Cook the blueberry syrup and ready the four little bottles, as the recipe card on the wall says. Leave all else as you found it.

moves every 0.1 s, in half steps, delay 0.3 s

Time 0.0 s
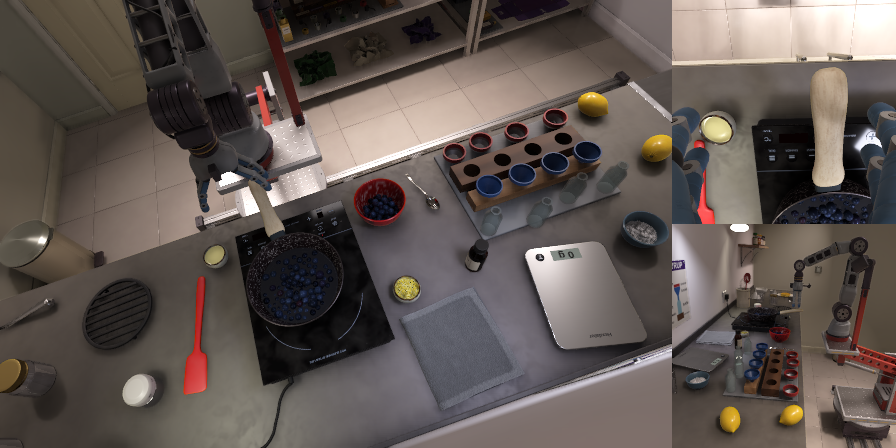C559 R416666373501600500596500529126t518426647i518574647m482574647r482426647e393569458

hold
R513494493504498501500t500504500i500496500m500496500r500504500
R531484480509494503500t500507500i500493500m500493500r500507500
R556482462514490505500t500510500i500490500m500490500r500510500
R572484450517488508500t500510500i500490500m500490500r500510500
R575496450517488508500t500509500i500490500m500490500r500510500
R561504459514490505500t500507500i500489500m500489500r500511500
R539506474510494504500t500505500i500489500m500489500r500511500
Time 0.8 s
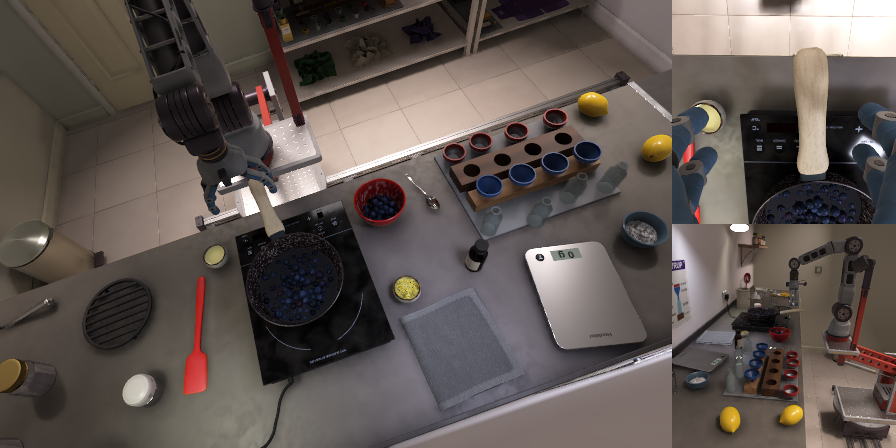C559 R424663368498600507594500534114t518435647i518565647m482565647r482435647e395569450

R517504488t500505500i500489500m500489500r500511500
Rt500506500i500489500m500489500r500511500
Rt500507500i500489500m500489500r500511500
Rt500508500i500489500m500489500r500511500
Rt500509500i500490500m500490500r500510500
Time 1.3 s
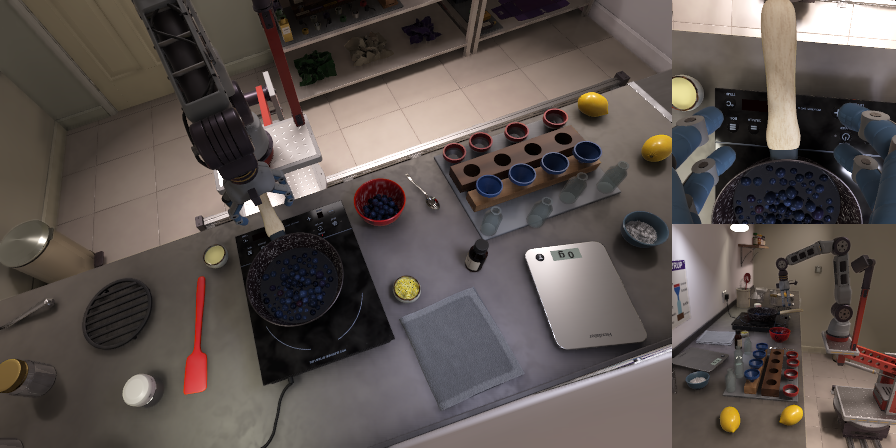C559 R435663360492598516592501539084t518447647i518547647m482547647r482453647e403571432

Rt500509500i500495500m500495500r500505500
Rt500509500i500496500m500496500r500504500
Rt500505500
R501512499t500505500
R503536494t500502499i500496499m500496499r500504499
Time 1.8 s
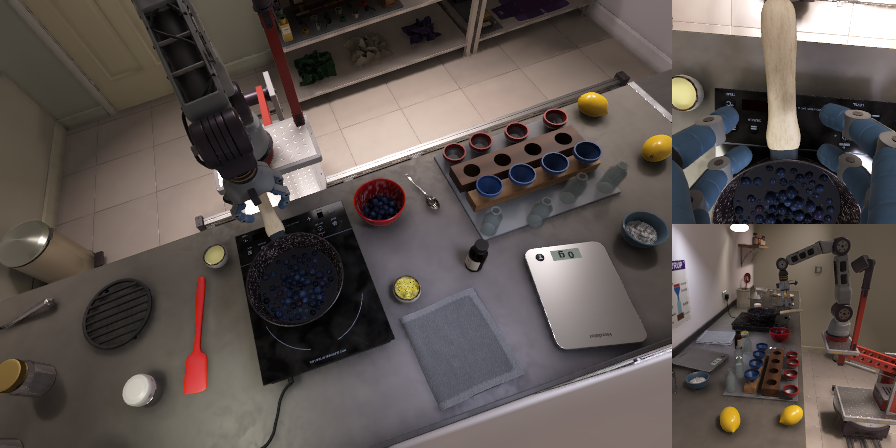C559 R435663360493598516592501539060t518460647i518536647m482536647r482464647e403571432

R504554493t500508498i500488497m500488497r500512497
R504558496t500502500i500501500m500501500r500499500
R503552497i500503501m500503501r500497501
R501544499
R500532500i500503500m500503500r500497500
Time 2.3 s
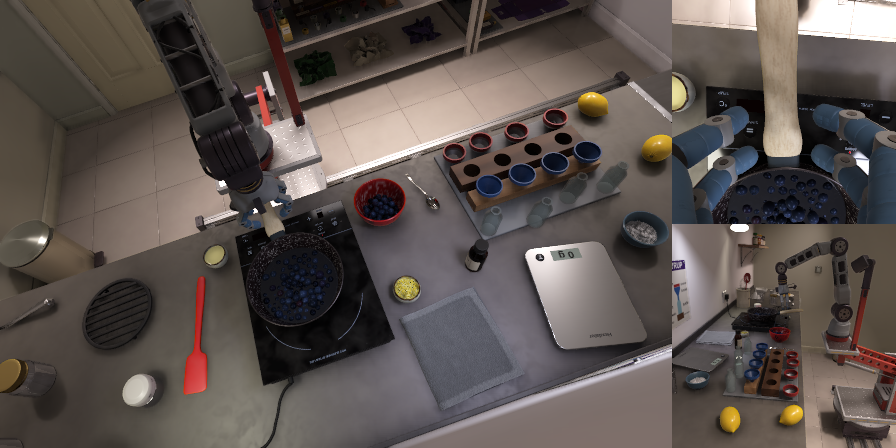C559 R436671359493598516592501539045t518467646i518528645m482528645r482472645e405571429

hold
R500504500
hold
hold
Rt500504500i500497500m500497500r500503500
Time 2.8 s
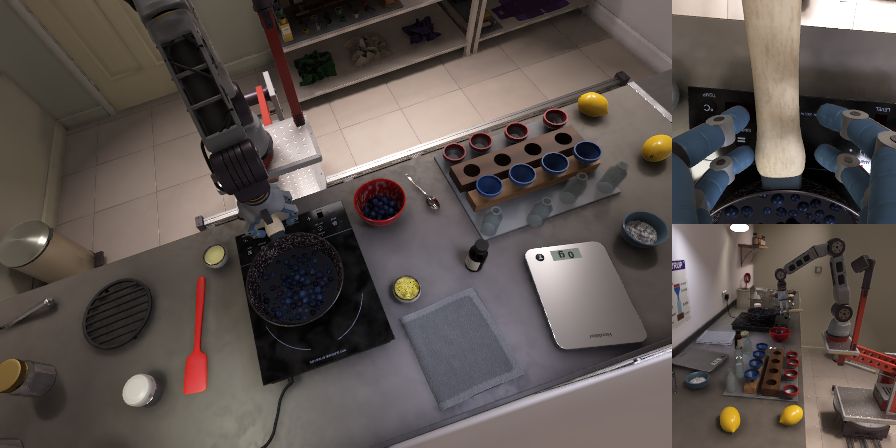C559 R436680359493598516592501539052t518466647i518534647m482534647r482466647e407573425

Rt500505500i500495500m500495500r500505500
Rt500505500
Rt500506500i500495500m500495500r500505500
Rt500506500i500495500m500495500r500499500
Rt500506500i500495500m500495500r500499500
Rt500506500i500495500m500495500
Rt500501500i500495500m500499500
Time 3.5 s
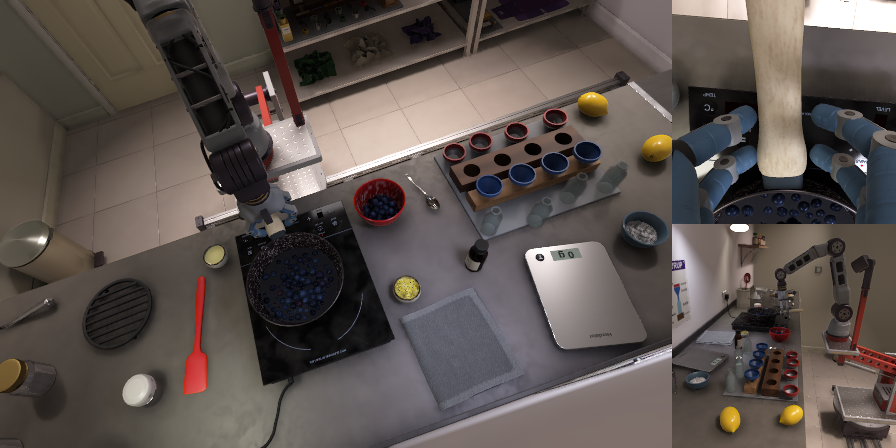C559 R436679359493598516592501539038t518474647i518528647m482528647r482470647e406573425

Ri500495500
Ri500495500
Rt500502500i500499500r500501500
Rt500515495i500484494m500482494r500518495
Rt500527488i500467483m500464484r500536486
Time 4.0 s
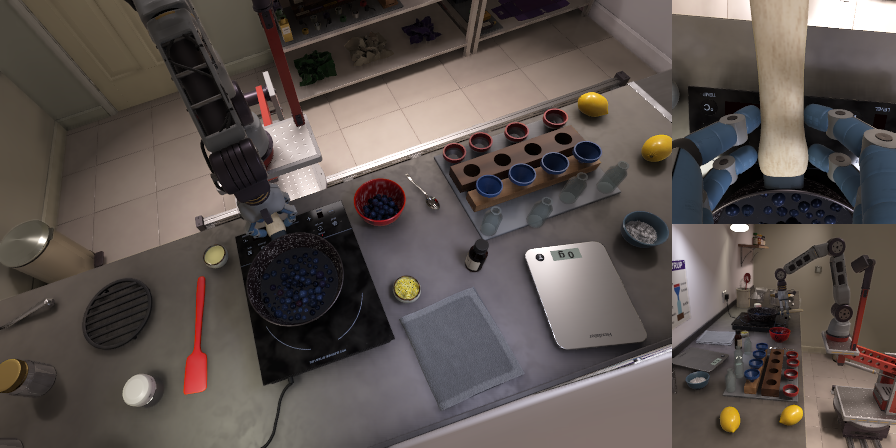C559 R436679359493598516592501539030t518476647i518522647m482527647r482469647e406573425

Rt500536480i500455471m500453472r500547475
R503500497t500534482m500453473r500545477
R510498493500504500500r500544477
R518498490
R522498488500506500500
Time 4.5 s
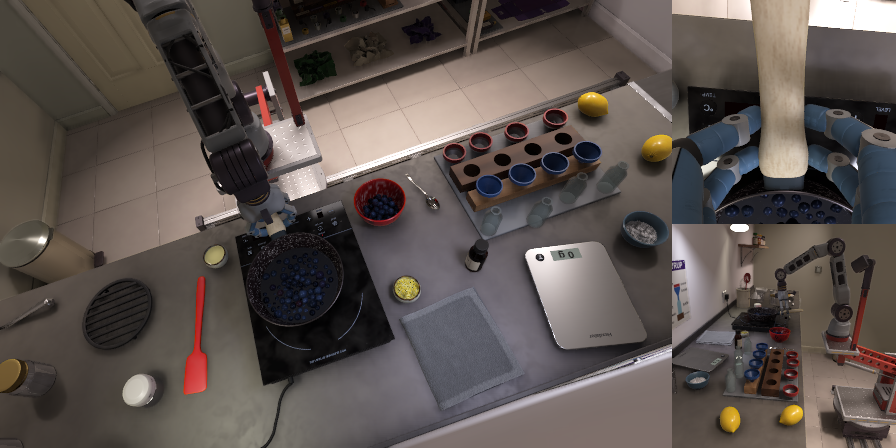C559 R436680359493598516592501539025t518479646i518520646m482525646r482474646e406573425

R524498487500506500500
R525498485500506500500
R525498485500506500500
R521498487500506500500
R515498490
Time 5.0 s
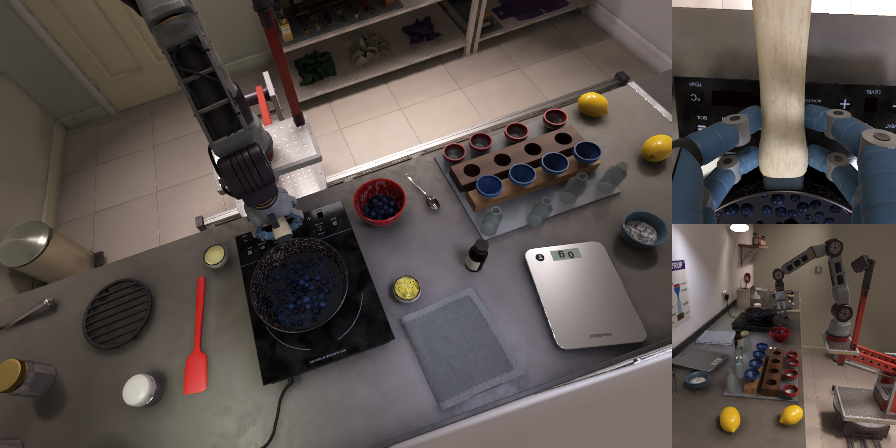C559 R441680356493598516594500535025t519479646i518520646m482524646r482473646e409574422

hold
hold
hold
hold
hold
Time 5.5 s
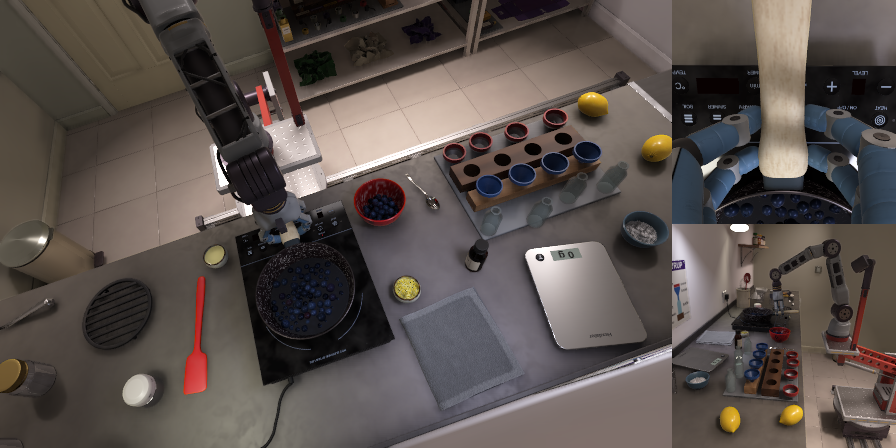C559 R445680354494598516595500532025t519479646i518520646m482524646r482473646e411575419

hold
R500496500
hold
hold
hold
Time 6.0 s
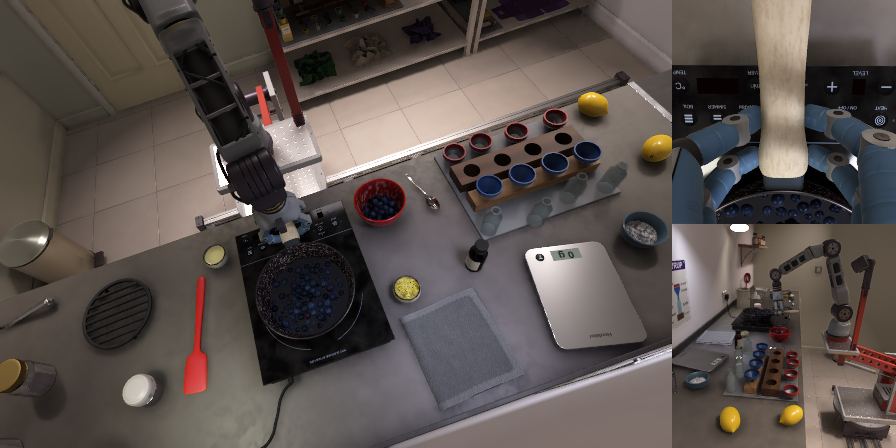C559 R445680354494598516595500532025t519479646i518520646m482524646r482473646e411575419

Rt500519492i500473488m500472489r500527490
Rt500502500i500497500m500497500r500503500
Rt500499500i500500501m500500501r500500501
Ri500501500m500501500r500499500
Rt500500499
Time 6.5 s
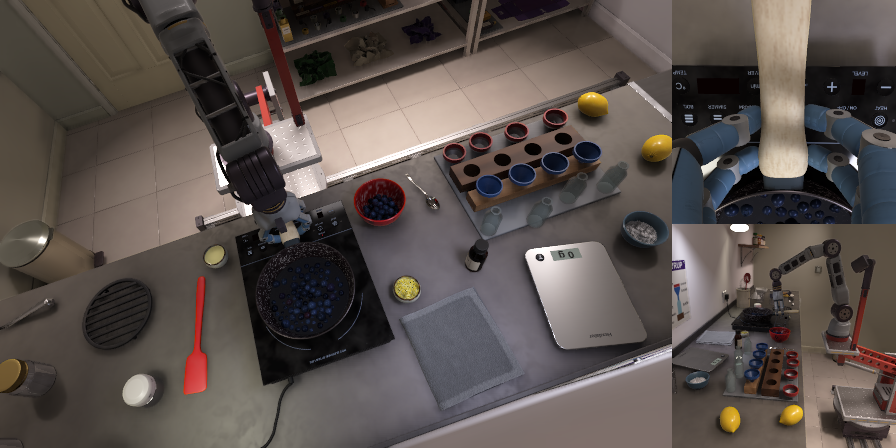C559 R445680354494598516595500532027t519478646i518521646m482525646r482473646e411575419

Rt500500499i500500499m500500499r500500499
Rt500497499i500503499m500503499r500497499
Rt500490500i500511500m500508500r500492500
Rt500488500i500514500m500510500r500489500
Rt500492501i500510501m500507501r500493501
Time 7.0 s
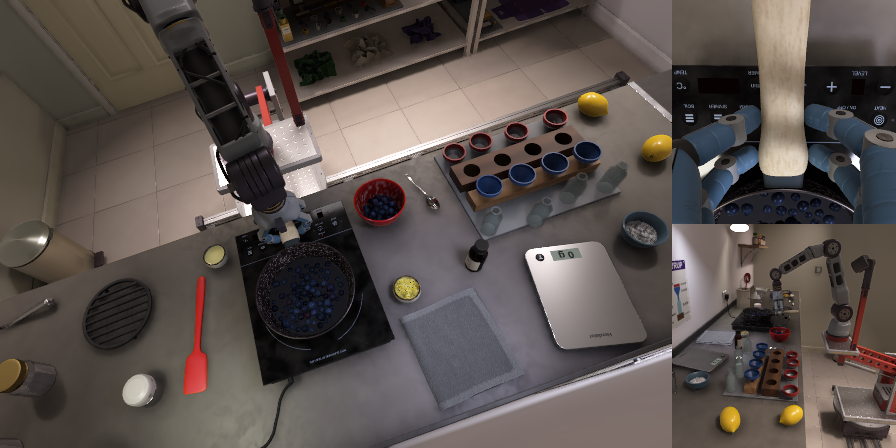C559 R445679354494598516595500532031t519476646i518523646m482527646r482470646e411575419

Ri500505500m500503500r500498500
Ri500501500r500501500
Rr500503500
hold
hold
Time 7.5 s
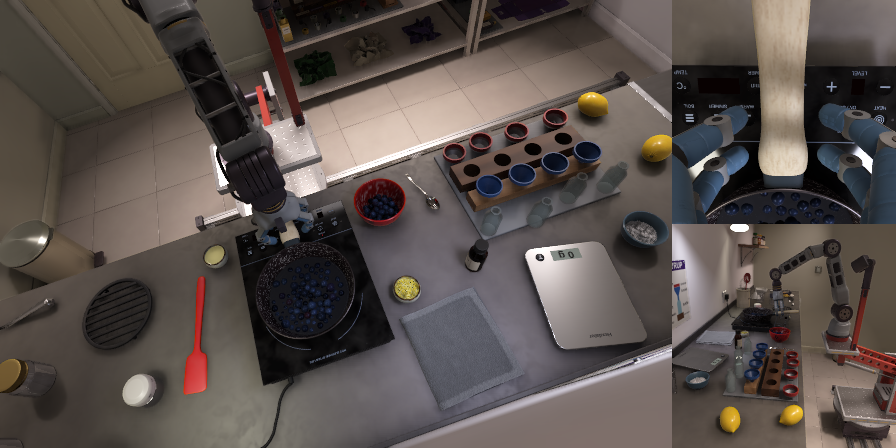C559 R445679354494598516595500532055t519465647i518535647m482536647r482461646e411575419

hold
hold
hold
R500502500
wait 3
R500478500
R500454500
R500434500
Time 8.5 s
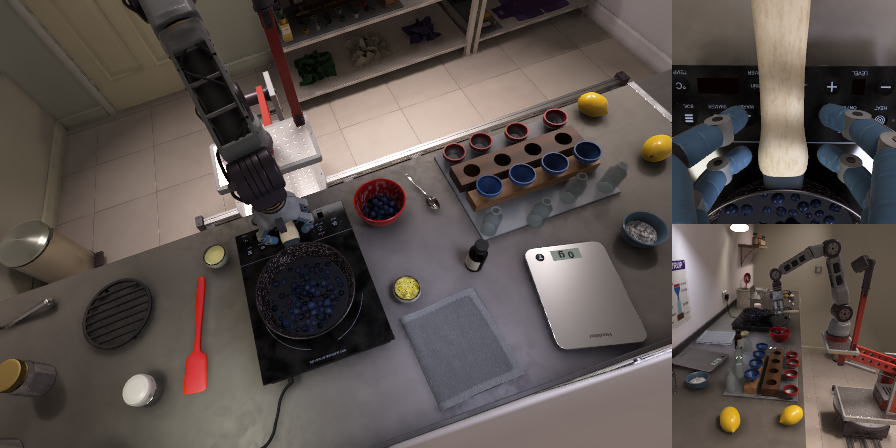C559 R445679354494598516595500532055t519465647i518535647m482536646r482464646e411575419

R500432500
R500436500
R500450500
R500470500
hold
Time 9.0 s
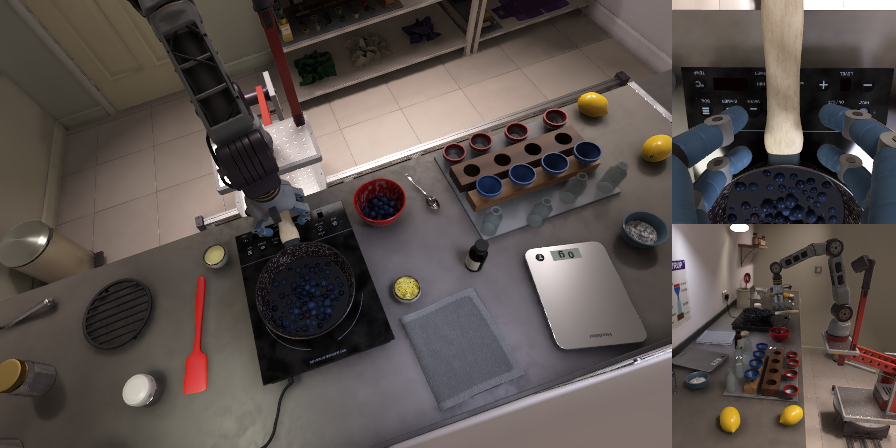C559 R445666354494599516595500532055t519465647i518535647m482536646r482464646e408573424

hold
hold
Rm500499500
Rt500511503i500496502m500495502r500505503
Rt500533503i500489506m500493507r500507507
Rt500554496i500479509m500481508r500520508
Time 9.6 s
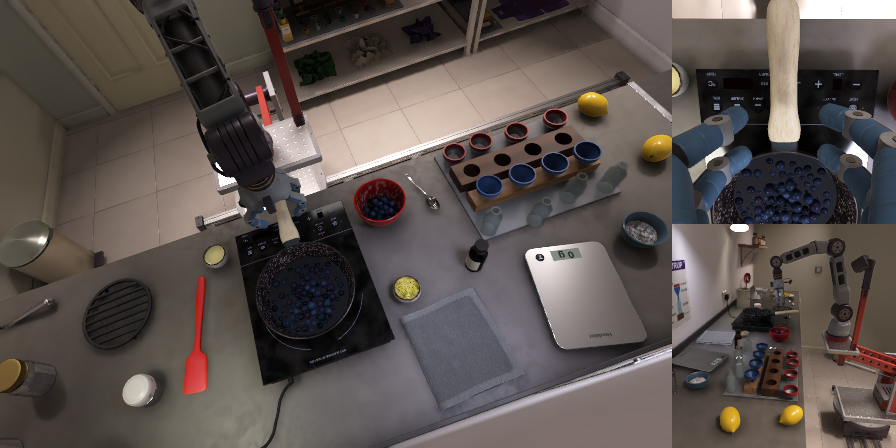C559 R445661354494598516595500532055t519465647i518535647m482536646r482464646e408573425

Rt500564481i500478507m500479506r500521506
Ri500483503m500480503r500520502
Rt500526485i500489500
Rt500512492i500485499m500495500r500504500
Rt498507495i500479496m500495496r500503497
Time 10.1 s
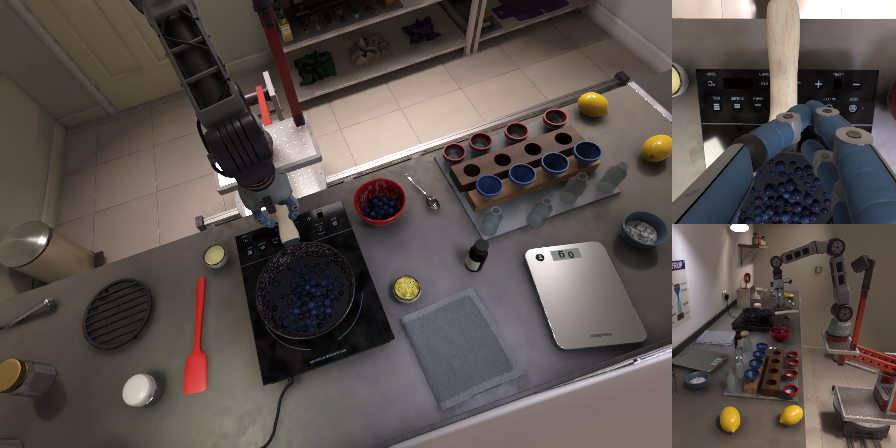C559 R445661354494598516595500532000t519519645i518527657m482519655r482480656e408573425

Rt492495500i500473484m500492485r500506485
Rt485486500i500477466m500495467r500504466
Rt484481500i500483457m500504459r500498461
Rt490483501i500490461m500506466r500496467
Rt495490500r500498484
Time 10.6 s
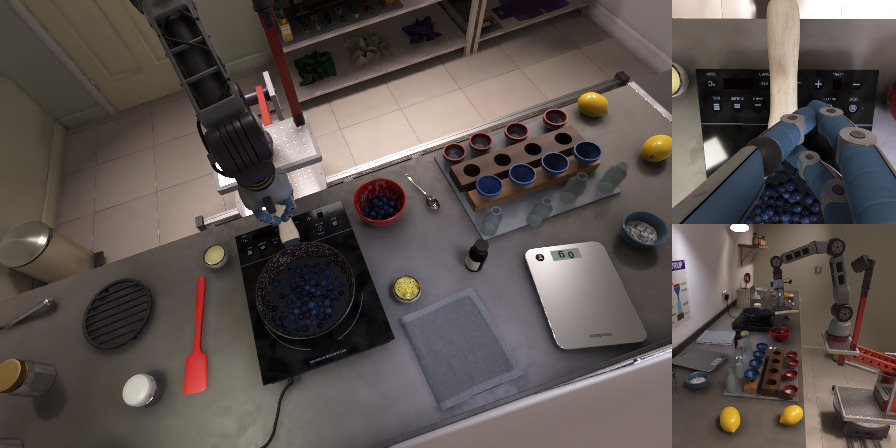C559 R445661354494598516595500532000t511516645i518522650m482505643r482493642e408573425

Rt498496500i500505493m500504494r500496497
Rt499499500i500502497m500502498r500498497
R500500500500502500500t500498501
R504496501494508503500t500499501
R510494504487514505500t500501500
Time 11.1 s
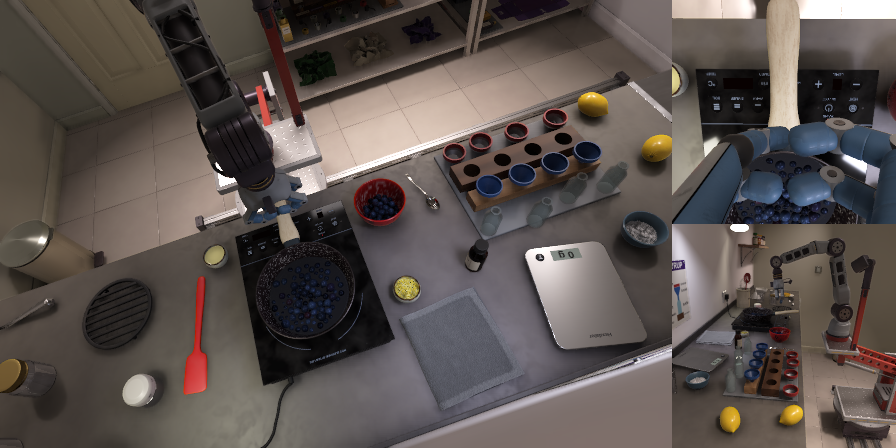C559 R445661354494598516595500532000t500498646i518512611m482511609r482490612e408573425

R520492508479518508500i500499499
R529494511476522510500t500502500
R534496513476526510500
R534500513476526510500
R536504515475526509500
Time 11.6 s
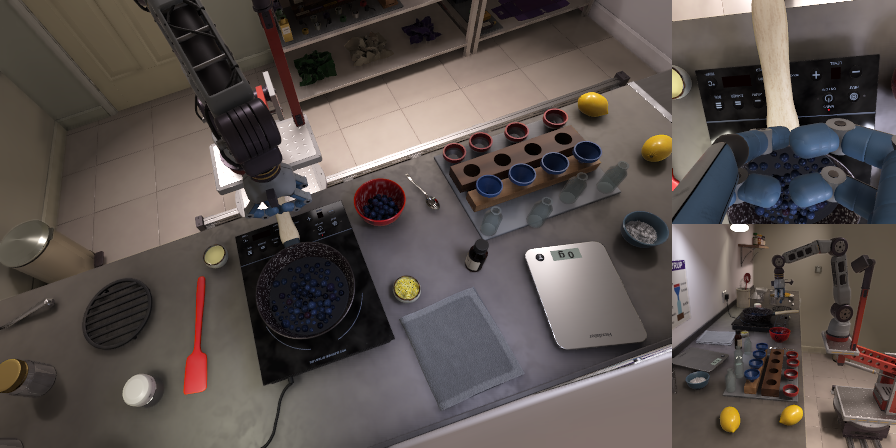C559 R448660355491599507597507522000t500499646i518512609m482512608r482489608e407572428

R536510515473524510500
R534516511473524510500
R531522511476526510500
R527526509476526510500
R524530509476524510500
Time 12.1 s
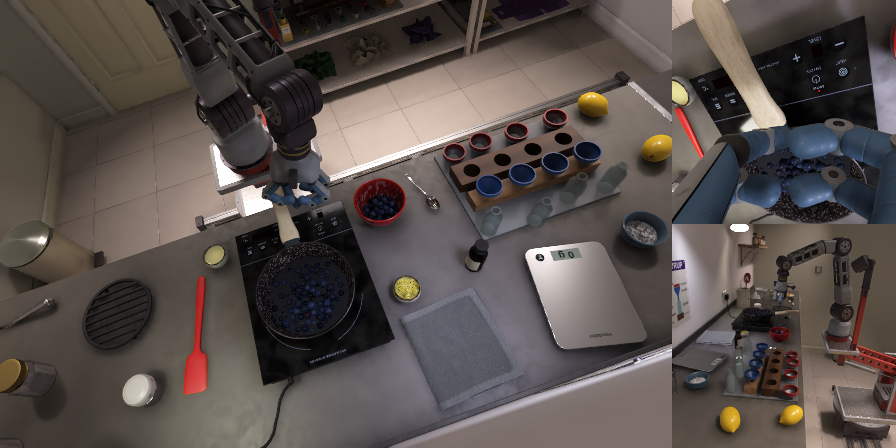C559 R457661358479597486598520493000t500500647i518511608m482512608r482489608e410571433

R516530507480520506500
R509526503487514505500
R501514501493506502500
hold
R499500501500500500500
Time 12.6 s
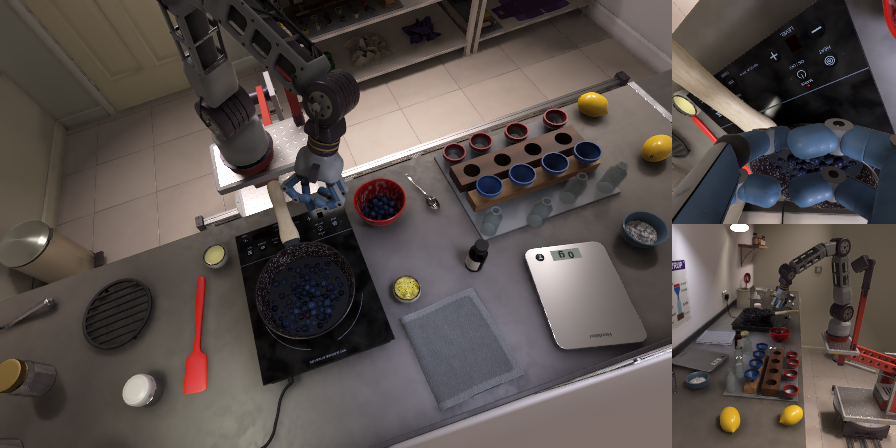C559 R462668359468591474593524471000t500500647i518511608m482512608r482489608e417573432

hold
R500504500
R500524500
R500552500
R499578501
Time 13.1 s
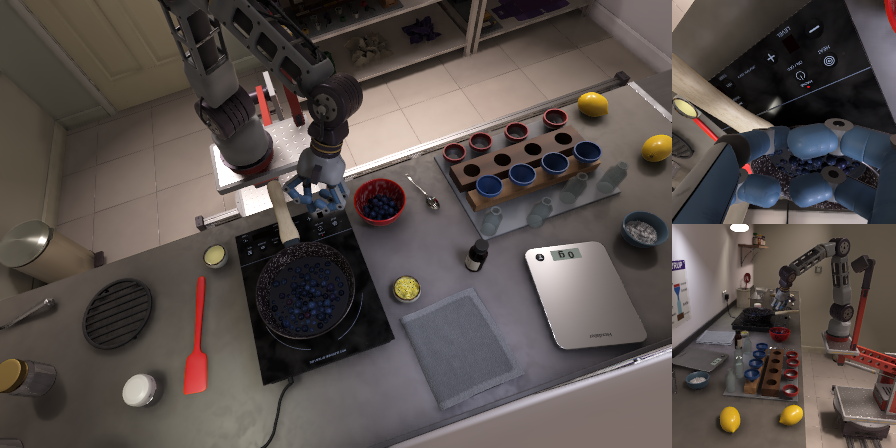C559 R462669359467591474592524470000t500500647i518511608m482512608r482489608e417573432

R497590503
R499578501
R500554500
R500532500
R500520500
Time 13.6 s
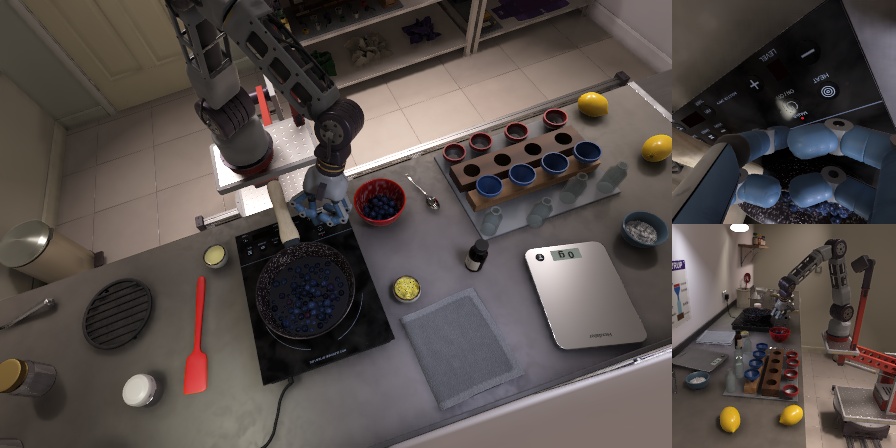C559 R462686360467591474592525470000t500500647i518511608m482512608r482489608e422575427

R499514501
hold
Rt501501500
hold
R500510500
R504498501
R514484505t501502501
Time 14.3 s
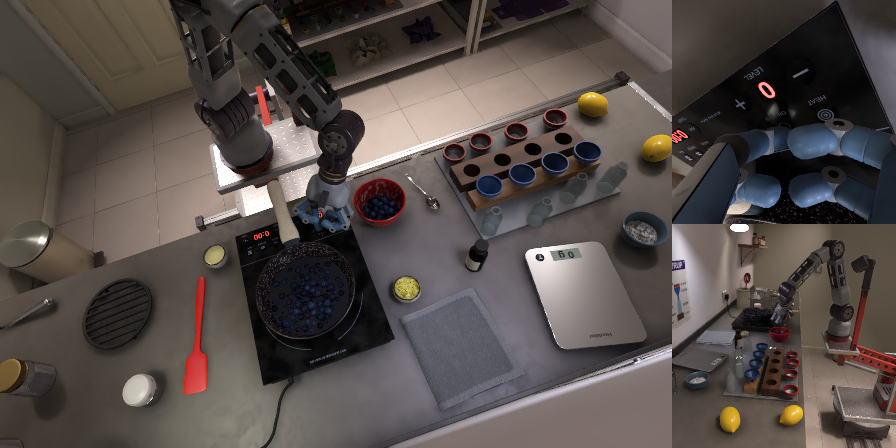C559 R462691360467591473592524470000t500499646i518511608m482512608r482489608e425576425

R533482512
R547490515t500501500
R540506513t500499499
R521514507
R509518503
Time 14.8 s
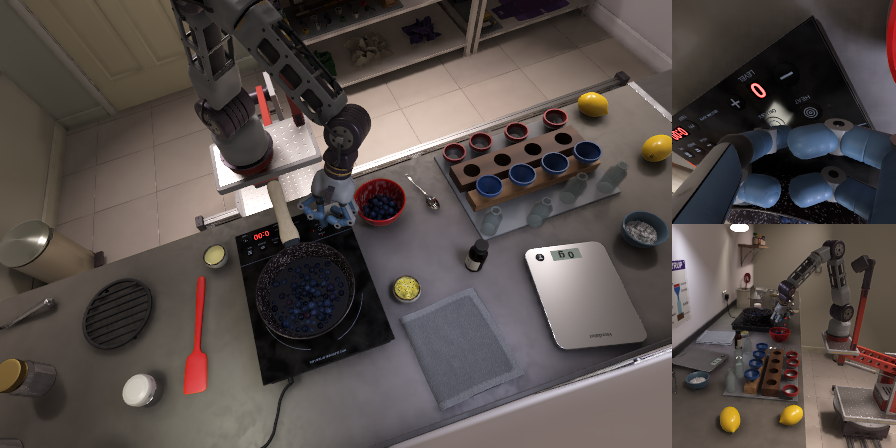C559 R468688362467591474592524470000t501501647i518511608m482512608r482489608e427577425

R503516500
R500510500
Rt500501501
hold
hold
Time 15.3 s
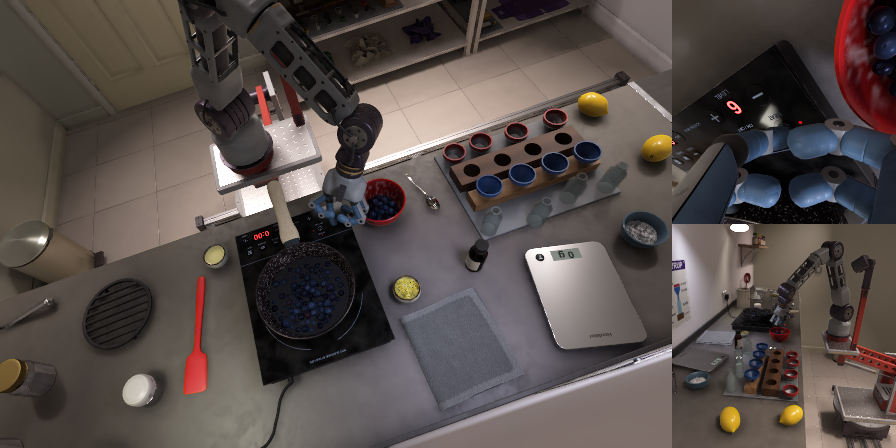C559 R471691363467591473592524470000t500499646i518511608m482512608r482489608e430578424

R496478499500496497500t501501500
R494444497500490497500
R489414497497482494500
R484402496497474492500
R472398492497470489500
R463402487498468490500
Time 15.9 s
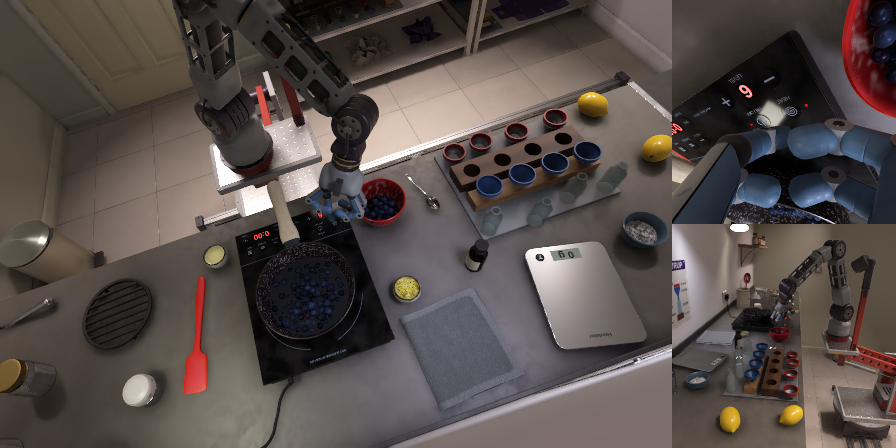C559 R470681362471591471595522476000t500500647i518511608m482512608r482489608e423575429

R451410481497466492500
R443418479496466490500
R434434476496466490500
R427448475496466490500
R423468473496466490500
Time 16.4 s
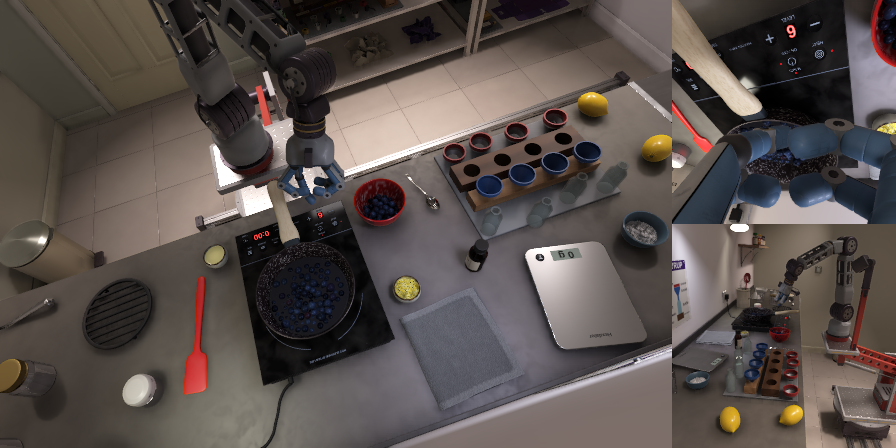C559 R460657358490592462599512504000t500500647i518511608m482512608r482489608e402569444

R422482472497466489500
R427504472497466489500
R436516475497468492500
R456522483497474494500
R476522491497480494500
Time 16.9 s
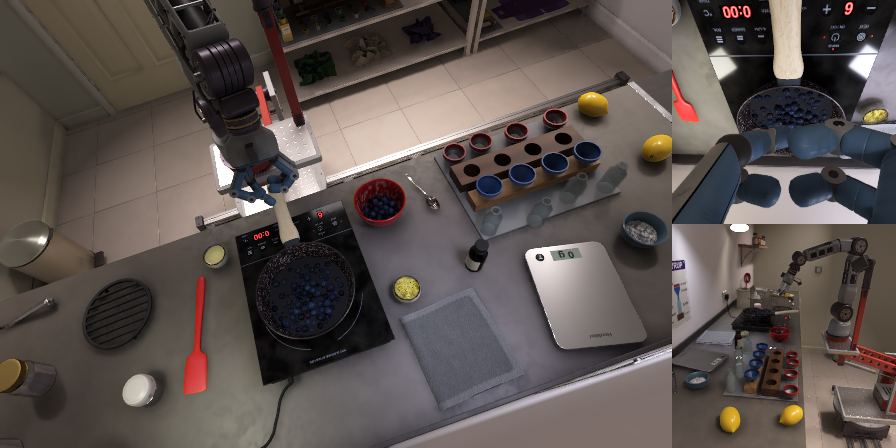C559 R441649351512591460594503534000t500500647i518511608m482512608r482489608e391569458

R489514497
hold
R500500500
hold
hold
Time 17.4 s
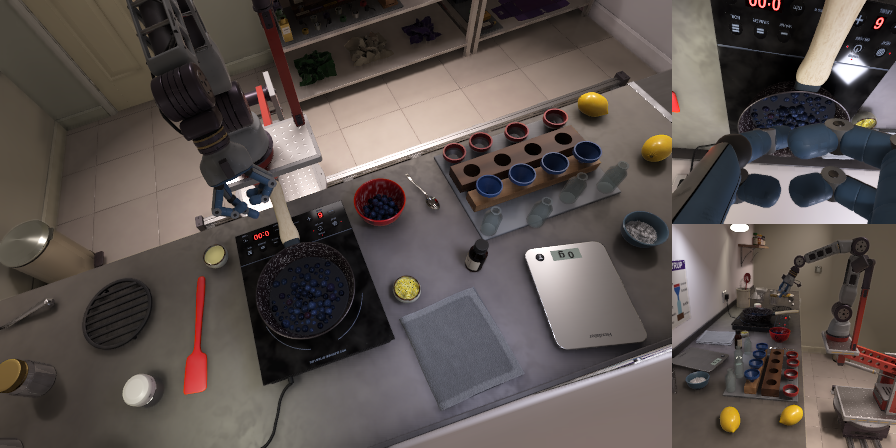C559 R435653349521589460588500547000t500500647i518511608m482512608r482489608e392569459

hold
hold
hold
hold
hold
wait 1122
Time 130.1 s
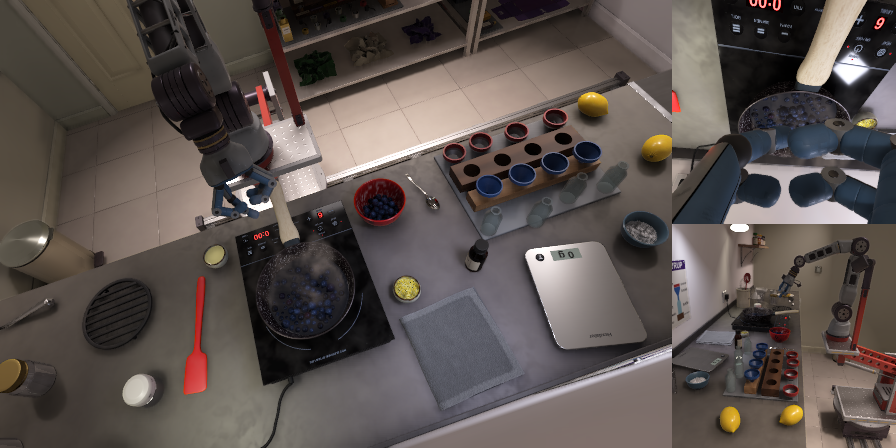C559 R435653349521589460588500547000t500500647i518511608m482512608r482489608e392569459

hold
hold
hold
hold
hold
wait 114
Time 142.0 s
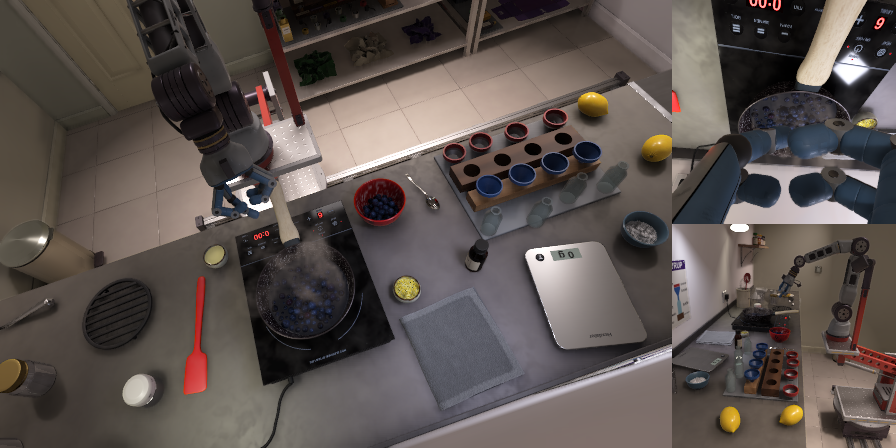C559 R435653349521589460588500547000t500500647i518511608m482512608r482489608e392569459

hold
hold
hold
hold
hold
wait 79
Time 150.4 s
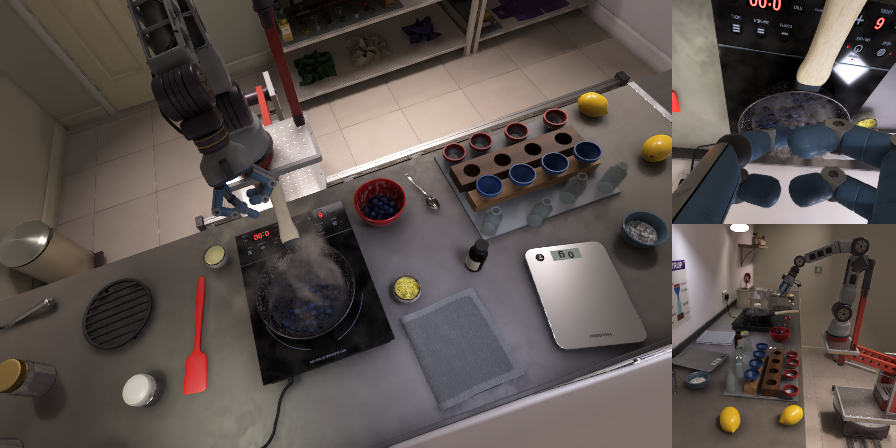C559 R435653349521589460588500547000t500500647i518511608m482512608r482489608e392569459

hold
hold
hold
hold
hold
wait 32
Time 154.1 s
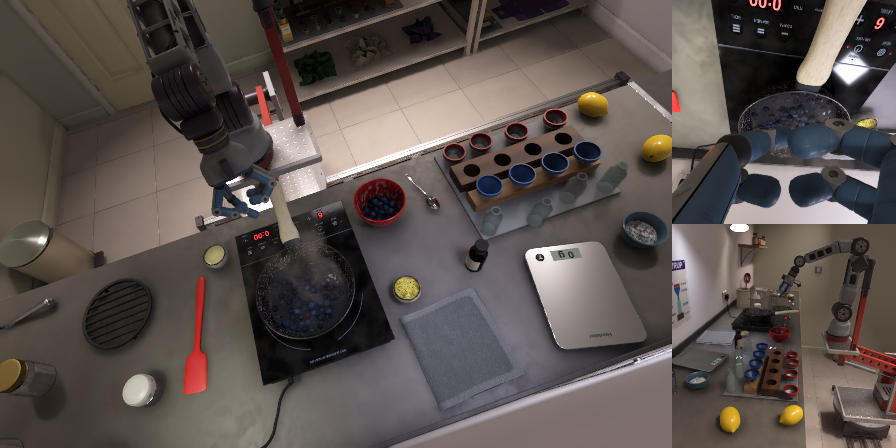C559 R435653349521589460588500547000t500500647i518511608m482512608r482489608e392569459

hold
hold
hold
hold
hold
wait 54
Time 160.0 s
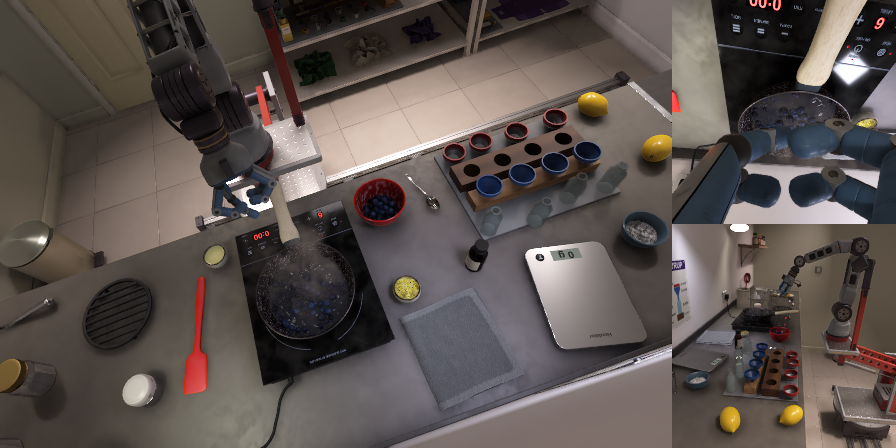C559 R435653349521589460588500547000t500500647i518511608m482512608r482489608e392569459

hold
hold
hold
hold
hold
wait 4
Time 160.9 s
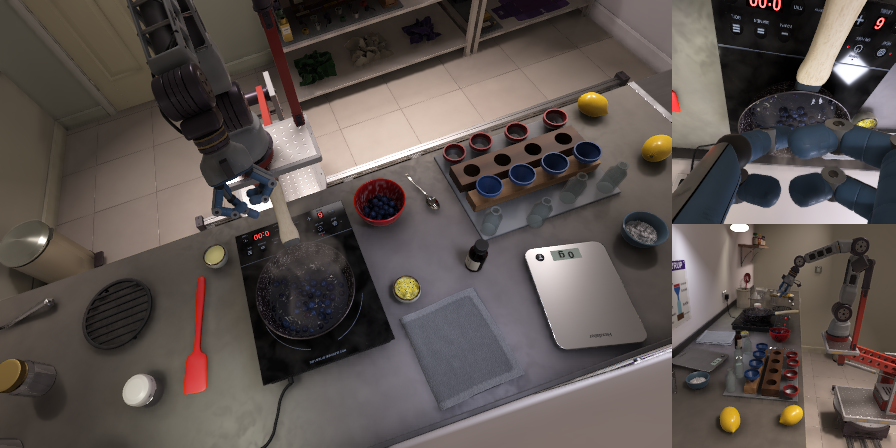C559 R435653349521589460588500547000t500500647i518511608m482512608r482489608e392569459

hold
hold
hold
hold
hold
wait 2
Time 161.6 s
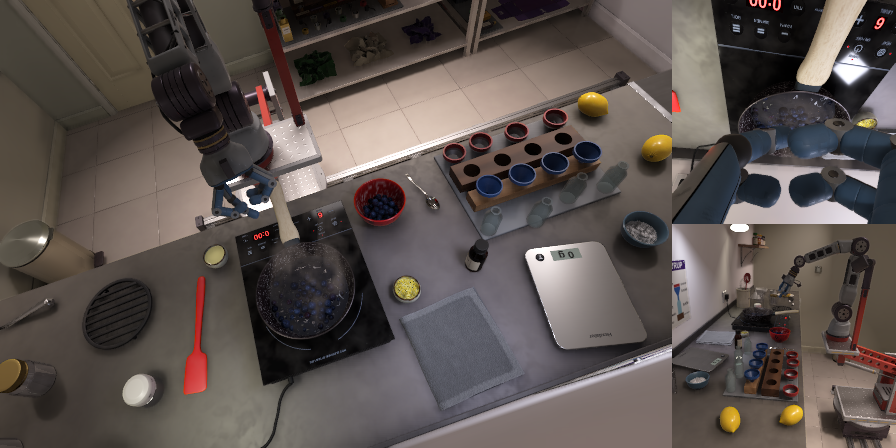C559 R435653349521589460588500547000t500500647i518511608m482512608r482489608e392569459

hold
hold
hold
hold
hold
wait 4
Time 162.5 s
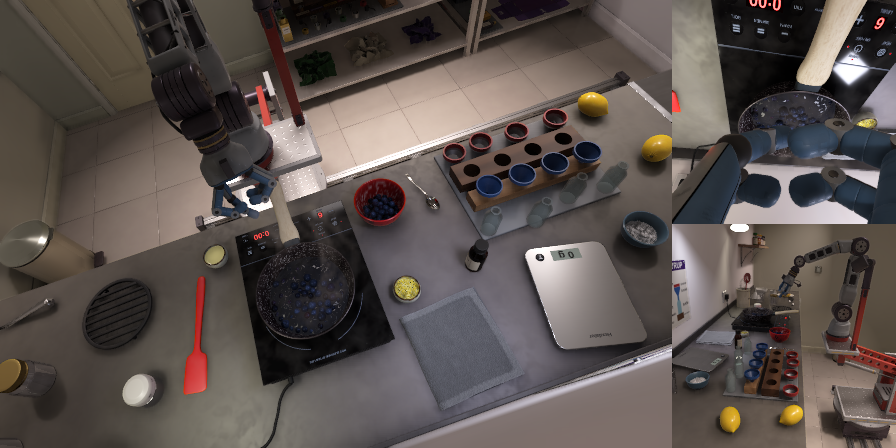C559 R435653349521589460588500547000t500500647i518511608m482512608r482489608e392569459

hold
hold
hold
hold
hold
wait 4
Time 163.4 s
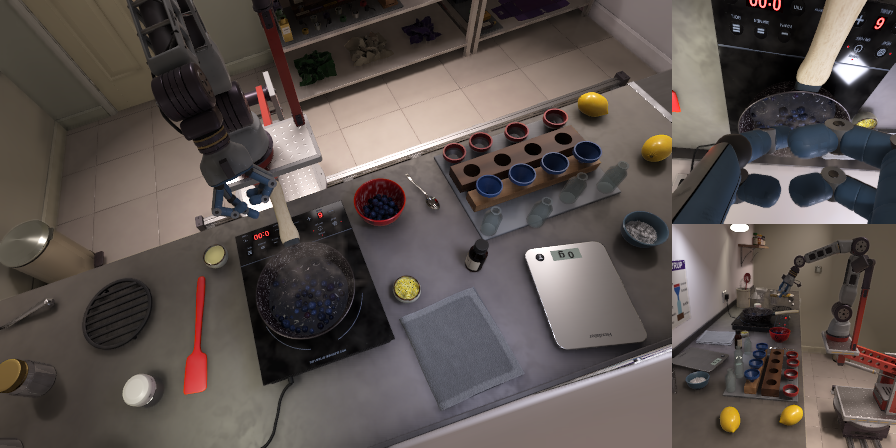C559 R435653349521589460588500547000t500500647i518511608m482512608r482489608e392569459

hold
hold
hold
hold
hold
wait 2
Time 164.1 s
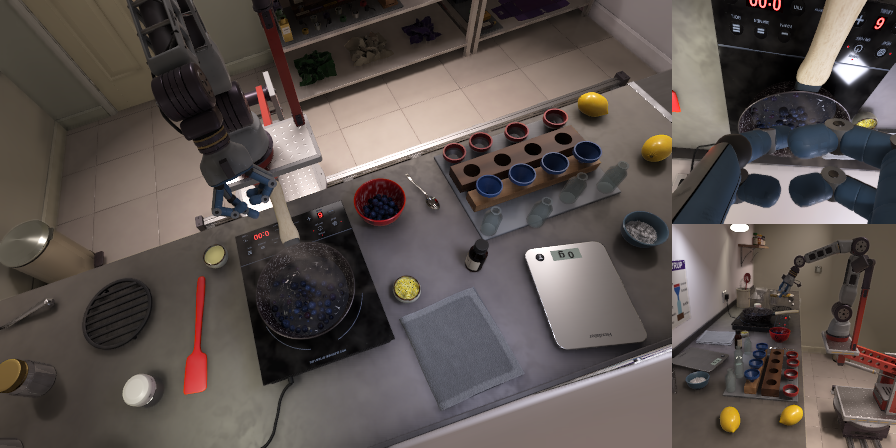C559 R435653349521589460588500547000t500500647i518511608m482512608r482489608e392569459

hold
hold
hold
hold
hold
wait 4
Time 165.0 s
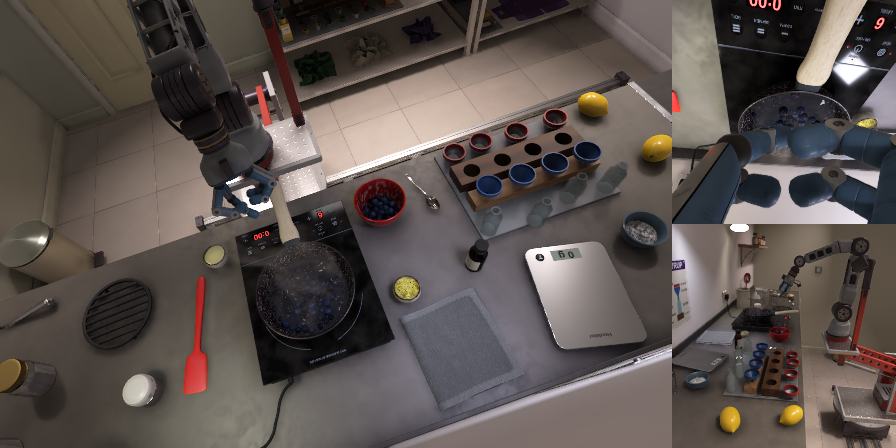C559 R435653349521589460588500547000t500500647i518511608m482512608r482489608e392569459

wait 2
R497502500504506498500
R494506500510516496500
R490514499513524493500
R487524499517530491500
R484532499517532491500
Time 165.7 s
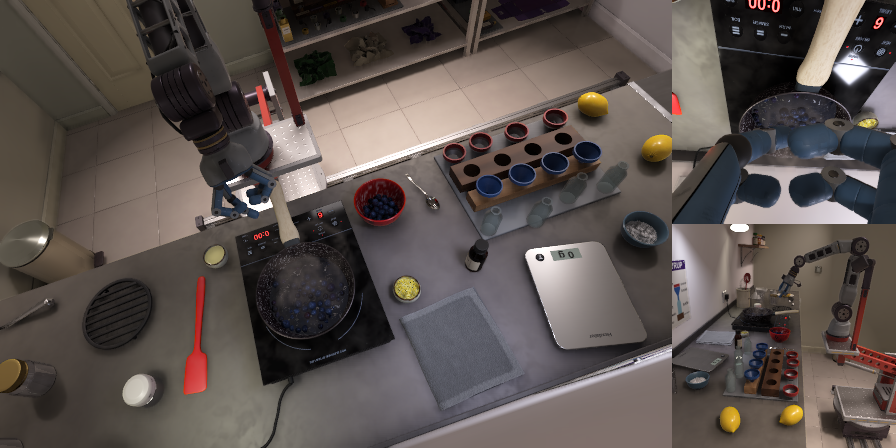C559 R434654349521590462591497542000t500500647i518511608m482512608r482489608e393569459

R483538498517532491500
R484544499517532491500
R487548499518532490500
R487550499517532491500
R487552499517532491500
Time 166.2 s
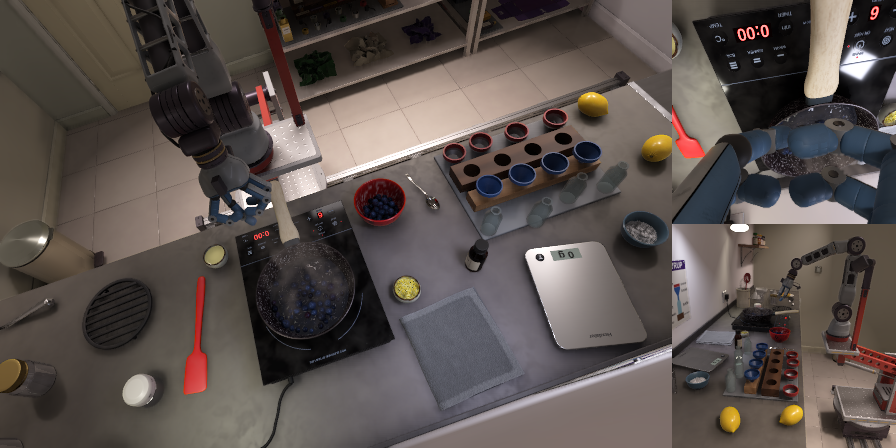C559 R431661349519593469598486517000t500500647i518511608m482512608r482489608e394569454

R490554499517532491500
R490554499517532491500
R492554500518532490500
R492554500518530490500
R493550499517530491500
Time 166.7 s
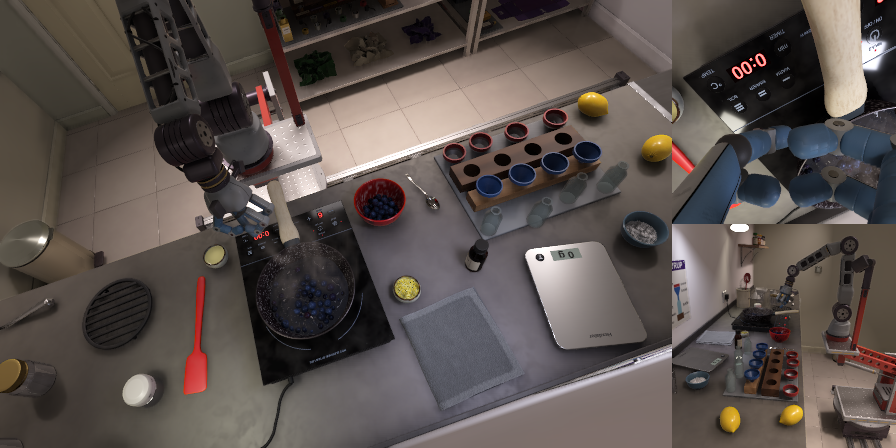C559 R428676349519596479596477483000t500500647i518511608m482512608r482489608e397569442

R496544499515528493500
R497538500510520496500
R499532499506510497500
R500524500
R500518500
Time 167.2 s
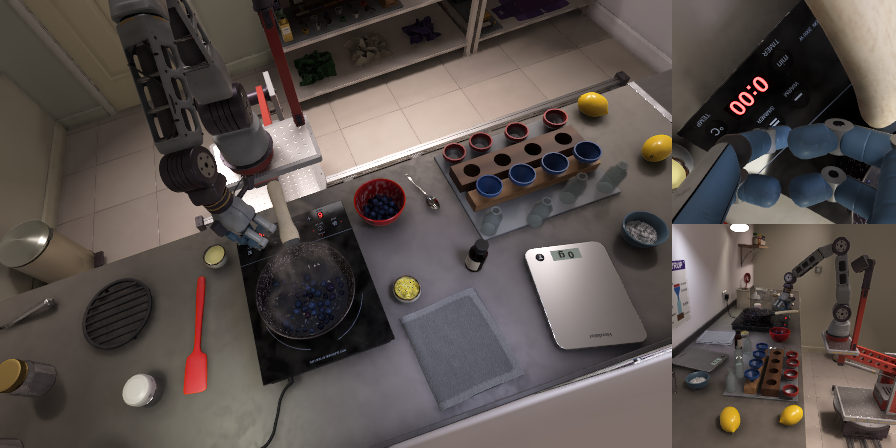C559 R426688349523597487586474457000t500500647i518511608m482512608r482489608e399571431

Rt500497501
hold
Rt500493503
Rt500493504
hold
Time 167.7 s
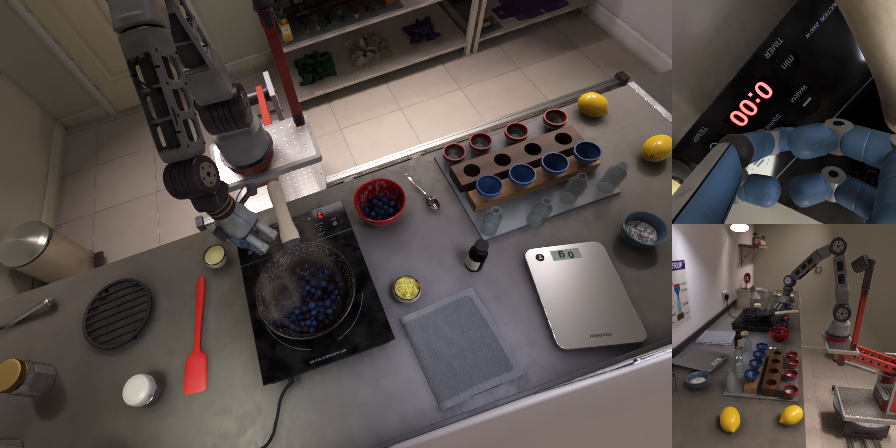C559 R426691349523596488585474455000t500505644i518511608m482512608r482489608e399571429

Rt500492504
Rt500490505
R501480501500498503500t500489505
R503446500496494504500t500488506
R509414503490488507500t500493503
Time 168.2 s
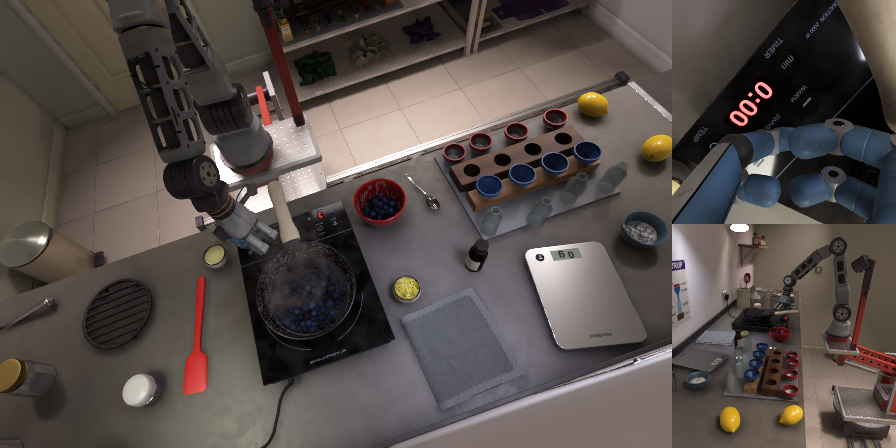C559 R426691349523596488585474455000t500505644i518511608m482512608r482489608e399571429

R513396504486482512500t500503499
R524392507482478516500t500506497
R533394506481476517500
R545402510479474516500
R555412514479474516500
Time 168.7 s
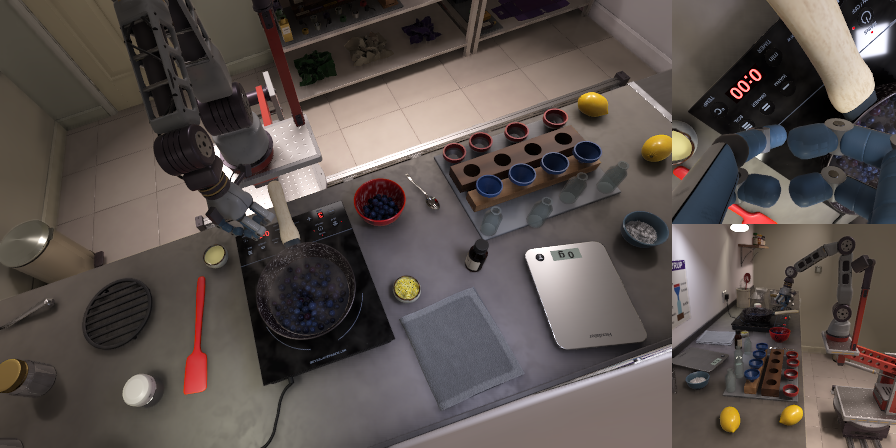C559 R429670349517597481592477468000t500497648i518511608m482512608r482489608e397569444

R567432517479474516500
R574454518479474516500
R574480518481472515500
R571502518481472515500
R553518514483478515500
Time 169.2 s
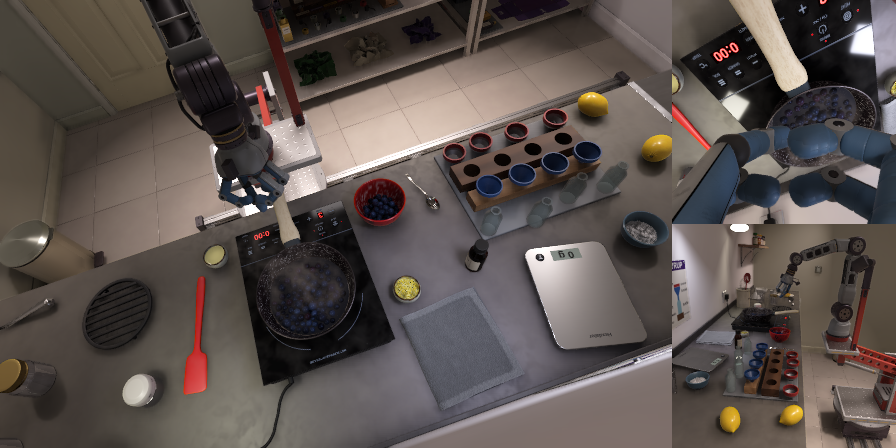C559 R444650353508594466599489493000t500500647i518511608m482512608r482489608e393569454

R533522509487484510500
R514518503493490504500
hold
hold
R500500500500500500500
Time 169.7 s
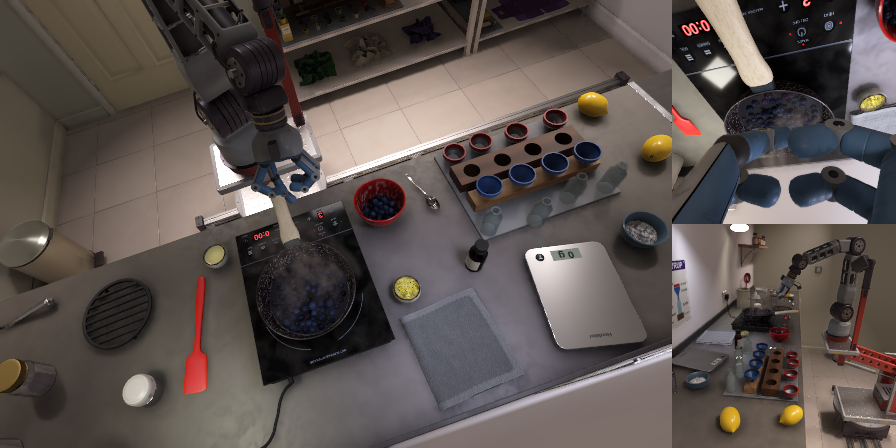C559 R455653355505589455599500512000t500500647i518511608m482512608r482489608e394569452

hold
hold
hold
hold
hold
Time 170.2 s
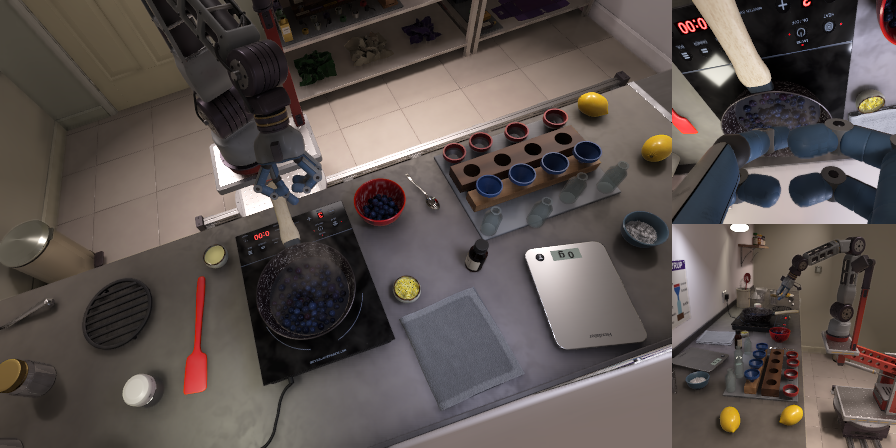C559 R456653355506589455599500512000t500500647i518511608m482512608r482489608e394569452

hold
hold
hold
hold
hold
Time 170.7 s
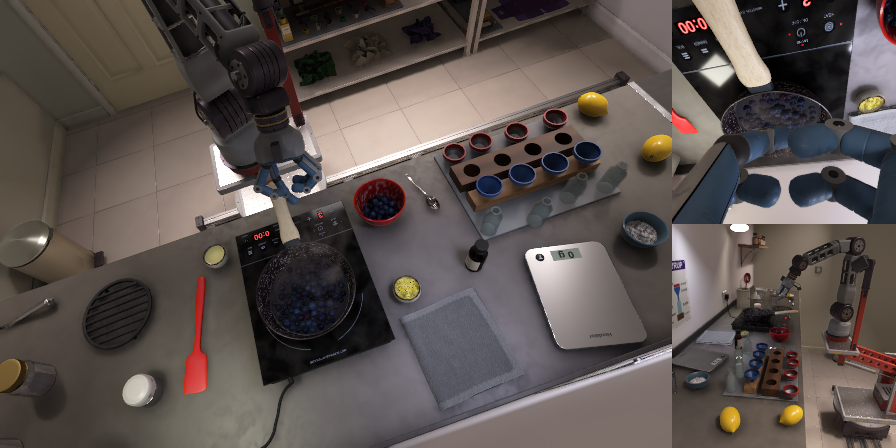C559 R456653355506589455599500512000t500500647i518511608m482512608r482489608e394569452

hold
hold
hold
hold
hold
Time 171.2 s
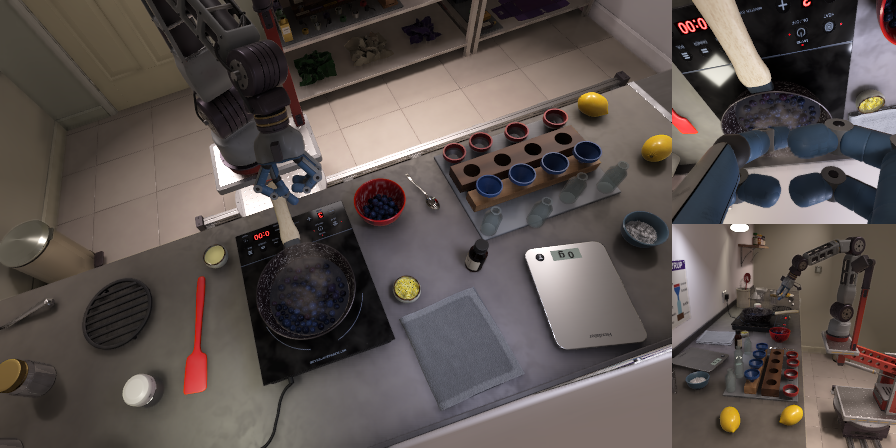C559 R456653355506589455599500512000t500500647i518511608m482512608r482489608e394569452

hold
hold
hold
hold
hold
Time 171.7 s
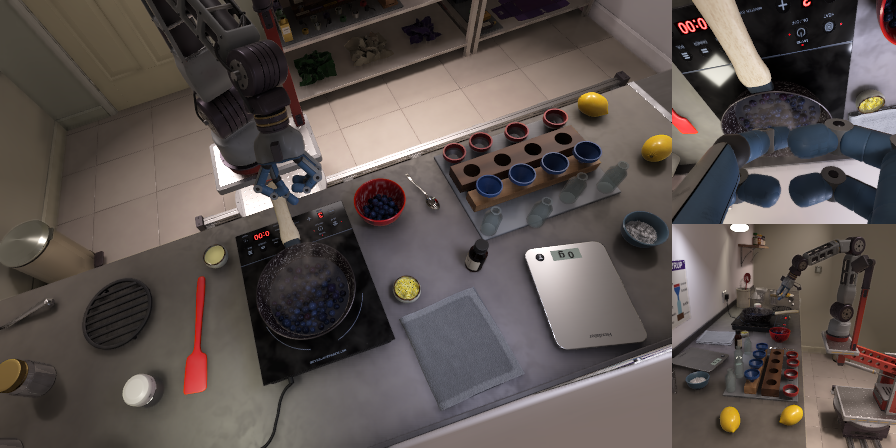C559 R456653355506589455599500512000t500500647i518511608m482512608r482489608e394569452

hold
hold
hold
hold
hold
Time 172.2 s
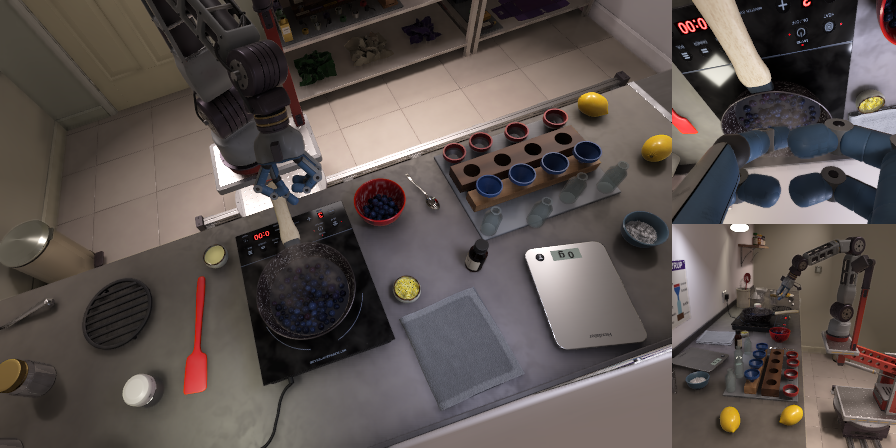C559 R456653355506589455599500512000t500500647i518511608m482512608r482489608e394569452

hold
hold
hold
hold
hold
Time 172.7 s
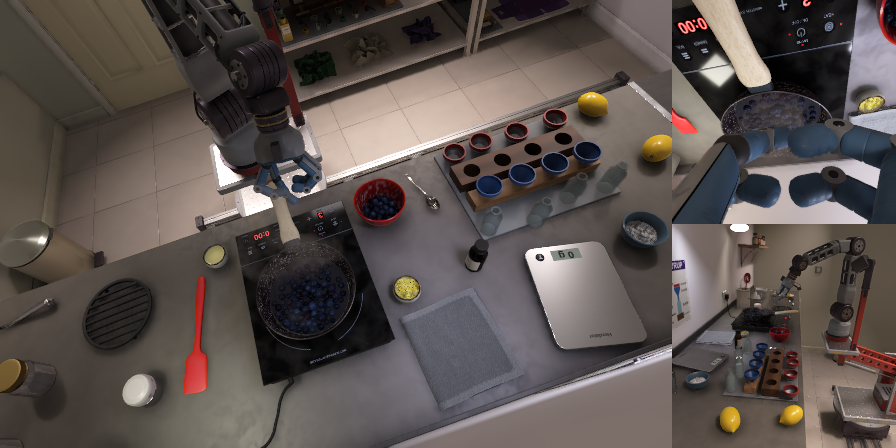C559 R456653355506589455599500512000t500500647i518511608m482512608r482489608e394569452

hold
hold
hold
hold
hold
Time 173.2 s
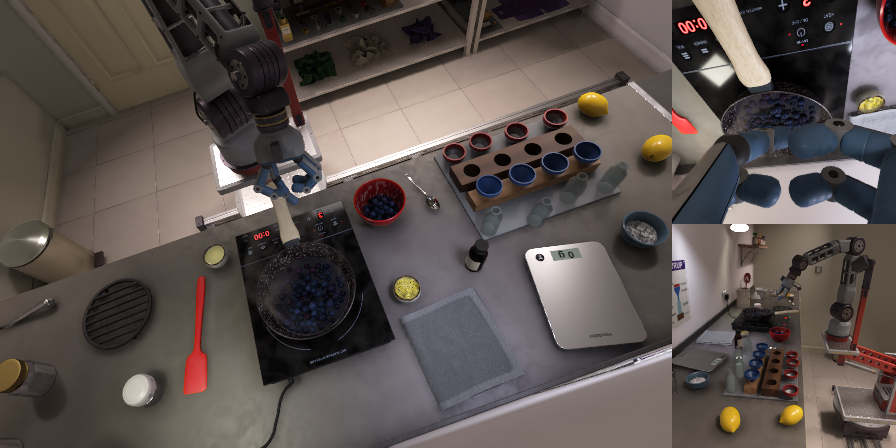C559 R456653355506589455599500512000t500500647i518511608m482512608r482489608e394569452

hold
hold
hold
hold
hold
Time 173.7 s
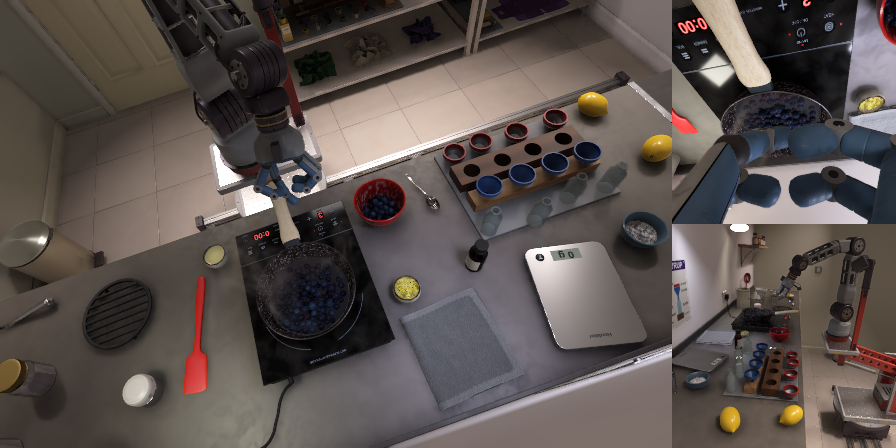C559 R456653355506589455599500512000t500500647i518511608m482512608r482489608e394569452

hold
hold
hold
hold
hold
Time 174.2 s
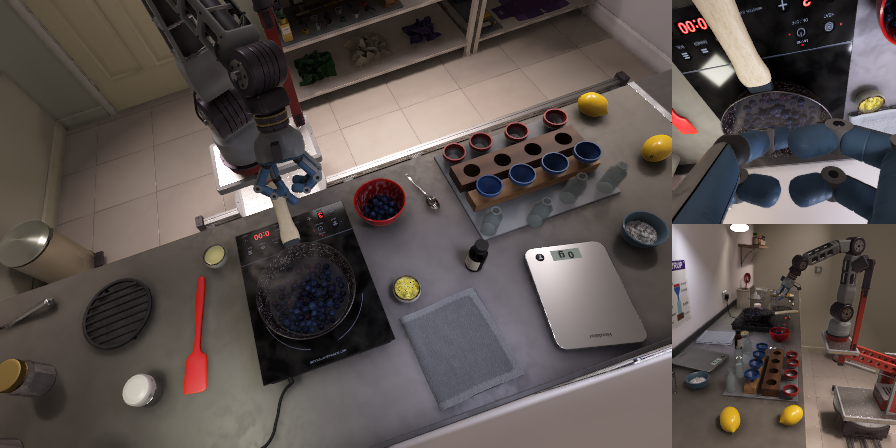C559 R456653355506589455599500512000t500500647i518511608m482512608r482489608e394569452

hold
hold
hold
hold
hold
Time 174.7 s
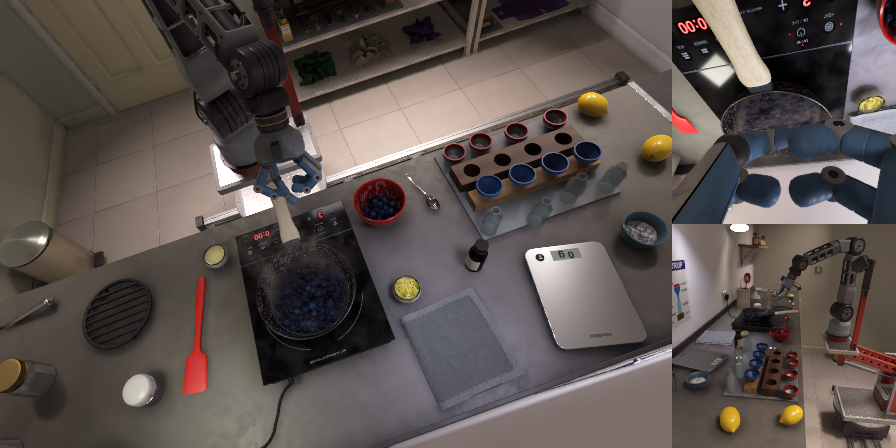C559 R456653355506589455599500512000t500500647i518511608m482512608r482489608e394569452

hold
hold
hold
hold
hold
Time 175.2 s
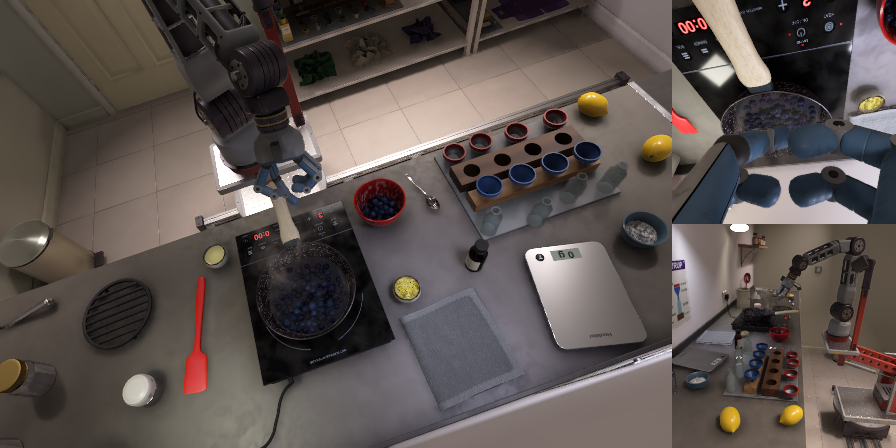C559 R456653355506589455599500512000t500500647i518511608m482512608r482489608e394569452

hold
hold
hold
hold
hold
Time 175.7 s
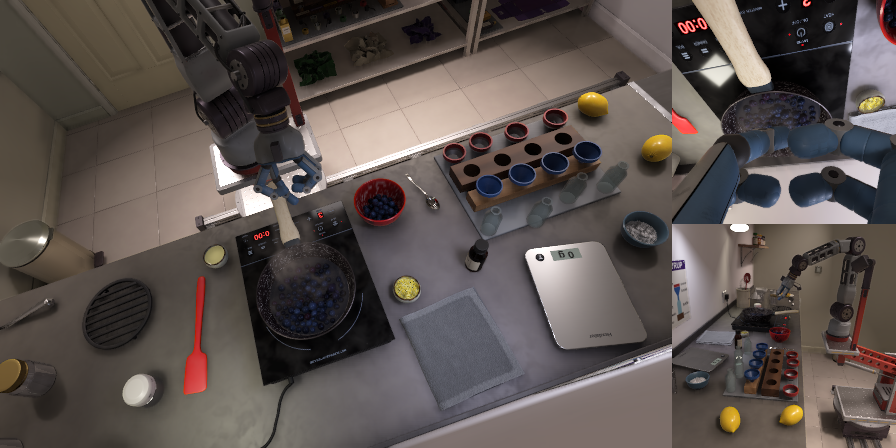C559 R456653355506589455599500512000t500500647i518511608m482512608r482489608e394569452

hold
hold
hold
hold
hold
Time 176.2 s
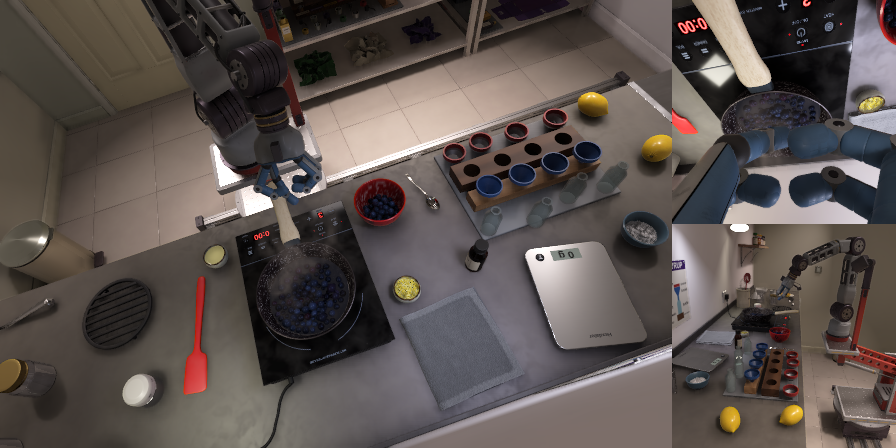C559 R456653355506589455599500512000t500500647i518511608m482512608r482489608e394569452

hold
hold
hold
hold
hold
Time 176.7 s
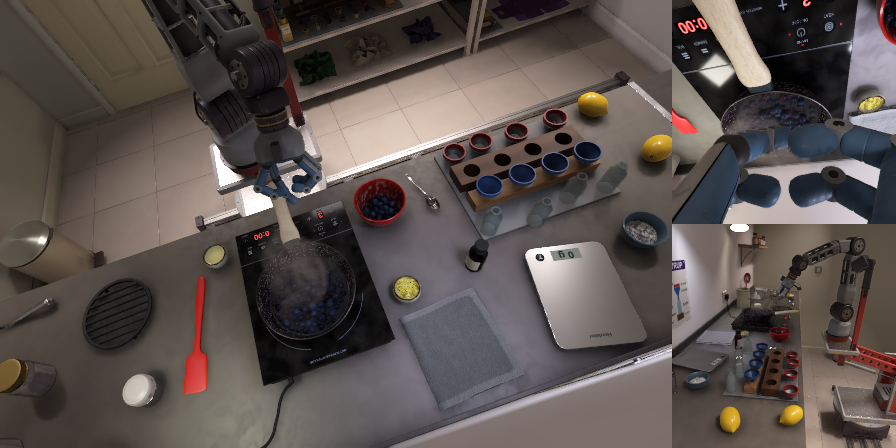C559 R456653355506589455599500512000t500500647i518511608m482512608r482489608e394569452

hold
hold
hold
hold
hold
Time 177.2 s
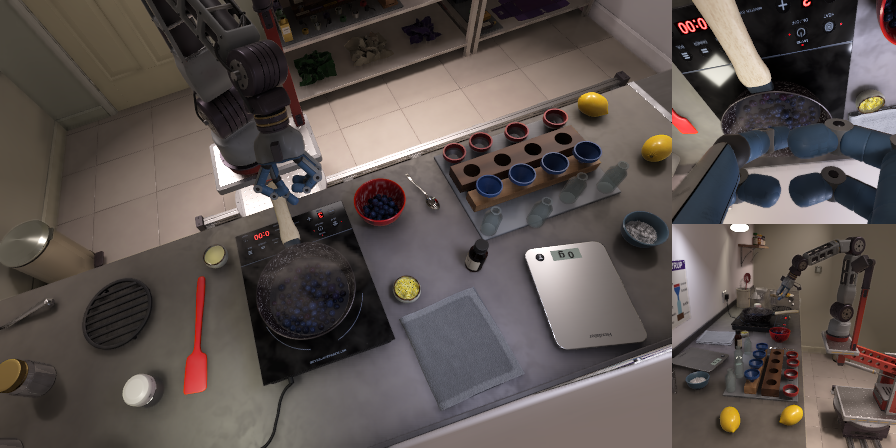C559 R456653355506589455599500512000t500500647i518511608m482512608r482489608e394569452

hold
hold
hold
hold
hold
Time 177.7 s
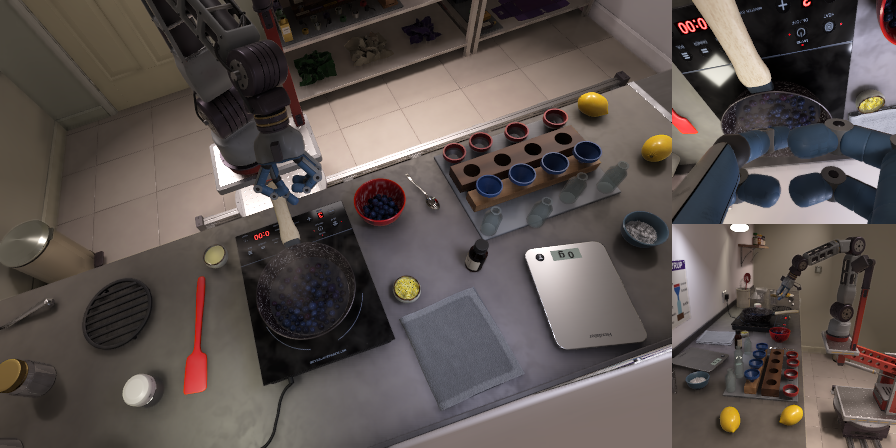C559 R456653355506589455599500512000t500500647i518511608m482512608r482489608e394569452

hold
hold
hold
hold
hold
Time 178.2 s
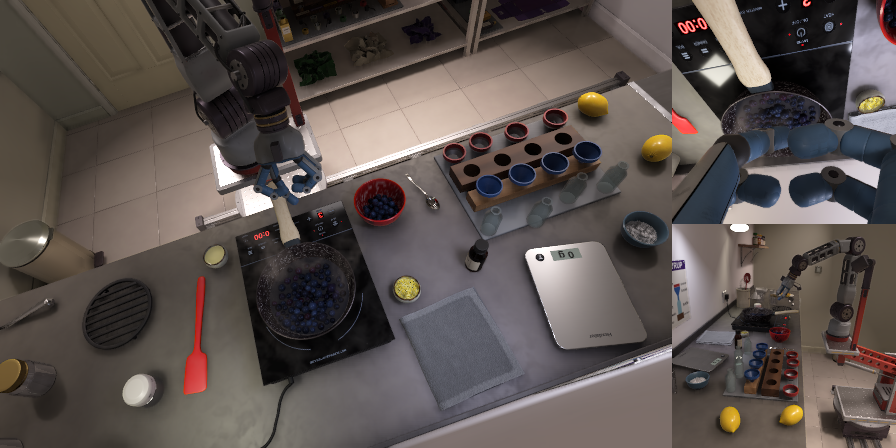C559 R456653355506589455599500512000t500500647i518511608m482512608r482489608e394569452

hold
hold
hold
hold
hold
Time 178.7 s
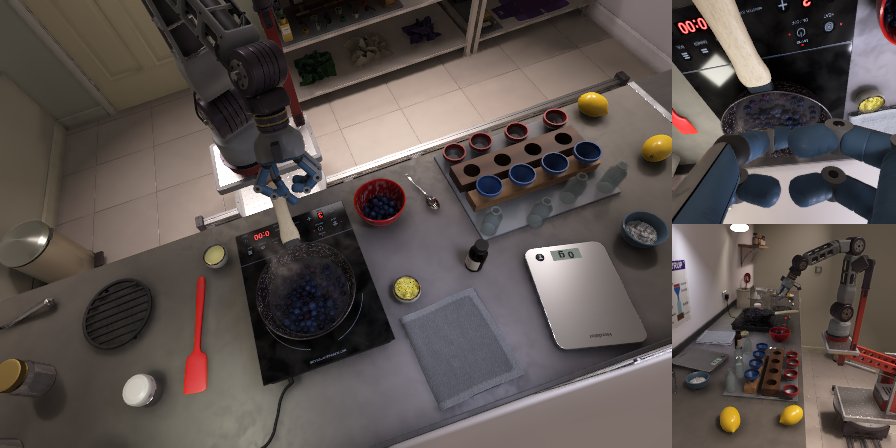C559 R456653355506589455599500512000t500500647i518511608m482512608r482489608e394569452

hold
hold
hold
hold
hold
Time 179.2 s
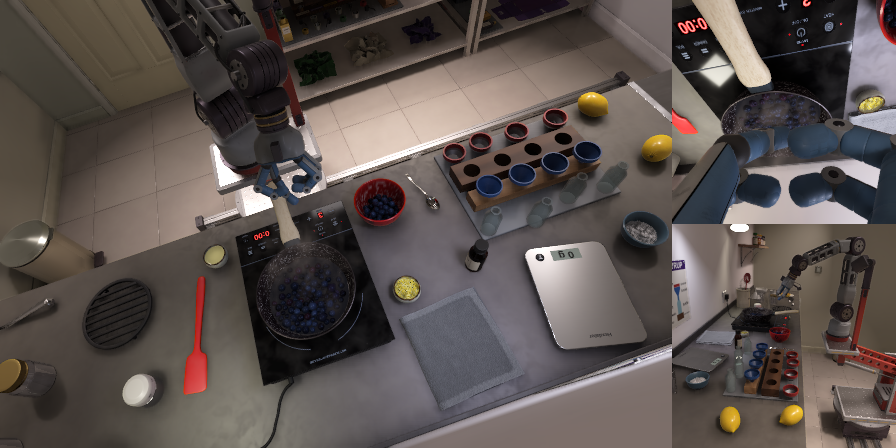C559 R456653355506589455599500512000t500500647i518511608m482512608r482489608e394569452

hold
hold
hold
hold
hold
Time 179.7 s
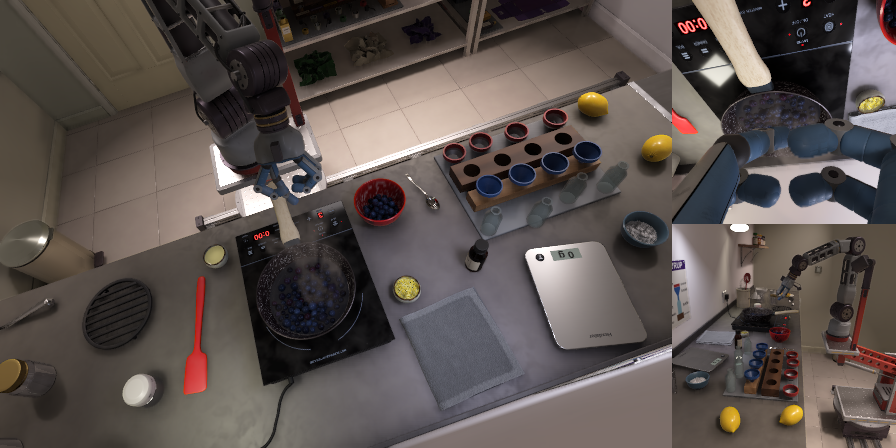C559 R456653355506589455599500512000t500500647i518511608m482512608r482489608e394569452

hold
hold
hold
hold
hold
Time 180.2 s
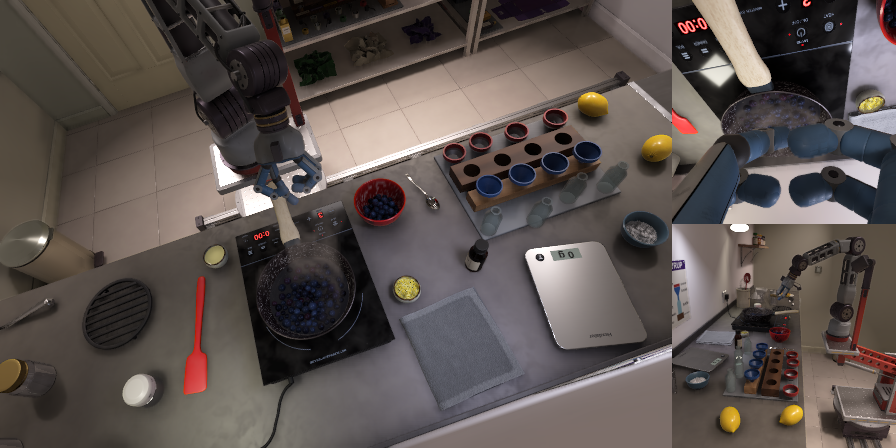C559 R456653355506589455599500512000t500500647i518511608m482512608r482489608e394569452

hold
hold
hold
hold
hold
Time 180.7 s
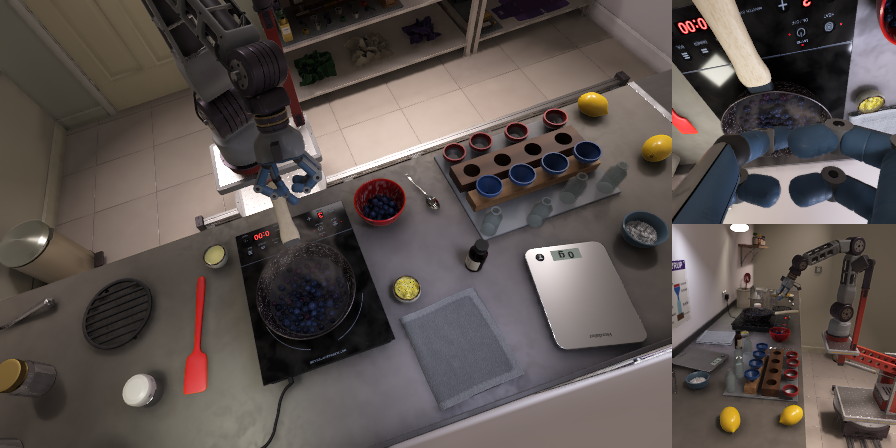C559 R456653355506589455599500512000t500500647i518511608m482512608r482489608e394569452

hold
hold
hold
hold
hold
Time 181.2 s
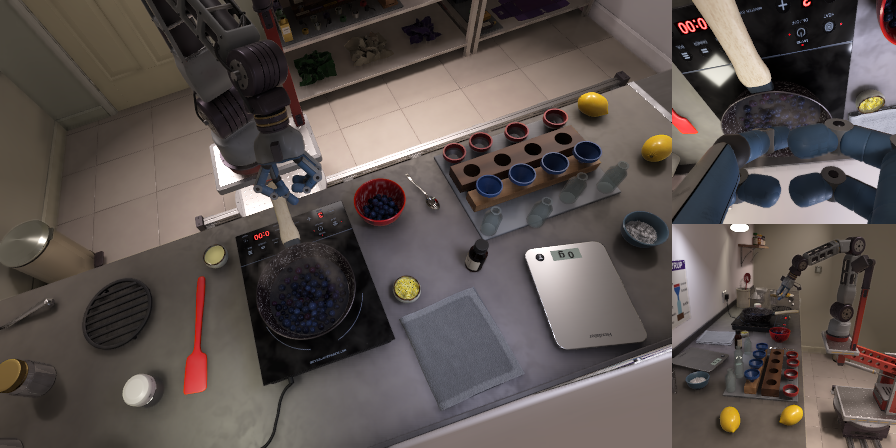C559 R456653355506589455599500512000t500500647i518511608m482512608r482489608e394569452

hold
hold
hold
hold
hold
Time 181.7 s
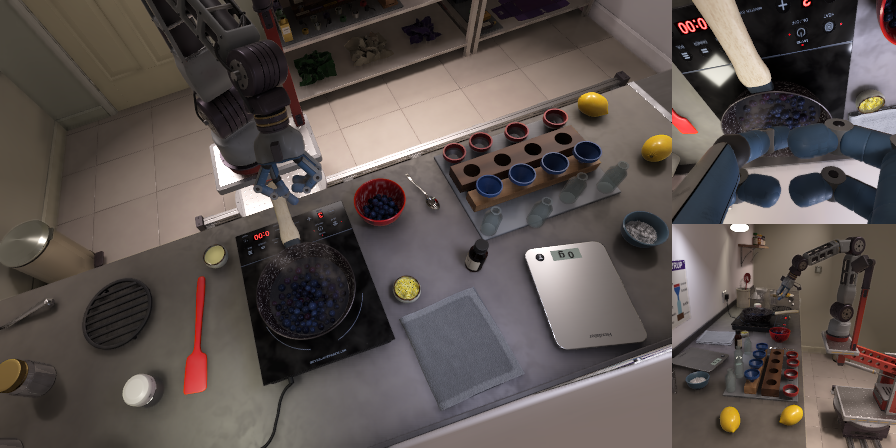C559 R456653355506589455599500512000t500500647i518511608m482512608r482489608e394569452

hold
hold
hold
hold
hold
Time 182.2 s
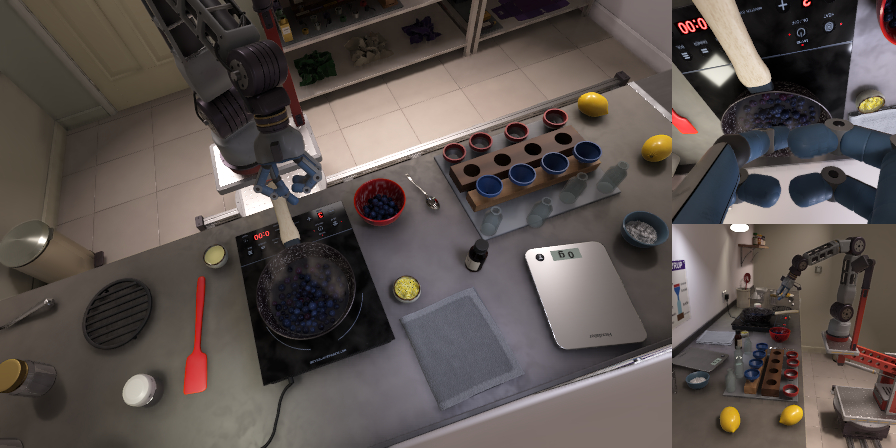C559 R456653355506589455599500512000t500500647i518511608m482512608r482489608e394569452

hold
hold
hold
hold
hold
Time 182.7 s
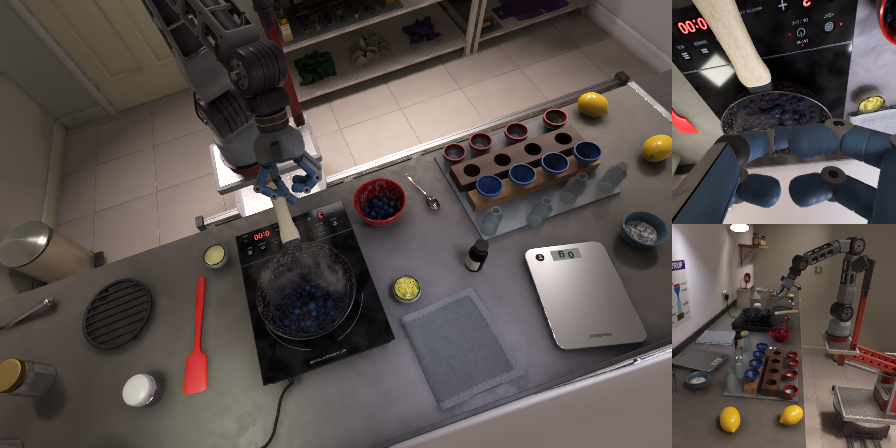C559 R456653355506589455599500512000t500500647i518511608m482512608r482489608e394569452

hold
hold
hold
hold
hold
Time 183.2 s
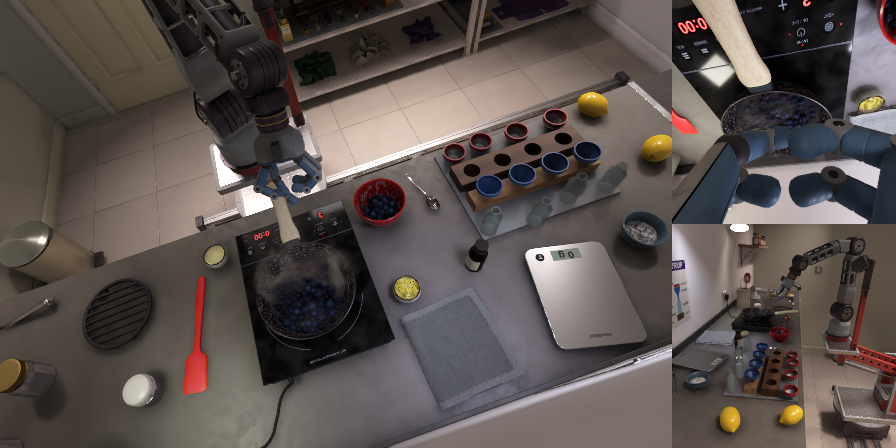C559 R456653355506589455599500512000t500500647i518511608m482512608r482489608e394569452

hold
hold
hold
hold
hold
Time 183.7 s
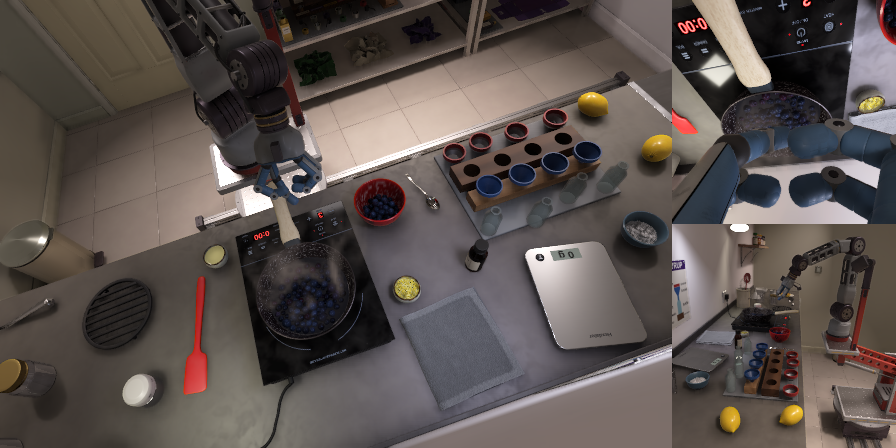C559 R456653355506589455599500512000t500500647i518511608m482512608r482489608e394569452

hold
hold
hold
hold
hold
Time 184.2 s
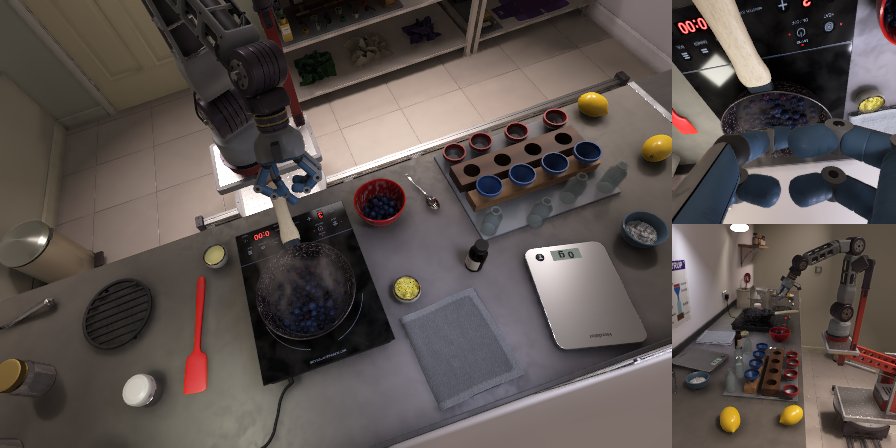C559 R456653355506589455599500512000t500500647i518511608m482512608r482489608e394569452

hold
hold
hold
hold
hold
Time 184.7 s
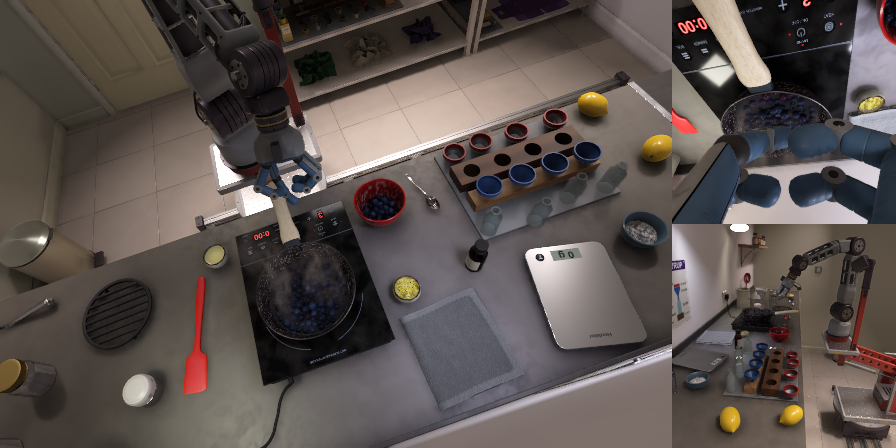C559 R456653355506589455599500512000t500500647i518511608m482512608r482489608e394569452

hold
hold
hold
hold
hold
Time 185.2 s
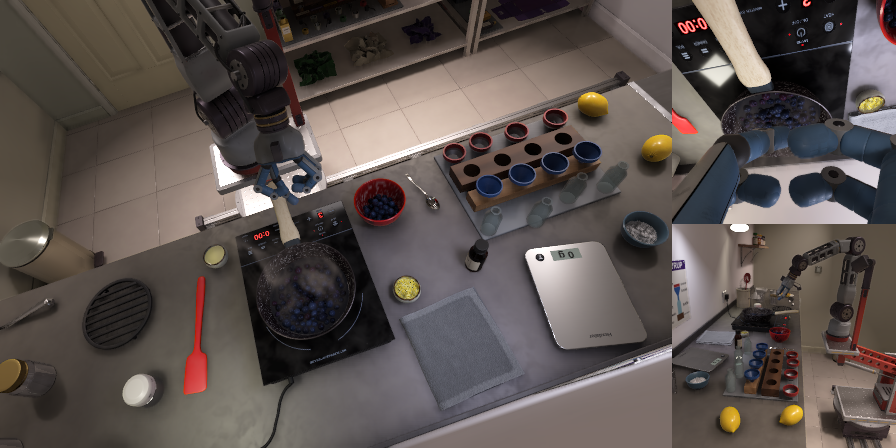C559 R456653355506589455599500512000t500500647i518511608m482512608r482489608e394569452

hold
hold
hold
hold
hold
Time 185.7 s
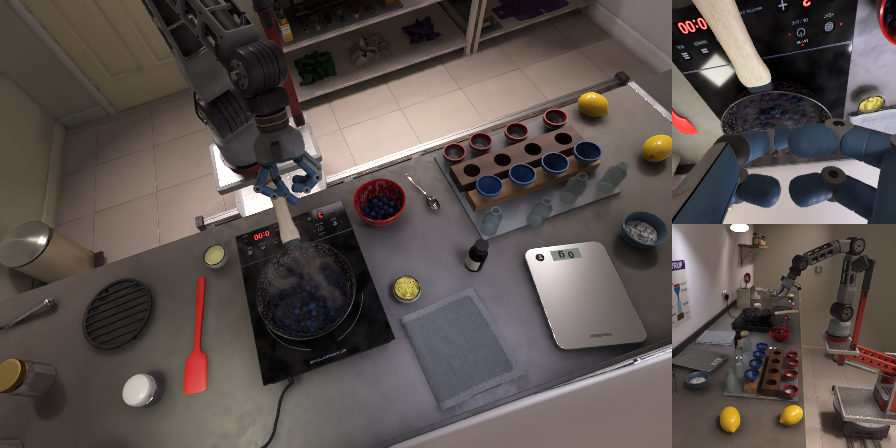C559 R456653355506589455599500512000t500500647i518511608m482512608r482489608e394569452

hold
hold
hold
hold
hold
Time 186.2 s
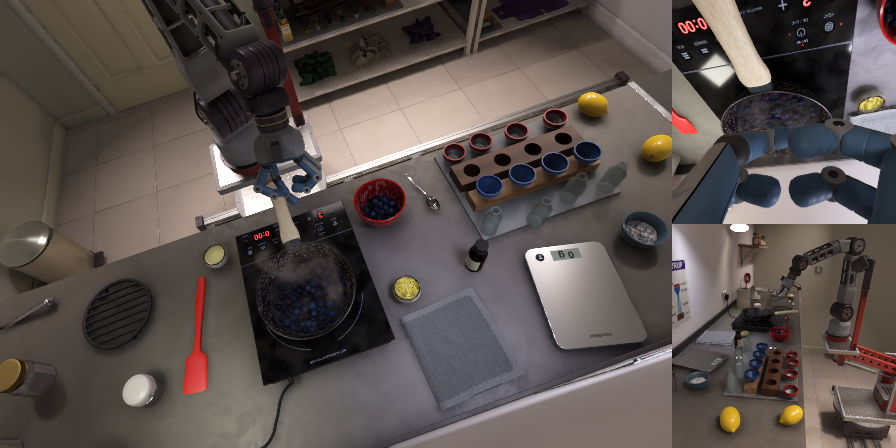C559 R456653355506589455599500512000t500500647i518511608m482512608r482489608e394569452

hold
hold
hold
hold
hold
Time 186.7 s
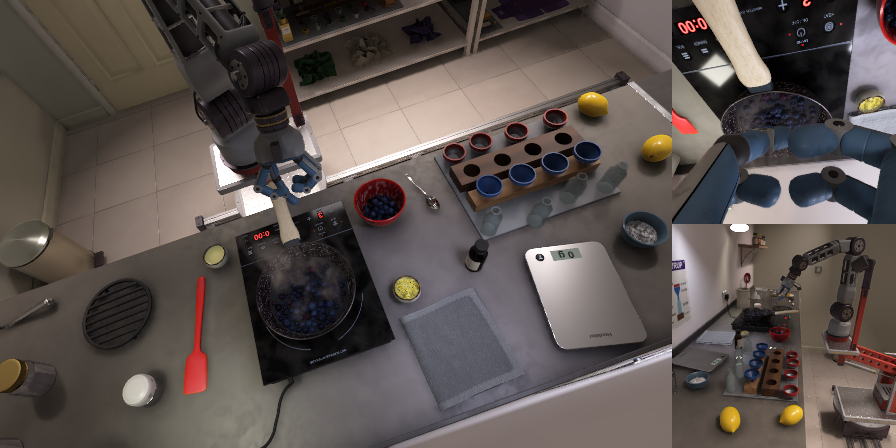C559 R456653355506589455599500512000t500500647i518511608m482512608r482489608e394569452

hold
hold
hold
hold
hold
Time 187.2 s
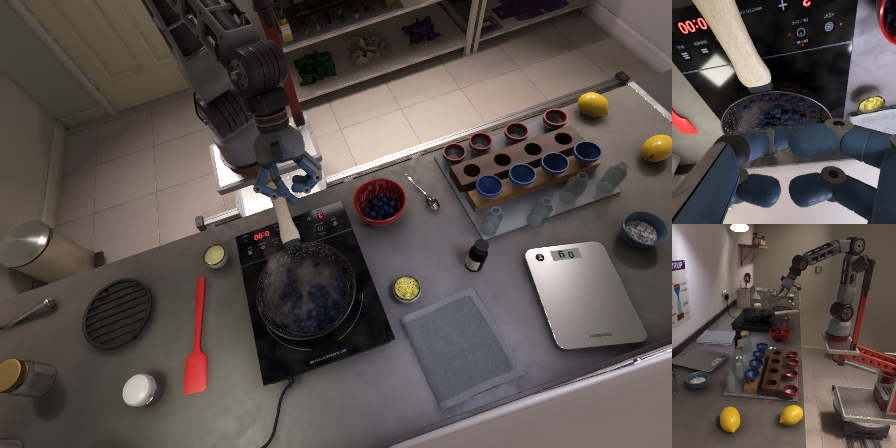C559 R456653355506589455599500512000t500500647i518511608m482512608r482489608e394569452

hold
hold
hold
hold
hold
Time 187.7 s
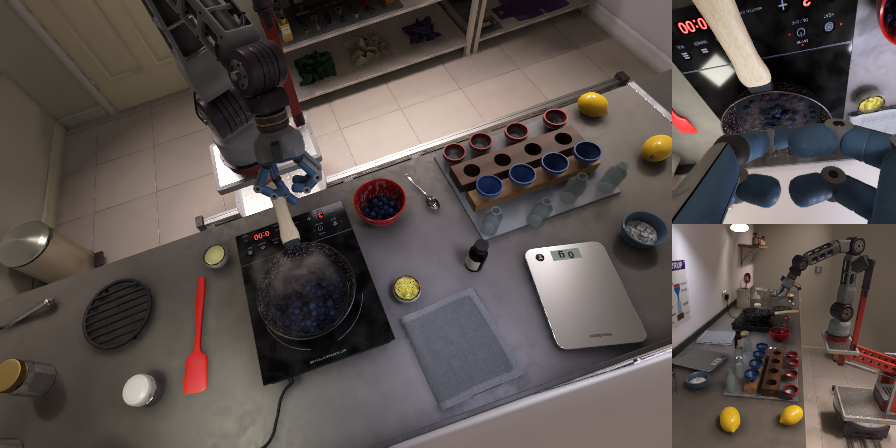C559 R456653355506589455599500512000t500500647i518511608m482512608r482489608e394569452

hold
hold
hold
hold
hold
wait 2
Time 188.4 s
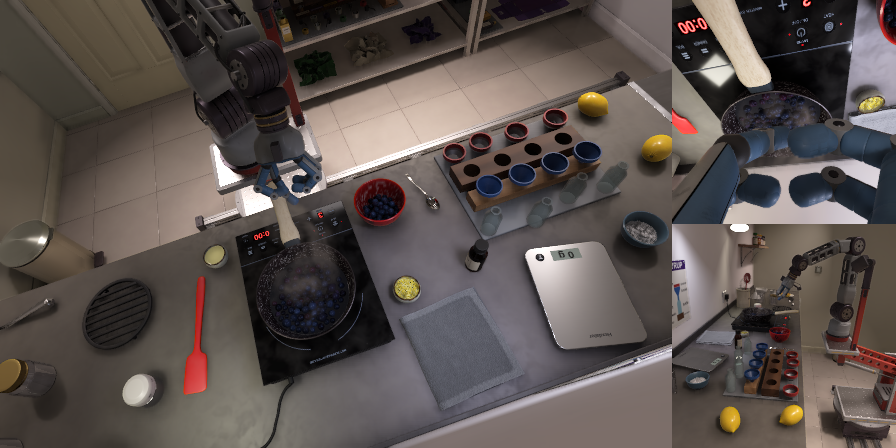C559 R456653355506589455599500512000t500500647i518511608m482512608r482489608e394569452

hold
hold
hold
hold
hold
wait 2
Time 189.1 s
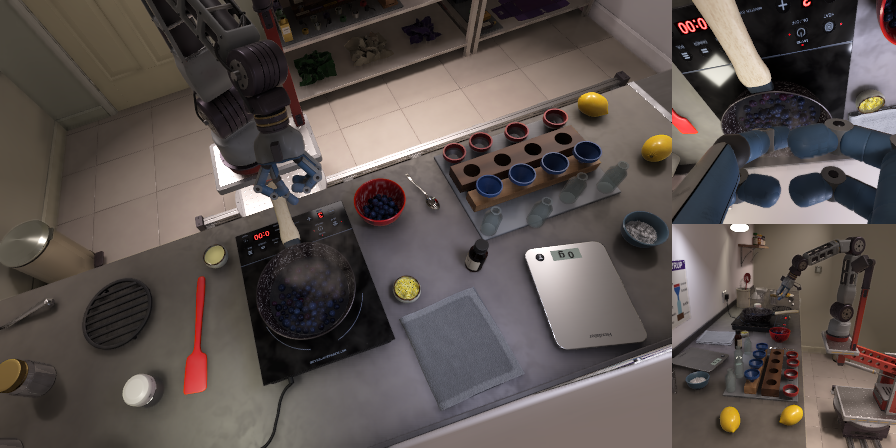C559 R456653355506589455599500512000t500500647i518511608m482512608r482489608e394569452

hold
hold
hold
hold
hold
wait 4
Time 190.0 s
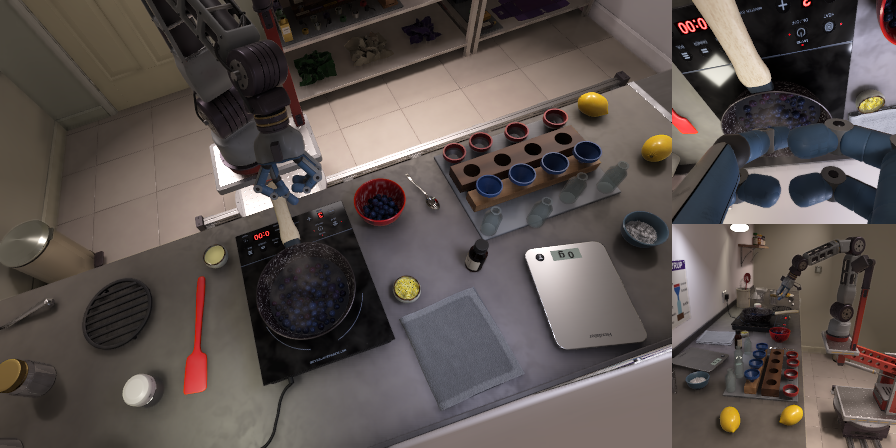C559 R456653355506589455599500512000t500500647i518511608m482512608r482489608e394569452

hold
hold
hold
hold
hold
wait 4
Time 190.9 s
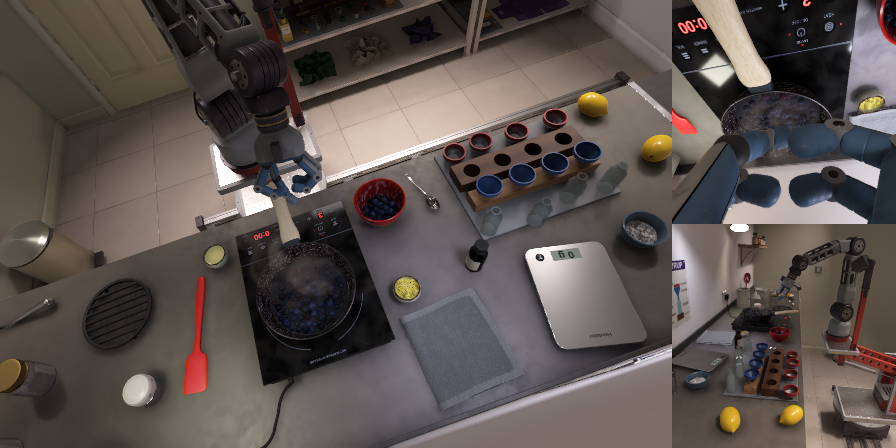C559 R456653355506589455599500512000t500500647i518511608m482512608r482489608e394569452

hold
hold
hold
hold
hold
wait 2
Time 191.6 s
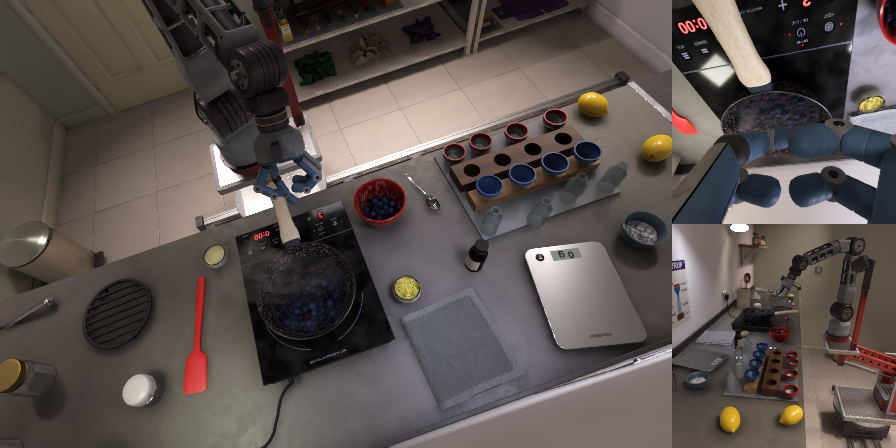C559 R456653355506589455599500512000t500500647i518511608m482512608r482489608e394569452

hold
hold
hold
hold
hold
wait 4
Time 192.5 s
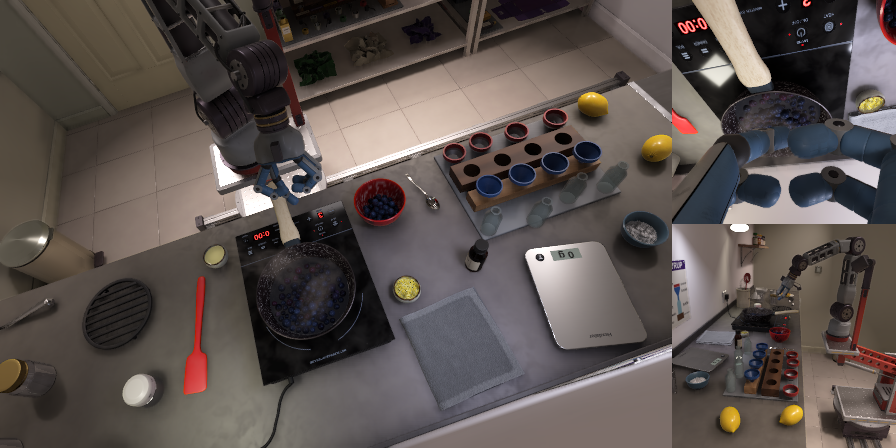C559 R456653355506589455599500512000t500500647i518511608m482512608r482489608e394569452

hold
hold
hold
hold
hold
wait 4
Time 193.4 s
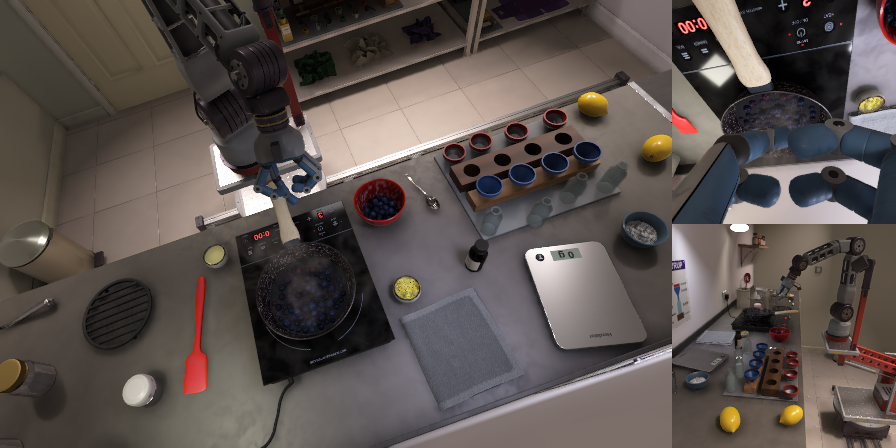C559 R456653355506589455599500512000t500500647i518511608m482512608r482489608e394569452

hold
hold
hold
hold
hold
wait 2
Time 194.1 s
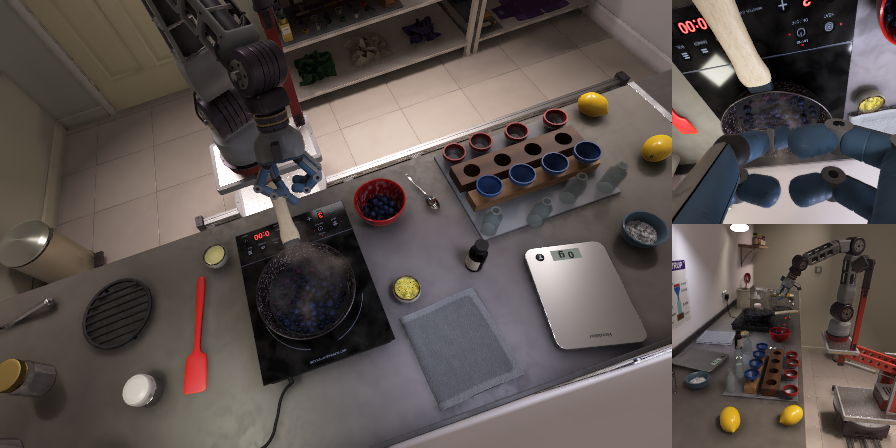C559 R456653355506589455599500512000t500500647i518511608m482512608r482489608e394569452

hold
hold
hold
hold
hold
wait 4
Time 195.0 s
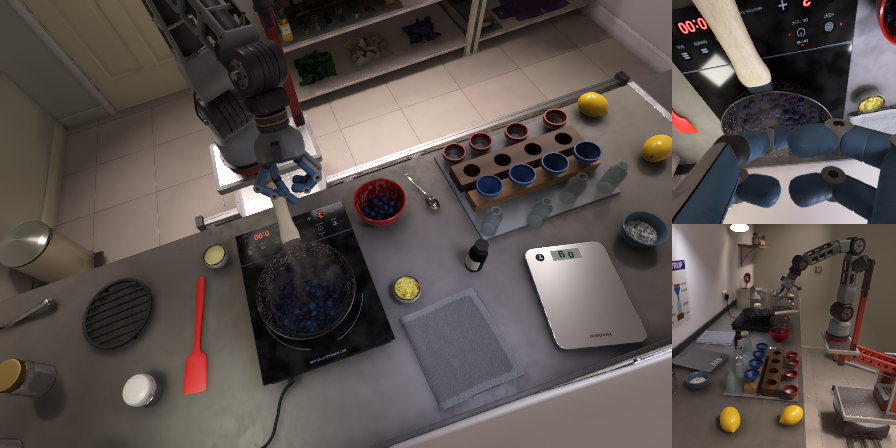C559 R456653355506589455599500512000t500500647i518511608m482512608r482489608e394569452

hold
hold
hold
hold
hold
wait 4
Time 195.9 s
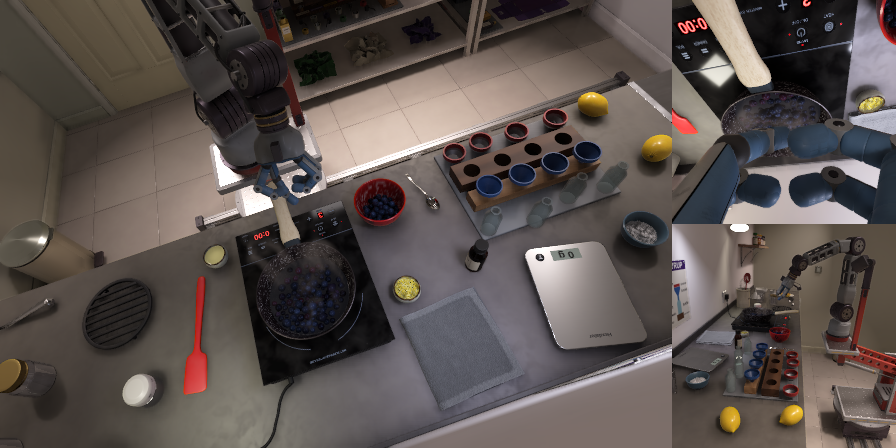C559 R456653355506589455599500512000t500500647i518511608m482512608r482489608e394569452

hold
hold
hold
hold
hold
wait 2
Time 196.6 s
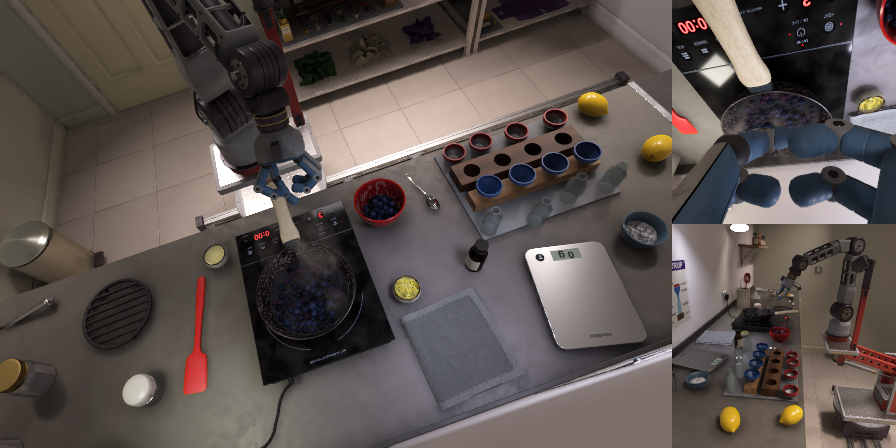C559 R456653355506589455599500512000t500500647i518511608m482512608r482489608e394569452

hold
hold
hold
hold
hold
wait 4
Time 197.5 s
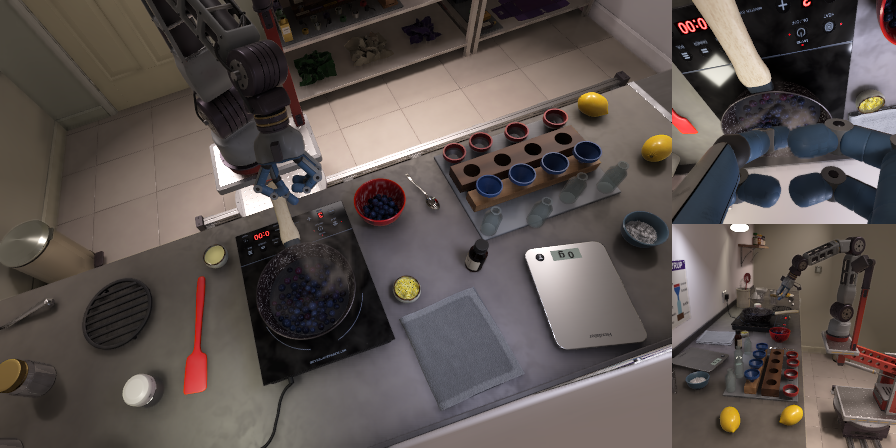C559 R456653355506589455599500512000t500500647i518511608m482512608r482489608e394569452

hold
hold
hold
hold
hold
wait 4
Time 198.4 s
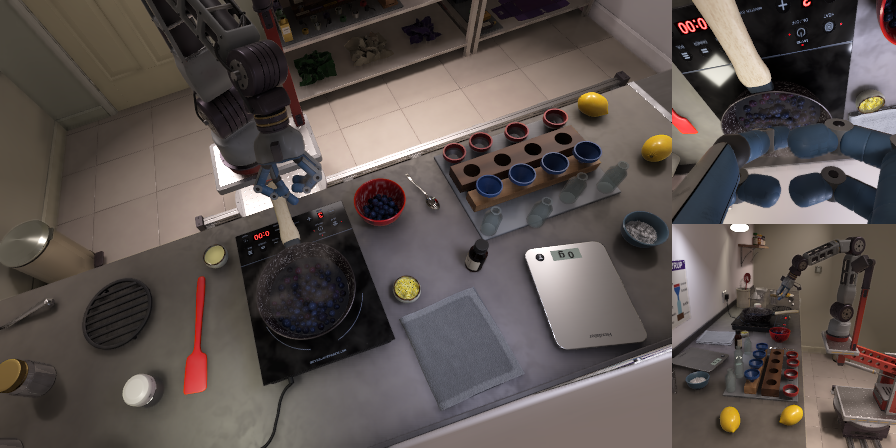C559 R456653355506589455599500512000t500500647i518511608m482512608r482489608e394569452

hold
hold
hold
hold
hold
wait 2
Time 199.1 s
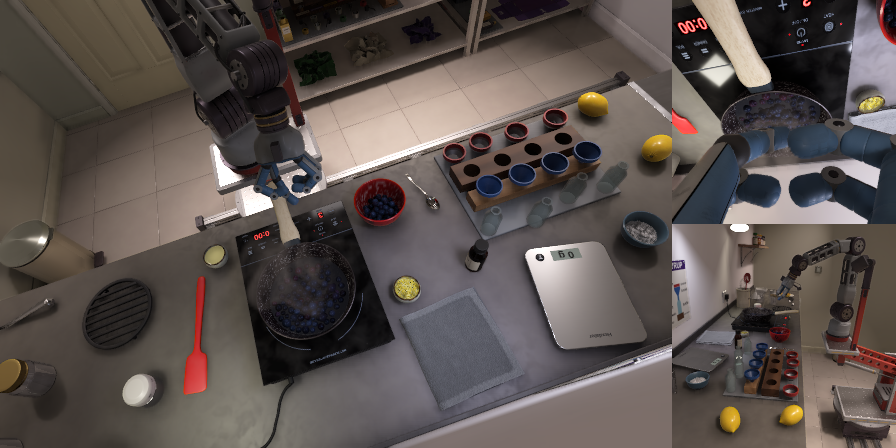C559 R456653355506589455599500512000t500500647i518511608m482512608r482489608e394569452

hold
hold
hold
hold
hold
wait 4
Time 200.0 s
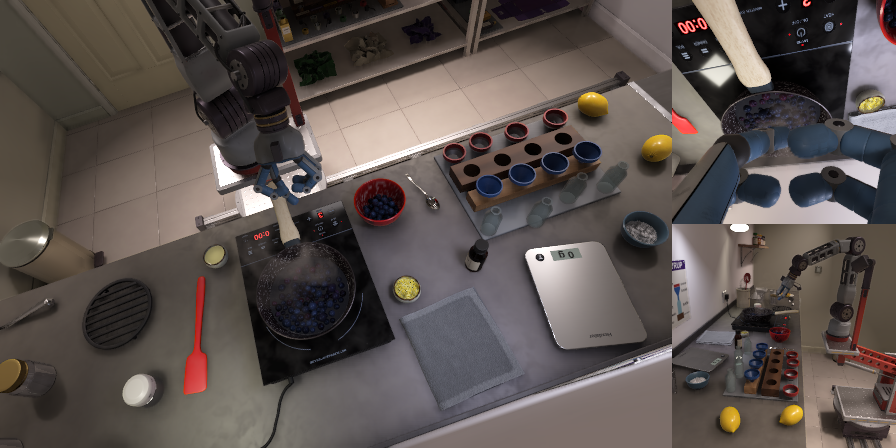C559 R456653355506589455599500512000t500500647i518511608m482512608r482489608e394569452

hold
hold
hold
hold
hold
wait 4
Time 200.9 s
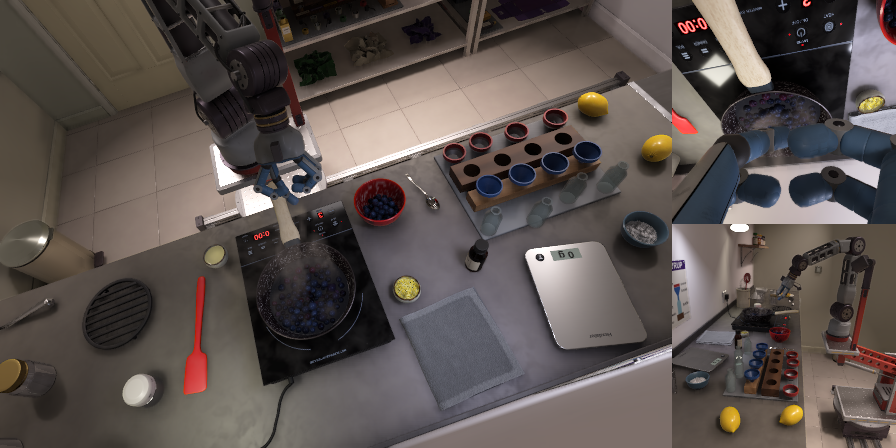C559 R456653355506589455599500512000t500500647i518511608m482512608r482489608e394569452

hold
hold
hold
hold
hold
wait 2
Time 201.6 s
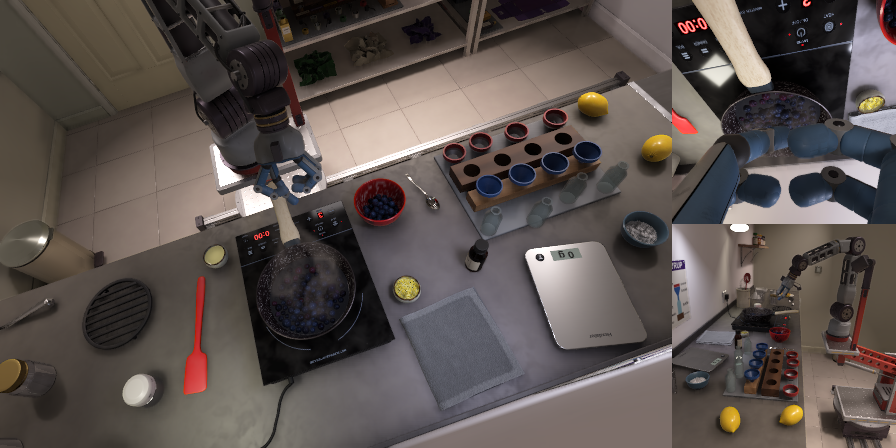C559 R456653355506589455599500512000t500500647i518511608m482512608r482489608e394569452

hold
hold
hold
hold
hold
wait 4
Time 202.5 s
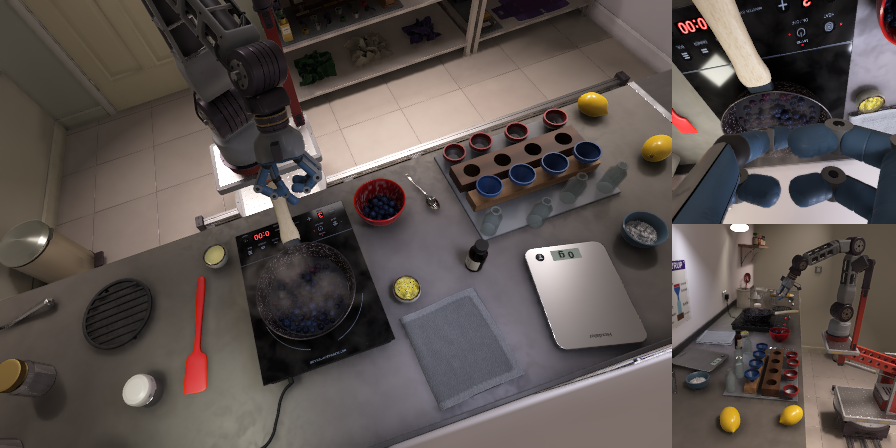C559 R456653355506589455599500512000t500500647i518511608m482512608r482489608e394569452

hold
hold
hold
hold
hold
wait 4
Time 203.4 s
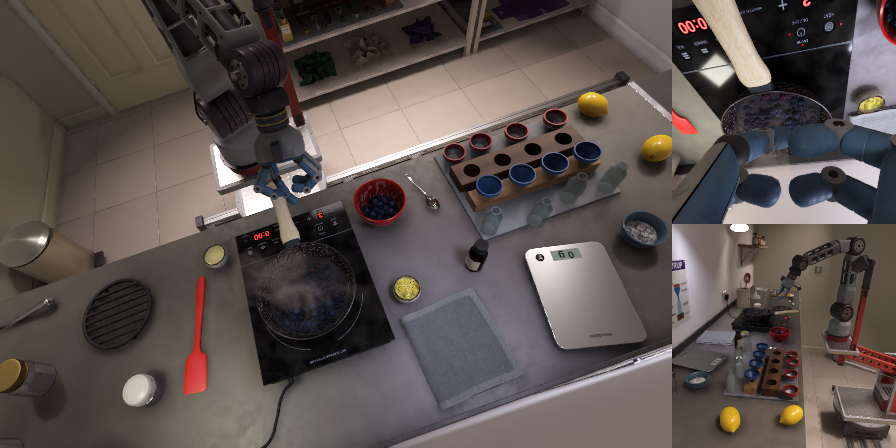C559 R456653355506589455599500512000t500500647i518511608m482512608r482489608e394569452

hold
hold
hold
hold
hold
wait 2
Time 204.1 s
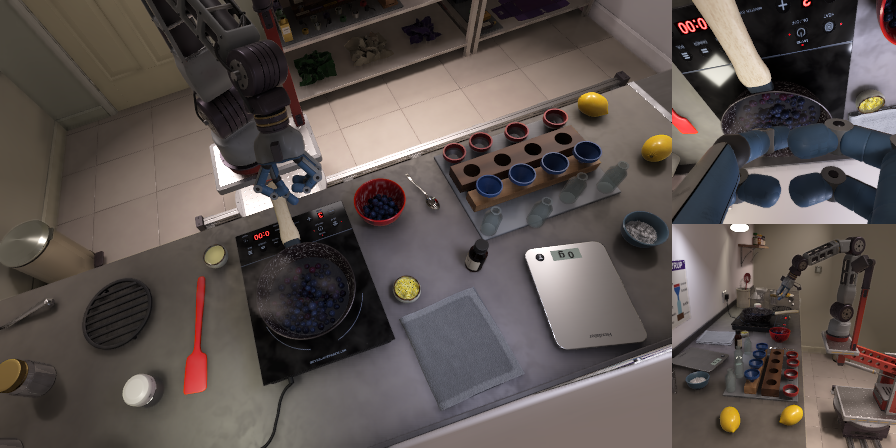C559 R456653355506589455599500512000t500500647i518511608m482512608r482489608e394569452

hold
hold
hold
hold
hold
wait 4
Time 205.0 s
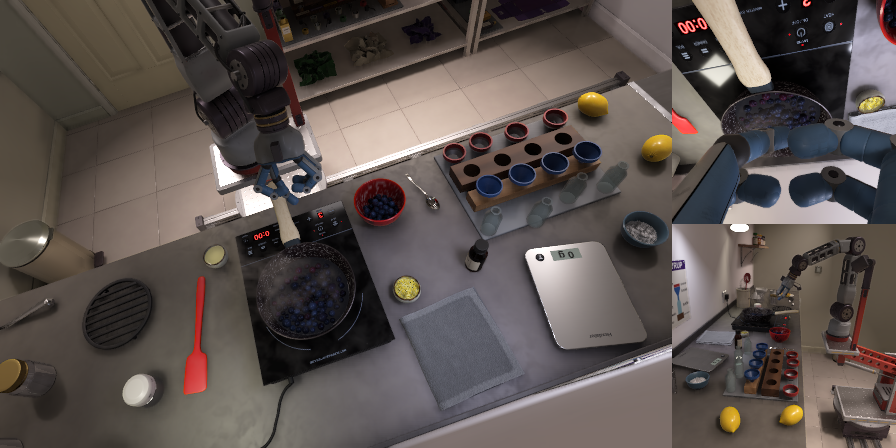C559 R456653355506589455599500512000t500500647i518511608m482512608r482489608e394569452

hold
hold
hold
hold
hold
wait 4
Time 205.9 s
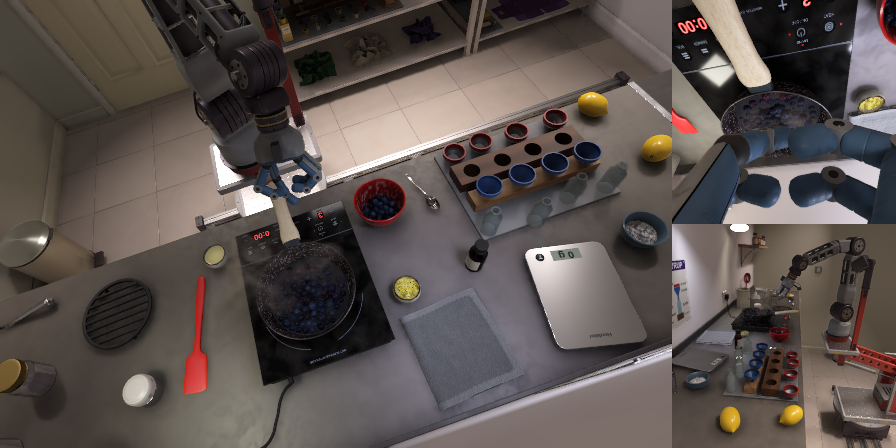C559 R456653355506589455599500512000t500500647i518511608m482512608r482489608e394569452

hold
hold
hold
hold
hold
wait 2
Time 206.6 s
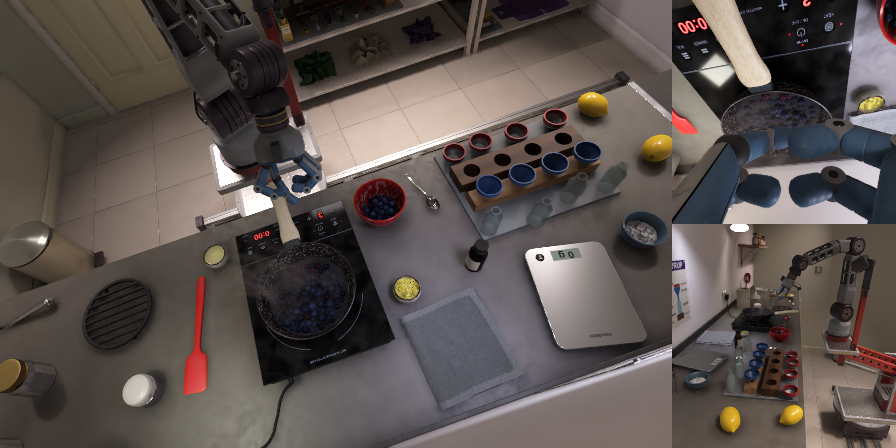C559 R456653355506589455599500512000t500500647i518511608m482512608r482489608e394569452

hold
hold
hold
hold
hold
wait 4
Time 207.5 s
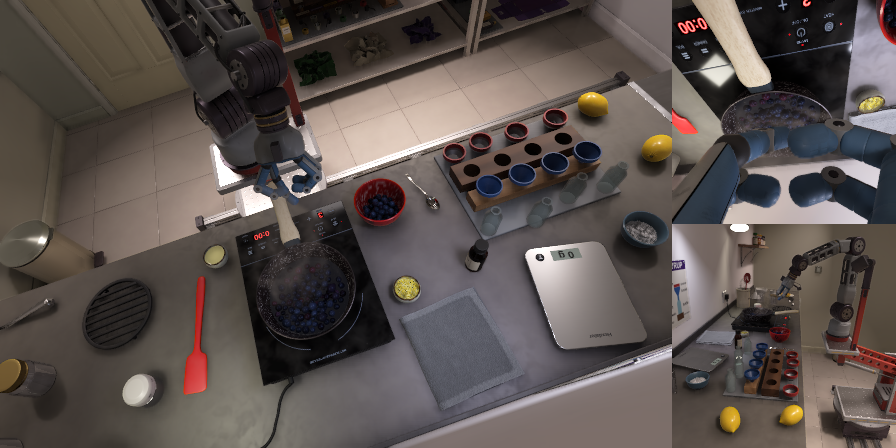C559 R456653355506589455599500512000t500500647i518511608m482512608r482489608e394569452

hold
hold
hold
hold
hold
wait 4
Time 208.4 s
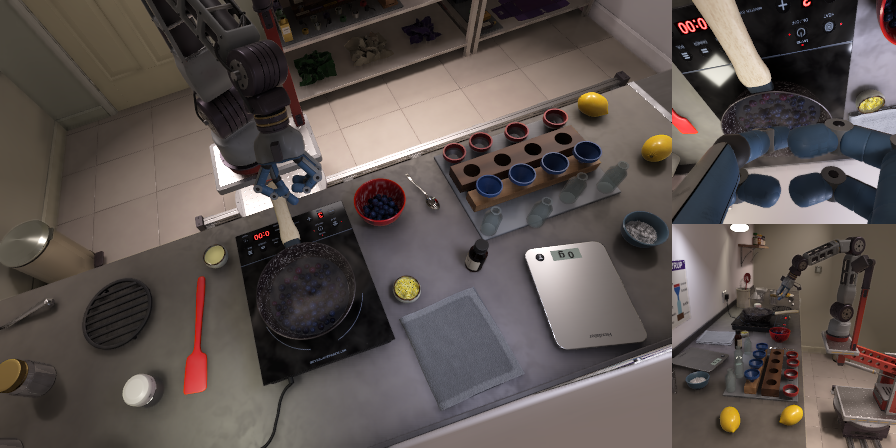C559 R456653355506589455599500512000t500500647i518511608m482512608r482489608e394569452

hold
hold
hold
hold
hold
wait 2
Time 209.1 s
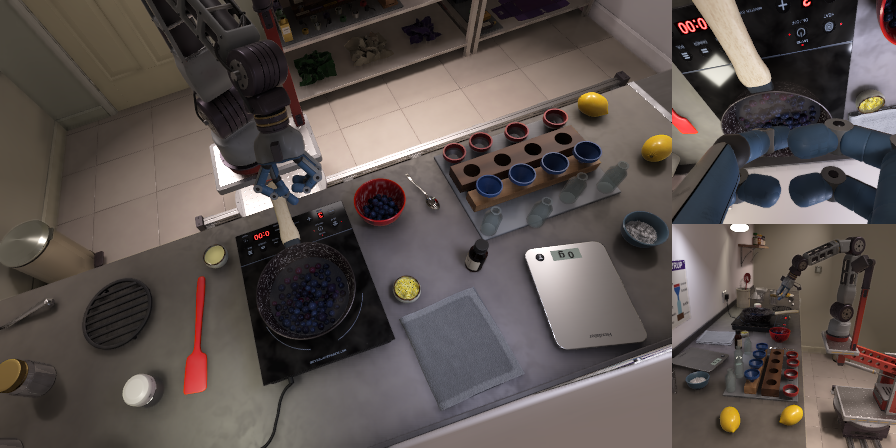C559 R456653355506589455599500512000t500500647i518511608m482512608r482489608e394569452

hold
hold
hold
hold
hold
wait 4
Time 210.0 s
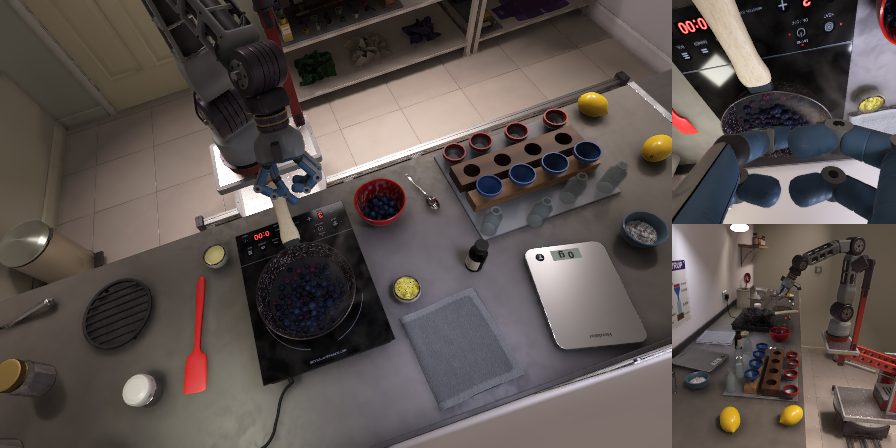C559 R456653355506589455599500512000t500500647i518511608m482512608r482489608e394569452

hold
hold
hold
hold
hold
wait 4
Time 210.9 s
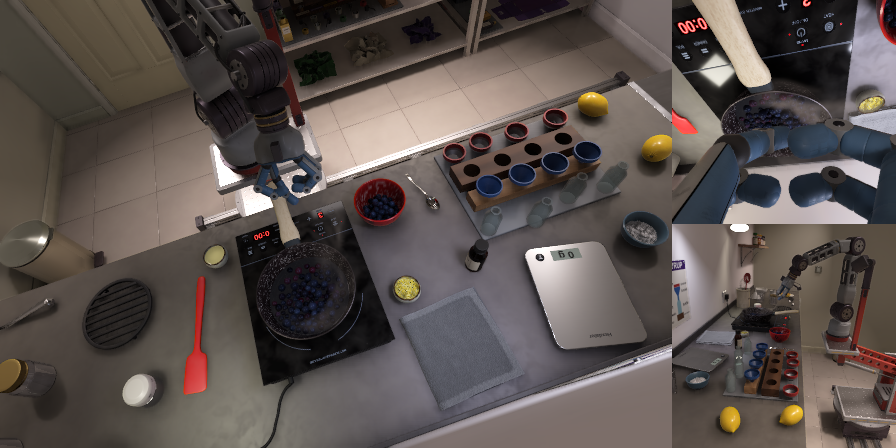C559 R456653355506589455599500512000t500500647i518511608m482512608r482489608e394569452

hold
hold
hold
hold
hold
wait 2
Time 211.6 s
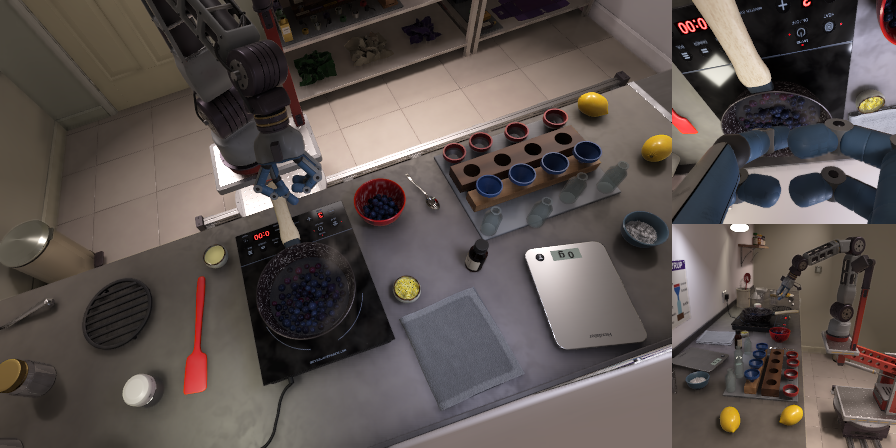C559 R456653355506589455599500512000t500500647i518511608m482512608r482489608e394569452

hold
hold
hold
hold
hold
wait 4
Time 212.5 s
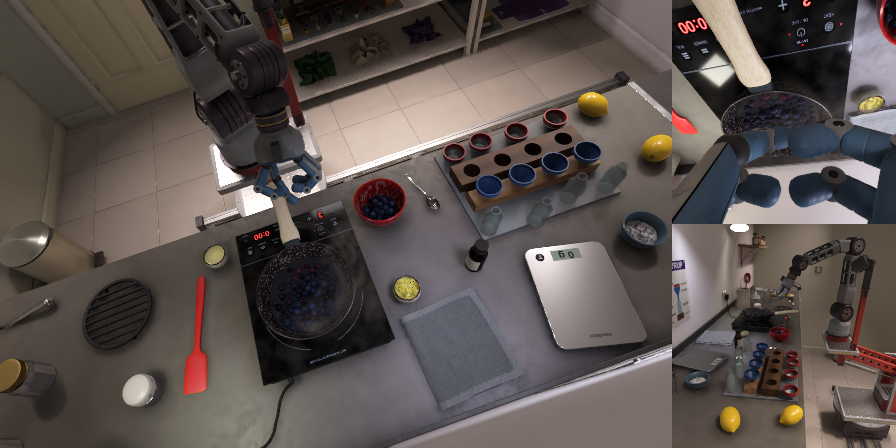C559 R456653355506589455599500512000t500500647i518511608m482512608r482489608e394569452

hold
hold
hold
hold
hold
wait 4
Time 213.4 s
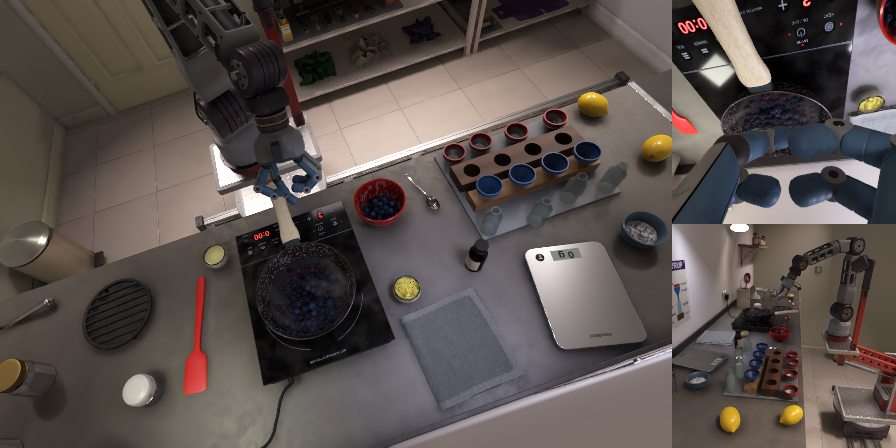C559 R456653355506589455599500512000t500500647i518511608m482512608r482489608e394569452

hold
hold
hold
hold
hold
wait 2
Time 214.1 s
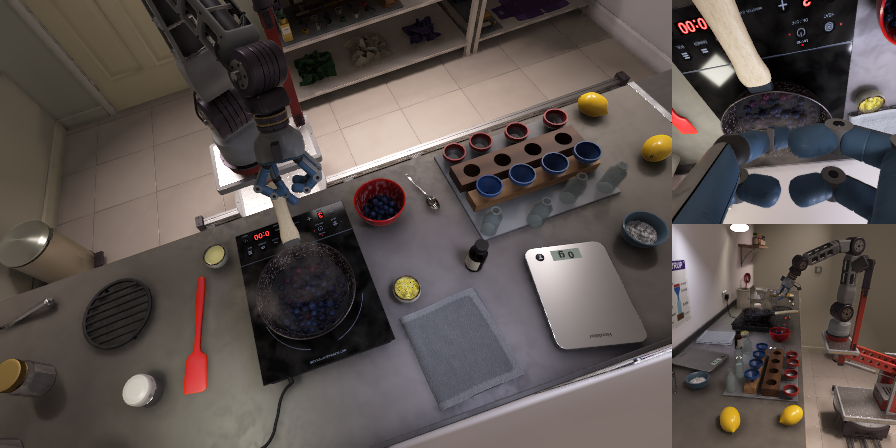C559 R456653355506589455599500512000t500500647i518511608m482512608r482489608e394569452

hold
hold
hold
hold
hold
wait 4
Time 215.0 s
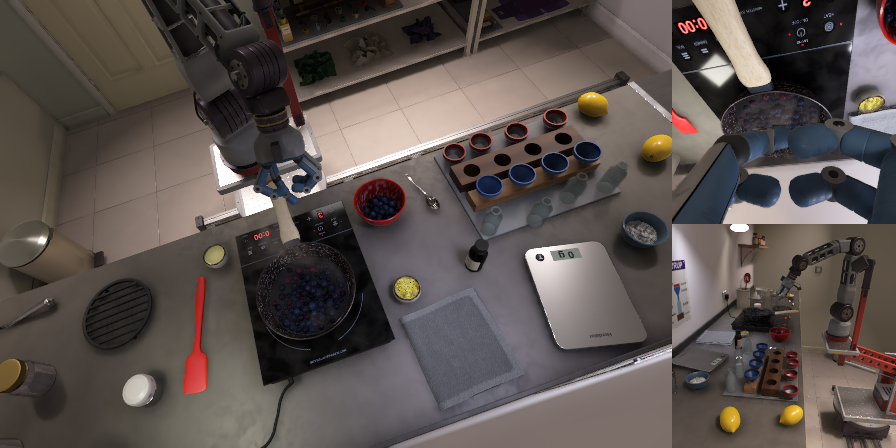C559 R456653355506589455599500512000t500500647i518511608m482512608r482489608e394569452

hold
hold
hold
hold
hold
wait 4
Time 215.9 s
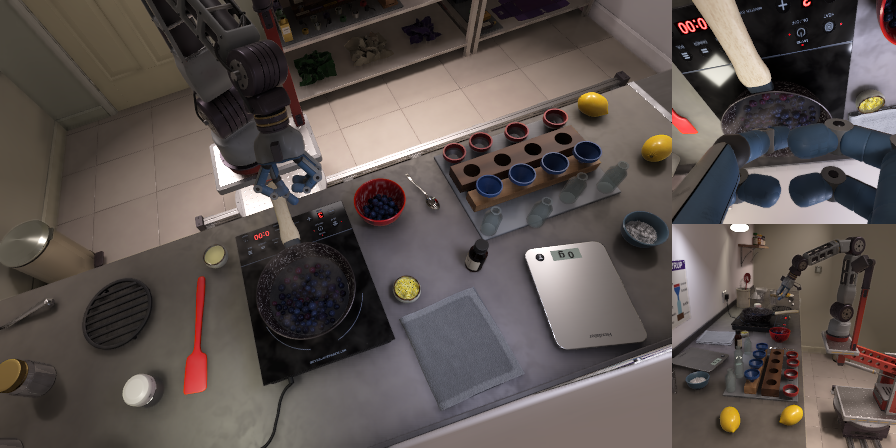C559 R456653355506589455599500512000t500500647i518511608m482512608r482489608e394569452

hold
hold
hold
hold
hold
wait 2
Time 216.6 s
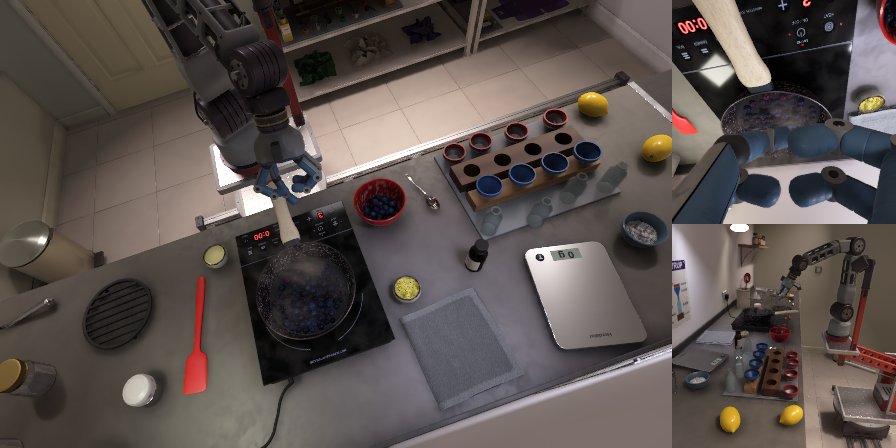C559 R456653355506589455599500512000t500500647i518511608m482512608r482489608e394569452

hold
hold
hold
hold
hold
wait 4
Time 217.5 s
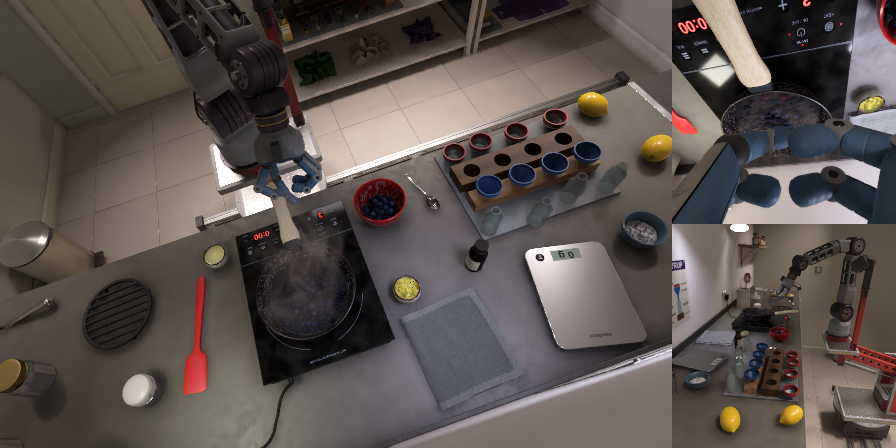C559 R456653355506589455599500512000t500500647i518511608m482512608r482489608e394569452

hold
hold
hold
hold
hold
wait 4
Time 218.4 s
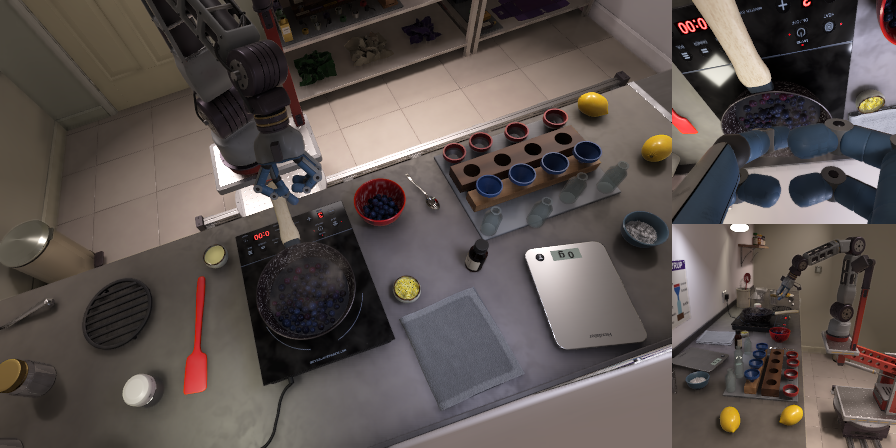C559 R456653355506589455599500512000t500500647i518511608m482512608r482489608e394569452

hold
hold
hold
hold
hold
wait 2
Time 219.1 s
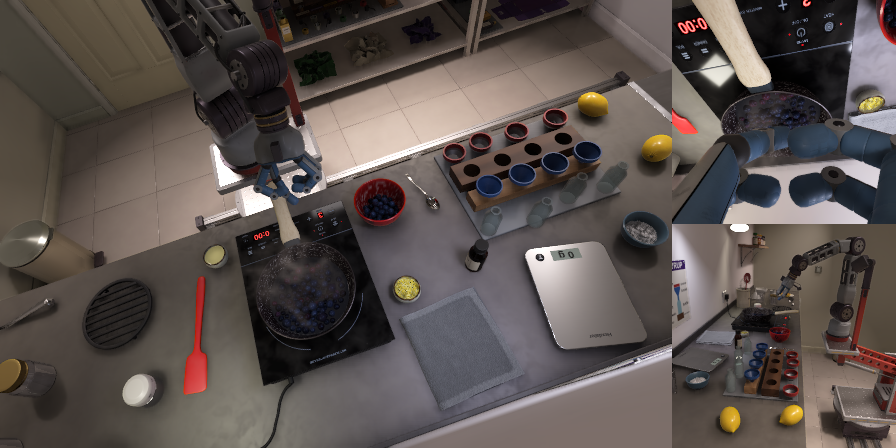C559 R456653355506589455599500512000t500500647i518511608m482512608r482489608e394569452

hold
hold
hold
hold
hold
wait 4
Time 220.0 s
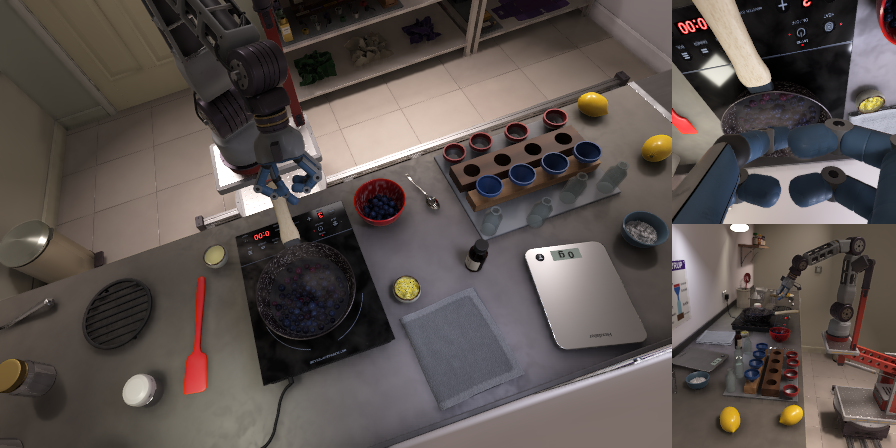C559 R456653355506589455599500512000t500500647i518511608m482512608r482489608e394569452

hold
hold
hold
hold
hold
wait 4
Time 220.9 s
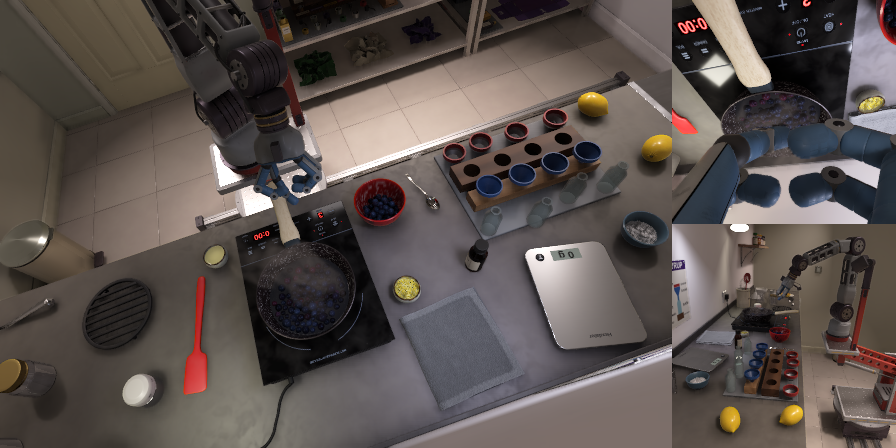C559 R456653355506589455599500512000t500500647i518511608m482512608r482489608e394569452

hold
hold
hold
hold
hold
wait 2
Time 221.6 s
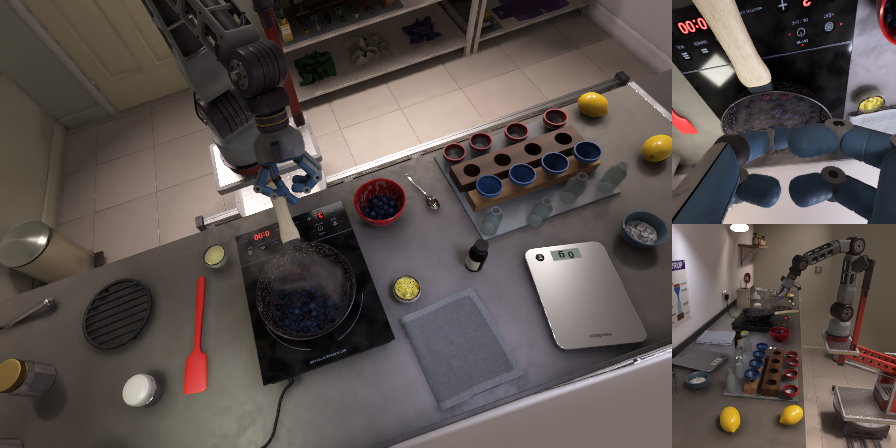C559 R456653355506589455599500512000t500500647i518511608m482512608r482489608e394569452

hold
hold
hold
hold
hold
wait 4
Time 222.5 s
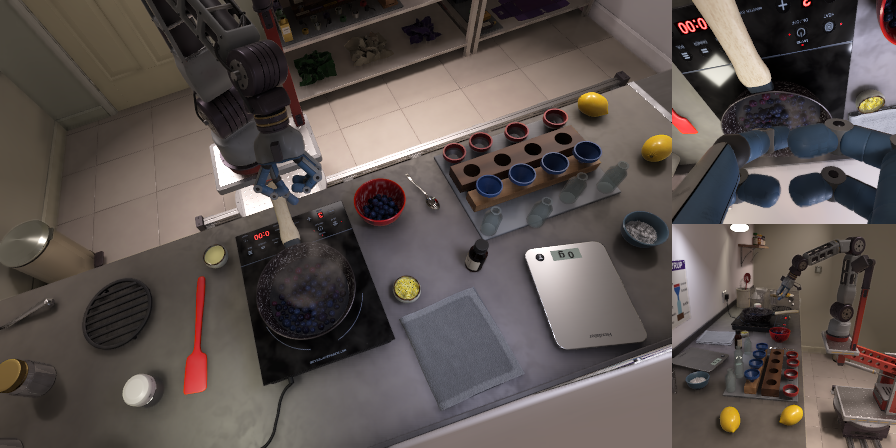C559 R456653355506589455599500512000t500500647i518511608m482512608r482489608e394569452

hold
hold
hold
hold
hold
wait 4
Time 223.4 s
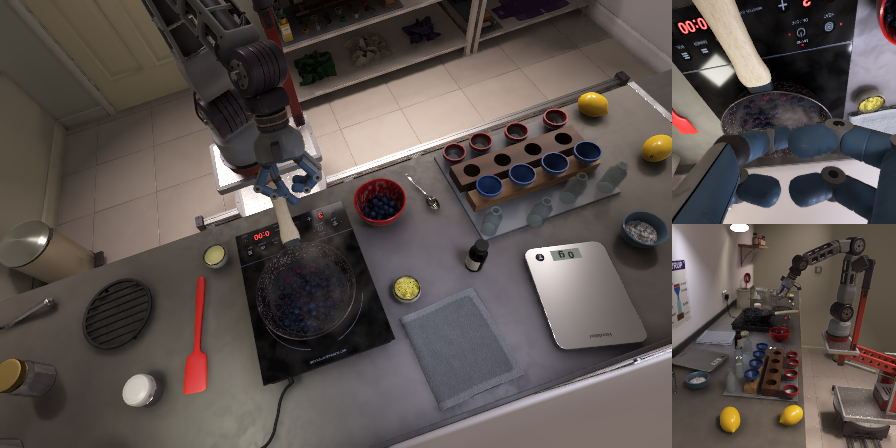C559 R456653355506589455599500512000t500500647i518511608m482512608r482489608e394569452

hold
hold
hold
hold
hold
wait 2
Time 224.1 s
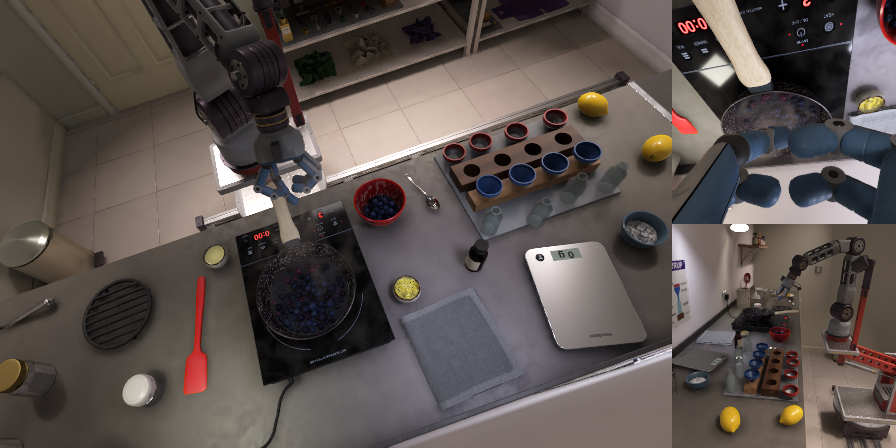C559 R456653355506589455599500512000t500500647i518511608m482512608r482489608e394569452

hold
hold
hold
hold
hold
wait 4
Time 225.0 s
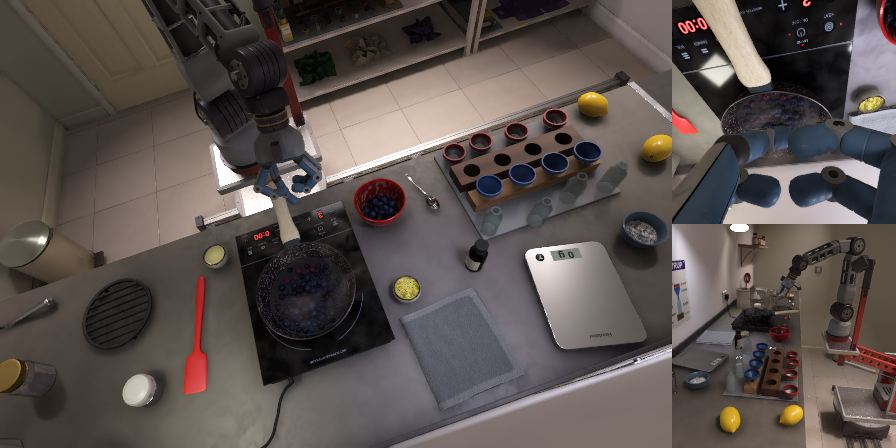C559 R456653355506589455599500512000t500500647i518511608m482512608r482489608e394569452

hold
hold
hold
hold
hold
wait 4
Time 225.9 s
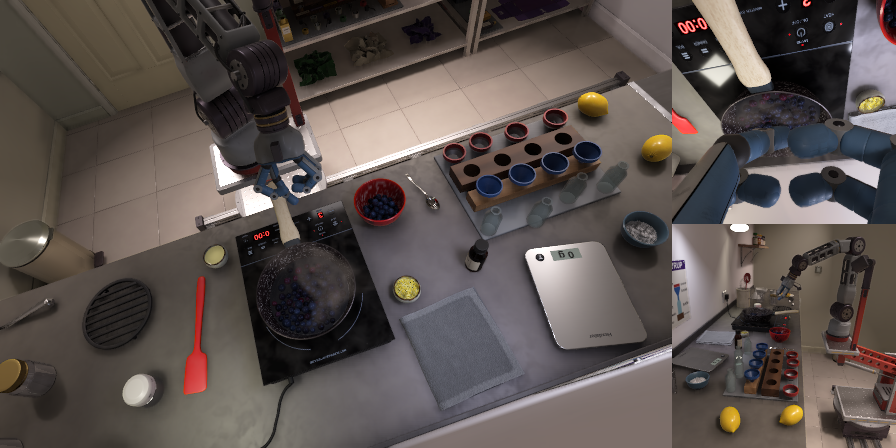C559 R456653355506589455599500512000t500500647i518511608m482512608r482489608e394569452

hold
hold
hold
hold
hold
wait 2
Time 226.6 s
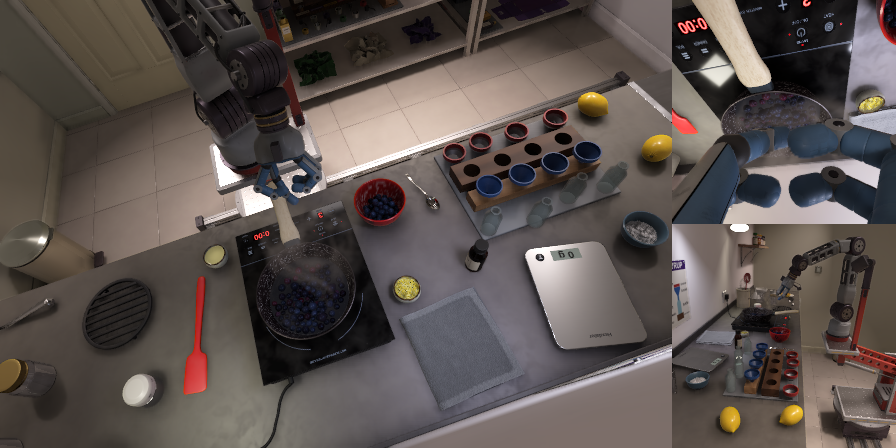C559 R456653355506589455599500512000t500500647i518511608m482512608r482489608e394569452

hold
hold
hold
hold
hold
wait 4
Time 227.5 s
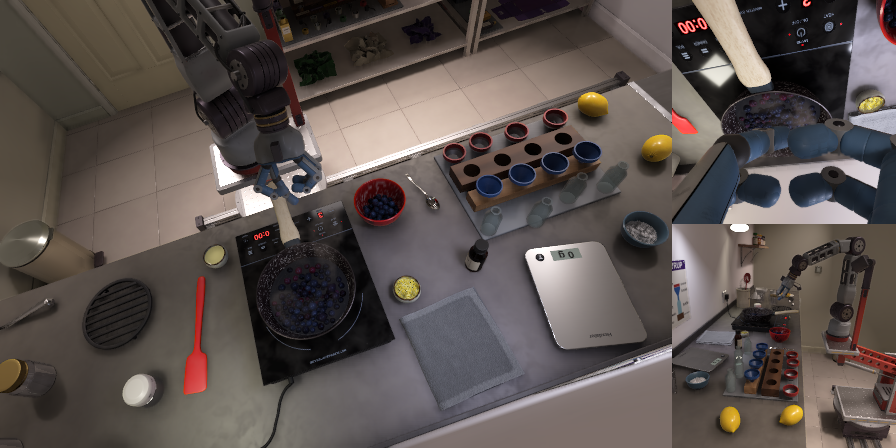C559 R456653355506589455599500512000t500500647i518511608m482512608r482489608e394569452

hold
hold
hold
hold
hold
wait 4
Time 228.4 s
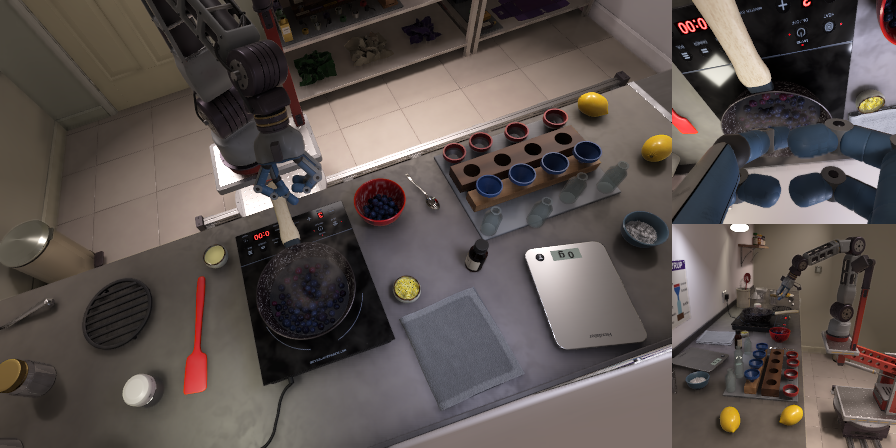C559 R456653355506589455599500512000t500500647i518511608m482512608r482489608e394569452

hold
hold
hold
hold
hold
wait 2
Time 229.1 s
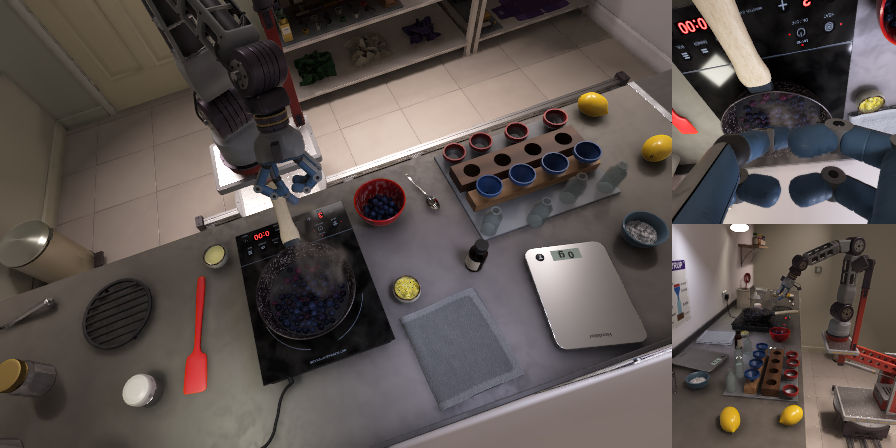C559 R456653355506589455599500512000t500500647i518511608m482512608r482489608e394569452

hold
hold
hold
hold
hold
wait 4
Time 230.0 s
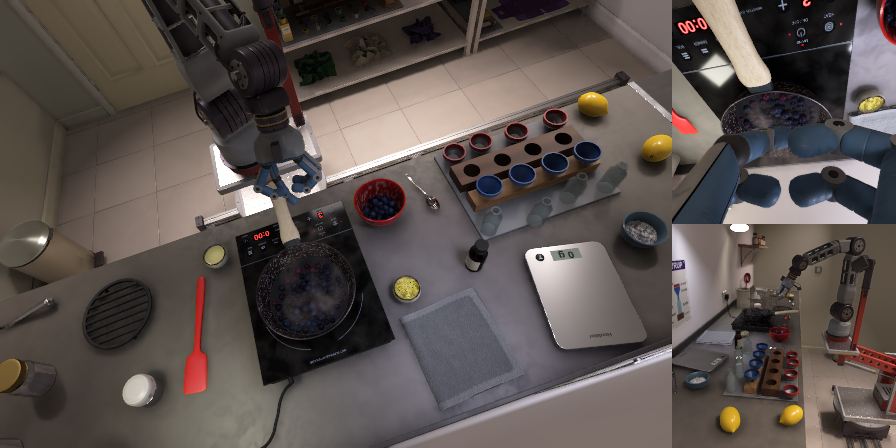C559 R456653355506589455599500512000t500500647i518511608m482512608r482489608e394569452

hold
hold
hold
hold
hold
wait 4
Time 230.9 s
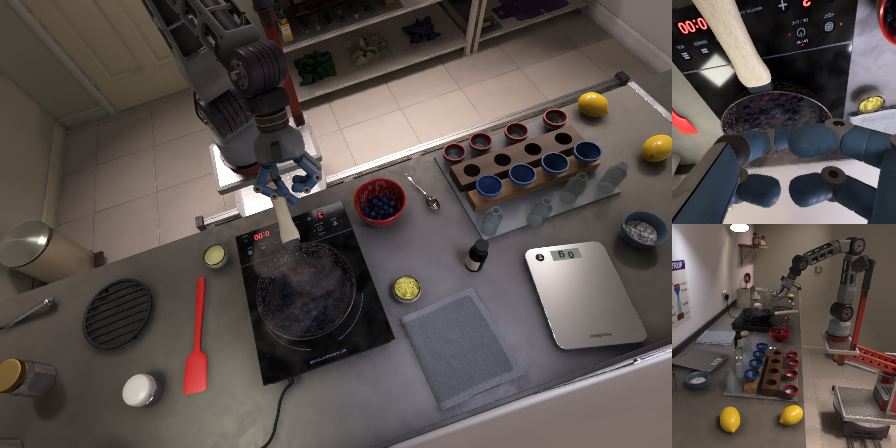C559 R456653355506589455599500512000t500500647i518511608m482512608r482489608e394569452

hold
hold
hold
hold
hold
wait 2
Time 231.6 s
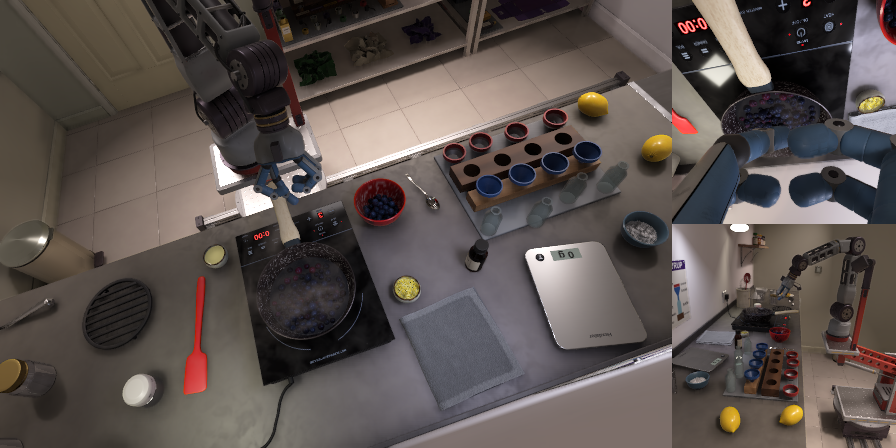C559 R456653355506589455599500512000t500500647i518511608m482512608r482489608e394569452

hold
hold
hold
hold
hold
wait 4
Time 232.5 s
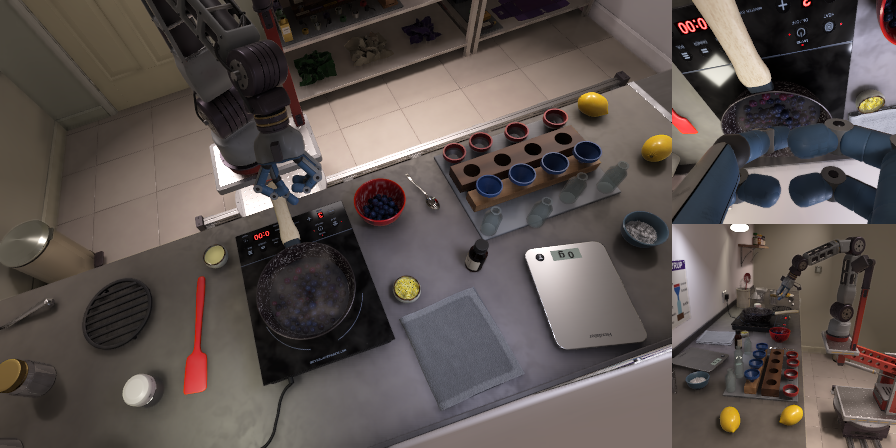C559 R456653355506589455599500512000t500500647i518511608m482512608r482489608e394569452

hold
hold
hold
hold
hold
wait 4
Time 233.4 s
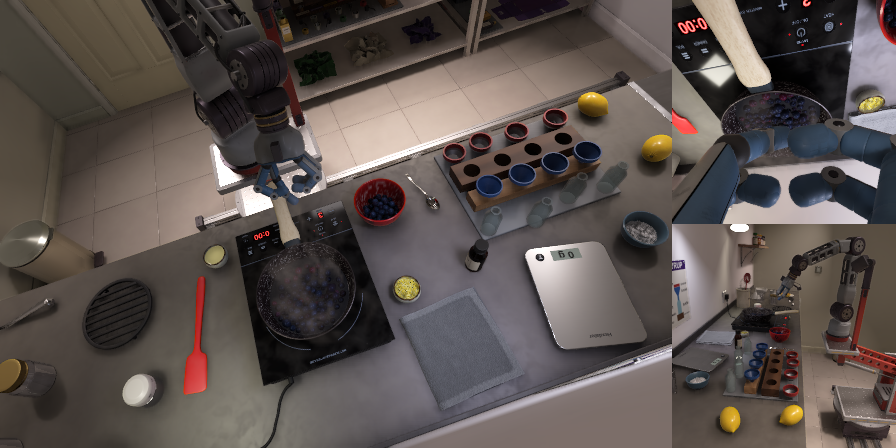C559 R456653355506589455599500512000t500500647i518511608m482512608r482489608e394569452

hold
hold
hold
hold
hold
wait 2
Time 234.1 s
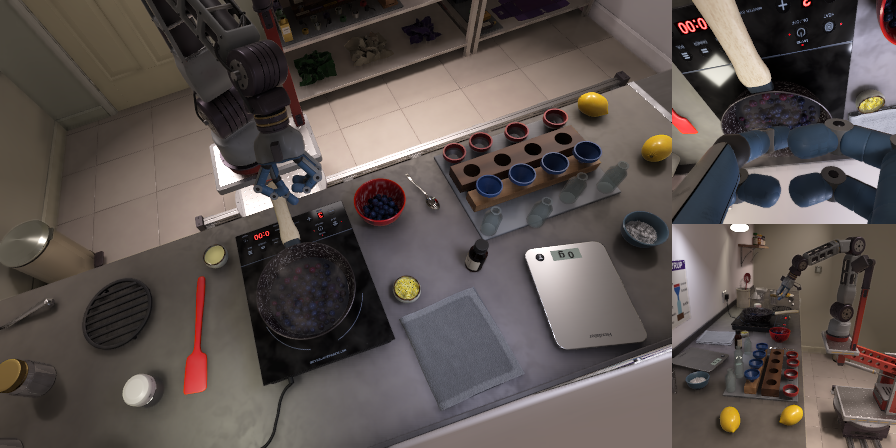C559 R456653355506589455599500512000t500500647i518511608m482512608r482489608e394569452

hold
hold
hold
hold
hold
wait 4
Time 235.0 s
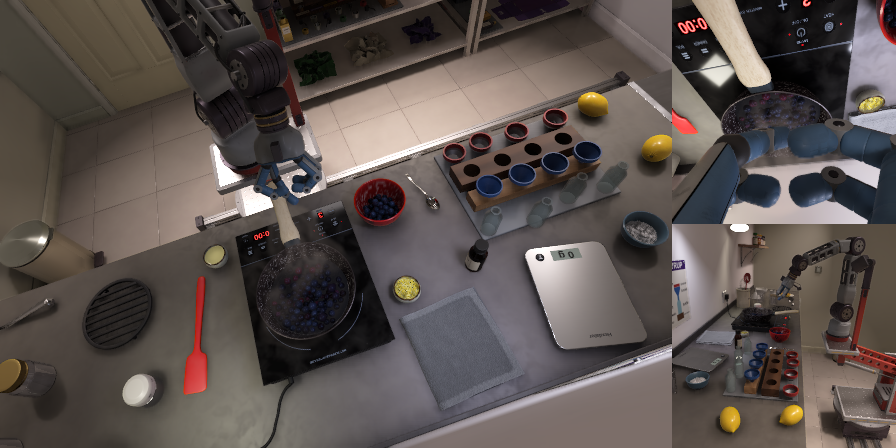C559 R456653355506589455599500512000t500500647i518511608m482512608r482489608e394569452

hold
hold
hold
hold
hold
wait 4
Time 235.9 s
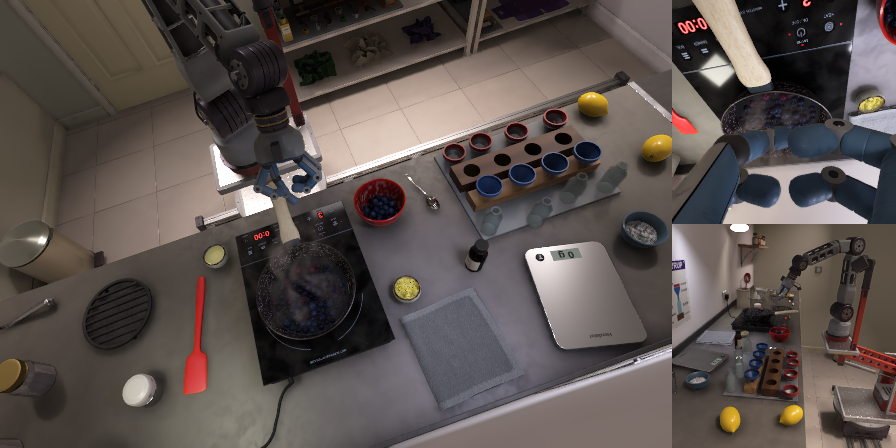C559 R456653355506589455599500512000t500500647i518511608m482512608r482489608e394569452

hold
hold
hold
hold
hold
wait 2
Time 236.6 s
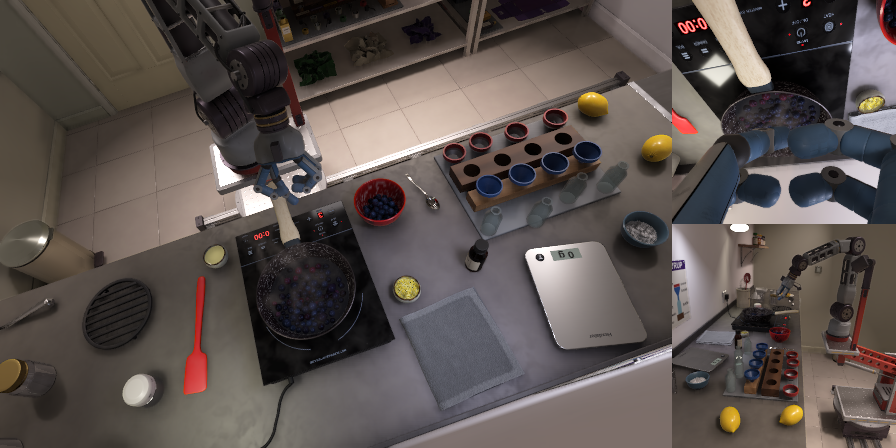C559 R456653355506589455599500512000t500500647i518511608m482512608r482489608e394569452

hold
hold
hold
hold
hold
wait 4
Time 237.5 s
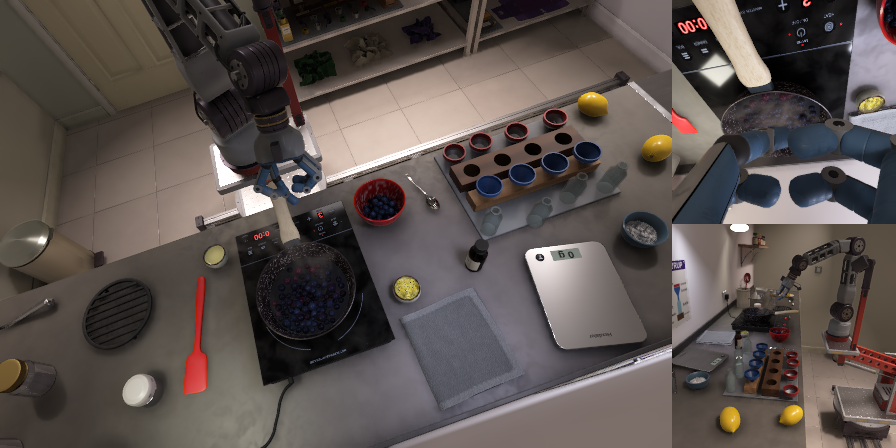C559 R456653355506589455599500512000t500500647i518511608m482512608r482489608e394569452

hold
hold
hold
hold
hold
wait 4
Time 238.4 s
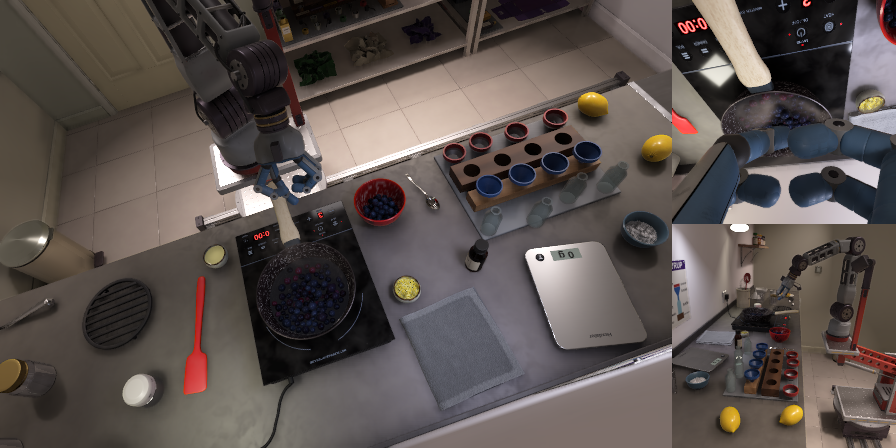C559 R456653355506589455599500512000t500500647i518511608m482512608r482489608e394569452

hold
hold
hold
hold
hold
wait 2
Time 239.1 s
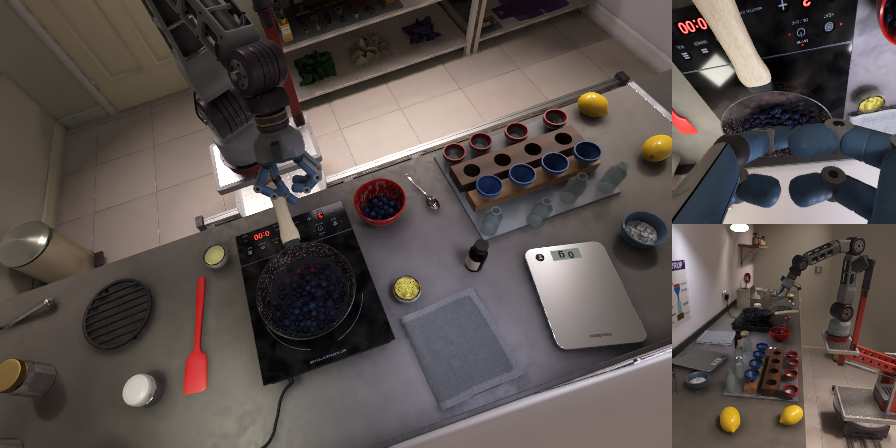C559 R456653355506589455599500512000t500500647i518511608m482512608r482489608e394569452

hold
hold
hold
hold
hold
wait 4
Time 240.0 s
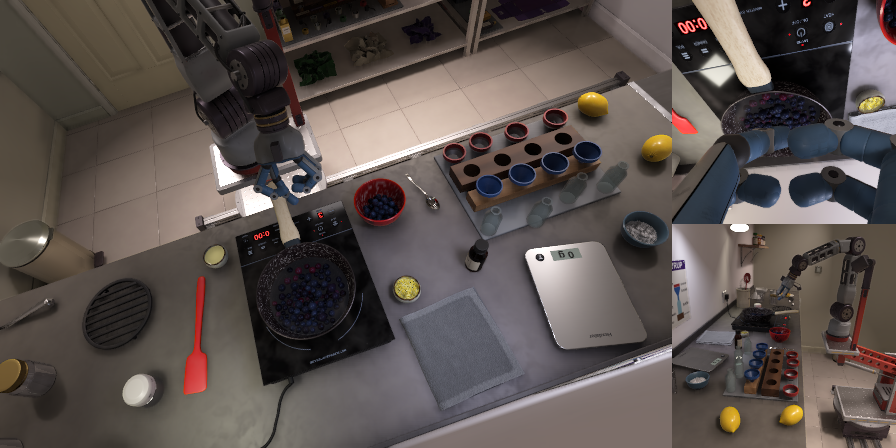C559 R456653355506589455599500512000t500500647i518511608m482512608r482489608e394569452

hold
hold
hold
hold
hold
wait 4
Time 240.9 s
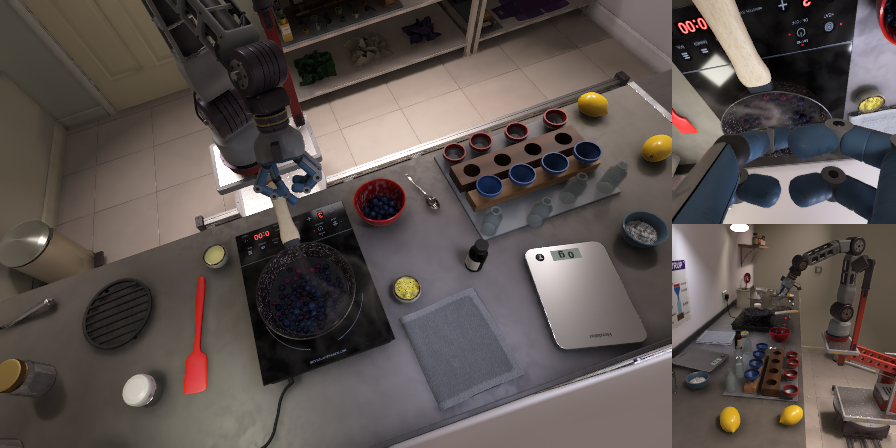C559 R456653355506589455599500512000t500500647i518511608m482512608r482489608e394569452

hold
hold
hold
hold
hold
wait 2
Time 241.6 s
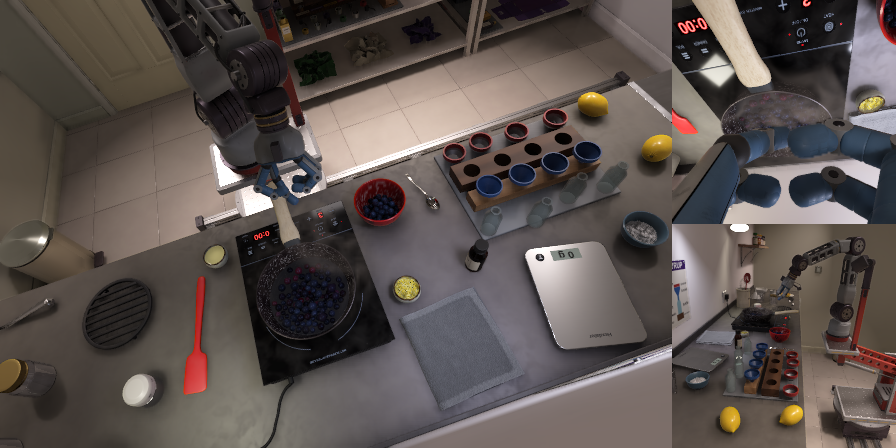C559 R456653355506589455599500512000t500500647i518511608m482512608r482489608e394569452

hold
hold
hold
hold
hold
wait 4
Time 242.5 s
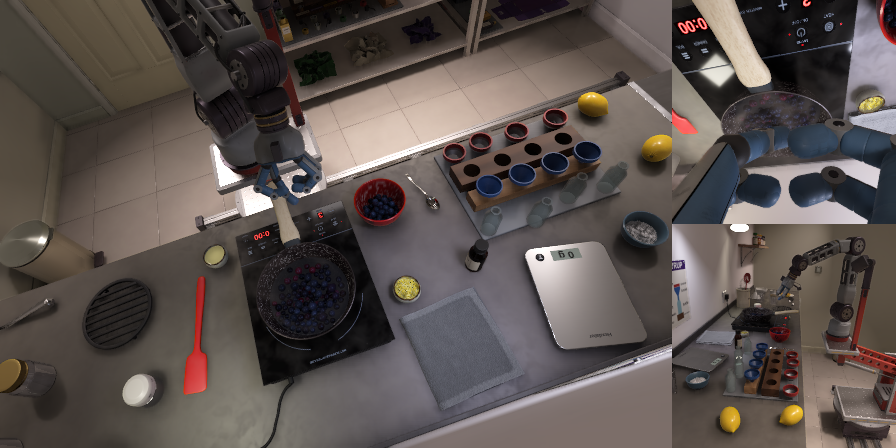C559 R456653355506589455599500512000t500500647i518511608m482512608r482489608e394569452

hold
hold
hold
hold
hold
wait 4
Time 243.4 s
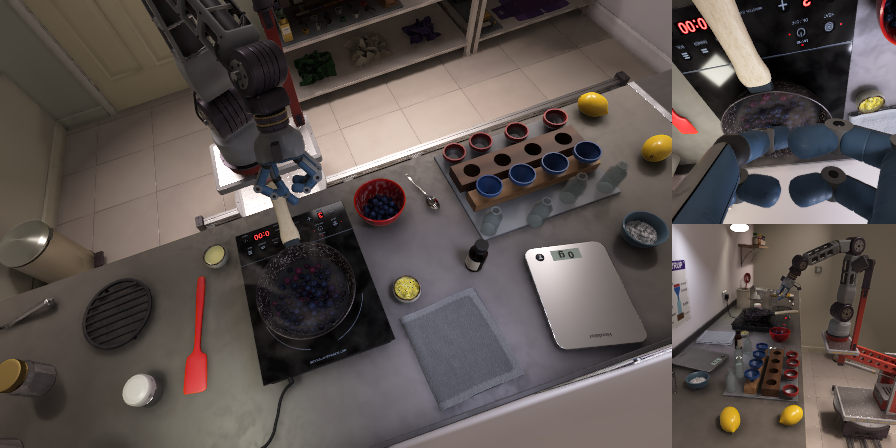C559 R456653355506589455599500512000t500500647i518511608m482512608r482489608e394569452

hold
hold
hold
hold
hold
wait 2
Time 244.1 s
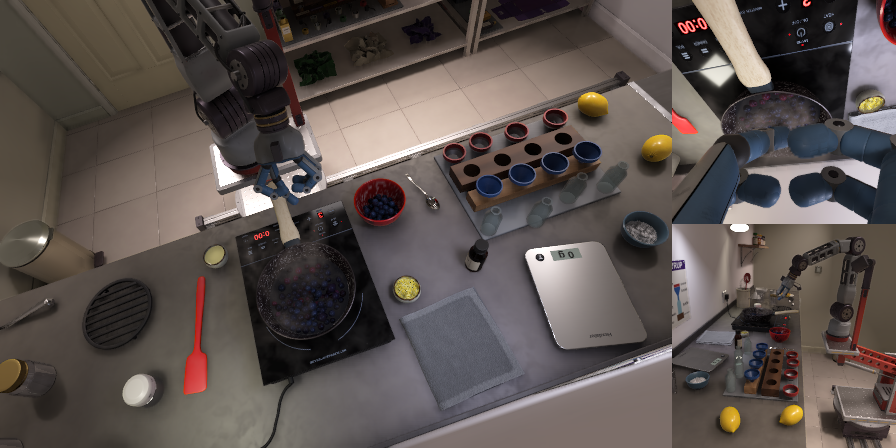C559 R456653355506589455599500512000t500500647i518511608m482512608r482489608e394569452

hold
hold
hold
hold
hold
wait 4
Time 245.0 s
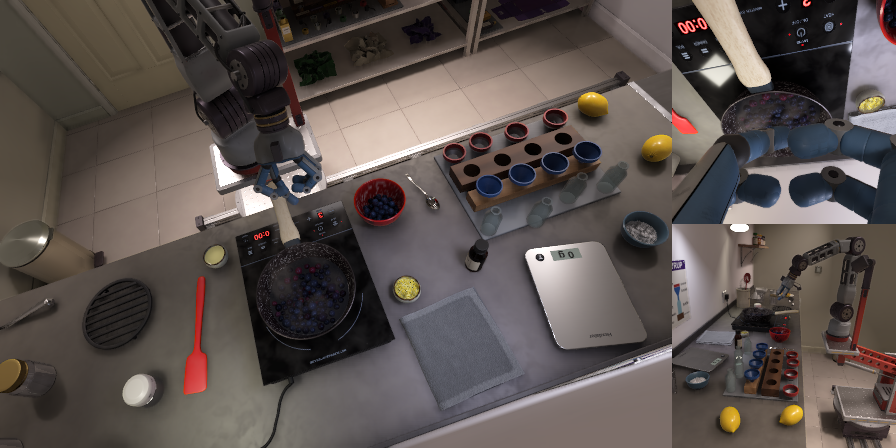C559 R456653355506589455599500512000t500500647i518511608m482512608r482489608e394569452

hold
hold
hold
hold
hold
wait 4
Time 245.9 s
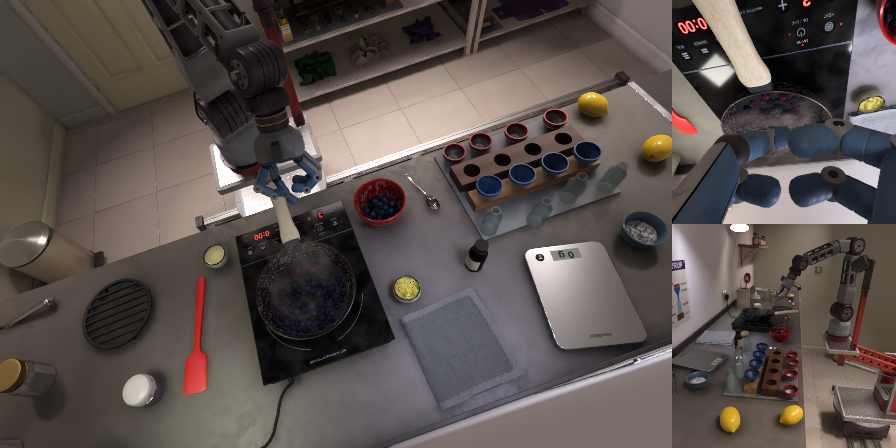C559 R456653355506589455599500512000t500500647i518511608m482512608r482489608e394569452

hold
hold
hold
hold
hold
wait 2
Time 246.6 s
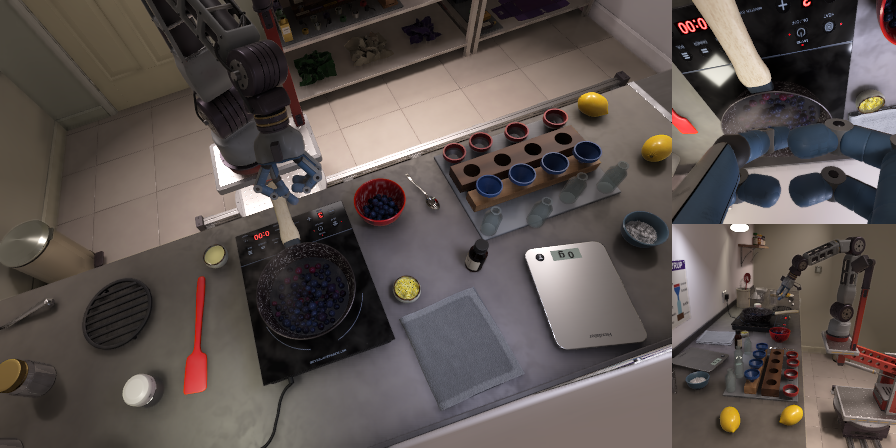C559 R456653355506589455599500512000t500500647i518511608m482512608r482489608e394569452

hold
hold
hold
hold
hold
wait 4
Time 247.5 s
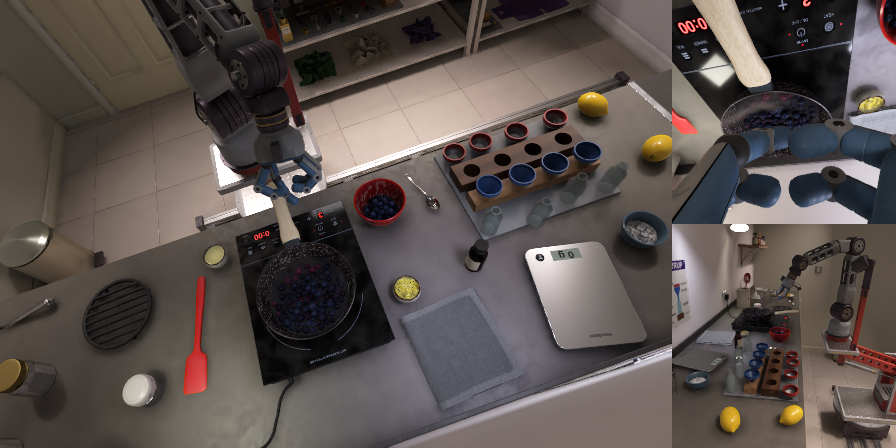C559 R456653355506589455599500512000t500500647i518511608m482512608r482489608e394569452

hold
hold
hold
hold
hold
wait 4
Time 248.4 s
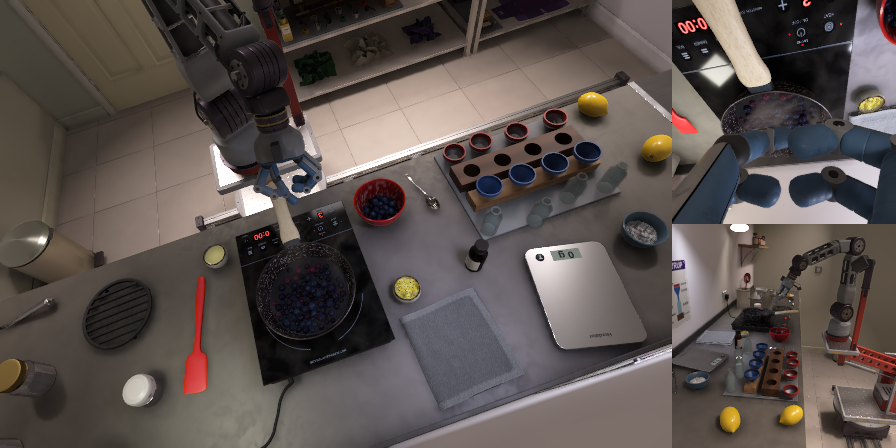C559 R456653355506589455599500512000t500500647i518511608m482512608r482489608e394569452

hold
hold
hold
hold
hold
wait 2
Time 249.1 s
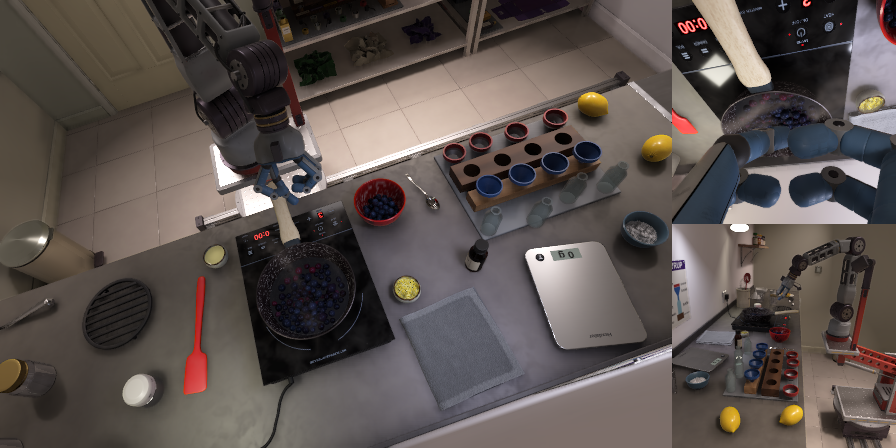C559 R456653355506589455599500512000t500500647i518511608m482512608r482489608e394569452

hold
hold
hold
hold
hold
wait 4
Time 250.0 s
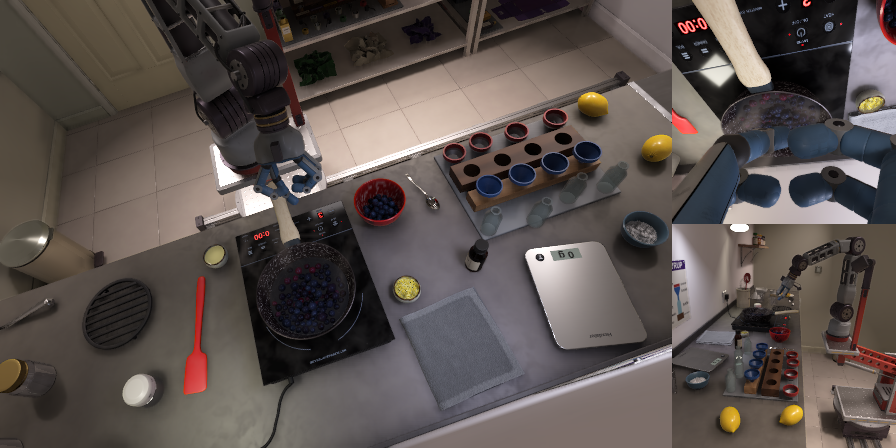C559 R456653355506589455599500512000t500500647i518511608m482512608r482489608e394569452

hold
hold
hold
hold
hold
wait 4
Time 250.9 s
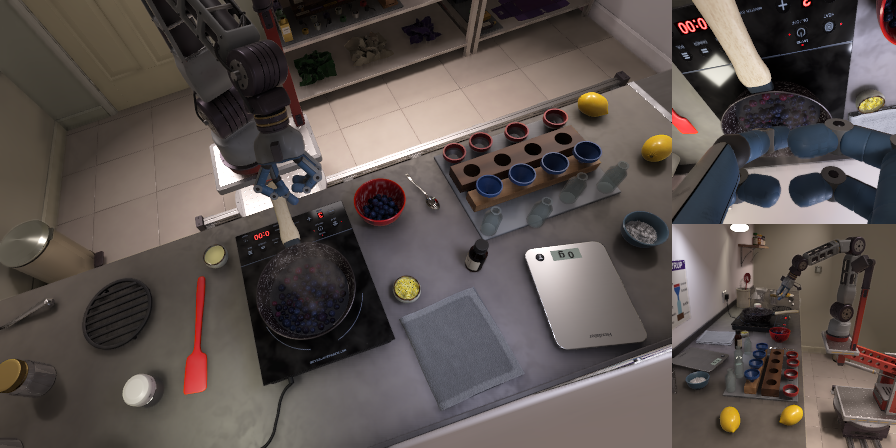C559 R456653355506589455599500512000t500500647i518511608m482512608r482489608e394569452

hold
hold
hold
hold
hold
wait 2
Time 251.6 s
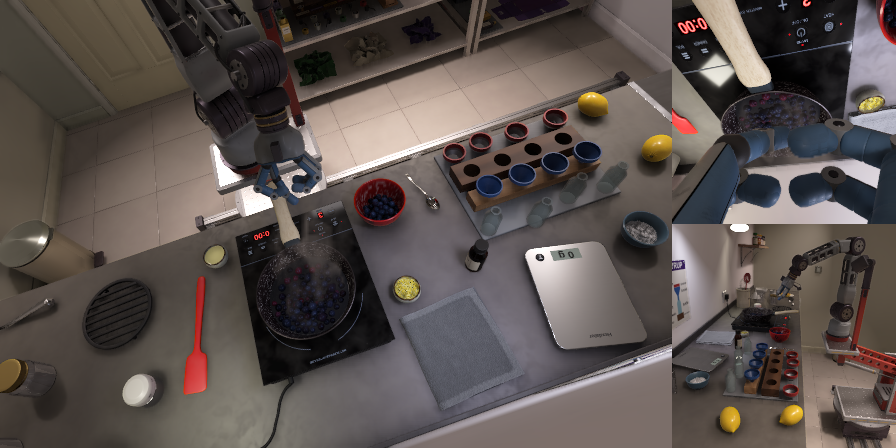C559 R456653355506589455599500512000t500500647i518511608m482512608r482489608e394569452

hold
hold
hold
hold
hold
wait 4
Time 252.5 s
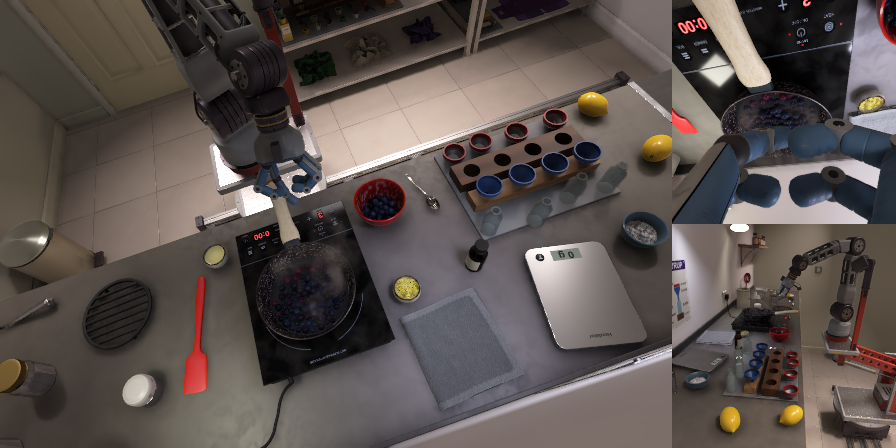C559 R456653355506589455599500512000t500500647i518511608m482512608r482489608e394569452

hold
hold
hold
hold
hold
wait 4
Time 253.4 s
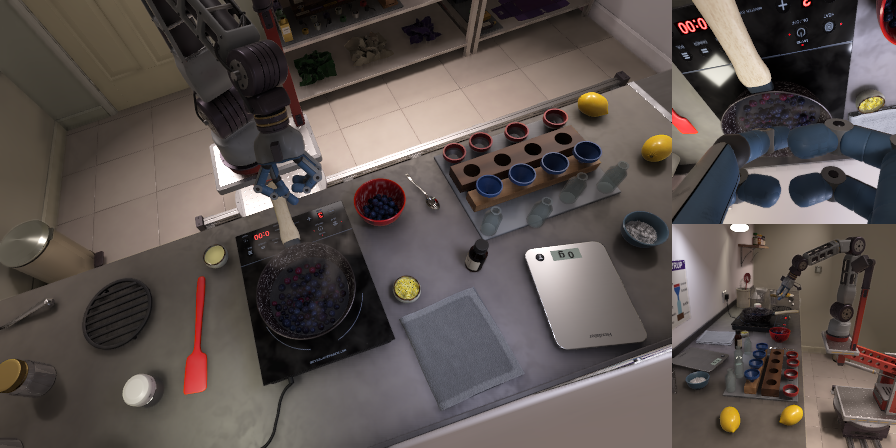C559 R456653355506589455599500512000t500500647i518511608m482512608r482489608e394569452

hold
hold
hold
hold
hold
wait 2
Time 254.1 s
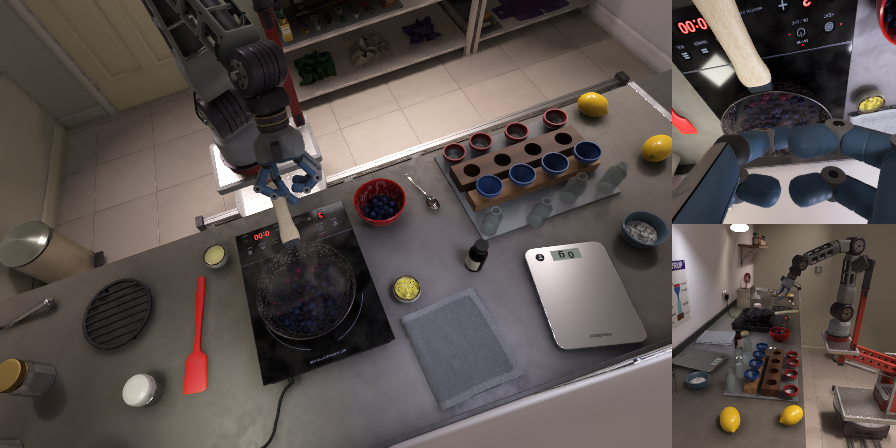C559 R456653355506589455599500512000t500500647i518511608m482512608r482489608e394569452

hold
hold
hold
hold
hold
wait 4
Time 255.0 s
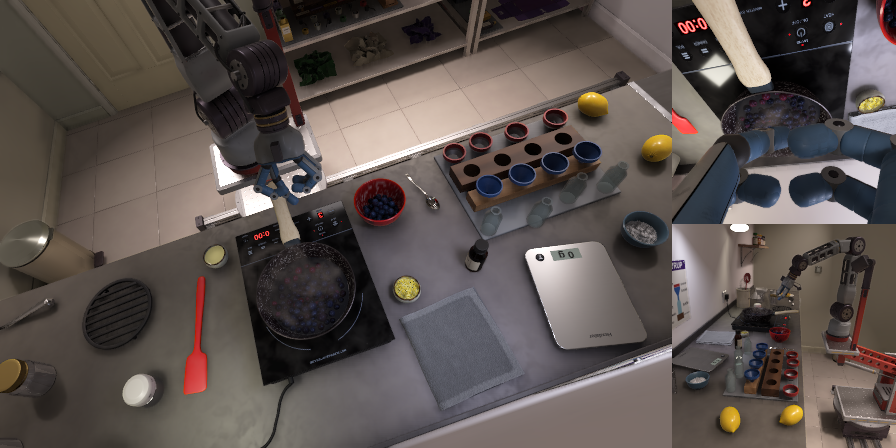C559 R456653355506589455599500512000t500500647i518511608m482512608r482489608e394569452

hold
hold
hold
hold
hold
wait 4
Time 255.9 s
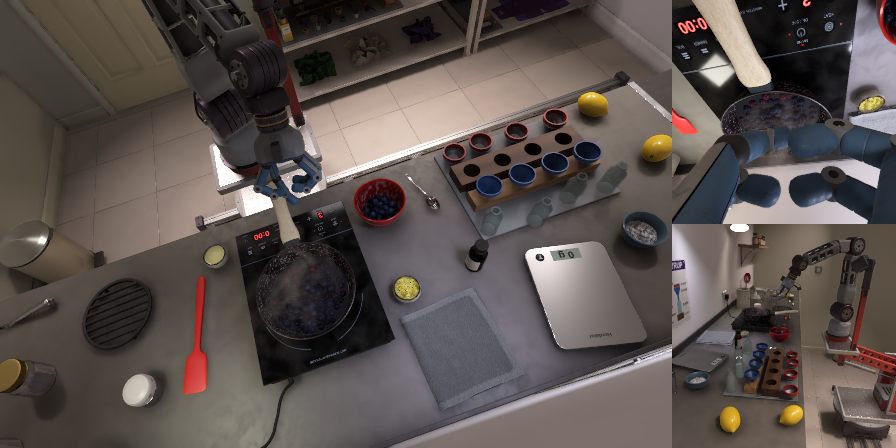C559 R456653355506589455599500512000t500500647i518511608m482512608r482489608e394569452

hold
hold
hold
hold
hold
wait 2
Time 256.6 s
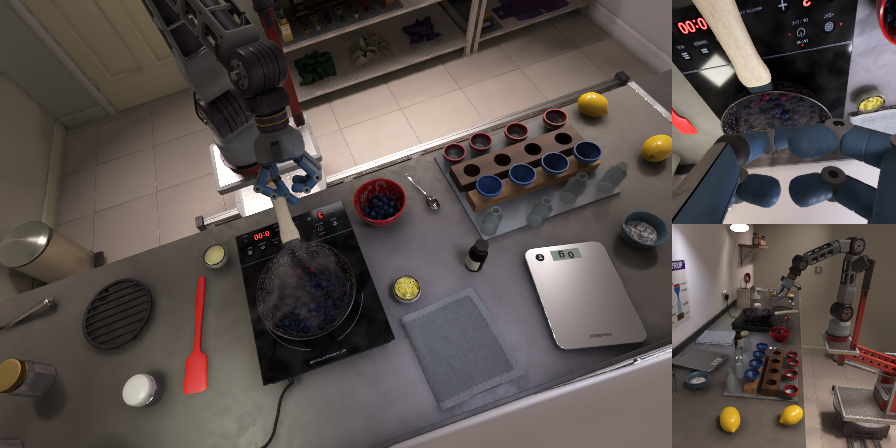C559 R456653355506589455599500512000t500500647i518511608m482512608r482489608e394569452

hold
hold
hold
hold
hold
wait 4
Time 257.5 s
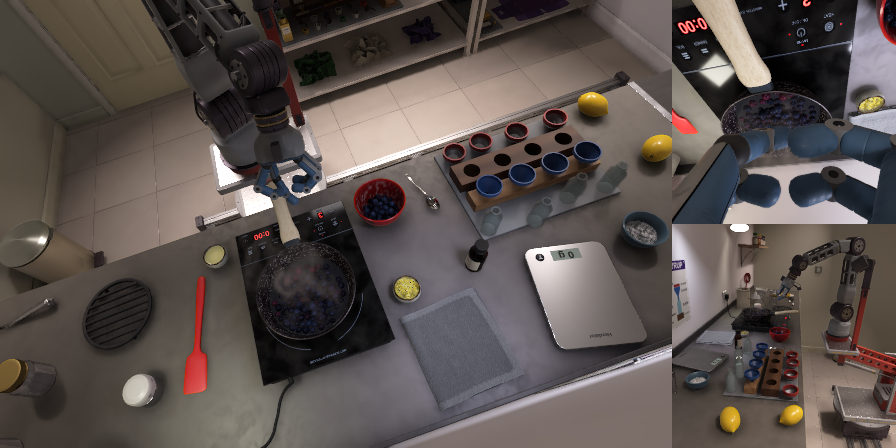C559 R456653355506589455599500512000t500500647i518511608m482512608r482489608e394569452

hold
hold
hold
hold
hold
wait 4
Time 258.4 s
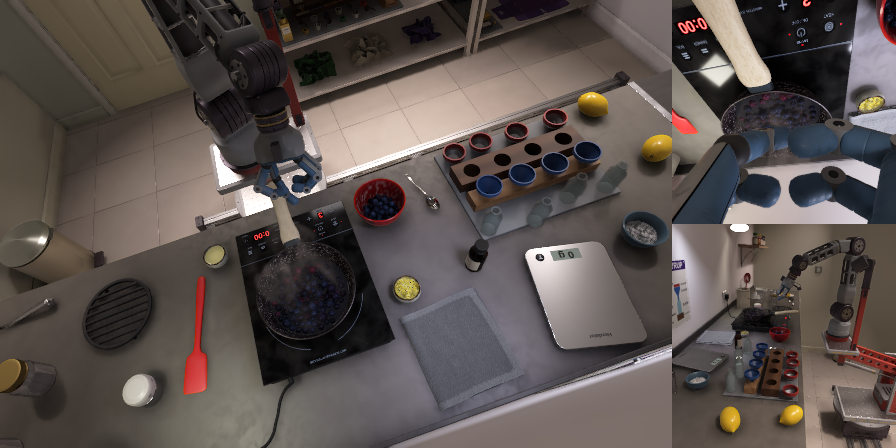C559 R456653355506589455599500512000t500500647i518511608m482512608r482489608e394569452

hold
hold
hold
hold
hold
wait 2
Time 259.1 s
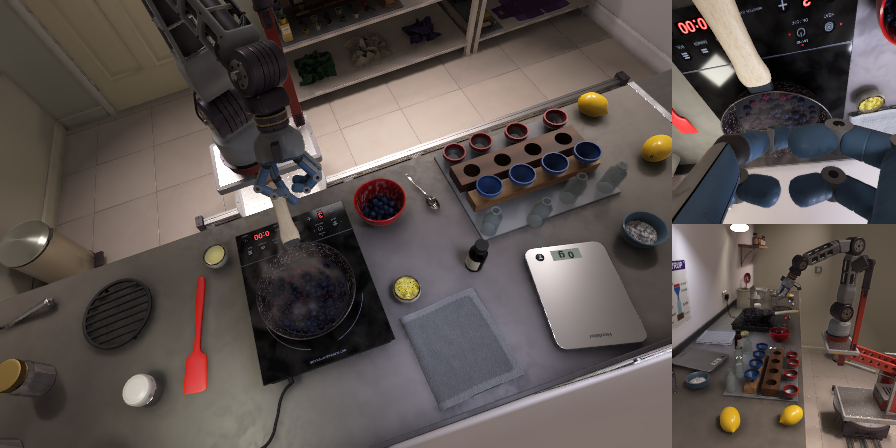C559 R456653355506589455599500512000t500500647i518511608m482512608r482489608e394569452

hold
hold
hold
hold
hold
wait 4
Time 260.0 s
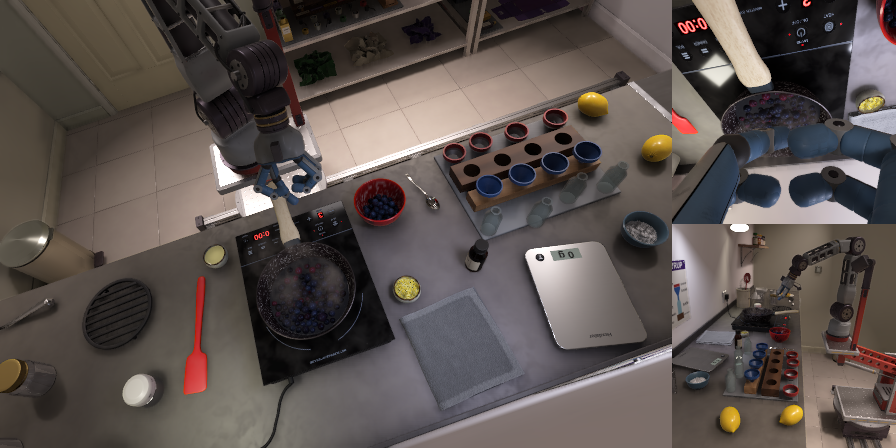C559 R456653355506589455599500512000t500500647i518511608m482512608r482489608e394569452

hold
hold
hold
hold
hold
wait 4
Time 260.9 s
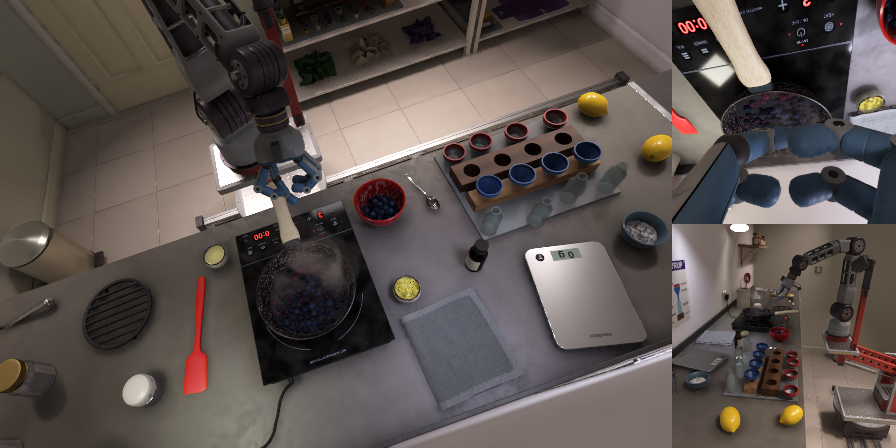C559 R456653355506589455599500512000t500500647i518511608m482512608r482489608e394569452

hold
hold
hold
hold
hold
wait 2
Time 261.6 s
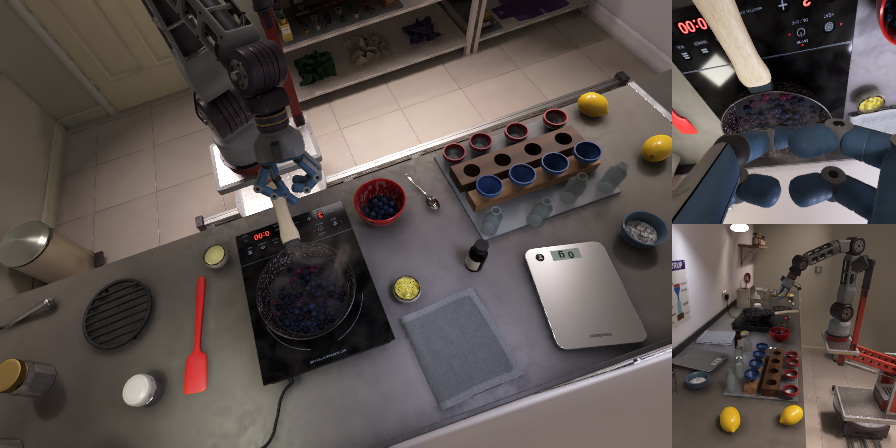C559 R456653355506589455599500512000t500500647i518511608m482512608r482489608e394569452

hold
hold
hold
hold
hold
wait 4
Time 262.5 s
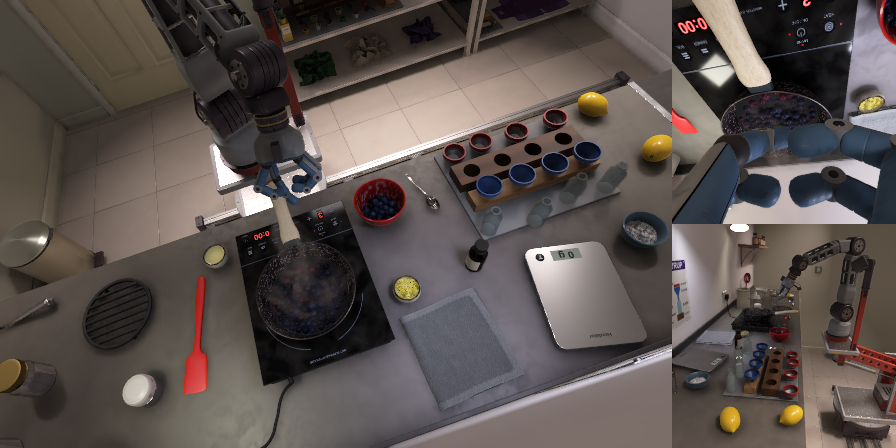C559 R456653355506589455599500512000t500500647i518511608m482512608r482489608e394569452

hold
hold
hold
hold
hold
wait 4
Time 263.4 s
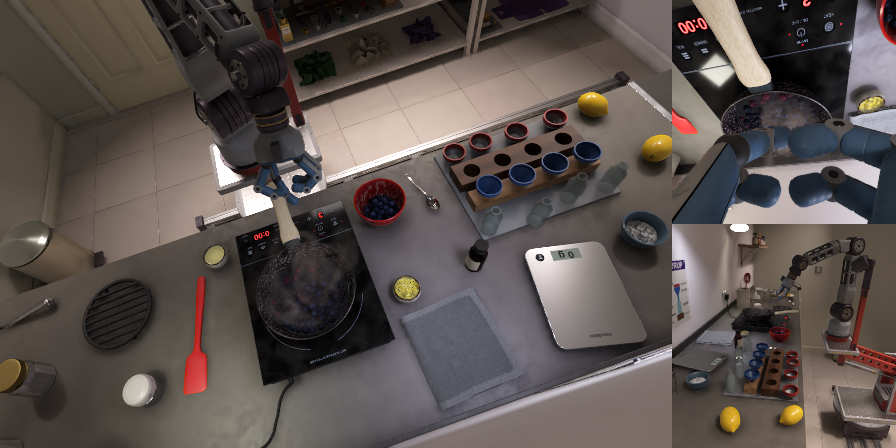C559 R456653355506589455599500512000t500500647i518511608m482512608r482489608e394569452

hold
hold
hold
hold
hold
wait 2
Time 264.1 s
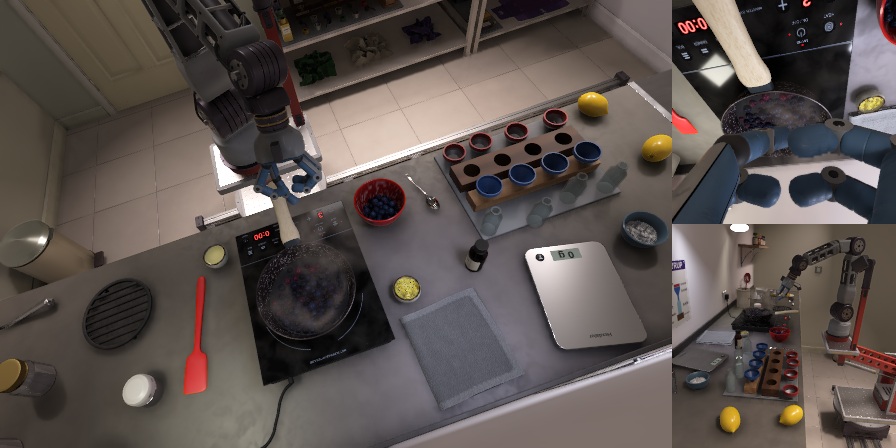C559 R456653355506589455599500512000t500500647i518511608m482512608r482489608e394569452

hold
hold
hold
hold
hold
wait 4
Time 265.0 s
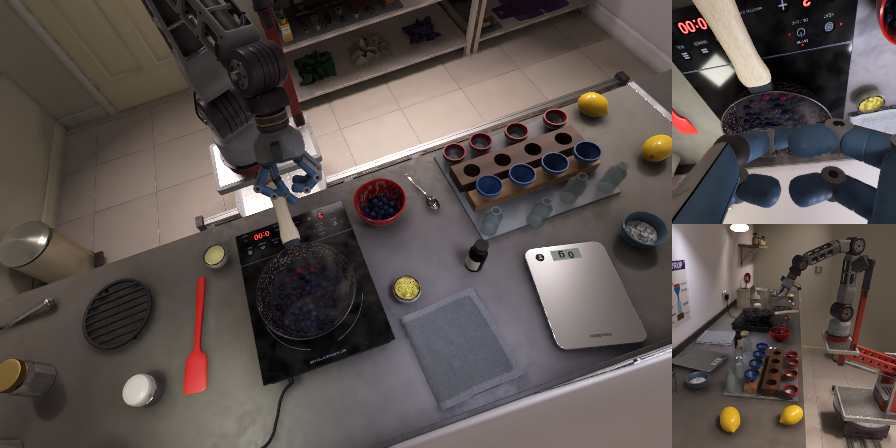C559 R456653355506589455599500512000t500500647i518511608m482512608r482489608e394569452

hold
hold
hold
hold
hold
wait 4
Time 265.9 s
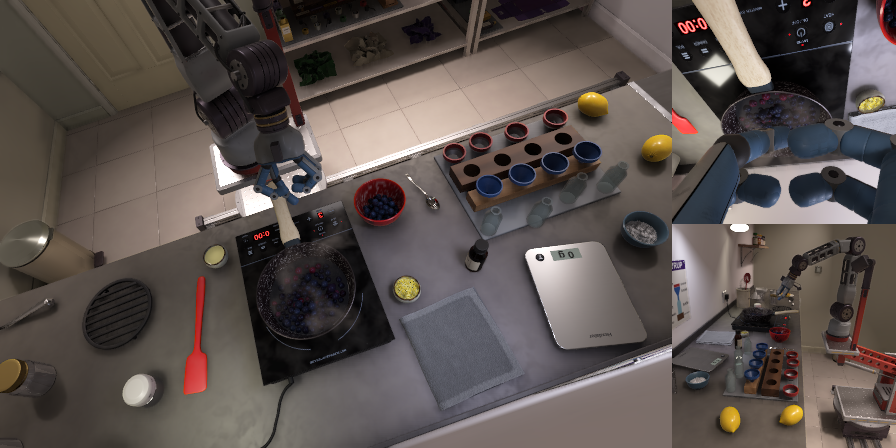C559 R456653355506589455599500512000t500500647i518511608m482512608r482489608e394569452

hold
hold
hold
hold
hold
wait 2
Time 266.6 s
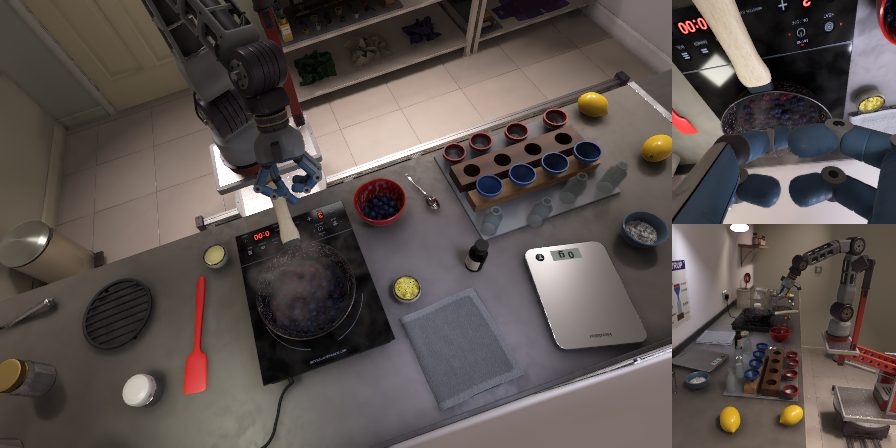C559 R456653355506589455599500512000t500500647i518511608m482512608r482489608e394569452

hold
hold
hold
hold
hold
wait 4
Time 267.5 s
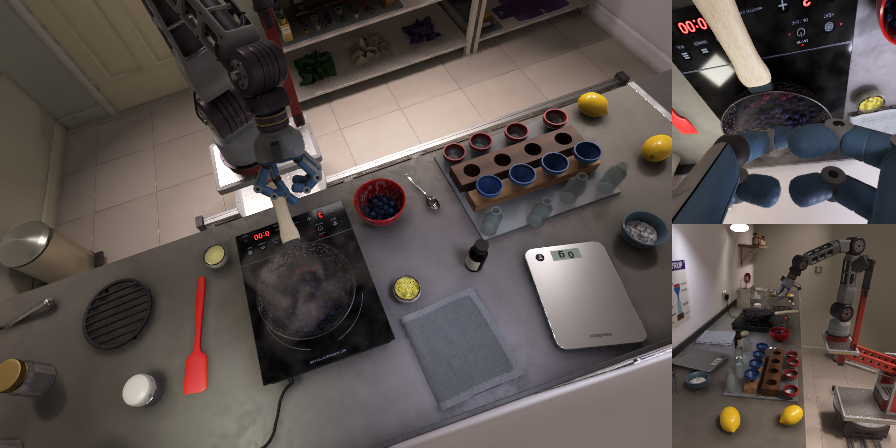C559 R456653355506589455599500512000t500500647i518511608m482512608r482489608e394569452

hold
hold
hold
hold
hold
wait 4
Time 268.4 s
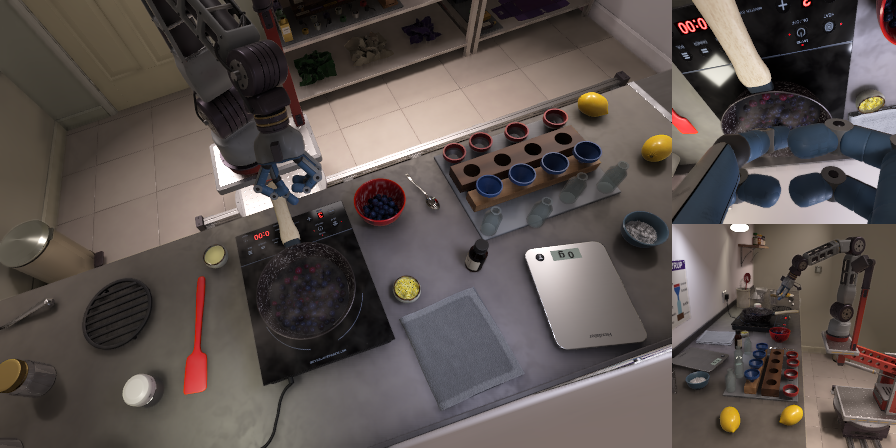C559 R456653355506589455599500512000t500500647i518511608m482512608r482489608e394569452

hold
hold
hold
hold
hold
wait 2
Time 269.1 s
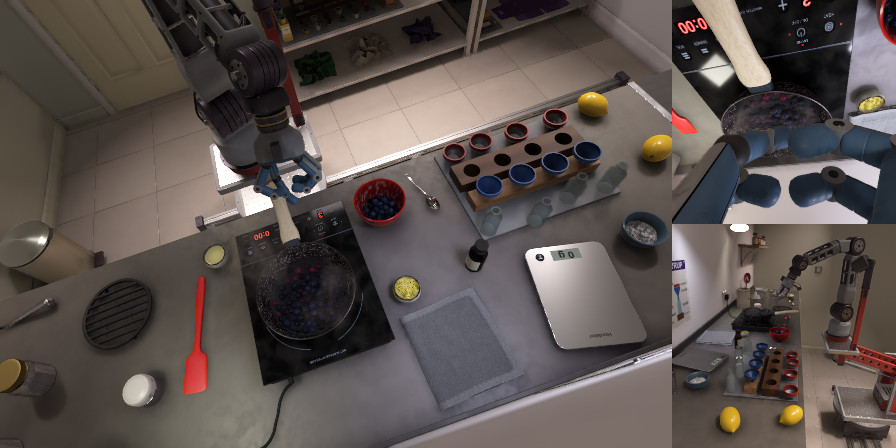C559 R456653355506589455599500512000t500500647i518511608m482512608r482489608e394569452

hold
hold
hold
hold
hold
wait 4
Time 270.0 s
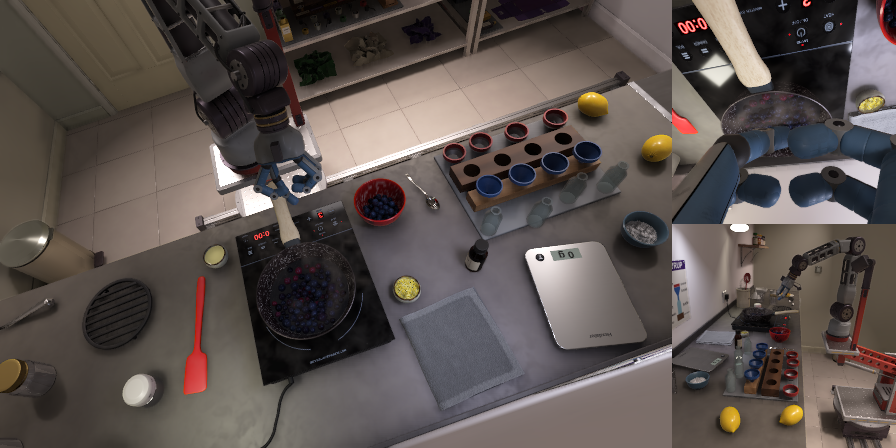C559 R456653355506589455599500512000t500500647i518511608m482512608r482489608e394569452

hold
hold
hold
hold
hold
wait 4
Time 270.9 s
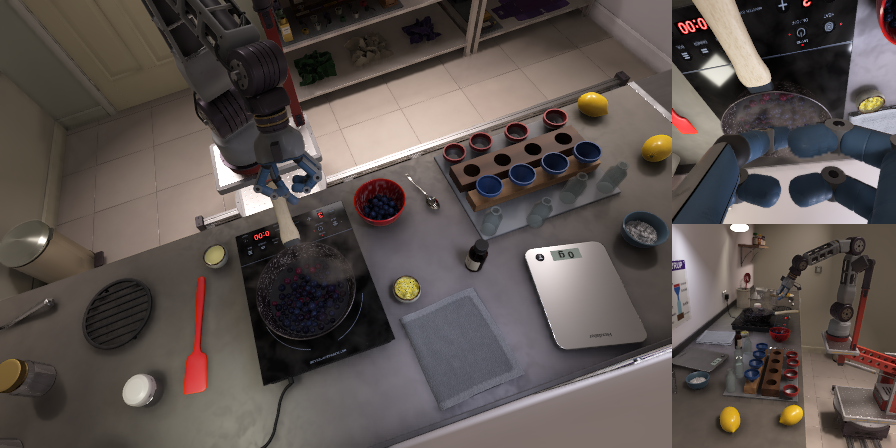C559 R456653355506589455599500512000t500500647i518511608m482512608r482489608e394569452

hold
hold
hold
hold
hold
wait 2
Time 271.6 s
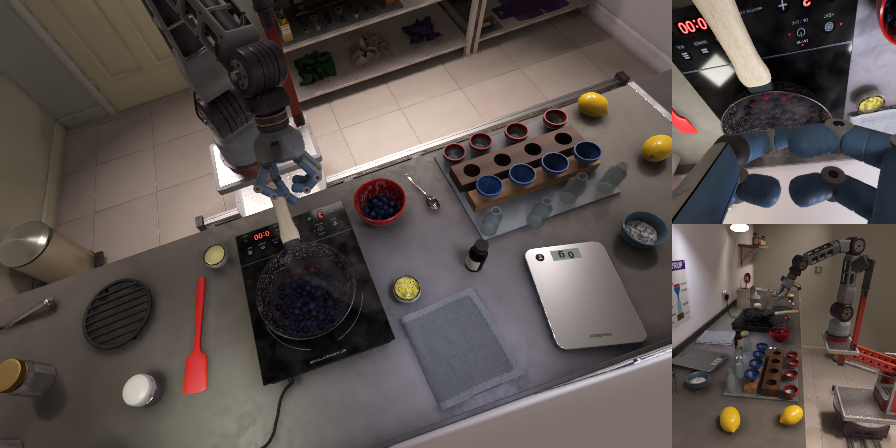C559 R456653355506589455599500512000t500500647i518511608m482512608r482489608e394569452

hold
hold
hold
hold
hold
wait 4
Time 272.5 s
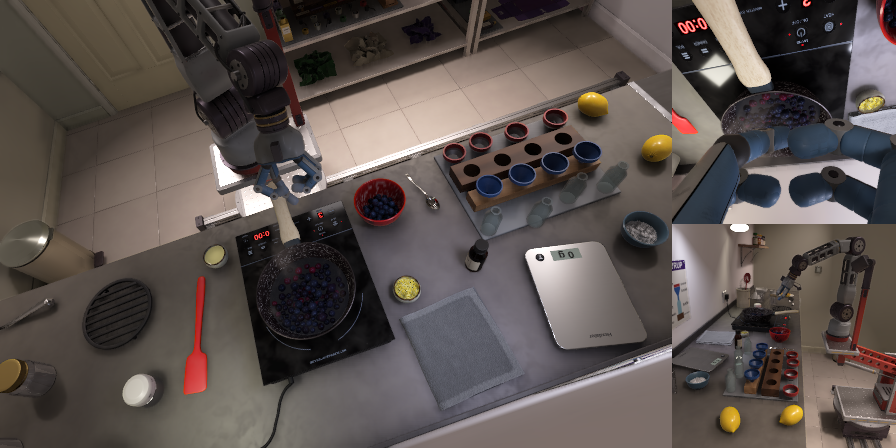C559 R456653355506589455599500512000t500500647i518511608m482512608r482489608e394569452

hold
hold
hold
hold
hold
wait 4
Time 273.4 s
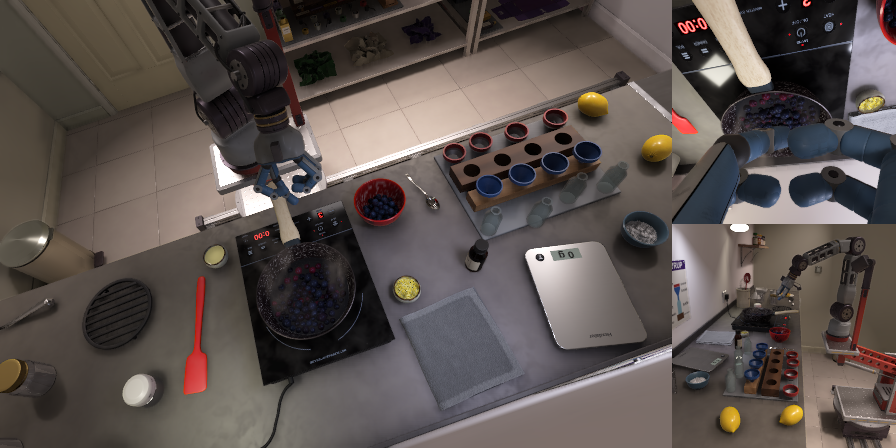C559 R456653355506589455599500512000t500500647i518511608m482512608r482489608e394569452

hold
hold
hold
hold
hold
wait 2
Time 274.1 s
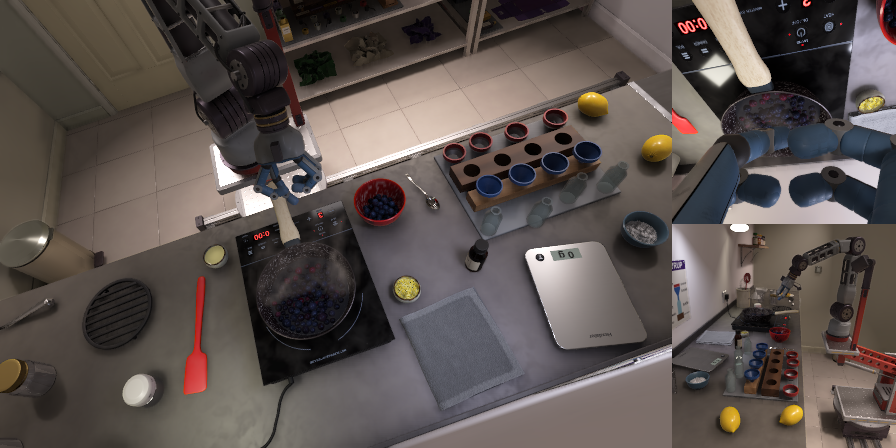C559 R456653355506589455599500512000t500500647i518511608m482512608r482489608e394569452

hold
hold
hold
hold
hold
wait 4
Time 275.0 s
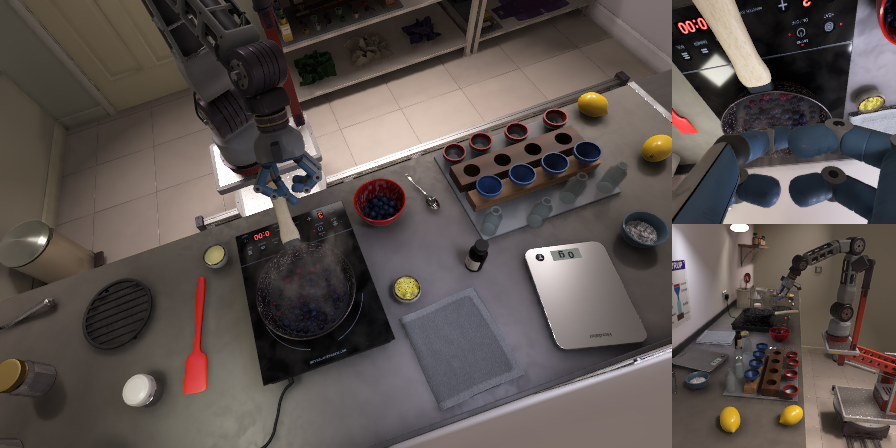C559 R456653355506589455599500512000t500500647i518511608m482512608r482489608e394569452

hold
hold
hold
hold
hold
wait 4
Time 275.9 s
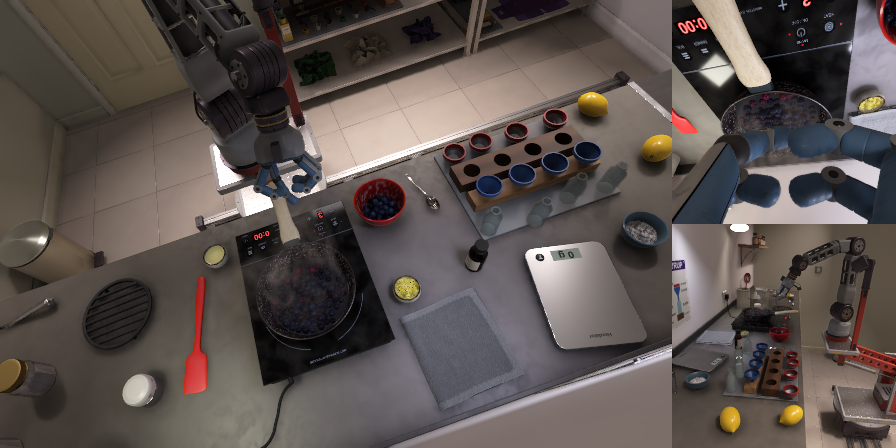C559 R456653355506589455599500512000t500500647i518511608m482512608r482489608e394569452

hold
hold
hold
hold
hold
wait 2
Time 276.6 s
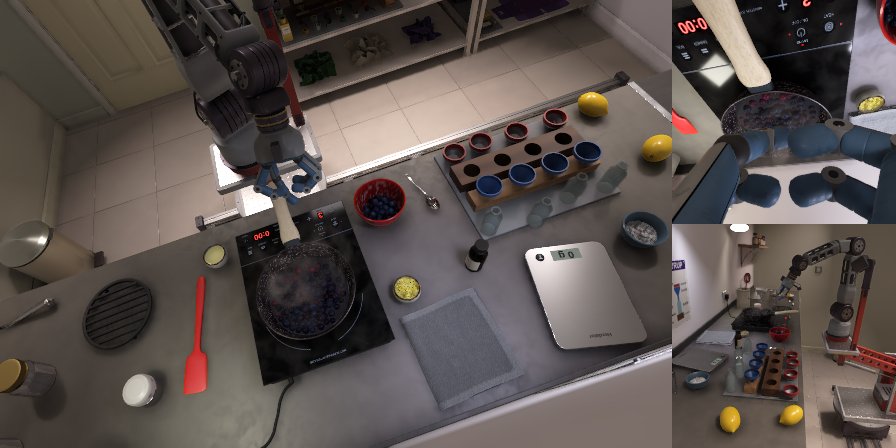C559 R456653355506589455599500512000t500500647i518511608m482512608r482489608e394569452

hold
hold
hold
hold
hold
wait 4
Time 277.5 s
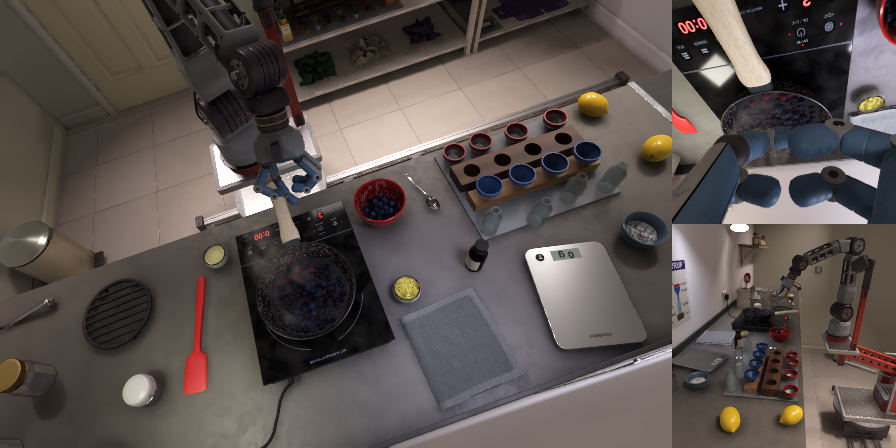C559 R456653355506589455599500512000t500500647i518511608m482512608r482489608e394569452

hold
hold
hold
hold
hold
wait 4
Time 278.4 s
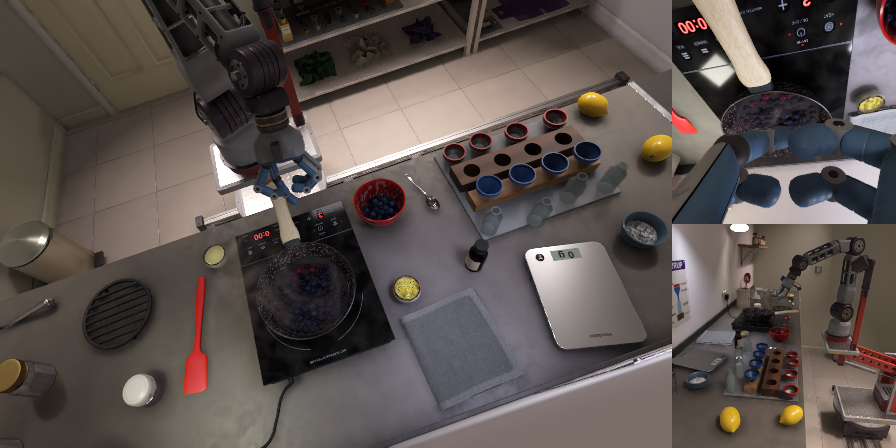C559 R456653355506589455599500512000t500500647i518511608m482512608r482489608e394569452

hold
hold
hold
hold
hold
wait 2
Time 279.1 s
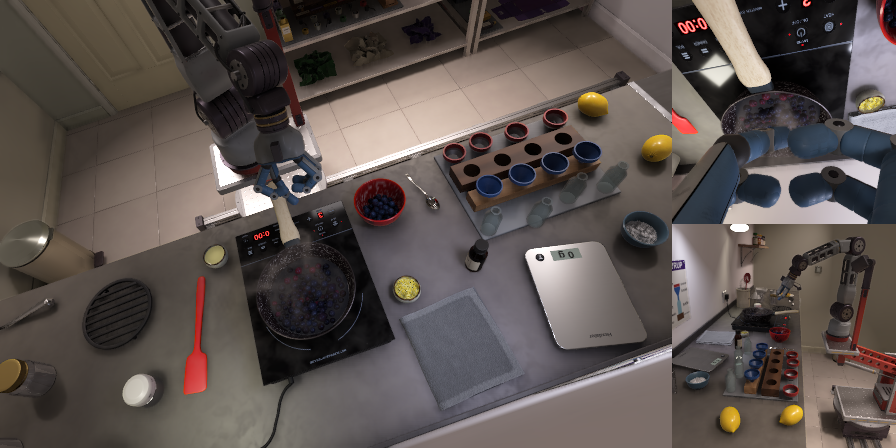C559 R456653355506589455599500512000t500500647i518511608m482512608r482489608e394569452

hold
hold
hold
hold
hold
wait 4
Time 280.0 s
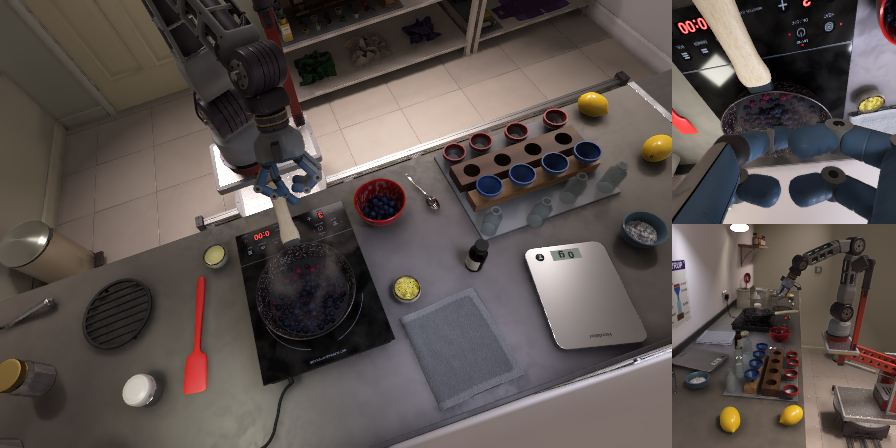C559 R456653355506589455599500512000t500500647i518511608m482512608r482489608e394569452

hold
hold
hold
hold
hold
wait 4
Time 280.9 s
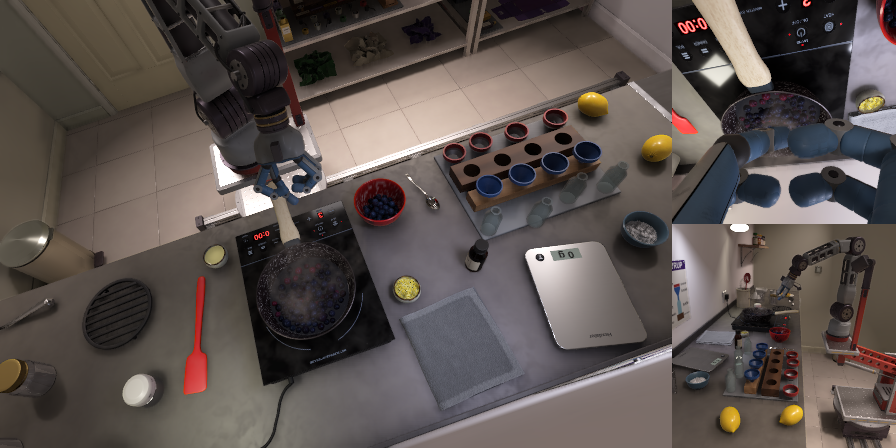C559 R456653355506589455599500512000t500500647i518511608m482512608r482489608e394569452

hold
hold
hold
hold
hold
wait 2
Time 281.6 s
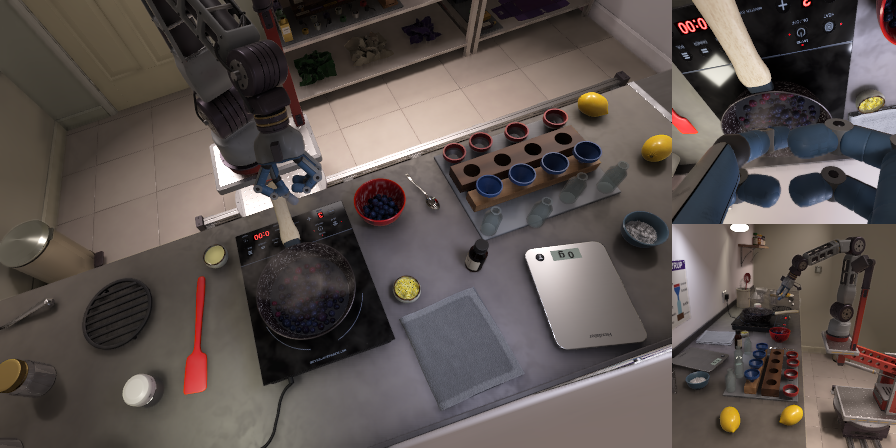C559 R456653355506589455599500512000t500500647i518511608m482512608r482489608e394569452

hold
hold
hold
hold
hold
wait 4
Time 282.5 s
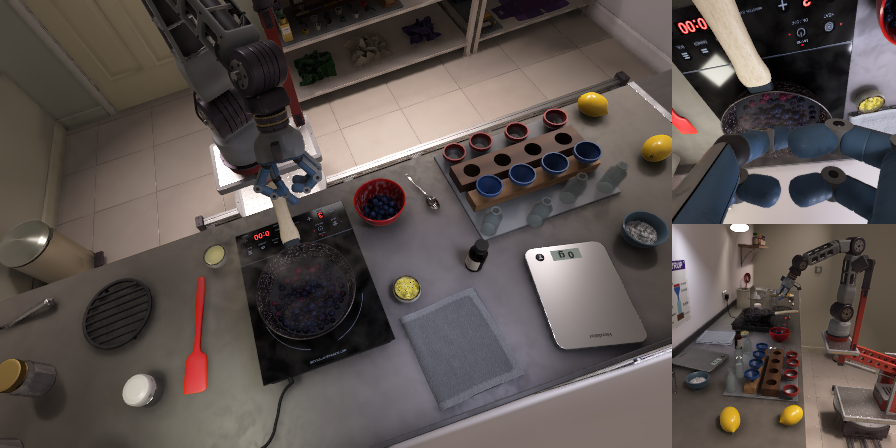C559 R456653355506589455599500512000t500500647i518511608m482512608r482489608e394569452

hold
hold
hold
hold
hold
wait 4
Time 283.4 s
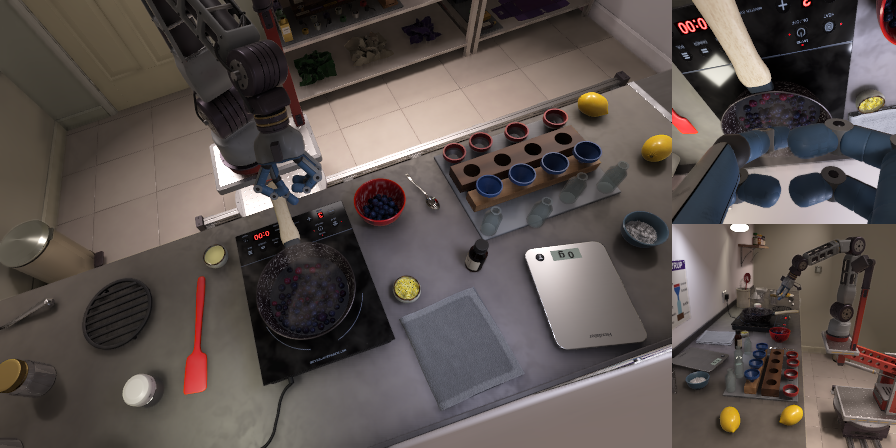C559 R456653355506589455599500512000t500500647i518511608m482512608r482489608e394569452

hold
hold
hold
hold
hold
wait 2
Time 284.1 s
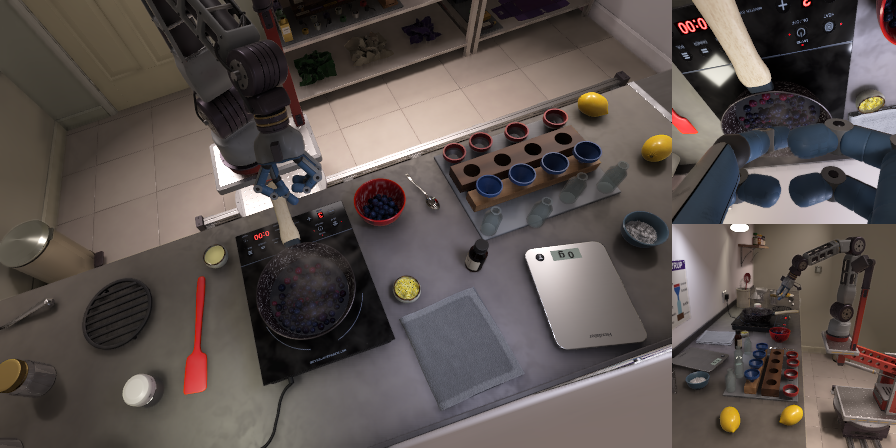C559 R456653355506589455599500512000t500500647i518511608m482512608r482489608e394569452

hold
hold
hold
hold
hold
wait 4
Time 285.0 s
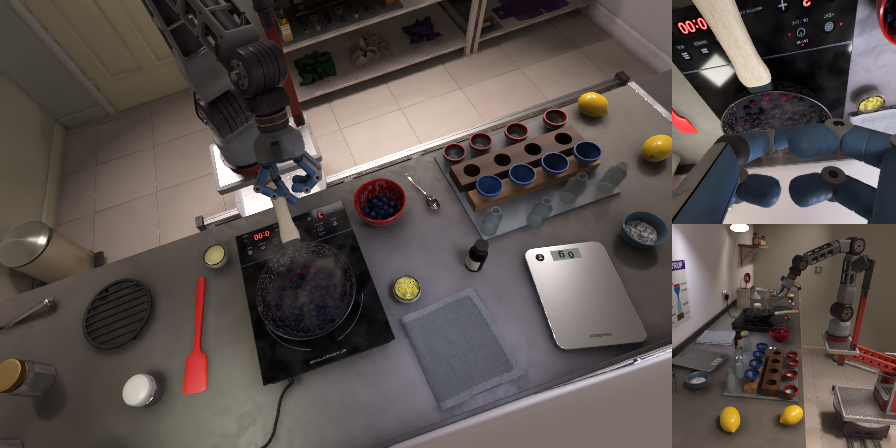C559 R456653355506589455599500512000t500500647i518511608m482512608r482489608e394569452

hold
hold
hold
hold
hold
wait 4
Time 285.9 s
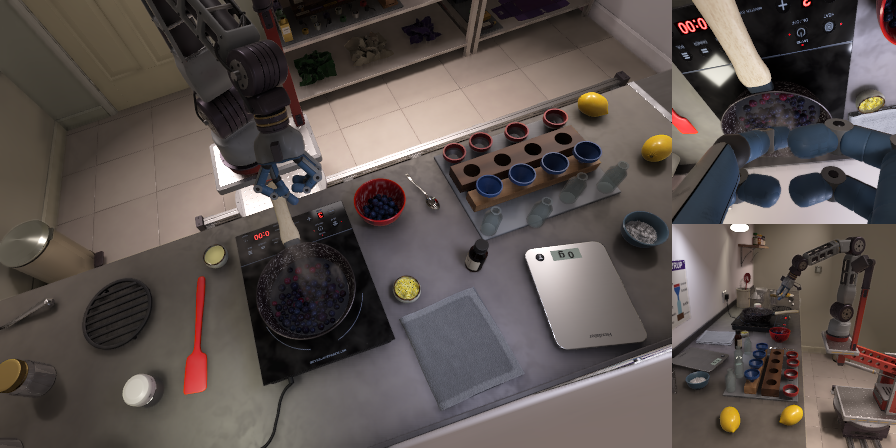C559 R456653355506589455599500512000t500500647i518511608m482512608r482489608e394569452

hold
hold
hold
hold
hold
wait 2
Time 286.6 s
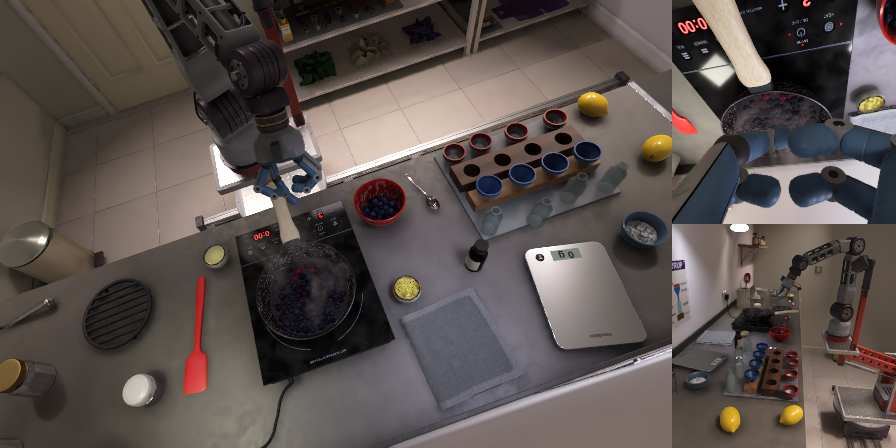C559 R456653355506589455599500512000t500500647i518511608m482512608r482489608e394569452

hold
hold
hold
hold
hold
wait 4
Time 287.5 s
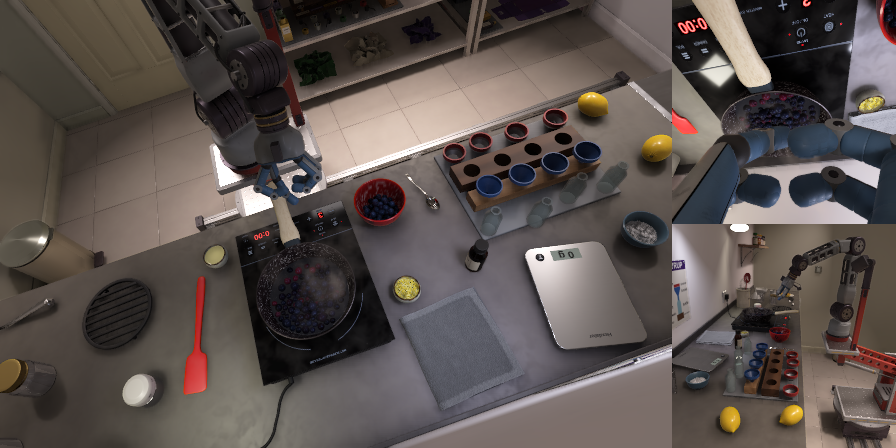C559 R456653355506589455599500512000t500500647i518511608m482512608r482489608e394569452

hold
hold
hold
hold
hold
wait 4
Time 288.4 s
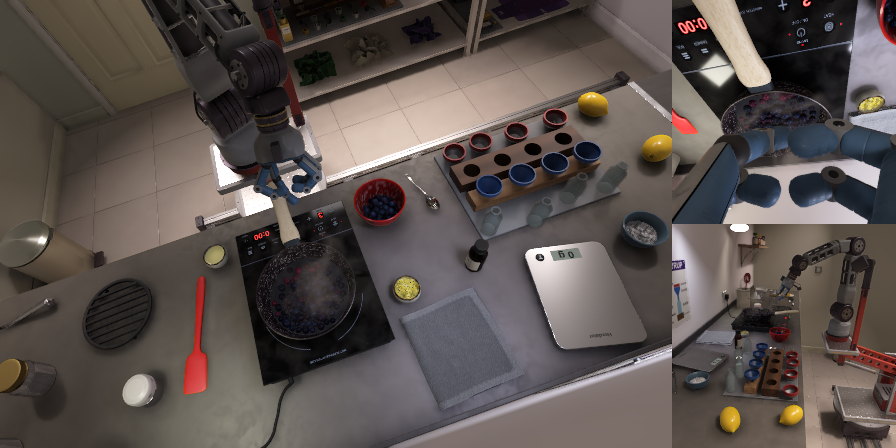C559 R456653355506589455599500512000t500500647i518511608m482512608r482489608e394569452

hold
hold
hold
hold
hold
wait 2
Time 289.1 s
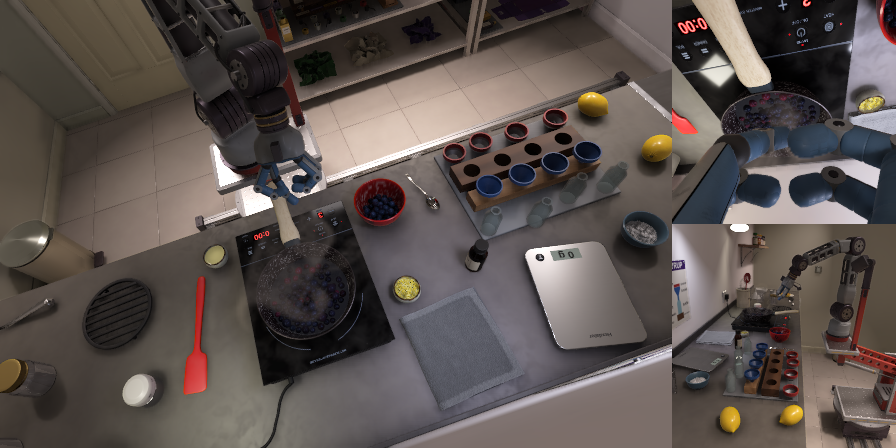C559 R456653355506589455599500512000t500500647i518511608m482512608r482489608e394569452

hold
hold
hold
hold
hold
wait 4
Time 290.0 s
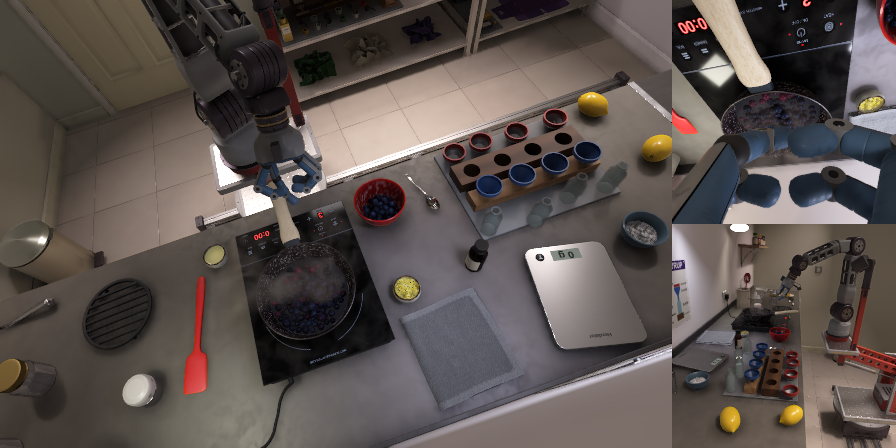C559 R456653355506589455599500512000t500500647i518511608m482512608r482489608e394569452

hold
hold
hold
hold
hold
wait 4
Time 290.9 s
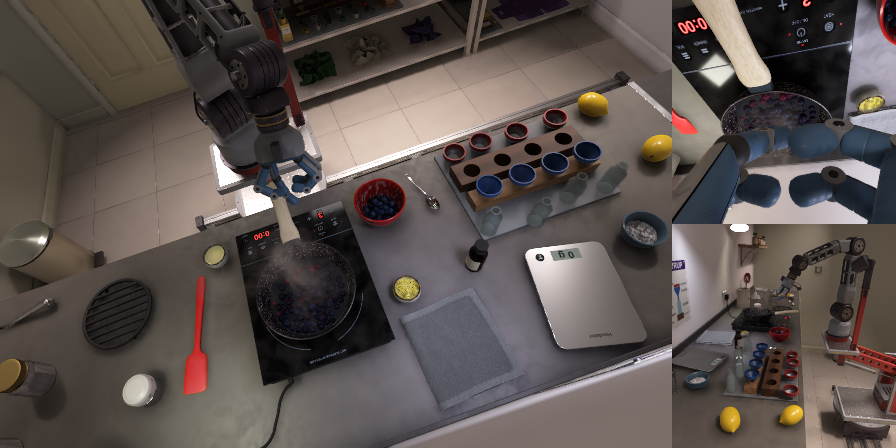C559 R456653355506589455599500512000t500500647i518511608m482512608r482489608e394569452

hold
hold
hold
hold
hold
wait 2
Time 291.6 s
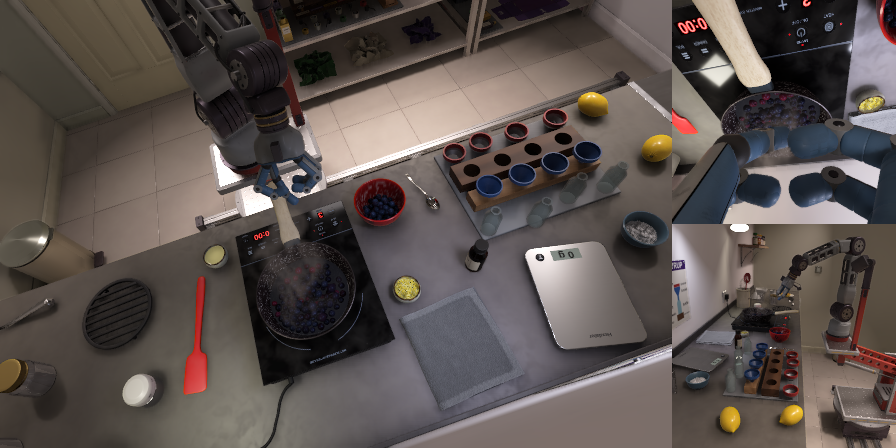C559 R456653355506589455599500512000t500500647i518511608m482512608r482489608e394569452

hold
hold
hold
hold
hold
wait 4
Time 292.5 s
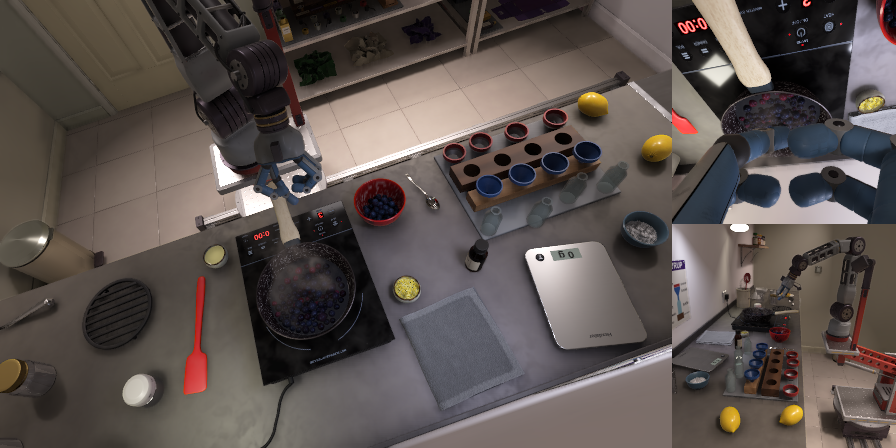C559 R456653355506589455599500512000t500500647i518511608m482512608r482489608e394569452

hold
hold
hold
hold
hold
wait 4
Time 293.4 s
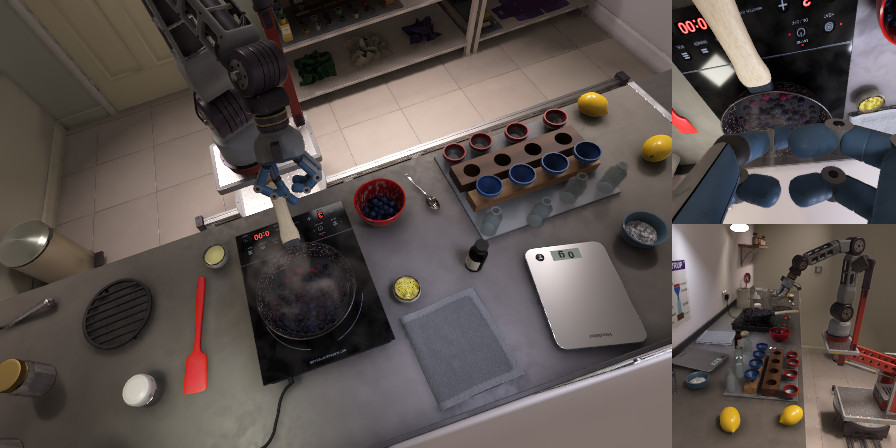C559 R456653355506589455599500512000t500500647i518511608m482512608r482489608e394569452

hold
hold
hold
hold
hold
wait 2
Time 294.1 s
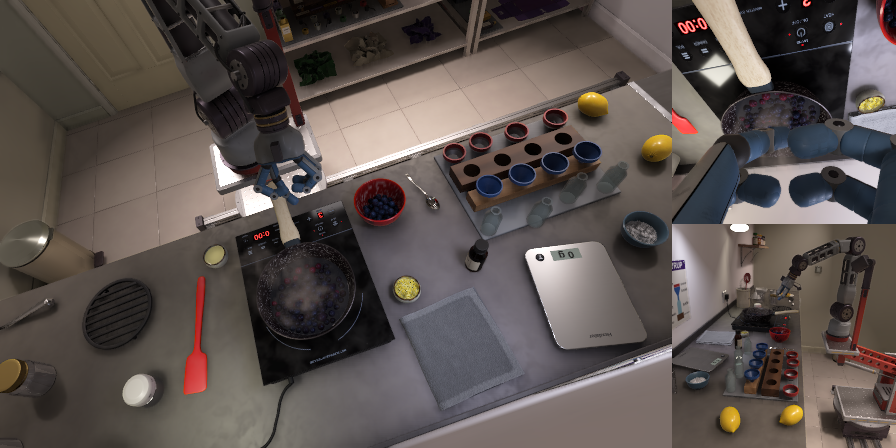C559 R456653355506589455599500512000t500500647i518511608m482512608r482489608e394569452

hold
hold
hold
hold
hold
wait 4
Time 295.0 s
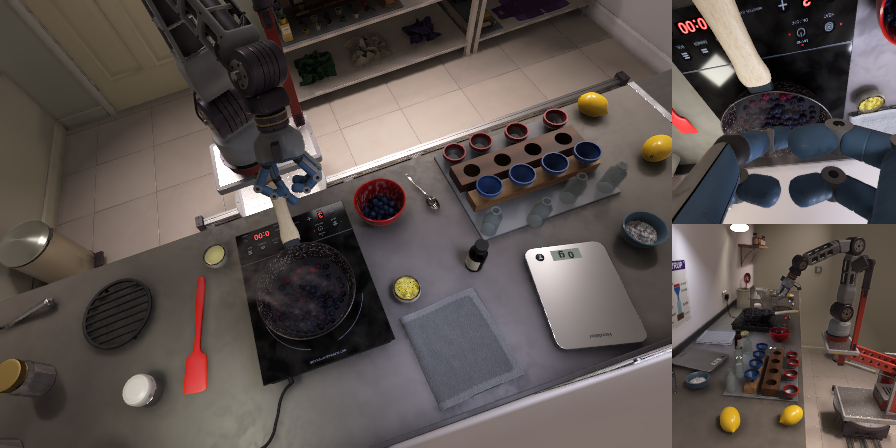C559 R456653355506589455599500512000t500500647i518511608m482512608r482489608e394569452

hold
hold
hold
hold
hold
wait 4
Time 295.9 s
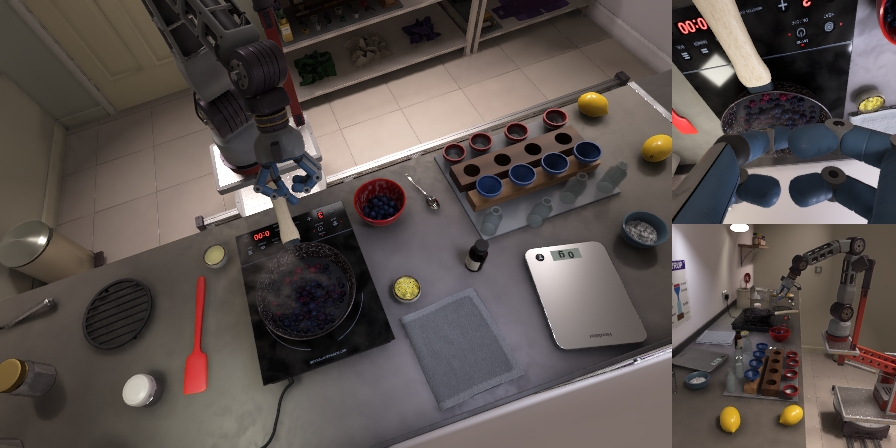C559 R456653355506589455599500512000t500500647i518511608m482512608r482489608e394569452

hold
hold
hold
hold
hold
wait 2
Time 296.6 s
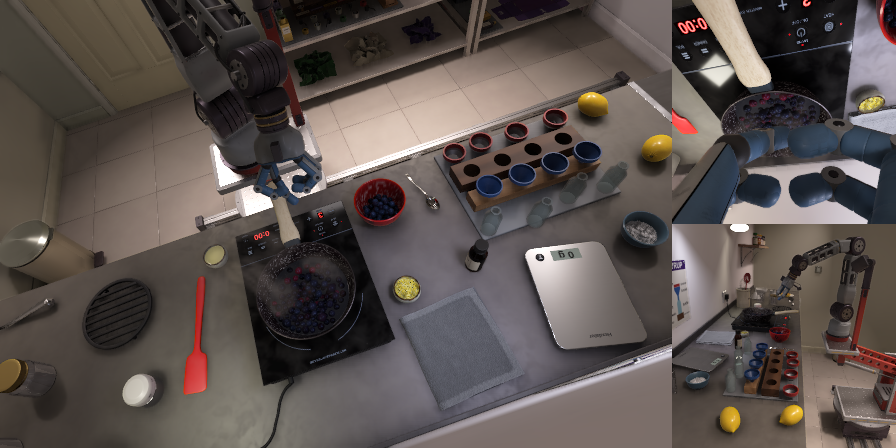C559 R456653355506589455599500512000t500500647i518511608m482512608r482489608e394569452

hold
hold
hold
hold
hold
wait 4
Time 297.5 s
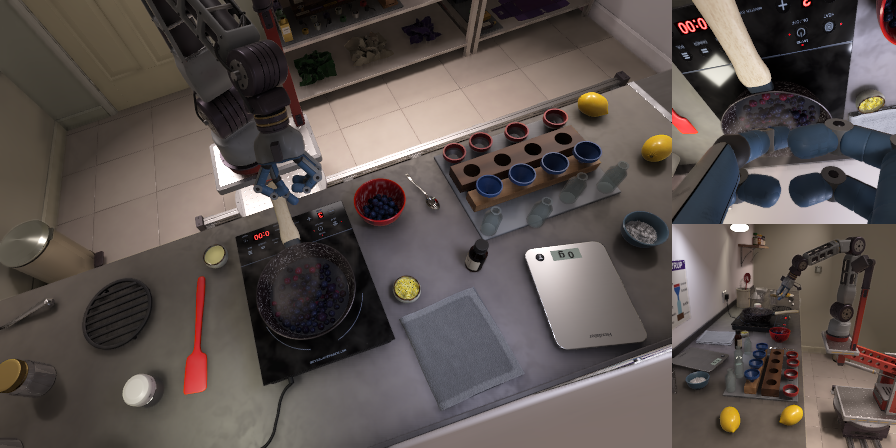C559 R456653355506589455599500512000t500500647i518511608m482512608r482489608e394569452

hold
hold
hold
hold
hold
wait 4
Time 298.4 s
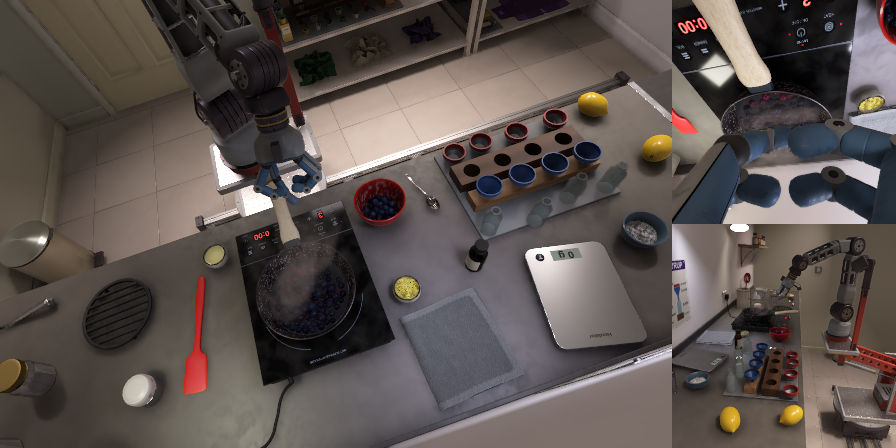C559 R456653355506589455599500512000t500500647i518511608m482512608r482489608e394569452

hold
hold
hold
hold
hold
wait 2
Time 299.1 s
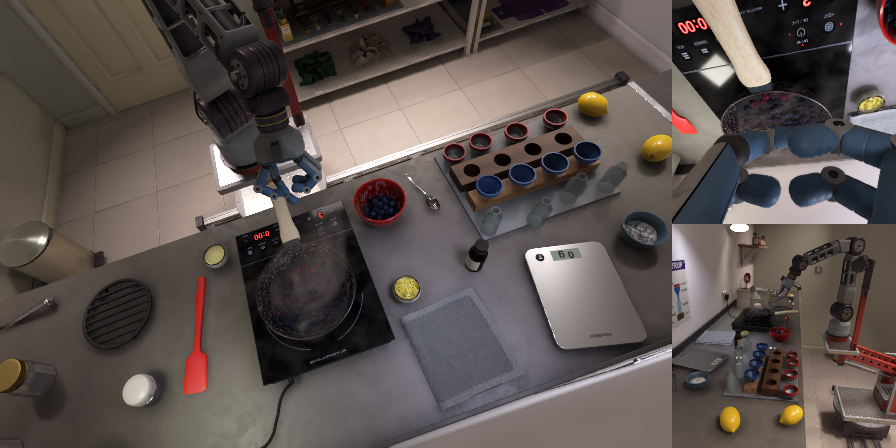C559 R456653355506589455599500512000t500500647i518511608m482512608r482489608e394569452

hold
hold
hold
hold
hold
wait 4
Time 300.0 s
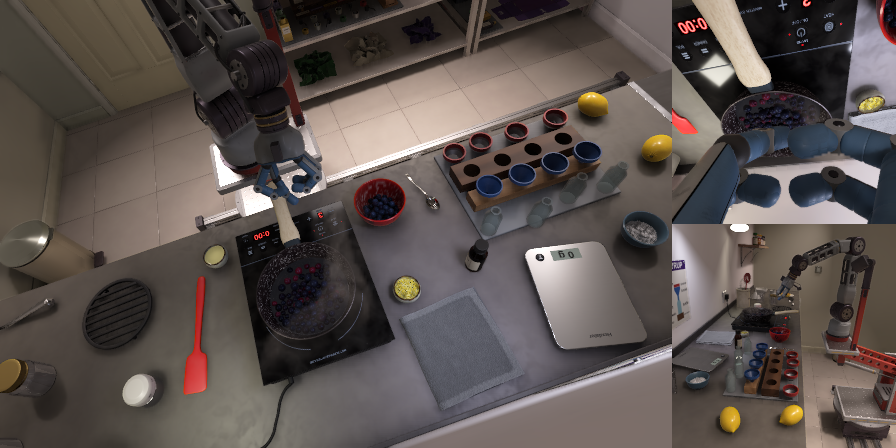C559 R456653355506589455599500512000t500500647i518511608m482512608r482489608e394569452

hold
hold
hold
hold
hold
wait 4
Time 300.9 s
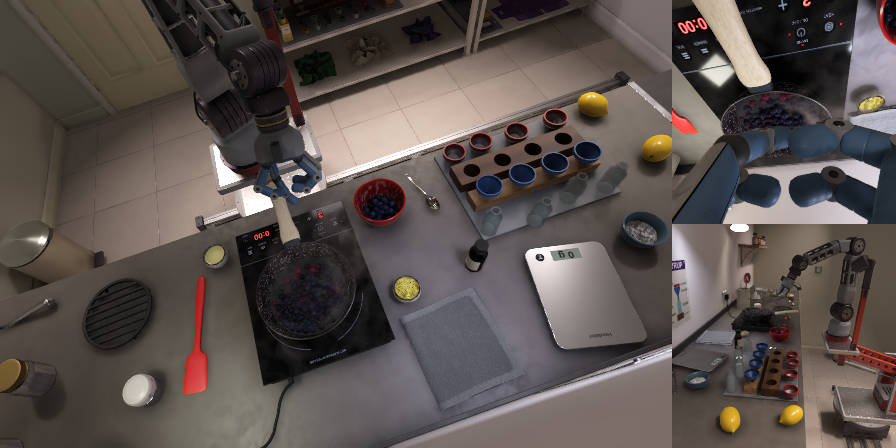C559 R456653355506589455599500512000t500500647i518511608m482512608r482489608e394569452

hold
hold
hold
hold
hold
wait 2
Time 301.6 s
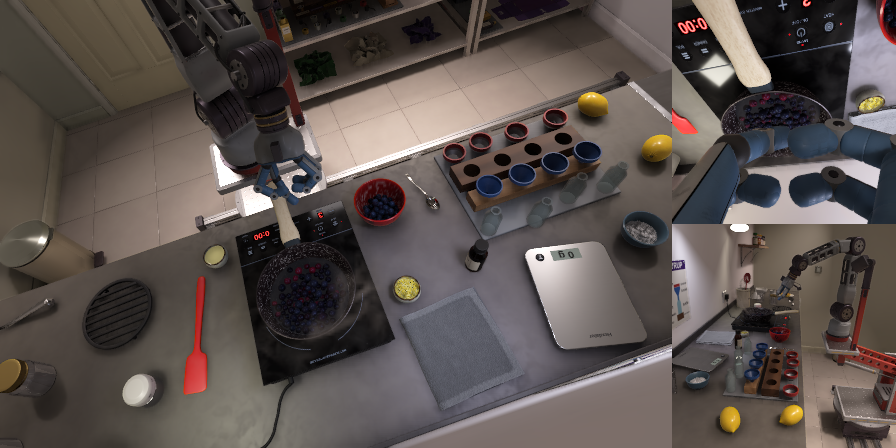C559 R456653355506589455599500512000t500500647i518511608m482512608r482489608e394569452

hold
hold
hold
hold
hold
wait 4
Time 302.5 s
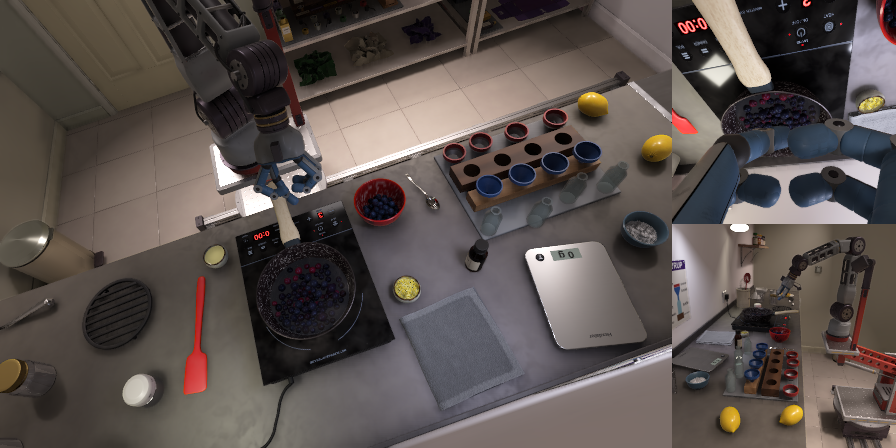C559 R456653355506589455599500512000t500500647i518511608m482512608r482489608e394569452

hold
hold
hold
hold
hold
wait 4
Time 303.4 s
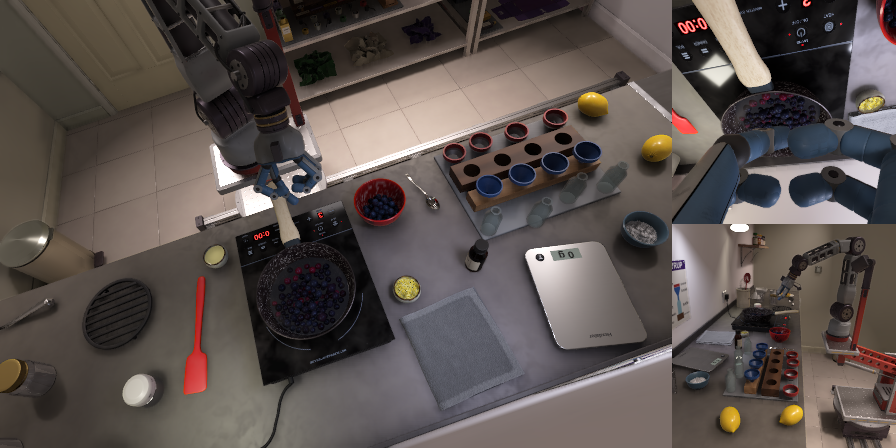C559 R456653355506589455599500512000t500500647i518511608m482512608r482489608e394569452

hold
hold
hold
hold
hold
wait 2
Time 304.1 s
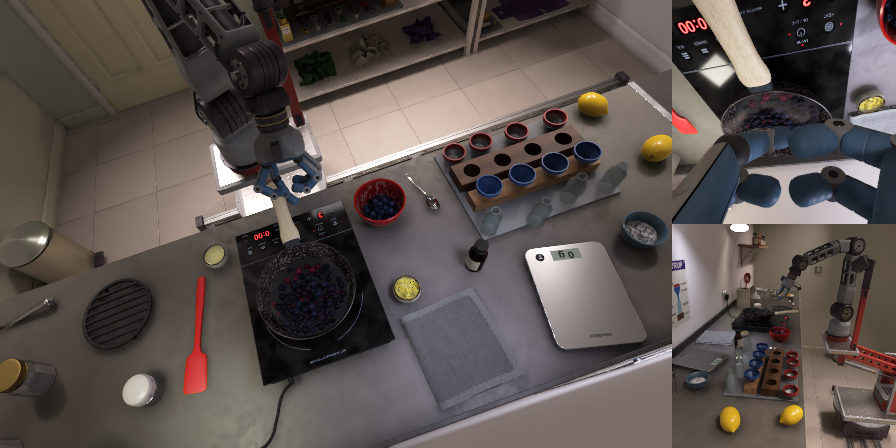C559 R456653355506589455599500512000t500500647i518511608m482512608r482489608e394569452

hold
hold
hold
hold
hold
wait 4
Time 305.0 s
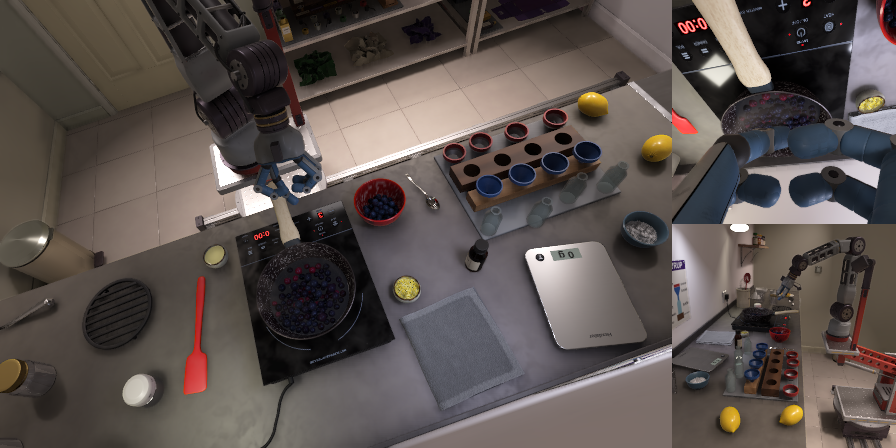C559 R456653355506589455599500512000t500500647i518511608m482512608r482489608e394569452

hold
hold
hold
hold
hold
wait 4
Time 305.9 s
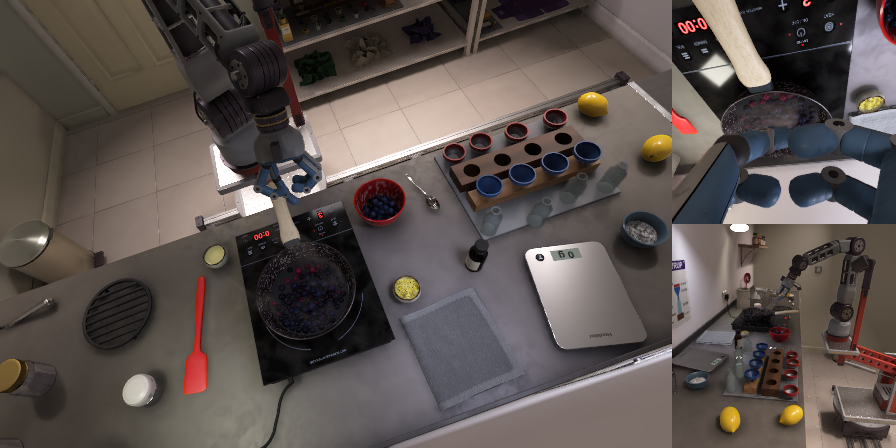C559 R456653355506589455599500512000t500500647i518511608m482512608r482489608e394569452

hold
hold
hold
hold
hold
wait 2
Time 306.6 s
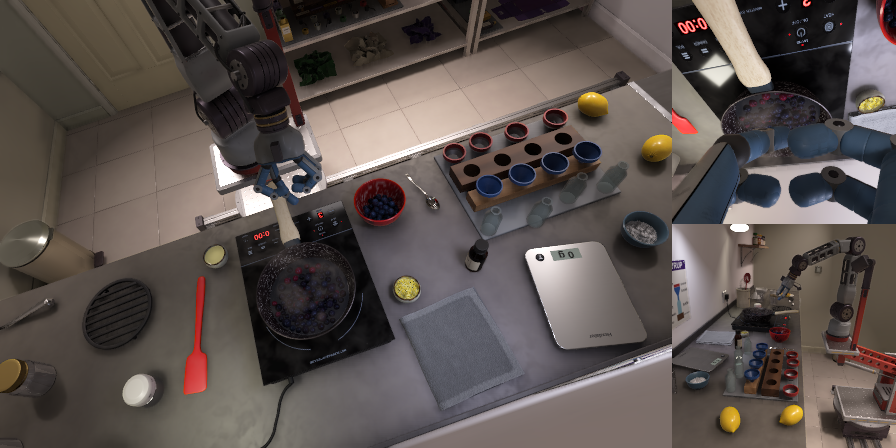C559 R456653355506589455599500512000t500500647i518511608m482512608r482489608e394569452

hold
hold
hold
hold
hold
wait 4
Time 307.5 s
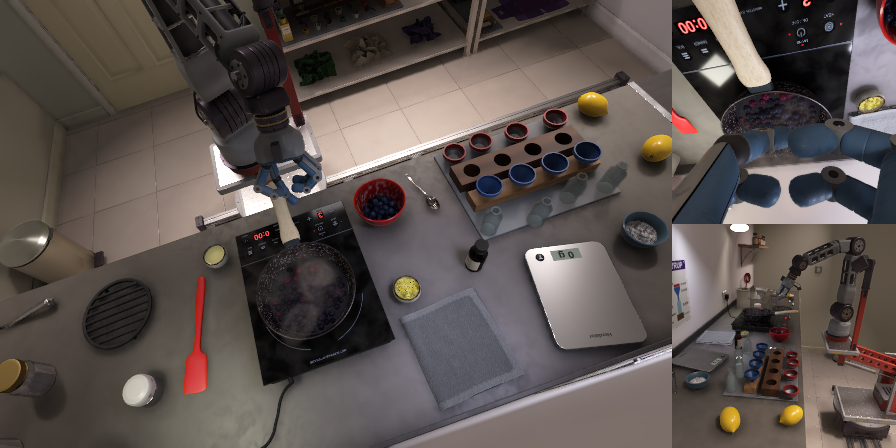C559 R456653355506589455599500512000t500500647i518511608m482512608r482489608e394569452

hold
hold
hold
hold
hold
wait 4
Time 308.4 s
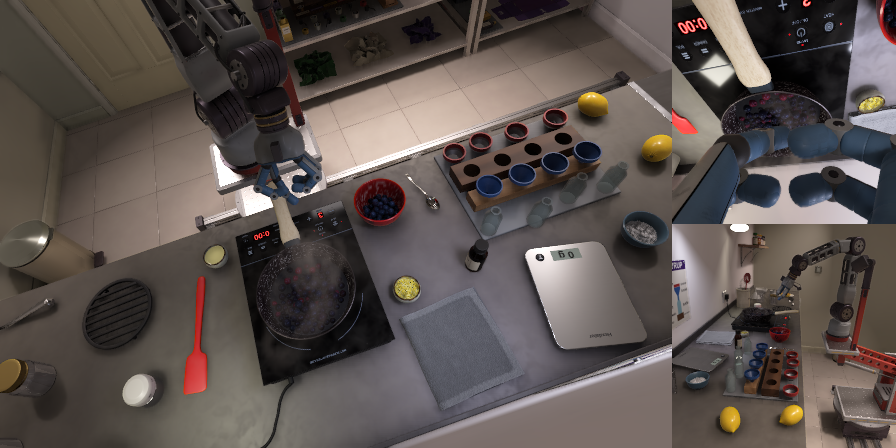C559 R456653355506589455599500512000t500500647i518511608m482512608r482489608e394569452

hold
hold
hold
hold
hold
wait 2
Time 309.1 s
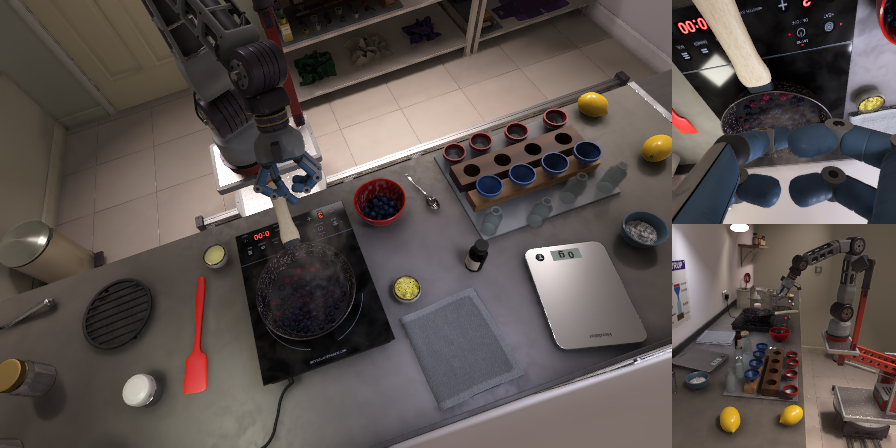C559 R456653355506589455599500512000t500500647i518511608m482512608r482489608e394569452

hold
hold
hold
hold
hold
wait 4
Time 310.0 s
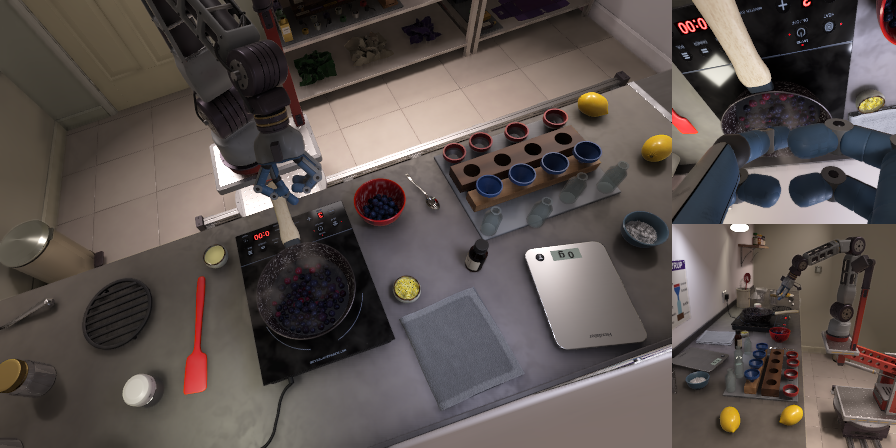C559 R456653355506589455599500512000t500500647i518511608m482512608r482489608e394569452

hold
hold
hold
hold
hold
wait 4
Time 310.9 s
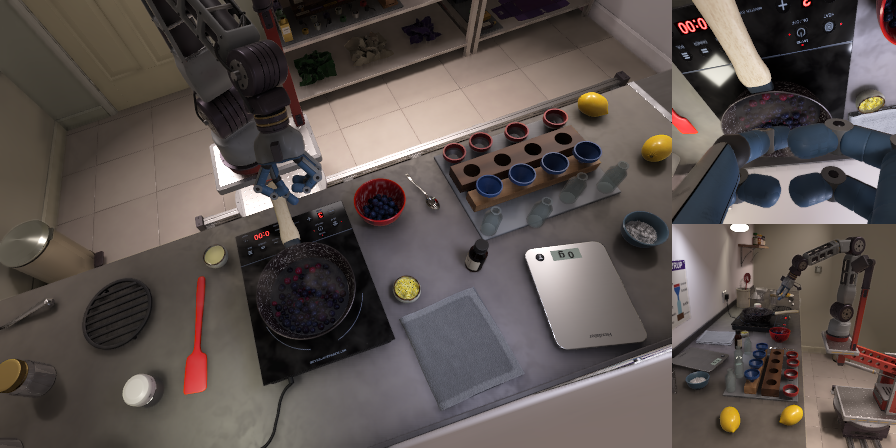C559 R456653355506589455599500512000t500500647i518511608m482512608r482489608e394569452

hold
hold
hold
hold
hold
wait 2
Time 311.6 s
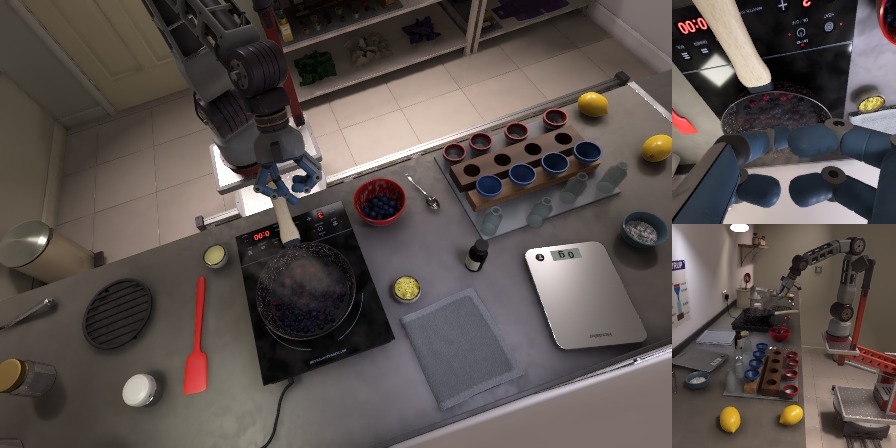C559 R456653355506589455599500512000t500500647i518511608m482512608r482489608e394569452

hold
hold
hold
hold
hold
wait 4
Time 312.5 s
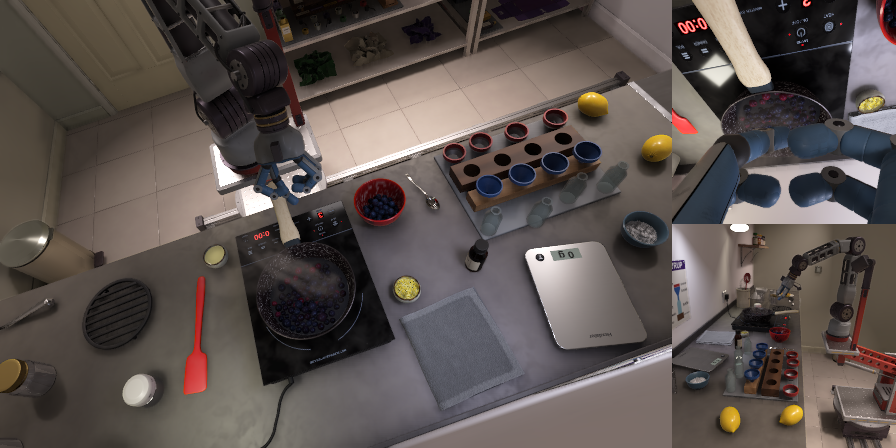C559 R456653355506589455599500512000t500500647i518511608m482512608r482489608e394569452

hold
hold
hold
hold
hold
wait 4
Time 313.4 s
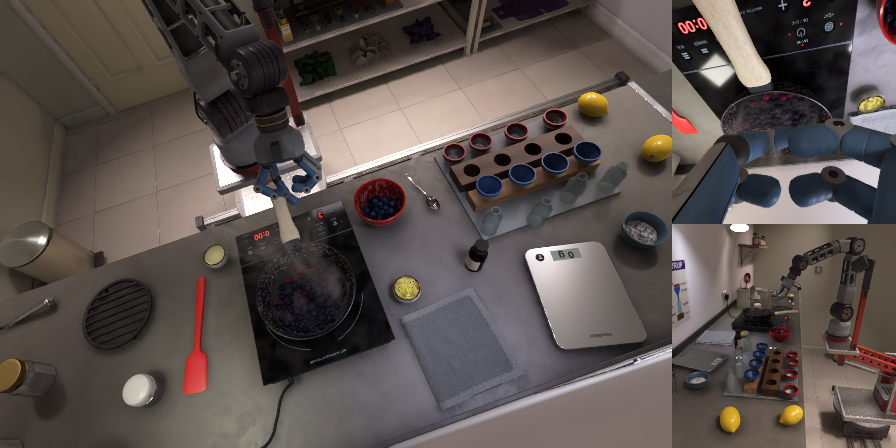C559 R456653355506589455599500512000t500500647i518511608m482512608r482489608e394569452

hold
hold
hold
hold
hold
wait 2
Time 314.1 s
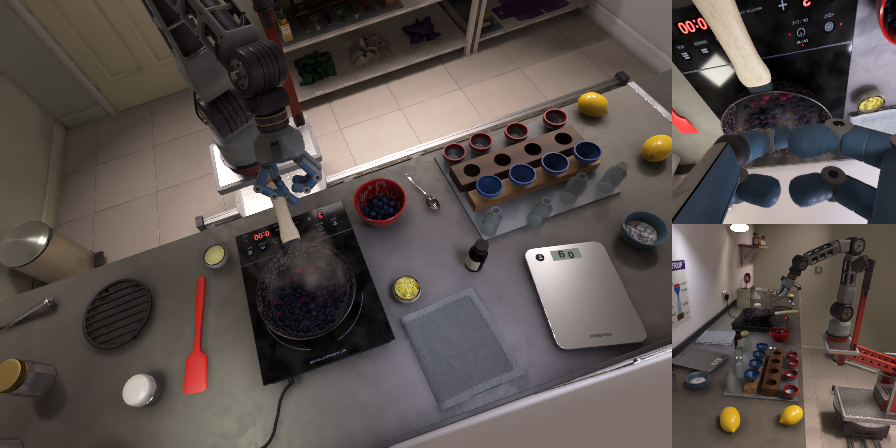C559 R456653355506589455599500512000t500500647i518511608m482512608r482489608e394569452

hold
hold
hold
hold
hold
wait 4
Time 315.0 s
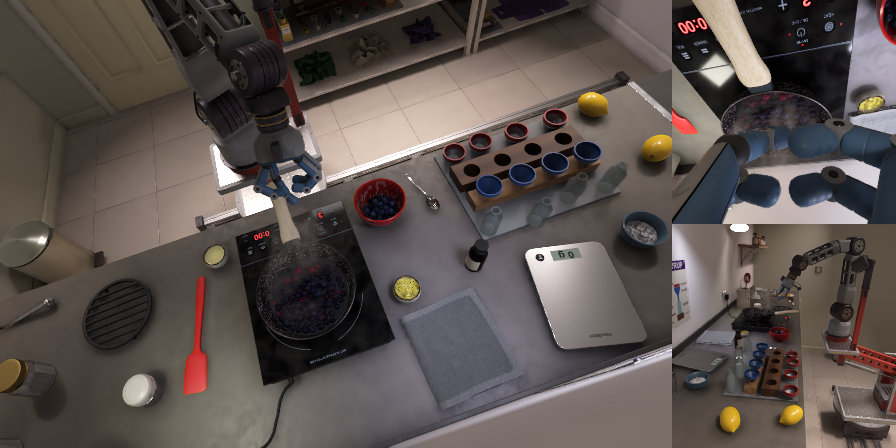C559 R456653355506589455599500512000t500500647i518511608m482512608r482489608e394569452

hold
hold
hold
hold
hold
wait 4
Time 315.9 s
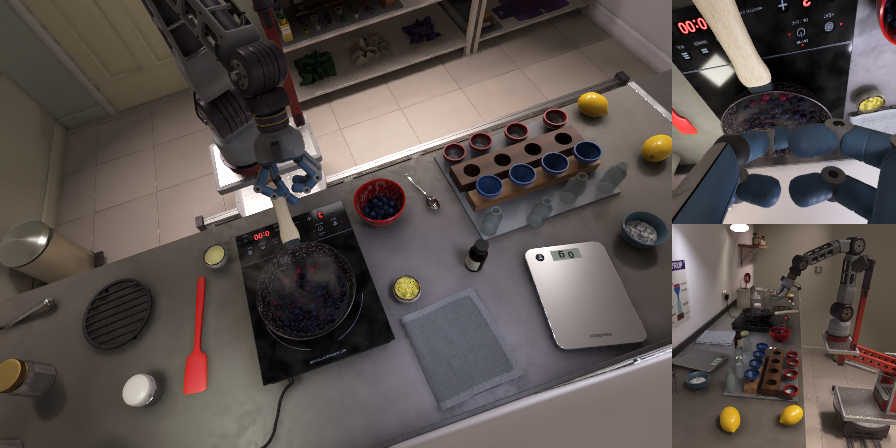C559 R456653355506589455599500512000t500500647i518511608m482512608r482489608e394569452

hold
hold
hold
hold
hold
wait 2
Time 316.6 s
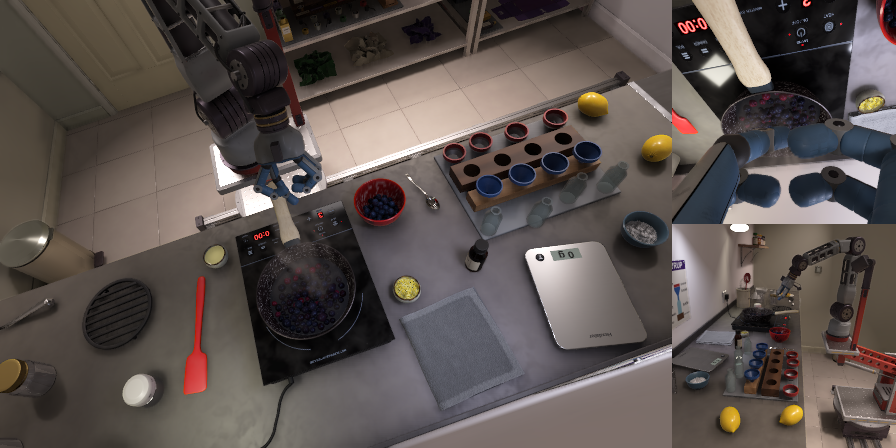C559 R456653355506589455599500512000t500500647i518511608m482512608r482489608e394569452

hold
hold
hold
hold
hold
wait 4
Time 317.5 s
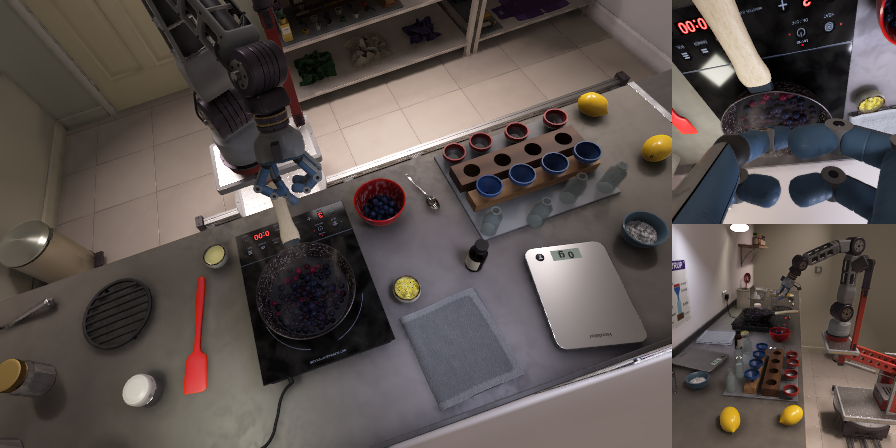C559 R456653355506589455599500512000t500500647i518511608m482512608r482489608e394569452

hold
hold
hold
hold
hold
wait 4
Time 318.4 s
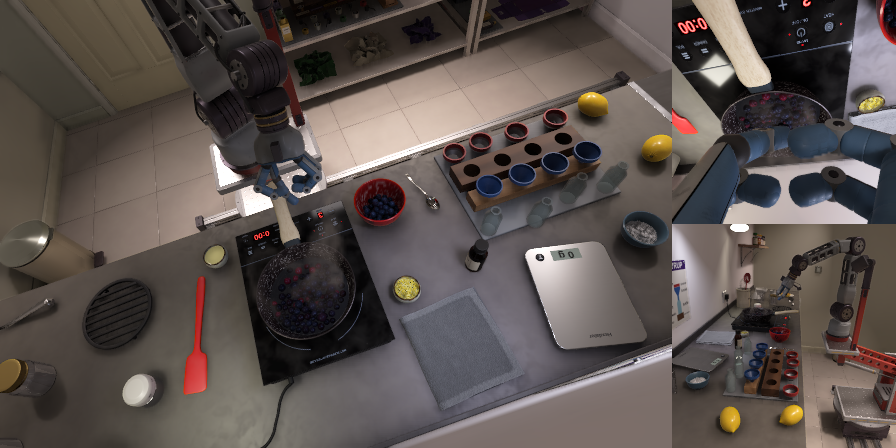C559 R456653355506589455599500512000t500500647i518511608m482512608r482489608e394569452

hold
hold
hold
hold
hold
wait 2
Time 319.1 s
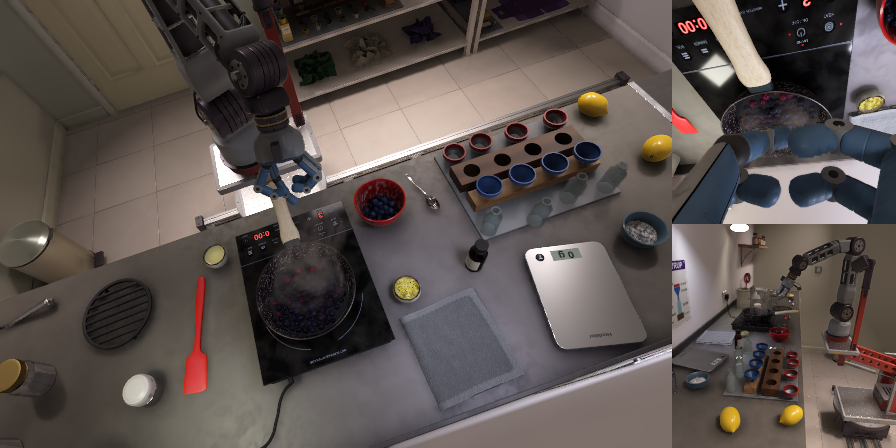C559 R456653355506589455599500512000t500500647i518511608m482512608r482489608e394569452

hold
hold
hold
hold
hold
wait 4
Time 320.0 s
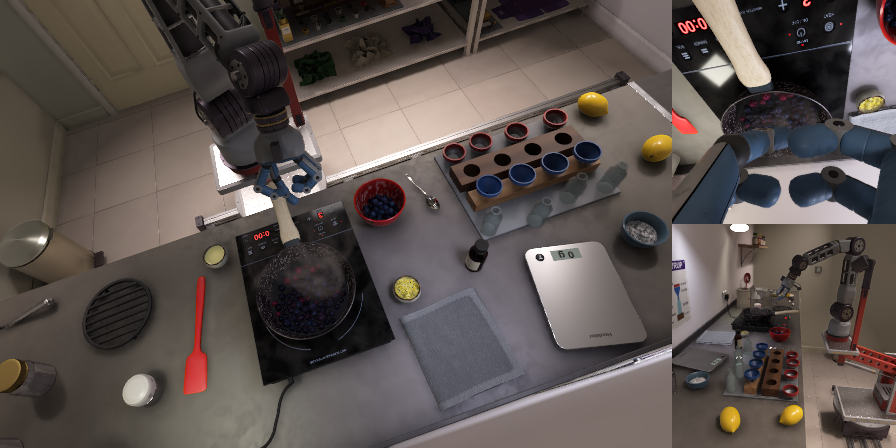C559 R456653355506589455599500512000t500500647i518511608m482512608r482489608e394569452

hold
hold
hold
hold
hold
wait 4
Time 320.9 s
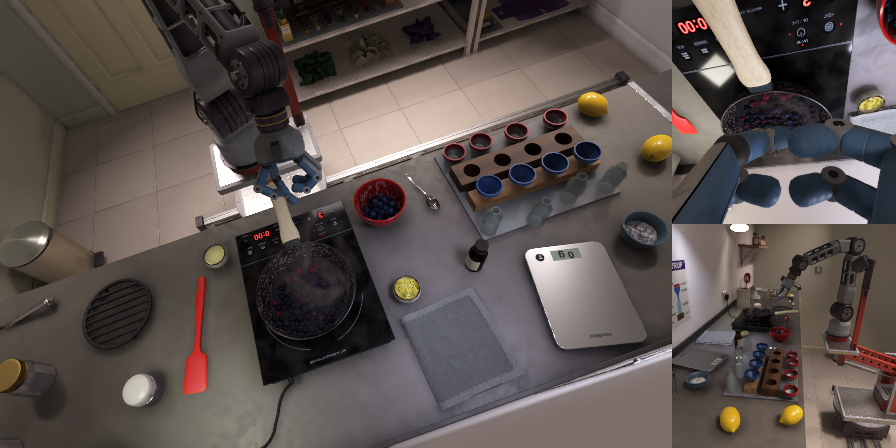C559 R456653355506589455599500512000t500500647i518511608m482512608r482489608e394569452

hold
hold
hold
hold
hold
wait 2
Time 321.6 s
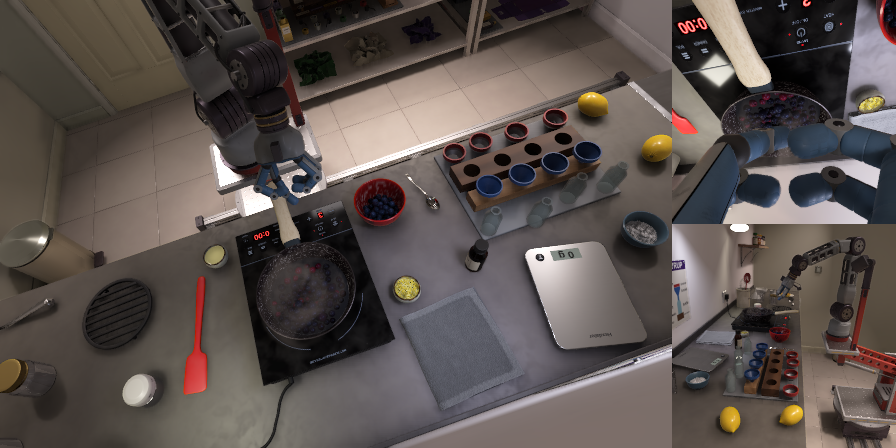C559 R456653355506589455599500512000t500500647i518511608m482512608r482489608e394569452

hold
hold
hold
hold
hold
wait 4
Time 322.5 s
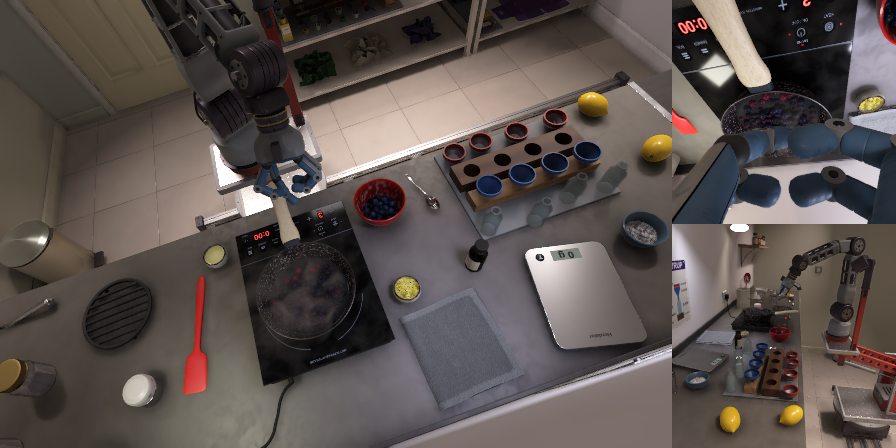C559 R456653355506589455599500512000t500500647i518511608m482512608r482489608e394569452

hold
hold
hold
hold
hold
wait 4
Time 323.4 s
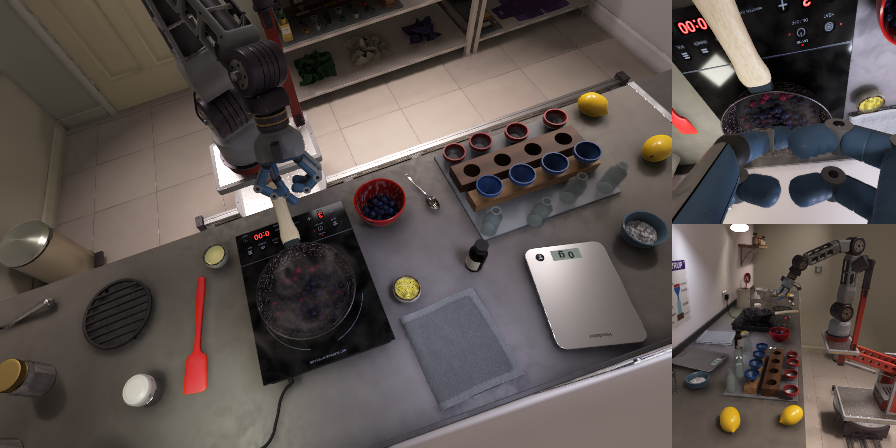C559 R456653355506589455599500512000t500500647i518511608m482512608r482489608e394569452

hold
hold
hold
hold
hold
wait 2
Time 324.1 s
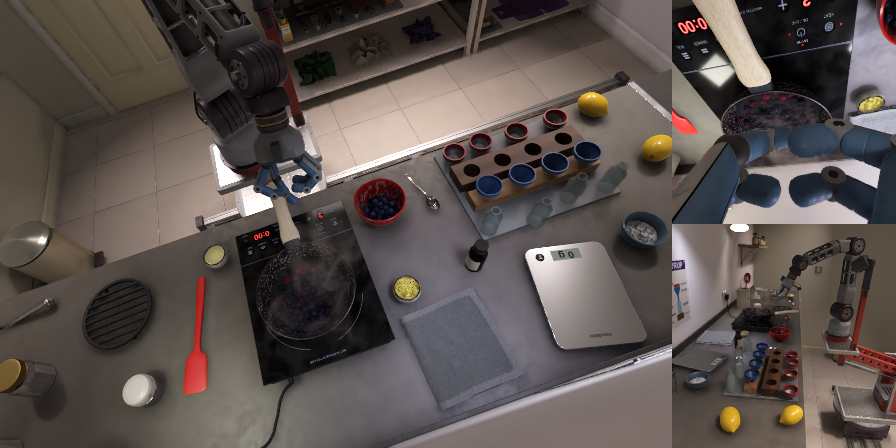C559 R456653355506589455599500512000t500500647i518511608m482512608r482489608e394569452

hold
hold
hold
hold
hold
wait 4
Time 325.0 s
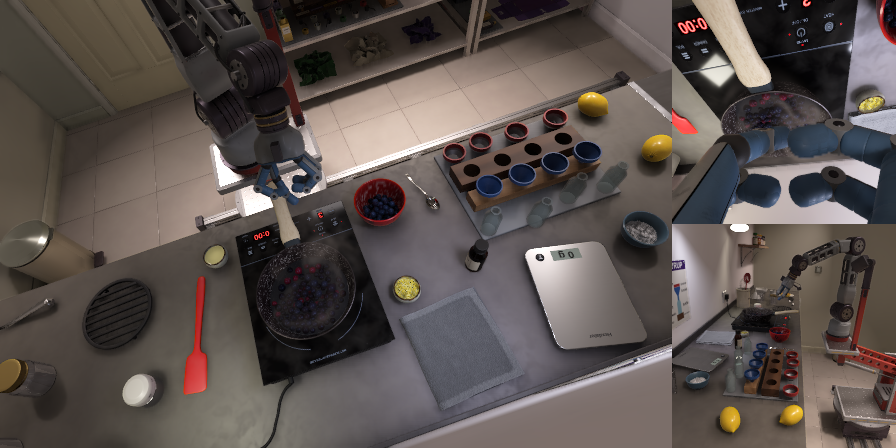C559 R456653355506589455599500512000t500500647i518511608m482512608r482489608e394569452

hold
hold
hold
hold
hold
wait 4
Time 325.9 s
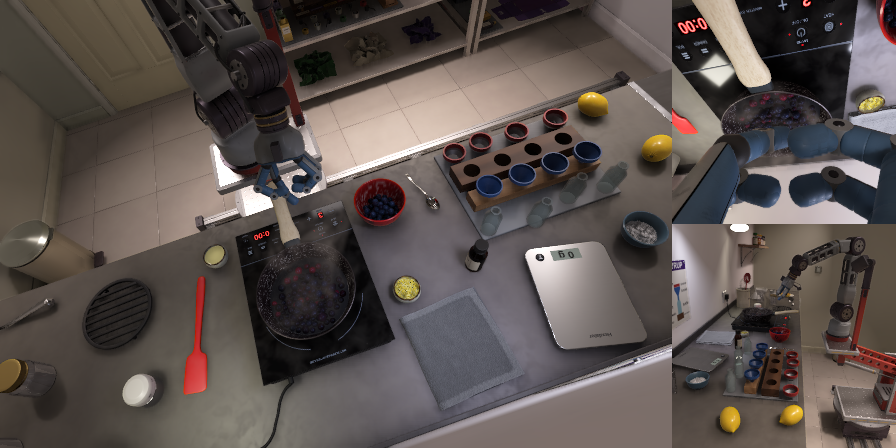C559 R456653355506589455599500512000t500500647i518511608m482512608r482489608e394569452

hold
hold
hold
hold
hold
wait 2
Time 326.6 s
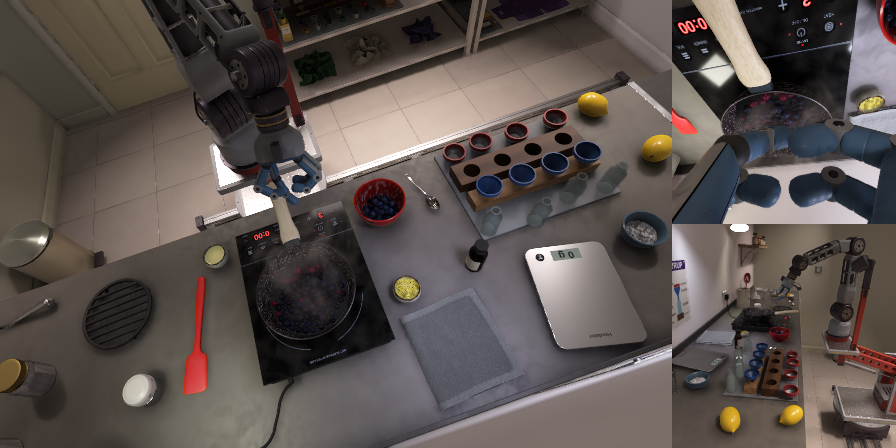C559 R456653355506589455599500512000t500500647i518511608m482512608r482489608e394569452

hold
hold
hold
hold
hold
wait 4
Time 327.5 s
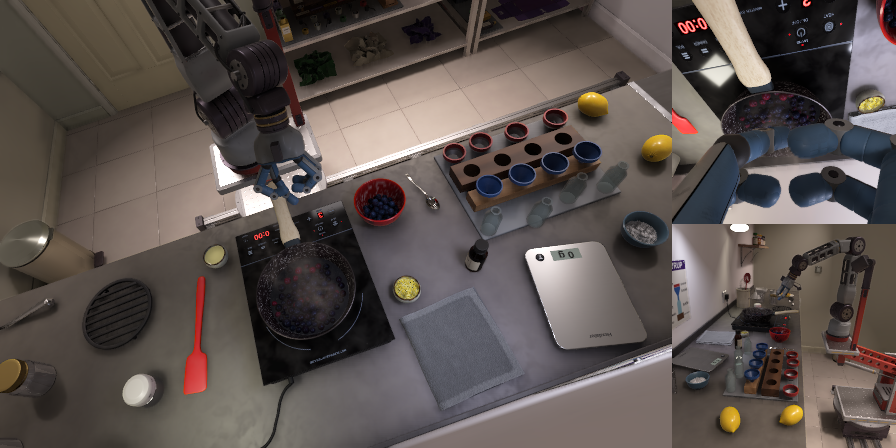C559 R456653355506589455599500512000t500500647i518511608m482512608r482489608e394569452

hold
hold
hold
hold
hold
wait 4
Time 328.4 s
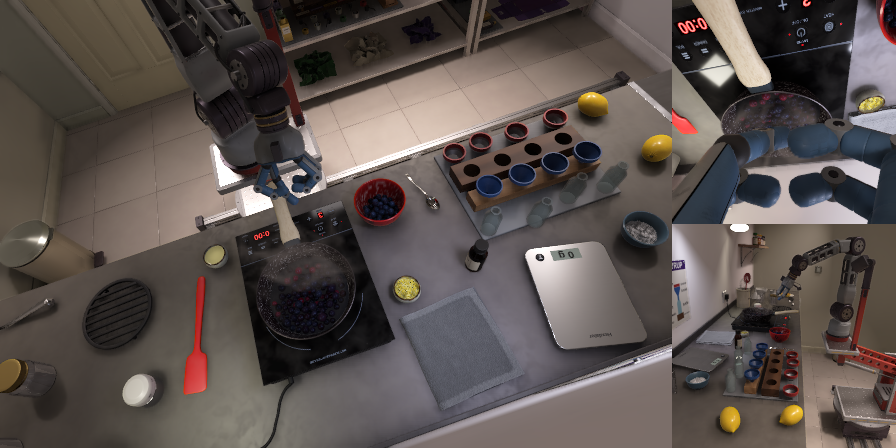C559 R456653355506589455599500512000t500500647i518511608m482512608r482489608e394569452

hold
hold
hold
hold
hold
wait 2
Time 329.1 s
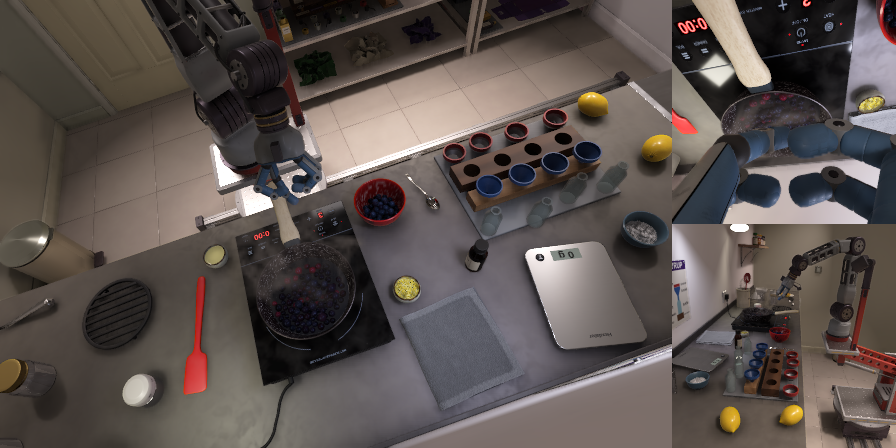C559 R456653355506589455599500512000t500500647i518511608m482512608r482489608e394569452

hold
hold
hold
hold
hold
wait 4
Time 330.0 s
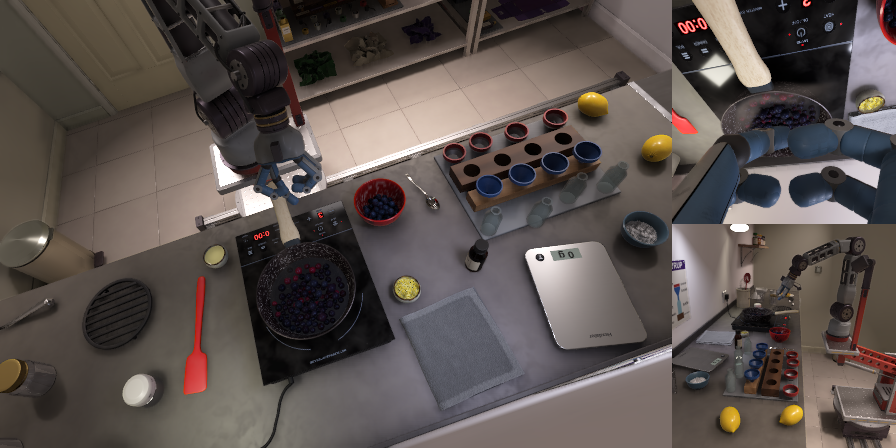C559 R456653355506589455599500512000t500500647i518511608m482512608r482489608e394569452

hold
hold
hold
hold
hold
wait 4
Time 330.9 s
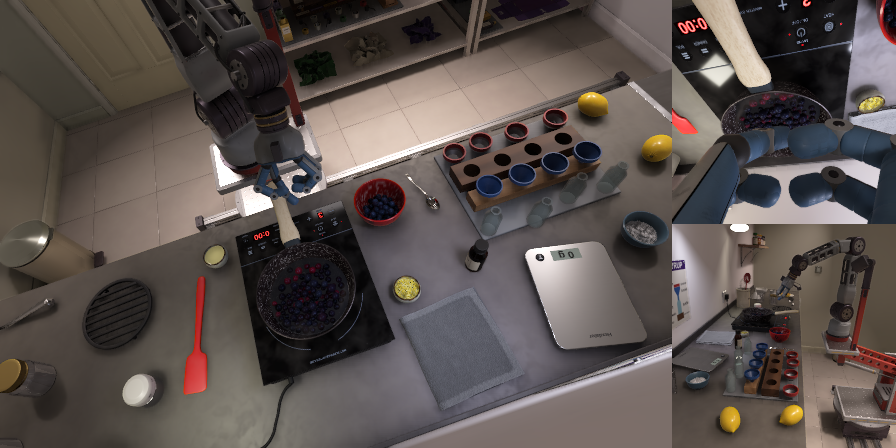C559 R456653355506589455599500512000t500500647i518511608m482512608r482489608e394569452

hold
hold
hold
hold
hold
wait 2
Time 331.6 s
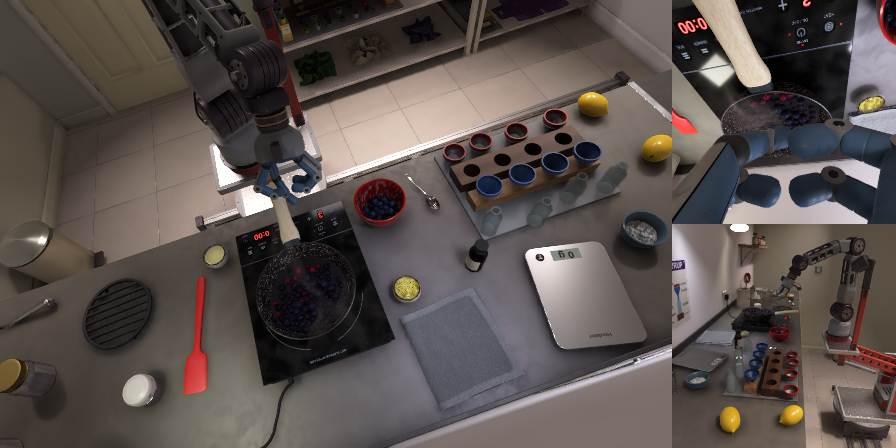C559 R456653355506589455599500512000t500500647i518511608m482512608r482489608e394569452

hold
hold
hold
hold
hold
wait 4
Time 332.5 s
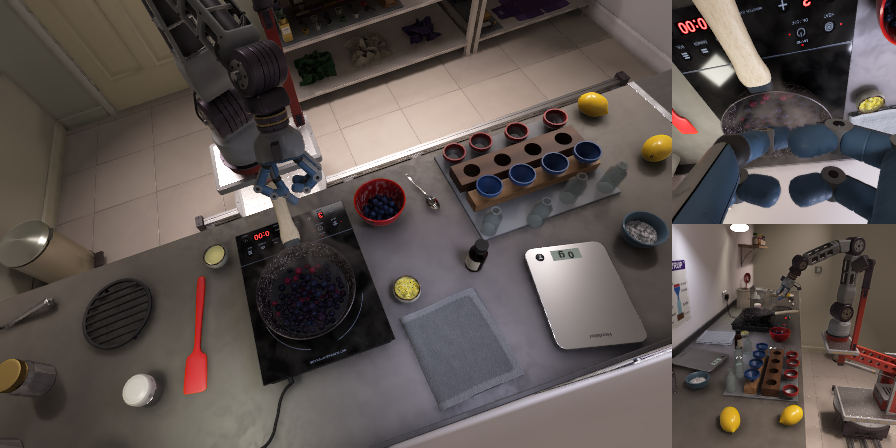C559 R456653355506589455599500512000t500500647i518511608m482512608r482489608e394569452

hold
hold
hold
hold
hold
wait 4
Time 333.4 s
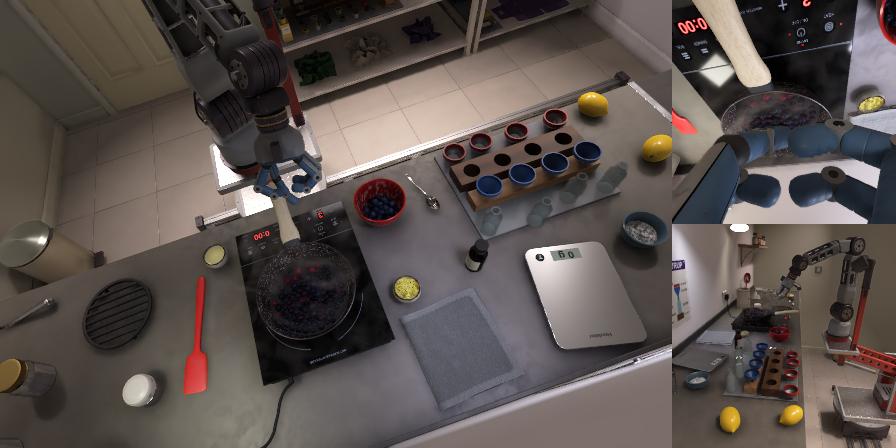C559 R456653355506589455599500512000t500500647i518511608m482512608r482489608e394569452

hold
hold
hold
hold
hold
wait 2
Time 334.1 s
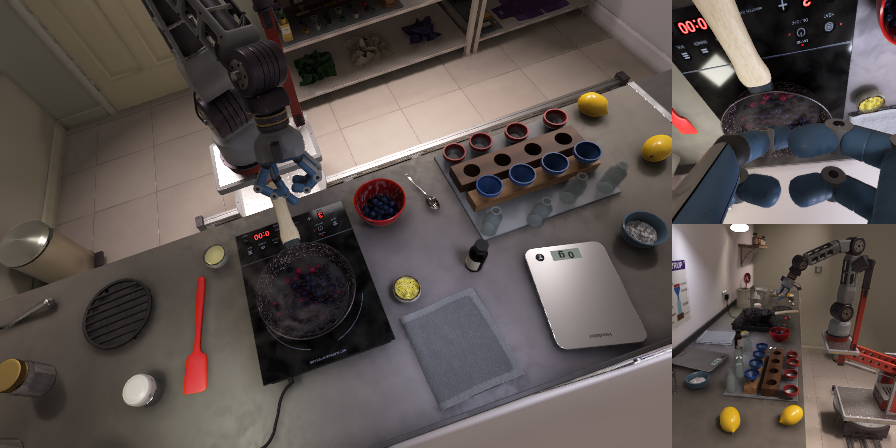C559 R456653355506589455599500512000t500500647i518511608m482512608r482489608e394569452

hold
hold
hold
hold
hold
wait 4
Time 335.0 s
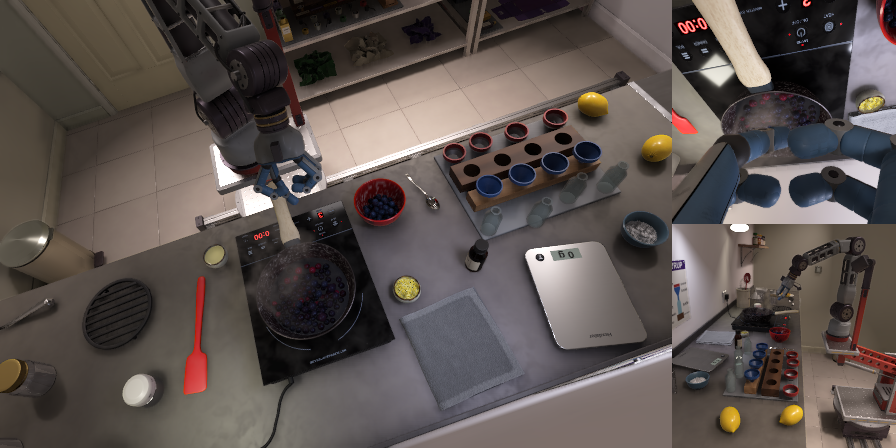C559 R456653355506589455599500512000t500500647i518511608m482512608r482489608e394569452

hold
hold
hold
hold
hold
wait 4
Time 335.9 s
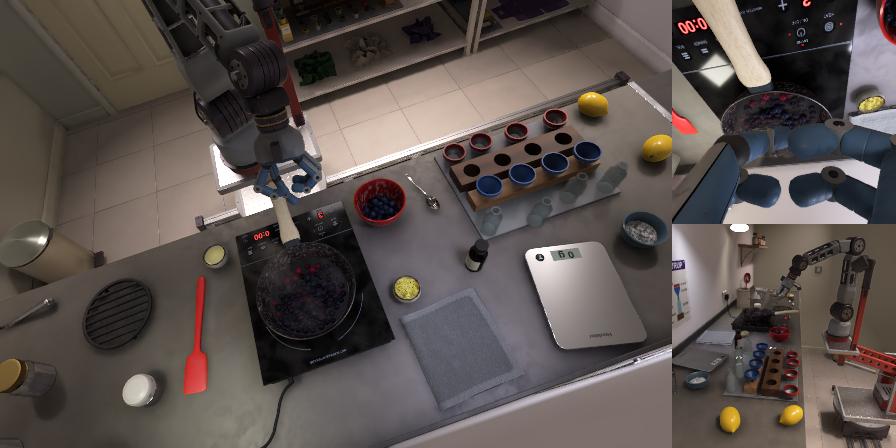C559 R456653355506589455599500512000t500500647i518511608m482512608r482489608e394569452

hold
hold
hold
hold
hold
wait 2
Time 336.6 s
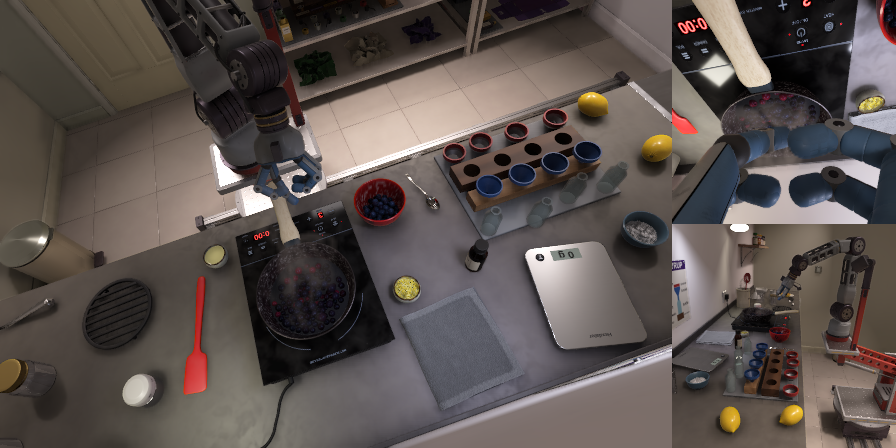C559 R456653355506589455599500512000t500500647i518511608m482512608r482489608e394569452

hold
hold
hold
hold
hold
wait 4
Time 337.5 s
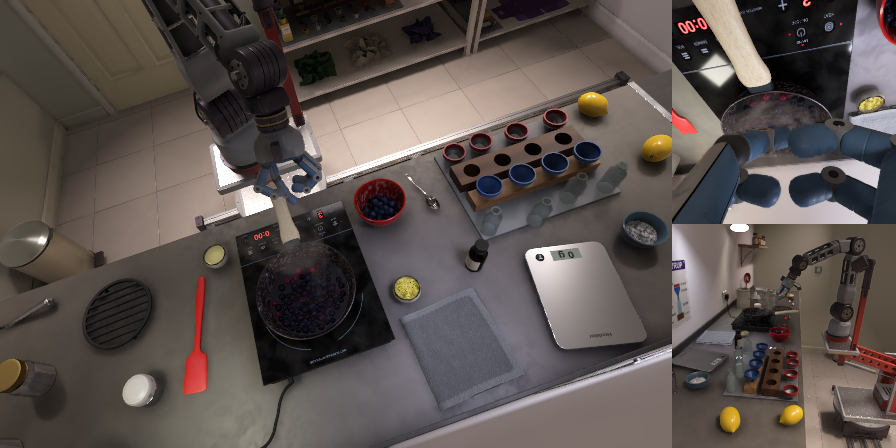C559 R456653355506589455599500512000t500500647i518511608m482512608r482489608e394569452

hold
hold
hold
hold
hold
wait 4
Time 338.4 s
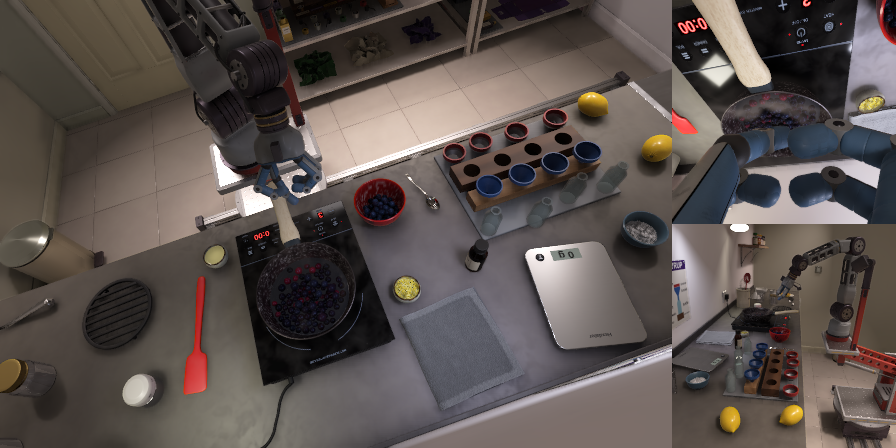C559 R456653355506589455599500512000t500500647i518511608m482512608r482489608e394569452

hold
hold
hold
hold
hold
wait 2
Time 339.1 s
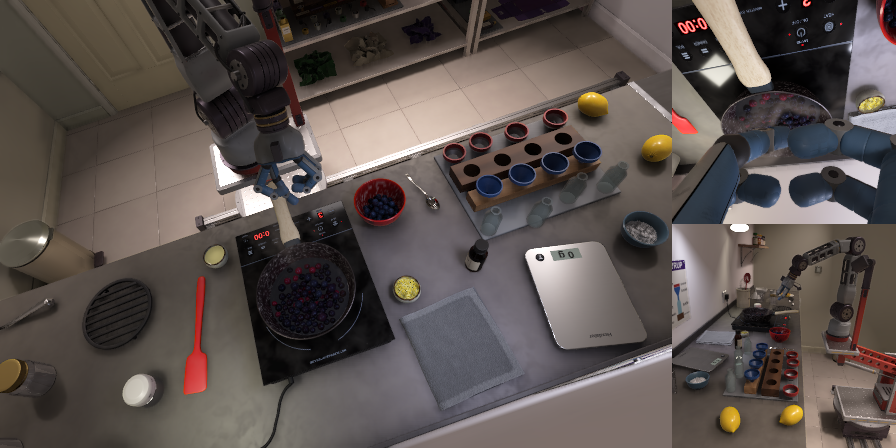C559 R456653355506589455599500512000t500500647i518511608m482512608r482489608e394569452

hold
hold
hold
hold
hold
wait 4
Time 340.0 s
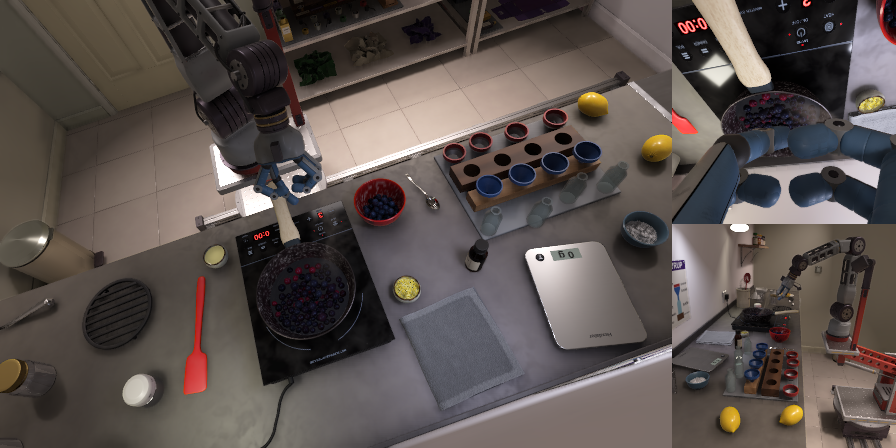C559 R456653355506589455599500512000t500500647i518511608m482512608r482489608e394569452

hold
hold
hold
hold
hold
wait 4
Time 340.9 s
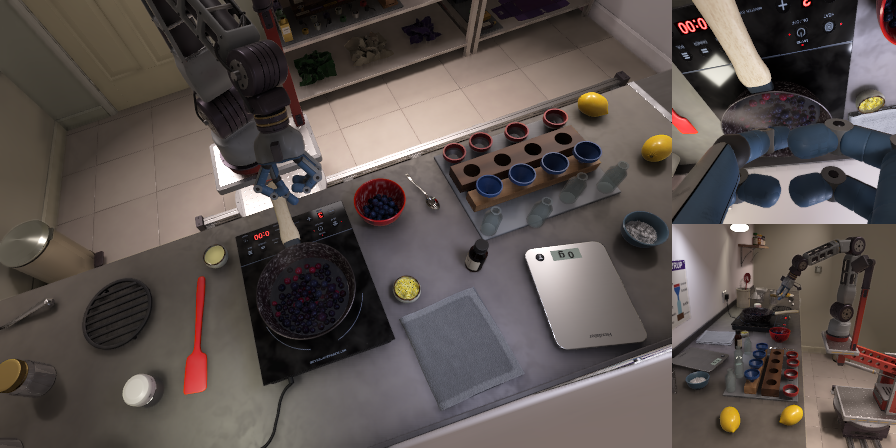C559 R456653355506589455599500512000t500500647i518511608m482512608r482489608e394569452

hold
hold
hold
hold
hold
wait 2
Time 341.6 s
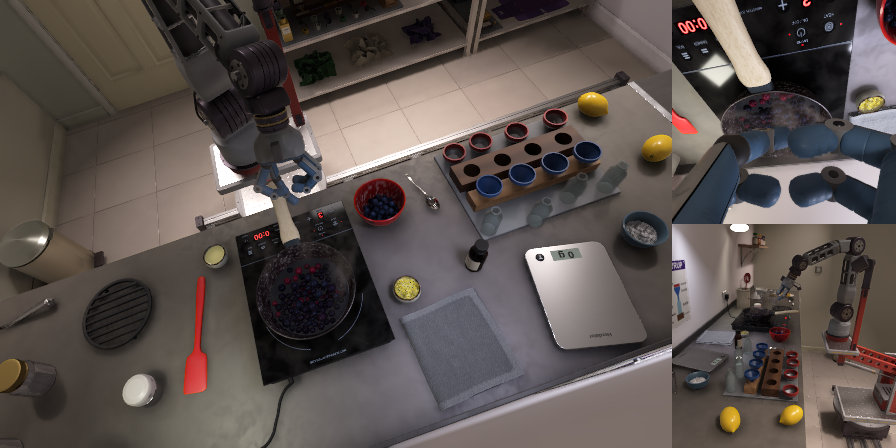C559 R456653355506589455599500512000t500500647i518511608m482512608r482489608e394569452

hold
hold
hold
hold
hold
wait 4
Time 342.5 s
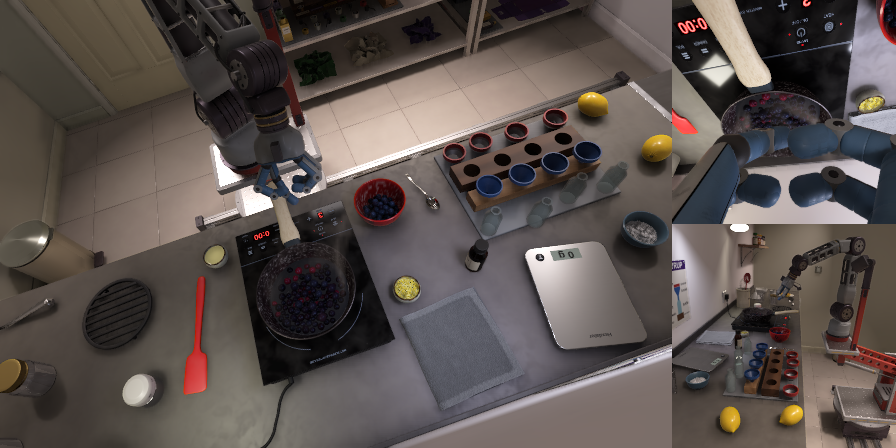C559 R456653355506589455599500512000t500500647i518511608m482512608r482489608e394569452

hold
hold
hold
hold
hold
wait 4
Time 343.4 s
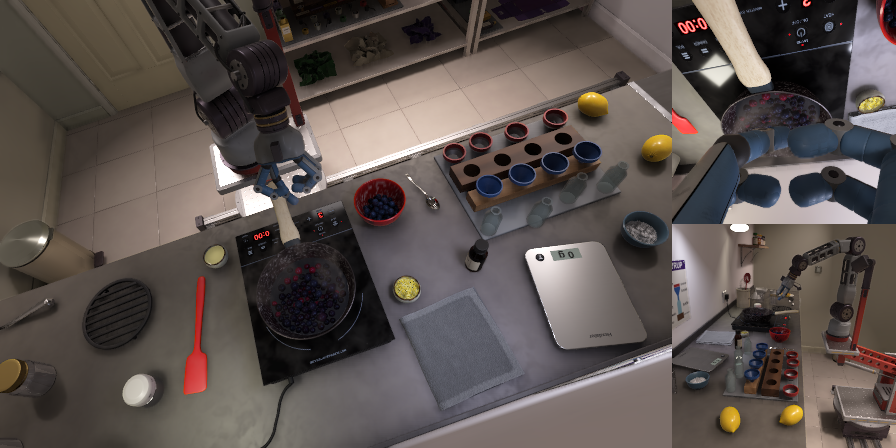C559 R456653355506589455599500512000t500500647i518511608m482512608r482489608e394569452

hold
hold
hold
hold
hold
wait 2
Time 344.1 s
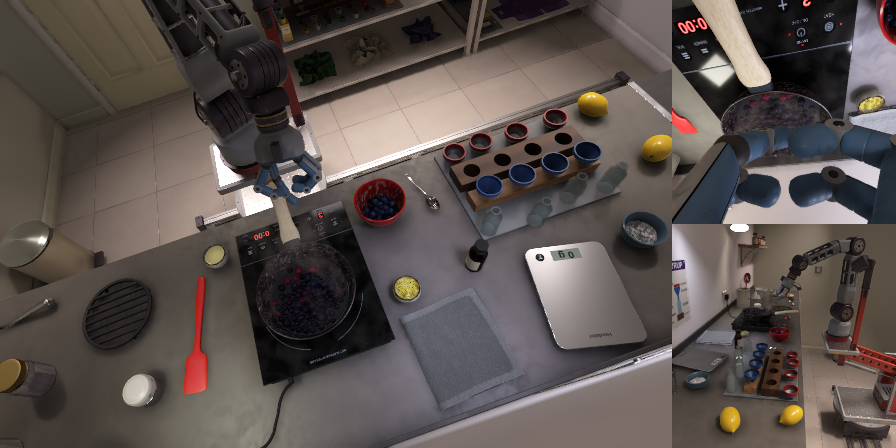C559 R456653355506589455599500512000t500500647i518511608m482512608r482489608e394569452

hold
hold
hold
hold
hold
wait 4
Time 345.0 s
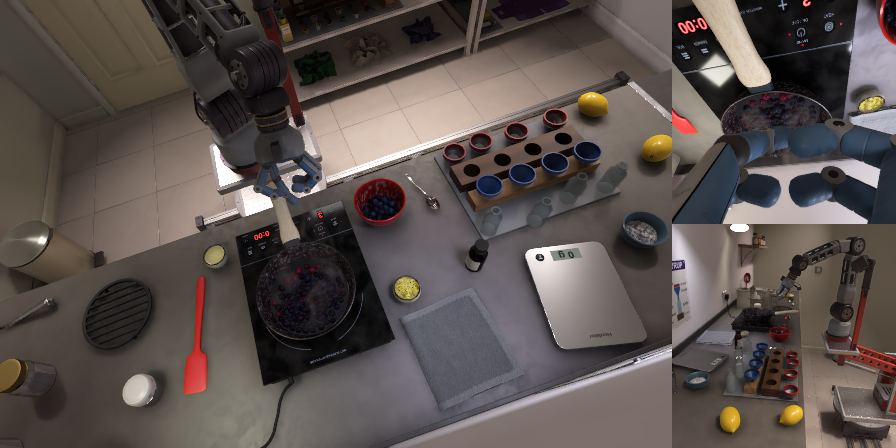C559 R456653355506589455599500512000t500500647i518511608m482512608r482489608e394569452

hold
hold
hold
hold
hold
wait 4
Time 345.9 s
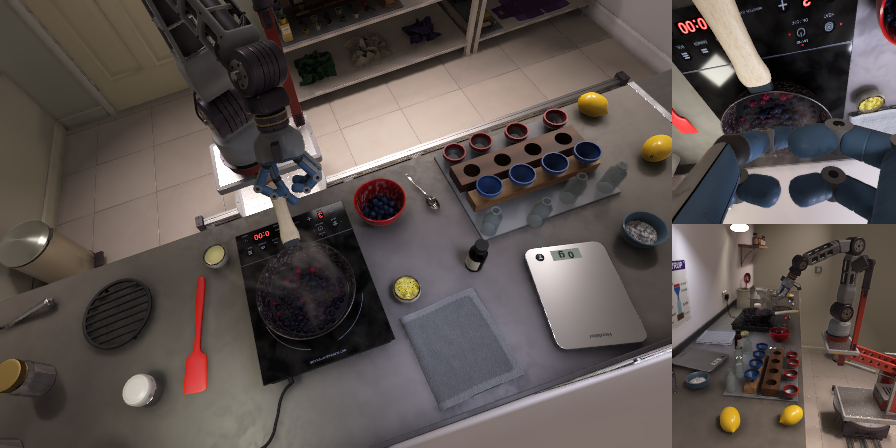C559 R456653355506589455599500512000t500500647i518511608m482512608r482489608e394569452

hold
hold
hold
hold
hold
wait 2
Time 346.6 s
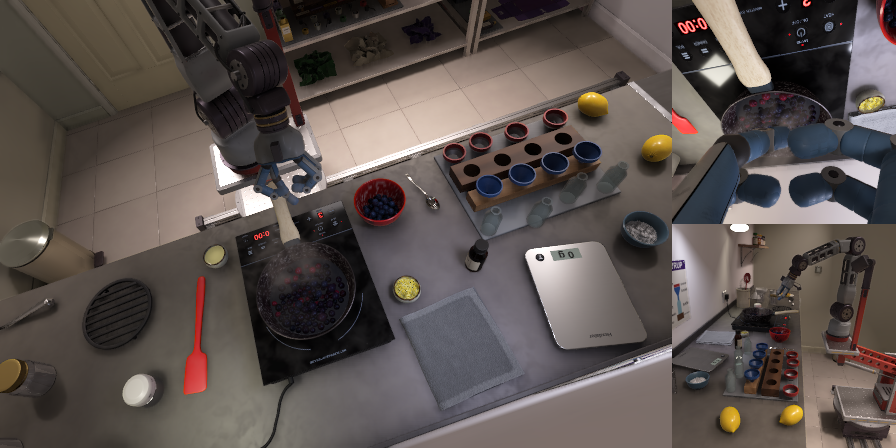C559 R456653355506589455599500512000t500500647i518511608m482512608r482489608e394569452

hold
hold
hold
hold
hold
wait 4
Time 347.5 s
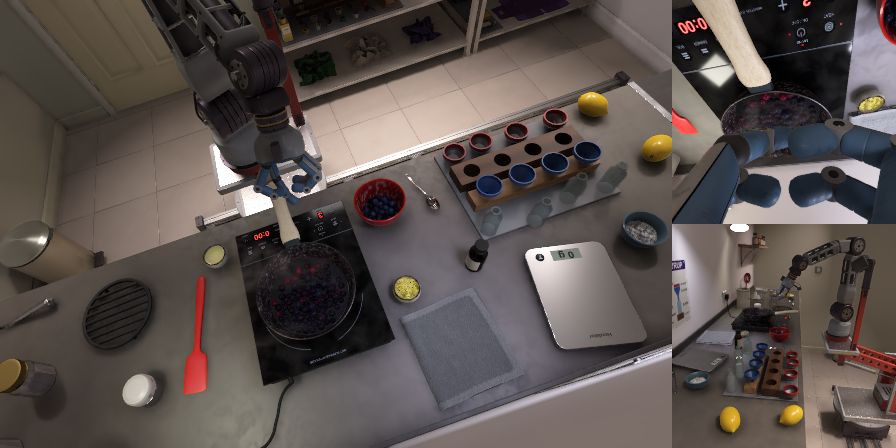C559 R456653355506589455599500512000t500500647i518511608m482512608r482489608e394569452

hold
hold
hold
hold
hold
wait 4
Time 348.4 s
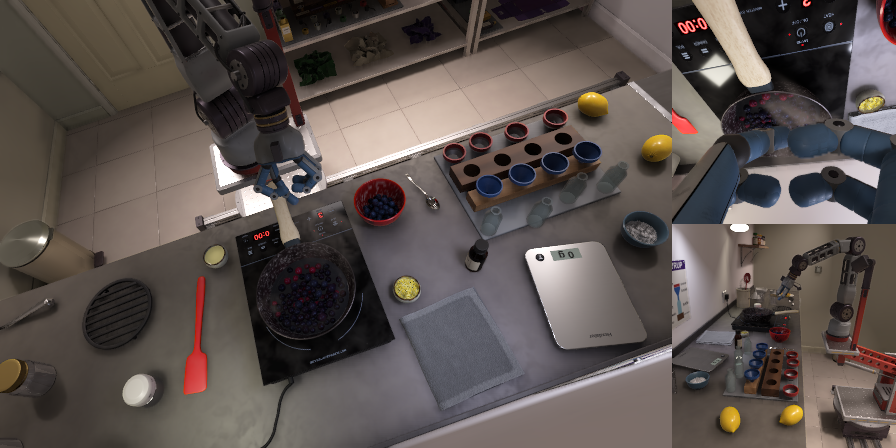C559 R456653355506589455599500512000t500500647i518511608m482512608r482489608e394569452

hold
hold
hold
hold
hold
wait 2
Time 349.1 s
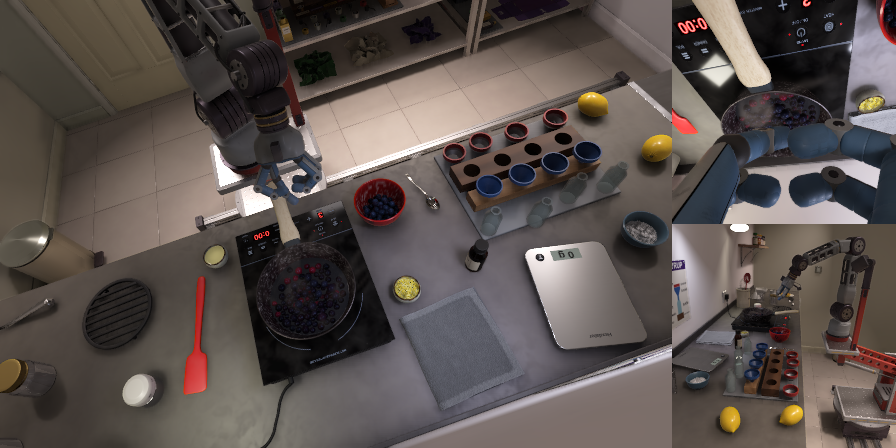C559 R456653355506589455599500512000t500500647i518511608m482512608r482489608e394569452

hold
hold
hold
hold
hold
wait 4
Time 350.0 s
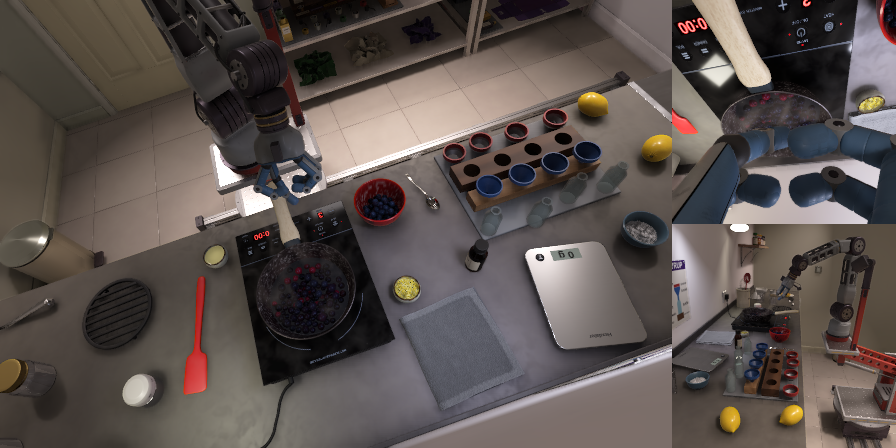C559 R456653355506589455599500512000t500500647i518511608m482512608r482489608e394569452

hold
hold
hold
hold
hold
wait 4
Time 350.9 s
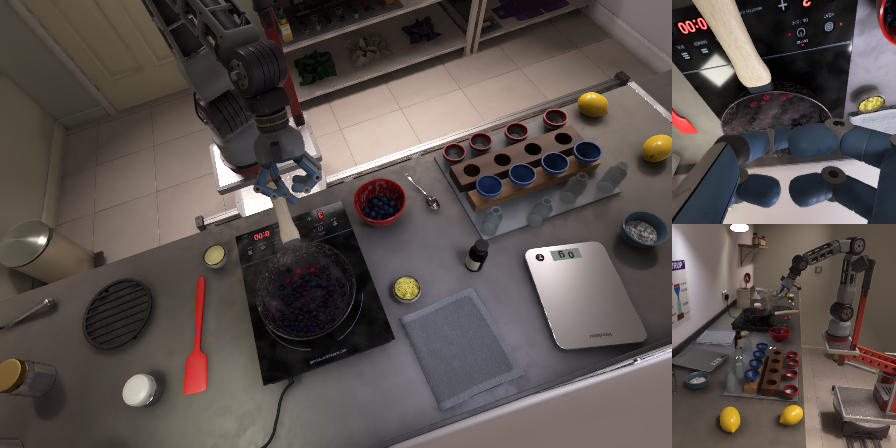C559 R456653355506589455599500512000t500500647i518511608m482512608r482489608e394569452

hold
hold
hold
hold
hold
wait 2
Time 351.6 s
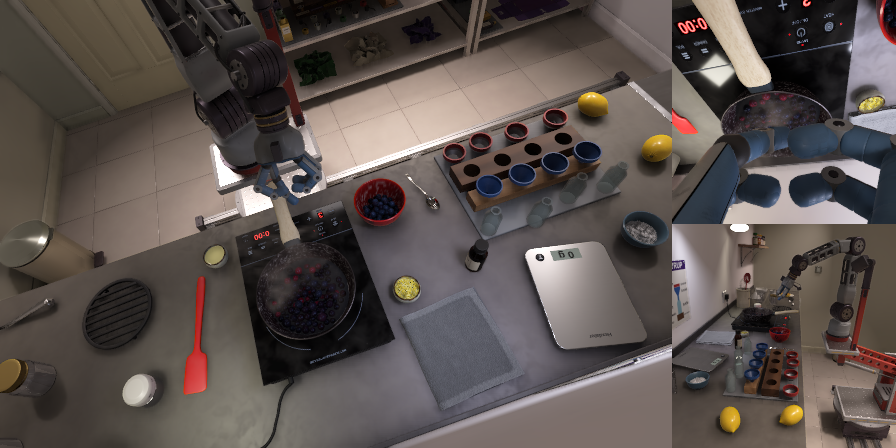C559 R456653355506589455599500512000t500500647i518511608m482512608r482489608e394569452

hold
hold
hold
hold
hold
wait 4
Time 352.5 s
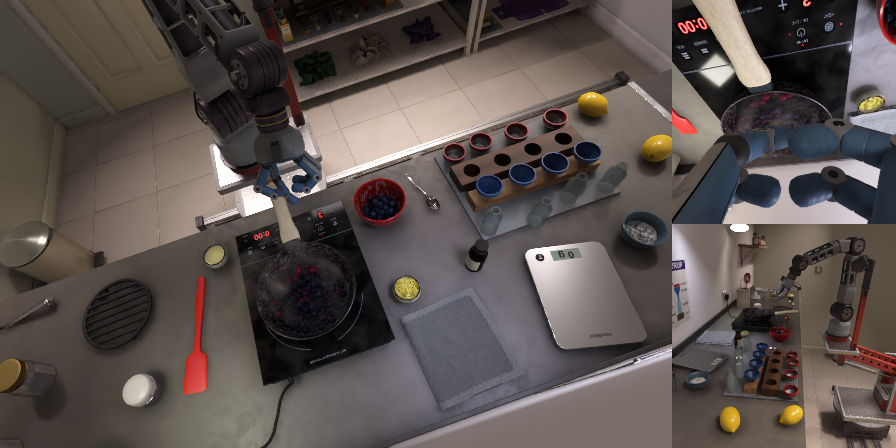C559 R456653355506589455599500512000t500500647i518511608m482512608r482489608e394569452

hold
hold
hold
hold
hold
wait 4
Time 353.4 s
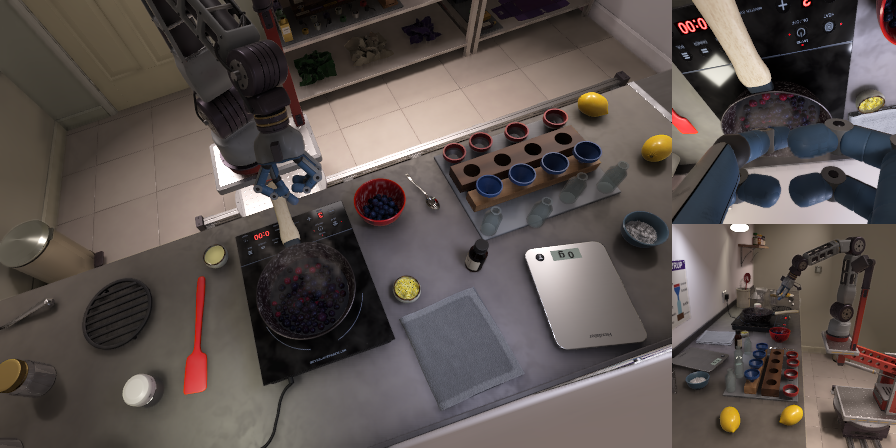C559 R456653355506589455599500512000t500500647i518511608m482512608r482489608e394569452

hold
hold
hold
hold
hold
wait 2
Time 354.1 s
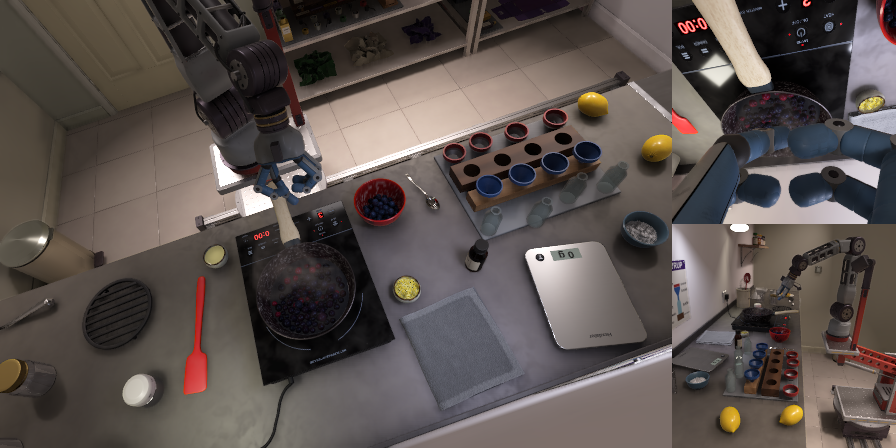C559 R456653355506589455599500512000t500500647i518511608m482512608r482489608e394569452

hold
hold
hold
hold
hold
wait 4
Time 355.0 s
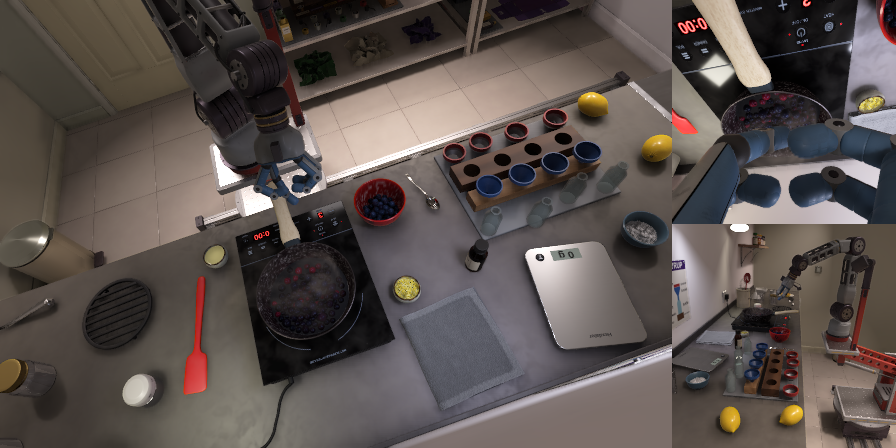C559 R456653355506589455599500512000t500500647i518511608m482512608r482489608e394569452

hold
hold
hold
hold
hold
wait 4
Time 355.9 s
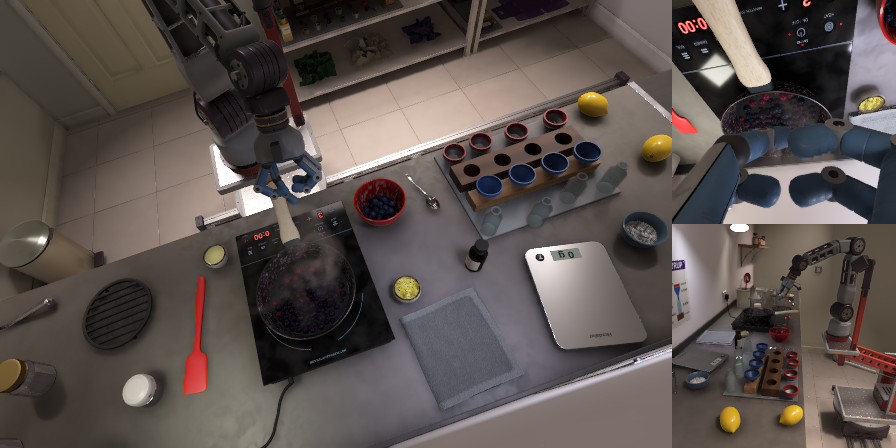C559 R456653355506589455599500512000t500500647i518511608m482512608r482489608e394569452

hold
hold
hold
hold
hold
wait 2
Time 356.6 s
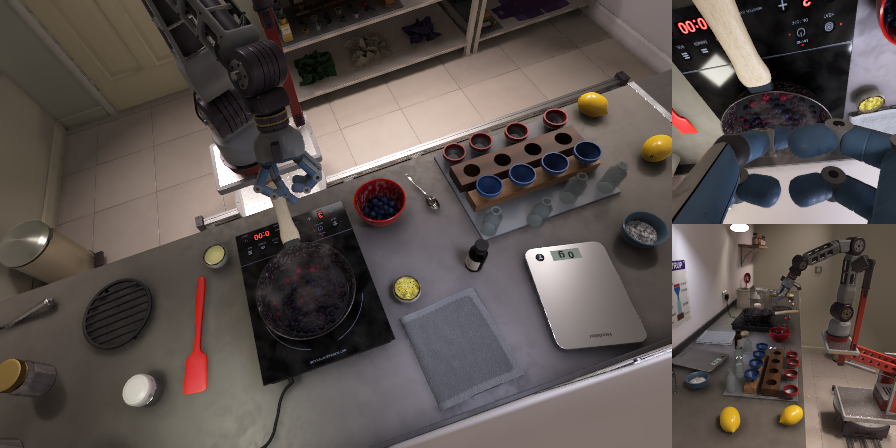C559 R456653355506589455599500512000t500500647i518511608m482512608r482489608e394569452

hold
hold
hold
hold
hold
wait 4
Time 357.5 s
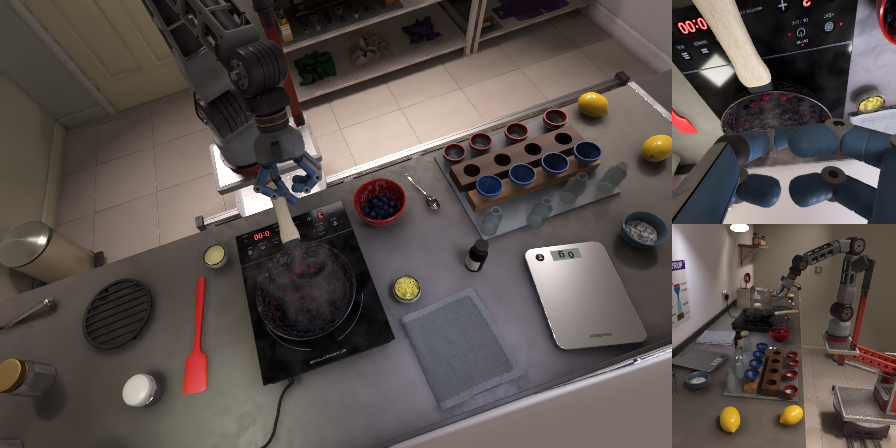C559 R456653355506589455599500512000t500500647i518511608m482512608r482489608e394569452

hold
hold
hold
hold
hold
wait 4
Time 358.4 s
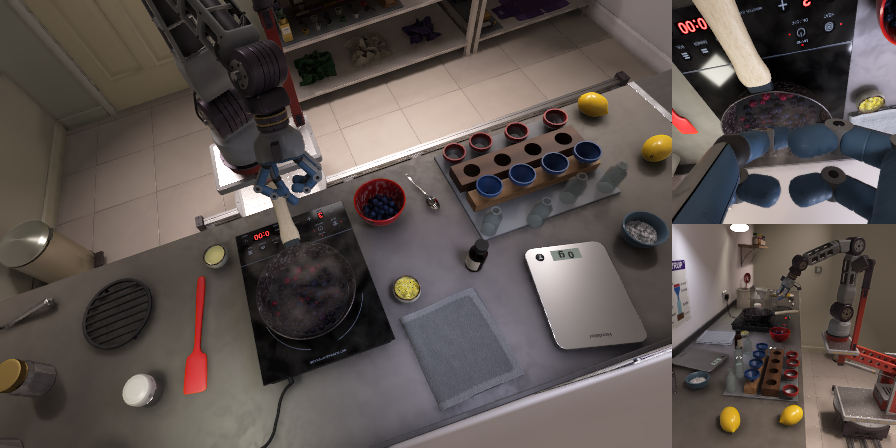C559 R456653355506589455599500512000t500500647i518511608m482512608r482489608e394569452

hold
hold
hold
hold
hold
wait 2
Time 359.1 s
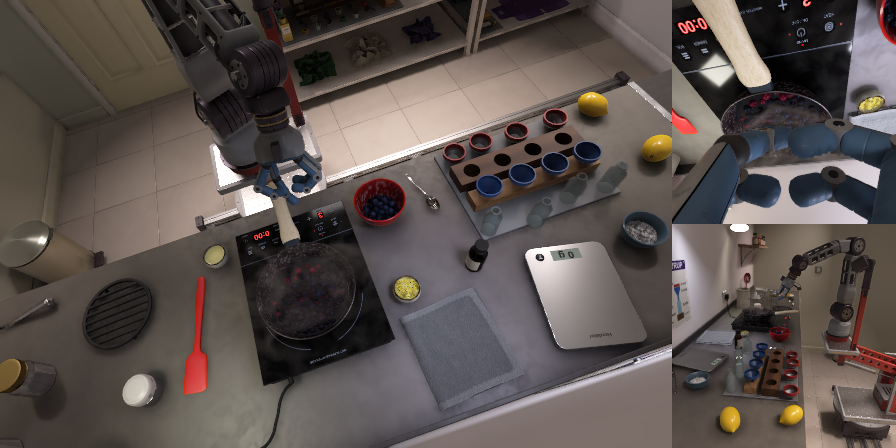C559 R456653355506589455599500512000t500500647i518511608m482512608r482489608e394569452

hold
hold
hold
hold
hold
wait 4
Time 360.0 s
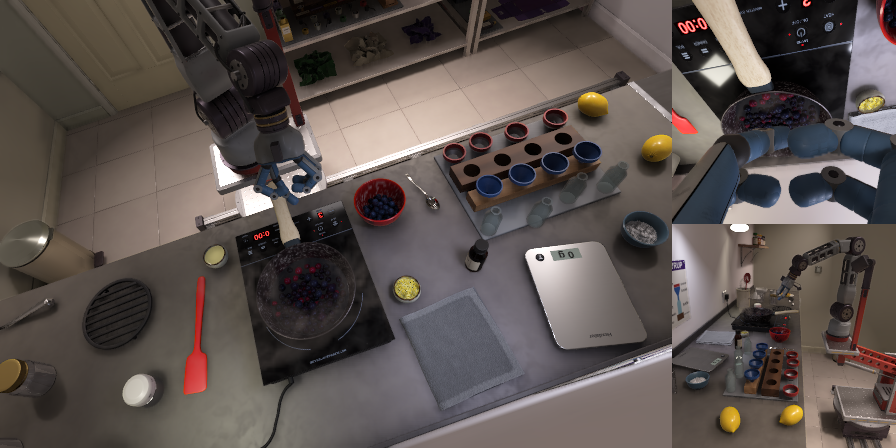C559 R456653355506589455599500512000t500500647i518511608m482512608r482489608e394569452

hold
hold
hold
hold
hold
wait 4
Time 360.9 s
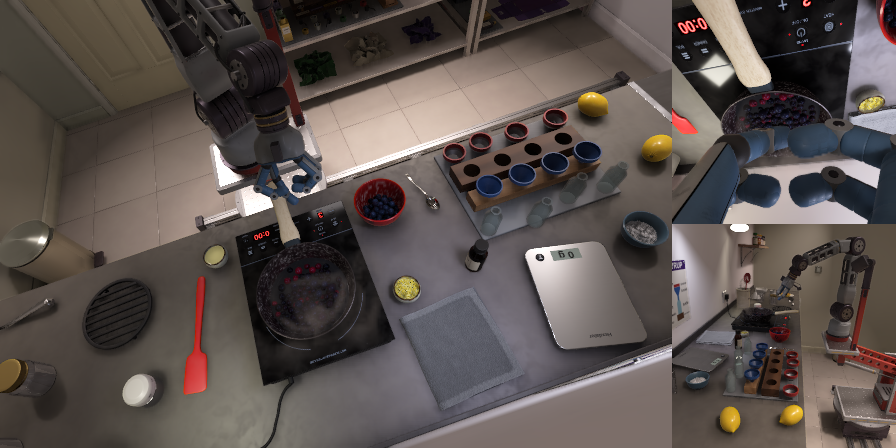C559 R456653355506589455599500512000t500500647i518511608m482512608r482489608e394569452

hold
hold
hold
hold
hold
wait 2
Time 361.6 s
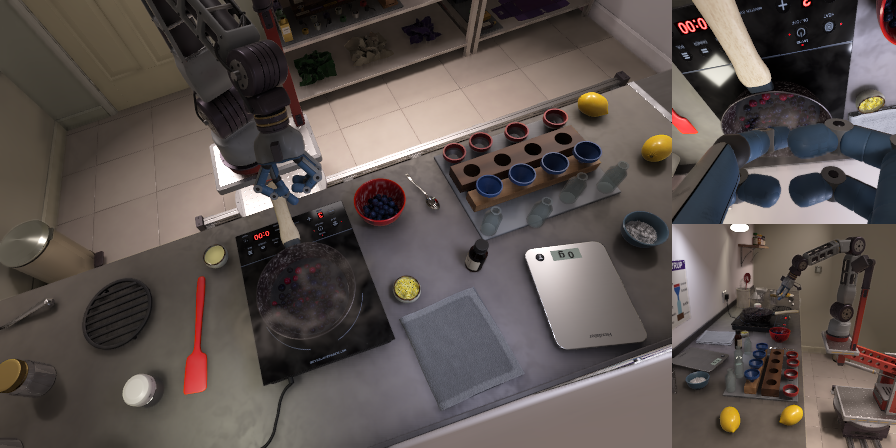C559 R456653355506589455599500512000t500500647i518511608m482512608r482489608e394569452

hold
hold
hold
hold
hold
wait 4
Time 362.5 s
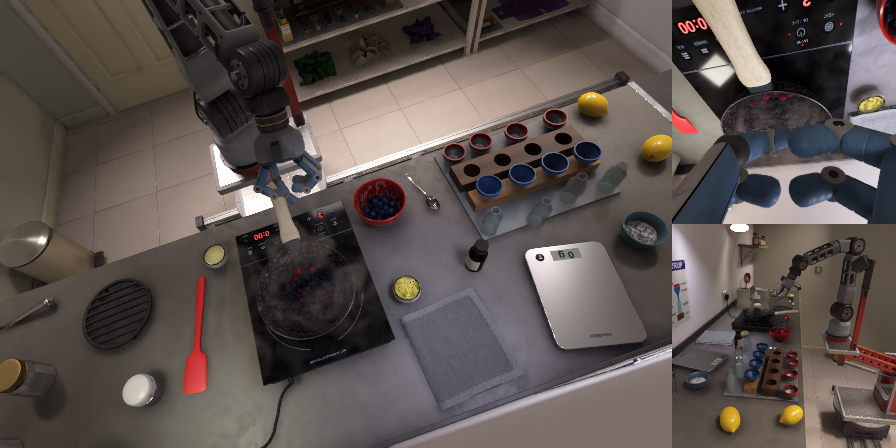C559 R456653355506589455599500512000t500500647i518511608m482512608r482489608e394569452

hold
hold
hold
hold
hold
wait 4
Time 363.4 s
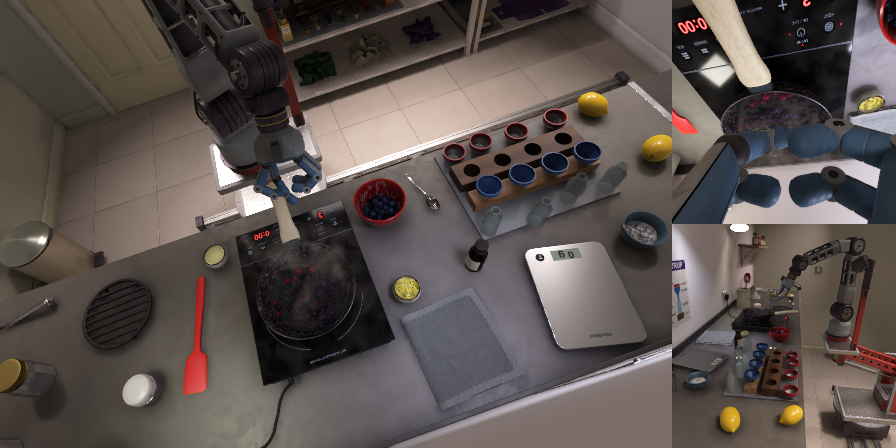C559 R456653355506589455599500512000t500500647i518511608m482512608r482489608e394569452

hold
hold
hold
hold
hold
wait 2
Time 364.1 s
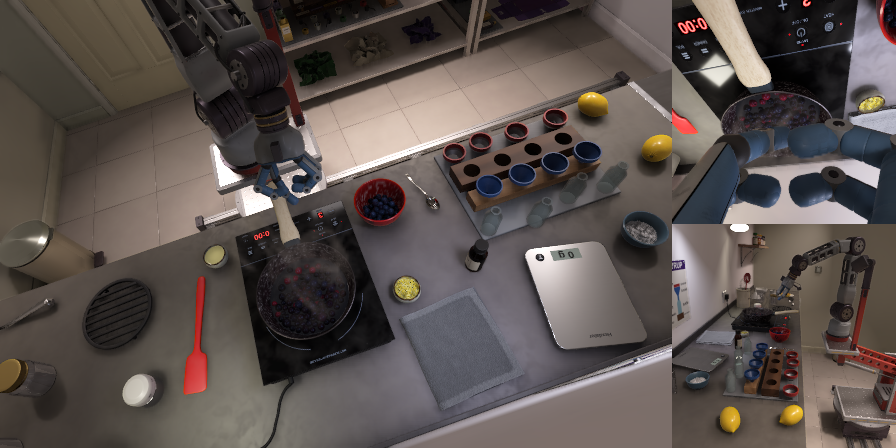C559 R456653355506589455599500512000t500500647i518511608m482512608r482489608e394569452

hold
hold
hold
hold
hold
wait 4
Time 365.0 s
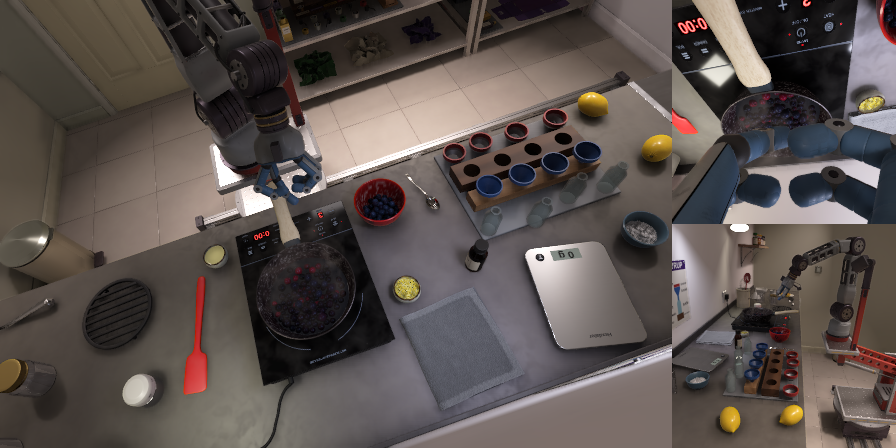C559 R456653355506589455599500512000t500500647i518511608m482512608r482489608e394569452

hold
hold
hold
hold
hold
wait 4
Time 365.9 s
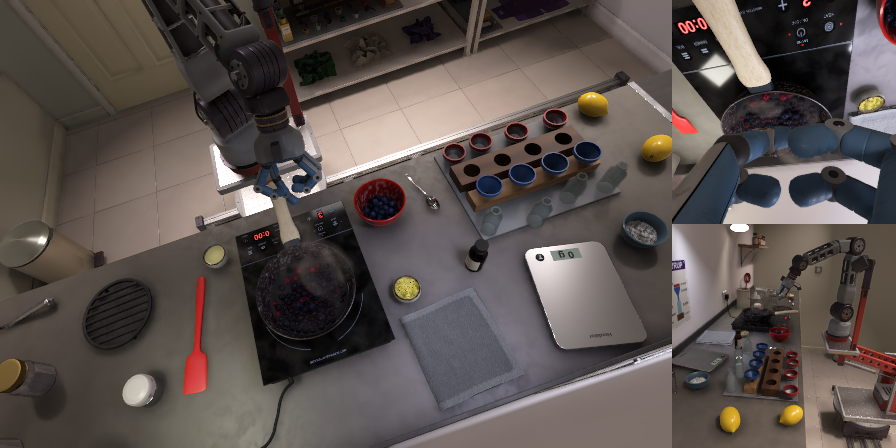C559 R456653355506589455599500512000t500500647i518511608m482512608r482489608e394569452

hold
hold
hold
hold
hold
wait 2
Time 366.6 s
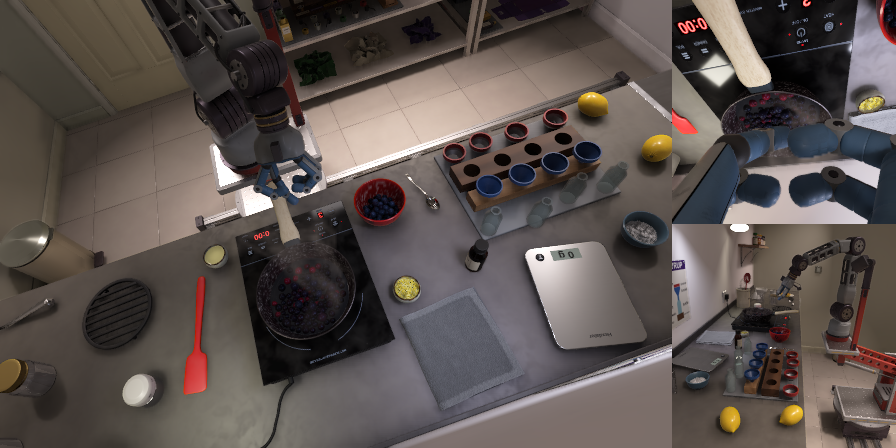C559 R456653355506589455599500512000t500500647i518511608m482512608r482489608e394569452

hold
hold
hold
hold
hold
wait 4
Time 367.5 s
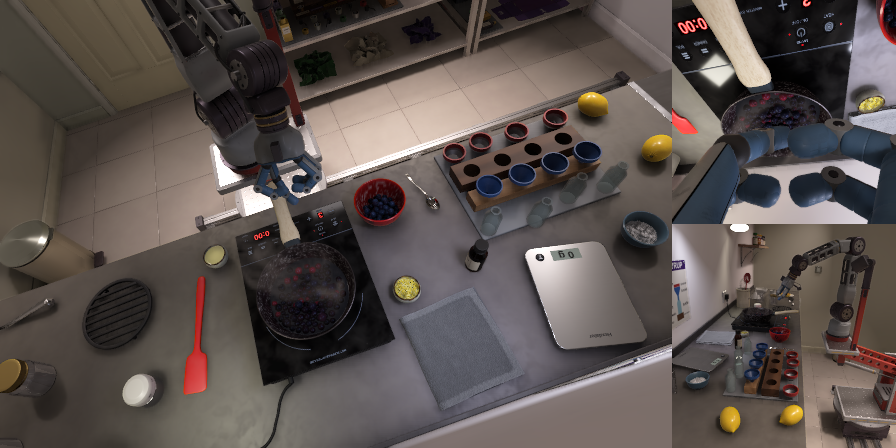C559 R456653355506589455599500512000t500500647i518511608m482512608r482489608e394569452

hold
hold
hold
hold
hold
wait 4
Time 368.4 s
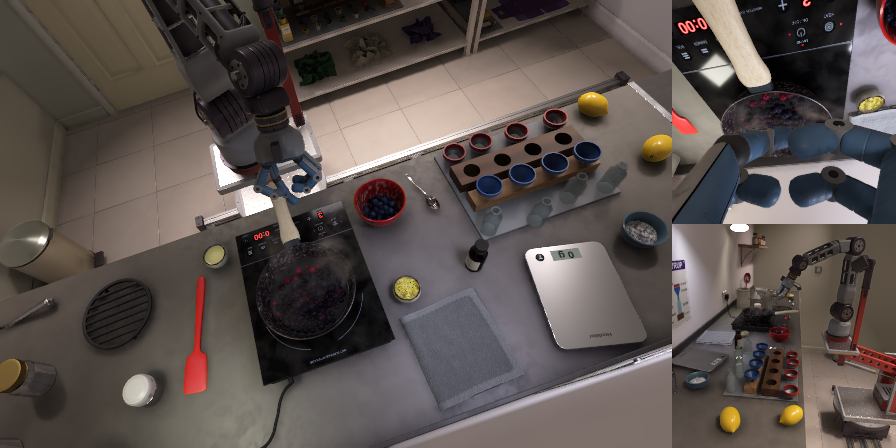C559 R456653355506589455599500512000t500500647i518511608m482512608r482489608e394569452

hold
hold
hold
hold
hold
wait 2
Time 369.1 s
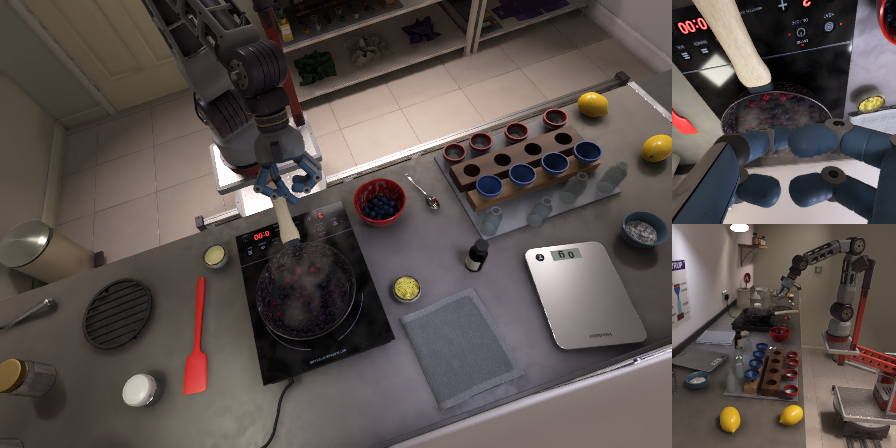C559 R456653355506589455599500512000t500500647i518511608m482512608r482489608e394569452

hold
hold
hold
hold
hold
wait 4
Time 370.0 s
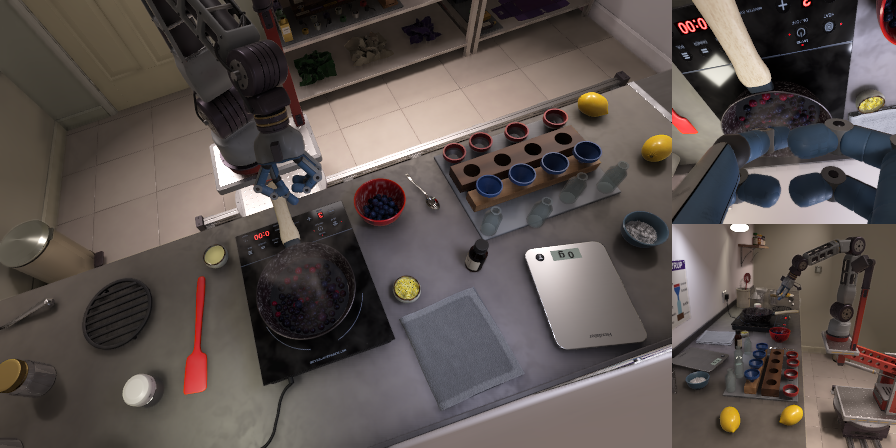C559 R456653355506589455599500512000t500500647i518511608m482512608r482489608e394569452

hold
hold
hold
hold
hold
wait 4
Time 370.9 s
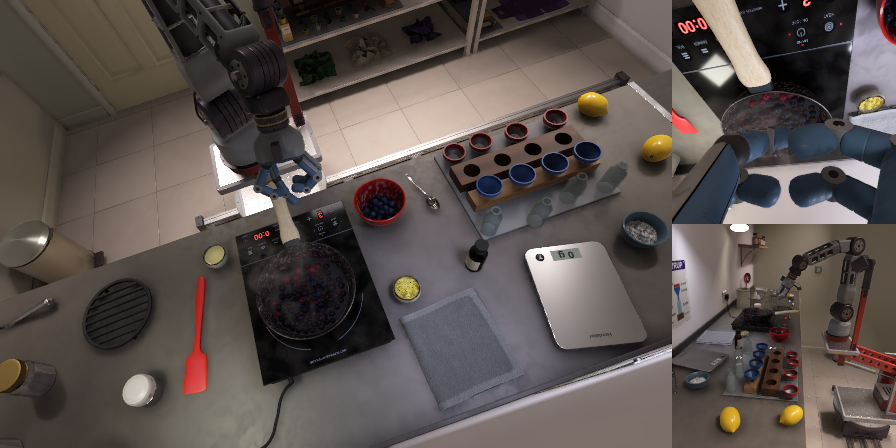C559 R456653355506589455599500512000t500500647i518511608m482512608r482489608e394569452

hold
hold
hold
hold
hold
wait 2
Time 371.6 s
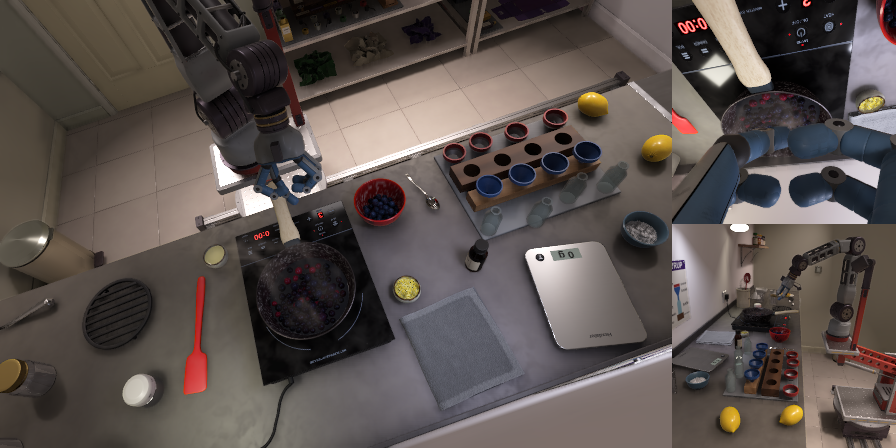C559 R456653355506589455599500512000t500500647i518511608m482512608r482489608e394569452

hold
hold
hold
hold
hold
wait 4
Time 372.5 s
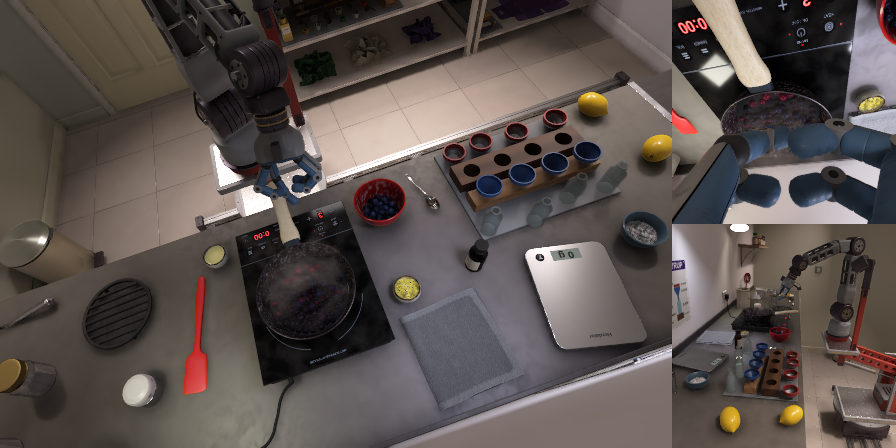C559 R456653355506589455599500512000t500500647i518511608m482512608r482489608e394569452

hold
hold
hold
hold
hold
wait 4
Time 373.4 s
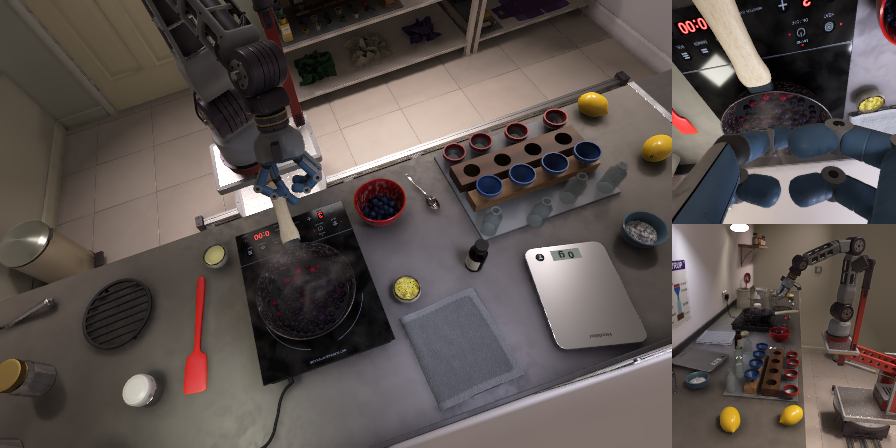C559 R456653355506589455599500512000t500500647i518511608m482512608r482489608e394569452

hold
hold
hold
hold
hold
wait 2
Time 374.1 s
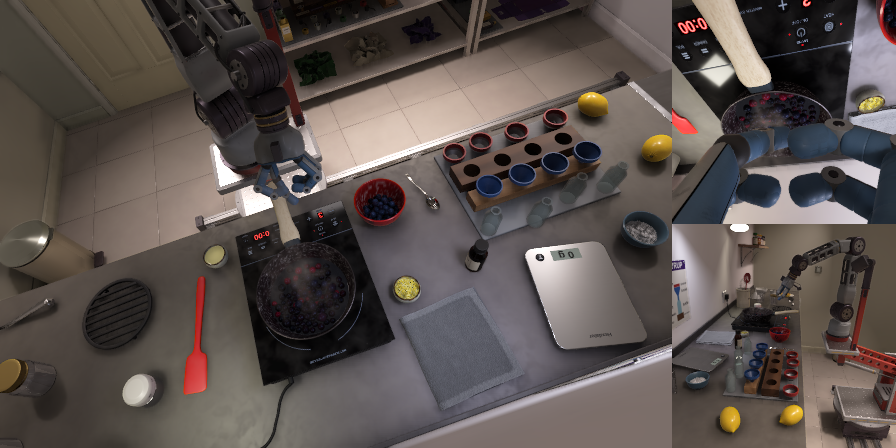C559 R456653355506589455599500512000t500500647i518511608m482512608r482489608e394569452

hold
hold
hold
hold
hold
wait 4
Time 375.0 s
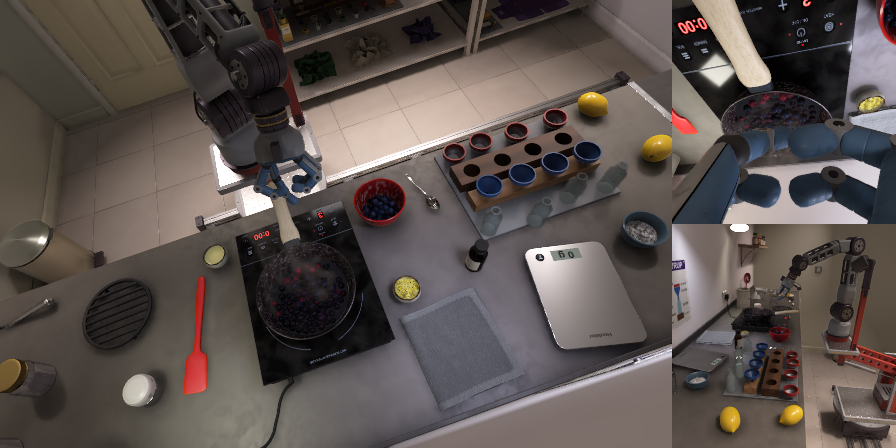C559 R456653355506589455599500512000t500500647i518511608m482512608r482489608e394569452

hold
hold
hold
hold
hold
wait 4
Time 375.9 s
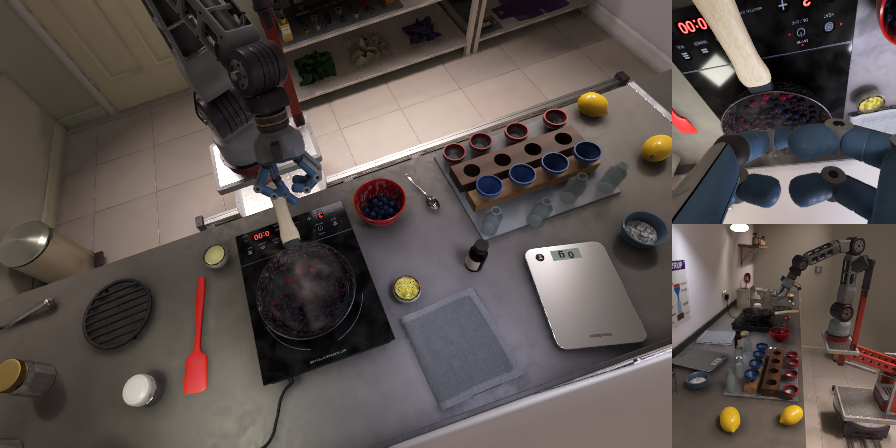C559 R456653355506589455599500512000t500500647i518511608m482512608r482489608e394569452

hold
hold
hold
hold
hold
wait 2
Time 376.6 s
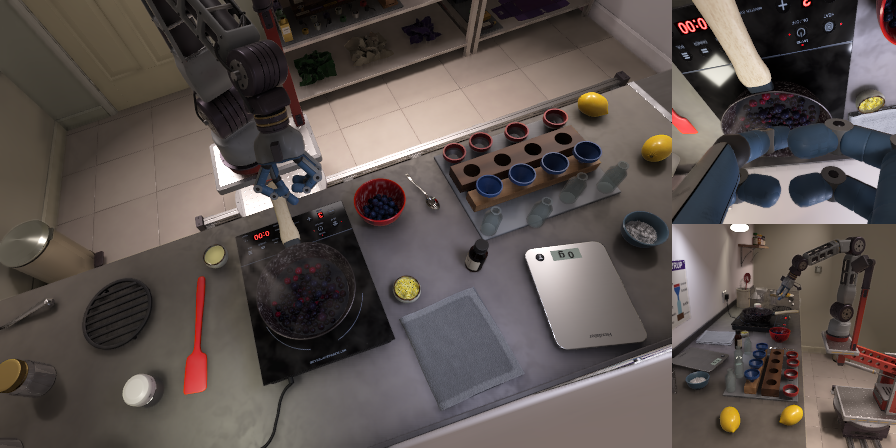C559 R456653355506589455599500512000t500500647i518511608m482512608r482489608e394569452

hold
hold
hold
hold
hold
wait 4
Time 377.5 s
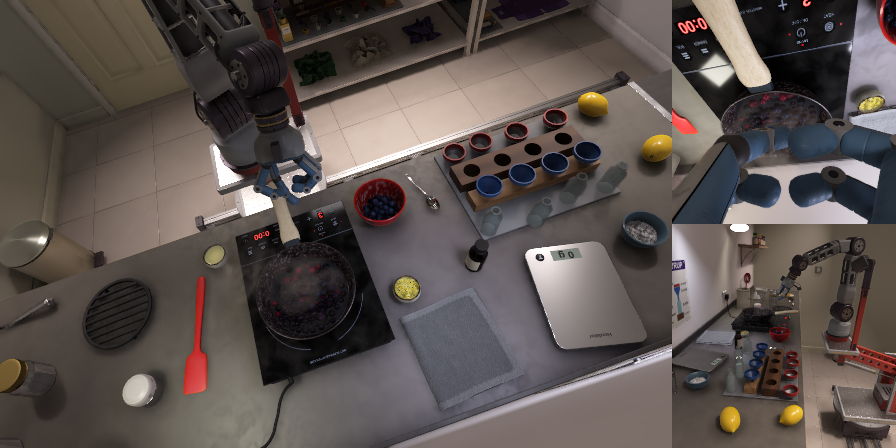C559 R456653355506589455599500512000t500500647i518511608m482512608r482489608e394569452

hold
hold
hold
hold
hold
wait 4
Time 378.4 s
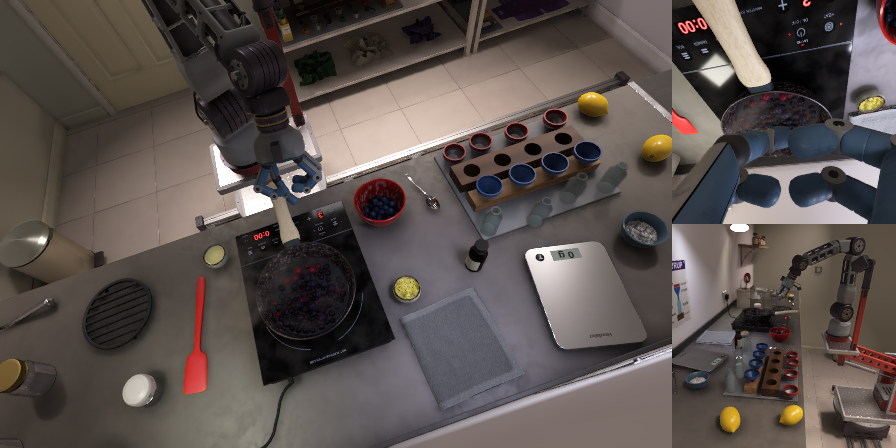C559 R456653355506589455599500512000t500500647i518511608m482512608r482489608e394569452

hold
hold
hold
hold
hold
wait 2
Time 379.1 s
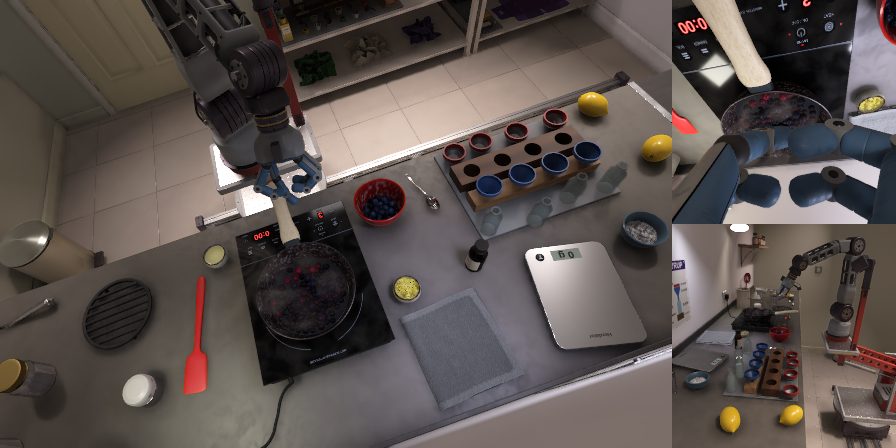C559 R456653355506589455599500512000t500500647i518511608m482512608r482489608e394569452

hold
hold
hold
hold
hold
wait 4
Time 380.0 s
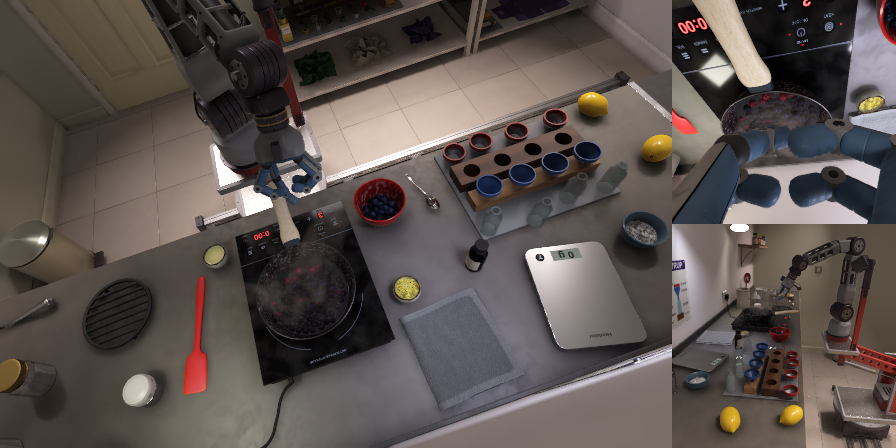C559 R456653355506589455599500512000t500500647i518511608m482512608r482489608e394569452

hold
hold
hold
hold
hold
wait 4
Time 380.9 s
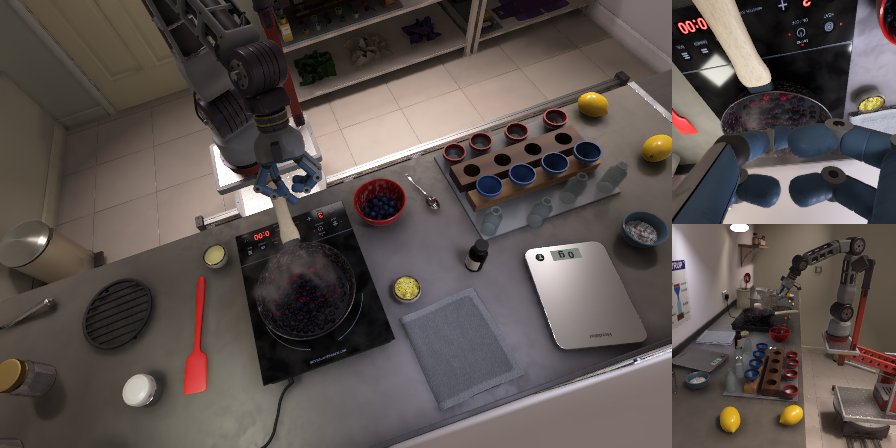C559 R456653355506589455599500512000t500500647i518511608m482512608r482489608e394569452

hold
hold
hold
hold
hold
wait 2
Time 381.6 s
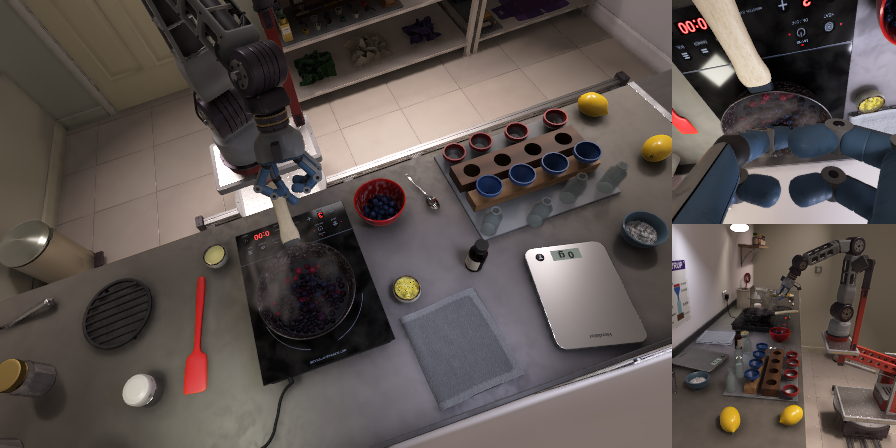C559 R456653355506589455599500512000t500500647i518511608m482512608r482489608e394569452

hold
hold
hold
hold
hold
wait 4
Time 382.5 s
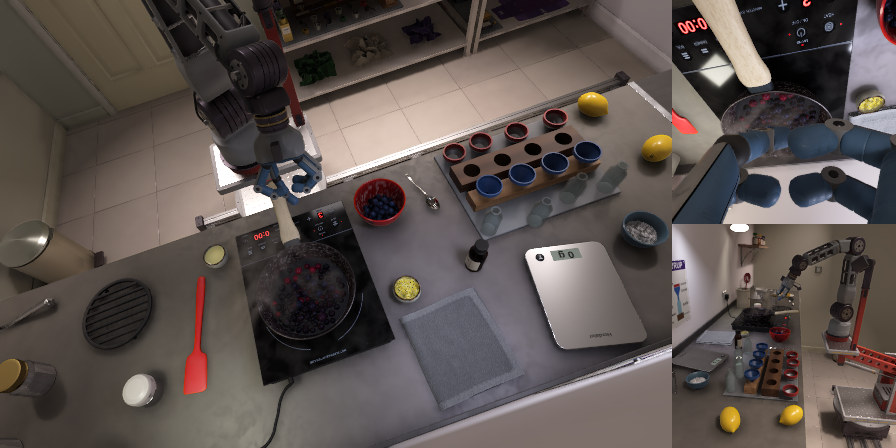C559 R456653355506589455599500512000t500500647i518511608m482512608r482489608e394569452

hold
hold
hold
hold
hold
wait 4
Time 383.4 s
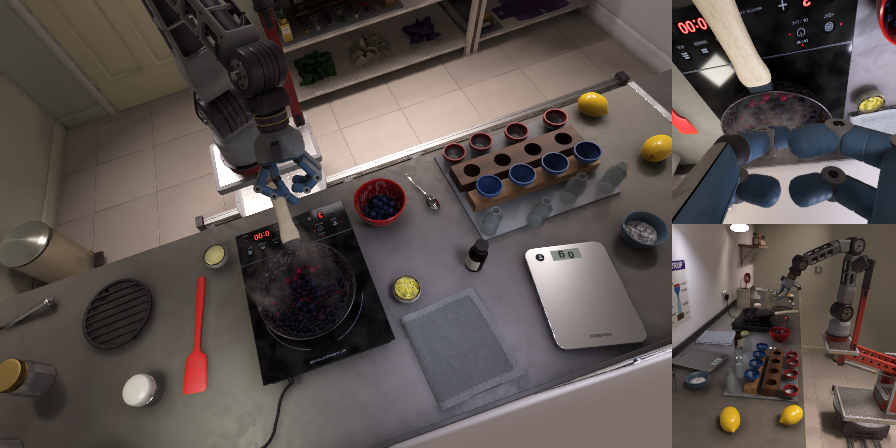C559 R456653355506589455599500512000t500500647i518511608m482512608r482489608e394569452

hold
hold
hold
hold
hold
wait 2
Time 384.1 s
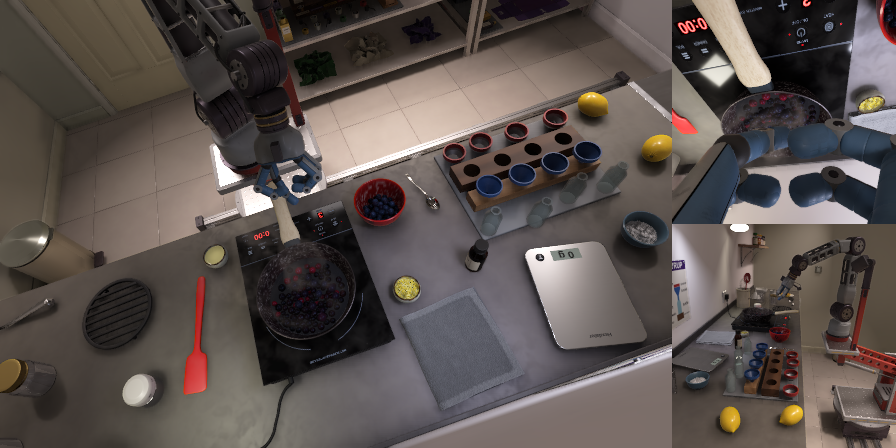C559 R456653355506589455599500512000t500500647i518511608m482512608r482489608e394569452

hold
hold
hold
hold
hold
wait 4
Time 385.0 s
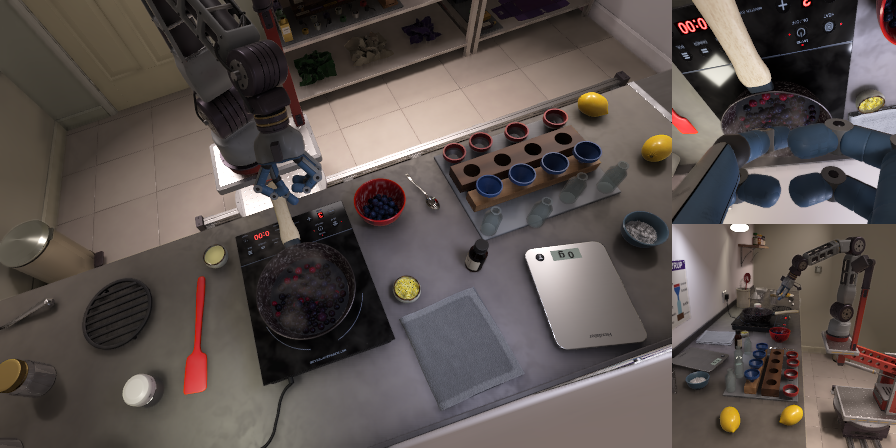C559 R456653355506589455599500512000t500500647i518511608m482512608r482489608e394569452

hold
hold
hold
hold
hold
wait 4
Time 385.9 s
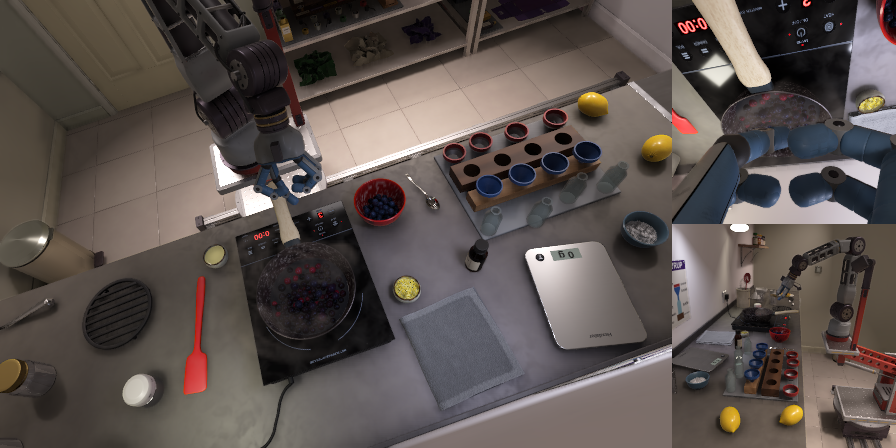C559 R456653355506589455599500512000t500500647i518511608m482512608r482489608e394569452

hold
hold
hold
hold
hold
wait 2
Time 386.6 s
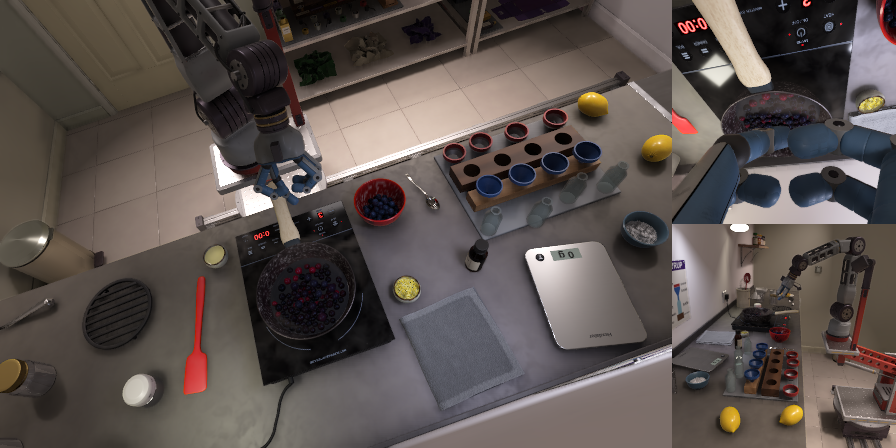C559 R456653355506589455599500512000t500500647i518511608m482512608r482489608e394569452

hold
hold
hold
hold
hold
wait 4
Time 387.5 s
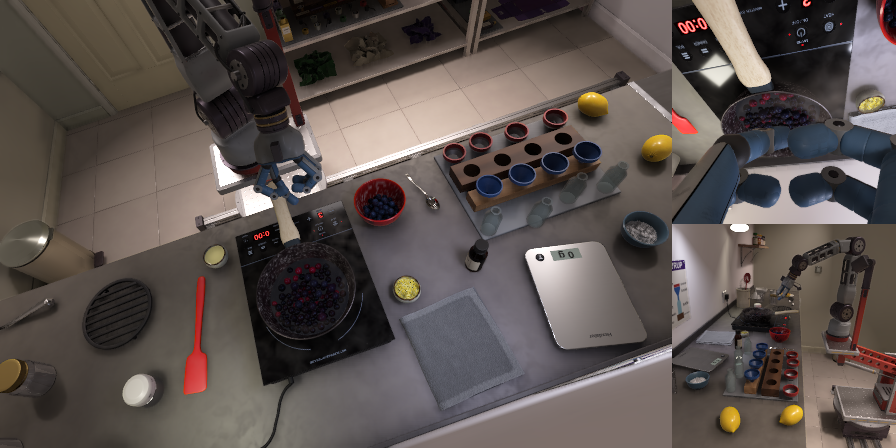C559 R456653355506589455599500512000t500500647i518511608m482512608r482489608e394569452

hold
hold
hold
hold
hold
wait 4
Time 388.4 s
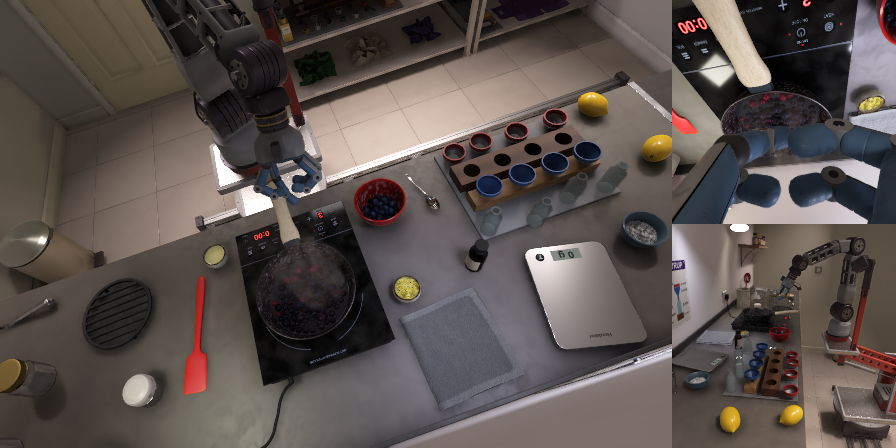C559 R456653355506589455599500512000t500500647i518511608m482512608r482489608e394569452

hold
hold
hold
hold
hold
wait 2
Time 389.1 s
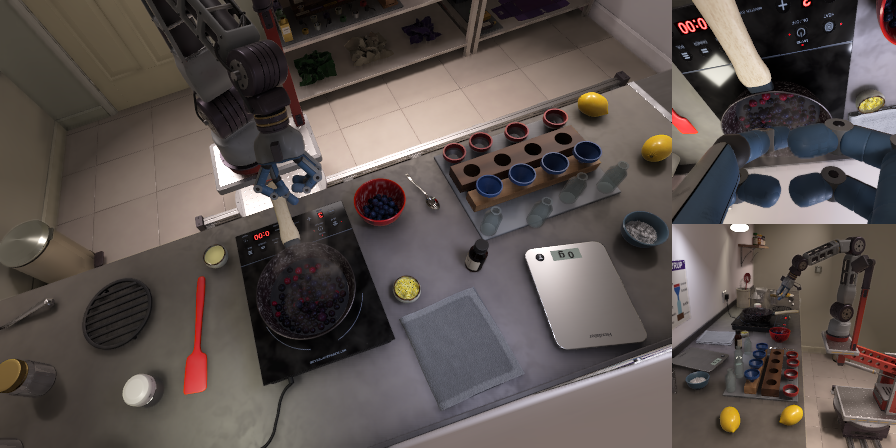C559 R456653355506589455599500512000t500500647i518511608m482512608r482489608e394569452

hold
hold
hold
hold
hold
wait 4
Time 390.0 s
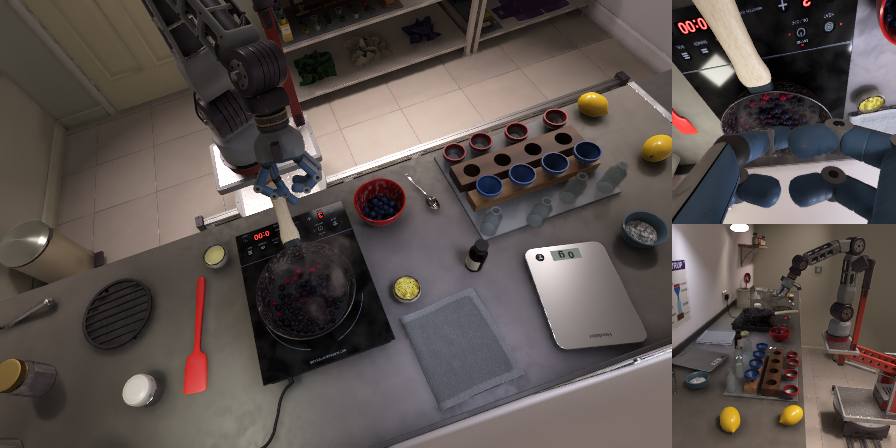C559 R456653355506589455599500512000t500500647i518511608m482512608r482489608e394569452

hold
hold
hold
hold
hold
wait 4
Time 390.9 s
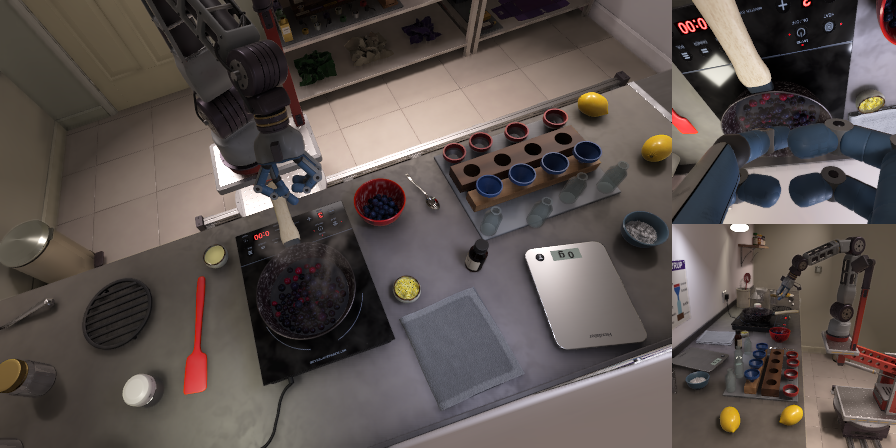C559 R456653355506589455599500512000t500500647i518511608m482512608r482489608e394569452

hold
hold
hold
hold
hold
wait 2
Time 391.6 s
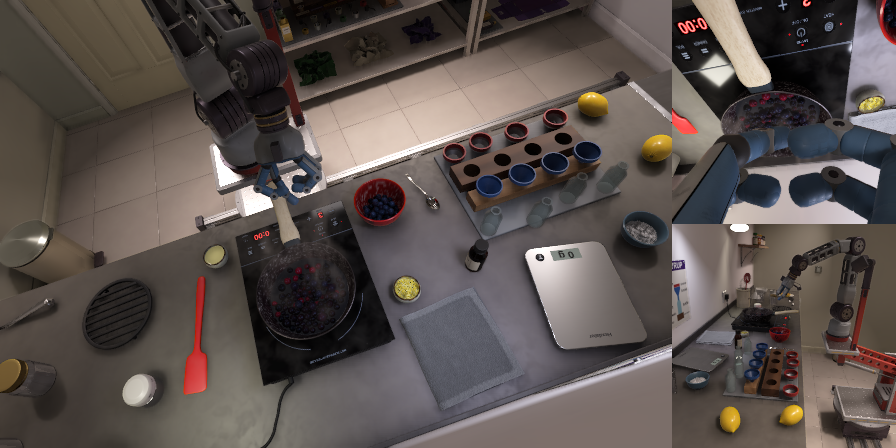C559 R456653355506589455599500512000t500500647i518511608m482512608r482489608e394569452

hold
hold
hold
hold
hold
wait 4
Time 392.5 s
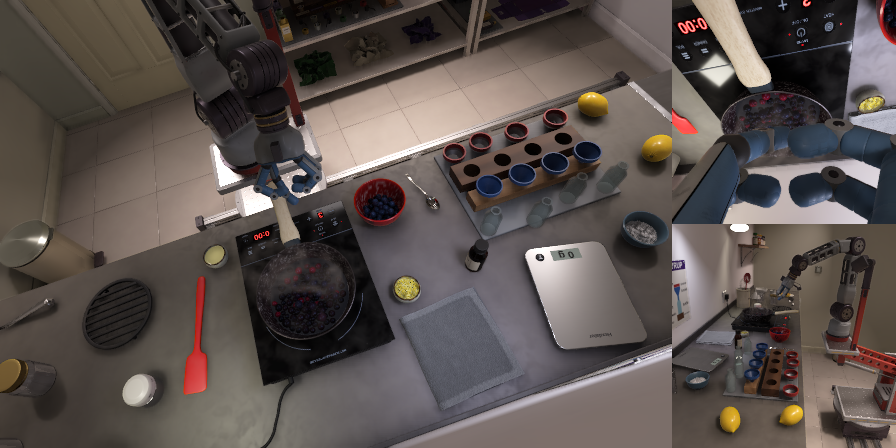C559 R456653355506589455599500512000t500500647i518511608m482512608r482489608e394569452

hold
hold
hold
hold
hold
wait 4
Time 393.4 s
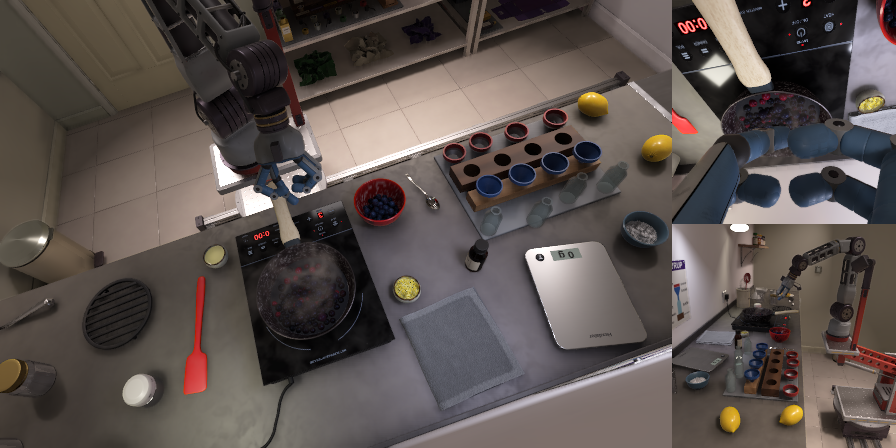C559 R456653355506589455599500512000t500500647i518511608m482512608r482489608e394569452

hold
hold
hold
hold
hold
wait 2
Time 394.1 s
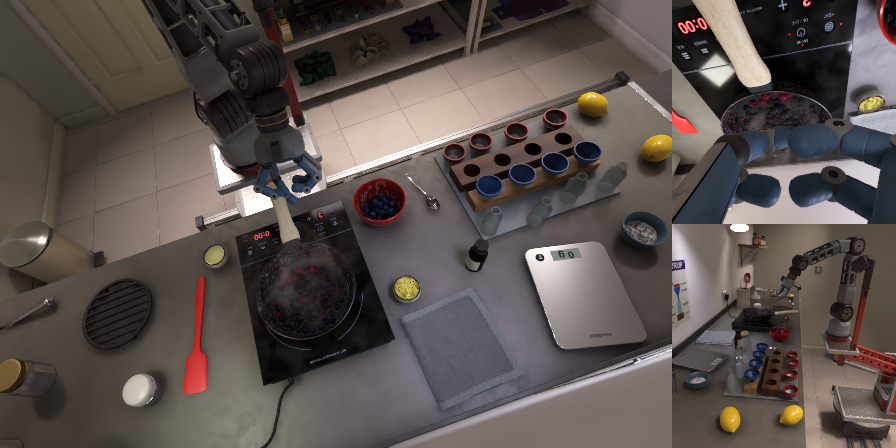C559 R456653355506589455599500512000t500500647i518511608m482512608r482489608e394569452

hold
hold
hold
hold
hold
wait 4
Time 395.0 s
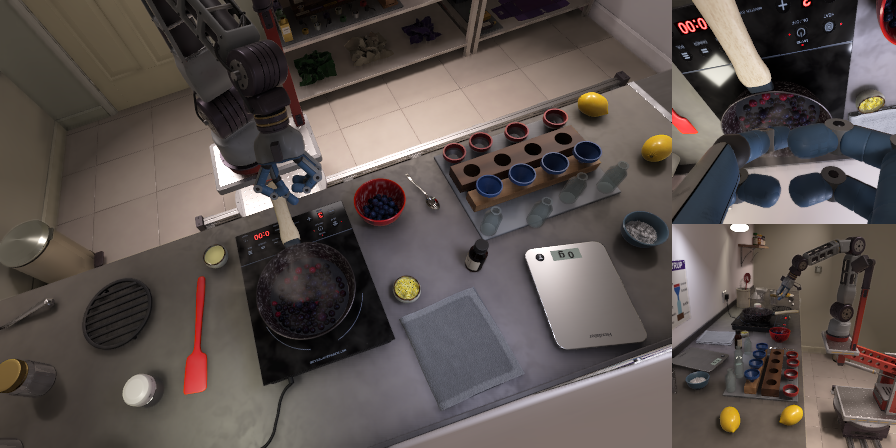C559 R456653355506589455599500512000t500500647i518511608m482512608r482489608e394569452

hold
hold
hold
hold
hold
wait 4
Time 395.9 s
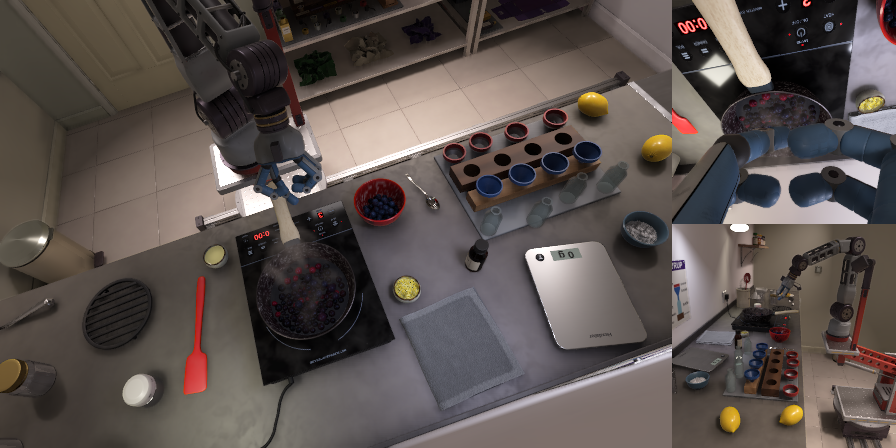C559 R456653355506589455599500512000t500500647i518511608m482512608r482489608e394569452

hold
hold
hold
hold
hold
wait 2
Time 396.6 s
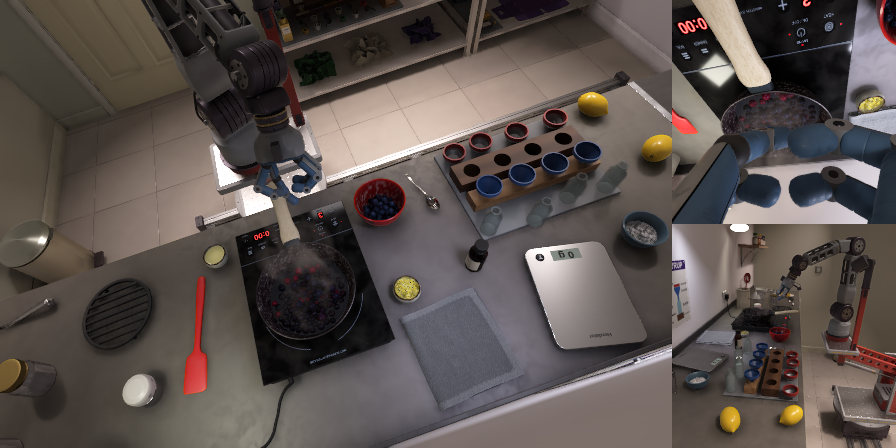C559 R456653355506589455599500512000t500500647i518511608m482512608r482489608e394569452

hold
hold
hold
hold
hold
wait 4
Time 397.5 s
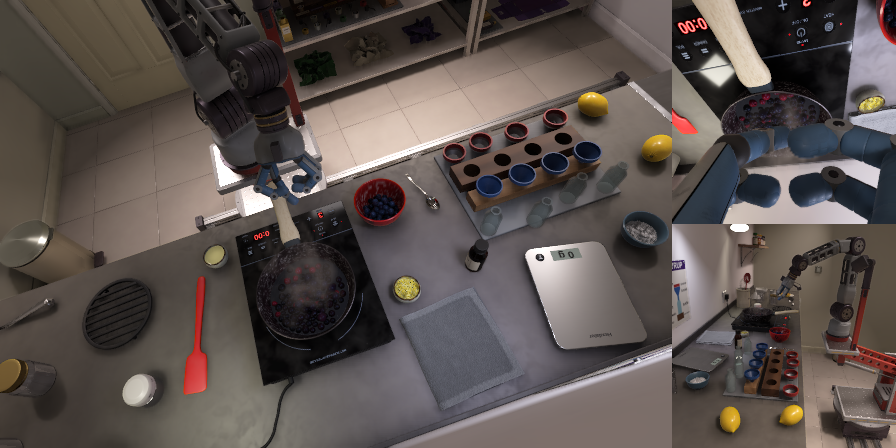C559 R456653355506589455599500512000t500500647i518511608m482512608r482489608e394569452

hold
hold
hold
hold
hold
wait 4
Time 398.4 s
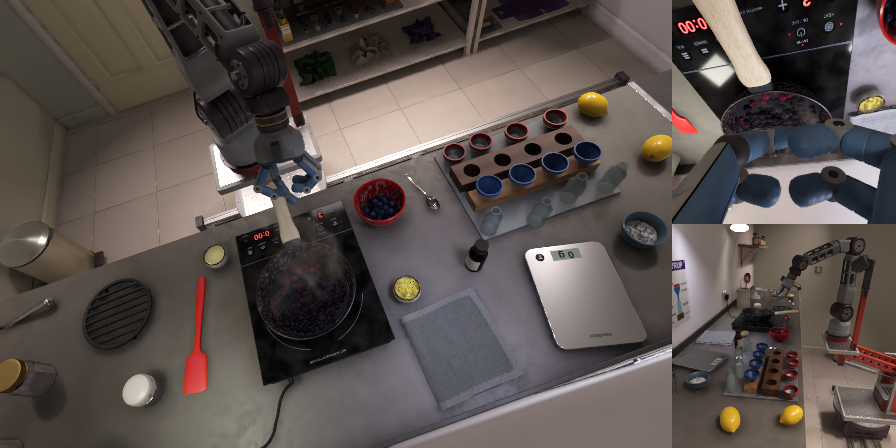C559 R456653355506589455599500512000t500500647i518511608m482512608r482489608e394569452

hold
hold
hold
hold
hold
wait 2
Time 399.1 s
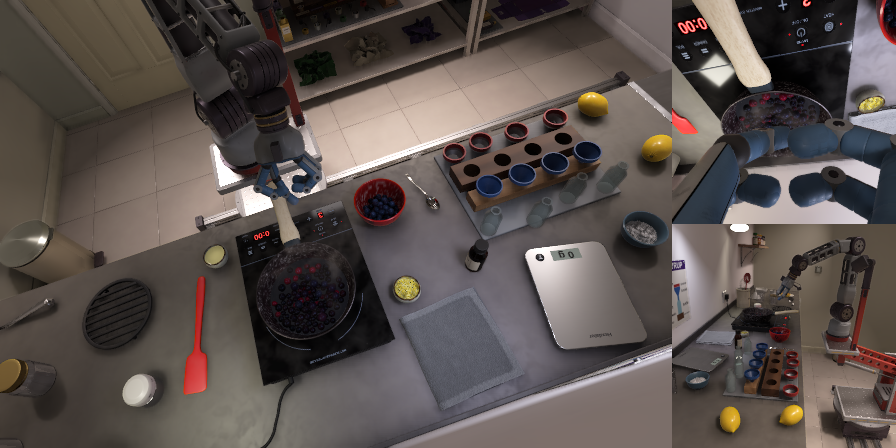C559 R456653355506589455599500512000t500500647i518511608m482512608r482489608e394569452

hold
hold
hold
hold
hold
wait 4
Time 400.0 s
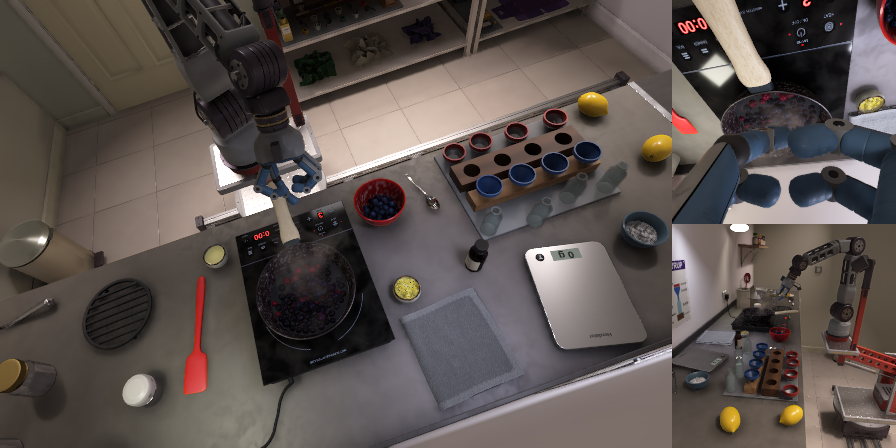C559 R456653355506589455599500512000t500500647i518511608m482512608r482489608e394569452

hold
hold
hold
hold
hold
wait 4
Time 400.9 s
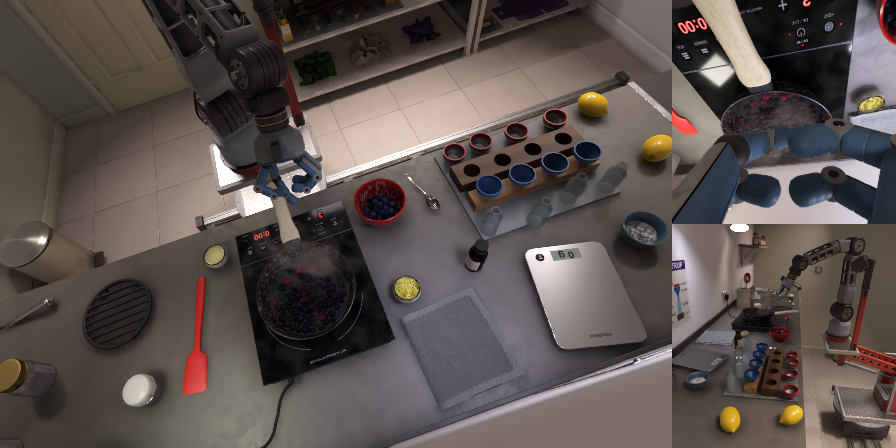C559 R456653355506589455599500512000t500500647i518511608m482512608r482489608e394569452

hold
hold
hold
hold
hold
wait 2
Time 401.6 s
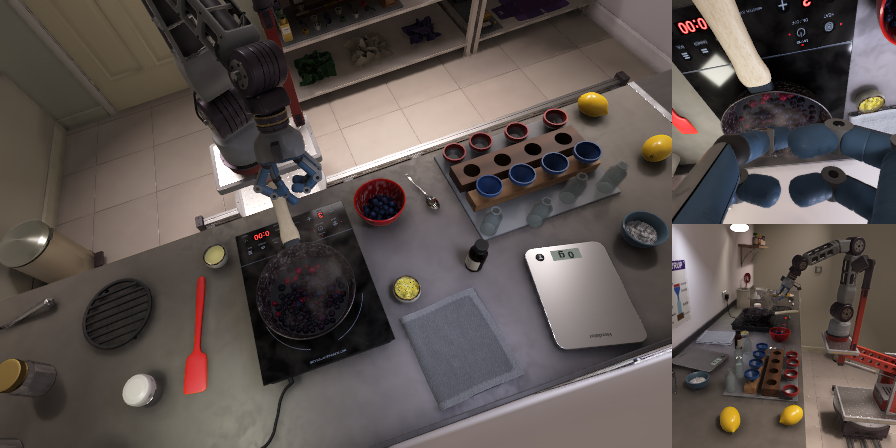C559 R456653355506589455599500512000t500500647i518511608m482512608r482489608e394569452

hold
hold
hold
hold
hold
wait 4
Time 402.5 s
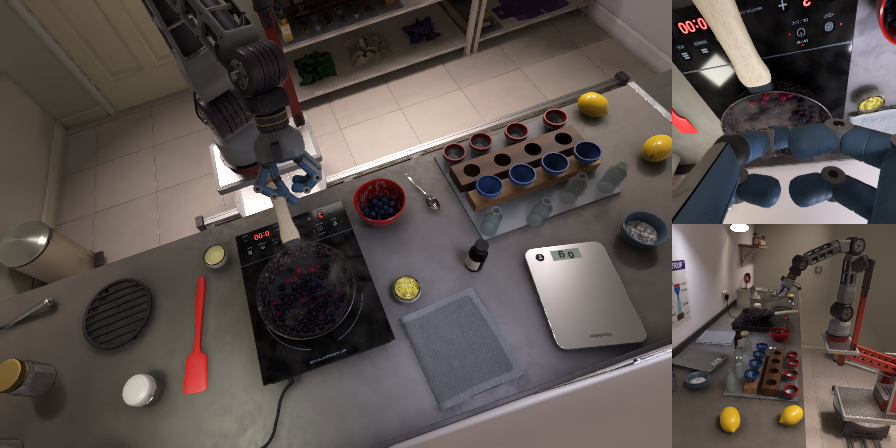C559 R456653355506589455599500512000t500500647i518511608m482512608r482489608e394569452

hold
hold
hold
hold
hold
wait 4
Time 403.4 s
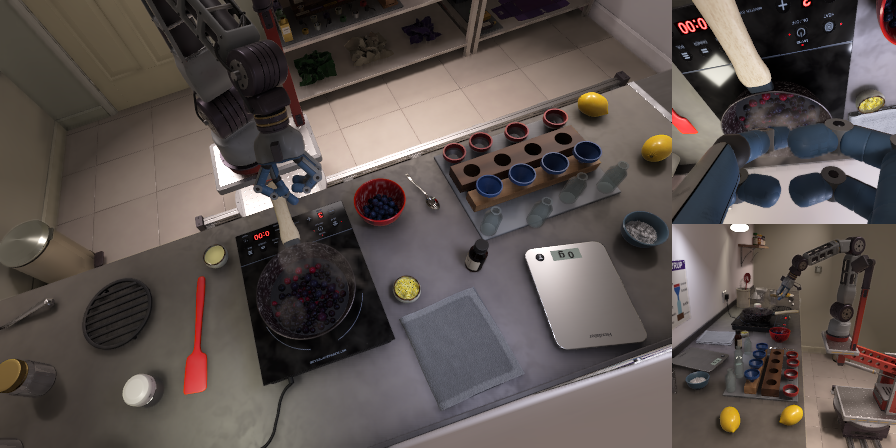C559 R456653355506589455599500512000t500500647i518511608m482512608r482489608e394569452

hold
hold
hold
hold
hold
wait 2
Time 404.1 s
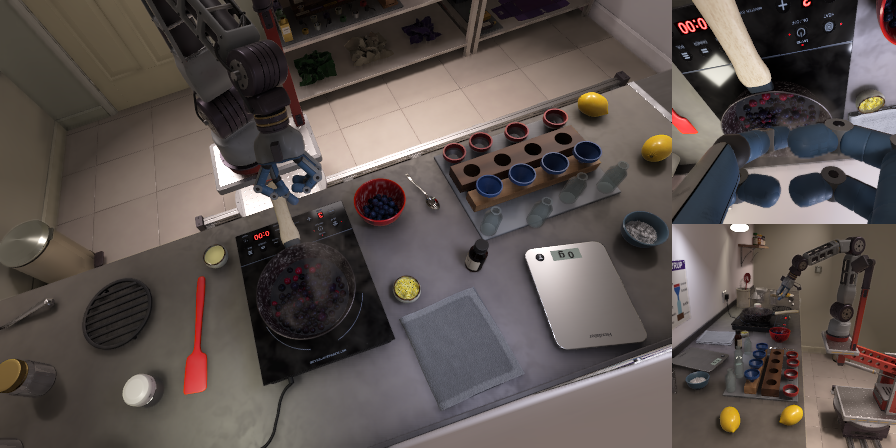C559 R456653355506589455599500512000t500500647i518511608m482512608r482489608e394569452

hold
hold
hold
hold
hold
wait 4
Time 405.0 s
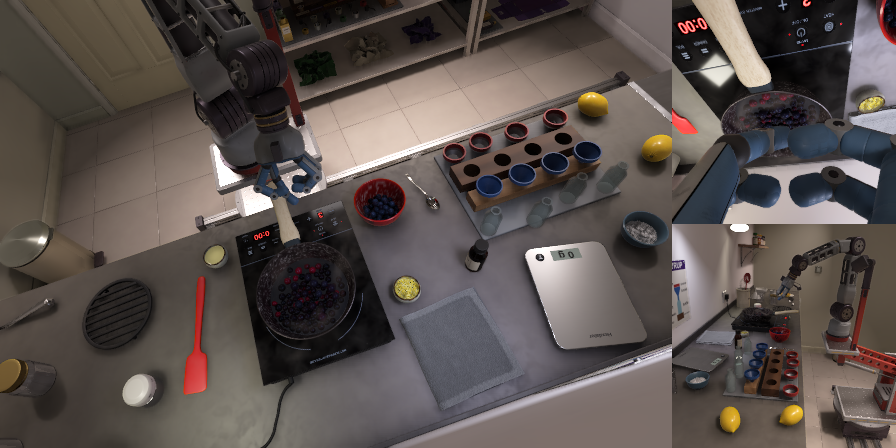C559 R456653355506589455599500512000t500500647i518511608m482512608r482489608e394569452

hold
hold
hold
hold
hold
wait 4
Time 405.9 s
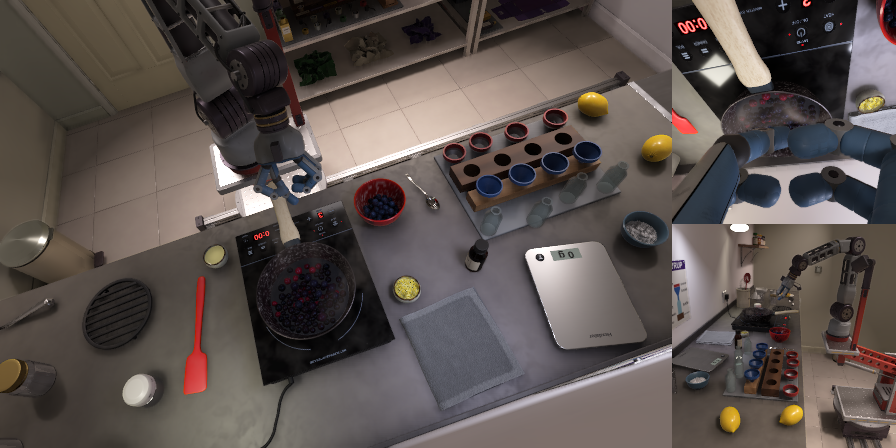C559 R456653355506589455599500512000t500500647i518511608m482512608r482489608e394569452

hold
hold
hold
hold
hold
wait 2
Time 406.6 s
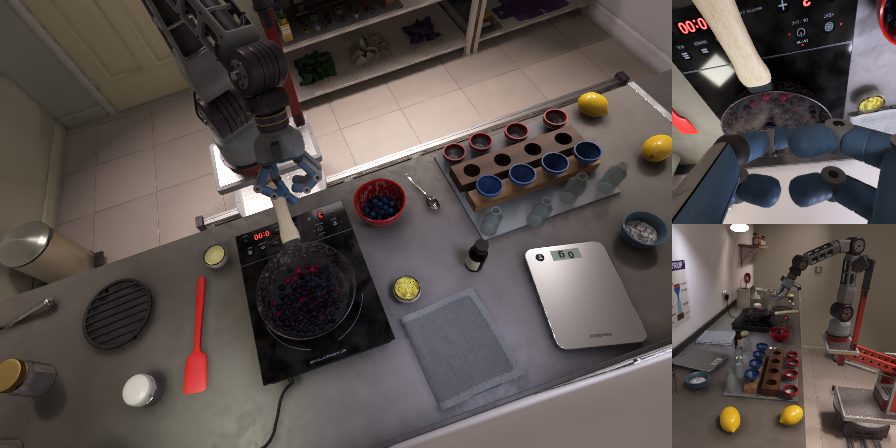C559 R456653355506589455599500512000t500500647i518511608m482512608r482489608e394569452

hold
hold
hold
hold
hold
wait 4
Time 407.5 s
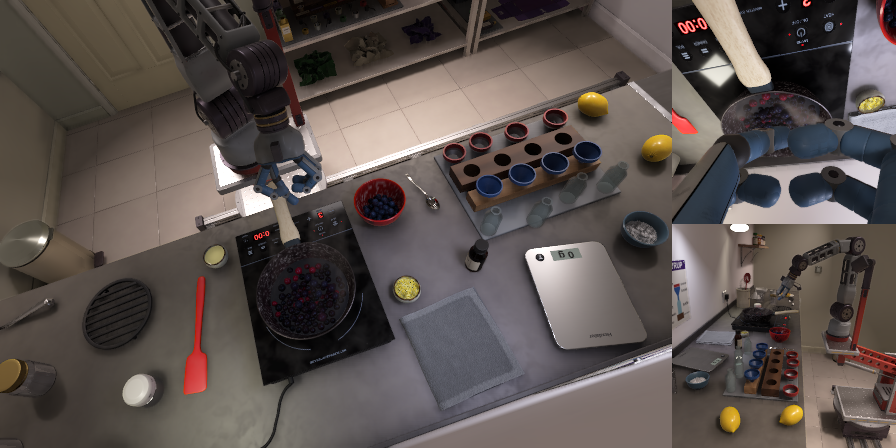C559 R456653355506589455599500512000t500500647i518511608m482512608r482489608e394569452

hold
hold
hold
hold
hold
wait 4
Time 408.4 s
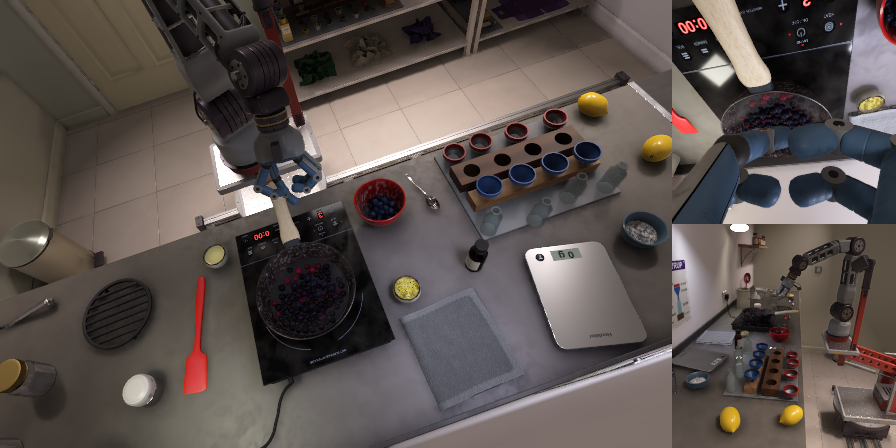C559 R456653355506589455599500512000t500500647i518511608m482512608r482489608e394569452

hold
hold
hold
hold
hold
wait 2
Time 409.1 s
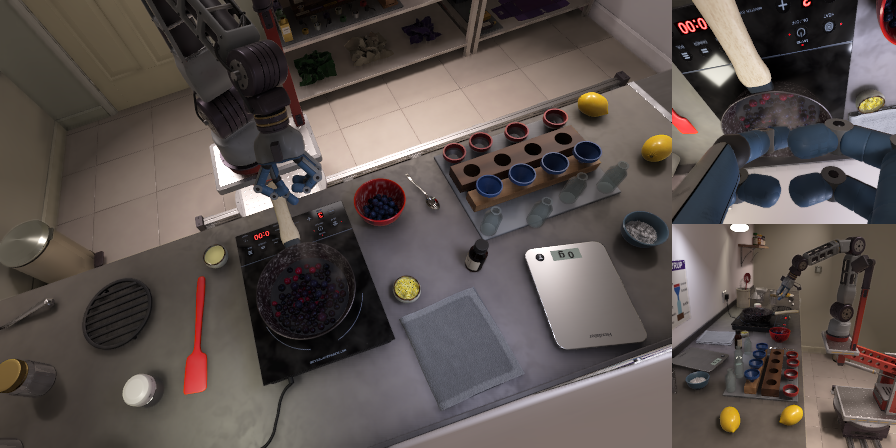C559 R456653355506589455599500512000t500500647i518511608m482512608r482489608e394569452

hold
hold
hold
hold
hold
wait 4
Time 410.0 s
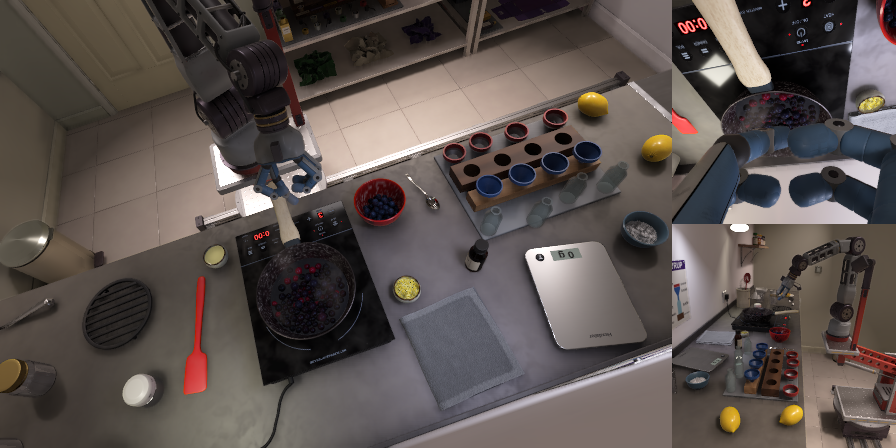C559 R456653355506589455599500512000t500500647i518511608m482512608r482489608e394569452

hold
hold
hold
hold
hold
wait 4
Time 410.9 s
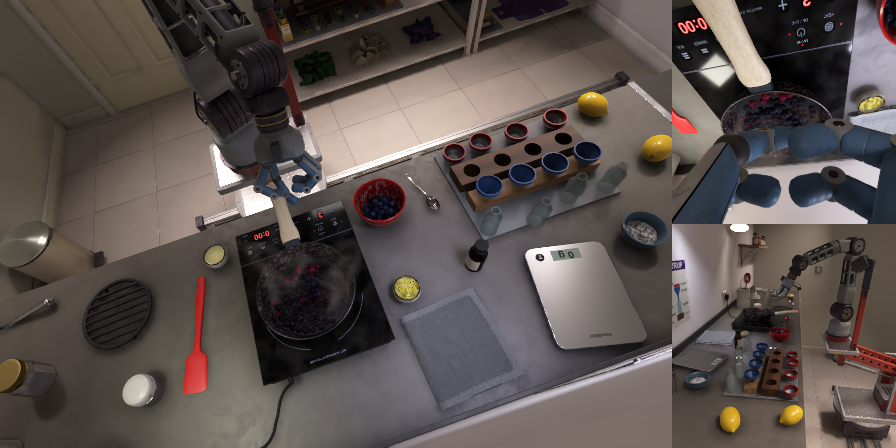C559 R456653355506589455599500512000t500500647i518511608m482512608r482489608e394569452

hold
hold
hold
hold
hold
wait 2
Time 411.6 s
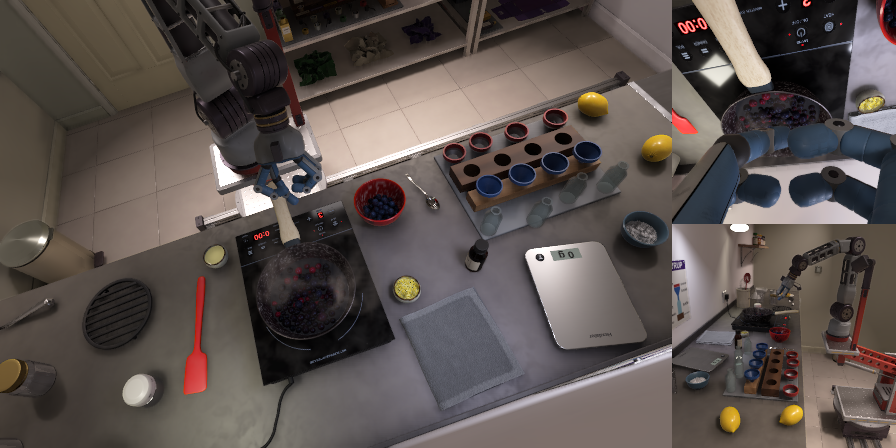C559 R456653355506589455599500512000t500500647i518511608m482512608r482489608e394569452

hold
hold
hold
hold
hold
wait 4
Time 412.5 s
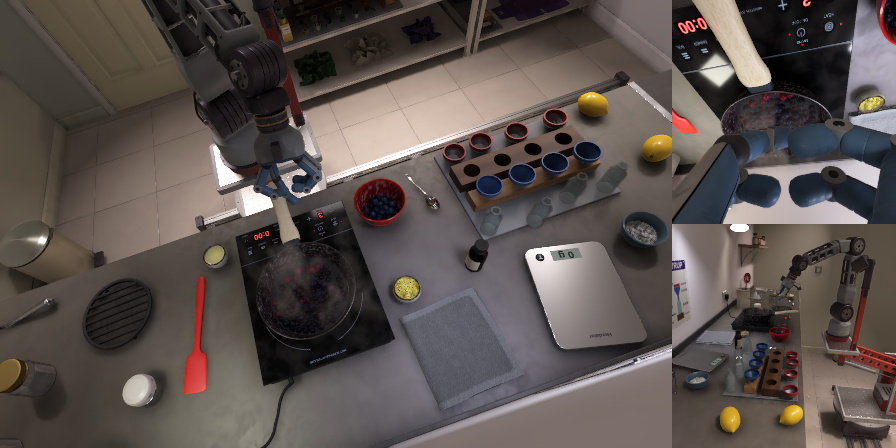C559 R456653355506589455599500512000t500500647i518511608m482512608r482489608e394569452

hold
hold
hold
hold
hold
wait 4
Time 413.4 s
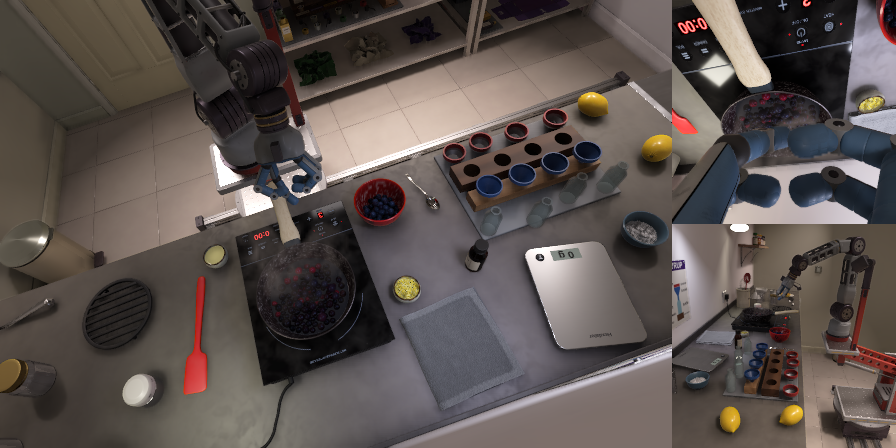C559 R456653355506589455599500512000t500500647i518511608m482512608r482489608e394569452

hold
hold
hold
hold
hold
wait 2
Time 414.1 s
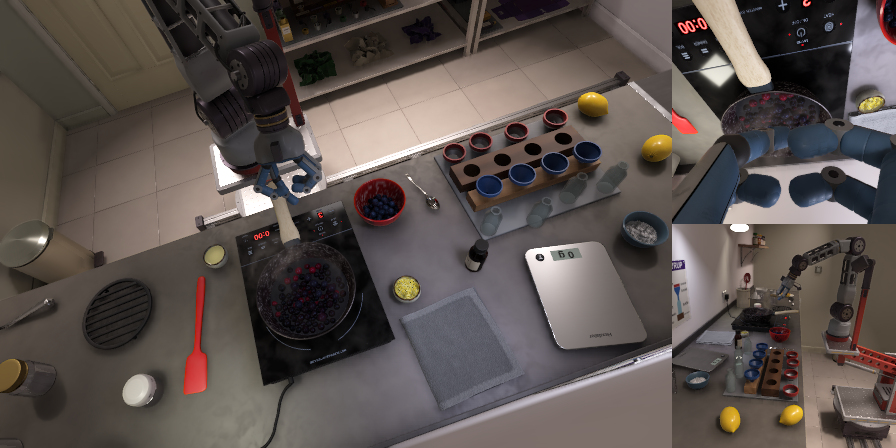C559 R456653355506589455599500512000t500500647i518511608m482512608r482489608e394569452

hold
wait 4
R501500501502506504500
R504506501504512507500
R513524504506520511500
R517544508506526514500
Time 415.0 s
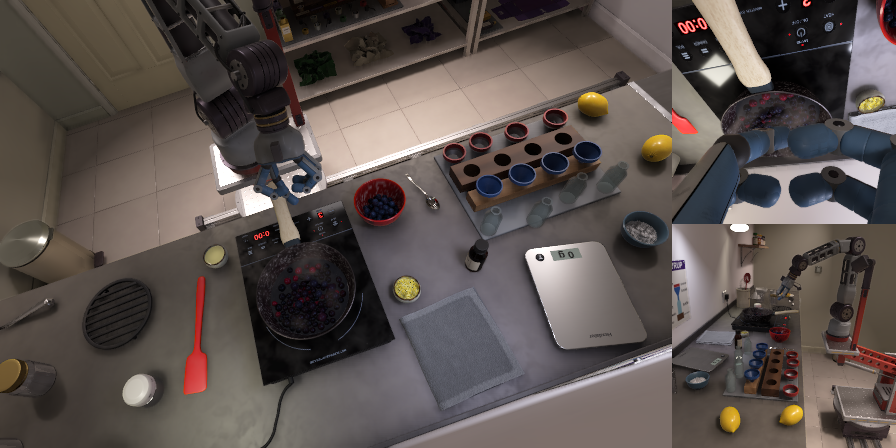C559 R456653355506589455599500512000t500500647i518511608m482512608r482489608e394569452

R523566511507528515500
R523580511509530514500
R521592509509530514500
R517594508507528515500
R511590505507524513500
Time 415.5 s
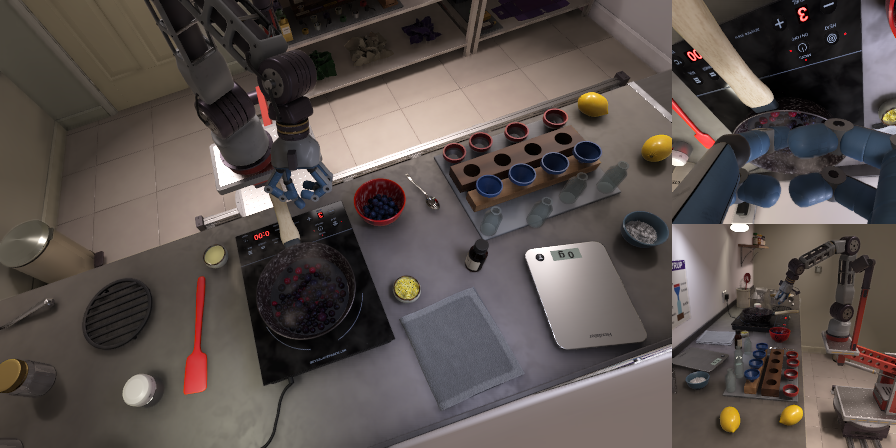C559 R459664357487591462599511492000t500500647i518511608m482512608r482489608e406570440

R507580504506520511500
R504562501504514507500
R503544500503508503500
R500526500
R500518500
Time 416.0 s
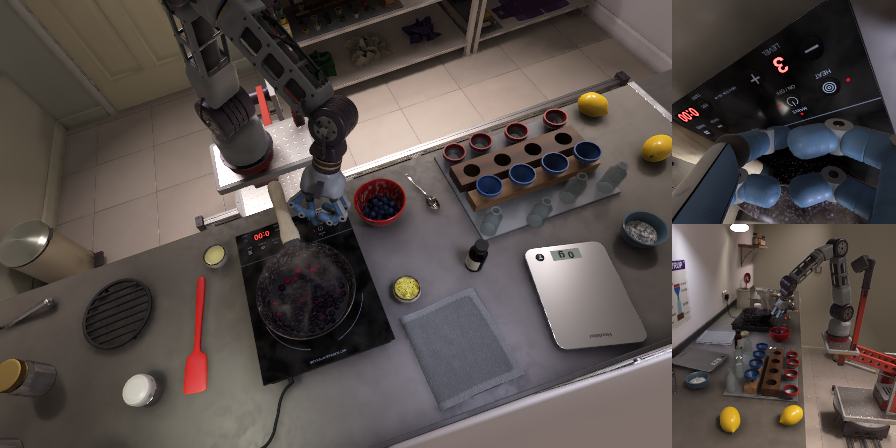C559 R462686359468591472593524471000t500500647i518511608m482512608r482489608e424576426

R500510500
hold
hold
R497476500504498496500t501501500
R494440497507498490500
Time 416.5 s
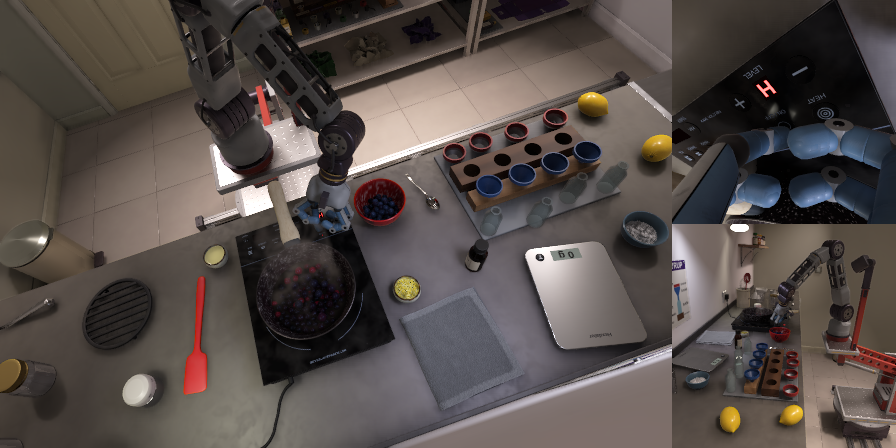C559 R462691359467591474592524469000t500499647i518511608m482512608r482489608e425577424

R487406493511498483500
R479396488515496476500
R467398482519494471500
R457412478521494470500
R458440477516496474500
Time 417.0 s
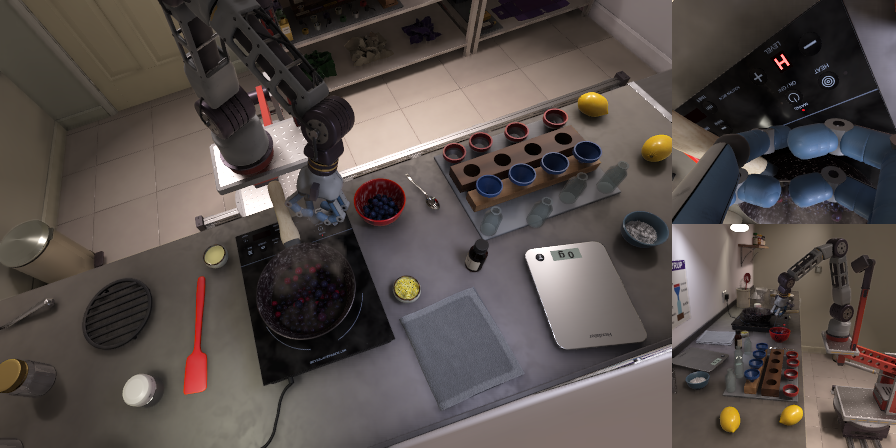C559 R460675358479596480595516473000t501500647i518511608m482512608r482489608e414572431

R464464480511498483500
R480486489
R493496496501500499500
R500500500500500500500
hold
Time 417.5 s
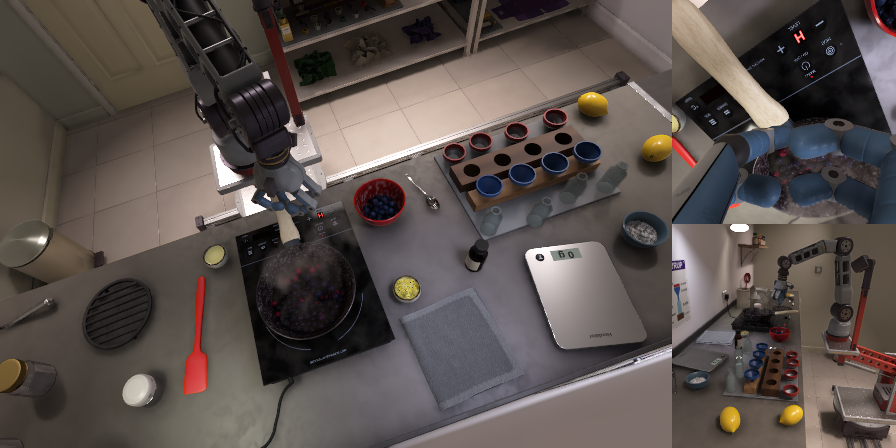C559 R451660354498600491597500477000t501500647i518511608m482512608r482489608e405570436

hold
Rt502489504i500503511m500503511r500497511
Rt506467508i500520531m500520531r500480531
Rt511445505i500546538m500546538r500454538
Rt514445498i500556526m500556526r500444526
Rt510459493i500541509m500540509r500459509
Rt506477493i500523499m500523499r500477499
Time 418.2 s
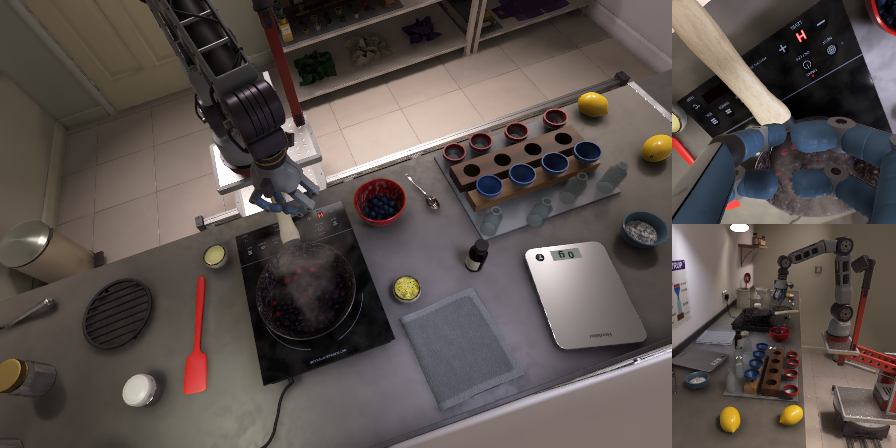C559 R451660354498600491597500477025t504479653i518521630m482521630r482479630e404570436

Rt504489496
hold
R496502499t501503500i500499500m500498500r500501500
R474504498506502497500t500508500i500494500m500493500r500506500
R448508494511506497500t500511500i500491500m500490500r500509500
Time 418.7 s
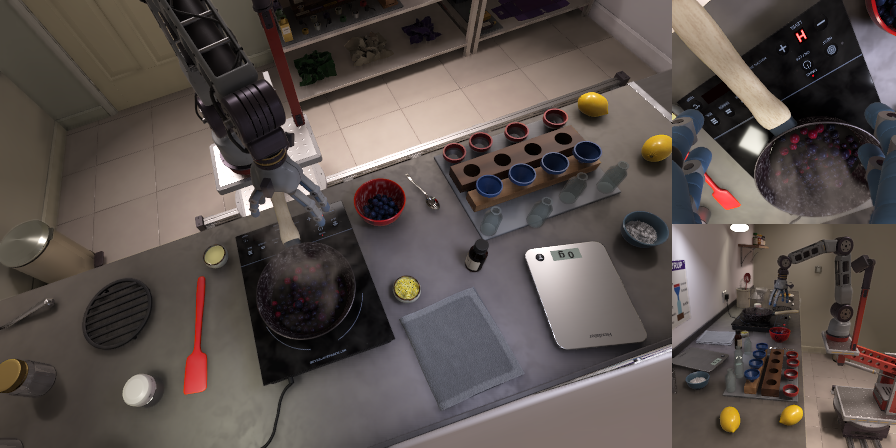C559 R451660354498600491597500477126t518427647i518574647m482574647r482426647e405570436

R422514492515510495500t500511500i500490500m500490500r500510500
R406520491518512493500t500508500i500490500m500490500r500510500
R398524491518512493500t500506500i500489500m500490500r500510500
R398528491518512495500t500504500i500490500m500489500r500510500
R401536491518512495500t500504500i500490500m500489500r500510500
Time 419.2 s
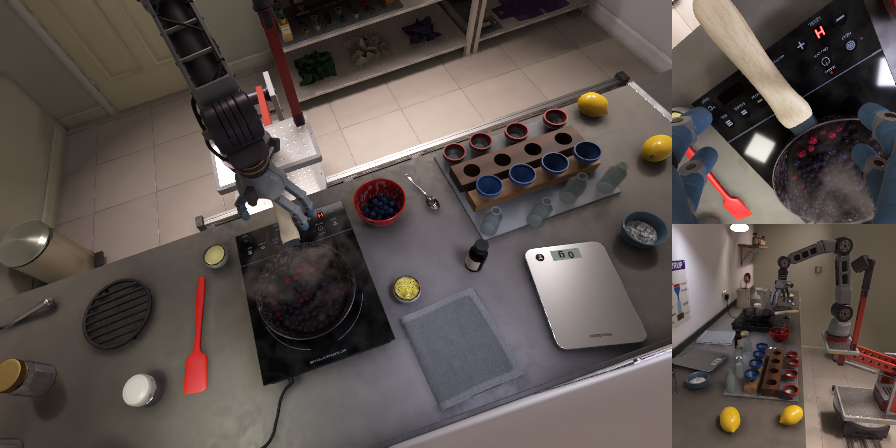C559 R442662353500600498596499473111t518438647i518565647m482564647r482435647e403570435

R402542489518512495500t500506500i500490500m500489500r500510500
R404546491517510494500t500507500i500489500m500491500r500510500
R408548492517510494500t500508500i500496500m500496500r500504500
R412554493517510494500t500508500i500496500m500497500r500504500
R421558490518510495500t500499500i500495500m500495500r500504500
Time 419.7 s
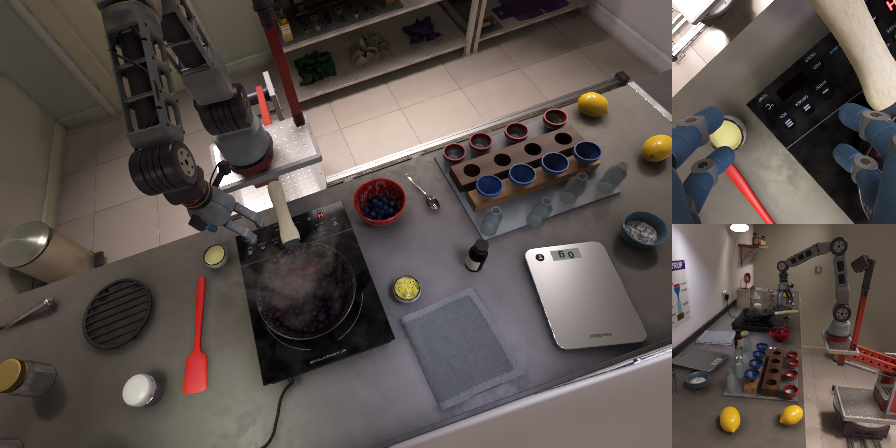C559 R414672351508598516592499462084t518448647i518548647m482547647r482452647e397572426

R440554493515510495500t500510499i500477496m500477496r500523496
R462544497511508497500t500499500i500499500m500499500r500501500
R482524499506504500500t500502500r500497500
Rt500503500i500508501m500508501r500493501
R500500500t500502500i500505500m500506500r500495500
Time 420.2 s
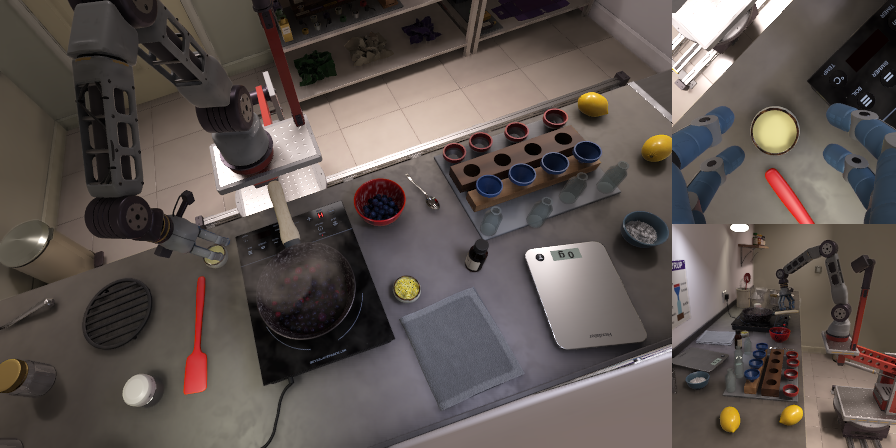C559 R394685349516594529588499453059t518457647i518532646m482532646r482467646e391577411

R500500500500500500500m500503500r500498500
R500504500
R500522500
R500542500
R500552497
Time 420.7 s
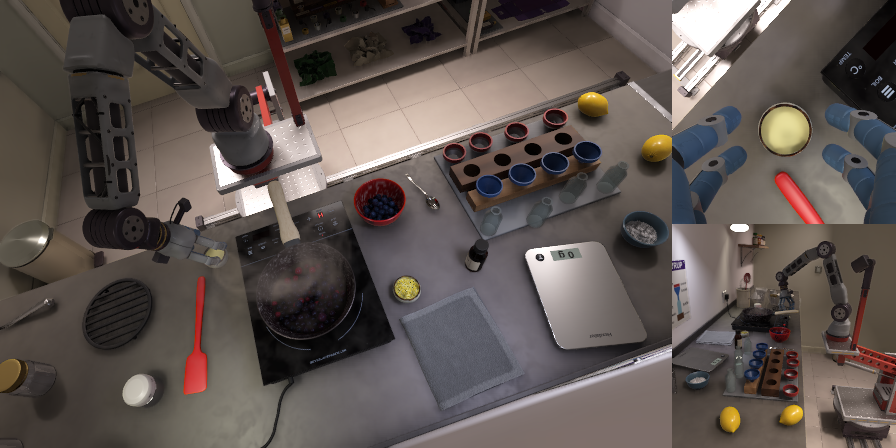C559 R393687349516594530588500452066t518459647i518541647m482541647r482459647e391577409

R500550497
R500542497
R500534500
R500520500
R500508500
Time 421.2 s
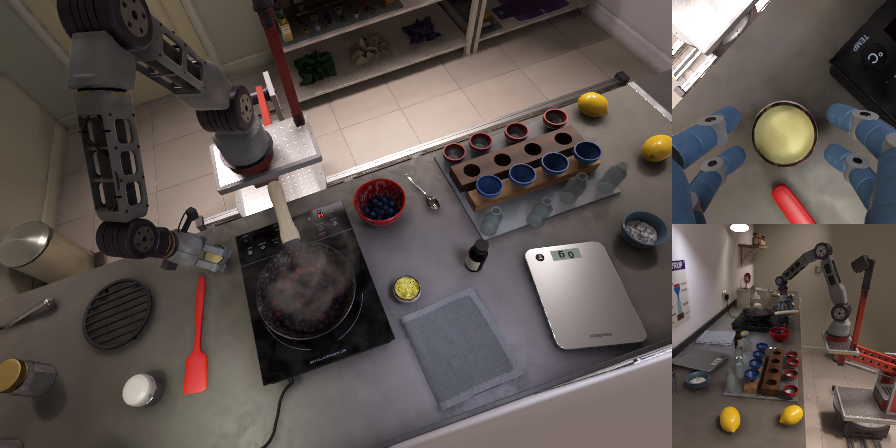C559 R393697349516594530588500452067t518458647i518541647m482542647r482459647e390580404

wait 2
Rt500504500i500497500m500497500r500503500
Rt500505500i500495500m500495500r500505500
hold
Rt500505500i500495500m500495500r500505500
Rt500505500i500495500m500495500r500505500
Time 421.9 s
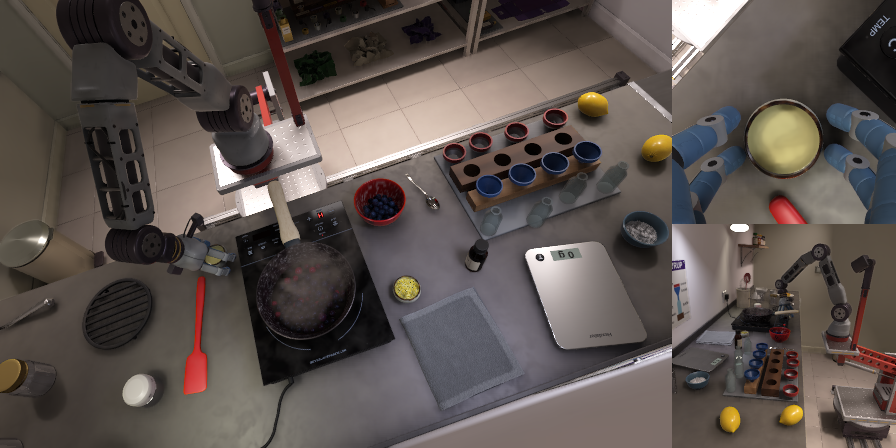C559 R393702349516594530588500452064t518460647i518540647m482541647r482460647e390581401

Rt500506500i500495500m500495500r500505500
Rt500506500i500495500m500495500r500505500
Rt500506500i500495500m500495500r500505500
Rt500501500i500499500m500495500r500505500
Rm500495500r500505500
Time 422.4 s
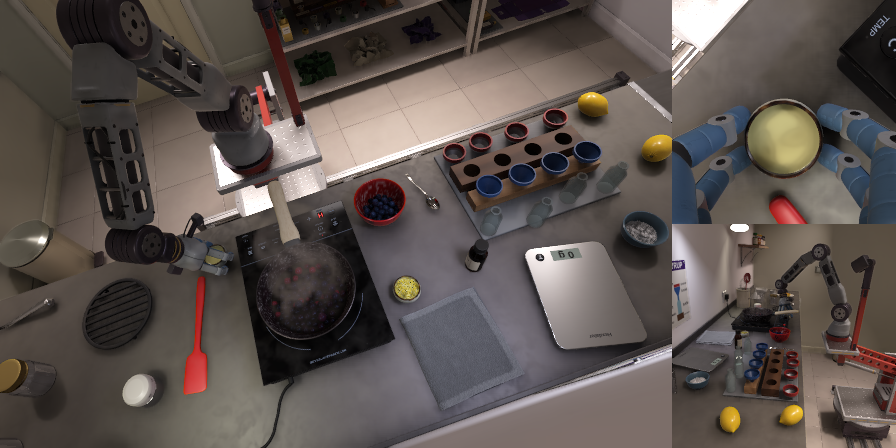C559 R393702349516594530588500452048t518469647i518533647m482533647r482467647e390581401

Rt500505499i500495499m500496499r500504499
Rt500512497i500485497m500487497r500513497
Rt500518494i500476493m500478493r500521493
Rt500518494i500474492m500476492r500524492
R500490500r500522493
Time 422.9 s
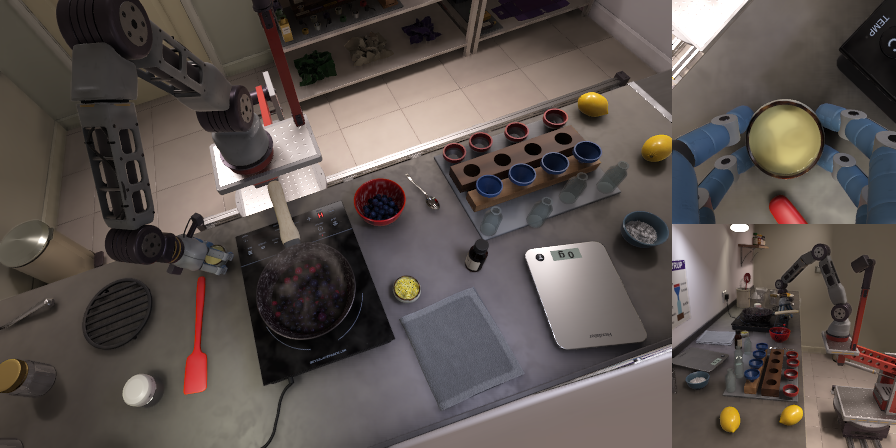C559 R393702349516594530588500452045t518471647i518532647m482530647r482471647e390581401

R501472499
R507454496
R518442490500502500500
R531436485
R542436479500502500500
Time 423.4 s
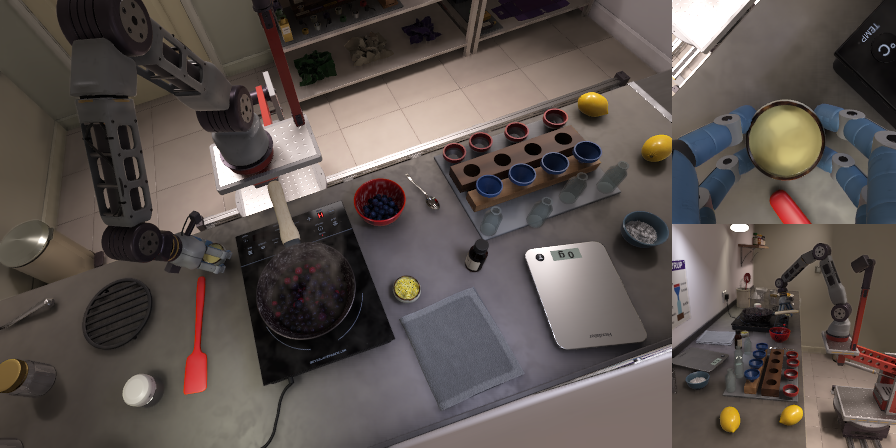C559 R393697348516594530588500452042t519473646i518531646m482529646r482473646e390580404

R550440473500502500500
R556444470
R560450469501502499500
R564454467501504499500
R566462466
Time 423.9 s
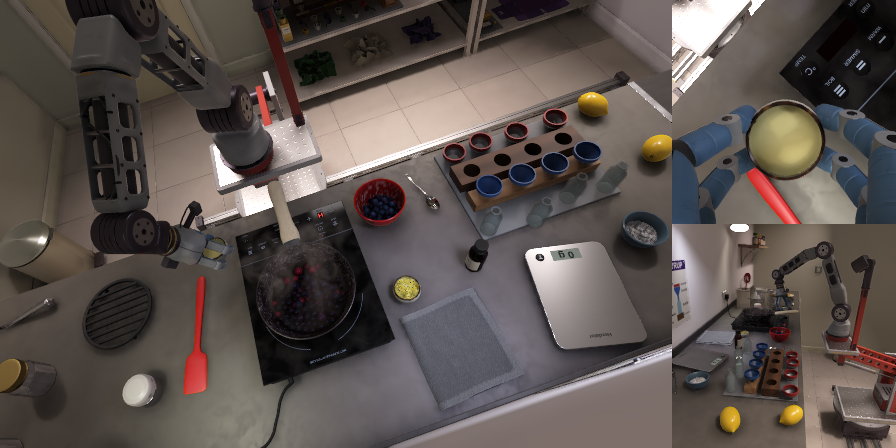C559 R403682343516594530587500451042t519473646i518531646m482529646r482473646e393578408

R569466466500502500500
R571474463500502500500
R573480462500504500500
R573490462
R573494462499502499500
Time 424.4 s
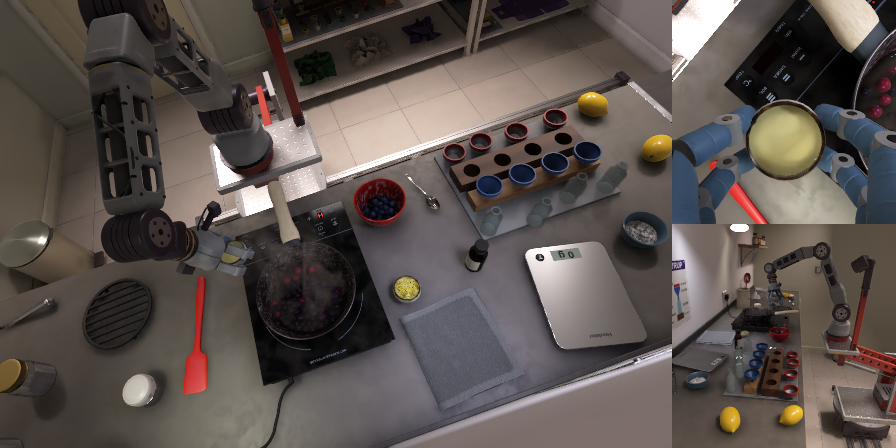C559 R422671334517594530586501449042t519473646i518531646m482529646r482473646e400580403

R574502460499502499500
R574510460499504499500
R571518463
R566520466500502500500
R556520470500502500500
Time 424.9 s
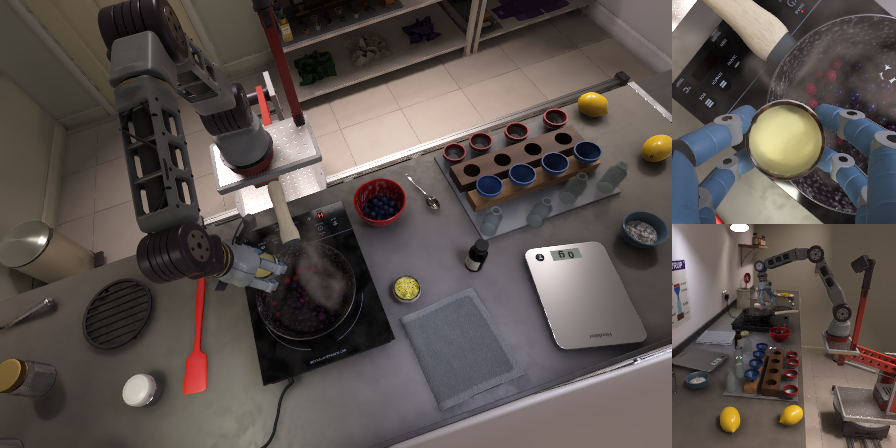C559 R441670323518594529585500447042t519473646i518531646m482529646r482473646e408586394

R545520476499504499500
R528514485
hold
hold
R500498500
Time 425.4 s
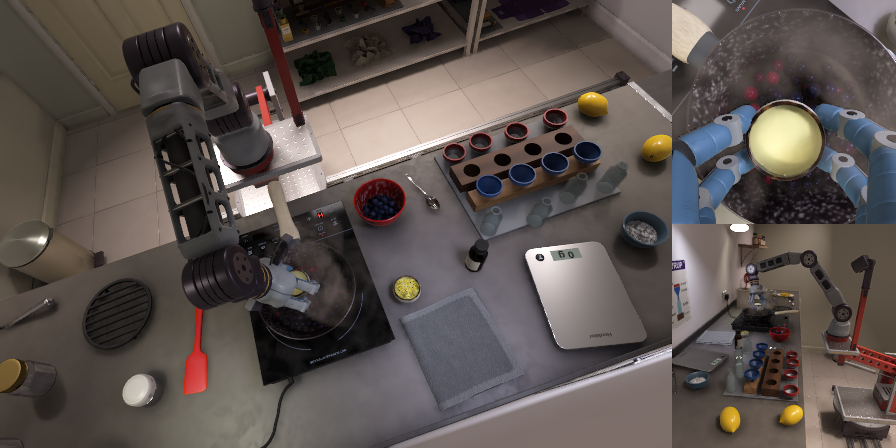C559 R454675316519594529583500445042t519473646i518531646m482529646r482473646e415593386

R500500500
hold
hold
Rt499518495m500477493r500523493
hold
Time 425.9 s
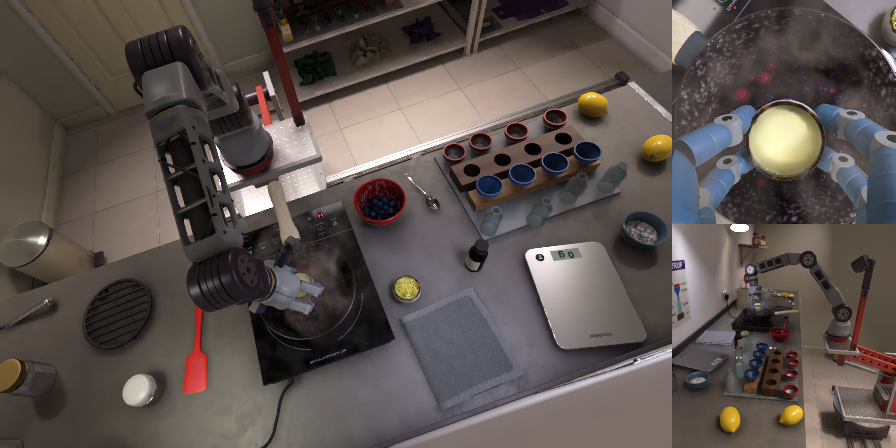C559 R454675316519594528583500445042t519473646i518531646m482529646r482473646e415593386

hold
R500500500493500504500
R501500501489500509500
R503500503485500510500
R501504501483500512500
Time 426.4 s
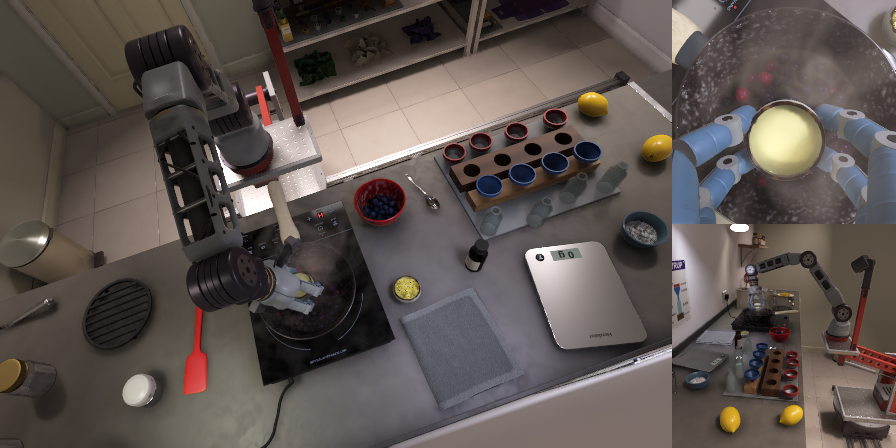C559 R454676316519594528583500445042t519473646i518531646m482529646r482473646e415593386

R502500504480500512500
R502502504480500512500
R502500504480500512500
R504502504479500513500
R504502504479500513500
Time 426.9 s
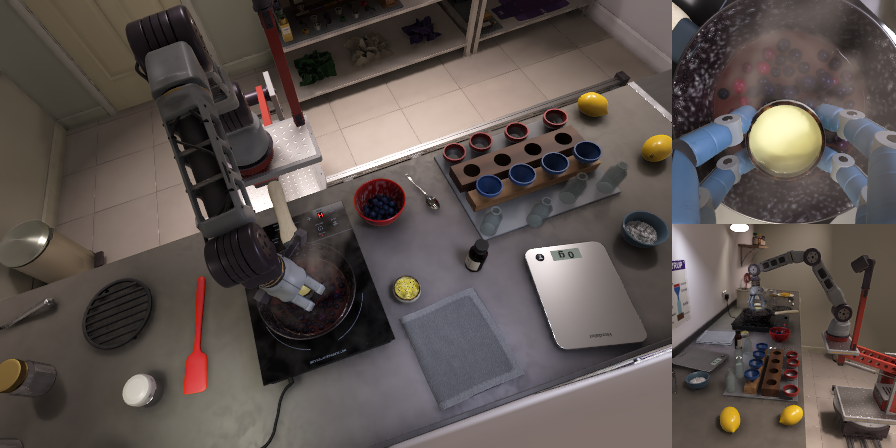C559 R454676316509599514583500445042t519473647i518531646m482529646r482473646e416589392

R504502504479498513500
R502502504479500513500
R503500506479500513500
R504498504481500515500
R506496506481500515500
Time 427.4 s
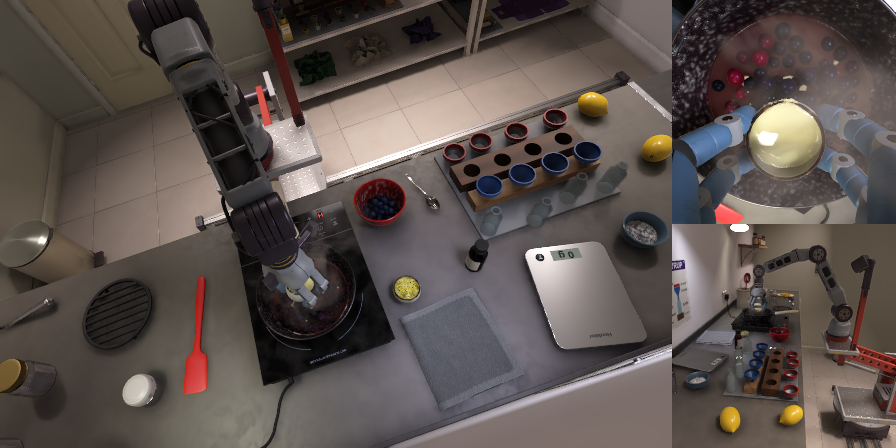C559 R455677317496600493584500445042t519473647i518531646m482529646r482473646e418584401

R504498507479500513500
R503498506480500512500
R504498507480500512500
R504500507479500513500
R504498507478500515500
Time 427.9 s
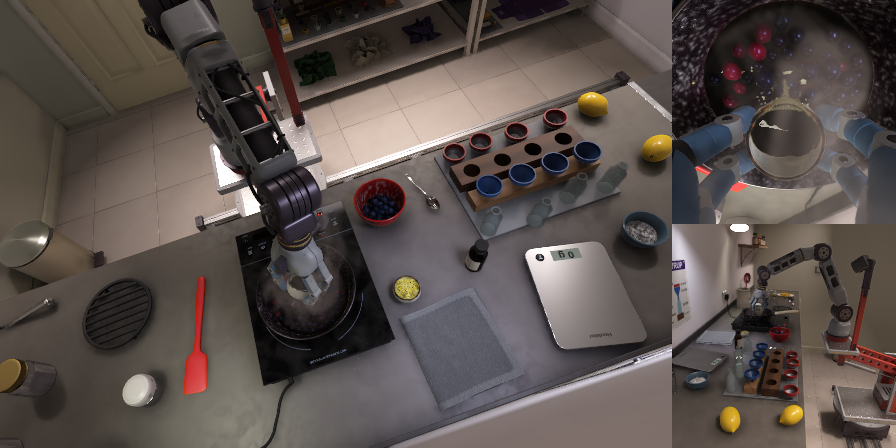C559 R455677318485596477583500445042t519473647i518531646m482529646r482473646e420581407

R504498507478500515500
R506498508478500515500
R506496508476500516500
R506496508475500518500
R506494511473500516500
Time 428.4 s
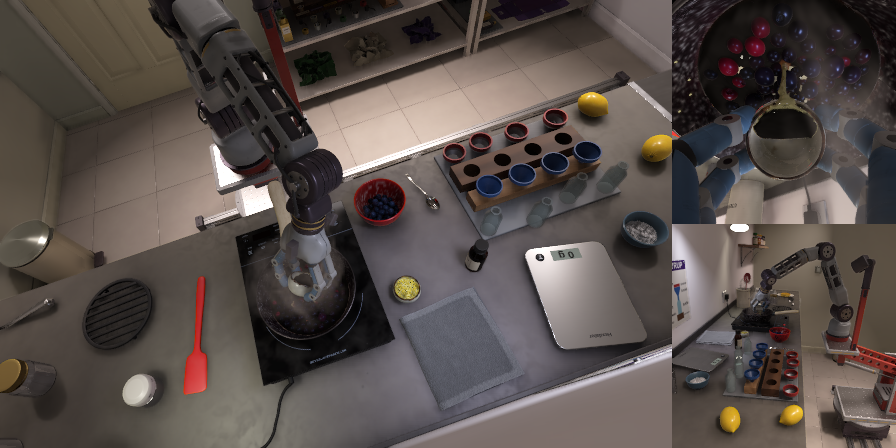C559 R456676319472587458583500445042t519473647i518531646m482529646r482473646e423580413

R507496510472500518500
R507496510471500519500
R509498511469500520500
R509496514468500522500
R509496514468500522500
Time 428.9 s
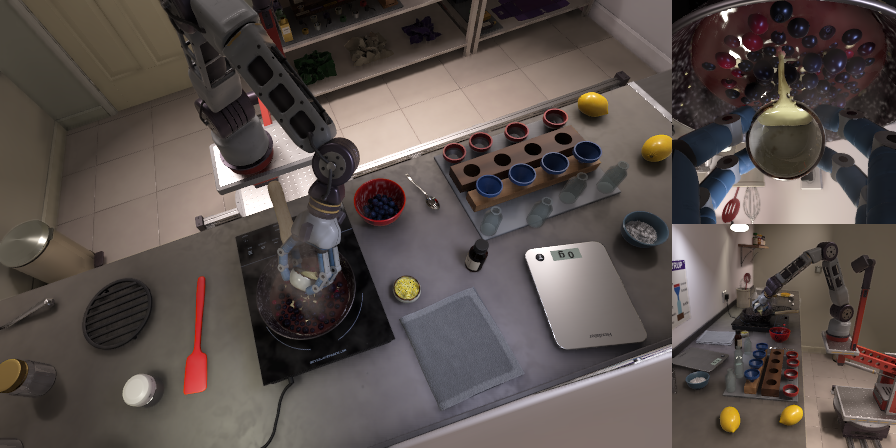C559 R457674321460569440583500445042t519473647i518531646m482529646r482473646e428580416

R507494513467500521500
R509492511467500521500
R509490511468500522500
R509490511471500519500
R506492511472500518500
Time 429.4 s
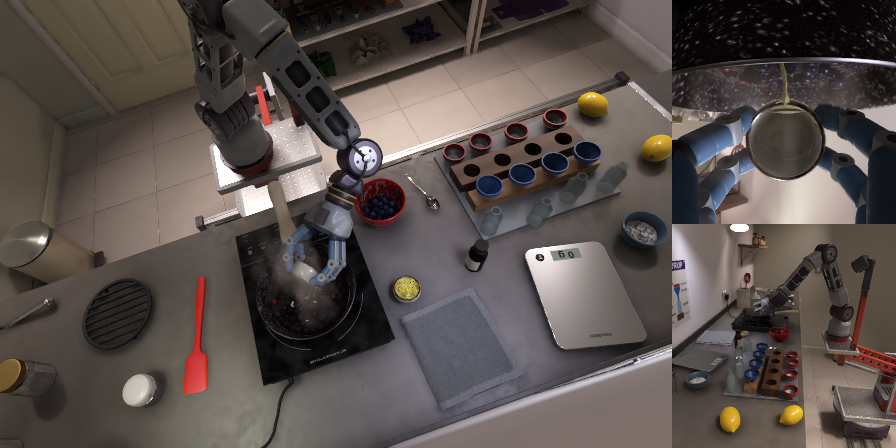C559 R459672324450543425583500445042t519473647i518531646m482529646r482473646e435583416

R506494508475500515500
R506496508479500513500
R503496506489500509500
R501498501496500504500
hold
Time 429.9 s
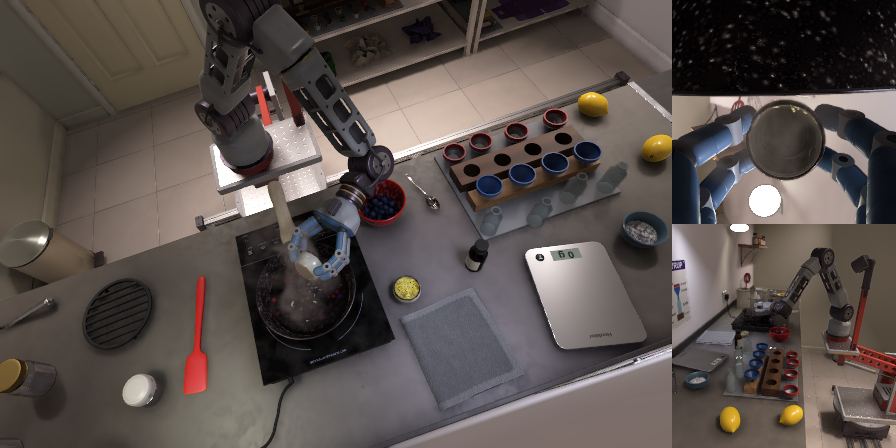C559 R461669326445513417583499445042t519473647i518531646m482529646r482473646e445589414

hold
hold
hold
hold
R497502497508500494500
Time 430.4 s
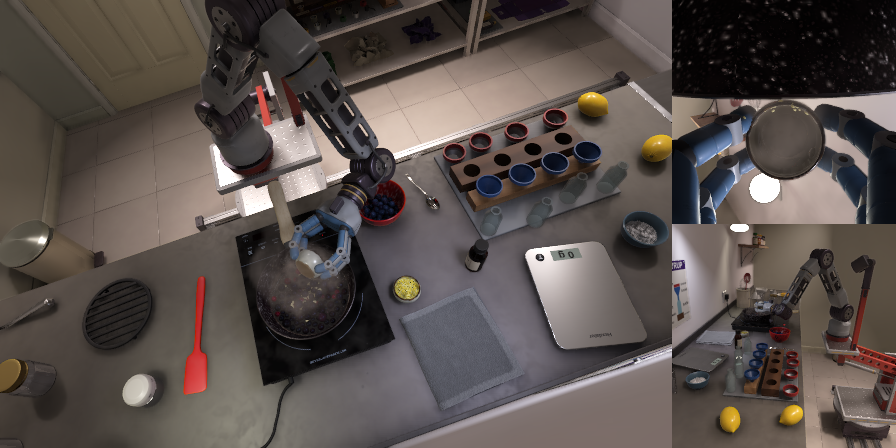C559 R461669326445510417583500445042t519473647i518531646m482529646r482473646e446590413

R494504494517500488500
R491502492524500484500
R493506487531500482500
R491506486533500479500
R493508487532500478500
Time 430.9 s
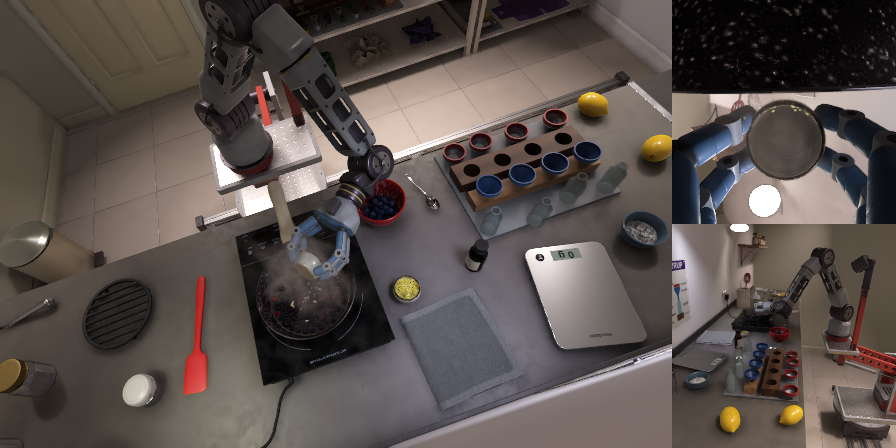C559 R460670326446520418583500445042t519473647i518531646m482529646r482473646e444588414

R491508489532500478500
R491506489533500479500
R490504487533500479500
R491502489532500478500
R489490495528500482500
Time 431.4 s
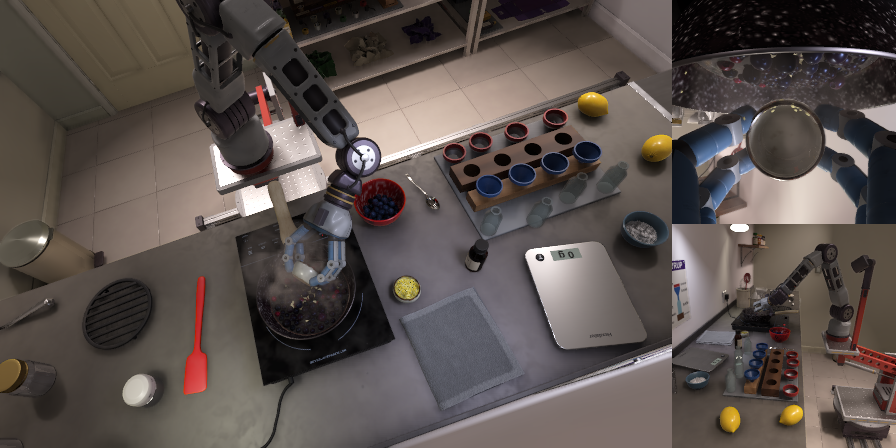C559 R459673323453551428583500445042t519473647i518531646m482529646r482473646e434582416

R482476502522498485500
R462472514525498485500
R440472523529498484500
R424478527531498482500
R414486532531498482500
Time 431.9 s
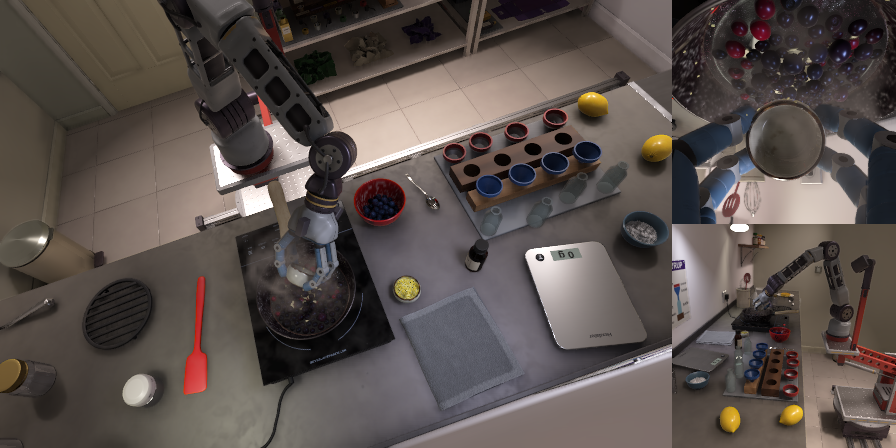C559 R455671322464574444584500446042t519473647i518531646m482529646r482473646e425578418

R410496533532498481500
R407504536534498482500
R407514536534498482500
R407520536534498482500
R406528535534498482500
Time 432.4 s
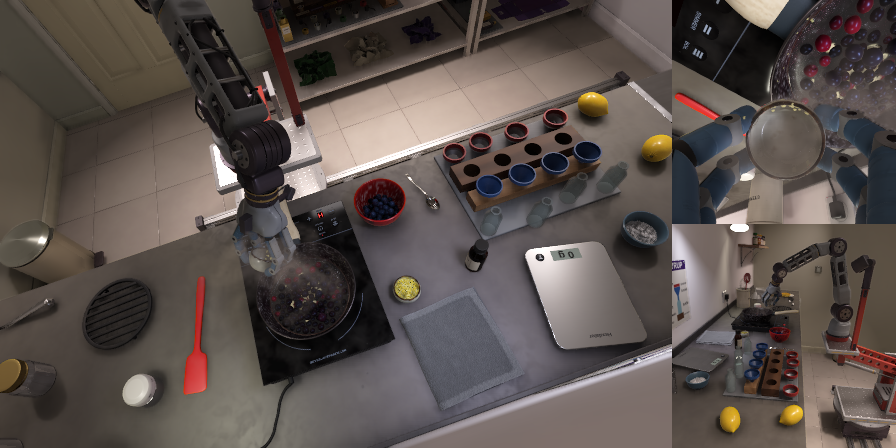C559 R435668331479592466585501448042t519473647i518531646m482529646r482473646e409572427

R409536535534498482500
R413546533532498484500
R419552530531498482500
R423560529532498481500
R431568526534496482500
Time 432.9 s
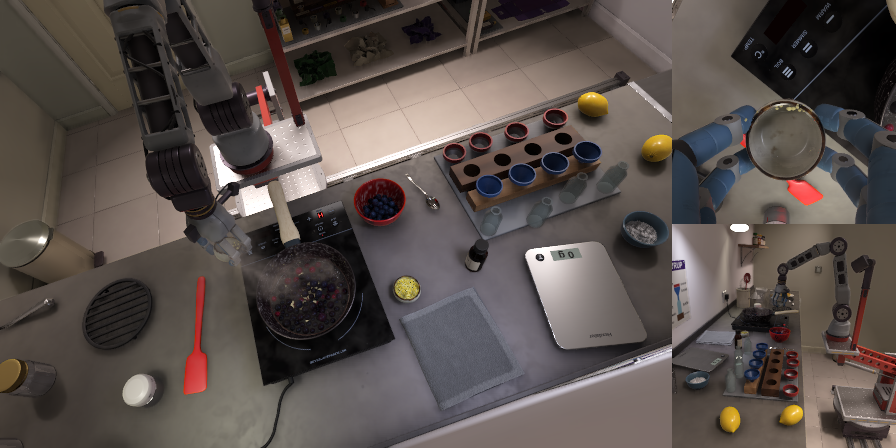C559 R409676342497600497586501450042t519473647i518531646m482529646r482473646e399571427

R445574520532496484500
R459574514528498485500
R476562508521500490500
R490544502513498493500
R497530500506498497500
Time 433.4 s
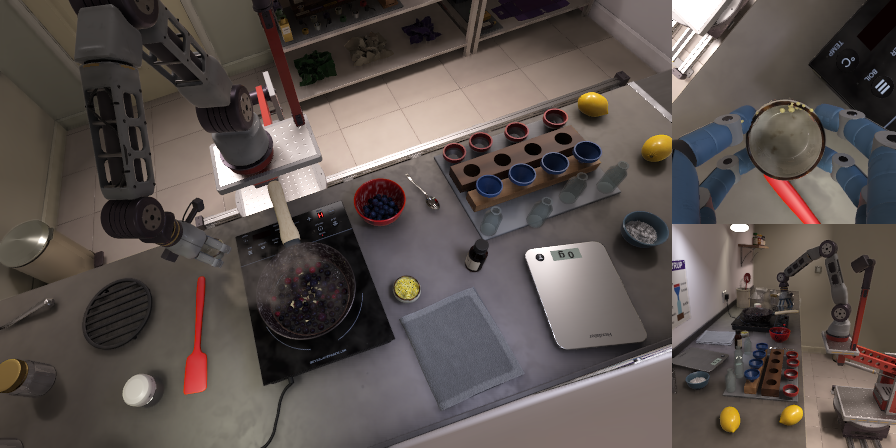C559 R394694348513596524588500452042t519473647i518531646m482529646r482473646e392577409

R499522499
R500512500
hold
hold
R500500500
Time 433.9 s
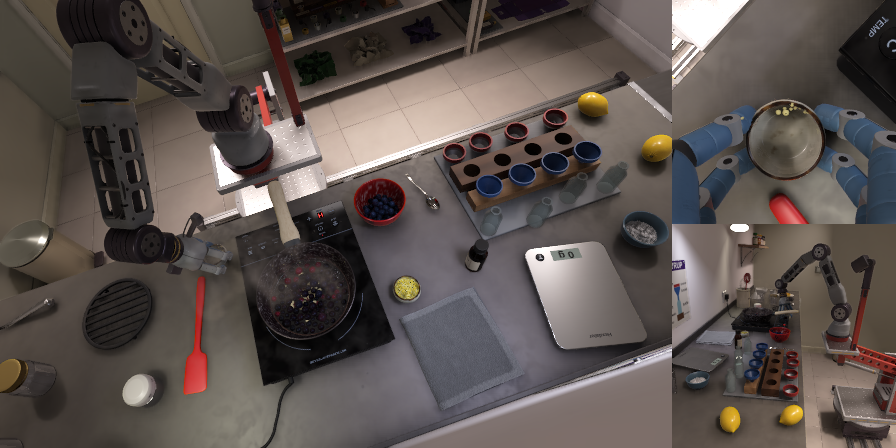C559 R393702349516594530588500453042t519473647i518531646m482529646r482473646e390581401

Rt500513496i500481495m500482495r500517495
Rt500505499i500493499m500494499r500506499
Rt500499500i500501500m500501500r500500501
Rr500499500
Rt500499500
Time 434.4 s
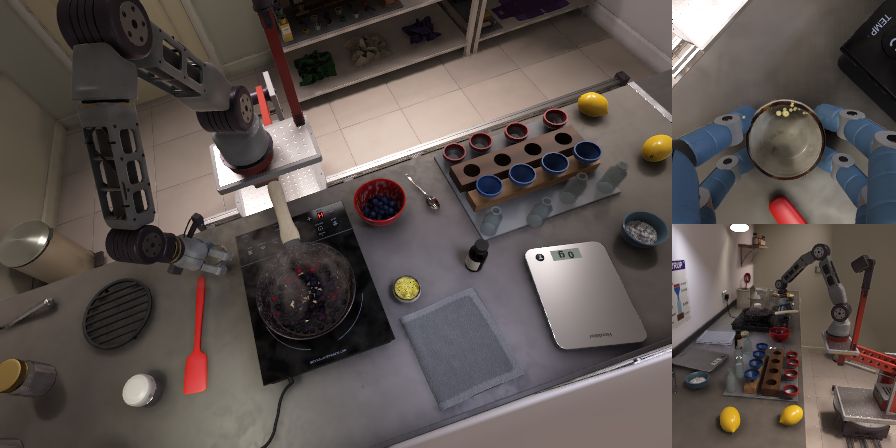C559 R393702349516594530588500453043t519472647i518531646m482529646r482472646e390581401

Ri500500499m500500499r500500499
Rt500497500i500502500m500502500r500498500
Rt499492500i500507500m500507500r500493500
Rt499488499i500511500m500512500r500488500
Rt500488499i500511500m500512500r500487500
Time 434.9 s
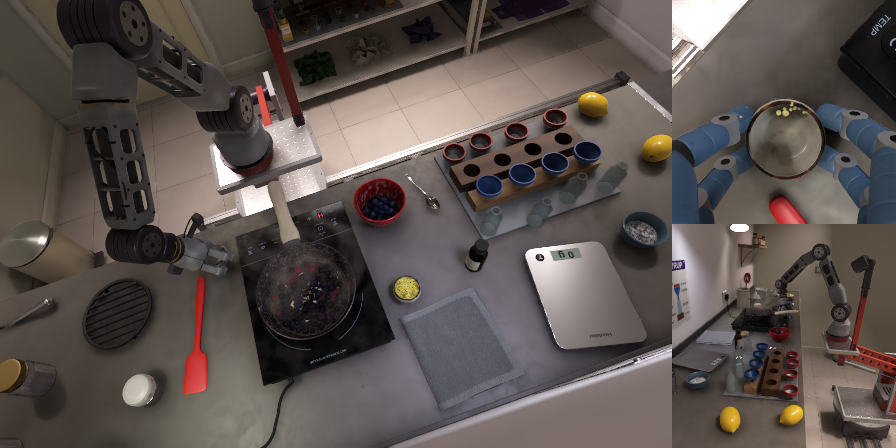C559 R393702349516594530588500453047t519470647i518533646m482531646r482470646e390581401

Rt500493500i500507500m500508500
Ri500502500m500503500
R500498500
R500484500i500499500
R500466500
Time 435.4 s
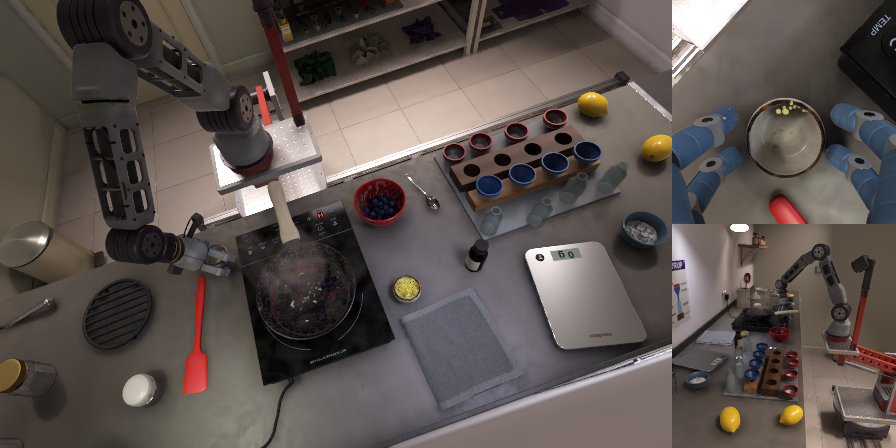C559 R393702349516594530588500453073t518456646i518545646m482544646r482457646e390581401

R500448500
R500442500
R500446500
R500456500
R500474500
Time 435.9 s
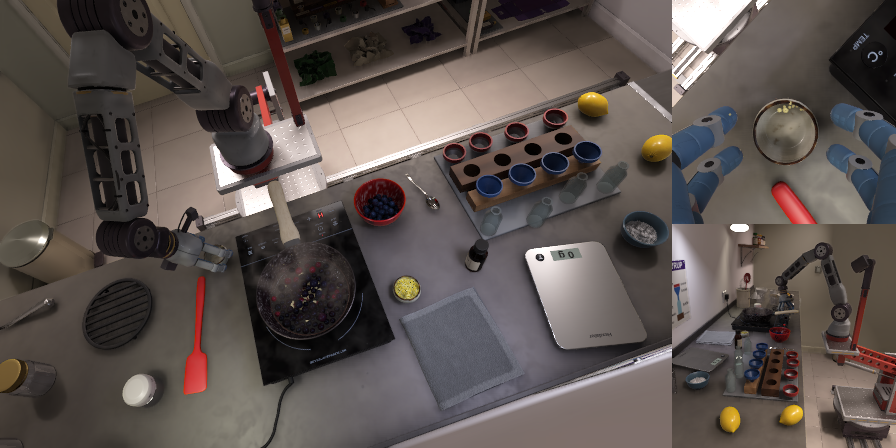C559 R393692349516594530588500453072t518456647i518544646m482544646r482456646e390578407

hold
hold
hold
hold
Rt500495501i500504501m500505501r500496501
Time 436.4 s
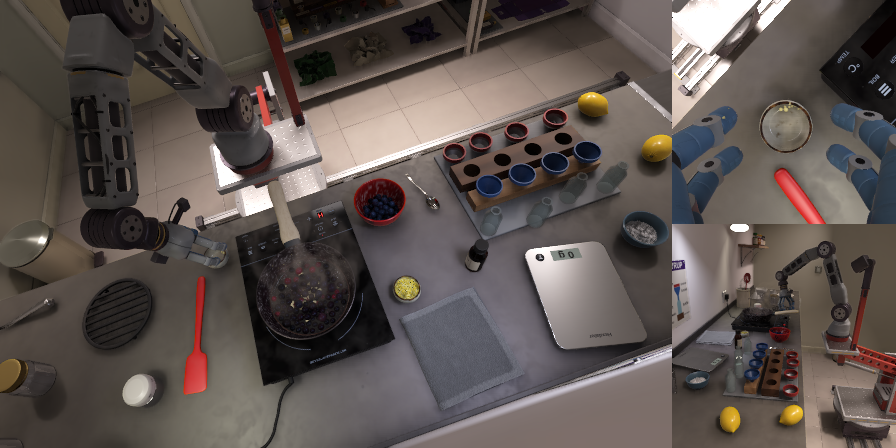C559 R393686349516594530588500453072t518456647i518544646m482544646r482456646e391577410

Rt500486502i500514502m500514502r500486502
Rt500477501i500523501m500524501r500476501
Rt500479500i500525499m500525499r500475499
Rt500484498r500483498
hold
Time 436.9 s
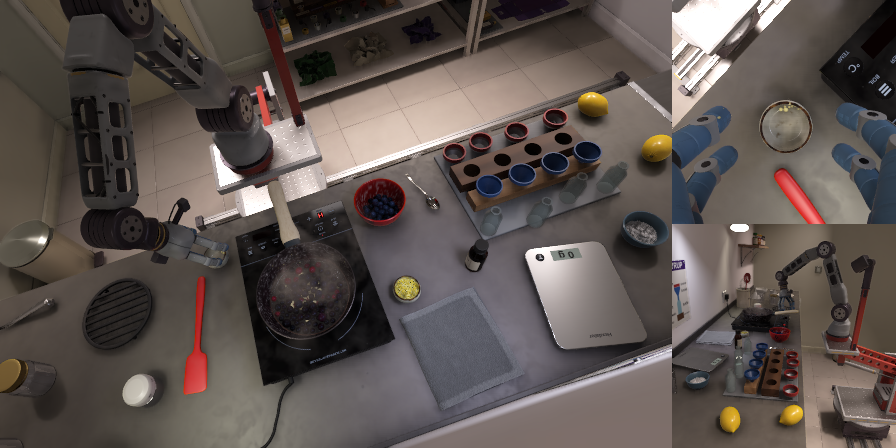C559 R393686349516594530588500453090t518447648i518553648m482552648r482448648e391577410

Rt500496499
hold
hold
R500496489497492500500t500504500i500499500m500498500r500502500
R497492472490484502500t500508500i500495500m500494500r500505500
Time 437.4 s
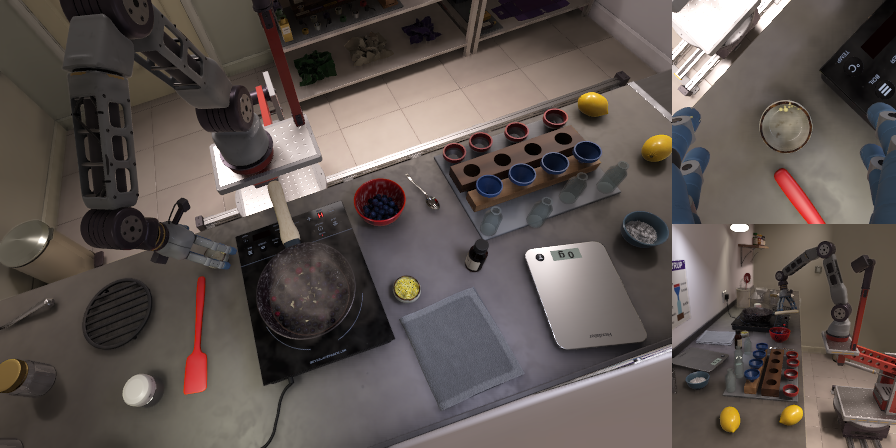C559 R393686349516594530588500453126t518426647i518573647m482573646r482427647e391577410

R496492449484474502500t500510500i500492500m500491500r500508500
R493496432483470503500t500510500i500490500m500490500r500510500
R491504420483468503500t500508500i500490500m500490500r500511500
R490510418480468503500t500506500i500489500m500490500r500511500
R491516417480468503500t500505500i500490500m500489500r500511500
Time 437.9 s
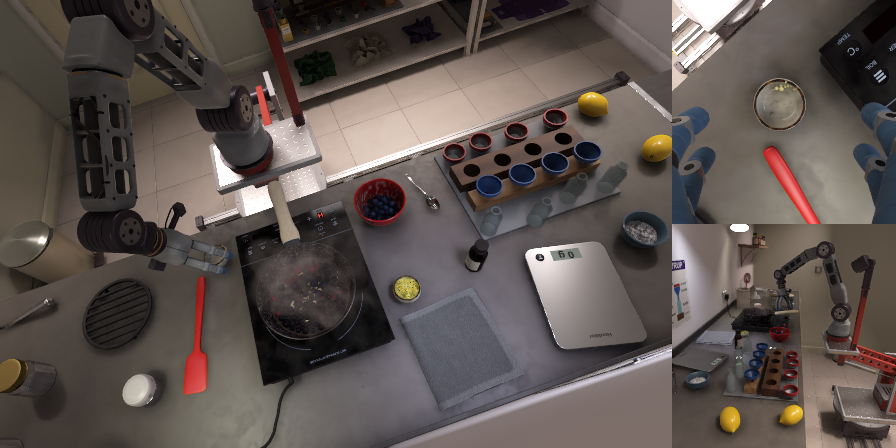C559 R391685339510597524595498468112t518437647i518565647m482564647r482435647e391578407

R491522417480468503500t500505500i500490500m500489500r500511500
R490530421480468503500t500506499i500489499m500488499r500511499
R491530431480468503500t500507500i500489498m500488495r500511495
R495526448483474503500t500507500i500489493m500488490r500511490
R498518468489480503500t500508499i500490489m500489487r500511487
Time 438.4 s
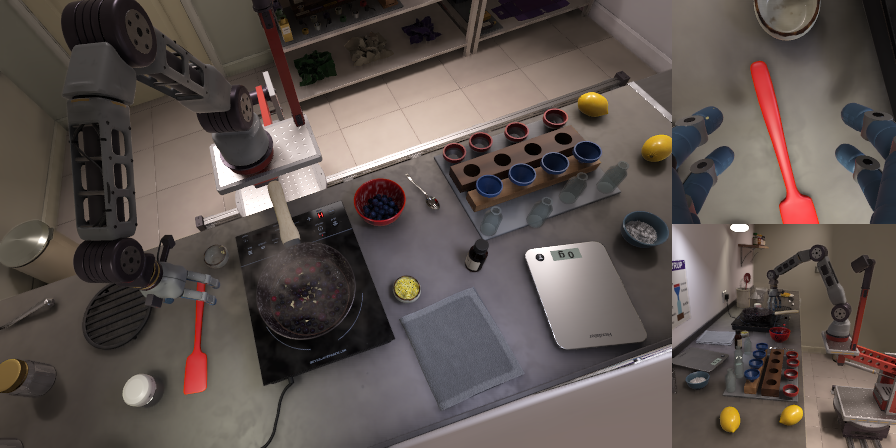C559 R388690317503600509600498497087t518447647i518550647m482548647r482452647e391584396

R498508484493490502500t500508495i500490486m500490488r500510488
Rt500509492i500490490m500491493r500510493
Rt500509489i500496494m500497497r500504497
Rt500509488i500496498m500497499r500503499
Rt500510492i500497500r500502500
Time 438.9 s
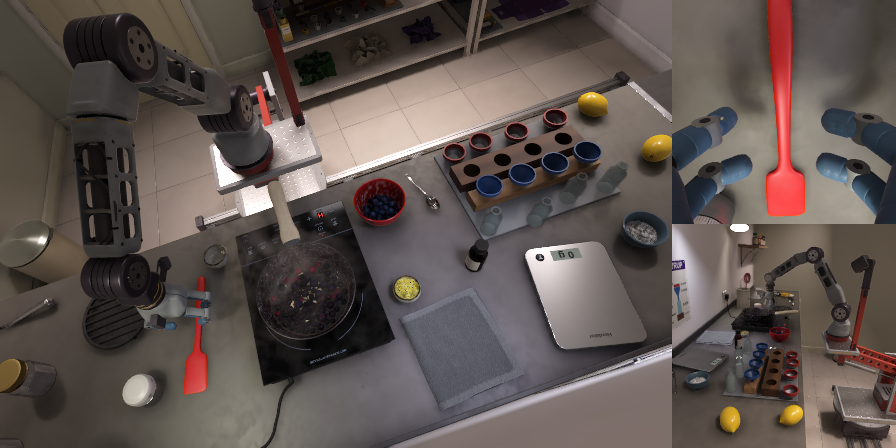C559 R387694309500600500599500512060t518458644i518533634m482531632r482468632e392587392

Rt500505500i500497499m500497499r500503499
Rt500500505i500492498m500492498r500508498
Rt500495502i500499500m500500501r500501500
Rt500500496m500502501r500498501
R500504500t500503495
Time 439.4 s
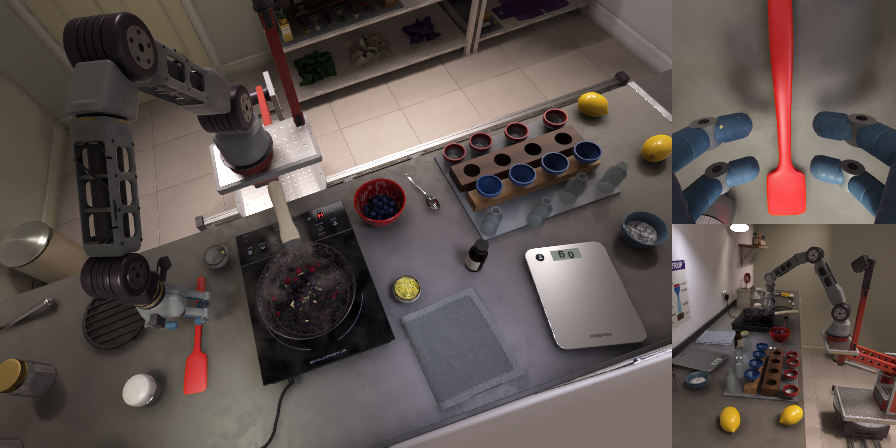C559 R387694309500600500599500511041t518471633i518527630m482527630r482473630e392586392

R500522497500498500500
R500540497t500503499
R500548497t500503499i500499499m500498499r500502499
R500544497t500502500i500501500m500499500r500500499
R501540499m500501500
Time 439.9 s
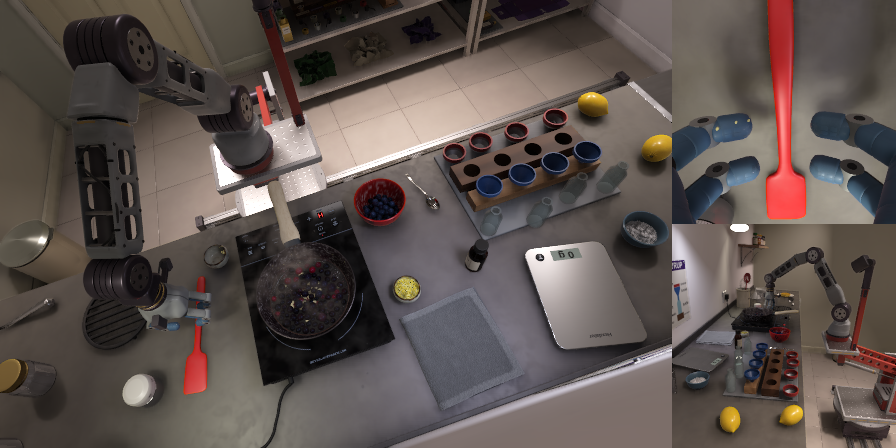C559 R387697309500600500599500512039t518471631i518527630m482527631r482473631e392587391

R500532500m500501500r500499500
R500524500
R500518500
R500508500
Ri500500501m500500501
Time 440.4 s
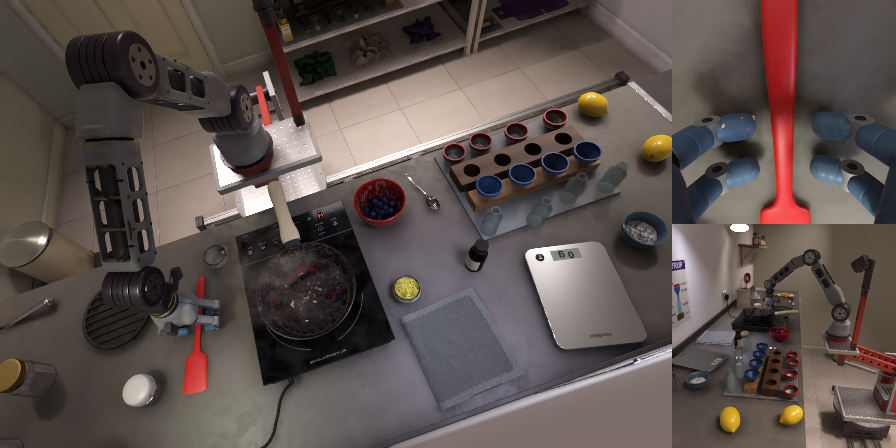C559 R387708308500600500599500512038t518473631i518527630m482527630r482473630e391591386

Rr500500501
Rt500499500
Rt500502500i500499501m500499501r500501501
Rt500505500i500495501m500496501r500505501
hold
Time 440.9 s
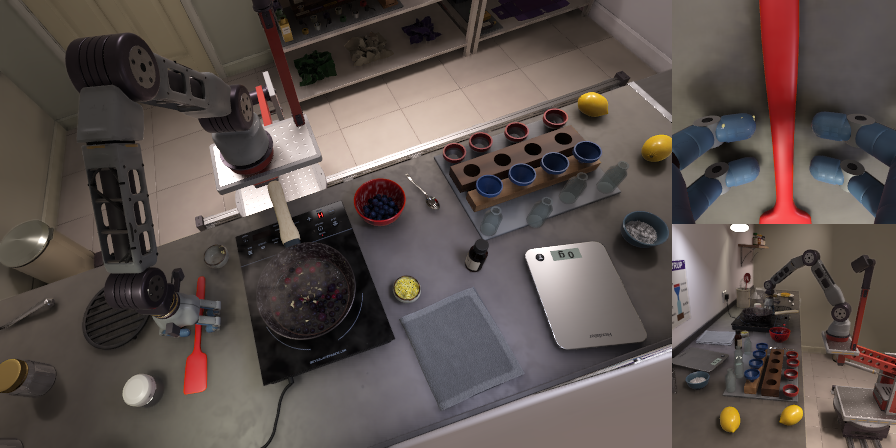C559 R387708308500600500599500512038t518473630i518527630m482527630r482473630e391591386

Ri500495500m500495500r500505500
Rt500502500i500495500m500495500r500505500
Ri500495500r500505500
Rt500502500m500496500
Rt500503501i500496501m500496501r500504501
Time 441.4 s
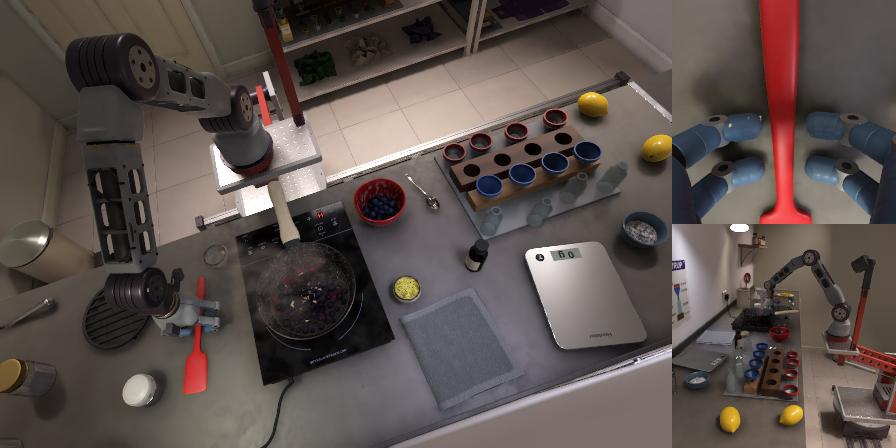C559 R387708308500600500599500512027t518478630i518521630m482522630r482479630e391591386

Ri500496501m500496501r500504501
Rt500503501i500496501m500496501r500504501
Rt500504500i500495500m500495500r500505500
Rt500504500i500495500m500495500r500505500
Rt500499500i500499500m500499500r500501500
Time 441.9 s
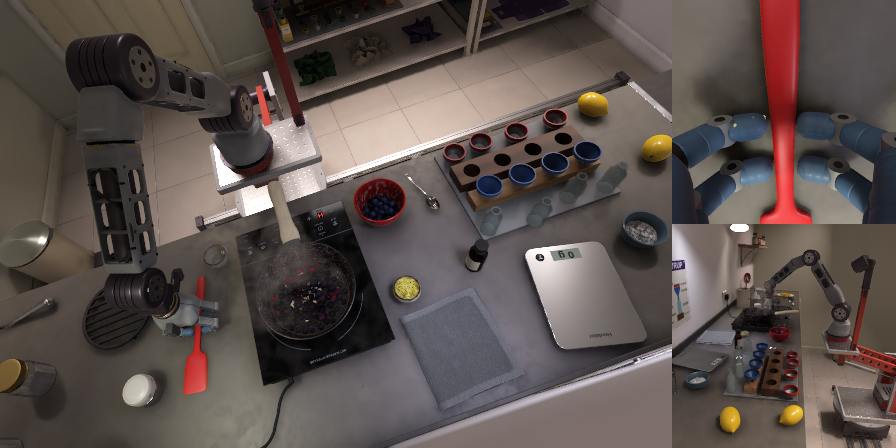C559 R387708308500600500599500512018t518482631i518515630m482516630r482485631e391591386

Rt500503498i500494497m500494497r500506497
Rt500507495i500488493m500489493r500512493
Rt500510494i500485491m500486491r500515491
R500502500i500487492m500487492
R500490500t500508496i500488493m500487494r500513493
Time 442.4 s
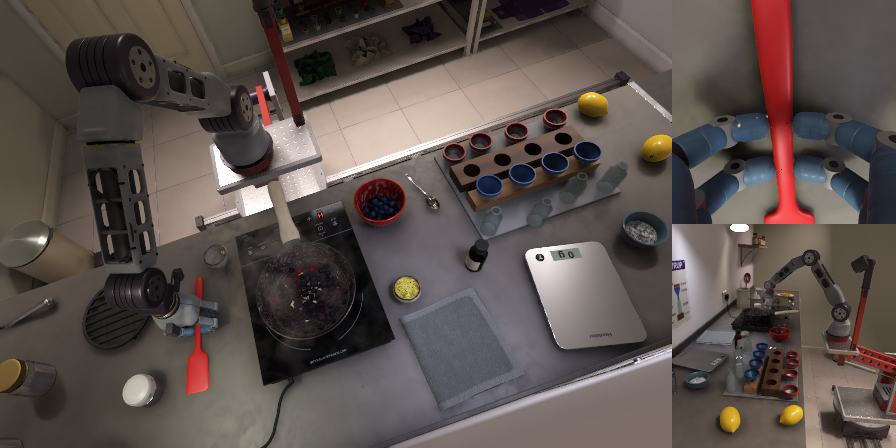C559 R387708308500600500599500512013t518484630i518513630m482513630r482487630e391591386

R501478501m500488494
R500468500501502499500
R503458500506504497500
R507434501513510495500
R518410504518516495500
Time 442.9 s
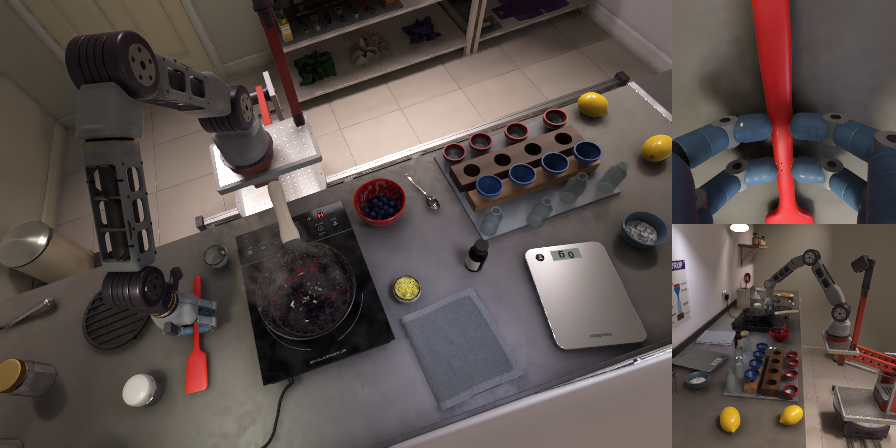C559 R387705308500600500599500512011t518485629i518512629m482512629r482488629e391590387

R531398508522520494500
R543398510522520494500
R553404514524520492500
R560410516524520492500
R567416520524520492500
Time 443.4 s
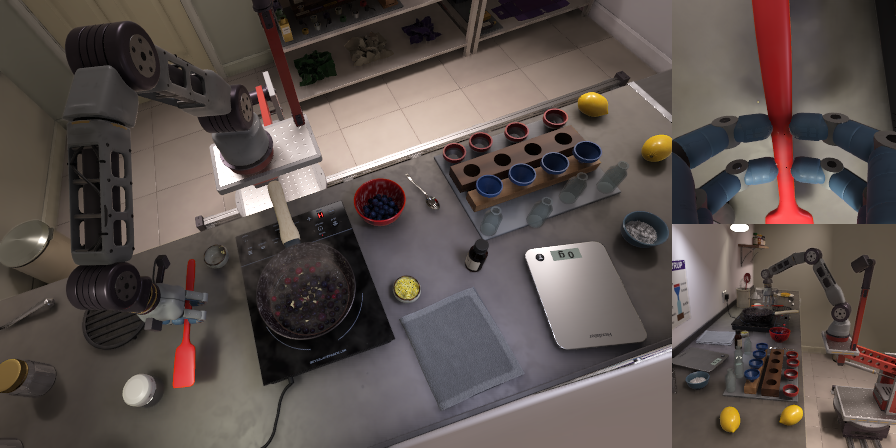C559 R392685310505599514600495500011t518485629i518512629m482512629r482488629e392588389

R574422521524520492500
R580428524524520492500
R584436525524520492500
R588440526525520491500
R593448528525520491500
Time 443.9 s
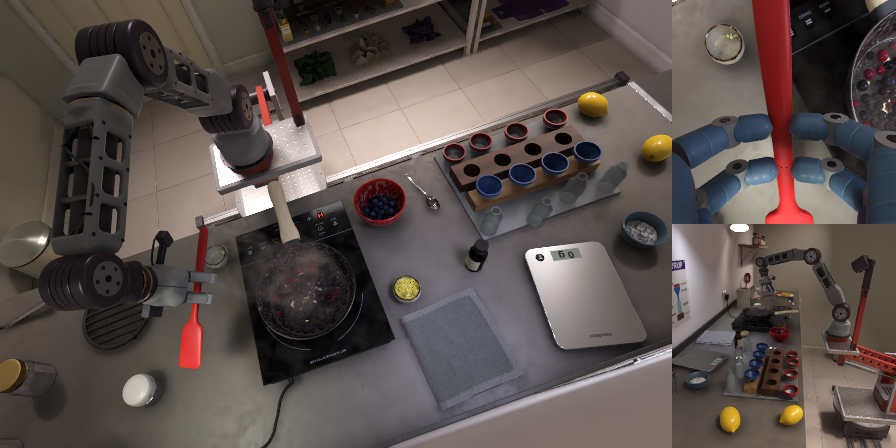C559 R412661316517593533597490478011t518485629i518512629m482512629r482488629e397589389

R597456529525522491500
R600464529524522490500
R601474530525522491500
R604480533525522491500
R605490532527524490500
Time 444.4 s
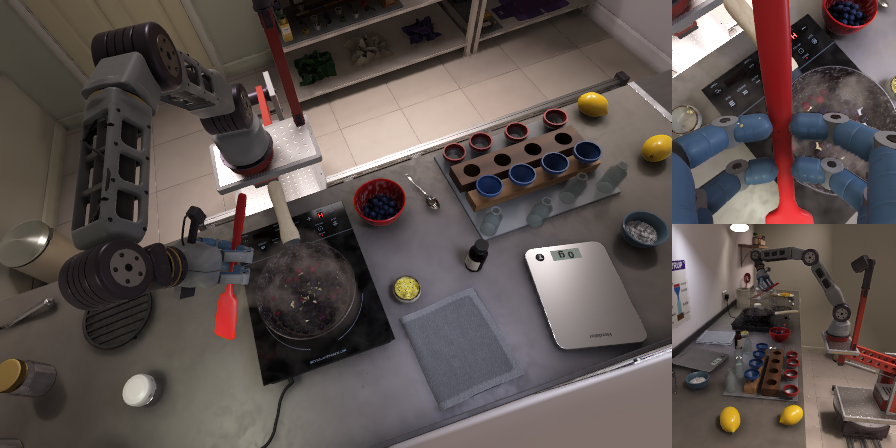C559 R437647324531582548591490459011t518485629i518512629m482512629r482488629e404590387

R604496530527524490500
R598502530528524491500
R588506529525524491500
R567510520521520492500
R541510512515514493500
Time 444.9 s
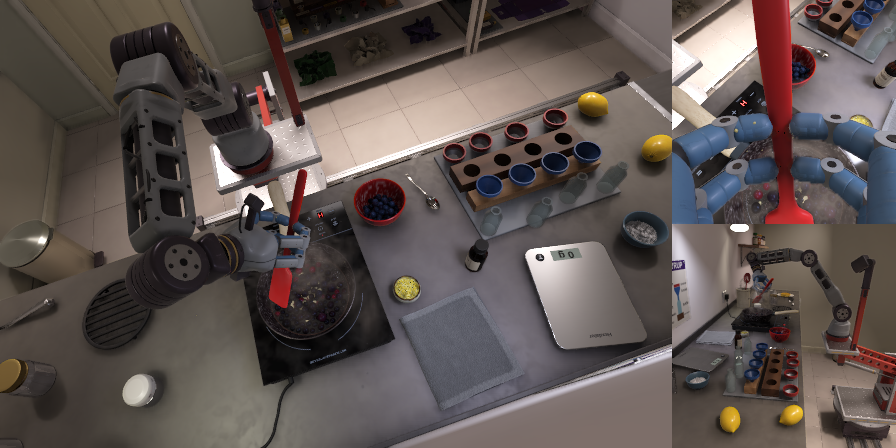C559 R464644332547566558580496440011t518485629i518512629m482512629r482488629e411592387

R518508504
hold
hold
hold
R498532493
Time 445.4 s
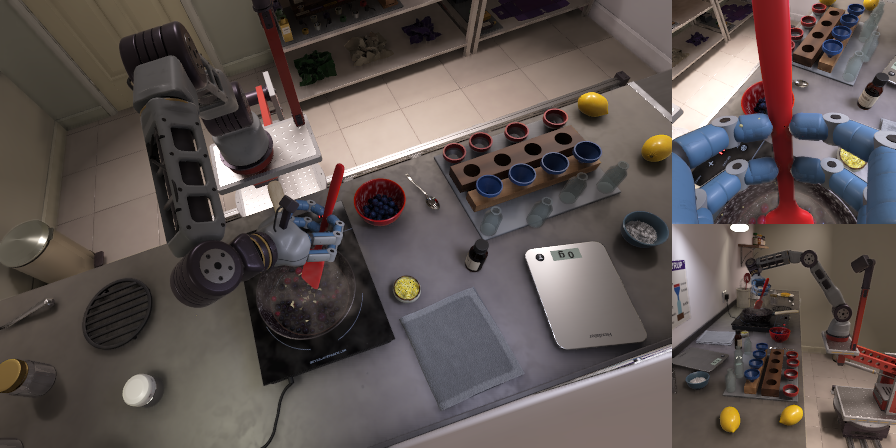C559 R475645335556557560573500432011t518485629i518512629m482512629r482488629e413592387

R500562489
R510568496
R517548511
R518536528
R508526538
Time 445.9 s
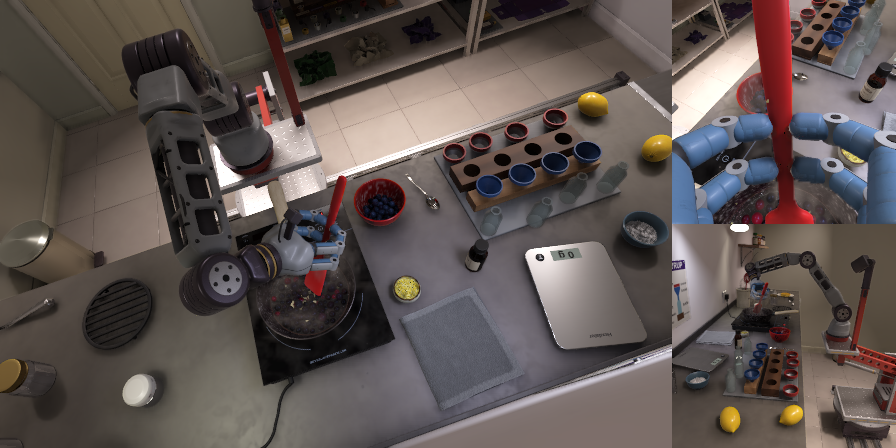C559 R475655334556557560573500431011t518485629i518512629m482512629r482488629e414594384

R488514544
R467508540
R447504527
R438500504
R441498474
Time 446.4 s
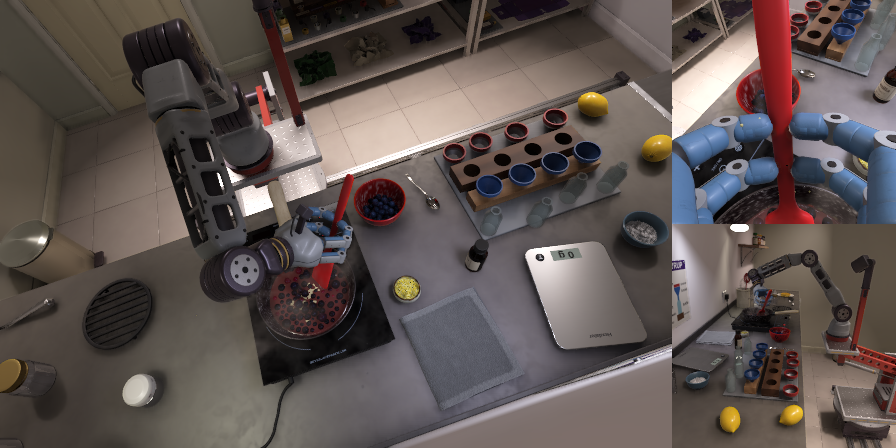C559 R474661343556557559573500431011t518485629i518512629m482512629r482488629e413590390

R454500450501500501500
R479502433
R503500428
R530502434i500489494r500514492
R548500449
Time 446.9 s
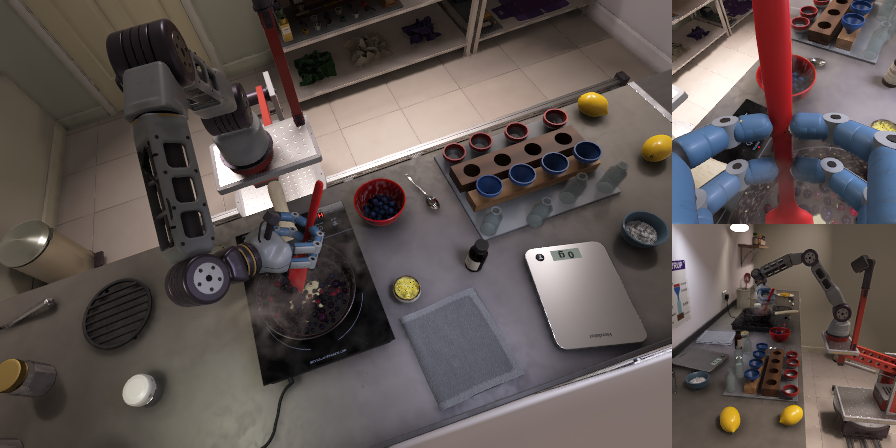C559 R462661338556557560573500431011t518485629i518512629m482512629r482488629e408590388

R564500473
R569500497
R561500526
R546500547
R521498559i500489495m500489495
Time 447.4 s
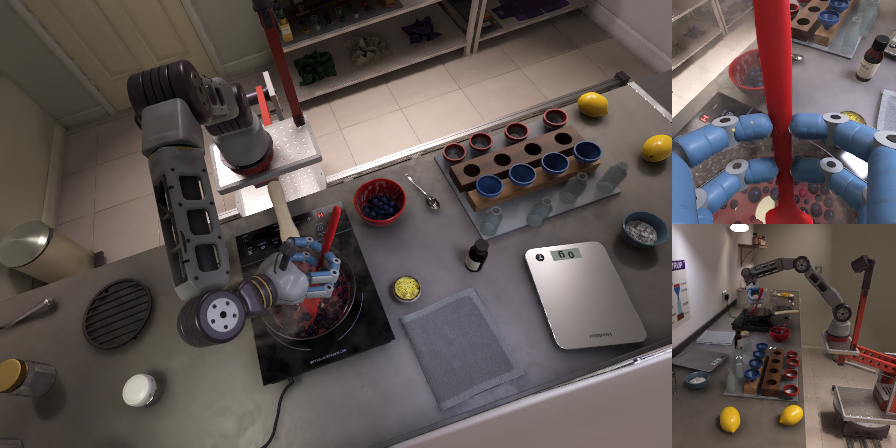C559 R474661325556557560573501432010t518485630i518511628m482512628r482487630e415602376

R500500558
R478498549
R467500538t500508495i500490496r500514491
R458500524
R455500509
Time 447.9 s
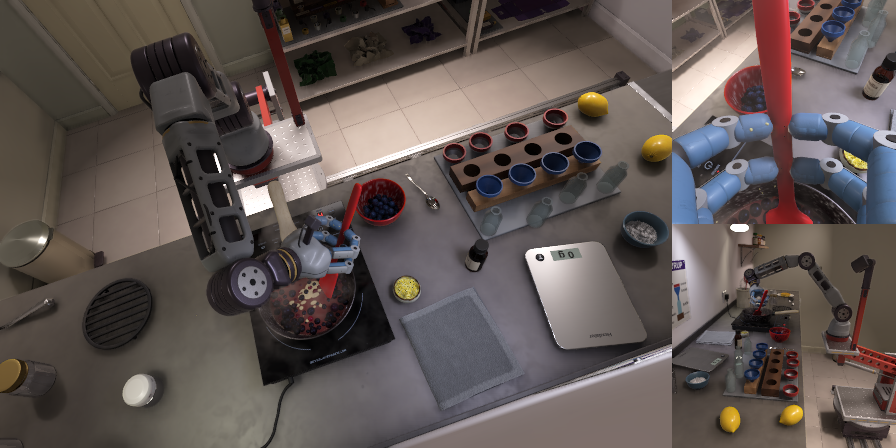C559 R479661338556557560573500431010t518485630i518511629m482512628r482487630e416594386

R457500495
R463500481
R472500468
R484500459
R496500455
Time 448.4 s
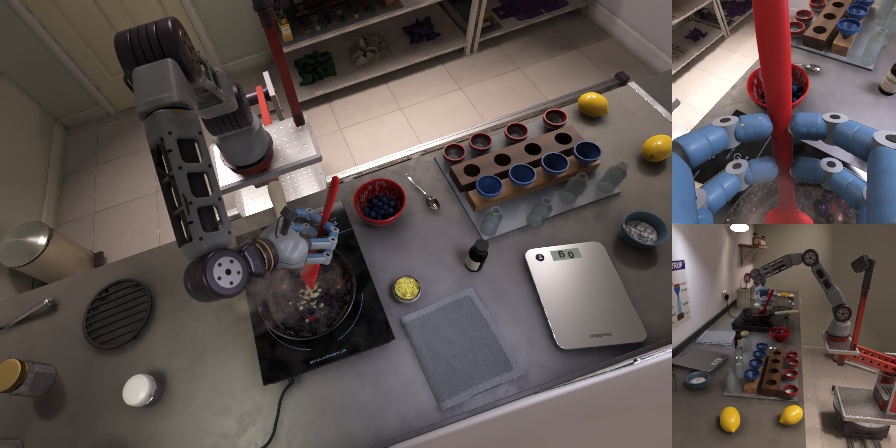C559 R468661340557557559572500431010t518485630i518511629m482512628r482487630e411591388

R509500453
R527500457
R545500465
R558500483
R562502504
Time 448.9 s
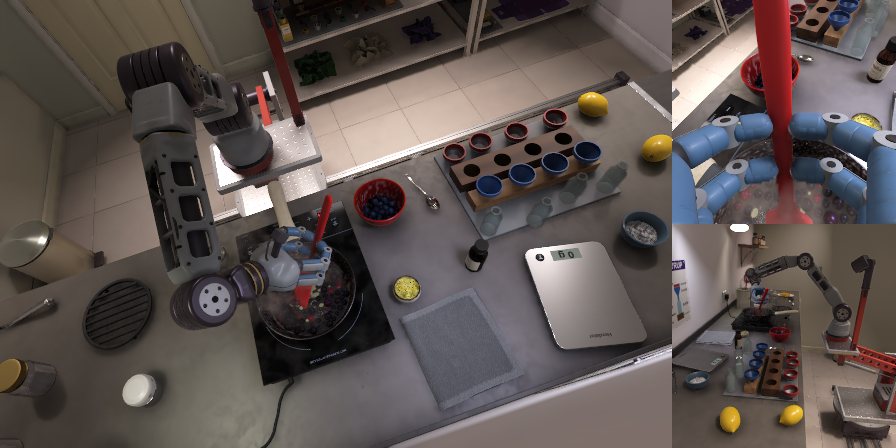C559 R468661329556557560573500431010t518485630i518511629m482512628r482487630e412598379

R557500533
R542500554
R514498569t500508494m500489495
R490500571
R463500562m500490496
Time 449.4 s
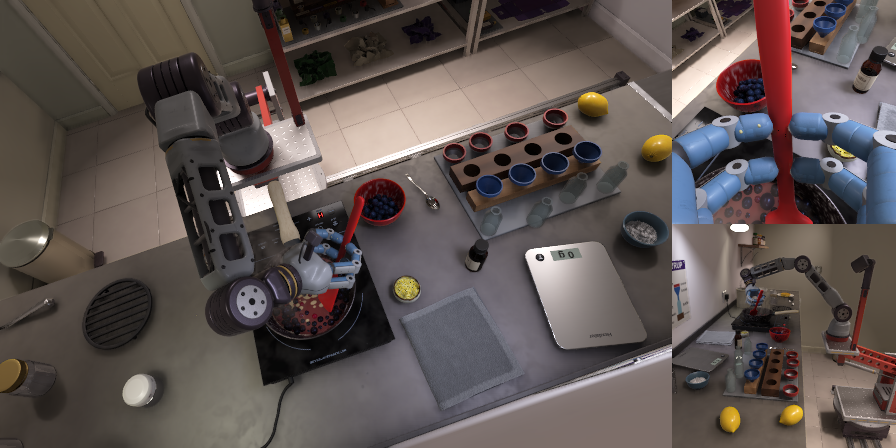C559 R482661332556557560573500431010t518485630i518511629m482512628r482487629e418598380

R446500545
R433498521
R429500499
R434500470
R448500456
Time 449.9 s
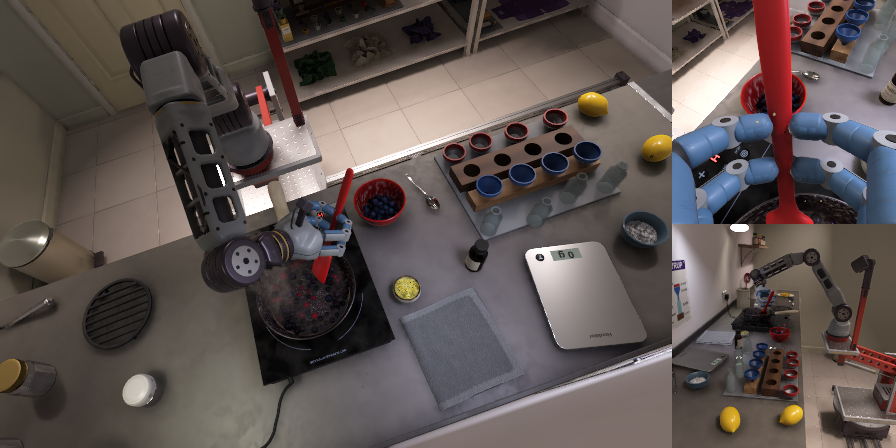C559 R475661345557557559572500431010t518485630i518511629m482512629r482488629e414589390

R471500464
hold
R499500499
hold
hold
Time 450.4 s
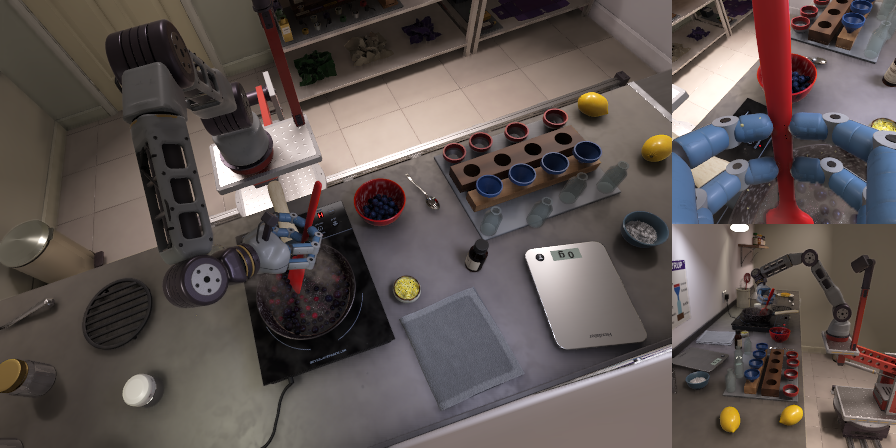C559 R462661339556557560573500431010t518485630i518511629m482512629r482488630e408591387

R502500469
R506500439
R523502430
R544498445
R563502466
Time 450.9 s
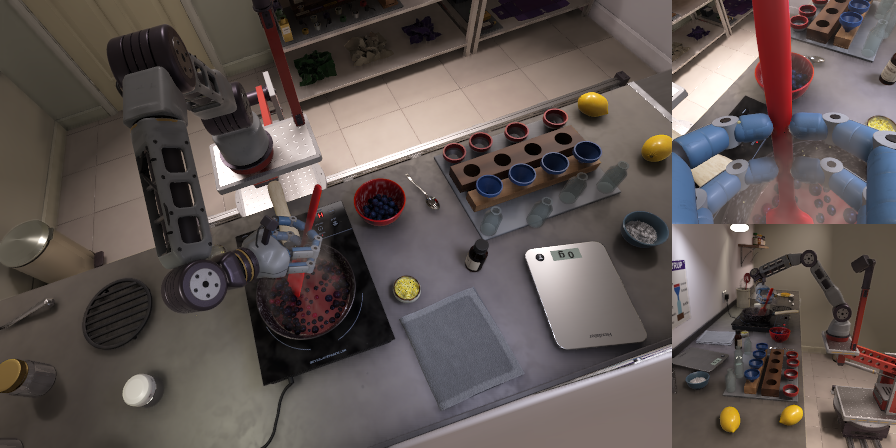C559 R462661335556557560573500431010t518485629i518511629m482512629r482488630e408592386

R569502489
R565500518
R552500541
R527498556
R504500559
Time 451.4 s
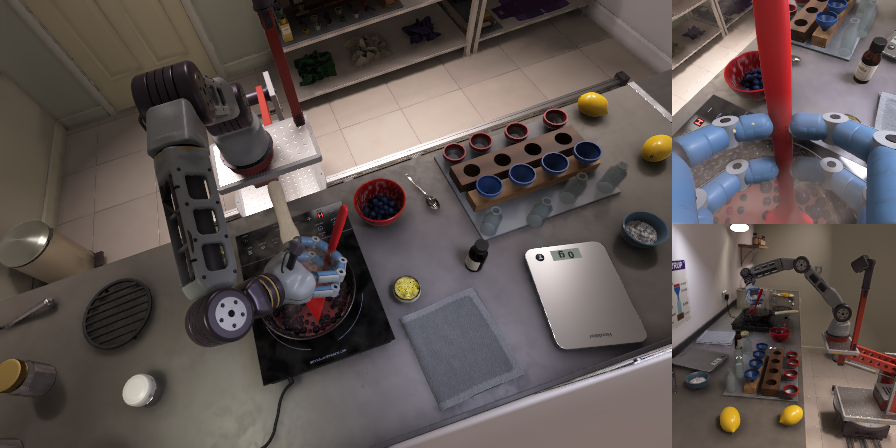C559 R477661326556557560573501432010t518485630i518511629m482512629r482488629e416602376

R481498551
R470500540
R461500526
R458498515
R456500500
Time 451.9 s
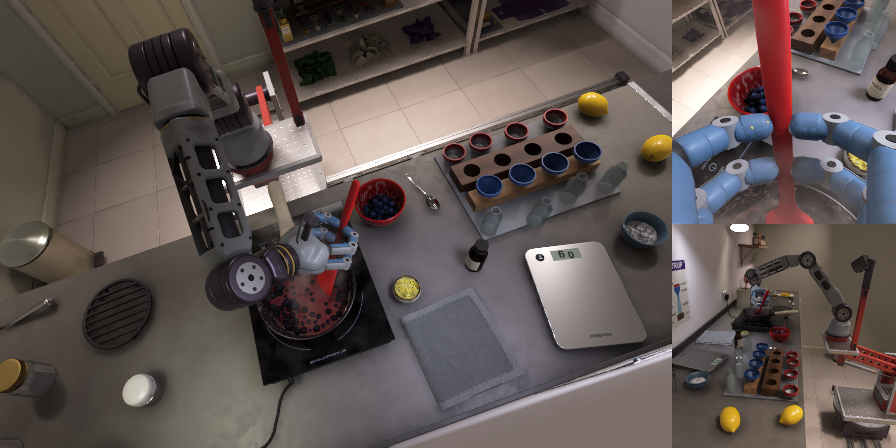C559 R478661339556557560573500431010t518485630i518511629m482512629r482488629e416594385

R459500485
R470500471
R481500462
R493500455
R505500455
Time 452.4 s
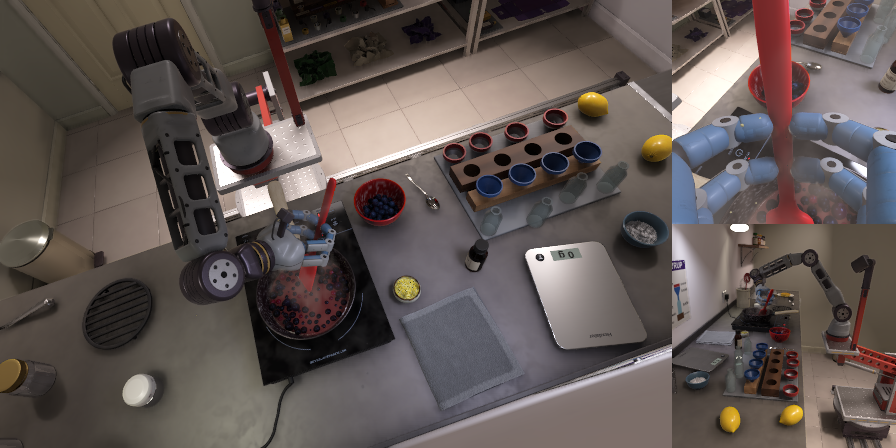C559 R467661338556557560573500431010t518485630i518511629m482512629r482488629e410591387

R523500456
R539500462
R555502478
R561502497
R560500524
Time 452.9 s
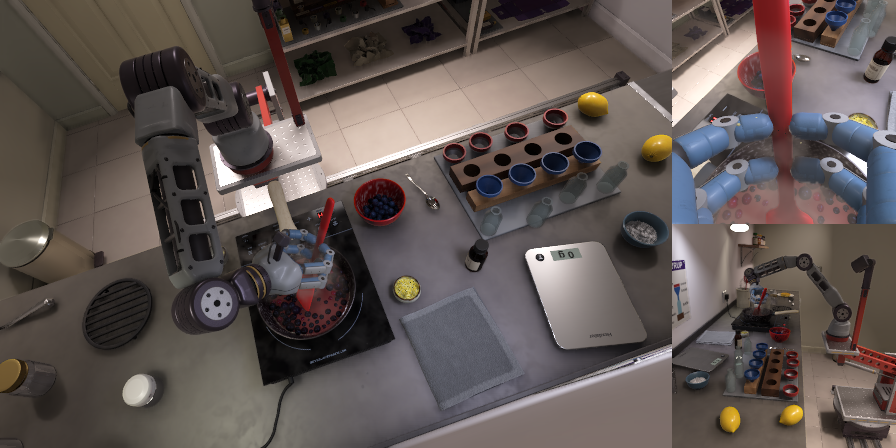C559 R470661327556557560573500431010t518485630i518511629m482512629r482488629e413599378

R548500548
R523498566
R496500571
R470498566
R452500551
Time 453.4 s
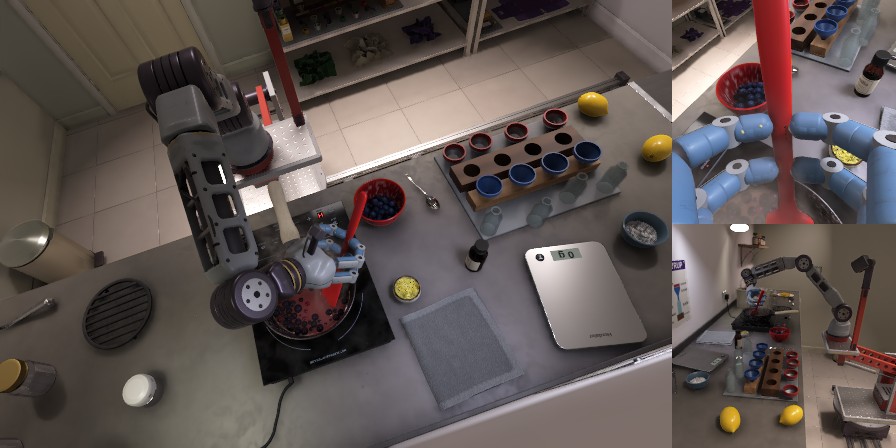C559 R483661333556557560573500431010t518485630i518511629m482512629r482488629e418599380

R436500527
R429500504
R432498479
R445500459
R476502441
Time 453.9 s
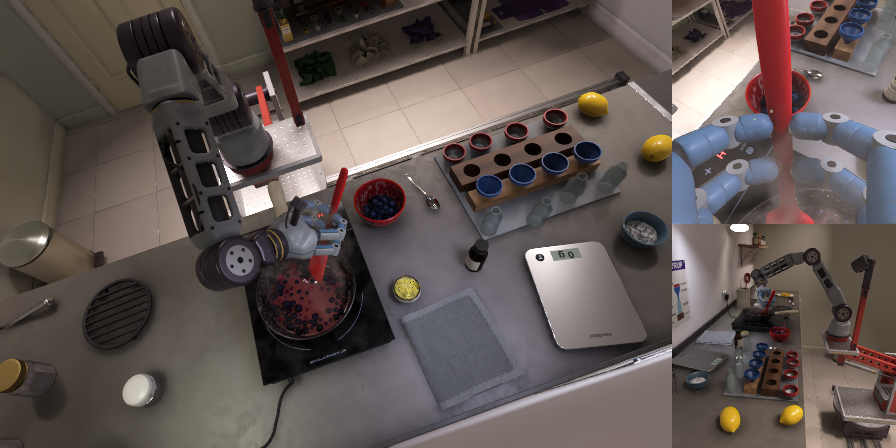C559 R472661345557557559572500431010t518485630i518511629m482512629r482488629e413589391

R507500438
R531496450m500490496r500515490
R542490471
R542484496
R533480512
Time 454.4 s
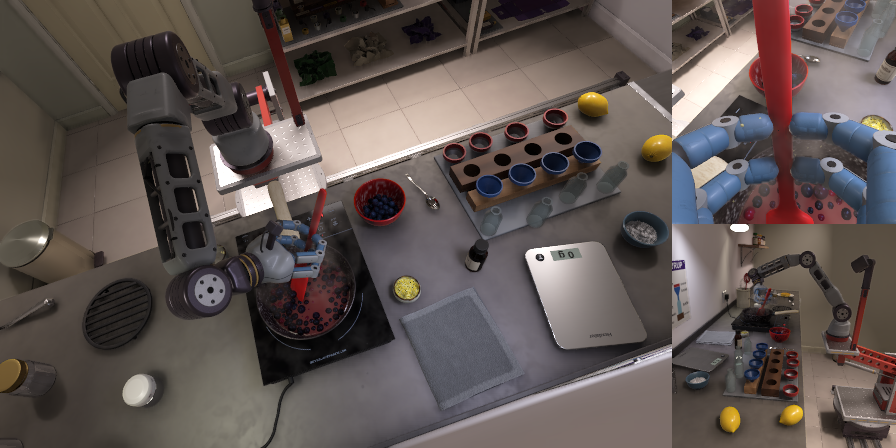C559 R465661333556557560573500431010t518485629i518511629m482512629r482488629e409593384

R516474521
R503472523
R499464516
R499462504
R500464500
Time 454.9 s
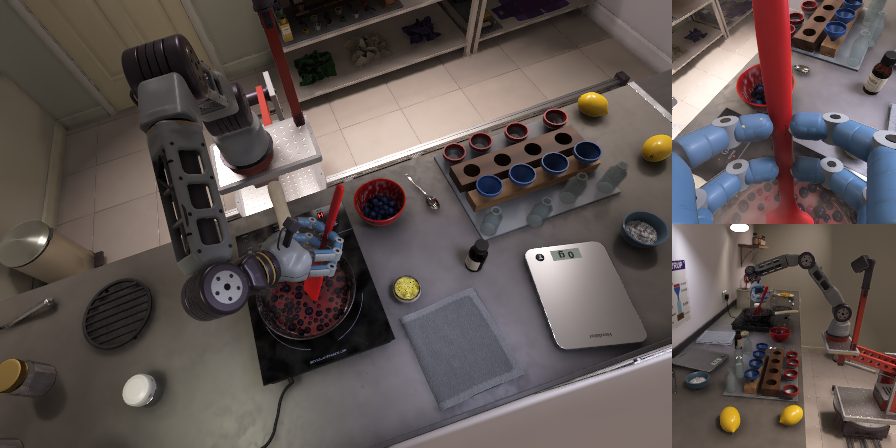C559 R472655334556557560573500431010t518485629i518511629m482512629r482488629e413594385

R500472500
hold
R500496500
hold
hold
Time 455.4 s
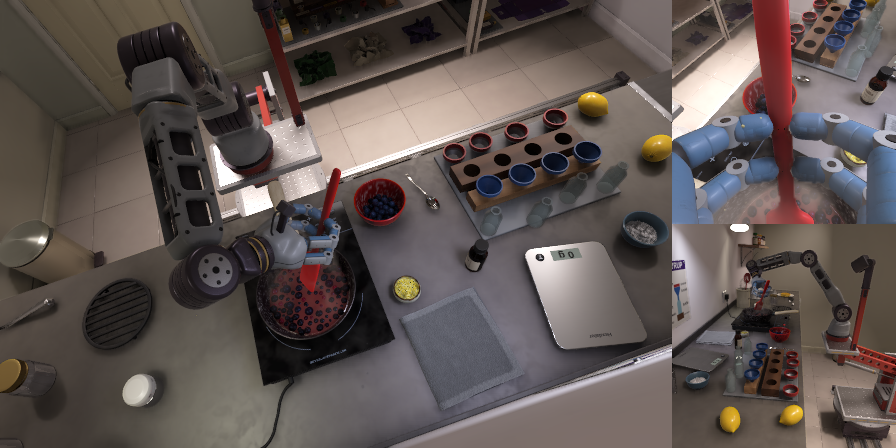C559 R472648335556557560573500431010t518485629i518511629m482512629r482488629e412592387

R484496493493494502500
R464492488485486505500
R437494479476480508500
R416504472473478508500
R399516467472476509500
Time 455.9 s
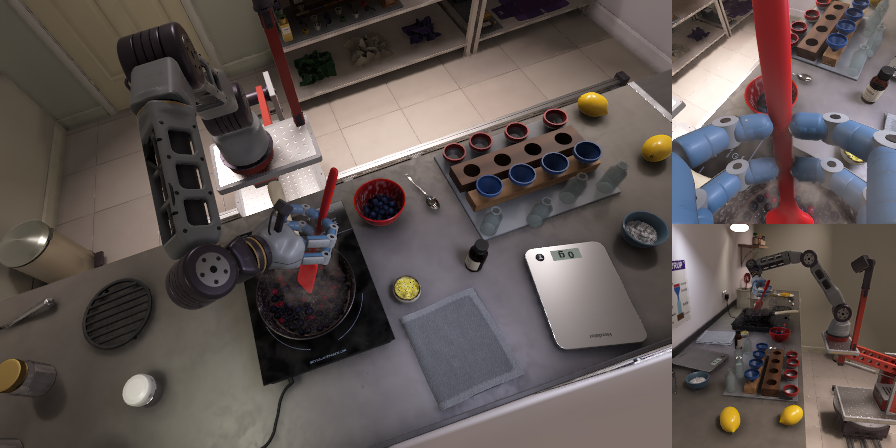C559 R470647334554560559575499433010t518485629i518511629m482512629r482488629e412592387

R397528468472474509500
R400540468471474511500
R405550470471476511500
R409558471473476510500
R412564474473476510500
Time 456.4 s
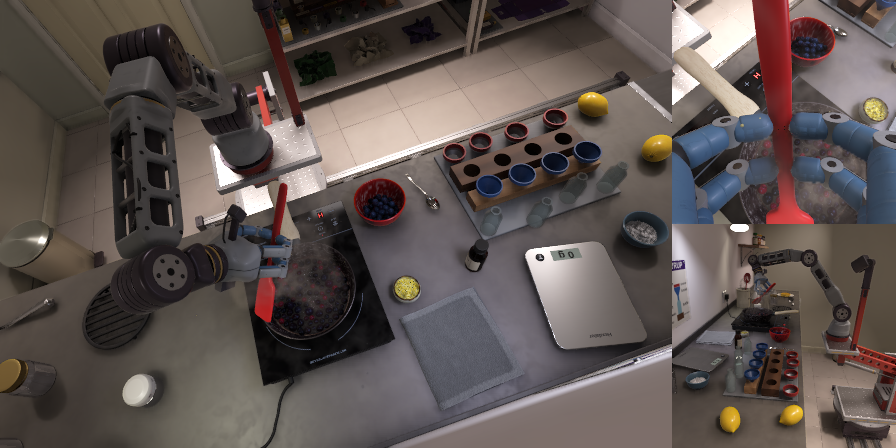C559 R444653326536578551588490454010t518485629i518511629m482512629r482488629e406591386

R416570475473476510500
R417572476472476509500
R419574475473478508500
R417572476475478509500
R417572476473478510500
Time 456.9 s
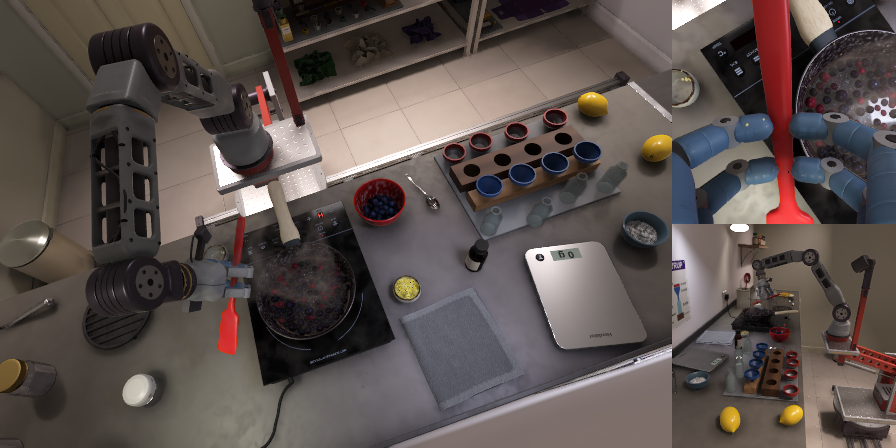C559 R421670319519591536596489476010t518485629i518511629m482512629r482488629e400590387

R417572476472478509500
R417572476472478509500
R422574478475478509500
R435572482475478509500
R449568484476480508500
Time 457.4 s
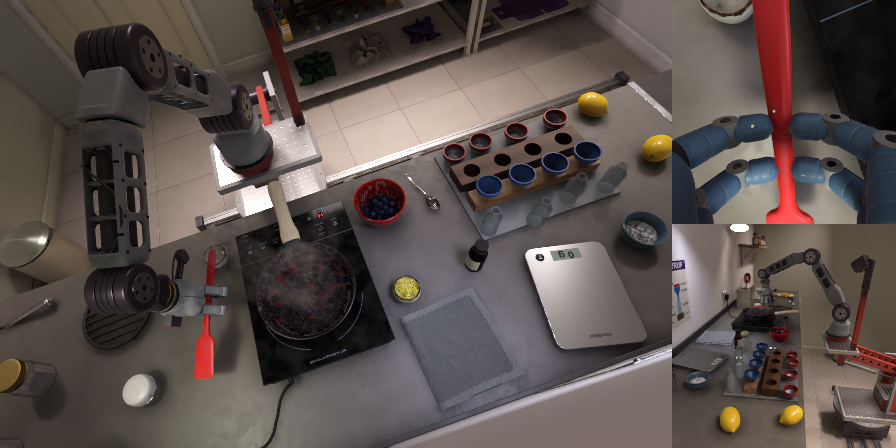C559 R399690312507598517600493497010t518485629i518512629m482512629r482488629e394589388

R472552492483488506500
R489536497490494504500
R500524500
R500520500
R500512500
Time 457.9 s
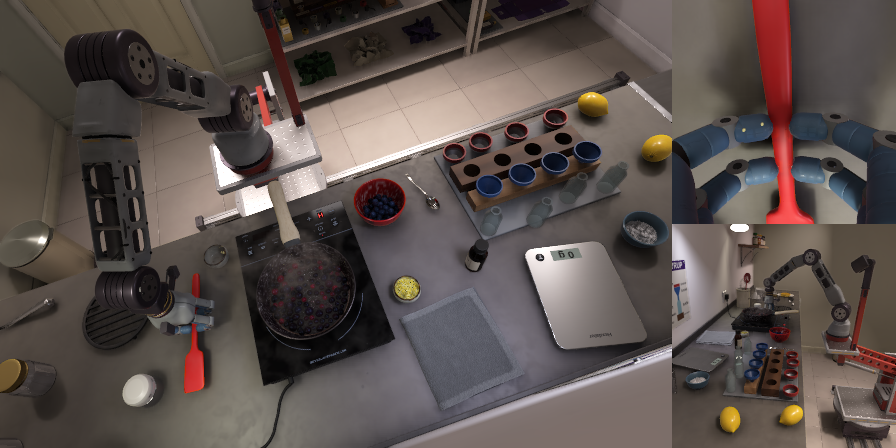C559 R387704308500600501599500511010t518485629i518512629m482512629r482488629e391590387

hold
hold
Rt500506496i500492496m500492496r500511492
Rt500502499i500497499m500497499r500504498
Rt500499500i500500501m500500501r500500501
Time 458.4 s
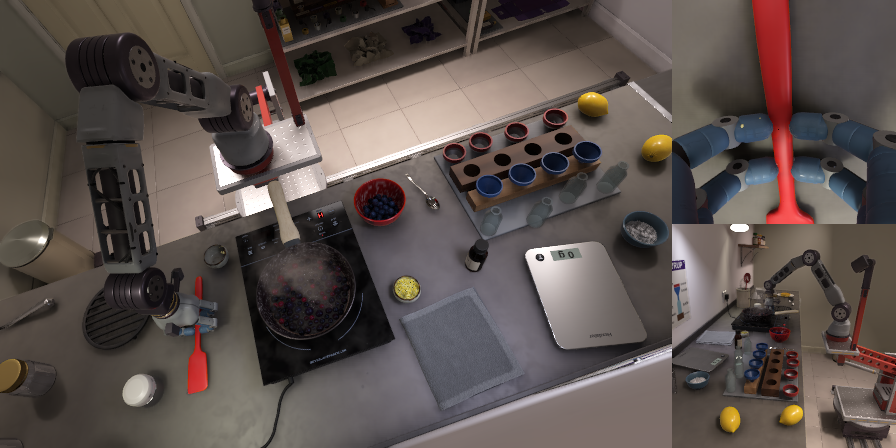C559 R387708308500600500599500512010t518485629i518512629m482512629r482488629e391591386

Ri500501500m500501500r500499500
Rt500499499
Ri500501499m500501499r500499499
Rt500497499i500502499m500502499r500497499
Rt500494501i500508500m500507500r500492500
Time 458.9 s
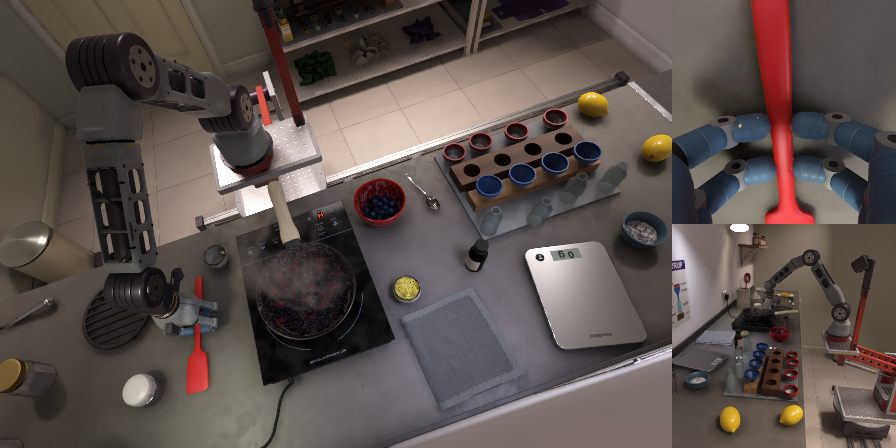C559 R387708308500600500599500512014t518483630i518513630m482514630r482486630e391591386

Rt500494501i500509500m500508500r500492500
Ri500507501m500507501r500494501
hold
hold
hold
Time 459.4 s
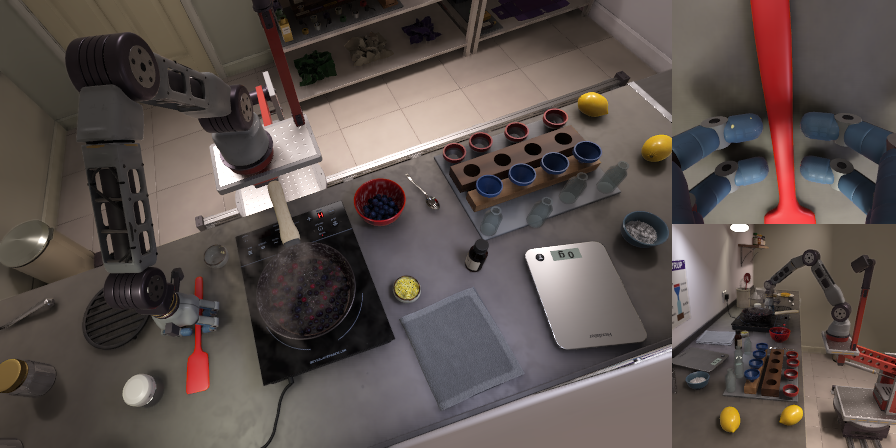C559 R387708308500600500599500512028t518477630i518522630m482522630r482478630e391591386

hold
R500482500i500501500m500501500r500499500
R503460503t500496500i500505500m500504500r500495500
R510434510501498499500t500492501i500508500m500508500r500492500
R520418519504496501500t500490503i500511503m500510503r500489503
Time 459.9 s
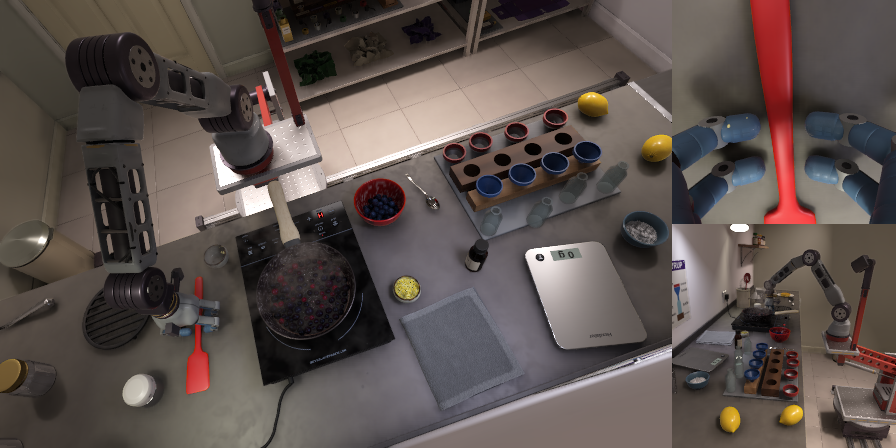C559 R387707308500600500599500512030t518477630i518523630m482523630r482477630e391591386

R532408530504494501500t500489508i500512508m500512508r500488508
R540412539507494501500t500489512i500512512m500512512r500488512
R545416546507496501500t500491513i500511513m500511513r500489513
R549420550507496501500t500491508i500511508m500511508r500490508
R552422553506496500500t500491503i500510504m500510504r500490504
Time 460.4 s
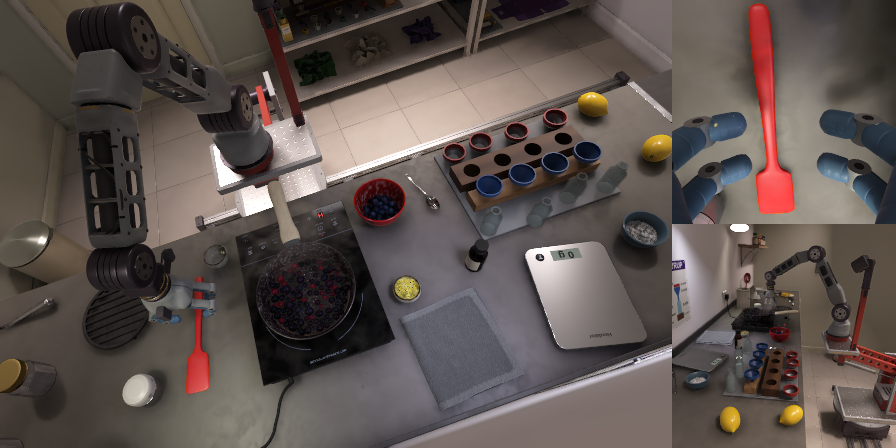C559 R393686315499600503599500515059t518462638i518538638m482538638r482462638e394583398

R554426554507496501500t500489501i500510501m500510501r500490501
R556428557507494501500t500487500i500511501m500511501r500489501
R559432557507494501500t500487500i500512500m500512500r500488500
R562434559506494500500t500488500i500512500m500512500r500488500
R562438562506496500500t500490500i500511500m500511500r500488500
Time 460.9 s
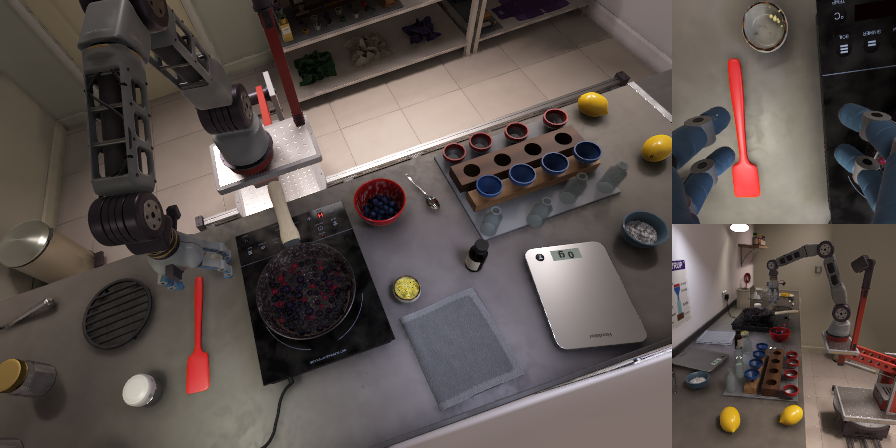C559 R406668327498600508598501519088t518448647i518552647m482552646r482448646e398577410

R562440565507496501500t500490500i500511500m500511500r500489500
R564446564507494501500t500491500i500509500m500509500r500492500
R566448564508494500500i500505500m500505500
R565454562508494500500r500498500
R556464554507494501500
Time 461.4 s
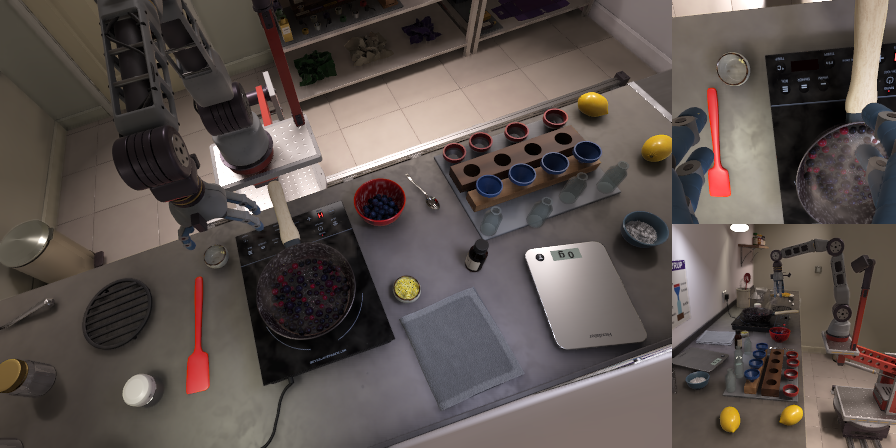C559 R422651343496599512597501524125t518430647i518571647m482571647r482429647e401572424

R542474543507496501500
R523486522
R507494507
hold
hold
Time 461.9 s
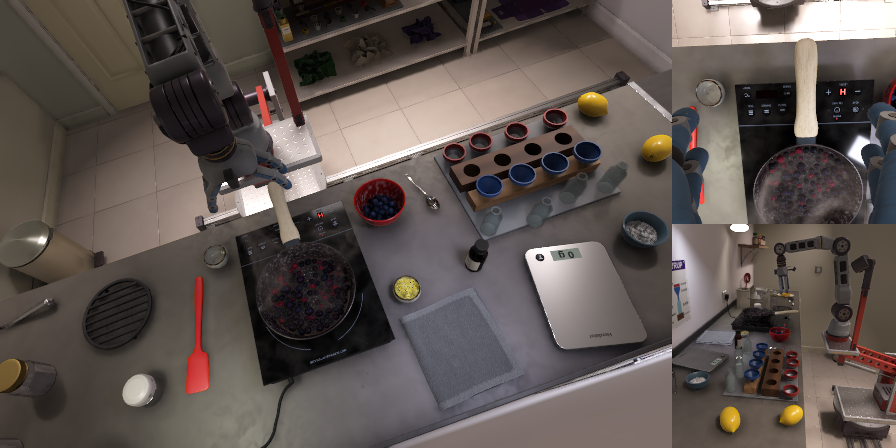C559 R436641357494598518596501528126t518426647i518574647m482574647r482426647e403571432

hold
hold
hold
hold
hold
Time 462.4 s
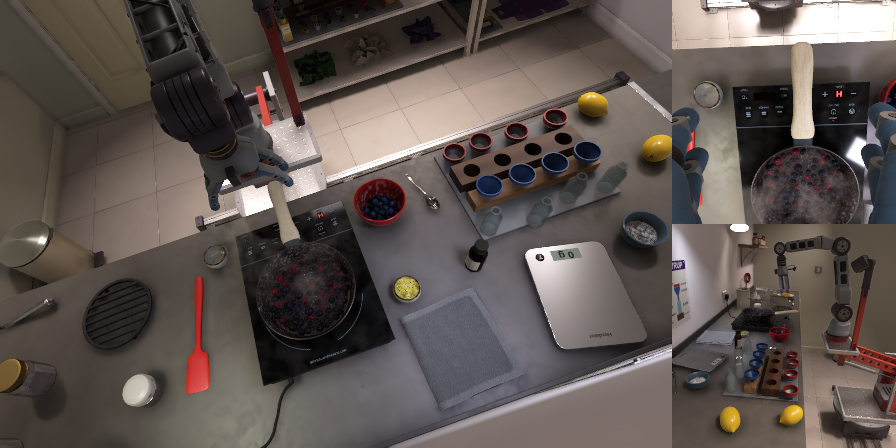C559 R436641357494598518596500528126t518426647i518574647m482574647r482426647e403571432

hold
hold
hold
hold
hold
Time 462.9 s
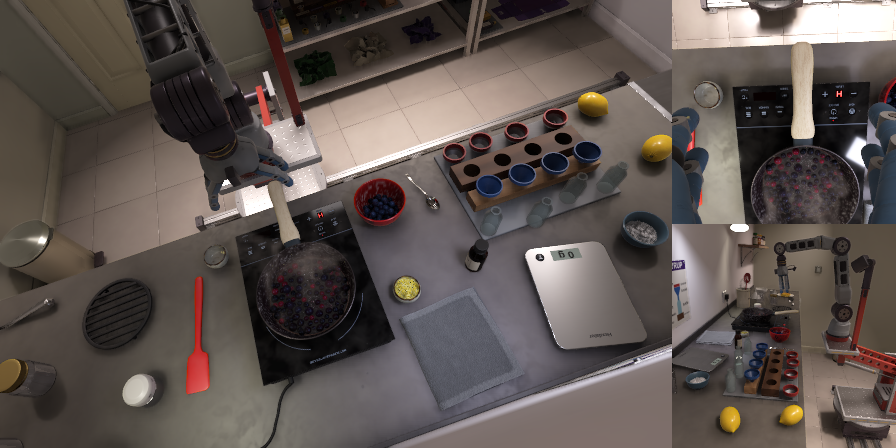C559 R436641357494598518596500528126t518426647i518574647m482574647r482426647e403571432

B500504500
B500510500
B500518500
B500525500
B500532500
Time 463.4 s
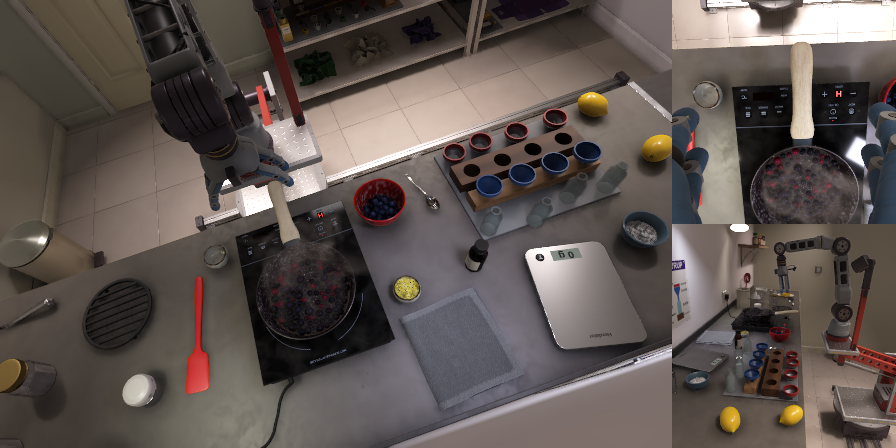C559 R438641358494598518596500528126t518426647i518574647m482574647r482426647e404571433

B500539500
B500546500
B500552501
B500557501
B499561500
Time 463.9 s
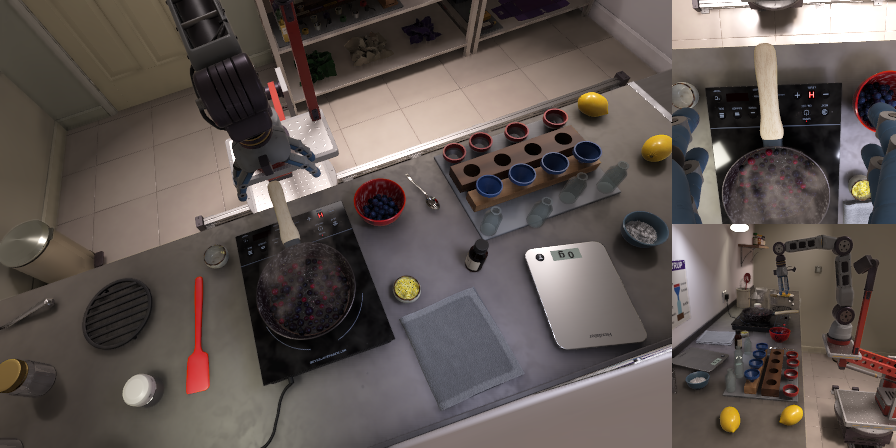C559 R454641363495598518596500528126t518426647i518574647m482574647r482426647e421571438

B499565500
B500569500
B501572500
B500574500
B499575501
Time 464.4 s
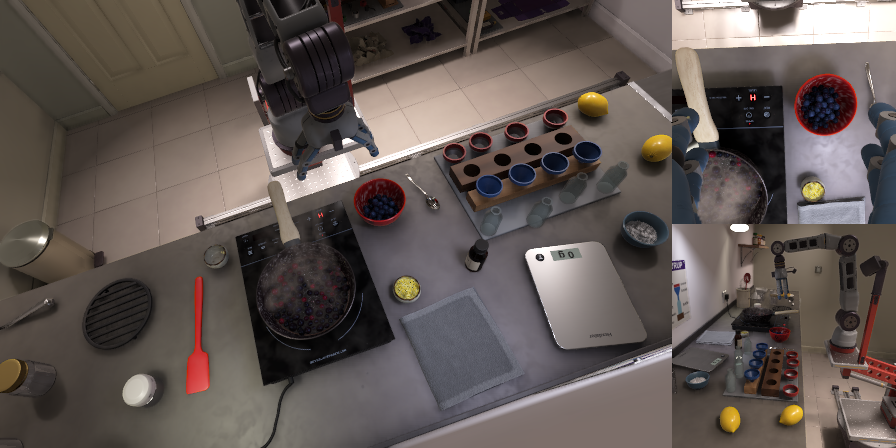C559 R486641372494598518596500528126t518426647i518574647m482574647r482426647e452571447

B500576501
B501575500
B500574500
B499573500
B500571501
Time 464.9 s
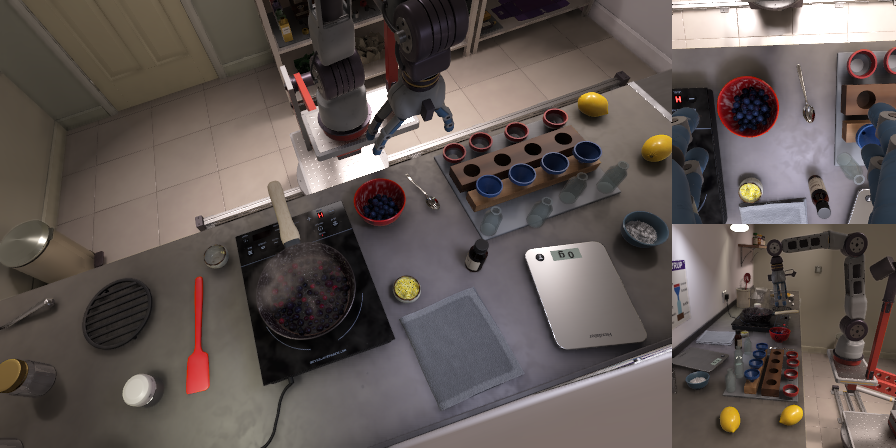C559 R523641383494598518596500528126t518426647i518574647m482574647r482426647e490571458

B500567500
B500563500
B500559500
B500554501
B500548500
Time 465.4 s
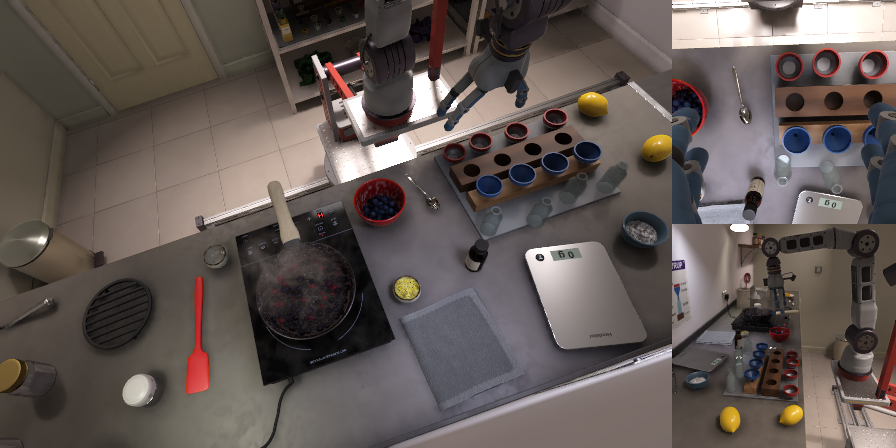C559 R558641394494598518596500529126t518426647i518574647m482574647r482426647e524571469

B500542500
B500535500
B500529500
B500521500
B500514500
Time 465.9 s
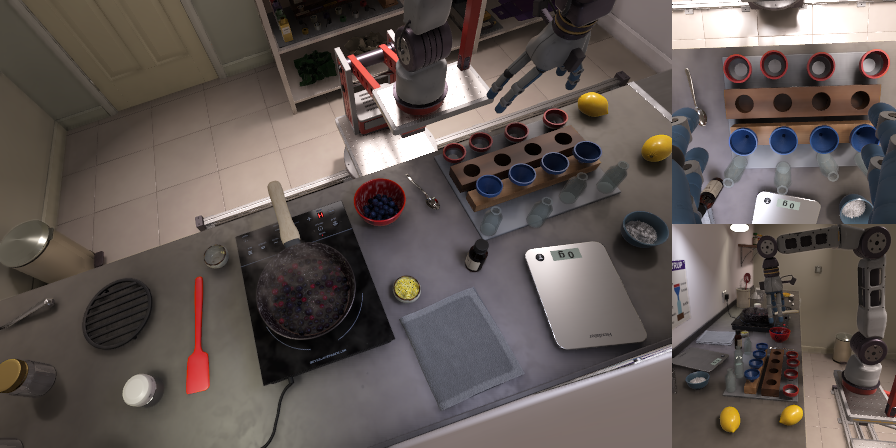C559 R580641401494598518596500529126t518426647i518574647m482574647r482426647e544571475

B500506500
hold
hold
R522504488497500500500t500503500i500497500m500497500r500503500
R548508473494500497500t500507500i500494500m500494500r500507500
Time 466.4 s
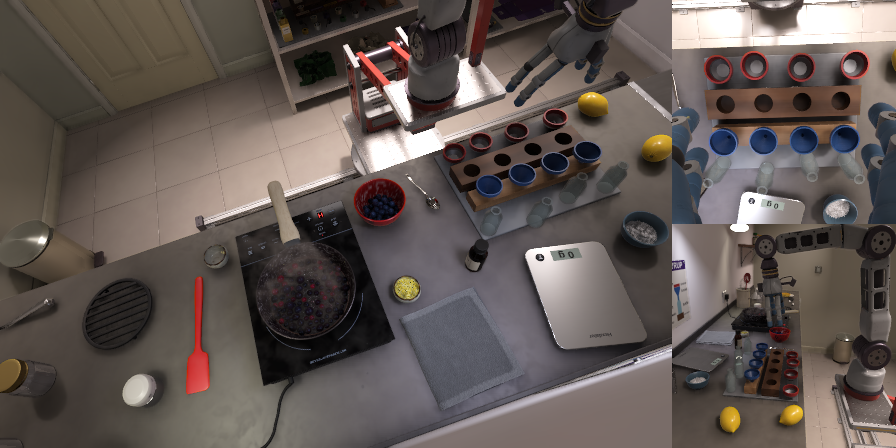C559 R587641403494598518596500529126t518426647i518574647m482574647r482426647e554571478

R573518462491500497500t500510500i500491500m500491500r500509500
R583524457490500496500t500510500i500490500m500490500r500510500
R587536453491500497500t500509500i500489500m500489500r500510500
R582544454491500497500t500507500i500490500m500489500r500511500
R581556456491500497500t500505500i500490500m500489500r500511500
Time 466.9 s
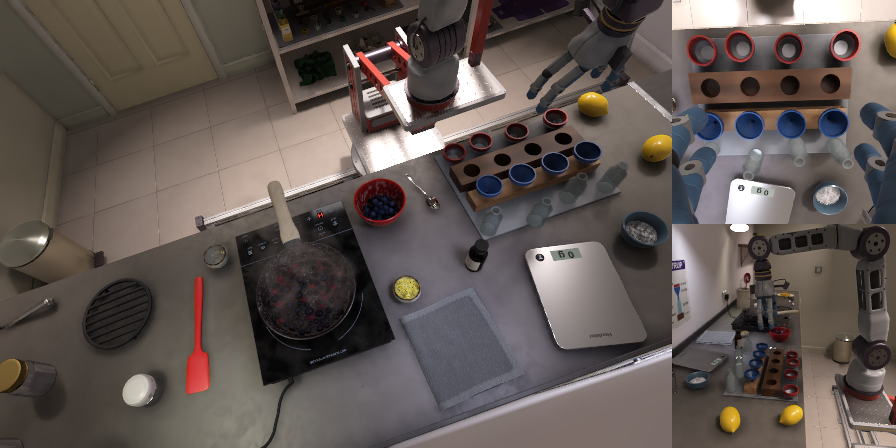C559 R600644396496599513596500529113t518436647i518565647m482565647r482436647e559573471

R577560460491500495500t500505500i500490500m500489500r500511500
R573568462491500495500t500506500i500490500m500489500r500511500
R567570465490500496500t500507500i500489500m500489500r500511500
R562578468491500497500t500508500i500489500m500489500r500511500
R552578472493500496500t500508500i500489500m500489500r500512500
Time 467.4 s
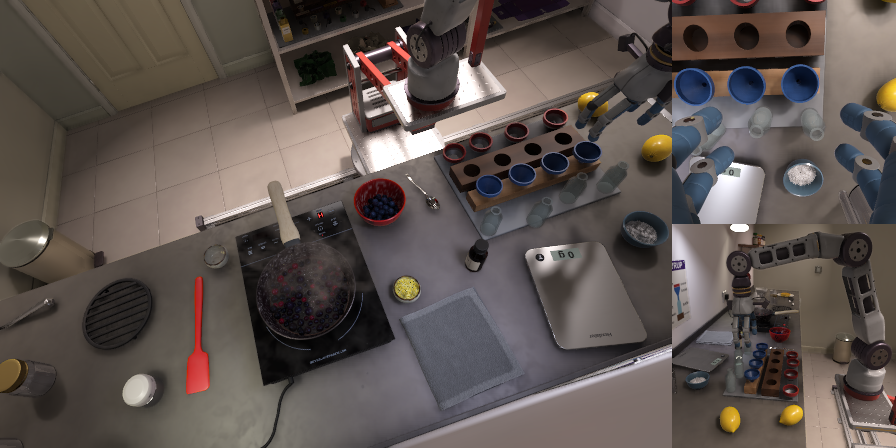C559 R619657385498600507596500528090t518445647i518551647m482550647r482450647e569578460

R536568479494500497500t500509500i500489500m500488500r500512500
R521550490494500497500t500509500i500489500m500489500r500512500
R508528497t500508500i500495500m500495500r500505500
Rt500509500i500494500m500495500r500504500
Rt500510500
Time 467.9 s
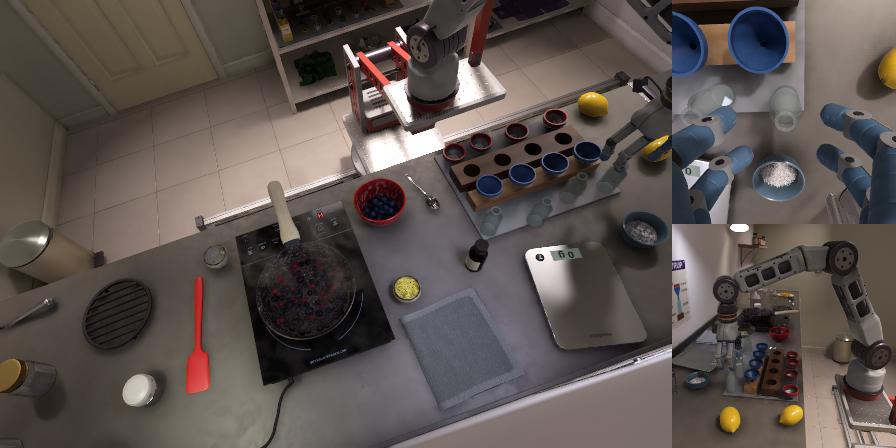C559 R633676378500600501596500528058t518459647i518533647m482532647r482469647e579585450

Rt500502499i500496499m500496499r500504499
Rt500507498i500487497m500488497r500512497
R499504499t500503500i500499500m500500499r500501500
R496524502t500505499i500495499m500496499r500504499
R494546503t500501501i500505501m500506501r500494501
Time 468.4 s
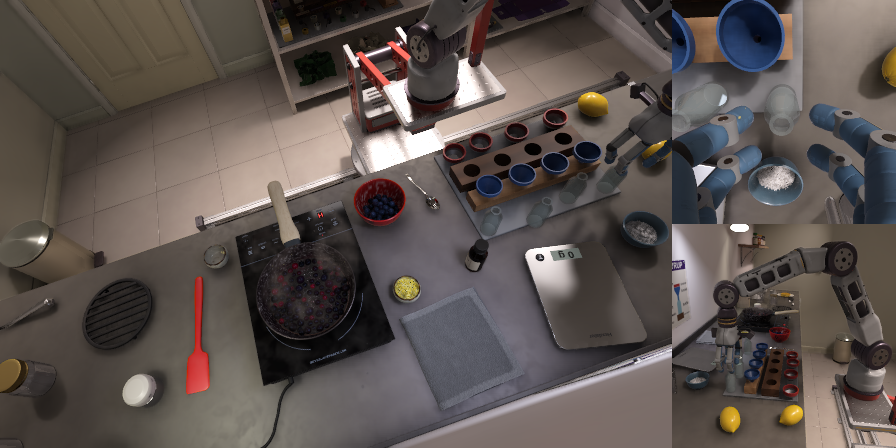C559 R633678378500600500596500528041t518469646i518526646m482525646r482475646e579585450

R494552503m500504501
R497546500r500496501
R500542500
R500536500
R500522500
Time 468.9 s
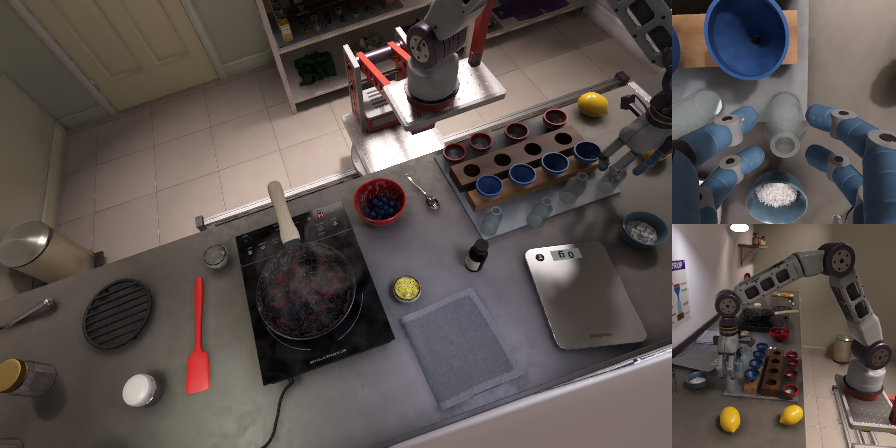C559 R632687378500600500596500528037t518473647i518526646m482526646r482474646e580587448

hold
hold
hold
Rt500504500i500497500m500497500r500504500
Rt500506500i500495500m500496500r500505500
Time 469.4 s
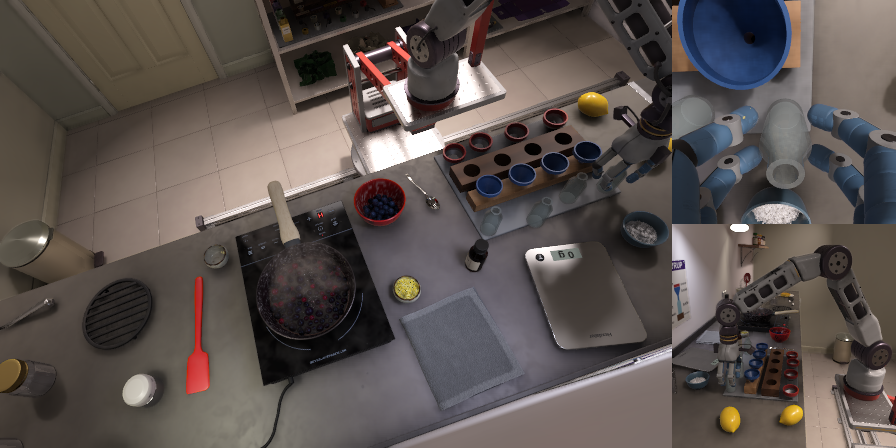C559 R632692378500600500596500528038t518473647i518526647m482527646r482473647e581588446

Rt500506500m500495500r500505500
Rt500506500i500495500m500496500r500505500
Rt500506500i500495500m500496500r500505500
Rt500506500i500495500m500496500r500505500
Rt500506500i500495500m500496500r500505500
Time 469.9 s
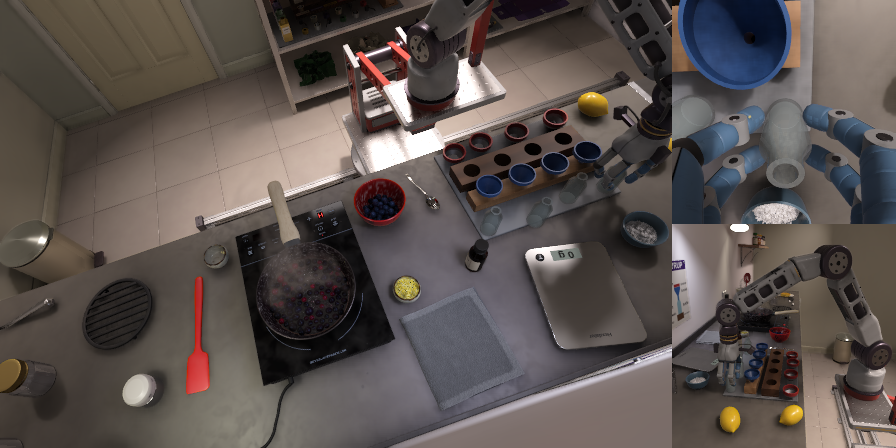C559 R632692378500600500596500528026t518479647i518522647m482522646r482478647e581588446

Rt500500499i500500499m500496500r500505500
Ri500501500m500501500r500505500
Rt500503499i500497499m500499499r500502499
Rt500509498i500490497m500492497r500508496
Rt500512496i500484494m500485495r500513494
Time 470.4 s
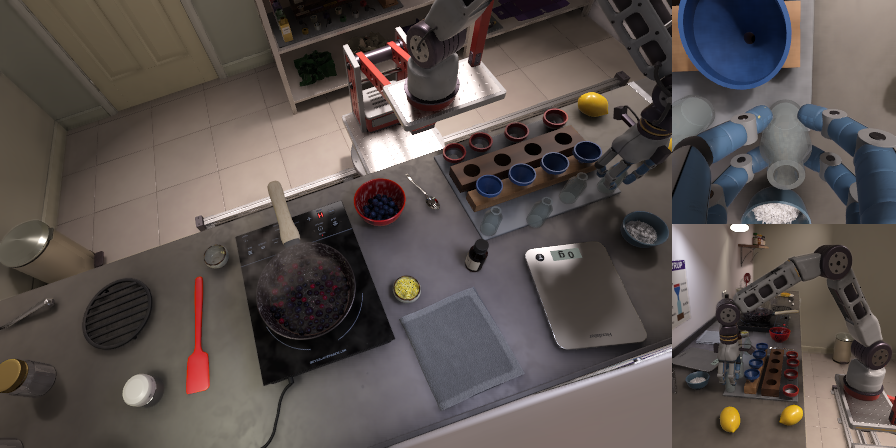C559 R632692378500600500596500528020t518483647i518519647m482519647r482484647e581588446

R503488506t500511496i500484494m500485495r500514494
R509468511r500513495
R516452529
R525446555t500510496i500485495
R524450576t500511496i500483494m500485495r500515494
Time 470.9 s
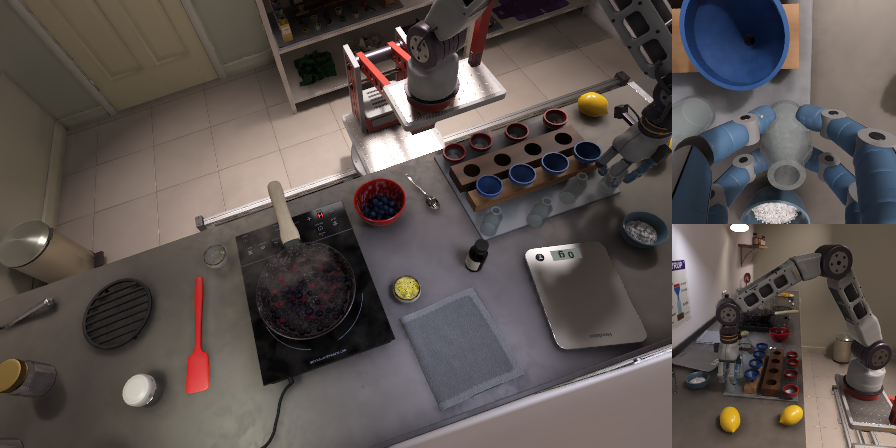C559 R633689379500600500596500528014t519487646i518517646m482517646r482486646e581587448

R510460585t500513495i500481493m500483494r500517493
R488476585t499514494i500480492m500482493r500518492
R466490581
R445502572
R425510561
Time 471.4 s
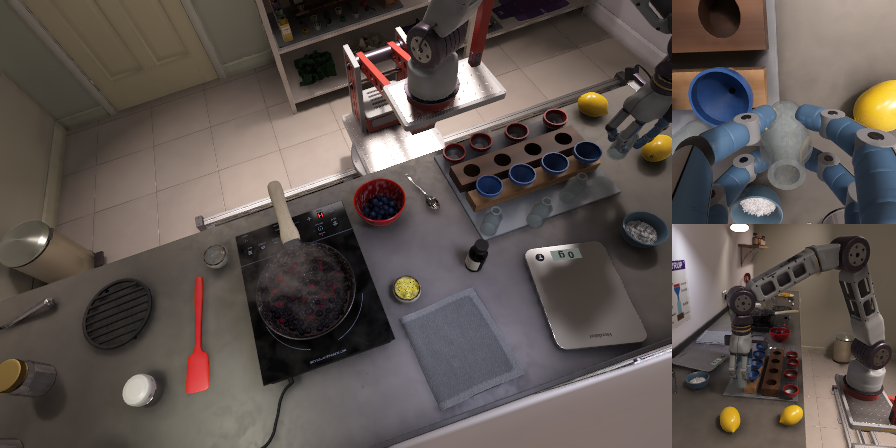C559 R636679397500600499596500528014t519487646i518517646m482517646r482486646e577579462

R419514544
R428514526
R452510510
R479504502
hold
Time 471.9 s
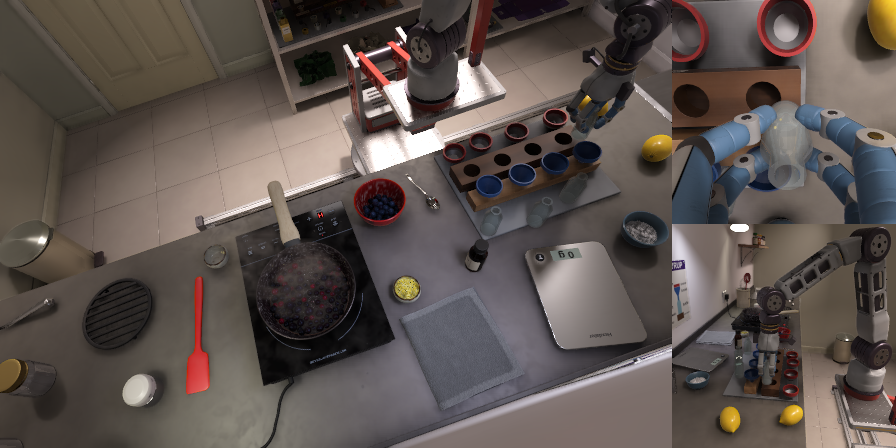C559 R620681411501600500596499528013t519487646i518517646m482517646r482486646e566573473

hold
hold
hold
hold
R501500499
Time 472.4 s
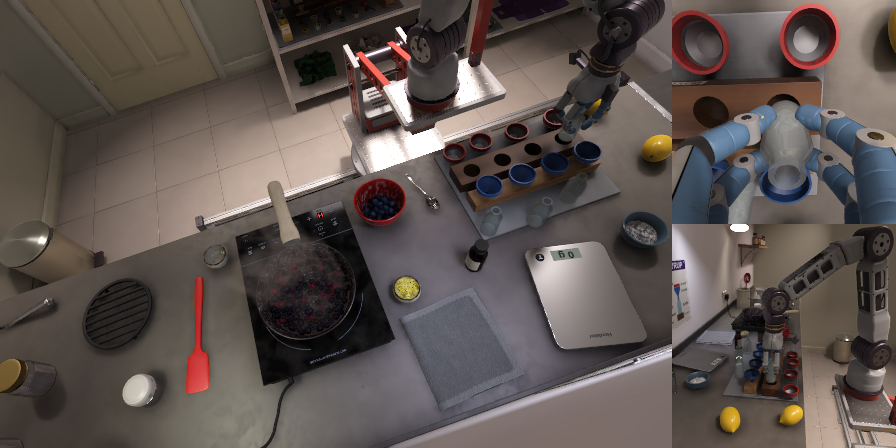C559 R616682412500600500596500528013t519487646i518517646m482517646r482486646e563572475

Ri500480491r500517493
hold
hold
R497502503
R494502506
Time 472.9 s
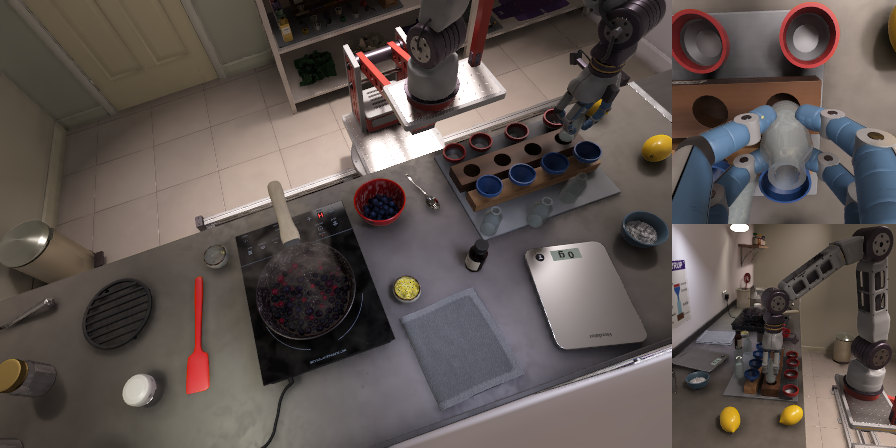C559 R616682411500600500596500528013t519487646i518517646m482517646r482486646e563572475

R494502503
R497504500
R500516500
R500526500
R500532500
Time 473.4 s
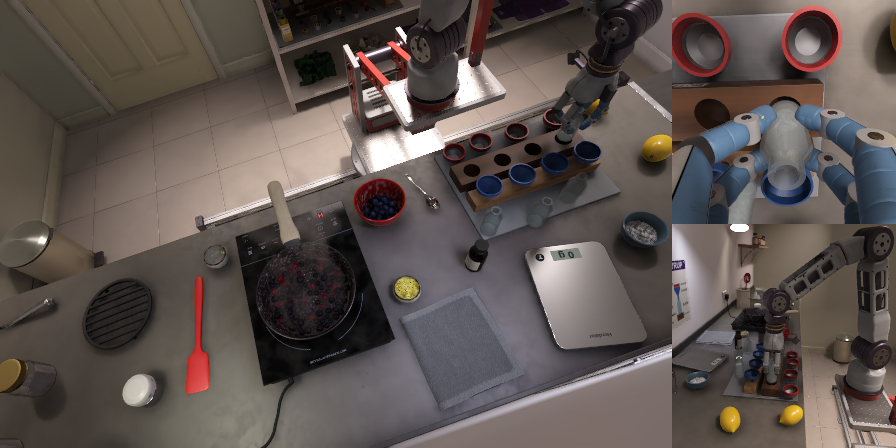C559 R615682412500600500596500528013t519487646i518517646m482517646r482486646e563572475

R500530500
R500524500
R499518501
R499510501
R500504500
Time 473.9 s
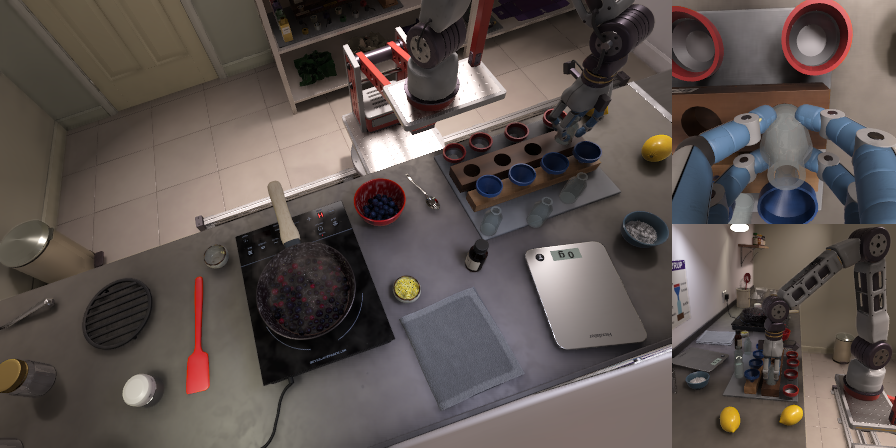C559 R615689412500600500596500528013t519487646i518517646m482517646r482486646e565573473

hold
hold
Rt500507497i500490496m500491497r500508497
R500500500t500501500i500499500m500499500r500501500
Rt500499500i500501500m500501500r500499500
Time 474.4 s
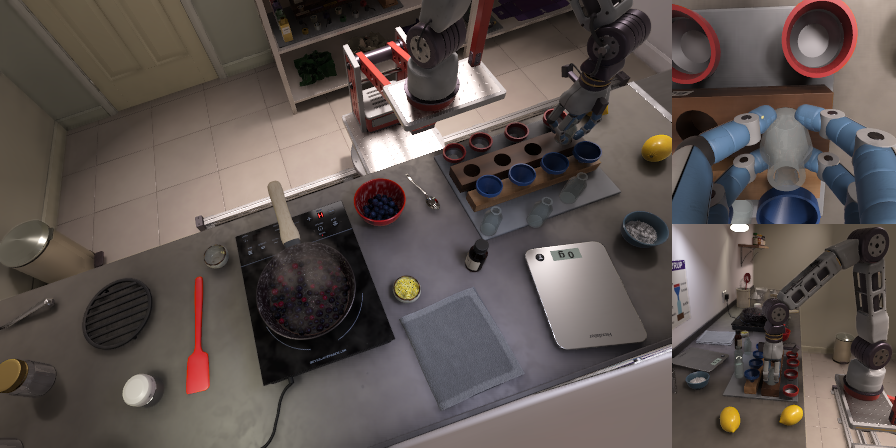C559 R615691412500600500596500528013t519487646i518516646m482517646r482486646e566574472

hold
Rt500499500m500501500r500499500
Ri500501500
Rt500495500i500505500m500505500r500495500
Rt499489500i500509500m500510500r500490500
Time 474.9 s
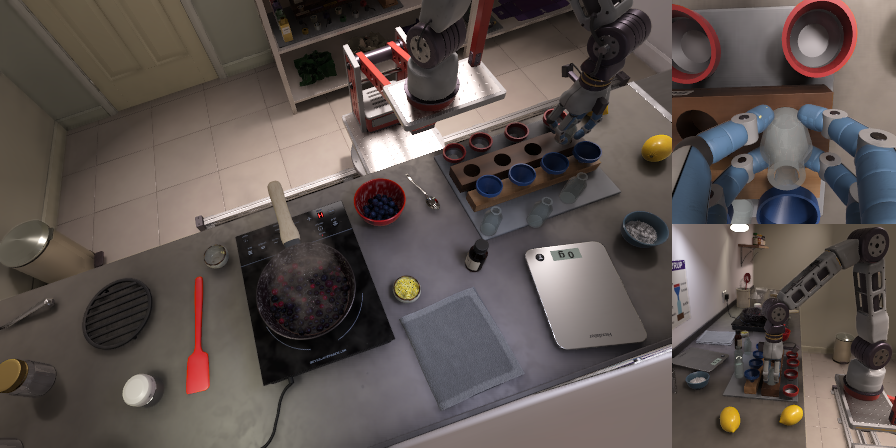C559 R615690412500600500596500528017t519485647i518519646m482519646r482484646e566574472

Rt499488500i500510500m500511500r500489500
Rt500494500i500504500m500505500r500494500
Rt500499500i500499500m500499500
R500488500t500499500i500499500m500499500r500499500
R500464500t500499500m500499500
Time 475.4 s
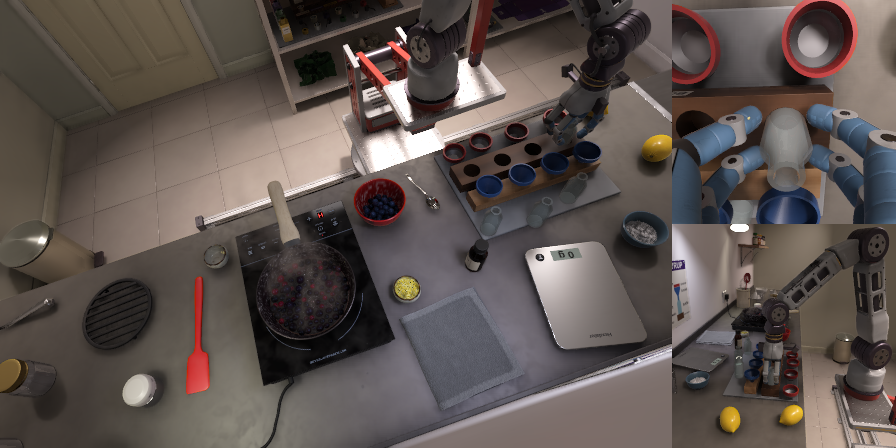C559 R615691412500600500596500528038t518473647i518528646m482528646r482474646e566574472

R504446493
R509440481
R513444460
R517448436
R511464413
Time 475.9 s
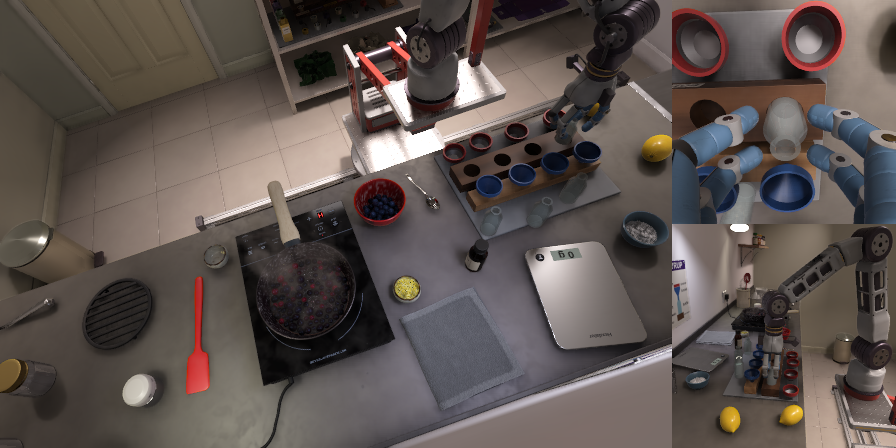C559 R616683411500600500596500528037t518473647i518526646m482527646r482473646e564573474

R499480400
R484500396
R472514396
R465520409
R469522426
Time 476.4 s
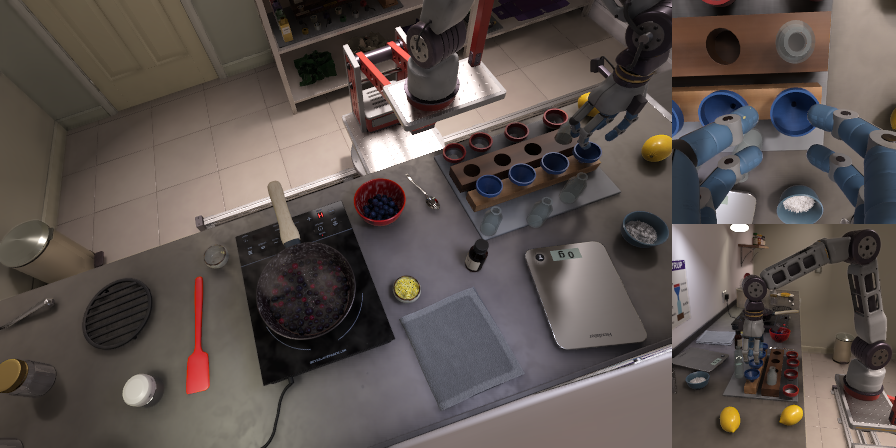C559 R617673391500600500596500528037t518473647i518526646m482527646r482473646e567575466

R478516454
R490508479
hold
hold
hold
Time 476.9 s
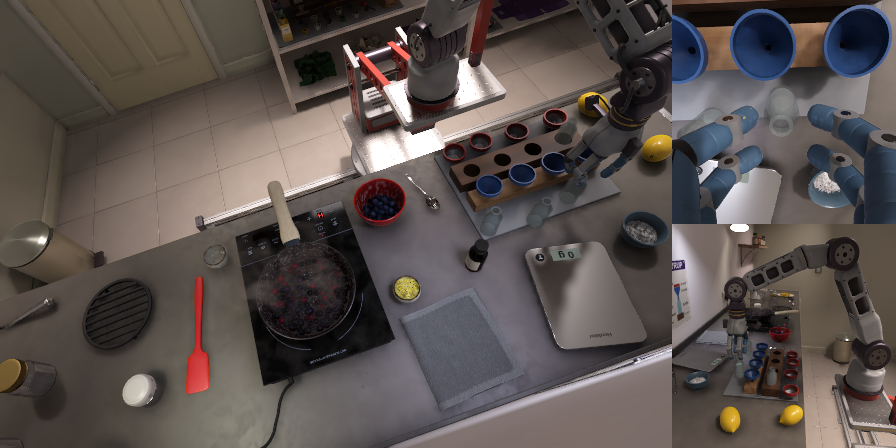C559 R610677372500600500596500528037t518473647i518526646m482527646r482473646e569582451

hold
hold
R501502501
hold
hold
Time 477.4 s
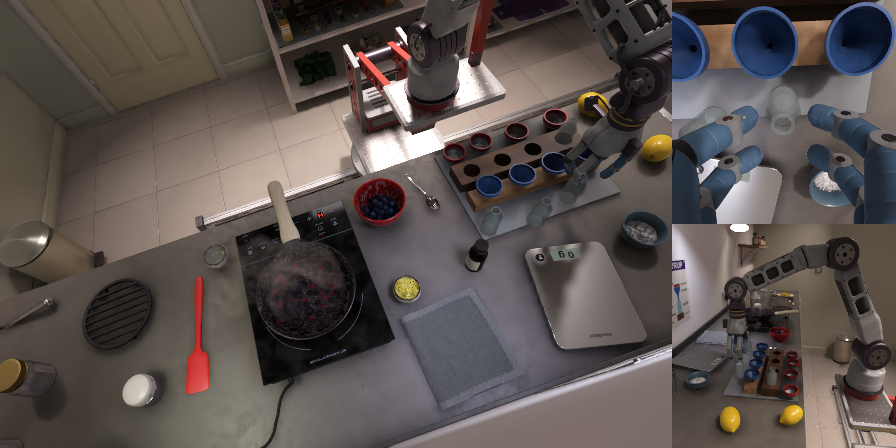C559 R610677372500600500596500528037t518473647i518526646m482527646r482473646e569582451

hold
R499522501
R496544502
R496554502
R499546501
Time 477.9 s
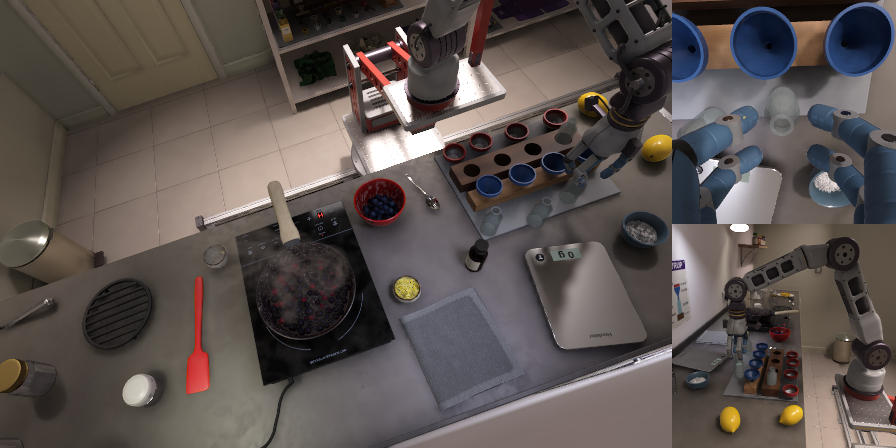C559 R610679373500600500596500528037t518473647i518526646m482527646r482473646e569582451

R500542500
R500536500
R499522501
R500508500
hold
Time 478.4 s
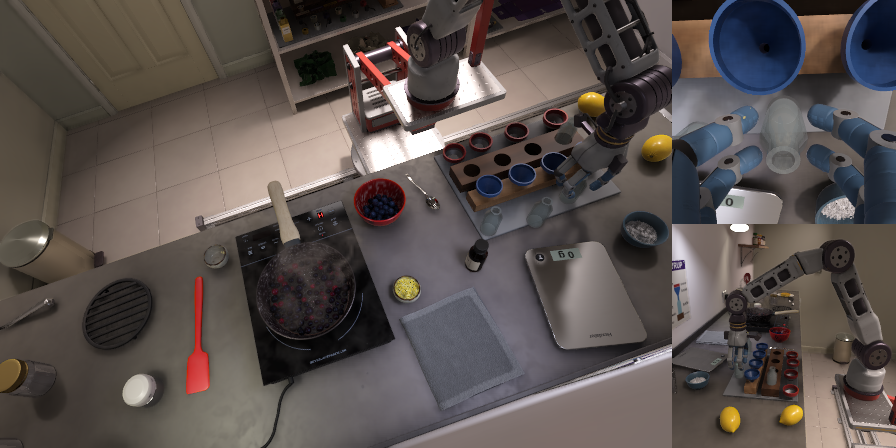C559 R609691373500600500596500528037t518473647i518526646m482527646r482473646e571584447

hold
Rt500502500i500499500m500499500r500501500
Rt500505500i500495500m500496500r500504500
Rt500505500
Rt500505500m500496500r500504500
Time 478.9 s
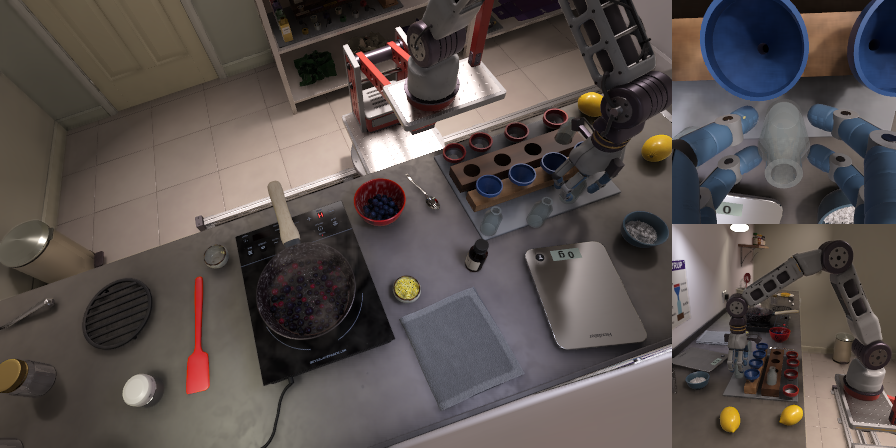C559 R610692373500600500596500528037t518473647i518526646m482527646r482473646e571584447

Rt500505500i500495500m500496500r500504500
Rt500505500m500496500r500504500
Rt500505500i500496500m500496500r500504500
Rt500505500i500495500m500496500r500504500
Rt500503500m500496500r500504500
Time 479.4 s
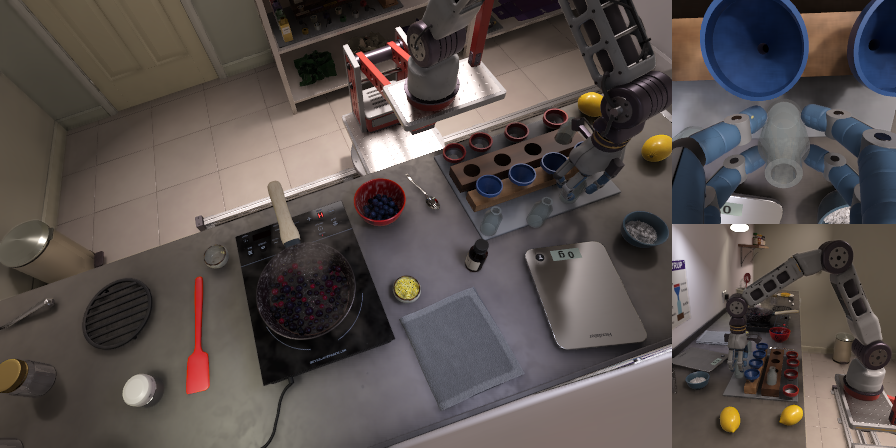C559 R609692373500600500596500528024t518481647i518520646m482522646r482479646e571584447

Rt500500499i500501500m500501500r500504500
Rt500503499i500498499m500499500r500501500
Rt500508497i500490496m500491497r500508497
Rt500513496i500482494m500483494r500514495
Rt500510496i500484494m500485494r500513495
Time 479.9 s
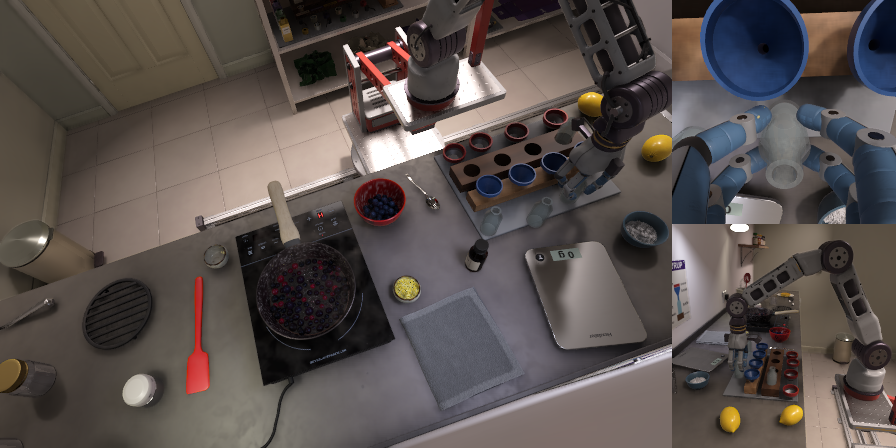C559 R609692373500600500596500528019t518483647i518519647m482520647r482483647e571584447

R501496501i500486495m500487495
R503474503
R506448506
R513424515
R519414529t500510496i500486494m500487495r500513494
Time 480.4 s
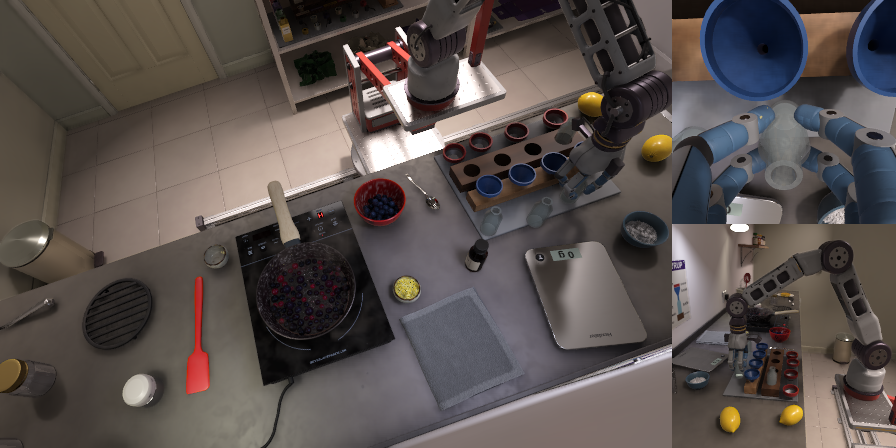C559 R610690373500600500596500528014t519486646i518516646m482516646r482484646e571584447

R515420545t500511495i500484493m500485494r500515493
R503436555t500513495i500482493m500483494r500517493
R487458565i500481492m500482493r500518493
R473474571
R459496574t499512495
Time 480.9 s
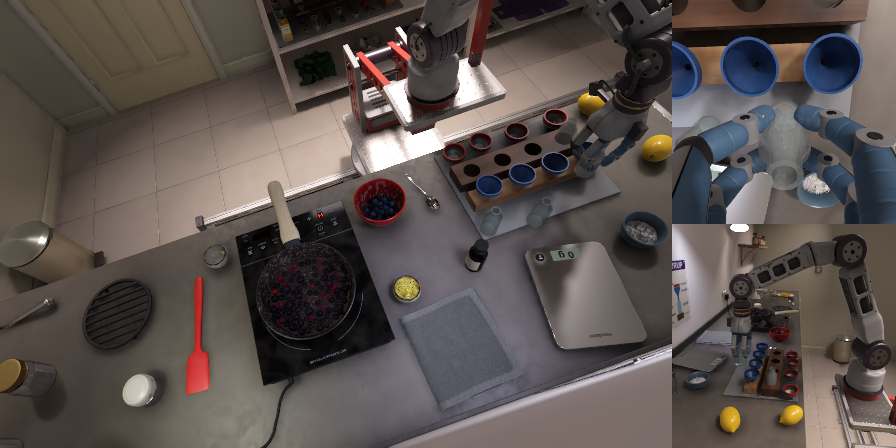C559 R613673380500600500596500528013t519486646i518516646m482516646r482484645e568579456

R449516573
R445538566
R446552554
R460556536
R475548520
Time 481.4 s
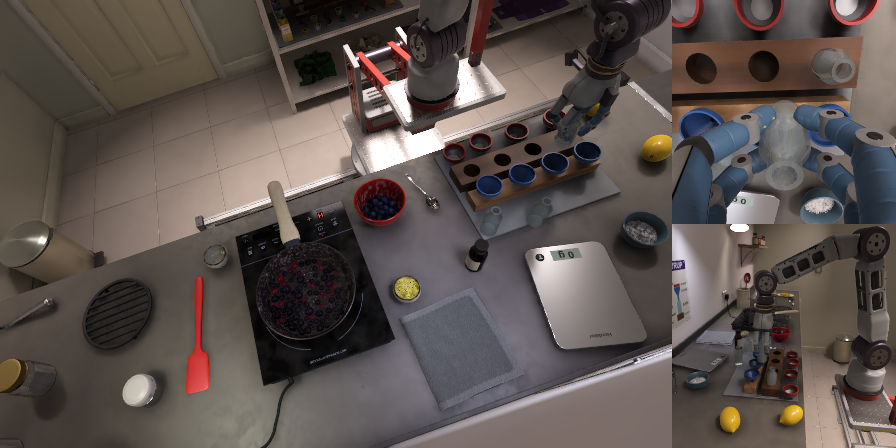C559 R602672400501600499596500528013t519487646i518516646m482516646r482484646e558572475

R489528509
R496510502t499510496i500484494m500485494r500515494
Rt499508496i500487495m500488495r500512495
hold
hold
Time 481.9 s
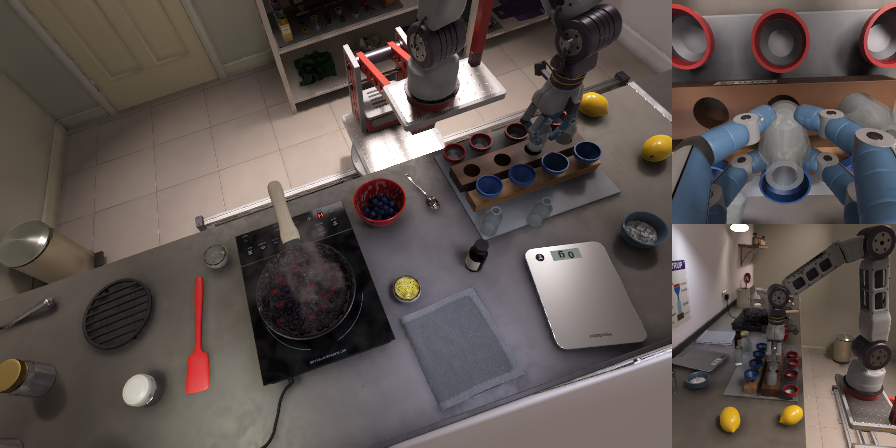C559 R596682406500600500596500528013t519487646i518516646m482516646r482484646e556571477

Rt500509497
R500500500
R499502501
R499510501
R500520500
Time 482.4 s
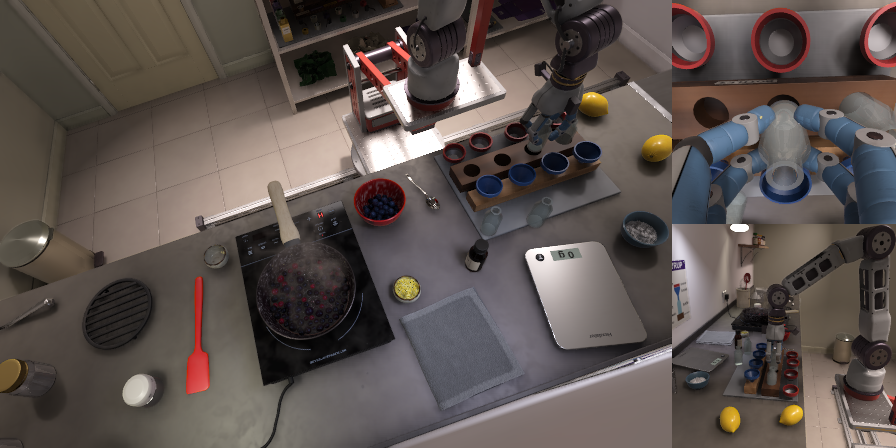C559 R596682406500600500596500528013t519486646i518516646m482516646r482484646e556571477

R500530500
R499532501
R500528500i501486495m501487495r501513495
R500524500t499511496i501484494m501485495r501515494
R500516500t499512495i501482493m501483494r501517493
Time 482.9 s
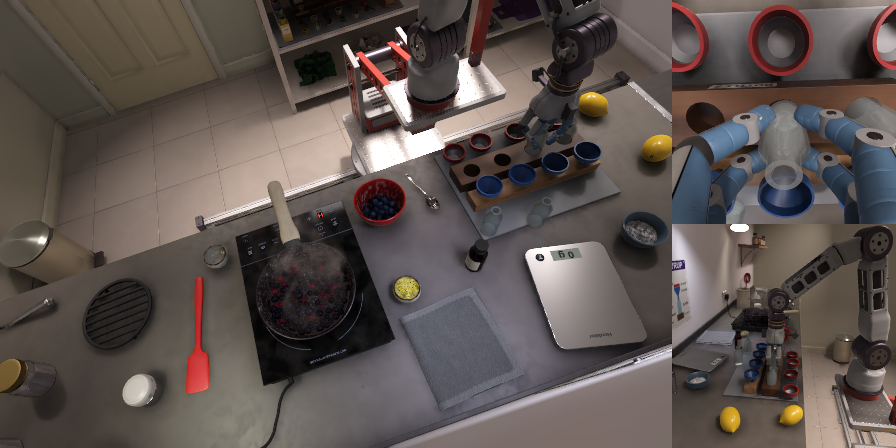C559 R596687406500600500596500528013t519486646i518516646m482516646r482484646e558572474

Rt499513494i501481492m501482493r501518492
Ri501481492m501482492r501518492
Ri501481492m501482492r501518492
hold
Rt500506498i500490497m500491497r500509497
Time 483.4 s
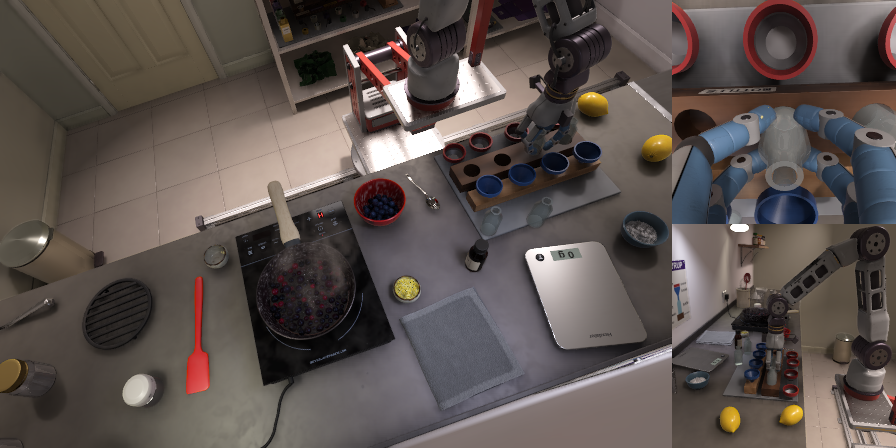C559 R596690406500600500596500528012t519487646i518515646m482516646r482484645e559572473

Rt500500501i500499500m500500501r500501500
R500500500t500499500i500501500m500501500r500499500
hold
Rt500500499i500500499m500500499r500500499
Rt500499500i500501500m500501500r500499500
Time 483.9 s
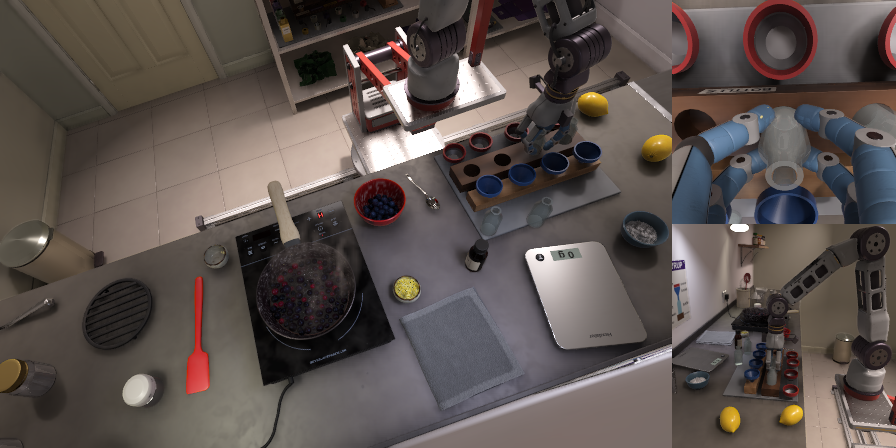C559 R596690406500600500596500528016t519485647i518517647m482517647r482483646e559572473

Rt500495500i500505500m500505500r500495500
Rt499489499i500509500m500510500r500490500
Rt499489499i500509500m500511500r500490500
Rt500494500i500504500m500505500r500495501
R500488500r500498501
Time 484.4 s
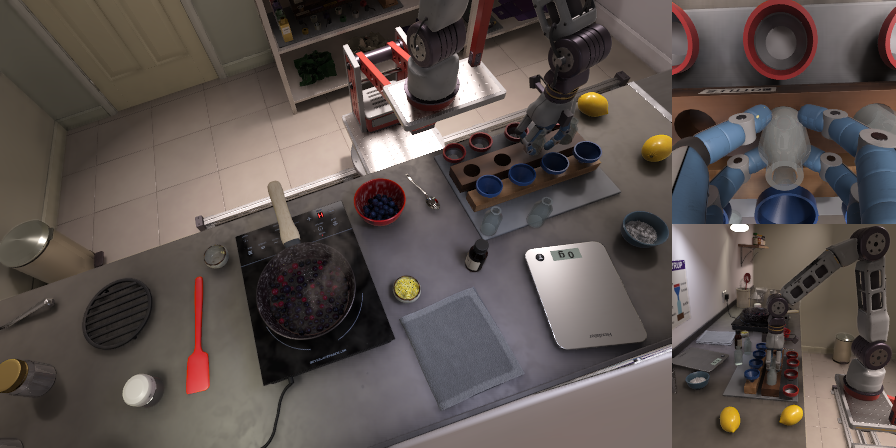C559 R596690406500600500596500528025t519480646i518521646m482522646r482479646e559572473

R500468500t500499501i500501501
R503452494i500501500
R507448484i500501500
R511450463m500500501
R514450436
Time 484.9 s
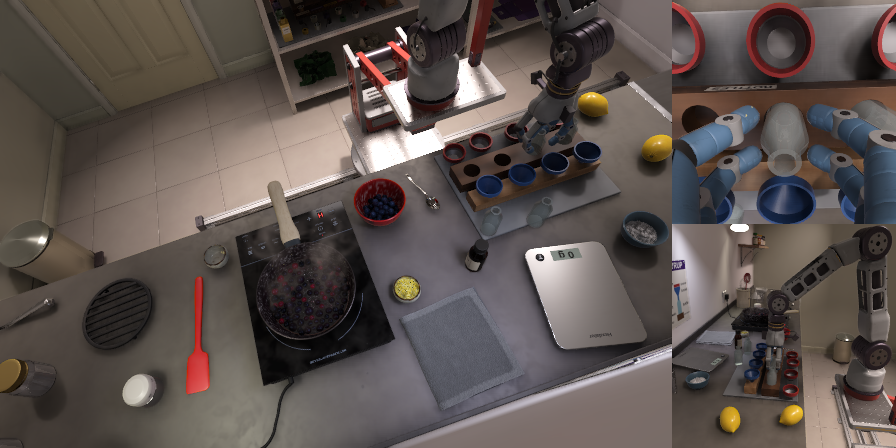C559 R596685405500600500596500528037t519473647i518527647m482527646r482473647e557571475

R512460415
R504472404
R491486400
R478498399
R470510402
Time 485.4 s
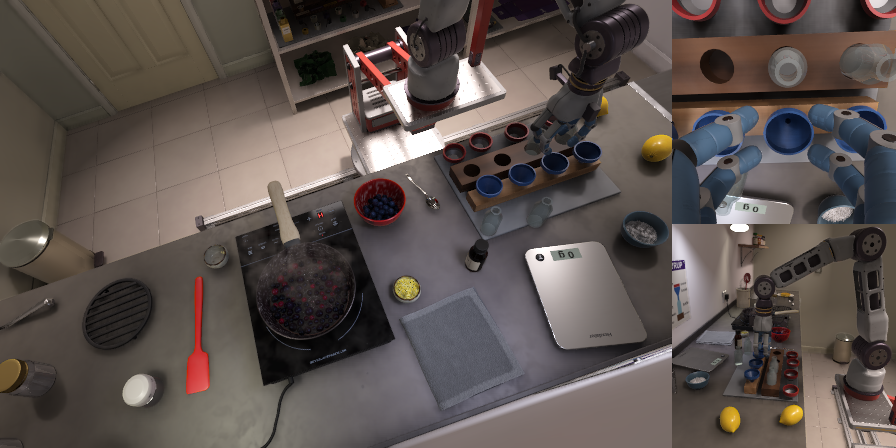C559 R599674391500600500596500528038t518473647i518527646m482527647r482473647e559573470

R464518405
R464522416
R470520436
R481514462
R491506483
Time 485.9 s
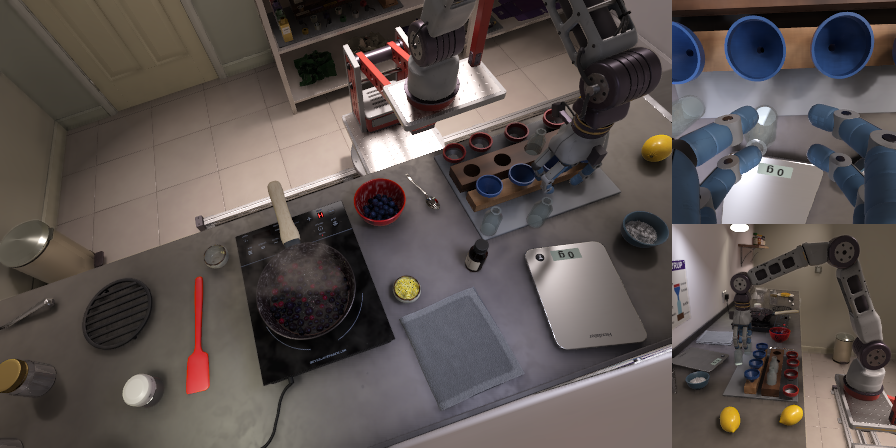C559 R592675366500600500596499528038t518473647i518527646m482527647r482473647e562580451

hold
hold
hold
R499524501
R499546501
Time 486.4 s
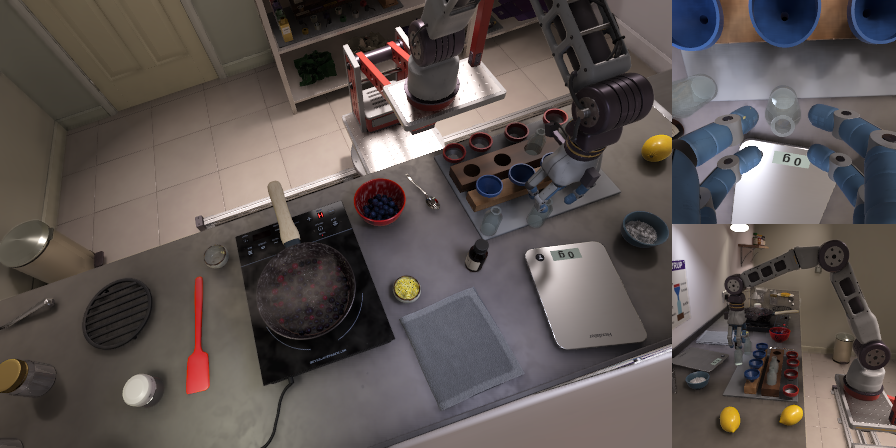C559 R588678359500600500596500528038t518473647i518527646m482527647r482473647e561584444

R497554500
R499546501
R500542500
R500536500
R500522500
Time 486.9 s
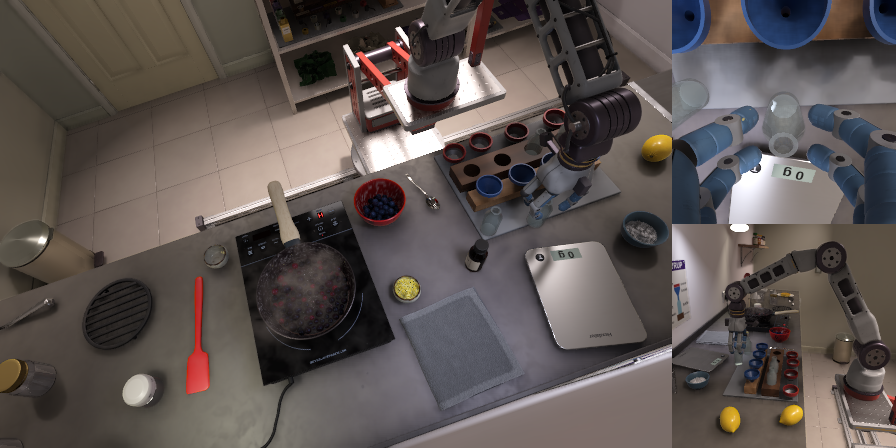C559 R587687359500600500596500528038t518473647i518527646m482527647r482473647e562586441

R500508500
hold
hold
Rt500504500i500497500m500496500r500503500
Rt500505500i500495500m500494500r500505500
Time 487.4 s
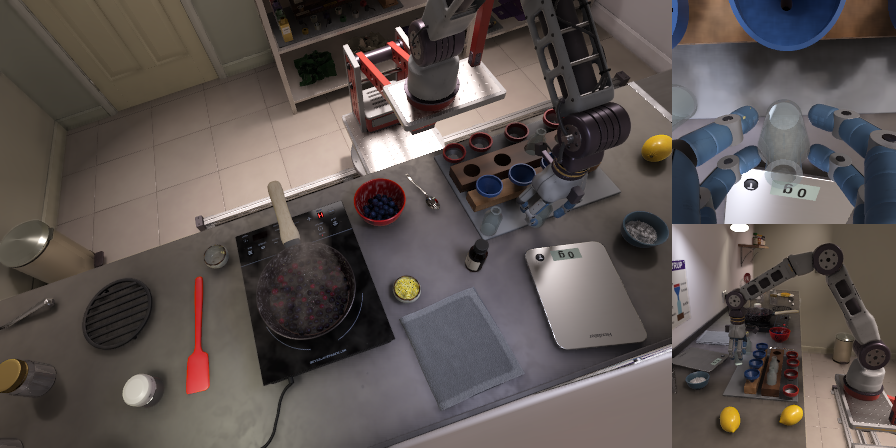C559 R588692359500600500596500528038t518473647i518527646m482527647r482473647e563587439

Rt500505500r500505500
Rt500505500i500495500m500494500r500505500
Rt500505500i500495500m500494500r500505500
Rt500505500m500494500r500505500
Rt500505500i500495500m500494500r500505500
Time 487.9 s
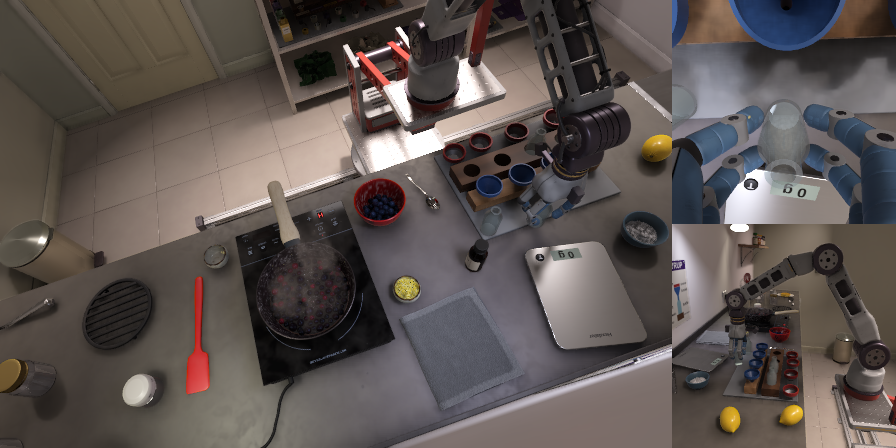C559 R588692359500600500596500528027t518479647i518522646m482521647r482478647e563587439

Rt500501500i500495500m500499500r500505500
Rt500499500i500495500r500505500
Rt500504499i500497499m500494498r500504499
Rt500510497i500490496m500486495r500510496
Rt500515494i500483492m500479491r500517492
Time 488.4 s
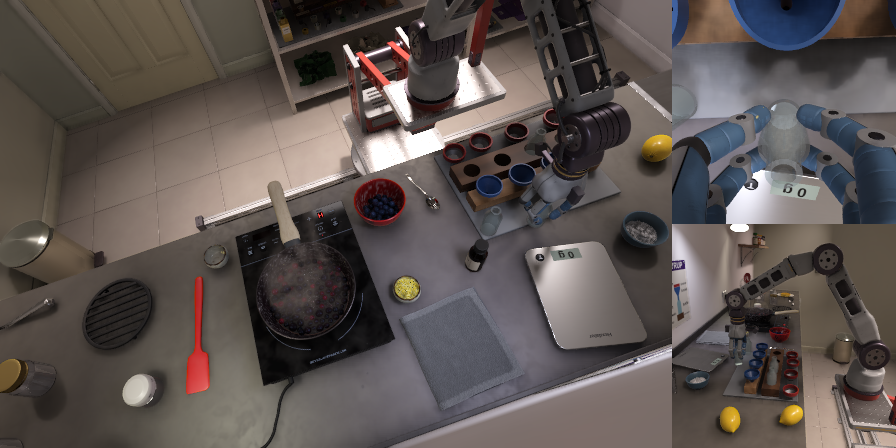C559 R588692359500600500596500528019t518482647i518517647m482517647r482483647e563587440

R499486501t500515493i500481491m500478490r500519491
R499460504t500514494m500479491
R493434516
R488420533t499513495i500482493r500517493
R481418551
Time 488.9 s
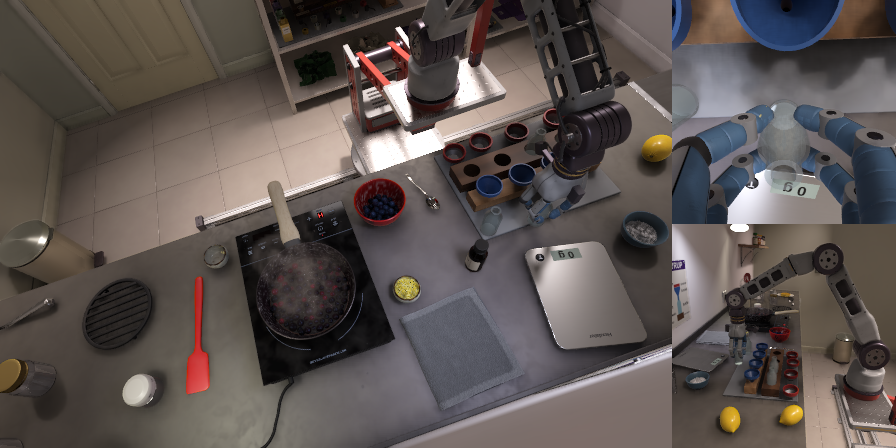C559 R587689359500600500596500528014t519485646i518515646m482515646r482485646e562586441

R477428567
R473446580
R471464588
R471488594
R475508592
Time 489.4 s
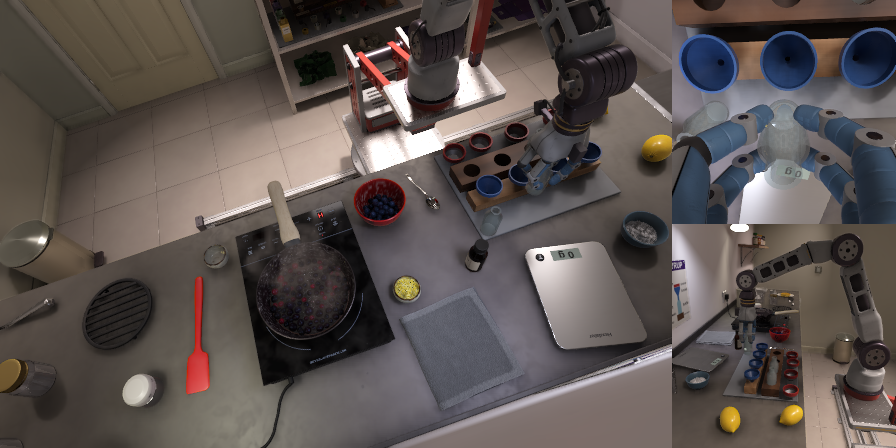C559 R583670373500600499596500528014t519485646i518515646m482514646r482485646e557576459

R481530584
R486546570
R493552551
R496550530
R499536513
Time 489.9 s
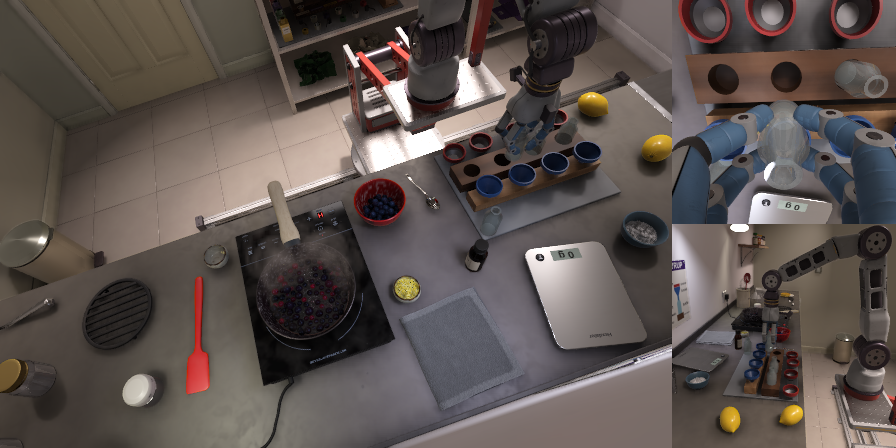C559 R577674395500600499596500528014t519485646i518515646m482514646r482485646e552571477

R499518504
hold
hold
hold
hold
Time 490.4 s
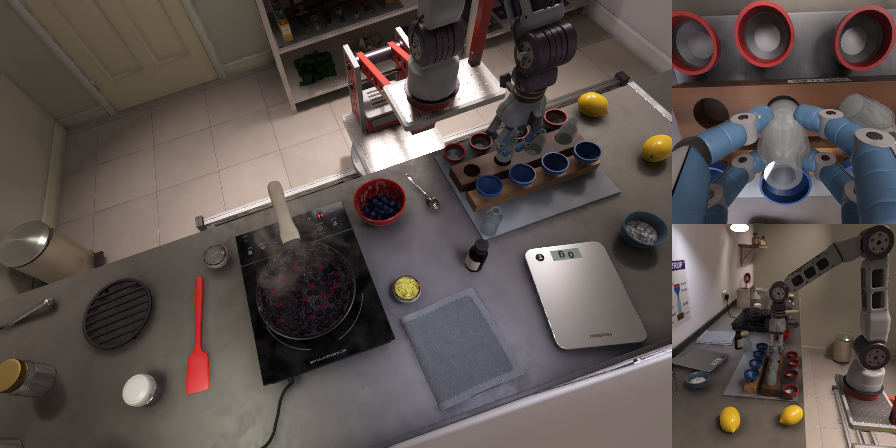C559 R576682400500600500596500528014t519485646i518515646m482514646r482485646e552571477

R500502497
R500504497
R500514500
R500526500
R500534500
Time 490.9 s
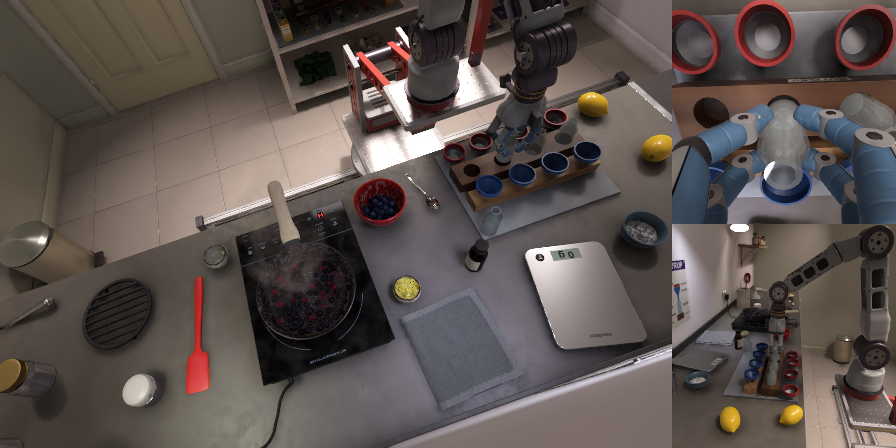C559 R576682399500600500596500528014t519485646i518515646m482514646r482485646e552571477

R500532500i501482492m501481491r501517492
R499526501
R500520500i501482493m501481492r501517493
hold
hold
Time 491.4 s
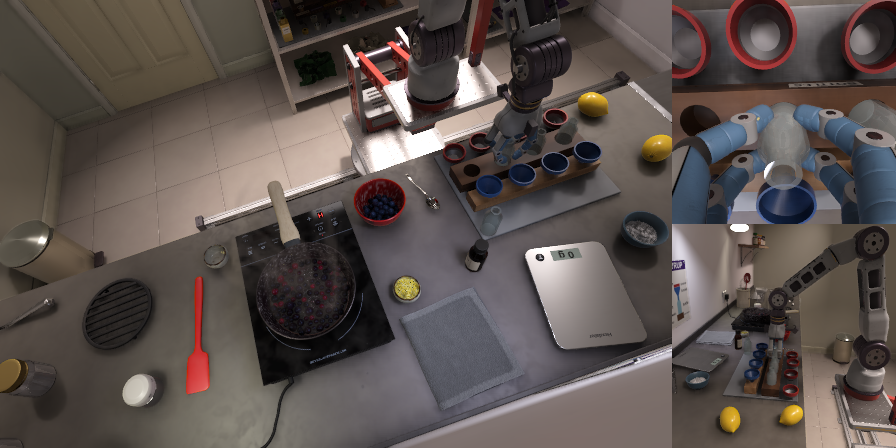C559 R576689399500600500596500528014t519485646i518515646m482514646r482485646e553572473

Ri501482492m501481492r501517493
hold
R500502500t499510496i501487495m501485495r501513495
Rt500504499i500495499m500495499r500505499
R500500500t500499500i500501500m500501500r500499500
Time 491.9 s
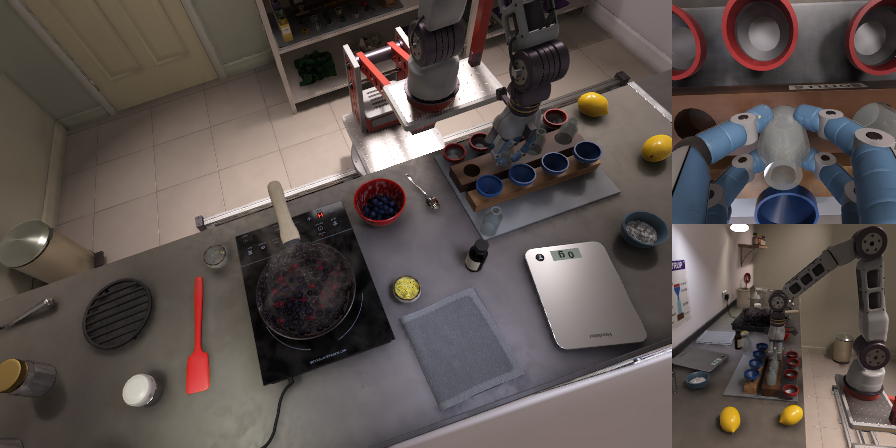C559 R576690399500600500596500528014t519485646i518515646m482514646r482485646e553572472

hold
hold
Rt500499500i500501500m500500499r500500499
Rt500497500i500503500m500503500r500498500
Rt500493500i500507500m500508500r500493500
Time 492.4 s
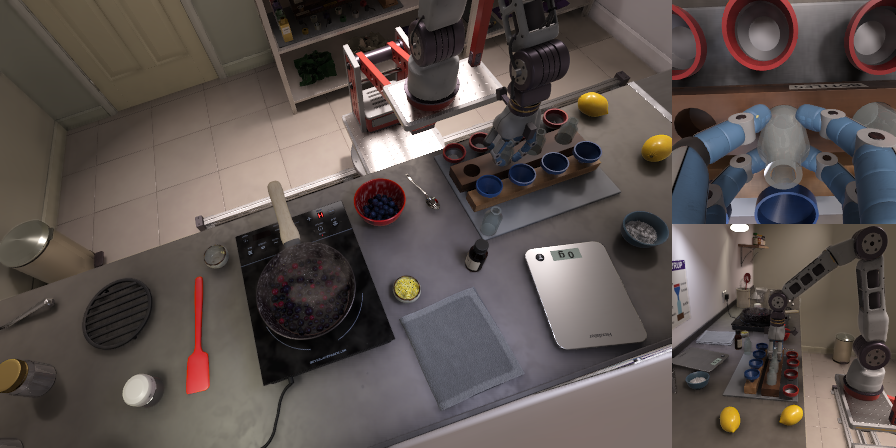C559 R576690399500600500596500528018t519483647i518517646m482516647r482483646e553572472

Rt499491500i500510500m500511500r500490500
Rt499495500i500507500m500507500r500493500
R500498500t499500500i500501500m500501500r500498500
R500480500t500499500i500501500m500502500r500498500
R501458499t500498500
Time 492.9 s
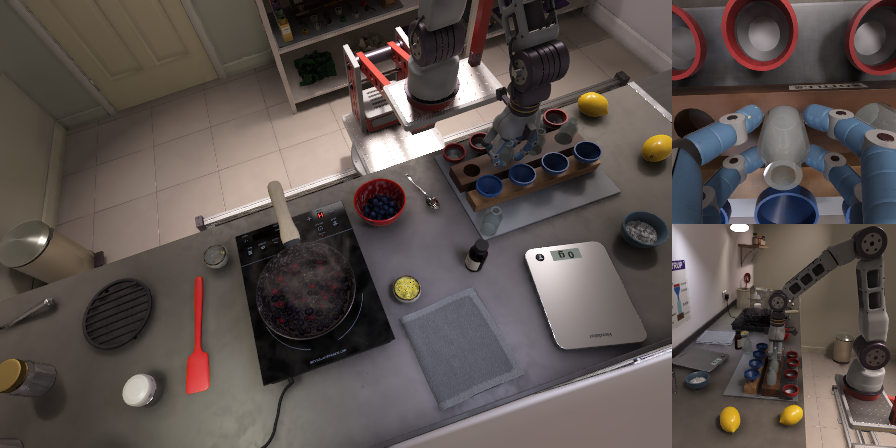C559 R576691399500600500596500528035t519474647i518526646m482525646r482475646e553572472

R504444490m500502500
R508440477
R509442456
R506448436
R493462418
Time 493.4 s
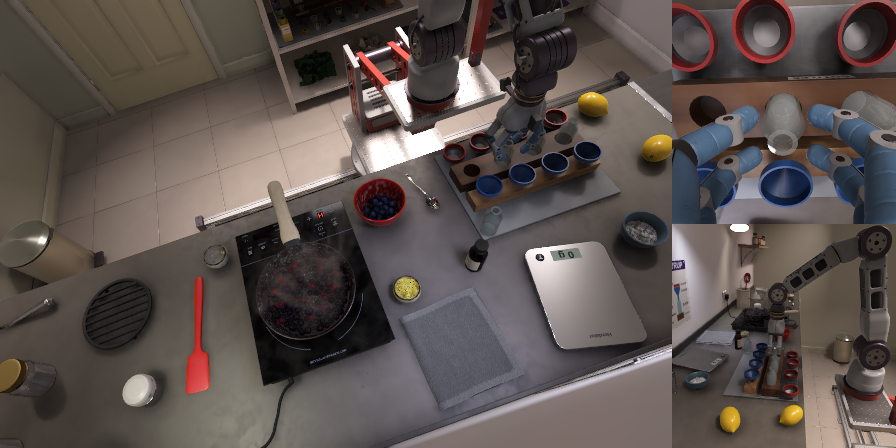C559 R577680397500600500596500528037t518473647i518526646m482527647r482473646e552571476

R477476411
R463494406
R454508406
R450520408
R449526412
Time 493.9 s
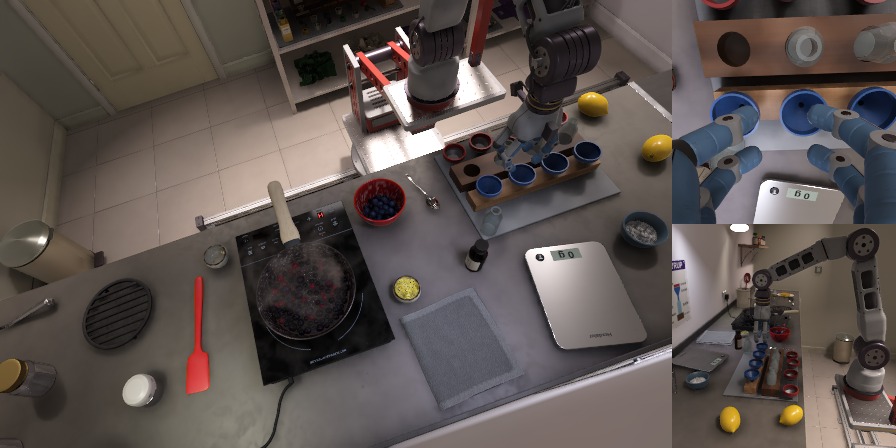C559 R574671377500600500596500528037t518473647i518526646m482527647r482473646e553574463

R456526427
R468522447
R484512471
hold
hold
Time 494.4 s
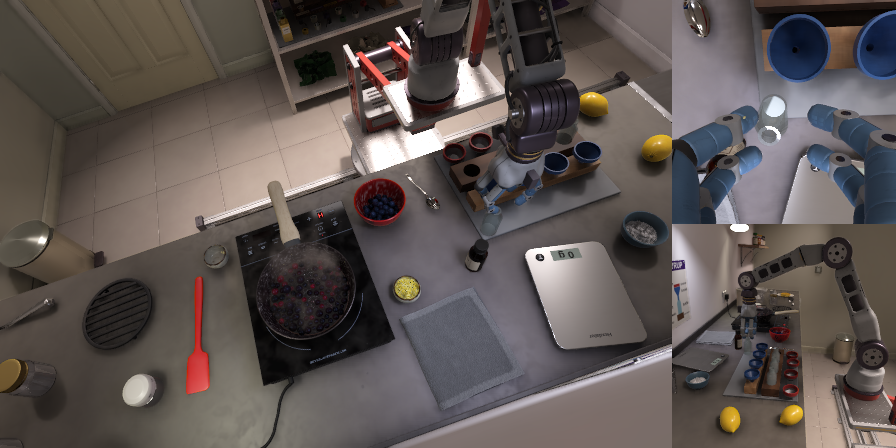C559 R562677357501600500596499528037t518473647i518526646m482527647r482473646e551582445

R500500500
R500502500
R499522499
R497544500
R497554500
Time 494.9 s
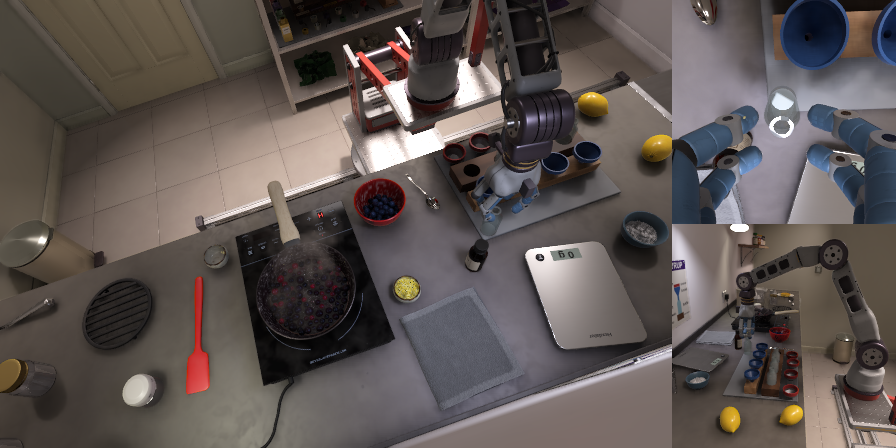C559 R561678355500600500596500528037t518473647i518526646m482527647r482473646e551583444

R499546501
R500540500
R500536500
R500524500
hold
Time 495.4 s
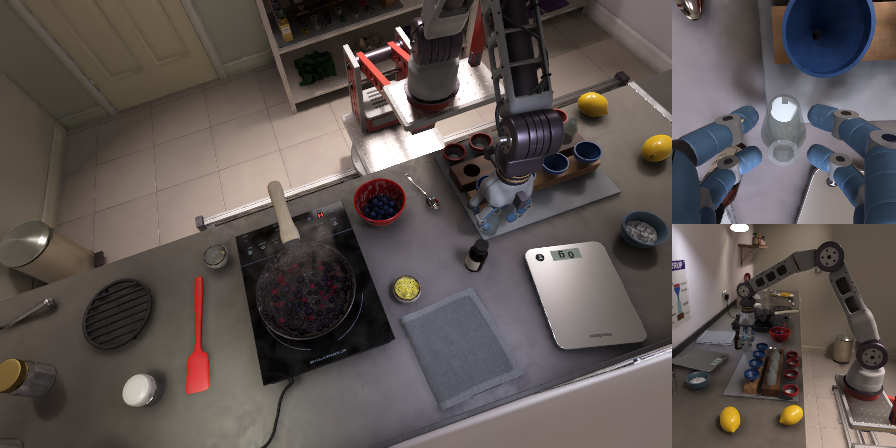C559 R561688355500600500596500528037t518473647i518526646m482527647r482473646e551585441

hold
Rt500502500i500499500m500499500
Rt500505500i500496500m500495500r500504500
Rt500505500
Rt500505500i500496500m500495500
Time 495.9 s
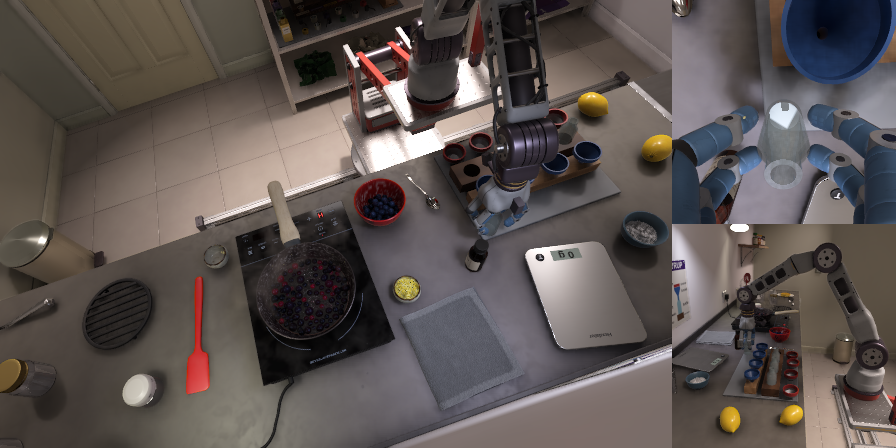C559 R561692355500600500596500528037t518473647i518526646m482527647r482473646e551586439

Rt500505500i500496500m500495500r500504500
Rt500505500i500496500m500495500
Rt500505500i500496500m500495500r500504500
Rt500505500i500496500m500495500r500504500
Rt500500499i500496501m500500499
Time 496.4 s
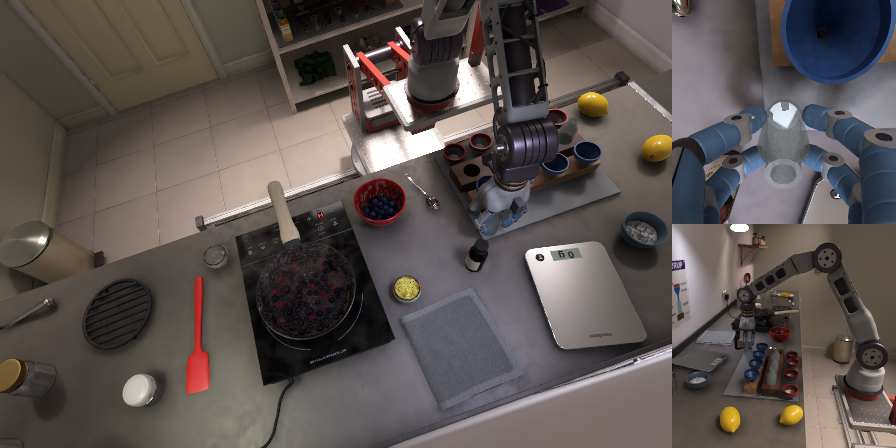C559 R561692355500600500596500528023t518481647i518521646m482520647r482478646e551586439

Rt500499500i500501500m500501500r500504501
Ri500501500r500504501
Rt500501500i500498499m500499500r500499500
Rt500506498i500490497m500491497r500506497
Rt500510496i500483494m500485494r500512494
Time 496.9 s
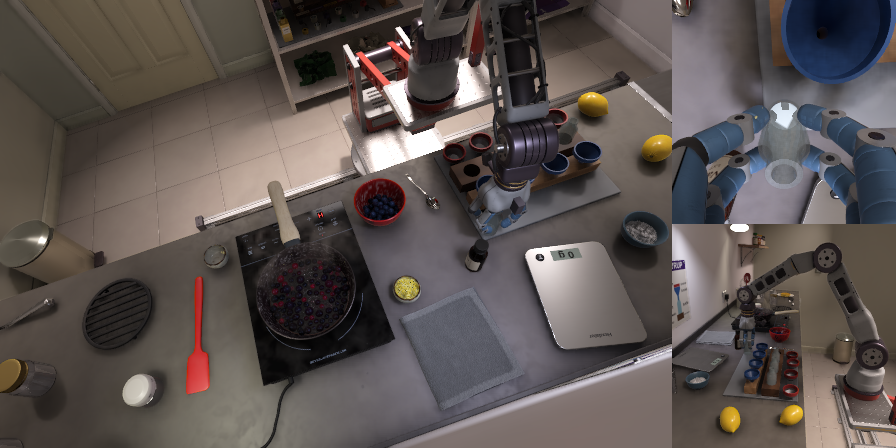C559 R561692355500600500596500528021t519482647i518519647m482519647r482483647e551586439

R500498500t500510496r500513495
R499478501m500488496r500513495
R493452504r500513495
R479436516t500509496i500486495r500514495
R467432532t500510496i500485494m500487495r500515494
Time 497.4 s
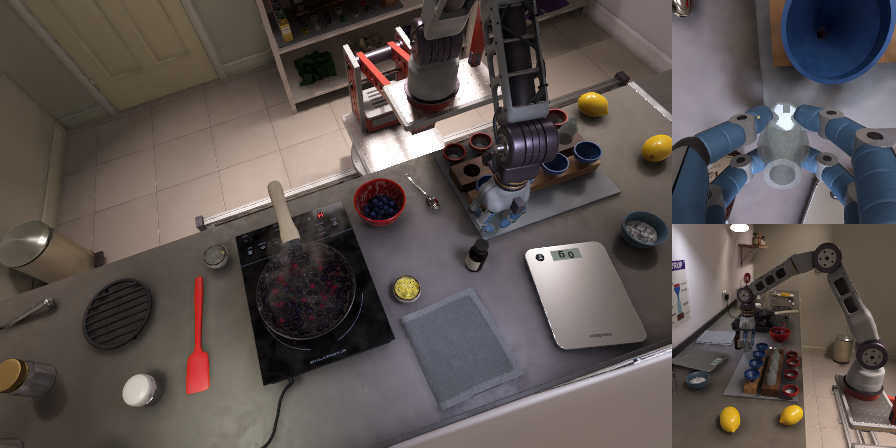C559 R560692355500600500596500528015t519484646i518516646m482515645r482484646e551586439

R457436550t500511495i500483493m500485494r500517493
R458446565t499512495i500481492m500484493r500518493
R465460574
R479472580
R498488581r500517493
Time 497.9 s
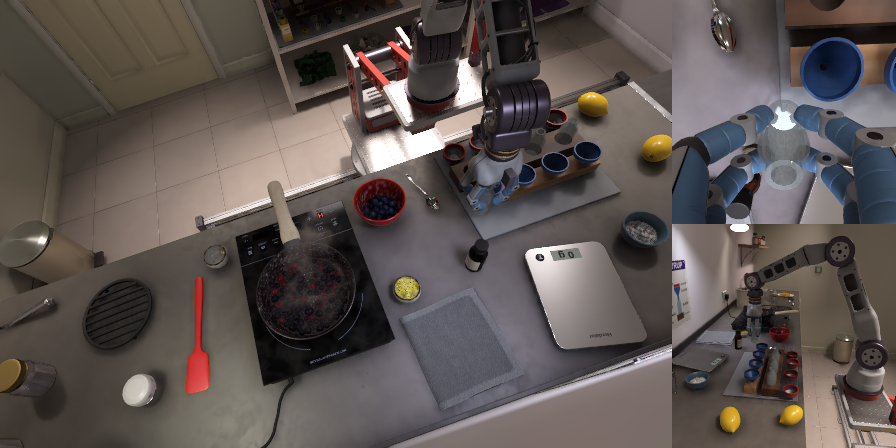C559 R552675365500600499596500528014t519485645i518516646m482515646r482484645e548578454

R512504580
R526524574
R533540567
R527546550
R518540534
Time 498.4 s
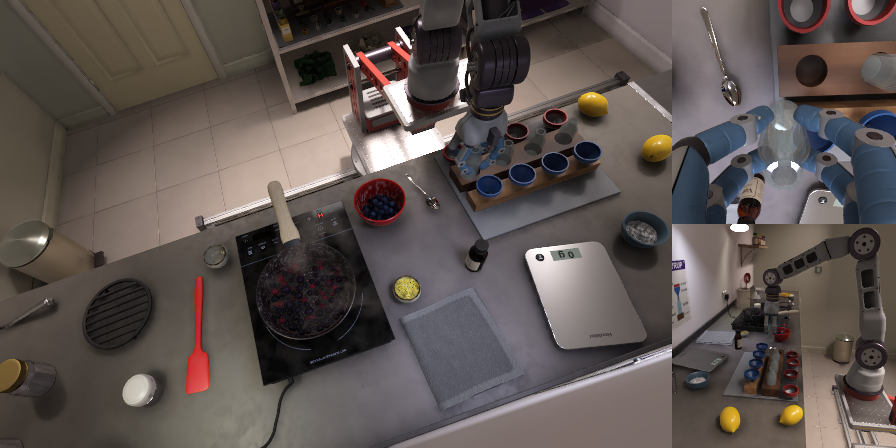C559 R552673386500600499596500528014t519485645i518515646m482515645r482485645e547572472

R510526515
hold
R500502500
R500500500
hold
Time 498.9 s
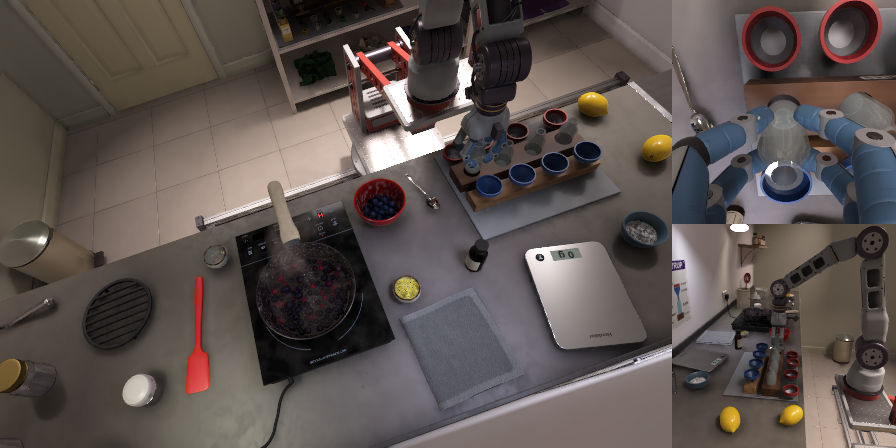C559 R557682393500600499596500528014t519485645i518515646m482515645r482485645e548571475

R500500500
R499504501
R499514501
R500524500
R500532500
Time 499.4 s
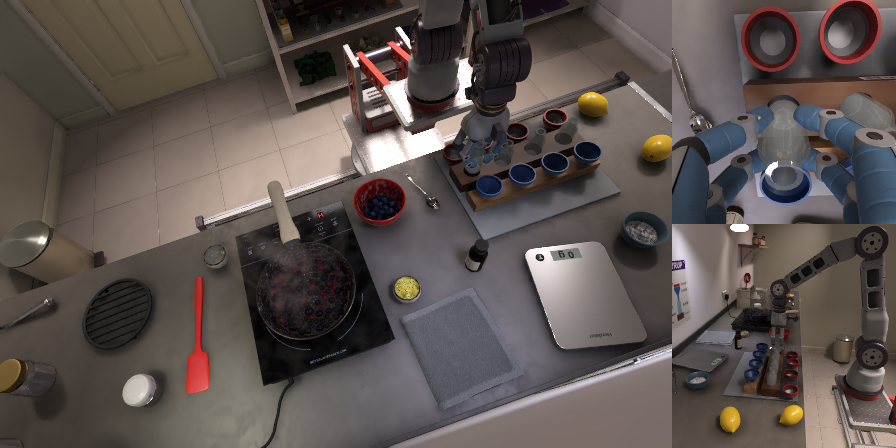C559 R557682393500600500596500528014t519485645i518515646m482515645r482485645e548571475

R500532500
R500526500
R500520500
R500512500
hold
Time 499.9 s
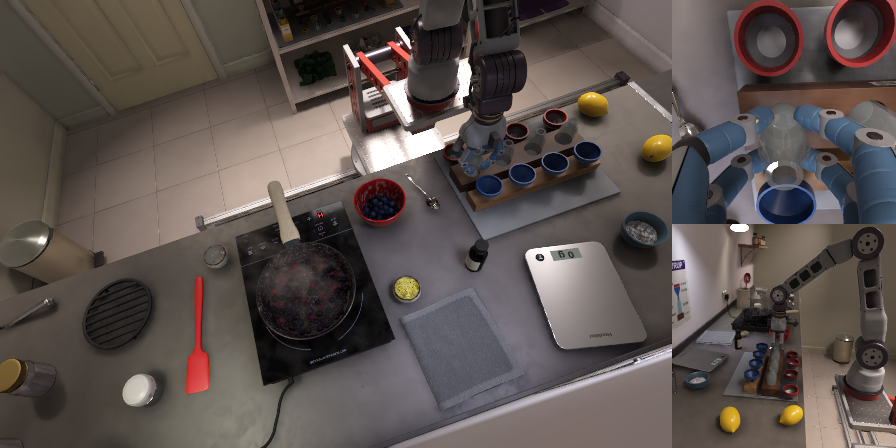C559 R557689393500600500596500528014t519485645i518515646m482515645r482485645e548572471

R500502500
hold
Rt500509497i500484494m500488495r500514495
Rt500503499i500494498m500495498r500505498
R500500500t500499500i500501500m500501500r500499500
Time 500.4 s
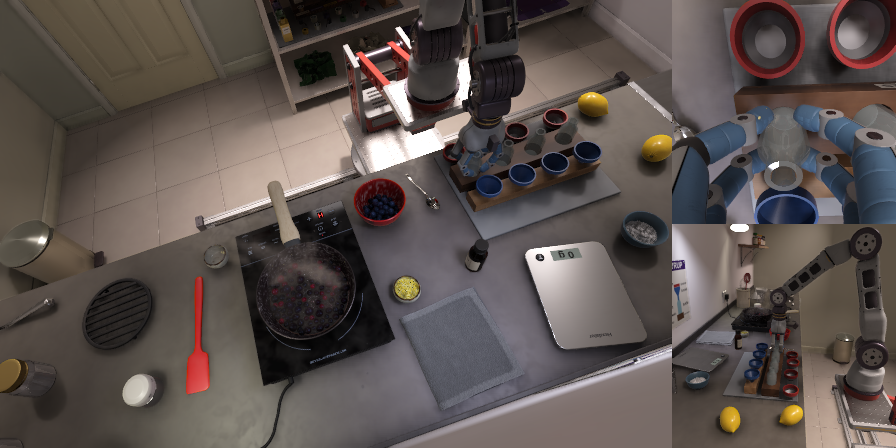C559 R557691394500600500596500528014t519485645i518515646m482515645r482484645e549572470

hold
hold
Rt500499500i500501500m500501500r500499500
Rt500498500i500502500m500502500r500498500
Rt500493500i500507500m500507500r500493500
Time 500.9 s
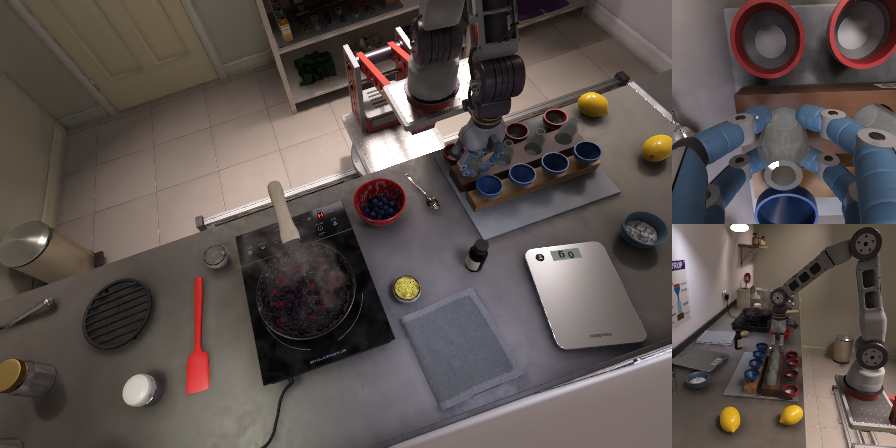C559 R557690394500600500596500528018t519483646i518517646m482517646r482483646e549572470

Rt499491500i500509500m500509500r500492500
Rt499494501i500507501m500507501r500494501
R500498500t500498501i500502501m500503501r500498501
R500480500t500497501i500503501m500504501r500496501
R501458499t500494500i500506500m500506500r500494500
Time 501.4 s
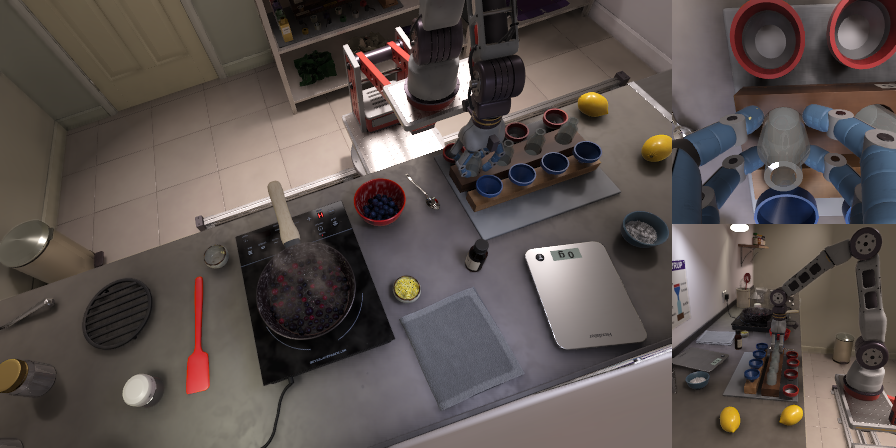C559 R557691394500600500596500528034t518475646i518525646m482525646r482475646e549572470

R503450491t500490500i500510500m500509500r500490500
R508456477t500490500i500511500m500510500r500489500
R516464452501498501500
R524474429r500496500
R525492424
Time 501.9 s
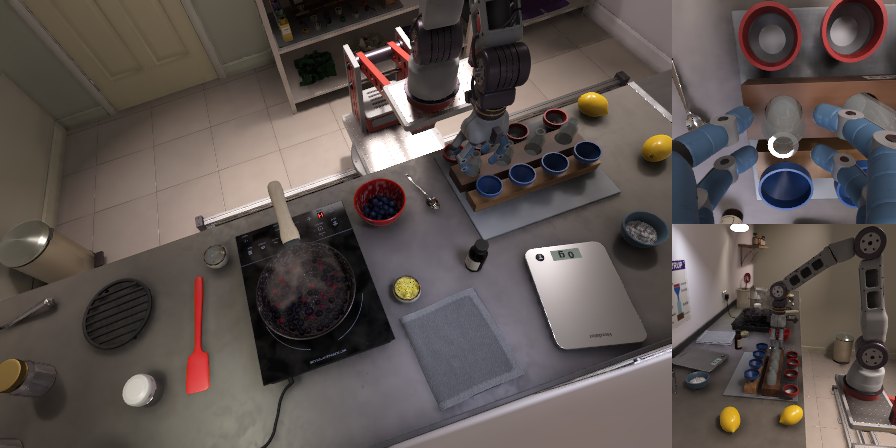C559 R557683392500600499596500528049t518467647i518532647m482532647r482468647e548571473

R521502437m500501500
R513506463499498499500
hold
R499500499499500499500
R500500500
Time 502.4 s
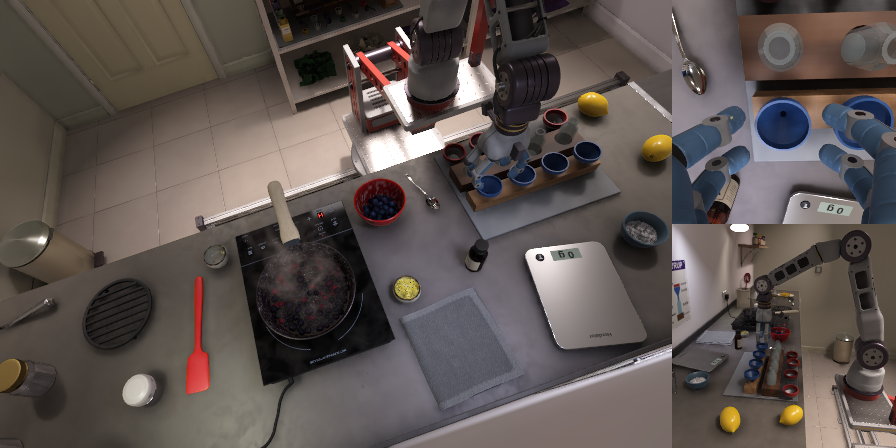C559 R563679376500600500596500530059t518463647i518538647m482537647r482462647e551575460

R500502500
R500518500
R496536499
R497544500
R499538501
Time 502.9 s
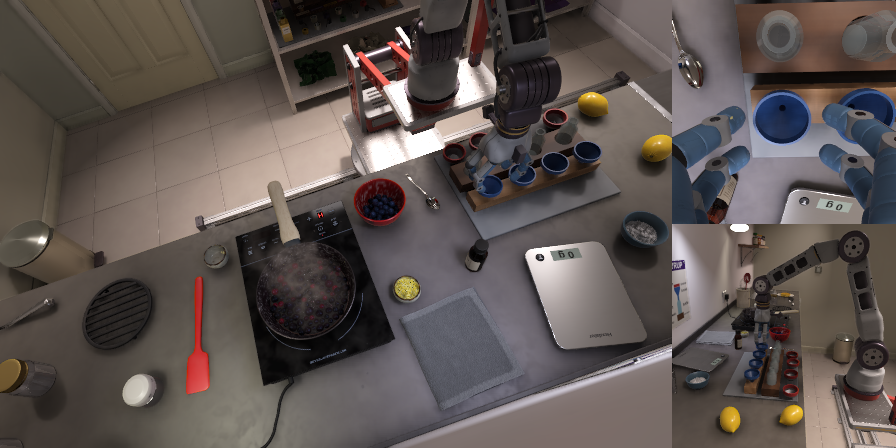C559 R563680376500600500596500530059t518463647i518538647m482537647r482462647e551575460

R500524500
hold
hold
hold
Rt500503500i500497500m500497500r500503500
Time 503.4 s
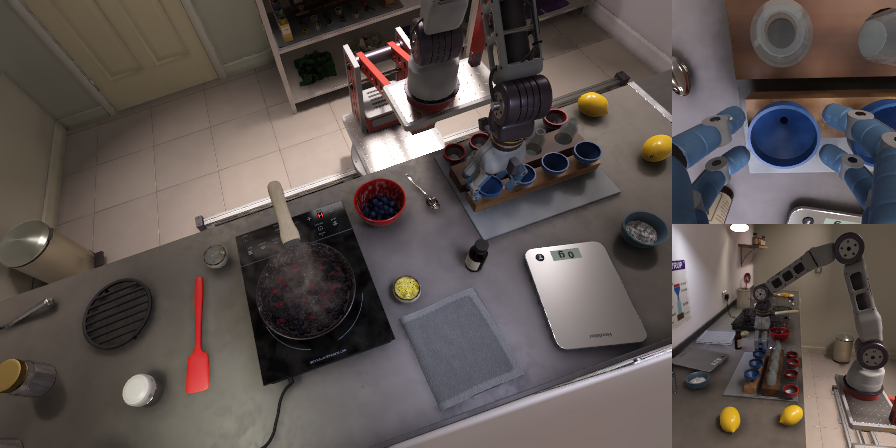C559 R562688376500600500596500530059t518462647i518538647m482537647r482462647e551577456

Rt500505500i500495500m500495500r500505500
Rt500505500r500505500
Rt500505500i500495500m500495500r500505500
Rt500506500i500494500m500495500r500505500
Rt500506500i500494500m500495500r500505500
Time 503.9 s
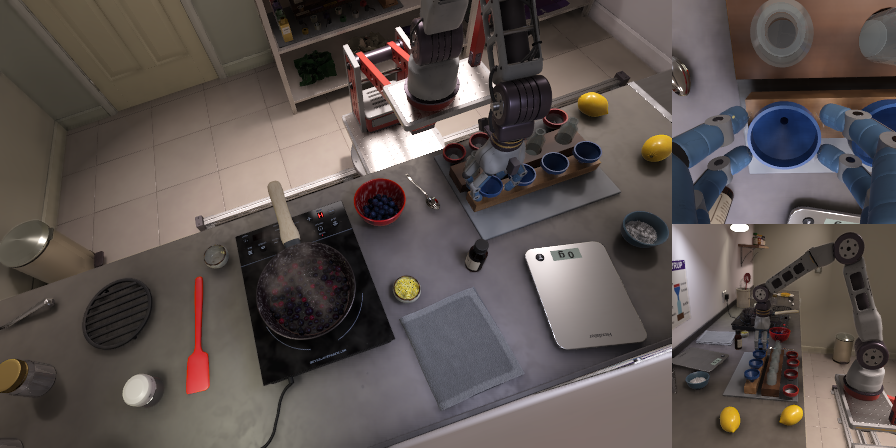C559 R562688376500600500596500530052t518467647i518534647m482534647r482466647e551577456

Rt500506500i500494500m500495500r500505500
Rt500501500i500499500m500499500r500505500
Rt500504499i500495499m500496499r500503499
Rt500507498i500490497m500491498r500508498
Rt500510497i500485496m500486497r500511497
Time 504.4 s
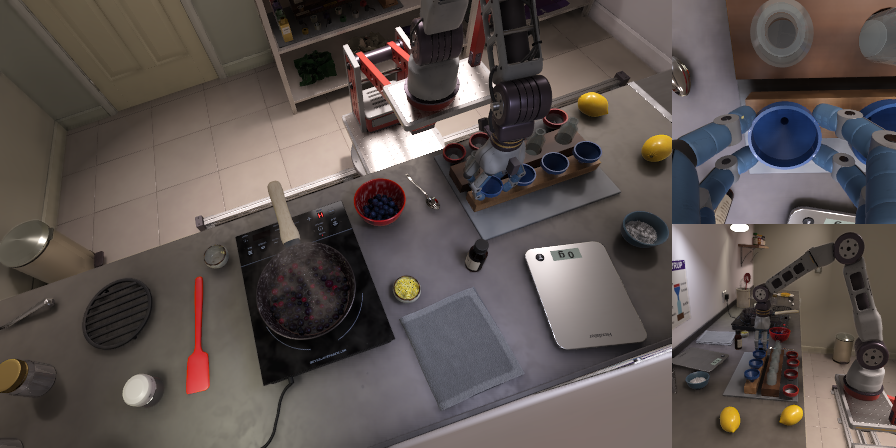C559 R562688376500600500596500530043t518471647i518530647m482530647r482471647e551577456

Ri500486496m500487497r500511497
R500492500i500487497r500511497
R500472500
R500452503
R497436509t500507498i500490498m500490498r500509498
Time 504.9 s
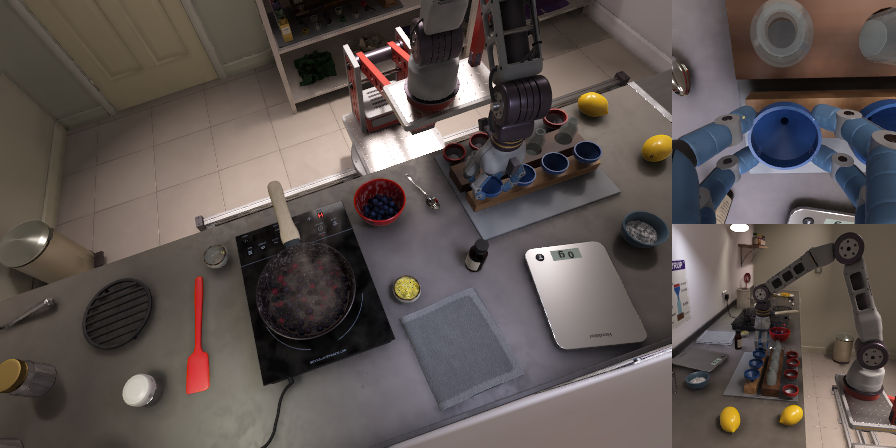C559 R562688376500600500596500530040t519472647i518529647m482529647r482472646e551577456

R493428519
R487422534
R483428547t500509498i500488497m500489497r500510498
R483442556t500510498i500487497m500487497r500512497
R483464556t500511497i500485496m500486496r500513496
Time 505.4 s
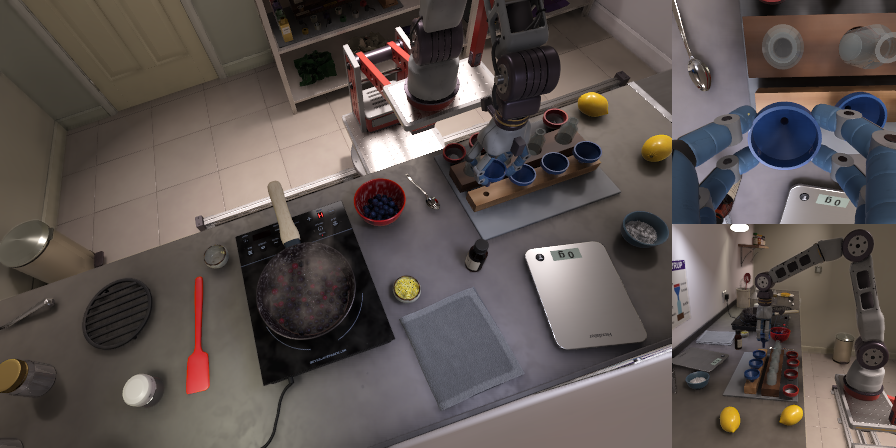C559 R561671380500600499596500530041t519472647i518529647m482529647r482472646e549573467

R484484551
R488498538t499507498i500490498m500490498r500508498
R495502520
Rt499508498i500489497r500509498
Rt500509498i500488497m500488497r500511498
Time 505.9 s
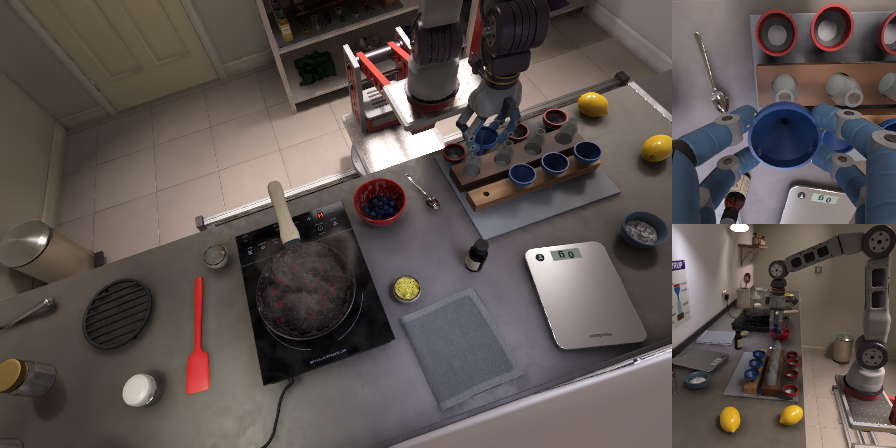C559 R557663393500600499595500530040t519472647i518529647m482529646r482473646e547570482

Rt500510497i500486496m500487496r500512497
Rt500511497m500486496r500513497
R503502500
R503508500
R501516499
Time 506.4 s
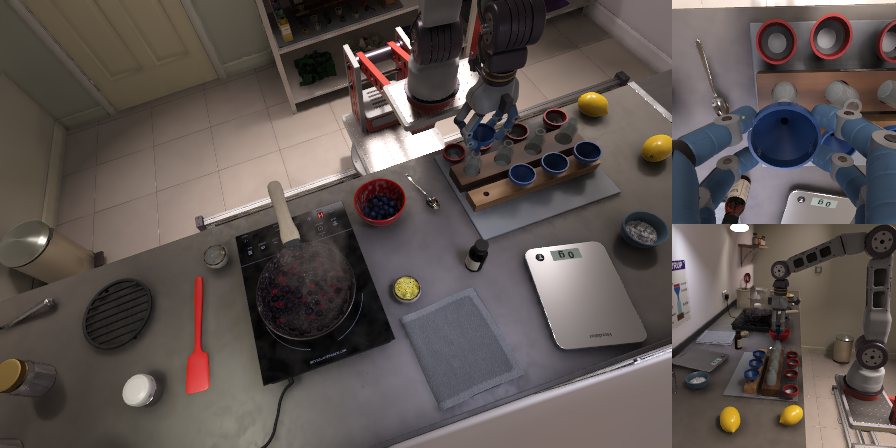C559 R557663393500600500595500530040t519472647i518529646m482528646r482472646e547570482

R500524500
R500526500
R500526500
R500526500
R500524500
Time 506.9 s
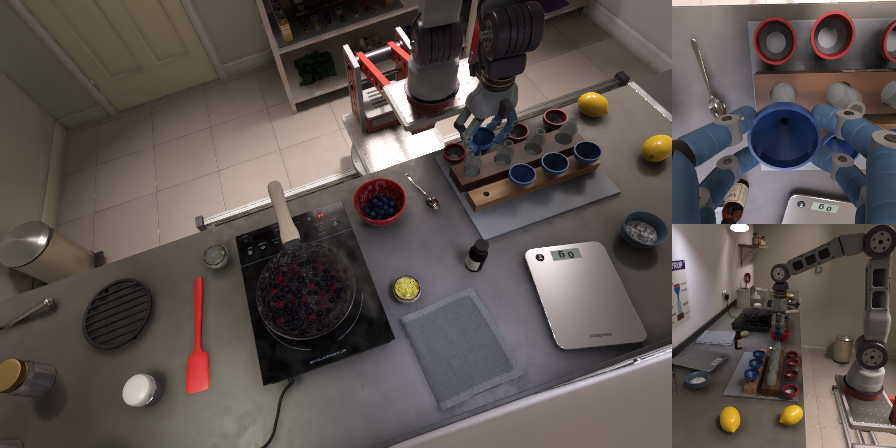C559 R557667393500600500595500530040t519472647i518529646m482528646r482472646e547570481

R500518500
R501512499
hold
hold
R500502500t500508498i500489498m500489498r500511498
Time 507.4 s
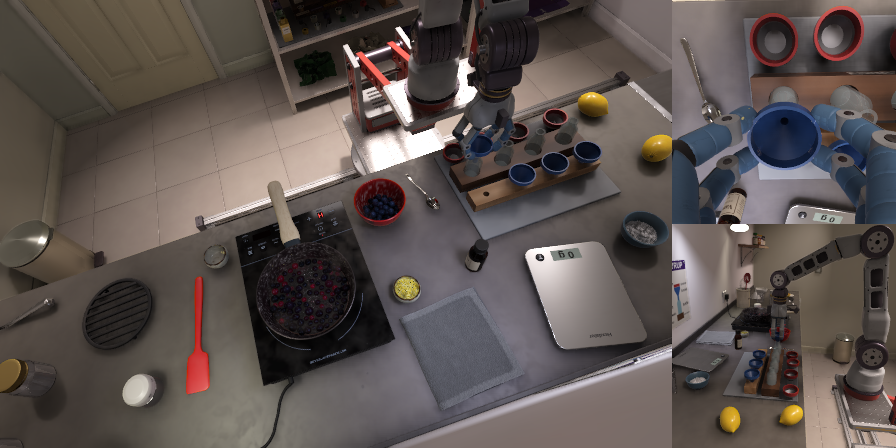C559 R557672393500600500596500530040t519472647i518528646m482528646r482472646e548570479

Rt500503499i500496499m500496499r500504499
R500500500t500499500i500501500m500501500r500499500
hold
Rt500499500
Ri500501500m500501500r500499500
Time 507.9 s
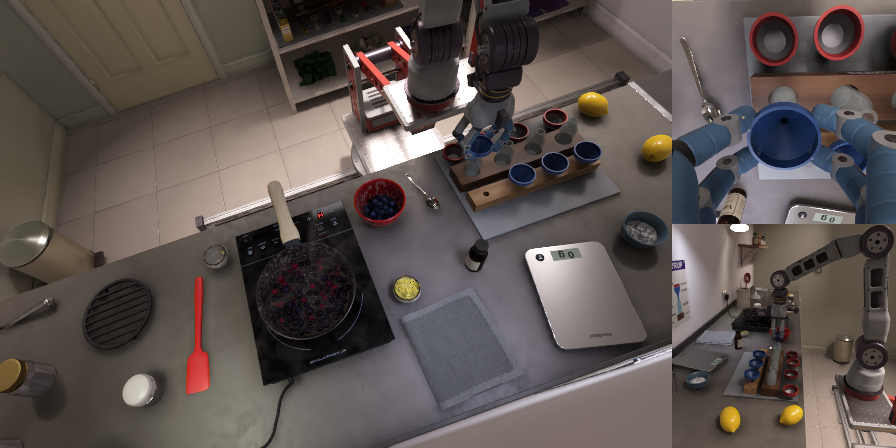C559 R557672393500600500596500530042t519471647i518529646m482529646r482471646e548570479

Rt500497500i500502500m500502500r500497500
Rt500494500i500506500m500506500r500493500
Rt500494500i500506500m500506500r500494500
Rt500499500i500501500m500501500r500499500
R503486500t500498500i500502500m500502500r500498500
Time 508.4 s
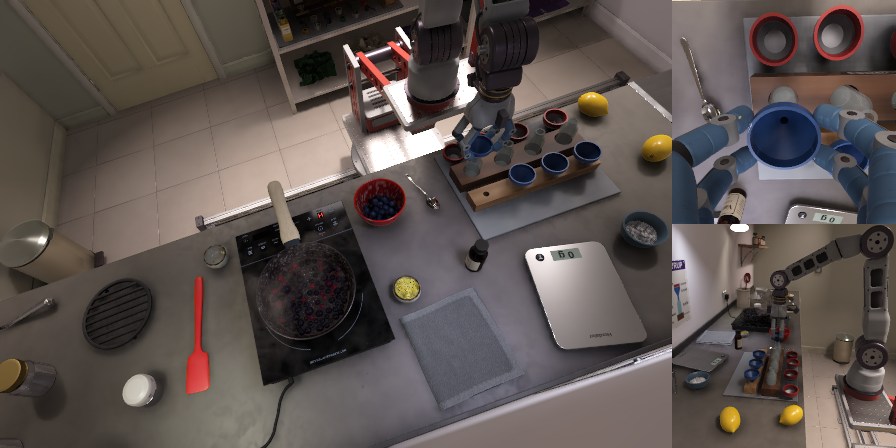C559 R557672393500600500596500530048t519468647i518532646m482532646r482468647e548570479

R507472496t500497500i500503500m500503500r500497500
R529464484
R554468469
R573482462
R577500460
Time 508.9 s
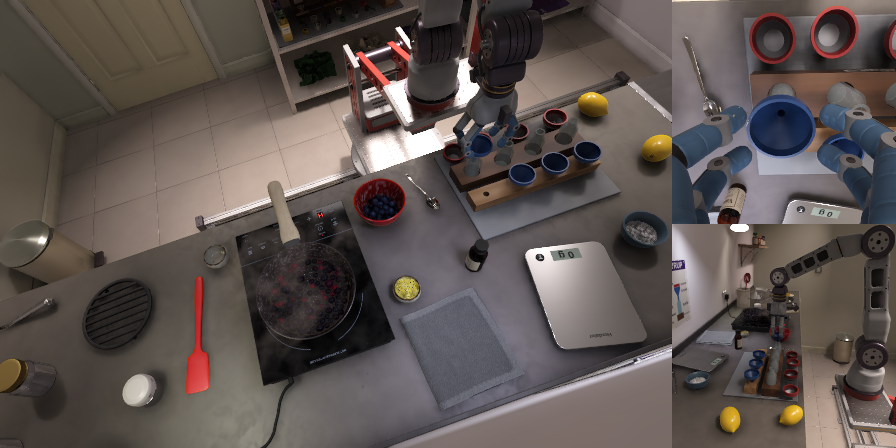C559 R558669392500600500596500530057t519463647i518536646m482536646r482464647e548570479

R576526467
R569552474
R549562483
R530560492
R513538498
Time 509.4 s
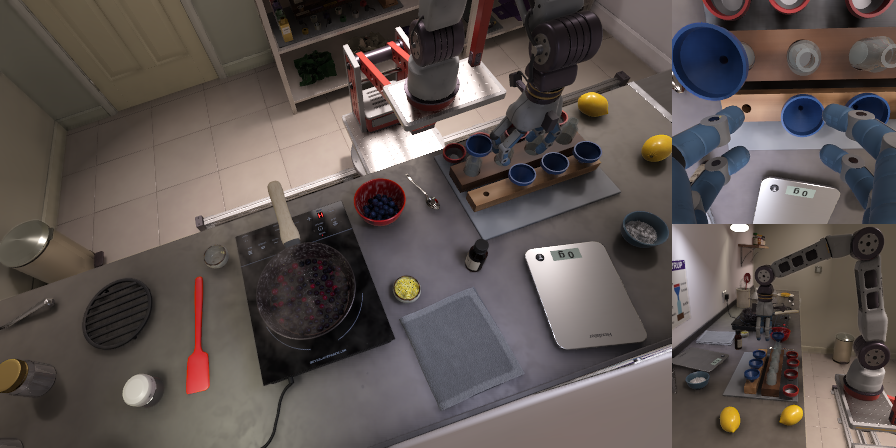C559 R578671383500600500596500530060t519462647i518538646m482538646r482462646e554573467

hold
hold
hold
R497520500
R497538500
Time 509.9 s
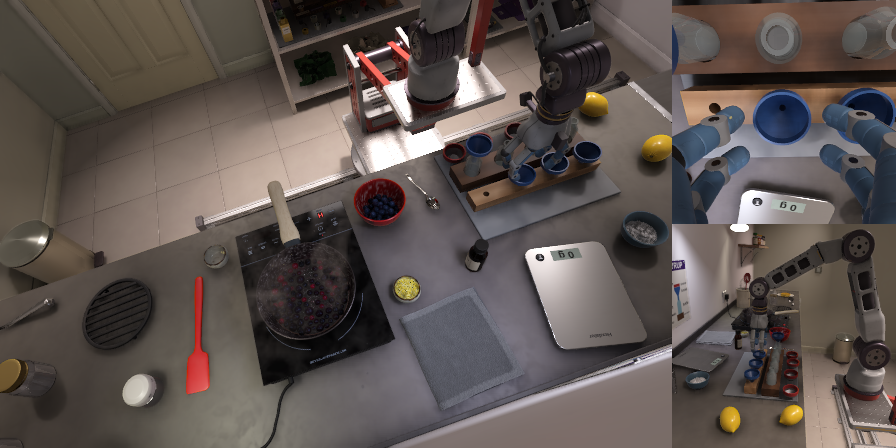C559 R582679382500600500596500530060t519462647i518538646m482538646r482462646e556575463

R497546500
R499536501
R500524500
hold
hold
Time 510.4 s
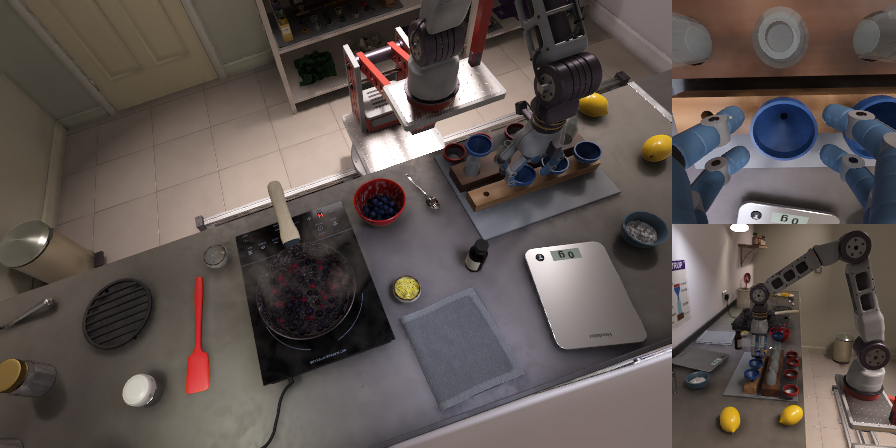C559 R582686382500600500596500530060t519462647i518538646m482538646r482462646e557576460

hold
Rt500504500i500497500m500497500r500503500
Rt500505500i500495500m500495500r500505500
Rt500505500
Rt500505500i500495500m500495500r500505500
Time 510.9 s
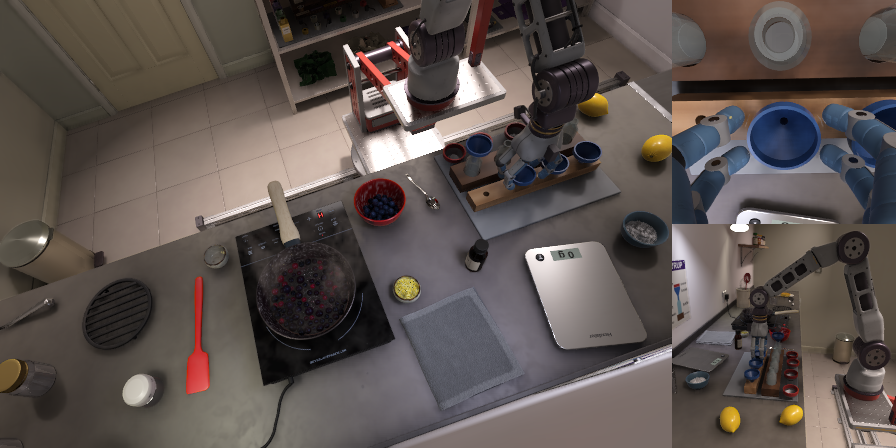C559 R582688382500600500596500530059t519462647i518538646m482538646r482463646e557576459

Rt500505500i500495500m500495500r500505500
Rt500505500i500495500m500495500r500505500
Rt500505500i500495500m500495500r500505500
Rt499500500i500500501m500501500r500505500
Rt500503499i500496499m500496499r500504499
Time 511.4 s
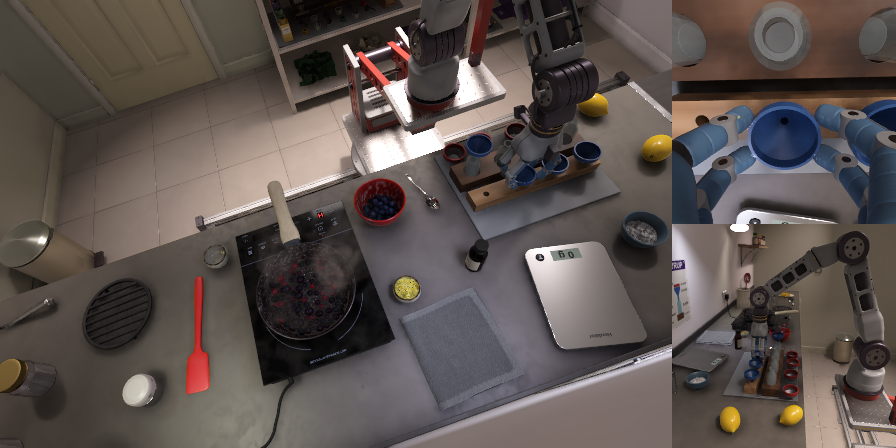C559 R582688382500600500596500530045t519470647i518531646m482531646r482470647e557576459

Rt500507498i500490498m500490498r500508498
Rt500510497i500484495m500484496r500513496
Ri500486497
R500490500i500487497
R500470500m500487497r500512497
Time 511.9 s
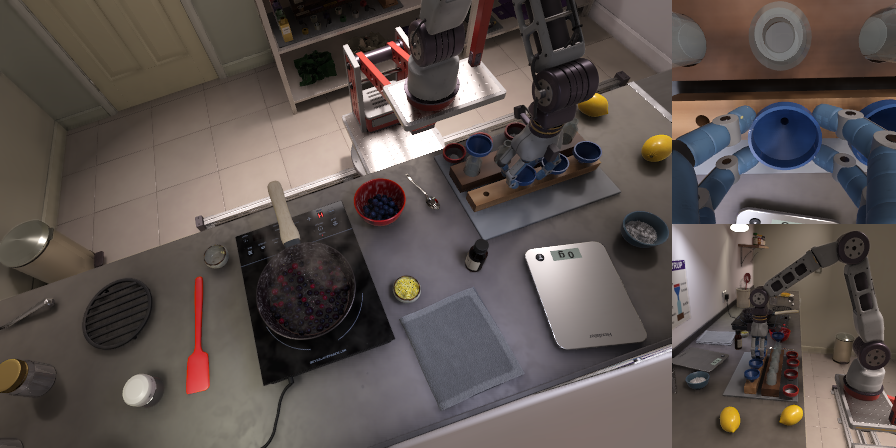C559 R582688382500600500596500530041t519472646i518529646m482529646r482472646e557576459

R499448501
R497436506
R493428519
R488422536
R484428551
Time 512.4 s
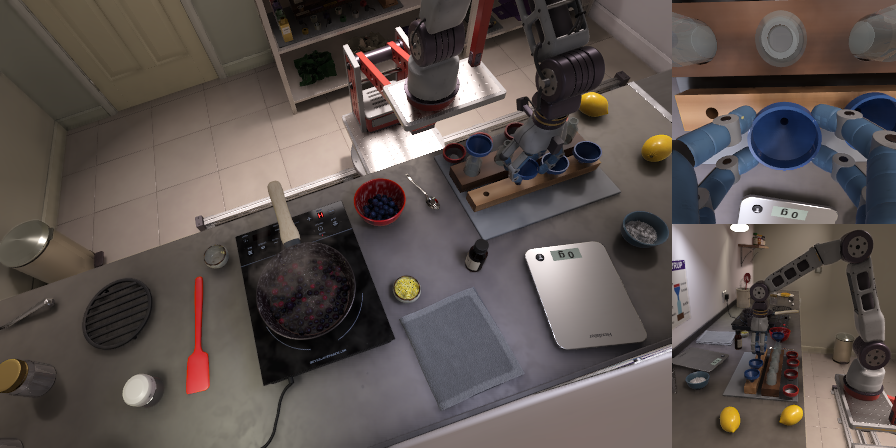C559 R582681382500600500596500530041t519472646i518529646m482529646r482472646e556575462

R481446557
R483468556
R484488551
R489498537
R496500518
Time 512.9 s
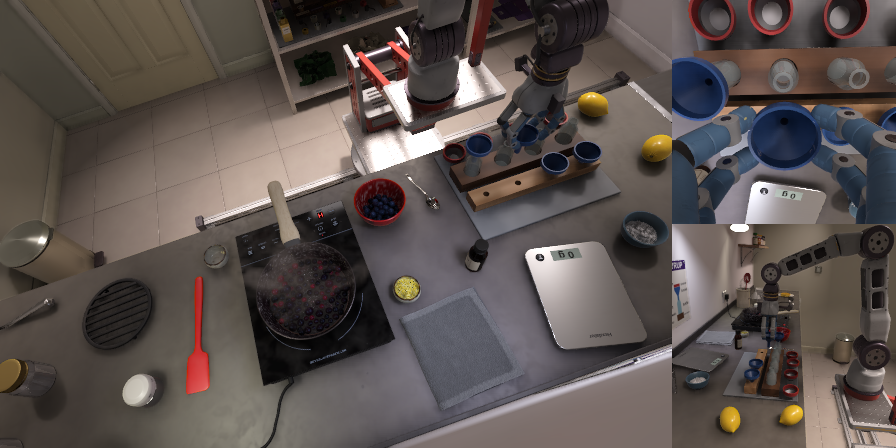C559 R578663394501600499595500530041t519472646i518529646m482529646r482472646e551570480

R499500504
hold
hold
hold
R500502500
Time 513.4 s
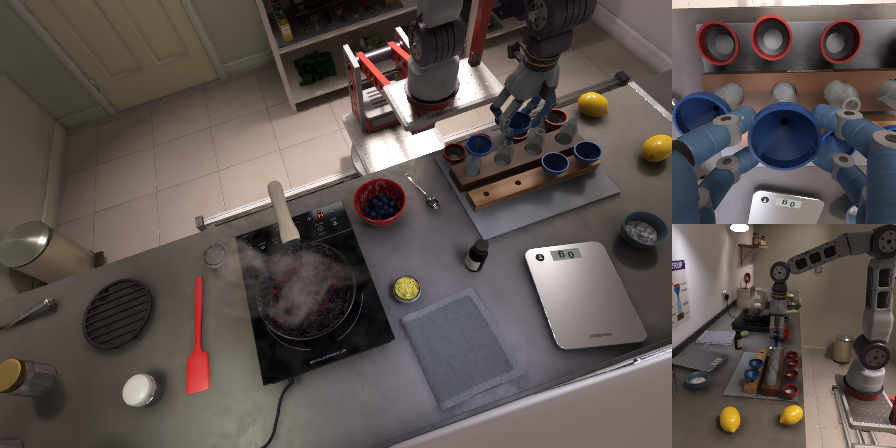C559 R576663400500600500595500530041t519472646i518529646m482529646r482472646e549569485

R500506497
R500514497
R500522500
R501524501
R500526500
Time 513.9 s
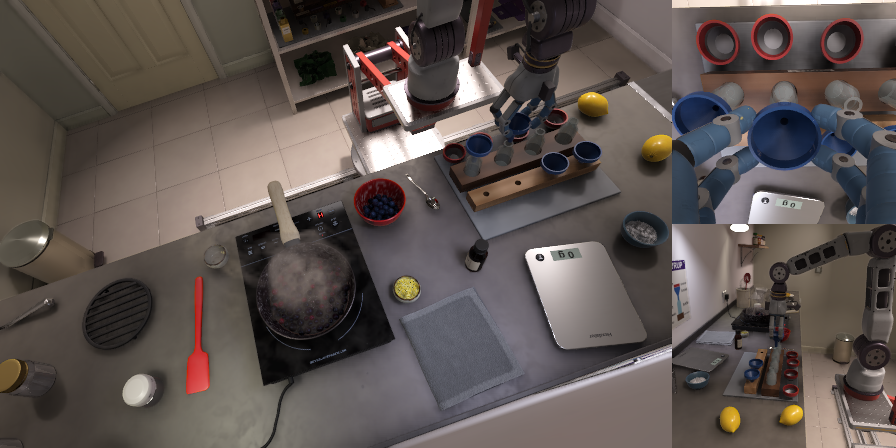C559 R576664399500600500595500530041t519472646i518529646m482529646r482472646e550570484

R500526500
R500526500
R500520500
R500516500
hold
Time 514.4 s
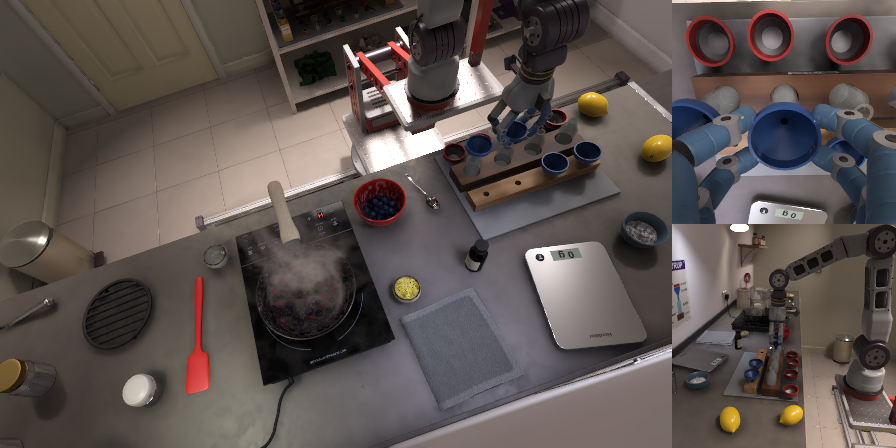C559 R576671399500600500596500530041t519472646i518529646m482529646r482472646e550570482

hold
hold
R500502500t500504499i500493499m500493499r500506499
Rt500501500i500499500m500499500r500501500
Rt500499500i500501500m500501500r500499500
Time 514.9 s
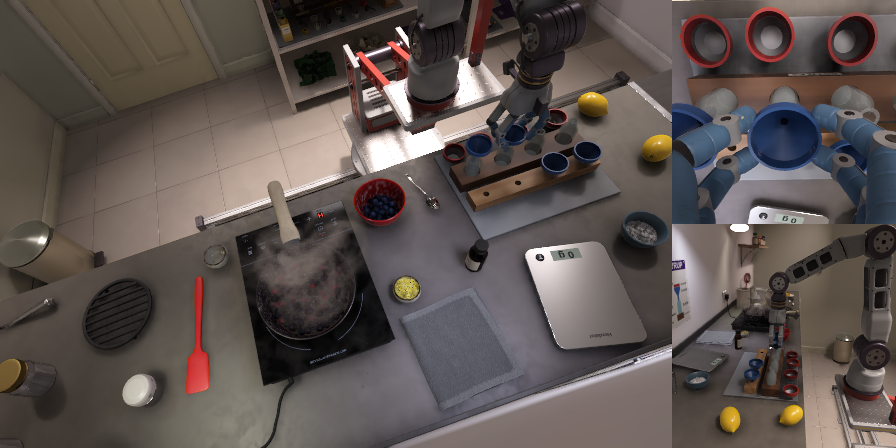C559 R576673399500600500596500530041t519472646i518529646m482529646r482472646e551570481

hold
Rt500499500i500501500m500501500r500499500
Rt500499500i500501500m500501500r500499500
R500500500t500495500i500505500m500505500r500495500
Rt500494500i500506500m500505500r500494500
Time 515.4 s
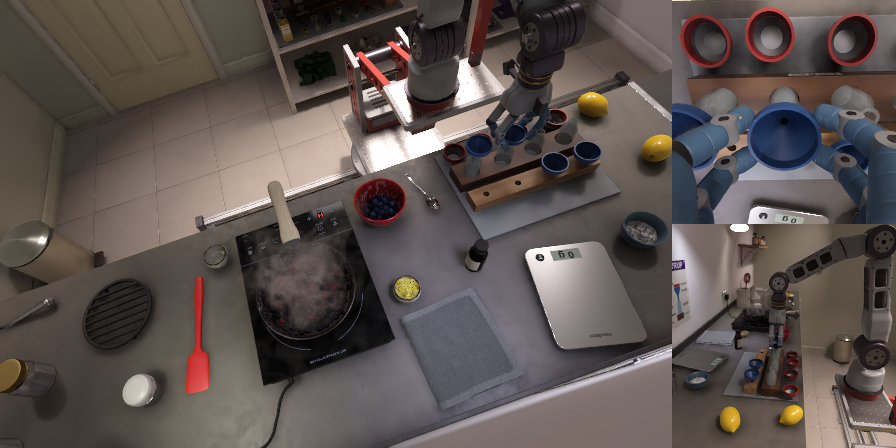C559 R576673399500600500596500530045t519470646i518531646m482531646r482470646e551570481

Rt500496500i500504500m500504500
R500496500i500501500m500501500r500498500
R501482499t500497500i500503500m500503500r500497500
R507466496
R528460482
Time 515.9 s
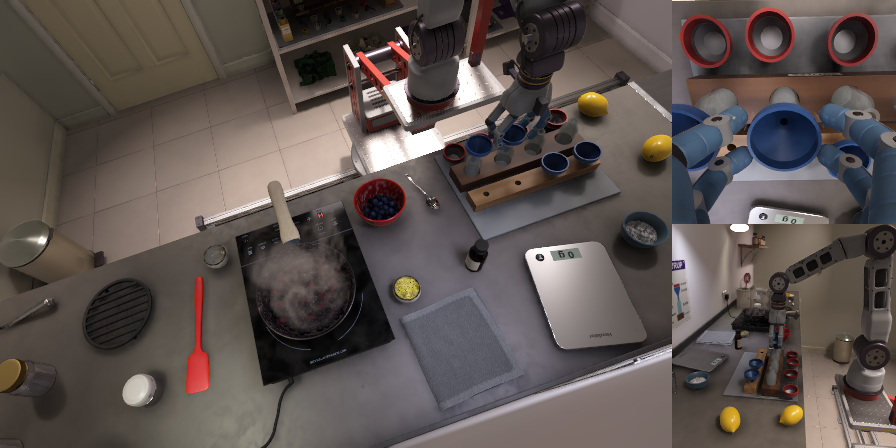C559 R576673399500600500596500530055t519465646i518536646m482535646r482465646e551570481

R550466468
R570486456
R578506453
R577536463
R569556477
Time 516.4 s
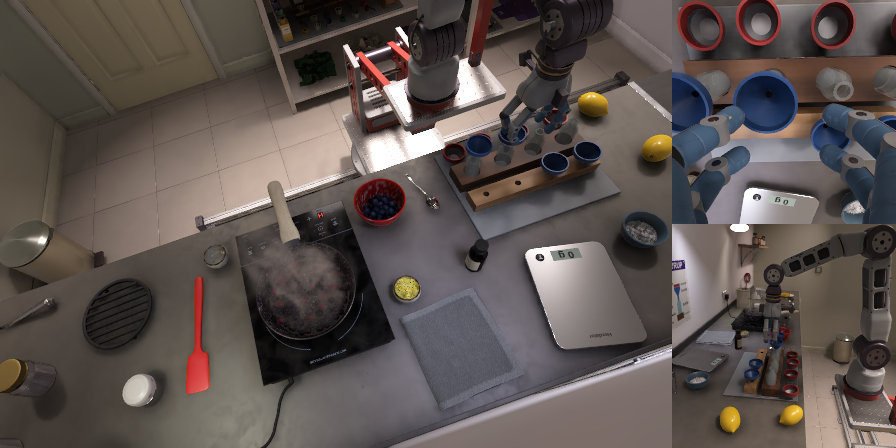C559 R585665393500600500595500530060t519462646i518538646m482538646r482463646e553571477

R554564490
R535558498
R516534501
R504512501
hold
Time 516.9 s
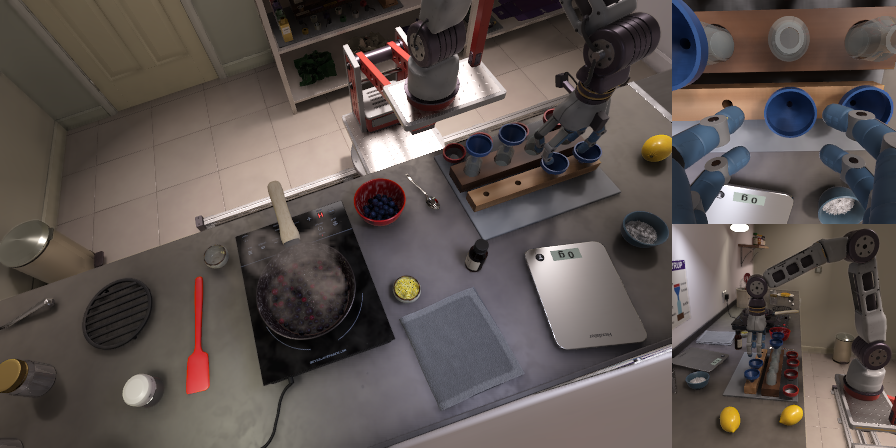C559 R601677388500600500596500530060t519462646i518538646m482538646r482463646e562575464

R500500500
R500504500
R497520500
R497536500
R497544500
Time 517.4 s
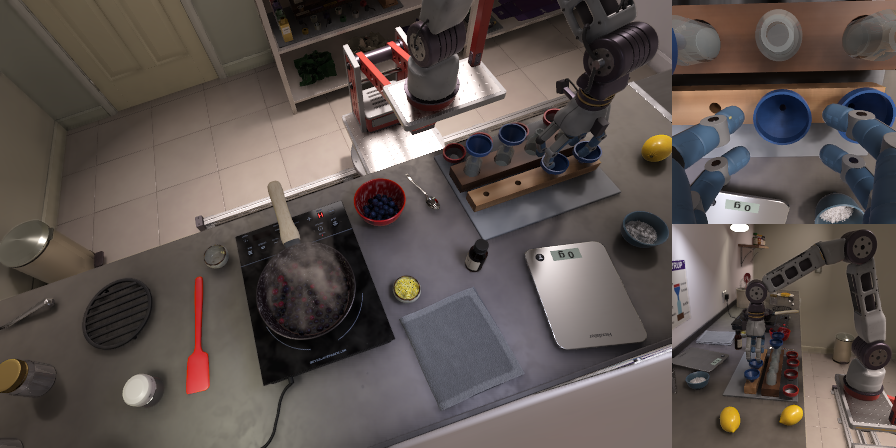C559 R602679388500600500596500530060t519462646i518538646m482538646r482463646e562575463

R499538501
R499522501
hold
hold
hold
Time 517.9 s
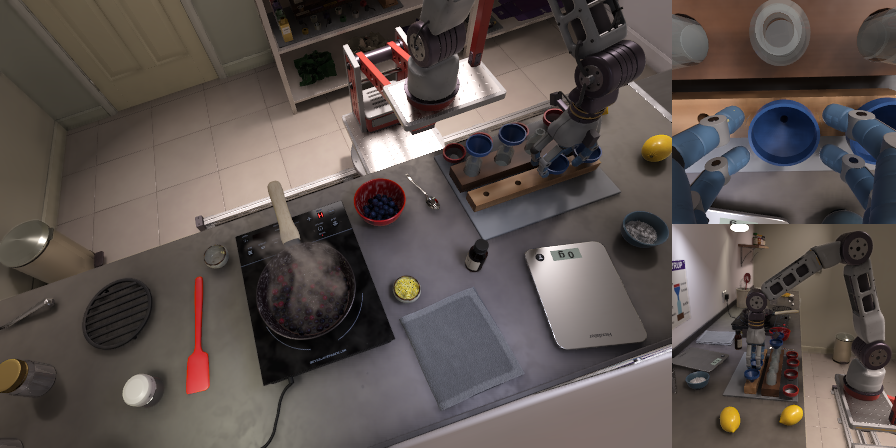C559 R601688388500600500596500530060t519462646i518538646m482538646r482463646e564577460

Rt500503500i500497500m500497500r500503500
Rt500505500i500495500m500495500r500505500
hold
Rt500505500i500495500m500495500r500505500
Rt500504500i500495500m500495500r500505500
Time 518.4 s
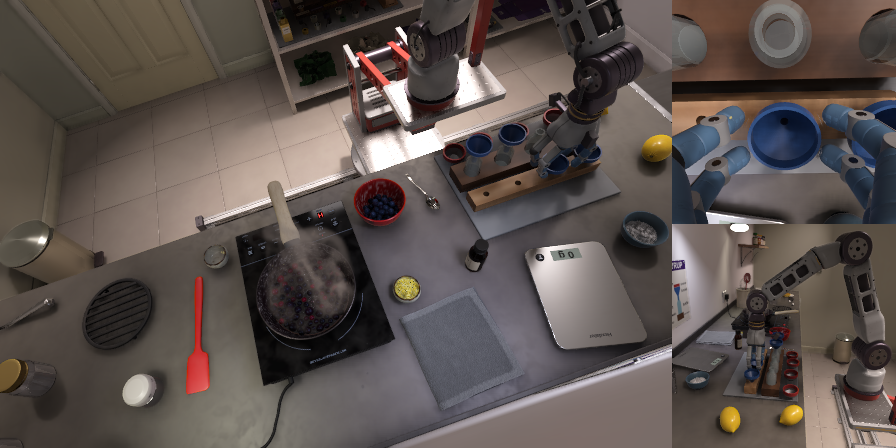C559 R601688388500600500596500530056t519464646i518536646m482536646r482464646e564577460

Rt500504500
Rt500504500i500495500m500495500r500504500
Rt500504500i500500501r500499500
Rt500501500i500497500m500497500r500503500
Rt500504499i500492498m500493498r500509498
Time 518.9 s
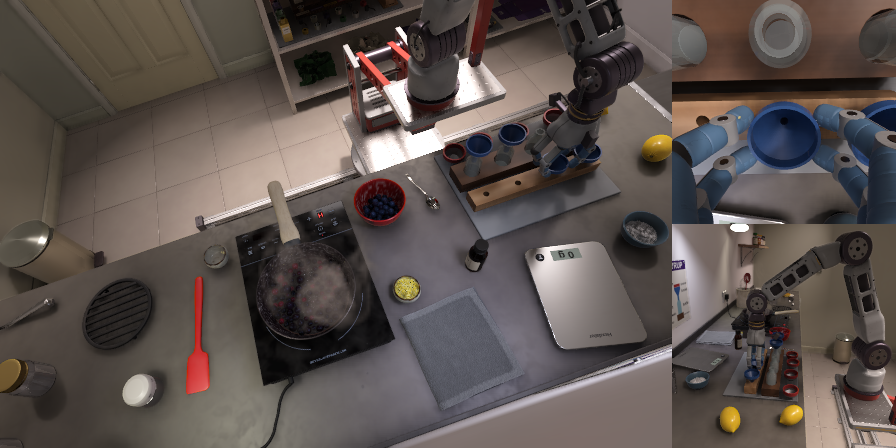C559 R601688388500600500596500530045t519470646i518531646m482531646r482470646e564577460

Rt500508498i500486496m500487497r500514497
Rt500509498m500487497r500514497
R500490500
R501470499
R500450503
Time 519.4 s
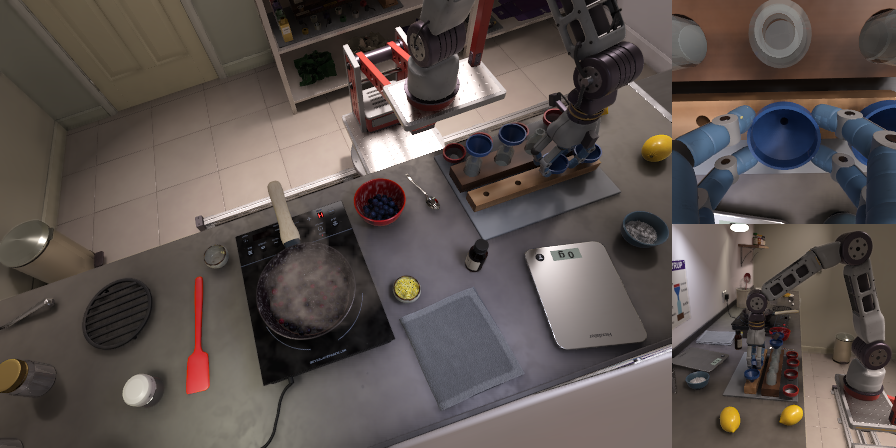C559 R601688388500600500596500530041t519471646i518529646m482528646r482471646e564577460

R499436507
R493428519
R488422536
R483428550
R481444557
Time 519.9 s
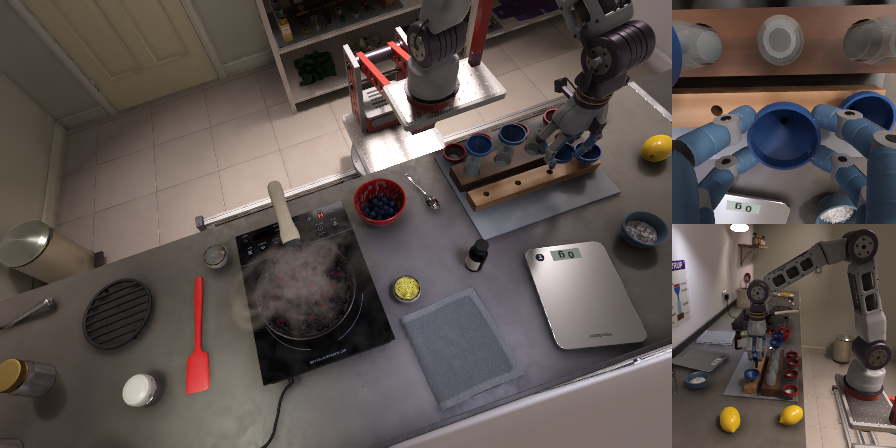C559 R601675390500600500596500530041t519472646i518529646m482528646r482471646e561574467

R483468556
R484486551
R489500537
hold
R500502503
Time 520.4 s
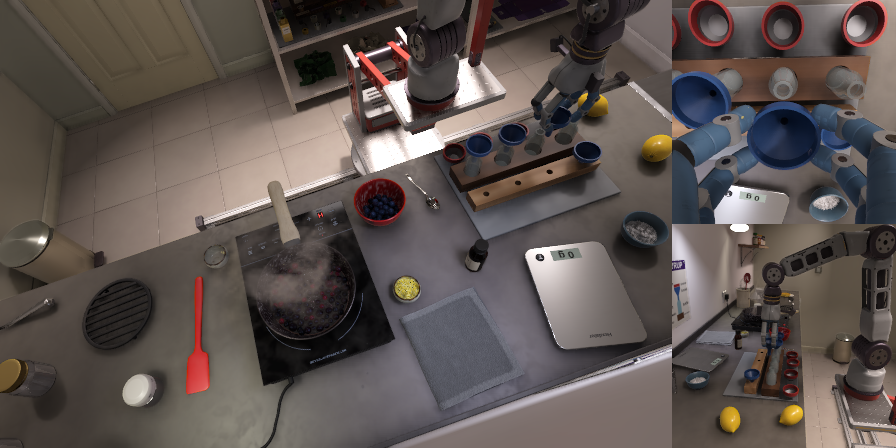C559 R597663403501600500595500530041t519472646i518529646m482528646r482471646e553570482

hold
hold
R499500501
R497504503
R497512500501500501500
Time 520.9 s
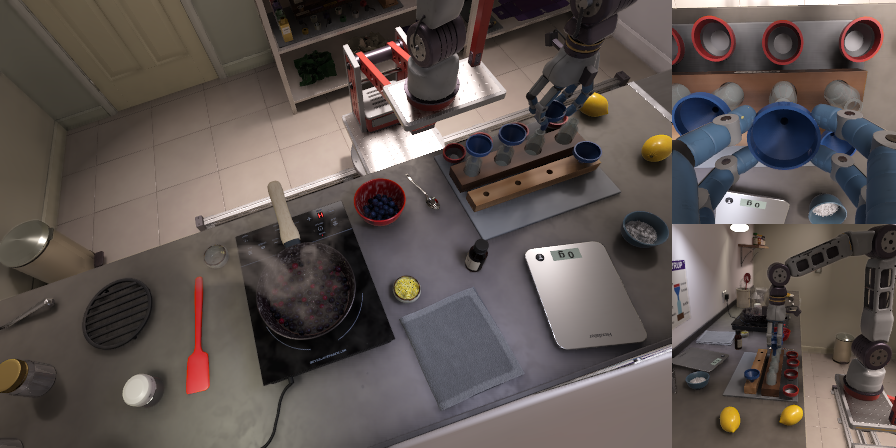C559 R596663406500600500595500530041t519472646i518529646m482528646r482471646e553570484

R499522499
R501526499501500501500
R501526501
R501526499500500503500
R500524500
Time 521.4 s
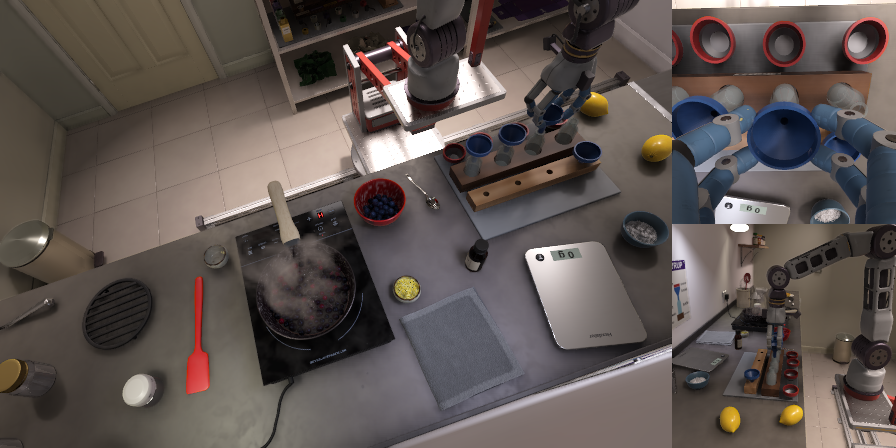C559 R596667406500600501596500530041t519472646i518529646m482528646r482471646e553570482

R501520499501500501500
R500514500
R500508500
hold
R500504500
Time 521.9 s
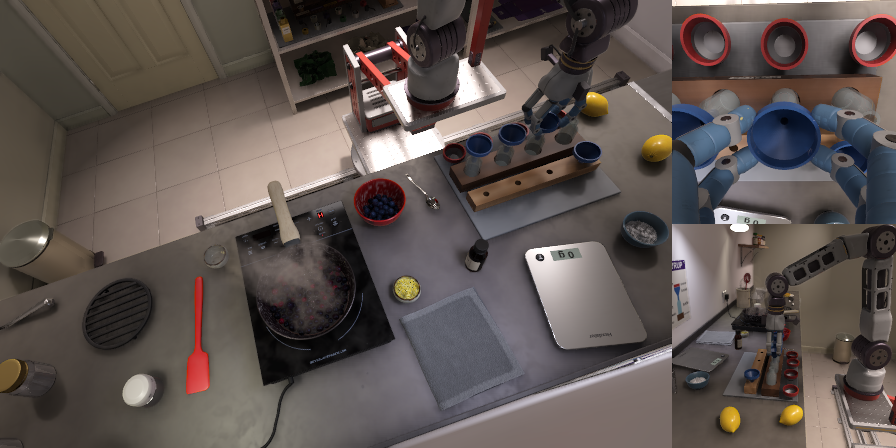C559 R596672405498600502595501530041t519472646i518529646m482528646r482471646e555570480

hold
Rt499506498i500491498m500491498r500510497
R500502500t500502500i500497500m500497500r500503500
Rt500499500i500501500m500501500r500499500
hold
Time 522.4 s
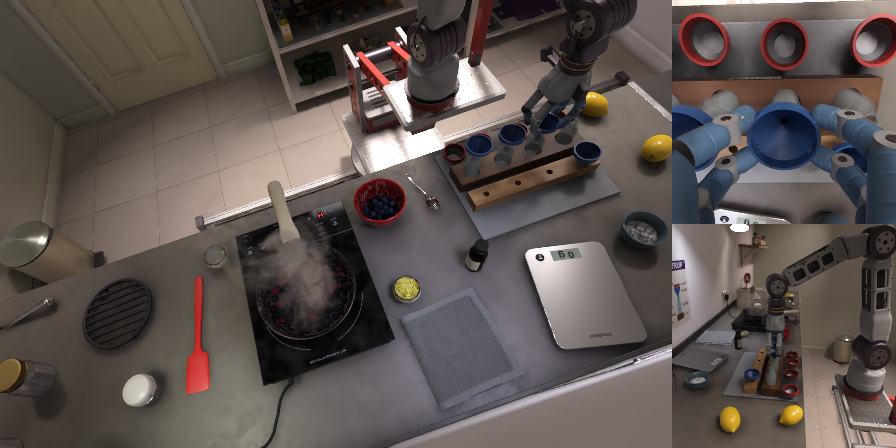C559 R596672406498600502595501530041t519472646i518529646m482528646r482471646e555570480

R500502500t500499500i500501500m500501500r500499500
Rt500499500i500501500m500501500
Rt500497500i500503500m500503500r500497500
Rt500494500i500506500m500506500r500495500
Rt500495500i500505500m500505500
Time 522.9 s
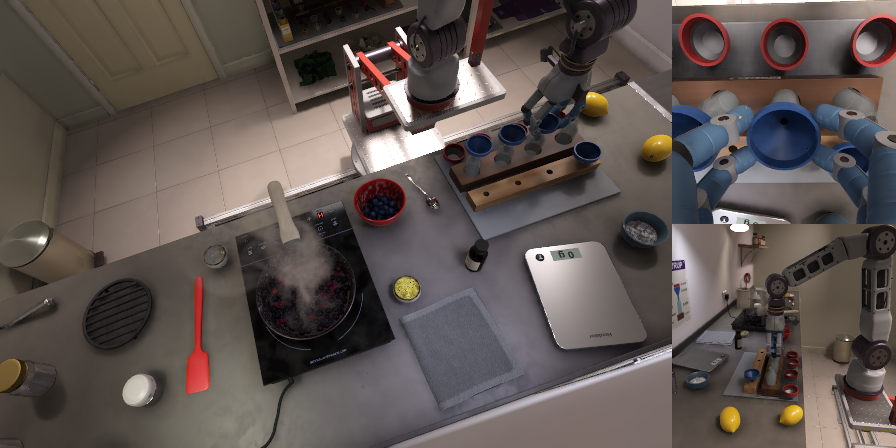C559 R596673406498600502595501530045t519470646i518531646m482530646r482469646e555570480

Ri500502500
R501496499i500501500
R501480499t499498500i500503500m500503500r500497500
R507464496
R527460484499500499500
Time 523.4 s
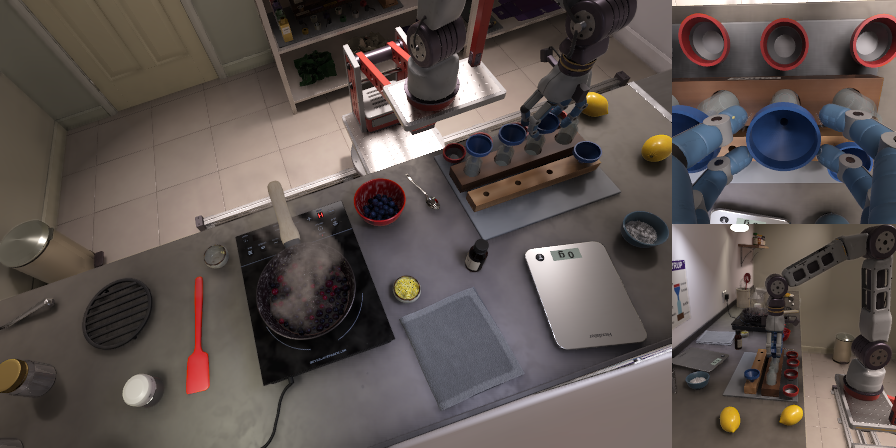C559 R596673406498600502595501530055t519464646i518535646m482535646r482465646e555570480

R550470471t500499500
R571488460
R581506456499500499500
R580534463
R570556473
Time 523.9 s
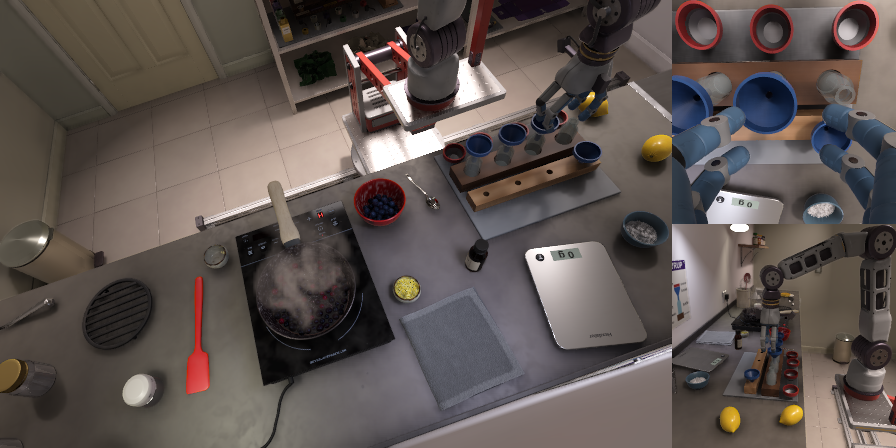C559 R605665400499600501596501530060t518462646i518538646m482538646r482462646e559572475

R553564485
R534558494
R514534500497500497500
R504514501
hold
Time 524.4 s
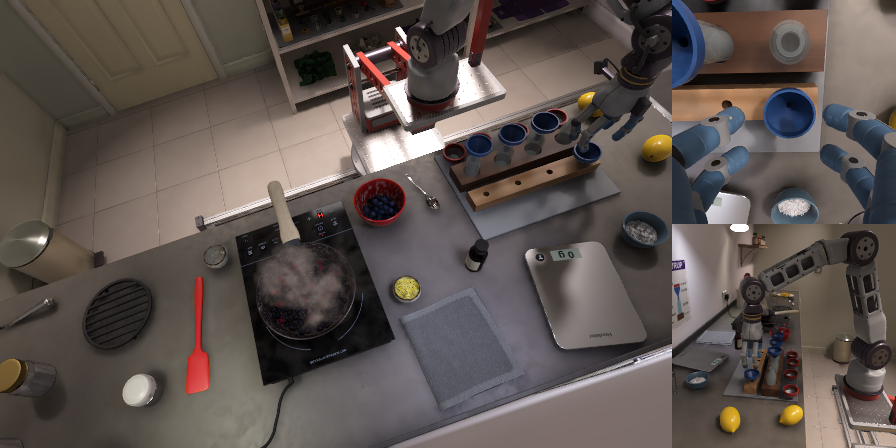C559 R620676394499600501595501530060t518462646i518538646m482538646r482462646e569576464

hold
R497520500
R496540502
R496546502
R499536501
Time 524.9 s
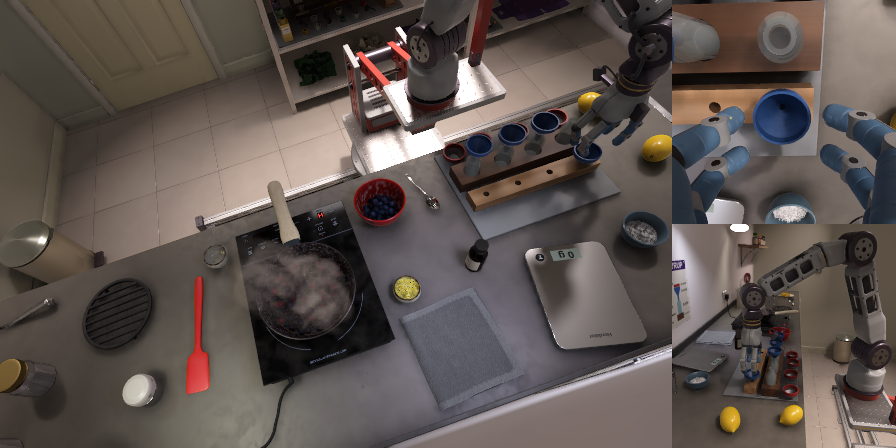C559 R621680394500600499596500530060t518462646i518538646m482538646r482462646e570577463

R500522500
R500508500
hold
hold
Rt500502500i500498500m500498500r500502500
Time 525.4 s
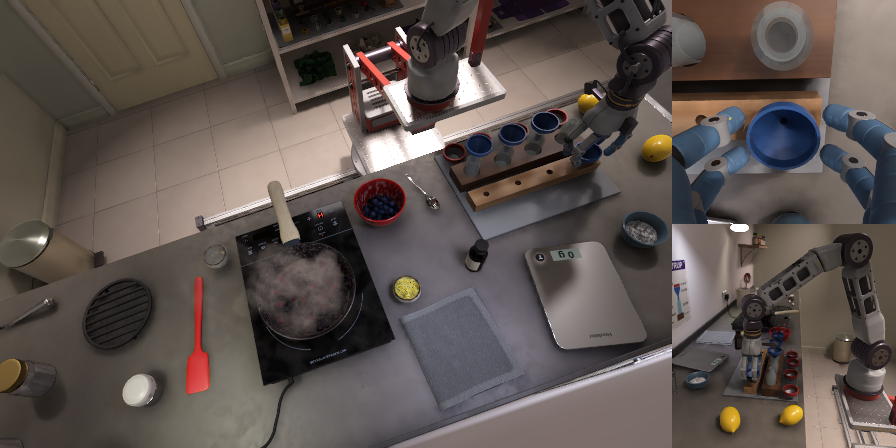C559 R621688394500600499596500530060t518462646i518538646m482538646r482462646e572578460

Rt500505500i500495500m500495500r500505500
hold
Rt500505500i500495500m500495500r500505500
Rt500505500i500496500m500495500r500505500
Rt500505500i500496500r500505500
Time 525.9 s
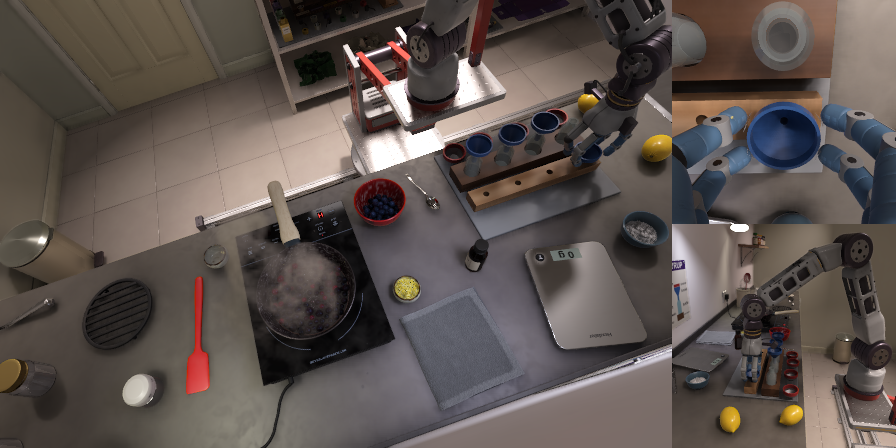C559 R621688394500600499596500530054t518465646i518536646m482535646r482465646e572578460

Rt500505500i500496500m500496500r500505500
Rt500499500i500496500m500501500r500505500
Rt500501500i500499500m500499500r500501500
Rt500505499i500495499m500494499r500505499
Rt500509498i500489498m500488498r500511497
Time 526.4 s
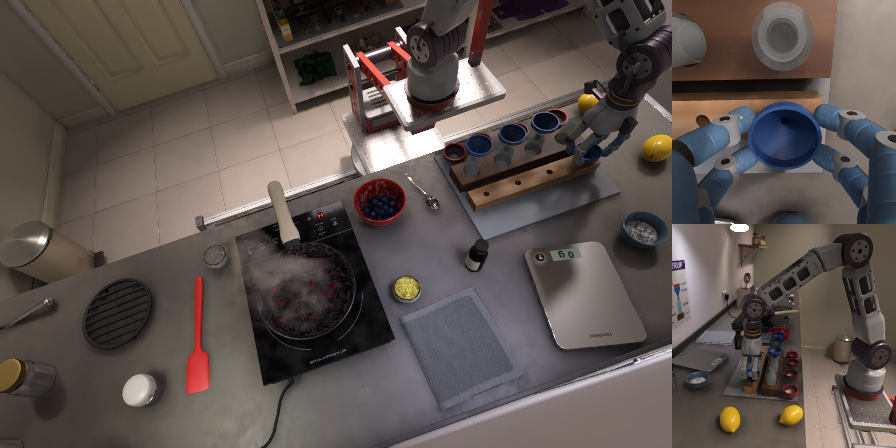C559 R621688394500600499596500530044t518471647i518531646m482531646r482471647e572578460

Rt500510497i500486497m500486497r500514496
R500498500
R500480500
R500460500t500508498m500487497
R497442506
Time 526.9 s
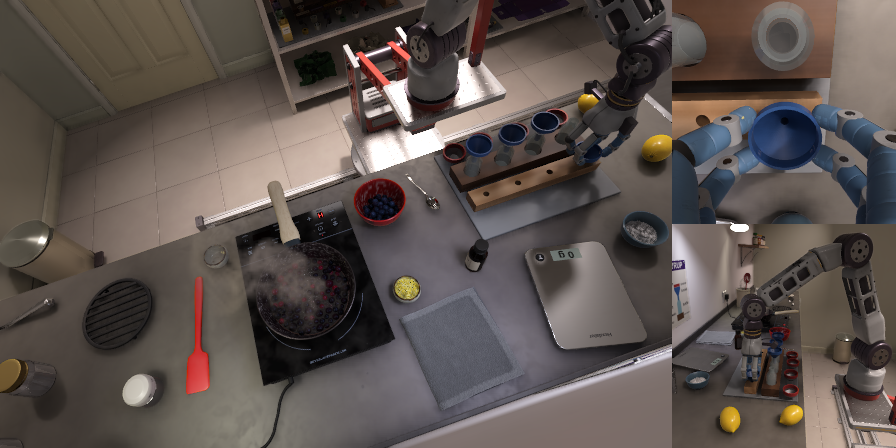C559 R621688394500600499596500530041t518472646i518529646m482530646r482473646e572578460

R495432514
R491422530
R487424543
R483434553
R483454556
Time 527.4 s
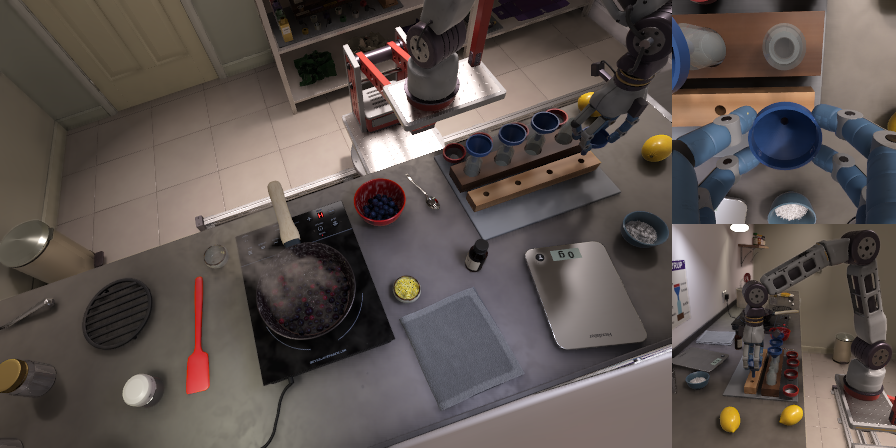C559 R620673397500600499596500530041t519472646i518529646m482530646r482473646e567575468

R484478551
R488494544
R492502526
R496502510503500500500
hold
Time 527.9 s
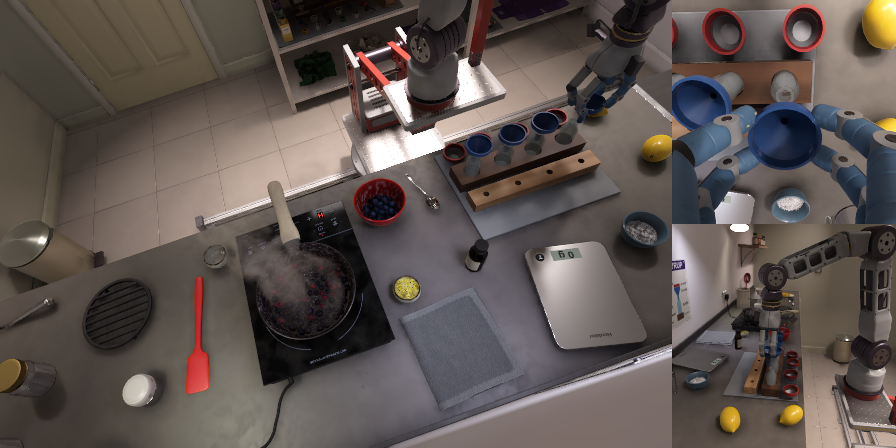C559 R616663409500600499596500530040t519473646i518529646m482529646r482473646e560571479

hold
R503500500
R503504500
R503512500
R500522500
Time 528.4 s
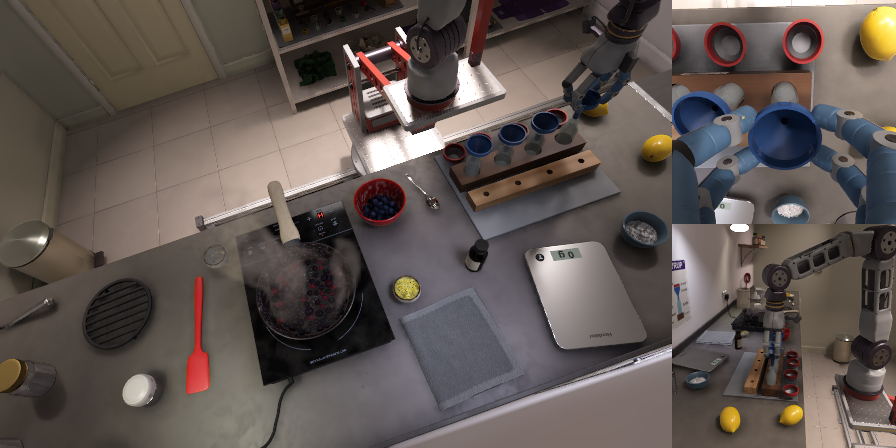C559 R616663412500600500596500530040t519473646i518529646m482529646r482473646e558571481

R500526500
R500526500
R500526500
R500524500
R500520500
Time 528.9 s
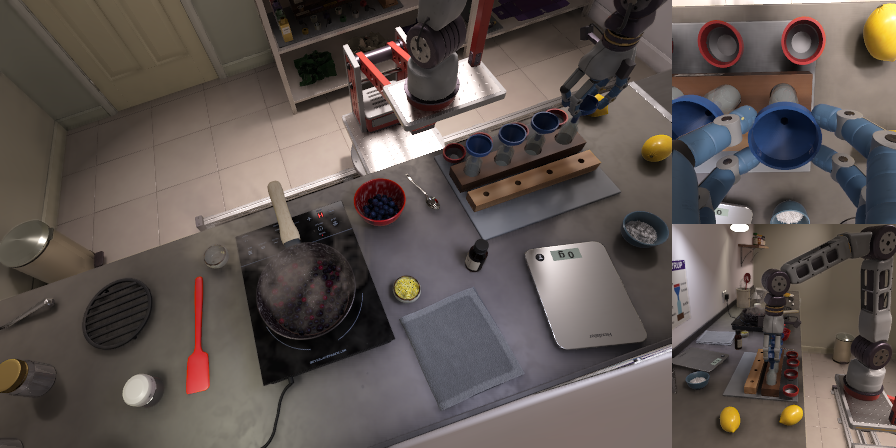C559 R616668412500600500596500530040t519473646i518529646m482529646r482473646e559571480

R500514500
R500508500
hold
hold
Rt500504499i500494499m500494499r500506499
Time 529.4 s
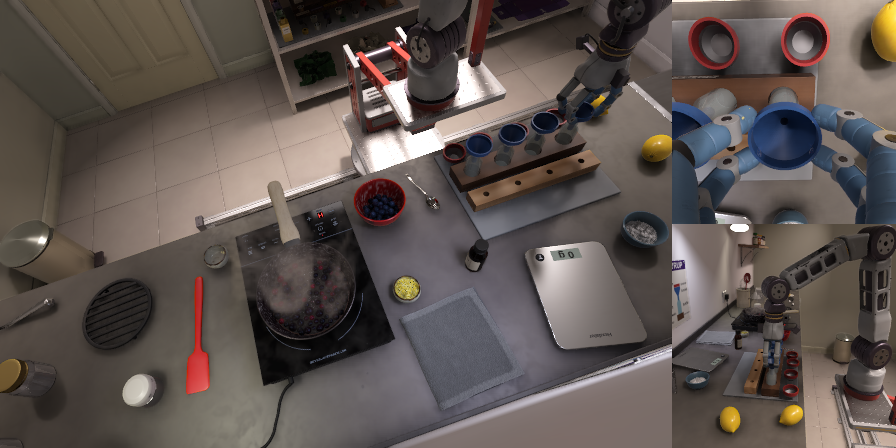C559 R616672412500600500596500530040t519472646i518529646m482529646r482473646e561571478

R500502500t500501500i500500501m500500501r500501500
Rt500499500i500501500m500501500r500499500
hold
Rt500499500i500501500m500501500r500499500
Rt500499500i500501500m500501500r500499500
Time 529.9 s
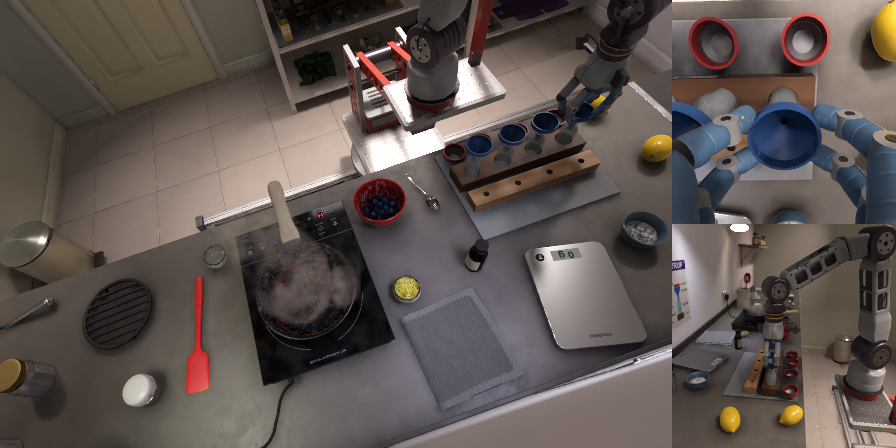C559 R616672412500600500596500530042t519472646i518530647m482530647r482472646e561571478

Rt500495500i500505500m500505500r500495500
Rt500493500i500506500m500506500r500493500
Ri500504500m500504500
Rt500498500r500497500
hold
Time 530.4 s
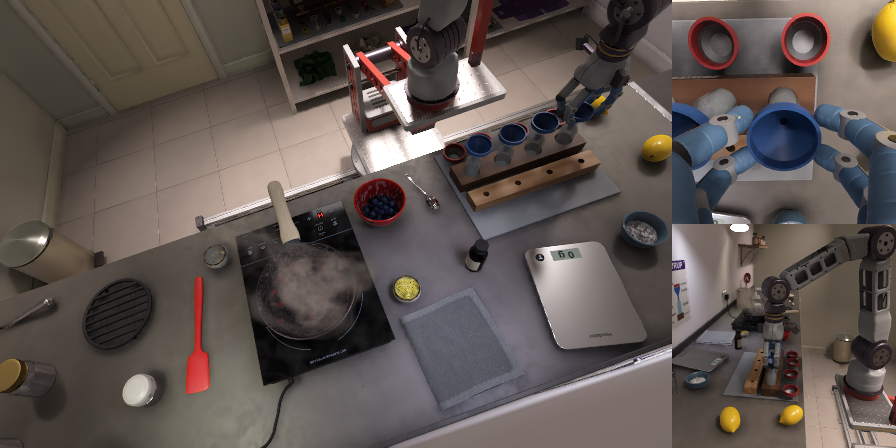C559 R616673412500600500596500530051t519467646i518534646m482534647r482467646e561571478

hold
hold
hold
R500484500t500498500i500503500m500503500r500498500
R499472504
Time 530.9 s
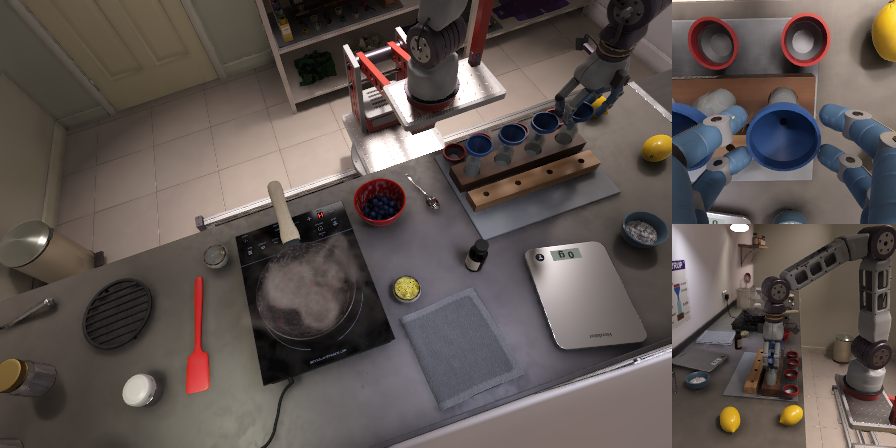C559 R616673412500600500596500530055t519464646i518535646m482535647r482464646e561571478

R492470523
R485480541i500501500m500501500
R483490553
R487506557
R496528554
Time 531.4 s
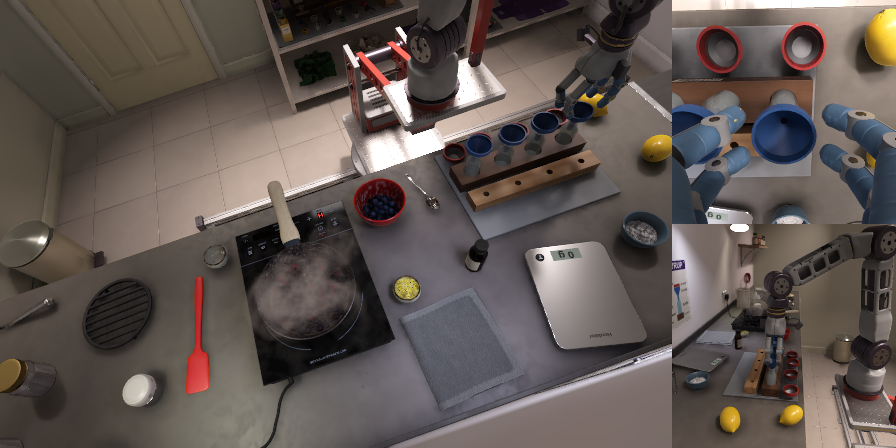C559 R614667416500600500596500530059t519463646i518538646m482538646r482463646e557570483

R504548548500500500500
R514570538
R519580529
R520576517
R514556511
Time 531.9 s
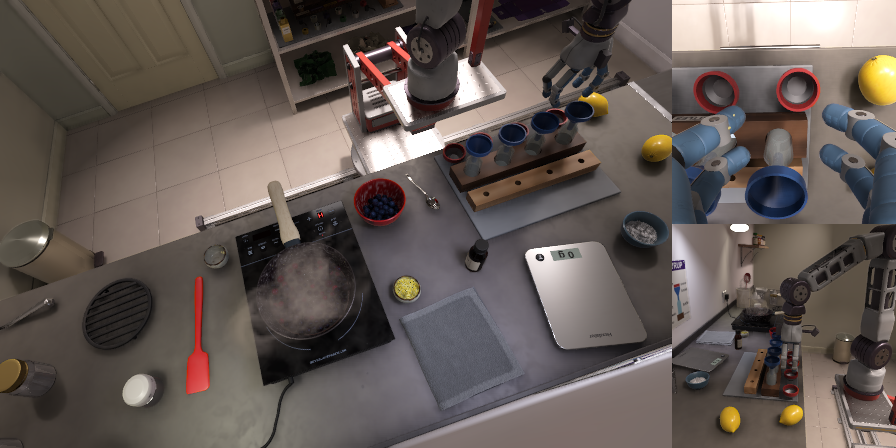C559 R614674428500600500596500530059t519463646i518538646m482538646r482463646e554569488

R507530504
hold
R500500500
hold
R500504500
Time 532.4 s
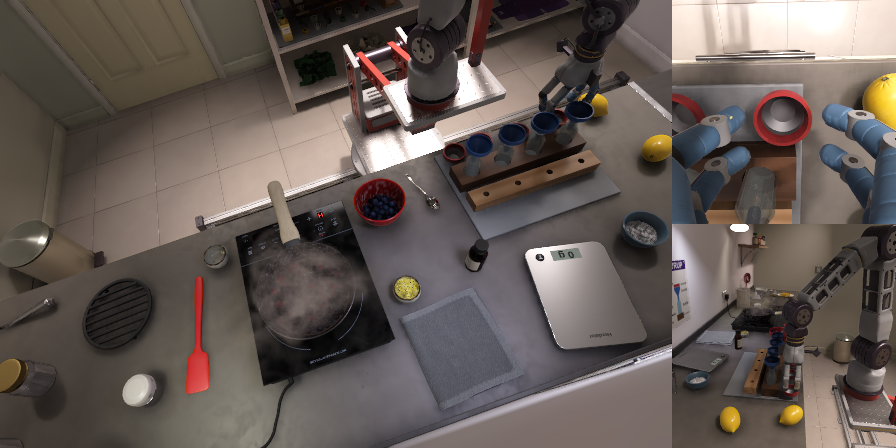C559 R617689431500600500596500530059t519463646i518538646m482538646r482463646e560571483

R497520500
R497538500
R497542500
R499536501
R500522500
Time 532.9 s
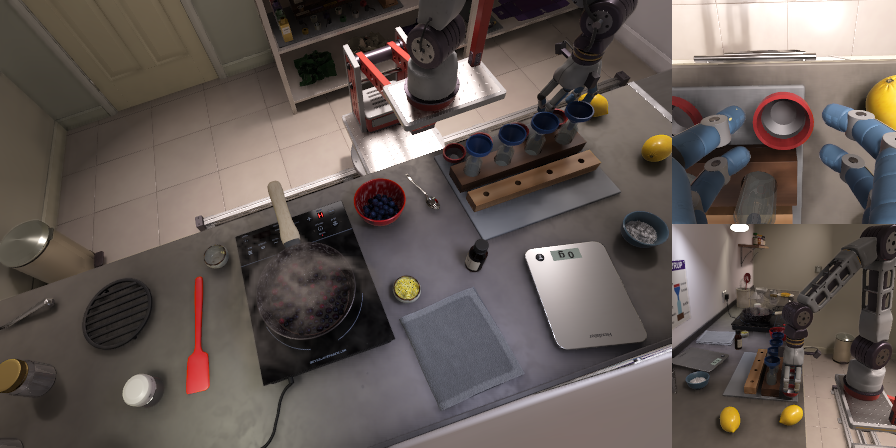C559 R617692431500600500596500530059t519463646i518538646m482538646r482463646e562571481

hold
hold
hold
Rt499503500i500497500m500497500r500503500
Rt499505500i500495500m500495500r500505500
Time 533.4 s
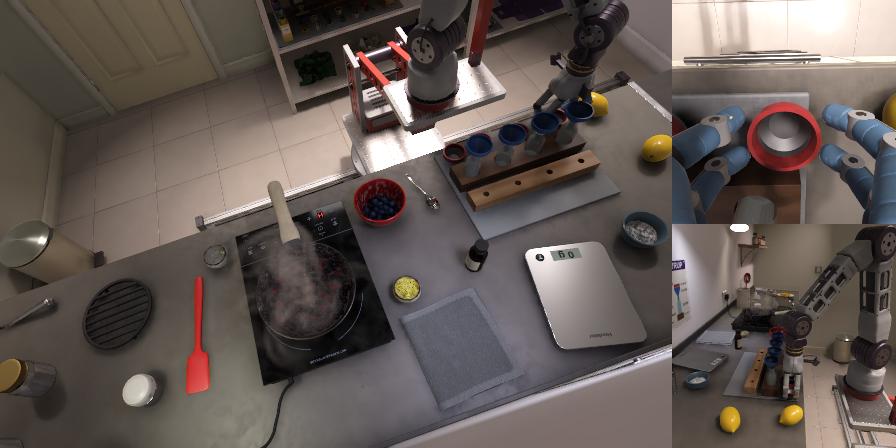C559 R617698431500600500596500529059t519463646i518538646m482538646r482463646e565572479

hold
Rt500504500i500495500m500495500r500504500
Rt500504500i500495500m500495500r500504500
Rt500504500i500495500m500495500r500504500
Rt500504500i500495500m500495500r500504500
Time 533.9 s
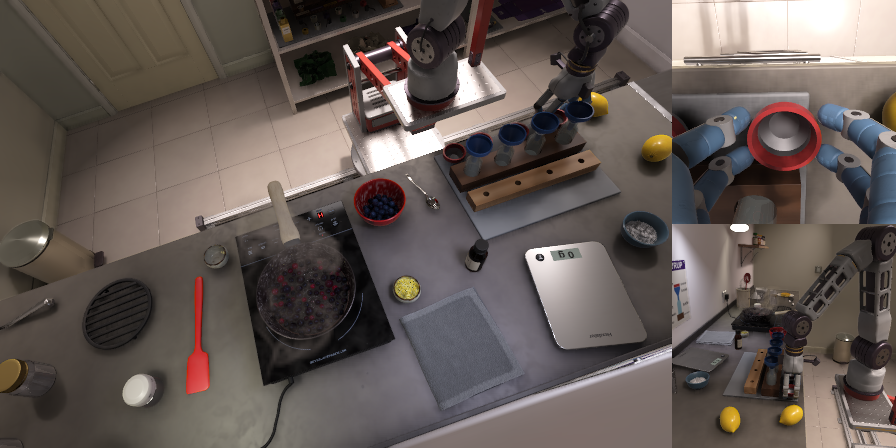C559 R617698431500600500596500529050t518467646i518533647m482533647r482467646e565572479

Rt500499500i500499500m500501500r500504500
Rt500502500i500496499m500496499
Rt500506499i500491498m500490498r500508499
Rt500510497i500486496m500485496r500512497
Rt500510498r500513497
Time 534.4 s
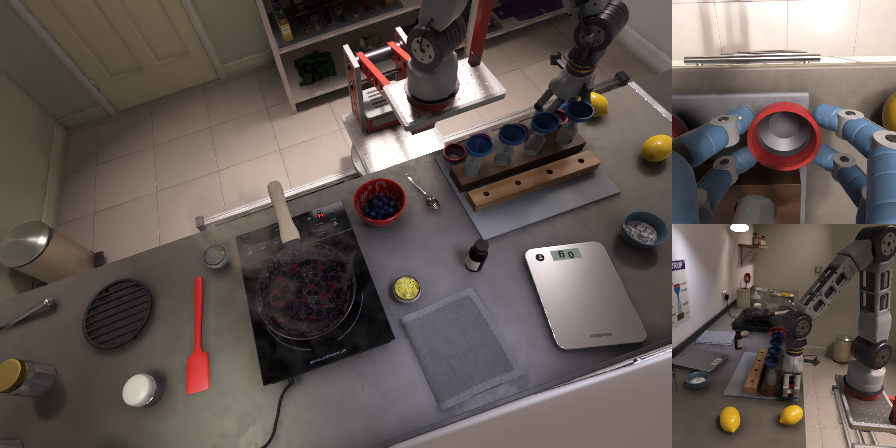C559 R617697431500600500596500529045t518469646i518530647m482531647r482470646e565572479

R500484500i500488497m500487497
R500458500
R503430500
R504408498
R503398494
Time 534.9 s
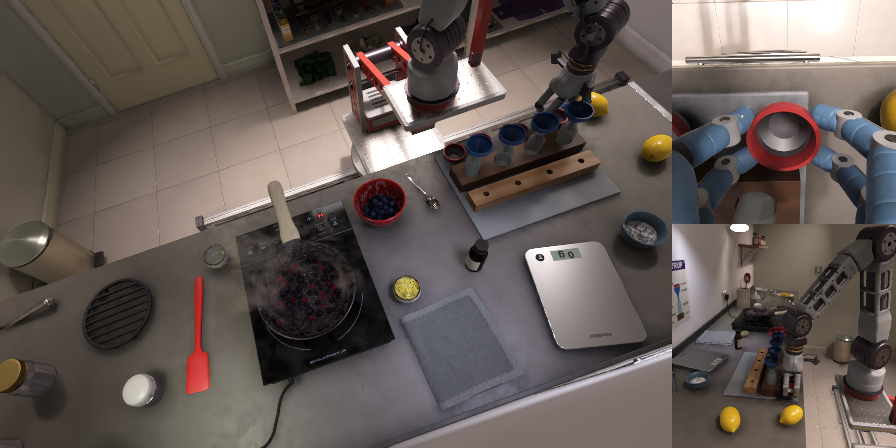C559 R617694431500600500596500530041t518471646i518528646m482529646r482471646e563571481

R498396487
R494406475
R491420463
R492446451
R496470441
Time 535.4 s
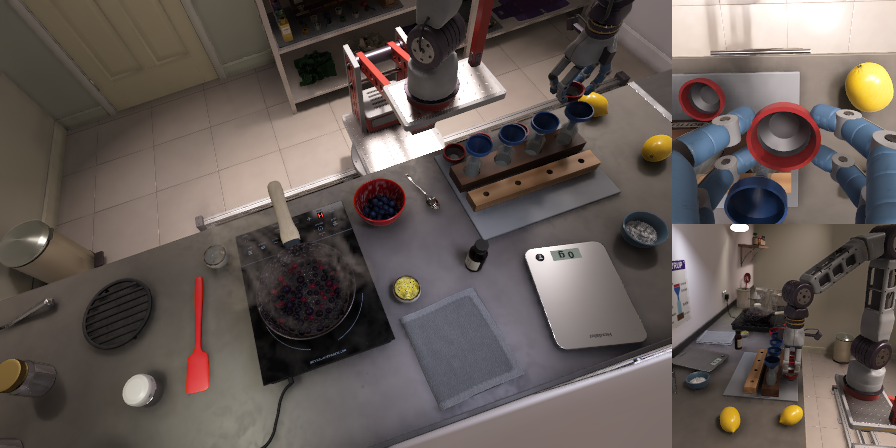C559 R617669429501600500596499530041t518471646i518528646m482529646r482471646e553569489

R500492436
R502508441
R502514458
hold
hold
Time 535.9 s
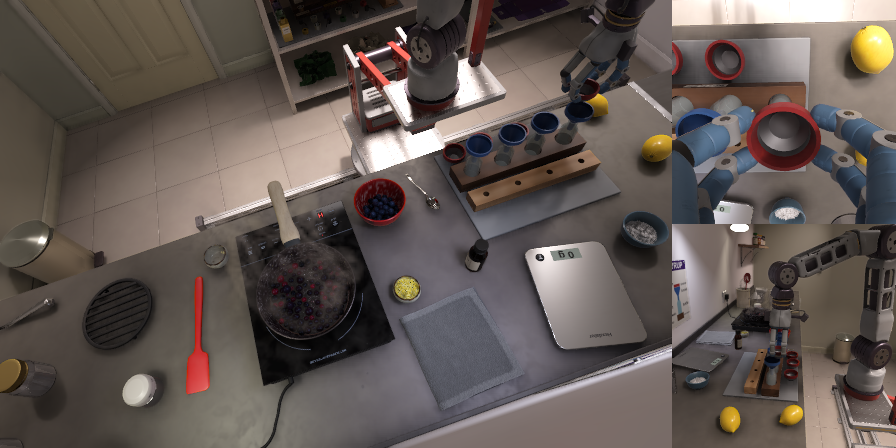C559 R616661414500600501595499530041t518471646i518528646m482529646r482471646e557570483

R500500500
hold
hold
R500510500
R500522500
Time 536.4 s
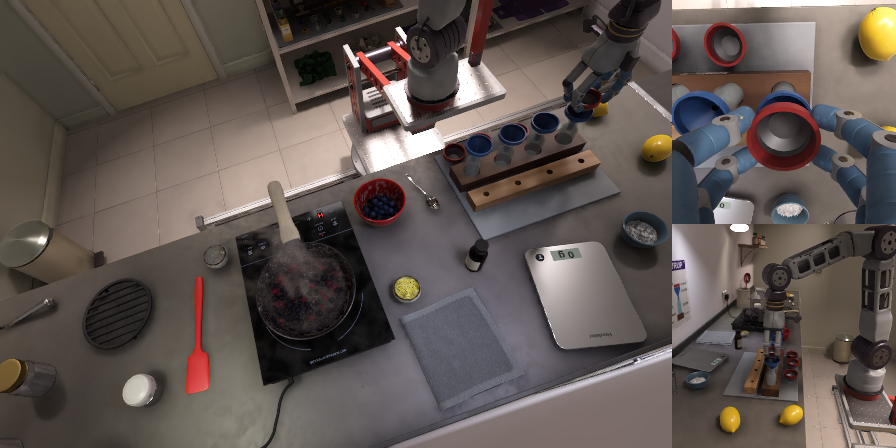C559 R616663412500600500595500530041t518471646i518528646m482529646r482471646e558571481

R500530500
R500528500
R500524500
R500518500
hold
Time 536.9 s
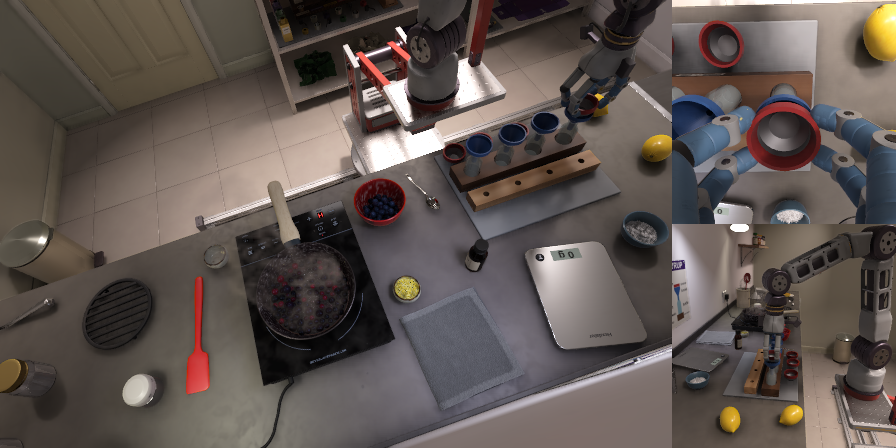C559 R616668412500600500596500530041t518471646i518528646m482529646r482471646e560571479

hold
Rt500507498i500492499m500491498r500509498
Rt500502500i500497500m500497500r500503500
Rt500499500i500501500m500501500r500499500
hold
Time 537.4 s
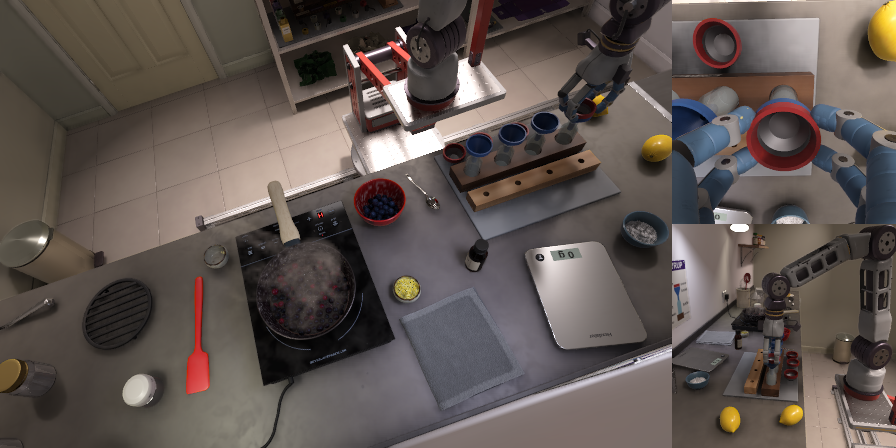C559 R616670412500600500596500530041t518471646i518528646m482529646r482471646e560571479

R500502500t500499500m500501500r500499500
Rt500499500i500501500r500499500
Rt500497500i500503500m500503500r500497500
Rt500495500i500506500m500505500r500495500
Rt500496500i500505500
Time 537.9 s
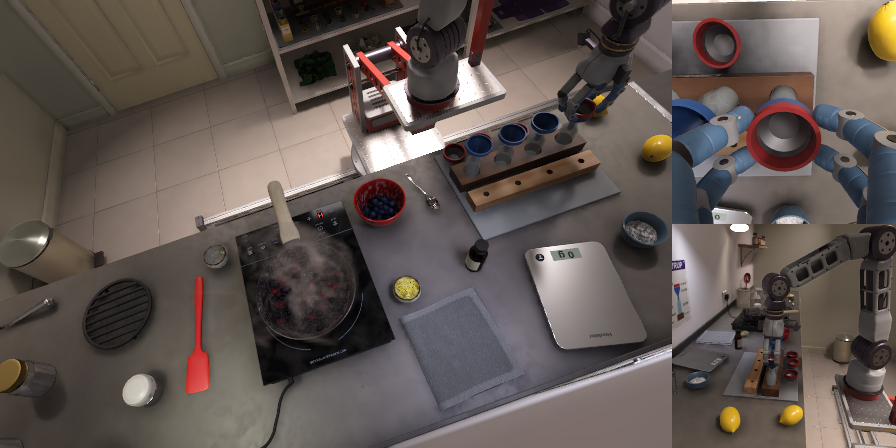C559 R616670412500600500596500530045t518469647i518530646m482531646r482469646e560571479

hold
R500496500
R499484504t500497500i500503500m500503500r500497500
R495470509
R479466530t500498500
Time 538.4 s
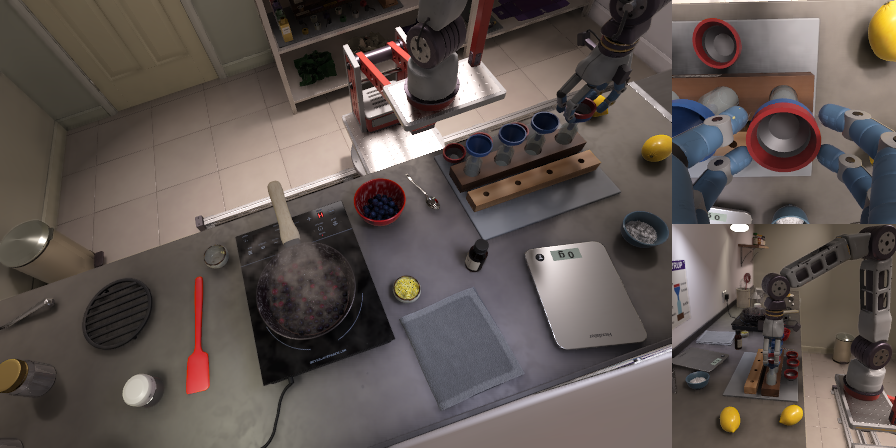C559 R616670412500600500596500530055t518464647i518535646m482535646r482465646e560571479

R462472552
R450488560
R447508552
R444536538
R442562522
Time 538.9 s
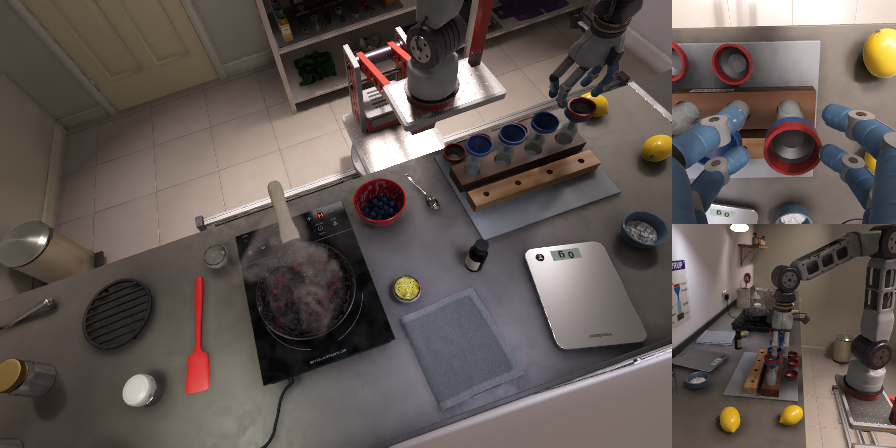C559 R609664421501600500595500530060t518462647i518538646m482538646r482462646e552569489

R444584504
R449590490
R459582483
R471562484
R486534489
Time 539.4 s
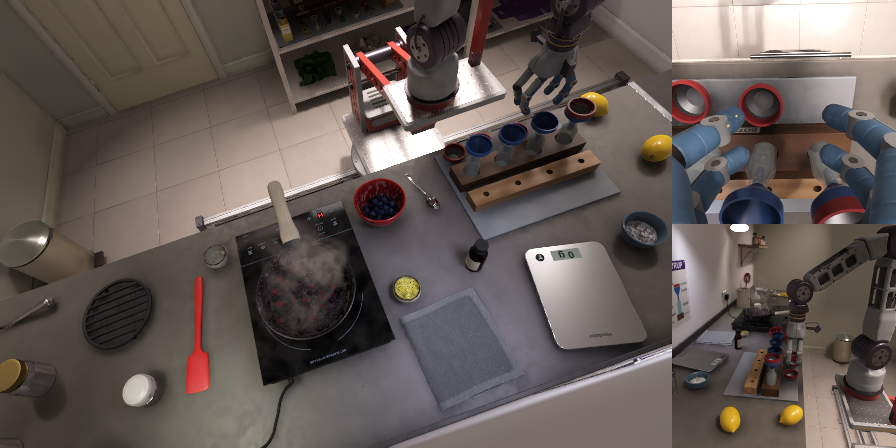C559 R595680425501600500596499530060t518462647i518538646m482538646r482462646e549569492

hold
hold
hold
hold
hold
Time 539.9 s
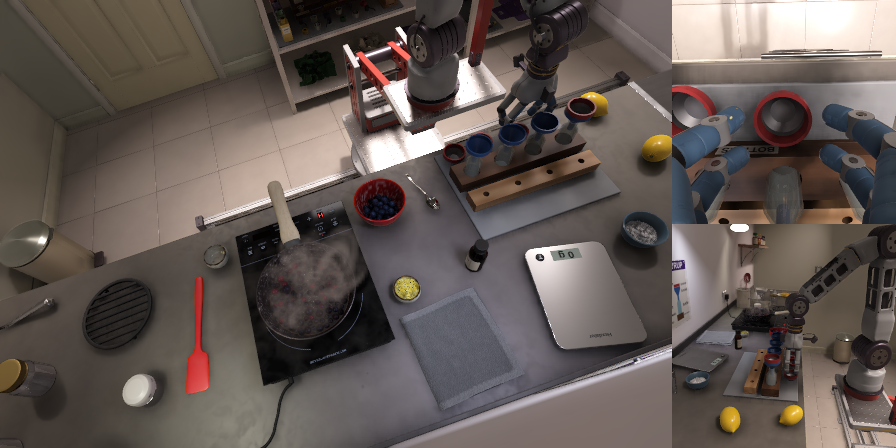C559 R591689423500600500596500530060t518462647i518538646m482538646r482462646e551569487

R497520500
R496538499
R497546500
R499538501
R500522500
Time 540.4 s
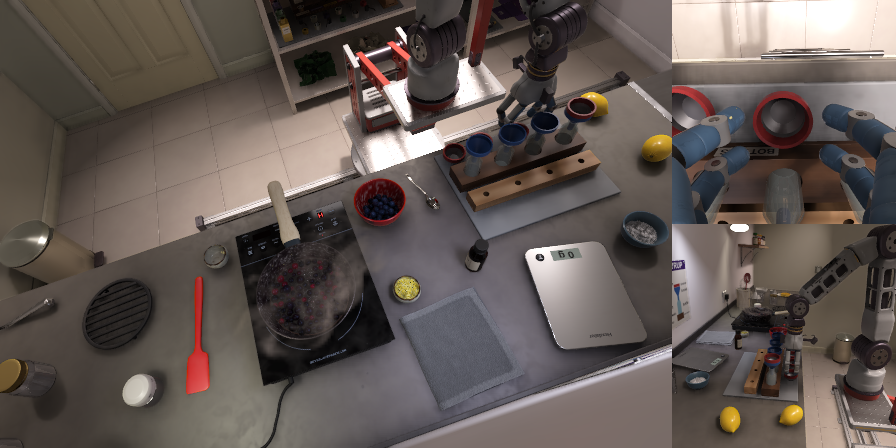C559 R591692423500600500596500530060t518462647i518538646m482538646r482462646e553570485

R500508500
hold
hold
Rt500504500i500497500m500497500r500503500
Rt500505500i500495500m500495500r500505500
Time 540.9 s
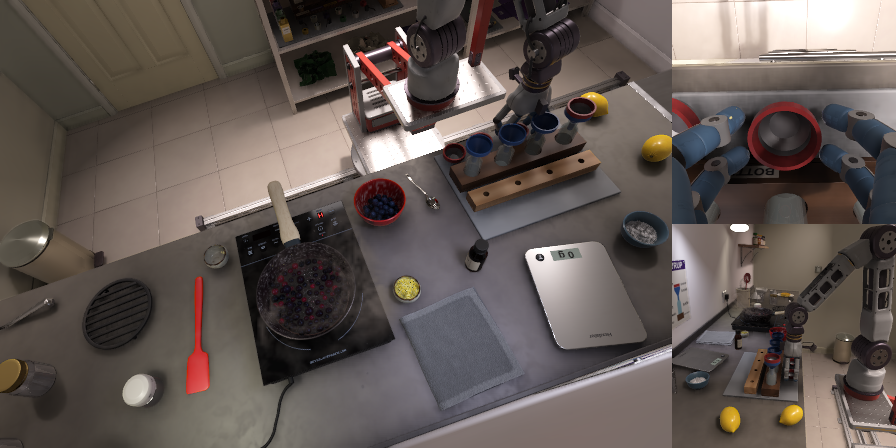C559 R590698423500600500596500529060t518462647i518538646m482538646r482462646e555570482

Rt500505500
Rt500505500i500495500m500495500r500505500
Rt500505500i500496500m500495500r500505500
Rt500505500i500496500m500495500r500505500
Rt500505500i500496500m500495500r500505500
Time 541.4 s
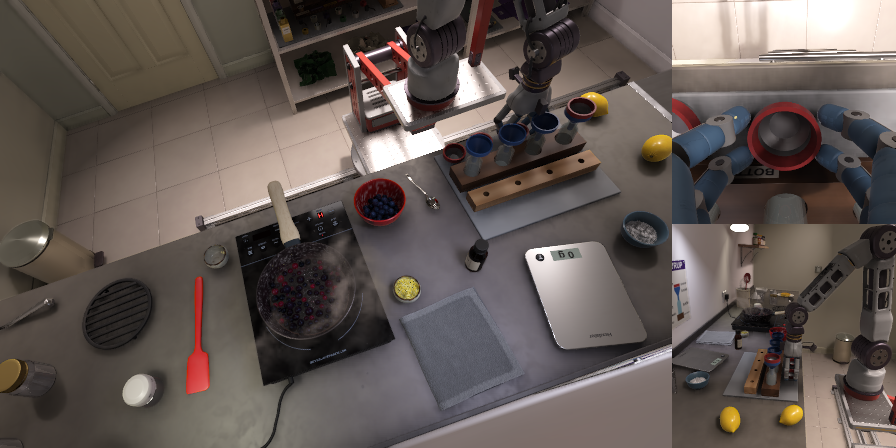C559 R590697423500600500596500529051t518467647i518534646m482534646r482466646e555570482

Rt500500499i500500501m500501500r500505500
Rt500503499i500496499m500495499r500504499
Rt500507498i500490498m500490498r500509498
Rt500510498i500485496m500484496r500512497
hold
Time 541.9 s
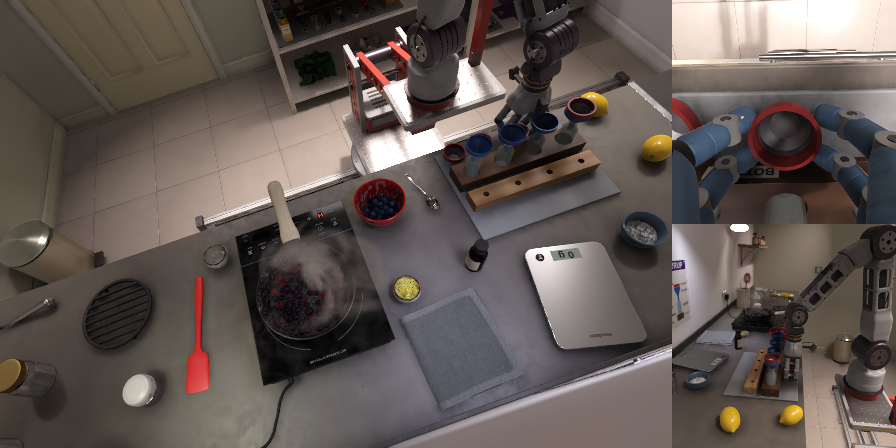C559 R590697423500600500596500529044t518471647i518531647m482531647r482471647e555570482

R500486500i500487497m500487497r500513497
R500458500i500488497
R499428501
R497408500
R497398497
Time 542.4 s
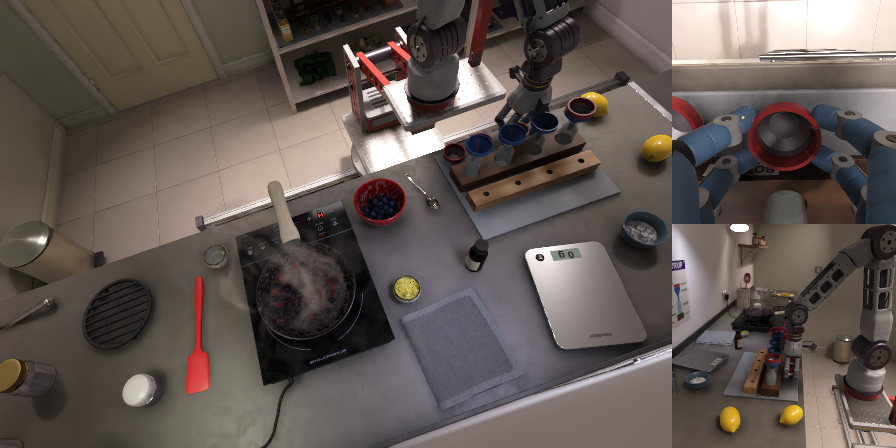C559 R590694423500600500596500529041t519472646i518529646m482529646r482471646e553570484

R500394492
R502404483
R506424470
R513450457
R520472444
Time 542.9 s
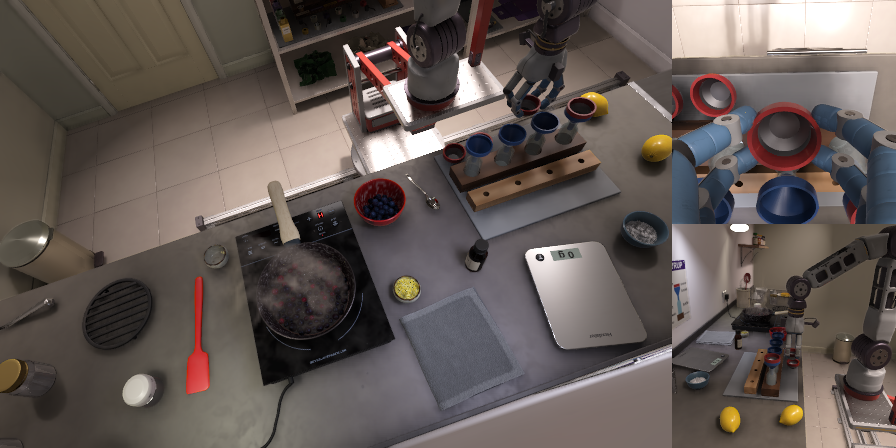C559 R590668421500600500596500530041t519472646i518529646m482529646r482471646e546569496

R524492440
R521508443
R516514460
R508508480
hold
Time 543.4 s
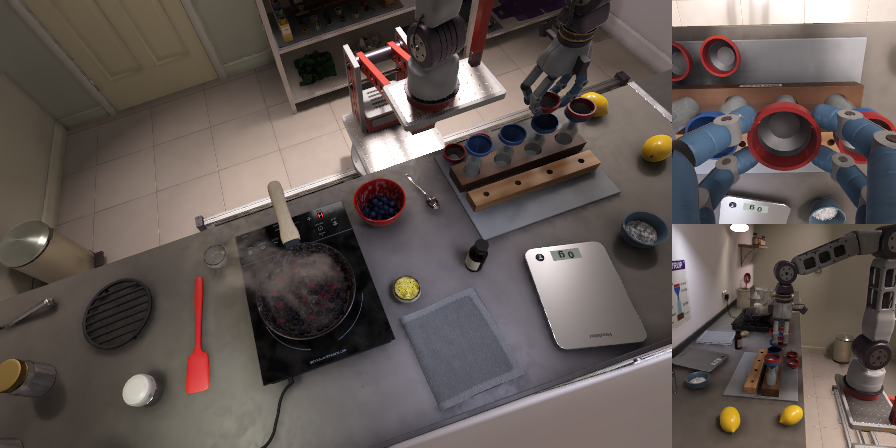C559 R594661409500600500595500530041t519472646i518529646m482529646r482471646e550569489

hold
hold
R500512500
R499524501
R499530501
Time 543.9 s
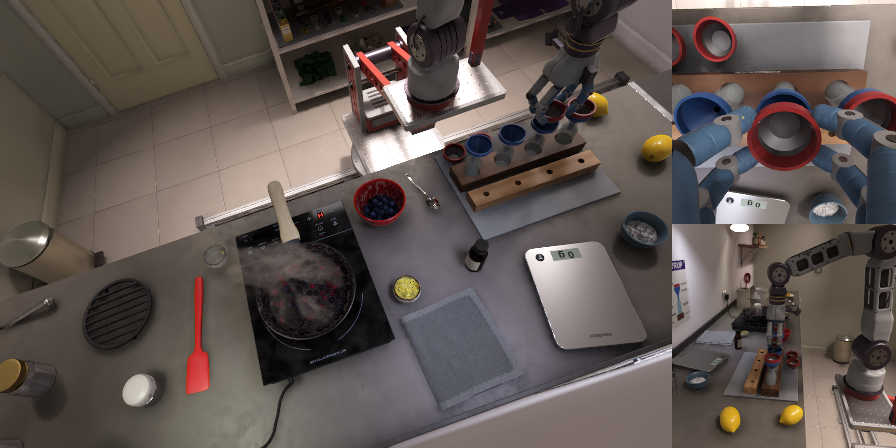C559 R596663406500600500595500530041t519472646i518529646m482529646r482471646e553570484

R500528503
R500524500
R500518500
hold
hold
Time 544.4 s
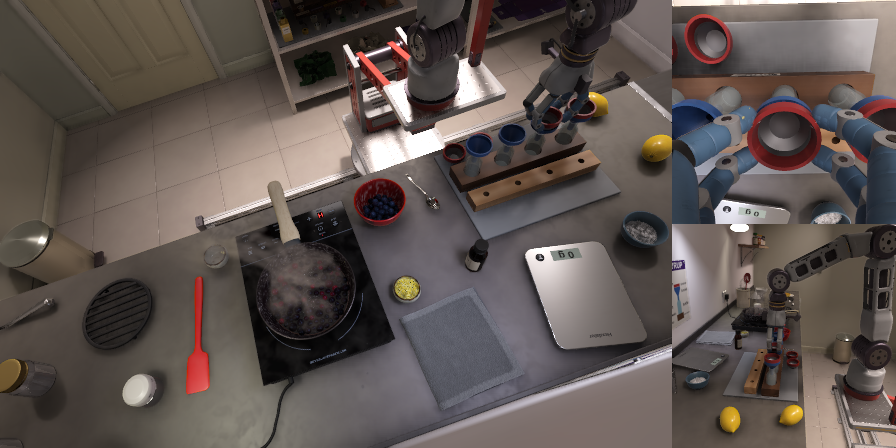C559 R596669406500600500596500530041t519472646i518529646m482529646r482471646e553570482

hold
hold
Rt500505499i500493499m500493499r500507499
R500502500t500501500i500499500m500499500r500501500
Rt500499500i500501500m500501500r500499500
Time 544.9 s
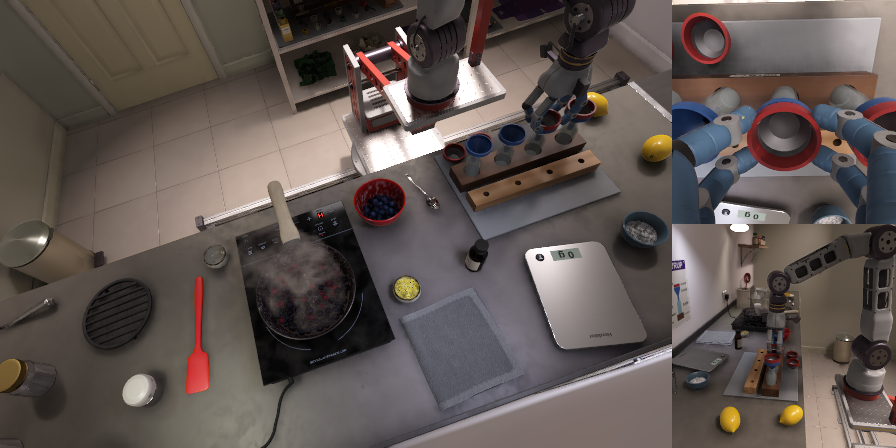C559 R596670406500600500596500530041t519472646i518529646m482529646r482471646e554570482

hold
Rt500499500i500501500m500501500r500499500
Rt500499500i500501500m500501500r500499500
Rt500495500i500504500m500504500r500495500
Rt500493500i500506500m500506500r500494500
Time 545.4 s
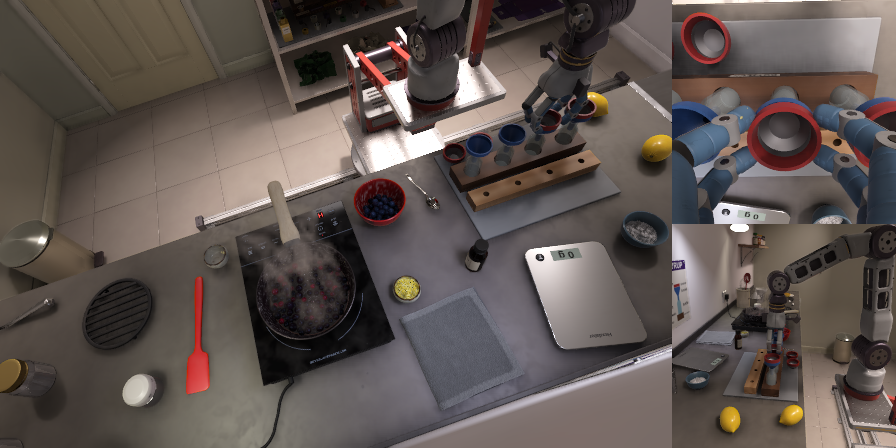C559 R596670406500600500596500530044t519470646i518531646m482531646r482470646e554570482

Ri500504500m500504500r500496500
R500496500t500499500i500501500m500501500r500499500
R499484501t500499500i500501500m500501500r500499500
R497470503t499500500
R482466513499500501500t500499500
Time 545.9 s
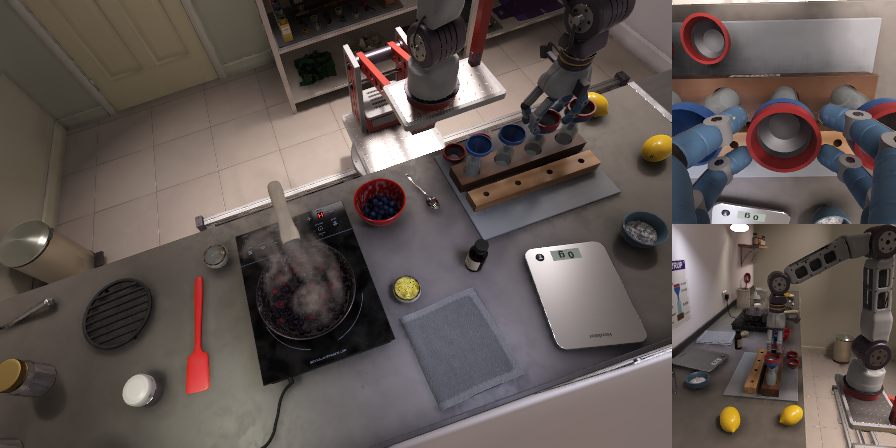C559 R596670406500600500596500530055t519464646i518535646m482535646r482465646e554570482

R465470525500500503500
R444478538499500504500
R432490543499500507500
R427506541
R434526531500500506500t500501500
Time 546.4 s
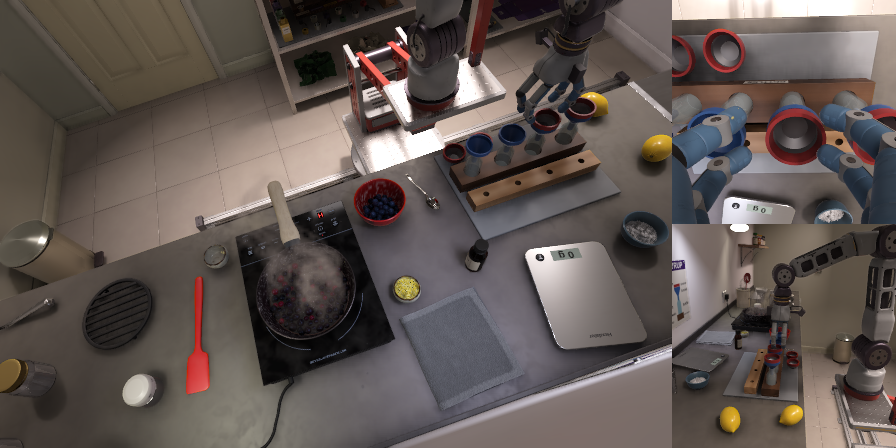C559 R589663410499600499595501530056t519464646i518536646m482536646r482464646e549569490

R442548522499500507500
R452568512
R462582505497500506500
R472588498497500506500
R483576498499500504500
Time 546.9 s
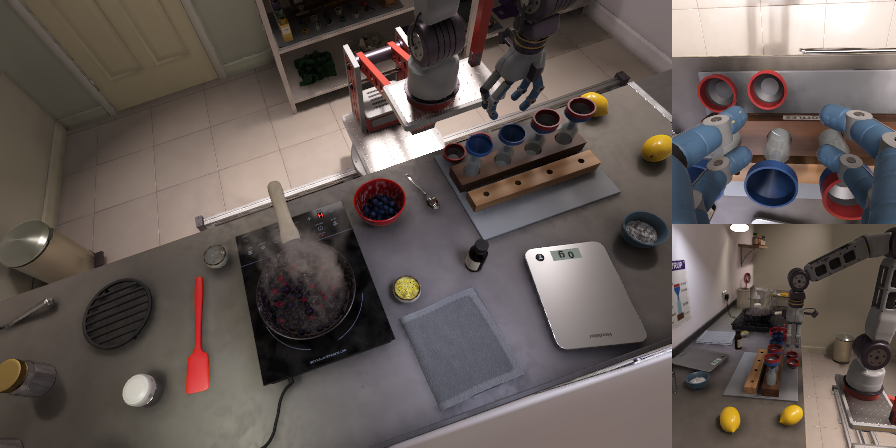C559 R573672418494600498595506530056t519464646i518536646m482536646r482464646e545569499

R491558497499500504500
R497530500
hold
hold
hold
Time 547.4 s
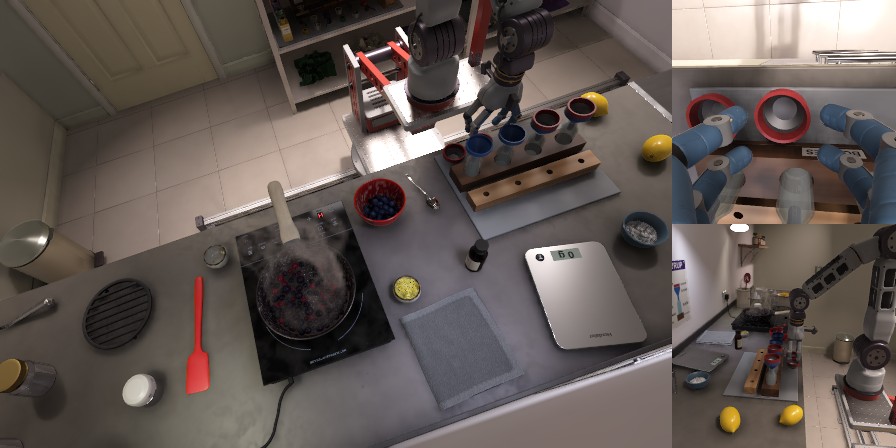C559 R568689417490599497595510529056t519464647i518536646m482536646r482464646e548569490

R496520499
R493538499
R493546499
R496536499
R497522500
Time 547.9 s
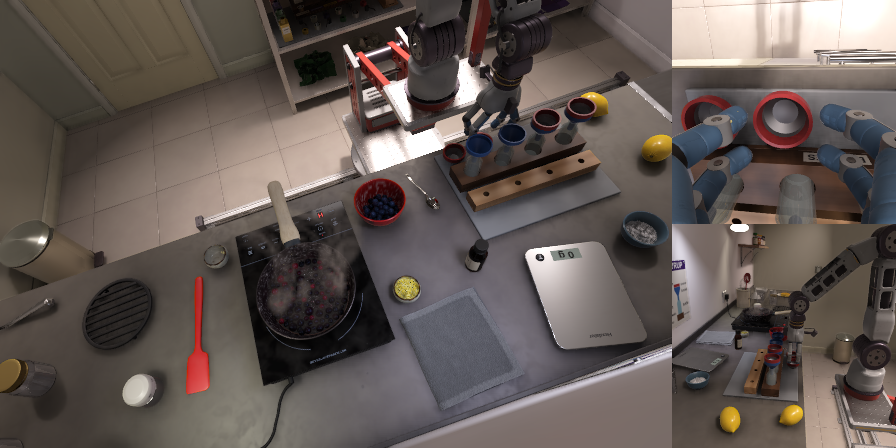C559 R568691417490599497595510529056t519464647i518536646m482536646r482464646e548569489

hold
R500500500
hold
hold
hold
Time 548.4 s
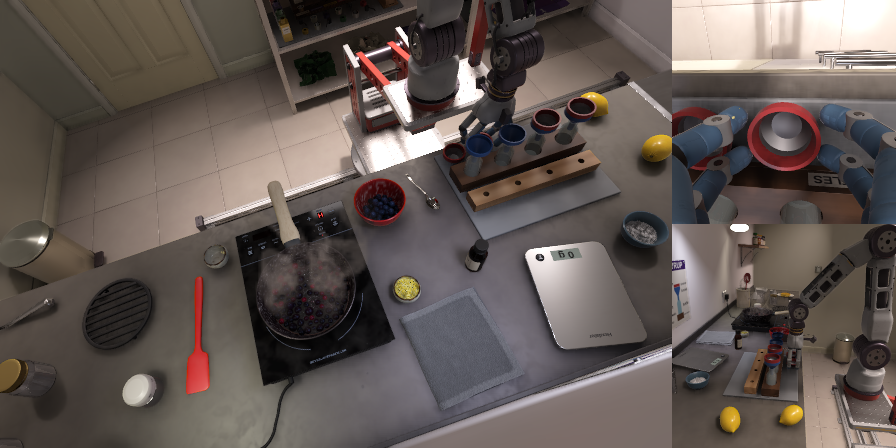C559 R567697417490599497595510529056t519464647i518536646m482536646r482464646e550570484

Rt500503500i500497500m500497500r500503500
Rt500505500i500495500m500495500r500505500
Rt500505500
Rt500505500i500496500m500495500r500505500
Rt500505500i500496500m500496500r500505500
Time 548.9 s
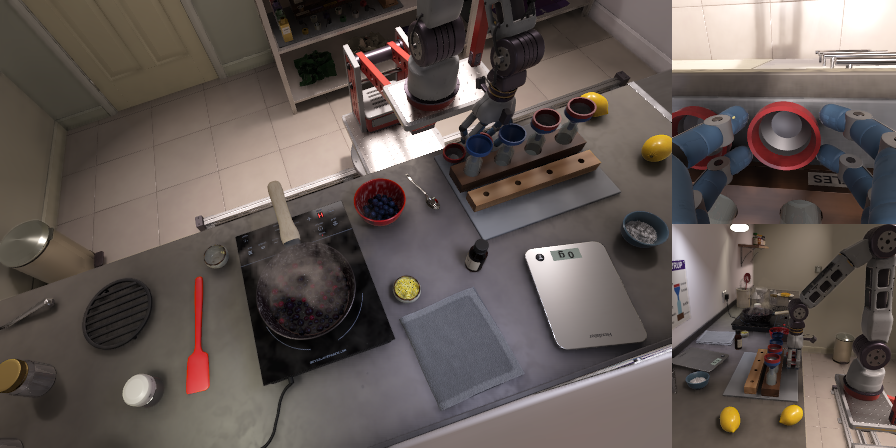C559 R567697417490599497595510529051t519467647i518534646m482534646r482466646e550570484

Rt499500500m500499500r500505500
Rt500502500m500497500r500503500
Rt500506498i500492498m500491498r500508498
Rt500510498i500487498m500486497r500513497
Rt500510497i500487497r500513496
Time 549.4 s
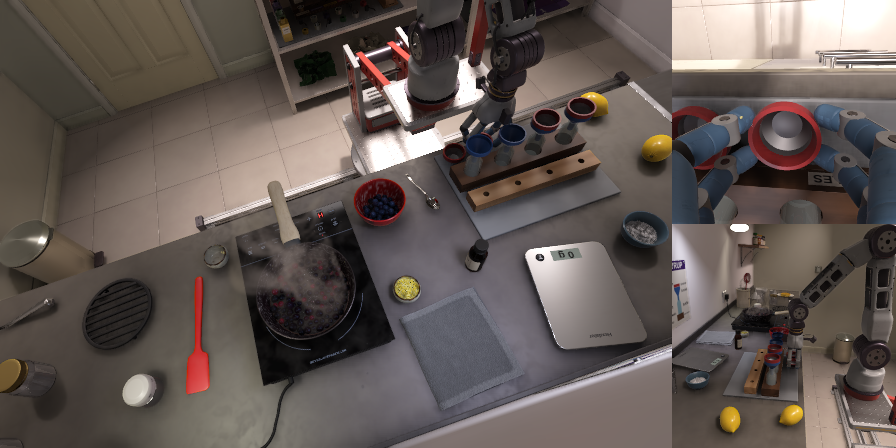C559 R567697417490599497595510529045t518470647i518531646m482531646r482470647e550570484

R500488500500494500500m500487497
R500464500500486500500t500508498
R501442499500478500500i500487497r500512497
R501428496500470500500
R503424494500466500500
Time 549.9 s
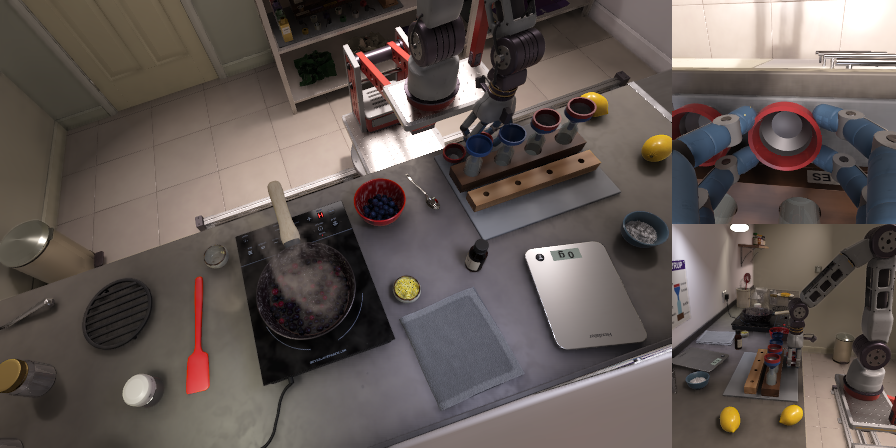C559 R567694417490599496594510534042t519472646i518530646m482529646r482471646e549569486

R504422493500464500500
R508426489501464501500
R510428487501464501500
R511434483500466500500
R511436480500466500500
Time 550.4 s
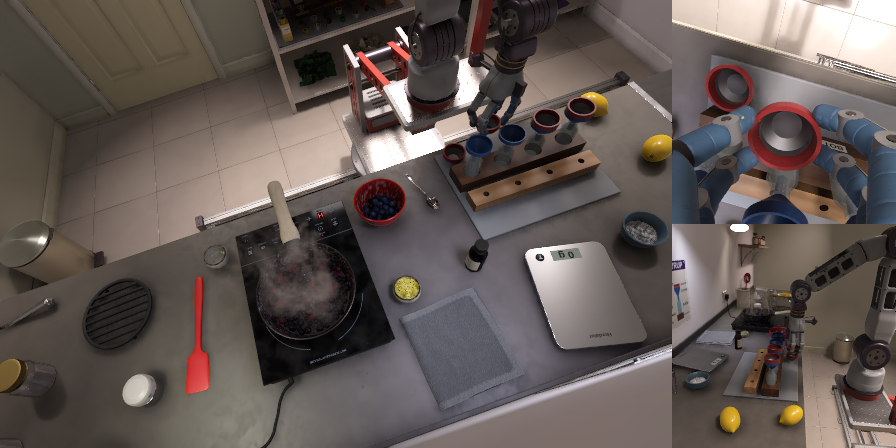C559 R568675416492599493579511560042t519472646i518530646m482529646r482471646e545569499

R512446476500464500500
R515454473500464500500
R518468467500464500500
R519484466503464500500
R518502464500464500500
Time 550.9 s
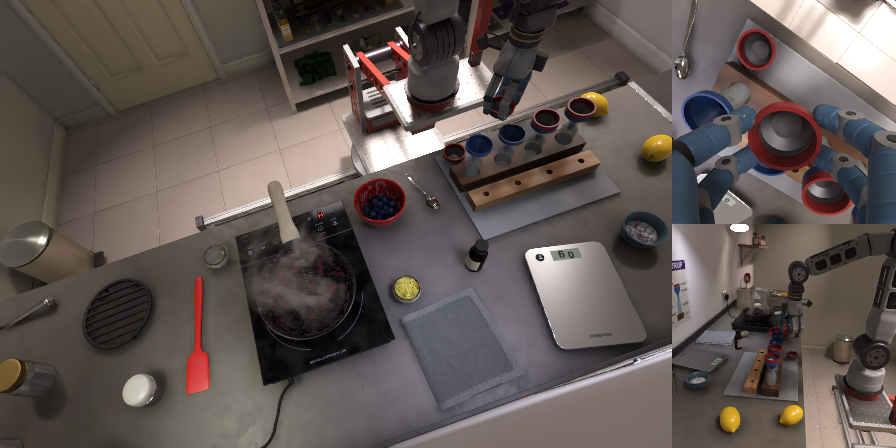C559 R571659410494599491556511582042t519472646i518530646m482529646r482471646e544569501

R515516467500466500500
R514524471500470500500
R509528479500478500500
R505520486499486499500
R501510493
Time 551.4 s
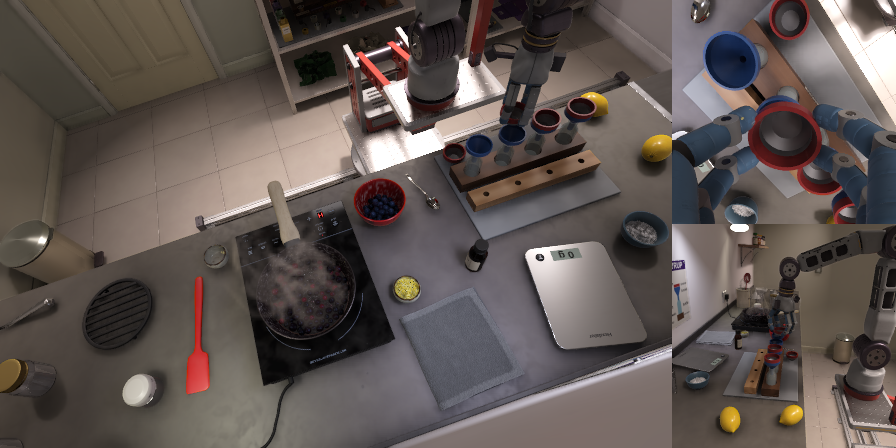C559 R576660401497600491529510595042t519472646i518530646m482529646r482471646e547569492

hold
hold
R501512501
R501524501
R501530501
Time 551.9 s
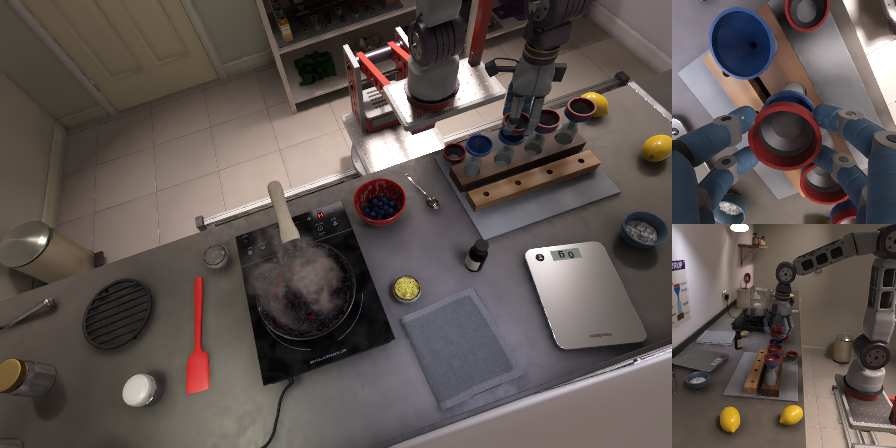C559 R576663399498599490523510597042t519472646i518530646m482529646r482471646e548569490

R500526500
R500522500
R500516500
R500510500
hold
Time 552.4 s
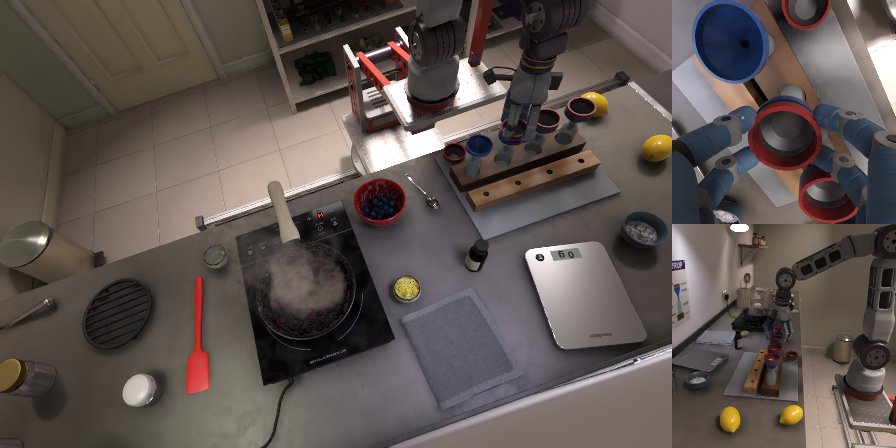C559 R576669400498599490523510597042t519472646i518530646m482529646r482471646e549569488

hold
R500502500t500504499i500493499m500493499r500506499
Rt500501500i500500501m500500501r500501500
Rt500499500i500501500m500501500r500499500
hold
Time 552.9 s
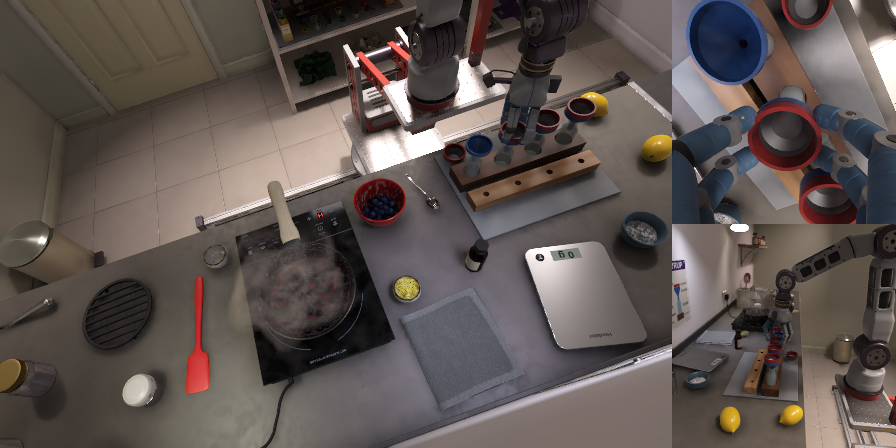C559 R576670399498599490523510597042t519472646i518530646m482529646r482471646e549569487

Rt500499500i500501500m500500499r500499500
Rt500499500i500501500m500501500r500499500
Rt500495500i500505500m500505500r500495500
Rt500493500m500506500
Rt500495500i500503500m500504500
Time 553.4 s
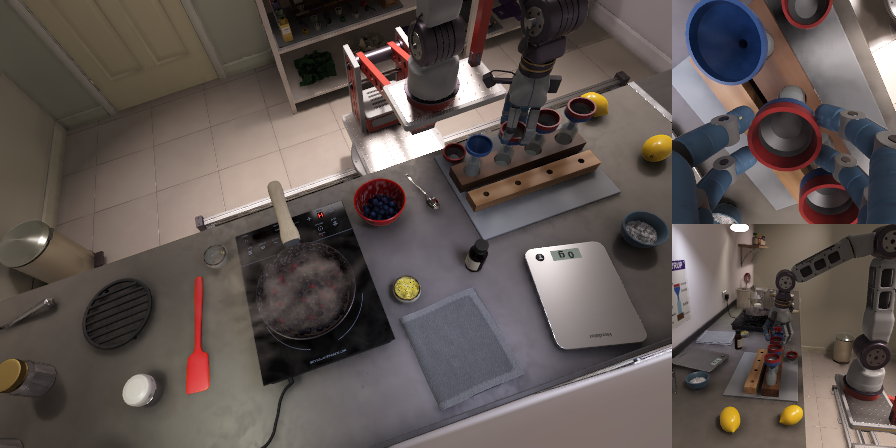C559 R576670399498599490523510597046t519470646i518532646m482531646r482469646e549569487

R500496500t500498500m500501500
R500480503500504500500t500498500i500502500m500502500r500497500
R497466509500508500500
R486466526503520500500i500502500
R474476544504530498500
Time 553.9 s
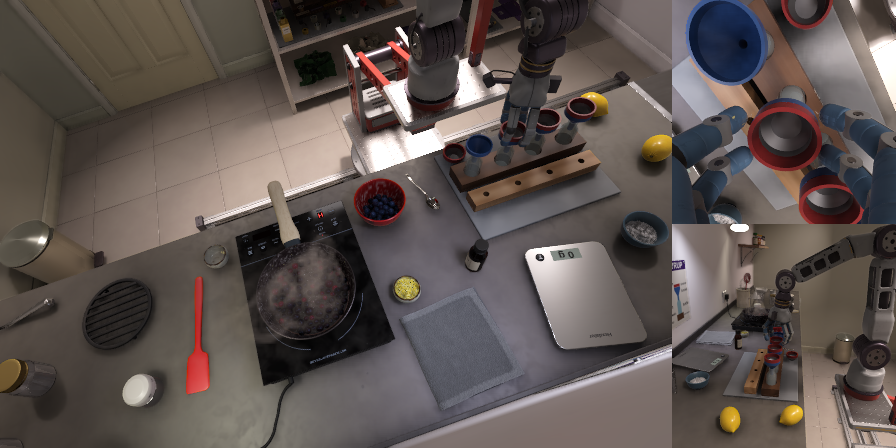C559 R576670400498599490523510597055t519464646i518536646m482536646r482465646e549569487

R457492559504536496500
R445506561504538496500
R435522551506538497500
R431534537504538498500
R434550514504538498500
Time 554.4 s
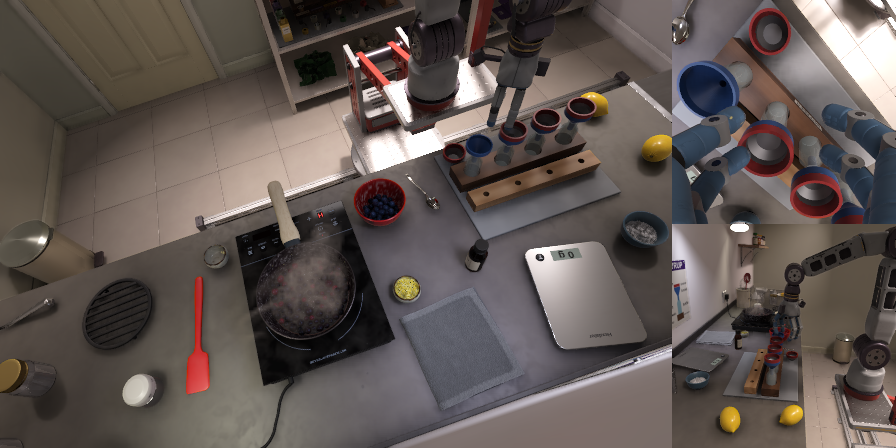C559 R570664410498600493545507589059t519463646i518537646m482538646r482463646e546569497

R440560496506538497500
R453572477506536497500
R464574471504536498500
R478568474503530500500
R490550485503522500500
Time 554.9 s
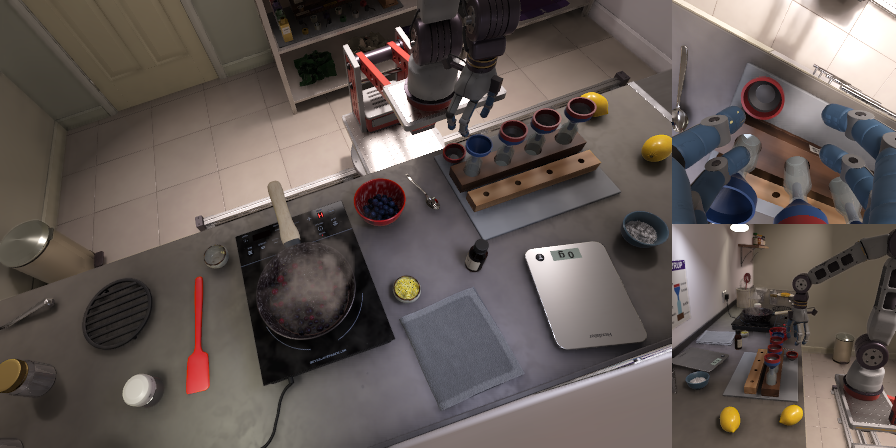C559 R552678414500600498575501567059t519463646i518537646m482538646r482463646e546569497

R497526494
R500508500500504500500
R500500500
hold
R500502500
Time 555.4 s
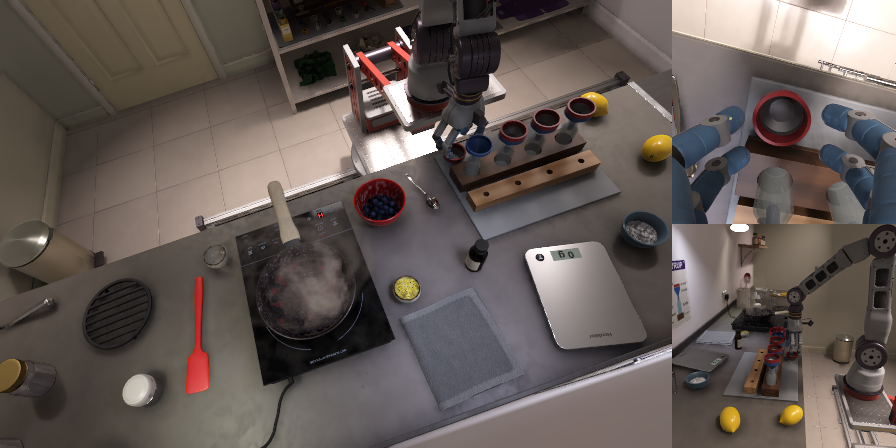C559 R549689410500600501585500553059t519462646i518537646m482538646r482463646e546569486

R499518499
R496538499
R496546499
R499538501
R500522500
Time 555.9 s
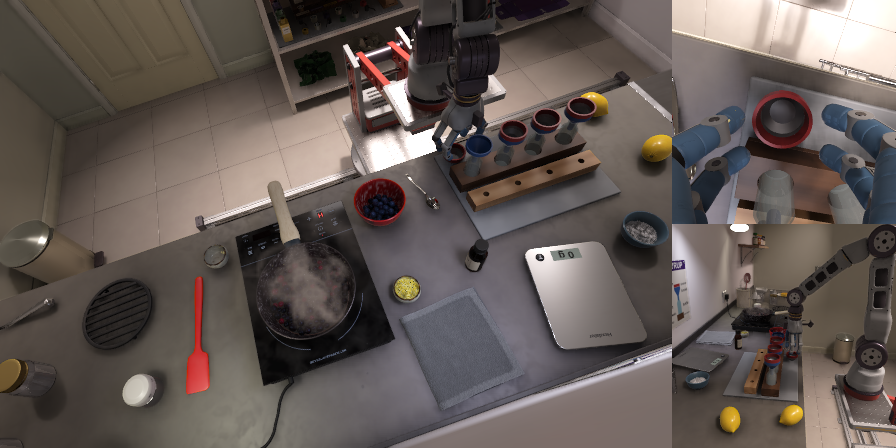C559 R549692410500600500585500553059t519462646i518537646m482538646r482463646e546570483

hold
hold
hold
Rt500503500i500497500m500497500r500503500
Rt500505500i500495500m500495500r500505500
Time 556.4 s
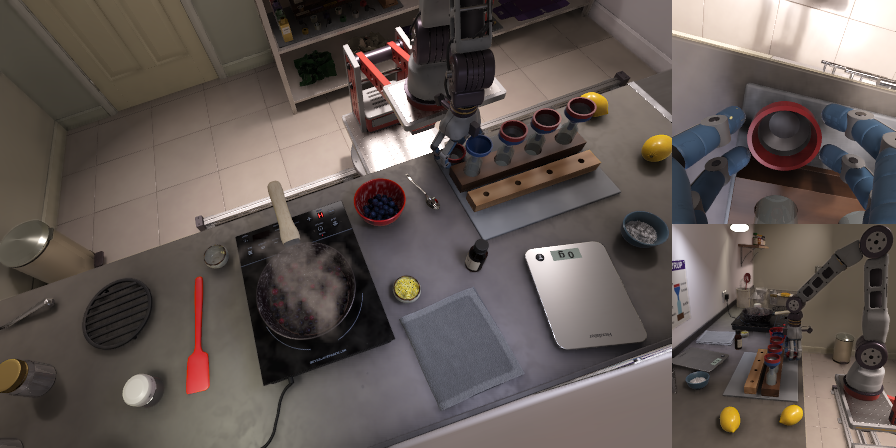C559 R549698410500600500585500553059t519462646i518537646m482538646r482463646e546570479

hold
Rt500505500i500495500m500495500r500504500
Rt500505500i500495500m500496500r500504500
Ri500495500m500496500r500504500
Rt500504500i500495500m500496500r500504500
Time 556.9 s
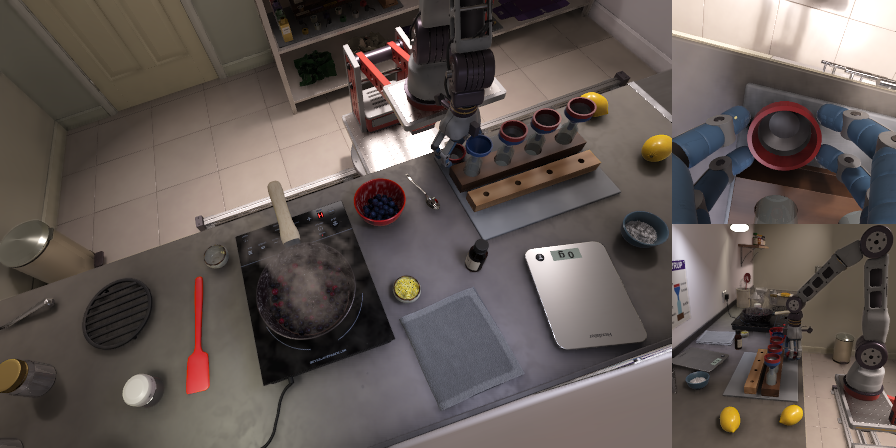C559 R549698410500600500585500553050t519467646i518533646m482533646r482467646e546570479

Rt500499500i500501500m500496500r500504500
Rt500501500i500499500m500499500r500501500
Rt500505499i500493499m500494499r500506499
Rt500509498i500487497m500489497r500511497
Rt500510498i500485497m500486497r500514497
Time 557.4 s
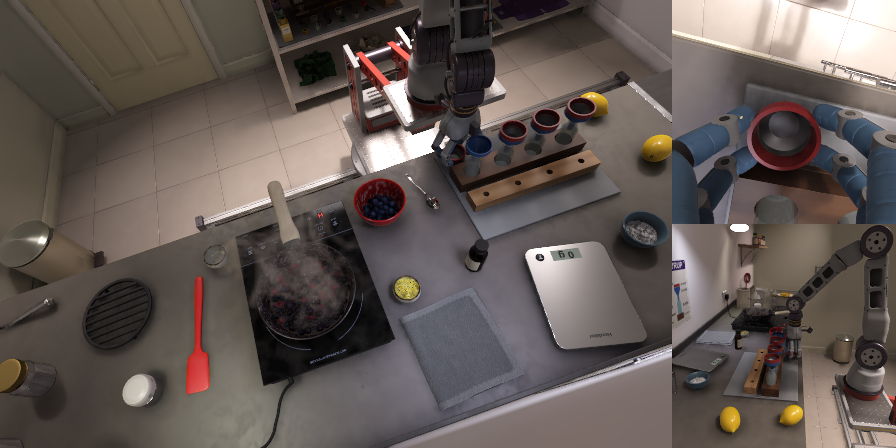C559 R549698410500600500585500553045t519470647i518531647m482530646r482470646e546570479

R500484500
R500458500i500487497
R497428500
R494408497
R493396493
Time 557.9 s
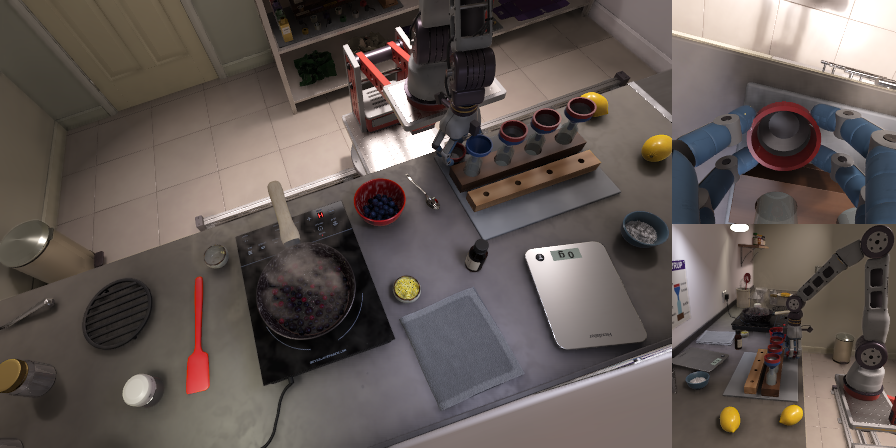C559 R549695410500600500585500553040t519472646i518528647m482528646r482472646e546570480

R495396487
R502406480
R511424471
R522450460
R531472450
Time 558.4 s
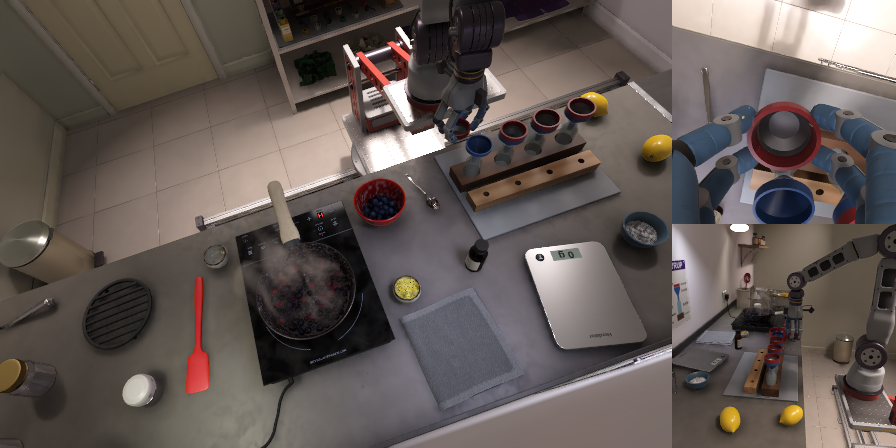C559 R548668408500600500585500553040t519472646i518528647m482528646r482472646e546569495

R536492445
R534508450
R525512463
R512508481
hold
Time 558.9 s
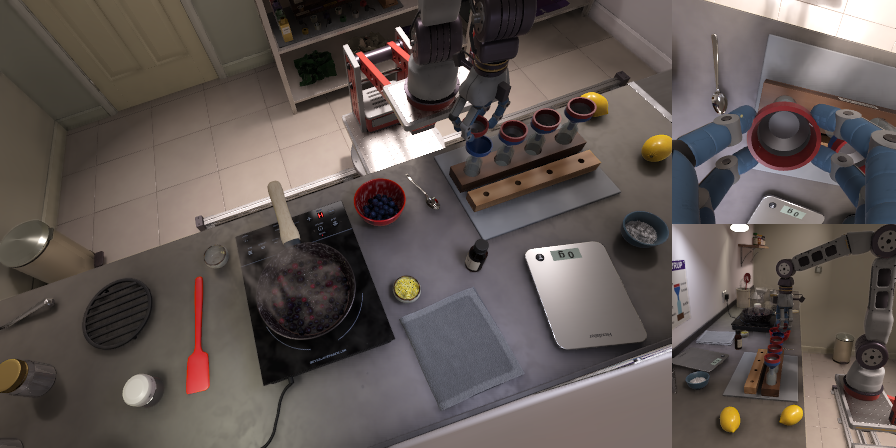C559 R554661397500600500585500553040t519472646i518528647m482528646r482472646e547569488

hold
hold
R500510500
R501522501
R501530501
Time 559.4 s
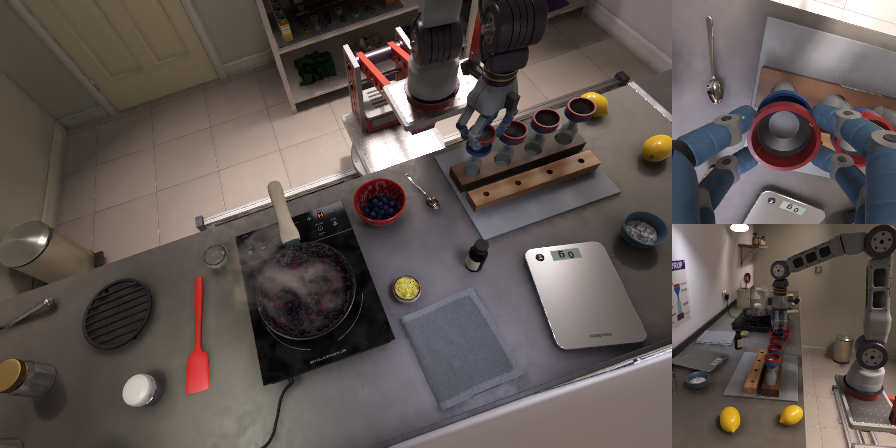C559 R557663393500600500585500553040t519472646i518528647m482528646r482472646e547570482

R501528501
R500524500
R500516500
R500510500
hold
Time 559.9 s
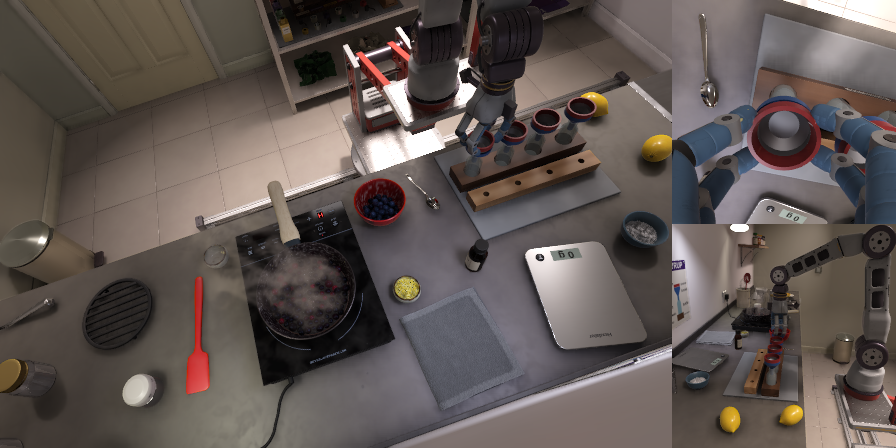C559 R557669393500600500585500553040t519472646i518528647m482528646r482472646e548570480

hold
R500502500t499506498i500490498m500491498r500509498
Rt500502499i500497499m500497499r500503499
Rt500499500i500501500m500501500r500499500
hold
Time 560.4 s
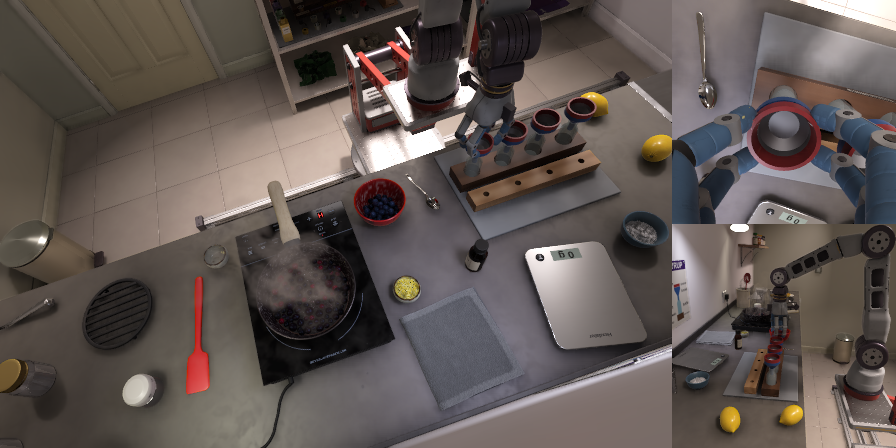C559 R557670393500600500585500553040t519472646i518528646m482528646r482472646e548570480

Rt500499500i500501500m500501500r500499500
Rt500499500i500501500m500501500r500499500
Rt500497500i500503500m500503500r500497500
Rt500493500i500506500m500507500r500494500
Rt499493500m500506500r500494500
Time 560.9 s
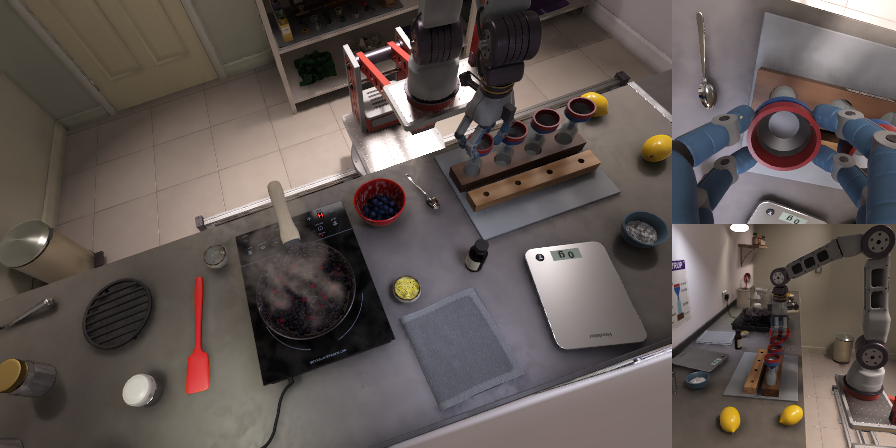C559 R557670393500600500585500553044t519470646i518530646m482530646r482470646e548570480

R500496500t499496500i500503500m500503500r500497500
R500478500t499500500
R500454503
R496428510
R493414519
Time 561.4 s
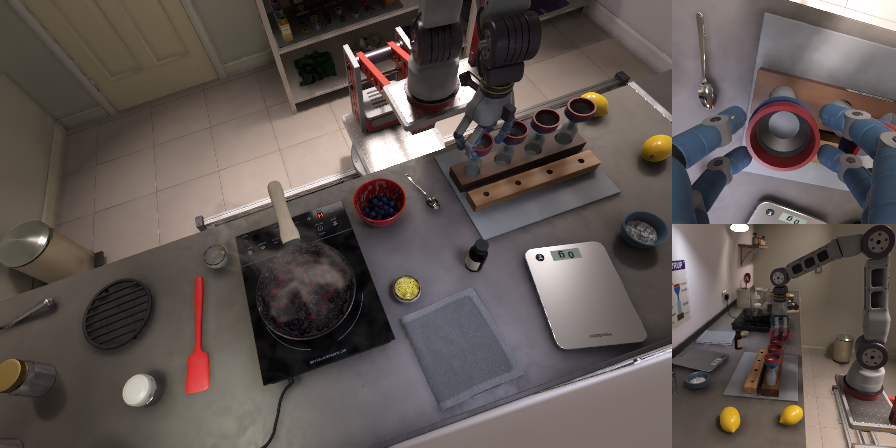C559 R557670393500600500585500553056t518464646i518535646m482535646r482465646e548570480

R492422526
R492442528
R493468519
hold
hold
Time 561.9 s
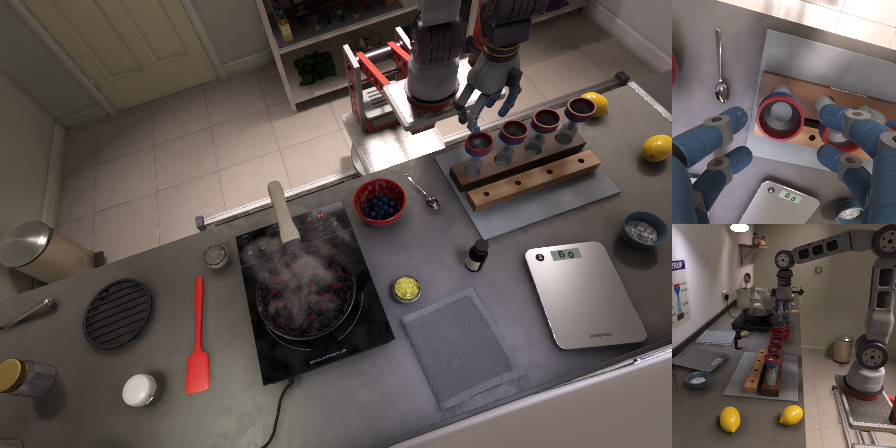C559 R556650398500600500585500553055t518464646i518535646m482535646r482465646e546569491

hold
hold
hold
hold
hold
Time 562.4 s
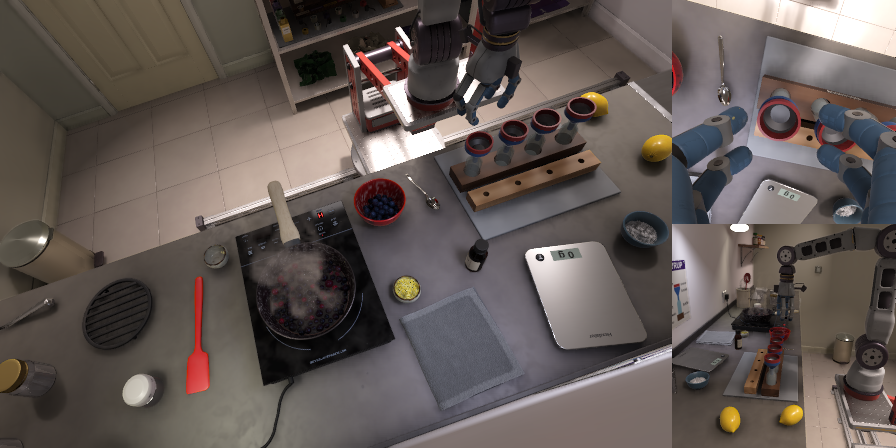C559 R555649399500600500585500553055t518464646i518535646m482535646r482465646e546569492

hold
hold
hold
hold
hold
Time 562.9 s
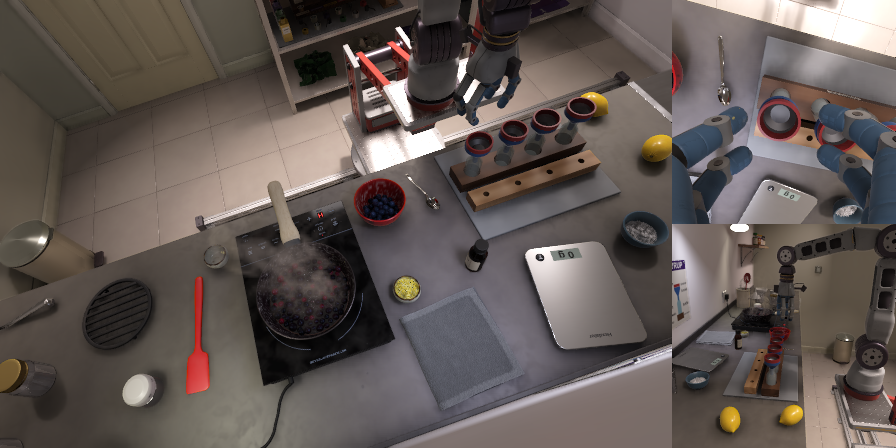C559 R555649399500600500585500553055t518464646i518535646m482535646r482465646e546569492

hold
hold
hold
hold
hold
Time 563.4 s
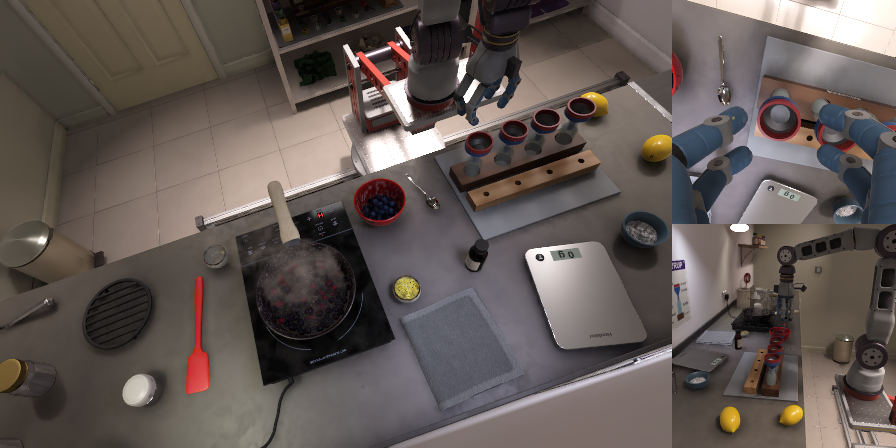C559 R555649399500600500585500553055t518464646i518535646m482535646r482465646e546569492

hold
hold
hold
hold
hold
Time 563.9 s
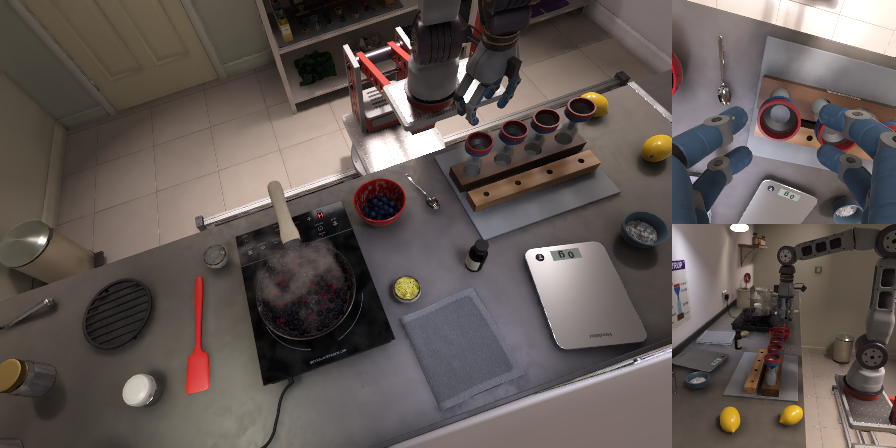C559 R555649399500600500585500553055t518464646i518535646m482535646r482465646e546569492

done
